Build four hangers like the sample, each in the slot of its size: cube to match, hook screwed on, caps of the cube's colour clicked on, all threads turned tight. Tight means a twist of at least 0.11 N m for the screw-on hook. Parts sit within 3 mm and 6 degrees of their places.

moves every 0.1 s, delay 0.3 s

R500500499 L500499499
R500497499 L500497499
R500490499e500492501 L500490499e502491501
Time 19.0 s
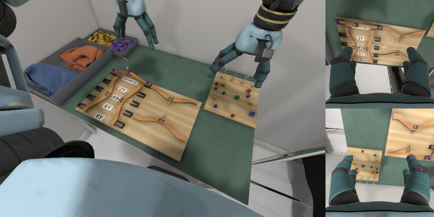C558 R553563318500600500406500533112t519434631i519566631m481566631r481434631e595506253 L477559359500600500594500467112t519566631i519434631m481434631r481566631e419517310 E519558

R500481498e500482501 L500481498e501482501
R500473498e500475501 L500473498e502474501
R500468498e499472500 L500468498e503472501
R501468499e499473501 L500468498e503472501
R501471499e499473501 L501470499e503473501
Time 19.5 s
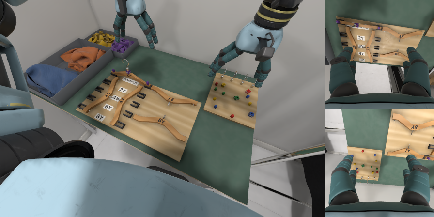C558 R553562318500600500406500533112t519434631i519566631m481566631r481434631e595505253 L477559359500600500594500467112t519566631i519434631m481434631r481566631e419516310 E519558

R500474499e500474501 L501473499e502474501
R500478499e500475502 L500478499e501475501
R500485499e501482502 L500486498e500481501
hold
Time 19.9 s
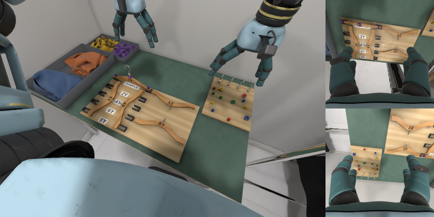C558 R553561318500600500406500533112t519434631i519566631m481566631r481434631e595505253 L477557359500600500594500467112t519566631i519434631m481434631r481566631e419516310 E519558

hold
hold
L497493497
R500499498 L494485494
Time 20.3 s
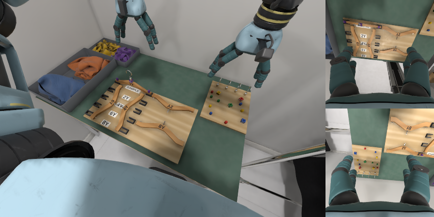C558 R553563318500600500406500533112t519434631i519566631m481566631r481434631e595507254 L477560359500600500594500467112t519566631i519434631m481434631r481566631e419517310 E519558

L488475489
L483466485
L479459482
L478455480
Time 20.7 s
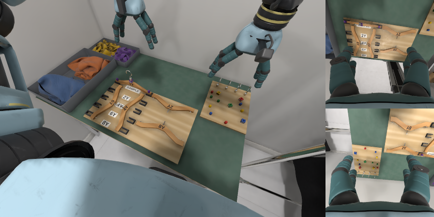C558 R553563318500600500406500533112t519434631i519566631m481566631r481434631e595507253 L476557358500600500594500467112t519566631i519434631m481434631r481566631e417516309 E519558

L478455481
L479458482e495486486
L483466485e498484486
L488475489e500487489
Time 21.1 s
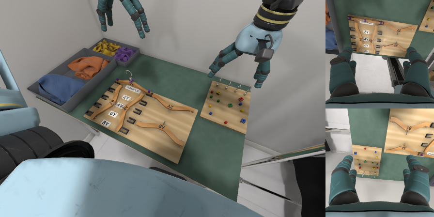C558 R553563318500600500406500533112t519434631i519566631m481566631r481434631e596507253 L468543352501600500594500467112t519566631i519434631m481434631r481566631e413513305 E519558

L494485493
L498493496
hold
hold
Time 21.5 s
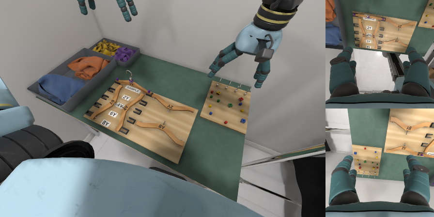C558 R553563318500600500406500533112t519434631i519566631m481566631r481434631e595507254 L463532348501600500594500467112t519566631i519434631m481434631r481566631e412509300 E519558

hold
hold
hold
hold
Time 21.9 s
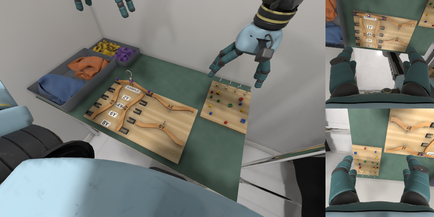C558 R553563318500600500406500533112t519434631i519566631m481566631r481434631e595507254 L462531348500600500594500467112t519566631i519434631m481434631r481566631e412509300 E519558

R501499497 L500499497
hold
hold
L501499498
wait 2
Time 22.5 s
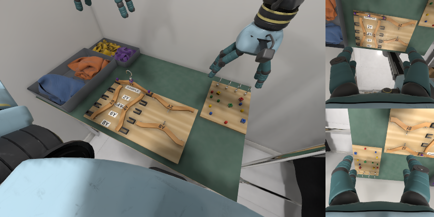C558 R553562317500600500406500533112t519434631i519566631m481566631r481434631e596506253 L462531347500600500594500467112t519566631i519434631m481434631r481566631e412509300 E519558

R499500499500500501500
R494502497499498504500
R485506495498494510500e503505503
R473510492497489517500e506509504
R460511489497485526500e509514505
R448508486497483535500e513520506
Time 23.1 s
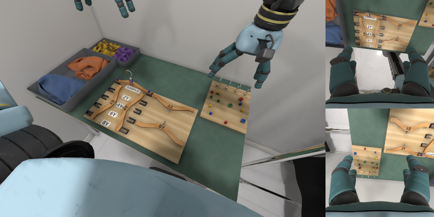C558 R552563317497600499405498532112t519434631i519566631m481566631r481434631e596507253 L462531347500600500594500467112t519566631i519434631m481434631r481566631e412509300 E519558

R439501485498482544500e516526506
R434491486501484552500e519531506
R435478491504489558500e521536504
R442464500507497562500e523540502
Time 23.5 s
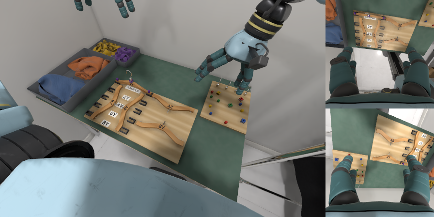C558 R537566314467594492406468515112t519434631i519566631m481566631r481434631e600513255 L462531347500600500594500467112t519566631i519434631m481434631r481566631e412509300 E519558

R455452513508508563500e523543499
R474447529507521560500e523545496
R496450547502535554500e522546492
R519462561493545545500e520544489
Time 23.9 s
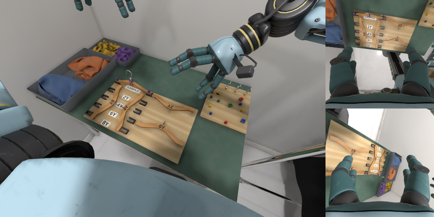C558 R513557312416554490446416502112t519434631i519566631m481566631r481434631e607525256 L462531347500600500594500467112t519566631i519434631m481434631r481566631e412509300 E519558

R538482568482551534500e518541486
R550509567470552522500e514536487
R553536556463548508500e511530488
R550559536461540492500e507523491
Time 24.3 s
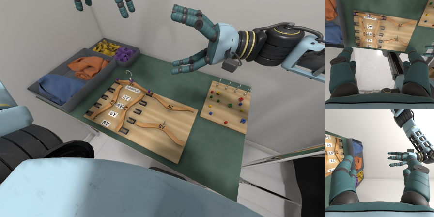C558 R512540329404496529507401510112t519434631i519566631m481566631r481434631e613539253 L462531347500600500594500467112t519566631i519434631m481434631r481566631e412509300 E519558

R544574514463530477500e506518492
R539579494467518464500e503512496
R537576477470506455500e500506499
R537569464472494451500e499503501
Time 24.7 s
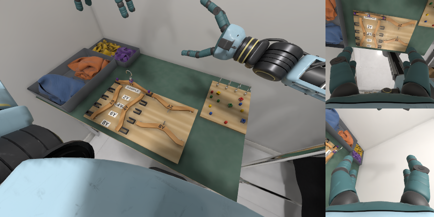C558 R530552349434512574527412538112t519434631i519566631m481566631r481434631e616547249 L462531347500600500594500467112t519566631i519434631m481434631r481566631e412509300 E519558

R536560454473485451500e499502502
R536549447473478455500e498502504
R534537444473475460500e498501504
R532527444473473466500e498501504
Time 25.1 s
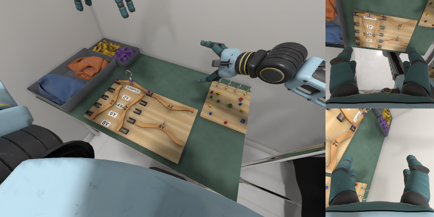C558 R543580341459564564487426566112t519434631i519566631m481566631r481434631e617549249 L462531347500600500594500467112t519566631i519434631m481434631r481566631e412509300 E519558

R529518447475473472500e497500505
R526511452477475477500e497500505
R522505459479478482500e498499505
R518501467483482486500e497499505
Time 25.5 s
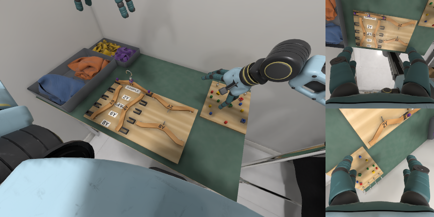C558 R555593322482593531440464572112t519434631i519566631m481566631r481434631e617550249 L462531347500600500594500467112t519566631i519434631m481434631r481566631e412509300 E519558

R514499476487487490500e498500504
R509499485491491494500e499500503
R504499492e498501503
hold
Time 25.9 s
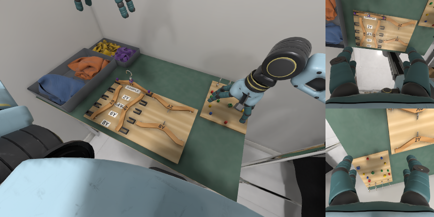C558 R563595308497600506419494559112t519434631i519566631m481566631r481434631e617549249 L462531347500600500594500467112t519566631i519434631m481434631r481566631e412509300 E519558

hold
hold
hold
B499505501
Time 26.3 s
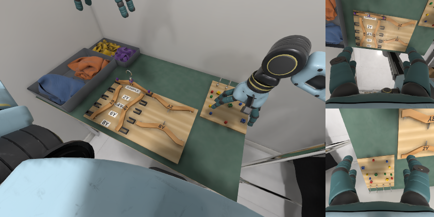C558 R564595305500600500416500554112t519434631i519566631m481566631r481434631e616549250 L462531347500600500594500467112t519566631i519434631m481434631r481566631e412509300 E519558

B497513502
R498499499 B494522504
B492531506
B490539508
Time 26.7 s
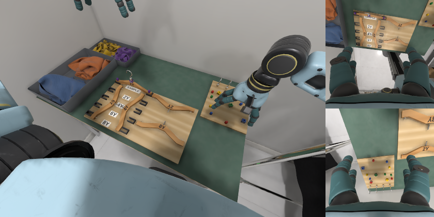C558 R564595305500600500416500554112t519434631i519566631m481566631r481434631e615549250 L462530347500600500594500467112t519566631i519434631m481434631r481566631e410509300 E519558

B488546509
B486552510
B485557510
B485560511
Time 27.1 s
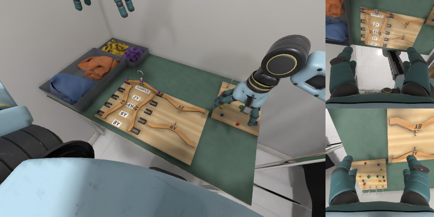C558 R564595305500600500416500554112t519434631i519566631m481566631r481434631e616549250 L462530347500600500594500467112t519566631i519434631m481434631r481566631e411509300 E519558

B484562512
B484562512
B484562512
B484560512
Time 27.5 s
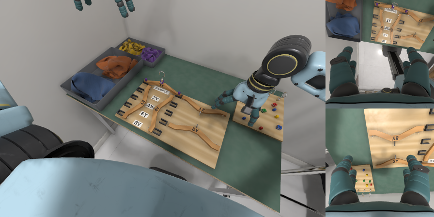C558 R564595305500600500416500554112t519434631i519566631m481566631r481434631e616549250 L462530347500600500594500467112t519566631i519434631m481434631r481566631e412509300 E519558

B485556511
B487551510
B489545508
B490538507
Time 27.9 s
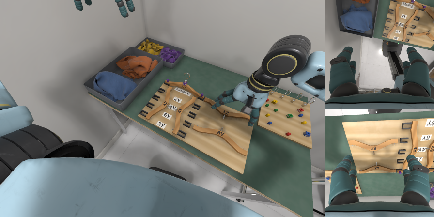C558 R565595305500600500416500554112t519434631i519566631m481566631r481434631e617549250 L463531347500600500594500467112t519566631i519434631m481434631r481566631e413509300 E519558

B492530506
B494522504
B497513502
hold
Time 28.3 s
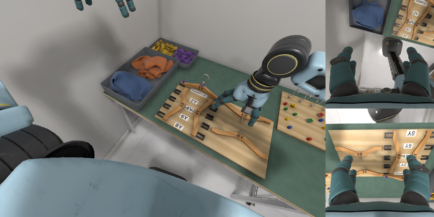C558 R565595305500600500416500554112t519434631i519566631m481566631r481434631e617549249 L463531347500600500594500467112t519566631i519434631m481434631r481566631e413509300 E519558

hold
hold
hold
hold
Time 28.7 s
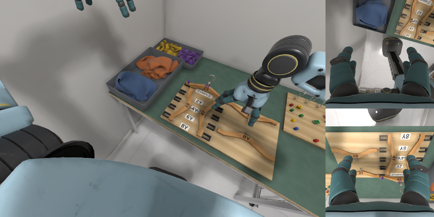C558 R565595305500600500416500554112t519434631i519566631m481566631r481434631e617549250 L463531347500600500594500467112t519566631i519434631m481434631r481566631e413509300 E519558

hold
hold
hold
hold
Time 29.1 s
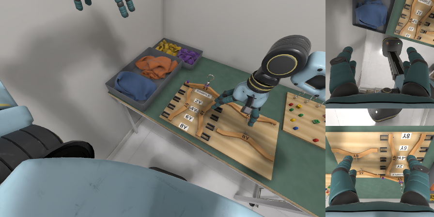C558 R564595305500600500416500554112t519434631i519566631m481566631r481434631e616549250 L462531347500600500594500467112t519566631i519434631m481434631r481566631e412509300 E519558

hold
hold
hold
E488498
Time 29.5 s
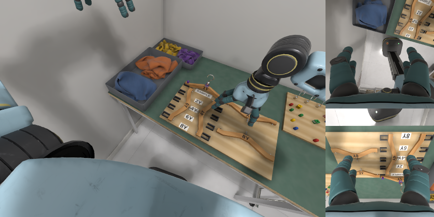C558 R564595305500600500416500554112t519434631i519566631m481566631r481434631e616549250 L462531347500600500594500467112t519566631i519434631m481434631r481566631e412509300 E519558

E463493
E429486
E400481
E383478
E383478
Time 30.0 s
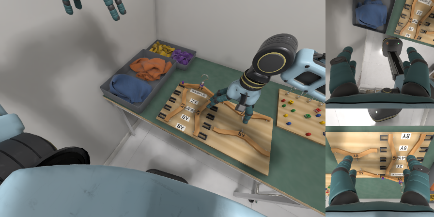C557 R554595313500600500410500543112t519434631i519566631m481566631r481434631e613550265 L448531341500600500598500480112t519566631i519434631m481434631r481566631e404509288 E511556

E401481
E433487
hold
hold
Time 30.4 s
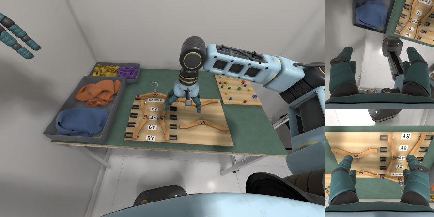C551 R509597328500600500400500495112t519434631i519566631m481566631r481434631e584552313 L402533303500600500596500529112t519566631i519434631m481434631r481566631e388511235 E483551

hold
hold
hold
hold
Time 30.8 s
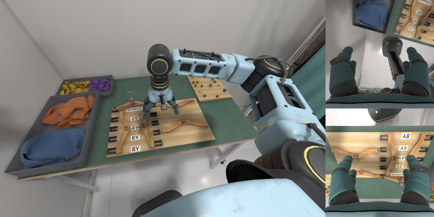C550 R497598328500600500401500483112t519434631i519566631m481566631r481434631e573552323 L394533290500600500592500540112t519566631i519434631m481434631r481566631e389512221 E476550

R495505502t500502500i500498500m500498500r500502500
R488513506500500499500t500512500i500488500m500488500r500512500
R476526514501500497500t500512500
R464537520501500496500t500511500i500489500m500489500r500511500
R456547524501500496500t500511500i500489500m500489500r500511500
R453554525502500496500t500511500i500489500m500489500r500511500
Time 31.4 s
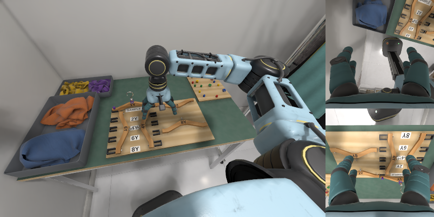C550 R494600330501600500402501483102t519442632i519559632m481559632r481441632e568554324 L394533290500600500592500540112t519566631i519434631m481434631r481566631e388512221 E476550

R457561524502500496500t500511500i500489500m500489500r500511500
R463565521502500497500t500511500i500489500m500489500r500511500e448524493
R474568515502500498500t500511500i500489500m500489500r500511500
R484564509t500511500i500489500m500489500r500511500
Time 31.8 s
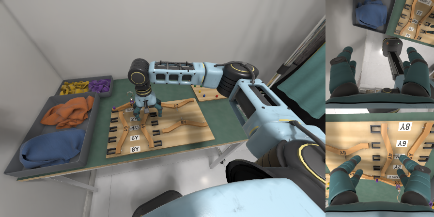C550 R480617338507600500402507483075t519456631i519546632m481546632r481454632e549561325 L394533290500600500592500540112t519566631i519434631m481434631r481566631e389511221 E476550

R493545504t500505500i500489500m500489500r500511500
R498523501t500505499i500495499m500495499r500505499
Ri500495499m500495499r500505499
Rt500509498i500489497m500489497r500511497
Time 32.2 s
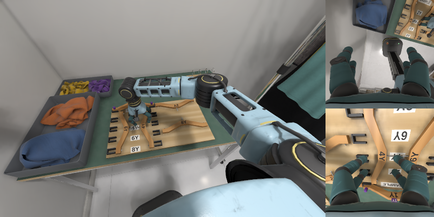C550 R471640343511599500402511483049t519469632i519534632m481534632r481466632e537569322 L394533290500600500592500540112t519566631i519434631m481434631r481566631e389512221 E476550

Rt500501500i500498500m500498500r500502500
Rt500507499i500488498m500488498r500512498
Rt500497501i500503501m500503501r500497501
hold
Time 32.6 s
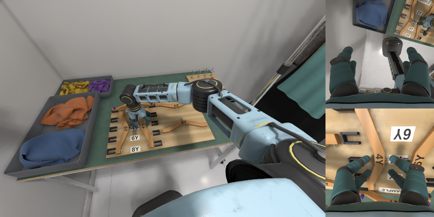C550 R471643344510599501402510483034t519475630i519525630m481525630r481475630e537570322 L394533290500600500592500540112t519566631i519434631m481434631r481566631e389512221 E476550

Rt500496501
hold
hold
R501500499
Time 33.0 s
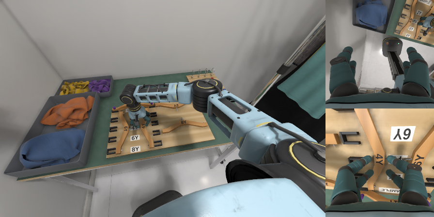C550 R471643344510600501402510483036t519474631i519525631m481525631r481475631e537570322 L394533290500600500592500540112t519566631i519434631m481434631r481566631e389512221 E476550

R502502499
R502504498
R502506498
R502507498
R502507498500501500500
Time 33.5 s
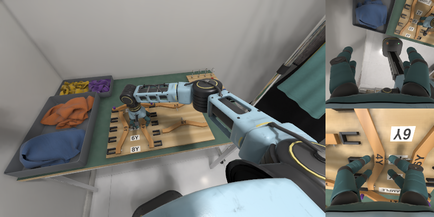C550 R471644344510600502402510483038t519473631i519527631m481527631r481473631e537571322 L394533290500600500592500540112t519566631i519434631m481434631r481566631e389512221 E476550

R502506498
R502506499
R502506499
R501507499
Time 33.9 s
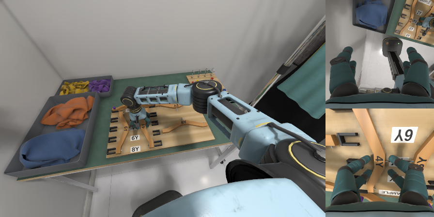C550 R471646343510600501402510484038t519473631i519527631m481527631r481473631e537572321 L394533290500600500592500540112t519566631i519434631m481434631r481566631e389512221 E476550

R501507499
R501506500
R501505500
R501505500
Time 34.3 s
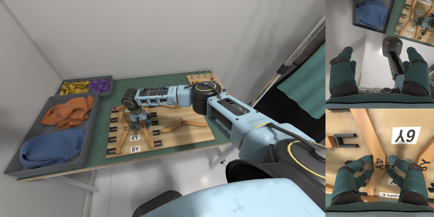C550 R471648343510599501402510484038t519473631i519527631m481527631r481473631e537573321 L394533290500600500592500540112t519566631i519434631m481434631r481566631e389512221 E476550

R501499499
hold
hold
Rm500501501
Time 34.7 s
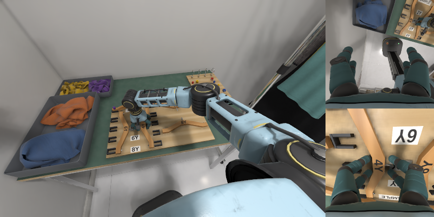C550 R471650343509600501402510484037t519473631i519526631m481526631r481473631e536574321 L394533290500600500592500540112t519566631i519434631m481434631r481566631e389512221 E476550

hold
hold
R502501500501499500500t500504500i500497500m500497500r500503500
R502502500t500505500i500495500m500495500r500505500
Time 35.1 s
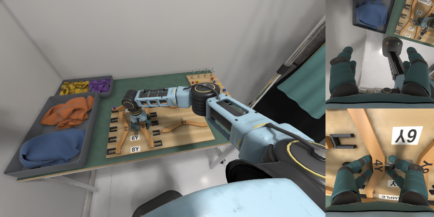C550 R471650343510600501402510484038t519473631i519527631m481527631r481473631e536573321 L394533290500600500592500540112t519566631i519434631m481434631r481566631e389512221 E476550

Rt500505500m500494500
Rt500505500i500496500r500505500
Rt500505500i500496500r500505500
Rt500505500i500496500m500494499r500505500
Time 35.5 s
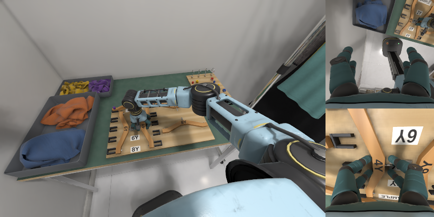C550 R471650343509600502402510483031t519477631i519524631m481526631r481476631e537573321 L394533290500600500592500540112t519566631i519434631m481434631r481566631e389512221 E476550

Rt500499500i500501500m500493499r500499500
Rt500499500r500499500
Rt500505499i500494499m500495499r500506499
Rt500515495i500482494m500484494r500519493
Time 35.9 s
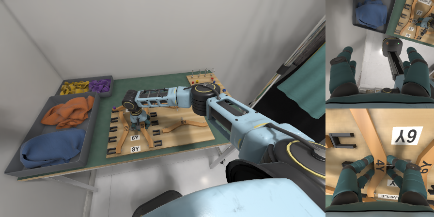C550 R471650343509600503402510483025t519481632i519522631m481524631r481480631e537573321 L394533290500600500592500540112t519566631i519434631m481434631r481566631e389512221 E476550

Rt500521491i500471487m500472488r500529487
Rt500522490i500467484m500468485r500530485
hold
Rt500520491i500467484
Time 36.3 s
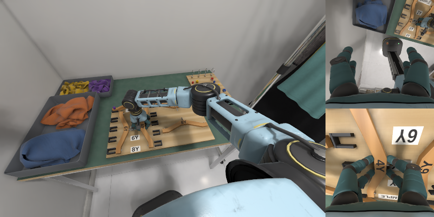C550 R471650343509600502402510483023t519483631i519522631m481522631r481482631e537573321 L394533290500600500592500540112t519566631i519434631m481434631r481566631e389512221 E476550

R502495499m500468484
R502485499
R506467499500503500500
R513447497500508500500
R529444495500517500500
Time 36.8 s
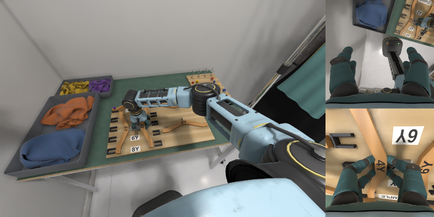C550 R471649343510600502402510483022t518483630i519521631m481521631r481483630e537573321 L394533290500600500592500540112t519566631i519434631m481434631r481566631e389512221 E476550

R547458491500529500500e548482509
R561481489499538500500
R569500488499543500500
R571512487499544499500
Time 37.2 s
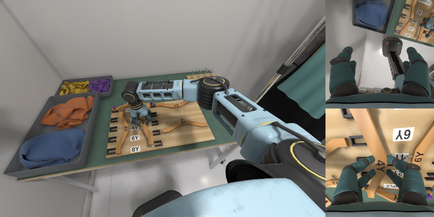C550 R477633342509600502401509496022t518483630i519521631m481521631r481483630e549566324 L394533290500600500592500540112t519566631i519434631m481434631r481566631e389512221 E476550

R572517487499545499500
R571519486499545499500
R571520486499545500500
R570519486499544500500
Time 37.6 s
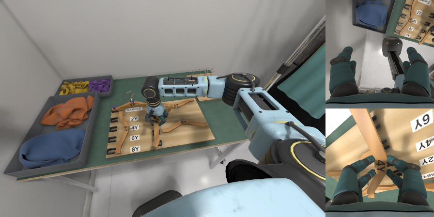C550 R499633338508600497411509544022t518483630i519521631m481521631r481483630e571566321 L394533290500600500592500540112t519566631i519434631m481434631r481566631e389511221 E476550

R567518487499542499500
R553513489499533499500
R531508493499519499500
hold
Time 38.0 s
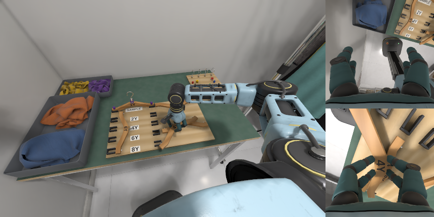C550 R523640333505600492445509583022t518483630i519521631m481521631r481483630e593565310 L394533290500600500592500540112t519566631i519434631m481434631r481566631e389511221 E476550

hold
hold
hold
hold
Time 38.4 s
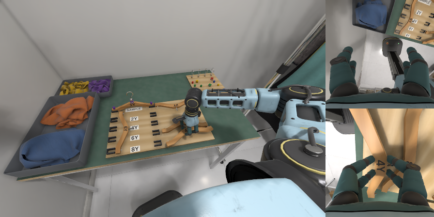C550 R534643331504599490466510593022t518483630i519521631m481521631r481483630e598564306 L394533290500600500592500540112t519566631i519434631m481434631r481566631e388511221 E476550

hold
hold
R499499499
hold
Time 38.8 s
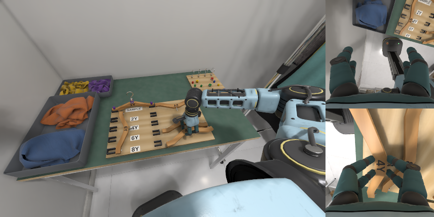C550 R534643331504599490466510593022t518483630i519521631m481521631r481483630e598564306 L394533290500600500592500540112t519566631i519434631m481434631r481566631e389511221 E476550

hold
hold
hold
hold
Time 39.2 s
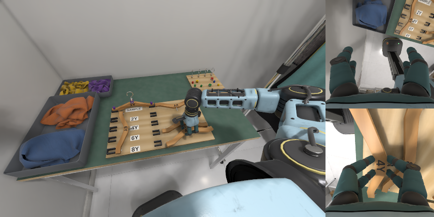C550 R534643331504599490466510593022t518483630i519521631m481521631r481483630e598564306 L394533290500600500592500540112t519566631i519434631m481434631r481566631e389511221 E476550

hold
R500507498501501500500
R500515496
R501519496e497503502
R501517496
R500510498
R500505498
hold
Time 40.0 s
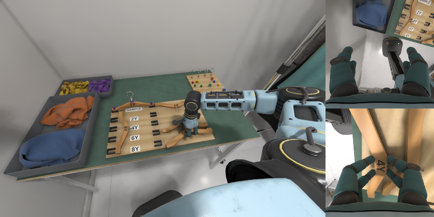C550 R534648330504600491467510594022t518483630i519521631m481521631r481483630e597565307 L394533290500600500592500540112t519566631i519434631m481434631r481566631e388511221 E476550

hold
hold
Rt500515494i500474489m500475489r500522490
R500497500t500505498i500491497m500491497r500508497
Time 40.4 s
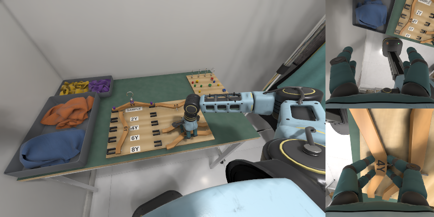C550 R534650330504600491467510594022t518483630i519521631m481521631r481483630e597566307 L394533290500600500592500540112t519566631i519434631m481434631r481566631e388512221 E476550

R500488500t500499500i500501500m500501500r500499500
R497478500500499501500t500497500i500503500m500503500r500497500
R481469500501491502500t500496500i500505500m500505500r500495500
R460467502502482503500t500485500i500514500m500513500r500485500
R437476504502471503500i500510500m500510500
R421487506503464504500t500491500i500505500m500505500r500491500e442511535
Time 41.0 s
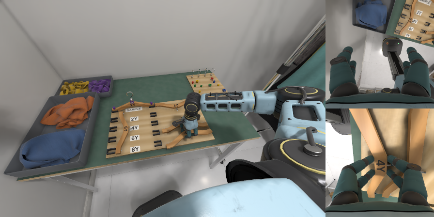C550 R533645330503600491466509593028t518480631i519524631m481524631r481480631e597564307 L394533290500600500592500540112t519566631i519434631m481434631r481566631e388512221 E476550

R413496507503460505500e430512534
R410499507503459506500e425509528
R410500506503459507500
R409501505504459507500
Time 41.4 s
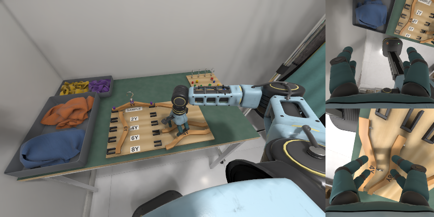C550 R511638333502600495436505576050t518467631i519533631m481533631r481468631e580568318 L394533290500600500592500540112t519566631i519434631m481434631r481566631e388512221 E476550

R409501506504458507500
R410501506504458507500
R413501507504460507500
R422501506504464507500
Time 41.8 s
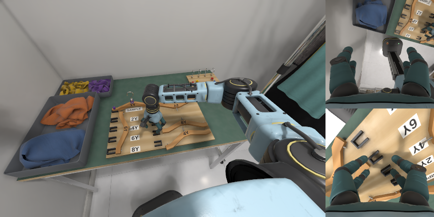C550 R480638335497600497407498537050t518467631i519533631m481533631r481468631e552571323 L394533290500600500592500540112t519566631i519434631m481434631r481566631e389512221 E476550

R447500503503475505500
hold
hold
hold
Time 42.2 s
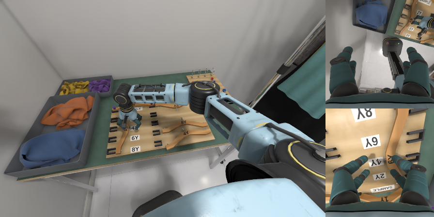C550 R451639338492600497401492491050t518467631i519533631m481533631r481468631e527571318 L394533290500600500592500540112t519566631i519434631m481434631r481566631e389512221 E476550

hold
R501500500
hold
hold
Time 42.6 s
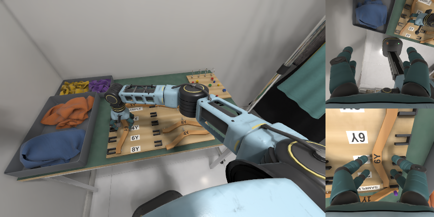C550 R447639338490599498402490484050t518467631i519533631m481533631r481468631e525571318 L394533290500600500592500540112t519566631i519434631m481434631r481566631e389511221 E476550

hold
hold
hold
hold
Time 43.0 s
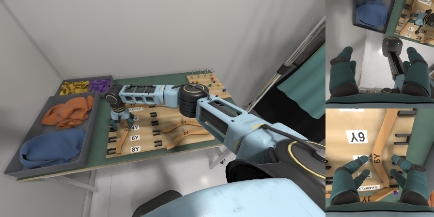C550 R447639338490599498402490484050t518467631i519533631m481533631r481468631e525571318 L394533290500600500592500540112t519566631i519434631m481434631r481566631e389512221 E476550

hold
hold
hold
R502499500
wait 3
R502506500t500505500i500495500m500495500r500505500
R503513501
R504522501t500505500i500495500m500495500
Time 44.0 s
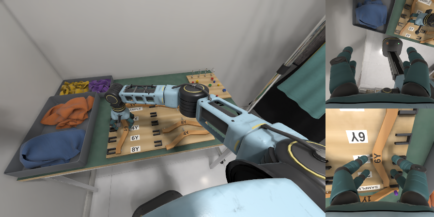C550 R447639338490599498402490484050t518467631i519533631m481533631r481468631e525571318 L394533290500600500592500540112t519566631i519434631m481434631r481566631e389512221 E476550

R503527501501501500500t500505500i500495500m500495500r500505500e494509494
R503525500t500505500i500495500m500495500
R502518500t500505500i500495500m500495500r500504500
Rt500504500i500495500m500495500r500504500
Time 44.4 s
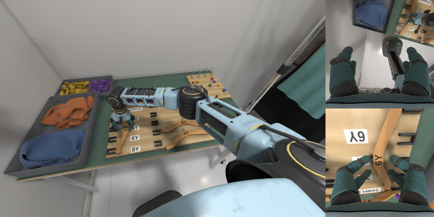C550 R448645339490600498402490485039t518473631i519528631m481528631r481472631e525574316 L394533290500600500592500540112t519566631i519434631m481434631r481566631e389512221 E476550

Rt500504500i500495500m500495500r500504500
R501500499t500504500i500495500m500495500r500504500
Rt500505500i500495500m500501500r500504500
Rt500499500i500499500m500501500r500501500
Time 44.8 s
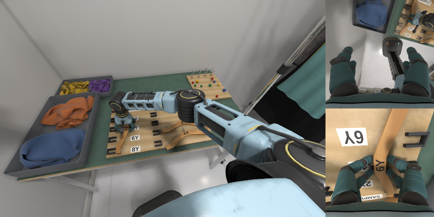C550 R448650339490600499402490485028t518478631i519522631m481523631r481477631e524575316 L394533290500600500592500540112t519566631i519434631m481434631r481566631e389512221 E476550

Rt500508498i500488496m500487496r500511497
Rt500516494i500476490m500474490r500522491
Rt500522491i500468484m500468484r500531485
Rm500470485
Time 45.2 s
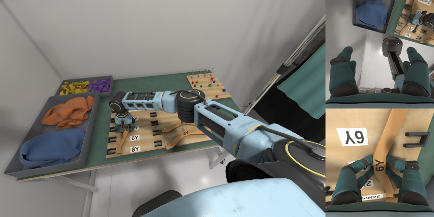C550 R448650339490600499402490485025t518479631i519520631m481521631r481479631e523575315 L394533290500600500592500540112t519566631i519434631m481434631r481566631e389512221 E476550

Ri500469484
R502494499t500519492
R501483499
R508468502500497500500
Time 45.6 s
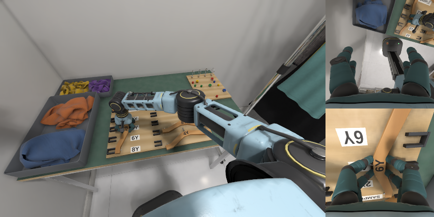C550 R448650339490600499402490485022t519481630i519519631m481519631r481480630e524576315 L394533290500600500592500540112t519566631i519434631m481434631r481566631e389512221 E476550

R520453506500492500500
R541455513500484500500
R563473520499476500500e557485520
R580493525499469500500e566492515
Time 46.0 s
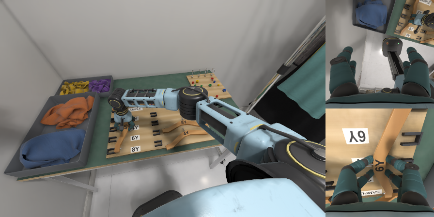C550 R450641340490600499402490482022t519481630i519519631m481518631r481480630e528572319 L394533290500600500592500540112t519566631i519434631m481434631r481566631e389512221 E476550

R587504527499466500500e569494508
R589508528499465500500
R589509528500465499500
R589509527500465499500
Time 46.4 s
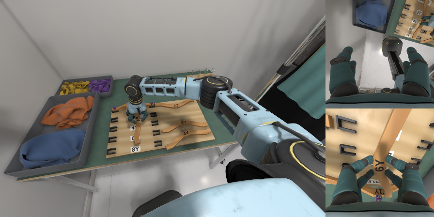C550 R474635347491599496413490452022t519481630i519519631m481518631r481480630e550568324 L394533290500600500592500540112t519566631i519434631m481434631r481566631e389512221 E476550

R589509527500465499500
R590509528499465499500
R589509528500465499500e538493487
R587509527500466499500
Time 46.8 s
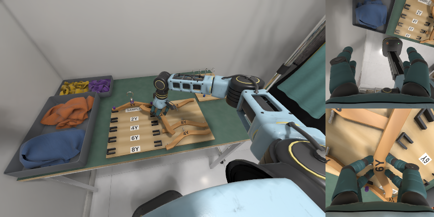C550 R504638357493599493440490420022t519481630i519519631m481518631r481480630e571567321 L394533290500600500592500540112t519566631i519434631m481434631r481566631e389512221 E476550

R582508525500467499500
R566506519500474499500
R539503511500484499500
hold
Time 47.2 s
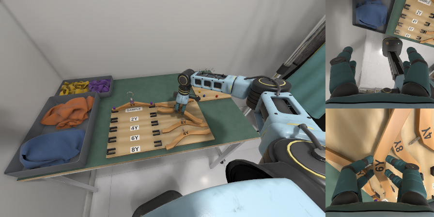C550 R534642366497599490477490403022t519481630i519519631m481518631r481480630e584565316 L394533290500600500592500540112t519566631i519434631m481434631r481566631e388512221 E476550

hold
R500499499
hold
hold
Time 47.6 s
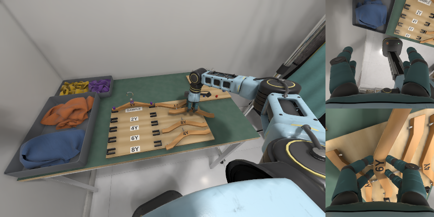C550 R544643369499599490491490401022t519481630i519519631m481518631r481480630e586565315 L394533290500600500592500540112t519566631i519434631m481434631r481566631e388512221 E476550

Rm500472487r500530485
hold
R499499499
hold
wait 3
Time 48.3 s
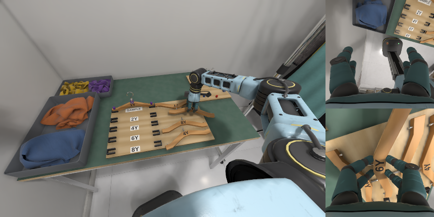C550 R544643369499599490491490401022t519481630i519519631m481518631r481480630e586565315 L394533290500600500592500540112t519566631i519434631m481434631r481566631e388512221 E476550

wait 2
R499507497501500501500
R498515496
R499519496
R499517498
R500511499
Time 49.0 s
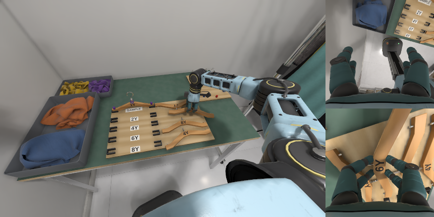C550 R543645369499600490491490401022t519481630i519519631m481518631r481480630e586566315 L394533290500600500592500540112t519566631i519434631m481434631r481566631e388512221 E476550

hold
hold
hold
Rt500514495i500476489m500478491r500524490
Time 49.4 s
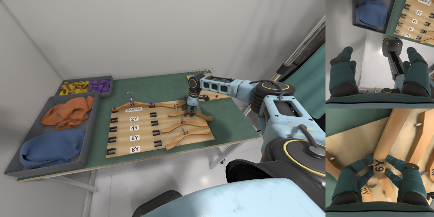C550 R543650369498600490491490401022t519481630i519519631m481518631r481480630e585568315 L394533290500600500592500540112t519566631i519434631m481434631r481566631e388512221 E476550

R500496499t500505498i500491497m500492497r500508497
R500487499t500499500i500501500m500501500r500499500
R497477500501499500500t500497500i500503500m500503500r500497500
R483469509505494500500t500495500i500505500m500505500r500496500
R465469520509488500500t500487500i500513500m500513500r500487500e482492511
R447478531514482500500t500489500r500490500e466495518
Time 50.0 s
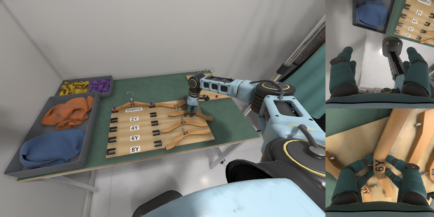C550 R543648369498600491491491401026t519479630i519521631m481520631r481478631e586567315 L394533290500600500592500540112t519566631i519434631m481434631r481566631e388512221 E476550

R441490535516480500500i500508500m500508500
R455497526512485500500i500503500
R476499513t500500501
R493499503503497501500
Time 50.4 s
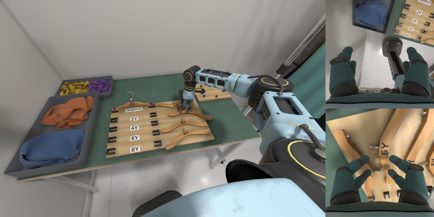C550 R530639377499600502506502400048t519468630i519532631m481531631r481468631e577565320 L394533290500600500592500540112t519566631i519434631m481434631r481566631e388512221 E476550

hold
hold
hold
hold
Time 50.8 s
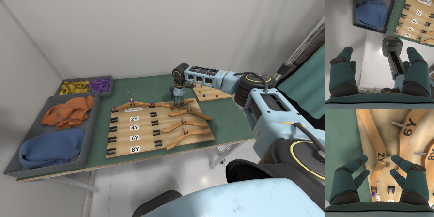C550 R522638382498600510516510402050t519467631i519533631m481533631r481467631e573565321 L394533290500600500592500540112t519566631i519434631m481434631r481566631e389511221 E476550

hold
hold
hold
hold
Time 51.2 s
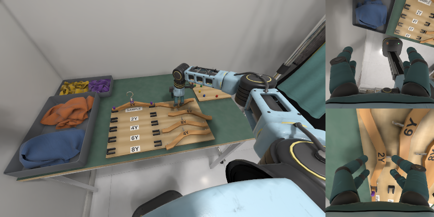C550 R522638382498599510516510402050t519467631i519533631m481533631r481467631e573565321 L394533290500600500592500540112t519566631i519434631m481434631r481566631e389511221 E476550

R501506499t500505500i500495500m500495500r500505500
R502513499500499499500
R502523498t500505500i500495500m500495500
R502528498500498499500t500506500i500495500m500495500r500505500
R502525498t500506500i500495500m500495500
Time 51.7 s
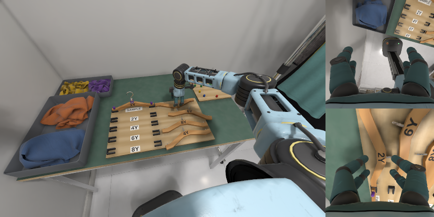C550 R522640382498600510516510402044t519471631i519530631m481530631r481470631e573566321 L394533290500600500592500540112t519566631i519434631m481434631r481566631e389511221 E476550

R502518499t500506500i500495500m500495500r500504500
Rt500506500i500494500m500495500r500504500
R500504499t500506500i500495500m500495500r500504500
Rt500500499i500495500m500495500r500504501
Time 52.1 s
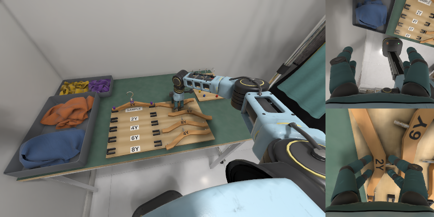C550 R523649382499600509518510402031t519477631i519525631m481524631r481475631e570569321 L394533290500600500592500540112t519566631i519434631m481434631r481566631e389511221 E476550

Ri500499500m500499500r500504501
Rm500501500r500505500
Rt500504499i500494498m500494498r500505498
Rt500512496i500481493m500482493r500517493
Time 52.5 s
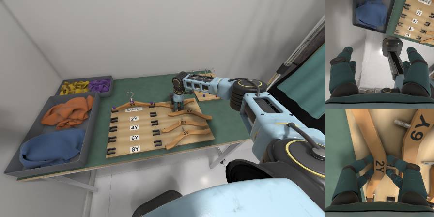C550 R523650382499600510518510402027t519479631i519522632m481522631r481479631e570570321 L394533290500600500592500540112t519566631i519434631m481434631r481566631e389512221 E476550

Rt500519493i500470487m500471487r500527487
Rt500520492i500467485m500468485r500530485
Ri500468485
R501495499
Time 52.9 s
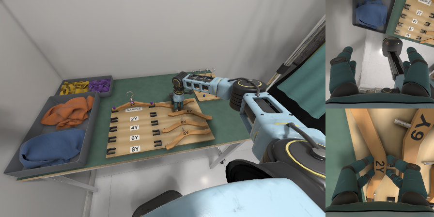C550 R523650382499600509518509402023t519482630i519521631m481520630r481482630e570570321 L394533290500600500592500540112t519566631i519434631m481434631r481566631e389511221 E476550

R501485499
R498468498499503501500
R494450497497509503500
R487450494494518505500e500480504
R479466492490528507500e489489505
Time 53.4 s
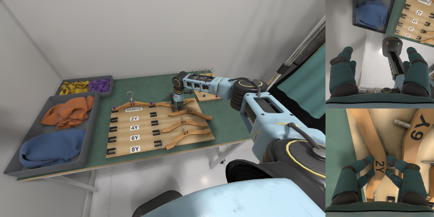C550 R523647382499600509518509402022t519482630i519520631m481519630r481482630e571568321 L394533290500600500592500540112t519566631i519434631m481434631r481566631e389511221 E476550

R473485490487535509500e482500505
R471496490485539510500e481505504
R471500489485540510500
R472500489486540510500
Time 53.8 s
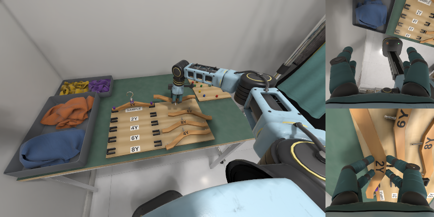C550 R518633380494600503494502400022t519482630i519520631m481519630r481482630e570564322 L394533290500600500592500540112t519566631i519434631m481434631r481566631e388512221 E476550

R471500488486540511500
R471501488487540511500
R471501487488541512500
R471501487490541513500
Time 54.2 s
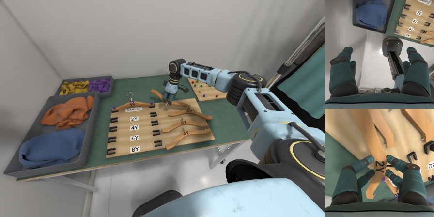C550 R507633376480598491450482416022t519482630i519520631m481519630r481482630e566566322 L394533290500600500592500540112t519566631i519434631m481434631r481566631e389511221 E476550

R471501487492541515500e518507493
R471501487494541516500
R471501486497541516500
R471501485499541516500
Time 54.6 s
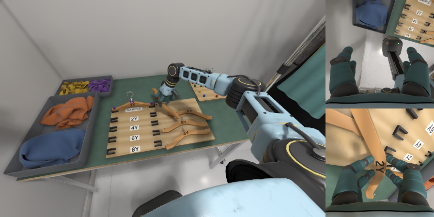C550 R496634373462592493420463452022t519482630i519520631m481519630r481482630e570570321 L394533290500600500592500540112t519566631i519434631m481434631r481566631e389511221 E476550

R470501485501541516500
R469501484503540517500
R468501483505540517500
R467501483507539517500
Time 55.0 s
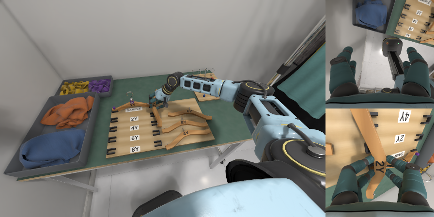C550 R485635369447584513415447496022t519482630i519520631m481519630r481482630e576572318 L394533290500600500592500540112t519566631i519434631m481434631r481566631e389512221 E476550

R467500484510539517500
R467499485512540517500
R468498486512541517500
R468498487512542517500e443547478
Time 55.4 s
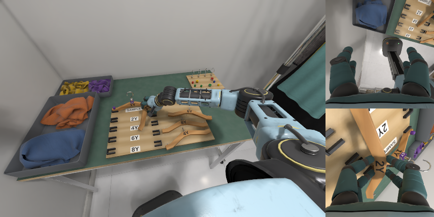C550 R474636365447573543433433530022t519482630i519520631m481519630r481482630e573581316 L394533290500600500592500540112t519566631i519434631m481434631r481566631e389512221 E476550

R469499487512541516500e434539476
R469499486512539515500e429530474
R476499488510530511500
R486498491506518506500
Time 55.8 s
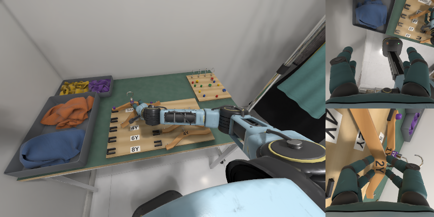C550 R464636362464557574466418546022t519482630i519520631m481519630r481482630e556597309 L394533290500600500592500540112t519566631i519434631m481434631r481566631e389512221 E476550

hold
hold
hold
hold
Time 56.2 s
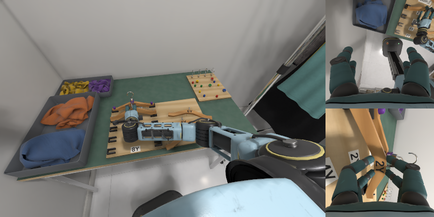C550 R457636359484546588491411545022t519482630i519520631m481519630r481482630e541602303 L394533290500600500592500540112t519566631i519434631m481434631r481566631e389512221 E476550

hold
hold
hold
R502498500
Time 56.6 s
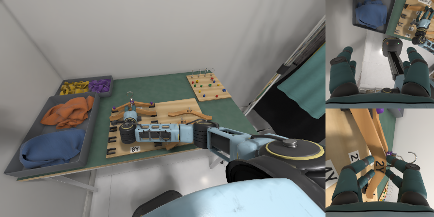C550 R456636358485545588491411544022t519482630i519520631m481519630r481482630e541602303 L394533290500600500592500540112t519566631i519434631m481434631r481566631e389512221 E476550

hold
hold
hold
hold
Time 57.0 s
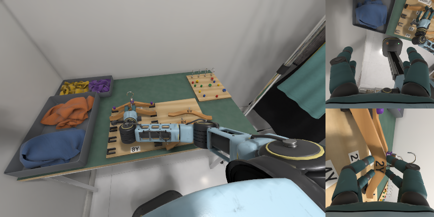C550 R457635359485545588491411544022t519482630i519520631m481519630r481482630e541602303 L394533290500600500592500540112t519566631i519434631m481434631r481566631e389512221 E476550

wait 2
R501505503501500501500
R500510507503500502500
R500512509504500502500
R499511507505499502500
R500509502508499502500
R501507497512500502500
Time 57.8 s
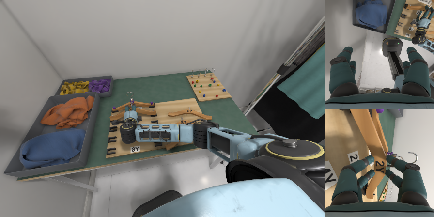C550 R456638360484543589492410543022t519482630i519520631m481519630r481482630e540602303 L394533290500600500592500540112t519566631i519434631m481434631r481566631e389512221 E476550

R503506494514500502500
R503506494514500502500
R502506494513500503500
R502505495510500502500
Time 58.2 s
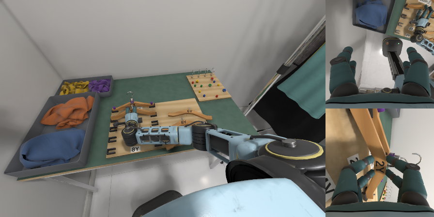C550 R456640361483533593494406533022t519482630i519520631m481520630r481482630e539604301 L394533290500600500592500540112t519566631i519434631m481434631r481566631e389512221 E476550

R502503497507500502500
R502502498503500501500
hold
hold
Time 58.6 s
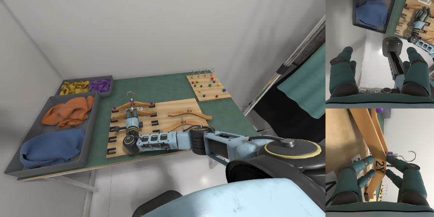C550 R456642360483519597496402519022t519482630i519520631m481520630r481482630e537605298 L394533290500600500592500540112t519566631i519434631m481434631r481566631e389512221 E476550

Rt500515494i500476490m500476490r500522490
R502499499499500500500t500505498i500491497m500492497r500508497
R502498498495500499500t500499500i500501500m500501500r500499500
R502497496490500498500t500497500i500503500m500503500r500497500
R503495494481500497500t500495500i500504500m500504500r500495500e509496508
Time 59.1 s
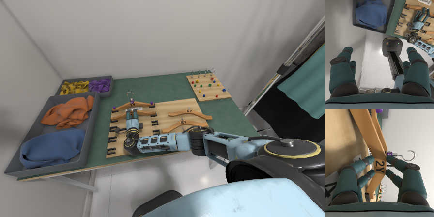C550 R456642359483517597497402517022t519482630i519520631m481520631r481482630e537605298 L394533290500600500592500540112t519566631i519434631m481434631r481566631e389512221 E476550

R503491492473500496500t500487500i500512500m500512500r500487500e510493511
R503478491466500495500t500488501i500510500m500510500e507489515
R505465490462500493500t500492501i500507500e503486517
R518459486460499492500e508485518
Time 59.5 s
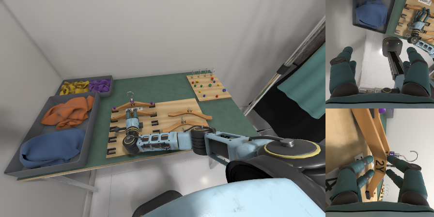C550 R457642358484532593494405532031t519477630i519524631m481524631r481477631e541604300 L394533290500600500592500540112t519566631i519434631m481434631r481566631e389512221 E476550

R536463482461497492500r500499500
R557476480465496492500
R573491478470496493500
R582501478474496493500
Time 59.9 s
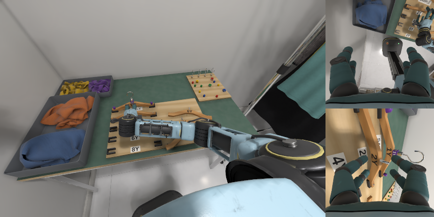C550 R461632353488571570487429570050t519467631i519533631m481533631r481467631e545600306 L394533290500600500592500540112t519566631i519434631m481434631r481566631e389512221 E476550

R584505478475496492500
R585506478476495492500
R585507478476495492500e563484488
R585508478476496492500
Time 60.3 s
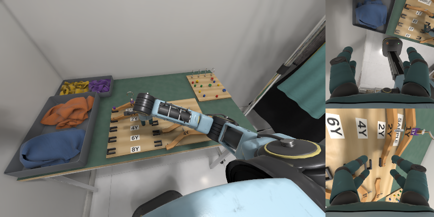C550 R485629345490591540479459589050t519467631i519533631m481533631r481467631e564600305 L394533290500600500592500540112t519566631i519434631m481434631r481566631e389512221 E476550

R583510478476496492500
R577517479477496492500
R566522482480497493500
R544518489487498495500
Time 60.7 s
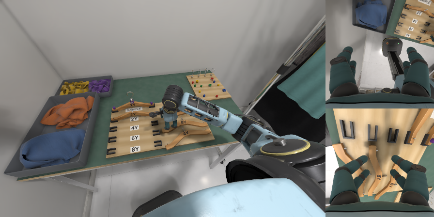C550 R513632337497599512470487595050t519467631i519533631m481533631r481467631e586594299 L394533290500600500592500540112t519566631i519434631m481434631r481566631e389512221 E476550

R522510494
hold
hold
R501500499
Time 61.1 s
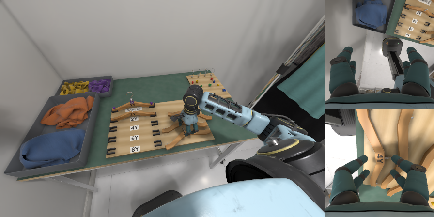C550 R533638331503600492466509594050t519467631i519533631m481533631r481467631e597587295 L394533290500600500592500540112t519566631i519434631m481434631r481566631e388512221 E476550

hold
hold
hold
R501501499
hold
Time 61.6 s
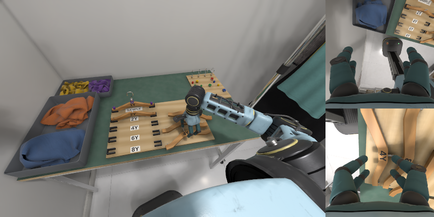C550 R534639330504599491466510594050t519467631i519533631m481533631r481467631e597587294 L394533290500600500592500540112t519566631i519434631m481434631r481566631e388512221 E476550

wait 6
R500499499
R499499499
hold
hold
hold
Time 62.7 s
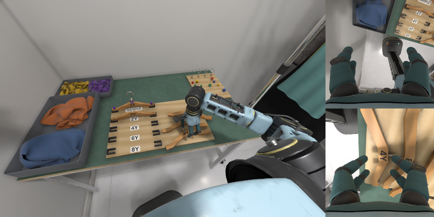C550 R534639330504599491467510594050t519467631i519533631m481533631r481467631e597587294 L394533290500600500592500540112t519566631i519434631m481434631r481566631e388512221 E476550

R496499500500499501500
R493498501500498501500
R493498501
R496499501500498500500
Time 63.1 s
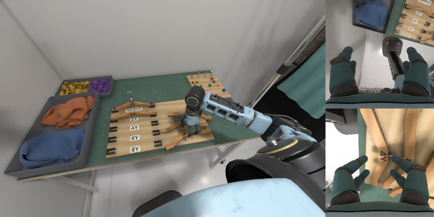C550 R534639330503600491466510594050t519467631i519533631m481533631r481467631e597588295 L394533290500600500592500540112t519566631i519434631m481434631r481566631e388512221 E476550

hold
hold
hold
hold
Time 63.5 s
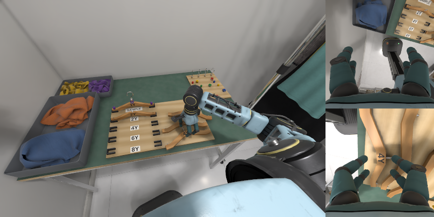C550 R532639331503600491464510593050t519467631i519533631m481533631r481467631e595589295 L394533290500600500592500540112t519566631i519434631m481434631r481566631e389512221 E476550

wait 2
R501506499t500505500i500495500m500495500r500505500
R501513498
R501522498t500505500i500495500
R501527498500501500500t500505500i500495500m500496500r500505500
R501525499t500505500i500495500m500496500
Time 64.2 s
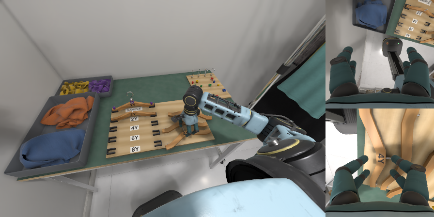C550 R532641331503599491464510593044t519470631i519530631m481530631r481470631e595589295 L394533290500600500592500540112t519566631i519434631m481434631r481566631e389512221 E476550

R500518499t500505500i500495500m500496500r500504500
R500510499t500505500i500495500m500496500r500504500
Rt500505500i500495500m500496500r500504500
R501501499t500505500i500495500m500496500r500504500
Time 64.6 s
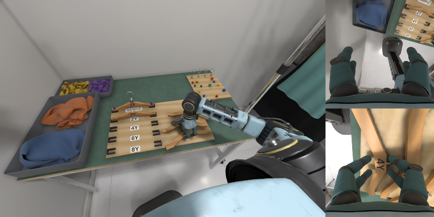C550 R532649331503599490465511593033t519476631i519525631m481526631r481475631e594592294 L394533290500600500592500540112t519566631i519434631m481434631r481566631e388512221 E476550

Rt500500499m500496500r500504500
Rt500499500i500499500m500499501r500504501
Rm500501500r500504500
Rt500506499i500492498m500493498r500506498
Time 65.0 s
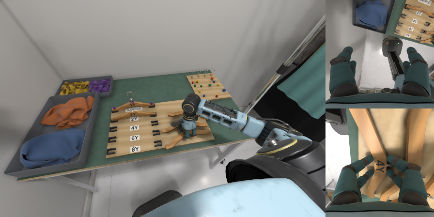C550 R532650331503600491465510593027t519480631i519522631m481522631r481479631e594592294 L394533290500600500592500540112t519566631i519434631m481434631r481566631e389512221 E476550

Rt500514495i500480493m500481493r500518493
Rt500520491i500469486m500470486r500528486
Rt500520491i500468484m500469485r500529485
R501495498
R501485498t500518492
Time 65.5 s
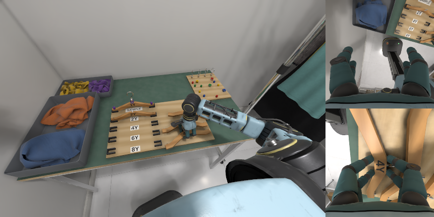C550 R532650331503600491465510593023t519482630i519521631m481521630r481482631e594592293 L394533290500600500592500540112t519566631i519434631m481434631r481566631e389512221 E476550

R500465500
R498443500
R484438501507501502500e498483518
R460452504519502505500e486495519
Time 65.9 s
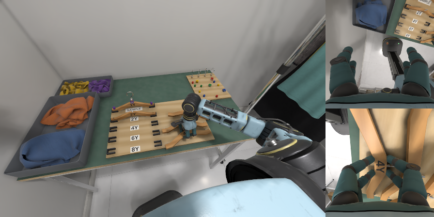C550 R532647331503600491465510593022t519483630i519521631m481520630r481483630e595590294 L394533290500600500592500540112t519566631i519434631m481434631r481566631e388512221 E476550

R437475506529504507500e470513517
R421494508536505510500
R414505508539506511500
R411509508540506513500
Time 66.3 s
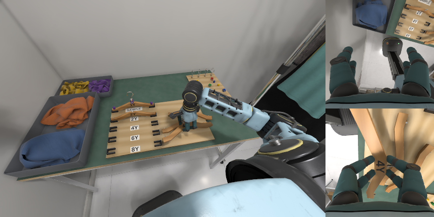C550 R524629332500600504466497594022t519483630i519521631m481520630r481483630e591588300 L394533290500600500592500540112t519566631i519434631m481434631r481566631e388511221 E476550

R411511508541505513500
R411512508542505513500
R413512507541505512500
R417511506539504511500
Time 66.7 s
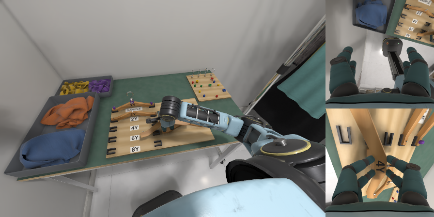C550 R495631337492588547476452585022t519483630i519521631m481520630r481483630e571601302 L394533290500600500592500540112t519566631i519434631m481434631r481566631e389512221 E476550

R435508504531502509500
R462504501519500506500
R485502499
hold
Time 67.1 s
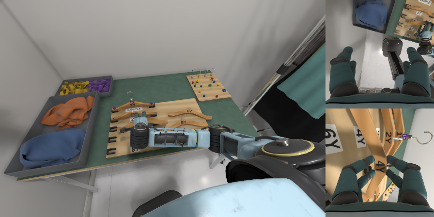C550 R466635342488556582489417555022t519483630i519521631m481520630r481483630e547607298 L394533290500600500592500540112t519566631i519434631m481434631r481566631e389512221 E476550

hold
hold
hold
hold
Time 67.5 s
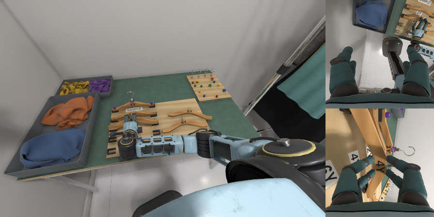C550 R459635342486545588492411545022t519483630i519521631m481520630r481483630e544608296 L394533290500600500592500540112t519566631i519434631m481434631r481566631e389512221 E476550

hold
hold
hold
hold
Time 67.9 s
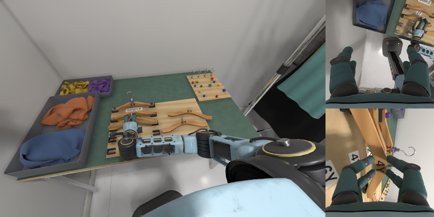C550 R459636342486545588492411545022t519483630i519521631m481520630r481483630e544608296 L394533290500600500592500540112t519566631i519434631m481434631r481566631e389512221 E476550

hold
hold
R502499500
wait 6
R500504503501500501500
R500509507502500502500
R499512508503499502500
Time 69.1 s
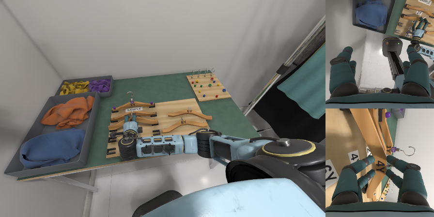C550 R459636343486545588492411545022t519483630i519521631m481520630r481483630e544608296 L394533290500600500592500540112t519566631i519434631m481434631r481566631e389512221 E476550

R500512506505499501500
R500510502509499502500
R501507498512500502500
R502506494513500503500
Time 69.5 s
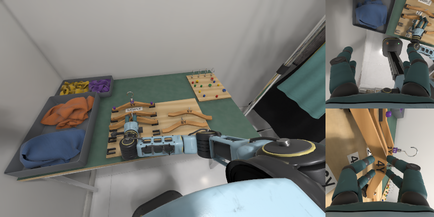C550 R459639345484542589493409541022t519483630i519521631m481520630r481483630e544608296 L394533290500600500592500540112t519566631i519434631m481434631r481566631e389512221 E476550

R503505493514500503500
R503505493513500502500t500517493i500468484m500469484r500527486
R502505494510500502500
R502503496506500502500
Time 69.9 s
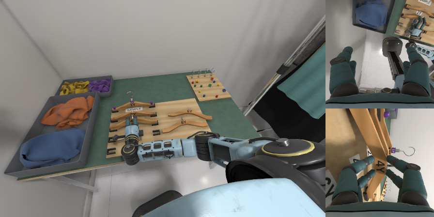C550 R459641344484528595496404527022t519483630i519521630m481521630r481483630e543609294 L394533290500600500592500540112t519566631i519434631m481434631r481566631e389512221 E476550

hold
hold
R502500499500500500500
hold
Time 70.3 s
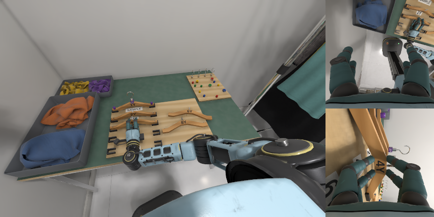C550 R459642343483518597497402518022t519483630i519520630m481520630r481483630e542610292 L394533290500600500592500540112t519566631i519434631m481434631r481566631e389512221 E476550

hold
R502499498t500509497i500483494m500483494r500515495
R502499498499500500500t500499500i500499500m500501500r500501500
R502498497495500499500t500498500i500502500m500502500r500498500
R502497496490500498500t500497500i500504500m500504500r500496500
R502495494481500497500t500489500i500510500m500510500r500489500e506497506
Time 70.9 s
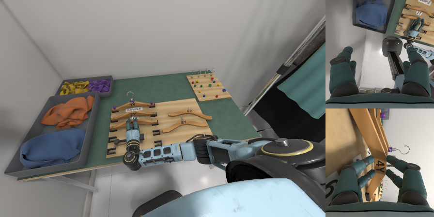C550 R459642343483518597497402518023t519482630i519521631m481521630r481482631e542610292 L394533290500600500592500540112t519566631i519434631m481434631r481566631e389512221 E476550

R503491493473500496500t500486500i500511500m500511500r500486500e506496508
R503479492467501495500t500490500i500508500m500507500r500490500e503494511
R503465491463500494500r500495500
R508452494463500494500i500501500
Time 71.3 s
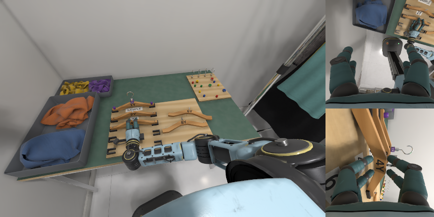C550 R460642342484533593495406532038t519474631i519527631m481528631r481474631e544610294 L394533290500600500592500540112t519566631i519434631m481434631r481566631e389512221 E476550

R518448499465501495500
R539464510470502496500
R560485521475504497500
R574503528478506498500e547497506
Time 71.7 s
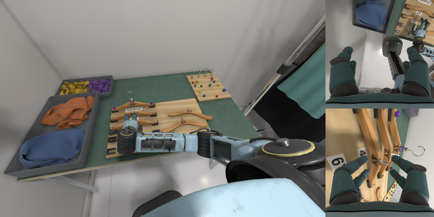C550 R462631339488569571489428569050t519467630i519533631m481532631r481467631e543607298 L394533290500600500592500540112t519566631i519434631m481434631r481566631e389512221 E476550

R580511531479508499500e551495504
R581514532479508499500
R581515532478508498500
R580515532478507498500
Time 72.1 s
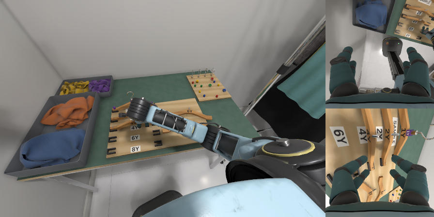C550 R481626345492588547491453588050t519467630i519533631m481532631r481467631e557605300 L394533290500600500592500540112t519566631i519434631m481434631r481566631e389512221 E476550

R580514532479507498500
R579514532479507498500
R579514531480507498500
R575514530480507499500
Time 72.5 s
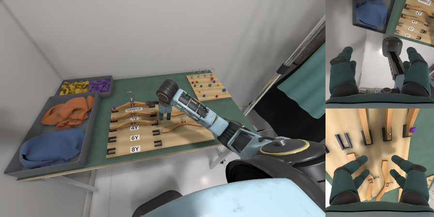C550 R509632355497597522499478597050t519467630i519533631m481532631r481467631e571602300 L394533290500600500592500540112t519566631i519434631m481434631r481566631e389512221 E476550

R568513526482506499500
R546508517488504499500
R524503507
R507500501
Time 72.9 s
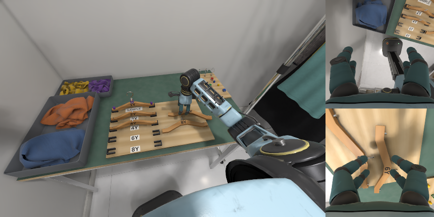C550 R536637366498600497506503600050t519467630i519533631m481532631r481467631e577596304 L394533290500600500592500540112t519566631i519434631m481434631r481566631e388512221 E476550

hold
R500500499
hold
hold
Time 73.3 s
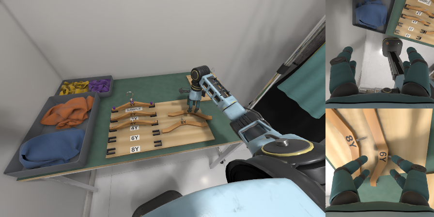C550 R544639368498599489509511599050t519467630i519533631m481532631r481467631e577594305 L394533290500600500592500540112t519566631i519434631m481434631r481566631e388511221 E476550

hold
hold
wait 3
R499499499
hold
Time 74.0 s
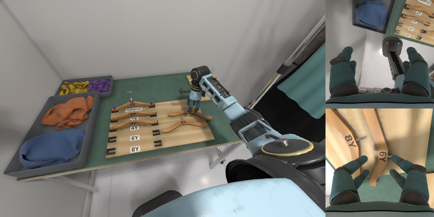C550 R544639369499599490509510599050t519467630i519533631m481532631r481467631e577594305 L394533290500600500592500540112t519566631i519434631m481434631r481566631e389512221 E476550

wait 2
R499506500500501500500t500504500i500495500m500495500r500505500
R498513501500502500500
R497522502500502500500t500505500i500495500r500505500
R497526502501502500500t500504500i500495500m500496500r500505500
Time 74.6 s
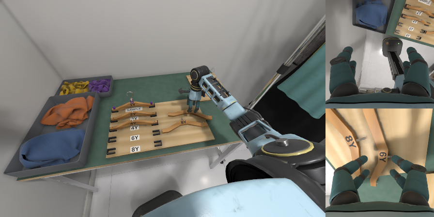C550 R544639369499599490509510599049t519467631i519532631m481531631r481468631e577594305 L394533290500600500592500540112t519566631i519434631m481434631r481566631e389512221 E476550

R498524501t500504500i500495500m500496500r500505500
R499518500t500504500i500495500m500496500r500505500
Rt500504500i500495500m500496500r500505500
R500504499500500500500t500504500i500495500m500496500r500505500
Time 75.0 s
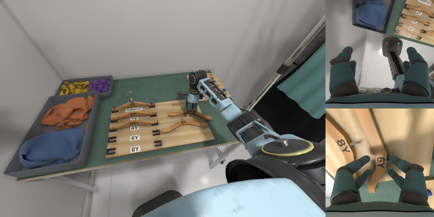C550 R543647370499599490512510599037t519473631i519526631m481526631r481474631e574596305 L394533290500600500592500540112t519566631i519434631m481434631r481566631e389511221 E476550

Rt500504500i500496500m500496500r500505500
Rt500504500i500495500m500496500r500505500
Rt500504500m500501500r500499500
Rt500499500i500495500r500499500
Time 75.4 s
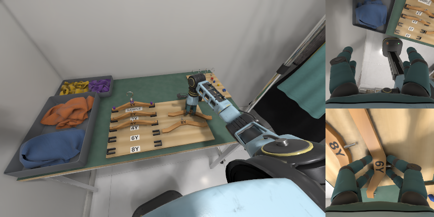C550 R543650370499600491512510599029t519478631i519523631m481522631r481479631e574596305 L394533290500600500592500540112t519566631i519434631m481434631r481566631e389512221 E476550

Rt500503499i500493498m500493498r500508497
Rt500511496i500481493m500481493r500521492
Rt500519492i500470486m500471487r500530486
Rt500519492i500469485m500469486r500531485
R500495498i500469485
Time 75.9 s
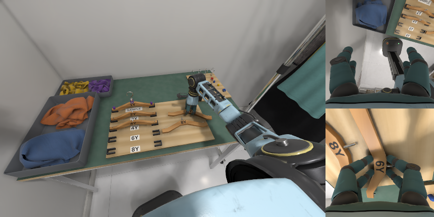C550 R543650370498600491512509599026t519480630i519522631m481521630r481481631e574596305 L394533290500600500592500540112t519566631i519434631m481434631r481566631e389512221 E476550

R500485498
R496467496502500500500
R488446492505499500500m500470485
R473440483512498500500e516491499
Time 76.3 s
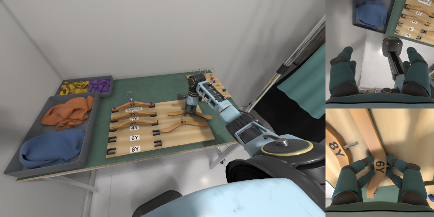C550 R543649370499600490512510599022t518482630i519520630m481520630r481482631e574596305 L394533290500600500592500540112t519566631i519434631m481434631r481566631e389511221 E476550

R454448472520496500500e515497494
R438467461526494501500
R427485455530493501500
R423497453532493502500
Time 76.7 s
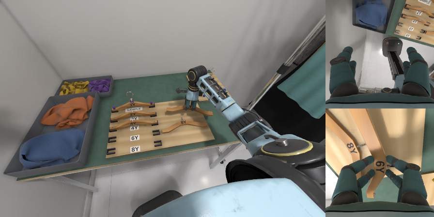C550 R537633367499600500510500599022t518482630i519520630m481520630r481482631e579594303 L394533290500600500592500540112t519566631i519434631m481434631r481566631e388511221 E476550

R421503452532492502500
R421504452533492503500
R422505453533492503500
R422505453533492503500
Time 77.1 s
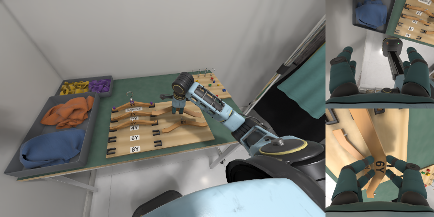C550 R512628354499593536503464593022t518482630i519520630m481520630r481482631e576601299 L394533290500600500592500540112t519566631i519434631m481434631r481566631e389512221 E476550

R422507454533492502500
R426512456532492502500
R433519460529493502500
R449520469523494502500
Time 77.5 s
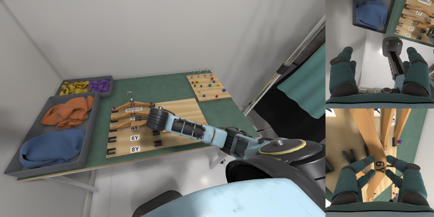C550 R485629339493573568496431572022t518482630i519520630m481520630r481482631e560609294 L394533290500600500592500540112t519566631i519434631m481434631r481566631e389512221 E476550

R472514482
R490506492
R500502499501499500500
hold
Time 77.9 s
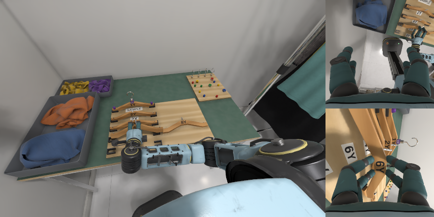C550 R463635327486547587493412546022t518482630i519520630m481520630r481482631e546613288 L394533290500600500592500540112t519566631i519434631m481434631r481566631e389512221 E476550

hold
R501500500
hold
hold
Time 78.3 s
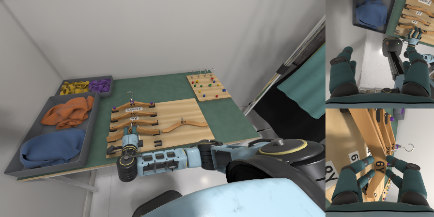C550 R462635326485545588492410544022t518482630i519520630m481520630r481482631e545613288 L394533290500600500592500540112t519566631i519434631m481434631r481566631e389512221 E476550

R502500500
hold
hold
hold
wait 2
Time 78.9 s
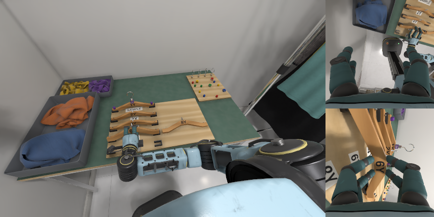C550 R462636326485545588492411544022t518482630i519520630m481520630r481482631e546613288 L394533290500600500592500540112t519566631i519434631m481434631r481566631e389512221 E476550

hold
R501504504501500500500
R500508508502499501500
R500511510503499501500
R500511508505499501500
R501509503508500502500
R501507497512500502500
R502506494514500503500e497501498
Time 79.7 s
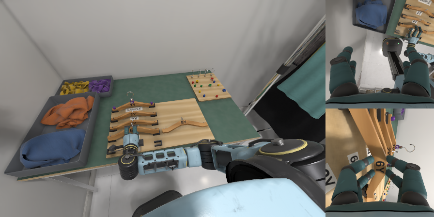C550 R461639329485542589493409542022t518482630i519520630m481520630r481482631e546613288 L394533290500600500592500540112t519566631i519434631m481434631r481566631e389512221 E476550

R503506494514500503500e497501498
R503505494512500503500e496501498
R503505495510500502500
R502504496507500501500t500517493m500469484
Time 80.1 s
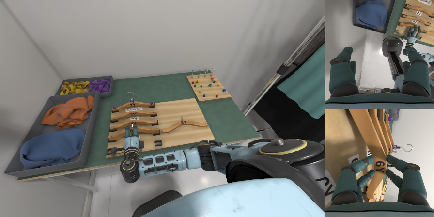C550 R461641329484529594495404529022t518482630i519520630m481520630r481482631e545614287 L394533290500600500592500540112t519566631i519434631m481434631r481566631e389512222 E476550

R502502498
hold
hold
R502499499t500513495i500476490m500476489r500524489
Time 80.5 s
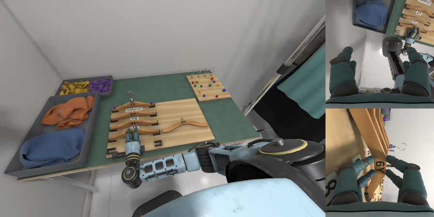C550 R462642327484518597497402518022t518482630i519520630m481520630r481482631e544614286 L394533290500600500592500540112t519566631i519434631m481434631r481566631e389511221 E476550

R502499499499499500500t500504499i500492498m500491498r500508498
R502498498496499500500t500499500i500501500m500501500r500499500
R502497497490500499500t500497500i500503500m500503500r500497500
R503496494482500497500t500496500i500505500m500505500r500496500
R503492492474500495500t500487501i500512500m500512500r500486500
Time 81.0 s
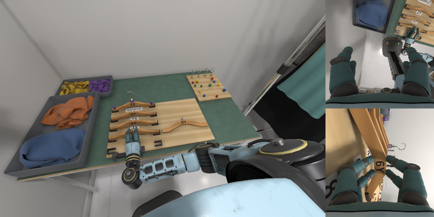C550 R462642327483518597496402518024t518481630i519521631m481521631r481481631e545614286 L394533290500600500592500540112t519566631i519434631m481434631r481566631e389511221 E476550

R502481491468500494500t500489501i500510500m500510500r500486500
R504469491464500494500r500491500e495496506
R513461496462500494500r500497500
R527461503462500493500i500501500
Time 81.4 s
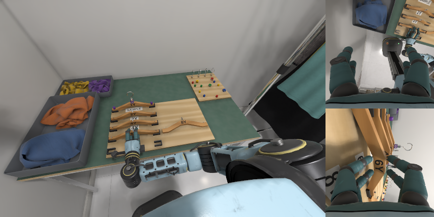C550 R462641325485541590493409540041t518472631i519529631m481529631r481472631e546614286 L394533290500600500592500540112t519566631i519434631m481434631r481566631e389512221 E476550

R547474514465499494500
R563489524469499494500
R574500531472500495500
R578505534474501495500
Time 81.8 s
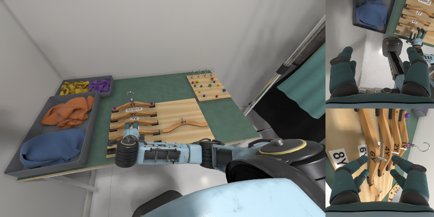C550 R468630324489577563487436576050t518467631i519533631m481533631r481467631e548613289 L394533290500600500592500540112t519566631i519434631m481434631r481566631e389512221 E476550

R578507534475501495500e544489508
R578508534475501495500e548479517
R578508534475501495500e553466525
R577509534476501495500e554456528
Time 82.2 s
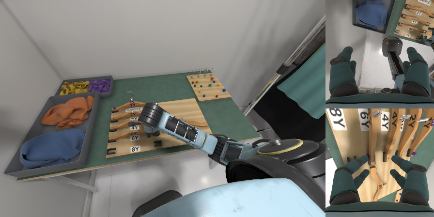C550 R492630333493594533483466593050t518467631i519533631m481533631r481467631e562611291 L394533290500600500592500540112t519566631i519434631m481434631r481566631e389512221 E476550

R570515531478501496500e547455525
R560520526481501496500e533464517
R540516516487501498500e517479510
R520508507e506491504
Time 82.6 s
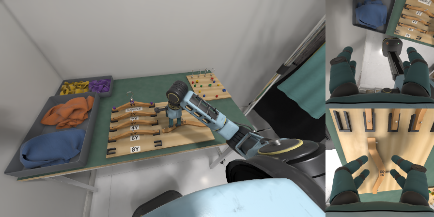C550 R519634344499600504482496598050t518467631i519533631m481533631r481467631e581598299 L394533290500600500592500540112t519566631i519434631m481434631r481566631e389512221 E476550

hold
hold
hold
hold
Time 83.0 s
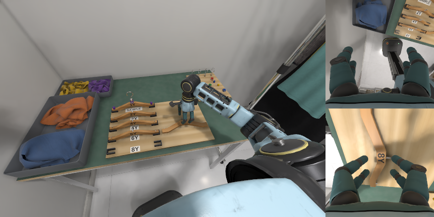C550 R532639349501599489483511598050t518467631i519533631m481533631r481467631e585592301 L394533290500600500592500540112t519566631i519434631m481434631r481566631e388511221 E476550

R500500499
hold
R499500499
hold
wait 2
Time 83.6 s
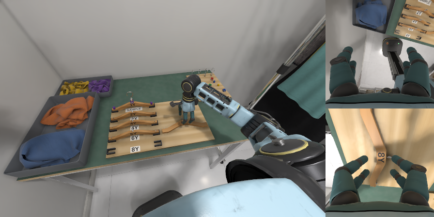C550 R532639349501599490483510598050t518467631i519533631m481533631r481467631e585593301 L394533290500600500592500540112t519566631i519434631m481434631r481566631e389512221 E476550

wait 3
R500506499t500505500i500495500m500495500r500505500
R500513498501500499500
R500522498t500505500i500495500r500505500
R500526498t500505500i500495500m500495500r500506500
R500524499t500505500i500495500
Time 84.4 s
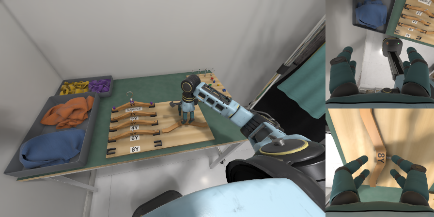C550 R531640349501599490483510598045t518470631i519531631m481531631r481469631e585593301 L394533290500600500592500540112t519566631i519434631m481434631r481566631e389512221 E476550

R500517499t500505500i500495500m500496500r500506499
R500509499t500505500i500495500m500496500r500506499
R500504499t500505500i500495500m500496500r500505500
Rt500505500i500495500m500496500r500504500
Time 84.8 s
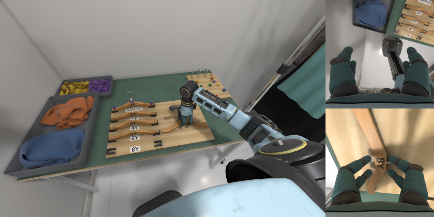C550 R531648349502599490483510598033t518476631i519525631m481526631r481475631e584595300 L394533290500600500592500540112t519566631i519434631m481434631r481566631e389512221 E476550

Rt501500500m500496500r500504500
Rt500499500i500501500m500501500r500502500
Rt500508497i500488496m500489497r500511496
Rt500517493i500477490m500477491r500523490
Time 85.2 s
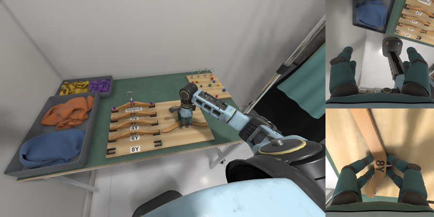C550 R531650349502600491483509598026t519480631i519522631m481522631r481480631e584595300 L394533290500600500592500540112t519566631i519434631m481434631r481566631e389512221 E476550

Rt500522490i500467484m500468485r500531484
Rt500520491i500468485r500529485
Rt500519492
R501494498r500528486
R500484498
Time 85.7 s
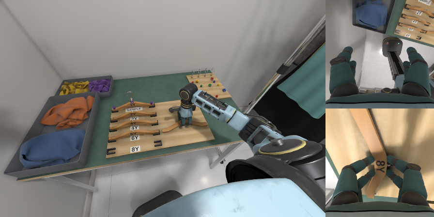C550 R531650349502600491483509598022t519483630i519521630m481521630r481483630e584595299 L394533290500600500592500540112t519566631i519434631m481434631r481566631e389512221 E476550

R496466496502500500500
R488447492506500501500e506486508
R473441482514500502500e508484508
R454450469523500504500e502493505
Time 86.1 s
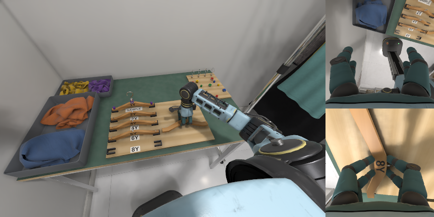C550 R531645349502600491483509598022t519483630i519521630m481521630r481483630e584594300 L394533290500600500592500540112t519566631i519434631m481434631r481566631e389512221 E476550

R439469459531500505500
R429487453536500507500
R425498451538500508500
R423503450539499509500
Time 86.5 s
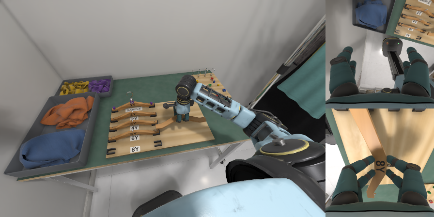C550 R517629341499599516483485597022t519483630i519521630m481521630r481483630e585592302 L394533290500600500592500540112t519566631i519434631m481434631r481566631e388512221 E476550

R423505450539499509500
R423507449539499509500
R427512451537499508500
R433519455535499507500
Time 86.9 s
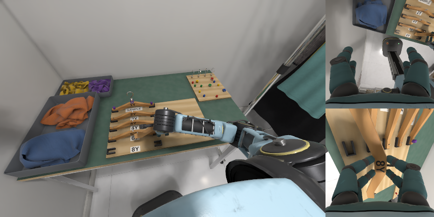C550 R491629326492581558486441580022t519483630i519521630m481521630r481483630e569604299 L394533290500600500592500540112t519566631i519434631m481434631r481566631e389511221 E476550

R450520466527498505500
R472514480516498503500
hold
R499503498
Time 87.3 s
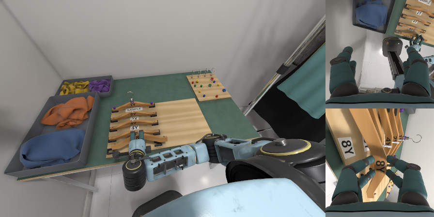C550 R468634312487550586492413549022t519483630i519521630m481521630r481483630e546612291 L394533290500600500592500540112t519566631i519434631m481434631r481566631e389512221 E476550

hold
hold
hold
hold
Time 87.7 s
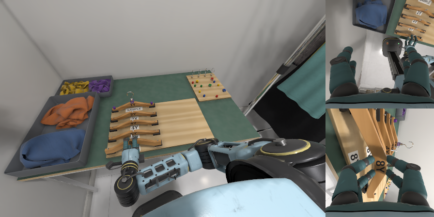C550 R464635310486545588492411544022t519483630i519521630m481521630r481483630e544612289 L394533290500600500592500540112t519566631i519434631m481434631r481566631e389511221 E476550

R502500500
R503500501
hold
hold
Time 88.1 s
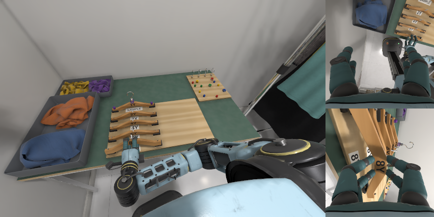C550 R465635310486545588492411544022t519483630i519521630m481521630r481483630e544612289 L394533290500600500592500540112t519566631i519434631m481434631r481566631e389512221 E476550

hold
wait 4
R500504503501500501500
R499509507502500502500
R499512509503500502500
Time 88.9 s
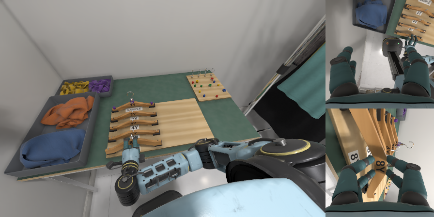C550 R465636311486545588492411544022t519483630i519521630m481521630r481483630e544612289 L394533290500600500592500540112t519566631i519434631m481434631r481566631e389512221 E476550

R499512507505500502500
R501510503508500502500
R501507498512500502500
R502505494514500503500t500518493m500469484
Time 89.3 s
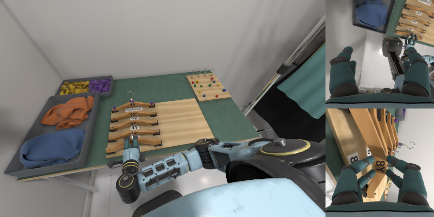C550 R464639313485542590494409541022t519483630i519521630m481521630r481483630e544612289 L394533290500600500592500540112t519566631i519434631m481434631r481566631e389512221 E476550

R502505493514499503500
R502505494512499502500
R502505495510500502500
R502503496
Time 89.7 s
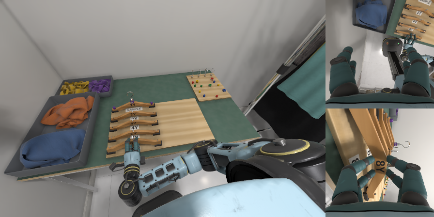C550 R464641313484527595496404527022t518483630i519520630m481521630r481483630e543613288 L394533290500600500592500540112t519566631i519434631m481434631r481566631e389512221 E476550

R502501498503500501500
hold
hold
hold
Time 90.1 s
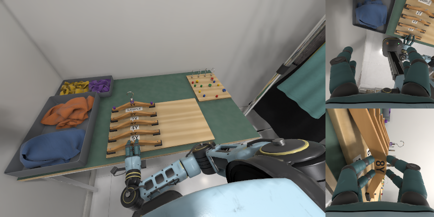C550 R464642311484518597498402518022t518482630i519520630m481520630r481483630e542614286 L394533290500600500592500540112t519566631i519434631m481434631r481566631e389512221 E476550

R501500499
hold
Rt500510497i500484494m500483494r500515494
R501499499t500501500i500501500m500500501r500500499e502502495
R501498498497500500500t500498500i500502500m500502500r500498500e505504492
R502497497492500499500t500496500i500504500m500504500r500496500e508505492
R502496495485500497500t500489500i500510500m500510499r500489500
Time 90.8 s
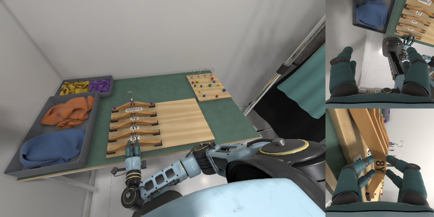C550 R465642311484518597498402518023t518482630i519521630m481521630r481482630e542614285 L394533290500600500592500540112t519566631i519434631m481434631r481566631e389512221 E476550

R503494493476500496500t500474500i500522501m500523500r500474500
R502484491468500494500t500466499i500531500m500531500r500466500
R503469491462500493500t500474500i500525500m500525500r500473500
R513457497462497492500t500487500e501497507
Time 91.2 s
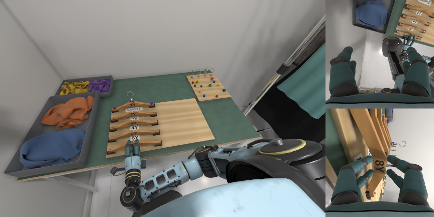C550 R465642310484530594496404529039t518473631i519528631m481528631r481474631e545615283 L394533290500600500592500540112t519566631i519434631m481434631r481566631e389512221 E476550

R532454507465492490500e515494516
R551461523473486488500r500498500
R563472539481481488500e557482530
R568481551487479489500i500501500e571473531
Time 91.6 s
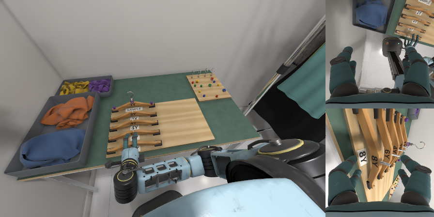C550 R467632308487568572488427567096t518443631i519555631m481555631r481444631e548615285 L394533290500600500592500540112t519566631i519434631m481434631r481566631e389512222 E476550

R569485557490479489500e575465526
R571486556490478489500
R574485550490478490500
R579485539490478490500
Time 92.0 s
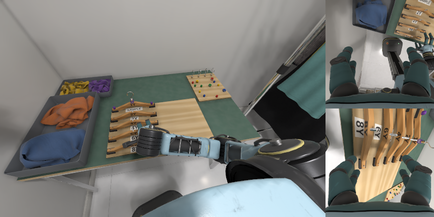C550 R488624320484585550462448577098t518443631i519557631m481556631r481443631e570607294 L394533290500600500592500540112t519566631i519434631m481434631r481566631e389512221 E476550

R584486526490478490500
R585487513491480491500e567434476
R579487501492481491500e554448465
R574488493493482492500e534480455
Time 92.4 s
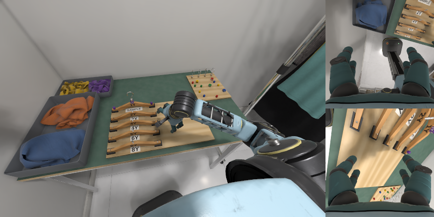C550 R514619336483592534437463569099t518443631i519557631m481556631r481443631e596589294 L394534290500600500592500540112t519566631i519434631m481434631r481566631e389512221 E476550

R576489487492482491500e518510448
R582491481492483491500e508523443
R585493470492485491500e507517437
R583494460493486491500e504511435
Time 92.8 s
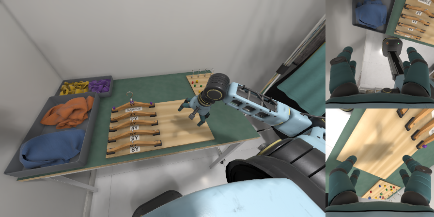C550 R541615337485596522420475554099t518443631i519557631m481556631r481443631e610579279 L394533290500600500592500540112t519566631i519434631m481434631r481566631e388512221 E476550

R582494456493487491500e500507438
R581493459492487491500
R579493470491486490500
R571494481491487491500
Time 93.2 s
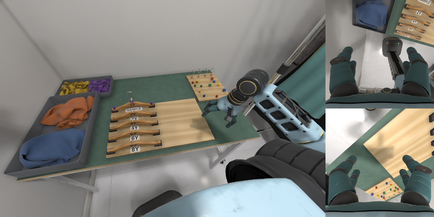C550 R569612327490599512409486538099t518443631i519557631m481556631r481443631e611585257 L394533290500600500592500540112t519566631i519434631m481434631r481566631e388512221 E476550

R548496490494491493500
R525499494496496496500
hold
hold
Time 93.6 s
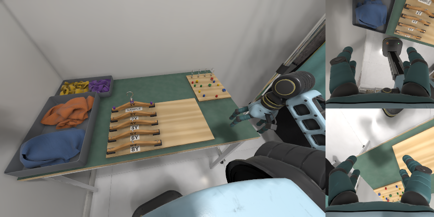C550 R594609318497600502403497522099t518443631i519557631m481556631r481443631e611583248 L393533290500600500592500540112t519566631i519434631m481434631r481566631e388512222 E476550

hold
hold
hold
hold
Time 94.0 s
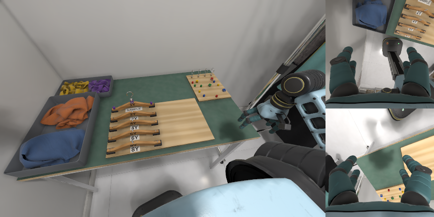C550 R598609317500600500402500520099t518443631i519557631m481556631r481443631e612583248 L393533290500600500592500540112t519566631i519434631m481434631r481566631e388512222 E476550

R499500498
hold
hold
hold
hold
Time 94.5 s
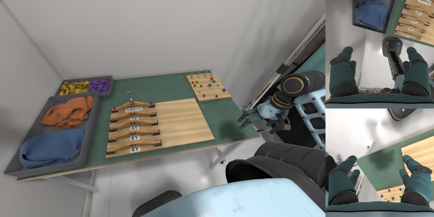C550 R598609317500600500402500521099t518443631i519557631m481556631r481443631e611583247 L393533290500600500592500540112t519566631i519434631m481434631r481566631e388512222 E476550

B503494504
B508485511
B514476519
B520467525
B525459531
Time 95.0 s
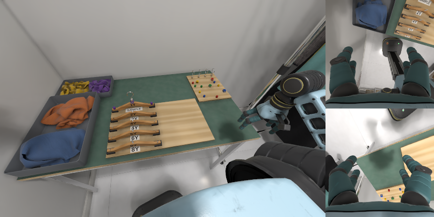C550 R598608317500600500402500521099t518443631i519557631m481556631r481443631e613583249 L394533290500600500592499540112t519566631i519434631m481434631r481566631e389512223 E476550

B528453535
B531449539
B533446542
B534444543
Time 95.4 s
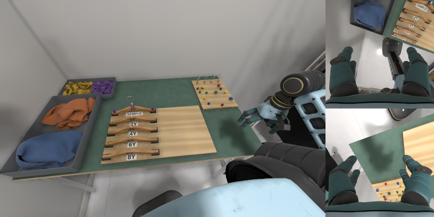C550 R598609317500600500402500521099t518443631i519557631m481556631r481443631e611583248 L394533290500600500592500540112t519566631i519434631m481434631r481566631e388512222 E476550

B534445543
B533447541
B531450538
B528454535
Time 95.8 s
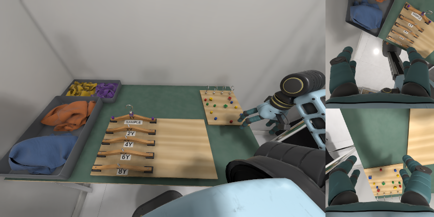C550 R598609317500600500402500521099t518443631i519557631m481556631r481443631e611583248 L393533290500600500592500540112t519566631i519434631m481434631r481566631e388512222 E476550

B524461530
B518468524
B513477517
B508487511
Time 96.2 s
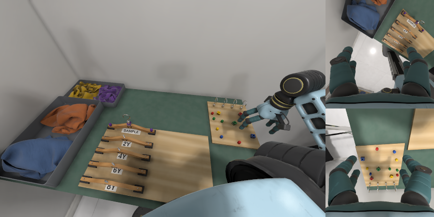C550 R597609316500600499402500521099t518443631i519557631m481556631r481443631e611583247 L393533290500600500592500540112t519566631i519434631m481434631r481566631e388512221 E476550

hold
hold
hold
hold
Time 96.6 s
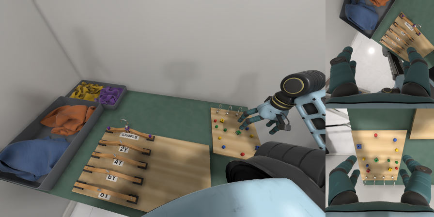C550 R597609316500600499402500521099t518443631i519557631m481556631r481443631e610583246 L393533290500600500592500540112t519566631i519434631m481434631r481566631e387512220 E476550

hold
hold
hold
hold
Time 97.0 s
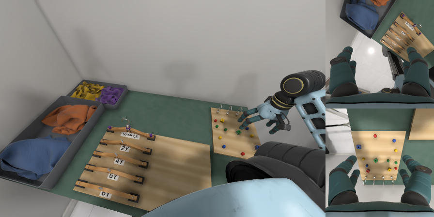C550 R598609317500600500402500521099t518443631i519557631m481556631r481443631e611583248 L394533290500600500592500540112t519566631i519434631m481434631r481566631e388511222 E476550

R501504501500504500500t500502500i500498500m500497500r500502500
R504511505500510500500t500511500i500488500m500488500r500512500
R509522511500519500500t500511500m500488500
R513531516501528500500t500511500i500489500m500488500r500512500
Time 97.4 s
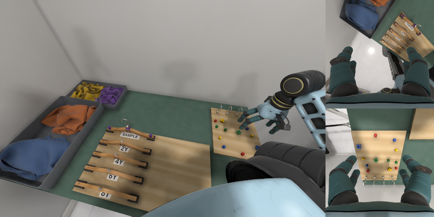C550 R598609317500600500402500522098t518443631i519557631m481556631r481443631e611583248 L394533290500600500592500540112t519566631i519434631m481434631r481566631e388512222 E476550

R517539520501534500500t500511500i500489500m500488500r500512500
R518543522501538500500t500511500i500489500m500488500r500512500
R519544522501539499500t500511500i500489500m500488500r500512500
R518544522501540499500t500512500i500488500m500488500r500512500
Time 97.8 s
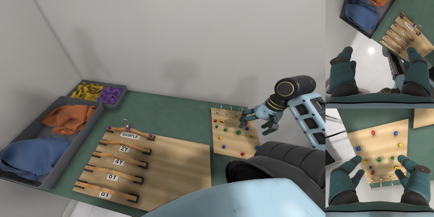C550 R602619322500600499413500549070t518457631i519543631m481542631r481457631e611585249 L393533290500600500592500540112t519566631i519434631m481434631r481566631e388511222 E476550

R517542522501538499500t500505500i500490500m500495500r500505500
R515538520501533500500t500505500i500495500m500495500r500505500
R511525513501522500500t500503499i500497499m500496499r500504499
Rt500511497i500487496m500485496r500515496
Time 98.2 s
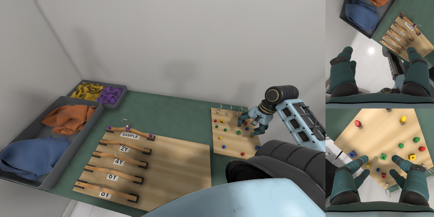C550 R608635330500600499444501583044t518470631i519530631m481529631r481470631e609589254 L393533290500600500592500540112t519566631i519434631m481434631r481566631e388512221 E476550

R502503501501504499500t500505499i500492499m500494499r500507499
R500500499t500498501i500501501m500503501r500498501
Rm500507502
Ri500505501r500495501
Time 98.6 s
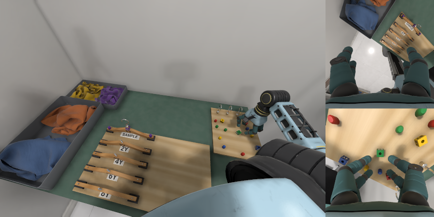C550 R611641333500600499461500592027t518478630i519521629m481520629r481479629e608591257 L394533290500600500592500540112t519566631i519434631m481434631r481566631e388511221 E476550

Rt500499500
hold
R499498499
hold
hold
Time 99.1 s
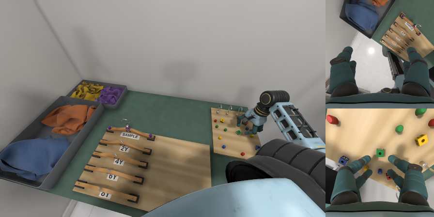C550 R611641333500600500461500592037t518473631i519526631m481526631r481474631e608591257 L394533290500600500592500540112t519566631i519434631m481434631r481566631e388511221 E476550

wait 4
R500509499500502500500t500505500i500495500m500495500r500505500
R500519499501503501500
R500524498t500505500i500495500m500495500r500505500
R500521499t500505500i500495500m500495500r500505500
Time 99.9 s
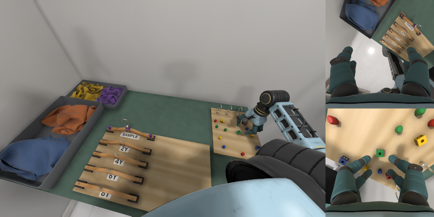C550 R611641334500600500462500592037t518474631i519526631m481526631r481474631e608591257 L394533290500600500592500540112t519566631i519434631m481434631r481566631e388511221 E476550

R500513499t500505500i500495500m500495500r500505500
R499506499t500505500i500495500m500495500r500505500
Rt500505500i500495500m500495500r500505500
Rt500505500i500495500m500495500r500505500
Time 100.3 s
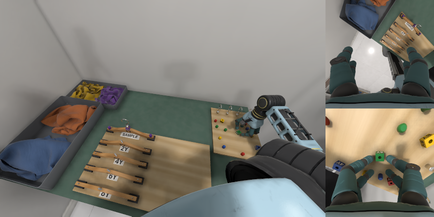C550 R611649333499600500464499593023t518481631i519520631m481520631r481480631e606593257 L394533290500600500592500540112t519566631i519434631m481434631r481566631e388511221 E476550

Rt500499500i500500499m500495500r500505500
Rt500499500m500495500r500505500
Ri500500499m500495500r500505500
Rm500495500r500505500
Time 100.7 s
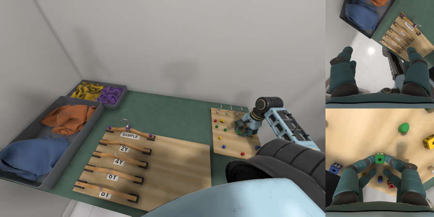C550 R611649334499600501464499593016t518485632i519517632m481514631r481486631e606593257 L394533290500600500592500540112t519566631i519434631m481434631r481566631e388512222 E476550

Ri500501500m500495500r500505500
Rm500495500r500505500
Rt500505498i500495499m500496498r500504498
Rt500510496i500487496m500489494r500511494
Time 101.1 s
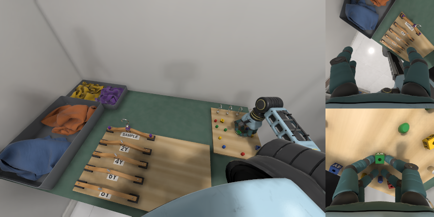C550 R611650333499600501464499593018t518483631i519517631m481509631r481491631e606593257 L394533290500600500592500540112t519566631i519434631m481434631r481566631e388511221 E476550

Rt500514494i500479491m500482489r500518489
Rt500514494i500479491m500481489r500519489
Rt500513495r500518490
hold
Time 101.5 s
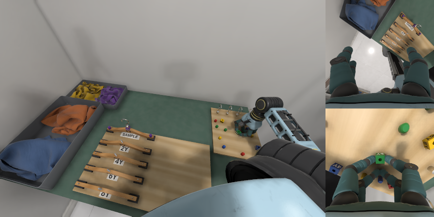C550 R611650333499600501464499593015t518486630i519516631m481506630r481494630e606593257 L394533290500600500592500540112t519566631i519434631m481434631r481566631e388511221 E476550

R500493499
R500483499
R495466497500499500500
R486446495500498500500e509487500
R469439490500495500500e513480498
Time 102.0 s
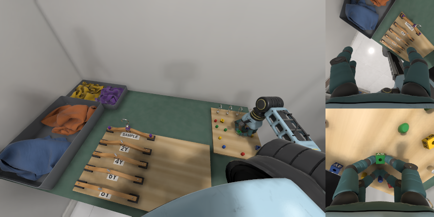C550 R611648333499600501464499593014t518487630i519516630m481505630r481495630e606592257 L394533290500600500592500540112t519566631i519434631m481434631r481566631e388511221 E476550

R447447484499491500500e511483498
R429464480499488500500e511482501
R418481478499486500500e509484508
R412493480499485501500e507486519
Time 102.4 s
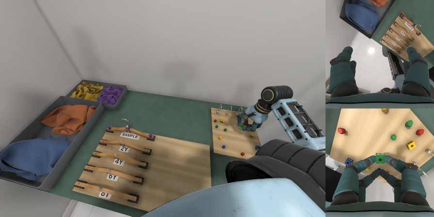C550 R602629331500600501459499591014t518487630i519516630m481505630r481495630e610587255 L394533290500600500592500540112t519566631i519434631m481434631r481566631e388511222 E476550

R410499483499485501500e505487535
R410500486499486502500e503482551
R414500488499487502500e498476564
R420500489500487502500e493465571
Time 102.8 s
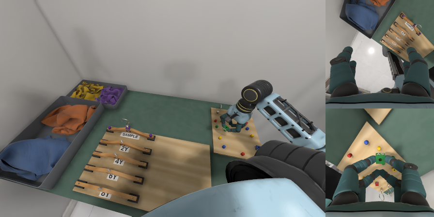C550 R572625325501600501444500583014t518487630i519516630m481505630r481495630e613582261 L394533290500600500592500540112t519566631i519434631m481434631r481566631e388511222 E476550

R435500489500490502500e486474561
R448500489500492501500e479505542
R453500489499493502500
R447499484500491502500e459545528
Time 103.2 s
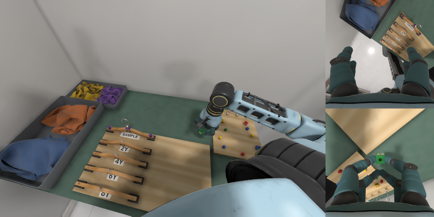C550 R545625322501600500432500574014t518487630i519516630m481505630r481495630e611572284 L394533290500600500592500540112t519566631i519434631m481434631r481566631e389511221 E476550

R435499476500488501500e448538537
R425499467500486501500e438526545
R420499461500485501500e430514548
R420500457500485501500e424502548
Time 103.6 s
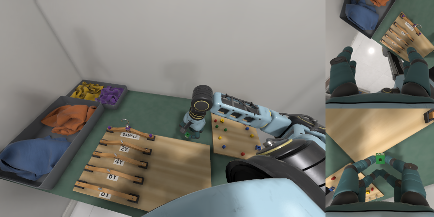C550 R526625317500600500425500567014t518487630i519516630m481505630r481495630e598585295 L394533290500600500592500540112t519566631i519434631m481434631r481566631e388511221 E476550

R420500457500485501500e417489545
R419500460500485501500e412481538
R418500465500485501500e409478526
R416501468499485501500t500512496i500479490e409484510
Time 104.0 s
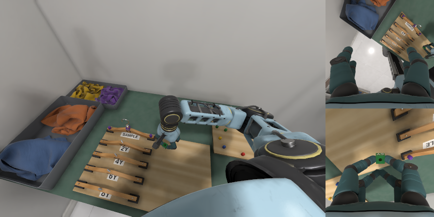C550 R498626303500600500415500552014t518487630i519516630m481505630r481495630e572588312 L394533290500600500592500540112t519566631i519434631m481434631r481566631e389511221 E476550

R415501470499485501500
R416500471499486502500
R420500473499487502500
R436499478499489502500
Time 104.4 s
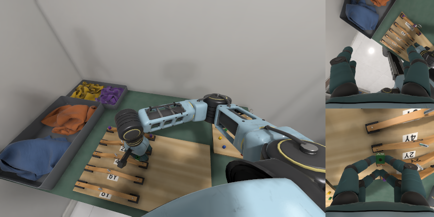C550 R469626292501600500407501536014t518486631i519516630m481505630r481495630e540582318 L394533290500600500592500540112t519566631i519434631m481434631r481566631e389511221 E476550

R461499487
hold
hold
R501500500500500502500
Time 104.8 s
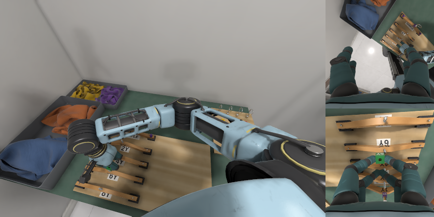C550 R446626285501600500403501523014t518486631i519516630m481505630r481495630e518580310 L394533290500600500592500540112t519566631i519434631m481434631r481566631e390511221 E476550

hold
hold
hold
hold
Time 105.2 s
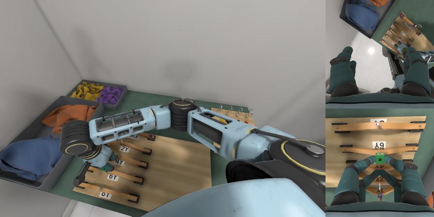C550 R445626285499600500402500522014t518486631i519516630m481505630r481495630e517580310 L394533290500600500592500540112t519566631i519434631m481434631r481566631e389511221 E476550

hold
R503500500
hold
hold
hold
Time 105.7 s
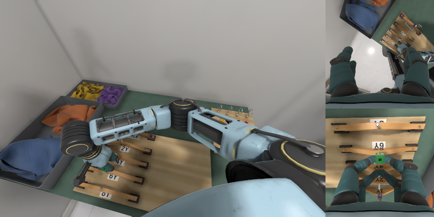C550 R445626285499600500402499522014t518486631i519516630m481505630r481495630e517580310 L394533290500600500592500540112t519566631i519434631m481434631r481566631e389511221 E476550

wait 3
R502500500
R503502501499499500500
R504504501
R503506500
R502506499
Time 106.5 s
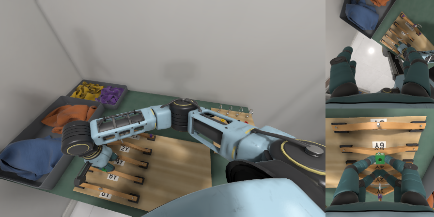C550 R445626285499600500402499522014t518486631i519516630m481505630r481495630e518580310 L394533290500600500592500540112t519566631i519434631m481434631r481566631e389511221 E476550

R501506499
R501506500
R501507500
R502507500
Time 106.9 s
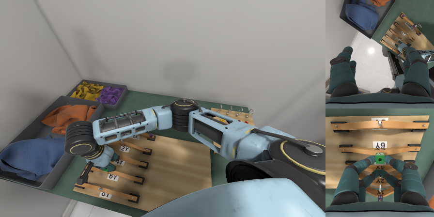C550 R446629285499600499402500521014t518486631i519516630m481505630r481495630e518581310 L394533290500600500592500540112t519566631i519434631m481434631r481566631e389511221 E476550

R502507499
R502507499
R501507499
R501506500
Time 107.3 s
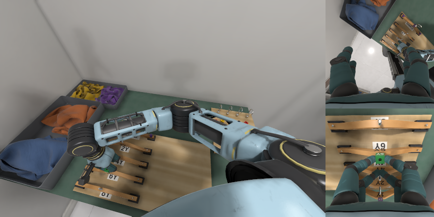C550 R446631285499600499402500521014t518486631i519516630m481505630r481495630e519582310 L394533290500600500592500540112t519566631i519434631m481434631r481566631e389511221 E476550

R501506500
R501505500
hold
hold
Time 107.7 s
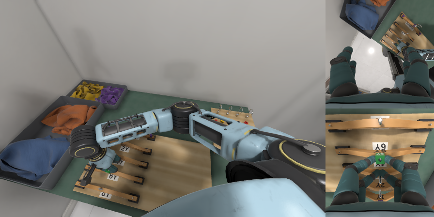C550 R446634285499600499402500521014t518486631i519516630m481505630r481495630e519583309 L394533290500600500592500540112t519566631i519434631m481434631r481566631e389511221 E476550

hold
Ri500480492m500483491r500517491
Rt500506498i500490497m500491496r500508496
Rt500499500i500501500m500501500r500499500
Rt500497500i500502500m500502500r500498500
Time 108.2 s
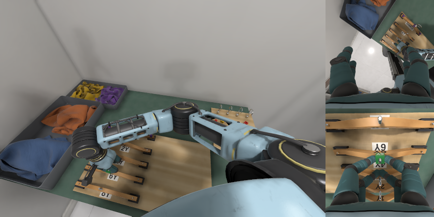C550 R446635285499600499402500521014t518486631i519516630m481505630r481495630e519583309 L394533290500600500592500540112t519566631i519434631m481434631r481566631e389511221 E476550

Rt500496500i500504500m500504500r500496500
Rt500489500i500511500m500516500r500485500
Rt500491500r500485500
Rt500495500i500504500m500513500r500488500
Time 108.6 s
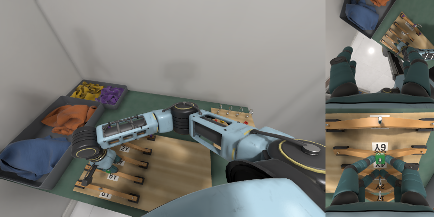C550 R446635285499600499402500521018t518484631i519518631m481507630r481492630e519583309 L394533290500600500592500540112t519566631i519434631m481434631r481566631e389511221 E476550

Ri500499500r500493500
hold
hold
R501488499t500498500i500501500m500503500r500497500
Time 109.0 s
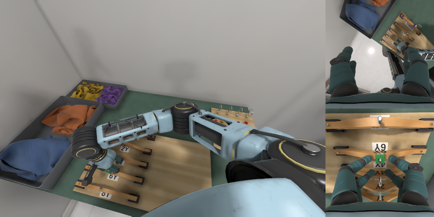C550 R446635285499600499402500521036t518475631i519526631m481522631r481478630e519583309 L394533290500600500592500540112t519566631i519434631m481434631r481566631e389511221 E476550

R503476500i500502500
R513460505500505500500
R528453511500510500500e519479522
R550466521500518500500e543481530
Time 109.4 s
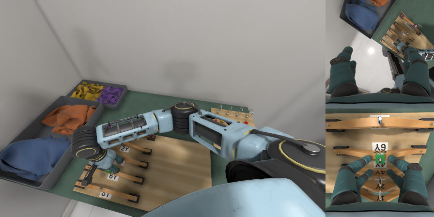C550 R446633285499600499402500521035t518474631i519525631m481525631r481475631e519582310 L394533290500600500592500540112t519566631i519434631m481434631r481566631e389511221 E476550

R568488529500525500500e565492529
R580505534499530499500
R585511536499532499500
R586513536500532498500
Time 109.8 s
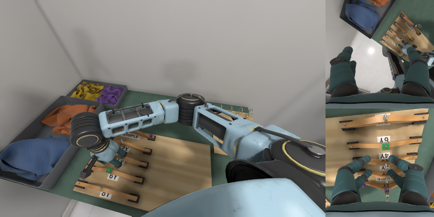C550 R457620290498600499406499535037t518473631i519527631m481527631r481473631e532577318 L394533290500600500592500540112t519566631i519434631m481434631r481566631e390511221 E476550

R585514535500532498500
R585514535500532498500
R585514535500532498500
R586514536500532498500
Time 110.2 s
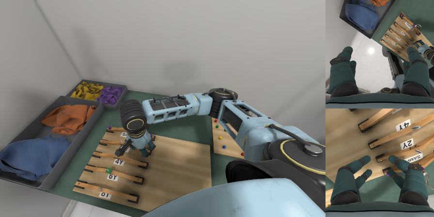C550 R484623302498600499425499566038t518473631i519527631m481527631r481473631e564578319 L394533290500600500592500540112t519566631i519434631m481434631r481566631e389511221 E476550

R586514536500532498500
R585513536500532499500
R584512535500532499500
R584512535501532499500
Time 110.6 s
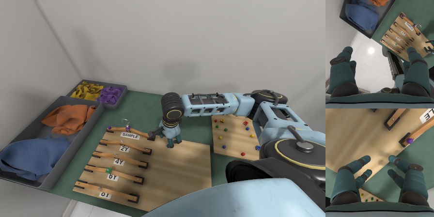C550 R513628315498600499456500590038t518473631i519527631m481527631r481473631e594571308 L394533290500600500592500540112t519566631i519434631m481434631r481566631e389511221 E476550

R584512536501531498500
R584512536501531499500
R583512536500531499500
R583513535500532499500
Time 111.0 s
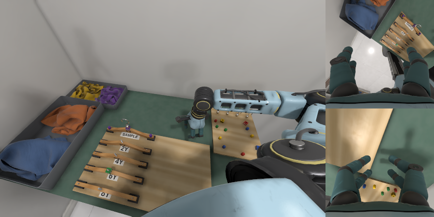C550 R542633327498600499493501600038t518473631i519527631m481527631r481473631e610556292 L394533290500600500592500540112t519566631i519434631m481434631r481566631e388511221 E476550

R583512535501531499500
R579512533501530499500
R570510529501526499500
R547507519501518499500
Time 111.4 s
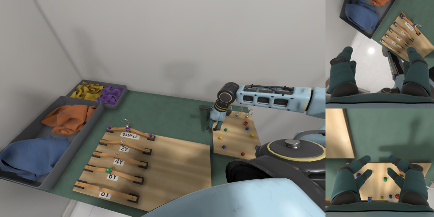C550 R571638340499600499530501595038t518473631i519527631m481527631r481473631e614548285 L394533290500600500592500540112t519566631i519434631m481434631r481566631e388511221 E476550

hold
hold
hold
R499499499500500499500
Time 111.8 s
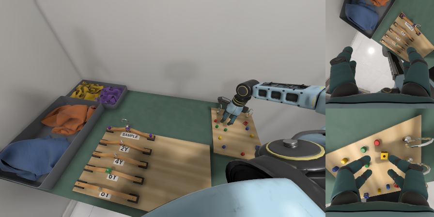C550 R593641349499600500556501583038t518473631i519527631m481527631r481473631e614548285 L394533290500600500592500540112t519566631i519434631m481434631r481566631e388511221 E476550

hold
hold
hold
hold
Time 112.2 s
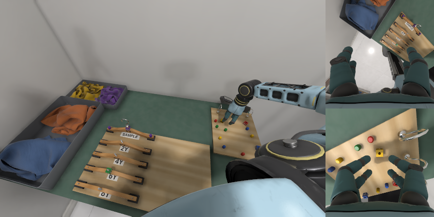C550 R594641349500600500557500582038t518473631i519527631m481527631r481473631e614548285 L394533290500600500592500540112t519566631i519434631m481434631r481566631e388511221 E476550

R499499498
R498499498
R498499498
hold
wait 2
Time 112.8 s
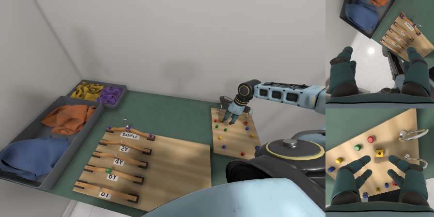C550 R594641349500600500557500582038t518473631i519527631m481527631r481473631e614548285 L394533290500600500592500540112t519566631i519434631m481434631r481566631e388511221 E476550

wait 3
R500509499t500505500i500495500m500496500r500504500
R500518499500499500500
R500523499t500505500m500496500r500504500
R500521499t500505500i500496500m500496500r500504500
R500513499t500505500i500496500m500496500r500504500
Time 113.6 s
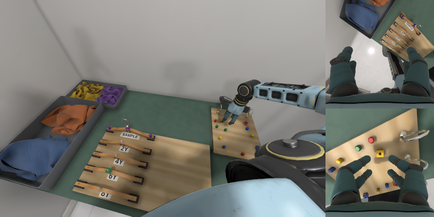C550 R594643349500600500557500582033t518476631i519525631m481525631r481475631e614550286 L394533290500600500592500540112t519566631i519434631m481434631r481566631e388511221 E476550

R500506499t500505500i500496500m500496500r500504500
Rt500505500i500496500m500496500r500504500
Rt500505500i500496500m500496500r500504500
Rt500505500i500496500m500496500r500504500
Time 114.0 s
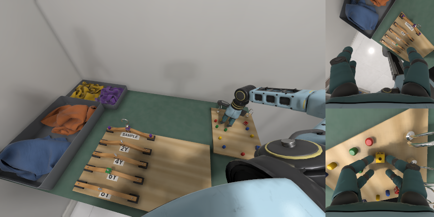C550 R594649349500600500556500583022t518482631i519520631m481520631r481480631e613552288 L394533290500600500592500540112t519566631i519434631m481434631r481566631e388511221 E476550

Rt500499500i500501500m500496501r500504501
Rm500496501r500504501
Rm500496500r500504500
Rm500494500r500505500
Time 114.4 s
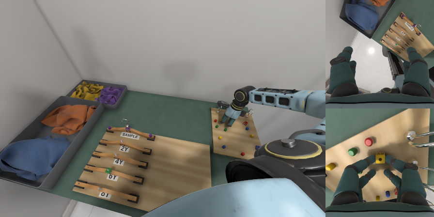C550 R594649349500600500556500583016t518486632i519518631m481516631r481484631e613552288 L394533290500600500592500540112t519566631i519434631m481434631r481566631e388511221 E476550

Rm500494500r500505500
Rm500495500r500505500
Rm500494500r500505500
Rt500503499i500496499m500496499r500503499
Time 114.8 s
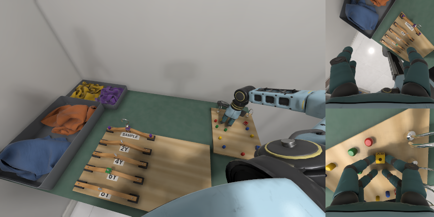C550 R594650349500600500556500583019t518484631i519519631m481511631r481489631e613552288 L394533290500600500592500540112t519566631i519434631m481434631r481566631e388511221 E476550

Rt500509497i500488496m500489495r500510495
Rt500505500i500495500m500498500r500503500
Rt500504499i500494498m500492497r500507497
R500493499t500508496i500485494m500485492r500515492
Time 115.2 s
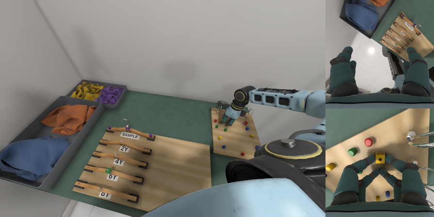C550 R594650349500600500556500583017t518485631i519518631m481506631r481493631e613552288 L394533290500600500592500540112t519566631i519434631m481434631r481566631e388511221 E476550

R500484499t500513493i500478490m500478487r500521487
R495468496500498500500t500512494i500479491r500521488
R486450491500495500500t500512495
R468449482500489500500e507483482
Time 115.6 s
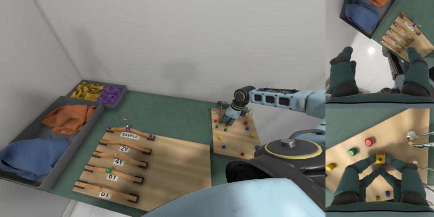C550 R594648349500600500556500583014t518487631i519517631m481505631r481494631e613551287 L394533290500600500592500540112t519566631i519434631m481434631r481566631e388511221 E476550

R447463471500481500500
R431479462499475500500
R423489458499472501500
R420493458499471501500
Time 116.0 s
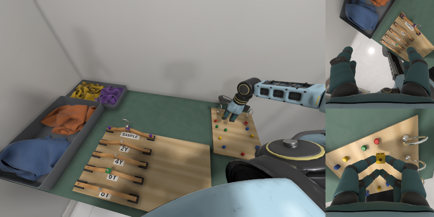C550 R587634346500600501549499587014t518487630i519517631m481505631r481494631e615545281 L394533290500600500592500540112t519566631i519434631m481434631r481566631e388511221 E476550

R419494458499470501500
R419494460499470501500
R418494461500470501500
R418494462500471501500
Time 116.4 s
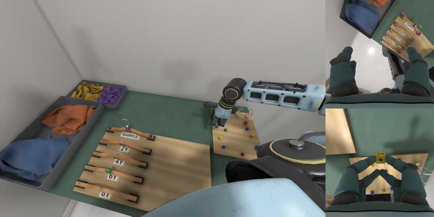C550 R561630332500600500518500598014t518487630i519517631m481505631r481494631e614549286 L394533290500600500592500540112t519566631i519434631m481434631r481566631e388512221 E476550

R418493461500471501500
R420493459500471501500e440550548
R422494456500471501500e429546544
R423494453500471501500e420540538
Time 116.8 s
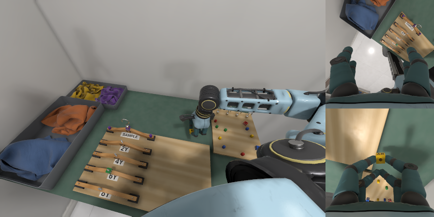C550 R533628319500600500482500598014t518487630i519517631m481505631r481494631e603565301 L394533290500600500592500540112t519566631i519434631m481434631r481566631e388512221 E476550

R424493451500471501500e412533530
R424493451499471501500e407525522
R424493451499471501500e404508517
R424494453499471501500e404498508
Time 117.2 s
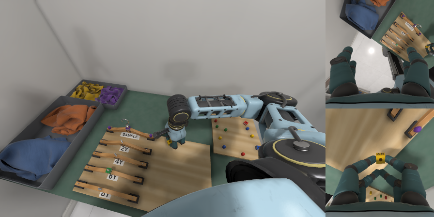C550 R505626305500600500450500586014t518487630i519517631m481505631r481494631e577579315 L394533290500600500592500540112t519566631i519434631m481434631r481566631e389511221 E476550

R423494454500470501500e406493497
R423494455500470501500e410492486
R422494456500471501500
R427499459499473502500
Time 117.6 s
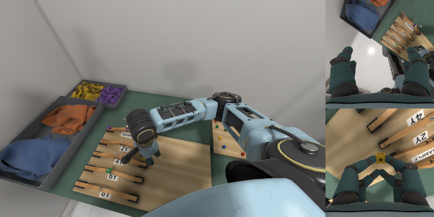C550 R479624289501600500423501564014t518487630i519517631m481505631r481494631e543581319 L394533290500600500592500540112t519566631i519434631m481434631r481566631e389511221 E476550

R434509463499475502500
R451513472499481502500
R473510484
hold
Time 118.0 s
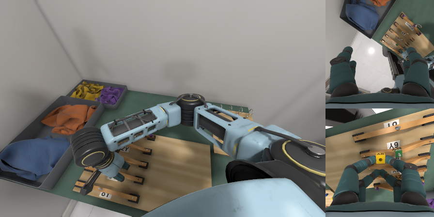C550 R452623275501600500406501534014t518487630i519517631m481505631r481494631e515578310 L394533290500600500592500540112t519566631i519434631m481434631r481566631e389511221 E476550

hold
Rt500511496i500479490
hold
R500500499
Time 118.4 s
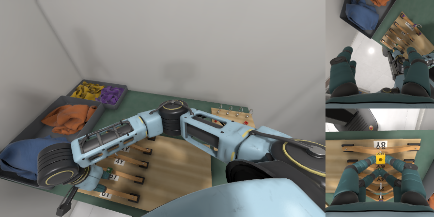C550 R442626269501600500402501522014t518487630i519517631m481505631r481494631e510578305 L394533290500600500592500540112t519566631i519434631m481434631r481566631e389511222 E476550

hold
hold
hold
hold
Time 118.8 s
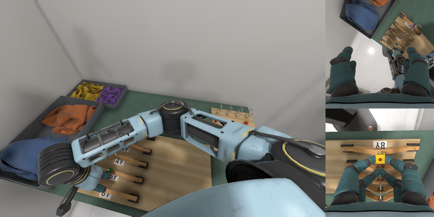C550 R442626269500600499402500522014t518487630i519516630m481505631r481494631e510578305 L394533290500600500592500540112t519566631i519434631m481434631r481566631e389511221 E476550

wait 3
R503499500
hold
hold
R502500500
hold
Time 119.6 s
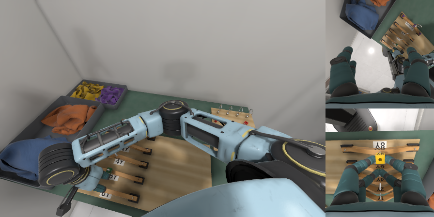C550 R442626269500600499402500522014t518486630i519516630m481505631r481494631e510578305 L394533290500600500592500540112t519566631i519434631m481434631r481566631e389511221 E476550

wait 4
R501501500
R501503500500499501500
R501505500
R501506500
R501506500
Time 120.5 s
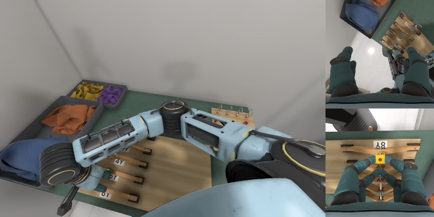C550 R443626270500600499402500522014t518486630i519516630m481505631r481494631e510578306 L394533290500600500592500540112t519566631i519434631m481434631r481566631e389511221 E476550

R501506500
R501507499
R501507499
R501507499
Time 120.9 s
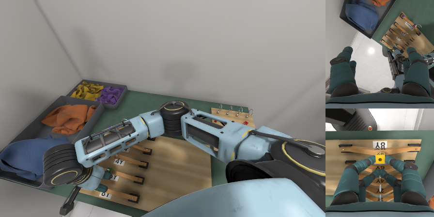C550 R442629270499600499402500521014t518486630i519516630m481505631r481494631e511579305 L394533290500600500592500540112t519566631i519434631m481434631r481566631e389511221 E476550

R502506500
R502506500
R501507500
R501507499
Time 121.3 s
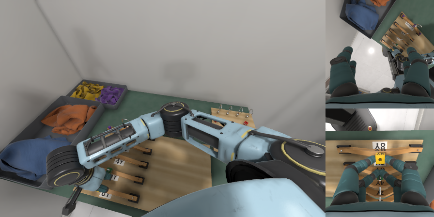C550 R442631270499600499402500521014t518486630i519516630m481505631r481494631e511580305 L394533290500600500592500540112t519566631i519434631m481434631r481566631e389511221 E476550

R501506499
R501504499
hold
hold
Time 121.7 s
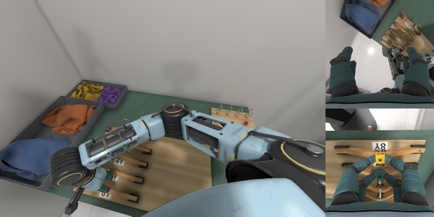C550 R442634270499600499402500521014t518486630i519516630m481505631r481494631e511581305 L394533290500600500592500540112t519566631i519434631m481434631r481566631e389511221 E476550

R502500500
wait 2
Rt500507497i500487495m500487493r500513494
Rt500501499i500498499m500498499r500502499
Rt500498500i500502500m500502500r500498500
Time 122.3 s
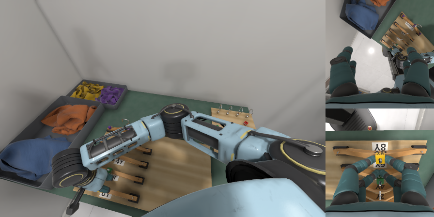C550 R442635270499600499402499521014t518486630i519516630m481505631r481494631e511581305 L394533290500600500592500540112t519566631i519434631m481434631r481566631e389511221 E476550

Rt500497500i500504500m500504500r500496500
Rt500492500i500508500m500511500r500489500
Rt500488500i500512500m500517500r500484500
Rt500494501i500507501
Ri500500501
Rt500501500i500497500
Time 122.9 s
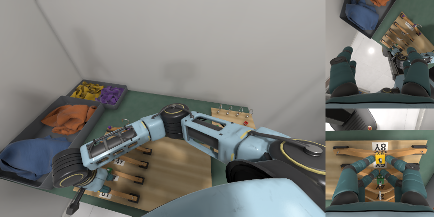C550 R442635270499600499402499521026t518480631i519522631m481512631r481487631e511581305 L394533290500600500592500540112t519566631i519434631m481434631r481566631e389511221 E476550

hold
Ri500499500
hold
hold
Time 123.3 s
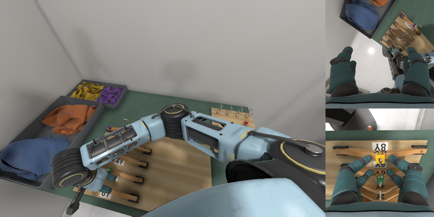C550 R442635270499600499402499521033t518476631i519525631m481524631r481476631e511581305 L394533290500600500592500540112t519566631i519434631m481434631r481566631e389511221 E476550

R501489499t500498500i500502500m500502500r500498500
R502478500
R511460502r500498500
R524451505500501500500t500499500
R546464512e531486529
R566485518e550486537
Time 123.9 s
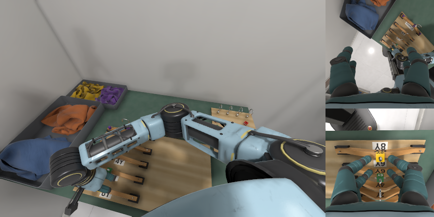C550 R443630270499600499402499521036t518474631i519526631m481526631r481474631e511579306 L394533290500600500592500540112t519566631i519434631m481434631r481566631e389511221 E476550

R579502524500501499500e567492537
R583508528e578497530
R581510534e586498521
R577511540500501498500e592495512
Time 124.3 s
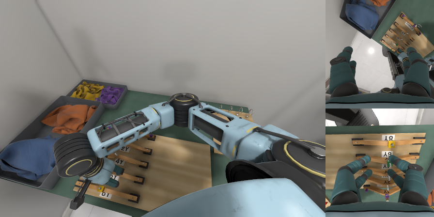C550 R459620274498600500402498522037t518474631i519527631m481526631r481474631e527575317 L394533290500600500592500540112t519566631i519434631m481434631r481566631e389511221 E476550

R573511548500502498500e594489502
R569511554
R567511557
R566511558500501499500
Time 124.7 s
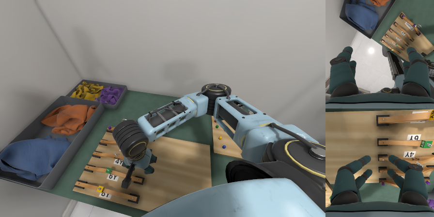C550 R485623286498600500403498523037t518473631i519527631m481526631r481474631e558574322 L394533290500600500592500540112t519566631i519434631m481434631r481566631e389512221 E476550

R569511554
R572511549501502499500
R578511539
R582511529
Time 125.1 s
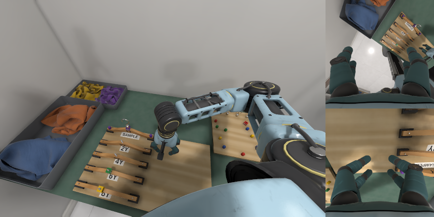C550 R508627306499600499403499525037t518473631i519527631m481526631r481474631e588567314 L394533290500600500592500540112t519566631i519434631m481434631r481566631e389512221 E476550

R585510516501501499500
R587510505
R587509494
R586508486500501498500
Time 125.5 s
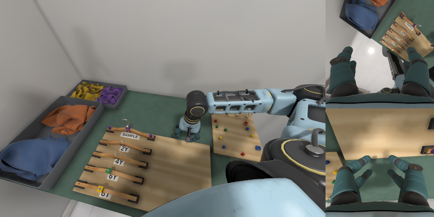C550 R534631319499600499403499526037t518473631i519527631m481526631r481474631e609557295 L394533290500600500592500540112t519566631i519434631m481434631r481566631e388512221 E476550

R585508482e515462434
R584508480500502499500e506468440
R585508481e501472446
R585508484e497478459
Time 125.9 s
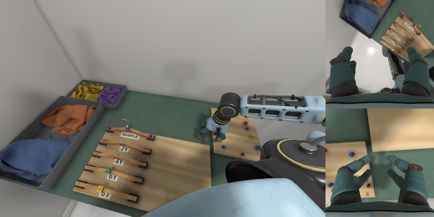C550 R564634317499600499404499527037t518473631i519527631m481526631r481474631e618543271 L394533290500600500592500540112t519566631i519434631m481434631r481566631e388512221 E476550

R586509491501501499500e497488471
R585509499
R580509506
R571508510500501499500
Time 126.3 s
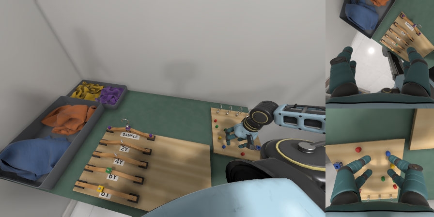C550 R594638311499600499404499528037t518473631i519527631m481526631r481474631e618535255 L393533290500600500592500540112t519566631i519434631m481434631r481566631e388512222 E476550

R547505509
R523502506
hold
hold
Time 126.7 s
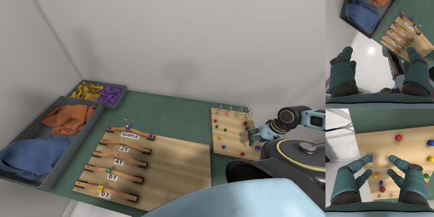C550 R621641313499600500405499530037t518473631i519527631m481526631r481474631e618537255 L393533290500600500592500540112t519566631i519434631m481434631r481566631e388512222 E476550

R499499499
hold
hold
hold
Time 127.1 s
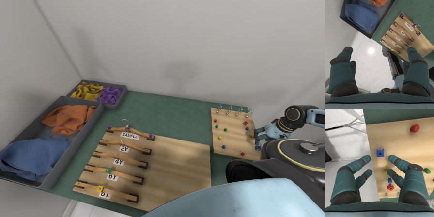C550 R624641314499600500405499530037t518473631i519527631m481526631r481474631e618537255 L393533290500600500592500540112t519566631i519434631m481434631r481566631e388512222 E476550

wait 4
R499500498
hold
hold
R499499499
hold
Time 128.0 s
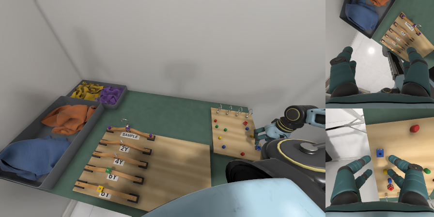C550 R624641314500600500405500530037t518473631i519527631m481526631r481474631e618537255 L393533290500600500592500540112t519566631i519434631m481434631r481566631e388512222 E476550

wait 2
R499509499500498499500t500505500i500495500m500494500r500505500
R499518500500497499500
R499522500t500505500i500495500m500494500r500505500
R500520499t500505500i500495500m500494500r500505500
R500513499t500504500i500495500m500494500r500505500
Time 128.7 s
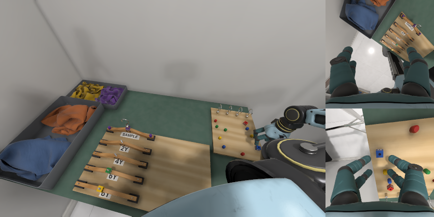C550 R624643314500600500404500529033t518476631i519524631m481524631r481476631e618538257 L393533290500600500592500540112t519566631i519434631m481434631r481566631e388512222 E476550

Rt500504500i500495500m500494500r500505500
Rt500504500i500495500m500494500r500505500
Rt500504500i500495500m500494500r500505500
Rt500499500i500499500m500494500r500505500
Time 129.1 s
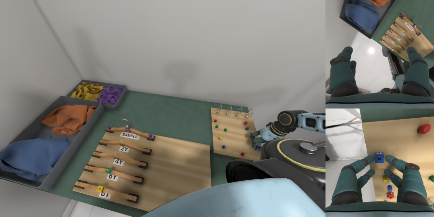C550 R623649314500600500404500527021t518482631i519519631m481517631r481482631e618540260 L393533290500600500592500540112t519566631i519434631m481434631r481566631e388511221 E476550

Rt500499500m500494500r500505500
Rm500494500r500505500
Rr500505500
Rr500505500
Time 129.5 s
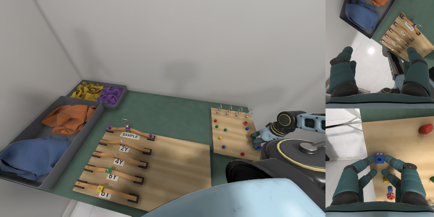C550 R624650314500600500404500527018t518483631i519516632m481510631r481487631e619540261 L393533290500600500592500540112t519566631i519434631m481434631r481566631e388512222 E476550

Rr500505500
Rt500505498i500492497m500492496r500507497
Rt500510496i500484493m500484491r500514492
Rt500514494i500478490m500478487r500519488
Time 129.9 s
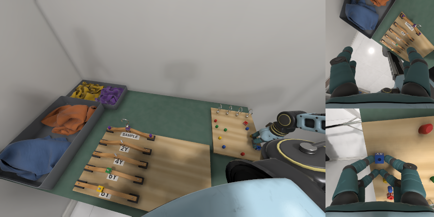C550 R623650314500600500404500527018t518483631i519516631m481506632r481492632e619540261 L393533290500600500592500540112t519566631i519434631m481434631r481566631e388512222 E476550

hold
Ri500480491
Rr500518490
R500493499
R500483499
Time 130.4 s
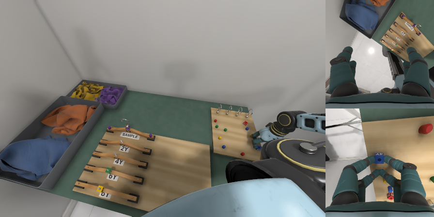C550 R623650314500600500404500527014t518485630i519514630m481504631r481494630e619540260 L393533290500600500592500540112t519566631i519434631m481434631r481566631e388512222 E476550

R493467498e498489479
R481451497
R461450496
R437465496500499500500
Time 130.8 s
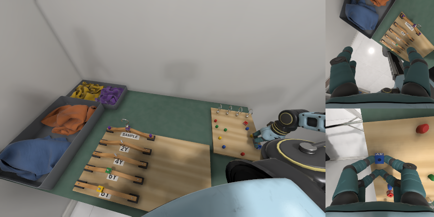C550 R623645314500600500404500527014t518485630i519514630m481504631r481494630e618538257 L393533290500600500592500540112t519566631i519434631m481434631r481566631e388511221 E476550

R420483498
R411493502e502505521
R408497507500499501500e505516533
R408497511e504526547
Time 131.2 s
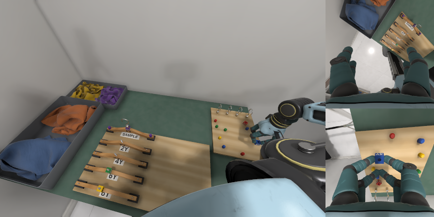C550 R605631314501600500404501527014t518485630i519514630m481504631r481494630e617532253 L393533290500600500592500540112t519566631i519434631m481434631r481566631e388512222 E476550

R408497513e500534559
R408496514500499501500
R408496510
R408497504
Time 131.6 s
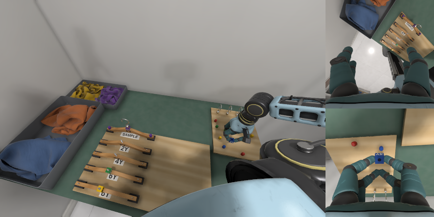C550 R573630317501600500403501526014t518485630i519514630m481504631r481494630e618539267 L393533290500600500592500540112t519566631i519434631m481434631r481566631e388511222 E476550

R409497494501499501500
R410496483
R412496474501499502500e440540561
R414496468e431539554
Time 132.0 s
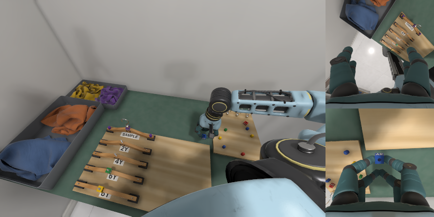C550 R542629320502600500403502525014t518485630i519514630m481504631r481494630e610556293 L394533290500600500592500540112t519566631i519434631m481434631r481566631e388511221 E476550

R414496467500499501500e420533549
R413496469500499501500
R412496474500498501500
R411496480
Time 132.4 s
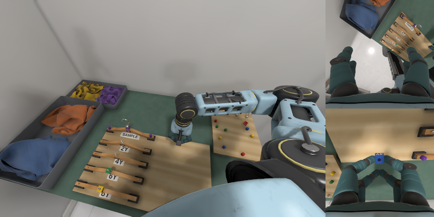C550 R512628311501600500403501524014t518485630i519514630m481504631r481494630e587570313 L394533290500600500592500540112t519566631i519434631m481434631r481566631e389511221 E476550

R410496484
R409496487
R412497489500499501500
R417497491
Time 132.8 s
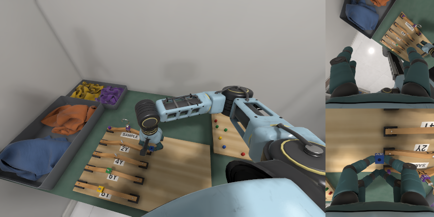C550 R481627304501600500403501523014t518485630i519514630m481504631r481494630e554577321 L394533290500600500592500540112t519566631i519434631m481434631r481566631e389511221 E476550

R436498493
R463498496
hold
hold
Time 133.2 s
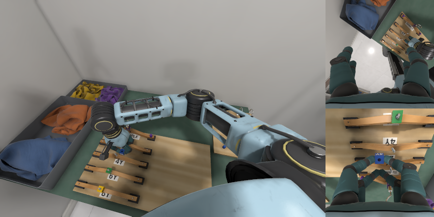C550 R452626301502600500402502522014t518485630i519514630m481504631r481494630e526577316 L394533290500600500592500540112t519566631i519434631m481434631r481566631e389511221 E476550

R502500501500499502500
hold
hold
hold
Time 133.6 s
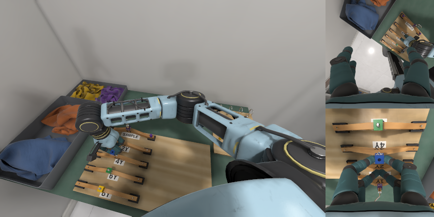C550 R448626301501600500402501522014t518485630i519514630m481504631r481494630e523576315 L394533290500600500592500540112t519566631i519434631m481434631r481566631e389511221 E476550

hold
hold
hold
hold
R502500500
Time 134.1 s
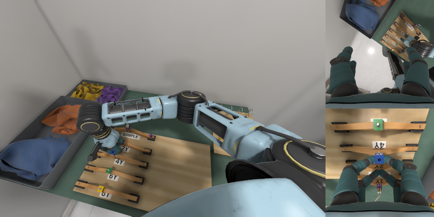C550 R448626301500600500402500521014t518485630i519514630m481504631r481494630e524576315 L394533290500600500592500540112t519566631i519434631m481434631r481566631e389511221 E476550

R502500501
hold
R502500500
hold
hold
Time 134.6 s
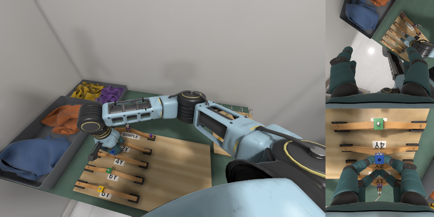C550 R449626301500600500402500521014t518485630i519514630m481504631r481494630e524576315 L394533290500600500592500540112t519566631i519434631m481434631r481566631e389511221 E476550

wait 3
R502500500
R502502499500501500500
R502505499
R502506499
R502507500
R501506500
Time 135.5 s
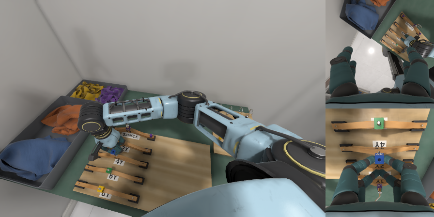C550 R449627301500600500402500522014t518485630i519514630m481504631r481494630e524577315 L394533290500600500592500540112t519566631i519434631m481434631r481566631e389511221 E476550

R501507500
R501506499
R502507499e500500500
R502506499
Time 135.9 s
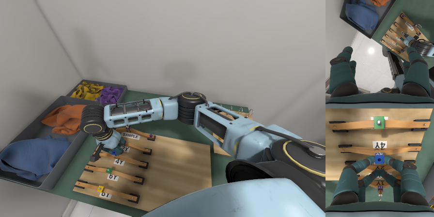C550 R449629301500600500402500522014t518485630i519514630m481504631r481494630e524578315 L394533290500600500592500540112t519566631i519434631m481434631r481566631e389511221 E476550

R501507499
R501506499
R501507500
R502506500
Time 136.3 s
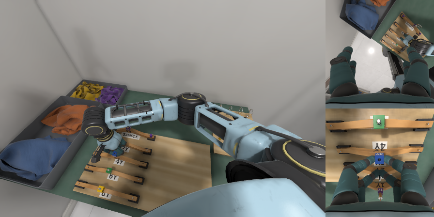C550 R449632301500600500402500522014t518485630i519514630m481504631r481494630e524578315 L394533290500600500592500540112t519566631i519434631m481434631r481566631e389511221 E476550

R502505500
hold
hold
hold
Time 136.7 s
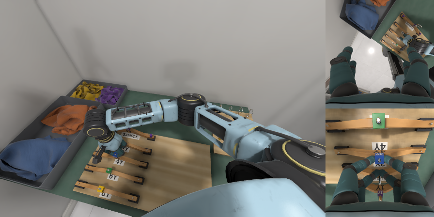C550 R449634301500600500402500522014t518485630i519514630m481504631r481494630e524579314 L394533290500600500592500540112t519566631i519434631m481434631r481566631e389511221 E476550

Rt500510497i500482493m500483491r500516492
Rt500504499i500492497m500493497r500507497
Rt500499500i500501500m500501500r500499500
Rt500498500i500503500m500503500r500497500
Rt500496500i500505500m500504500r500496500
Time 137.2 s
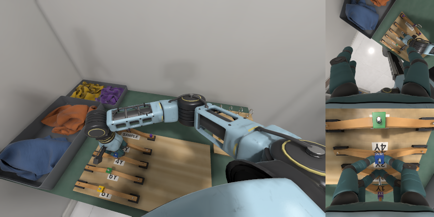C550 R449635301500600500402500522014t518484630i519514631m481504631r481494630e525579314 L394533290500600500592500540112t519566631i519434631m481434631r481566631e389511221 E476550

Rt500489500i500511500m500518500r500485500
Rt500491500i500508500
Rt500497500i500504500r500489500
R501499499r500494500
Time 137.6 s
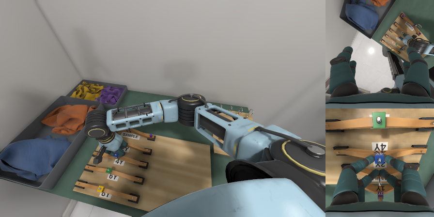C550 R449635301500600500402500522022t518481630i519518631m481508631r481490631e525579314 L394533290500600500592500540112t519566631i519434631m481434631r481566631e389511221 E476550

hold
hold
hold
R501489500t500498501i500502500m500503500r500498500
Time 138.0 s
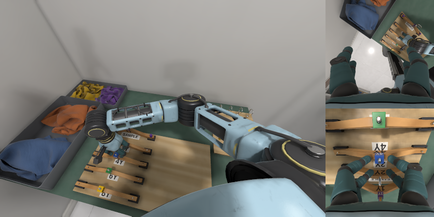C550 R449635301500600500402500522033t518475631i519524631m481524631r481476631e524579314 L394533290500600500592500540112t519566631i519434631m481434631r481566631e389511221 E476550

R503476500
R513459503501502500500m500502500r500498500
R527450506501503499500
R550462514502505498500
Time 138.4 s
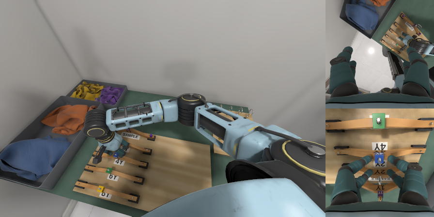C550 R449631301500600500402500522036t518474631i519526631m481526631r481475631e525578315 L394533290500600500592500540112t519566631i519434631m481434631r481566631e389511221 E476550

R570481519503507498500e560494519
R583497523503509497500e575498515
R588503523503510497500e582497508
R589505523503510497500
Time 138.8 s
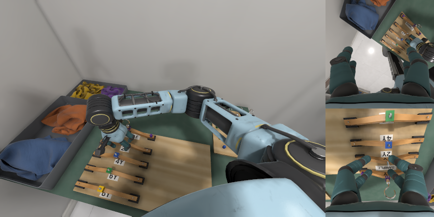C550 R463619305501600503404500527037t518473631i519526631m481527631r481474631e537574321 L394533290500600500592500540112t519566631i519434631m481434631r481566631e389511221 E476550

R589506523503510496500
R589506524504510496500
R589506524504510496500
R588506524504510496500
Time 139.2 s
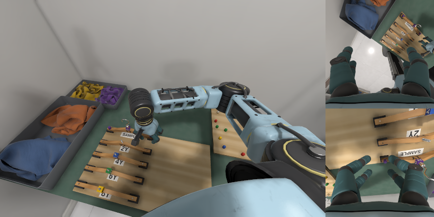C550 R493620313503600506408501538037t518473631i519526631m481527631r481473631e566573321 L394533290500600500592500540112t519566631i519434631m481434631r481566631e389512221 E476550

R588506524503510496500
R588505524503510496500
R589505524503510496500
R589505523504510497500
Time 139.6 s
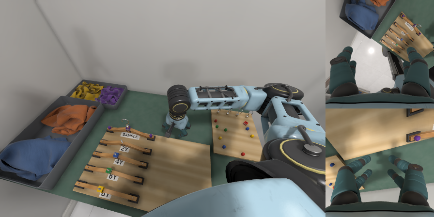C550 R523622322507599510413502549037t518473631i519526631m481527631r481473631e595565309 L394533290500600500592500540112t519566631i519434631m481434631r481566631e388512221 E476550

R588505522504510497500
R588505522504510497500e526467447
R587504522504509497500
R587505523504509497500
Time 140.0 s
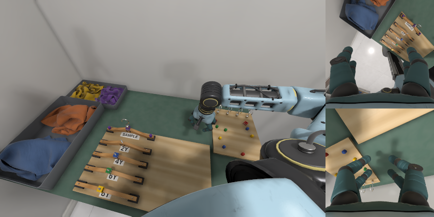C550 R553624330512599512419502559037t518473631i519526631m481527631r481473631e612552288 L394533290500600500592500540112t519566631i519434631m481434631r481566631e388512221 E476550

R587505523504510497500
R588505523504510496500
R587505523504510496500e503494484
R587505523505510497500
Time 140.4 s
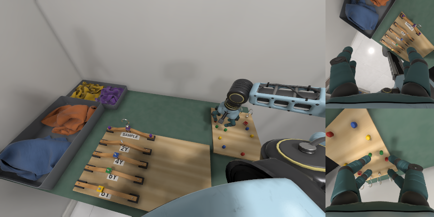C550 R583626339516598515426502568037t518473631i519526631m481527631r481473631e617543274 L394533290500600500592500540112t519566631i519434631m481434631r481566631e388512221 E476550

R583509522505509497500
R568526518504507497500
R548541513502505497500
R526536507501503498500
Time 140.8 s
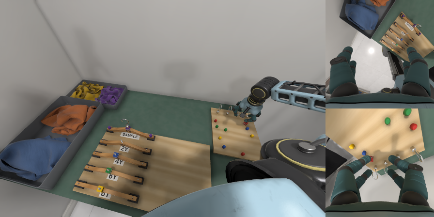C550 R614628347520596517435500576037t518473631i519526631m481527631r481473631e618541270 L394533290500600500592500540112t519566631i519434631m481434631r481566631e388511221 E476550

R510520502
hold
R499501498
hold
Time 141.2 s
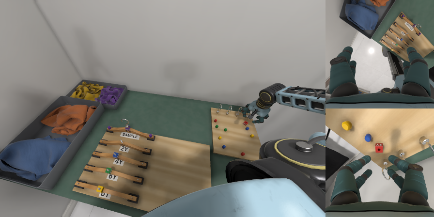C550 R627639350523596518439500579037t518473631i519526631m481527631r481473631e617545275 L393533290500600500592500540112t519566631i519434631m481434631r481566631e388511221 E476550

hold
R499500500
hold
hold
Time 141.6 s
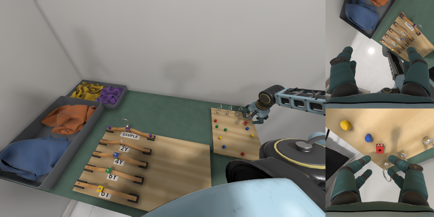C550 R627640350524595518439500579037t518473631i519526631m481527631r481473631e617545276 L394533290500600500592500540112t519566631i519434631m481434631r481566631e388511221 E476550

hold
hold
hold
R498499498
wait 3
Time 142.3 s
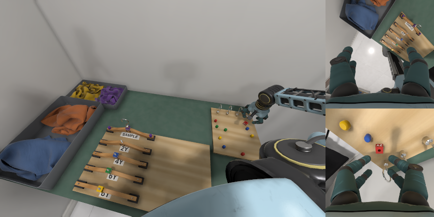C550 R627640350524595518439500579037t518473631i519526631m481527631r481473631e617545276 L394533290500600500592500540112t519566631i519434631m481434631r481566631e388511221 E476550

R499508498499500503500t500506500i500495500m500494500r500505500
R499517498498500505500
R500522498498500504500t500506500r500505500
R500521499t500506500i500495500m500494500r500505500
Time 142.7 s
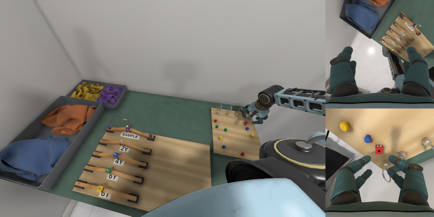C550 R626641350523596518439500579035t518475631i519525631m481526631r481474631e617545276 L394533290500600500592500540112t519566631i519434631m481434631r481566631e388511221 E476550

R500513498t500506500i500495500m500494500r500505500
R500506498t500506500m500494500r500505500
R500500499500500500500t500506500i500495500m500494500r500505500
Rt500501500i500501500m500494500r500505500
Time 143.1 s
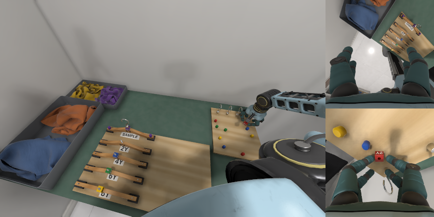C550 R626648349519597516439499579020t518483632i519519631m481518631r481481631e616548279 L394533290500600500592500540112t519566631i519434631m481434631r481566631e388511221 E476550

R499499499m500494500r500505500
Rt500500499m500494500r500505500
Ri500499500m500494500r500505500
Rm500494500r500505500
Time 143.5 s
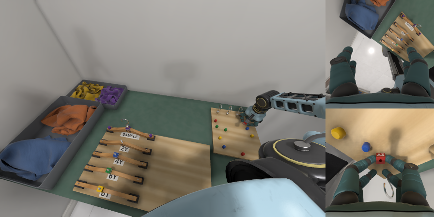C550 R626648349519597516439499579018t518485632i519519631m481511631r481486631e616548280 L394533290500600500592500540112t519566631i519434631m481434631r481566631e388511221 E476550

R500499499r500505500
Rr500505500
Rt500503499i500495498m500495497r500504498
Rt500508497i500487495m500487493r500511494
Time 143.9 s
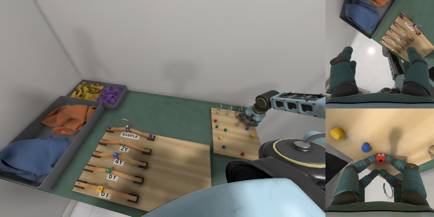C550 R626648349519597516439499579018t518485631i519519631m481506632r481491631e616548280 L394533290500600500592500540112t519566631i519434631m481434631r481566631e388511221 E476550

Rt500513495i500480492m500480489r500518490
Rt500514494i500479492m500480488r500520489
Rm500480488
hold
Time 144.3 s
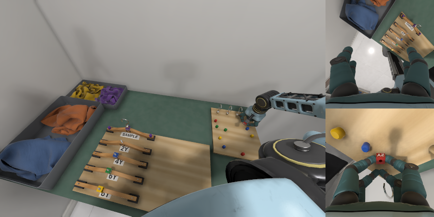C550 R626648349519597516439499579014t518487631i519517630m481504631r481493631e616548280 L394533290500600500592500540112t519566631i519434631m481434631r481566631e388511221 E476550

R499493499
R500483499
R493466498
R482450495500498500500
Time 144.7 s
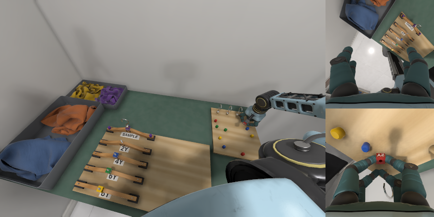C550 R626648349519597516439500579014t518487630i519517631m481504631r481493631e616548280 L394533290500600500592500540112t519566631i519434631m481434631r481566631e388511221 E476550

R461449491500496500500e505486476
R439463486500493500500 L499500498
R421480483500491500500
R413490481500490500500
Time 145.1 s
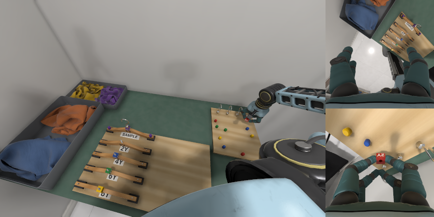C550 R620634348519597516437499578014t518487630i519517631m481504631r481493631e617543273 L393533290500600500592500540112t519566631i519434631m481434631r481566631e388511221 E476550

R410494480499489500500
R409494480499489500500
R409494480500489501500
R409494480500489501500
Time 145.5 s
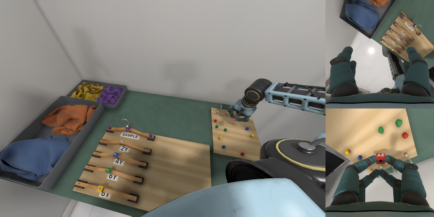C550 R592629343518597518429500570014t518487630i519517631m481504631r481493631e617543273 L394533290500600500592500540112t519566631i519434631m481434631r481566631e388512221 E476550

R409495480500489501500
R409495480500489501500
R409494481500490501500
R409493480500490501500e448540560
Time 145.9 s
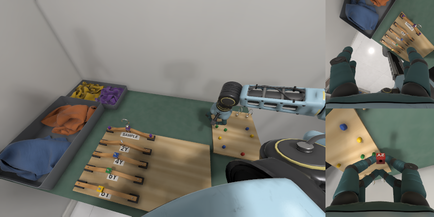C550 R561627337515597520420500560014t518487630i519517631m481504631r481493631e614551286 L394533290500600500592500540112t519566631i519434631m481434631r481566631e388512221 E476550

R410493480500489500500e436537558
R411493480500489500500e426531553
R410494480500489500500e419527545
R410494480500489501500
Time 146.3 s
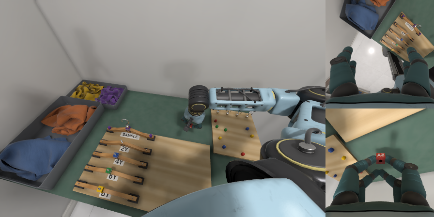C550 R529625331513597522413500550014t518487630i519517631m481504631r481493631e597565307 L394533290500600500592500540112t519566631i519434631m481434631r481566631e388511221 E476550

R410493480501489501500
R410494480501489501500
R410494480500489501500e410494509
R410494479500489501500e412488500
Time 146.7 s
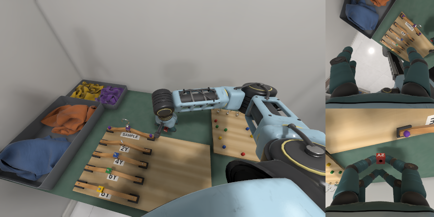C550 R498623325511597523408501539014t518487630i519517631m481504631r481493631e568573320 L394533290500600500592500540112t519566631i519434631m481434631r481566631e389511221 E476550

R415499481500490502500e420489491
R424509483500490502500
R443513487500492502500
R469510493
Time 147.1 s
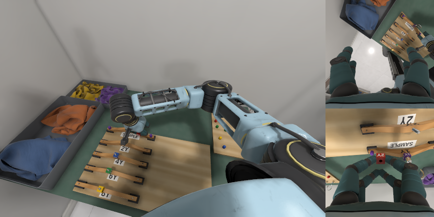C550 R467621319508597525404501527014t518487630i519517631m481504631r481493631e537571322 L394533290500600500592500540112t519566631i519434631m481434631r481566631e389511221 E476550

hold
R499502500
hold
hold
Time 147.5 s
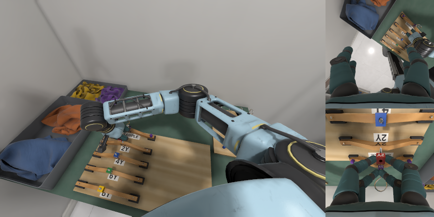C550 R453625316506597525402501521014t518487630i519517631m481504631r481493631e525572317 L394533290500600500592500540112t519566631i519434631m481434631r481566631e389511221 E476550

hold
hold
hold
R503500500
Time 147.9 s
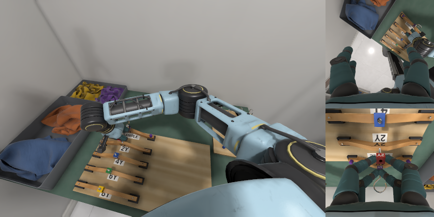C550 R452625316505597525402500520014t518487630i519517631m481504631r481493631e524572317 L394533290500600500592500540112t519566631i519434631m481434631r481566631e389512221 E476550

hold
hold
hold
hold
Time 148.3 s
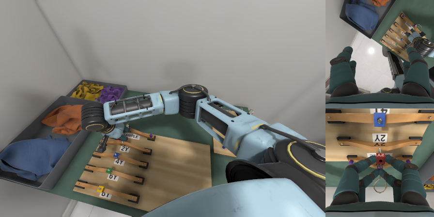C550 R452625316505597525402500520014t518487630i519517631m481504631r481493631e525572317 L394533290500600500592500540112t519566631i519434631m481434631r481566631e389512221 E476550

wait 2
R502500500
R502502500
R502505499500501501500
R502506499
R502507499
R502506500
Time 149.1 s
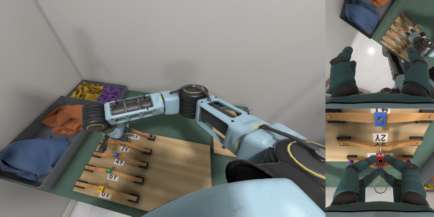C550 R453626316505597525402500521014t518487630i519517631m481504631r481493631e525572317 L394533290500600500592500540112t519566631i519434631m481434631r481566631e389512221 E476550

R501506500
R501506500
R501507499
R501507499
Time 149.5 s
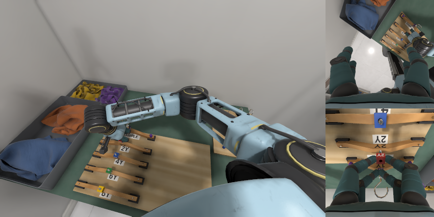C550 R453629316505597525402499521014t518487630i519517631m481504631r481493631e526574317 L394533290500600500592500540112t519566631i519434631m481434631r481566631e389512221 E476550

R501507499
R501506500
R502506500
R502506499
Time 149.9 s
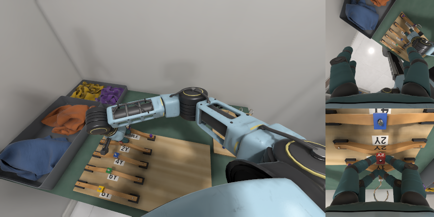C550 R453631316505597525402499521014t518487630i519517631m481504631r481493631e525575317 L394533290500600500592500540112t519566631i519434631m481434631r481566631e389512221 E476550

R502505499
hold
hold
hold
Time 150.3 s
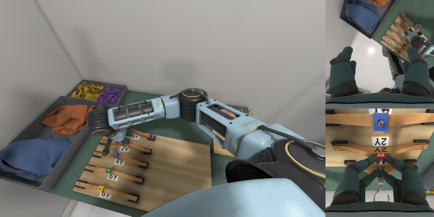C550 R453633316505597525402499521014t518487630i519517631m481504631r481493631e526576316 L394533290500600500592500540112t519566631i519434631m481434631r481566631e389512221 E476550

Rt500511496i500482493m500483491r500517492
Rt500505499i500492498m500493497r500507497
Rt500499500i500501500m500501500r500499500
Rt500497500i500503500m500503500r500497500
Rt500496500i500505500m500504500r500496500
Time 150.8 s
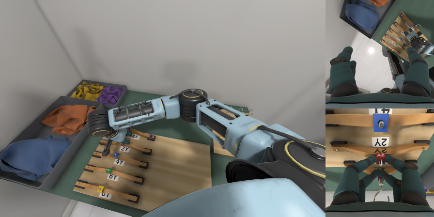C550 R453634316504597525402499521014t518487631i519517631m481504631r481493631e526576316 L394533290500600500592500540112t519566631i519434631m481434631r481566631e389512221 E476550

Rt500488500i500512500m500518500r500485500
Rt500491500i500509500
Ri500503500m500514500r500489500
Rt500499500i500497500
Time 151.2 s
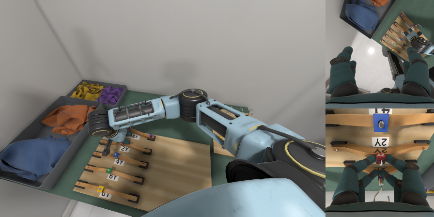C550 R453634316504597525402499521022t518483631i519521631m481508631r481489631e526576316 L394533290500600500592500540112t519566631i519434631m481434631r481566631e389512221 E476550

hold
Ri500498500
hold
hold
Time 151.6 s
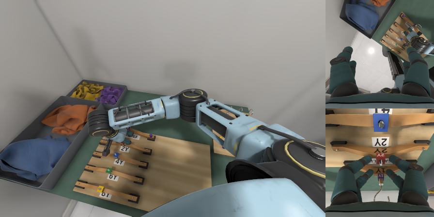C550 R453634316504597525402499521035t518475631i519526631m481524631r481476631e526576316 L394533290500600500592500540112t519566631i519434631m481434631r481566631e389512221 E476550

R501489500i500499500
R502476500
R509455503
R521441508499500500500e517475515
R541442517498500500500e537467522
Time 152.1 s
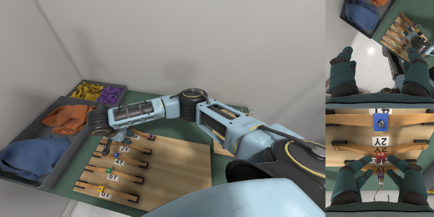C550 R453630316504597525402499521033t518475631i519524631m481524631r481476631e526575317 L394533290500600500592500540112t519566631i519434631m481434631r481566631e389512221 E476550

R560453525497500500500e558468523
R574472531496500500500e574480517
R581486533495500500500e583489508
R584495534495500500500
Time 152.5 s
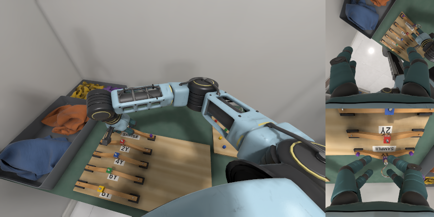C550 R464612321503597523402498521033t518475631i519524631m481524631r481476631e538565323 L394533290500600500592500540112t519566631i519434631m481434631r481566631e389511221 E476550

R585499534495500500500
R585500535496500499500
R585500535496501499500
R585500535496501499500
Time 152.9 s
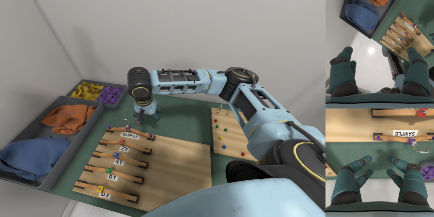C550 R492608332502598518402498520033t518475631i519524631m481524631r481476631e567562323 L394533290500600500592500540112t519566631i519434631m481434631r481566631e389511221 E476550

R585500535495501500500
R585500535495500500500
R584500535496500500500
R584500534496500500500
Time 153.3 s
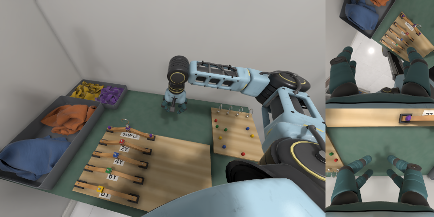C550 R520608344502599513402499521033t518475631i519524631m481524631r481476631e592559312 L394533290500600500592500540112t519566631i519434631m481434631r481566631e389511221 E476550

R584500534496500500500
R584500534496500500500
R584501534496500499500
R582509534497500499500
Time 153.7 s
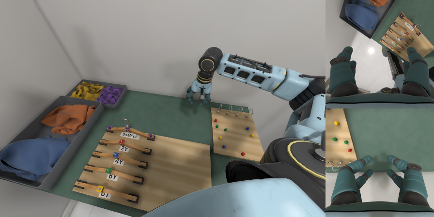C550 R549608356500600507402499521033t518475631i519524631m481524631r481476631e605555300 L394533290500600500592500540112t519566631i519434631m481434631r481566631e389511221 E476550

R578521532497501500500
R564543526498501500500
R547562518498500499500
R527574510e488515513
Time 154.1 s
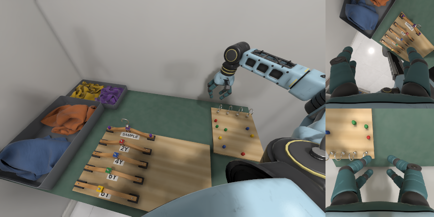C550 R577611368499600502402499521033t518475631i519524631m481524631r481476631e608554296 L394533290500600500592500540112t519566631i519434631m481434631r481566631e389511221 E476550

R513573504e487516513
R505552500
hold
R500508498
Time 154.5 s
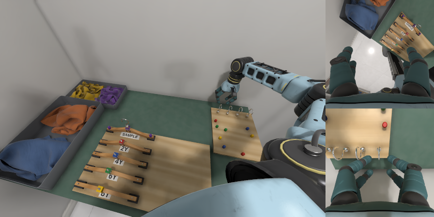C550 R590634373499600499402499521033t518475631i519524631m481524631r481476631e604559300 L394533290500600500592500540112t519566631i519434631m481434631r481566631e388511221 E476550

hold
hold
hold
hold
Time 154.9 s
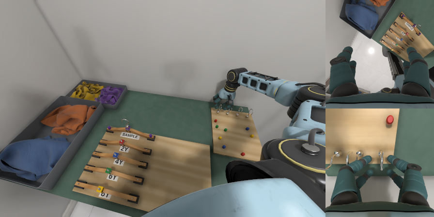C550 R590641373500600500402500521033t518475631i519524631m481524631r481476631e603561301 L394533290500600500592500540112t519566631i519434631m481434631r481566631e388511221 E476550

hold
R498499499
hold
hold
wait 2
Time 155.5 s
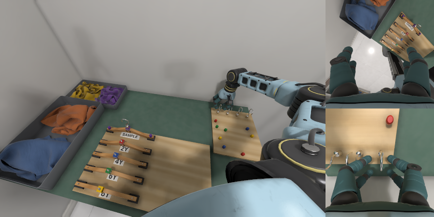C550 R590641373500600500402500521033t518475631i519524631m481524631r481476631e603561301 L394533290500600500592500540112t519566631i519434631m481434631r481566631e388511221 E476550

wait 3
R499508498500501500500t500505500i500495500m500494500r500505500
R498517498
R498522499t500505500i500495500m500494500r500505500
R499520499t500505500i500495500m500494500r500505500
R500513499t500505500i500495500m500494500r500505500
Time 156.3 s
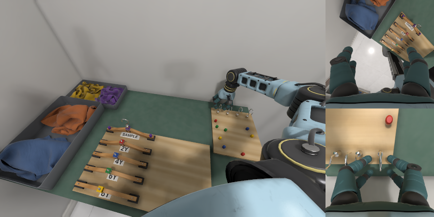C550 R590643373500600500402500521028t518478631i519522631m481522631r481478631e602562302 L394533290500600500592500540112t519566631i519434631m481434631r481566631e388511221 E476550

R500506499t500505500i500495500m500494500r500505500
Rt500505500i500495500m500494500r500505500
Rt500505500i500495500m500494500r500505500
Rt501500500i500499500m500494500r500505500
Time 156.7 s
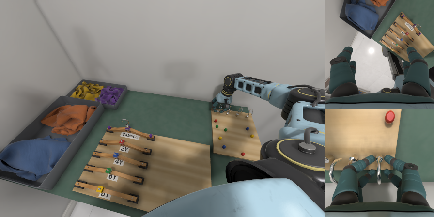C550 R589649373500600500402500522016t518484631i519516631m481515631r481484631e601564303 L394533290500600500592500540112t519566631i519434631m481434631r481566631e388511221 E476550

Rt500499500m500494500r500505500
Rm500495500r500505500
Rr500505500
Rt500503499i500495499m500497499r500503499
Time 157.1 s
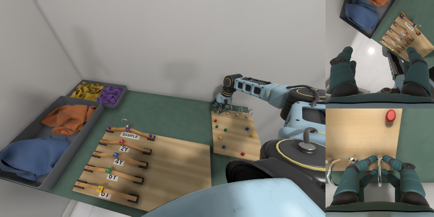C550 R589649373500600500402500522012t519486632i519514632m481508631r481489631e601564303 L394533290500600500592500540112t519566631i519434631m481434631r481566631e388511221 E476550

Rt500507497i500490496m500492495r500507496
Rt500506498i500491497m500492496
Rt500506498m500492496r500507497
hold
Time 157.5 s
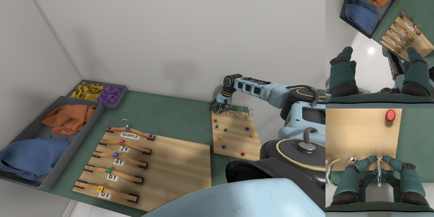C550 R589650373500600500402500522011t518486631i519513631m481506632r481492631e601564303 L394533290500600500592500540112t519566631i519434631m481434631r481566631e388511221 E476550

hold
R500497499
R500494499
R500491499
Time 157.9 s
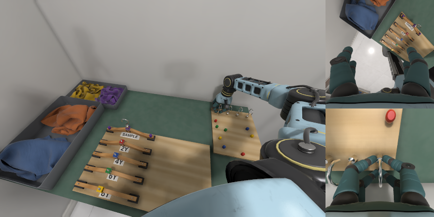C550 R589650373500600500402500522009t518487631i519513631m481505631r481493631e601564303 L394533290500600500592500540112t519566631i519434631m481434631r481566631e388511221 E476550

R500487499
R500477499
R496467496
R477467483500502500500
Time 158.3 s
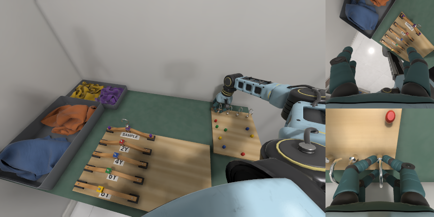C550 R589648373500600500402500522009t518488631i519513631m481505631r481493631e601563302 L394533290500600500592500540112t519566631i519434631m481434631r481566631e388511221 E476550

R457472468500503500500i500489496m500491496r500508496
R440481456500504500500t500507498i500488495m500490495r500510495
R432488449500504501500t500508497i500486494m500488494r500512494
R428493446499504501500t500509496i500485493m500486493r500513494
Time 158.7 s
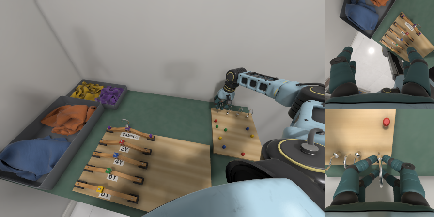C550 R585638370500600500403500523009t518488631i519513631m481505631r481493631e605559298 L394533290500600500592500540112t519566631i519434631m481434631r481566631e388511221 E476550

R428494446499505501500t500510496i500484493m500485492r500514493
R428495446499505501500m500484492r500515493
R428495446499505501500i500483492
R428496446499504501500e481512522
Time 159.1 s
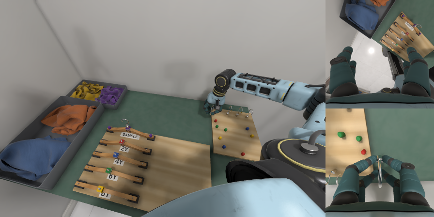C550 R562634354501600501404500528008t518488631i519512631m481504631r481493630e608557296 L394533290500600500592500540112t519566631i519434631m481434631r481566631e388511221 E476550

R427495446499504501500
R428495446499504501500
R428495446499505501500
R428495446499505501500
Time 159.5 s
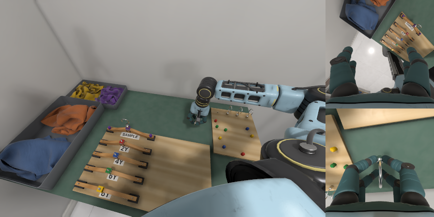C550 R537632336501600501406500533008t518488631i519512631m481504631r481493631e602561303 L394533290500600500592500540112t519566631i519434631m481434631r481566631e389511221 E476550

R428495446500505501500
R429495447500504501500e428526528
R429495447500504501500e421521523
R429495447499504501500
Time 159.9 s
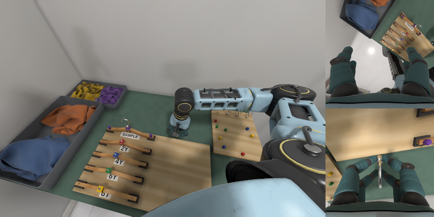C550 R512631318501600500408500538008t518488631i519512631m481504631r481493631e585570314 L394533290500600500592500540112t519566631i519434631m481434631r481566631e389511221 E476550

R429495446499505501500
R429494446500505501500
R429494447500505501500
R429494447500504501500
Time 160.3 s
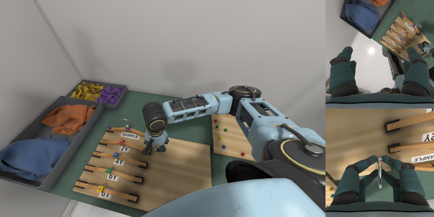C550 R487629300501600500410500543008t518488631i519512631m481504631r481493631e557578321 L394533290500600500592500540112t519566631i519434631m481434631r481566631e389511221 E476550

R430495447500504501500
R434495450500504501500
R441496455500504502500
R461497469
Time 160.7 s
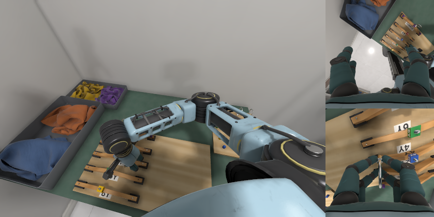C550 R462627283501600501412501548008t518488631i519512631m481504631r481493631e526581314 L394533290500600500592500540112t519566631i519434631m481434631r481566631e389511221 E476550

R481498484
R495499496
Rt500508497i500486494m500487493r500513494
Rt500505498i500491496m500492496r500508496
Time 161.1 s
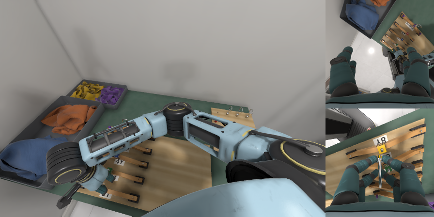C550 R444626269501600501415500552008t518488631i519512631m481504631r481493631e511580305 L394533290500600500592500540112t519566631i519434631m481434631r481566631e390511222 E476550

Rt500504499i500492497m500494497r500506497
hold
Rm500493497
R503500500
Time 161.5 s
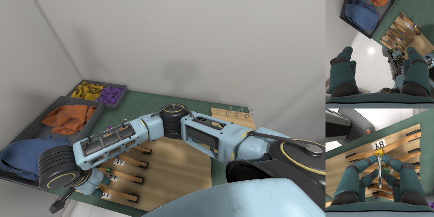C550 R443626269500600501415500552008t518488631i519512631m481504631r481493631e510580304 L394533290500600500592500540112t519566631i519434631m481434631r481566631e389511221 E476550

hold
hold
hold
hold
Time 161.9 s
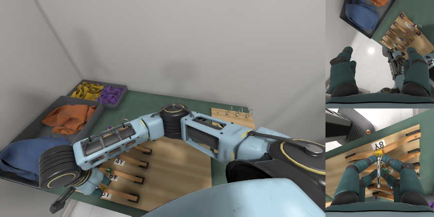C550 R443626269500600501414499552009t518487631i519512631m481504631r481492631e511580304 L394533290500600500592500540112t519566631i519434631m481434631r481566631e389511221 E476550

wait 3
R501500500500500499500
R500503500499500499500e498497500
R500505500
R501506500
R502506500
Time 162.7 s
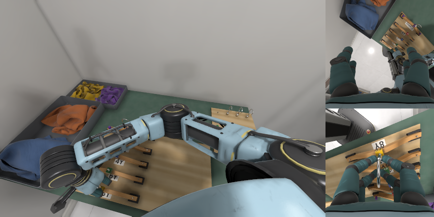C550 R443626269500600500414500552009t518487631i519512631m481504631r481492631e510580304 L394533290500600500592500540112t519566631i519434631m481434631r481566631e389511221 E476550

R502507499
R501506499
R501504499
hold
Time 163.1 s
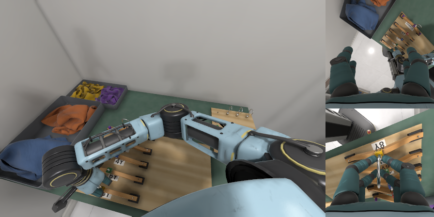C550 R443629269501600500414501552009t518487631i519512631m481504631r481492631e511581304 L394533290500600500592500540112t519566631i519434631m481434631r481566631e389511221 E476550

hold
R501499500t500507497i499490496m500491495r500509496
Ri499489496m500490495r500510496
hold
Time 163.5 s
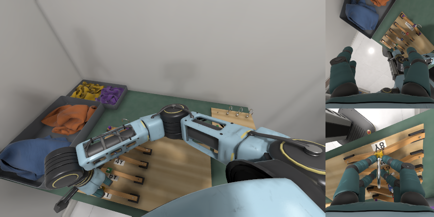C550 R443630269501600500414501552009t518487631i519512631m481504631r481492631e511581304 L394533290500600500592500540112t519566631i519434631m481434631r481566631e389511221 E476550

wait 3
Rt500506498i500491496m500492496r500509496
Rt500502499i500496498m500496498r500504498
Rt500499500i500501500m500501500r500499500
R501497500t500497500i500503500m500503500r500497500
R501488500t500496500i500505500m500504500r500495500
R502476500t500492500i500507500m500512500r500491500
R502458499t500494500i500505500m500512500r500492500e493473508
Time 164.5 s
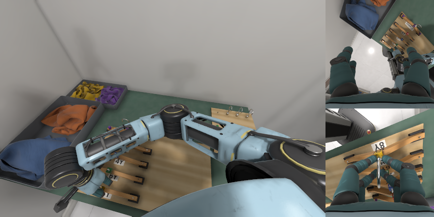C550 R443630269501600500414501552011t518486631i519513631m481506631r481491631e510581304 L394533290500600500592500540112t519566631i519434631m481434631r481566631e389511221 E476550

R502447499t500499500r500494500e490455512
R501457499e491460509
R501476499
hold
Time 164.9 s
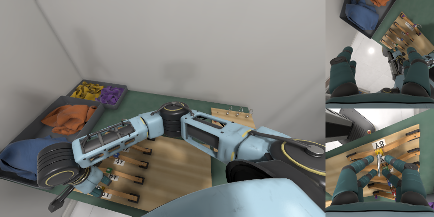C550 R443620269500600500415500552024t518479631i519519631m481516631r481483631e509573307 L394533290500600500592500540112t519566631i519434631m481434631r481566631e389511221 E476550

hold
hold
hold
R498501492500485500500t500505500i500495500m500495500r500505500
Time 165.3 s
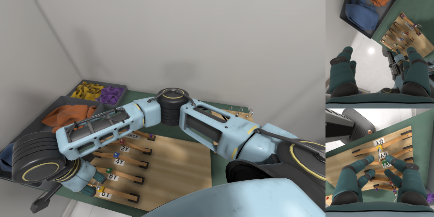C550 R443612269501600500415501552023t518481631i519519631m481519631r481481631e508567308 L394533290500600500592500540112t519566631i519434631m481434631r481566631e389511221 E476550

R495501485501469500500
R495501486501458501500t500505500i500495500r500505500
R497500492500455501500t500505500i500495500m500495500r500505500
R500500498500454500500t500505500i500495500m500495500r500505500
R502499500500454500500t500505500i500495500m500495500r500505500
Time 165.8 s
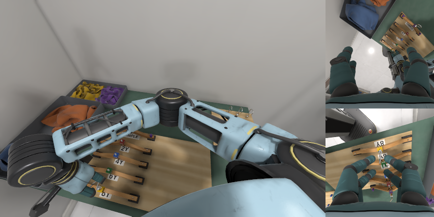C550 R442612266501600500405501532015t518485631i519516631m481515631r481485631e505567306 L394533290500600500592500540112t519566631i519434631m481434631r481566631e389511221 E476550

R502499500500453500500t500505500i500495500m500495500r500505500
R502500499500453500500t500505500i500495500m500495500r500505500
R501500499500454500500t500504500i500495500m500495500r500505500
R501502499500457500500t500502499i500497499m500497499r500503499
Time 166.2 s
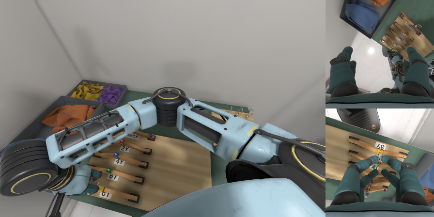C550 R441612265500600501403500478003t518491631i519510631m481510631r481491631e505565306 L394533290500600500592500540112t519566631i519434631m481434631r481566631e389511221 E476550

R501511500500469500500t500506497i500491496m500491496r500509496
R502521500500488500500t500505498i500493497m500494497r500506497
R501519500500518500500t500504499e501507499
R502511500500544500500i500494498m500495498
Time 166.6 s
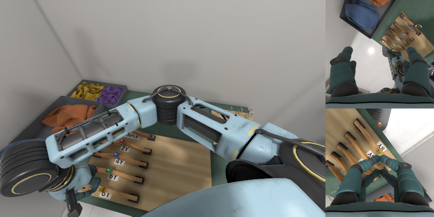C550 R441613265500600501428500431000t518494631i519507631m481507631r481494631e505564306 L394533290500600500592500540112t519566631i519434631m481434631r481566631e389511221 E476550

R501503499500561500500
R501500499500568500500t500503498i500495498r500505498
R501499499500570501500
R502500500500570501500m500496498
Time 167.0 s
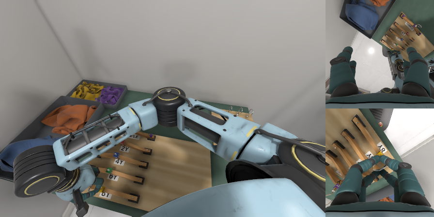C550 R441618265500600500413501450000t518495631i519507631m481506631r481494631e505567306 L394533290500600500592500540112t519566631i519434631m481434631r481566631e389511221 E476550

R502500500500570500500e500509497
R502499500500570500500r500504498
R501499499501570500500t500503499
R501499499501570500500e500502499
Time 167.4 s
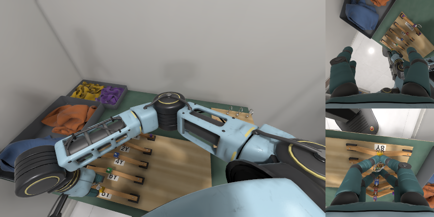C550 R441619265500600500405500531000t518495631i519507631m481507631r481494631e506571305 L394533290500600500592500540112t519566631i519434631m481434631r481566631e389511221 E476550

R501499499500570500500e500499500
R501500499500570501500t500503499i500496498
R502500500500570500500
R502499500500562500500
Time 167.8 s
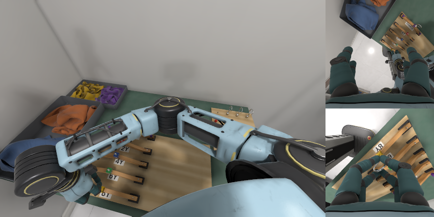C550 R441618265501600500459500591000t518494631i519507631m481507631r481494631e506572304 L394533290500600500592500540112t519566631i519434631m481434631r481566631e389511221 E476550

R502493500500522500500t500502499m500496498e499498500
R501487499501477500500e496478506
R501483499501443500500i500496498e495470508
R501483499500430500500e496473506
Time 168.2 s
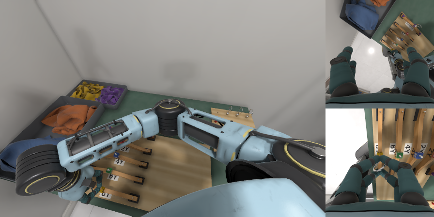C550 R441618265501600499535501594000t518494631i519507631m481507631r481494631e506575303 L394533290500600500592500540112t519566631i519434631m481434631r481566631e389511221 E476550

R501488499499426500500
R502493500499426500500r500503498
R502498500500426500500
R501499500500426500500m500497498
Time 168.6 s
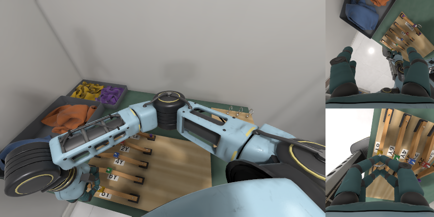C550 R441613265501600500474500596000t518494631i519507631m481507631r481494631e505566306 L394533290500600500592500540112t519566631i519434631m481434631r481566631e389511221 E476550

R501500499500426500500
R501499499500425500500
R502499499500425500500e500491502
R502499500500426500500
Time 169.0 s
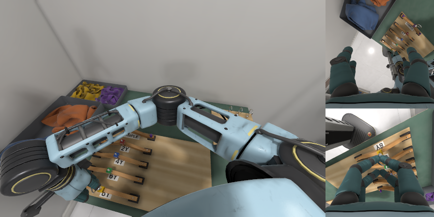C550 R441612265500600500408500540000t518494631i519507631m481507630r481494630e505564306 L394533290500600500592500540112t519566631i519434631m481434631r481566631e389511221 E476550

R501500500500426500500
R501500500500426500500i500497498
R501503500500426500500
R501506500500427500500
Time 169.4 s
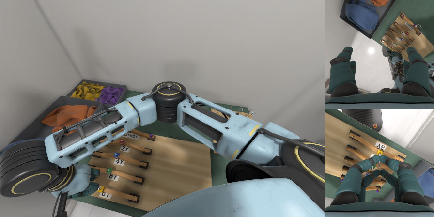C550 R441612265500600501411500454000t518494631i519507631m481507630r481494630e505561307 L394533290500600500592500540112t519566631i519434631m481434631r481566631e389511221 E476550

R502513499500432500500e501499501
R501518499500445500500
R502516500500485500500
R501508499500527500500
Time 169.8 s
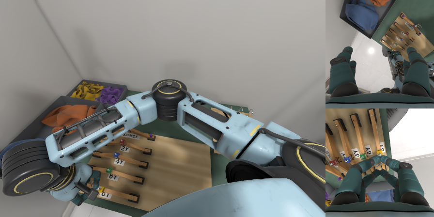C550 R441614265500600500479500402000t518494631i519508631m481507630r481494630e505560307 L394533290500600500592500540112t519566631i519434631m481434631r481566631e389511221 E476550

R502502500500557500500
R501500499501568500500
R502500499500571500500e500505499
R501500499500572500500
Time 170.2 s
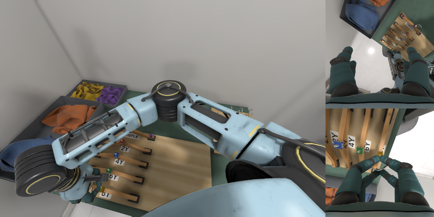C550 R441618265500600500489500401000t518494631i519508631m481507630r481494630e505562307 L394533290500600500592500540112t519566631i519434631m481434631r481566631e389511221 E476550

R501499500500572500500
R501499500500572500500
R502500500500572500500
R502500500501573500500
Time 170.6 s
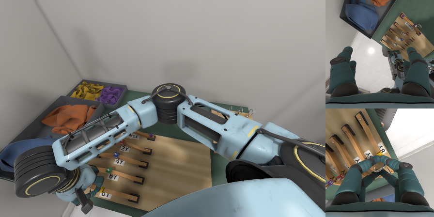C550 R441618265500600500418500442000t518494631i519507630m481507630r481494630e505564307 L394533290500600500592500540112t519566631i519434631m481434631r481566631e389511221 E476550

R502500499501573500500e500506498
R501499499501572501500
R501499499500572501500
R501499499500572501500
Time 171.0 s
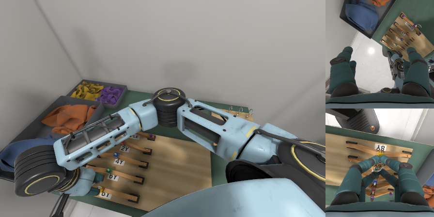C550 R441618265501600500403501525000t518494631i519508630m481507630r481494630e505567306 L394533290500600500592500540112t519566631i519434631m481434631r481566631e389511221 E476550

R502500500500572500500
R502500500500572500500
R502500499500572500500e501511496
R501498499501565500500
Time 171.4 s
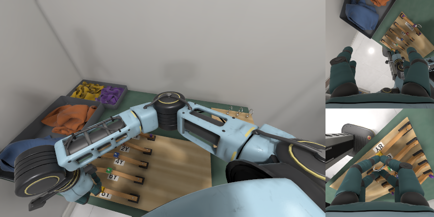C550 R441618265500600500456500590000t518494631i519508630m481507630r481494630e506571305 L394533290500600500592500540112t519566631i519434631m481434631r481566631e389511221 E476550

R501493499501524500500
R502487499500477500500e497481505
R502483499500443500500e496471508
R501483500500430500500e497473507
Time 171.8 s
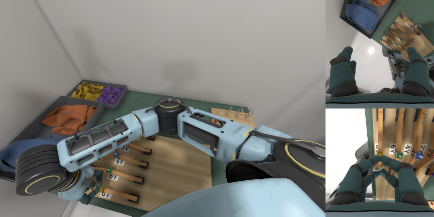C550 R441618265501600500534500594000t518494631i519508630m481507630r481494630e506574304 L394533290500600500592500540112t519566631i519434631m481434631r481566631e389511221 E476550

R501488500500427500500e498481504
R501494500500426500500t500502499e500488503
R501498499499426500500e500491502
R501499499499426500500
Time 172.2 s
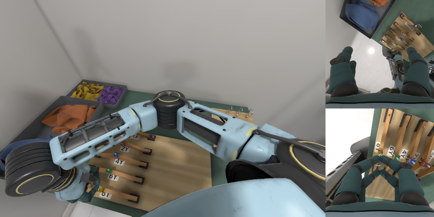C550 R441613265501600500474500596000t518494631i519508630m481507630r481494630e505565306 L394533290500600500592500540112t519566631i519434631m481434631r481566631e389511221 E476550

R502499500500426500500
R502500500500425500500
R501500500500425500500
R501499500500425500500
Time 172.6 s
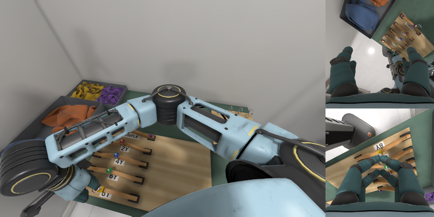C550 R441612265500600500409500540000t518495631i519508630m481507630r481494630e505563307 L394533290500600500592500540112t519566631i519434631m481434631r481566631e389512221 E476550

R501499499500426500500e499491501
R502499499500426500500
R501500500500426500500
R502500500500430500500
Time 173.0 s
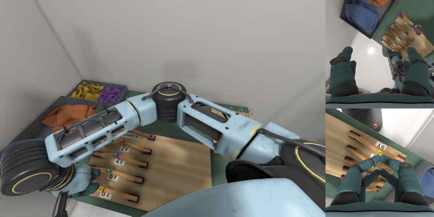C550 R441612265500600500411500454000t518495631i519508630m481507630r481494630e505561307 L394533290500600500592500540112t519566631i519434631m481434631r481566631e389512221 E476550

R501500500500450500500
R501499499
hold
hold
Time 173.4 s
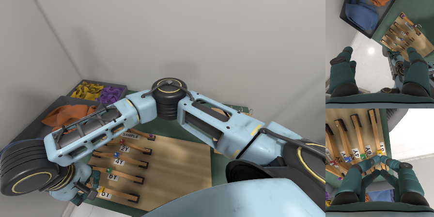C550 R441612265500600500477500403000t518495631i519508630m481507630r481494630e505559307 L394533290500600500592500540112t519566631i519434631m481434631r481566631e389511221 E476550

Rt500501499
hold
R502506500500501500500
R502518500500503500500t500502499
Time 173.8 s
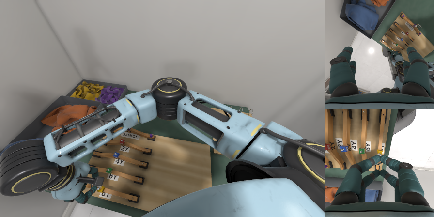C550 R441612265500600500491500400000t518494631i519507630m481507630r481494630e505559307 L394533290500600500592500540112t519566631i519434631m481434631r481566631e389511221 E476550

R501522500500517500500
R501515500500539500500m500497499
R501506499500559500500e500505499
R502501499500569500500
R502500499501572500500
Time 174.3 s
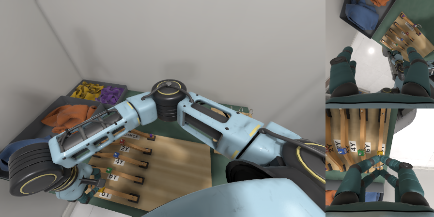C550 R441617265500600500479500402000t518494630i519507630m481507630r481494630e505562307 L394533290500600500592500540112t519566631i519434631m481434631r481566631e389511221 E476550

R501500500501573500500
R501500500500574500500
R501500500500574501500
R502500500500574501500
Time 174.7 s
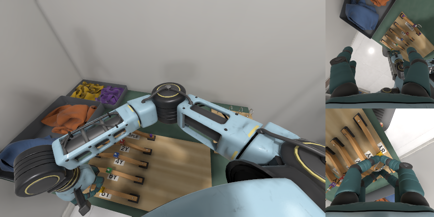C550 R441618265501600500415501447000t518494630i519507630m481507630r481494630e505564306 L394533290500600500592500540112t519566631i519434631m481434631r481566631e389511221 E476550

R502500500501573500500e500506498
R501499499500573500500
R501499499500573500500
R501500499500574501500
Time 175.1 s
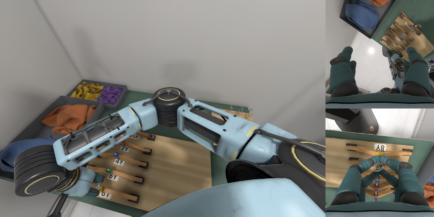C550 R441618265500600500405500533000t518494630i519507630m481507630r481494630e506567306 L394533290500600500592500540112t519566631i519434631m481434631r481566631e389511221 E476550

R502500500500574500500
R502500500501574500500
R502500499501573500500e501510496
R501496499501547500500
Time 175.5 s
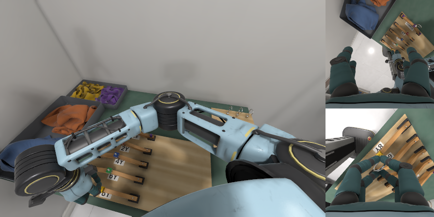C550 R441618265500600500465501594000t518494630i519507630m481507630r481494630e506571305 L394533290500600500592500540112t519566631i519434631m481434631r481566631e389511221 E476550

R501490499500500500500
R501485499500458500500
R502482499500435500500
R502485499500428500500
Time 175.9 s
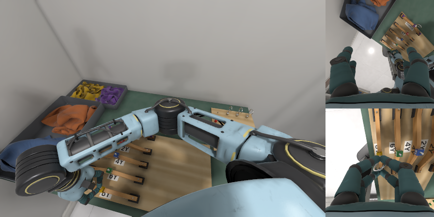C550 R441618265501600500535500594000t518494630i519507630m481507630r481494630e506573304 L394533290500600500592500540112t519566631i519434631m481434631r481566631e389511221 E476550

R501491500500426500500
R501496500500425500500
R501499500500425500500e499488503
R501499499499426500500
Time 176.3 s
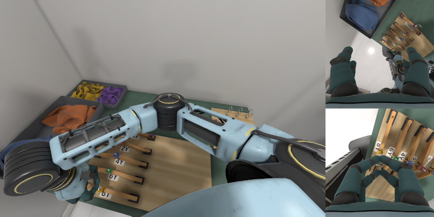C550 R441613265501600500463500593000t518494630i519507630m481507630r481494630e505568305 L394533290500600500592500540112t519566631i519434631m481434631r481566631e389512221 E476550

R501499499499426500500
R501499499500426500500
R502500500500425500500
R502500500500425500500m500496499
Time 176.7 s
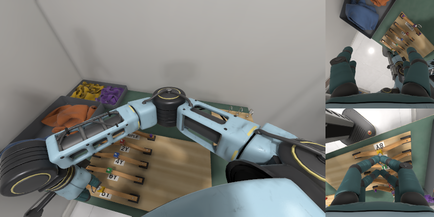C550 R441612265500600500404500529000t518494630i519507630m481507630r481494630e505564306 L394533290500600500592500540112t519566631i519434631m481434631r481566631e389511221 E476550

R502500500500426500500e500491502
R501501500500426500500
R501503500500426500500
R501509499500429500500
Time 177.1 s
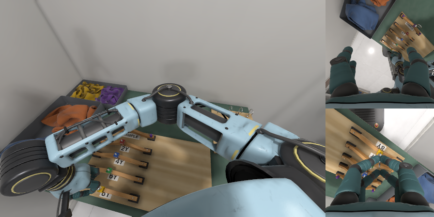C550 R441612265500600500417500444000t518494630i519507630m481507630r481494630e505562307 L394533290500600500592500540112t519566631i519434631m481434631r481566631e389511221 E476550

R501517500500435500500
R502518500500463500500
R502512500500507500500
R502505499500545500500e500504499
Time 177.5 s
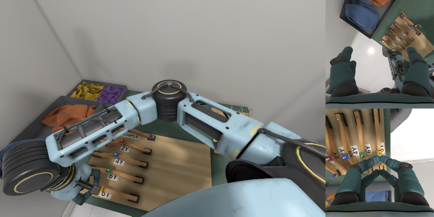C550 R441614265500600500490500401000t518494630i519507630m481507631r481494630e505561307 L394533290500600500592500540112t519566631i519434631m481434631r481566631e389511221 E476550

R501501499501565500500
R501500499501571500500
R501499499500572500500
R501499499500572501500
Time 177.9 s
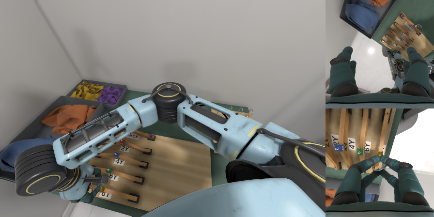C550 R441618265500600500480500402000t518494630i519507630m481507631r481494630e505563307 L394533290500600500592500540112t519566631i519434631m481434631r481566631e389511221 E476550

R501499500500572501500
R502500500500572500500e501507499
R502500500500572500500
R501499500500572500500
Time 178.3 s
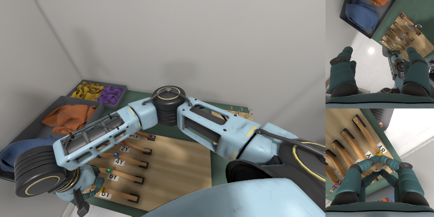C550 R441618265500600500412500452000t518494630i519507630m481507631r481494630e505566306 L394533290500600500592500540112t519566631i519434631m481434631r481566631e389511221 E476550

R501499499500572500500
R502499499500572500500
R502500499501572500500
R502500500501573500500e501510497
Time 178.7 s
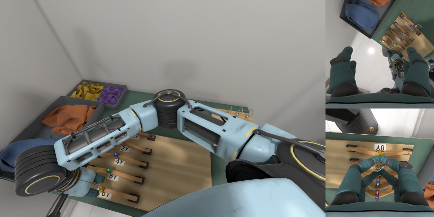C550 R441618265501600500406501535000t518494630i519507630m481507631r481494630e506569305 L394533290500600500592500540112t519566631i519434631m481434631r481566631e389511221 E476550

R501500499501573500500e500505498
R501499499500572501500e500498501
R501499499500572501500
R502496500500546500500
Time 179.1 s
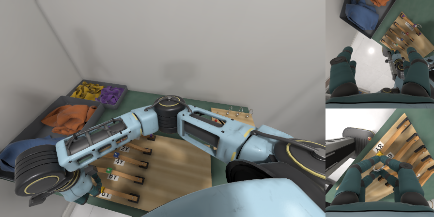C550 R441618265501600500466500594000t518494630i519507630m481507631r481494630e506573304 L394533290500600500592500540112t519566631i519434631m481434631r481566631e389511221 E476550

R502490500500500500500
R501485499500458500500m500497499
R501483499500435500500
R501485499500427500500e497481504
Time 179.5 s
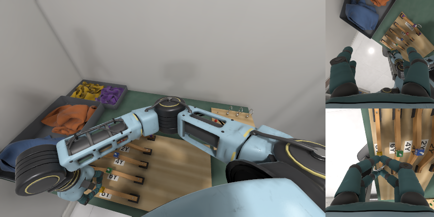C550 R441618265500600499535501594000t518494630i519507630m481507631r481494630e506573304 L394533290500600500592500540112t519566631i519434631m481434631r481566631e389511221 E476550

R502491500500426500500e498483504
R502496500500425500500m500497498e499486503
R501499500500425500500e499489502
R501499499500426500500
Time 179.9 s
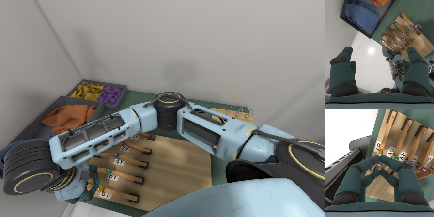C550 R441612265501600500463500593000t518494630i519507630m481507631r481494630e505567306 L394533290500600500592500540112t519566631i519434631m481434631r481566631e389511221 E476550

R501499499500426500500
R502499499500426500500
R502500500500425500500m500497499
R501500500500425500500
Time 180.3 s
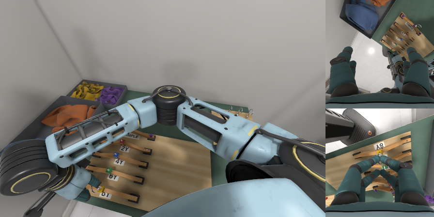C550 R441612265500600500404500529000t518494630i519507630m481507630r481494630e505563306 L394533290500600500592500540112t519566631i519434631m481434631r481566631e389511221 E476550

R501499500500426500500
R501499500500426500500e498492500
R501500499500426500500
R501500499500439500500
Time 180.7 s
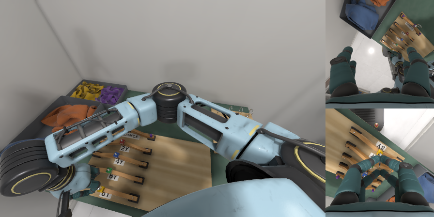C550 R441612265500600501417500444000t518494630i519507630m481507630r481494630e505561307 L394533290500600500592500540112t519566631i519434631m481434631r481566631e389511221 E476550

R502500500500463500500
R502499500500484500500
hold
hold
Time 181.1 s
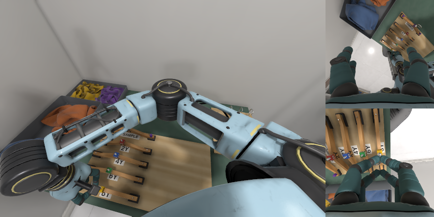C550 R441612265500600500483500401000t518494630i519507630m481507630r481494630e505560307 L394533290500600500592500540112t519566631i519434631m481434631r481566631e389511221 E476550

hold
R501512499500502500500
R501522499500508499500
R501521499500528499500
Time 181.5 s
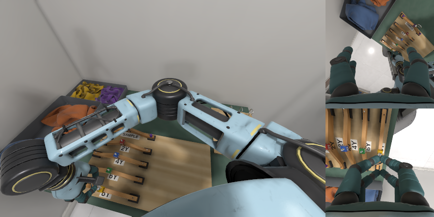C550 R441612265500600500491500400000t518494630i519507630m481507630r481494630e505559307 L394533290500600500592500540112t519566631i519434631m481434631r481566631e389511221 E476550

R501511499500550500500
R501503499500565501500m500496499e499506498
R501500499500571501500
R501500500500573500500
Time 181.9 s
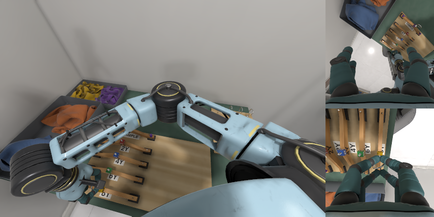C550 R441618265501600500472500404000t518494630i519507630m481507630r481494630e505563306 L394533290500600500592500540112t519566631i519434631m481434631r481566631e389511221 E476550

R501500500500574500500
R501500500500574500500
R502500499500574500500e501507499
R502499499500574500500
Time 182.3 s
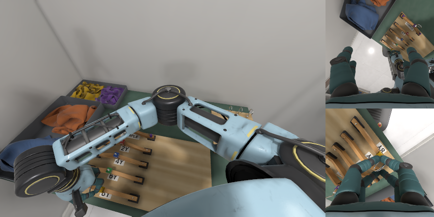C550 R441618265500600500410500457000t518494630i519507630m481507631r481494630e505566306 L394533290500600500592500540112t519566631i519434631m481434631r481566631e389511221 E476550

R502499500501574500500
R501500500501573500500
R501500499500573500500
R501500499500574501500
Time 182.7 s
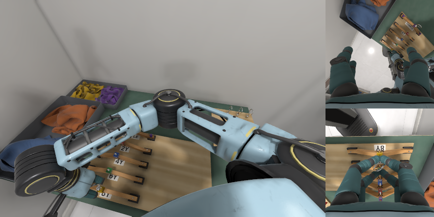C550 R441618265500600499410501543000t518494630i519507630m481507631r481494630e506569306 L394533290500600500592500540112t519566631i519434631m481434631r481566631e389511221 E476550

R502500499500574501500e501511496
R502499500501574500500
R501498500500565500500
R501493499500524500500e498496500
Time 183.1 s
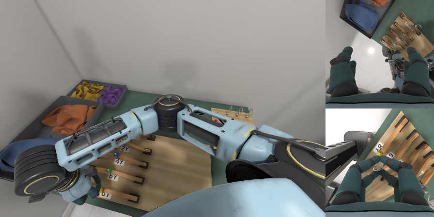C550 R441618265500600499476501597000t518494630i519507630m481507631r481494630e506573304 L394533290500600500592500540112t519566631i519434631m481434631r481566631e389511221 E476550

R501487499500478500500e497480506
R501483499501444500500e496472508
R502483500500430500500e496475506
R502488499500426500500e498482504
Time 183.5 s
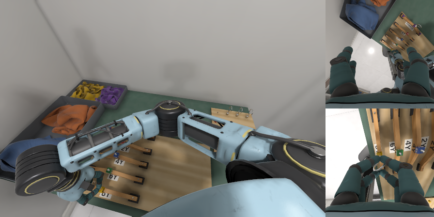C550 R441617265500600500532500595000t518494630i519507630m481507631r481494630e506573304 L394533290500600500592500540112t519566631i519434631m481434631r481566631e389511221 E476550

R502494500500426500500e499487503
R501498500500426500500
R501499500499426500500
R501499500500425500500
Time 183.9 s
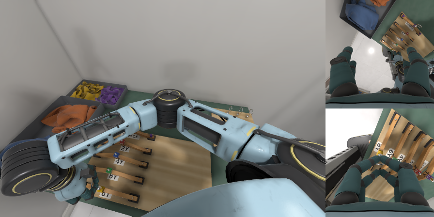C550 R441612265500600500453500588000t518494630i519507630m481507631r481494630e505565306 L394533290500600500592500540112t519566631i519434631m481434631r481566631e389511221 E476550

R501500499500425500500
R501500499500426500500m500497499
R501500499500426500500
R502499500500426500500e499491501
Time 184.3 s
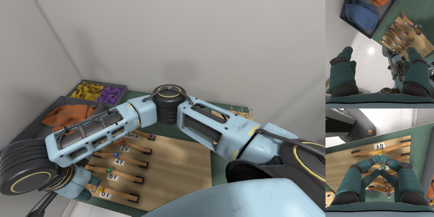C550 R441612265500600500402500519000t518494630i519507630m481507631r481494630e505563307 L394533290500600500592500540112t519566631i519434631m481434631r481566631e389511221 E476550

R502500500500425500500m500497498
R502502500500425500500
R501506499500427500500
R501513499500432500500
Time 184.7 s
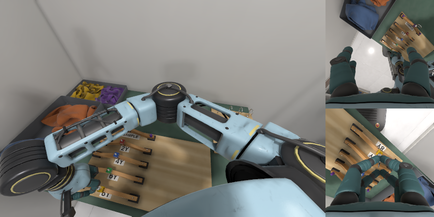C550 R441612265500600500424500435000t518494630i519507630m481507631r481494630e505561307 L394533290500600500592500540112t519566631i519434631m481434631r481566631e389511221 E476550

R501519499500445500500m500497499
R501516499500485500500
R502508500501527500500e500504499
R502502500501557500500e500504499
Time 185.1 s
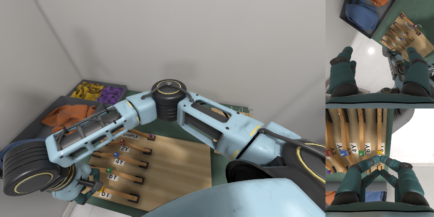C550 R441615265500600500498500400000t518494630i519507630m481507630r481494630e505561307 L394533290500600500592500540112t519566631i519434631m481434631r481566631e389511221 E476550

R502500500500569500500
R501500499500572500500
R501500500500572500500e500505499
R501499499500572501500
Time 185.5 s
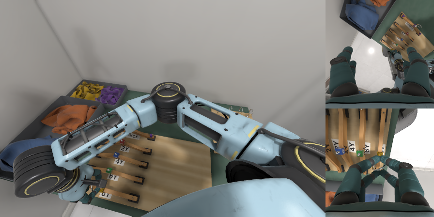C550 R441618265501600500470501405000t518494630i519507630m481507630r481494630e505563307 L394533290500600500592500540112t519566631i519434631m481434631r481566631e389511221 E476550

R502499499500572501500
R502499499500572500500
R502500500500572500500
R501500500500572500500t500501499
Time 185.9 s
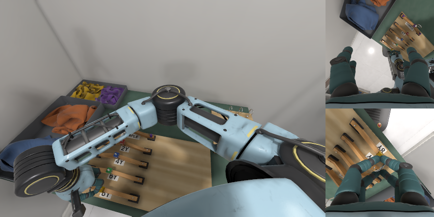C550 R441618265500600500408500461000t518494630i519507630m481507630r481494630e505565306 L394533290500600500592500540112t519566631i519434631m481434631r481566631e389511221 E476550

R501499500500573500500e501508498
R502500499501573500500
R502500499501572500500
R501500499501572500500
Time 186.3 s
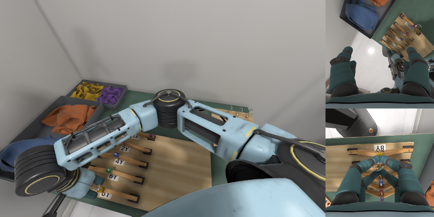C550 R441618265500600499411501545000t518494630i519507630m481507630r481494630e506569306 L394533290500600500592500540112t519566631i519434631m481434631r481566631e389511221 E476550

R501499500500572501500t500502500
R501499500500572501500e501512496
R502498499500564501500
R502493499500524500500t500502499
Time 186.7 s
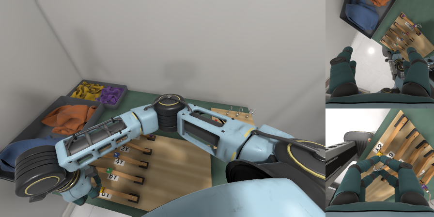C550 R441619265500600500477500597000t518494630i519507630m481507630r481494630e506573304 L394533290500600500592500540112t519566631i519434631m481434631r481566631e389511221 E476550

R501487499501477500500e497479506
R501483499501444500500e496470508
R501483500500430500500e497473507
R502488500500427500500e498482504
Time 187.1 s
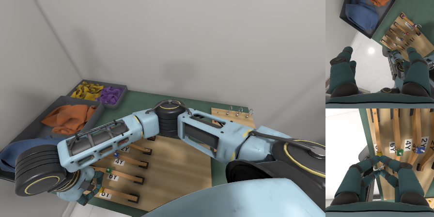C550 R441617265500600500532501595000t518494630i519507630m481507630r481494630e506573304 L394533290500600500592500540112t519566631i519434631m481434631r481566631e389511221 E476550

R502494500500426500500e499487503
R501498500500426500500e499490502
R501499499500425499500
R501500500500425499500
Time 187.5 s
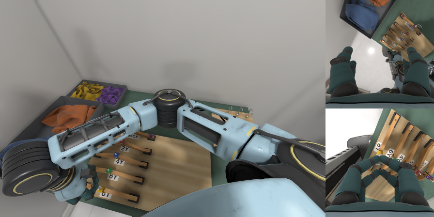C550 R441612265500600500453500588000t518494630i519507630m481507630r481494630e505565306 L394533290500600500592500540112t519566631i519434631m481434631r481566631e389511221 E476550

R501500499500425500500
R501500499499426500500
R502499499500426500500
R502499500500426500500e499490501
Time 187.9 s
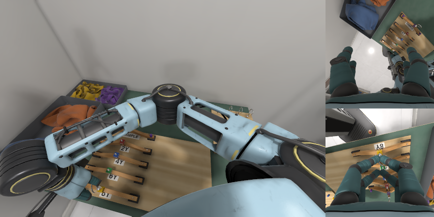C550 R441612265500600500402500518000t518494630i519507630m481507630r481494630e505563307 L394533290500600500592500540112t519566631i519434631m481434631r481566631e389511221 E476550

R502499500500426500500
R501500500500426500500
R501500500500430500500
R501499499500450500500
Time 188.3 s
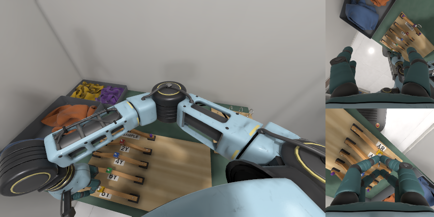C550 R441612265500600500424500435000t518494630i519507630m481507630r481494630e505560307 L394533290500600500592500540112t519566631i519434631m481434631r481566631e389511221 E476550

R501499499
R501499499500491500500
hold
hold
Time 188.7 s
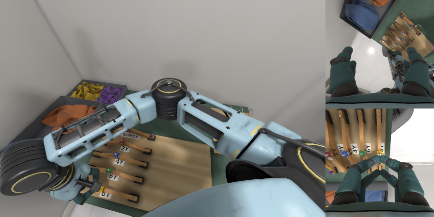C550 R441612265500600500487500401000t518494630i519507630m481507630r481494630e505559307 L394533290500600500592500540112t519566631i519434631m481434631r481566631e389511221 E476550

hold
R502512500500502500500
R502522500501508501500
R502520500501528501500
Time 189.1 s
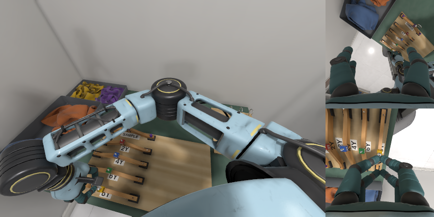C550 R441612265500600500491500400000t518494630i519507630m481507630r481494630e505559307 L394533290500600500592500540112t519566631i519434631m481434631r481566631e389511221 E476550

R502511500500550501500
R502503500500565500500e500505499
R502500500500571500500
R501500500500573500500
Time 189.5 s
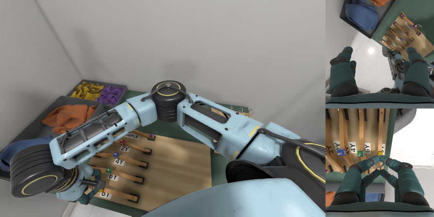C550 R441618265500600501472501404000t518494630i519507630m481507630r481494630e505563307 L394533290500600500592500540112t519566631i519434631m481434631r481566631e389511221 E476550

R501500499500574500500
R501500499500574500500
R502500499500574500500
R502500500500574501500e501508499
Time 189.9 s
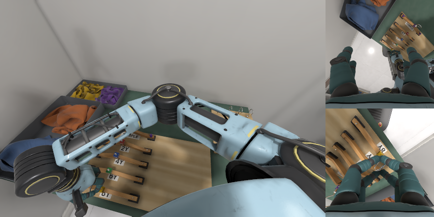C550 R441618265500600500410501457000t518494630i519507630m481507630r481494630e505565306 L394533290500600500592500540112t519566631i519434631m481434631r481566631e389511221 E476550

R501499500501574501500
R501500500501573500500
R501500499500573500500
R502500499500573500500
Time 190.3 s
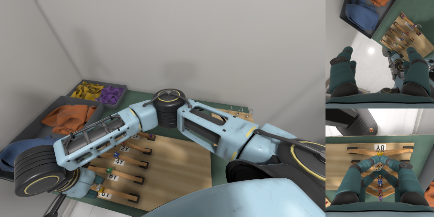C550 R441618265500600500410500543000t518494630i519507630m481507630r481494630e506568306 L394533290500600500592500540112t519566631i519434631m481434631r481566631e389511221 E476550

R502499499500574501500e502511497
R502500500500574500500
R501498500500566500500
R501493499500524500500
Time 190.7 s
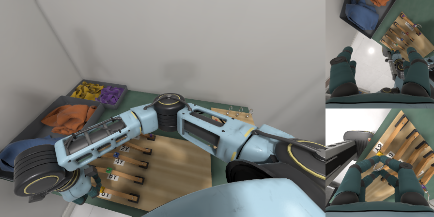C550 R441618265501600500475501597000t518494630i519507630m481507630r481494630e506572305 L394533290500600500592500540112t519566631i519434631m481434631r481566631e389511221 E476550

R501487499501477500500e497481505
R501484499501444500500e496470508
R501483500500430500500e496471507
R502488499500427500500e499481505
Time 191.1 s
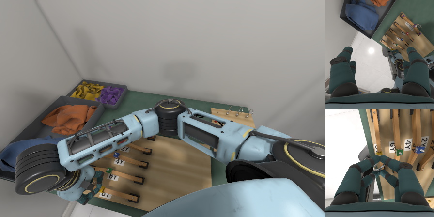C550 R441617265500600499532501595000t518494630i519507630m481507630r481494630e506573304 L394533290500600500592500540112t519566631i519434631m481434631r481566631e389511221 E476550

R502493500499426500500e499487503
R502498500500426500500e499489502
R501499500500425500500
R501500499500425500500
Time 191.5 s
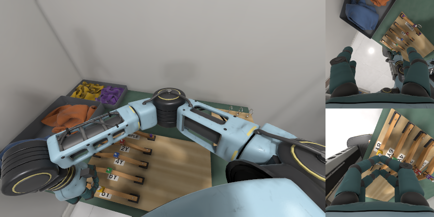C550 R441612265500600500453500588000t518494630i519507630m481507630r481494630e505564306 L394533290500600500592500540112t519566631i519434631m481434631r481566631e389511221 E476550

R501499499500425500500
R501499499500426500500
R502499500500426500500
R502500500500426500500
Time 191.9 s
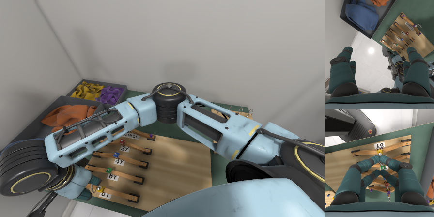C550 R441612265500600501402500518000t518494630i519507630m481507630r481494630e505562307 L394533290500600500592500540112t519566631i519434631m481434631r481566631e389511221 E476550

R501500500500426500500e500493501
R501503500500426500500
R501506500500427499500
R501514499500432500500
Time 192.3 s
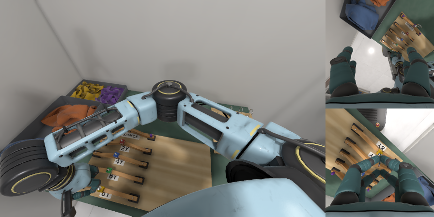C550 R441612265500600500424500435000t518494630i519507630m481507630r481494630e505560307 L394533290500600500592500540112t519566631i519434631m481434631r481566631e389511221 E476550

R501519499500445500500
R502516499500485500500
R502508499500527500500e499502499
R502502500501557500500e501503500
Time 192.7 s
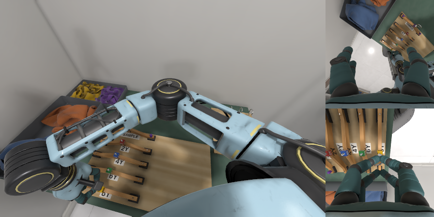C550 R441615265500600500498500400000t518494630i519507630m481507630r481494630e505561307 L394533290500600500592500540112t519566631i519434631m481434631r481566631e389511221 E476550

R501499500501568500500
R501499500500571500500
R501500499500572501500
R502500500500572501500e500506499
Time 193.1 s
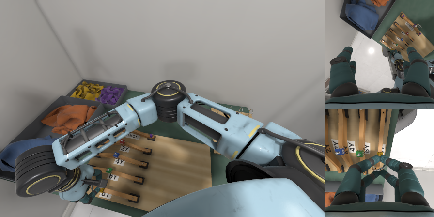C550 R441618265500600500469500405000t518494630i519507630m481507630r481494630e505562307 L394533290500600500592500540112t519566631i519434631m481434631r481566631e389511221 E476550

R502499499500572500500
R501499499500572500500i500496499
R501499499500573500500
R502500500500573500500
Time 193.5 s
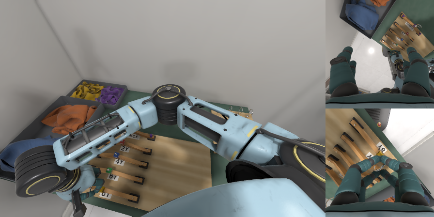C550 R441619265500600500408500461000t518494630i519507630m481507630r481494630e505565307 L394533290500600500592500540112t519566631i519434631m481434631r481566631e389511221 E476550

R502500500500572500500
R502500500501572500500e501508498
R501500499501572500500
R501499499501572501500
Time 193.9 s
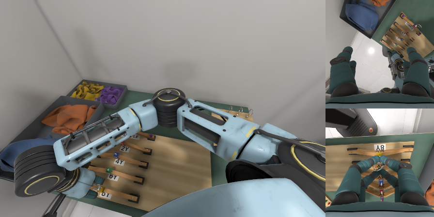C550 R441618265501600500411501545000t518494630i519507631m481507630r481494630e506568306 L394533290500600500592500540112t519566631i519434631m481434631r481566631e389511221 E476550

R501499499500572501500
R502499500500572501500e501511497
R502499500500565500500
R501494499500524500500
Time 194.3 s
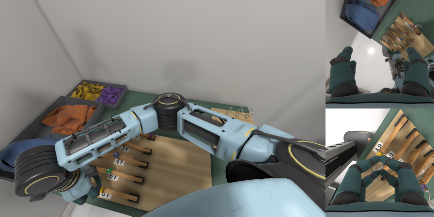C550 R441618265501600500477500597000t518494630i519507631m481507630r481494630e506572305 L394533290500600500592500540112t519566631i519434631m481434631r481566631e389511221 E476550

R501487499500477500500
R501483499500443500500
R502483499500430500500
R502488499500427500500e497481504
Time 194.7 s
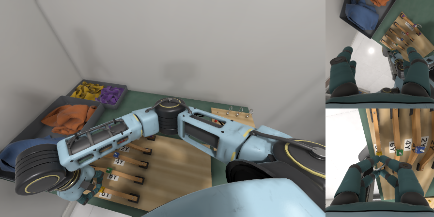C550 R441617265500600499532501595000t518494630i519507631m481507630r481494630e506573304 L394533290500600500592500540112t519566631i519434631m481434631r481566631e389511221 E476550

R501493500500426500500
R501498500500426500500
R501499500500425500500
R502500499500425500500
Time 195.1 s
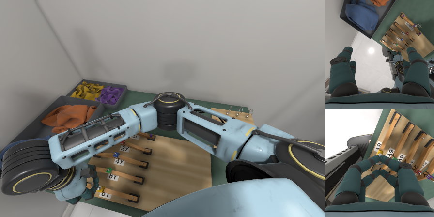C550 R441612265501600500453500588000t518494630i519507631m481507630r481494630e505567306 L394533290500600500592500540112t519566631i519434631m481434631r481566631e389511221 E476550

R501499499500426500500i500497499
R501500500500426500500
R501499500500426500500e500490502
R502500500500426500500i500497498
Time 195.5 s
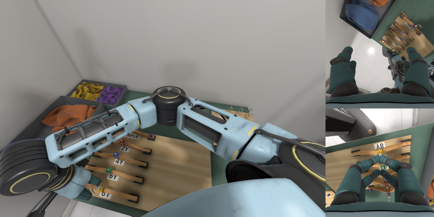C550 R441612265500600500402500518000t518494630i519507631m481507630r481494630e505564306 L394533290500600500592500540112t519566631i519434631m481434631r481566631e389511221 E476550

R502499500500426500500
R502500499500425500500
R501500499500429500500
R501500499500450500500i500497499
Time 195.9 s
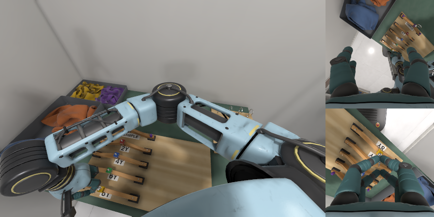C550 R441612265500600501424500435000t518494630i519507630m481507630r481494630e505561307 L394533290500600500592500540112t519566631i519434631m481434631r481566631e389511221 E476550

R501499500
hold
R501499500500498500500
hold
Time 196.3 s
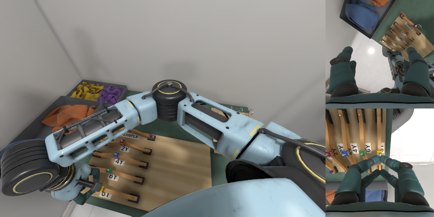C550 R441612265500600500487500401000t518494630i519507630m481507630r481494630e505560307 L394533290500600500592500540112t519566631i519434631m481434631r481566631e389511221 E476550

hold
hold
R502512499500502500500
R502522499500508500500
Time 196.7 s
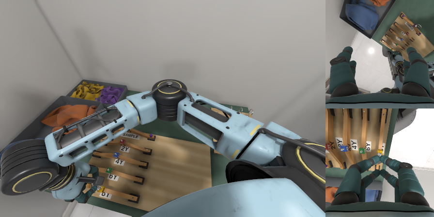C550 R441612265500600500491500400000t518494630i519507630m481507630r481494630e505560307 L394533290500600500592500540112t519566631i519434631m481434631r481566631e389511221 E476550

R502520499501525500500
R501511499500544500500i500496499e499506498
R501503499500557500500
R501500499500562500500
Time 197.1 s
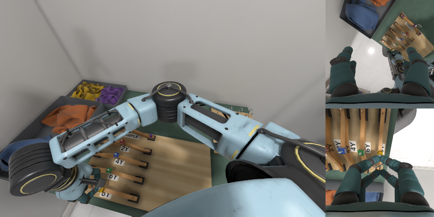C550 R441618265500600500480500402000t518494630i519507630m481507630r481494630e505563307 L394533290500600500592500540112t519566631i519434631m481434631r481566631e389511221 E476550

R502500500500563500500
R502500500500564500500
R502500500500564500500
R502500499500564500500e500506498
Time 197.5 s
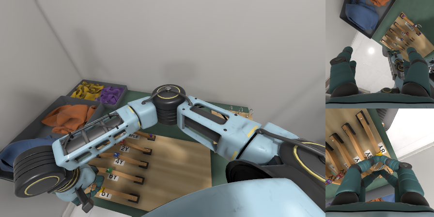C550 R441618265501600500422501438000t518494630i519507631m481507630r481494630e505565306 L394533290500600500592500540112t519566631i519434631m481434631r481566631e389511221 E476550

R502499499500564500500r500502499
R502499499501564500500
R502500500501564500500
R501500499500562501500
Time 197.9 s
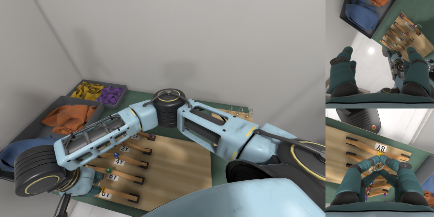C550 R441619265501600500400501510000t518494630i519507631m481507630r481495630e506568306 L394533290500600500592500540112t519566631i519434631m481434631r481566631e389511221 E476550

R501500499500551501500
R502500500500538501500
R502500500500522500500i500498498
hold
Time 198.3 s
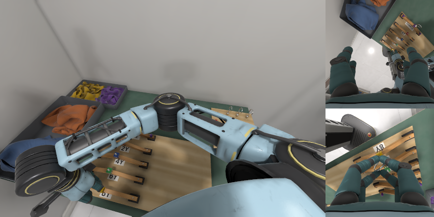C550 R441619265500600499432501573000t518493630i519506630m481508630r481495630e506571305 L394533290500600500592500540112t519566631i519434631m481434631r481566631e389511221 E476550

Rm500497498
Ri500498499
Rr500500499
hold
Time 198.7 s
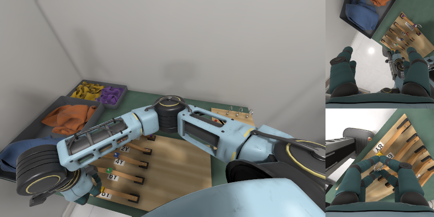C550 R441619265500600499446501584000t518493630i519506630m481508630r481495629e506572305 L394533290500600500592500540112t519566631i519434631m481434631r481566631e389511221 E476550

hold
Rm500497499
R502499499
Rt500502499
hold
R502499500
hold
Ri500499499
hold
R502499499501498500500t500499500i500501500m500499500r500498501
R502498499501493500500t500491501i500509501m500507501r500490502
R501497499501484500500t500483501i500518502m500516501r500480503
R501495500500473500500t500482501i500520502m500517501r500478503
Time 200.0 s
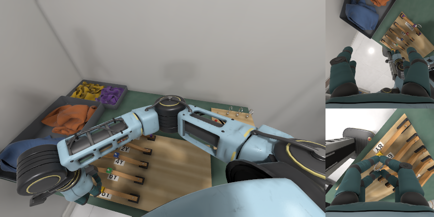C550 R441619265500600499446501584000t518493630i519506629m481508630r481495629e506572305 L394533290500600500592500540112t519566631i519434631m481434631r481566631e389511221 E476550

R501481500500469500500t500489500i500517501m500512500r500481501e498484504
R501458501500473501500i500508500r500491500e495462507
R514448508500480501500t500500499i500502500m500501500r500498500e507452518
R537458523500488500500t500501500i500499500r500502500e530461532
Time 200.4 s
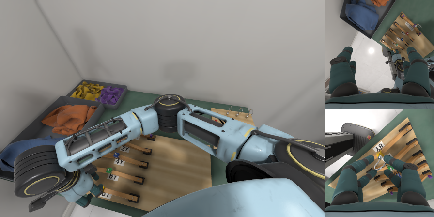C550 R441617265500600500429500570030t518476632i519522631m481523632r481478631e506570305 L394533290500600500592500540112t519566631i519434631m481434631r481566631e389512221 E476550

R559477536500493500500i500498500
R571493545500495499500r500502500
R576502548500496499500
R577506549500496499500m500499500
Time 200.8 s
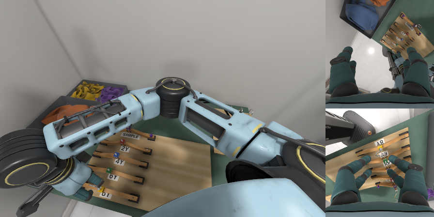C550 R448603270499600501415499552036t518475631i519526631m481525631r481474631e514557315 L394533290500600500592500540112t519566631i519434631m481434631r481566631e390512222 E476550

R577508549500496499500t500501500i500499500r500501500
R577508550500496498500
R577508550500496498500e599499495
R576508551500496498500
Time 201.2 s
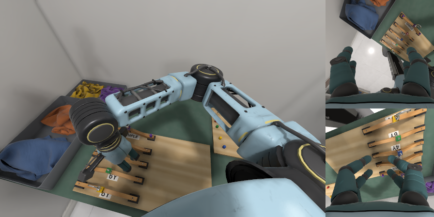C550 R473602286498600500412498547034t518475631i519525631m481525631r481475631e543559325 L394533290500600500592500540112t519566631i519434631m481434631r481566631e389511221 E476550

R576508551501496498500
R577509551501496498500
R577508549501496499500
R578508547500497499500
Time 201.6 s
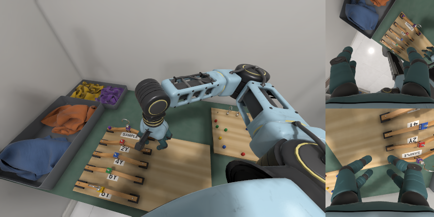C550 R499605303498600500409499542033t518476631i519524631m481525631r481475631e577559321 L394533290500600500592500540112t519566631i519434631m481434631r481566631e389512221 E476550

R579508546501497499500
R580508546501496498500
R580508546501496498500
R580508546501496499500
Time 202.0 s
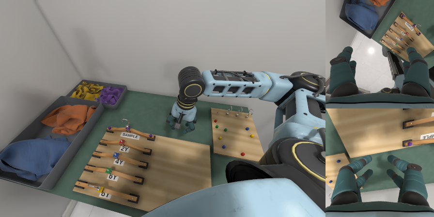C550 R525608320498600500407499537033t518476631i519524631m481525631r481476631e603555303 L394533290500600500592500540112t519566631i519434631m481434631r481566631e388512221 E476550

R579508547501496499500
R579508548501496499500
R579508548501496498500
R579508548501496498500
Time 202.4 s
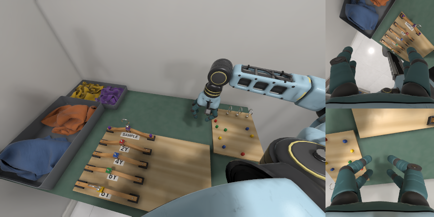C550 R552611337498600500405498532033t518476631i519524631m481525631r481476631e613551288 L394533290500600500592500540112t519566631i519434631m481434631r481566631e388512221 E476550

R579508548501496498500
R578508548501496499500
R570519543501497499500
R557538534501497498500
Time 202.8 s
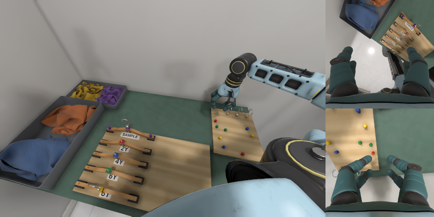C550 R578614353499600500404499527033t518476631i519524631m481525631r481476631e614550286 L394533290500600500592500540112t519566631i519434631m481434631r481566631e388512221 E476550

R540558523
R522571511
R510562503
R504539499
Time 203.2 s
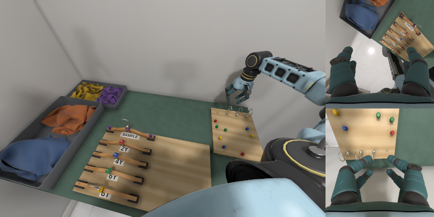C550 R600622368498600499403498522033t518476631i519524631m481525631r481476631e609555294 L394533290500600500592500540112t519566631i519434631m481434631r481566631e388512221 E476550

R502516498
hold
hold
hold
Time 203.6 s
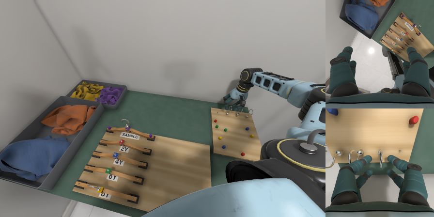C550 R604641370499600500402499522033t518476631i519524631m481525631r481476631e606559297 L394533290500600500592500540112t519566631i519434631m481434631r481566631e388512221 E476550

hold
hold
R499499498
R498499498
hold
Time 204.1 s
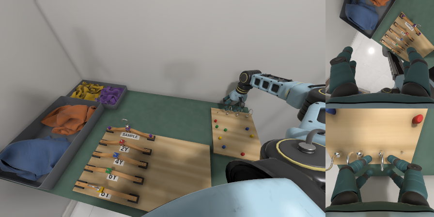C550 R605641370500600500403500522033t518476631i519524631m481525631r481476631e606559297 L394533290500600500592500540112t519566631i519434631m481434631r481566631e388512221 E476550

hold
R499499499
hold
hold
hold
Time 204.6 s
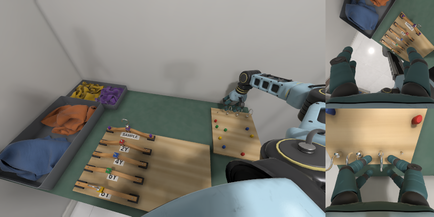C550 R604641369500600500403500522033t518476631i519524631m481525631r481476631e606559297 L394533290500600500592500540112t519566631i519434631m481434631r481566631e388512221 E476550

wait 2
R498508499t500505500i500495500m500494500r500505500
R497517500500499500500
R497522500t500505500i500495500m500494500r500505500
R498520500t500505500i500495500m500494500r500505500
R499513499t500505500i500495500m500494500r500505500
Rt500505500i500495500m500494500r500505500
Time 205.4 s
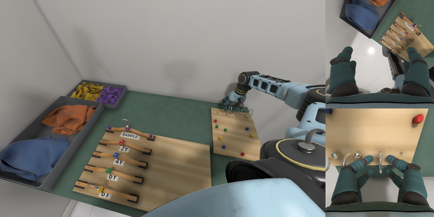C550 R604645370500600500402500522025t518480631i519520631m481520631r481479631e605561299 L394533290500600500592500540112t519566631i519434631m481434631r481566631e388512221 E476550

Rt500505500i500495500m500494500r500505500
Rt500505500i500495500m500494500r500505500
Rt500501500i500499500m500494500r500505500
Rm500494500r500505500
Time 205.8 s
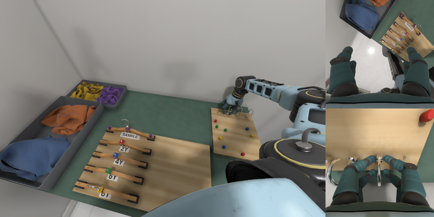C550 R603650370500600500402500521013t518486631i519515631m481513631r481485631e604563300 L394533290500600500592500540112t519566631i519434631m481434631r481566631e388512221 E476550

Rt500500499i500500499r500505500
Rr500505500
Rt500503499i500496499m500497499r500502499
Rt500507498i500491497m500492496r500507496
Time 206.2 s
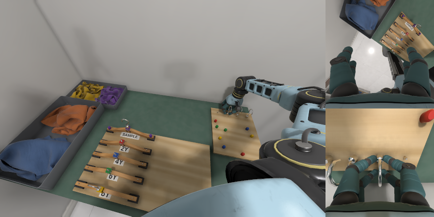C550 R603650370500600500402500521012t518486632i519514632m481507632r481491631e604563300 L394533290500600500592500540112t519566631i519434631m481434631r481566631e388512221 E476550

hold
Rm500492496
Ri500492497
hold
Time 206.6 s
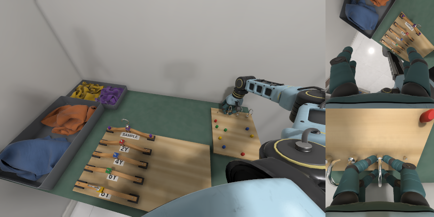C550 R603650370500600500402500521010t518488631i519513631m481505631r481493631e604563300 L394533290500600500592500540112t519566631i519434631m481434631r481566631e388512221 E476550

R499498499
R499495499
R499492499
R499490499
R497485498
R494477496
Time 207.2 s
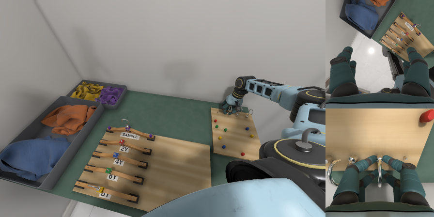C550 R603649370500600500402500521010t519488631i519513631m481505631r481492630e604562299 L394533290500600500592500540112t519566631i519434631m481434631r481566631e388512221 E476550

R480475487500501500500
R458480476500502500500i500491497r500507497
R439487465500503500500t500507497i500490496m500491495r500509496
R428491459499503501500t500508497i500488496m500489495r500510496
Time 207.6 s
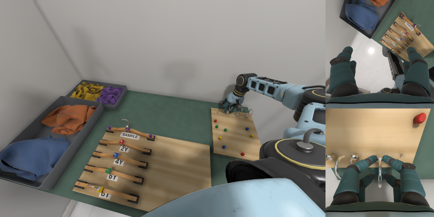C550 R602643369500600500402500522009t519488631i519513631m481505631r481492630e607559297 L394533290500600500592500540112t519566631i519434631m481434631r481566631e388512221 E476550

R425492457499503501500t500509497i500486495m500488494r500512495
R424492456499503501500t500509496i500485494m500486493r500513494
R423493456499503501500t500510496i500483493m500485492r500515493
R423493456499503501500
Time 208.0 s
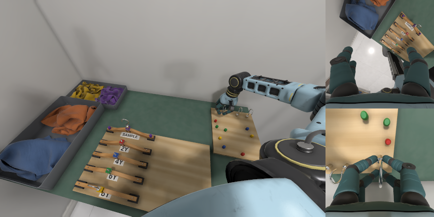C550 R582639358500600501403500525009t519489631i519513631m481504631r481493630e610556292 L394533290500600500592500540112t519566631i519434631m481434631r481566631e388512221 E476550

R423493456499503501500
R424492456499503501500e481515524
R424492457500503501500
R424492457500503500500
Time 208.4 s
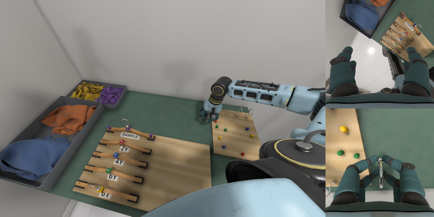C550 R555636344500600501404500528008t519489631i519512631m481504631r481493630e608558295 L394533290500600500592500540112t519566631i519434631m481434631r481566631e388512221 E476550

R424493457500503500500
R424493457499504501500
R424492457e441526534
R425492457500503501500e432524531
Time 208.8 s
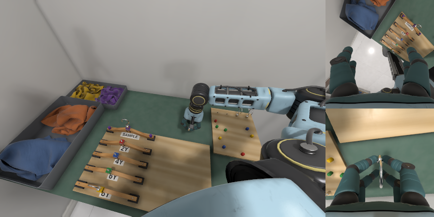C550 R529634330501600501405500532008t519489631i519512631m481504631r481493630e597565306 L394533290500600500592500540112t519566631i519434631m481434631r481566631e388512221 E476550

R425492457500503501500e425521526
R425493457500503501500
R425492457500503501500
R425493457500503501500
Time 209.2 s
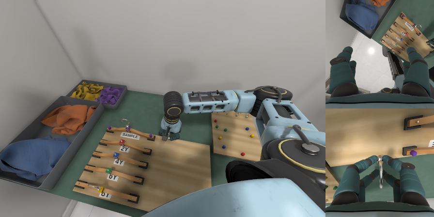C550 R502632315501600500406500535008t519489631i519512631m481504631r481493630e575574318 L394533290500600500592500540112t519566631i519434631m481434631r481566631e389512221 E476550

R425492457500504501500
R425492457
R428492458500503501500e422499479
R433493461500503501500e429494475
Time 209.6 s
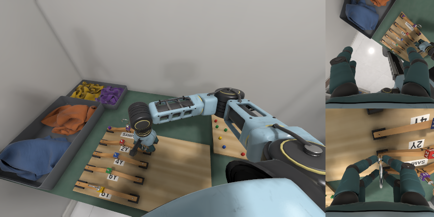C550 R476629301501600500408501539008t519489631i519512631m481504631r481493630e546580320 L394533290500600500592500540112t519566631i519434631m481434631r481566631e389511221 E476550

R449495470
R471497482
hold
hold
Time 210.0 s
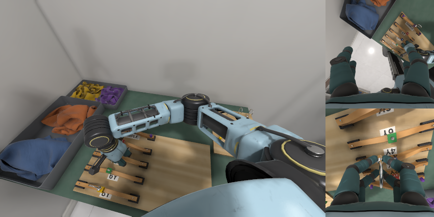C550 R451627288501600500410501543008t519489631i519512631m481504631r481493630e520579312 L394533290500600500592500540112t519566631i519434631m481434631r481566631e389512221 E476550

Rt500506498i500488495m500490495r500510496
Rt500504499i500492497m500494497r500506498
hold
Rr500506497
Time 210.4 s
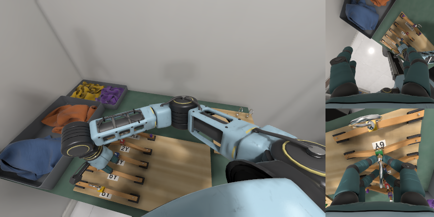C550 R446626285500600500410500543008t519489631i519512631m481504631r481493630e517578311 L394533290500600500592500540112t519566631i519434631m481434631r481566631e389511221 E476550

Rt500505498
R502500501
hold
hold
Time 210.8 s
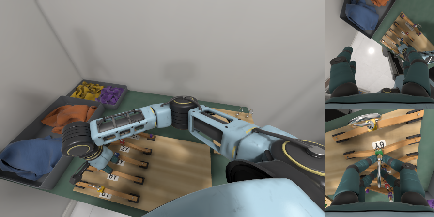C550 R446626285500600500410500543009t519488631i519512631m481505631r481492631e518578311 L394533290500600500592500540112t519566631i519434631m481434631r481566631e389511221 E476550

hold
hold
hold
hold
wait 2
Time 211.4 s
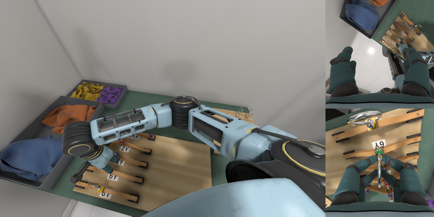C550 R446626285500600500410500543009t519488631i519512631m481505631r481492631e518578311 L394533290500600500592500540112t519566631i519434631m481434631r481566631e389511221 E476550

R502501499500501501500
R502504498
R502506498
R502506499
R502506499
R502506499
R501505499
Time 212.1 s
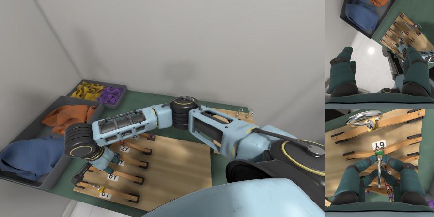C550 R446628285499600500410499544009t519488631i519512631m481505631r481492631e518579311 L394533290500600500592500540112t519566631i519434631m481434631r481566631e389511221 E476550

R501503500
hold
Rm500492497r500507497
Rt500506497i500490495m500491495r500509496
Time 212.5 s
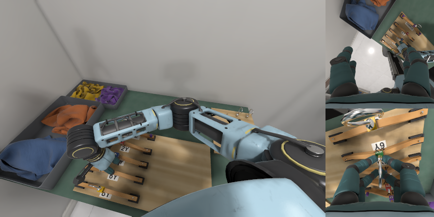C550 R446630285499600500410499544009t519488631i519513631m481505631r481492631e519580311 L394533290500600500592500540112t519566631i519434631m481434631r481566631e389511221 E476550

Rt500507497i500488495m500489495r500510495
Rt500506498i500491497m500492496r500508497
Rt500502500i500498500m500498499r500502499
Rt500498500i500502500m500502500r500498500
Rt500496500i500504500m500504500r500496500
R501497499t500494500i500505500m500506500r500494500
R501487499t500493500i500507500m500512500r500491500
R501474499t500497500i500503500m500511500
R502456500t500499500
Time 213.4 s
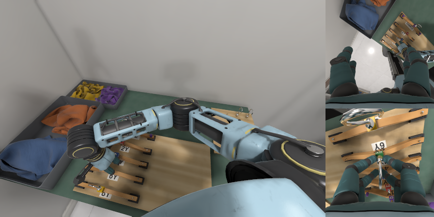C550 R447630285499600500410499544014t519485631i519515631m481507631r481490631e519580311 L394533290500600500592500540112t519566631i519434631m481434631r481566631e389511221 E476550

R501446500e493468509
R501458499e494470508
R501478499
hold
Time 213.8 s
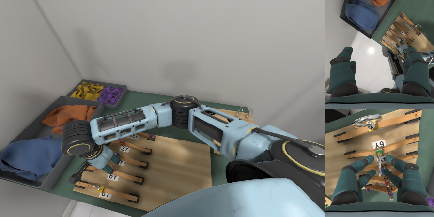C550 R447620285499600500410499544023t519481631i519519631m481518631r481482631e517575312 L394533290500600500592500540112t519566631i519434631m481434631r481566631e389511221 E476550

hold
hold
R498499492499484499500t500505500i500495500m500496500r500504500
R494500486499468499500
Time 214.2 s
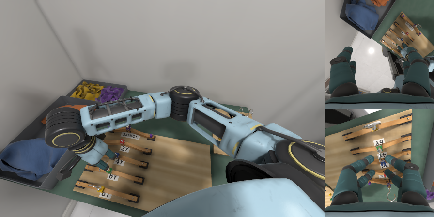C550 R447612285499600500410499544023t519481631i519519631m481519631r481482631e516570314 L394533290500600500592500540112t519566631i519434631m481434631r481566631e389511221 E476550

R495500487500456499500t500505500i500495500m500496500r500504500
R497500492500453500500t500505500i500495500m500496500r500504500
R500500497500452500500t500505500i500495500m500496500r500504500
R502499499500452500500t500505500i500495500m500496500r500504500
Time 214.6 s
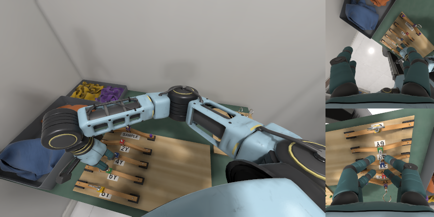C550 R445612282500600499403501523015t519485631i519516631m481516631r481485631e514569312 L394533290500600500592500540112t519566631i519434631m481434631r481566631e389511221 E476550

R502499500500452500500t500505500i500495500m500496500r500504500
R501499500500452500500t500505500i500495500m500496500r500504500
R501500499500452500500t500504500i500495500m500496500r500504500
R501502499500455500500m500496500r500504500
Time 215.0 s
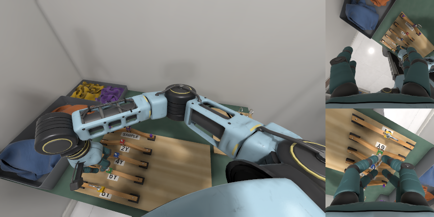C550 R445612281501600500406501466003t519491631i519510631m481512631r481489631e513567312 L394533290500600500592500540112t519566631i519434631m481434631r481566631e389511221 E476550

R502512499500468500500m500496500r500504500e501499501
R502521500500488500500t500504499i500494498m500497499r500503499
R502519500500519500500t500505498i500492497m500495498r500504498
R501510500500547501500t500505498r500504498
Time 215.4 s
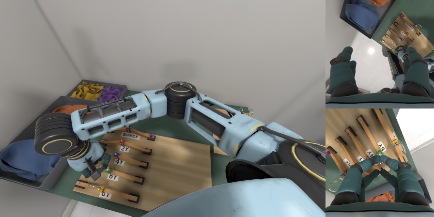C550 R445613281501600500438501421000t519494632i519507632m481508631r481493631e513566313 L394533290500600500592500540112t519566631i519434631m481434631r481566631e389511221 E476550

R501503499500564501500r500504498
R501500499500571500500
R501500499500573500500e501510497
R502500500500573500500i500493497
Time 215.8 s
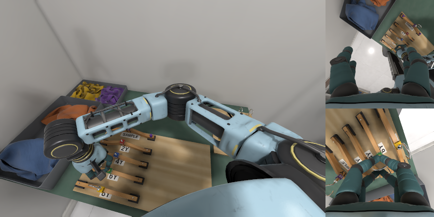C550 R445618281501600500420501440000t518495632i519507632m481507631r481494631e514569312 L394533290500600500592500540112t519566631i519434631m481434631r481566631e389511221 E476550

R502499500500573500500t500504498
R502499500500573500500
R501500499501574500500i500494497e500510496
R501500499501574500500t500503498e500502499
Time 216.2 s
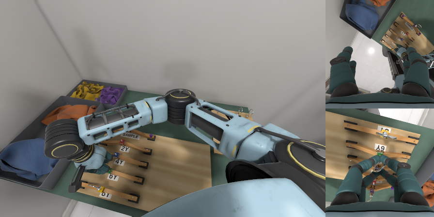C550 R445618281501600500402501522000t518495632i519507632m481507631r481494631e514573311 L394533290500600500592500540112t519566631i519434631m481434631r481566631e389511221 E476550

R501500499501574501500m500496498
R502499499500573501500e501499501
R502499499500573501500i500495497e500498501
R502498500500565500500
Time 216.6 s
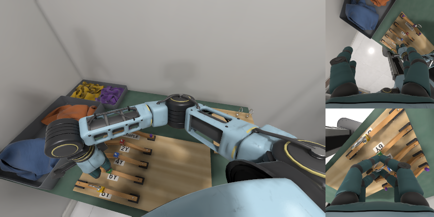C550 R445618281501600500455501589000t519494631i519506632m481507631r481494631e514575310 L394533290500600500592500540112t519566631i519434631m481434631r481566631e389511221 E476550

R501493500500525500500
R501487499500478500500
R501483499500444500500t500503499i500495498
R501483499500430500500e497478506
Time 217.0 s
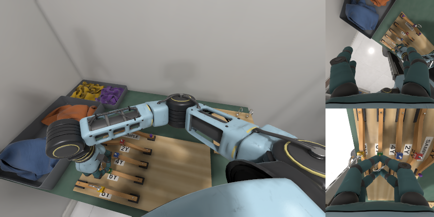C550 R445618281500600500534500594000t519494631i519507631m481507631r481494631e515575310 L394533290500600500592500540112t519566631i519434631m481434631r481566631e389511221 E476550

R501488500500426500500t500502499
R501494500500425500500
R502498500500426500500m500497498r500503498
R502499500500426500500
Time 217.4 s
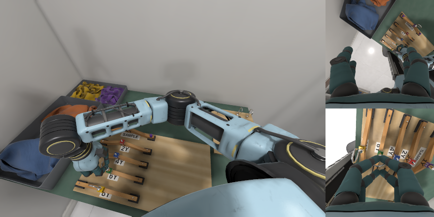C550 R444613281500600500474500596000t519494631i519507631m481507631r481494631e514569312 L394533290500600500592500540112t519566631i519434631m481434631r481566631e389512221 E476550

R502499499500426500500i500496498
R501499499500425500500r500503499
R501500499500425500500e500491502
R501500500500426500500
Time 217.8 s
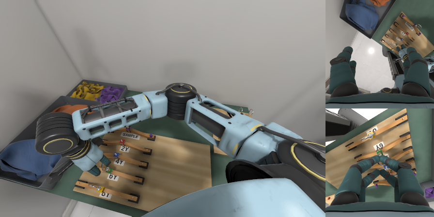C550 R445612281500600500408500540000t519494631i519507631m481507630r481494630e514566313 L394533290500600500592500540112t519566631i519434631m481434631r481566631e389511221 E476550

R501500500500426500500
R502500500500426499500
R501502500500425500500
R501506499500426500500e500494501
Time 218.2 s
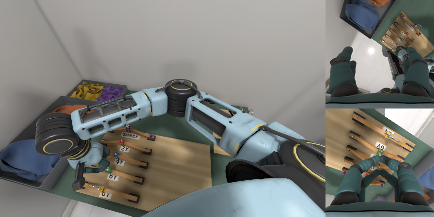C550 R445612281500600500411500454000t519494631i519507631m481507630r481494630e513563313 L394533290500600500592500540112t519566631i519434631m481434631r481566631e389511221 E476550

R501513499500432500500
R502518499500446500500
R502515500500485500500t500502499
R502508500500527500500
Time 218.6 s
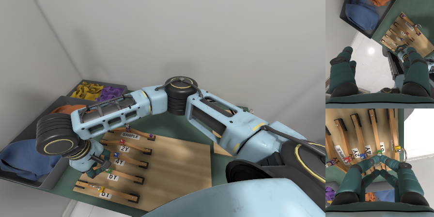C550 R444614281500600500480500402000t519494631i519507631m481507630r481494630e513561314 L394533290500600500592500540112t519566631i519434631m481434631r481566631e389511221 E476550

R502503500500557500500
R501500500500569500500
R501500499500572500500e499506498
R501499499500572500500
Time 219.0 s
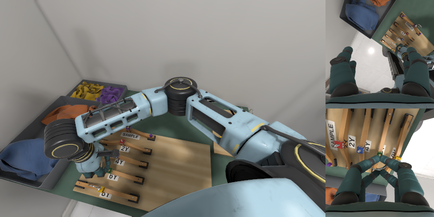C550 R445618281501600500490500401000t519494631i519507631m481507630r481494630e514564313 L394533290500600500592500540112t519566631i519434631m481434631r481566631e389511221 E476550

R501499500501572500500t500502499i500497498
R501499500501572500500
R501500499500572500500
R502500499500572501500t500501499
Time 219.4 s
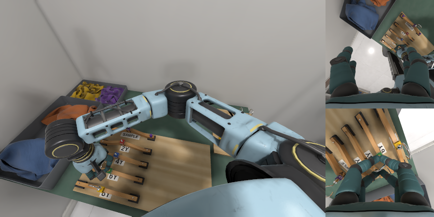C550 R445618281501600500418500443000t519494631i519507631m481507630r481494630e514566313 L394533290500600500592500540112t519566631i519434631m481434631r481566631e389511221 E476550

R502500499500572501500m500496499e501509498
R502499500500572500500
R501499500500572500500
R501499499500573500500t500502499
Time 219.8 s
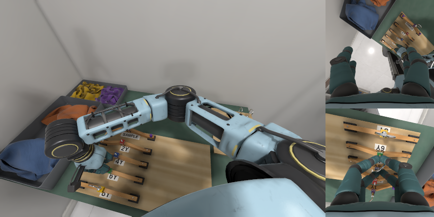C550 R445618281500600500403501525000t519494631i519507630m481507630r481494630e514570312 L394533290500600500592500540112t519566631i519434631m481434631r481566631e389511221 E476550

R501500499501573500500
R502500499501572500500e500511495
R502500499501572500500e501501500
R501498499500564501500
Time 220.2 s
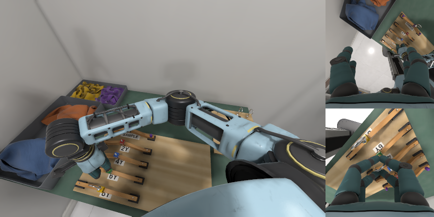C550 R445618281500600499457501590000t519494630i519507630m481507631r481494630e514574310 L394533290500600500592500540112t519566631i519434631m481434631r481566631e389511221 E476550

R501493500500524501500
R501487500500477500500e498486504
R501483500500443500500e497479506
R501483499500430500500
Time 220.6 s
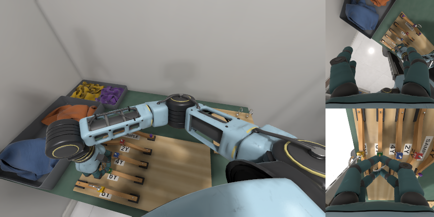C550 R445618281500600500534500594000t519494630i519507630m481507631r481494630e515575310 L394533290500600500592500540112t519566631i519434631m481434631r481566631e389512221 E476550

R502488499500427500500
R502493499500426500500
R502498500500426500500
R501499500500425500500
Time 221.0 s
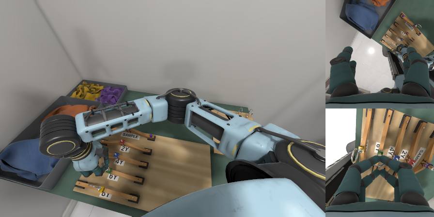C550 R444613281500600500474500596000t519494630i519507630m481507631r481494630e514569312 L394533290500600500592500540112t519566631i519434631m481434631r481566631e389512221 E476550

R501500500500425500500
R501499499500425500500e499489502
R501499499500426500500
R501499500500426500500
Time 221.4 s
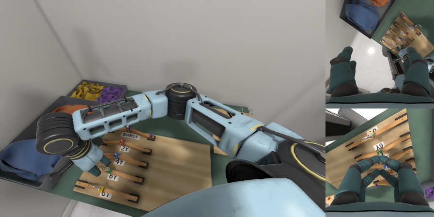C550 R445612281500600500408500540000t519494630i519507630m481507631r481494630e514566313 L394533290500600500592500540112t519566631i519434631m481434631r481566631e389511221 E476550

R502500500500426499500
R502500500500426500500
R501499499500426500500
R501499499500429500500e500493501
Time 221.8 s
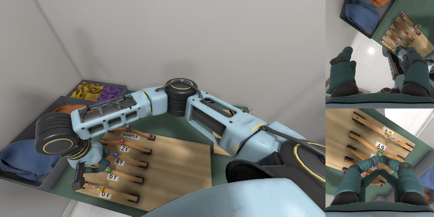C550 R445612281500600500411500454000t519494630i519507630m481507631r481494630e513563313 L394533290500600500592500540112t519566631i519434631m481434631r481566631e389511221 E476550

R501500499500450500500
R502500500500474500500
hold
hold
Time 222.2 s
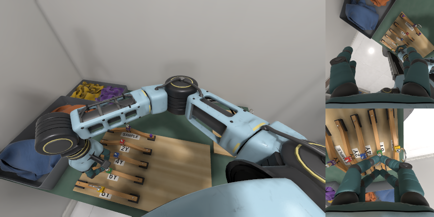C550 R445612281500600500477500403000t519494630i519507630m481507631r481494630e513561314 L394533290500600500592500540112t519566631i519434631m481434631r481566631e389511221 E476550

R501499499
hold
R501506499500501500500
R501518499500503500500
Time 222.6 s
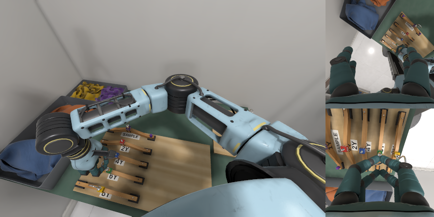C550 R445612281500600500491500400000t519494630i519507630m481507631r481494630e513561314 L394533290500600500592500540112t519566631i519434631m481434631r481566631e389511221 E476550

R501522499500517501500
R501515499501540501500m500497499
R501506500500559500500i500496499
R501501500500569500500e499506498
R501500500500572500500m500497498
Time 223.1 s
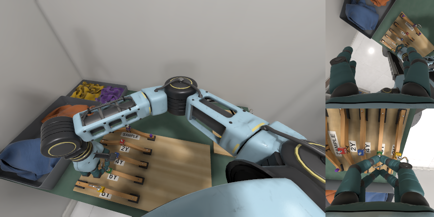C550 R444618281500600500479500402000t519494630i519507630m481507631r481494630e514564313 L394533290500600500592500540112t519566631i519434631m481434631r481566631e389511221 E476550

R501500500501573500500
R501500499500574500500
R501500499500574501500
R502500499500574501500e501509498
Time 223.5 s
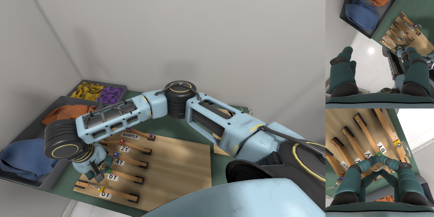C550 R444618281501600500415501447000t519493630i519506630m481507630r481494630e513566313 L394533290500600500592500540112t519566631i519434631m481434631r481566631e389512221 E476550

R502500499500573500500
R501499500500573500500
R501500500500574500500i500497498
R501500499501574500500
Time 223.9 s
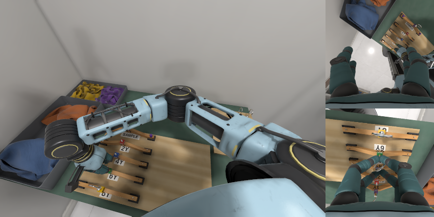C550 R444619281500600500405500532000t519493630i519506631m481507630r481494630e514570312 L394533290500600500592500540112t519566631i519434631m481434631r481566631e389511221 E476550

R502500499501574500500e500511496
R501499499500573500500
R501499499500573501500i500497499
R501496499500547501500e500504498
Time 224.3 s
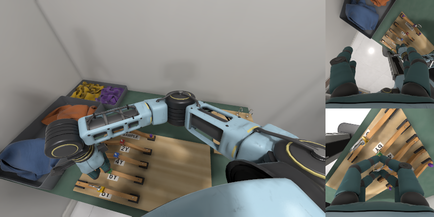C550 R444619281501600500465500594000t519493630i519506630m481507630r481494630e514574310 L394533290500600500592500540112t519566631i519434631m481434631r481566631e389512221 E476550

R502490499501500500500e498484505
R502485500501458500500e497475508
R501483500500435500500e497474508
R501486500500428500500
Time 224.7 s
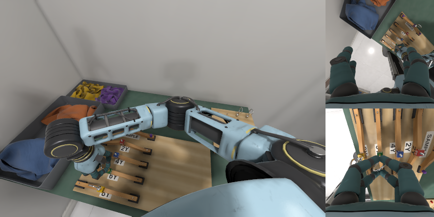C550 R444618281500600499535501594000t519493630i519507630m481507630r481494630e514575310 L394533290500600500592500540112t519566631i519434631m481434631r481566631e389511221 E476550

R501491500500426500500
R502495500500426500500m500496499
R502498499500426499500
R501499499500426500500
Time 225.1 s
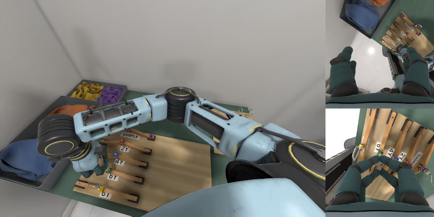C550 R444613281500600500463500593000t519493630i519507630m481507630r481494630e513568312 L394533290500600500592500540112t519566631i519434631m481434631r481566631e389511221 E476550

R501500499500425500500e498490501
R501500500500425500500
R501499500500426500500
R502499500500426499500
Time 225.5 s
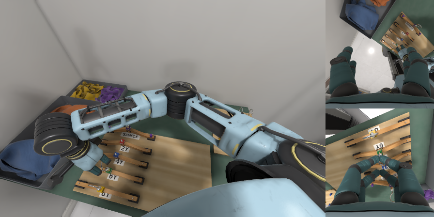C550 R444612281500600500404500530000t519493630i519507630m481507631r481494630e513565313 L394533290500600500592500540112t519566631i519434631m481434631r481566631e389511221 E476550

R502499499500426499500
R501501499500426500500
R501504499500426500500e500494501
R502510500500429500500e500496501
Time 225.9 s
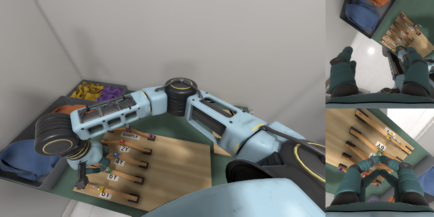C550 R444612281500600500417500444000t519493630i519507630m481507631r481494630e513562313 L394533290500600500592500540112t519566631i519434631m481434631r481566631e389511221 E476550

R502517500500435500500
R502518500500463500500
R501512500500507500500
R501505500500544500500
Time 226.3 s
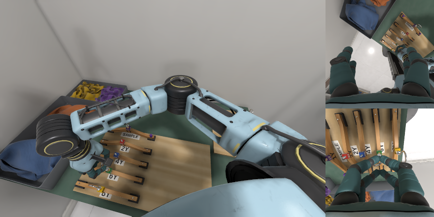C550 R444614281500600500489500401000t519493630i519507630m481507631r481494630e513561314 L394533290500600500592500540112t519566631i519434631m481434631r481566631e389511221 E476550

R501501499500564500500
R501500499500571500500
R501499499500572500500e499505498
R502499499500572500500i500496499
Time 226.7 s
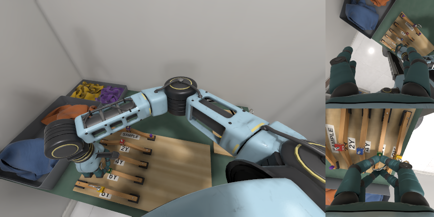C550 R444618281500600500480500402000t519493630i519507630m481507631r481494630e513564313 L394533290500600500592500540112t519566631i519434631m481434631r481566631e389511221 E476550

R502499500501572500500
R502500500501572500500
R501500499500573501500
R501499499500573501500
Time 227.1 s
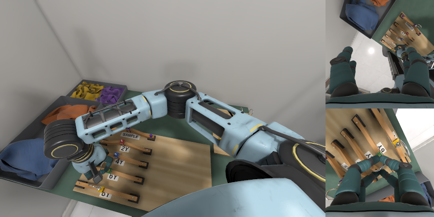C550 R444618281501600500413501451000t519493630i519506630m481507631r481494630e514566313 L394533290500600500592500540112t519566631i519434631m481434631r481566631e389511221 E476550

R502499499500572500500e501509498
R502499500500572500500
R501500500500572500500
R501500499501572500500
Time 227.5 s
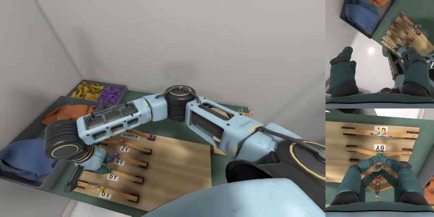C550 R444618281500600500407500536000t519493630i519506631m481507631r481494630e514570312 L394533290500600500592500540112t519566631i519434631m481434631r481566631e389512221 E476550

R501500499501572500500e500511495
R501499499501572500500m500497498
R501499500500573501500
R501496500500546501500e501504499
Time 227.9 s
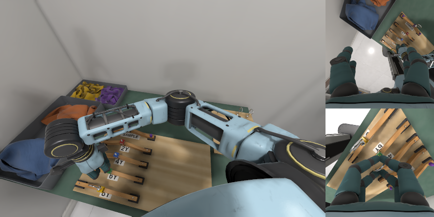C550 R444618281501600500466501594000t519493630i519506631m481507631r481494630e514574310 L394533290500600500592500540112t519566631i519434631m481434631r481566631e389511221 E476550

R502490499500499500500i500497498e499484506
R502485499500458500500m500497499e497474509
R501483499500435500500e496474507
R501486500500428500500e498480505
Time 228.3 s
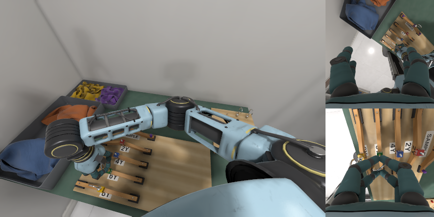C550 R444618281500600499535501594000t519493630i519506631m481507630r481494630e514575310 L394533290500600500592500540112t519566631i519434631m481434631r481566631e389512221 E476550

R501491500500426500500
R502496500500426500500
R502498499500426500500
R502499500500425500500m500496499
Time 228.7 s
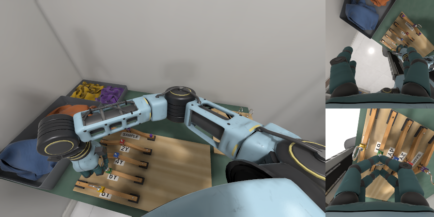C550 R444613281500600500463500593000t519493630i519507630m481507630r481494630e513567312 L394533290500600500592500540112t519566631i519434631m481434631r481566631e389511221 E476550

R501499499500425500500
R501500499500426500500
R501500500500426500500e500491502
R501499500500426500500
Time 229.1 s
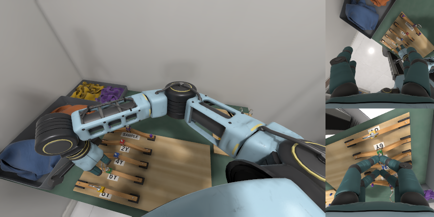C550 R444612281500600500404500529000t519493630i519507630m481507630r481494630e513565313 L394534290500600500592500540112t519566631i519434631m481434631r481566631e389512221 E476550

R501499500500425500500
R501499500500425500500
R502500499500426499500
R502500499500439500500
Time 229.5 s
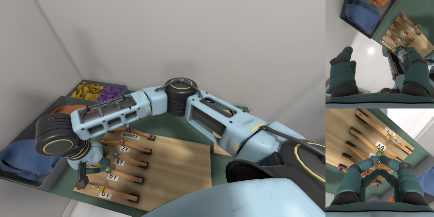C550 R444612281500600500417500444000t519493630i519507630m481507631r481494630e513562314 L394533290500600500592500540112t519566631i519434631m481434631r481566631e389512221 E476550

R501499499500463500500
hold
hold
hold
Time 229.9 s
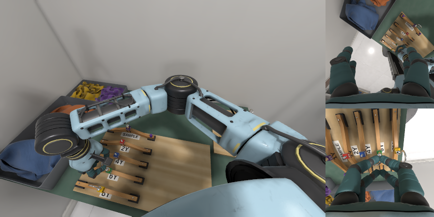C550 R444612281500600500483500401000t519493630i519507630m481507631r481494630e513561314 L394533290500600500592500540112t519566631i519434631m481434631r481566631e389511221 E476550

hold
R502512500500502500500
R503523500500508500500e502507500
R503521500501528500500
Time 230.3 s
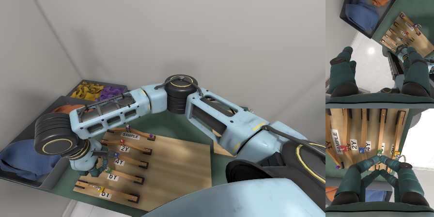C550 R444612281500600500491500400000t519493630i519507630m481507631r481494630e513561314 L394533290500600500592500540112t519566631i519434631m481434631r481566631e389511221 E476550

R502511500501550500500
R501503500500565501500
R501501500500571501500
R502500499500573501500
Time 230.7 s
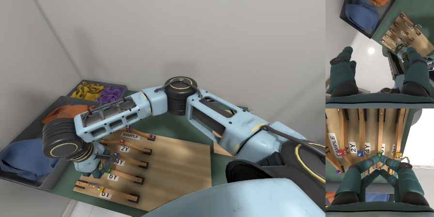C550 R445618281500600500472501404000t519493630i519507630m481507631r481494630e513563313 L394534290500600500592500540112t519566631i519434631m481434631r481566631e389512221 E476550

R502500500500574500500e501507499
R502500499500574500500
R501499499500574500500
R501499499500573500500
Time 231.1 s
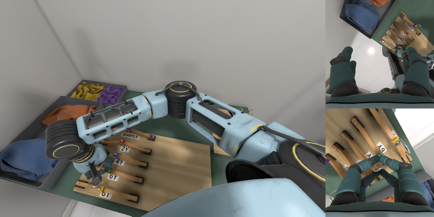C550 R445619281500600501410500457000t519493630i519507630m481507631r481494630e514567313 L394534290500600500592500540112t519566631i519434631m481434631r481566631e389512221 E476550

R502500500500573500500
R502500500500573500500
R502500500501574500500e501510497
R501499499501574500500
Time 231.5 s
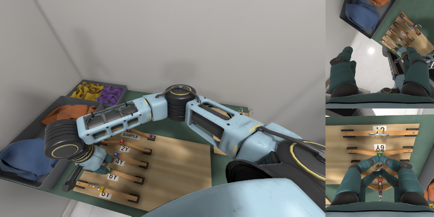C550 R445618281501600500409501542000t519493630i519507630m481507631r481494630e514570312 L394533290500600500592500540112t519566631i519434631m481434631r481566631e389511221 E476550

R501499499501574500500
R501500499500573501500
R501499499500565501500e501511496
R501493499500524501500
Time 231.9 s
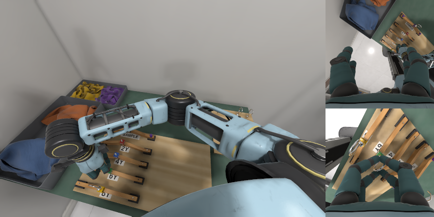C550 R445618281501600500476501597000t519493630i519507630m481507631r481494630e514574310 L394533290500600500592500540112t519566631i519434631m481434631r481566631e389511221 E476550

R501487500501478500500e497478507
R501483500501444500500e497471509
R502483500500430500500e497472508
R502488499500427500500e497481504
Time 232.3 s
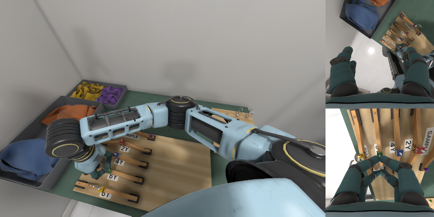C550 R444617281500600499531501595000t519493630i519507630m481507631r481494630e514574310 L394533290500600500592500540112t519566631i519434631m481434631r481566631e389511221 E476550

R502494499500426500500e499486503
R501498499500426500500m500497499
R501499500500425499500
R501499500500425499500
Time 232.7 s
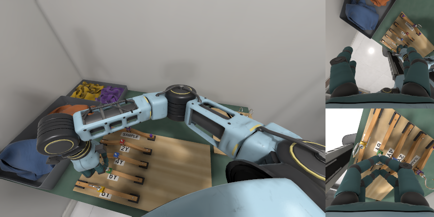C550 R445612281500600500453500588000t519493630i519507630m481507631r481494630e513566313 L394533290500600500592500540112t519566631i519434631m481434631r481566631e389511221 E476550

R501499500500426500500m500497498
R502499500499426500500
R502500499499426500500
R502500499500425500500e500491502
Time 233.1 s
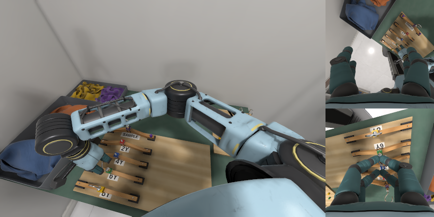C550 R444613281501600501402500518000t519493630i519507630m481507631r481494630e513564313 L394534290500600500592500540112t519566631i519434631m481434631r481566631e389512221 E476550

R501500499500425500500
R501502500500426500500
R501506500500427500500
R501513500500432500500
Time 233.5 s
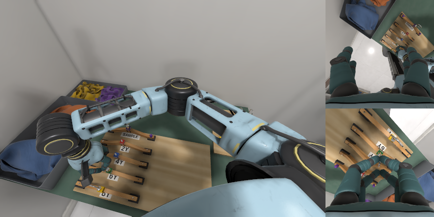C550 R445612281500600500424500435000t519493630i519507630m481507630r481494630e513561314 L394533290500600500592500540112t519566631i519434631m481434631r481566631e389512221 E476550

R502519500500445500500
R502515499500485500500
R502508499501527500500e500504499
R501502499501557500500e500503499
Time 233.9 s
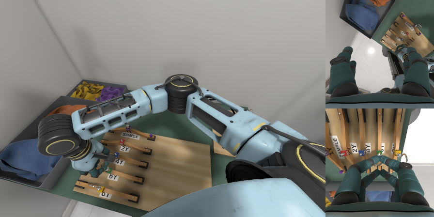C550 R445615281500600500498500400000t519493630i519507630m481507630r481494630e514562314 L394533290500600500592500540112t519566631i519434631m481434631r481566631e389511221 E476550

R501500499500568501500
R501500500500572501500
R501500500500572500500
R501500500500572500500
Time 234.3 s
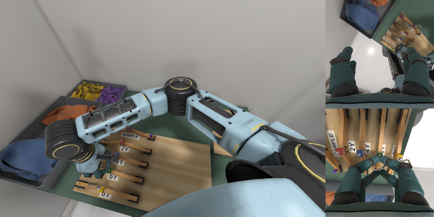C550 R445619281500600501470501405000t519493630i519507630m481507630r481494630e514563313 L394533290500600500592500540112t519566631i519434631m481434631r481566631e389512221 E476550

R501499499500572500500e500507498
R502500499500572500500
R502499499500573500500
R502499500500573500500
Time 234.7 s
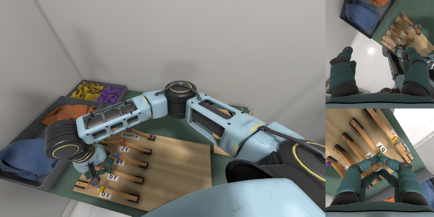C550 R444619281501600500408501461000t519493630i519506630m481507630r481494630e514567313 L394533290500600500592500540112t519566631i519434631m481434631r481566631e389512221 E476550

R502500500501572500500e501509498
R501500500501572500500
R501500499501572500500
R501499499500572501500
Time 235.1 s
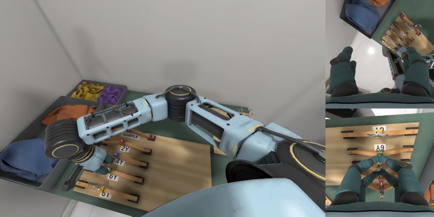C550 R445619281501600500411501545000t519493630i519507630m481507630r481494630e514570312 L394534290500600500592500540112t519566631i519434631m481434631r481566631e389512221 E476550

R502499499500572501500e501512496
R502500499500572501500
R501499500500565500500
R501493500500524500500
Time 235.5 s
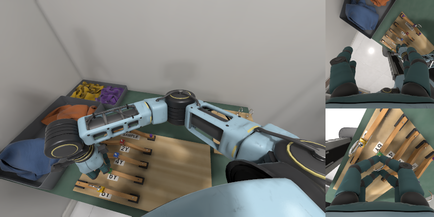C550 R445618281501600499477501597000t519493630i519507630m481507630r481494630e514574311 L394533290500600500592500540112t519566631i519434631m481434631r481566631e389511221 E476550

R501487499501477500500e497488503
R501483499501443500500e497480506
R501483499500430500500e497479506
R502488499500427500500m500496499e498482505
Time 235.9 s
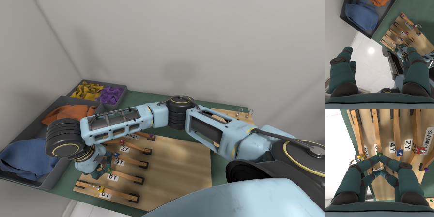C550 R444617281500600499532501595000t519493630i519507630m481507630r481494630e514575310 L394533290500600500592500540112t519566631i519434631m481434631r481566631e389511221 E476550

R502494500500426500500
R502498500500425500500
R501499500500425500500
R501499499500426500500
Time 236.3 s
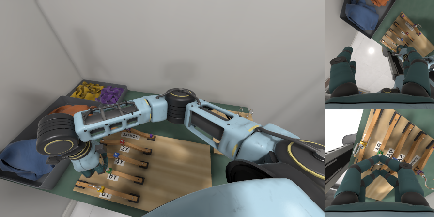C550 R445613281500600500453500588000t519493630i519507630m481507630r481494630e514569312 L394533290500600500592500540112t519566631i519434631m481434631r481566631e389511221 E476550

R501499499500426500500
R501499500500426499500
R501500500500425499500
R501500500500425500500e500491502
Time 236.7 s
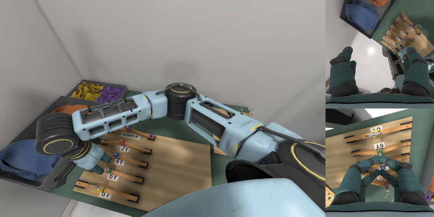C550 R445612281500600500402500519000t519493630i519507630m481507631r481494630e513566313 L394533290500600500592500540112t519566631i519434631m481434631r481566631e389511221 E476550

R502500499500426500500
R502499499500426500500
R501499499500430500500
R501499500500450500500
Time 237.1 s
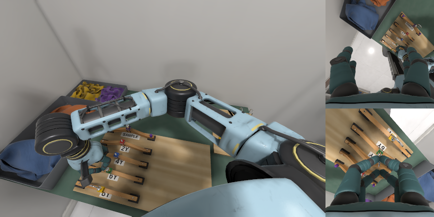C550 R444612281500600501424501435000t519493630i519507630m481507631r481494630e513563313 L394533290500600500592500540112t519566631i519434631m481434631r481566631e389512221 E476550

R502500500500474500500
hold
hold
R501499499
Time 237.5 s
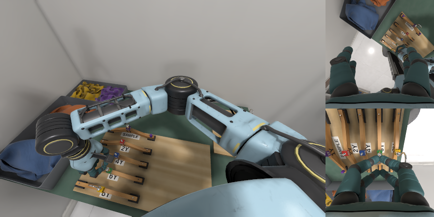C550 R444612281500600500487500401000t519493630i519507630m481507631r481494630e514562314 L394533290500600500592500540112t519566631i519434631m481434631r481566631e389511221 E476550

hold
R501506499500501500500
R501517499500503500500
R501521499499517500500e499508498
R501515499500540500500
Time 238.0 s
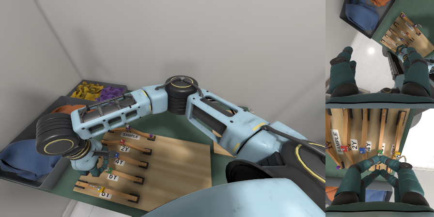C550 R444612281500600500491500400000t519493630i519507630m481507631r481494630e513562314 L394533290500600500592500540112t519566631i519434631m481434631r481566631e389511221 E476550

R501506500500559500500
R501501499500569500500
R501500499500573501500
R501500500500574500500
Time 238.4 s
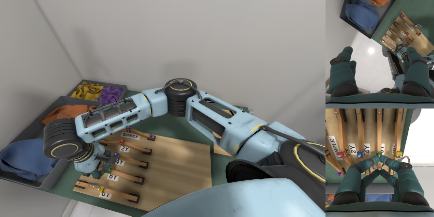C550 R444618281500600500463500407000t519493630i519506630m481507631r481494630e514565313 L394533290500600500592500540112t519566631i519434631m481434631r481566631e389511221 E476550

R501500500500574500500e501509498
R502500500500573500500
R502500499501573500500
R501499499501573500500
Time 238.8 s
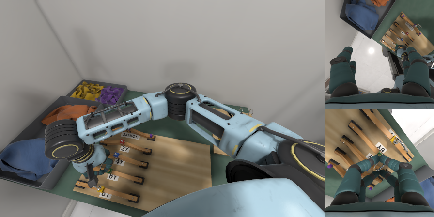C550 R444618281500600500405500468000t519493630i519506630m481507631r481494630e514568312 L394533290500600500592500540112t519566631i519434631m481434631r481566631e389512221 E476550

R501499499500574500500e501510497
R501499499500574501500m500497498
R502500500500574501500
R502500500501574500500e500507497
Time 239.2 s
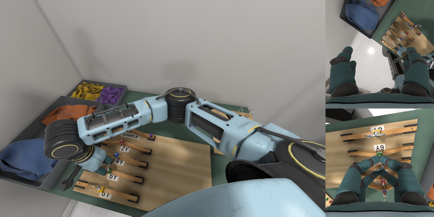C550 R444618281501600500415501552000t519493630i519506630m481507631r481494630e514572311 L394533290500600500592500540112t519566631i519434631m481434631r481566631e389512221 E476550

R502500500501574500500m500497499e499501499
R501499499501573500500
R501496499500547500500
R501490499500500500500
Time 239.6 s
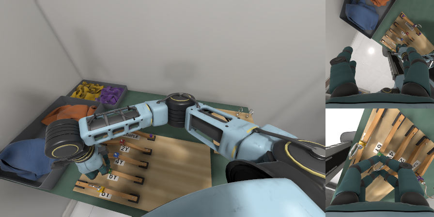C550 R444618281500600500487500599000t519493630i519506630m481507630r481494630e514574310 L394533290500600500592500540112t519566631i519434631m481434631r481566631e389511221 E476550

R501485499500458500500
R501482500500435500500e498479506
R501485499500428500500e500479507
R502491500500426500500
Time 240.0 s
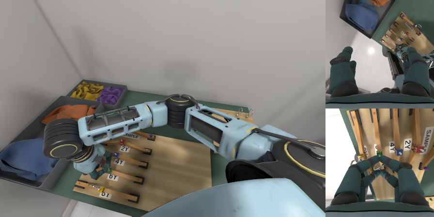C550 R444617281500600500525500597000t519493630i519506630m481507630r481494630e514573310 L394533290500600500592500540112t519566631i519434631m481434631r481566631e389511221 E476550

R502496499500426500500
R501498500500425500500
R501500499499425500500
R501500500500426500500
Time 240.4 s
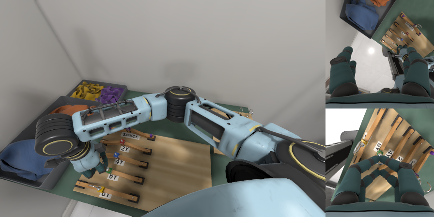C550 R444612281500600501444500583000t519493630i519506630m481507630r481494630e513567312 L394533290500600500592500540112t519566631i519434631m481434631r481566631e389511221 E476550

R502500500500426500500m500496499
R501499500500426500500e500490502
R501499500500425500500
R501499499500426499500
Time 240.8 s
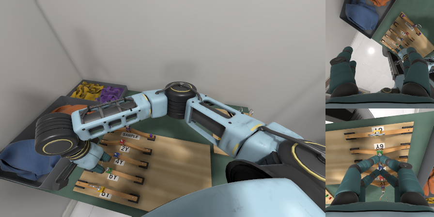C550 R444612281500600500400500508000t519493630i519506630m481507630r481494630e513565313 L394533290500600500592500540112t519566631i519434631m481434631r481566631e389511221 E476550

R502501499500426500500
R502504499500426500500
R502510500500429500500
R501517500500435500500
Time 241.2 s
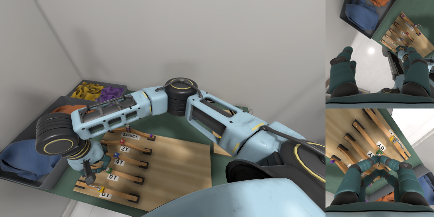C550 R444612281500600500431500427000t519493630i519506630m481507631r481494630e513562313 L394534290500600500592500540112t519566631i519434631m481434631r481566631e389512221 E476550

R501518500500463500500e499503499
R501512499500507500500e499503499
R501504499500544500500
R502500499500564500500
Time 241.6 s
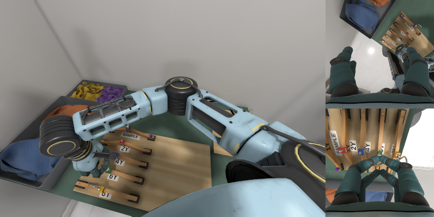C550 R444617281500600500506500400000t519493630i519506630m481507631r481494630e513563313 L394534290500600500592500540112t519566631i519434631m481434631r481566631e389512221 E476550

R502500500500571500500
R501500500501572500500
R501500500500572500500
R501500499500572500500e500507498
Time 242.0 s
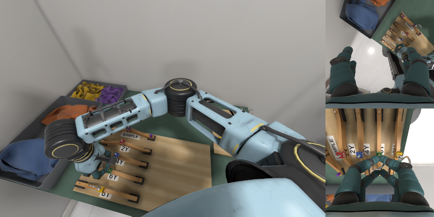C550 R444618281500600500460500408000t519493630i519506630m481507631r481494630e514565313 L394533290500600500592500540112t519566631i519434631m481434631r481566631e389511221 E476550

R502499499500573501500
R502499499501573500500
R502500500500572500500
R501500499500572500500
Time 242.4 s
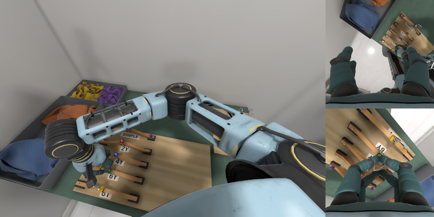C550 R444618281500600500404500471000t519493630i519506630m481507631r481494630e514568312 L394533290500600500592500540112t519566631i519434631m481434631r481566631e389511221 E476550

R501500500500572500500m500497498e500510497
R501499499501572500500
R501499499501572500500
R502499499501572501500
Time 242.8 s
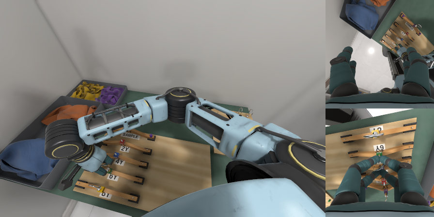C550 R444619281500600500416501555000t519493630i519506630m481507631r481494630e514572311 L394533290500600500592500540112t519566631i519434631m481434631r481566631e389512221 E476550

R501500500500572501500e501504499
R501500500500573501500e500500500
R501496500500546500500
R501490499500500500500
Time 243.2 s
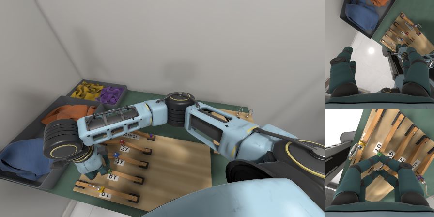C550 R444618281500600500487500599000t519493630i519506630m481507630r481494630e514575310 L394533290500600500592500540112t519566631i519434631m481434631r481566631e389511221 E476550

R501485499500458500500
R502483499500435500500
R502485499500427500500
R502491499500426500500e500483505
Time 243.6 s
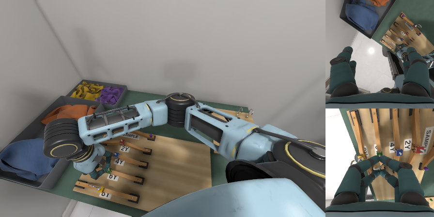C550 R444616281500600500525500597000t519493630i519506630m481507630r481494630e514573311 L394533290500600500592500540112t519566631i519434631m481434631r481566631e389511221 E476550

R501496500500426500500
R501499500500426500500
R501499500500425500500
R502499500500425500500
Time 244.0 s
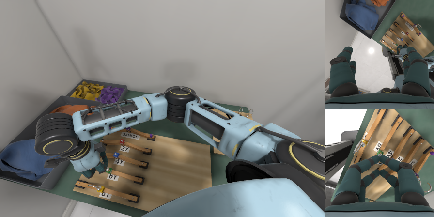C550 R444612281500600500444500583000t519493630i519506630m481507630r481494630e513567312 L394533290500600500592500540112t519566631i519434631m481434631r481566631e389511221 E476550

R502499499500426500500
R501500499500426500500
R501500500500426500500e500490502
R501500500500426500500
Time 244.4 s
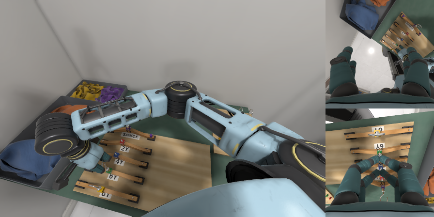C550 R444612281500600500400500507000t519493630i519506630m481507630r481494630e514564313 L394533290500600500592500540112t519566631i519434631m481434631r481566631e389512221 E476550

R501499500500426500500
R502499499500425500500
R502499499500439500500
R501499499500462500500
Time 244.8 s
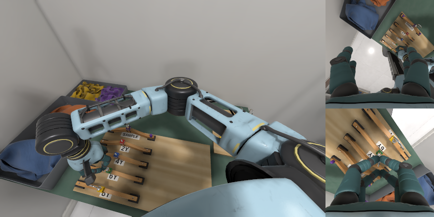C550 R444612281500600500431500427000t519493630i519506630m481507630r481494630e513562314 L394533290500600500592500540112t519566631i519434631m481434631r481566631e389511221 E476550

R501499500
hold
hold
hold
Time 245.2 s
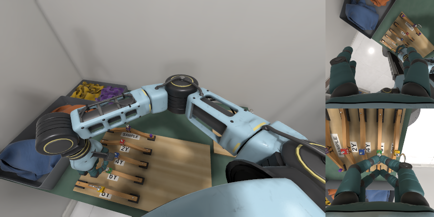C550 R444612281500600500489500401000t519493630i519506630m481507630r481494630e513561314 L394533290500600500592500540112t519566631i519434631m481434631r481566631e389511221 E476550

hold
hold
R502500499
hold
Rm500496499
hold
Ri500497499
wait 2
R501511500500502500500
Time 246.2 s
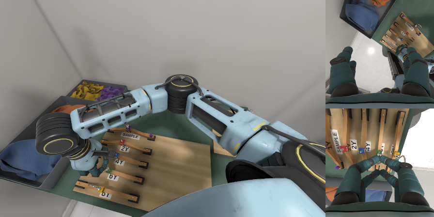C550 R445612281500600500491500400000t519493630i519507630m481507631r481494630e513561314 L394533290500600500592500540112t519566631i519434631m481434631r481566631e389511221 E476550

R501521500501508500500
R501520500501525500500
R502512499500544500500e501508499
R502503500500557500500e500505499
R502500499500562500500
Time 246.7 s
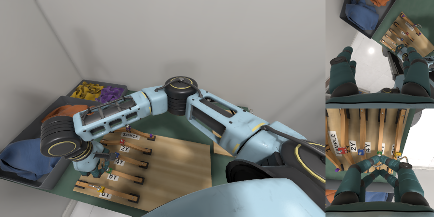C550 R444617281500600500480500402000t519493630i519507630m481507631r481494630e513563313 L394533290500600500592500540112t519566631i519434631m481434631r481566631e389511221 E476550

R501500499500563500500
R501500499500564501500
R502500500500564500500
R502500500500564500500
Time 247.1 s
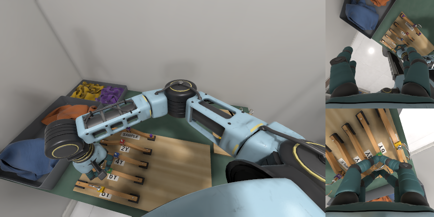C550 R445618281501600500422500438000t519493630i519507630m481507631r481494630e514565313 L394533290500600500592500540112t519566631i519434631m481434631r481566631e389511221 E476550

R502500500500564500500e500507498
R501500499501564500500
R501499499501564500500
R501499499500562501500m500497498
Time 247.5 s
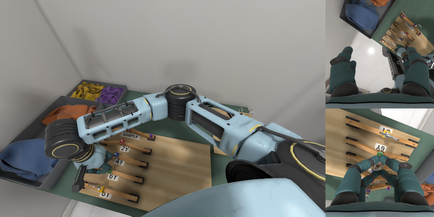C550 R445618281501600500401501510000t519493630i519506630m481507631r481494630e514569312 L394533290500600500592500540112t519566631i519434631m481434631r481566631e389511221 E476550

R502500500500551501500
R502500500500537501500
R502500500500522500500
Rt500502499
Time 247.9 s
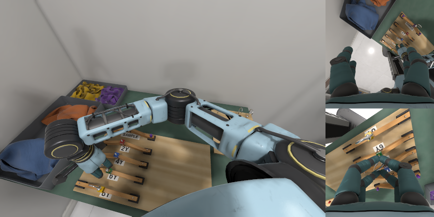C550 R444618281500600500432500573000t519493630i519506630m481507630r481494630e514572311 L394533290500600500592500540112t519566631i519434631m481434631r481566631e389512221 E476550

hold
Ri500498499r500501499
Rt500502499
hold
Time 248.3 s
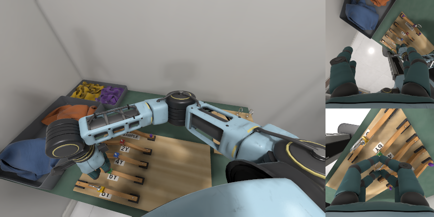C550 R445618281500600500446500584000t519493630i519506630m481507630r481495630e514573311 L394533290500600500592500540112t519566631i519434631m481434631r481566631e389512221 E476550

R501499499500498500500t500499500i500501500m500499499r500499500e499495501
R501498499501493500500t500491501i500510501m500507500r500491501
R501497500501484500500t500482501i500519501m500515501r500483501
R501495500500473500500t500482501i500521502m500516501r500481502
R502482500500469500500t500489500i500519502r500482502
R502458500500473500500i500509500r500491500e496473505
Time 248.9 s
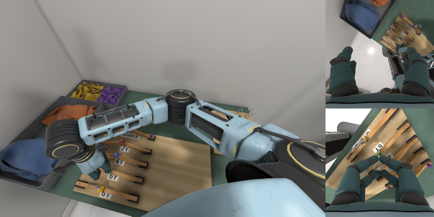C550 R444618281500600500439500580011t519484631i519511630m481513630r481490630e514571311 L394534290500600500592500540112t519566631i519434631m481434631r481566631e389512221 E476550

R516449507500480500500t500500499i500502500r500497500e508465514
R539458518500488500500t500501500i500498500e533462527
R562477530500493500500r500501500e559475534
R576493537500495500500t500501500i500498500e576490532
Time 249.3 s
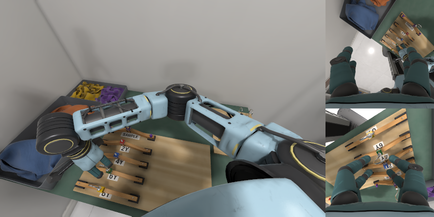C550 R446607281500600500417500556038t519473631i519528631m481525631r481474631e514564314 L394534290500600500592500540112t519566631i519434631m481434631r481566631e389512221 E476550

R582502540500496499500t500501500r500501500e584500524
R583506540500496498500m500499500e591504515
R583508539500496498500t500501500e595504504
R583508538500496498500t500501500i500499500r500501500e595503492
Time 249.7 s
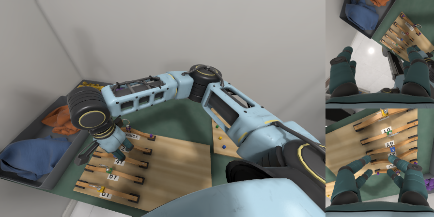C550 R468602293498600501413498549035t519474631i519525631m481525631r481475631e538558324 L394534290500600500592500540112t519566631i519434631m481434631r481566631e389512221 E476550

R583508539500496498500e596500480
R583508539500496498500e595496468
R583508540500496499500e588490457
R583509539500496499500e580489448
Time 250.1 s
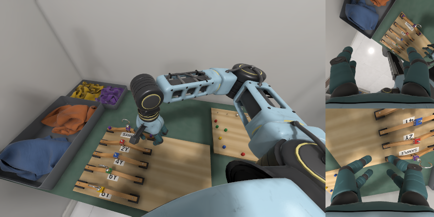C550 R496605307499600500410499544033t519476631i519525631m481524631r481476631e571559323 L394533290500600500592500540112t519566631i519434631m481434631r481566631e389512221 E476550

R583508539500496499500e569489442
R583508539500496498500
R583508540501496498500
R583508540501496498500
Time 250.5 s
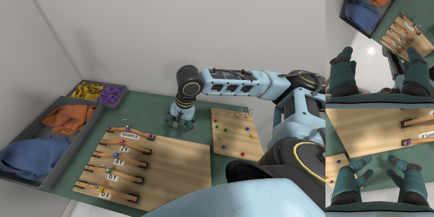C550 R524607320498600500408498539033t519476631i519525631m481524631r481476631e600556306 L394533290500600500592500540112t519566631i519434631m481434631r481566631e388511221 E476550

R583508540501496499500
R583508539501496499500
R583507539501496499500
R583507539501496498500
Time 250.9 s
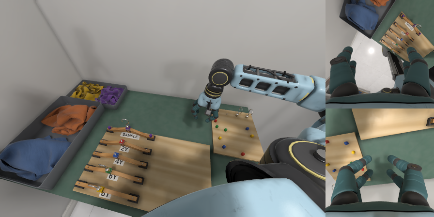C550 R552610334499600500406499534033t519476631i519525631m481524631r481476631e613551287 L394533290500600500592500540112t519566631i519434631m481434631r481566631e388512221 E476550

R583507540501496498500
R583508540501496498500
R583508539500496499500
R583508539501496499500
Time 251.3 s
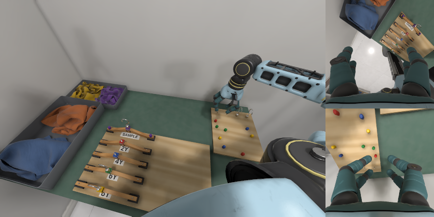C550 R580612348499600500404499529033t519476631i519525631m481524631r481476631e616548281 L394533290500600500592500540112t519566631i519434631m481434631r481566631e388512221 E476550

R575519534501497499500
R561539527501498498500
R542558518
R523570509501499498500
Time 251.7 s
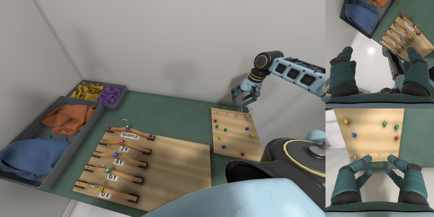C550 R607616362498600500403498523033t519476631i519525631m481524631r481476631e613550286 L394533290500600500592500540112t519566631i519434631m481434631r481566631e388512221 E476550

R510562502
R504538499
R502516497
hold
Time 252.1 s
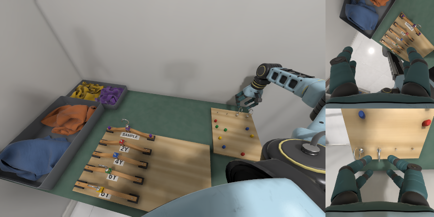C550 R618637367498600499402498522033t519476631i519525631m481524631r481476631e608557295 L394533290500600500592500540112t519566631i519434631m481434631r481566631e388511221 E476550

hold
hold
R500499499500500499500
hold
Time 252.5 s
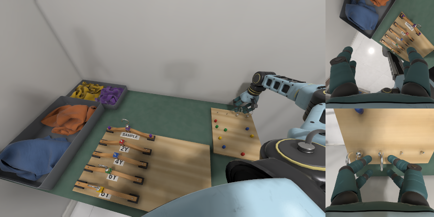C550 R619641367499600500402499522033t519476631i519525631m481524631r481476631e608558296 L394533290500600500592500540112t519566631i519434631m481434631r481566631e388512221 E476550

R499499499
hold
hold
hold
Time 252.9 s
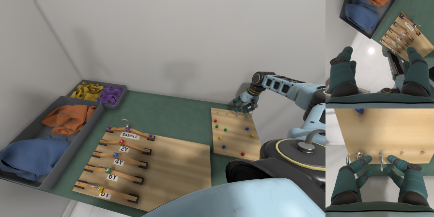C550 R619641366500600500402500522033t519476631i519525631m481524631r481476631e608558296 L394533290500600500592500540112t519566631i519434631m481434631r481566631e388511221 E476550

R500499499
R500499500
R497499505
R495498510
R496498510
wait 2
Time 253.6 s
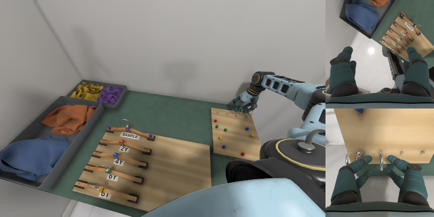C550 R618641368500600500402500522033t519476631i519525631m481524631r481476631e606559297 L394533290500600500592500540112t519566631i519434631m481434631r481566631e388512221 E476550

hold
hold
hold
R499499499
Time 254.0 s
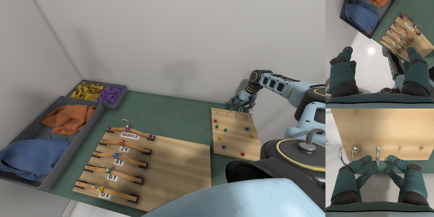C550 R617641370500600500402500522033t519476631i519525631m481524631r481476631e605560298 L394533290500600500592500540112t519566631i519434631m481434631r481566631e388511221 E476550

R498499498
hold
hold
R499499499
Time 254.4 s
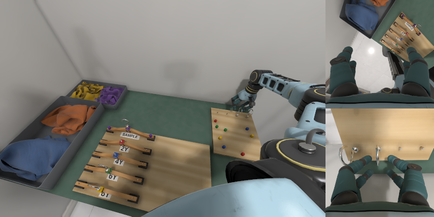C550 R617641370500600500402500522033t519476631i519525631m481524631r481476631e605560298 L394533290500600500592500540112t519566631i519434631m481434631r481566631e388511221 E476550

hold
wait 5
R501498493500499500500
R501498488
R501499488
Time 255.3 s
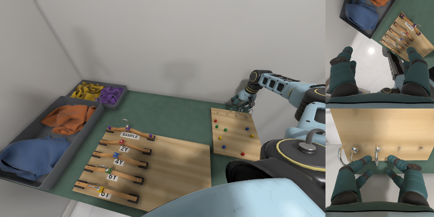C550 R617641370500600500402500522033t519476631i519525631m481524631r481476631e605560298 L394533290500600500592500540112t519566631i519434631m481434631r481566631e388511221 E476550

hold
hold
hold
hold
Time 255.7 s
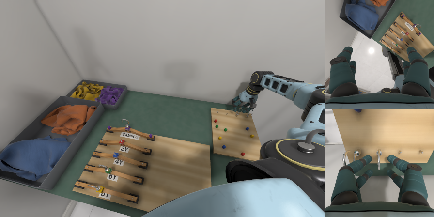C550 R617641367500600500402500521033t519476631i519525631m481524631r481476631e607559296 L394533290500600500592500540112t519566631i519434631m481434631r481566631e388512221 E476550

hold
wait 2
R500508499t500505500i500494500m500495500r500505500
R500517499
R500522499t500505500i500494500m500495500r500505500
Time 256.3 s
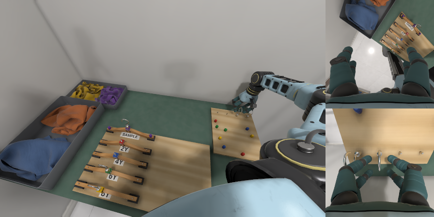C550 R617641367500600500402500521033t519476631i519525631m481524631r481476631e608559296 L394533290500600500592500540112t519566631i519434631m481434631r481566631e388512221 E476550

R500520498t500505500i500494500m500495500r500505500
R500513498t500505500i500494500m500495500r500505500
Rt500505500i500494500m500495500r500505500
Rt500505500i500494500m500495500r500505500
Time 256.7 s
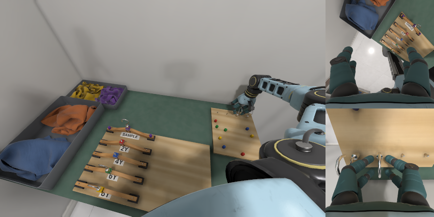C550 R618648367500600500402500521020t519482631i519518631m481518631r481482631e606561298 L394533290500600500592500540112t519566631i519434631m481434631r481566631e388511221 E476550

Rt500505500i500494500m500495500r500505500
Rt500499500i500499500m500495500r500505500
Rt500499499i500500499m500495500r500505500
Rm500495500r500505500
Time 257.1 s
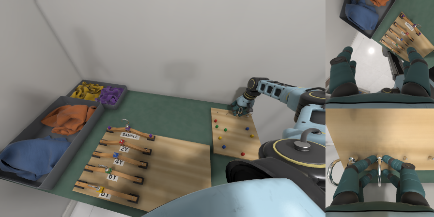C550 R618650367500600500402500521011t519486632i519513632m481513631r481487631e605562298 L394533290500600500592500540112t519566631i519434631m481434631r481566631e388512221 E476550

Rm500495500r500505500
Rt500503499i500494498m500497498r500503498
Rt500506498i500489496m500493496r500507496
Ri500490497m500494497r500506497
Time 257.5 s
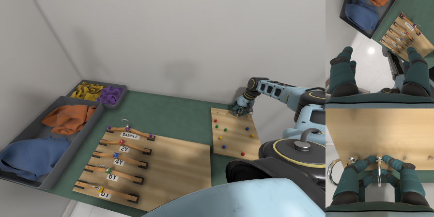C550 R618650367500600500402500521013t519485631i519514631m481507631r481493631e605562298 L394533290500600500592500540112t519566631i519434631m481434631r481566631e388511221 E476550

hold
hold
R500496499m500494497
R500494499
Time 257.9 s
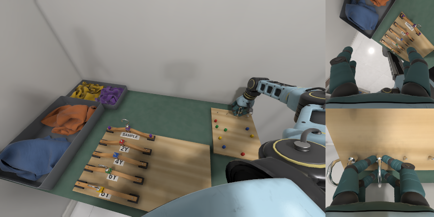C550 R618650367500600500402500521010t519487630i519512631m481506630r481494630e605562298 L394533290500600500592500540112t519566631i519434631m481434631r481566631e388511221 E476550

R500491499
R499487499
R499477499
R495467497500501500500
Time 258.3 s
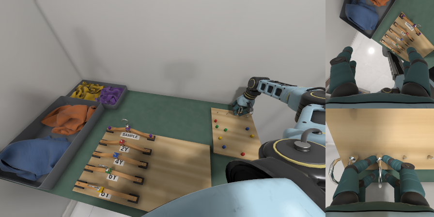C550 R618648367500600500402500521010t519487630i519512632m481506630r481494630e606561298 L394533290500600500592500540112t519566631i519434631m481434631r481566631e388511221 E476550

R474466488
R450472479500502500500i500491496r500506497
R430481471500502500500t500505498i500489495m500493496r500508496
R421488467500503500500t500507498i500487495m500491496r500509496
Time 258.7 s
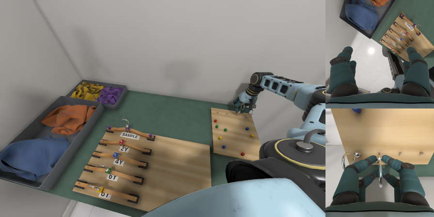C550 R615639366500600500402500522009t519487630i519512631m481506630r481494630e609557294 L394533290500600500592500540112t519566631i519434631m481434631r481566631e388511221 E476550

R417493465499503501500t500508497i500487494m500490495r500510495
R416495465499503501500t500509496i500485493m500488494r500512494
R416495465499503501500t500510496i500484492m500487493r500513493
R416495465499503501500
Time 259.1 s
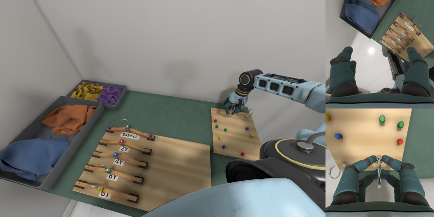C550 R590634356501600501403501525008t519487630i519511631m481506630r481494630e613552288 L394533290500600500592500540112t519566631i519434631m481434631r481566631e388511221 E476550

R416495465500503501500i500484493
R416495465500503502500
R416495465499503501500e476520533
R417495465499503501500
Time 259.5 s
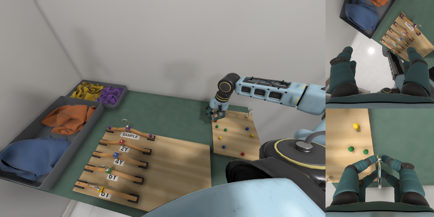C550 R561632345501600501404501528008t519487630i519511631m481506630r481495630e611554291 L394533290500600500592500540112t519566631i519434631m481434631r481566631e388511221 E476550

R417495465500503501500
R417495465500503501500
R417495465500503501500
R418495465500503501500
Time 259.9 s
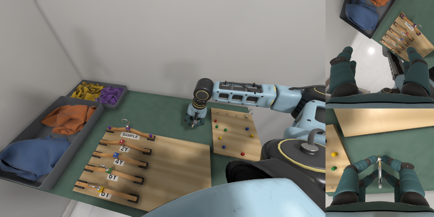C550 R532631334501600500405501532008t519487630i519511631m481506630r481495630e601562304 L394533290500600500592500540112t519566631i519434631m481434631r481566631e388512221 E476550

R418494466500503501500e427522532
R418494466500503501500e422518526
R418494466500503501500e418514518
R419495465500503501500
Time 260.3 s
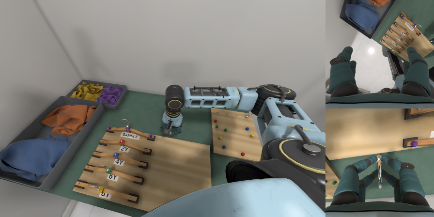C550 R504629322501600500407501535008t519487630i519511631m481506630r481495630e579572317 L394533290500600500592500540112t519566631i519434631m481434631r481566631e389512221 E476550

R419495465
R419495466500503501500
R423495468
R431495471500502502500
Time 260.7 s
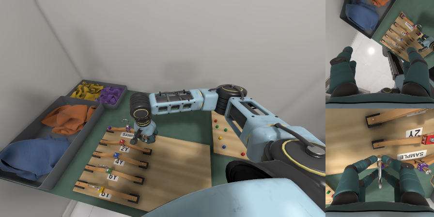C550 R475628311501600500408501539008t519487630i519511631m481506630r481495630e550576321 L394533290500600500592500540112t519566631i519434631m481434631r481566631e389511221 E476550

R455497480500502502500
R478498490
hold
Rt500506498i500489495m500492496r500508496
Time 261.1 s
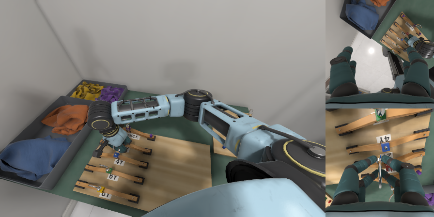C550 R451626301501600500409501541008t519487630i519511631m481506630r481495630e526577316 L394533290500600500592500540112t519566631i519434631m481434631r481566631e389512221 E476550

Rt500503499i500493497m500496498r500504498
hold
hold
hold
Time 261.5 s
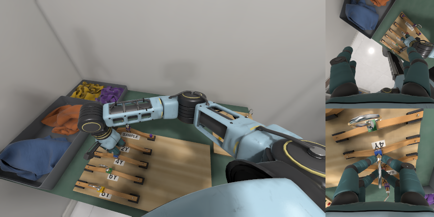C550 R449626301500600500409500542008t519487630i519511631m481506630r481494630e524577315 L394533290500600500592500540112t519566631i519434631m481434631r481566631e389511221 E476550

R503500500
hold
hold
hold
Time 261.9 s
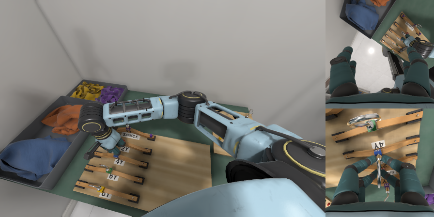C550 R449626301500600500409500542009t519486630i519511631m481506630r481494630e524577315 L394533290500600500592500540112t519566631i519434631m481434631r481566631e389512221 E476550

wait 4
R501501500
R502503499500499500500
R502505498
R502506498
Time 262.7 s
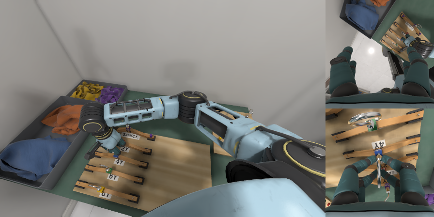C550 R449626301500600500409500542009t519486630i519511631m481506630r481494630e525577315 L394533290500600500592500540112t519566631i519434631m481434631r481566631e389512221 E476550

R501506499500500501500
R501507500
R501506500
R501504499
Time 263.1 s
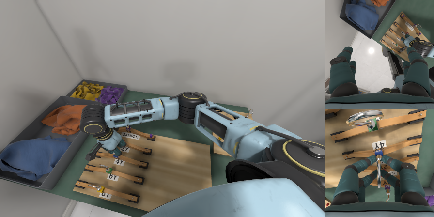C550 R450629301500600500409500541009t519486630i519511631m481506630r481494630e525578315 L394533290500600500592500540112t519566631i519434631m481434631r481566631e389512221 E476550

hold
hold
Rt500506498i500492497m500493497r500506497
Rt500507498i500490496m500492497r500508497
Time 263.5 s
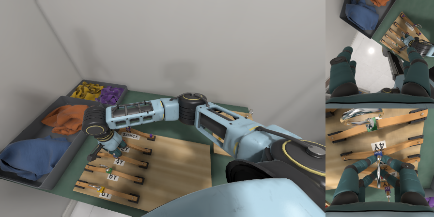C550 R449630301499600500409499541009t519486630i519511631m481506630r481494630e525578315 L394533290500600500592500540112t519566631i519434631m481434631r481566631e389512221 E476550

Rt500508497i500488495m500490495r500510495
Rt500504499i500494498m500495498r500505498
Rt500499500i500501500m500501500r500499500
Rt500497500i500502500m500503500r500497500
Rt500495500i500504500m500504500r500496500
R502494500t500494500i500507500m500509500r500490500e499493503
R502483500t500497500i500506500m500509501e498490504
R502466500m500508501r500492501
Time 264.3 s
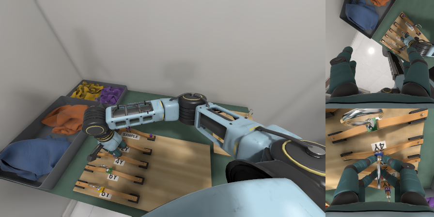C550 R449630301499600500409499541012t519485630i519513631m481508630r481492630e525579315 L394533290500600500592500540112t519566631i519434631m481434631r481566631e389512221 E476550

R501448499
R501449499
R501466499
hold
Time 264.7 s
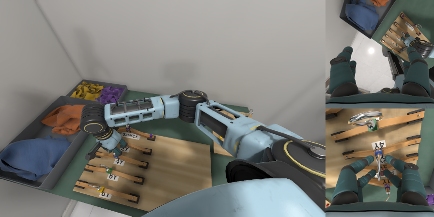C550 R450623301499600500409499541022t519481631i519519631m481517631r481483631e525574317 L394533290500600500592500540112t519566631i519434631m481434631r481566631e389511221 E476550

hold
hold
hold
R498500492500483500500t500504500i500495500m500495500r500505500
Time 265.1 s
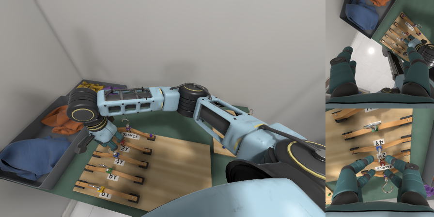C550 R450612301499600500409499541023t519481630i519519631m481518631r481482631e524570317 L394533290500600500592500540112t519566631i519434631m481434631r481566631e389511221 E476550

R496500485500466499500
R496500486501454499500r500505500
R498499491501451500500t500504501i500495500m500495500r500505500
R500499496500450500500i500495500m500495500r500505500
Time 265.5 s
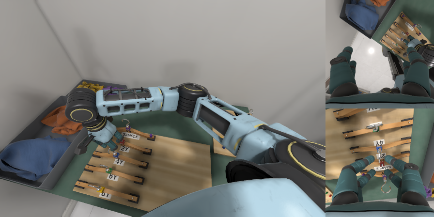C550 R449612299500600500403500525017t519484630i519516631m481515631r481485631e522570317 L394533290500600500592500540112t519566631i519434631m481434631r481566631e389511221 E476550

R501499499500450500500t500504500i500495500m500495500r500505500
R502500500500450500500t500506500i500495500m500495500r500505500e499491502
R502500500500450500500i500495500m500495500r500505500
R501500499500450500500t500505500i500495500m500495500r500505500
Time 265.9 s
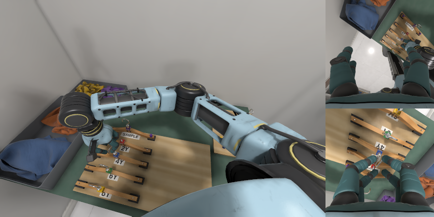C550 R448612297500600501406500467007t519488631i519511631m481510631r481490631e521568317 L394533290500600500592500540112t519566631i519434631m481434631r481566631e389511221 E476550

R501501500500452500500t500502499i500498499m500498499r500502499
R501511500500466500500t500505498i500493497m500492497r500508497
R502521500500486500500t500509496i500487494m500486493r500514493
R502520499500516500500m500487494
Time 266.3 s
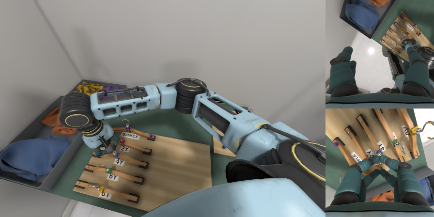C550 R448612297500600501441500419000t519493631i519507631m481507632r481493632e521565317 L394533290500600500592500540112t519566631i519434631m481434631r481566631e389511221 E476550

R502511499500542500500t500503499i500496498m500495498r500506498
R501503499500559500500e500507498
R501500499500565500500t500502499r500505498
R501499500500566500500i500496498m500495498
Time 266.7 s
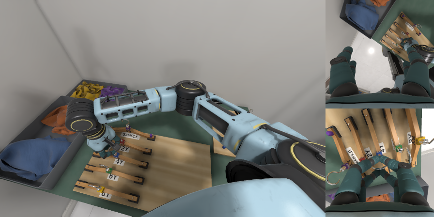C550 R448618297500600500436500423000t519494631i519506631m481506631r481494631e522569317 L394533290500600500592500540112t519566631i519434631m481434631r481566631e389511221 E476550

R502499500500566501500
R502499500500566501500
R502500499500566500500m500496498r500504498
R501500499500566500500
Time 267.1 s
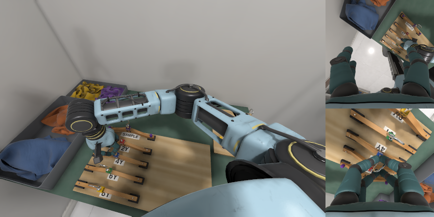C550 R448618297500600500400500491000t519493631i519506631m481506631r481494631e521571316 L394533290500600500592500540112t519566631i519434631m481434631r481566631e389511221 E476550

R501500499500566500500t500502499e498509495
R501499499501566500500r500504498e499502498
R502499499500566500500e500499500
R502499500500566500500
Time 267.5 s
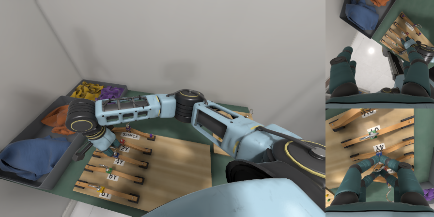C550 R448618297500600500424500565000t519493631i519506631m481507631r481494631e521576314 L394533290500600500592500540112t519566631i519434631m481434631r481566631e389511221 E476550

R501500500500567500500e500500500
R501500499501567500500e499497501
R501498499501559500500r500504498
R501493499500519500500m500496498
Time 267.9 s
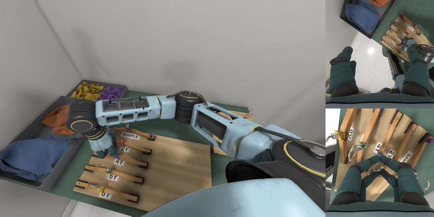C550 R448619297500600499493501600000t519493631i519506630m481507631r481494631e521576314 L394533290500600500592500540112t519566631i519434631m481434631r481566631e389512221 E476550

R501487499500475500500t500502499i500497499
R501483500500443500500
R502483500500430500500
R502488499500426500500i500497498r500503498
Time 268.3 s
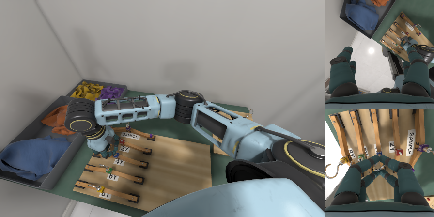C550 R448616297501600500525500597000t519493631i519506630m481507631r481494631e521574315 L394533290500600500592500540112t519566631i519434631m481434631r481566631e389511221 E476550

R502494499500426500500m500497498e501485505
R501498500500426500500e500486504
R501499500499426500500
R501499500499425500500
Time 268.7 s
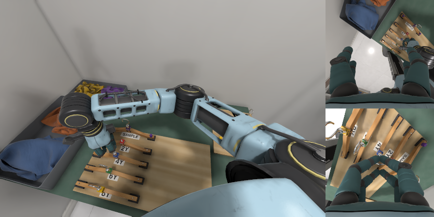C550 R448612297500600501444500583000t519493631i519506630m481506631r481493631e521569316 L394533290500600500592500540112t519566631i519434631m481434631r481566631e389511221 E476550

R501499499500425500500
R502499500500425500500
R502500499500426500500
R501500500500426500500e500491502
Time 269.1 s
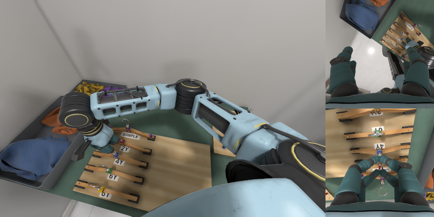C550 R448612297500600500400500508000t519493630i519507630m481507630r481494630e521566317 L394533290500600500592500540112t519566631i519434631m481434631r481566631e389511221 E476550

R501500500500426500500
R501502500500426500500
R501506499500427500500
R502513499500432500500
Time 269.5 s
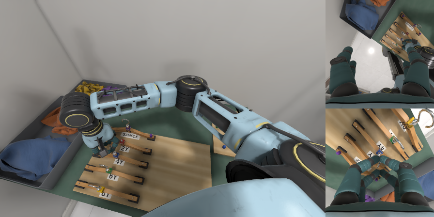C550 R448612297500600500431500427000t519493630i519507630m481507630r481494630e521563318 L394533290500600500592500540112t519566631i519434631m481434631r481566631e389511221 E476550

R502519499500445500500
R501515500500485500500e500504499
R501508500500527500500e500504499
R501502499500556500500e500504499
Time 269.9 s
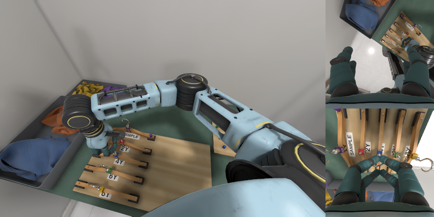C550 R448616297500600500505500400000t519493630i519507630m481507630r481494630e521563318 L394533290500600500592500540112t519566631i519434631m481434631r481566631e389511221 E476550

R502500499500568500500
R502500499501571500500
R501499500501572500500
R501500500500573500500
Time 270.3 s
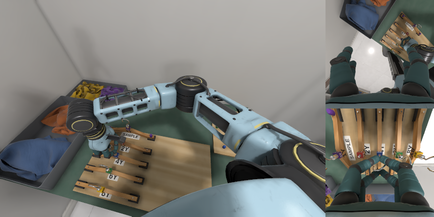C550 R448618297500600500460500408000t519493630i519506630m481507630r481494630e522565318 L394533290500600500592500540112t519566631i519434631m481434631r481566631e389511221 E476550

R501499499500573501500
R502500500500572501500e500508498
R502499499500572500500
R502499500500572500500
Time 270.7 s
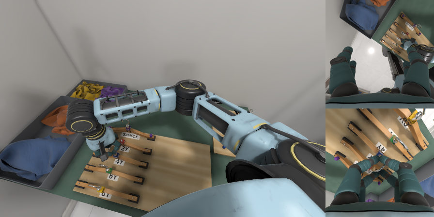C550 R448618297500600500404500472000t519493630i519506630m481507630r481494630e521568317 L394533290500600500592500540112t519566631i519434631m481434631r481566631e389511221 E476550

R501500499500572500500
R501500499500572500500
R501500499500572500500e499509496
R501499500501573500500
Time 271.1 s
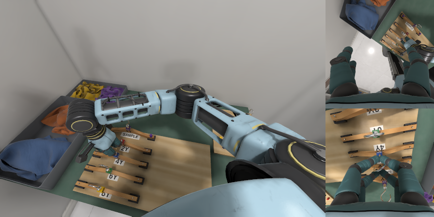C550 R448618297500600500416500555000t519493630i519506630m481507630r481494630e522572316 L394533290500600500592500540112t519566631i519434631m481434631r481566631e389511221 E476550

R502499499501573500500
R501499499501572500500e500505498
R501499499500564500500e500500500
R501493500500523500500
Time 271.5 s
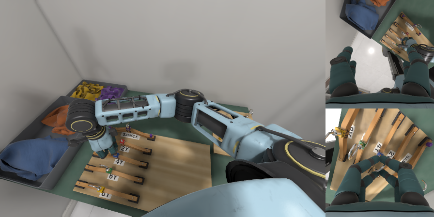C550 R448618297501600500488500599000t519493630i519506630m481507630r481494630e521575314 L394533290500600500592500540112t519566631i519434631m481434631r481566631e389512221 E476550

R502487500500477500500
R502483499500444501500
R502483499500430500500
R501488499500427500500e499482505
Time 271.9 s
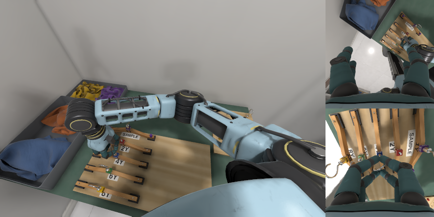C550 R448617297501600500525500597000t519493630i519506630m481507630r481494630e521574315 L394533290500600500592500540112t519566631i519434631m481434631r481566631e389511221 E476550

R501494499500426500500e499485504
R501498500500426500500e501487504
R502499500500425500500
R501499500500425500500
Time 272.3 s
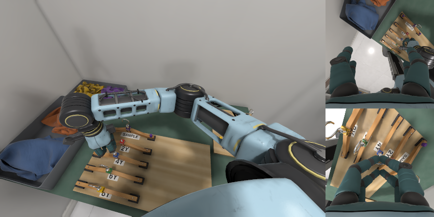C550 R448612296500600500444500583000t519493630i519506630m481507630r481494630e521568317 L394533290500600500592500540112t519566631i519434631m481434631r481566631e389512221 E476550

R501499500500426500500
R501500499500426500500
R501500499500426500500
R502499500500425500500
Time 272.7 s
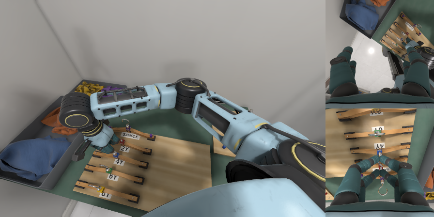C550 R448612297500600501400500508000t519493630i519506630m481507630r481494630e521565317 L394533290500600500592500540112t519566631i519434631m481434631r481566631e389511221 E476550

R502499500500425500500e500491502
R502499500500426500500
R501499499500430500500
R501499499500450500500
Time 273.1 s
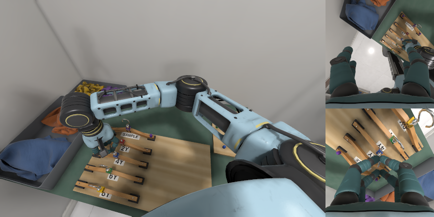C550 R448612297500600500432500427000t519493630i519506630m481507630r481494630e522563318 L394533290500600500592500540112t519566631i519434631m481434631r481566631e389511221 E476550

R501500499
hold
hold
hold
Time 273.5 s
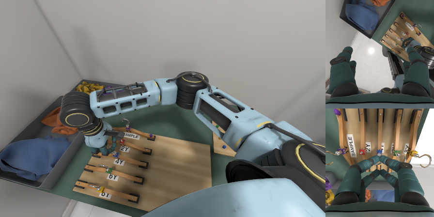C550 R448612297500600500489500401000t519493630i519506630m481507630r481494630e521561318 L394533290500600500592500540112t519566631i519434631m481434631r481566631e389511221 E476550

hold
R501511499501502500500
R501521499501508499500
R502520499500528499500
R502511500500550500500e499508498
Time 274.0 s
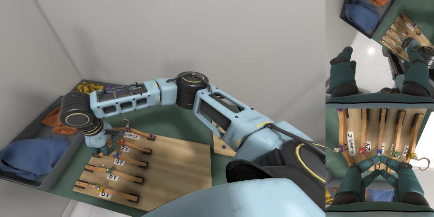C550 R448612297500600500491500400000t519493630i519506630m481507630r481494630e521562318 L394533290500600500592500540112t519566631i519434631m481434631r481566631e389511221 E476550

R502504500500565500500e501506499
R502501500500571500500
R502500500500573500500
R501500500501574500500
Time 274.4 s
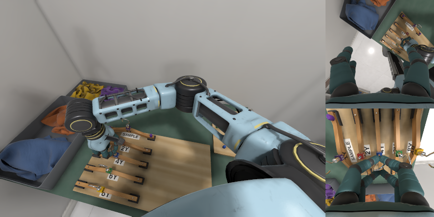C550 R448618297501600500454500411000t519493630i519506630m481507630r481494630e521565318 L394533290500600500592500540112t519566631i519434631m481434631r481566631e389511221 E476550

R501499499500574500500
R501499499500574500500e501508498
R502500499500573501500
R502500500501573500500
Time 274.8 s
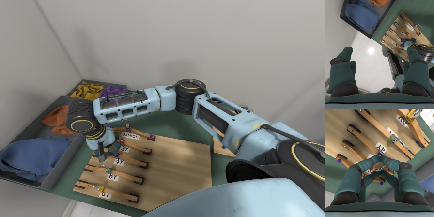C550 R448618297501600500402501478000t519493630i519506630m481507630r481494630e521568317 L394533290500600500592500540112t519566631i519434631m481434631r481566631e389511221 E476550

R502500500501574500500
R501499499500574500500
R501500499500574501500e500511496
R501499499500573501500
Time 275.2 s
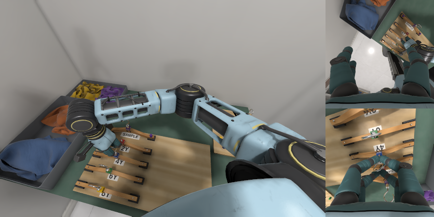C550 R448618297501600500421501561000t519493630i519507630m481507630r481494630e521572316 L394533290500600500592500540112t519566631i519434631m481434631r481566631e389511221 E476550

R502499499500573500500
R501498499500565500500
R501494499500525500500
R501488499501478500500e498488504
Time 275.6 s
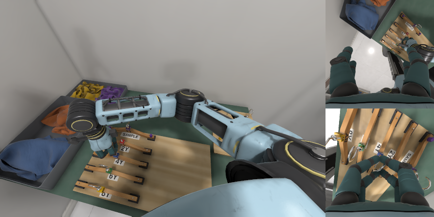C550 R448618297500600499497501600000t519493630i519506630m481507630r481494630e522576314 L394533290500600500592500540112t519566631i519434631m481434631r481566631e389511221 E476550

R501483500501444500500
R502483500500430500500
R501488500500426500500
R501493500500426500500
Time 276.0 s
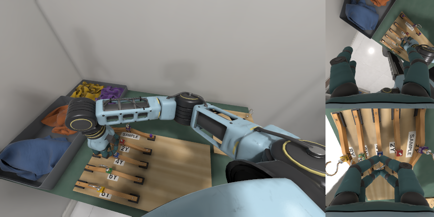C550 R448616297500600500516500599000t519493630i519506630m481507630r481494630e521574315 L394533290500600500592500540112t519566631i519434631m481434631r481566631e389511221 E476550

R501497499500426500500
R502499499500426500500
R502500499500425500500e500489503
R502500500500425500500
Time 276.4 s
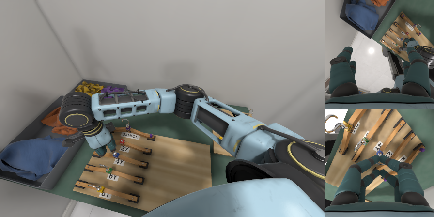C550 R448612297500600500435500576000t519493630i519506630m481507630r481494630e521569316 L394533290500600500592500540112t519566631i519434631m481434631r481566631e389511221 E476550

R501499500500425500500i500496499
R501499500500426500500
R501499500500426499500
R501500499500426499500
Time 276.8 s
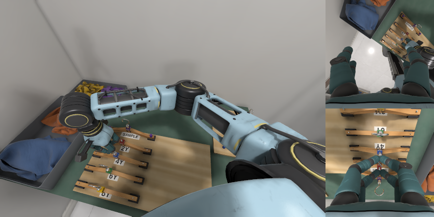C550 R448612297500600500400500496000t519493630i519506630m481507630r481494630e521566317 L394533290500600500592500540112t519566631i519434631m481434631r481566631e389511221 E476550

R501502499500426500500e501492502
R502506499500427500500
R502514500500432500500
R502519500500445500500
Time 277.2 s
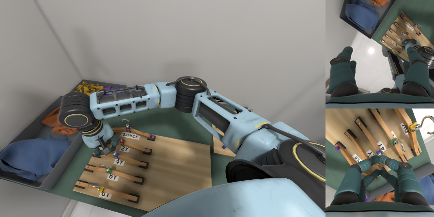C550 R448612297501600500440501420000t519493631i519506630m481507630r481494630e521564318 L394533290500600500592500540112t519566631i519434631m481434631r481566631e389511221 E476550

R501515500500485500500
R501508499500527500500
R501502499500557500500e501505499
R502500499500568500500
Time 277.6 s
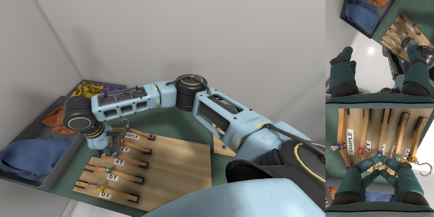C550 R448617297500600500510500401000t519493631i519506630m481507630r481494630e521564318 L394533290500600500592500540112t519566631i519434631m481434631r481566631e389511221 E476550

R502500500500571500500
R501500500500572500500
R501500499500573500500
R501499499501573500500
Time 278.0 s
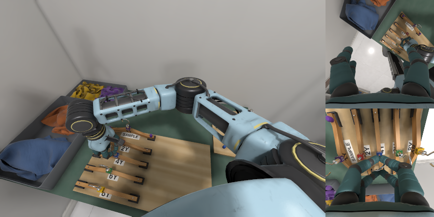C550 R448618297501600500450500413000t519493631i519506630m481507630r481494630e521567317 L394533290500600500592500540112t519566631i519434631m481434631r481566631e389511221 E476550

R501499499501572500500i500497499e499508497
R502500500501572500500
R502500500500572501500
R502499500500572501500
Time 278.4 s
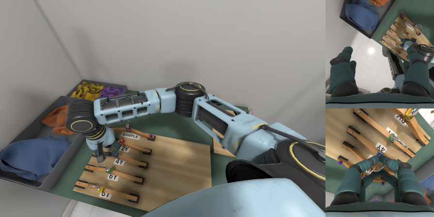C550 R448618297501600500402501482000t519493631i519506630m481507630r481494630e521570316 L394533290500600500592500540112t519566631i519434631m481434631r481566631e389511221 E476550

R502500499500572501500e500510497
R501499499500572500500
R501500499500572500500
R501499499500572500500e500504498
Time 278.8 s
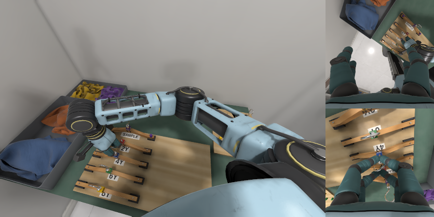C550 R448618297500600499423501563000t519493631i519506631m481507630r481494630e522574315 L394533290500600500592500540112t519566631i519434631m481434631r481566631e389512221 E476550

R501500499500573500500e500501499
R502498500501565500500
R501493500500524500500
R501487499500477500500
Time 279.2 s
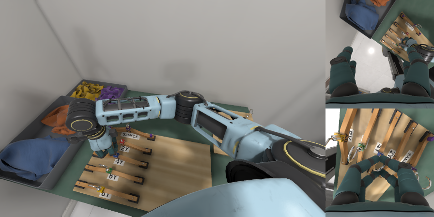C550 R448618297500600499498501600000t519493631i519506631m481507630r481494630e521576314 L394533290500600500592500540112t519566631i519434631m481434631r481566631e389511221 E476550

R501483499500443500500
R502483499500430500500e497480506
R502488500500426500500e499481506
R501494500500426500500e500484505
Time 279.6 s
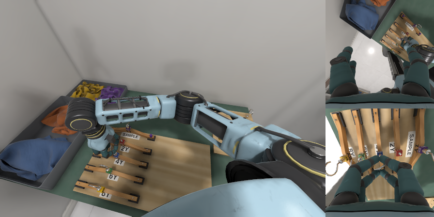C550 R448616297500600499516501599000t519493631i519506631m481507630r481494630e521574315 L394533290500600500592500540112t519566631i519434631m481434631r481566631e389512221 E476550

R501498500500426500500
R501499499500426500500m500497498
R502499499500425500500
R501499499499425500500
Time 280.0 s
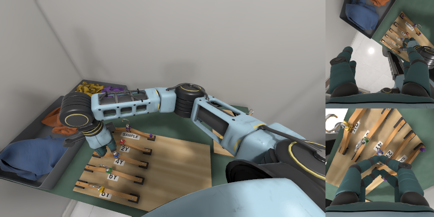C550 R448612297501600500435500576000t519493631i519506631m481507630r481494630e521568317 L394533290500600500592500540112t519566631i519434631m481434631r481566631e389511221 E476550

R501499500499426500500m500497499r500502499
R501500500500426500500
R502500500500426500500e500490502
R502500500500425500500
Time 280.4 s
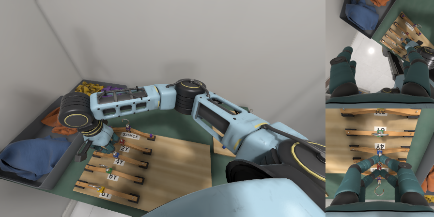C550 R448612297500600500400500496000t519493631i519506631m481507630r481494630e521566317 L394533290500600500592500540112t519566631i519434631m481434631r481566631e389511221 E476550

R502499500500425500500
R501499499500430500500
R501499499500451500500r500503499
R501500499500474500500
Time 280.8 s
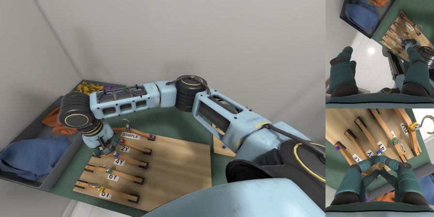C550 R448612297501600500440500420000t519493631i519506631m481507630r481493630e521563318 L394533290500600500592500540112t519566631i519434631m481434631r481566631e389512221 E476550

hold
hold
hold
hold
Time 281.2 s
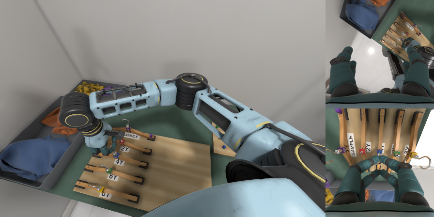C550 R448612297500600500490500400000t519493631i519506631m481507630r481494630e521562318 L394533290500600500592500540112t519566631i519434631m481434631r481566631e389512221 E476550

R502511499500502500500
R502521499500508501500
R502520500500529501500
R501511500500550501500e501508499
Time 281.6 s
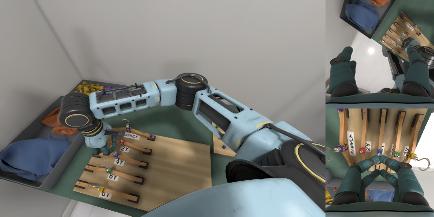C550 R448613297500600500491500400000t519493631i519506631m481507630r481494630e521563318 L394533290500600500592500540112t519566631i519434631m481434631r481566631e389512221 E476550

R501503500501565500500
R501500499500571500500
R501500499500573500500
R502500499500574500500
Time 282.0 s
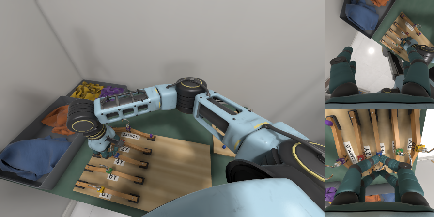C550 R448618297500600500445500416000t519493631i519506631m481507630r481494630e522566317 L394533290500600500592500540112t519566631i519434631m481434631r481566631e389511221 E476550

R502500500500574500500
R502500500500574500500m500496499r500503499e501508498
R502499500500574500500
R501499499500574500500
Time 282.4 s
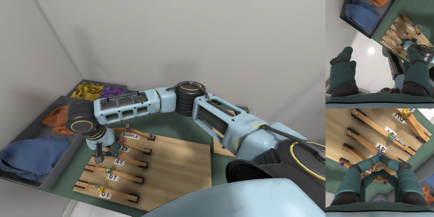C550 R448618297501600500401501489000t519493631i519506631m481507630r481494630e521569316 L394533290500600500592500540112t519566631i519434631m481434631r481566631e389511221 E476550

R501499499501574500500
R501500499501573500500i500497498
R501500499501573501500e500511496
R502500499500573501500e501508497
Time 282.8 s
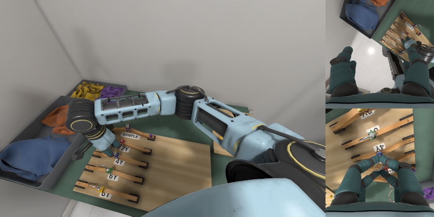C550 R448618297501600500429501570000t519493631i519506631m481507631r481494630e521573315 L394533290500600500592500540112t519566631i519434631m481434631r481566631e389511221 E476550

R502499500500574500500e501501500
R502498500500566500500i500497499
R501493500500525500500
R501487499500478500500
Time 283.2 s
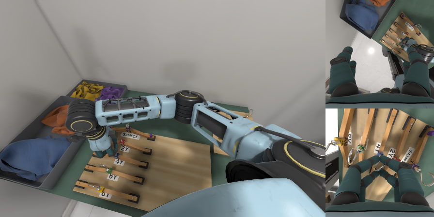C550 R448618297500600499508501600000t519493631i519506630m481507631r481494631e521576314 L394533290500600500592500540112t519566631i519434631m481434631r481566631e389511221 E476550

R501483499500443500500e498481506
R501483499500430500500e498479506
R501488499500426500500e499482505
R501494499500426500500e500486504
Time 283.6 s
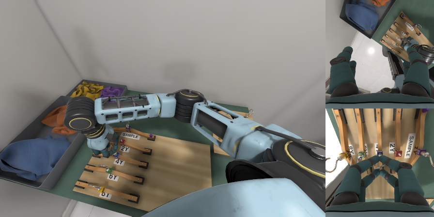C550 R448615297501600499506501600000t519493631i519507630m481507631r481494631e521573315 L394533290500600500592500540112t519566631i519434631m481434631r481566631e389511221 E476550

R501498500500426500500
R502499500500426500500m500497498
R502499500500425500500
R502499500500425500500
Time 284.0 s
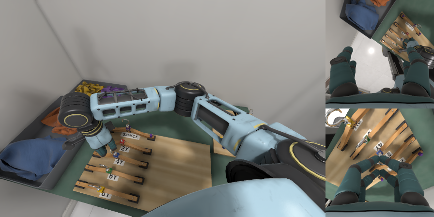C550 R448612297501600500427500568000t519493631i519507630m481507631r481494631e521567317 L394533290500600500592500540112t519566631i519434631m481434631r481566631e389511221 E476550

R501500499500426500500
R501500499500426500500
R501499500500426500500e500490502
R502500500500425500500i500496499
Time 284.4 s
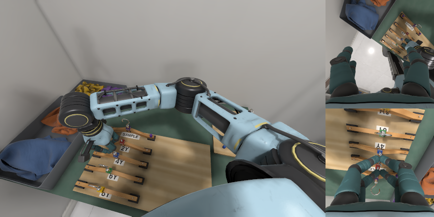C550 R448612297500600501401500485000t519493631i519507630m481507630r481494631e521565318 L394533290500600500592500540112t519566631i519434631m481434631r481566631e389511221 E476550

R502502500500425499500
R501506499500427500500
R501513499500432500500
R501519499500445500500
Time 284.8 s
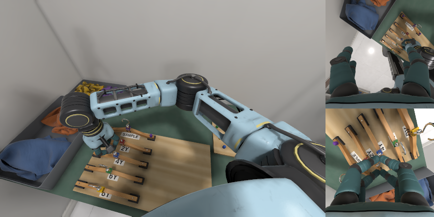C550 R448612297500600501449500414000t519493631i519506631m481507630r481494631e521562318 L394533290500600500592500540112t519566631i519434631m481434631r481566631e389511221 E476550

R501515500500485500500
R502508500500527500500e500504499
R501502499500557500500e500504499
R502500499500569500500
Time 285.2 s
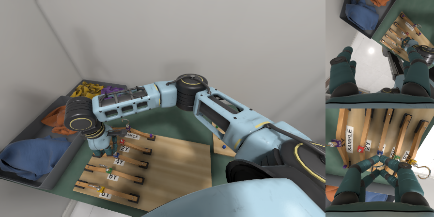C550 R448618297500600500510500400000t519493631i519506631m481507630r481494631e522564318 L394533290500600500592500540112t519566631i519434631m481434631r481566631e389511221 E476550

R501500499500572500500
R501499500501572500500
R501500500501572500500
R501499499500572500500e500507498
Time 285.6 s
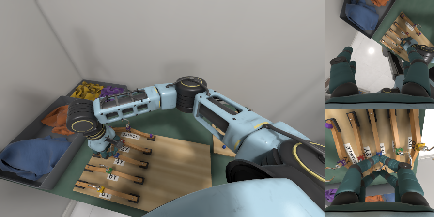C550 R448618297500600500441500420000t519493631i519506631m481507630r481494631e522566318 L394533290500600500592500540112t519566631i519434631m481434631r481566631e389511221 E476550

R502500500500572501500i500497498
R502499499500572501500m500496499
R502499500500572500500
R501499500500573500500
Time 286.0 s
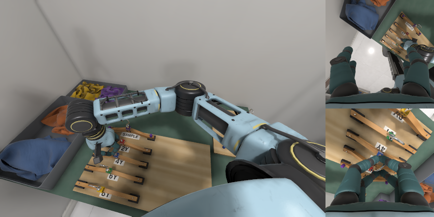C550 R448618297501600500400501493000t519493631i519506631m481507630r481494631e521568317 L394533290500600500592500540112t519566631i519434631m481434631r481566631e389511221 E476550

R501500499500573500500e499509496
R501500499501572500500i500497499
R501500499500572500500
R501500499500572500500
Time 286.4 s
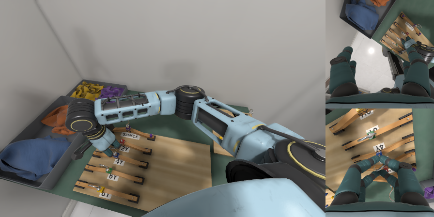C550 R448618297501600500430501572000t519493631i519506630m481507630r481494631e521572315 L394533290500600500592500540112t519566631i519434631m481434631r481566631e389511221 E476550

R502500499500572500500e500504499
R502499499501564500500
R502493500501524500500e500491504
R501487500500477500500e499485505
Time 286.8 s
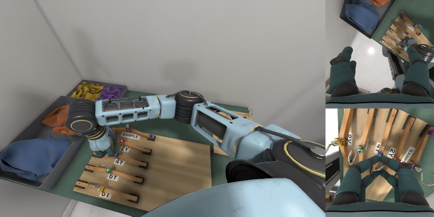C550 R448619296501600499509501600000t519493631i519506630m481507630r481494631e521576314 L394533290500600500592500540112t519566631i519434631m481434631r481566631e389512221 E476550

R501483500500444500500
R501483499500430500500
R501488499500426500500
R501493499500426500500
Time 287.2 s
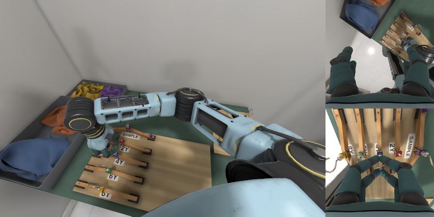C550 R448615297501600500506500600000t519493631i519506630m481507630r481494631e521572316 L394533290500600500592500540112t519566631i519434631m481434631r481566631e389511221 E476550

R502498499499426500500
R502499500499426500500e501490503
R502499500500425500500
R501499500500425500500
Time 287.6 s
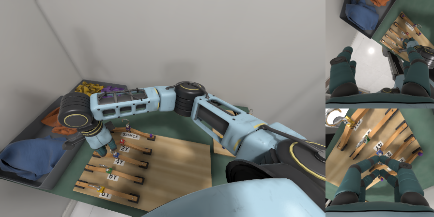C550 R448612297501600500427500568000t519493631i519506630m481507630r481494631e521568317 L394533290500600500592500540112t519566631i519434631m481434631r481566631e389511221 E476550

R501500499500426500500
R501500499500426500500
R501499500500426500500e500490502
R502499500500425500500
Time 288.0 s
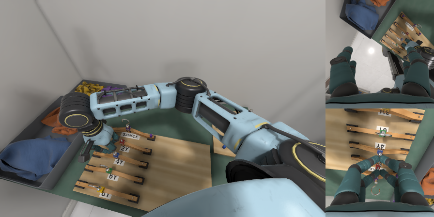C550 R448612296500600500401500485000t519493631i519506630m481507630r481494631e521565318 L394533290500600500592500540112t519566631i519434631m481434631r481566631e389511221 E476550

R502499500500425500500m500497498
R501499500500430500500
R501500499500451500500
R501500499500474500500m500497499
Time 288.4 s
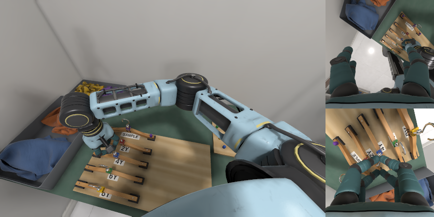C550 R448612297500600501449500414000t519493631i519506630m481507630r481494631e521562318 L394533290500600500592500540112t519566631i519434631m481434631r481566631e389511221 E476550

hold
Ri500496499
hold
hold
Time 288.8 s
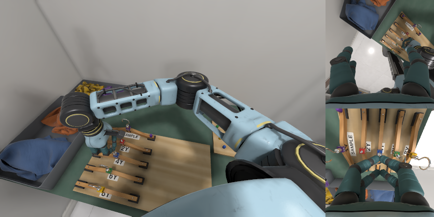C550 R448612297500600500491500400000t519493631i519506630m481507630r481494631e521561318 L394533290500600500592500540112t519566631i519434631m481434631r481566631e389511221 E476550

R501511500500502500500
R501521500500508500500
R501520499500529500500
R502511499500550500500e499508498
R502504499500565500500e501506499
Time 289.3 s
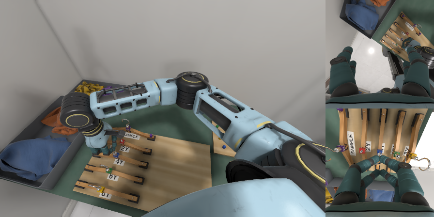C550 R448614297500600500490500401000t519493631i519506631m481507630r481494631e521563318 L394533290500600500592500540112t519566631i519434631m481434631r481566631e389511221 E476550

R502501500500571500500e501506499
R501500500500573500500
R501500500500574500500i500497498
R501500499500574501500
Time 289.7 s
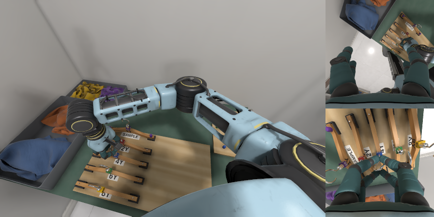C550 R448618297500600500436500423000t519493631i519506631m481507630r481494630e521566318 L394533290500600500592500540112t519566631i519434631m481434631r481566631e389512221 E476550

R502500499500574501500
R502499499500574500500e500508498
R501499500500574500500m500496499
R501499500500573500500
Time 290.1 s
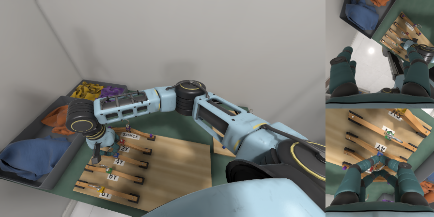C550 R448618297500600500400500500000t519493631i519506630m481507630r481494630e522569317 L394533290500600500592500540112t519566631i519434631m481434631r481566631e389511221 E476550

R501500499500573500500
R502500499501573500500
R502500499501574500500e499510495
R501500499501574500500
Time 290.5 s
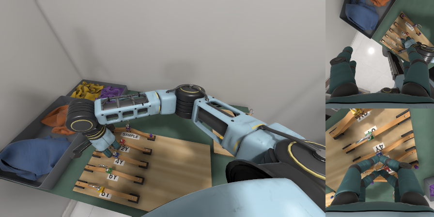C550 R448618297500600500437500577000t519493631i519506630m481507631r481494631e522572316 L394533290500600500592500540112t519566631i519434631m481434631r481566631e389511221 E476550

R501498499500566501500
R501493499500524501500
R501487500500477500500
R501483500500443500500
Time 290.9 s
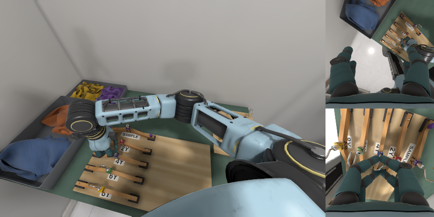C550 R448619297500600500519500598000t519493631i519506630m481507631r481494631e521577314 L394533290500600500592500540112t519566631i519434631m481434631r481566631e389512221 E476550

R502483500500430500500e498479507
R502488499500427500500e500481507
R502494499500426500500e499484505
R501498499500426500500e500487504
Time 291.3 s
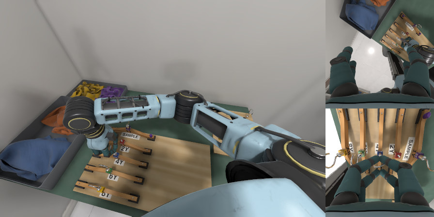C550 R448614297500600500495500600000t519493631i519506630m481507631r481494631e521573315 L394533290500600500592500540112t519566631i519434631m481434631r481566631e389512221 E476550

R501499500500426500500
R501499500500426500500
R502499500500425500500
R501499500500425500500
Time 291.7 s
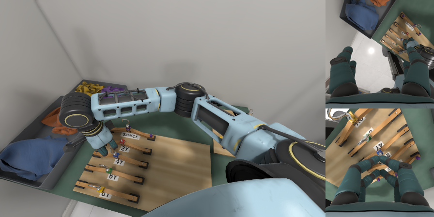C550 R448612296500600500420500560000t519493631i519506630m481507631r481494631e521568317 L394533290500600500592500540112t519566631i519434631m481434631r481566631e389511221 E476550

R502500500500426500500
R501500499500426500500
R501500499500426500500
R501502499500425500500e499492501
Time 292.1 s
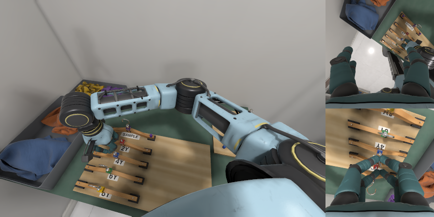C550 R448612297500600500403500474000t519493631i519506630m481507631r481494631e521565318 L394533290500600500592500540112t519566631i519434631m481434631r481566631e389511221 E476550

R502506500500426500500
R502513500500432500500
R502519500500446500500
R501515499500485500500
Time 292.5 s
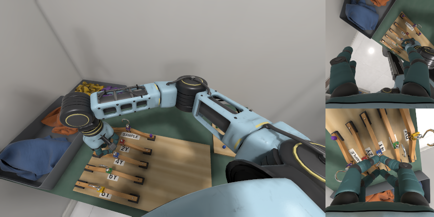C550 R448613297500600500459500409000t519493631i519506630m481507631r481494631e521563318 L394533290500600500592500540112t519566631i519434631m481434631r481566631e389511221 E476550

R501508499501527500500
R501502499501557500500m500497498e500505499
R501500499500568500500
R502500499500571500500
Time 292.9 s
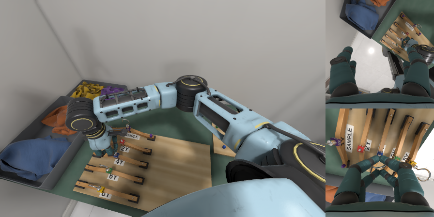C550 R448618297500600500505500400000t519493631i519506630m481507631r481494631e522565318 L394533290500600500592500540112t519566631i519434631m481434631r481566631e389512221 E476550

R502500500500572500500
R501500500500573500500
R501499500500573500500e500507498
R501499499500572501500
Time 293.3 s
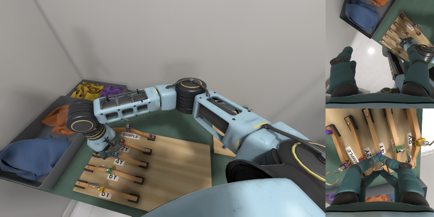C550 R448618297500600500433500426000t519493631i519506630m481507630r481494630e522567317 L394533290500600500592500540112t519566631i519434631m481434631r481566631e389511221 E476550

R502499499501572500500
R502500499500572500500
R502500499500572500500
R501500500500572500500
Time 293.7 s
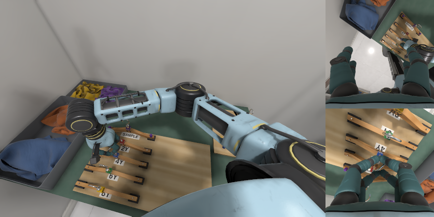C550 R448618297500600500400500504000t519493631i519506630m481507630r481494630e521570316 L394533290500600500592500540112t519566631i519434631m481434631r481566631e389511221 E476550

R501499500500572500500e500510496
R501500499501573500500
R501499499501573500500e500502499
R501500499501572500500e500499500
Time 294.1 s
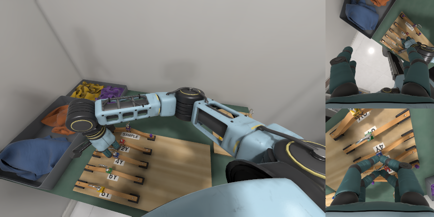C550 R448618297501600500438501579000t519493631i519506630m481507630r481494630e521574315 L394533290500600500592500540112t519566631i519434631m481434631r481566631e389511221 E476550

R502498500500564501500
R502493499500523501500
R502487499500477500500
R501483499500443500500
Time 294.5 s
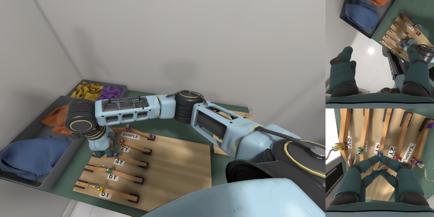C550 R448618297501600500520500598000t519493631i519506630m481507630r481494630e521575314 L394533290500600500592500540112t519566631i519434631m481434631r481566631e389511221 E476550

R501483499500430500500
R501488499500427500500
R501494500500426500500e501485505
R501498500500426500500e500486504
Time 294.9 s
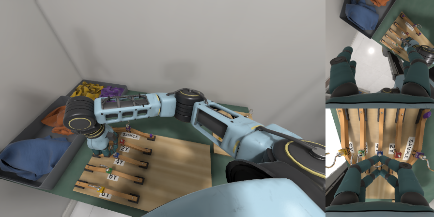C550 R448614296500600500495500600000t519493631i519506630m481507630r481494630e521572315 L394533290500600500592500540112t519566631i519434631m481434631r481566631e389511221 E476550

R501499500500426500500
R502499500500426500500
R502499500500425500500
R502499500500425500500
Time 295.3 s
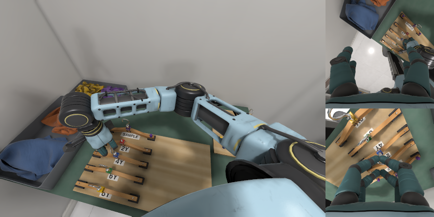C550 R448612297500600500420500560000t519493631i519506630m481507630r481494630e521567317 L394533290500600500592500540112t519566631i519434631m481434631r481566631e389511221 E476550

R501500499500425500500
R501500499500426500500
R501500500500426500500e498491501
R502499500500426500500
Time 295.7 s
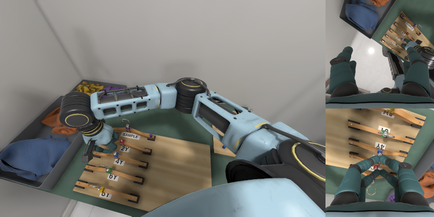C550 R448612297500600500403500474000t519493631i519506630m481507630r481494630e521565318 L394533290500600500592500540112t519566631i519434631m481434631r481566631e389511221 E476550

R502499500500430500500
R501499499500450500500
hold
R501500499500491500500
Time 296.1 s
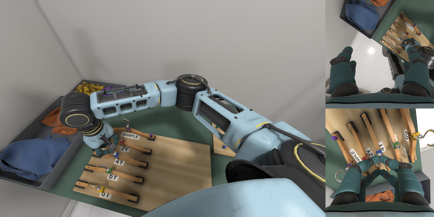C550 R448612297500600500459500409000t519493631i519506630m481507630r481494630e522562318 L394533290500600500592500540112t519566631i519434631m481434631r481566631e389511221 E476550

hold
hold
hold
R502511499500502500500
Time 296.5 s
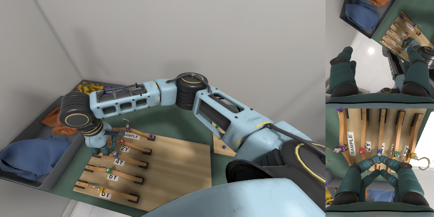C550 R448612297500600500491500400000t519493631i519506630m481507630r481494630e521562318 L394533290500600500592500540112t519566631i519434631m481434631r481566631e389511221 E476550

R502522499500508500500i500497499
R502520500500525500500
R501511500501544500500e501506499
R501503500501557500500
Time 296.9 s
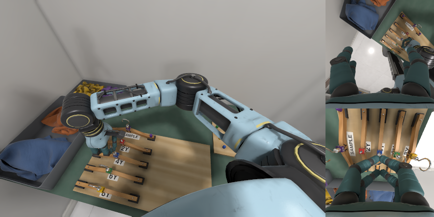C550 R448616297500600500488500401000t519493631i519506630m481507630r481494630e521564318 L394533290500600500592500540112t519566631i519434631m481434631r481566631e389511221 E476550

R501500499500562500500
R501500499500563501500
R502500499500564501500
R502500500500564500500
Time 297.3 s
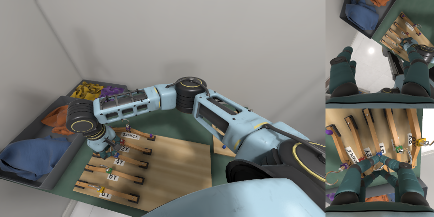C550 R448618297500600500434501424000t519493631i519506630m481507630r481494630e521566317 L394533290500600500592500540112t519566631i519434631m481434631r481566631e389511221 E476550

R502500500500564500500
R501500499500564500500e498507497
R502500499500564500500
R502500499500564500500
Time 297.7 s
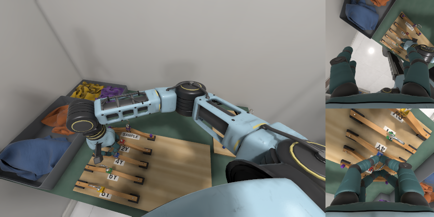C550 R448618297500600500400500491000t519493631i519506630m481507630r481494630e522569317 L394533290500600500592500540112t519566631i519434631m481434631r481566631e389511221 E476550

R502499500500562501500
R502500500501551500500r500501499
R501500499500537500500t500502499
R501500499500522500500
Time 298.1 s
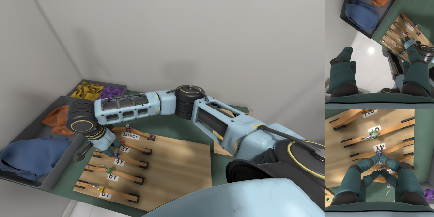C550 R448618297500600500422500562000t519493631i519506630m481508630r481495630e522572316 L394533290500600500592500540112t519566631i519434631m481434631r481566631e389511221 E476550

Rt500502499
Rt500502499m500497499
hold
hold
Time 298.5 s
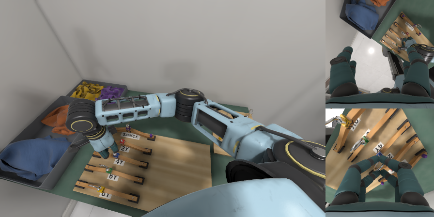C550 R448618297500600500446501584000t519493631i519505630m481508630r481495630e521574315 L394533290500600500592500540112t519566631i519434631m481434631r481566631e389511221 E476550

R502499500501496500500t500500499i500501500m500499499r500499500
R502498500501490500500t500492500i500509501m500507500r500490501e500494502
R502496500500479500500t500484501i500518502m500517501r500481502
R502491499500470500500t500484501i500520502m500518501r500479502
R501472500500470501500i500517501m500512501r500482501
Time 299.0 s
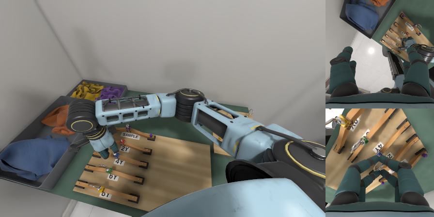C550 R448618297500600500442500582000t519490630i519506630m481509630r481494630e522574315 L394533290500600500592500540112t519566631i519434631m481434631r481566631e389511221 E476550

R505453501500475501500t500496500i500508500m500505500r500492500e500468509
R525451509500484500500i500502500r500498500e519462518
R548462517500490500500r500501500e545463525
R569479525500494500500t500501500i500499500r500502500
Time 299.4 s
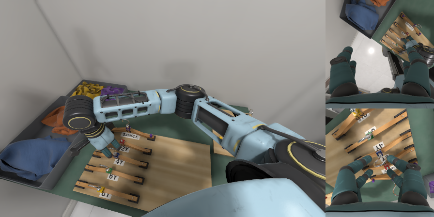C550 R448610297499600500419499558035t519475631i519526632m481525631r481473631e521568317 L394533290500600500592500540112t519566631i519434631m481434631r481566631e389512221 E476550

R580492529500496500500m500499500
R584501530500497499500
R585504530500496498500i500499500
R584504530500496498500m500499500r500501500
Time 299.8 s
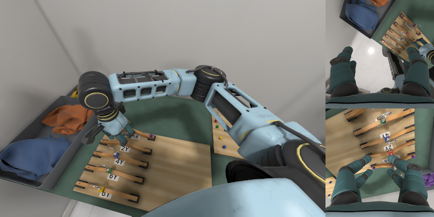C550 R468601304498600501413498550034t519475631i519526632m481526631r481474631e541559325 L394533290500600500592500540112t519566631i519434631m481434631r481566631e389511221 E476550

R585504530499496498500
R585504529499496498500e589493469
R585505530500496499500e583488459
R585505530500496499500
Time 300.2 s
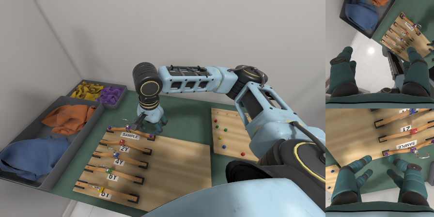C550 R496602315498600501411498545033t519476631i519525632m481525631r481475631e572560322 L394533290500600500592500540112t519566631i519434631m481434631r481566631e389512221 E476550

R584504530500497499500
R584504530500497498500
R585504529500496498500
R585504530501496499500
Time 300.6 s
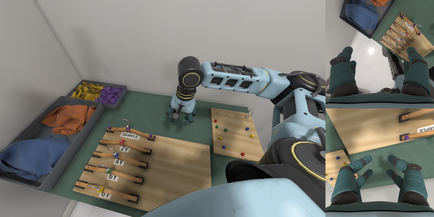C550 R525604325498600500408498540033t519476631i519525632m481524631r481476631e599556306 L394533290500600500592500540112t519566631i519434631m481434631r481566631e388512221 E476550

R585504530501496499500
R585503530501496499500
R585504530500496498500
R585504530500496498500
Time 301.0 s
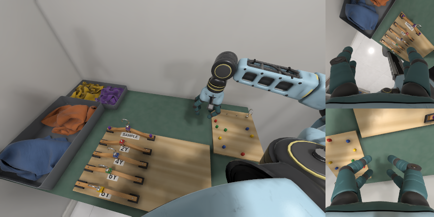C550 R553605336498600500407498535033t519476631i519525632m481524631r481476631e613550287 L394533290500600500592500540112t519566631i519434631m481434631r481566631e388512221 E476550

R585504530501496499500
R585503530501497499500e502500494
R585503529501497498500e500504501
R585504529501496498500
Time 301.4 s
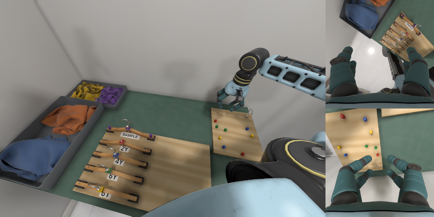C550 R582607346498600499405498530033t519476631i519525632m481524631r481476631e617546278 L394533290500600500592500540112t519566631i519434631m481434631r481566631e388512221 E476550

R584505529501496498500
R581512528501496498500
R575522526501497498500
R553545518501498498500
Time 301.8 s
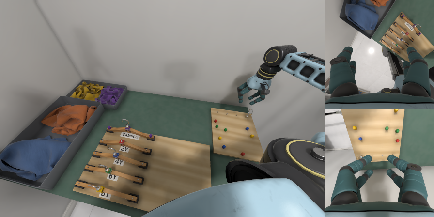C550 R611608357498600500403498525033t519476631i519525632m481524631r481476631e616548280 L394533290500600500592500540112t519566631i519434631m481434631r481566631e388512221 E476550

R530565509
R512577502
R505574498
R503551497
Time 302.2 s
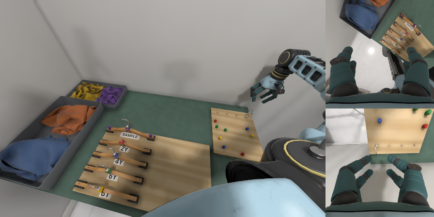C550 R631621364498600500402498522033t519476631i519525632m481524631r481476631e610553291 L394533290500600500592500540112t519566631i519434631m481434631r481566631e388512221 E476550

R502526497
R501508498
hold
hold
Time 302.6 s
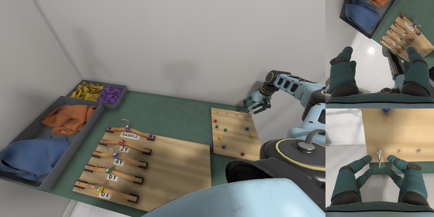C550 R632641364499600500403499522033t519476631i519525632m481524631r481476631e607559296 L394533290500600500592500540112t519566631i519434631m481434631r481566631e388512221 E476550

hold
hold
hold
R498499498
hold
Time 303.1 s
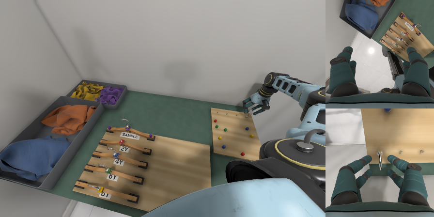C550 R632642364500600500403500522033t519476631i519525632m481524631r481476631e607560296 L394533290500600500592500540112t519566631i519434631m481434631r481566631e388512221 E476550

hold
hold
hold
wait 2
R499508498500499500500t500505500i500494500m500494500r500506500
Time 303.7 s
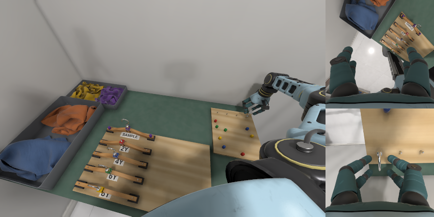C550 R632642364500600500403500522033t519476631i519525632m481524631r481476631e607559296 L394533290500600500592500540112t519566631i519434631m481434631r481566631e388512221 E476550

R499517498
R499522498t500505500i500494500m500494500r500506500
R499520499t500505500i500494500m500494500r500506500
R499512499t500505500i500494500m500494500r500506500
R500505499500500499500t500505500i500494500m500494500r500506500
Rt500506500i500494500m500494500r500506500
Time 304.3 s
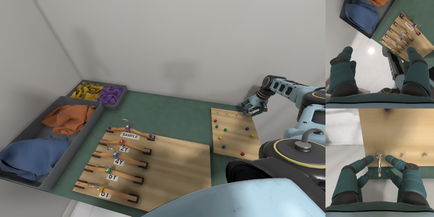C550 R632647364499600500402499522022t519481631i519519632m481518631r481481631e605563298 L394533290500600500592500540112t519566631i519434631m481434631r481566631e388512221 E476550

Rt500506500i500494500m500494500r500506500
Rt500500499i500499499m500494500r500506500
Rt500499499m500494500r500506500
Rt500504499i500493498m500497499r500503499
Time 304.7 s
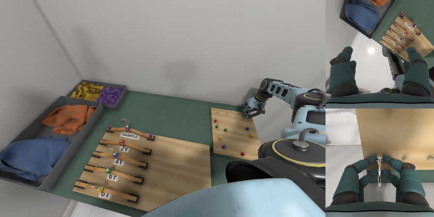C550 R632650364500600500402500522011t519487632i519514632m481511631r481488631e604564299 L394533290500600500592500540112t519566631i519434631m481434631r481566631e388512221 E476550

Rt500509498i500487496m500493496r500507496
Rt500513496i500482493m500487493r500513493
Rt500514494i500480491m500486492r500514492
hold
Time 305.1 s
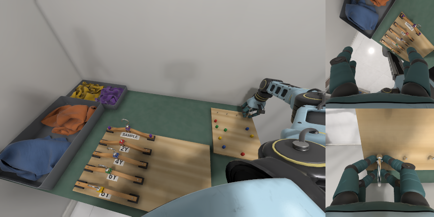C550 R632650364500600500402500522010t519487632i519513632m481506631r481493631e604564299 L394533290500600500592500540112t519566631i519434631m481434631r481566631e388512221 E476550

Rt500509497i500486494m500491496r500508496
Rt500507497i500487495m500493497r500507497
Rt500506498i500489496m500496498r500505498
R499498499
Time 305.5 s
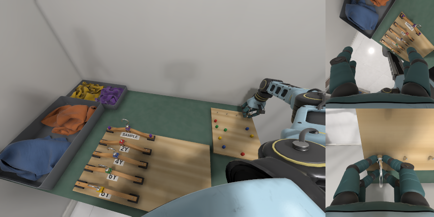C550 R632650364500600500402500522008t519489631i519512632m481505630r481494630e604564299 L394533290500600500592500540112t519566631i519434631m481434631r481566631e388512221 E476550

R500495499i500490496
R500492499
R499490499
R497484498
R493476497
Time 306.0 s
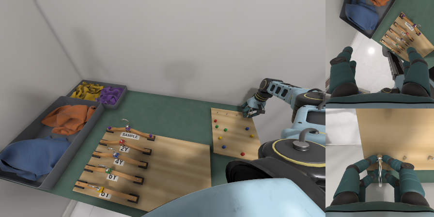C550 R632649364500600500402500522009t519488632i519513632m481506630r481494630e605563298 L394533290500600500592500540112t519566631i519434631m481434631r481566631e388512221 E476550

R477473492
R453476486500502500500
R432480480500503501500t500508497i500488495m500493497r500507497
R420482477500503501500t500509496i500486494m500491496r500508496
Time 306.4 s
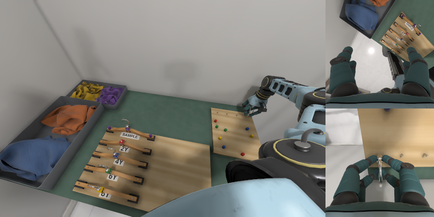C550 R630643363500600500402500522009t519488632i519513632m481506630r481494630e608558294 L394533290500600500592500540112t519566631i519434631m481434631r481566631e388512221 E476550

R416484475499503501500t500510496i500484493m500490495r500510495
R415484476499503501500i500483492m500489494r500511494
R416485476499503501500t500511495i500481491m500487493r500513493
R416484476500503501500t500512495
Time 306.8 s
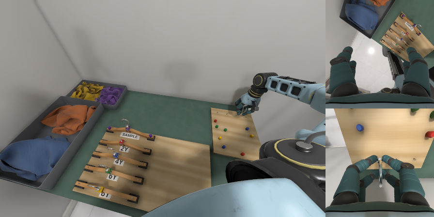C550 R608637358501600501403501524008t519489631i519512632m481506630r481494630e613551286 L394533290500600500592500540112t519566631i519434631m481434631r481566631e388512221 E476550

R416484475500503501500m500487493
R416485475500503501500i500481491
R415485475499503501500
R415485476499503501500
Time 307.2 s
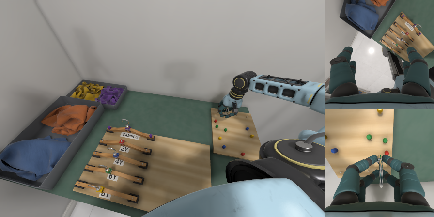C550 R579631350501600500404501528007t519489631i519512632m481506630r481494630e613551287 L394533290500600500592500540112t519566631i519434631m481434631r481566631e388512221 E476550

R416485476499504501500e473520538
R416485476e466517542
R417484476500503501500e457518544
R417484476500503501500e450517544
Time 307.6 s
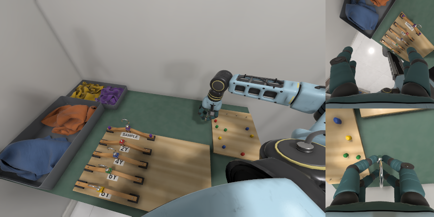C550 R550626342501600500405501532007t519489631i519512632m481506630r481494630e607557297 L394533290500600500592500540112t519566631i519434631m481434631r481566631e388512221 E476550

R417484476500503501500
R417484476500503501500
R417485476500503501500
R417485476500503501500
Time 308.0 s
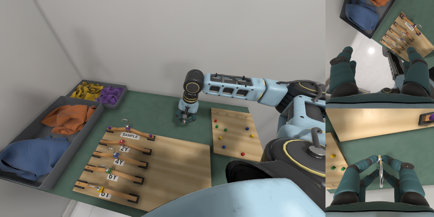C550 R521621335501600500407501535007t519489631i519512632m481506630r481494630e591563313 L394533290500600500592500540112t519566631i519434631m481434631r481566631e389511221 E476550

R417484476500503501500e419502520
R417484476500503501500
R418490476500503501500
R419499476500503501500
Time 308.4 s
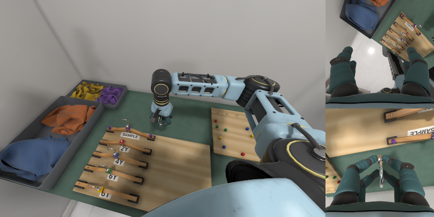C550 R492616327501600500408501539007t519489631i519512632m481506630r481494630e564567323 L394533290500600500592500540112t519566631i519434631m481434631r481566631e389511221 E476550

R430517479500503501500
R449539485
R471545491
R488532496501501502500
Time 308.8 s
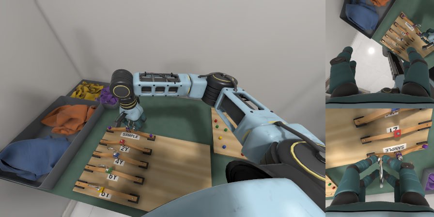C550 R463613319501600499409502542007t519489631i519512632m481506630r481494630e536567323 L394533290500600500592500540112t519566631i519434631m481434631r481566631e389511221 E476550

hold
hold
Rt500508497i501486494m500492496r500508496
Rt500505498i501490496m500496498r500504498
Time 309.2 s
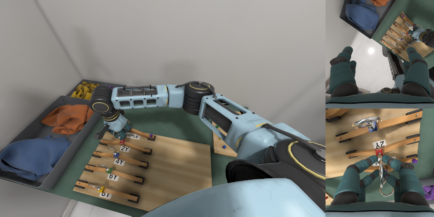C550 R453625316501600500410501544007t519489631i519512632m481506630r481494630e529571319 L394533290500600500592500540112t519566631i519434631m481434631r481566631e389511221 E476550

Ri501490496
Rt500506498i501490496m500495498
R503500500i501490496
R504500501
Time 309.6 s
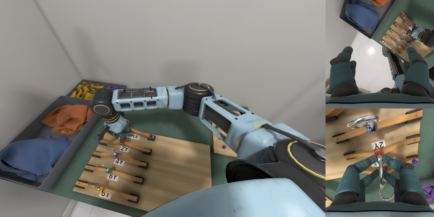C550 R453626316500600500410500544008t519488631i519512632m481506630r481494630e529572319 L394533290500600500592500540112t519566631i519434631m481434631r481566631e389511221 E476550

hold
hold
hold
hold
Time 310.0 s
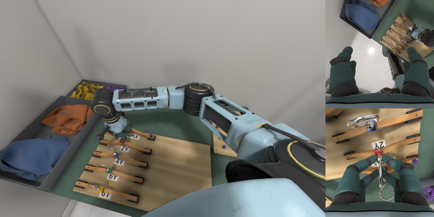C550 R453626317500600500410500544008t519488631i519512632m481506630r481494630e530572319 L394533290500600500592500540112t519566631i519434631m481434631r481566631e389511221 E476550

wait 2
R501501499
R501503498
R501505498
R502506498
R502506499499500501500
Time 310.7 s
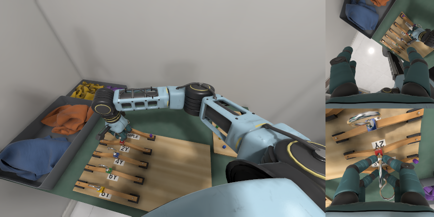C550 R453626317500600500410500544008t519488631i519512632m481506630r481494630e530572319 L394533290500600500592500540112t519566631i519434631m481434631r481566631e389511221 E476550

R502506499
R501506500
hold
hold
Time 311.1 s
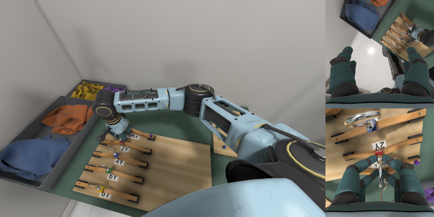C550 R453629316500600499410500544008t519488631i519512632m481506630r481494630e530573319 L394533290500600500592500540112t519566631i519434631m481434631r481566631e389511221 E476550

Rt500507497i501489496m500494497r500506497
Rt500508497i501488495m500492497r500507497
Rt500509496i501486494m500491496r500509496
Rt500510496i501484493m500489495r500510495
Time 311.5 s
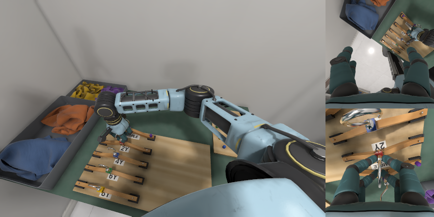C550 R453630316499600499410500544008t519488631i519512631m481506630r481494630e530574319 L394533290500600500592500540112t519566631i519434631m481434631r481566631e389511221 E476550

Rt500505498i501492497m500495498r500505498
Rt500499500i500501500m500501500r500499500
R501499499t500498500i500503500m500503500r500498500
Rt500496500i500504500m500504500r500496500
R501494499t500492500i500507500m500510500r500490500e498495501
R502484500i500505500m500510501r500490501e499490503
R502467500t500498500
R502449499
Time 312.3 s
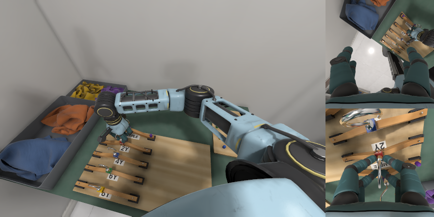C550 R453629316499600499410500544017t519483631i519516632m481511630r481489630e530573319 L394533290500600500592500540112t519566631i519434631m481434631r481566631e389511221 E476550

R501449499m500502500r500498500
R501466499
R501485499m500501500r500499500
hold
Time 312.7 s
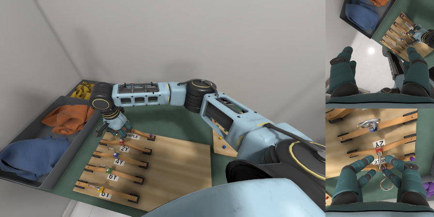C550 R453616316499600499410499544023t519481631i519519632m481518631r481482631e530567321 L394533290500600500592500540112t519566631i519434631m481434631r481566631e389511221 E476550

hold
hold
R497500492501481500500t500505500i500493499m500495500r500504500
R494500486501463500500
R495500486501450500500t500505500m500495500r500505500
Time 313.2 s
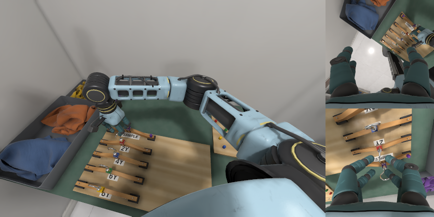C550 R453612316499600499410500544022t519481631i519519632m481519631r481481631e530566321 L394533290500600500592500540112t519566631i519434631m481434631r481566631e389511221 E476550

R498500492501446500500t500505500i500495500m500495500r500505500e496492500
R500500497501445500500t500505500i500495500m500495500r500504500
R502500500500444500500t500505500m500495500r500505500
R502500500500444500500t500505500i500495500m500495500r500505500
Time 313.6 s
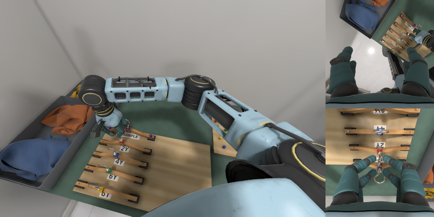C550 R451612313500600500400500503011t519486631i519513631m481514631r481486631e527564320 L394533290500600500592500540112t519566631i519434631m481434631r481566631e389511221 E476550

R501499499500445500500t500505500i500495500m500495500r500505500
R501499499500445500500t500504500i500495500m500495500r500505500
R501501499500448500500t500502499i500498499m500498499r500502499
R502512500500463500500t500505498i500494498m500494498r500506498
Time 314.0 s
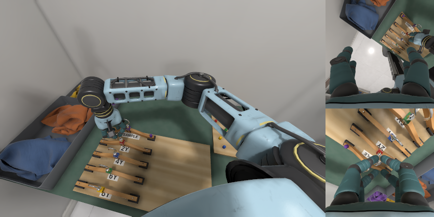C550 R451612312500600500420500440000t519493631i519508631m481508631r481491631e528563321 L394533290500600500592500540112t519566631i519434631m481434631r481566631e389512221 E476550

R502521500500484500500i500493497
R502519500500516500500m500494498e500506499
R501511499500543500500e500505499
R501503499501560500500
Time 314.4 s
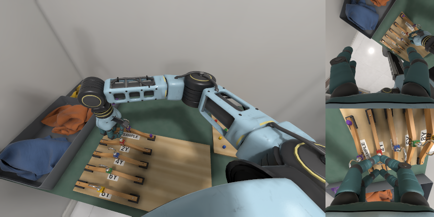C550 R451615312500600500462500407000t519494631i519507632m481506631r481493631e528564321 L394533290500600500592500540112t519566631i519434631m481434631r481566631e389512221 E476550

R501500499500567500500
R501499499500569500500
R502500500500569500500i500494497
R501500500500569500500
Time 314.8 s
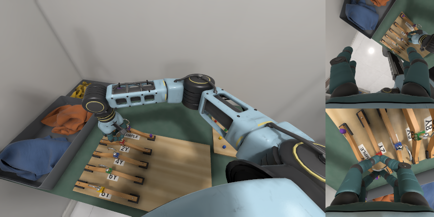C550 R451618312500600500423500436000t519495631i519507631m481506631r481493631e528565320 L394533290500600500592500540112t519566631i519434631m481434631r481566631e389511221 E476550

R502500500501569500500t500503498m500495497e499506498
R502499499500569500500i500495498r500504498
R501499499501569501500m500496498
R501499499500569501500
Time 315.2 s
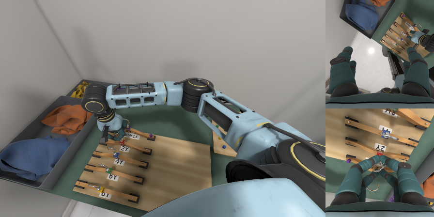C550 R451618312500600500401500513000t519494631i519507631m481506631r481493631e527568319 L394533290500600500592500540112t519566631i519434631m481434631r481566631e389511221 E476550

R501500499500569500500
R502500500500569500500e499508497
R502500499500568500500t500503499i500496498
R501499499501568500500m500496498
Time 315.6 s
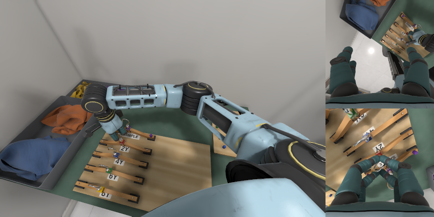C550 R451618312500600500443500582000t519494631i519507631m481506631r481493631e527572318 L394533290500600500592500540112t519566631i519434631m481434631r481566631e389511221 E476550

R501498499500561500500
R501493500500522500500
R501487499500476500500t500502499e499489503
R502483499501443500500r500503498e500482506
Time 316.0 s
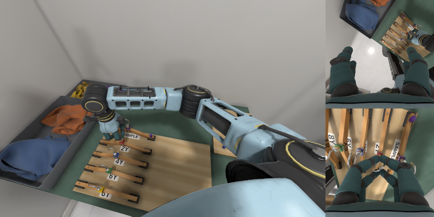C550 R451618312501600500521500598000t519494631i519507631m481506631r481493631e527575317 L394533290500600500592500540112t519566631i519434631m481434631r481566631e389511221 E476550

R502483499500430500500e500481506
R502488500500426500500e500484505
R501494500500426500500
R501498500500426500500
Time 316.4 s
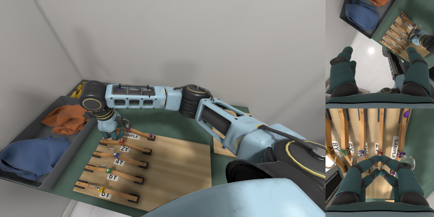C550 R451614312501600500495500600000t519494631i519507631m481506631r481493631e527571318 L394533290500600500592500540112t519566631i519434631m481434631r481566631e389512221 E476550

R501499499500426500500
R501499499500425500500
R501499499500425500500
R502499500500426500500e500492502
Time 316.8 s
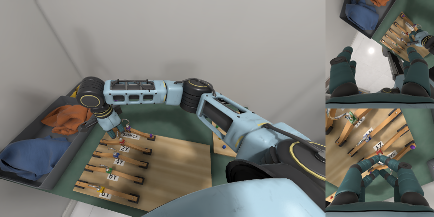C550 R451612312500600501420500560000t519494631i519507631m481506631r481493630e527567320 L394533290500600500592500540112t519566631i519434631m481434631r481566631e389511221 E476550

R502500500500426500500i500497498
R502500500500426500500
R501500499500426500500
R501502499500425499500e500492501
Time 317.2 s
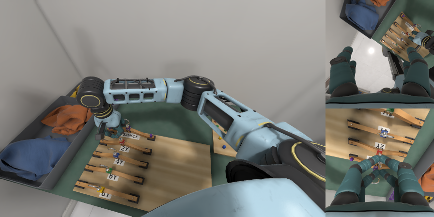C550 R451612312500600501403500475000t519494631i519507631m481506631r481493630e527565320 L394533290500600500592500540112t519566631i519434631m481434631r481566631e389511221 E476550

R501506499500426500500m500497498
R501513499500432500500
R502519500500445500500
R502515500500485500500t500502499
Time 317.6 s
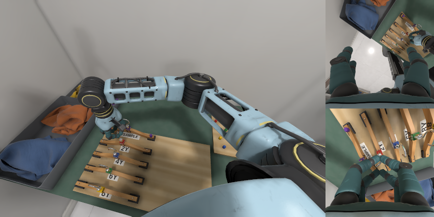C550 R451613312500600500459500409000t519494631i519507630m481506631r481493630e528563321 L394533290500600500592500540112t519566631i519434631m481434631r481566631e389511221 E476550

R502508500500527500500
R501502499500557500500e499504499
R501500499501569500500
R501500500501572500500
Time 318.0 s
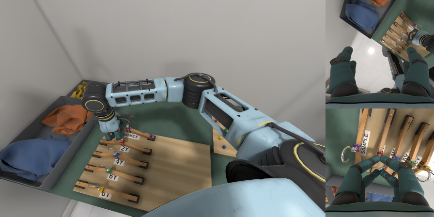C550 R451618312500600500506500400000t519494631i519507630m481506630r481493630e528565320 L394533290500600500592500540112t519566631i519434631m481434631r481566631e389512221 E476550

R501500500500572500500
R502500500500572501500
R502499499500572501500
R502499499500572500500e499506498
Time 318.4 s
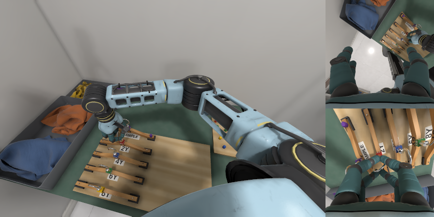C550 R451618312500600501432500426000t519494631i519507630m481506630r481493630e527566320 L394533290500600500592500540112t519566631i519434631m481434631r481566631e389511221 E476550

R501499499500572500500
R501500500500573500500
R501500500500573500500
R502500500500572500500
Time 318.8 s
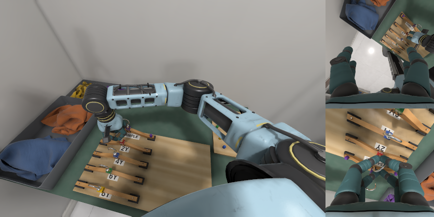C550 R451618312500600500400500504000t519494631i519507630m481506630r481493630e527569319 L394533290500600500592500540112t519566631i519434631m481434631r481566631e389511221 E476550

R502499499500572500500e499508497
R501499499501572500500
R501499499501572500500
R501500499501572500500
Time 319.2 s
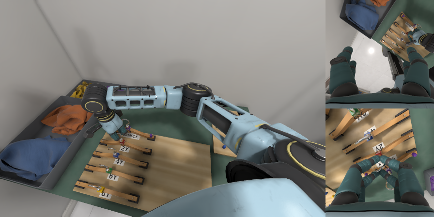C550 R451618313501600500438501579000t519494631i519507630m481506630r481493630e527573318 L394533290500600500592500540112t519566631i519434631m481434631r481566631e389511221 E476550

R501498499500564501500
R502493499500524501500
R502487499500477500500e500489504
R502484500501444500500e499481507
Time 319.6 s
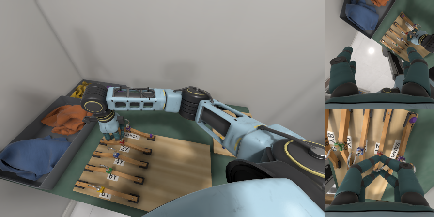C550 R451618312501600500519500598000t519494631i519507630m481506630r481493630e526576316 L394533290500600500592500540112t519566631i519434631m481434631r481566631e389511221 E476550

R501483500500430500500
R501488500500427500500
R501493499500426500500
R502498499500426500500
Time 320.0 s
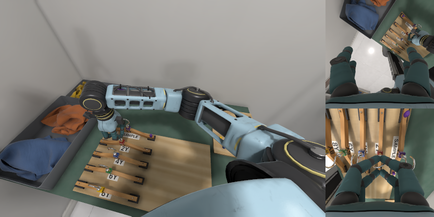C550 R451614312500600500496500600000t519494631i519507630m481506630r481493630e526572318 L394533290500600500592500540112t519566631i519434631m481434631r481566631e389511221 E476550

R501499499500425500500
R501500500500425500500e501489503
R501499500500425500500
R502499500500426500500
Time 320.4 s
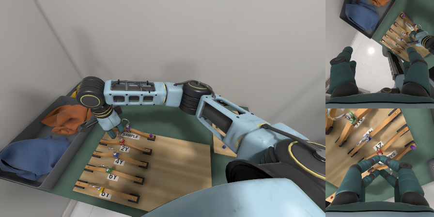C550 R451612312500600501420500560000t519494631i519507630m481506630r481493630e527569319 L394533290500600500592500540112t519566631i519434631m481434631r481566631e389511221 E476550

R502499499500426500500t500501499
R502499499500426500500r500503499
R501500499500426500500
R501500499500425500500t500502499e500491502
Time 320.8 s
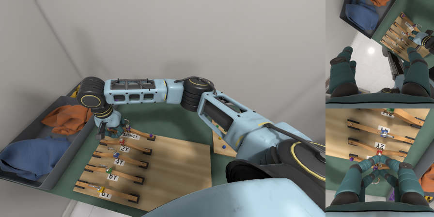C550 R451612312500600500403500475000t519494631i519507630m481506630r481493630e527566320 L394533290500600500592500540112t519566631i519434631m481434631r481566631e389512221 E476550

R501499500500429500500
R501499500501450500500
hold
R502499499500491500500
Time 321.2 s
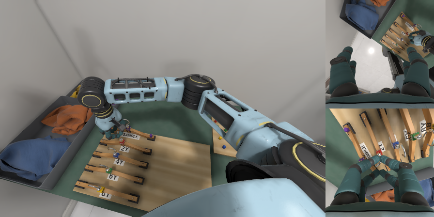C550 R451612312499600500459500409000t519494630i519507630m481506630r481493630e528563321 L394533290500600500592500540112t519566631i519434631m481434631r481566631e389512221 E476550

R502499499500498500500
hold
R501500500
R501507500500501500500
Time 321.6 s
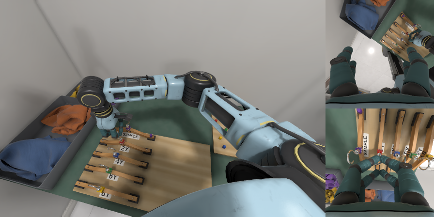C550 R451612312499600500491500400000t519494630i519507630m481506630r481493630e528562321 L394533290500600500592500540112t519566631i519434631m481434631r481566631e389511221 E476550

R501518500500503500500
R502522500500517499500
R502515499500540500500
R501506499500559500500
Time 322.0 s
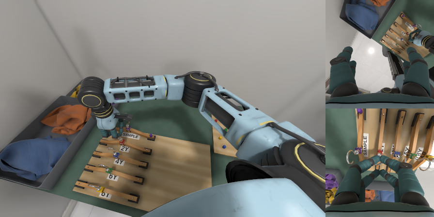C550 R451614313500600500490500401000t519494630i519507630m481506630r481493630e528563321 L394533290500600500592500540112t519566631i519434631m481434631r481566631e389511221 E476550

R501501499500570500500
R501500500500573500500e499506498
R502500500500574500500
R502500500500573500500
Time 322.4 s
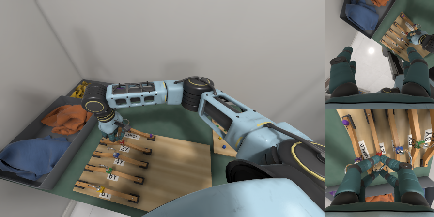C550 R451618312500600500436500423000t519494630i519507630m481506630r481493630e527567320 L394533290500600500592500540112t519566631i519434631m481434631r481566631e389511221 E476550

R502500499500573500500
R501500499501574500500
R501500499501574500500e499507497
R501499500500574501500
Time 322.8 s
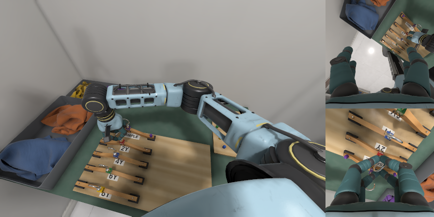C550 R451618313500600500400500500000t519494630i519507630m481506630r481493630e527570319 L394533290500600500592500540112t519566631i519434631m481434631r481566631e389511221 E476550

R502500500500573501500
R502500500500573501500
R501500499500574500500
R501499499500574500500
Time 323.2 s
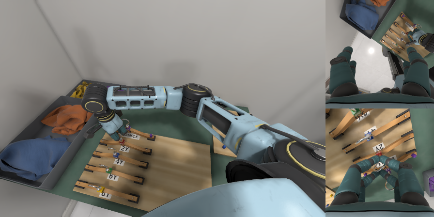C550 R451618313500600500437500577000t519494630i519507630m481506630r481493630e527573318 L394533290500600500592500540112t519566631i519434631m481434631r481566631e389511221 E476550

R501500499500574500500e498507496
R502496499501547500500e500495502
R501490499501500500500e500485506
R501485500500458500500e499481507
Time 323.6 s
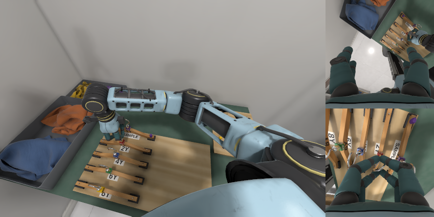C550 R451619313500600500520500598000t519494630i519507630m481506630r481493630e527578316 L394533290500600500592500540112t519566631i519434631m481434631r481566631e389511221 E476550

R501482500500435500500e499481506
R502485500500428500500e499484505
R502491499500426500500e500487504
R501496499500426500500e499489503
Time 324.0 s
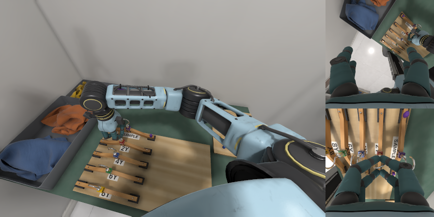C550 R451614313500600500496500600000t519494630i519507630m481506630r481493630e527572318 L394533290500600500592500540112t519566631i519434631m481434631r481566631e389511221 E476550

R501498499500425500500e500489503
R501499500500425500500
R502499500500426500500
R502500500500426500500
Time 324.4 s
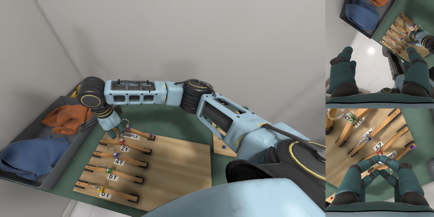C550 R451612312500600500420500560000t519494630i519507630m481506630r481493630e527568319 L394533290500600500592500540112t519566631i519434631m481434631r481566631e389511221 E476550

R502499499500426499500
R501499499500425500500i500496499
R501499499500425500500e498492501
R501501500500426500500
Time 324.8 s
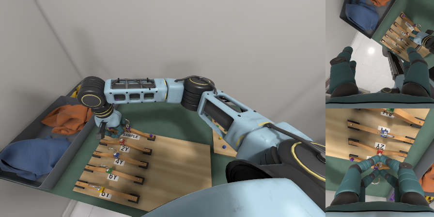C550 R451612313500600500403500475000t519494630i519507630m481506630r481493630e527565320 L394533290500600500592500540112t519566631i519434631m481434631r481566631e389511221 E476550

R502504500500426500500
R502510499500429500500
R501517499500435500500
R501518499500464500500
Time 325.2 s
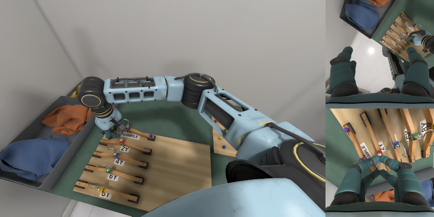C550 R451613313500600500459500409000t519494630i519507631m481506630r481493630e527564321 L394533290500600500592500540112t519566631i519434631m481434631r481566631e389512221 E476550

R501512499500507500500e499503499
R501505500501544500500
R502501500501564500500
R502499500500571500500i500497498
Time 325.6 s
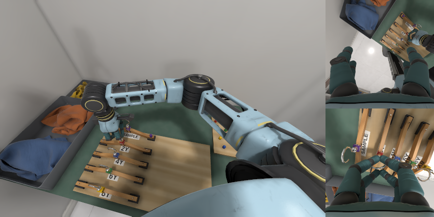C550 R451618312500600500505500400000t519494630i519507631m481506630r481493630e527565320 L394533290500600500592500540112t519566631i519434631m481434631r481566631e389512221 E476550

R502499499500572500500
R501499499500572501500e500506499
R501500499500572500500
R501500500500572500500i500497499
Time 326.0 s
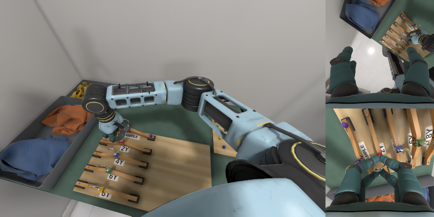C550 R451619313500600500432500427000t519494630i519507630m481506630r481493630e527567320 L394533290500600500592500540112t519566631i519434631m481434631r481566631e389512221 E476550

R501499500500573500500
R501499500500573500500
R502499499500572501500
R502500499501572500500e500508497
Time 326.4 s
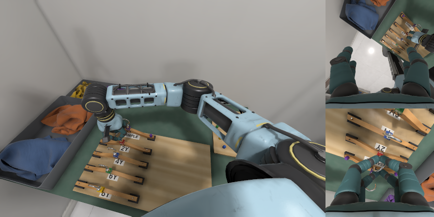C550 R451618313500600500400500504000t519494630i519507630m481506630r481493630e527569319 L394533290500600500592500540112t519566631i519434631m481434631r481566631e389511221 E476550

R502500499501572500500
R501499499500572500500
R501499499500572501500
R501500499500572500500e499510495
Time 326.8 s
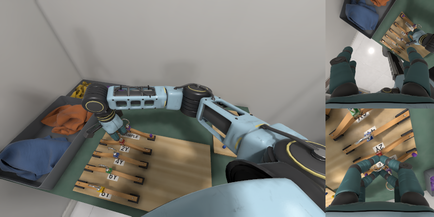C550 R451618313500600500438500579000t519494630i519507630m481506630r481493630e527573318 L394533290500600500592500540112t519566631i519434631m481434631r481566631e389511221 E476550

R501500499500572500500
R501496500500546500500
R502490500501500500500
R502485500501458500500
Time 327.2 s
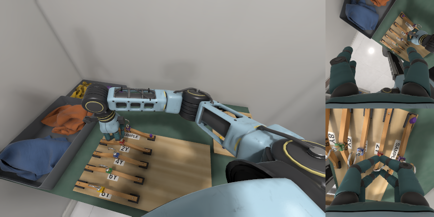C550 R451619312500600500520500598000t519494630i519507630m481506630r481493630e527577316 L394533290500600500592500540112t519566631i519434631m481434631r481566631e389512221 E476550

R502482499500435500500
R501485499500428500500
R501491500500426500500e500483506
R501496500500426500500e501486505
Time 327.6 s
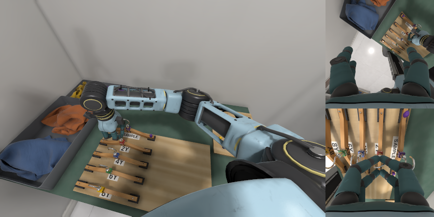C550 R451615312500600500496500600000t519494630i519507630m481506630r481493630e526574317 L394534290500600500592500540112t519566631i519434631m481434631r481566631e389512221 E476550

R501498500500426500500e500488504
R502499499499425500500
R502500499500425500500
R502500499500425500500
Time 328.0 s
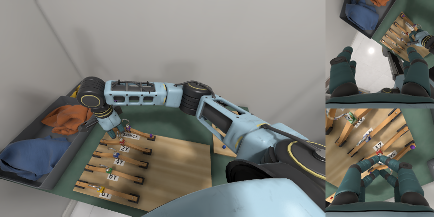C550 R451612313500600500420500560000t519494630i519507630m481506630r481493630e527569319 L394533290500600500592500540112t519566631i519434631m481434631r481566631e389511221 E476550

R501499500500426500500
R501499500500426500500e499490502
R501499500500426500500
R501499500500426500500
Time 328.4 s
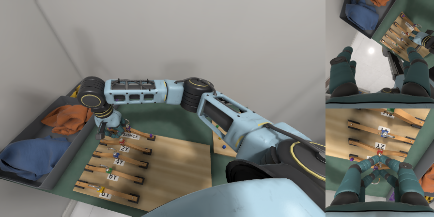C550 R451612312500600500403500475000t519494630i519507630m481506630r481493630e527567320 L394533290500600500592500540112t519566631i519434631m481434631r481566631e389511221 E476550

R501500499500426500500
R502500499500439500500
R502500499500462500500i500496499
hold
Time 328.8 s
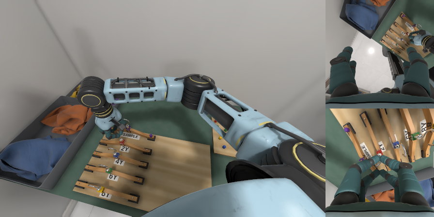C550 R451612313500600500459500409000t519494630i519507630m481506630r481493630e527564320 L394533290500600500592500540112t519566631i519434631m481434631r481566631e389511221 E476550

hold
Rt500503499
hold
R501501500
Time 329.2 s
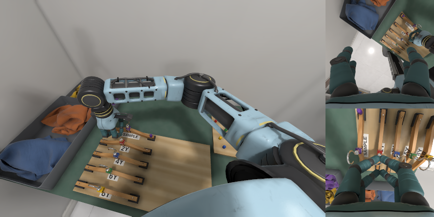C550 R451612312500600500491500400000t519494630i519507631m481506630r481493630e527564321 L394533290500600500592500540112t519566631i519434631m481434631r481566631e389512221 E476550

R501511500501503500500
R501520499501508500500t500502499r500502499
R501518499500528500500e500509498
R502510500500550500500e501506499
R502503500500566501500i500497498
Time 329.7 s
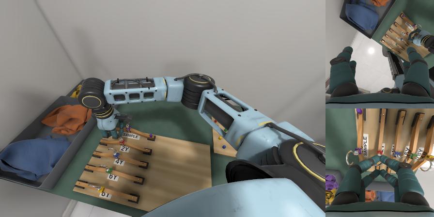C550 R451616312500600500487500401000t519494630i519507631m481506630r481493630e527565320 L394533290500600500592500540112t519566631i519434631m481434631r481566631e389512221 E476550

R502500500501571501500
R501500499500573500500r500503499
R501500499500573500500
R501500499500574500500
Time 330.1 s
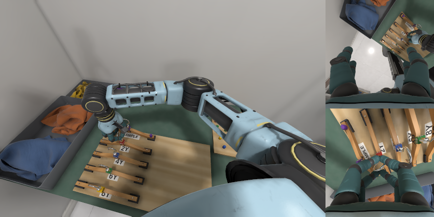C550 R451618313500600500428500431000t519494630i519507630m481506630r481493630e528567320 L394533290500600500592500540112t519566631i519434631m481434631r481566631e389511221 E476550

R502500499500574500500e499508497
R502500500500574500500
R501499500500573501500
R501500499500573500500
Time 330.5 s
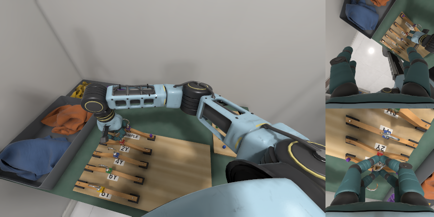C550 R451618312501600500401501512000t519494630i519507630m481506630r481493630e527571319 L394533290500600500592500540112t519566631i519434631m481434631r481566631e389511221 E476550

R501499499500573500500
R502500499500574500500e499510496
R502500499501574500500
R502500500501574500500e499506497
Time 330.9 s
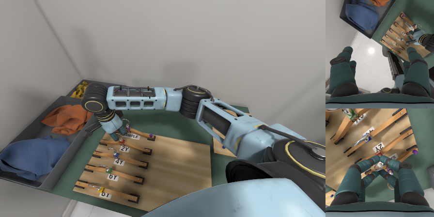C550 R451618312501600499445501584000t519494630i519507630m481506630r481493630e527575317 L394533290500600500592500540112t519566631i519434631m481434631r481566631e389511221 E476550

R501498499501565500500e500500500
R501493500500524500500
R501487500500478500500
R501483500500444500500
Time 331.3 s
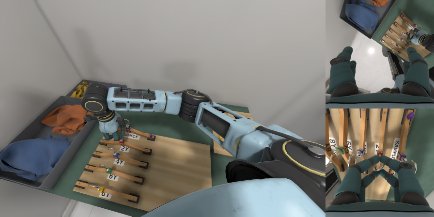C550 R451618312500600500528500596000t519494630i519507630m481506630r481493630e527577316 L394533290500600500592500540112t519566631i519434631m481434631r481566631e389511221 E476550

R501483499500430501500e500481506
R502488499500426500500e501482506
R502494499500426500500e501485505
R502498499500426500500
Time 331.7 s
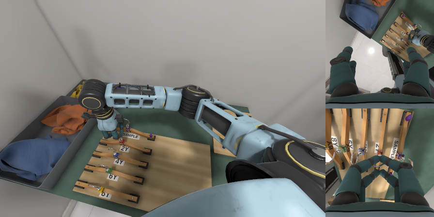C550 R451613313500600500485500599000t519494630i519507630m481506630r481493630e526572318 L394533290500600500592500540112t519566631i519434631m481434631r481566631e389511221 E476550

R501499500500426500500
R501499500500426500500
R501499500500426500500
R501499499500425500500
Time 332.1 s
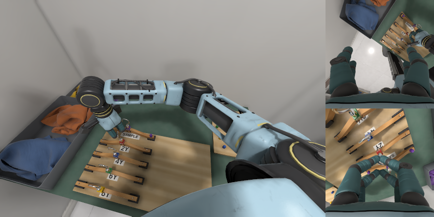C550 R451612312500600500414500550000t519494630i519507630m481506630r481493630e527567319 L394533290500600500592500540112t519566631i519434631m481434631r481566631e389511221 E476550

R502499499500425500500e500490502
R502500500500425499500
R502500500500426499500
R501502499500426500500
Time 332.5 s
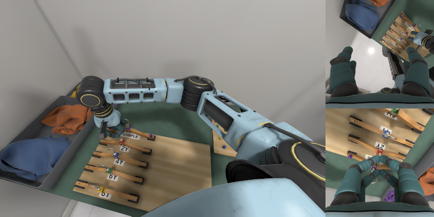C550 R451612312500600500407500464000t519494630i519507630m481506630r481493630e527565320 L394533290500600500592500540112t519566631i519434631m481434631r481566631e389511221 E476550

R501506499500427500500
R501514499500432500500
R501519500500445500500
R502516500500485500500e501503500
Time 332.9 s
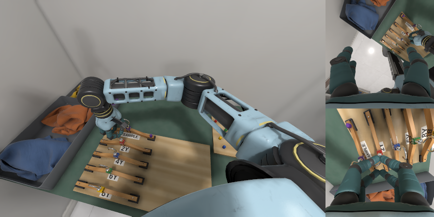C550 R451613312500600500469500405000t519494630i519507630m481506630r481493630e527564321 L394534290500600500592500540112t519566631i519434631m481434631r481566631e389512221 E476550

R501508500500527501500
R502502499500557500500
R501499499500569500500
R501499499500572500500
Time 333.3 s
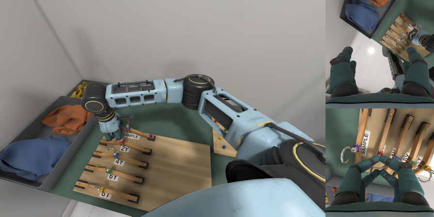C550 R451618313500600500498500400000t519494630i519507630m481506630r481493630e528564320 L394533290500600500592500540112t519566631i519434631m481434631r481566631e389511221 E476550

R501499499500572500500
R502500500500572500500
R502500500500572500500e499506498
R502500500500572500500
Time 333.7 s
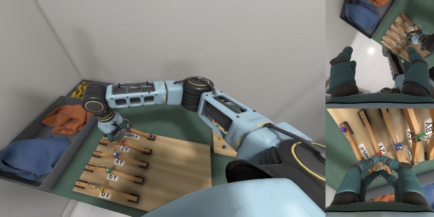C550 R451618312500600500424500434000t519494630i519507630m481506630r481493630e527567320 L394533290500600500592500540112t519566631i519434631m481434631r481566631e389511221 E476550

R501499499501572500500
R501499499500572500500
R501499499500572500500
R502499499500572501500e500509497
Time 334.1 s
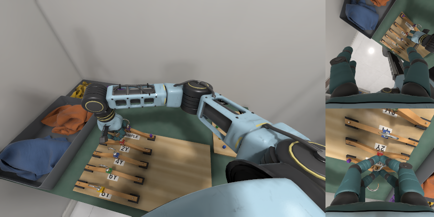C550 R451618313501600500401501515000t519494630i519507630m481506630r481493630e527570319 L394533290500600500592500540112t519566631i519434631m481434631r481566631e389511221 E476550

R502500499501572500500
R502500499501573500500
R501500499500573500500
R501499500500572501500
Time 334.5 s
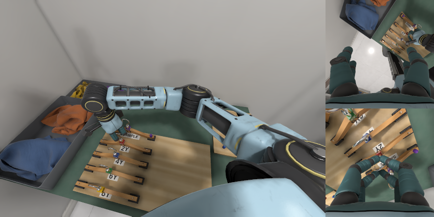C550 R451618312500600500447500585000t519494630i519507630m481506630r481493630e527574318 L394533290500600500592500540112t519566631i519434631m481434631r481566631e389511221 E476550

R501498500500564500500e500502499
R501493500500523500500e500490504
R501487500501477500500e500480508
R502484499500444500500e499480507
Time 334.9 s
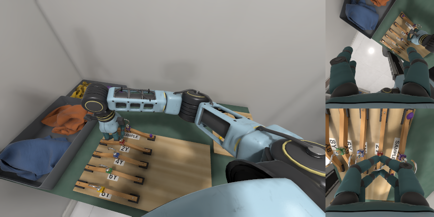C550 R451618312500600499529501596000t519494630i519507630m481506630r481493630e527577316 L394533290500600500592500540112t519566631i519434631m481434631r481566631e389512221 E476550

R502483499500430500500e499481506
R502488499500427500500e501484505
R501493500500426500500
R501498500500426500500
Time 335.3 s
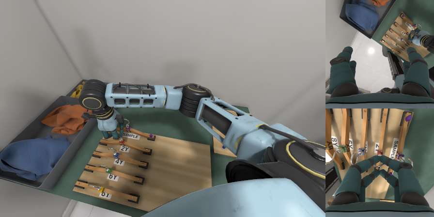C550 R451614312500600500485500599000t519494630i519507630m481506630r481493630e527571318 L394533290500600500592500540112t519566631i519434631m481434631r481566631e389511221 E476550

R501499499500425500500
R501499499500425500500
R502500499500426500500
R502499500500426500500
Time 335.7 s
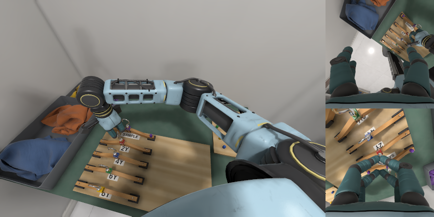C550 R451612313500600500414500550000t519494630i519507630m481506630r481493630e527567320 L394533290500600500592500540112t519566631i519434631m481434631r481566631e389511221 E476550

R502499500500426500500e500491502
R501499500500426500500
R501500499500426500500
R501500499500425500500
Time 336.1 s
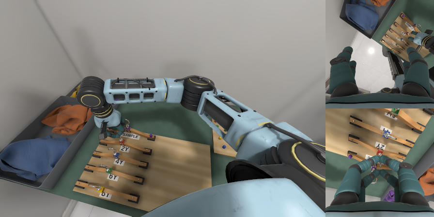C550 R451612313500600500407500464000t519494630i519507630m481506630r481493630e527565320 L394533290500600500592500540112t519566631i519434631m481434631r481566631e389511221 E476550

R501500499500429500500
R501499499500450500500
hold
R502499500501491500500
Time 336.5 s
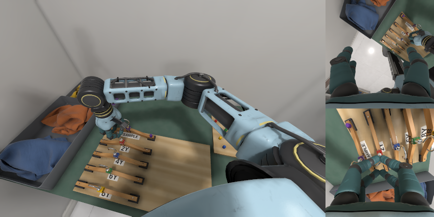C550 R451612312500600500468500405000t519494630i519507630m481506630r481493630e527563321 L394533290500600500592500540112t519566631i519434631m481434631r481566631e389512221 E476550

hold
hold
hold
R501512499499503500500e501502500
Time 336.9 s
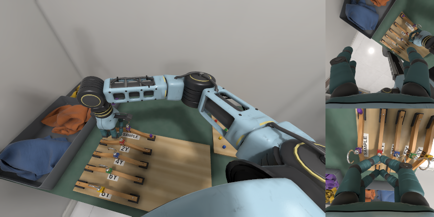C550 R451612313500600500491500400000t519494630i519507630m481506630r481493630e527563321 L394533290500600500592500540112t519566631i519434631m481434631r481566631e389512221 E476550

R501522499499509500500
R502521499499529500500
R502511499500550500500
R502504499500565500500
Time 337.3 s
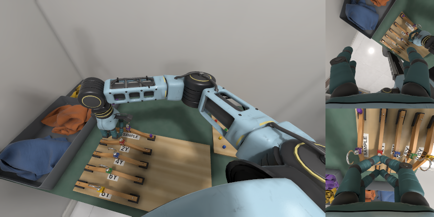C550 R451615312500600500487500401000t519494630i519507630m481506630r481493630e527563321 L394533290500600500592500540112t519566631i519434631m481434631r481566631e389511221 E476550

R501500499500571500500
R501500499500573500500
R502500500500573500500e500506498
R502500500500573500500
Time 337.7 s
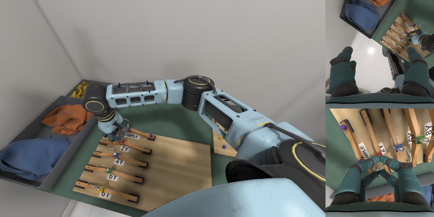C550 R451618312500600500428500431000t519494630i519507630m481506630r481493630e528567320 L394533290500600500592500540112t519566631i519434631m481434631r481566631e389511221 E476550

R502500500500574500500
R501500499501574500500
R501499499501574500500
R501499499501573501500e499509497
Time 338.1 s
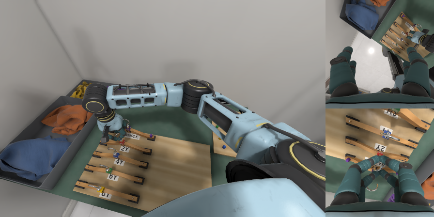C550 R451619312500600500401500511000t519494630i519507630m481506630r481493630e527569319 L394533290500600500592500540112t519566631i519434631m481434631r481566631e389512221 E476550

R502499499500573501500
R502500499500574501500
R501500500500574500500
R501500500500574500500e497510495
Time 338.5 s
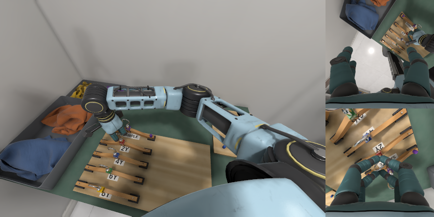C550 R451618312500600500445500584000t519494630i519507630m481506630r481493630e527573318 L394533290500600500592500540112t519566631i519434631m481434631r481566631e389511221 E476550

R501499499500565500500
R502493499500524500500
R501487499501478500500
R501483500501444500500
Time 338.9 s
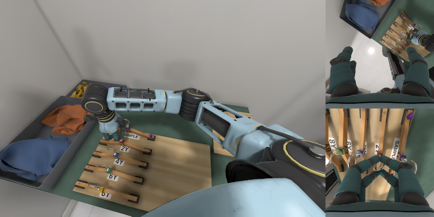C550 R451618312500600500528500596000t519494630i519507630m481506630r481493630e527577316 L394533290500600500592500540112t519566631i519434631m481434631r481566631e389511221 E476550

R502483500500430500500
R502488500500426500500e501483506
R502493499500426500500e502483506
R501497499500426500500
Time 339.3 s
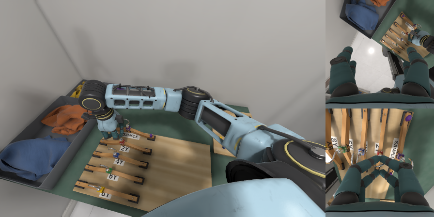C550 R451614312500600501485499599000t519494630i519507630m481506630r481493630e526573318 L394533290500600500592500540112t519566631i519434631m481434631r481566631e389511221 E476550

R501499499499426500500
R501500500499425500500
R501500500500425500500
R501499500500426500500
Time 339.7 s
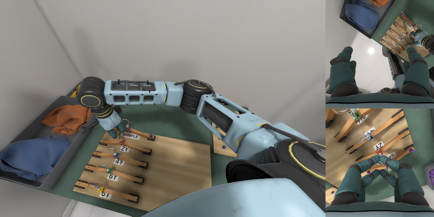C550 R451612312500600501414500551000t519494630i519507630m481506630r481493630e527568319 L394533290500600500592500540112t519566631i519434631m481434631r481566631e389511221 E476550

R502499499500426500500
R502499499500426500500e500491502
R502500500500425500500
R501503500500425500500i500497499
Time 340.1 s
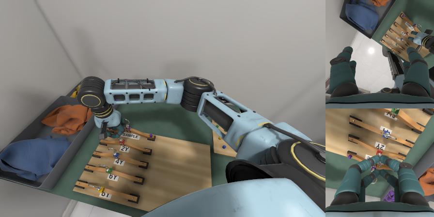C550 R451612312500600500407500464000t519494630i519507630m481506630r481493630e527566320 L394533290500600500592500540112t519566631i519434631m481434631r481566631e389511221 E476550

R501506500500427500500m500497499
R501513499500432500500
R501518499500445500500
R502516499500485500500e499504499
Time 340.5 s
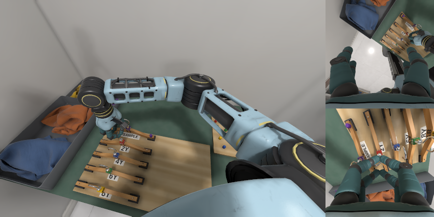C550 R451613313500600500469500405000t519494630i519507630m481506630r481493630e527564320 L394533290500600500592500540112t519566631i519434631m481434631r481566631e389512221 E476550

R502508500501527500500e500505499
R502502500501557501500e501503500
R501500499500569501500
R501500499500572501500
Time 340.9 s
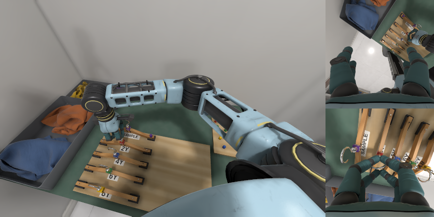C550 R451618312500600500498500400000t519494630i519507630m481507630r481493630e527565320 L394533290500600500592500540112t519566631i519434631m481434631r481566631e389512221 E476550

R501500499500572500500
R501499500500572500500
R502499499500572500500
R502500500500572500500
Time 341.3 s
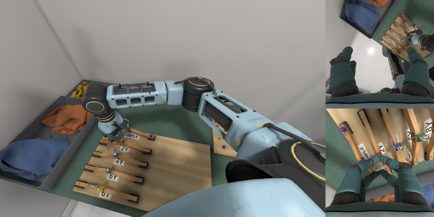C550 R451618312500600500425500434000t519494630i519507630m481507630r481493630e528568320 L394533290500600500592500540112t519566631i519434631m481434631r481566631e389511221 E476550

R502500499500572500500e499508497
R501500500500572501500
R501499499500573501500
R502499499500573500500
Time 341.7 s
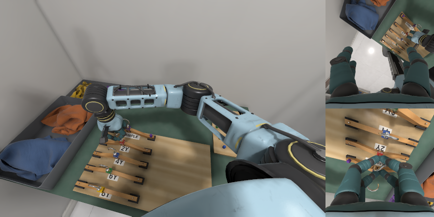C550 R451618312500600500401500515000t519494630i519507630m481507630r481493630e527571319 L394533290500600500592500540112t519566631i519434631m481434631r481566631e389511221 E476550

R502499499500572500500e498509496
R501500499500572500500
R501500499501572500500
R501500499501572500500e498506497
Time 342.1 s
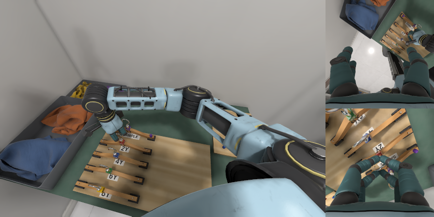C550 R451618312500600500448500585000t519494630i519507630m481507630r481493630e527575317 L394533290500600500592500540112t519566631i519434631m481434631r481566631e389511221 E476550

R501498500501564500500e500499500
R501493500500524501500
R501487500500477501500
R502483499500444500500
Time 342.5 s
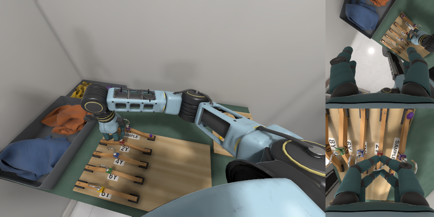C550 R451618312500600500529500596000t519494630i519507630m481507630r481493630e526577316 L394533290500600500592500540112t519566631i519434631m481434631r481566631e389511221 E476550

R502483499500430500500e500480507
R502488499500427500500
R501494500500426500500
R501497500500425500500
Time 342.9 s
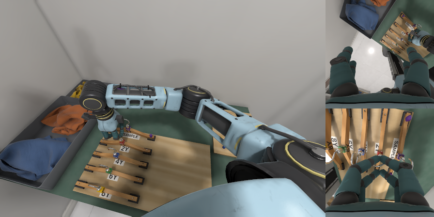C550 R451614312500600500485500599000t519494630i519507630m481507630r481493630e527572318 L394533290500600500592500540112t519566631i519434631m481434631r481566631e389511221 E476550

R501499500500425500500m500496499
R502499499500426500500
R501499499500426500500
R501500499500426500500e500491502
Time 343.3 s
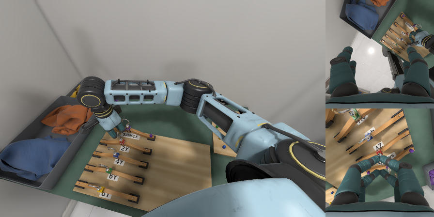C550 R451612312500600500413499550000t519494630i519507630m481507630r481493630e527568319 L394533290500600500592500540112t519566631i519434631m481434631r481566631e389511221 E476550

R501500500500425500500
R502499500500426500500
R502499500500426500500
R502499500500426500500
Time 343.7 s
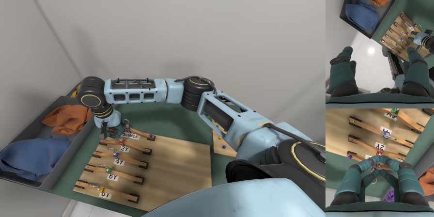C550 R451612312499600500407499464000t519494630i519507630m481506631r481493631e527565320 L394533290500600500592500540112t519566631i519434631m481434631r481566631e389511221 E476550

R501500499501429500500e499492501
R501500499500450500500
R501499499500474500500
hold
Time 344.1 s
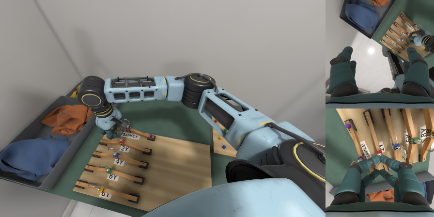C550 R451612312500600500468500405000t519494630i519507630m481506631r481493631e528563321 L394533290500600500592500540112t519566631i519434631m481434631r481566631e389511221 E476550

hold
hold
hold
R502512499501502500500
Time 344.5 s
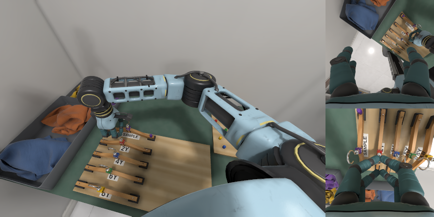C550 R451612312500600500491500400000t519494630i519507630m481506631r481493631e527562321 L394533290500600500592500540112t519566631i519434631m481434631r481566631e389512221 E476550

R502522499501507500500
R501521500501525500500
R501511500500544500500
R501503500500557500500
R502500499500562500500e500505499
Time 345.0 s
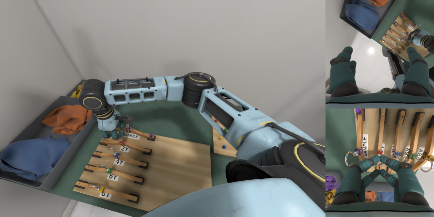C550 R451617312500600500485500401000t519494630i519507630m481506631r481493631e527565320 L394533290500600500592500540112t519566631i519434631m481434631r481566631e389512221 E476550

R502500499500563501500m500497498
R502500499501564500500
R502500500500564500500
R501500499500564500500i500496499
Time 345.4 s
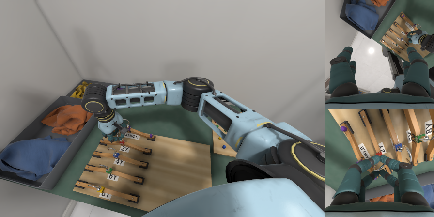C550 R451618312501600500428500431000t519494630i519507630m481506631r481493631e527567320 L394533290500600500592500540112t519566631i519434631m481434631r481566631e389512221 E476550

R501500500500564501500
R501500499500564500500e500505498
R502500499500564500500
R501500500500562500500
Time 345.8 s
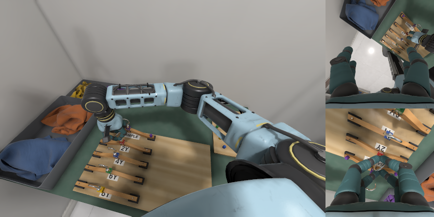C550 R451618312501600500400501501000t519494630i519507630m481507630r481494630e527570319 L394533290500600500592500540112t519566631i519434631m481434631r481566631e389511221 E476550

R501500500500551500500r500502499
R502500499500537500500i500498499
R502500499501521500500
R501500499501510500500
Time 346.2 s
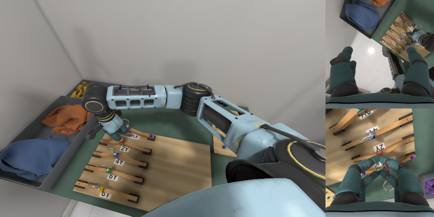C550 R451618313501600499427501568000t519493630i519506630m481507630r481494630e527572318 L394533290500600500592500540112t519566631i519434631m481434631r481566631e389511221 E476550

Rt500502499
Ri500498499
Rr500501499
hold
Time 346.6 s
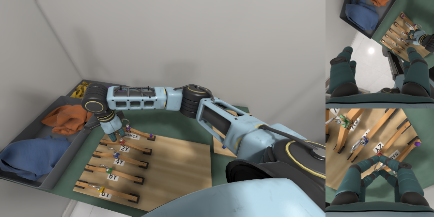C550 R451618312501600500446500584000t519493630i519506630m481507630r481494630e527573318 L394533290500600500592500540112t519566631i519434631m481434631r481566631e389511221 E476550

R502499500500499501500t500500499i500501499m500499499r500499499
R502498500500494501500t500491501i500510501m500508501r500491501
R502497500500485501500t500482501i500519502m500517501r500482502
R502495500500475500500t500482501i500521502m500518501r500480502
R502483500500470500500t500489500i500519501r500481501
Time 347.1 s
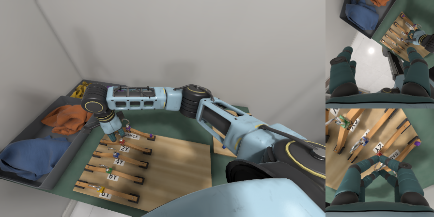C550 R451618312500600500445500584000t519492630i519506630m481508630r481494629e527573318 L394533290500600500592500540112t519566631i519434631m481434631r481566631e389511221 E476550

R502463500500472500500i500510500m500506500r500490500
R515456500500479500500i500503500r500497500e510472511
R540464498t500501500i500499500r500501500e534475517
R564483498500496500500i500498500r500502500e560478520
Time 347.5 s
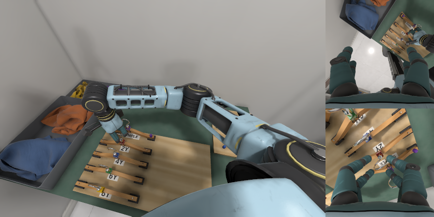C550 R451615313500600500424500565037t519474631i519526631m481525631r481474631e527570319 L394533290500600500592500540112t519566631i519434631m481434631r481566631e389511221 E476550

R579502497i500498500m500499500e575491515
R585515498499501499500e581501506
R586521499499502499500r500501500e584507496
R585523502t500501500i500499500r500501500e586506486
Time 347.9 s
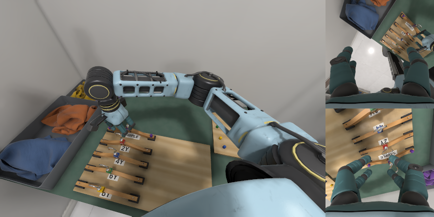C550 R465604312499600501415499553037t519474631i519527631m481526631r481474631e544562325 L394533290500600500592500540112t519566631i519434631m481434631r481566631e389511221 E476550

R584524505499502499500i500499500e587502476
R584525511i500499500e585499465
R583525516499502498500
R582525520
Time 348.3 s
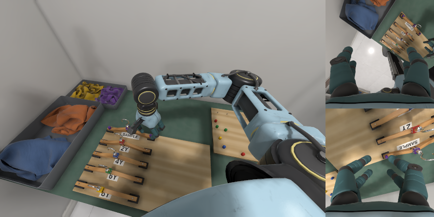C550 R494611313498600500416498554035t519475631i519526631m481525631r481475631e574564321 L394533290500600500592500540112t519566631i519434631m481434631r481566631e389511221 E476550

R582525520
R582525517500502499500
R583524510
R583523501
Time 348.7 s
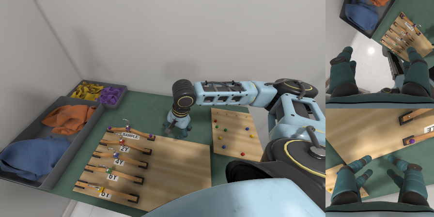C550 R522620318499600499417499555034t519475631i519525631m481525631r481475631e601561304 L394533290500600500592500540112t519566631i519434631m481434631r481566631e388512221 E476550

R583521492e529466436
R582519482501501499500
R580517474
R578516469500501499500
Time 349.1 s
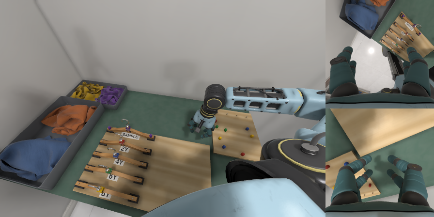C550 R550629321499600499417499556034t519475631i519525631m481525631r481475631e615549282 L394533290500600500592500540112t519566631i519434631m481434631r481566631e388512221 E476550

R578517469500501499500e500469448
R577517473
R574517481500501499500
R559514488
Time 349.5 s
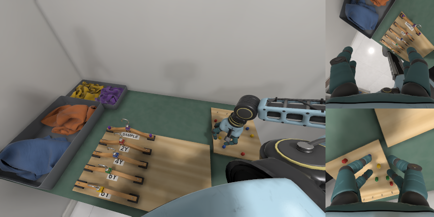C550 R578635313499600500418499557034t519475631i519525631m481525631r481475631e618536261 L394533290500600500592500540112t519566631i519434631m481434631r481566631e388511222 E476550

R535508494
hold
hold
hold
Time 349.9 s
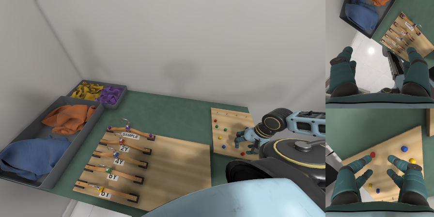C550 R601641307499600500419499558034t519475631i519525631m481525631r481475631e617532254 L393533290500600500592500540112t519566631i519434631m481434631r481566631e388512222 E476550

R500499499
hold
hold
hold
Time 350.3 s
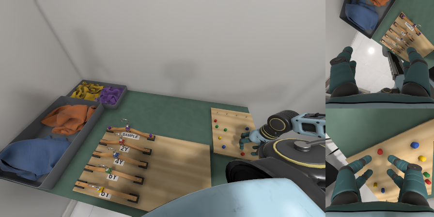C550 R603641306500600500419500558034t519475631i519525631m481525631r481475631e617532254 L394533290500600500592500540112t519566631i519434631m481434631r481566631e388512222 E476550

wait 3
R498500498
hold
hold
R499499499
hold
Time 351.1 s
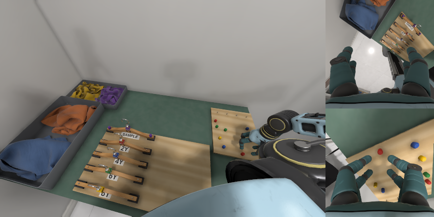C550 R603641306500600500419500558034t519475631i519525631m481525631r481475631e617532254 L394533290500600500592500540112t519566631i519434631m481434631r481566631e388512222 E476550

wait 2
R499509498t500505500i500495500m500494500r500505500
R498518497
R499523498t500505500i500495500m500494500r500505500
R499521499t500505500i500495500m500494500r500505500
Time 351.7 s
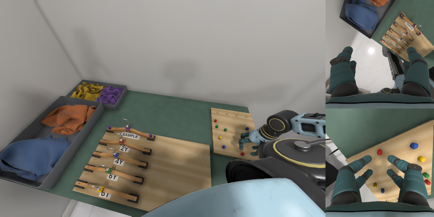C550 R603641306500600500419500558033t519475631i519525631m481525631r481475631e617532255 L394533290500600500592500540112t519566631i519434631m481434631r481566631e388512222 E476550

R500513499t500505500i500495500m500494500r500505500
R500506498t500505500i500495500m500494500r500505500
Rt500505500i500495500m500494500r500505500
Rt500505500i500495500m500494500r500505500
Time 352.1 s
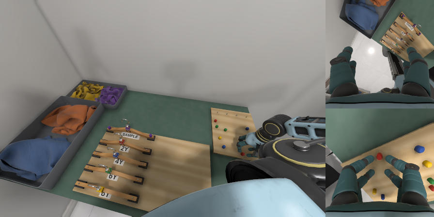C550 R602649306499600500419500558020t519482631i519518631m481517631r481481631e618535260 L393533290500600500592500540112t519566631i519434631m481434631r481566631e388511222 E476550

Rt500501500i500499500m500494500r500505500
Rm500494499r500505500
Rt500500499i500500499m500495499r500505500
Rm500496500r500505500
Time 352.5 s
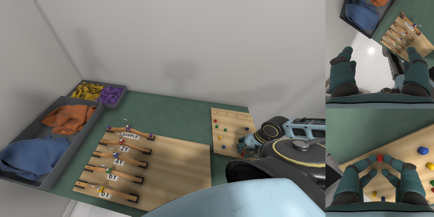C550 R602650306500600500419500558012t519487632i519515632m481510631r481487631e618535260 L394533290500600500592500540112t519566631i519434631m481434631r481566631e388512222 E476550

Rr500505500
Rt500503499i500495498m500497498r500503498
Rt500507497i500489496m500491495r500508495
Rt500510496i500484494m500485492r500514492
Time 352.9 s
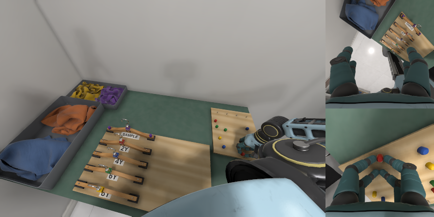C550 R602650306500600500419500558014t519486631i519516631m481506631r481492631e618535260 L394533290500600500592500540112t519566631i519434631m481434631r481566631e388511222 E476550

Rt500511496i500483493m500485492r500515492
Rt500510496r500514493
R499494499
R499485499e499495488
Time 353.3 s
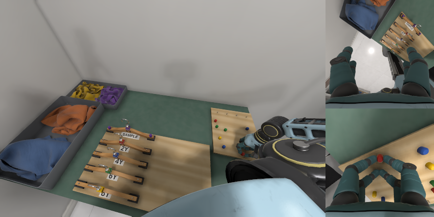C550 R602650306500600500419500558010t519488630i519514631m481504630r481493630e618535260 L394533290500600500592500540112t519566631i519434631m481434631r481566631e388512222 E476550

R491472501e498491483
R476460504500498500500e497489482
R456459510500496500500e498494495
R439469517500494500500e502507514
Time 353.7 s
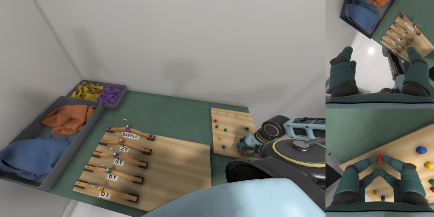C550 R602647306500600500419500558010t519488630i519514631m481504630r481493630e617534256 L394533290500600500592500540112t519566631i519434631m481434631r481566631e388511221 E476550

R427483522500494500500
R421495524500493500500
R419501521500493500500
R417504517501493501500
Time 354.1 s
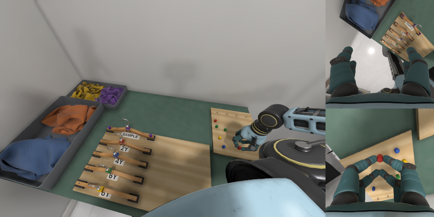C550 R587635310500600500416500554010t519488630i519514631m481504630r481493630e618535260 L393533290500600500592500540112t519566631i519434631m481434631r481566631e388512222 E476550

R416504508501492501500
R416504499501492501500
R416504491501491501500
R417505484501491501500e451545560
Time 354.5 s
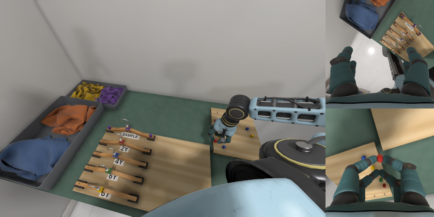C550 R558635318501600499412501547010t519488630i519514631m481504630r481493630e615549283 L394533290500600500592500540112t519566631i519434631m481434631r481566631e388511221 E476550

R417506481500491501500e441544556
R418505481500491501500
R417505484500491501500
R416505489501491501500
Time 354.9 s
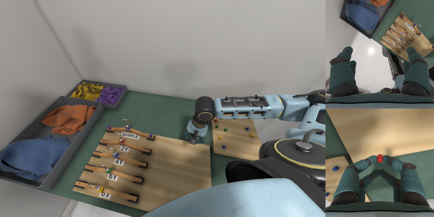C550 R530637315501600500407501538010t519488630i519514631m481504630r481493630e600565304 L394533290500600500592500540112t519566631i519434631m481434631r481566631e389511221 E476550

R418505493500491501500
R422504496500492501500
R439503498500494501500
R464501499
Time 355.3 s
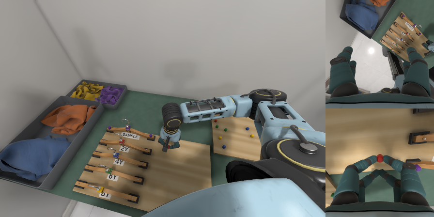C550 R501639311501600500404501528010t519488630i519514631m481504630r481493630e573578317 L394533290500600500592500540112t519566631i519434631m481434631r481566631e389511221 E476550

hold
hold
hold
hold
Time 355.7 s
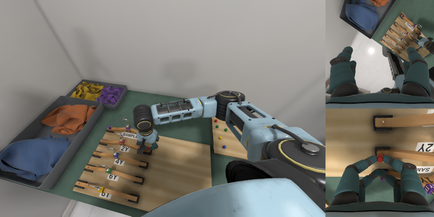C550 R482640311501600500402501522010t519488630i519514631m481504630r481493630e557581319 L394533290500600500592500540112t519566631i519434631m481434631r481566631e389511221 E476550

hold
hold
R501500500
R502500500
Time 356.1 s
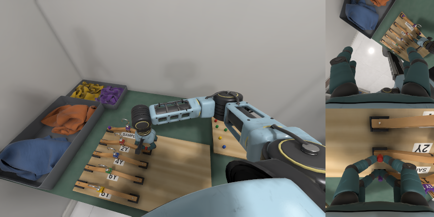C550 R481640311500600500402500521010t519488630i519514631m481504630r481493630e557581319 L394533290500600500592500540112t519566631i519434631m481434631r481566631e389511221 E476550

hold
R502500500
hold
hold
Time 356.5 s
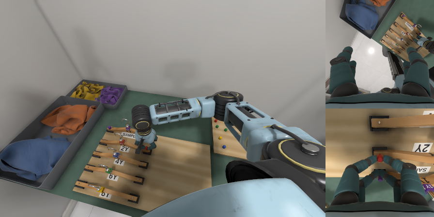C550 R482640311500600500402500521010t519488630i519514631m481504630r481493630e557581319 L394533290500600500592500540112t519566631i519434631m481434631r481566631e389511221 E476550

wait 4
R500501499
R499503498500499501500
R499505498
R500506499e499499500
R501506499
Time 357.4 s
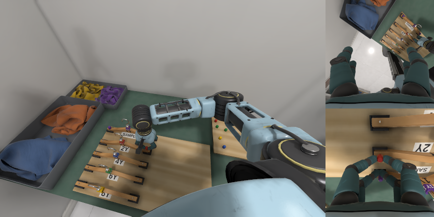C550 R481640311500600500402500521010t519488630i519514631m481504630r481493630e557581319 L394533290500600500592500540112t519566631i519434631m481434631r481566631e389511221 E476550

R501506499
R501505499
hold
hold
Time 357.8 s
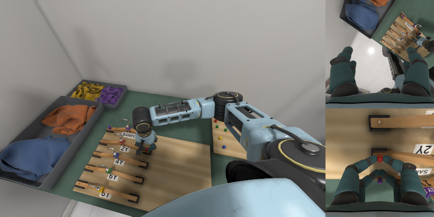C550 R481643311500600500402500521010t519488630i519514631m481504630r481493630e557581319 L394533290500600500592500540112t519566631i519434631m481434631r481566631e389512221 E476550

hold
Rt500508497i500486495m500488494r500512494
Rt500503499i500494498m500495498r500505498
R501499500t500499500i500501500m500501500r500499500
R501497500t500497500i500503500m500503500r500497500
R501492500t500496500i500505500m500505500r500496500
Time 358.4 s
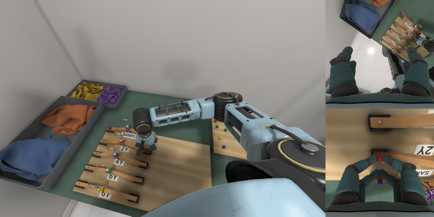C550 R481644311499600500402500521010t519488630i519514631m481504630r481493630e557582319 L394533290500600500592500540112t519566631i519434631m481434631r481566631e389512221 E476550

R500487500t500494500i500506500m500511500r500492500
R500487500t500497500i500503500m500510500r500492500
R501489500i500499500m500508500
Ri500498500
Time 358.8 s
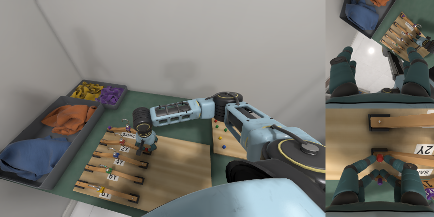C550 R481642311499600500402499521018t519484631i519518631m481508631r481489630e558581319 L394533290500600500592500540112t519566631i519434631m481434631r481566631e389512221 E476550

R501496499
hold
hold
hold
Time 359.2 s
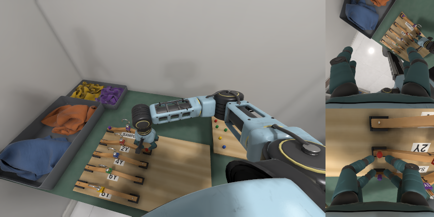C550 R481639311499600500402499521021t519482631i519518631m481518631r481483630e558580320 L394533290500600500592500540112t519566631i519434631m481434631r481566631e389512221 E476550

Rt500504500i500495500m500496500r500503500
hold
R501501499t500504500i500495500m500496500r500503500
Rt500504500i500495500m500496500r500503500
Rt500504500i500495500m500496500r500503500
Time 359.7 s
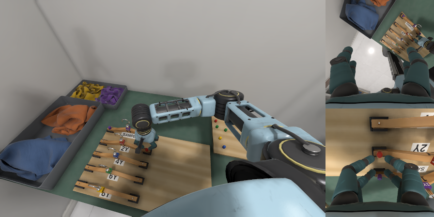C550 R481639311499600500402499521017t519484631i519516631m481516631r481484630e557580320 L394533290500600500592500540112t519566631i519434631m481434631r481566631e389512221 E476550

Rt500504500i500495500m500496500r500503500
R501501500t500504500i500495500m500496500r500503500
R501502500t500504500i500495500m500496500r500503500
R501504500t500504500i500496500m500496500r500503500
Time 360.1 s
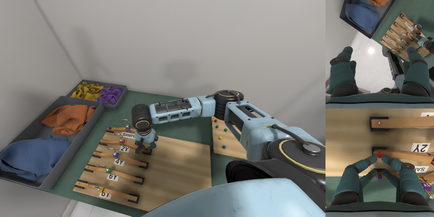C550 R481639311499600500402500521006t519489631i519510631m481512631r481487630e557580320 L394533290500600500592500540112t519566631i519434631m481434631r481566631e389512221 E476550

R501507499t500504500m500496500r500498500
R501509499t500503499i500494498m500496499r500504499
R501509499t500506497i500488495m500491496r500509497
R501510499t500517491i500473484m500477486r500525487
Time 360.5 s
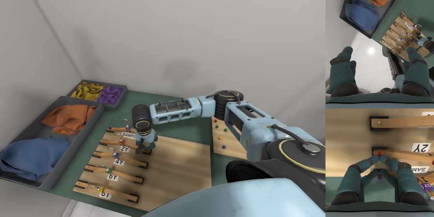C550 R481640311499600500402500521000t519492631i519506632m481507631r481490630e557580320 L394533290500600500592500540112t519566631i519434631m481434631r481566631e389512221 E476550

R501511500t500519489i500471481m500474483r500526484
Rt500516492i500477486m500481488r500520489
R502510499t500512495i500482491m500487493r500513494
R502510499t500508497i500489495m500493496r500507497
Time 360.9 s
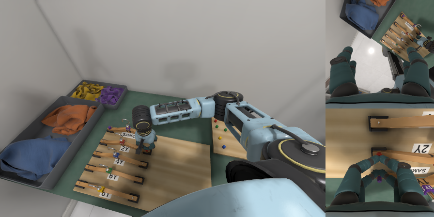C550 R481641311499600499402499521000t519493631i519505631m481504630r481493630e557581320 L394533290500600500592500540112t519566631i519434631m481434631r481566631e389512222 E476550

Rt500506498i500491497m500495498r500505498
hold
hold
R502499499t500504499i500494498m500496498r500503499
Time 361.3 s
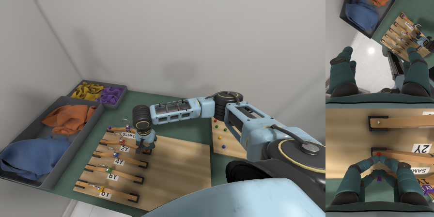C550 R481641312499600499402499520000t519492631i519505630m481505630r481493630e557581320 L394533290500600500592500540112t519566631i519434631m481434631r481566631e388512222 E476550

R504486499t500496500i500504500m500506500r500495500
R514467502501501499500t500486501i500515501m500516501r500486501
R529452505501502500500t500484500i500519500m500519501r500484501
R553463510501504500500t500488500
R573484515500506500500
R585501518500507499500m500503500e582475475
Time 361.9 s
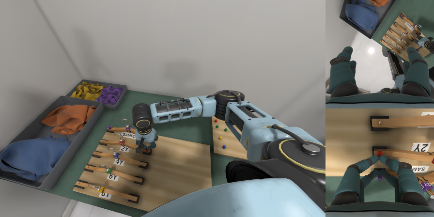C550 R484635311499600499402500521013t519484631i519513631m481514631r481485631e562577320 L394533290500600500592500540112t519566631i519434631m481434631r481566631e389511221 E476550

R590508519500507499500
R591509519500507499500
R591509519500507499500
R590509519500507499500
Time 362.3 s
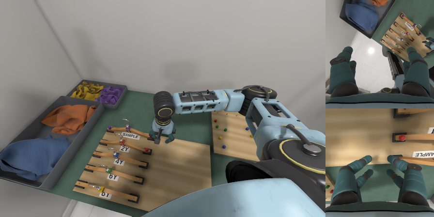C550 R507629317499600500404499528033t519476631i519524631m481524631r481476631e588569313 L394533290500600500592500540112t519566631i519434631m481434631r481566631e389512221 E476550

R590508519500507499500
R590508519500507499500
R590508519500507499500
R590509519500507499500
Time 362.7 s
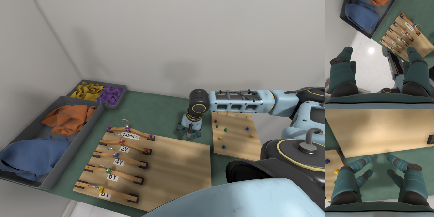C550 R538633323498600500406499535033t519476631i519525631m481525631r481476631e610556293 L394533290500600500592500540112t519566631i519434631m481434631r481566631e388512221 E476550

R589509519500508499500e511480467
R589509519501508499500
R589508518501507499500
R589508518501507498500
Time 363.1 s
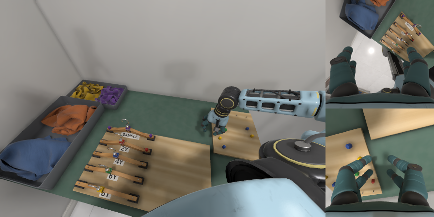C550 R569636330499600499410499543033t519476631i519525631m481525631r481476631e616545278 L394533290500600500592500540112t519566631i519434631m481434631r481566631e388512221 E476550

R588508519500507498500
R584509518500506499500
R575508516500506499500
R550505510
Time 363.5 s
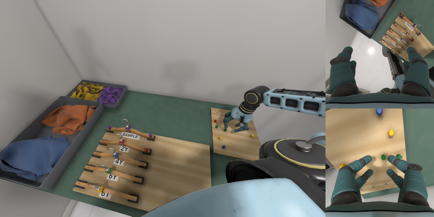C550 R600639337499600500414499551033t519476631i519525631m481525631r481476631e617543274 L394533290500600500592500540112t519566631i519434631m481434631r481566631e388512221 E476550

R524502505
hold
hold
hold
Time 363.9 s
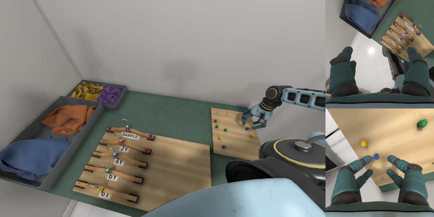C550 R624641341499600499417499556033t519476631i519525631m481525631r481476631e616546277 L394533290500600500592500540112t519566631i519434631m481434631r481566631e388512221 E476550

hold
hold
hold
R498499498
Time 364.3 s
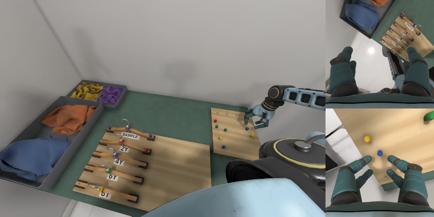C550 R625642342500600500417500556033t519476631i519525631m481525631r481476631e617546277 L394533290500600500592500540112t519566631i519434631m481434631r481566631e388512221 E476550

hold
R498499498
hold
hold
hold
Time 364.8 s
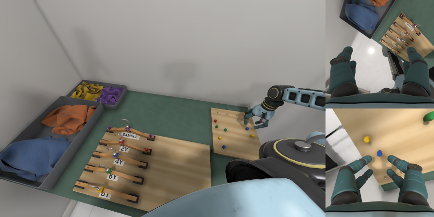C550 R624642342500600500417500556033t519476631i519525631m481525631r481476631e617546277 L394533290500600500592500540112t519566631i519434631m481434631r481566631e388512221 E476550

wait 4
R501508499501500500500t500505500i500496500m500494500r500505500
R501517500
R501522500t500505500i500496500m500494500r500505500
R501520500t500505500i500496500m500494500r500505500
R500513499t500505500i500496500m500494500r500505500
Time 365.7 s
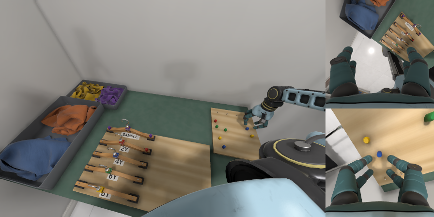C550 R624644342500600500417500556027t519479631i519522631m481521631r481479631e616547278 L394533290500600500592500540112t519566631i519434631m481434631r481566631e388512221 E476550

Rt500505500i500496500m500494500r500505500
Rt500505500i500496500m500494500r500505500
Rt500505500i500496500m500494500r500505500
R500499499t500505500i500496500m500494500r500505500
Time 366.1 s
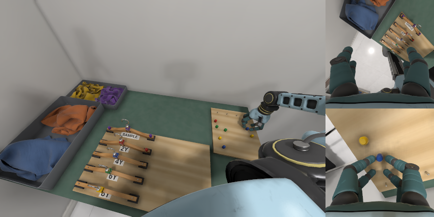C550 R624650342500600500417500556017t519485631i519518631m481514631r481484631e615549281 L394533290500600500592500540112t519566631i519434631m481434631r481566631e388512221 E476550

Rt500499500i500501500m500494500r500505500
Rm500495500r500505500
Rr500505500
Rt500503499i500496499m500497498r500503499
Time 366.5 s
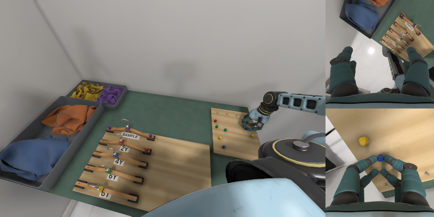C550 R625650342500600500417500556013t519488632i519517631m481507631r481490631e616549281 L394533290500600500592500540112t519566631i519434631m481434631r481566631e388512221 E476550

Rt500508497i500490496m500491495r500508495
Rt500511496i500484494m500485492r500514492
Rt500511495i500483493m500484491r500515492
Rt500510496m500485492
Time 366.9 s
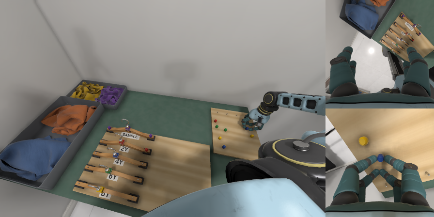C550 R624650342500600500417500556012t519489631i519516631m481505631r481493631e615549281 L394533290500600500592500540112t519566631i519434631m481434631r481566631e388512221 E476550

hold
hold
hold
R500498499
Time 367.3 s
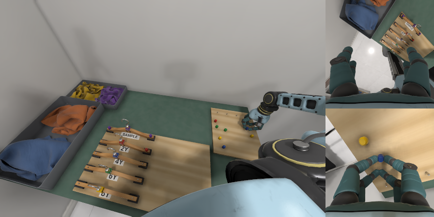C550 R625650342500600500417500556009t519490630i519515630m481504630r481493630e615549281 L394533290500600500592500540112t519566631i519434631m481434631r481566631e388512221 E476550

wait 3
R499490499
R497479498
R484464494500499500500e506487477
R468455488500498500500e506481472
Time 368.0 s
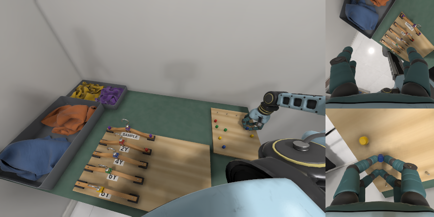C550 R625649342500600500417500556009t519490630i519515630m481504630r481493630e616549280 L394533290500600500592500540112t519566631i519434631m481434631r481566631e388512221 E476550

R448461481500496500500e505482473
R432475476500495500500
R423489474500494500500
R419498473500494501500
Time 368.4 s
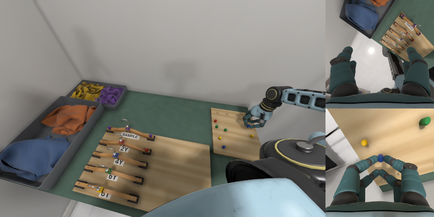C550 R618638340500600501417500555009t519490630i519515630m481504630r481493630e617543272 L393533290500600500592500540112t519566631i519434631m481434631r481566631e388512221 E476550

R418503472500493501500
R417504472499493501500
R417504473499493501500
R417504474499494501500
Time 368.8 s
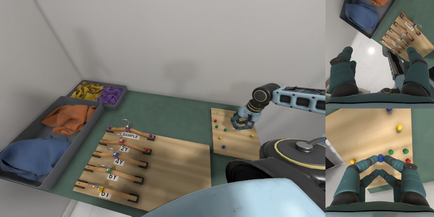C550 R592634332501600501413500549009t519490630i519515630m481504630r481493630e618540271 L394533290500600500592500540112t519566631i519434631m481434631r481566631e388512221 E476550

R416504475500494501500
R417504476500494501500
R417504476500494501500
R418503475500494502500
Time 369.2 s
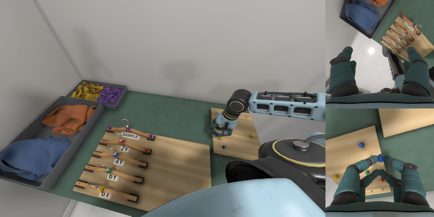C550 R563635323501600500409501542009t519490630i519515630m481504630r481493630e615547282 L394533290500600500592500540112t519566631i519434631m481434631r481566631e388512221 E476550

R419503472500494501500e453547553
R420503470500494501500
R421503469501493501500
R421504468500493501500
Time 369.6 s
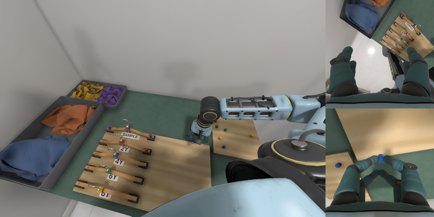C550 R535637315501600500407500536009t519490630i519515630m481504630r481493630e604564300 L394533290500600500592500540112t519566631i519434631m481434631r481566631e388512221 E476550

R420504467500494501500
R420503468500494501500e414531521
R424503471500494501500e417523512
R432503475500494501500e425516504
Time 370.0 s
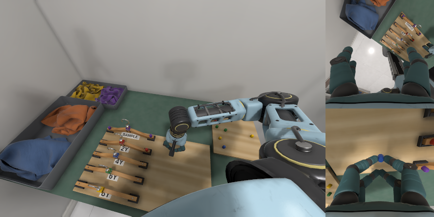C550 R507639305501600500404501528009t519490630i519515630m481504630r481493630e579579314 L394533290500600500592500540112t519566631i519434631m481434631r481566631e389512221 E476550

R455501483e451509500
R478500490
hold
R500500499
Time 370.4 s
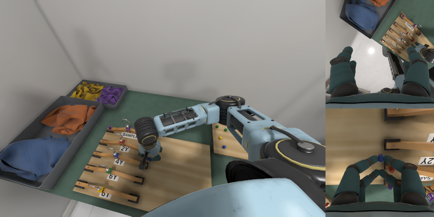C550 R482640296501600501402501522009t519490630i519515630m481504630r481493630e553586317 L394533290500600500592500540112t519566631i519434631m481434631r481566631e389512221 E476550

hold
hold
hold
hold
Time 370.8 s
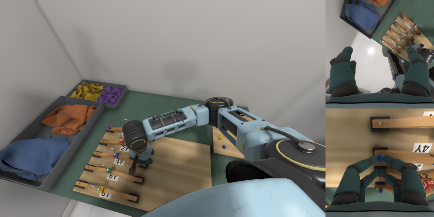C550 R478640295500600501402500521009t519490630i519515630m481504630r481493630e551586317 L394533290500600500592500540112t519566631i519434631m481434631r481566631e389511221 E476550

hold
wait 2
R502500500
R503500501
hold
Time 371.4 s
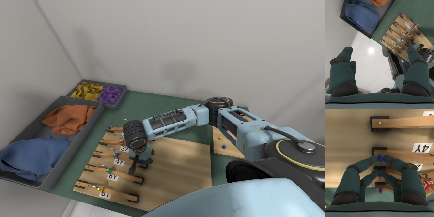C550 R478640295500600500402500521010t519490630i519515630m481504630r481493630e551586317 L394533290500600500592500540112t519566631i519434631m481434631r481566631e389511221 E476550

R502500500
hold
hold
hold
hold
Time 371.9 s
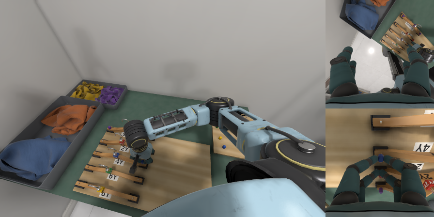C550 R479640295500600500402500521010t519490630i519515630m481504630r481493630e552586317 L394533290500600500592500540112t519566631i519434631m481434631r481566631e389511221 E476550

hold
R500501499
R500503498500500501500
R500505498
R501506499
R501506500
R501506500
R501505500
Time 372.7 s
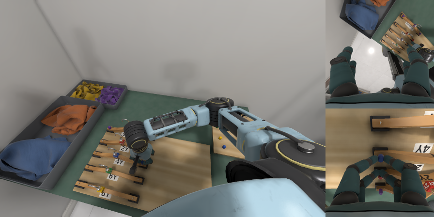C550 R478641295499600500402499521010t519490630i519515630m481504630r481493630e552586317 L394533290500600500592500540112t519566631i519434631m481434631r481566631e389511221 E476550

R501503499
hold
hold
hold
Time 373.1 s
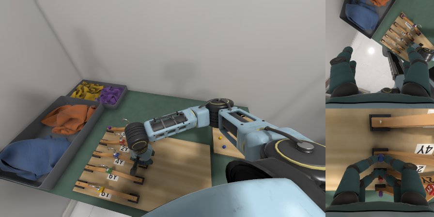C550 R478643295499600500402499521010t519490630i519515630m481504630r481493630e552587316 L394533290500600500592500540112t519566631i519434631m481434631r481566631e389511221 E476550

Rt500505498i500490496m500491496r500509496
Rt500501499i500498499m500498499r500501499
R501499500t500498500i500502500m500502500r500498500
R501497500t500497500i500504500m500504500r500496500
R500493500t500494500i500506500m500510500r500492500
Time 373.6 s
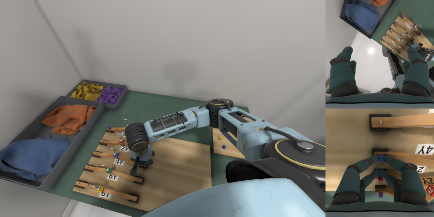C550 R478643295499600500402499521010t519489630i519515630m481504631r481493630e552587316 L394533290500600500592500540112t519566631i519434631m481434631r481566631e389511221 E476550

R499488500t500494500i500506500m500511500r500492500
R499487500i500501500m500509500
R499489500i500497500r500496500
R500493499
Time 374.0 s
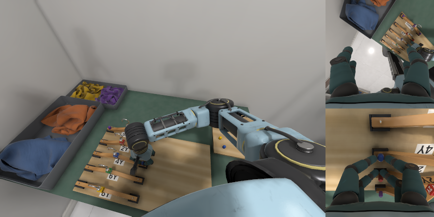C550 R478642295499600500402499521020t519484630i519520631m481511631r481487631e552586317 L394533290500600500592500540112t519566631i519434631m481434631r481566631e389511221 E476550

hold
Rm500501500
hold
hold
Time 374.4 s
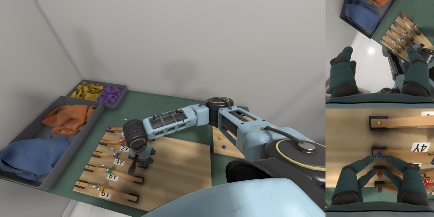C550 R478639295499600500402499521022t519481631i519519631m481517631r481482631e551586317 L394533290500600500592500540112t519566631i519434631m481434631r481566631e389511221 E476550

R502500500t500504500i500496500m500496500r500504500
hold
Ri500496500m500496500
R501500500t500504500i500496500m500496500r500504500
Ri500496500m500496500r500504500
R501501500t500504500i500496500m500496500r500504500
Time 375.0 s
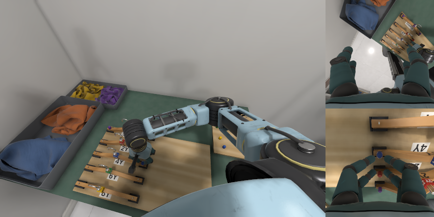C550 R478639295499600500402499521015t519485631i519516631m481515631r481485631e551586317 L394533290500600500592500540112t519566631i519434631m481434631r481566631e389511221 E476550

Rt500504500i500496500m500496500r500504500
R501502499t500504500i500496500m500496500r500504500
R501504499t500504500i500496500m500496500r500504500
R501507499t500504500i500496500m500496500r500504500
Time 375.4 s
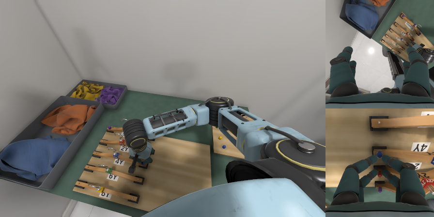C550 R478639295499600500402499521006t519489631i519511631m481511631r481489631e552586317 L394533290500600500592500540112t519566631i519434631m481434631r481566631e389511221 E476550

R501509499t500504500i500496500m500496500r500504500
R501509500t500503499i500494498m500494498r500506498
R501509500t500511495i500483491m500483491r500517491
R501510500t500506497i500489495m500489495r500510495
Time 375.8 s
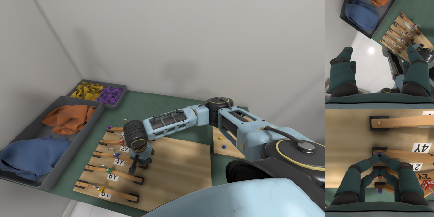C550 R478641295499600500402499521000t519493631i519507631m481507631r481493631e552586317 L394533290500600500592500540112t519566631i519434631m481434631r481566631e389511221 E476550

R501510500t500505498i500492497m500493496r500507497
hold
R501509500
hold
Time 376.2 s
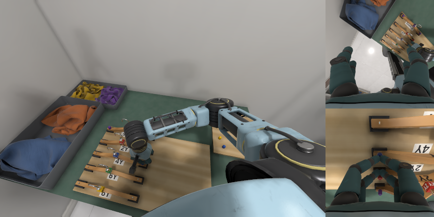C550 R478641295499600500402499521000t518493630i519507630m481506631r481494631e551587317 L394533290500600500592500540112t519566631i519434631m481434631r481566631e388512222 E476550

hold
R501500500t500503499i500494498m500495498r500505498
R504489501501501499500t500495501i500504500m500504500r500496500
R517472506501502499500t500485501i500514501m500515501r500485501
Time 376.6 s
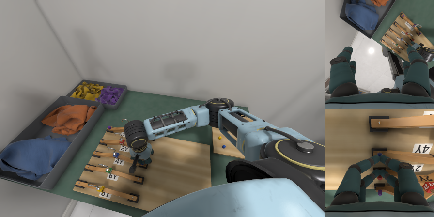C550 R478641295499600499402499521000t519493630i519507630m481506630r481494631e552587317 L394533290500600500592500540112t519566631i519434631m481434631r481566631e389512222 E476550

R533459512501505500500t500483501i500517501m500518501r500482501
R553465520501508500500m500514500r500486500
R568480526500510500500
R577496530500511499500e584473484
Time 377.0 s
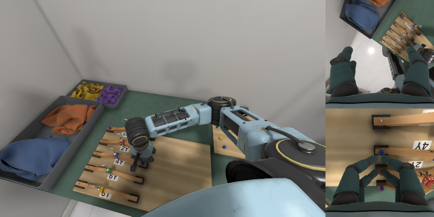C550 R483634297499600500403499523020t519481631i519517631m481517631r481483632e557584318 L394533290500600500592500540112t519566631i519434631m481434631r481566631e389511221 E476550

R580505532500511499500e585469473
R580509532500511499500i500501500e580464464
R580509531500512499500
R580509530500512499500
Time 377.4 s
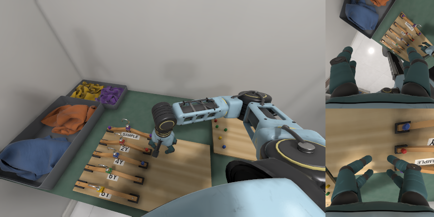C550 R506630306499600500406499535032t519476631i519524631m481524631r481476631e583575314 L394533290500600500592500540112t519566631i519434631m481434631r481566631e389511221 E476550

R580510530500512499500
R579510530500511499500
R579510530500511499500
R579509530501512499500
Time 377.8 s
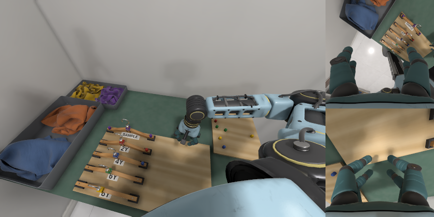C550 R534634317499600499412499548033t519476631i519524631m481524631r481476631e606561297 L394533290500600500592500540112t519566631i519434631m481434631r481566631e388512221 E476550

R579509530501512499500
R579509530501512499500e510482475
R578509530500511499500
R575509529500511499500
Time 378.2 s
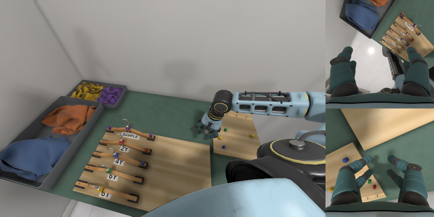C550 R561638328499600499420499560033t519476631i519524631m481524631r481476631e614548284 L394533290500600500592500540112t519566631i519434631m481434631r481566631e388512221 E476550

R567508525500510499500
R545506516
R522503507501503499500
hold
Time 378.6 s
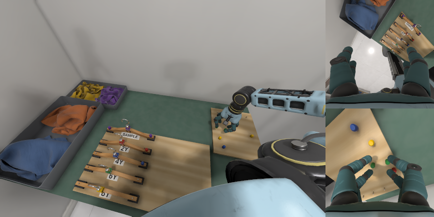C550 R587641338499600499428500570033t519476631i519524631m481524631r481476631e616546279 L394533290500600500592500540112t519566631i519434631m481434631r481566631e388512221 E476550

hold
R499499499
hold
hold
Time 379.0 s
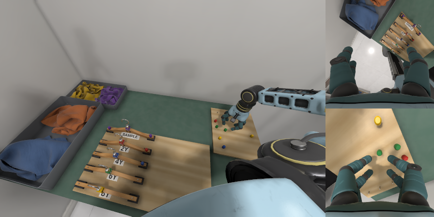C550 R593642340499600500430500572033t519476631i519524631m481524631r481476631e616546279 L394533290500600500592500540112t519566631i519434631m481434631r481566631e388512221 E476550

hold
R498499499
hold
hold
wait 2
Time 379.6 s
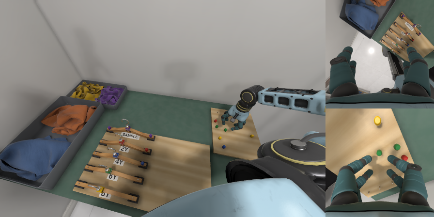C550 R593642340500600500430500572033t519476631i519524631m481524631r481476631e616546279 L394533290500600500592500540112t519566631i519434631m481434631r481566631e388512221 E476550

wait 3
R500509498t500506500i500494500m500495500r500505500
R501518497
R501522497t500506500i500494500r500505500
R501520498t500506500i500494500m500495500r500505500
R500513499t500506500i500494500m500495500r500505500
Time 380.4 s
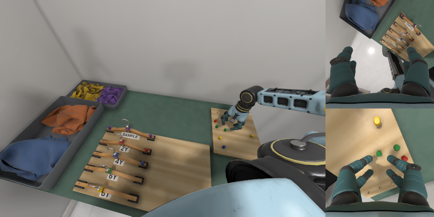C550 R593644340500600500430500572025t519480631i519521631m481521631r481479631e616547280 L394533290500600500592500540112t519566631i519434631m481434631r481566631e388512221 E476550

Rt500506500i500494500r500505500
Rt500506500i500494500m500495500r500505500
Rt500500499i500500499m500496500r500505500
Rt500500499i500500499m500496500r500505500
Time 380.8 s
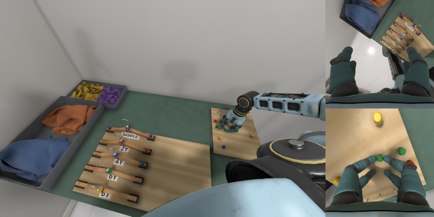C550 R593650340500600500430500572012t519486632i519515632m481516631r481484631e615548282 L394533290500600500592500540112t519566631i519434631m481434631r481566631e388512221 E476550

Rm500495500r500505500
Rr500505500
Rm500495500r500505500
Rm500495500r500505500
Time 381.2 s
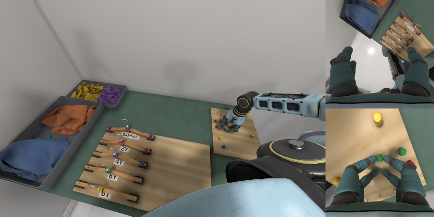C550 R593650340500600500430500572013t519486631i519515631m481511631r481490631e615549283 L394533290500600500592500540112t519566631i519434631m481434631r481566631e388512221 E476550

Rm500495500r500503500
Rt500504499i500494498m500496498r500505498
Rt500508497i500488495m500490494r500511494
Rt500511495i500483493m500485491r500516491
Rm500486492
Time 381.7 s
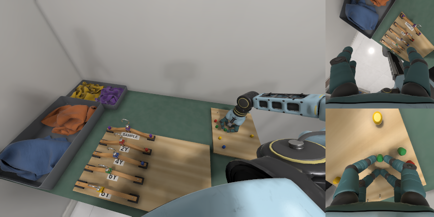C550 R593650340500600500430500572012t519487631i519515631m481507632r481494632e615549283 L394533290500600500592500540112t519566631i519434631m481434631r481566631e388512221 E476550

R500494499m500486493
R500485499i500483493
R496469497
R488452493500499500500
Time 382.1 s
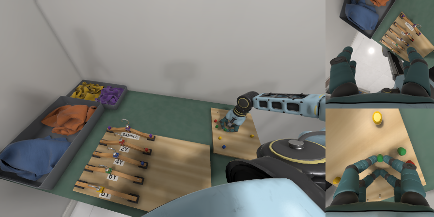C550 R593650340500600500430500572010t519488630i519514631m481506630r481495631e615548282 L394533290500600500592500540112t519566631i519434631m481434631r481566631e388512221 E476550

R471452484500496500500
R450467473500493500500
R433485466500490500500
R424496464499489500500
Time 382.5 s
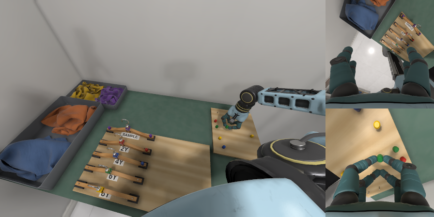C550 R589636338500600500429500571010t519488630i519514631m481506630r481495631e616543277 L394533290500600500592500540112t519566631i519434631m481434631r481566631e388512221 E476550

R420500466499489500500
R419502468499489501500
R418502470500489501500
R418501472500489501500
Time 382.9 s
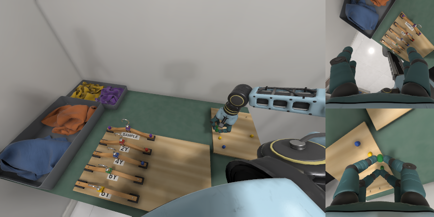C550 R565633327501600500421501561010t519488630i519514631m481506630r481495631e616545280 L394533290500600500592500540112t519566631i519434631m481434631r481566631e388512222 E476550

R418501471500489501500e462551551
R420501467500489501500e451549551
R423501462500489501500e441547547
R426501455500489501500
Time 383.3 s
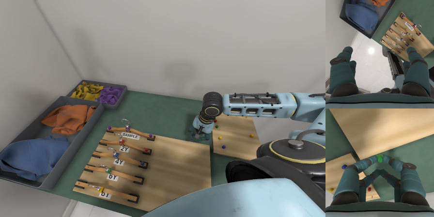C550 R536634317501600500414501551010t519488630i519514631m481506630r481495631e607560296 L394533290500600500592500540112t519566631i519434631m481434631r481566631e388512221 E476550

R429501450500489501500
R431500447500489501500
R432500446500490501500
R431501447500490501500
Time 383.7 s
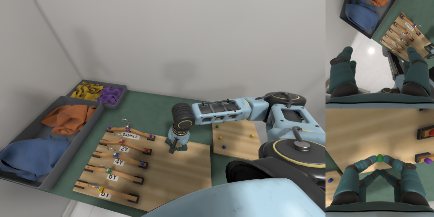C550 R510634303501600500408501539010t519488630i519514631m481506630r481495631e586577311 L394533290500600500592500540112t519566631i519434631m481434631r481566631e389511221 E476550

R434506452500490501500
R440515459500490501500
R455518470499493501500
R475513483
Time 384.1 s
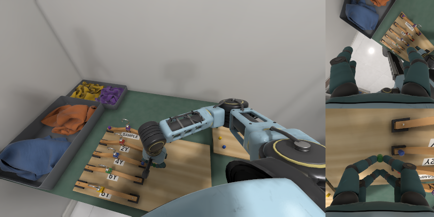C550 R486635286501600500404501528010t519488630i519514631m481506630r481495631e556589315 L394533290500600500592500540112t519566631i519434631m481434631r481566631e389511221 E476550

hold
R499501499500499501500
R501500500
R501500500
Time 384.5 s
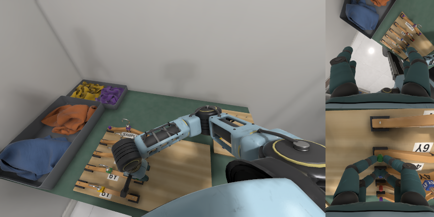C550 R475640279501600500402501522010t519488630i519514631m481506630r481495631e543592312 L394533290500600500592500540112t519566631i519434631m481434631r481566631e389511221 E476550

hold
hold
R502500500
R503500500
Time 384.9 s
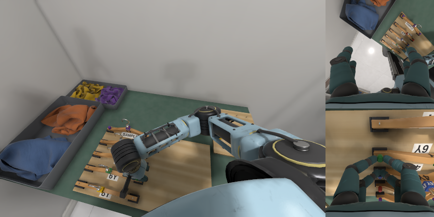C550 R474640279501600500402501521010t519488630i519514631m481506630r481495631e542592312 L394533290500600500592500540112t519566631i519434631m481434631r481566631e389511221 E476550

hold
hold
hold
hold
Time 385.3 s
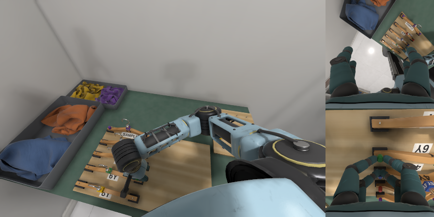C550 R475640279500600500402500521010t519488630i519514631m481506630r481495631e543592312 L394533290500600500592500540112t519566631i519434631m481434631r481566631e389511221 E476550

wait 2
R501501500500500501500
R500503500
R500505500499500501500
R501506499
R501506499
R501506500
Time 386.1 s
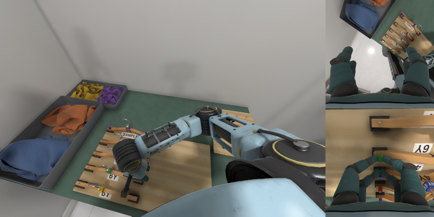C550 R475641279500600500402500521010t519488630i519514631m481506630r481495631e543593312 L394533290500600500592500540112t519566631i519434631m481434631r481566631e389511221 E476550

R501505500
hold
hold
hold
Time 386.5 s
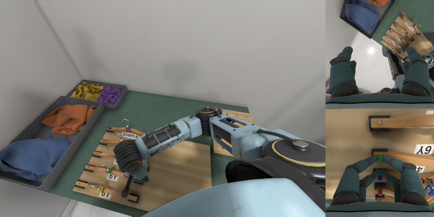C550 R475643279500600499402500521010t519488630i519514631m481506630r481495631e544593312 L394533290500600500592500540112t519566631i519434631m481434631r481566631e389511221 E476550

Rt500508497i500486494m500488494r500513493
Rt500503499i500494498m500495498r500505498
R501499500t500499500i500501500m500501500r500499500
R501497500t500497500i500503500m500503500r500497500
R501493500t500496500i500505500m500504500r500495500e498495504
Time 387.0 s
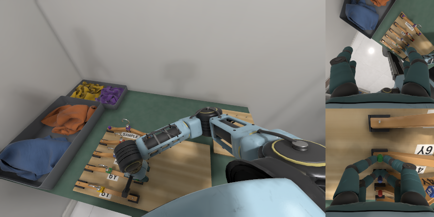C550 R475644279500600499402500521010t519488630i519514631m481507630r481495631e544593312 L394533290500600500592500540112t519566631i519434631m481434631r481566631e389511221 E476550

R501488500t500494500i500506500m500509500r500489500
R500487500t500497500i500503500
R500489500i500499500m500507500
R501493499i500498500r500496500
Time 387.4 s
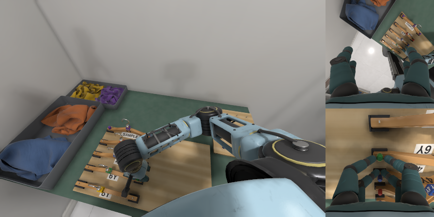C550 R475641279499600499402500521020t519483631i519519631m481511631r481489631e544592313 L394533290500600500592500540112t519566631i519434631m481434631r481566631e389511221 E476550

hold
hold
hold
R501500500t500504500i500496500m500496500r500505500
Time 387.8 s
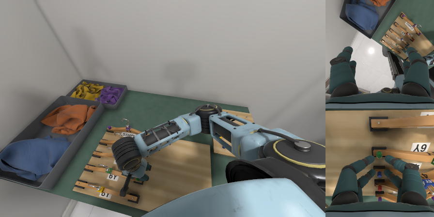C550 R474638279499600499402500521021t519482631i519518631m481518631r481482631e543591313 L394533290500600500592500540112t519566631i519434631m481434631r481566631e389511221 E476550

hold
Ri500496500r500505500
Rt500504500i500496500m500496500r500505500
Ri500496500m500496500r500505500
R501500499t500504500i500496500r500505500
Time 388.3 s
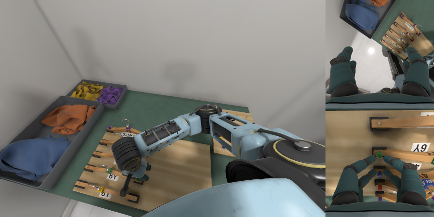C550 R474639279500600499402500521014t519485631i519515631m481515631r481486631e543591313 L394533290500600500592500540112t519566631i519434631m481434631r481566631e389511221 E476550

R501501499t500504500i500496500m500496500r500505500
R501502499i500496500m500496500r500505500
R501505500t500504500i500496500m500496500r500504500
R501507500t500504500i500496500m500496500
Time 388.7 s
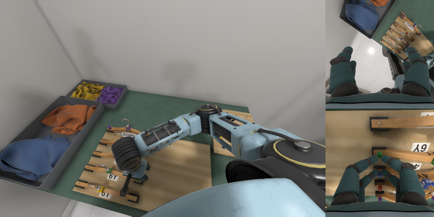C550 R474639279500600499402500521004t519490631i519510631m481511631r481492631e543591313 L394533290500600500592500540112t519566631i519434631m481434631r481566631e389511221 E476550

R501509500t500504500i500496500m500496500
R501508500t500502499i500495498m500495498r500506497
R501509500t500506497i500489495m500489495r500513494
R500510500t500504498i500491496m500492496r500510495
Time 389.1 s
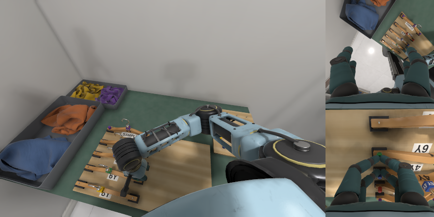C550 R474640279500600499402500521000t518494631i519507631m481508631r481494632e543592313 L394533290500600500592500540112t519566631i519434631m481434631r481566631e389511221 E476550

R500510500r500509496
hold
hold
R501499500i500492497m500493497
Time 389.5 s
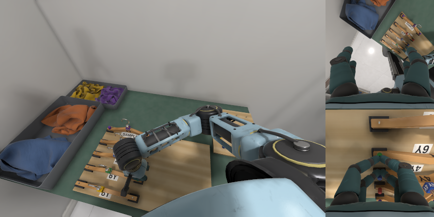C550 R474641279499600498402499521000t518493630i519507631m481507631r481495631e543592313 L394533290500600500592500540112t519566631i519434631m481434631r481566631e389512222 E476550

R502488501t500499500i500498498m500499498r500502498
R509467504502501500500t500489501i500509500m500509500r500490500
R519452509501502500500t500483501i500517500m500516500r500481500e510472518
R539461522501503500500t500485501i500517501m500515501r500482501e536468520
R556481535501504500500r500488500e564471515
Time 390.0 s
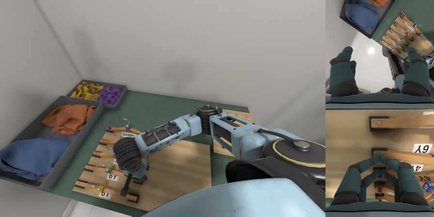C550 R475639279499600498402500521000t518492630i519506630m481508631r481495631e544591314 L394533290500600500592500540112t519566631i519434631m481434631r481566631e389511221 E476550

R566498546500505499500
R569505551500506499500
R569507553500506499500
R569507553500506499500m500501500
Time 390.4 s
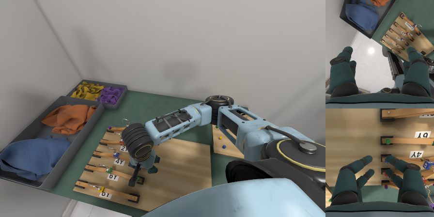C550 R488628288499600500403499525031t518476631i519523631m481523631r481477631e562581319 L394533290500600500592500540112t519566631i519434631m481434631r481566631e389512221 E476550

R571507549501506499500
R574507544501506499500
R578507534501506499500
R581507524501506499500
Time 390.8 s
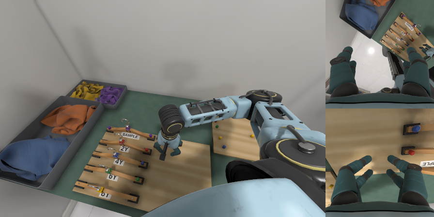C550 R511630306499600499405499531033t518475631i519524631m481524631r481476631e591571310 L394533290500600500592500540112t519566631i519434631m481434631r481566631e389511221 E476550

R584507514501506499500
R585507506501506499500
R586507501501506499500
R586506499501506499500
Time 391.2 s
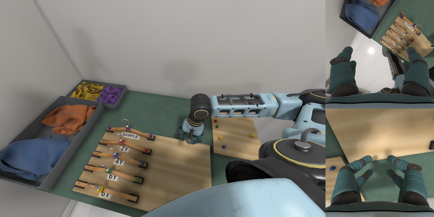C550 R538633317499600499408499538033t518475631i519524631m481524631r481476631e611556292 L394533290500600500592500540112t519566631i519434631m481434631r481566631e389511221 E476550

R586506500500506499500
R585506504500506499500e503473464
R585507510500506499500e502483473
R584507515500506499500e501494485
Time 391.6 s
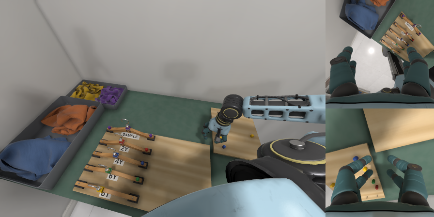C550 R568636318499600500410499544033t518475631i519524631m481524631r481476631e617539273 L394533290500600500592500540112t519566631i519434631m481434631r481566631e388511222 E476550

R583507520501506499500e501502495
R581507523501505499500e502509502
R576507523500505499500
R566506521500505499500
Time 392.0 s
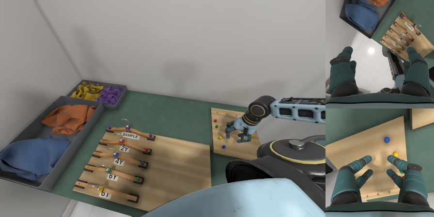C550 R597639322499600500414499551033t518475631i519524631m481524631r481476631e617535266 L394533290500600500592500540112t519566631i519434631m481434631r481566631e388512222 E476550

R544504514
R521502508
R505500502
hold
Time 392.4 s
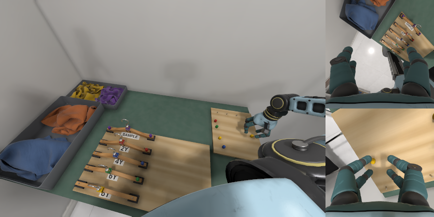C550 R623641329499600500417499556033t518475631i519524631m481524631r481476631e617540269 L393533290500600500592500540112t519566631i519434631m481434631r481566631e388512221 E476550

hold
hold
hold
hold
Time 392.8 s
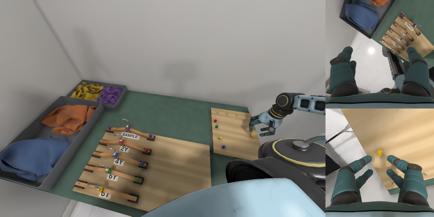C550 R626641330500600500418500557033t518475631i519524631m481524631r481476631e618540270 L393533290500600500592500540112t519566631i519434631m481434631r481566631e388512221 E476550

R498499499
hold
hold
hold
hold
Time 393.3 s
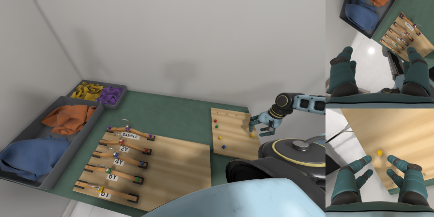C550 R626641331500600500418500557033t518475631i519524631m481524631r481476631e618540270 L394533290500600500592500540112t519566631i519434631m481434631r481566631e388512221 E476550

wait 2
R500509499t500505500i500495500m500495500r500505500
R500518498
R500523498t500505500i500495500m500495500r500505500
R499521499t500505500i500495500m500495500r500505500
R499513499t500505500i500495500m500495500r500505500
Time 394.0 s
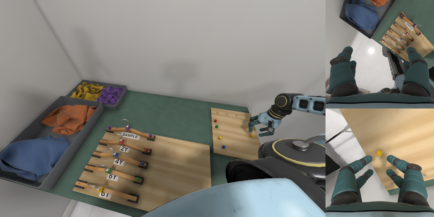C550 R626644331500600500418500557026t518479631i519521631m481521631r481479631e618541271 L394533290500600500592500540112t519566631i519434631m481434631r481566631e388512222 E476550

Rt500505500i500495500m500495500r500505500
Rt500505500i500495500m500495500r500505500
Rt500505500i500495500m500495500r500505500
Rt501500500i500501500m500495500r500505500
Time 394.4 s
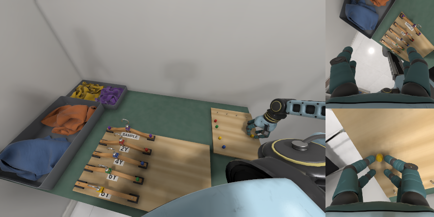C550 R625650330500600500418500557015t518485631i519516631m481516631r481484631e617544274 L394533290500600500592500540112t519566631i519434631m481434631r481566631e388512221 E476550

Rt500499500m500495500r500505500
Ri500500499m500495500r500505500
Rm500495500r500505500
Rm500495500r500505500
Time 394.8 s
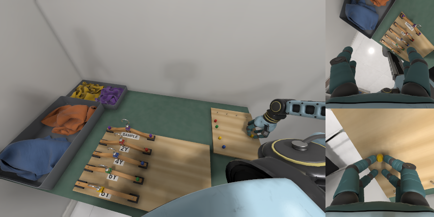C550 R626650330500600500418500557014t519486632i519516631m481510631r481490631e617544274 L394533290500600500592500540112t519566631i519434631m481434631r481566631e388512221 E476550

Rt500506498i500493498m500494497r500505497
Rt500510496i500487495m500489494r500511494
Rt500512495i500483493m500485491r500515492
hold
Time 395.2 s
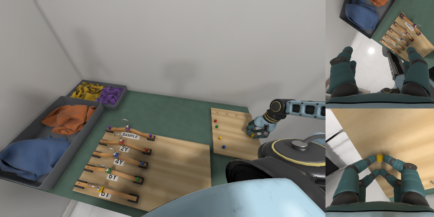C550 R625650330500600500418500557013t518486631i519515631m481507632r481493631e617544274 L394533290500600500592500540112t519566631i519434631m481434631r481566631e388512221 E476550

hold
R500490499
R499478498
R492460496
R481448491500499500500
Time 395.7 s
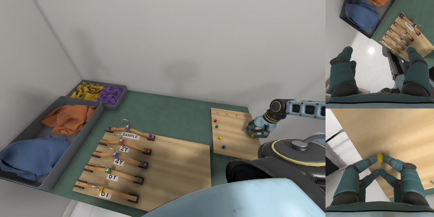C550 R625650330500600500418500557010t518488631i519514631m481505630r481494630e617543273 L394533290500600500592500540112t519566631i519434631m481434631r481566631e388512221 E476550

R459457482500497500500
R439475473500495500500
R425491471500494500500e497486487
R419498472500494500500e498493497
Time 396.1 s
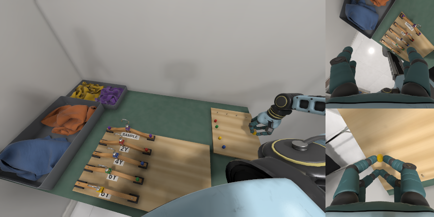C550 R621636329500600500417500556010t518488631i519514631m481505630r481494630e617536265 L393533290500600500592500540112t519566631i519434631m481434631r481566631e388512221 E476550

R416501478499495501500e500503509
R414501485499495501500
R413502492499495501500
R413501498500494501500
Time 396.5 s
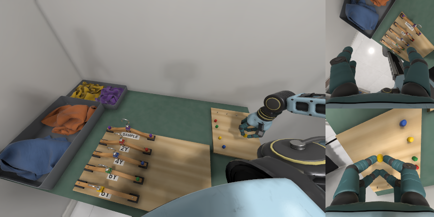C550 R597633320501600501414501551010t518488631i519514631m481505630r481494630e617532263 L394533290500600500592500540112t519566631i519434631m481434631r481566631e388511222 E476550

R413501502500495501500
R413501503501495502500
R414501499501495502500
R415501492501494501500
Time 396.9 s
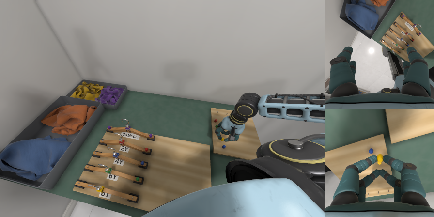C550 R567633318501600500411501545010t518488631i519514631m481505630r481494630e616542278 L394533290500600500592500540112t519566631i519434631m481434631r481566631e388511222 E476550

R417500481500494501500e454556555
R419500471500494501500e446552550
R425500459500494501500e440546543
R431501450500495501500e435545534
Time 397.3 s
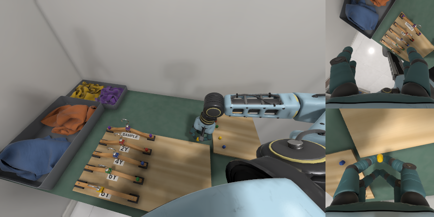C550 R537634318501600500408501539010t518488631i519514631m481505630r481494630e605563298 L394533290500600500592500540112t519566631i519434631m481434631r481566631e388511221 E476550

R437501441500495501500
R442500435500495501500
R447500431500494501500
R449500430500495501500
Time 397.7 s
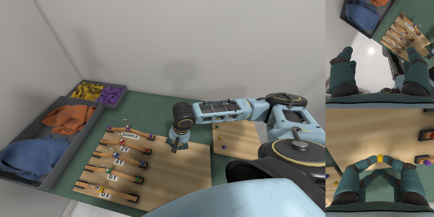C550 R511634304501600500406501533010t518488631i519514631m481505630r481494630e584579311 L394533290500600500592500540112t519566631i519434631m481434631r481566631e389511221 E476550

R447500432500495501500e413521498
R444502436499495501500e409503498
R445510448500495501500e419497493
R450518461499495501500e437500486
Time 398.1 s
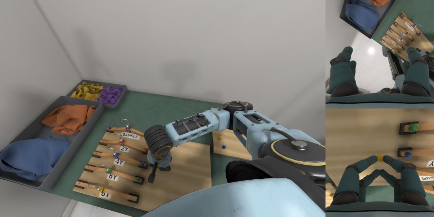C550 R492635281501600501404501527010t518488631i519514631m481505630r481494630e556591313 L394533290500600500592500540112t519566631i519434631m481434631r481566631e389511221 E476550

R467516477
hold
Rt500509497i500483493
R500500500
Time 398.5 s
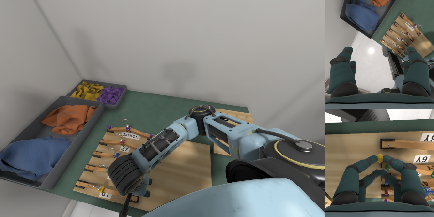C550 R474639264501600501402501522010t518488631i519514631m481505630r481494630e532591310 L394533290500600500592500540112t519566631i519434631m481434631r481566631e389511221 E476550

hold
hold
hold
hold
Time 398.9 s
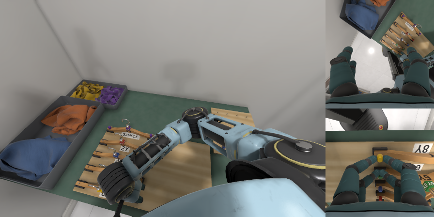C550 R471640263500600500402500521010t518487631i519513630m481505630r481494630e531592310 L394533290500600500592500540112t519566631i519434631m481434631r481566631e389511221 E476550

hold
hold
hold
R502500500
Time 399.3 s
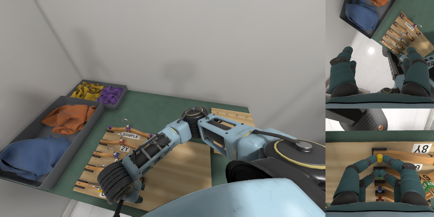C550 R471640263500600500402500521010t518487631i519513630m481505630r481494630e531592310 L394533290500600500592500540112t519566631i519434631m481434631r481566631e389511221 E476550

R503500500
hold
hold
hold
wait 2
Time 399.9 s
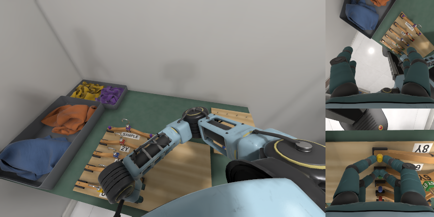C550 R472640263500600500402500521010t518487631i519513630m481505630r481494630e532592310 L394533290500600500592500540112t519566631i519434631m481434631r481566631e389511221 E476550

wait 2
R501501500
R500503500501500500500
R500505500
R500506500
R500506499
R501506499500500501500
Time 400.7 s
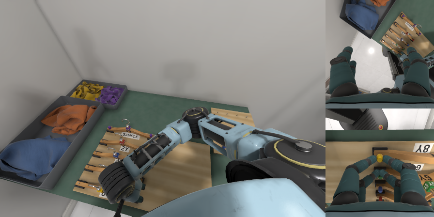C550 R471641263500600501402500521010t518487631i519513630m481505630r481494630e531592310 L394533290500600500592500540112t519566631i519434631m481434631r481566631e389511221 E476550

R501505499
hold
R501502500
hold
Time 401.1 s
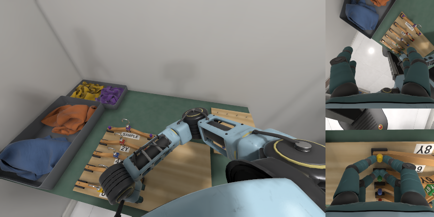C550 R471643263500600501402500521010t518487631i519513630m481505630r481494630e532592309 L394533290500600500592500540112t519566631i519434631m481434631r481566631e389511221 E476550

hold
R501500500t500509496i500487494m500488494r500512494
R501499500t500504499i500494498m500495498r500505498
Rt500499500i500501500m500501500r500499500
R501497500t500497500i500503500m500503500r500497500
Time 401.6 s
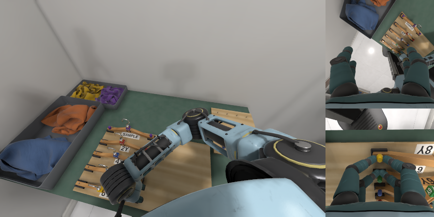C550 R471644263499600501402499521010t518487631i519513630m481505630r481494630e532592309 L394533290500600500592500540112t519566631i519434631m481434631r481566631e389511221 E476550

R501493500t500495500i500504500m500504500r500495500
R501488499t500494500i500507500m500510500r500490500
R501487499t500497500i500504500
R501489499i500501500m500507500
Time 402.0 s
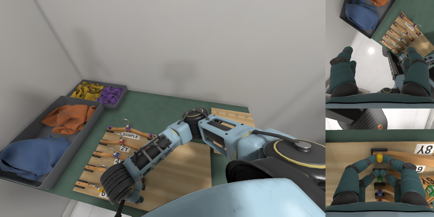C550 R471643263500600501402499521015t518485631i519515631m481508631r481492631e532592310 L394533290500600500592500540112t519566631i519434631m481434631r481566631e389511221 E476550

R501493500t500501500m500504500r500497500
hold
hold
Rr500499500
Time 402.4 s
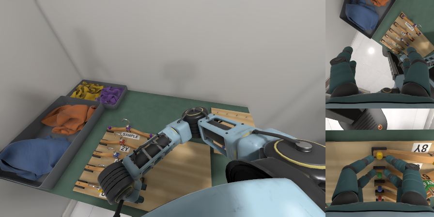C550 R471639263499600501402499521023t518481631i519519631m481517631r481483631e531591310 L394533290500600500592500540112t519566631i519434631m481434631r481566631e389511221 E476550

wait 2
Rt500505500i500496500m500496500r500504500
hold
Rt500506499i500496500m500496500r500504500
Rt500506499i500496500m500496500r500504500
R502500499t500505500i500496500m500496500r500504500
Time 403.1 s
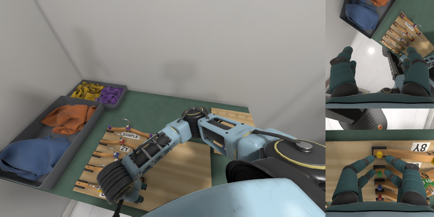C550 R471639263499600501402499521017t518484631i519517631m481517631r481483631e531591310 L394533290500600500592500540112t519566631i519434631m481434631r481566631e389511221 E476550

Rt500504500i500496500m500496500r500504500
R501501499t500504500i500496500m500496500r500504500
R501502499t500504500i500496500m500496500r500504500
R501504500t500504500i500496500m500496500r500504500
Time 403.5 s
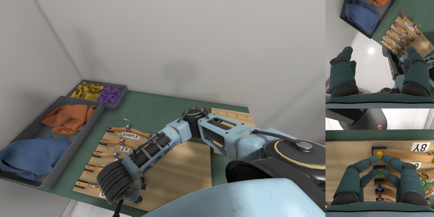C550 R471639263499600501402499521006t518491631i519513631m481512631r481488631e531591310 L394533290500600500592500540112t519566631i519434631m481434631r481566631e389511221 E476550

R501507500i500496500m500496500r500504500
R501509500t500501500i500495500m500496500r500504500
R501509500t500503499i500495498m500495498r500505498
R501510500t500506498i500492496m500492496r500508496
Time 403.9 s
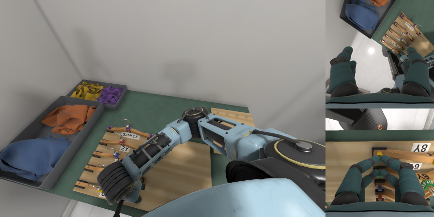C550 R471640263499600501402499521000t518495631i519509631m481508631r481492631e531592310 L394533290500600500592500540112t519566631i519434631m481434631r481566631e389511221 E476550

R500510500
R500510500t500505498
hold
hold
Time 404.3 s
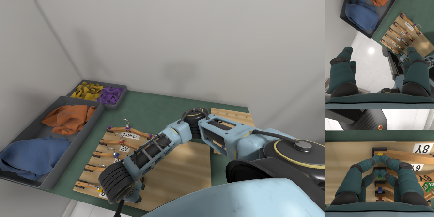C550 R471641263499600500402499521000t518496630i519508631m481506631r481494631e531592310 L394533290500600500592500540112t519566631i519434631m481434631r481566631e388512222 E476550

hold
R500498500m500494497r500506497
R501486502t500499500i500497498m500499498r500501498
R509466509t500488501i500508500m500510500r500490500e501483512
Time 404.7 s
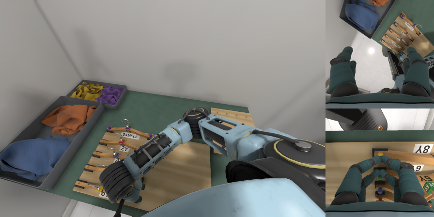C550 R471641263499600499402499521000t518496630i519509631m481506631r481494631e531592310 L394533290500600500592500540112t519566631i519434631m481434631r481566631e388512222 E476550

R521452519501502500500t500481501i500515501m500517501r500483501e511461528
R539463536501504500500t500483501i500515501m500516501r500484501e538456535
R553484552500506499500e568463531
R560500562500506499500i500505500m500505500r500495500
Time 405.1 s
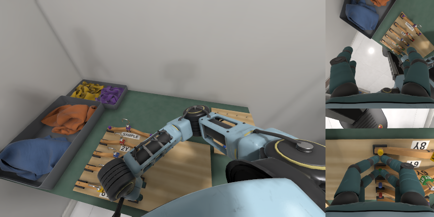C550 R474632266499600500402499522013t518485631i519514631m481514631r481486631e534587314 L394533290500600500592500540112t519566631i519434631m481434631r481566631e389511221 E476550

R562506567500507499500
R563508567500507499500
R564509566500507499500
R568509561500507499500
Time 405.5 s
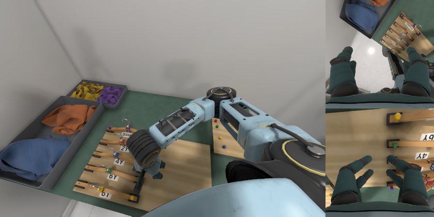C550 R492629285499600500404499528033t518476631i519524631m481524631r481476631e560576321 L394533290500600500592500540112t519566631i519434631m481434631r481566631e389511221 E476550

R572509557501507499500
R577509552501507499500
R579509549501507499500
R580509547501507499500
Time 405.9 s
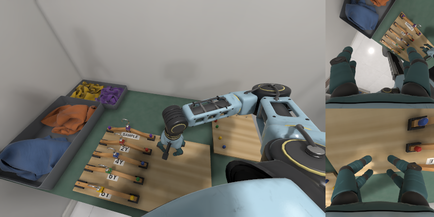C550 R515632307499600499407500536033t518475631i519524631m481524631r481476631e591567312 L394533290500600500592500540112t519566631i519434631m481434631r481566631e389511221 E476550

R578509548501507500500
R577510551501508499500
R575509553501508499500
R573509556501507499500
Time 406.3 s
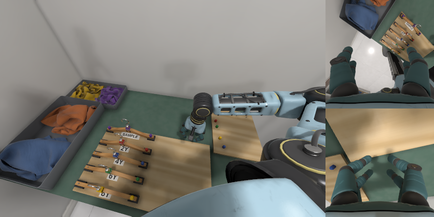C550 R541636324499600500410500544033t518475631i519524631m481524631r481476631e608557295 L394533290500600500592500540112t519566631i519434631m481434631r481566631e388511221 E476550

R571509556501507499500
R567508554501507499500
R560507548501506499500
R540504532
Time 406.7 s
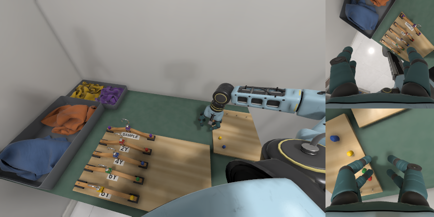C550 R567639343500600500414500552033t518475631i519524631m481524631r481476631e612554289 L394533290500600500592500540112t519566631i519434631m481434631r481566631e388511221 E476550

R520502516
hold
hold
hold
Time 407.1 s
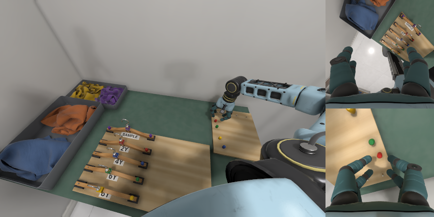C550 R583641355500600500417500556033t518475631i519524631m481524631r481476631e611555291 L394533290500600500592500540112t519566631i519434631m481434631r481566631e388511221 E476550

R499499499500500500500
hold
hold
hold
hold
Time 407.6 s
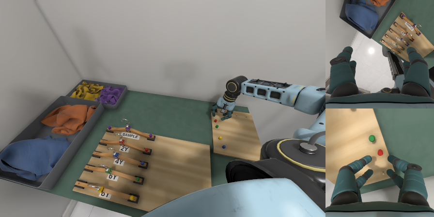C550 R583641356500600500417500556033t518475631i519524631m481524631r481476631e611555291 L394533290500600500592500540112t519566631i519434631m481434631r481566631e388511221 E476550

hold
hold
hold
R499499498
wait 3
R499509499t500505500i500495500m500495500r500505500
R498518499
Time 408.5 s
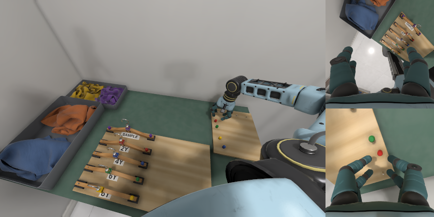C550 R583641356500600500417500556033t518475631i519524631m481524631r481476631e611555291 L394533290500600500592500540112t519566631i519434631m481434631r481566631e388511221 E476550

R499523499t500505500i500495500m500495500r500505500
R499521499t500506500i500495500m500495500r500505500
R500513499t500505500i500495500m500495500r500505500
Rt500506500i500495500m500495500r500505500
Rt500506500i500495500m500495500r500505500
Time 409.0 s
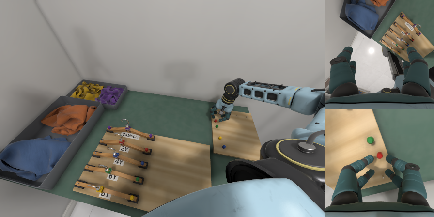C550 R583647356500600500417500556023t518481631i519520631m481519631r481481631e609557293 L394533290500600500592500540112t519566631i519434631m481434631r481566631e388511221 E476550

Rt500506500i500495500m500495500r500505500
Rt500500499i500499500m500495500r500505500
R499500499t500499499i500500499m500495500r500505500
Rm500495500r500505500
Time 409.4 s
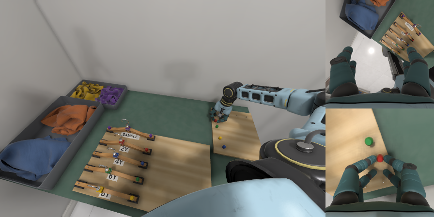C550 R583650356500600500417500556012t518487632i519515632m481514631r481486631e609558294 L394533290500600500592500540112t519566631i519434631m481434631r481566631e388511221 E476550

Rm500495500r500505500
Rt500502499i500496499m500497499r500503499
Rt500506498i500490497m500492496r500507496
Rt500510496i500484494m500487493r500513493
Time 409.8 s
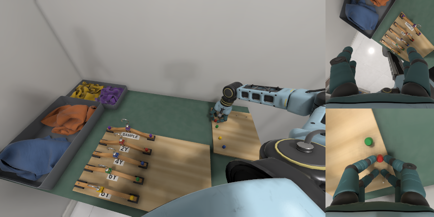C550 R583650356500600500417500556014t518486631i519516631m481508631r481492631e609558294 L394533290500600500592500540112t519566631i519434631m481434631r481566631e388511221 E476550

Rt500511495i500484493m500486492r500514492
Rt500511496i500484493
hold
R500493499
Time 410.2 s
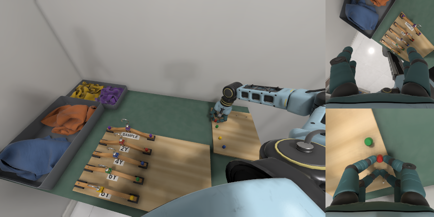C550 R583650356500600500417500556010t518487630i519513631m481506630r481494630e609558294 L394533290500600500592500540112t519566631i519434631m481434631r481566631e388511221 E476550

R500484499
R491468498
R477452495500499500500
R457447492500498500500
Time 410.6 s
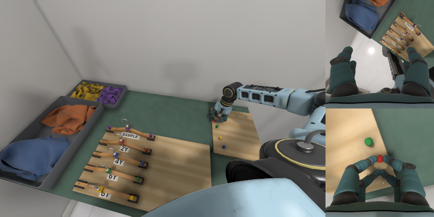C550 R583649356500600500417500556010t518488630i519513631m481505630r481494630e609557293 L394533290500600500592500540112t519566631i519434631m481434631r481566631e388511221 E476550

R438452489500496500500
R425463487499495500500
R417472486499495500500e478508532
R414477486500495500500e470511537
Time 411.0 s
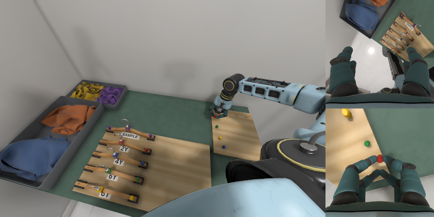C550 R573634354500600501416500555010t518488631i519513631m481505630r481494630e610555292 L394533290500600500592500540112t519566631i519434631m481434631r481566631e388511221 E476550

R414479486500495500500e464510540
R414480485500495501500
R414481485500495501500
R414481485500495501500
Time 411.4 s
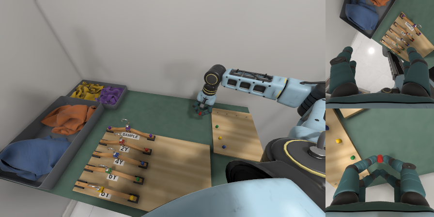C550 R545624350501600500413500550009t518488631i519513631m481505630r481494630e601558304 L394533290500600500592500540112t519566631i519434631m481434631r481566631e388511221 E476550

R414480485500495501500
R414481485500495501500e430502531
R414480485500495501500e426498525
R415481485500494501500e422496518
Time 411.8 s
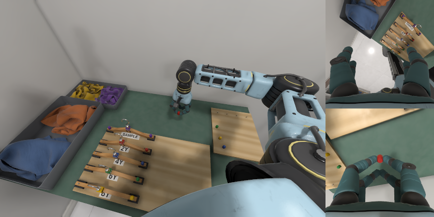C550 R515617346501600500410501545009t518488631i519513631m481505630r481494630e582562318 L394533290500600500592500540112t519566631i519434631m481434631r481566631e389511221 E476550

R415481485500494501500e420494510
R417481485501495501500e420492502
R421482486501495501500e422490494
R438486488e438489491
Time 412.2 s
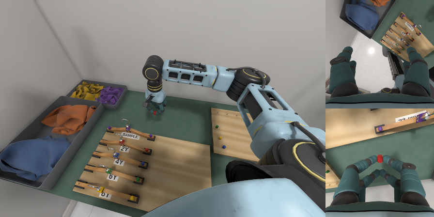C550 R485611342501600499408501539009t518488631i519513631m481505630r481494630e556561325 L394533290500600500592500540112t519566631i519434631m481434631r481566631e389511221 E476550

R464491493e464494492
Re486499496
hold
hold
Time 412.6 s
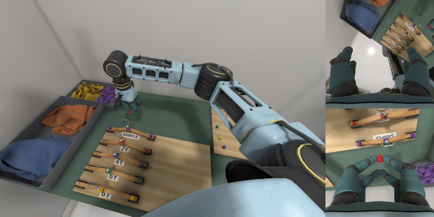C550 R460605337501600500406501534009t518488631i519513631m481505630r481494630e534557323 L394533290500600500592500540112t519566631i519434631m481434631r481566631e389511221 E476550

R502500500
hold
hold
R502500500
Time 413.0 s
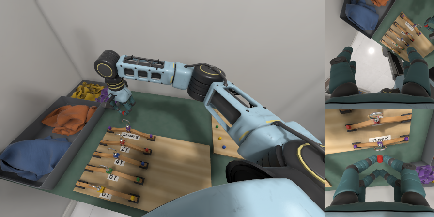C550 R458606337500600500406500534009t518488631i519513631m481505630r481494630e533558323 L394534290500600500592500540112t519566631i519434631m481434631r481566631e388512221 E476550

R503500500
hold
hold
hold
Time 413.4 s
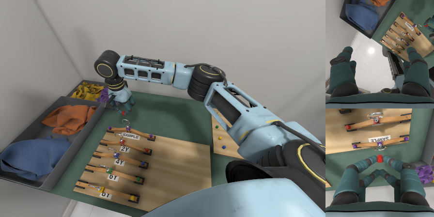C550 R458606337500600500406500534009t518488631i519513631m481505630r481494630e533558323 L394534290500600500592500540112t519566631i519434631m481434631r481566631e389512221 E476550

B500501501
B500509509
B499522523
B497534535
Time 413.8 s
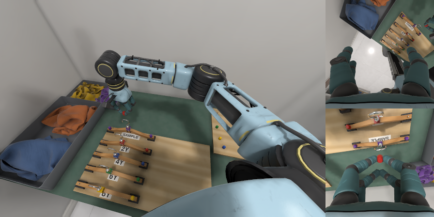C550 R458606337500600500406500534009t518488631i519513631m481505630r481494630e533558323 L394534290500600500592500540112t519566631i519434631m481434631r481566631e389512221 E476550

B497537539
B498531533
B499518519
hold
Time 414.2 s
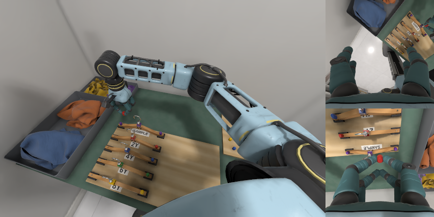C550 R458606337500600500406500534009t518488631i519513631m481505630r481494630e533558323 L393534289500600500592500540112t519566631i519434631m481434631r481566631e388512220 E476550

hold
hold
hold
hold
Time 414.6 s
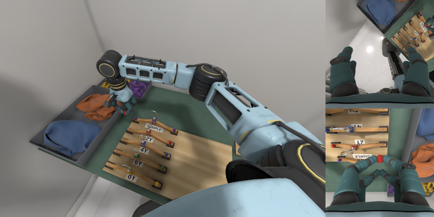C550 R459606338500600500406500534009t518488631i519513631m481505630r481494630e535559324 L395534290500600500592500540112t519566631i519434631m481434631r481566631e389511222 E476550

hold
hold
hold
hold
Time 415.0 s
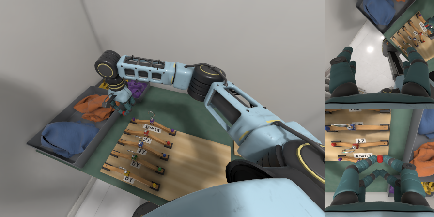C550 R458606337500600500406500534009t518488631i519513631m481505630r481494630e534558324 L394534290501600500592500540112t519566631i519434631m481434631r481566631e390512221 E476550

hold
hold
hold
R497510500
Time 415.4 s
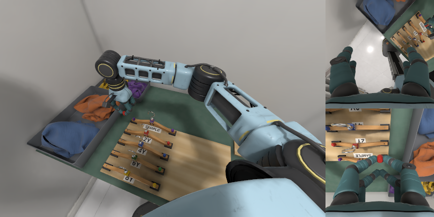C550 R458606337500600500406500534009t518488631i519513631m481505630r481494630e533558323 L394534290500600500592500540112t519566631i519434631m481434631r481566631e388512220 E476550

R493524502
R489548503
R488567504
R491579502
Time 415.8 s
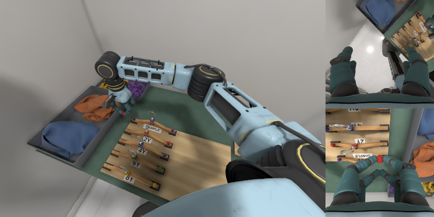C550 R457609338500600500406500534009t518488631i519513631m481505630r481494630e532560323 L394534290500600500592500540112t519566631i519434631m481434631r481566631e389512221 E476550

R496578501501499500500
R500555499
R501528499
hold
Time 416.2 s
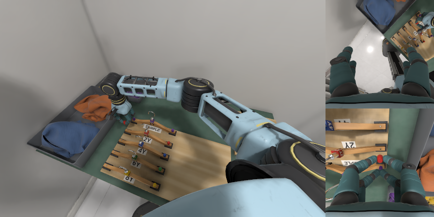C550 R453634339501600499406501534009t518488631i519513631m481505630r481494630e527571318 L394534290500600500592500540112t519566631i519434631m481434631r481566631e389512221 E476550

hold
hold
hold
hold
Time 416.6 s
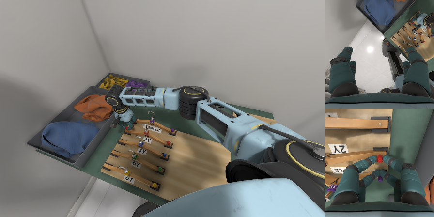C550 R453641339501600500406501533009t518488631i519513631m481505630r481494630e525574317 L394534290500600500592500540112t519566631i519434631m481434631r481566631e389512221 E476550

hold
R502501499
R501503500499500501500e499498500
R501505500
R501506500
R501506499
R501506499
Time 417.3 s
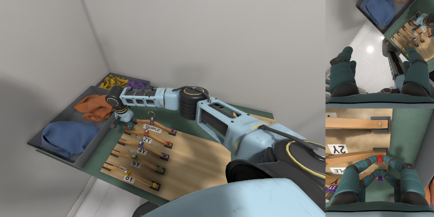C550 R453642339500600500406500533009t518488631i519513631m481505630r481494630e526573317 L394534290500600500592500540112t519566631i519434631m481434631r481566631e389512221 E476550

R501505499
hold
hold
hold
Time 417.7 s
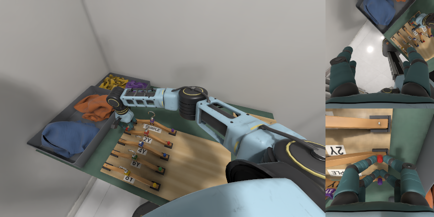C550 R453644339500600499406500533010t518488631i519513631m481505630r481494630e525574317 L394534290500600500592500540112t519566631i519434631m481434631r481566631e389512221 E476550

Rt500505498i500490496m500492496r500508496
R502499499t500501499i500498499m500499499r500501499
Rt500498500i500502500m500502500r500498500
R502497500t500497500i500504500m500504500r500496500
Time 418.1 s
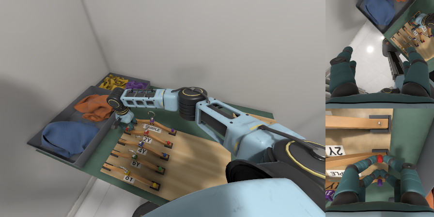C550 R453644339500600499406500533010t518488631i519514631m481506630r481494630e525574317 L394534290500600500592500540112t519566631i519434631m481434631r481566631e389512221 E476550

R502492500t500494500i500506500m500509500r500491500
R502487500t500494500m500509500r500491500
R501486500t500498500i500501500m500508501r500493501
R501489500r500496501
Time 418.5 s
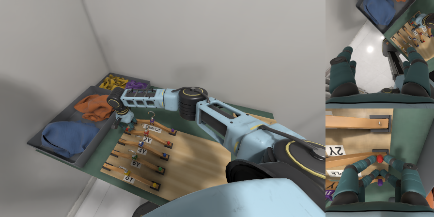C550 R453643339500600499406500533018t518484631i519518631m481510630r481490630e525574317 L394534290500600500592500540112t519566631i519434631m481434631r481566631e389512221 E476550

R501493500
Rr500498500
hold
Rr500499500
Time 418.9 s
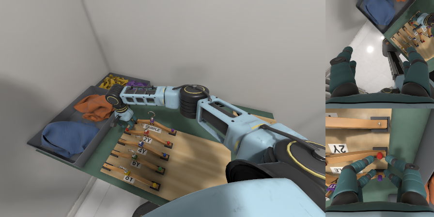C550 R453640339500600500406500533021t518482631i519519631m481517631r481483631e526572318 L394534290500600500592500540112t519566631i519434631m481434631r481566631e389512221 E476550

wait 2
Rt500504500i500496500m500495500r500504500
hold
R502499499t500504500i500496500m500495500r500504500
Rt500504500i500496500m500495500r500504500
Rt500504500i500496500m500495500r500504500
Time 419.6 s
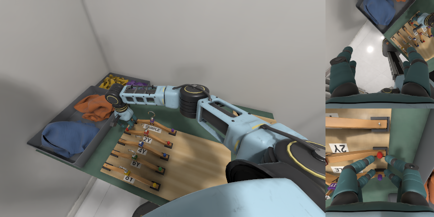C550 R453639339500600499406500533017t518484631i519517631m481516631r481483631e526572318 L394534290500600500592500540112t519566631i519434631m481434631r481566631e389512221 E476550

Rt500504500i500496500m500495500r500504500
Rt500504500i500496500m500495500r500504500
Rt500504500i500496500m500495500r500504500
Rt500504500i500496500r500504500
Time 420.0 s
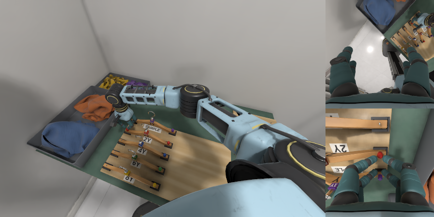C550 R453639339500600499406500533008t518489631i519512631m481510631r481488631e526572318 L394534290500600500592500540112t519566631i519434631m481434631r481566631e389512221 E476550

Rt500504500i500495500r500504500
Rt500501500i500497500r500503500
Rt500508496i500487494m500485493r500513494
R501500500t500503498i500494497m500492497r500506497
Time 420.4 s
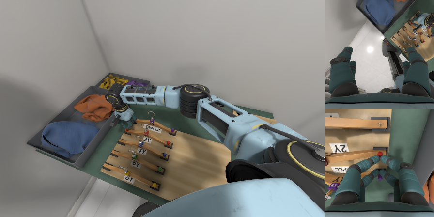C550 R453639339500600499406500533000t518494631i519508631m481506632r481492631e526572318 L394534290500600500592500540112t519566631i519434631m481434631r481566631e389512221 E476550

Rt500503499
R501501499i500496498m500494497
Rt500502499m500495497r500505498
R502503499i500496498
R502505500
R502508500m500495498
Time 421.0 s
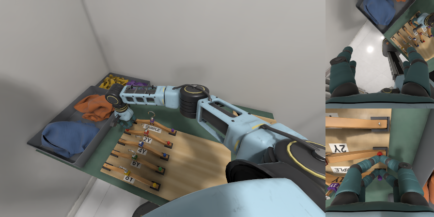C550 R453640339500600499406500533000t518494631i519507631m481505631r481492631e526572318 L394534290500600500592500540112t519566631i519434631m481434631r481566631e389512221 E476550

R501509500
R501509499t500505498i500493497m500491496r500508496
R502510499
R502510500
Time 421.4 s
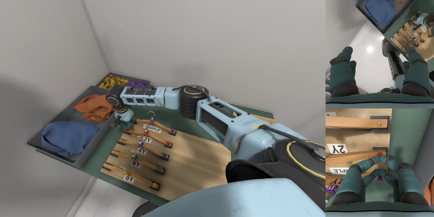C550 R453641339500600499406500533000t518494630i519506630m481505631r481492631e526573317 L394534290500600500592500540112t519566631i519434631m481434631r481566631e389512221 E476550

Ri500492498m500490496r500509497
hold
R502510500
hold
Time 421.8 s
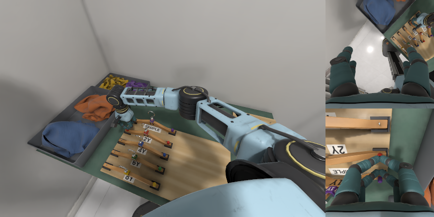C550 R453642340499600499406499533000t518494630i519507630m481505631r481493631e525574318 L394534290500600500592500540112t519566631i519434631m481434631r481566631e388512222 E476550

hold
hold
R502499499t500504499i500494498m500493496r500507496
R502486499t500496501i500503500m500503499r500498499
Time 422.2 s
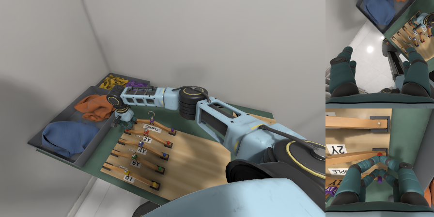C550 R453642340499600499406499533000t518494630i519506630m481504631r481493631e525574318 L394534290500600500592500540112t519566631i519434631m481434631r481566631e388512222 E476550

R502462500t500485501i500513501m500515500r500487500
R503437500t500482501i500517501m500519500r500483500e508472511
R512423498501501500500r500486500e515466514
R524423498501502500500e526468515
R546439500500503500500e545478516
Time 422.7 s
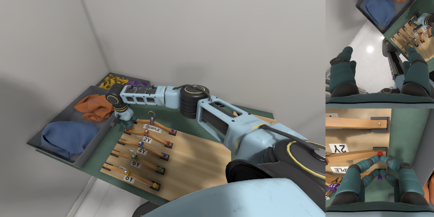C550 R453634339500600499406500533012t518485631i519513631m481512631r481486631e528569319 L394534290500600500592500540112t519566631i519434631m481434631r481566631e389512220 E476550

R566461502499505499500e562487514
R580484502499506499500
R587500502499506499500
R588509501499506499500
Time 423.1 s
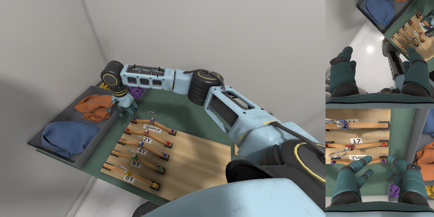C550 R463611339499600501407499536032t518476631i519524631m481524631r481476631e542561325 L394534290500600500592500540112t519566631i519434631m481434631r481566631e389512221 E476550

R588513500499506499500
R588514500499506499500
R589515500499506499500
R589514501500506499500
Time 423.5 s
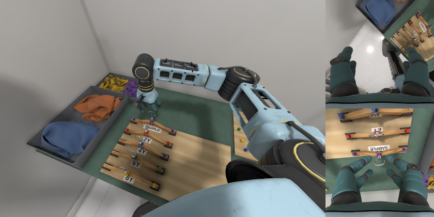C550 R491610340499600501409499542033t518476631i519524631m481524631r481476631e570562322 L394534290500600500592500540112t519566631i519434631m481434631r481566631e388512221 E476550

R589514501500506499500
R588514501500506498500
R588514501499507498500
R587514501499507499500
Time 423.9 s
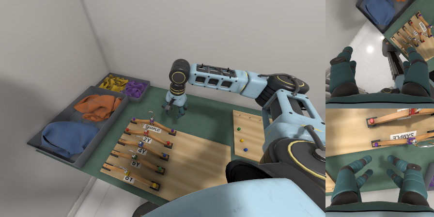C550 R521616340499600501413498548033t518476631i519524631m481524631r481476631e596560309 L394534290500600500592500540112t519566631i519434631m481434631r481566631e388512221 E476550

R587514500500506499500
R587513500500506499500
R587513500500506499500e519482457
R587513501500506499500e514485461
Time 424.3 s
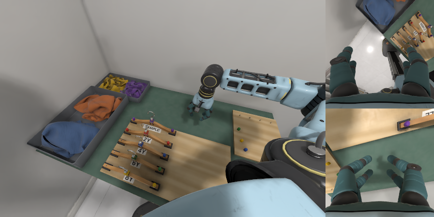C550 R551621341499600500417499555033t518476631i519524631m481524631r481476631e612553290 L394534290500600500592500540112t519566631i519434631m481434631r481566631e388512221 E476550

R586514501500506499500e509489470
R585517500500506499500e506492477
R582523500500506499500e503496487
R569535500501505499500e501503498
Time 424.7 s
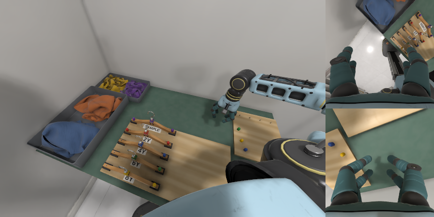C550 R582626341499600500421499561033t518476631i519524631m481524631r481476631e617546276 L394534290500600500592500540112t519566631i519434631m481434631r481566631e388512221 E476550

R552544500501504499500
R530535500
hold
hold
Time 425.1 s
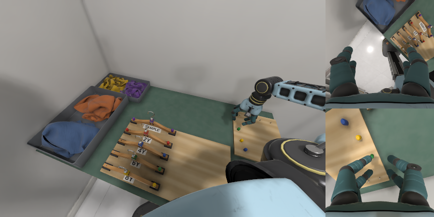C550 R608635341499600500425499566033t518476631i519524631m481524631r481476631e618547274 L394534290500600500592500540112t519566631i519434631m481434631r481566631e388512221 E476550

hold
hold
hold
hold
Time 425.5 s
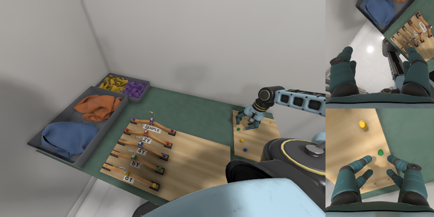C550 R614643341499600500426499567033t518476631i519524631m481524631r481476631e617548275 L394534290500600500592500540112t519566631i519434631m481434631r481566631e388512221 E476550

hold
R498499499
R498499499
R498499499
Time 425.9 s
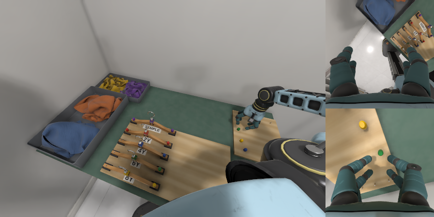C550 R614643341500600500426499567033t518476631i519524631m481524631r481476631e617548275 L394534290500600500592500540112t519566631i519434631m481434631r481566631e388512221 E476550

hold
hold
hold
hold
hold
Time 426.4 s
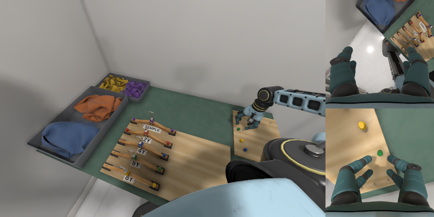C550 R613643341500600500426499567033t518476631i519524631m481524631r481476631e617548275 L394534290500600500592500540112t519566631i519434631m481434631r481566631e388512221 E476550

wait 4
R500499498
hold
hold
R500499499
hold
hold
R500509500t500506500i500494500m500495500r500505500
R500518500
R500522500499500499500t500506500i500494500m500495500r500505500
R499520500t500506500i500494500m500495500r500505500
R499513499t500506500i500494500m500495500r500505500
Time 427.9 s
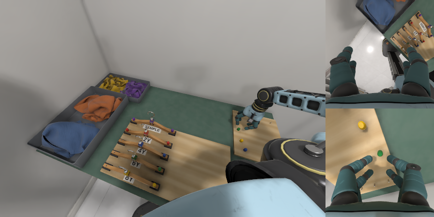C550 R613645342500600500426499567025t518480631i519520631m481521631r481479631e617549277 L394534290500600500592500540112t519566631i519434631m481434631r481566631e388512221 E476550

Rt500506500i500494500m500495500r500505500
Rt500506500i500494500m500495500r500505500
Rt500501499i500499499m500495500r500505500
Rm500495500r500505500
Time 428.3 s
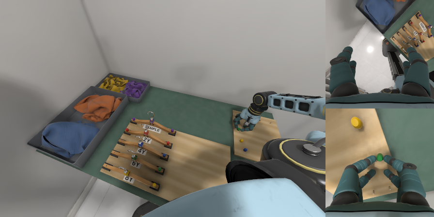C550 R613651342500600499426501567013t518486632i519515632m481516631r481484631e616550280 L394534290500600500592500540112t519566631i519434631m481434631r481566631e388512221 E476550

Rm500495500r500505500
Rm500495500r500505500
Ri500499500m500495500r500505500
Rm500496500r500505500
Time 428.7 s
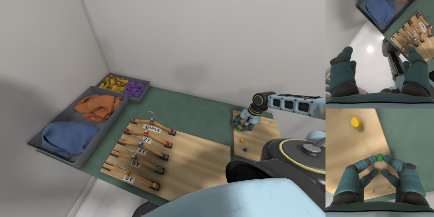C550 R613651342500600499426501567013t518486631i519515631m481510631r481490631e616550280 L394534290500600500592500540112t519566631i519434631m481434631r481566631e388512221 E476550

Rt500504499i500493498m500495498r500505498
Rt500508497i500487495m500489494r500510494
Rt500511495i500483492m500485491r500514491
Ri500484493r500514492
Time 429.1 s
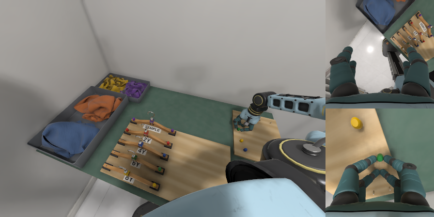C550 R613651342500600499426501567012t518487631i519515631m481507632r481493631e616550280 L394534290500600500592500540112t519566631i519434631m481434631r481566631e388512221 E476550

Ri500483493
R500493499m500486493
R500483499
R500465499
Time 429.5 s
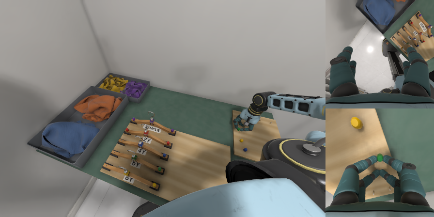C550 R613651342500600499426501567010t518488630i519514631m481505630r481494630e616550280 L394534290500600500592500540112t519566631i519434631m481434631r481566631e388512221 E476550

R499443499
R493427498
R484418495500499501500
R467425491500497501500
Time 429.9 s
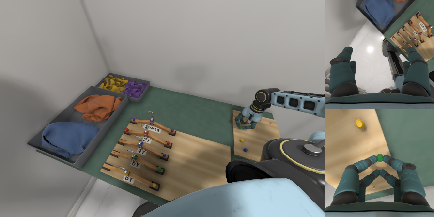C550 R613641342501600500426501567010t518488630i519514631m481505630r481494630e617547275 L394534290500600500592500540112t519566631i519434631m481434631r481566631e388512221 E476550

R447439487500496500500e501495487
R429458485499495500500e500501499
R418476483499495500500
R413487482499494501500
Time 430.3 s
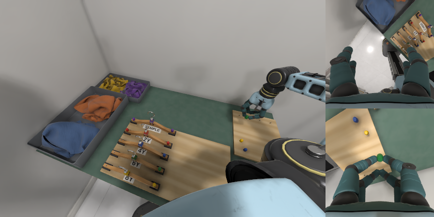C550 R603615340500600501424500565010t518488630i519514631m481505630r481494630e618543267 L394534290500600500592500540112t519566631i519434631m481434631r481566631e388512221 E476550

R411493480499494501500
R411495479499494501500
R411495480500494501500
R410495480500494501500
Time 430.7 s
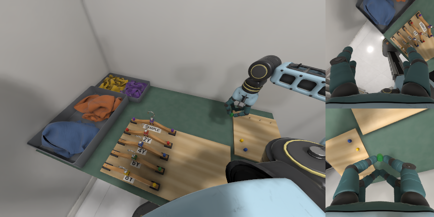C550 R575608335501600500420501560010t518488630i519514631m481505630r481494630e618544272 L394534290500600500592500540112t519566631i519434631m481434631r481566631e388512221 E476550

R410495480500494501500
R410495480500494501500e453529570
R410495480500494502500
R410494480500494501500
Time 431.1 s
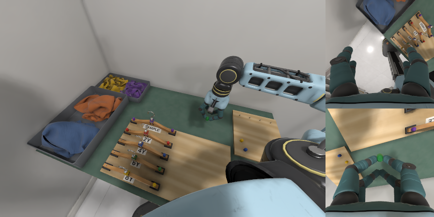C550 R544606329502600500416501554010t518488630i519514631m481505630r481494630e610552292 L394534290500600500592500540112t519566631i519434631m481434631r481566631e388512221 E476550

R409494479500494501500
R409494479500494501500
R410494479500494501500e408509535
R410495479500494501500e408502524
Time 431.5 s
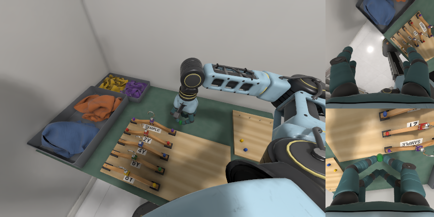C550 R514605323501600500413501549010t518488630i519514631m481505630r481494630e588561315 L394534290500600500592500540112t519566631i519434631m481434631r481566631e388512221 E476550

R410495479500493501500
R410496479500493502500
R411498479500494502500
R415508480500494502500
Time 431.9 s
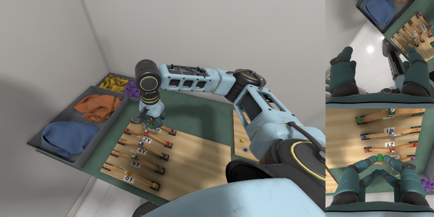C550 R483603317502600500409502542010t518488630i519514631m481505630r481494630e556563325 L394534290500600500592500540112t519566631i519434631m481434631r481566631e389512221 E476550

R422526481500495502500
R438548485501496502500
R460568490501497502500e465524478
R480579494e483529483
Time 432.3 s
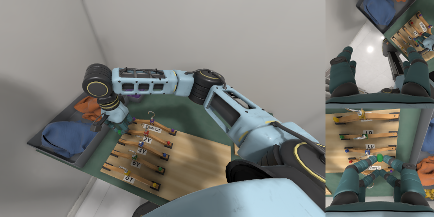C550 R453605311502600499407502536010t518488630i519514631m481505630r481494630e528562321 L394534290500600500592500540112t519566631i519434631m481434631r481566631e389512221 E476550

R493582497
R499567498
R500540498
R501517498
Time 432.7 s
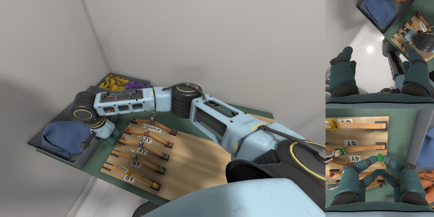C550 R443630309501600499406502534010t518488630i519514631m481505630r481494630e518572314 L394534290500600500592500540112t519566631i519434631m481434631r481566631e389512221 E476550

Rt500509497i500482492
hold
R501500500
hold
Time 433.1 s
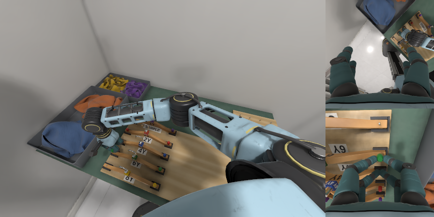C550 R442641308500600500406501533010t518488630i519514631m481505630r481494630e518576312 L394534290500600500592500540112t519566631i519434631m481434631r481566631e389512221 E476550

hold
hold
hold
R502499499
R503499500
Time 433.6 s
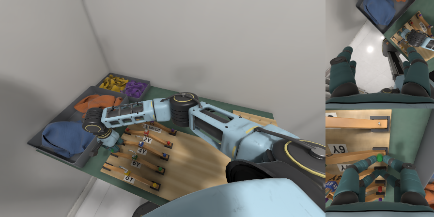C550 R442641309500600500406500533010t518487631i519513631m481505630r481494630e518576312 L394534290500600500592500540112t519566631i519434631m481434631r481566631e389512221 E476550

hold
hold
hold
hold
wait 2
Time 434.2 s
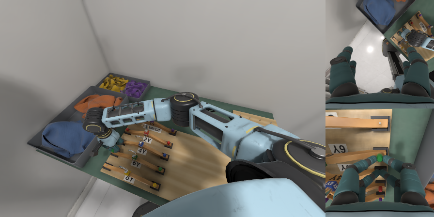C550 R443641309500600500406500533010t518487631i519513631m481505630r481494630e519576312 L394534290500600500592500540112t519566631i519434631m481434631r481566631e389512221 E476550

R501501500
R501503500
R501505500
R501506500
R501506499
R501506499
R501505499
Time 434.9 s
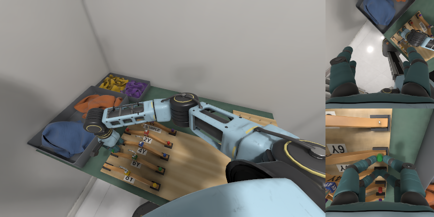C550 R442642309500600500406500533010t518487631i519513631m481505630r481494630e518577312 L394534290500600500592500540112t519566631i519434631m481434631r481566631e389512221 E476550

hold
hold
hold
Rt500506498i500490496m500491496r500509496
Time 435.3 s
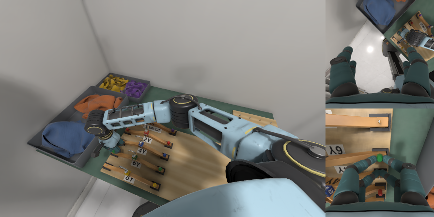C550 R442644309500600500406500533010t518487631i519513631m481505630r481494630e518578311 L394534290500600500592500540112t519566631i519434631m481434631r481566631e389512221 E476550

R501499500t500501499i500498499m500499499r500501499
Rt500498500i500502500m500502500r500498500
R502497500t500496500i500504500m500504500r500496500
R502492499t500494500i500506500m500509500r500491500
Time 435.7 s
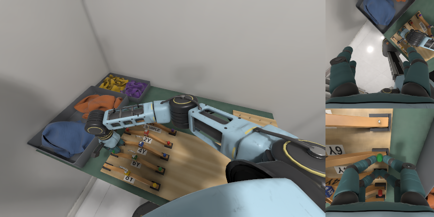C550 R442644309500600500406500533011t518487631i519513631m481506630r481494630e518578311 L394534290500600500592500540112t519566631i519434631m481434631r481566631e389512221 E476550

R502488499m500510500r500491500
R502487499t500499500i500501500
R501489499r500496501
R501493499i500499500m500502501
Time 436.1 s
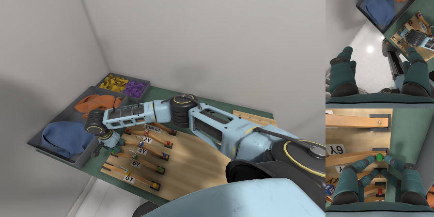C550 R442642309500600500406500533022t518481631i519519631m481513630r481486630e519577312 L394534290500600500592500540112t519566631i519434631m481434631r481566631e389512221 E476550

R501496500500500499500
Rr500499500
hold
hold
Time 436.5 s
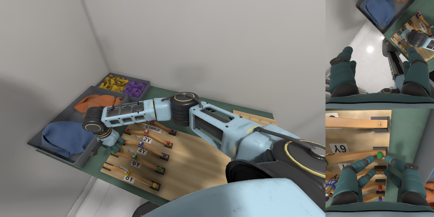C550 R442640309500600500406500533021t518482631i519518631m481518631r481482631e519576312 L394534290500600500592500540112t519566631i519434631m481434631r481566631e389512221 E476550

R502500499500500501500t500504500i500495500m500494500r500505500
hold
Rt500504500i500495500m500494500
R501500499t500504500i500495500m500494500r500505500
Rt500504500i500495500m500494500r500505500
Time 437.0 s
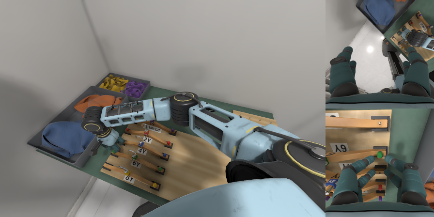C550 R442639309500600500406501533017t518484631i519516631m481515631r481484631e519576313 L394534290500600500592500540112t519566631i519434631m481434631r481566631e389512221 E476550

R501500499t500504500i500495500m500494500r500505500
R501501500t500504500i500495500m500495499r500505500
R502502500t500504500i500495500r500505500
R502504500t500504500i500496500m500498500r500505500
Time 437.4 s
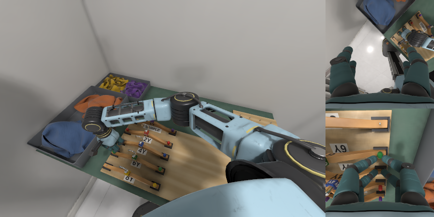C550 R442640309500600500406500533006t518489631i519510631m481509631r481490631e519576312 L394534290500600500592500540112t519566631i519434631m481434631r481566631e389512221 E476550

R501507499t500501500i500499500m500498499r500502499
R501508499t500509496i500486493m500484493r500515493
R501509499t501517490i500474484m500472483r500526483
R502510499t500512494i500483491m500480490r500519490
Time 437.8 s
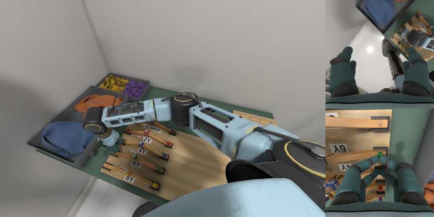C550 R443641309500600500406500533000t518493631i519507631m481507632r481493632e519577312 L394534290500600500592500540112t519566631i519434631m481434631r481566631e389512221 E476550

R502511499t500507497i500489495m500488494r500512494
Rt500505498i500492497m500491496r500509496
hold
hold
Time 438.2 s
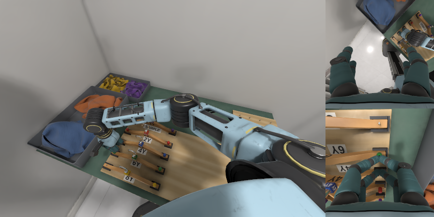C550 R442642309499600499406500534000t518494630i519505630m481505631r481494631e518577312 L394534290500600500592500540112t519566631i519434631m481434631r481566631e388512221 E476550

R502500499t500503499i500494498m500493496r500507496
R502486499t500495501i500504501m500504499r500497499
R502462499t500485501i500515501m500515500r500486500e501481508
R504436499t500483501i500519501m500519500r500483500e502469513
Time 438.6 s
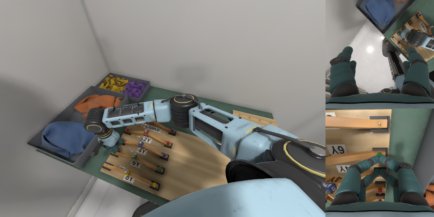C550 R442642309499600499406500533000t518493630i519505630m481505631r481493631e518577312 L394534290500600500592500540112t519566631i519434631m481434631r481566631e388512221 E476550

R513422500m500515500
R525421501500501500500i500508500
R546436504500503500500
R565455506500505499500
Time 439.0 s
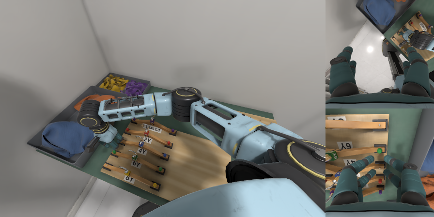C550 R444625309500600500406500533029t518477631i519521631m481521631r481479631e520569316 L394534290500600500592500540112t519566631i519434631m481434631r481566631e389512221 E476550

R580477508500505499500
R587492508500506499500
R590502508499506499500e586501505
R590506509499506498500e589501495
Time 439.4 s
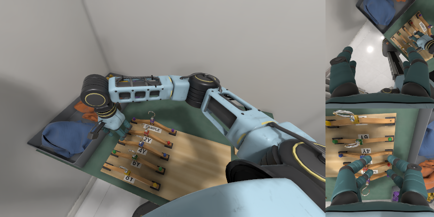C550 R462607311499600500407499538033t518475631i519524631m481524631r481476631e538564323 L394534290500600500592500540112t519566631i519434631m481434631r481566631e389512221 E476550

R590507510499506498500e591496485
R590507512499506498500
R589506514500506499500
R588506517500506499500
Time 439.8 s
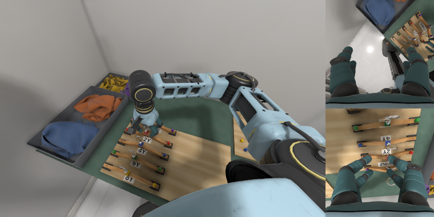C550 R492608314499600500410499544033t518475631i519524631m481524631r481476631e568565323 L394534290500600500592500540112t519566631i519434631m481434631r481566631e388512221 E476550

R588507518500506498500
R588507519499507498500
R588506515500506498500
R589506510500506499500
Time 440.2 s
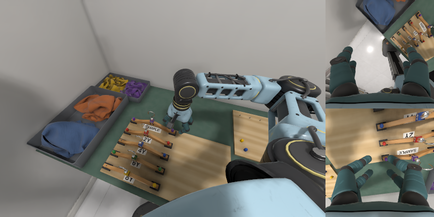C550 R522611319498600500414498550033t518475631i519524631m481524631r481476631e598559307 L394534290500600500592500540112t519566631i519434631m481434631r481566631e388512221 E476550

R590506504500506499500
R590505499500506499500e522468425
R589505497500506499500e514474429
R589506496501506499500
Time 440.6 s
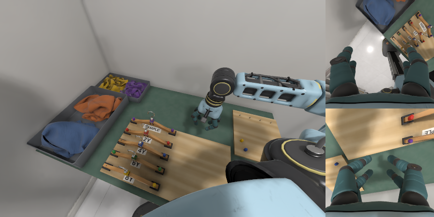C550 R553613324499600500418499557033t518475631i519524631m481524631r481476631e616547281 L394534290500600500592500540112t519566631i519434631m481434631r481566631e388512221 E476550

R588509498501506499500
R587514500500506499500
R578530502500505499500
R567546502500504499500e501506502
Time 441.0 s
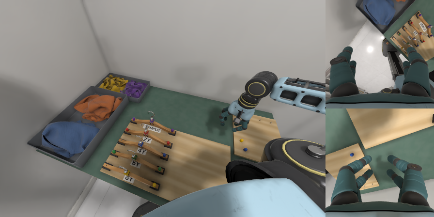C550 R583616323499600500422499562033t518475631i519524631m481524631r481476631e619539258 L394534290500600500592500540112t519566631i519434631m481434631r481566631e388512221 E476550

R546562502500503499500e502512518
R527566500e502516526
R512549499
R504525499501500498500
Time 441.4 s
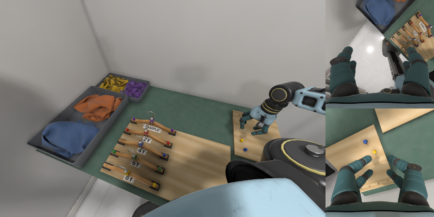C550 R607630324498600500425499566033t518475631i519524631m481524631r481476631e618539257 L393534290500600500592500540112t519566631i519434631m481434631r481566631e388512222 E476550

hold
hold
hold
hold
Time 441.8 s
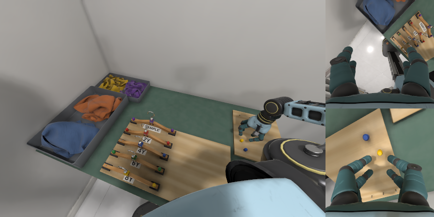C550 R610642324500600500426500567033t518475631i519524631m481524631r481476631e619542262 L394534290500600500592500540112t519566631i519434631m481434631r481566631e388512221 E476550

R500500499
hold
R499500498
hold
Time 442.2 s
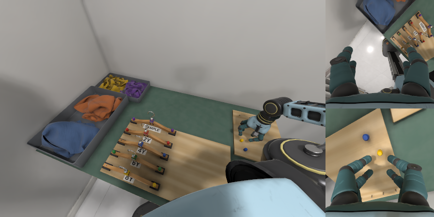C550 R610642324500600500425500567033t518475631i519524631m481524631r481476631e619542262 L394534290500600500592500540112t519566631i519434631m481434631r481566631e388512221 E476550

hold
hold
hold
hold
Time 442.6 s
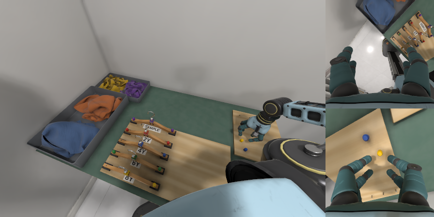C550 R610642324500600500426500567033t518475631i519524631m481524631r481476631e619542262 L394534290500600500592500540112t519566631i519434631m481434631r481566631e388512221 E476550

hold
R499508499t500506500i500495500m500495500r500505500
R499517500
R499522500t500506500i500495500
R500520500t500506500i500495500m500495500r500505500
R500513499500500500500t500506500i500495500m500495500
Rt500506500i500495500m500495500r500504500
Rt500506500i500495500m500495500r500504500
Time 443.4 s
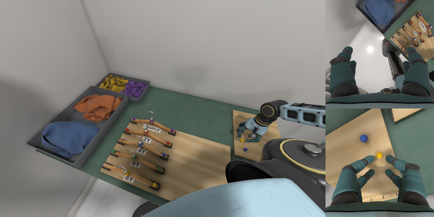C550 R609648324500600500426500567022t518482631i519519631m481520631r481480631e619544266 L394534290500600500592500540112t519566631i519434631m481434631r481566631e388512221 E476550

Rt500502500i500499500m500495500r500504500
Rt500500499m500495500r500504500
Rm500495500r500504500
Rm500495500r500504500
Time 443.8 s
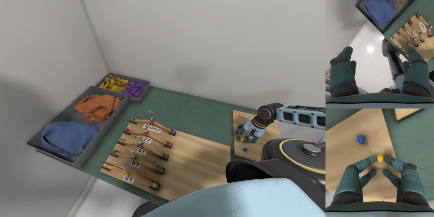C550 R609651324500600500426500567012t518488632i519516632m481514631r481485631e619545267 L394534290500600500592500540112t519566631i519434631m481434631r481566631e388512221 E476550

Rm500495500r500504500
Rm500495500r500504500
Rr500505500
Rr500505500
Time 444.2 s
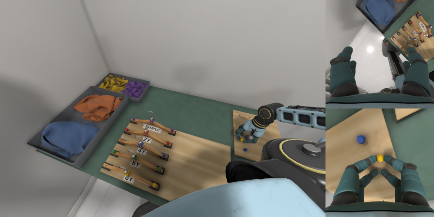C550 R609651324500600500426500567013t518487631i519516632m481508631r481490631e619545267 L394534290500600500592500540112t519566631i519434631m481434631r481566631e388512221 E476550

Rt500504498i500493497m500494497r500505497
Rt500508497i500486495m500488494r500511494
Rt500511496i500482493m500484491r500515492
Ri500484493
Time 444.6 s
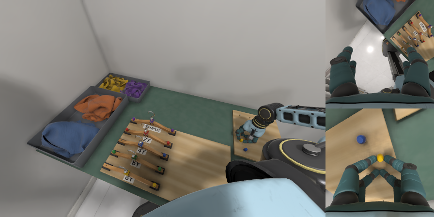C550 R609651324500600500426500567013t518487631i519516631m481506632r481493632e619545267 L394534290500600500592500540112t519566631i519434631m481434631r481566631e388512221 E476550

hold
hold
hold
R500489499
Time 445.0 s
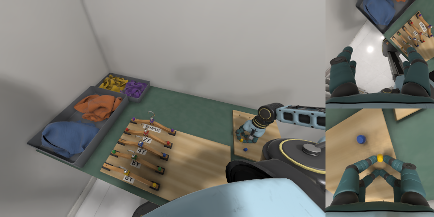C550 R609651324500600500426500567010t518488631i519514631m481505630r481494631e619545267 L394534290500600500592500540112t519566631i519434631m481434631r481566631e388512221 E476550

R500476499
R500454499
R498435499e500486468
R489423497e499486464
R477421496500499500500
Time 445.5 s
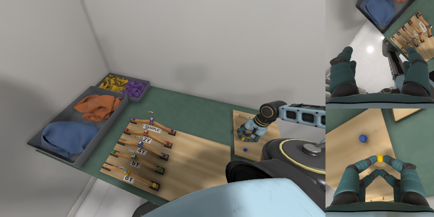C550 R609643324500600500426500567010t518488631i519514631m481505630r481494631e619542263 L394534290500600500592500540112t519566631i519434631m481434631r481566631e388512221 E476550

R457433494500497500500
R438450493499496500500
R423470494499495501500
R415485497499495501500e502511535
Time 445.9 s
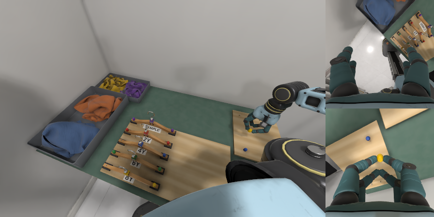C550 R602618324500600501425500566010t518488631i519514631m481505630r481494631e618538253 L394534290500600500592500540112t519566631i519434631m481434631r481566631e388512222 E476550

R412495501500494501500
R411498504500494501500
R410499503500495501500
R409499500500495501500
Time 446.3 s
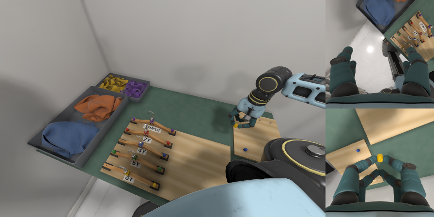C550 R575610323501600500421500561010t518488631i519514631m481505630r481494631e619540262 L393534290500600500592500540112t519566631i519434631m481434631r481566631e388512222 E476550

R410499493500495501500
R411498486500494502500
R413498476500494502500e443536570
R415498468500494501500e434533564
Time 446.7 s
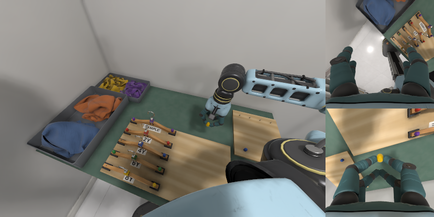C550 R544610324501600500417501556010t518488631i519514631m481505630r481494631e612551289 L394534290500600500592500540112t519566631i519434631m481434631r481566631e388512221 E476550

R418498462500494501500e424529556
R419498460500494501500e415525547
R418498461500494501500e409519538
R417498463500494501500e405510528
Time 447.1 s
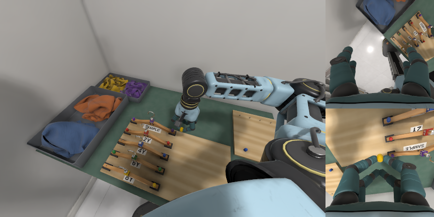C550 R515610315501600500413501550010t518488631i519514631m481505630r481494631e591563312 L394534290500600500592500540112t519566631i519434631m481434631r481566631e388512221 E476550

R415498468500494501500e405497518
R414498473500494501500e407491507
R413499477501494501500
R414501479501494502500
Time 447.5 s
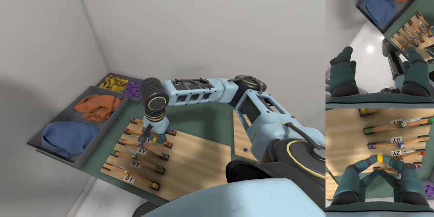C550 R487609303501600499410501544010t518488631i519514631m481505630r481494631e559567324 L394534290500600500592500540112t519566631i519434631m481434631r481566631e389512221 E476550

R415509481500494502500
R420521482500495502500
R435542486500496502500
R453561489501497502500
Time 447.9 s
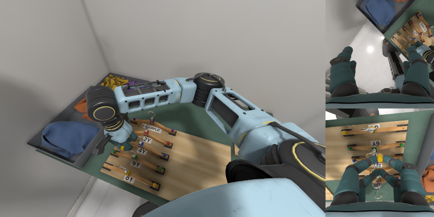C550 R457610297501600500407502538010t518488631i519514631m481505630r481494631e528565321 L394534290500600500592500540112t519566631i519434631m481434631r481566631e389512221 E476550

R473573494
R488573497
R498552499
R501527499
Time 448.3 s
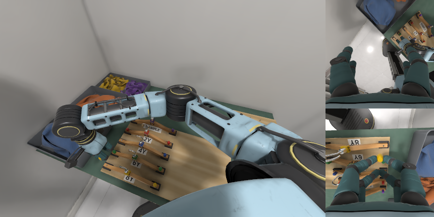C550 R438628293502600499406502534010t518488631i519514631m481505630r481494631e512571310 L394534290500600500592500540112t519566631i519434631m481434631r481566631e389512221 E476550

hold
hold
hold
hold
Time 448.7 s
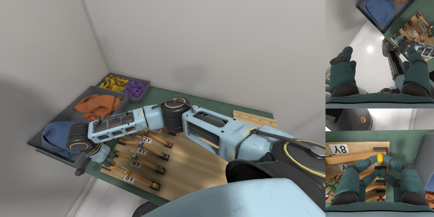C550 R437641293500600500406500534010t518488631i519514631m481505630r481494631e512577307 L394534290500600500592500540112t519566631i519434631m481434631r481566631e389512221 E476550

hold
hold
R502499500
hold
R502499500
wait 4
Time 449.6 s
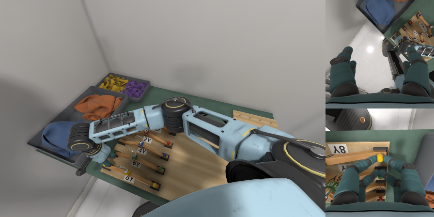C550 R437641293500600500406500534010t518488631i519514631m481505630r481494631e512577308 L394534290500600500592500540112t519566631i519434631m481434631r481566631e389512221 E476550

hold
R501500500500499500500
R501502500
R501505500
R502506500
R502506500
R502506500
R501505499
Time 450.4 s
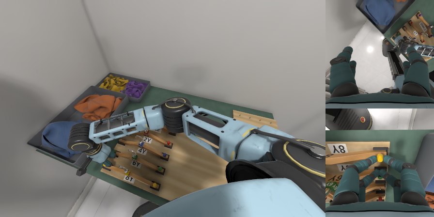C550 R437642293500600500406500533010t518488631i519514631m481505630r481494631e512577307 L394534290500600500592500540112t519566631i519434631m481434631r481566631e389512221 E476550

R501503499
hold
hold
hold
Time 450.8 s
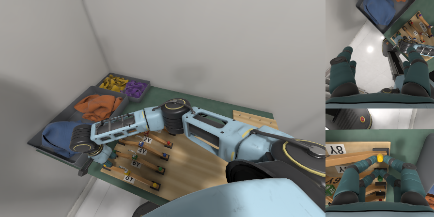C550 R437644293500600500406500533010t518488631i519514631m481505630r481494631e512578307 L394534290500600500592500540112t519566631i519434631m481434631r481566631e389512221 E476550

Rt500506498i500491497m500491496r500509496
Rt500501499i500498499m500498499r500501499
R501498500t500498500i500502500m500502500r500498500
R501497500t500496500i500503500m500504500r500496500
R501492500t500494500i500506500m500510500r500491500
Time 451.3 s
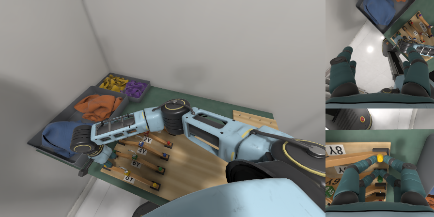C550 R437644293500600500406500533010t518488631i519514631m481505631r481493631e512578307 L394534290500600500592500540112t519566631i519434631m481434631r481566631e389512221 E476550

R501488499t500494500m500511500r500491500
R501487499t500498500i500501500
R501489500m500505500
R501493500i500498500
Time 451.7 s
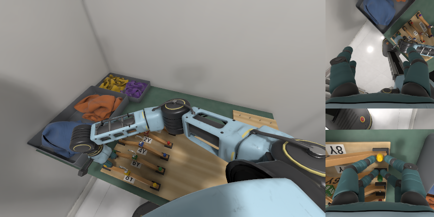C550 R437643293500600500406500533020t518483631i519519631m481511631r481487631e512578307 L394534290500600500592500540112t519566631i519434631m481434631r481566631e389512221 E476550

hold
hold
hold
Rt500504500i500495500m500495500r500504500
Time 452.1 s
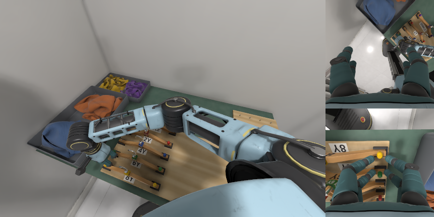C550 R437640294500600500406500533021t518482631i519519631m481518631r481482631e512577308 L394534290500600500592500540112t519566631i519434631m481434631r481566631e389512221 E476550

R501499499
Rt500504500i500495500r500504500
Rt500504500i500495500m500495500r500504500
Rt500504500i500495500m500495500r500504500
Rt500504500i500495500m500495500r500504500
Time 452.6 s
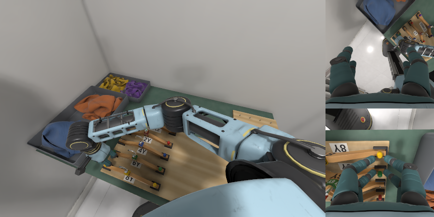C550 R437639293500600500406500533014t518485631i519515631m481514631r481485631e512576308 L394534290500600500592500540112t519566631i519434631m481434631r481566631e389512221 E476550

Rt500504500i500495500m500495500r500504500
Rt500504500i500495500m500495500r500504500
Rt500504500i500495500m500496500r500504500
Rt500504500i500497500m500497500r500504500
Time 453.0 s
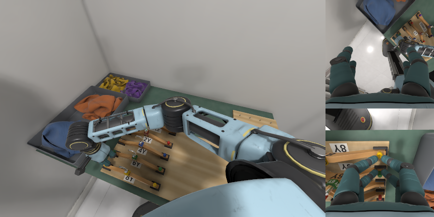C550 R437639293500600500406500533003t518490631i519509631m481509631r481489631e512576308 L394534290500600500592500540112t519566631i519434631m481434631r481566631e389512221 E476550

Rt500504498i500493497m500494497r500506497
Rt500504499i500493497r500506498
Rm500493498
R501500499m500494498
hold
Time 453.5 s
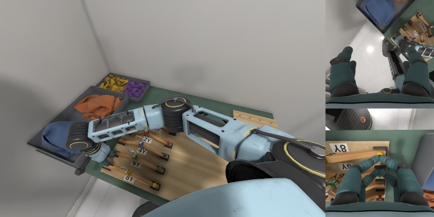C550 R437639293500600500406500533000t518494631i519506631m481505631r481493631e512576308 L394534290500600500592500540112t519566631i519434631m481434631r481566631e389512221 E476550

R501501499i500493497
R501502500
R501504500t500503498i500494497
R502506500
R502508500
R502508500
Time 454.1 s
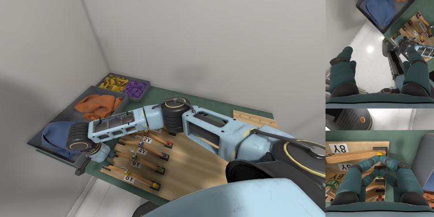C550 R437640293500600500406500533000t518494631i519506631m481505631r481493631e512577307 L394534290500600500592500540112t519566631i519434631m481434631r481566631e389512221 E476550

R502509500t500508497i500487494m500487494r500513494
R502510500500500500500t500505498i500491497m500491496r500509496
R501511500
hold
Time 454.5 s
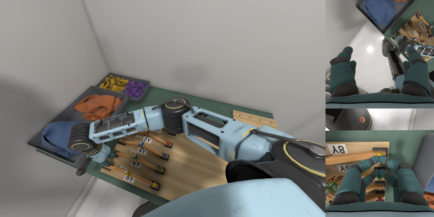C550 R436642294500600500406500533000t518494630i519506631m481505631r481493631e512578308 L394534290500600500592500540112t519566631i519434631m481434631r481566631e389512221 E476550

R502509500t501506498i500490497m500491496
hold
hold
R502499500
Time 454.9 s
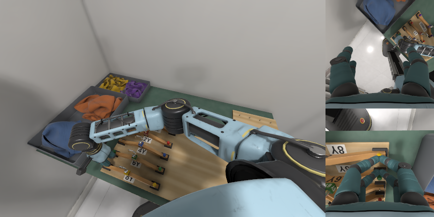C550 R436642294499600499406499533000t518493630i519505630m481505631r481493631e511578307 L394534290500600500592500540112t519566631i519434631m481434631r481566631e388512222 E476550

R502486500t500500499i500497499m500498498r500503498
R502461499t500490500i500510500m500510499r500491499
R504436499t500483501i500518500m500518500r500484500e500472512
R513422500t500485501i500518500m500518500r500484500e506467517
R526422501500501500500e516469521
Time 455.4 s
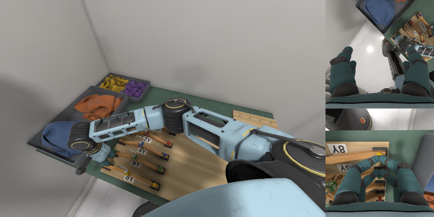C550 R437637293500600499406500533000t518491630i519507631m481507631r481492631e513576308 L394534290500600500592500540112t519566631i519434631m481434631r481566631e389512221 E476550

R548440505500503500500e534480527
R567461508500504499500m500502500e552489530
R581485510500505499500e569490531
R588500511500506499500e579494525
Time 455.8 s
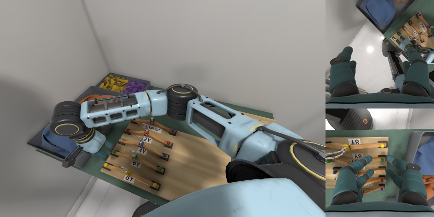C550 R444612294499600500406499534032t518476631i519524631m481524631r481476631e518566316 L394534290500600500592500540112t519566631i519434631m481434631r481566631e389512221 E476550

R590509512499506499500
R589512515499506498500
R587514521499506498500
R585514527499506498500
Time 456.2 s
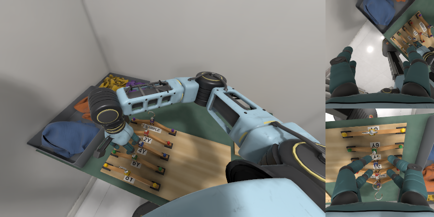C550 R472610298498600500408498540033t518476631i519525631m481524631r481476631e544565324 L394534290500600500592500540112t519566631i519434631m481434631r481566631e389512221 E476550

R582514534500506498500
R580514538500506499500
R580514540500506499500
R581514538500506498500
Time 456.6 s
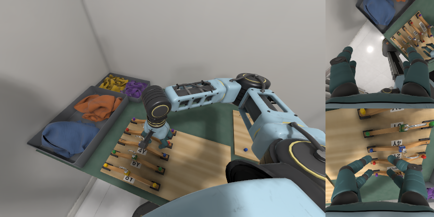C550 R501614307498600500412499547033t518476631i519525631m481524631r481476631e577565320 L394534290500600500592500540112t519566631i519434631m481434631r481566631e388512221 E476550

R583514531500506498500
R586513522501506499500
R588513511501506499500
R589512500501506499500
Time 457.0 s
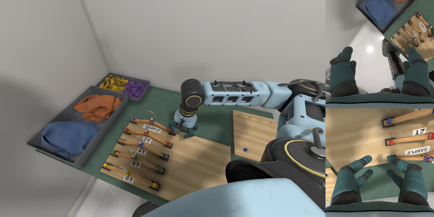C550 R528619319499600499415499553033t518476631i519525631m481524631r481476631e603558302 L394534290500600500592500540112t519566631i519434631m481434631r481566631e388512221 E476550

R588511490500505499500e526464425
R587510483500505499500e515466427
R586510479500505499500e507469430
R585511477500505499500e500473438
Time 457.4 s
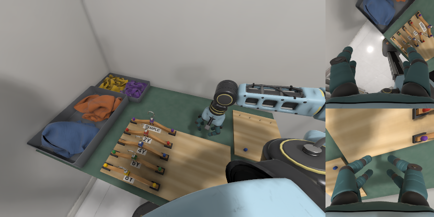C550 R559624321498600499419499558033t518476631i519525631m481524631r481476631e617546276 L394534290500600500592500540112t519566631i519434631m481434631r481566631e388512221 E476550

R585514479501505499500e496479449
R582520482500505499500e496488467
R569533489500504499500e499499490
R553542495500503499500e502508510
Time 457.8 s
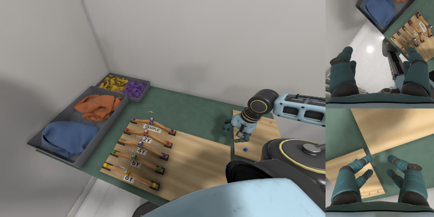C550 R588628314498600500422499563033t518476631i519525631m481524631r481476631e618536254 L394534290500600500592500540112t519566631i519434631m481434631r481566631e388512221 E476550

R532535498e503509513
hold
hold
hold
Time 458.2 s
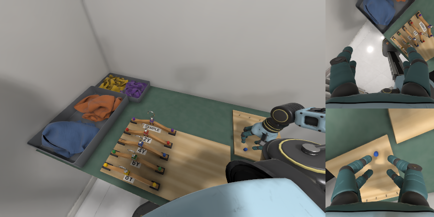C550 R608640311498600500425499566033t518476631i519525631m481524631r481476631e618537253 L393534290500600500592500540112t519566631i519434631m481434631r481566631e388512221 E476550

R499500499500500499500
hold
R500500500
hold
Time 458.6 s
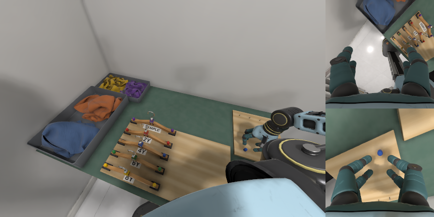C550 R610642311499600500425499566033t518476631i519525631m481524631r481476631e618538254 L394534290500600500592500540112t519566631i519434631m481434631r481566631e388512221 E476550

hold
hold
hold
hold
hold
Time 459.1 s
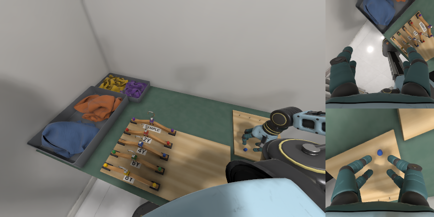C550 R609642311499600500425500566033t518476631i519525631m481524631r481476631e618538254 L394534290500600500592500540112t519566631i519434631m481434631r481566631e388512221 E476550

hold
R499499499
R498499499
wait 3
R500509498t500506500i500495500m500495500r500504500
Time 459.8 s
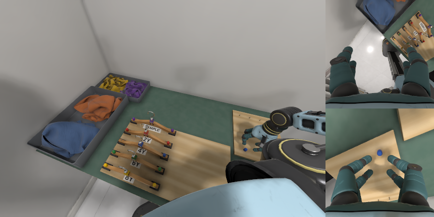C550 R609642312500600500425500566033t518476631i519525631m481524631r481476631e618538254 L394534290500600500592500540112t519566631i519434631m481434631r481566631e388512221 E476550

R499518498
R499523498t500506500i500495500m500495500r500504500
R499521499t500506500i500495500m500495500r500504500
R500514499t500506500i500495500m500495500r500504500
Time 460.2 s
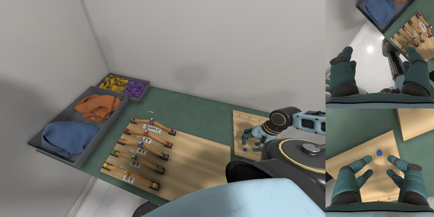C550 R609644311500600500425500566028t518479631i519523631m481522631r481477631e618538256 L394534290500600500592500540112t519566631i519434631m481434631r481566631e388512221 E476550

Rt500506500i500495500m500495500r500504500
Rt500506500i500495500m500495500r500504500
Rt500501500i500500501m500495500r500504500
Ri500501500m500495500r500504500
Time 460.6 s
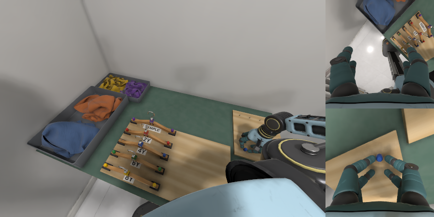C550 R609651311499600500425500566015t518486631i519517631m481517631r481482631e619540259 L394534290500600500592500540112t519566631i519434631m481434631r481566631e388512221 E476550

Ri500500499m500495500r500504500
Rm500495500r500504500
Rm500495500r500504500
Rm500495500r500504500
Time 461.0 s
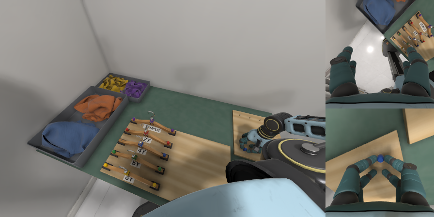C550 R609651311499600500425500566014t518487632i519517632m481511631r481486631e619540259 L394534290500600500592500540112t519566631i519434631m481434631r481566631e388512221 E476550

Rr500504500
Rr500504500
Rr500505500
Rt500504498i500496498m500495497r500504498
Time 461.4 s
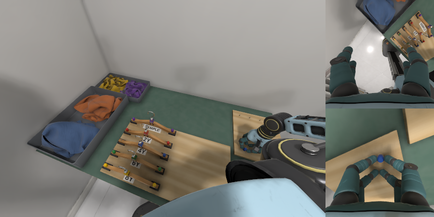C550 R609651311500600500425500566014t518487632i519517631m481506631r481491631e619540259 L394534290500600500592500540112t519566631i519434631m481434631r481566631e388512221 E476550

Rt500508497i500489497m500489495r500509495
Rt500507497i500491497m500490495
Rr500508496
Ri500491497
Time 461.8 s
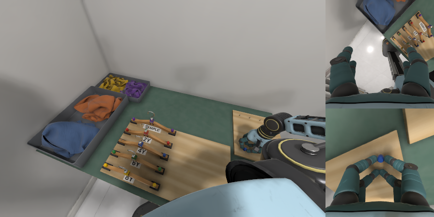C550 R609651311500600500425500566011t518489631i519516630m481505631r481493631e619540259 L394534290500600500592500540112t519566631i519434631m481434631r481566631e388512221 E476550

Rm500490495
Ri500490496r500509496
hold
Rt500506498
Rm500489495r500510496
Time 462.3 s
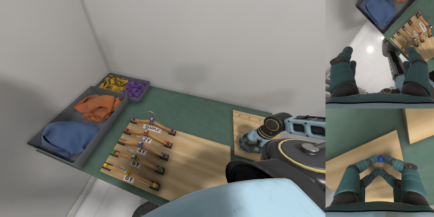C550 R609651311500600500425500566010t518490630i519516631m481504631r481492631e619540259 L394534290500600500592500540112t519566631i519434631m481434631r481566631e388512221 E476550

R500498499i500489496r500510495
R500489499t500507497r500511495
R500476499m500488494
R499455499i500488496e497486470
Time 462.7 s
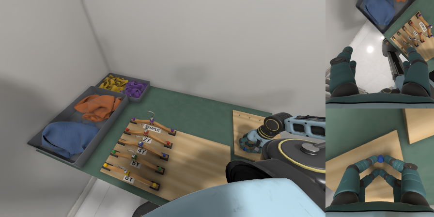C550 R609651311500600500425500566010t518489631i519515630m481504631r481492631e619540259 L394534290500600500592500540112t519566631i519434631m481434631r481566631e388512221 E476550

R497436499t500508497i500487495m500487493r500512494
R489423501t500509496i500486494m500486492r500514493
R477421504500499500500t500510496i500484494m500485492r500515493
R456434509500497500500
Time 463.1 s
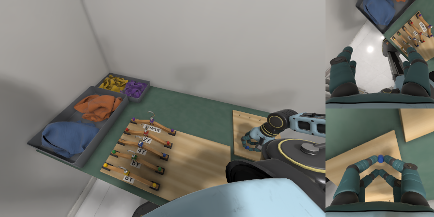C550 R609641311500600500425500566010t518490631i519515630m481504631r481492631e617536251 L394534290500600500592500540112t519566631i519434631m481434631r481566631e388512221 E476550

R438451513500495500500e501500510
R425471517500495500500e506509533
R418485520500495501500e508518553
R414494521500495501500
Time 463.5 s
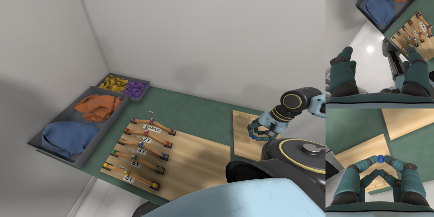C550 R599616314500600501424500565009t518490630i519515631m481504630r481493631e616531246 L393534290500600500592500540112t519566631i519434631m481434631r481566631e388512222 E476550

R412498520500494501500
R411499514500494501500
R410498508500494502500
R410498498500494502500
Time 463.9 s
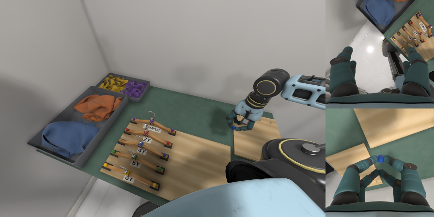C550 R572610321501600500420501560009t518490630i519515631m481504631r481493631e618539267 L394534290500600500592500540112t519566631i519434631m481434631r481566631e388512221 E476550

R410498491501494501500
R410498487501493501500e440549573
R410498486501493501500e428543566
R411498489501493501500e417532557
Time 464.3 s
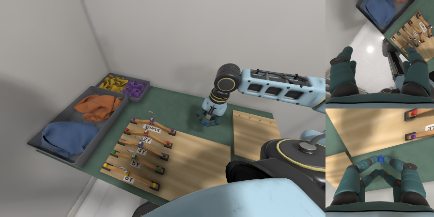C550 R541610324501600499416501554009t518490630i519515631m481504631r481493631e608555296 L394534290500600500592500540112t519566631i519434631m481434631r481566631e388512221 E476550

R411498492501494501500
R411498496500494501500
R411498499500494501500e412500526
R411498502500493501500e413492516
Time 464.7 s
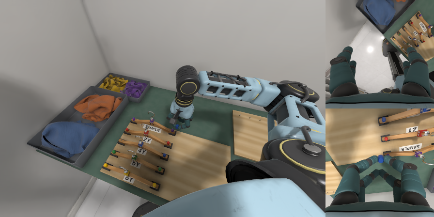C550 R510609321501600500412501547009t518490630i519515631m481504631r481493631e581568317 L394534290500600500592500540112t519566631i519434631m481434631r481566631e388512221 E476550

R412500504501493501500e414490506
R413508504501494502500e419494496
R418521504501494502500
R434542504
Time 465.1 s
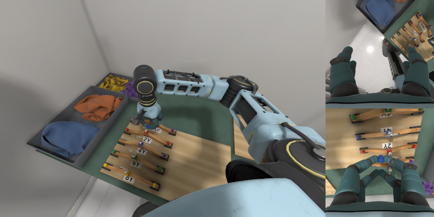C550 R480609321501600499409501541009t518490630i519515631m481504631r481493631e550567324 L394534290500600500592500540112t519566631i519434631m481434631r481566631e389512221 E476550

R452561503501496502500
R474573502
R489573501
R499552501
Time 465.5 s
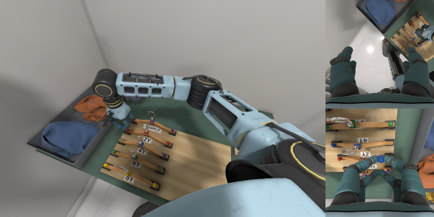C550 R453618323501600499406502535009t518490630i519515631m481504631r481493631e527569319 L394534290500600500592500540112t519566631i519434631m481434631r481566631e389512221 E476550

R502528501
R502510500501500501500
hold
Rt500509497i500484493
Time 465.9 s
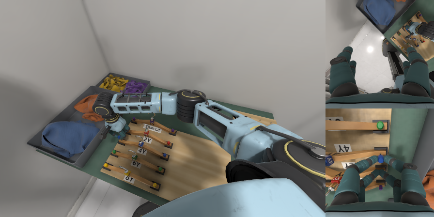C550 R448639323500600499406501533009t518490630i519515631m481504631r481493631e524577315 L394534290500600500592500540112t519566631i519434631m481434631r481566631e389512221 E476550

hold
hold
R502499500
R503499501
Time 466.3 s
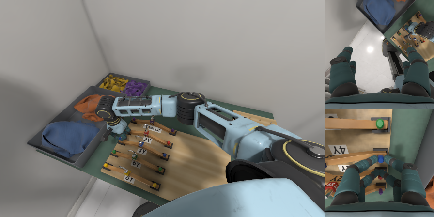C550 R448641323500600500406500533010t518490631i519515631m481504631r481493631e524578315 L394534290500600500592500540112t519566631i519434631m481434631r481566631e389512221 E476550

hold
hold
hold
hold
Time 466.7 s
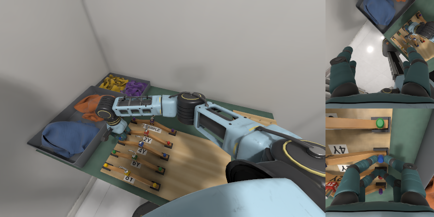C550 R448641324500600500406500533010t518490631i519515630m481504631r481493631e524578315 L394534290500600500592500540112t519566631i519434631m481434631r481566631e389512221 E476550

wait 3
R502501499
R502503498
R502505498
R501506498
R501506499
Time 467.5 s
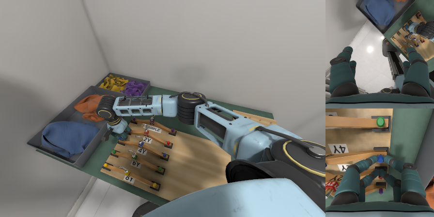C550 R448641324500600500406500533010t518490631i519515630m481504631r481493631e524578315 L394534290500600500592500540112t519566631i519434631m481434631r481566631e389512221 E476550

R501506499
R501505500
hold
hold
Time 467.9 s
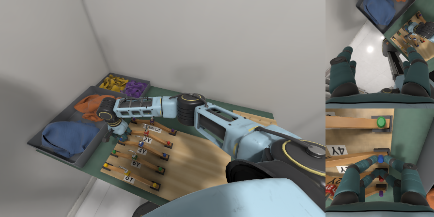C550 R448644323500600500406500534009t518490631i519515630m481504631r481493631e524579314 L394534290500600500592500540112t519566631i519434631m481434631r481566631e389512221 E476550

hold
Rt500506498i500490497m500491496r500509496
R501499499t500501499i500498499m500498499r500502499
Rt500498500i500502500m500502500r500498500
R501497499t500496500i500504500m500504500r500496500
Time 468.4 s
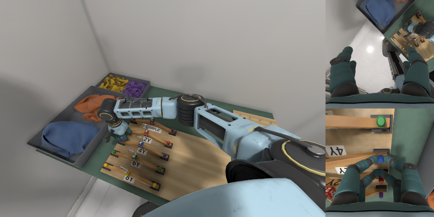C550 R448644323500600500406500533010t518490631i519515630m481504631r481493631e524579314 L394534290500600500592500540112t519566631i519434631m481434631r481566631e389512221 E476550

R500492500t500493500i500507500m500510500r500491500
R500487501i500507500m500512500
R500486501i500502500
R501489501499500500500t500499500i500497500r500497500
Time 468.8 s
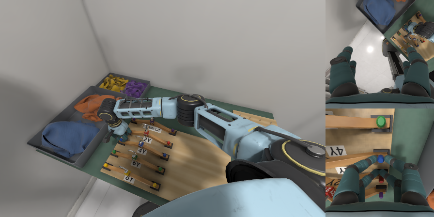C550 R448644323500600500406500534016t518486631i519518631m481507631r481489631e524579314 L394534290500600500592500540112t519566631i519434631m481434631r481566631e389512221 E476550

R501493500
Ri500497500
hold
hold
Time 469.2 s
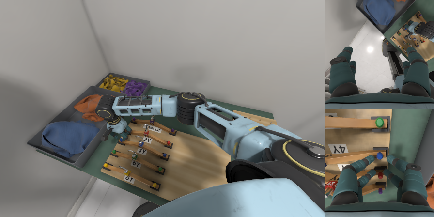C550 R448640324500600500406500533023t518482631i519521631m481517631r481482631e524577315 L394534290500600500592500540112t519566631i519434631m481434631r481566631e389512221 E476550

R501499500501500500500t500505500i500496500m500495500r500505500
hold
Rt500505500i500496500m500495500r500505500
R501500500t500505500i500496500m500495500r500505500
Rt500505500i500496500m500495500r500505500
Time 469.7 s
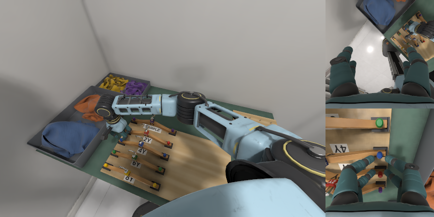C550 R448639324500600500406500533017t518484631i519517631m481516631r481484631e524577315 L394534290500600500592500540112t519566631i519434631m481434631r481566631e389512221 E476550

Rt500505500i500496500m500495500r500505500
R502501499t500505500i500496500m500495500r500505500
R502502499t500505500i500496500m500495500r500505500
R502504499i500496500r500504500
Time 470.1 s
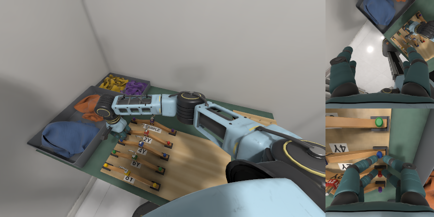C550 R448639324500600500406500533006t518490631i519513631m481510631r481490631e524577315 L394534290500600500592500540112t519566631i519434631m481434631r481566631e389512221 E476550

R501506500i500496501
R501508499i500495500
R501509499t500504498i500495498m500493497r500507497
R501510499t500507497i500492495m500490495r500510495
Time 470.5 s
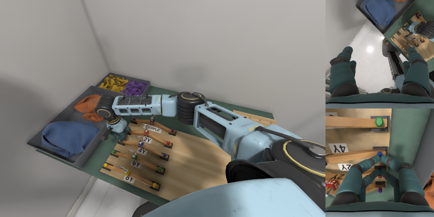C550 R448641324500600500406500533000t518495631i519509631m481507632r481493632e524578314 L394534290500600500592500540112t519566631i519434631m481434631r481566631e389512221 E476550

R501511500
R500510501501500500500t500506498i500492496
hold
hold
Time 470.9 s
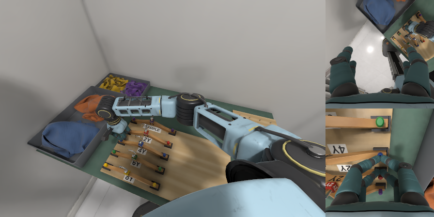C550 R447642325500600500406500533000t518496630i519508631m481506631r481494631e523578315 L394534290500600500592500540112t519566631i519434631m481434631r481566631e388512222 E476550

R500501500t500504499i500492497m500491496r500508496
R501489500t500492502i500504500m500503500r500496500
R503467497t500470504i500525503m500527503r500473503
R507444491t500461502i500540501m500542500r500458500
R515431480t500464499i500536500m500539499r500462499
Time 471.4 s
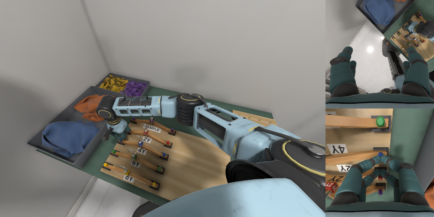C550 R447642325500600500406500533000t518496630i519508631m481506631r481494631e523578315 L393534290500600500592500540112t519566631i519434631m481434631r481566631e388512222 E476550

R522429470t500479497i500523498
R530435460m500511498e519480513
R535442453e519472514
R539449447e522463515
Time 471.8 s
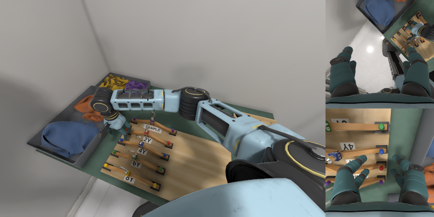C550 R450624320499600501406499533073t518455633i519544633m481544633r481456633e529572319 L394534290500600500592500540112t519566631i519434631m481434631r481566631e389512221 E476550

R541454444e519455513
R541457445e515454509
R538463449e511458505 Le500500503
R527475465
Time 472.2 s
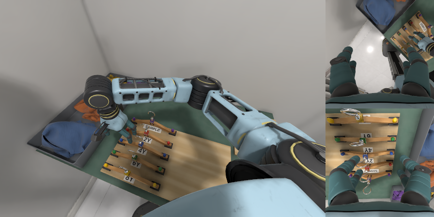C550 R461604304498600502406498533085t518450631i519550631m481550631r481450631e536561323 L394534290500600500592500540112t519566631i519434631m481434631r481566631e389512221 E476550

R515487482
hold
hold
hold
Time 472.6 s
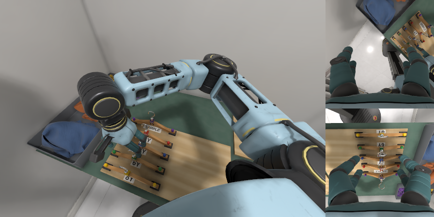C550 R472593289499600502406498533085t518450631i519551631m481551631r481450631e538550325 L394534290500600500592500540112t519566631i519434631m481434631r481566631e388512221 E476550

hold
hold
hold
R501500498
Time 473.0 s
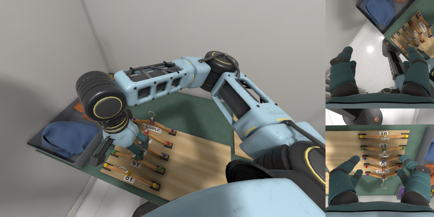C550 R473592288500600501406500533085t518450631i519551631m481551631r481450631e538550325 L394534290500600500592500540112t519566631i519434631m481434631r481566631e389512221 E476550

hold
hold
hold
hold
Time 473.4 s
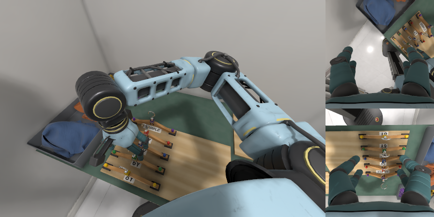C550 R473592288500600501406500533085t518450631i519551631m481551631r481450631e538550325 L394534290500600500592500540112t519566631i519434631m481434631r481566631e389512221 E476550

hold
hold
hold
hold
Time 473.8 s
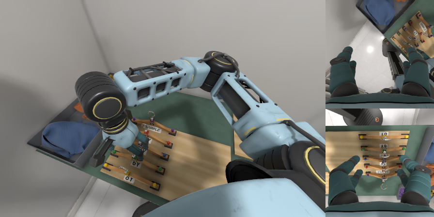C550 R473592287500600501406500533085t518450631i519551631m481551631r481450631e538550325 L394534290500600500592500540112t519566631i519434631m481434631r481566631e389512221 E476550

hold
hold
hold
hold
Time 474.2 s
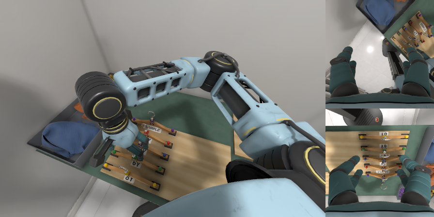C550 R473592287500600501406500533085t518450631i519551631m481551631r481450631e538550325 L394534290500600500592500540112t519566631i519434631m481434631r481566631e389512221 E476550

done
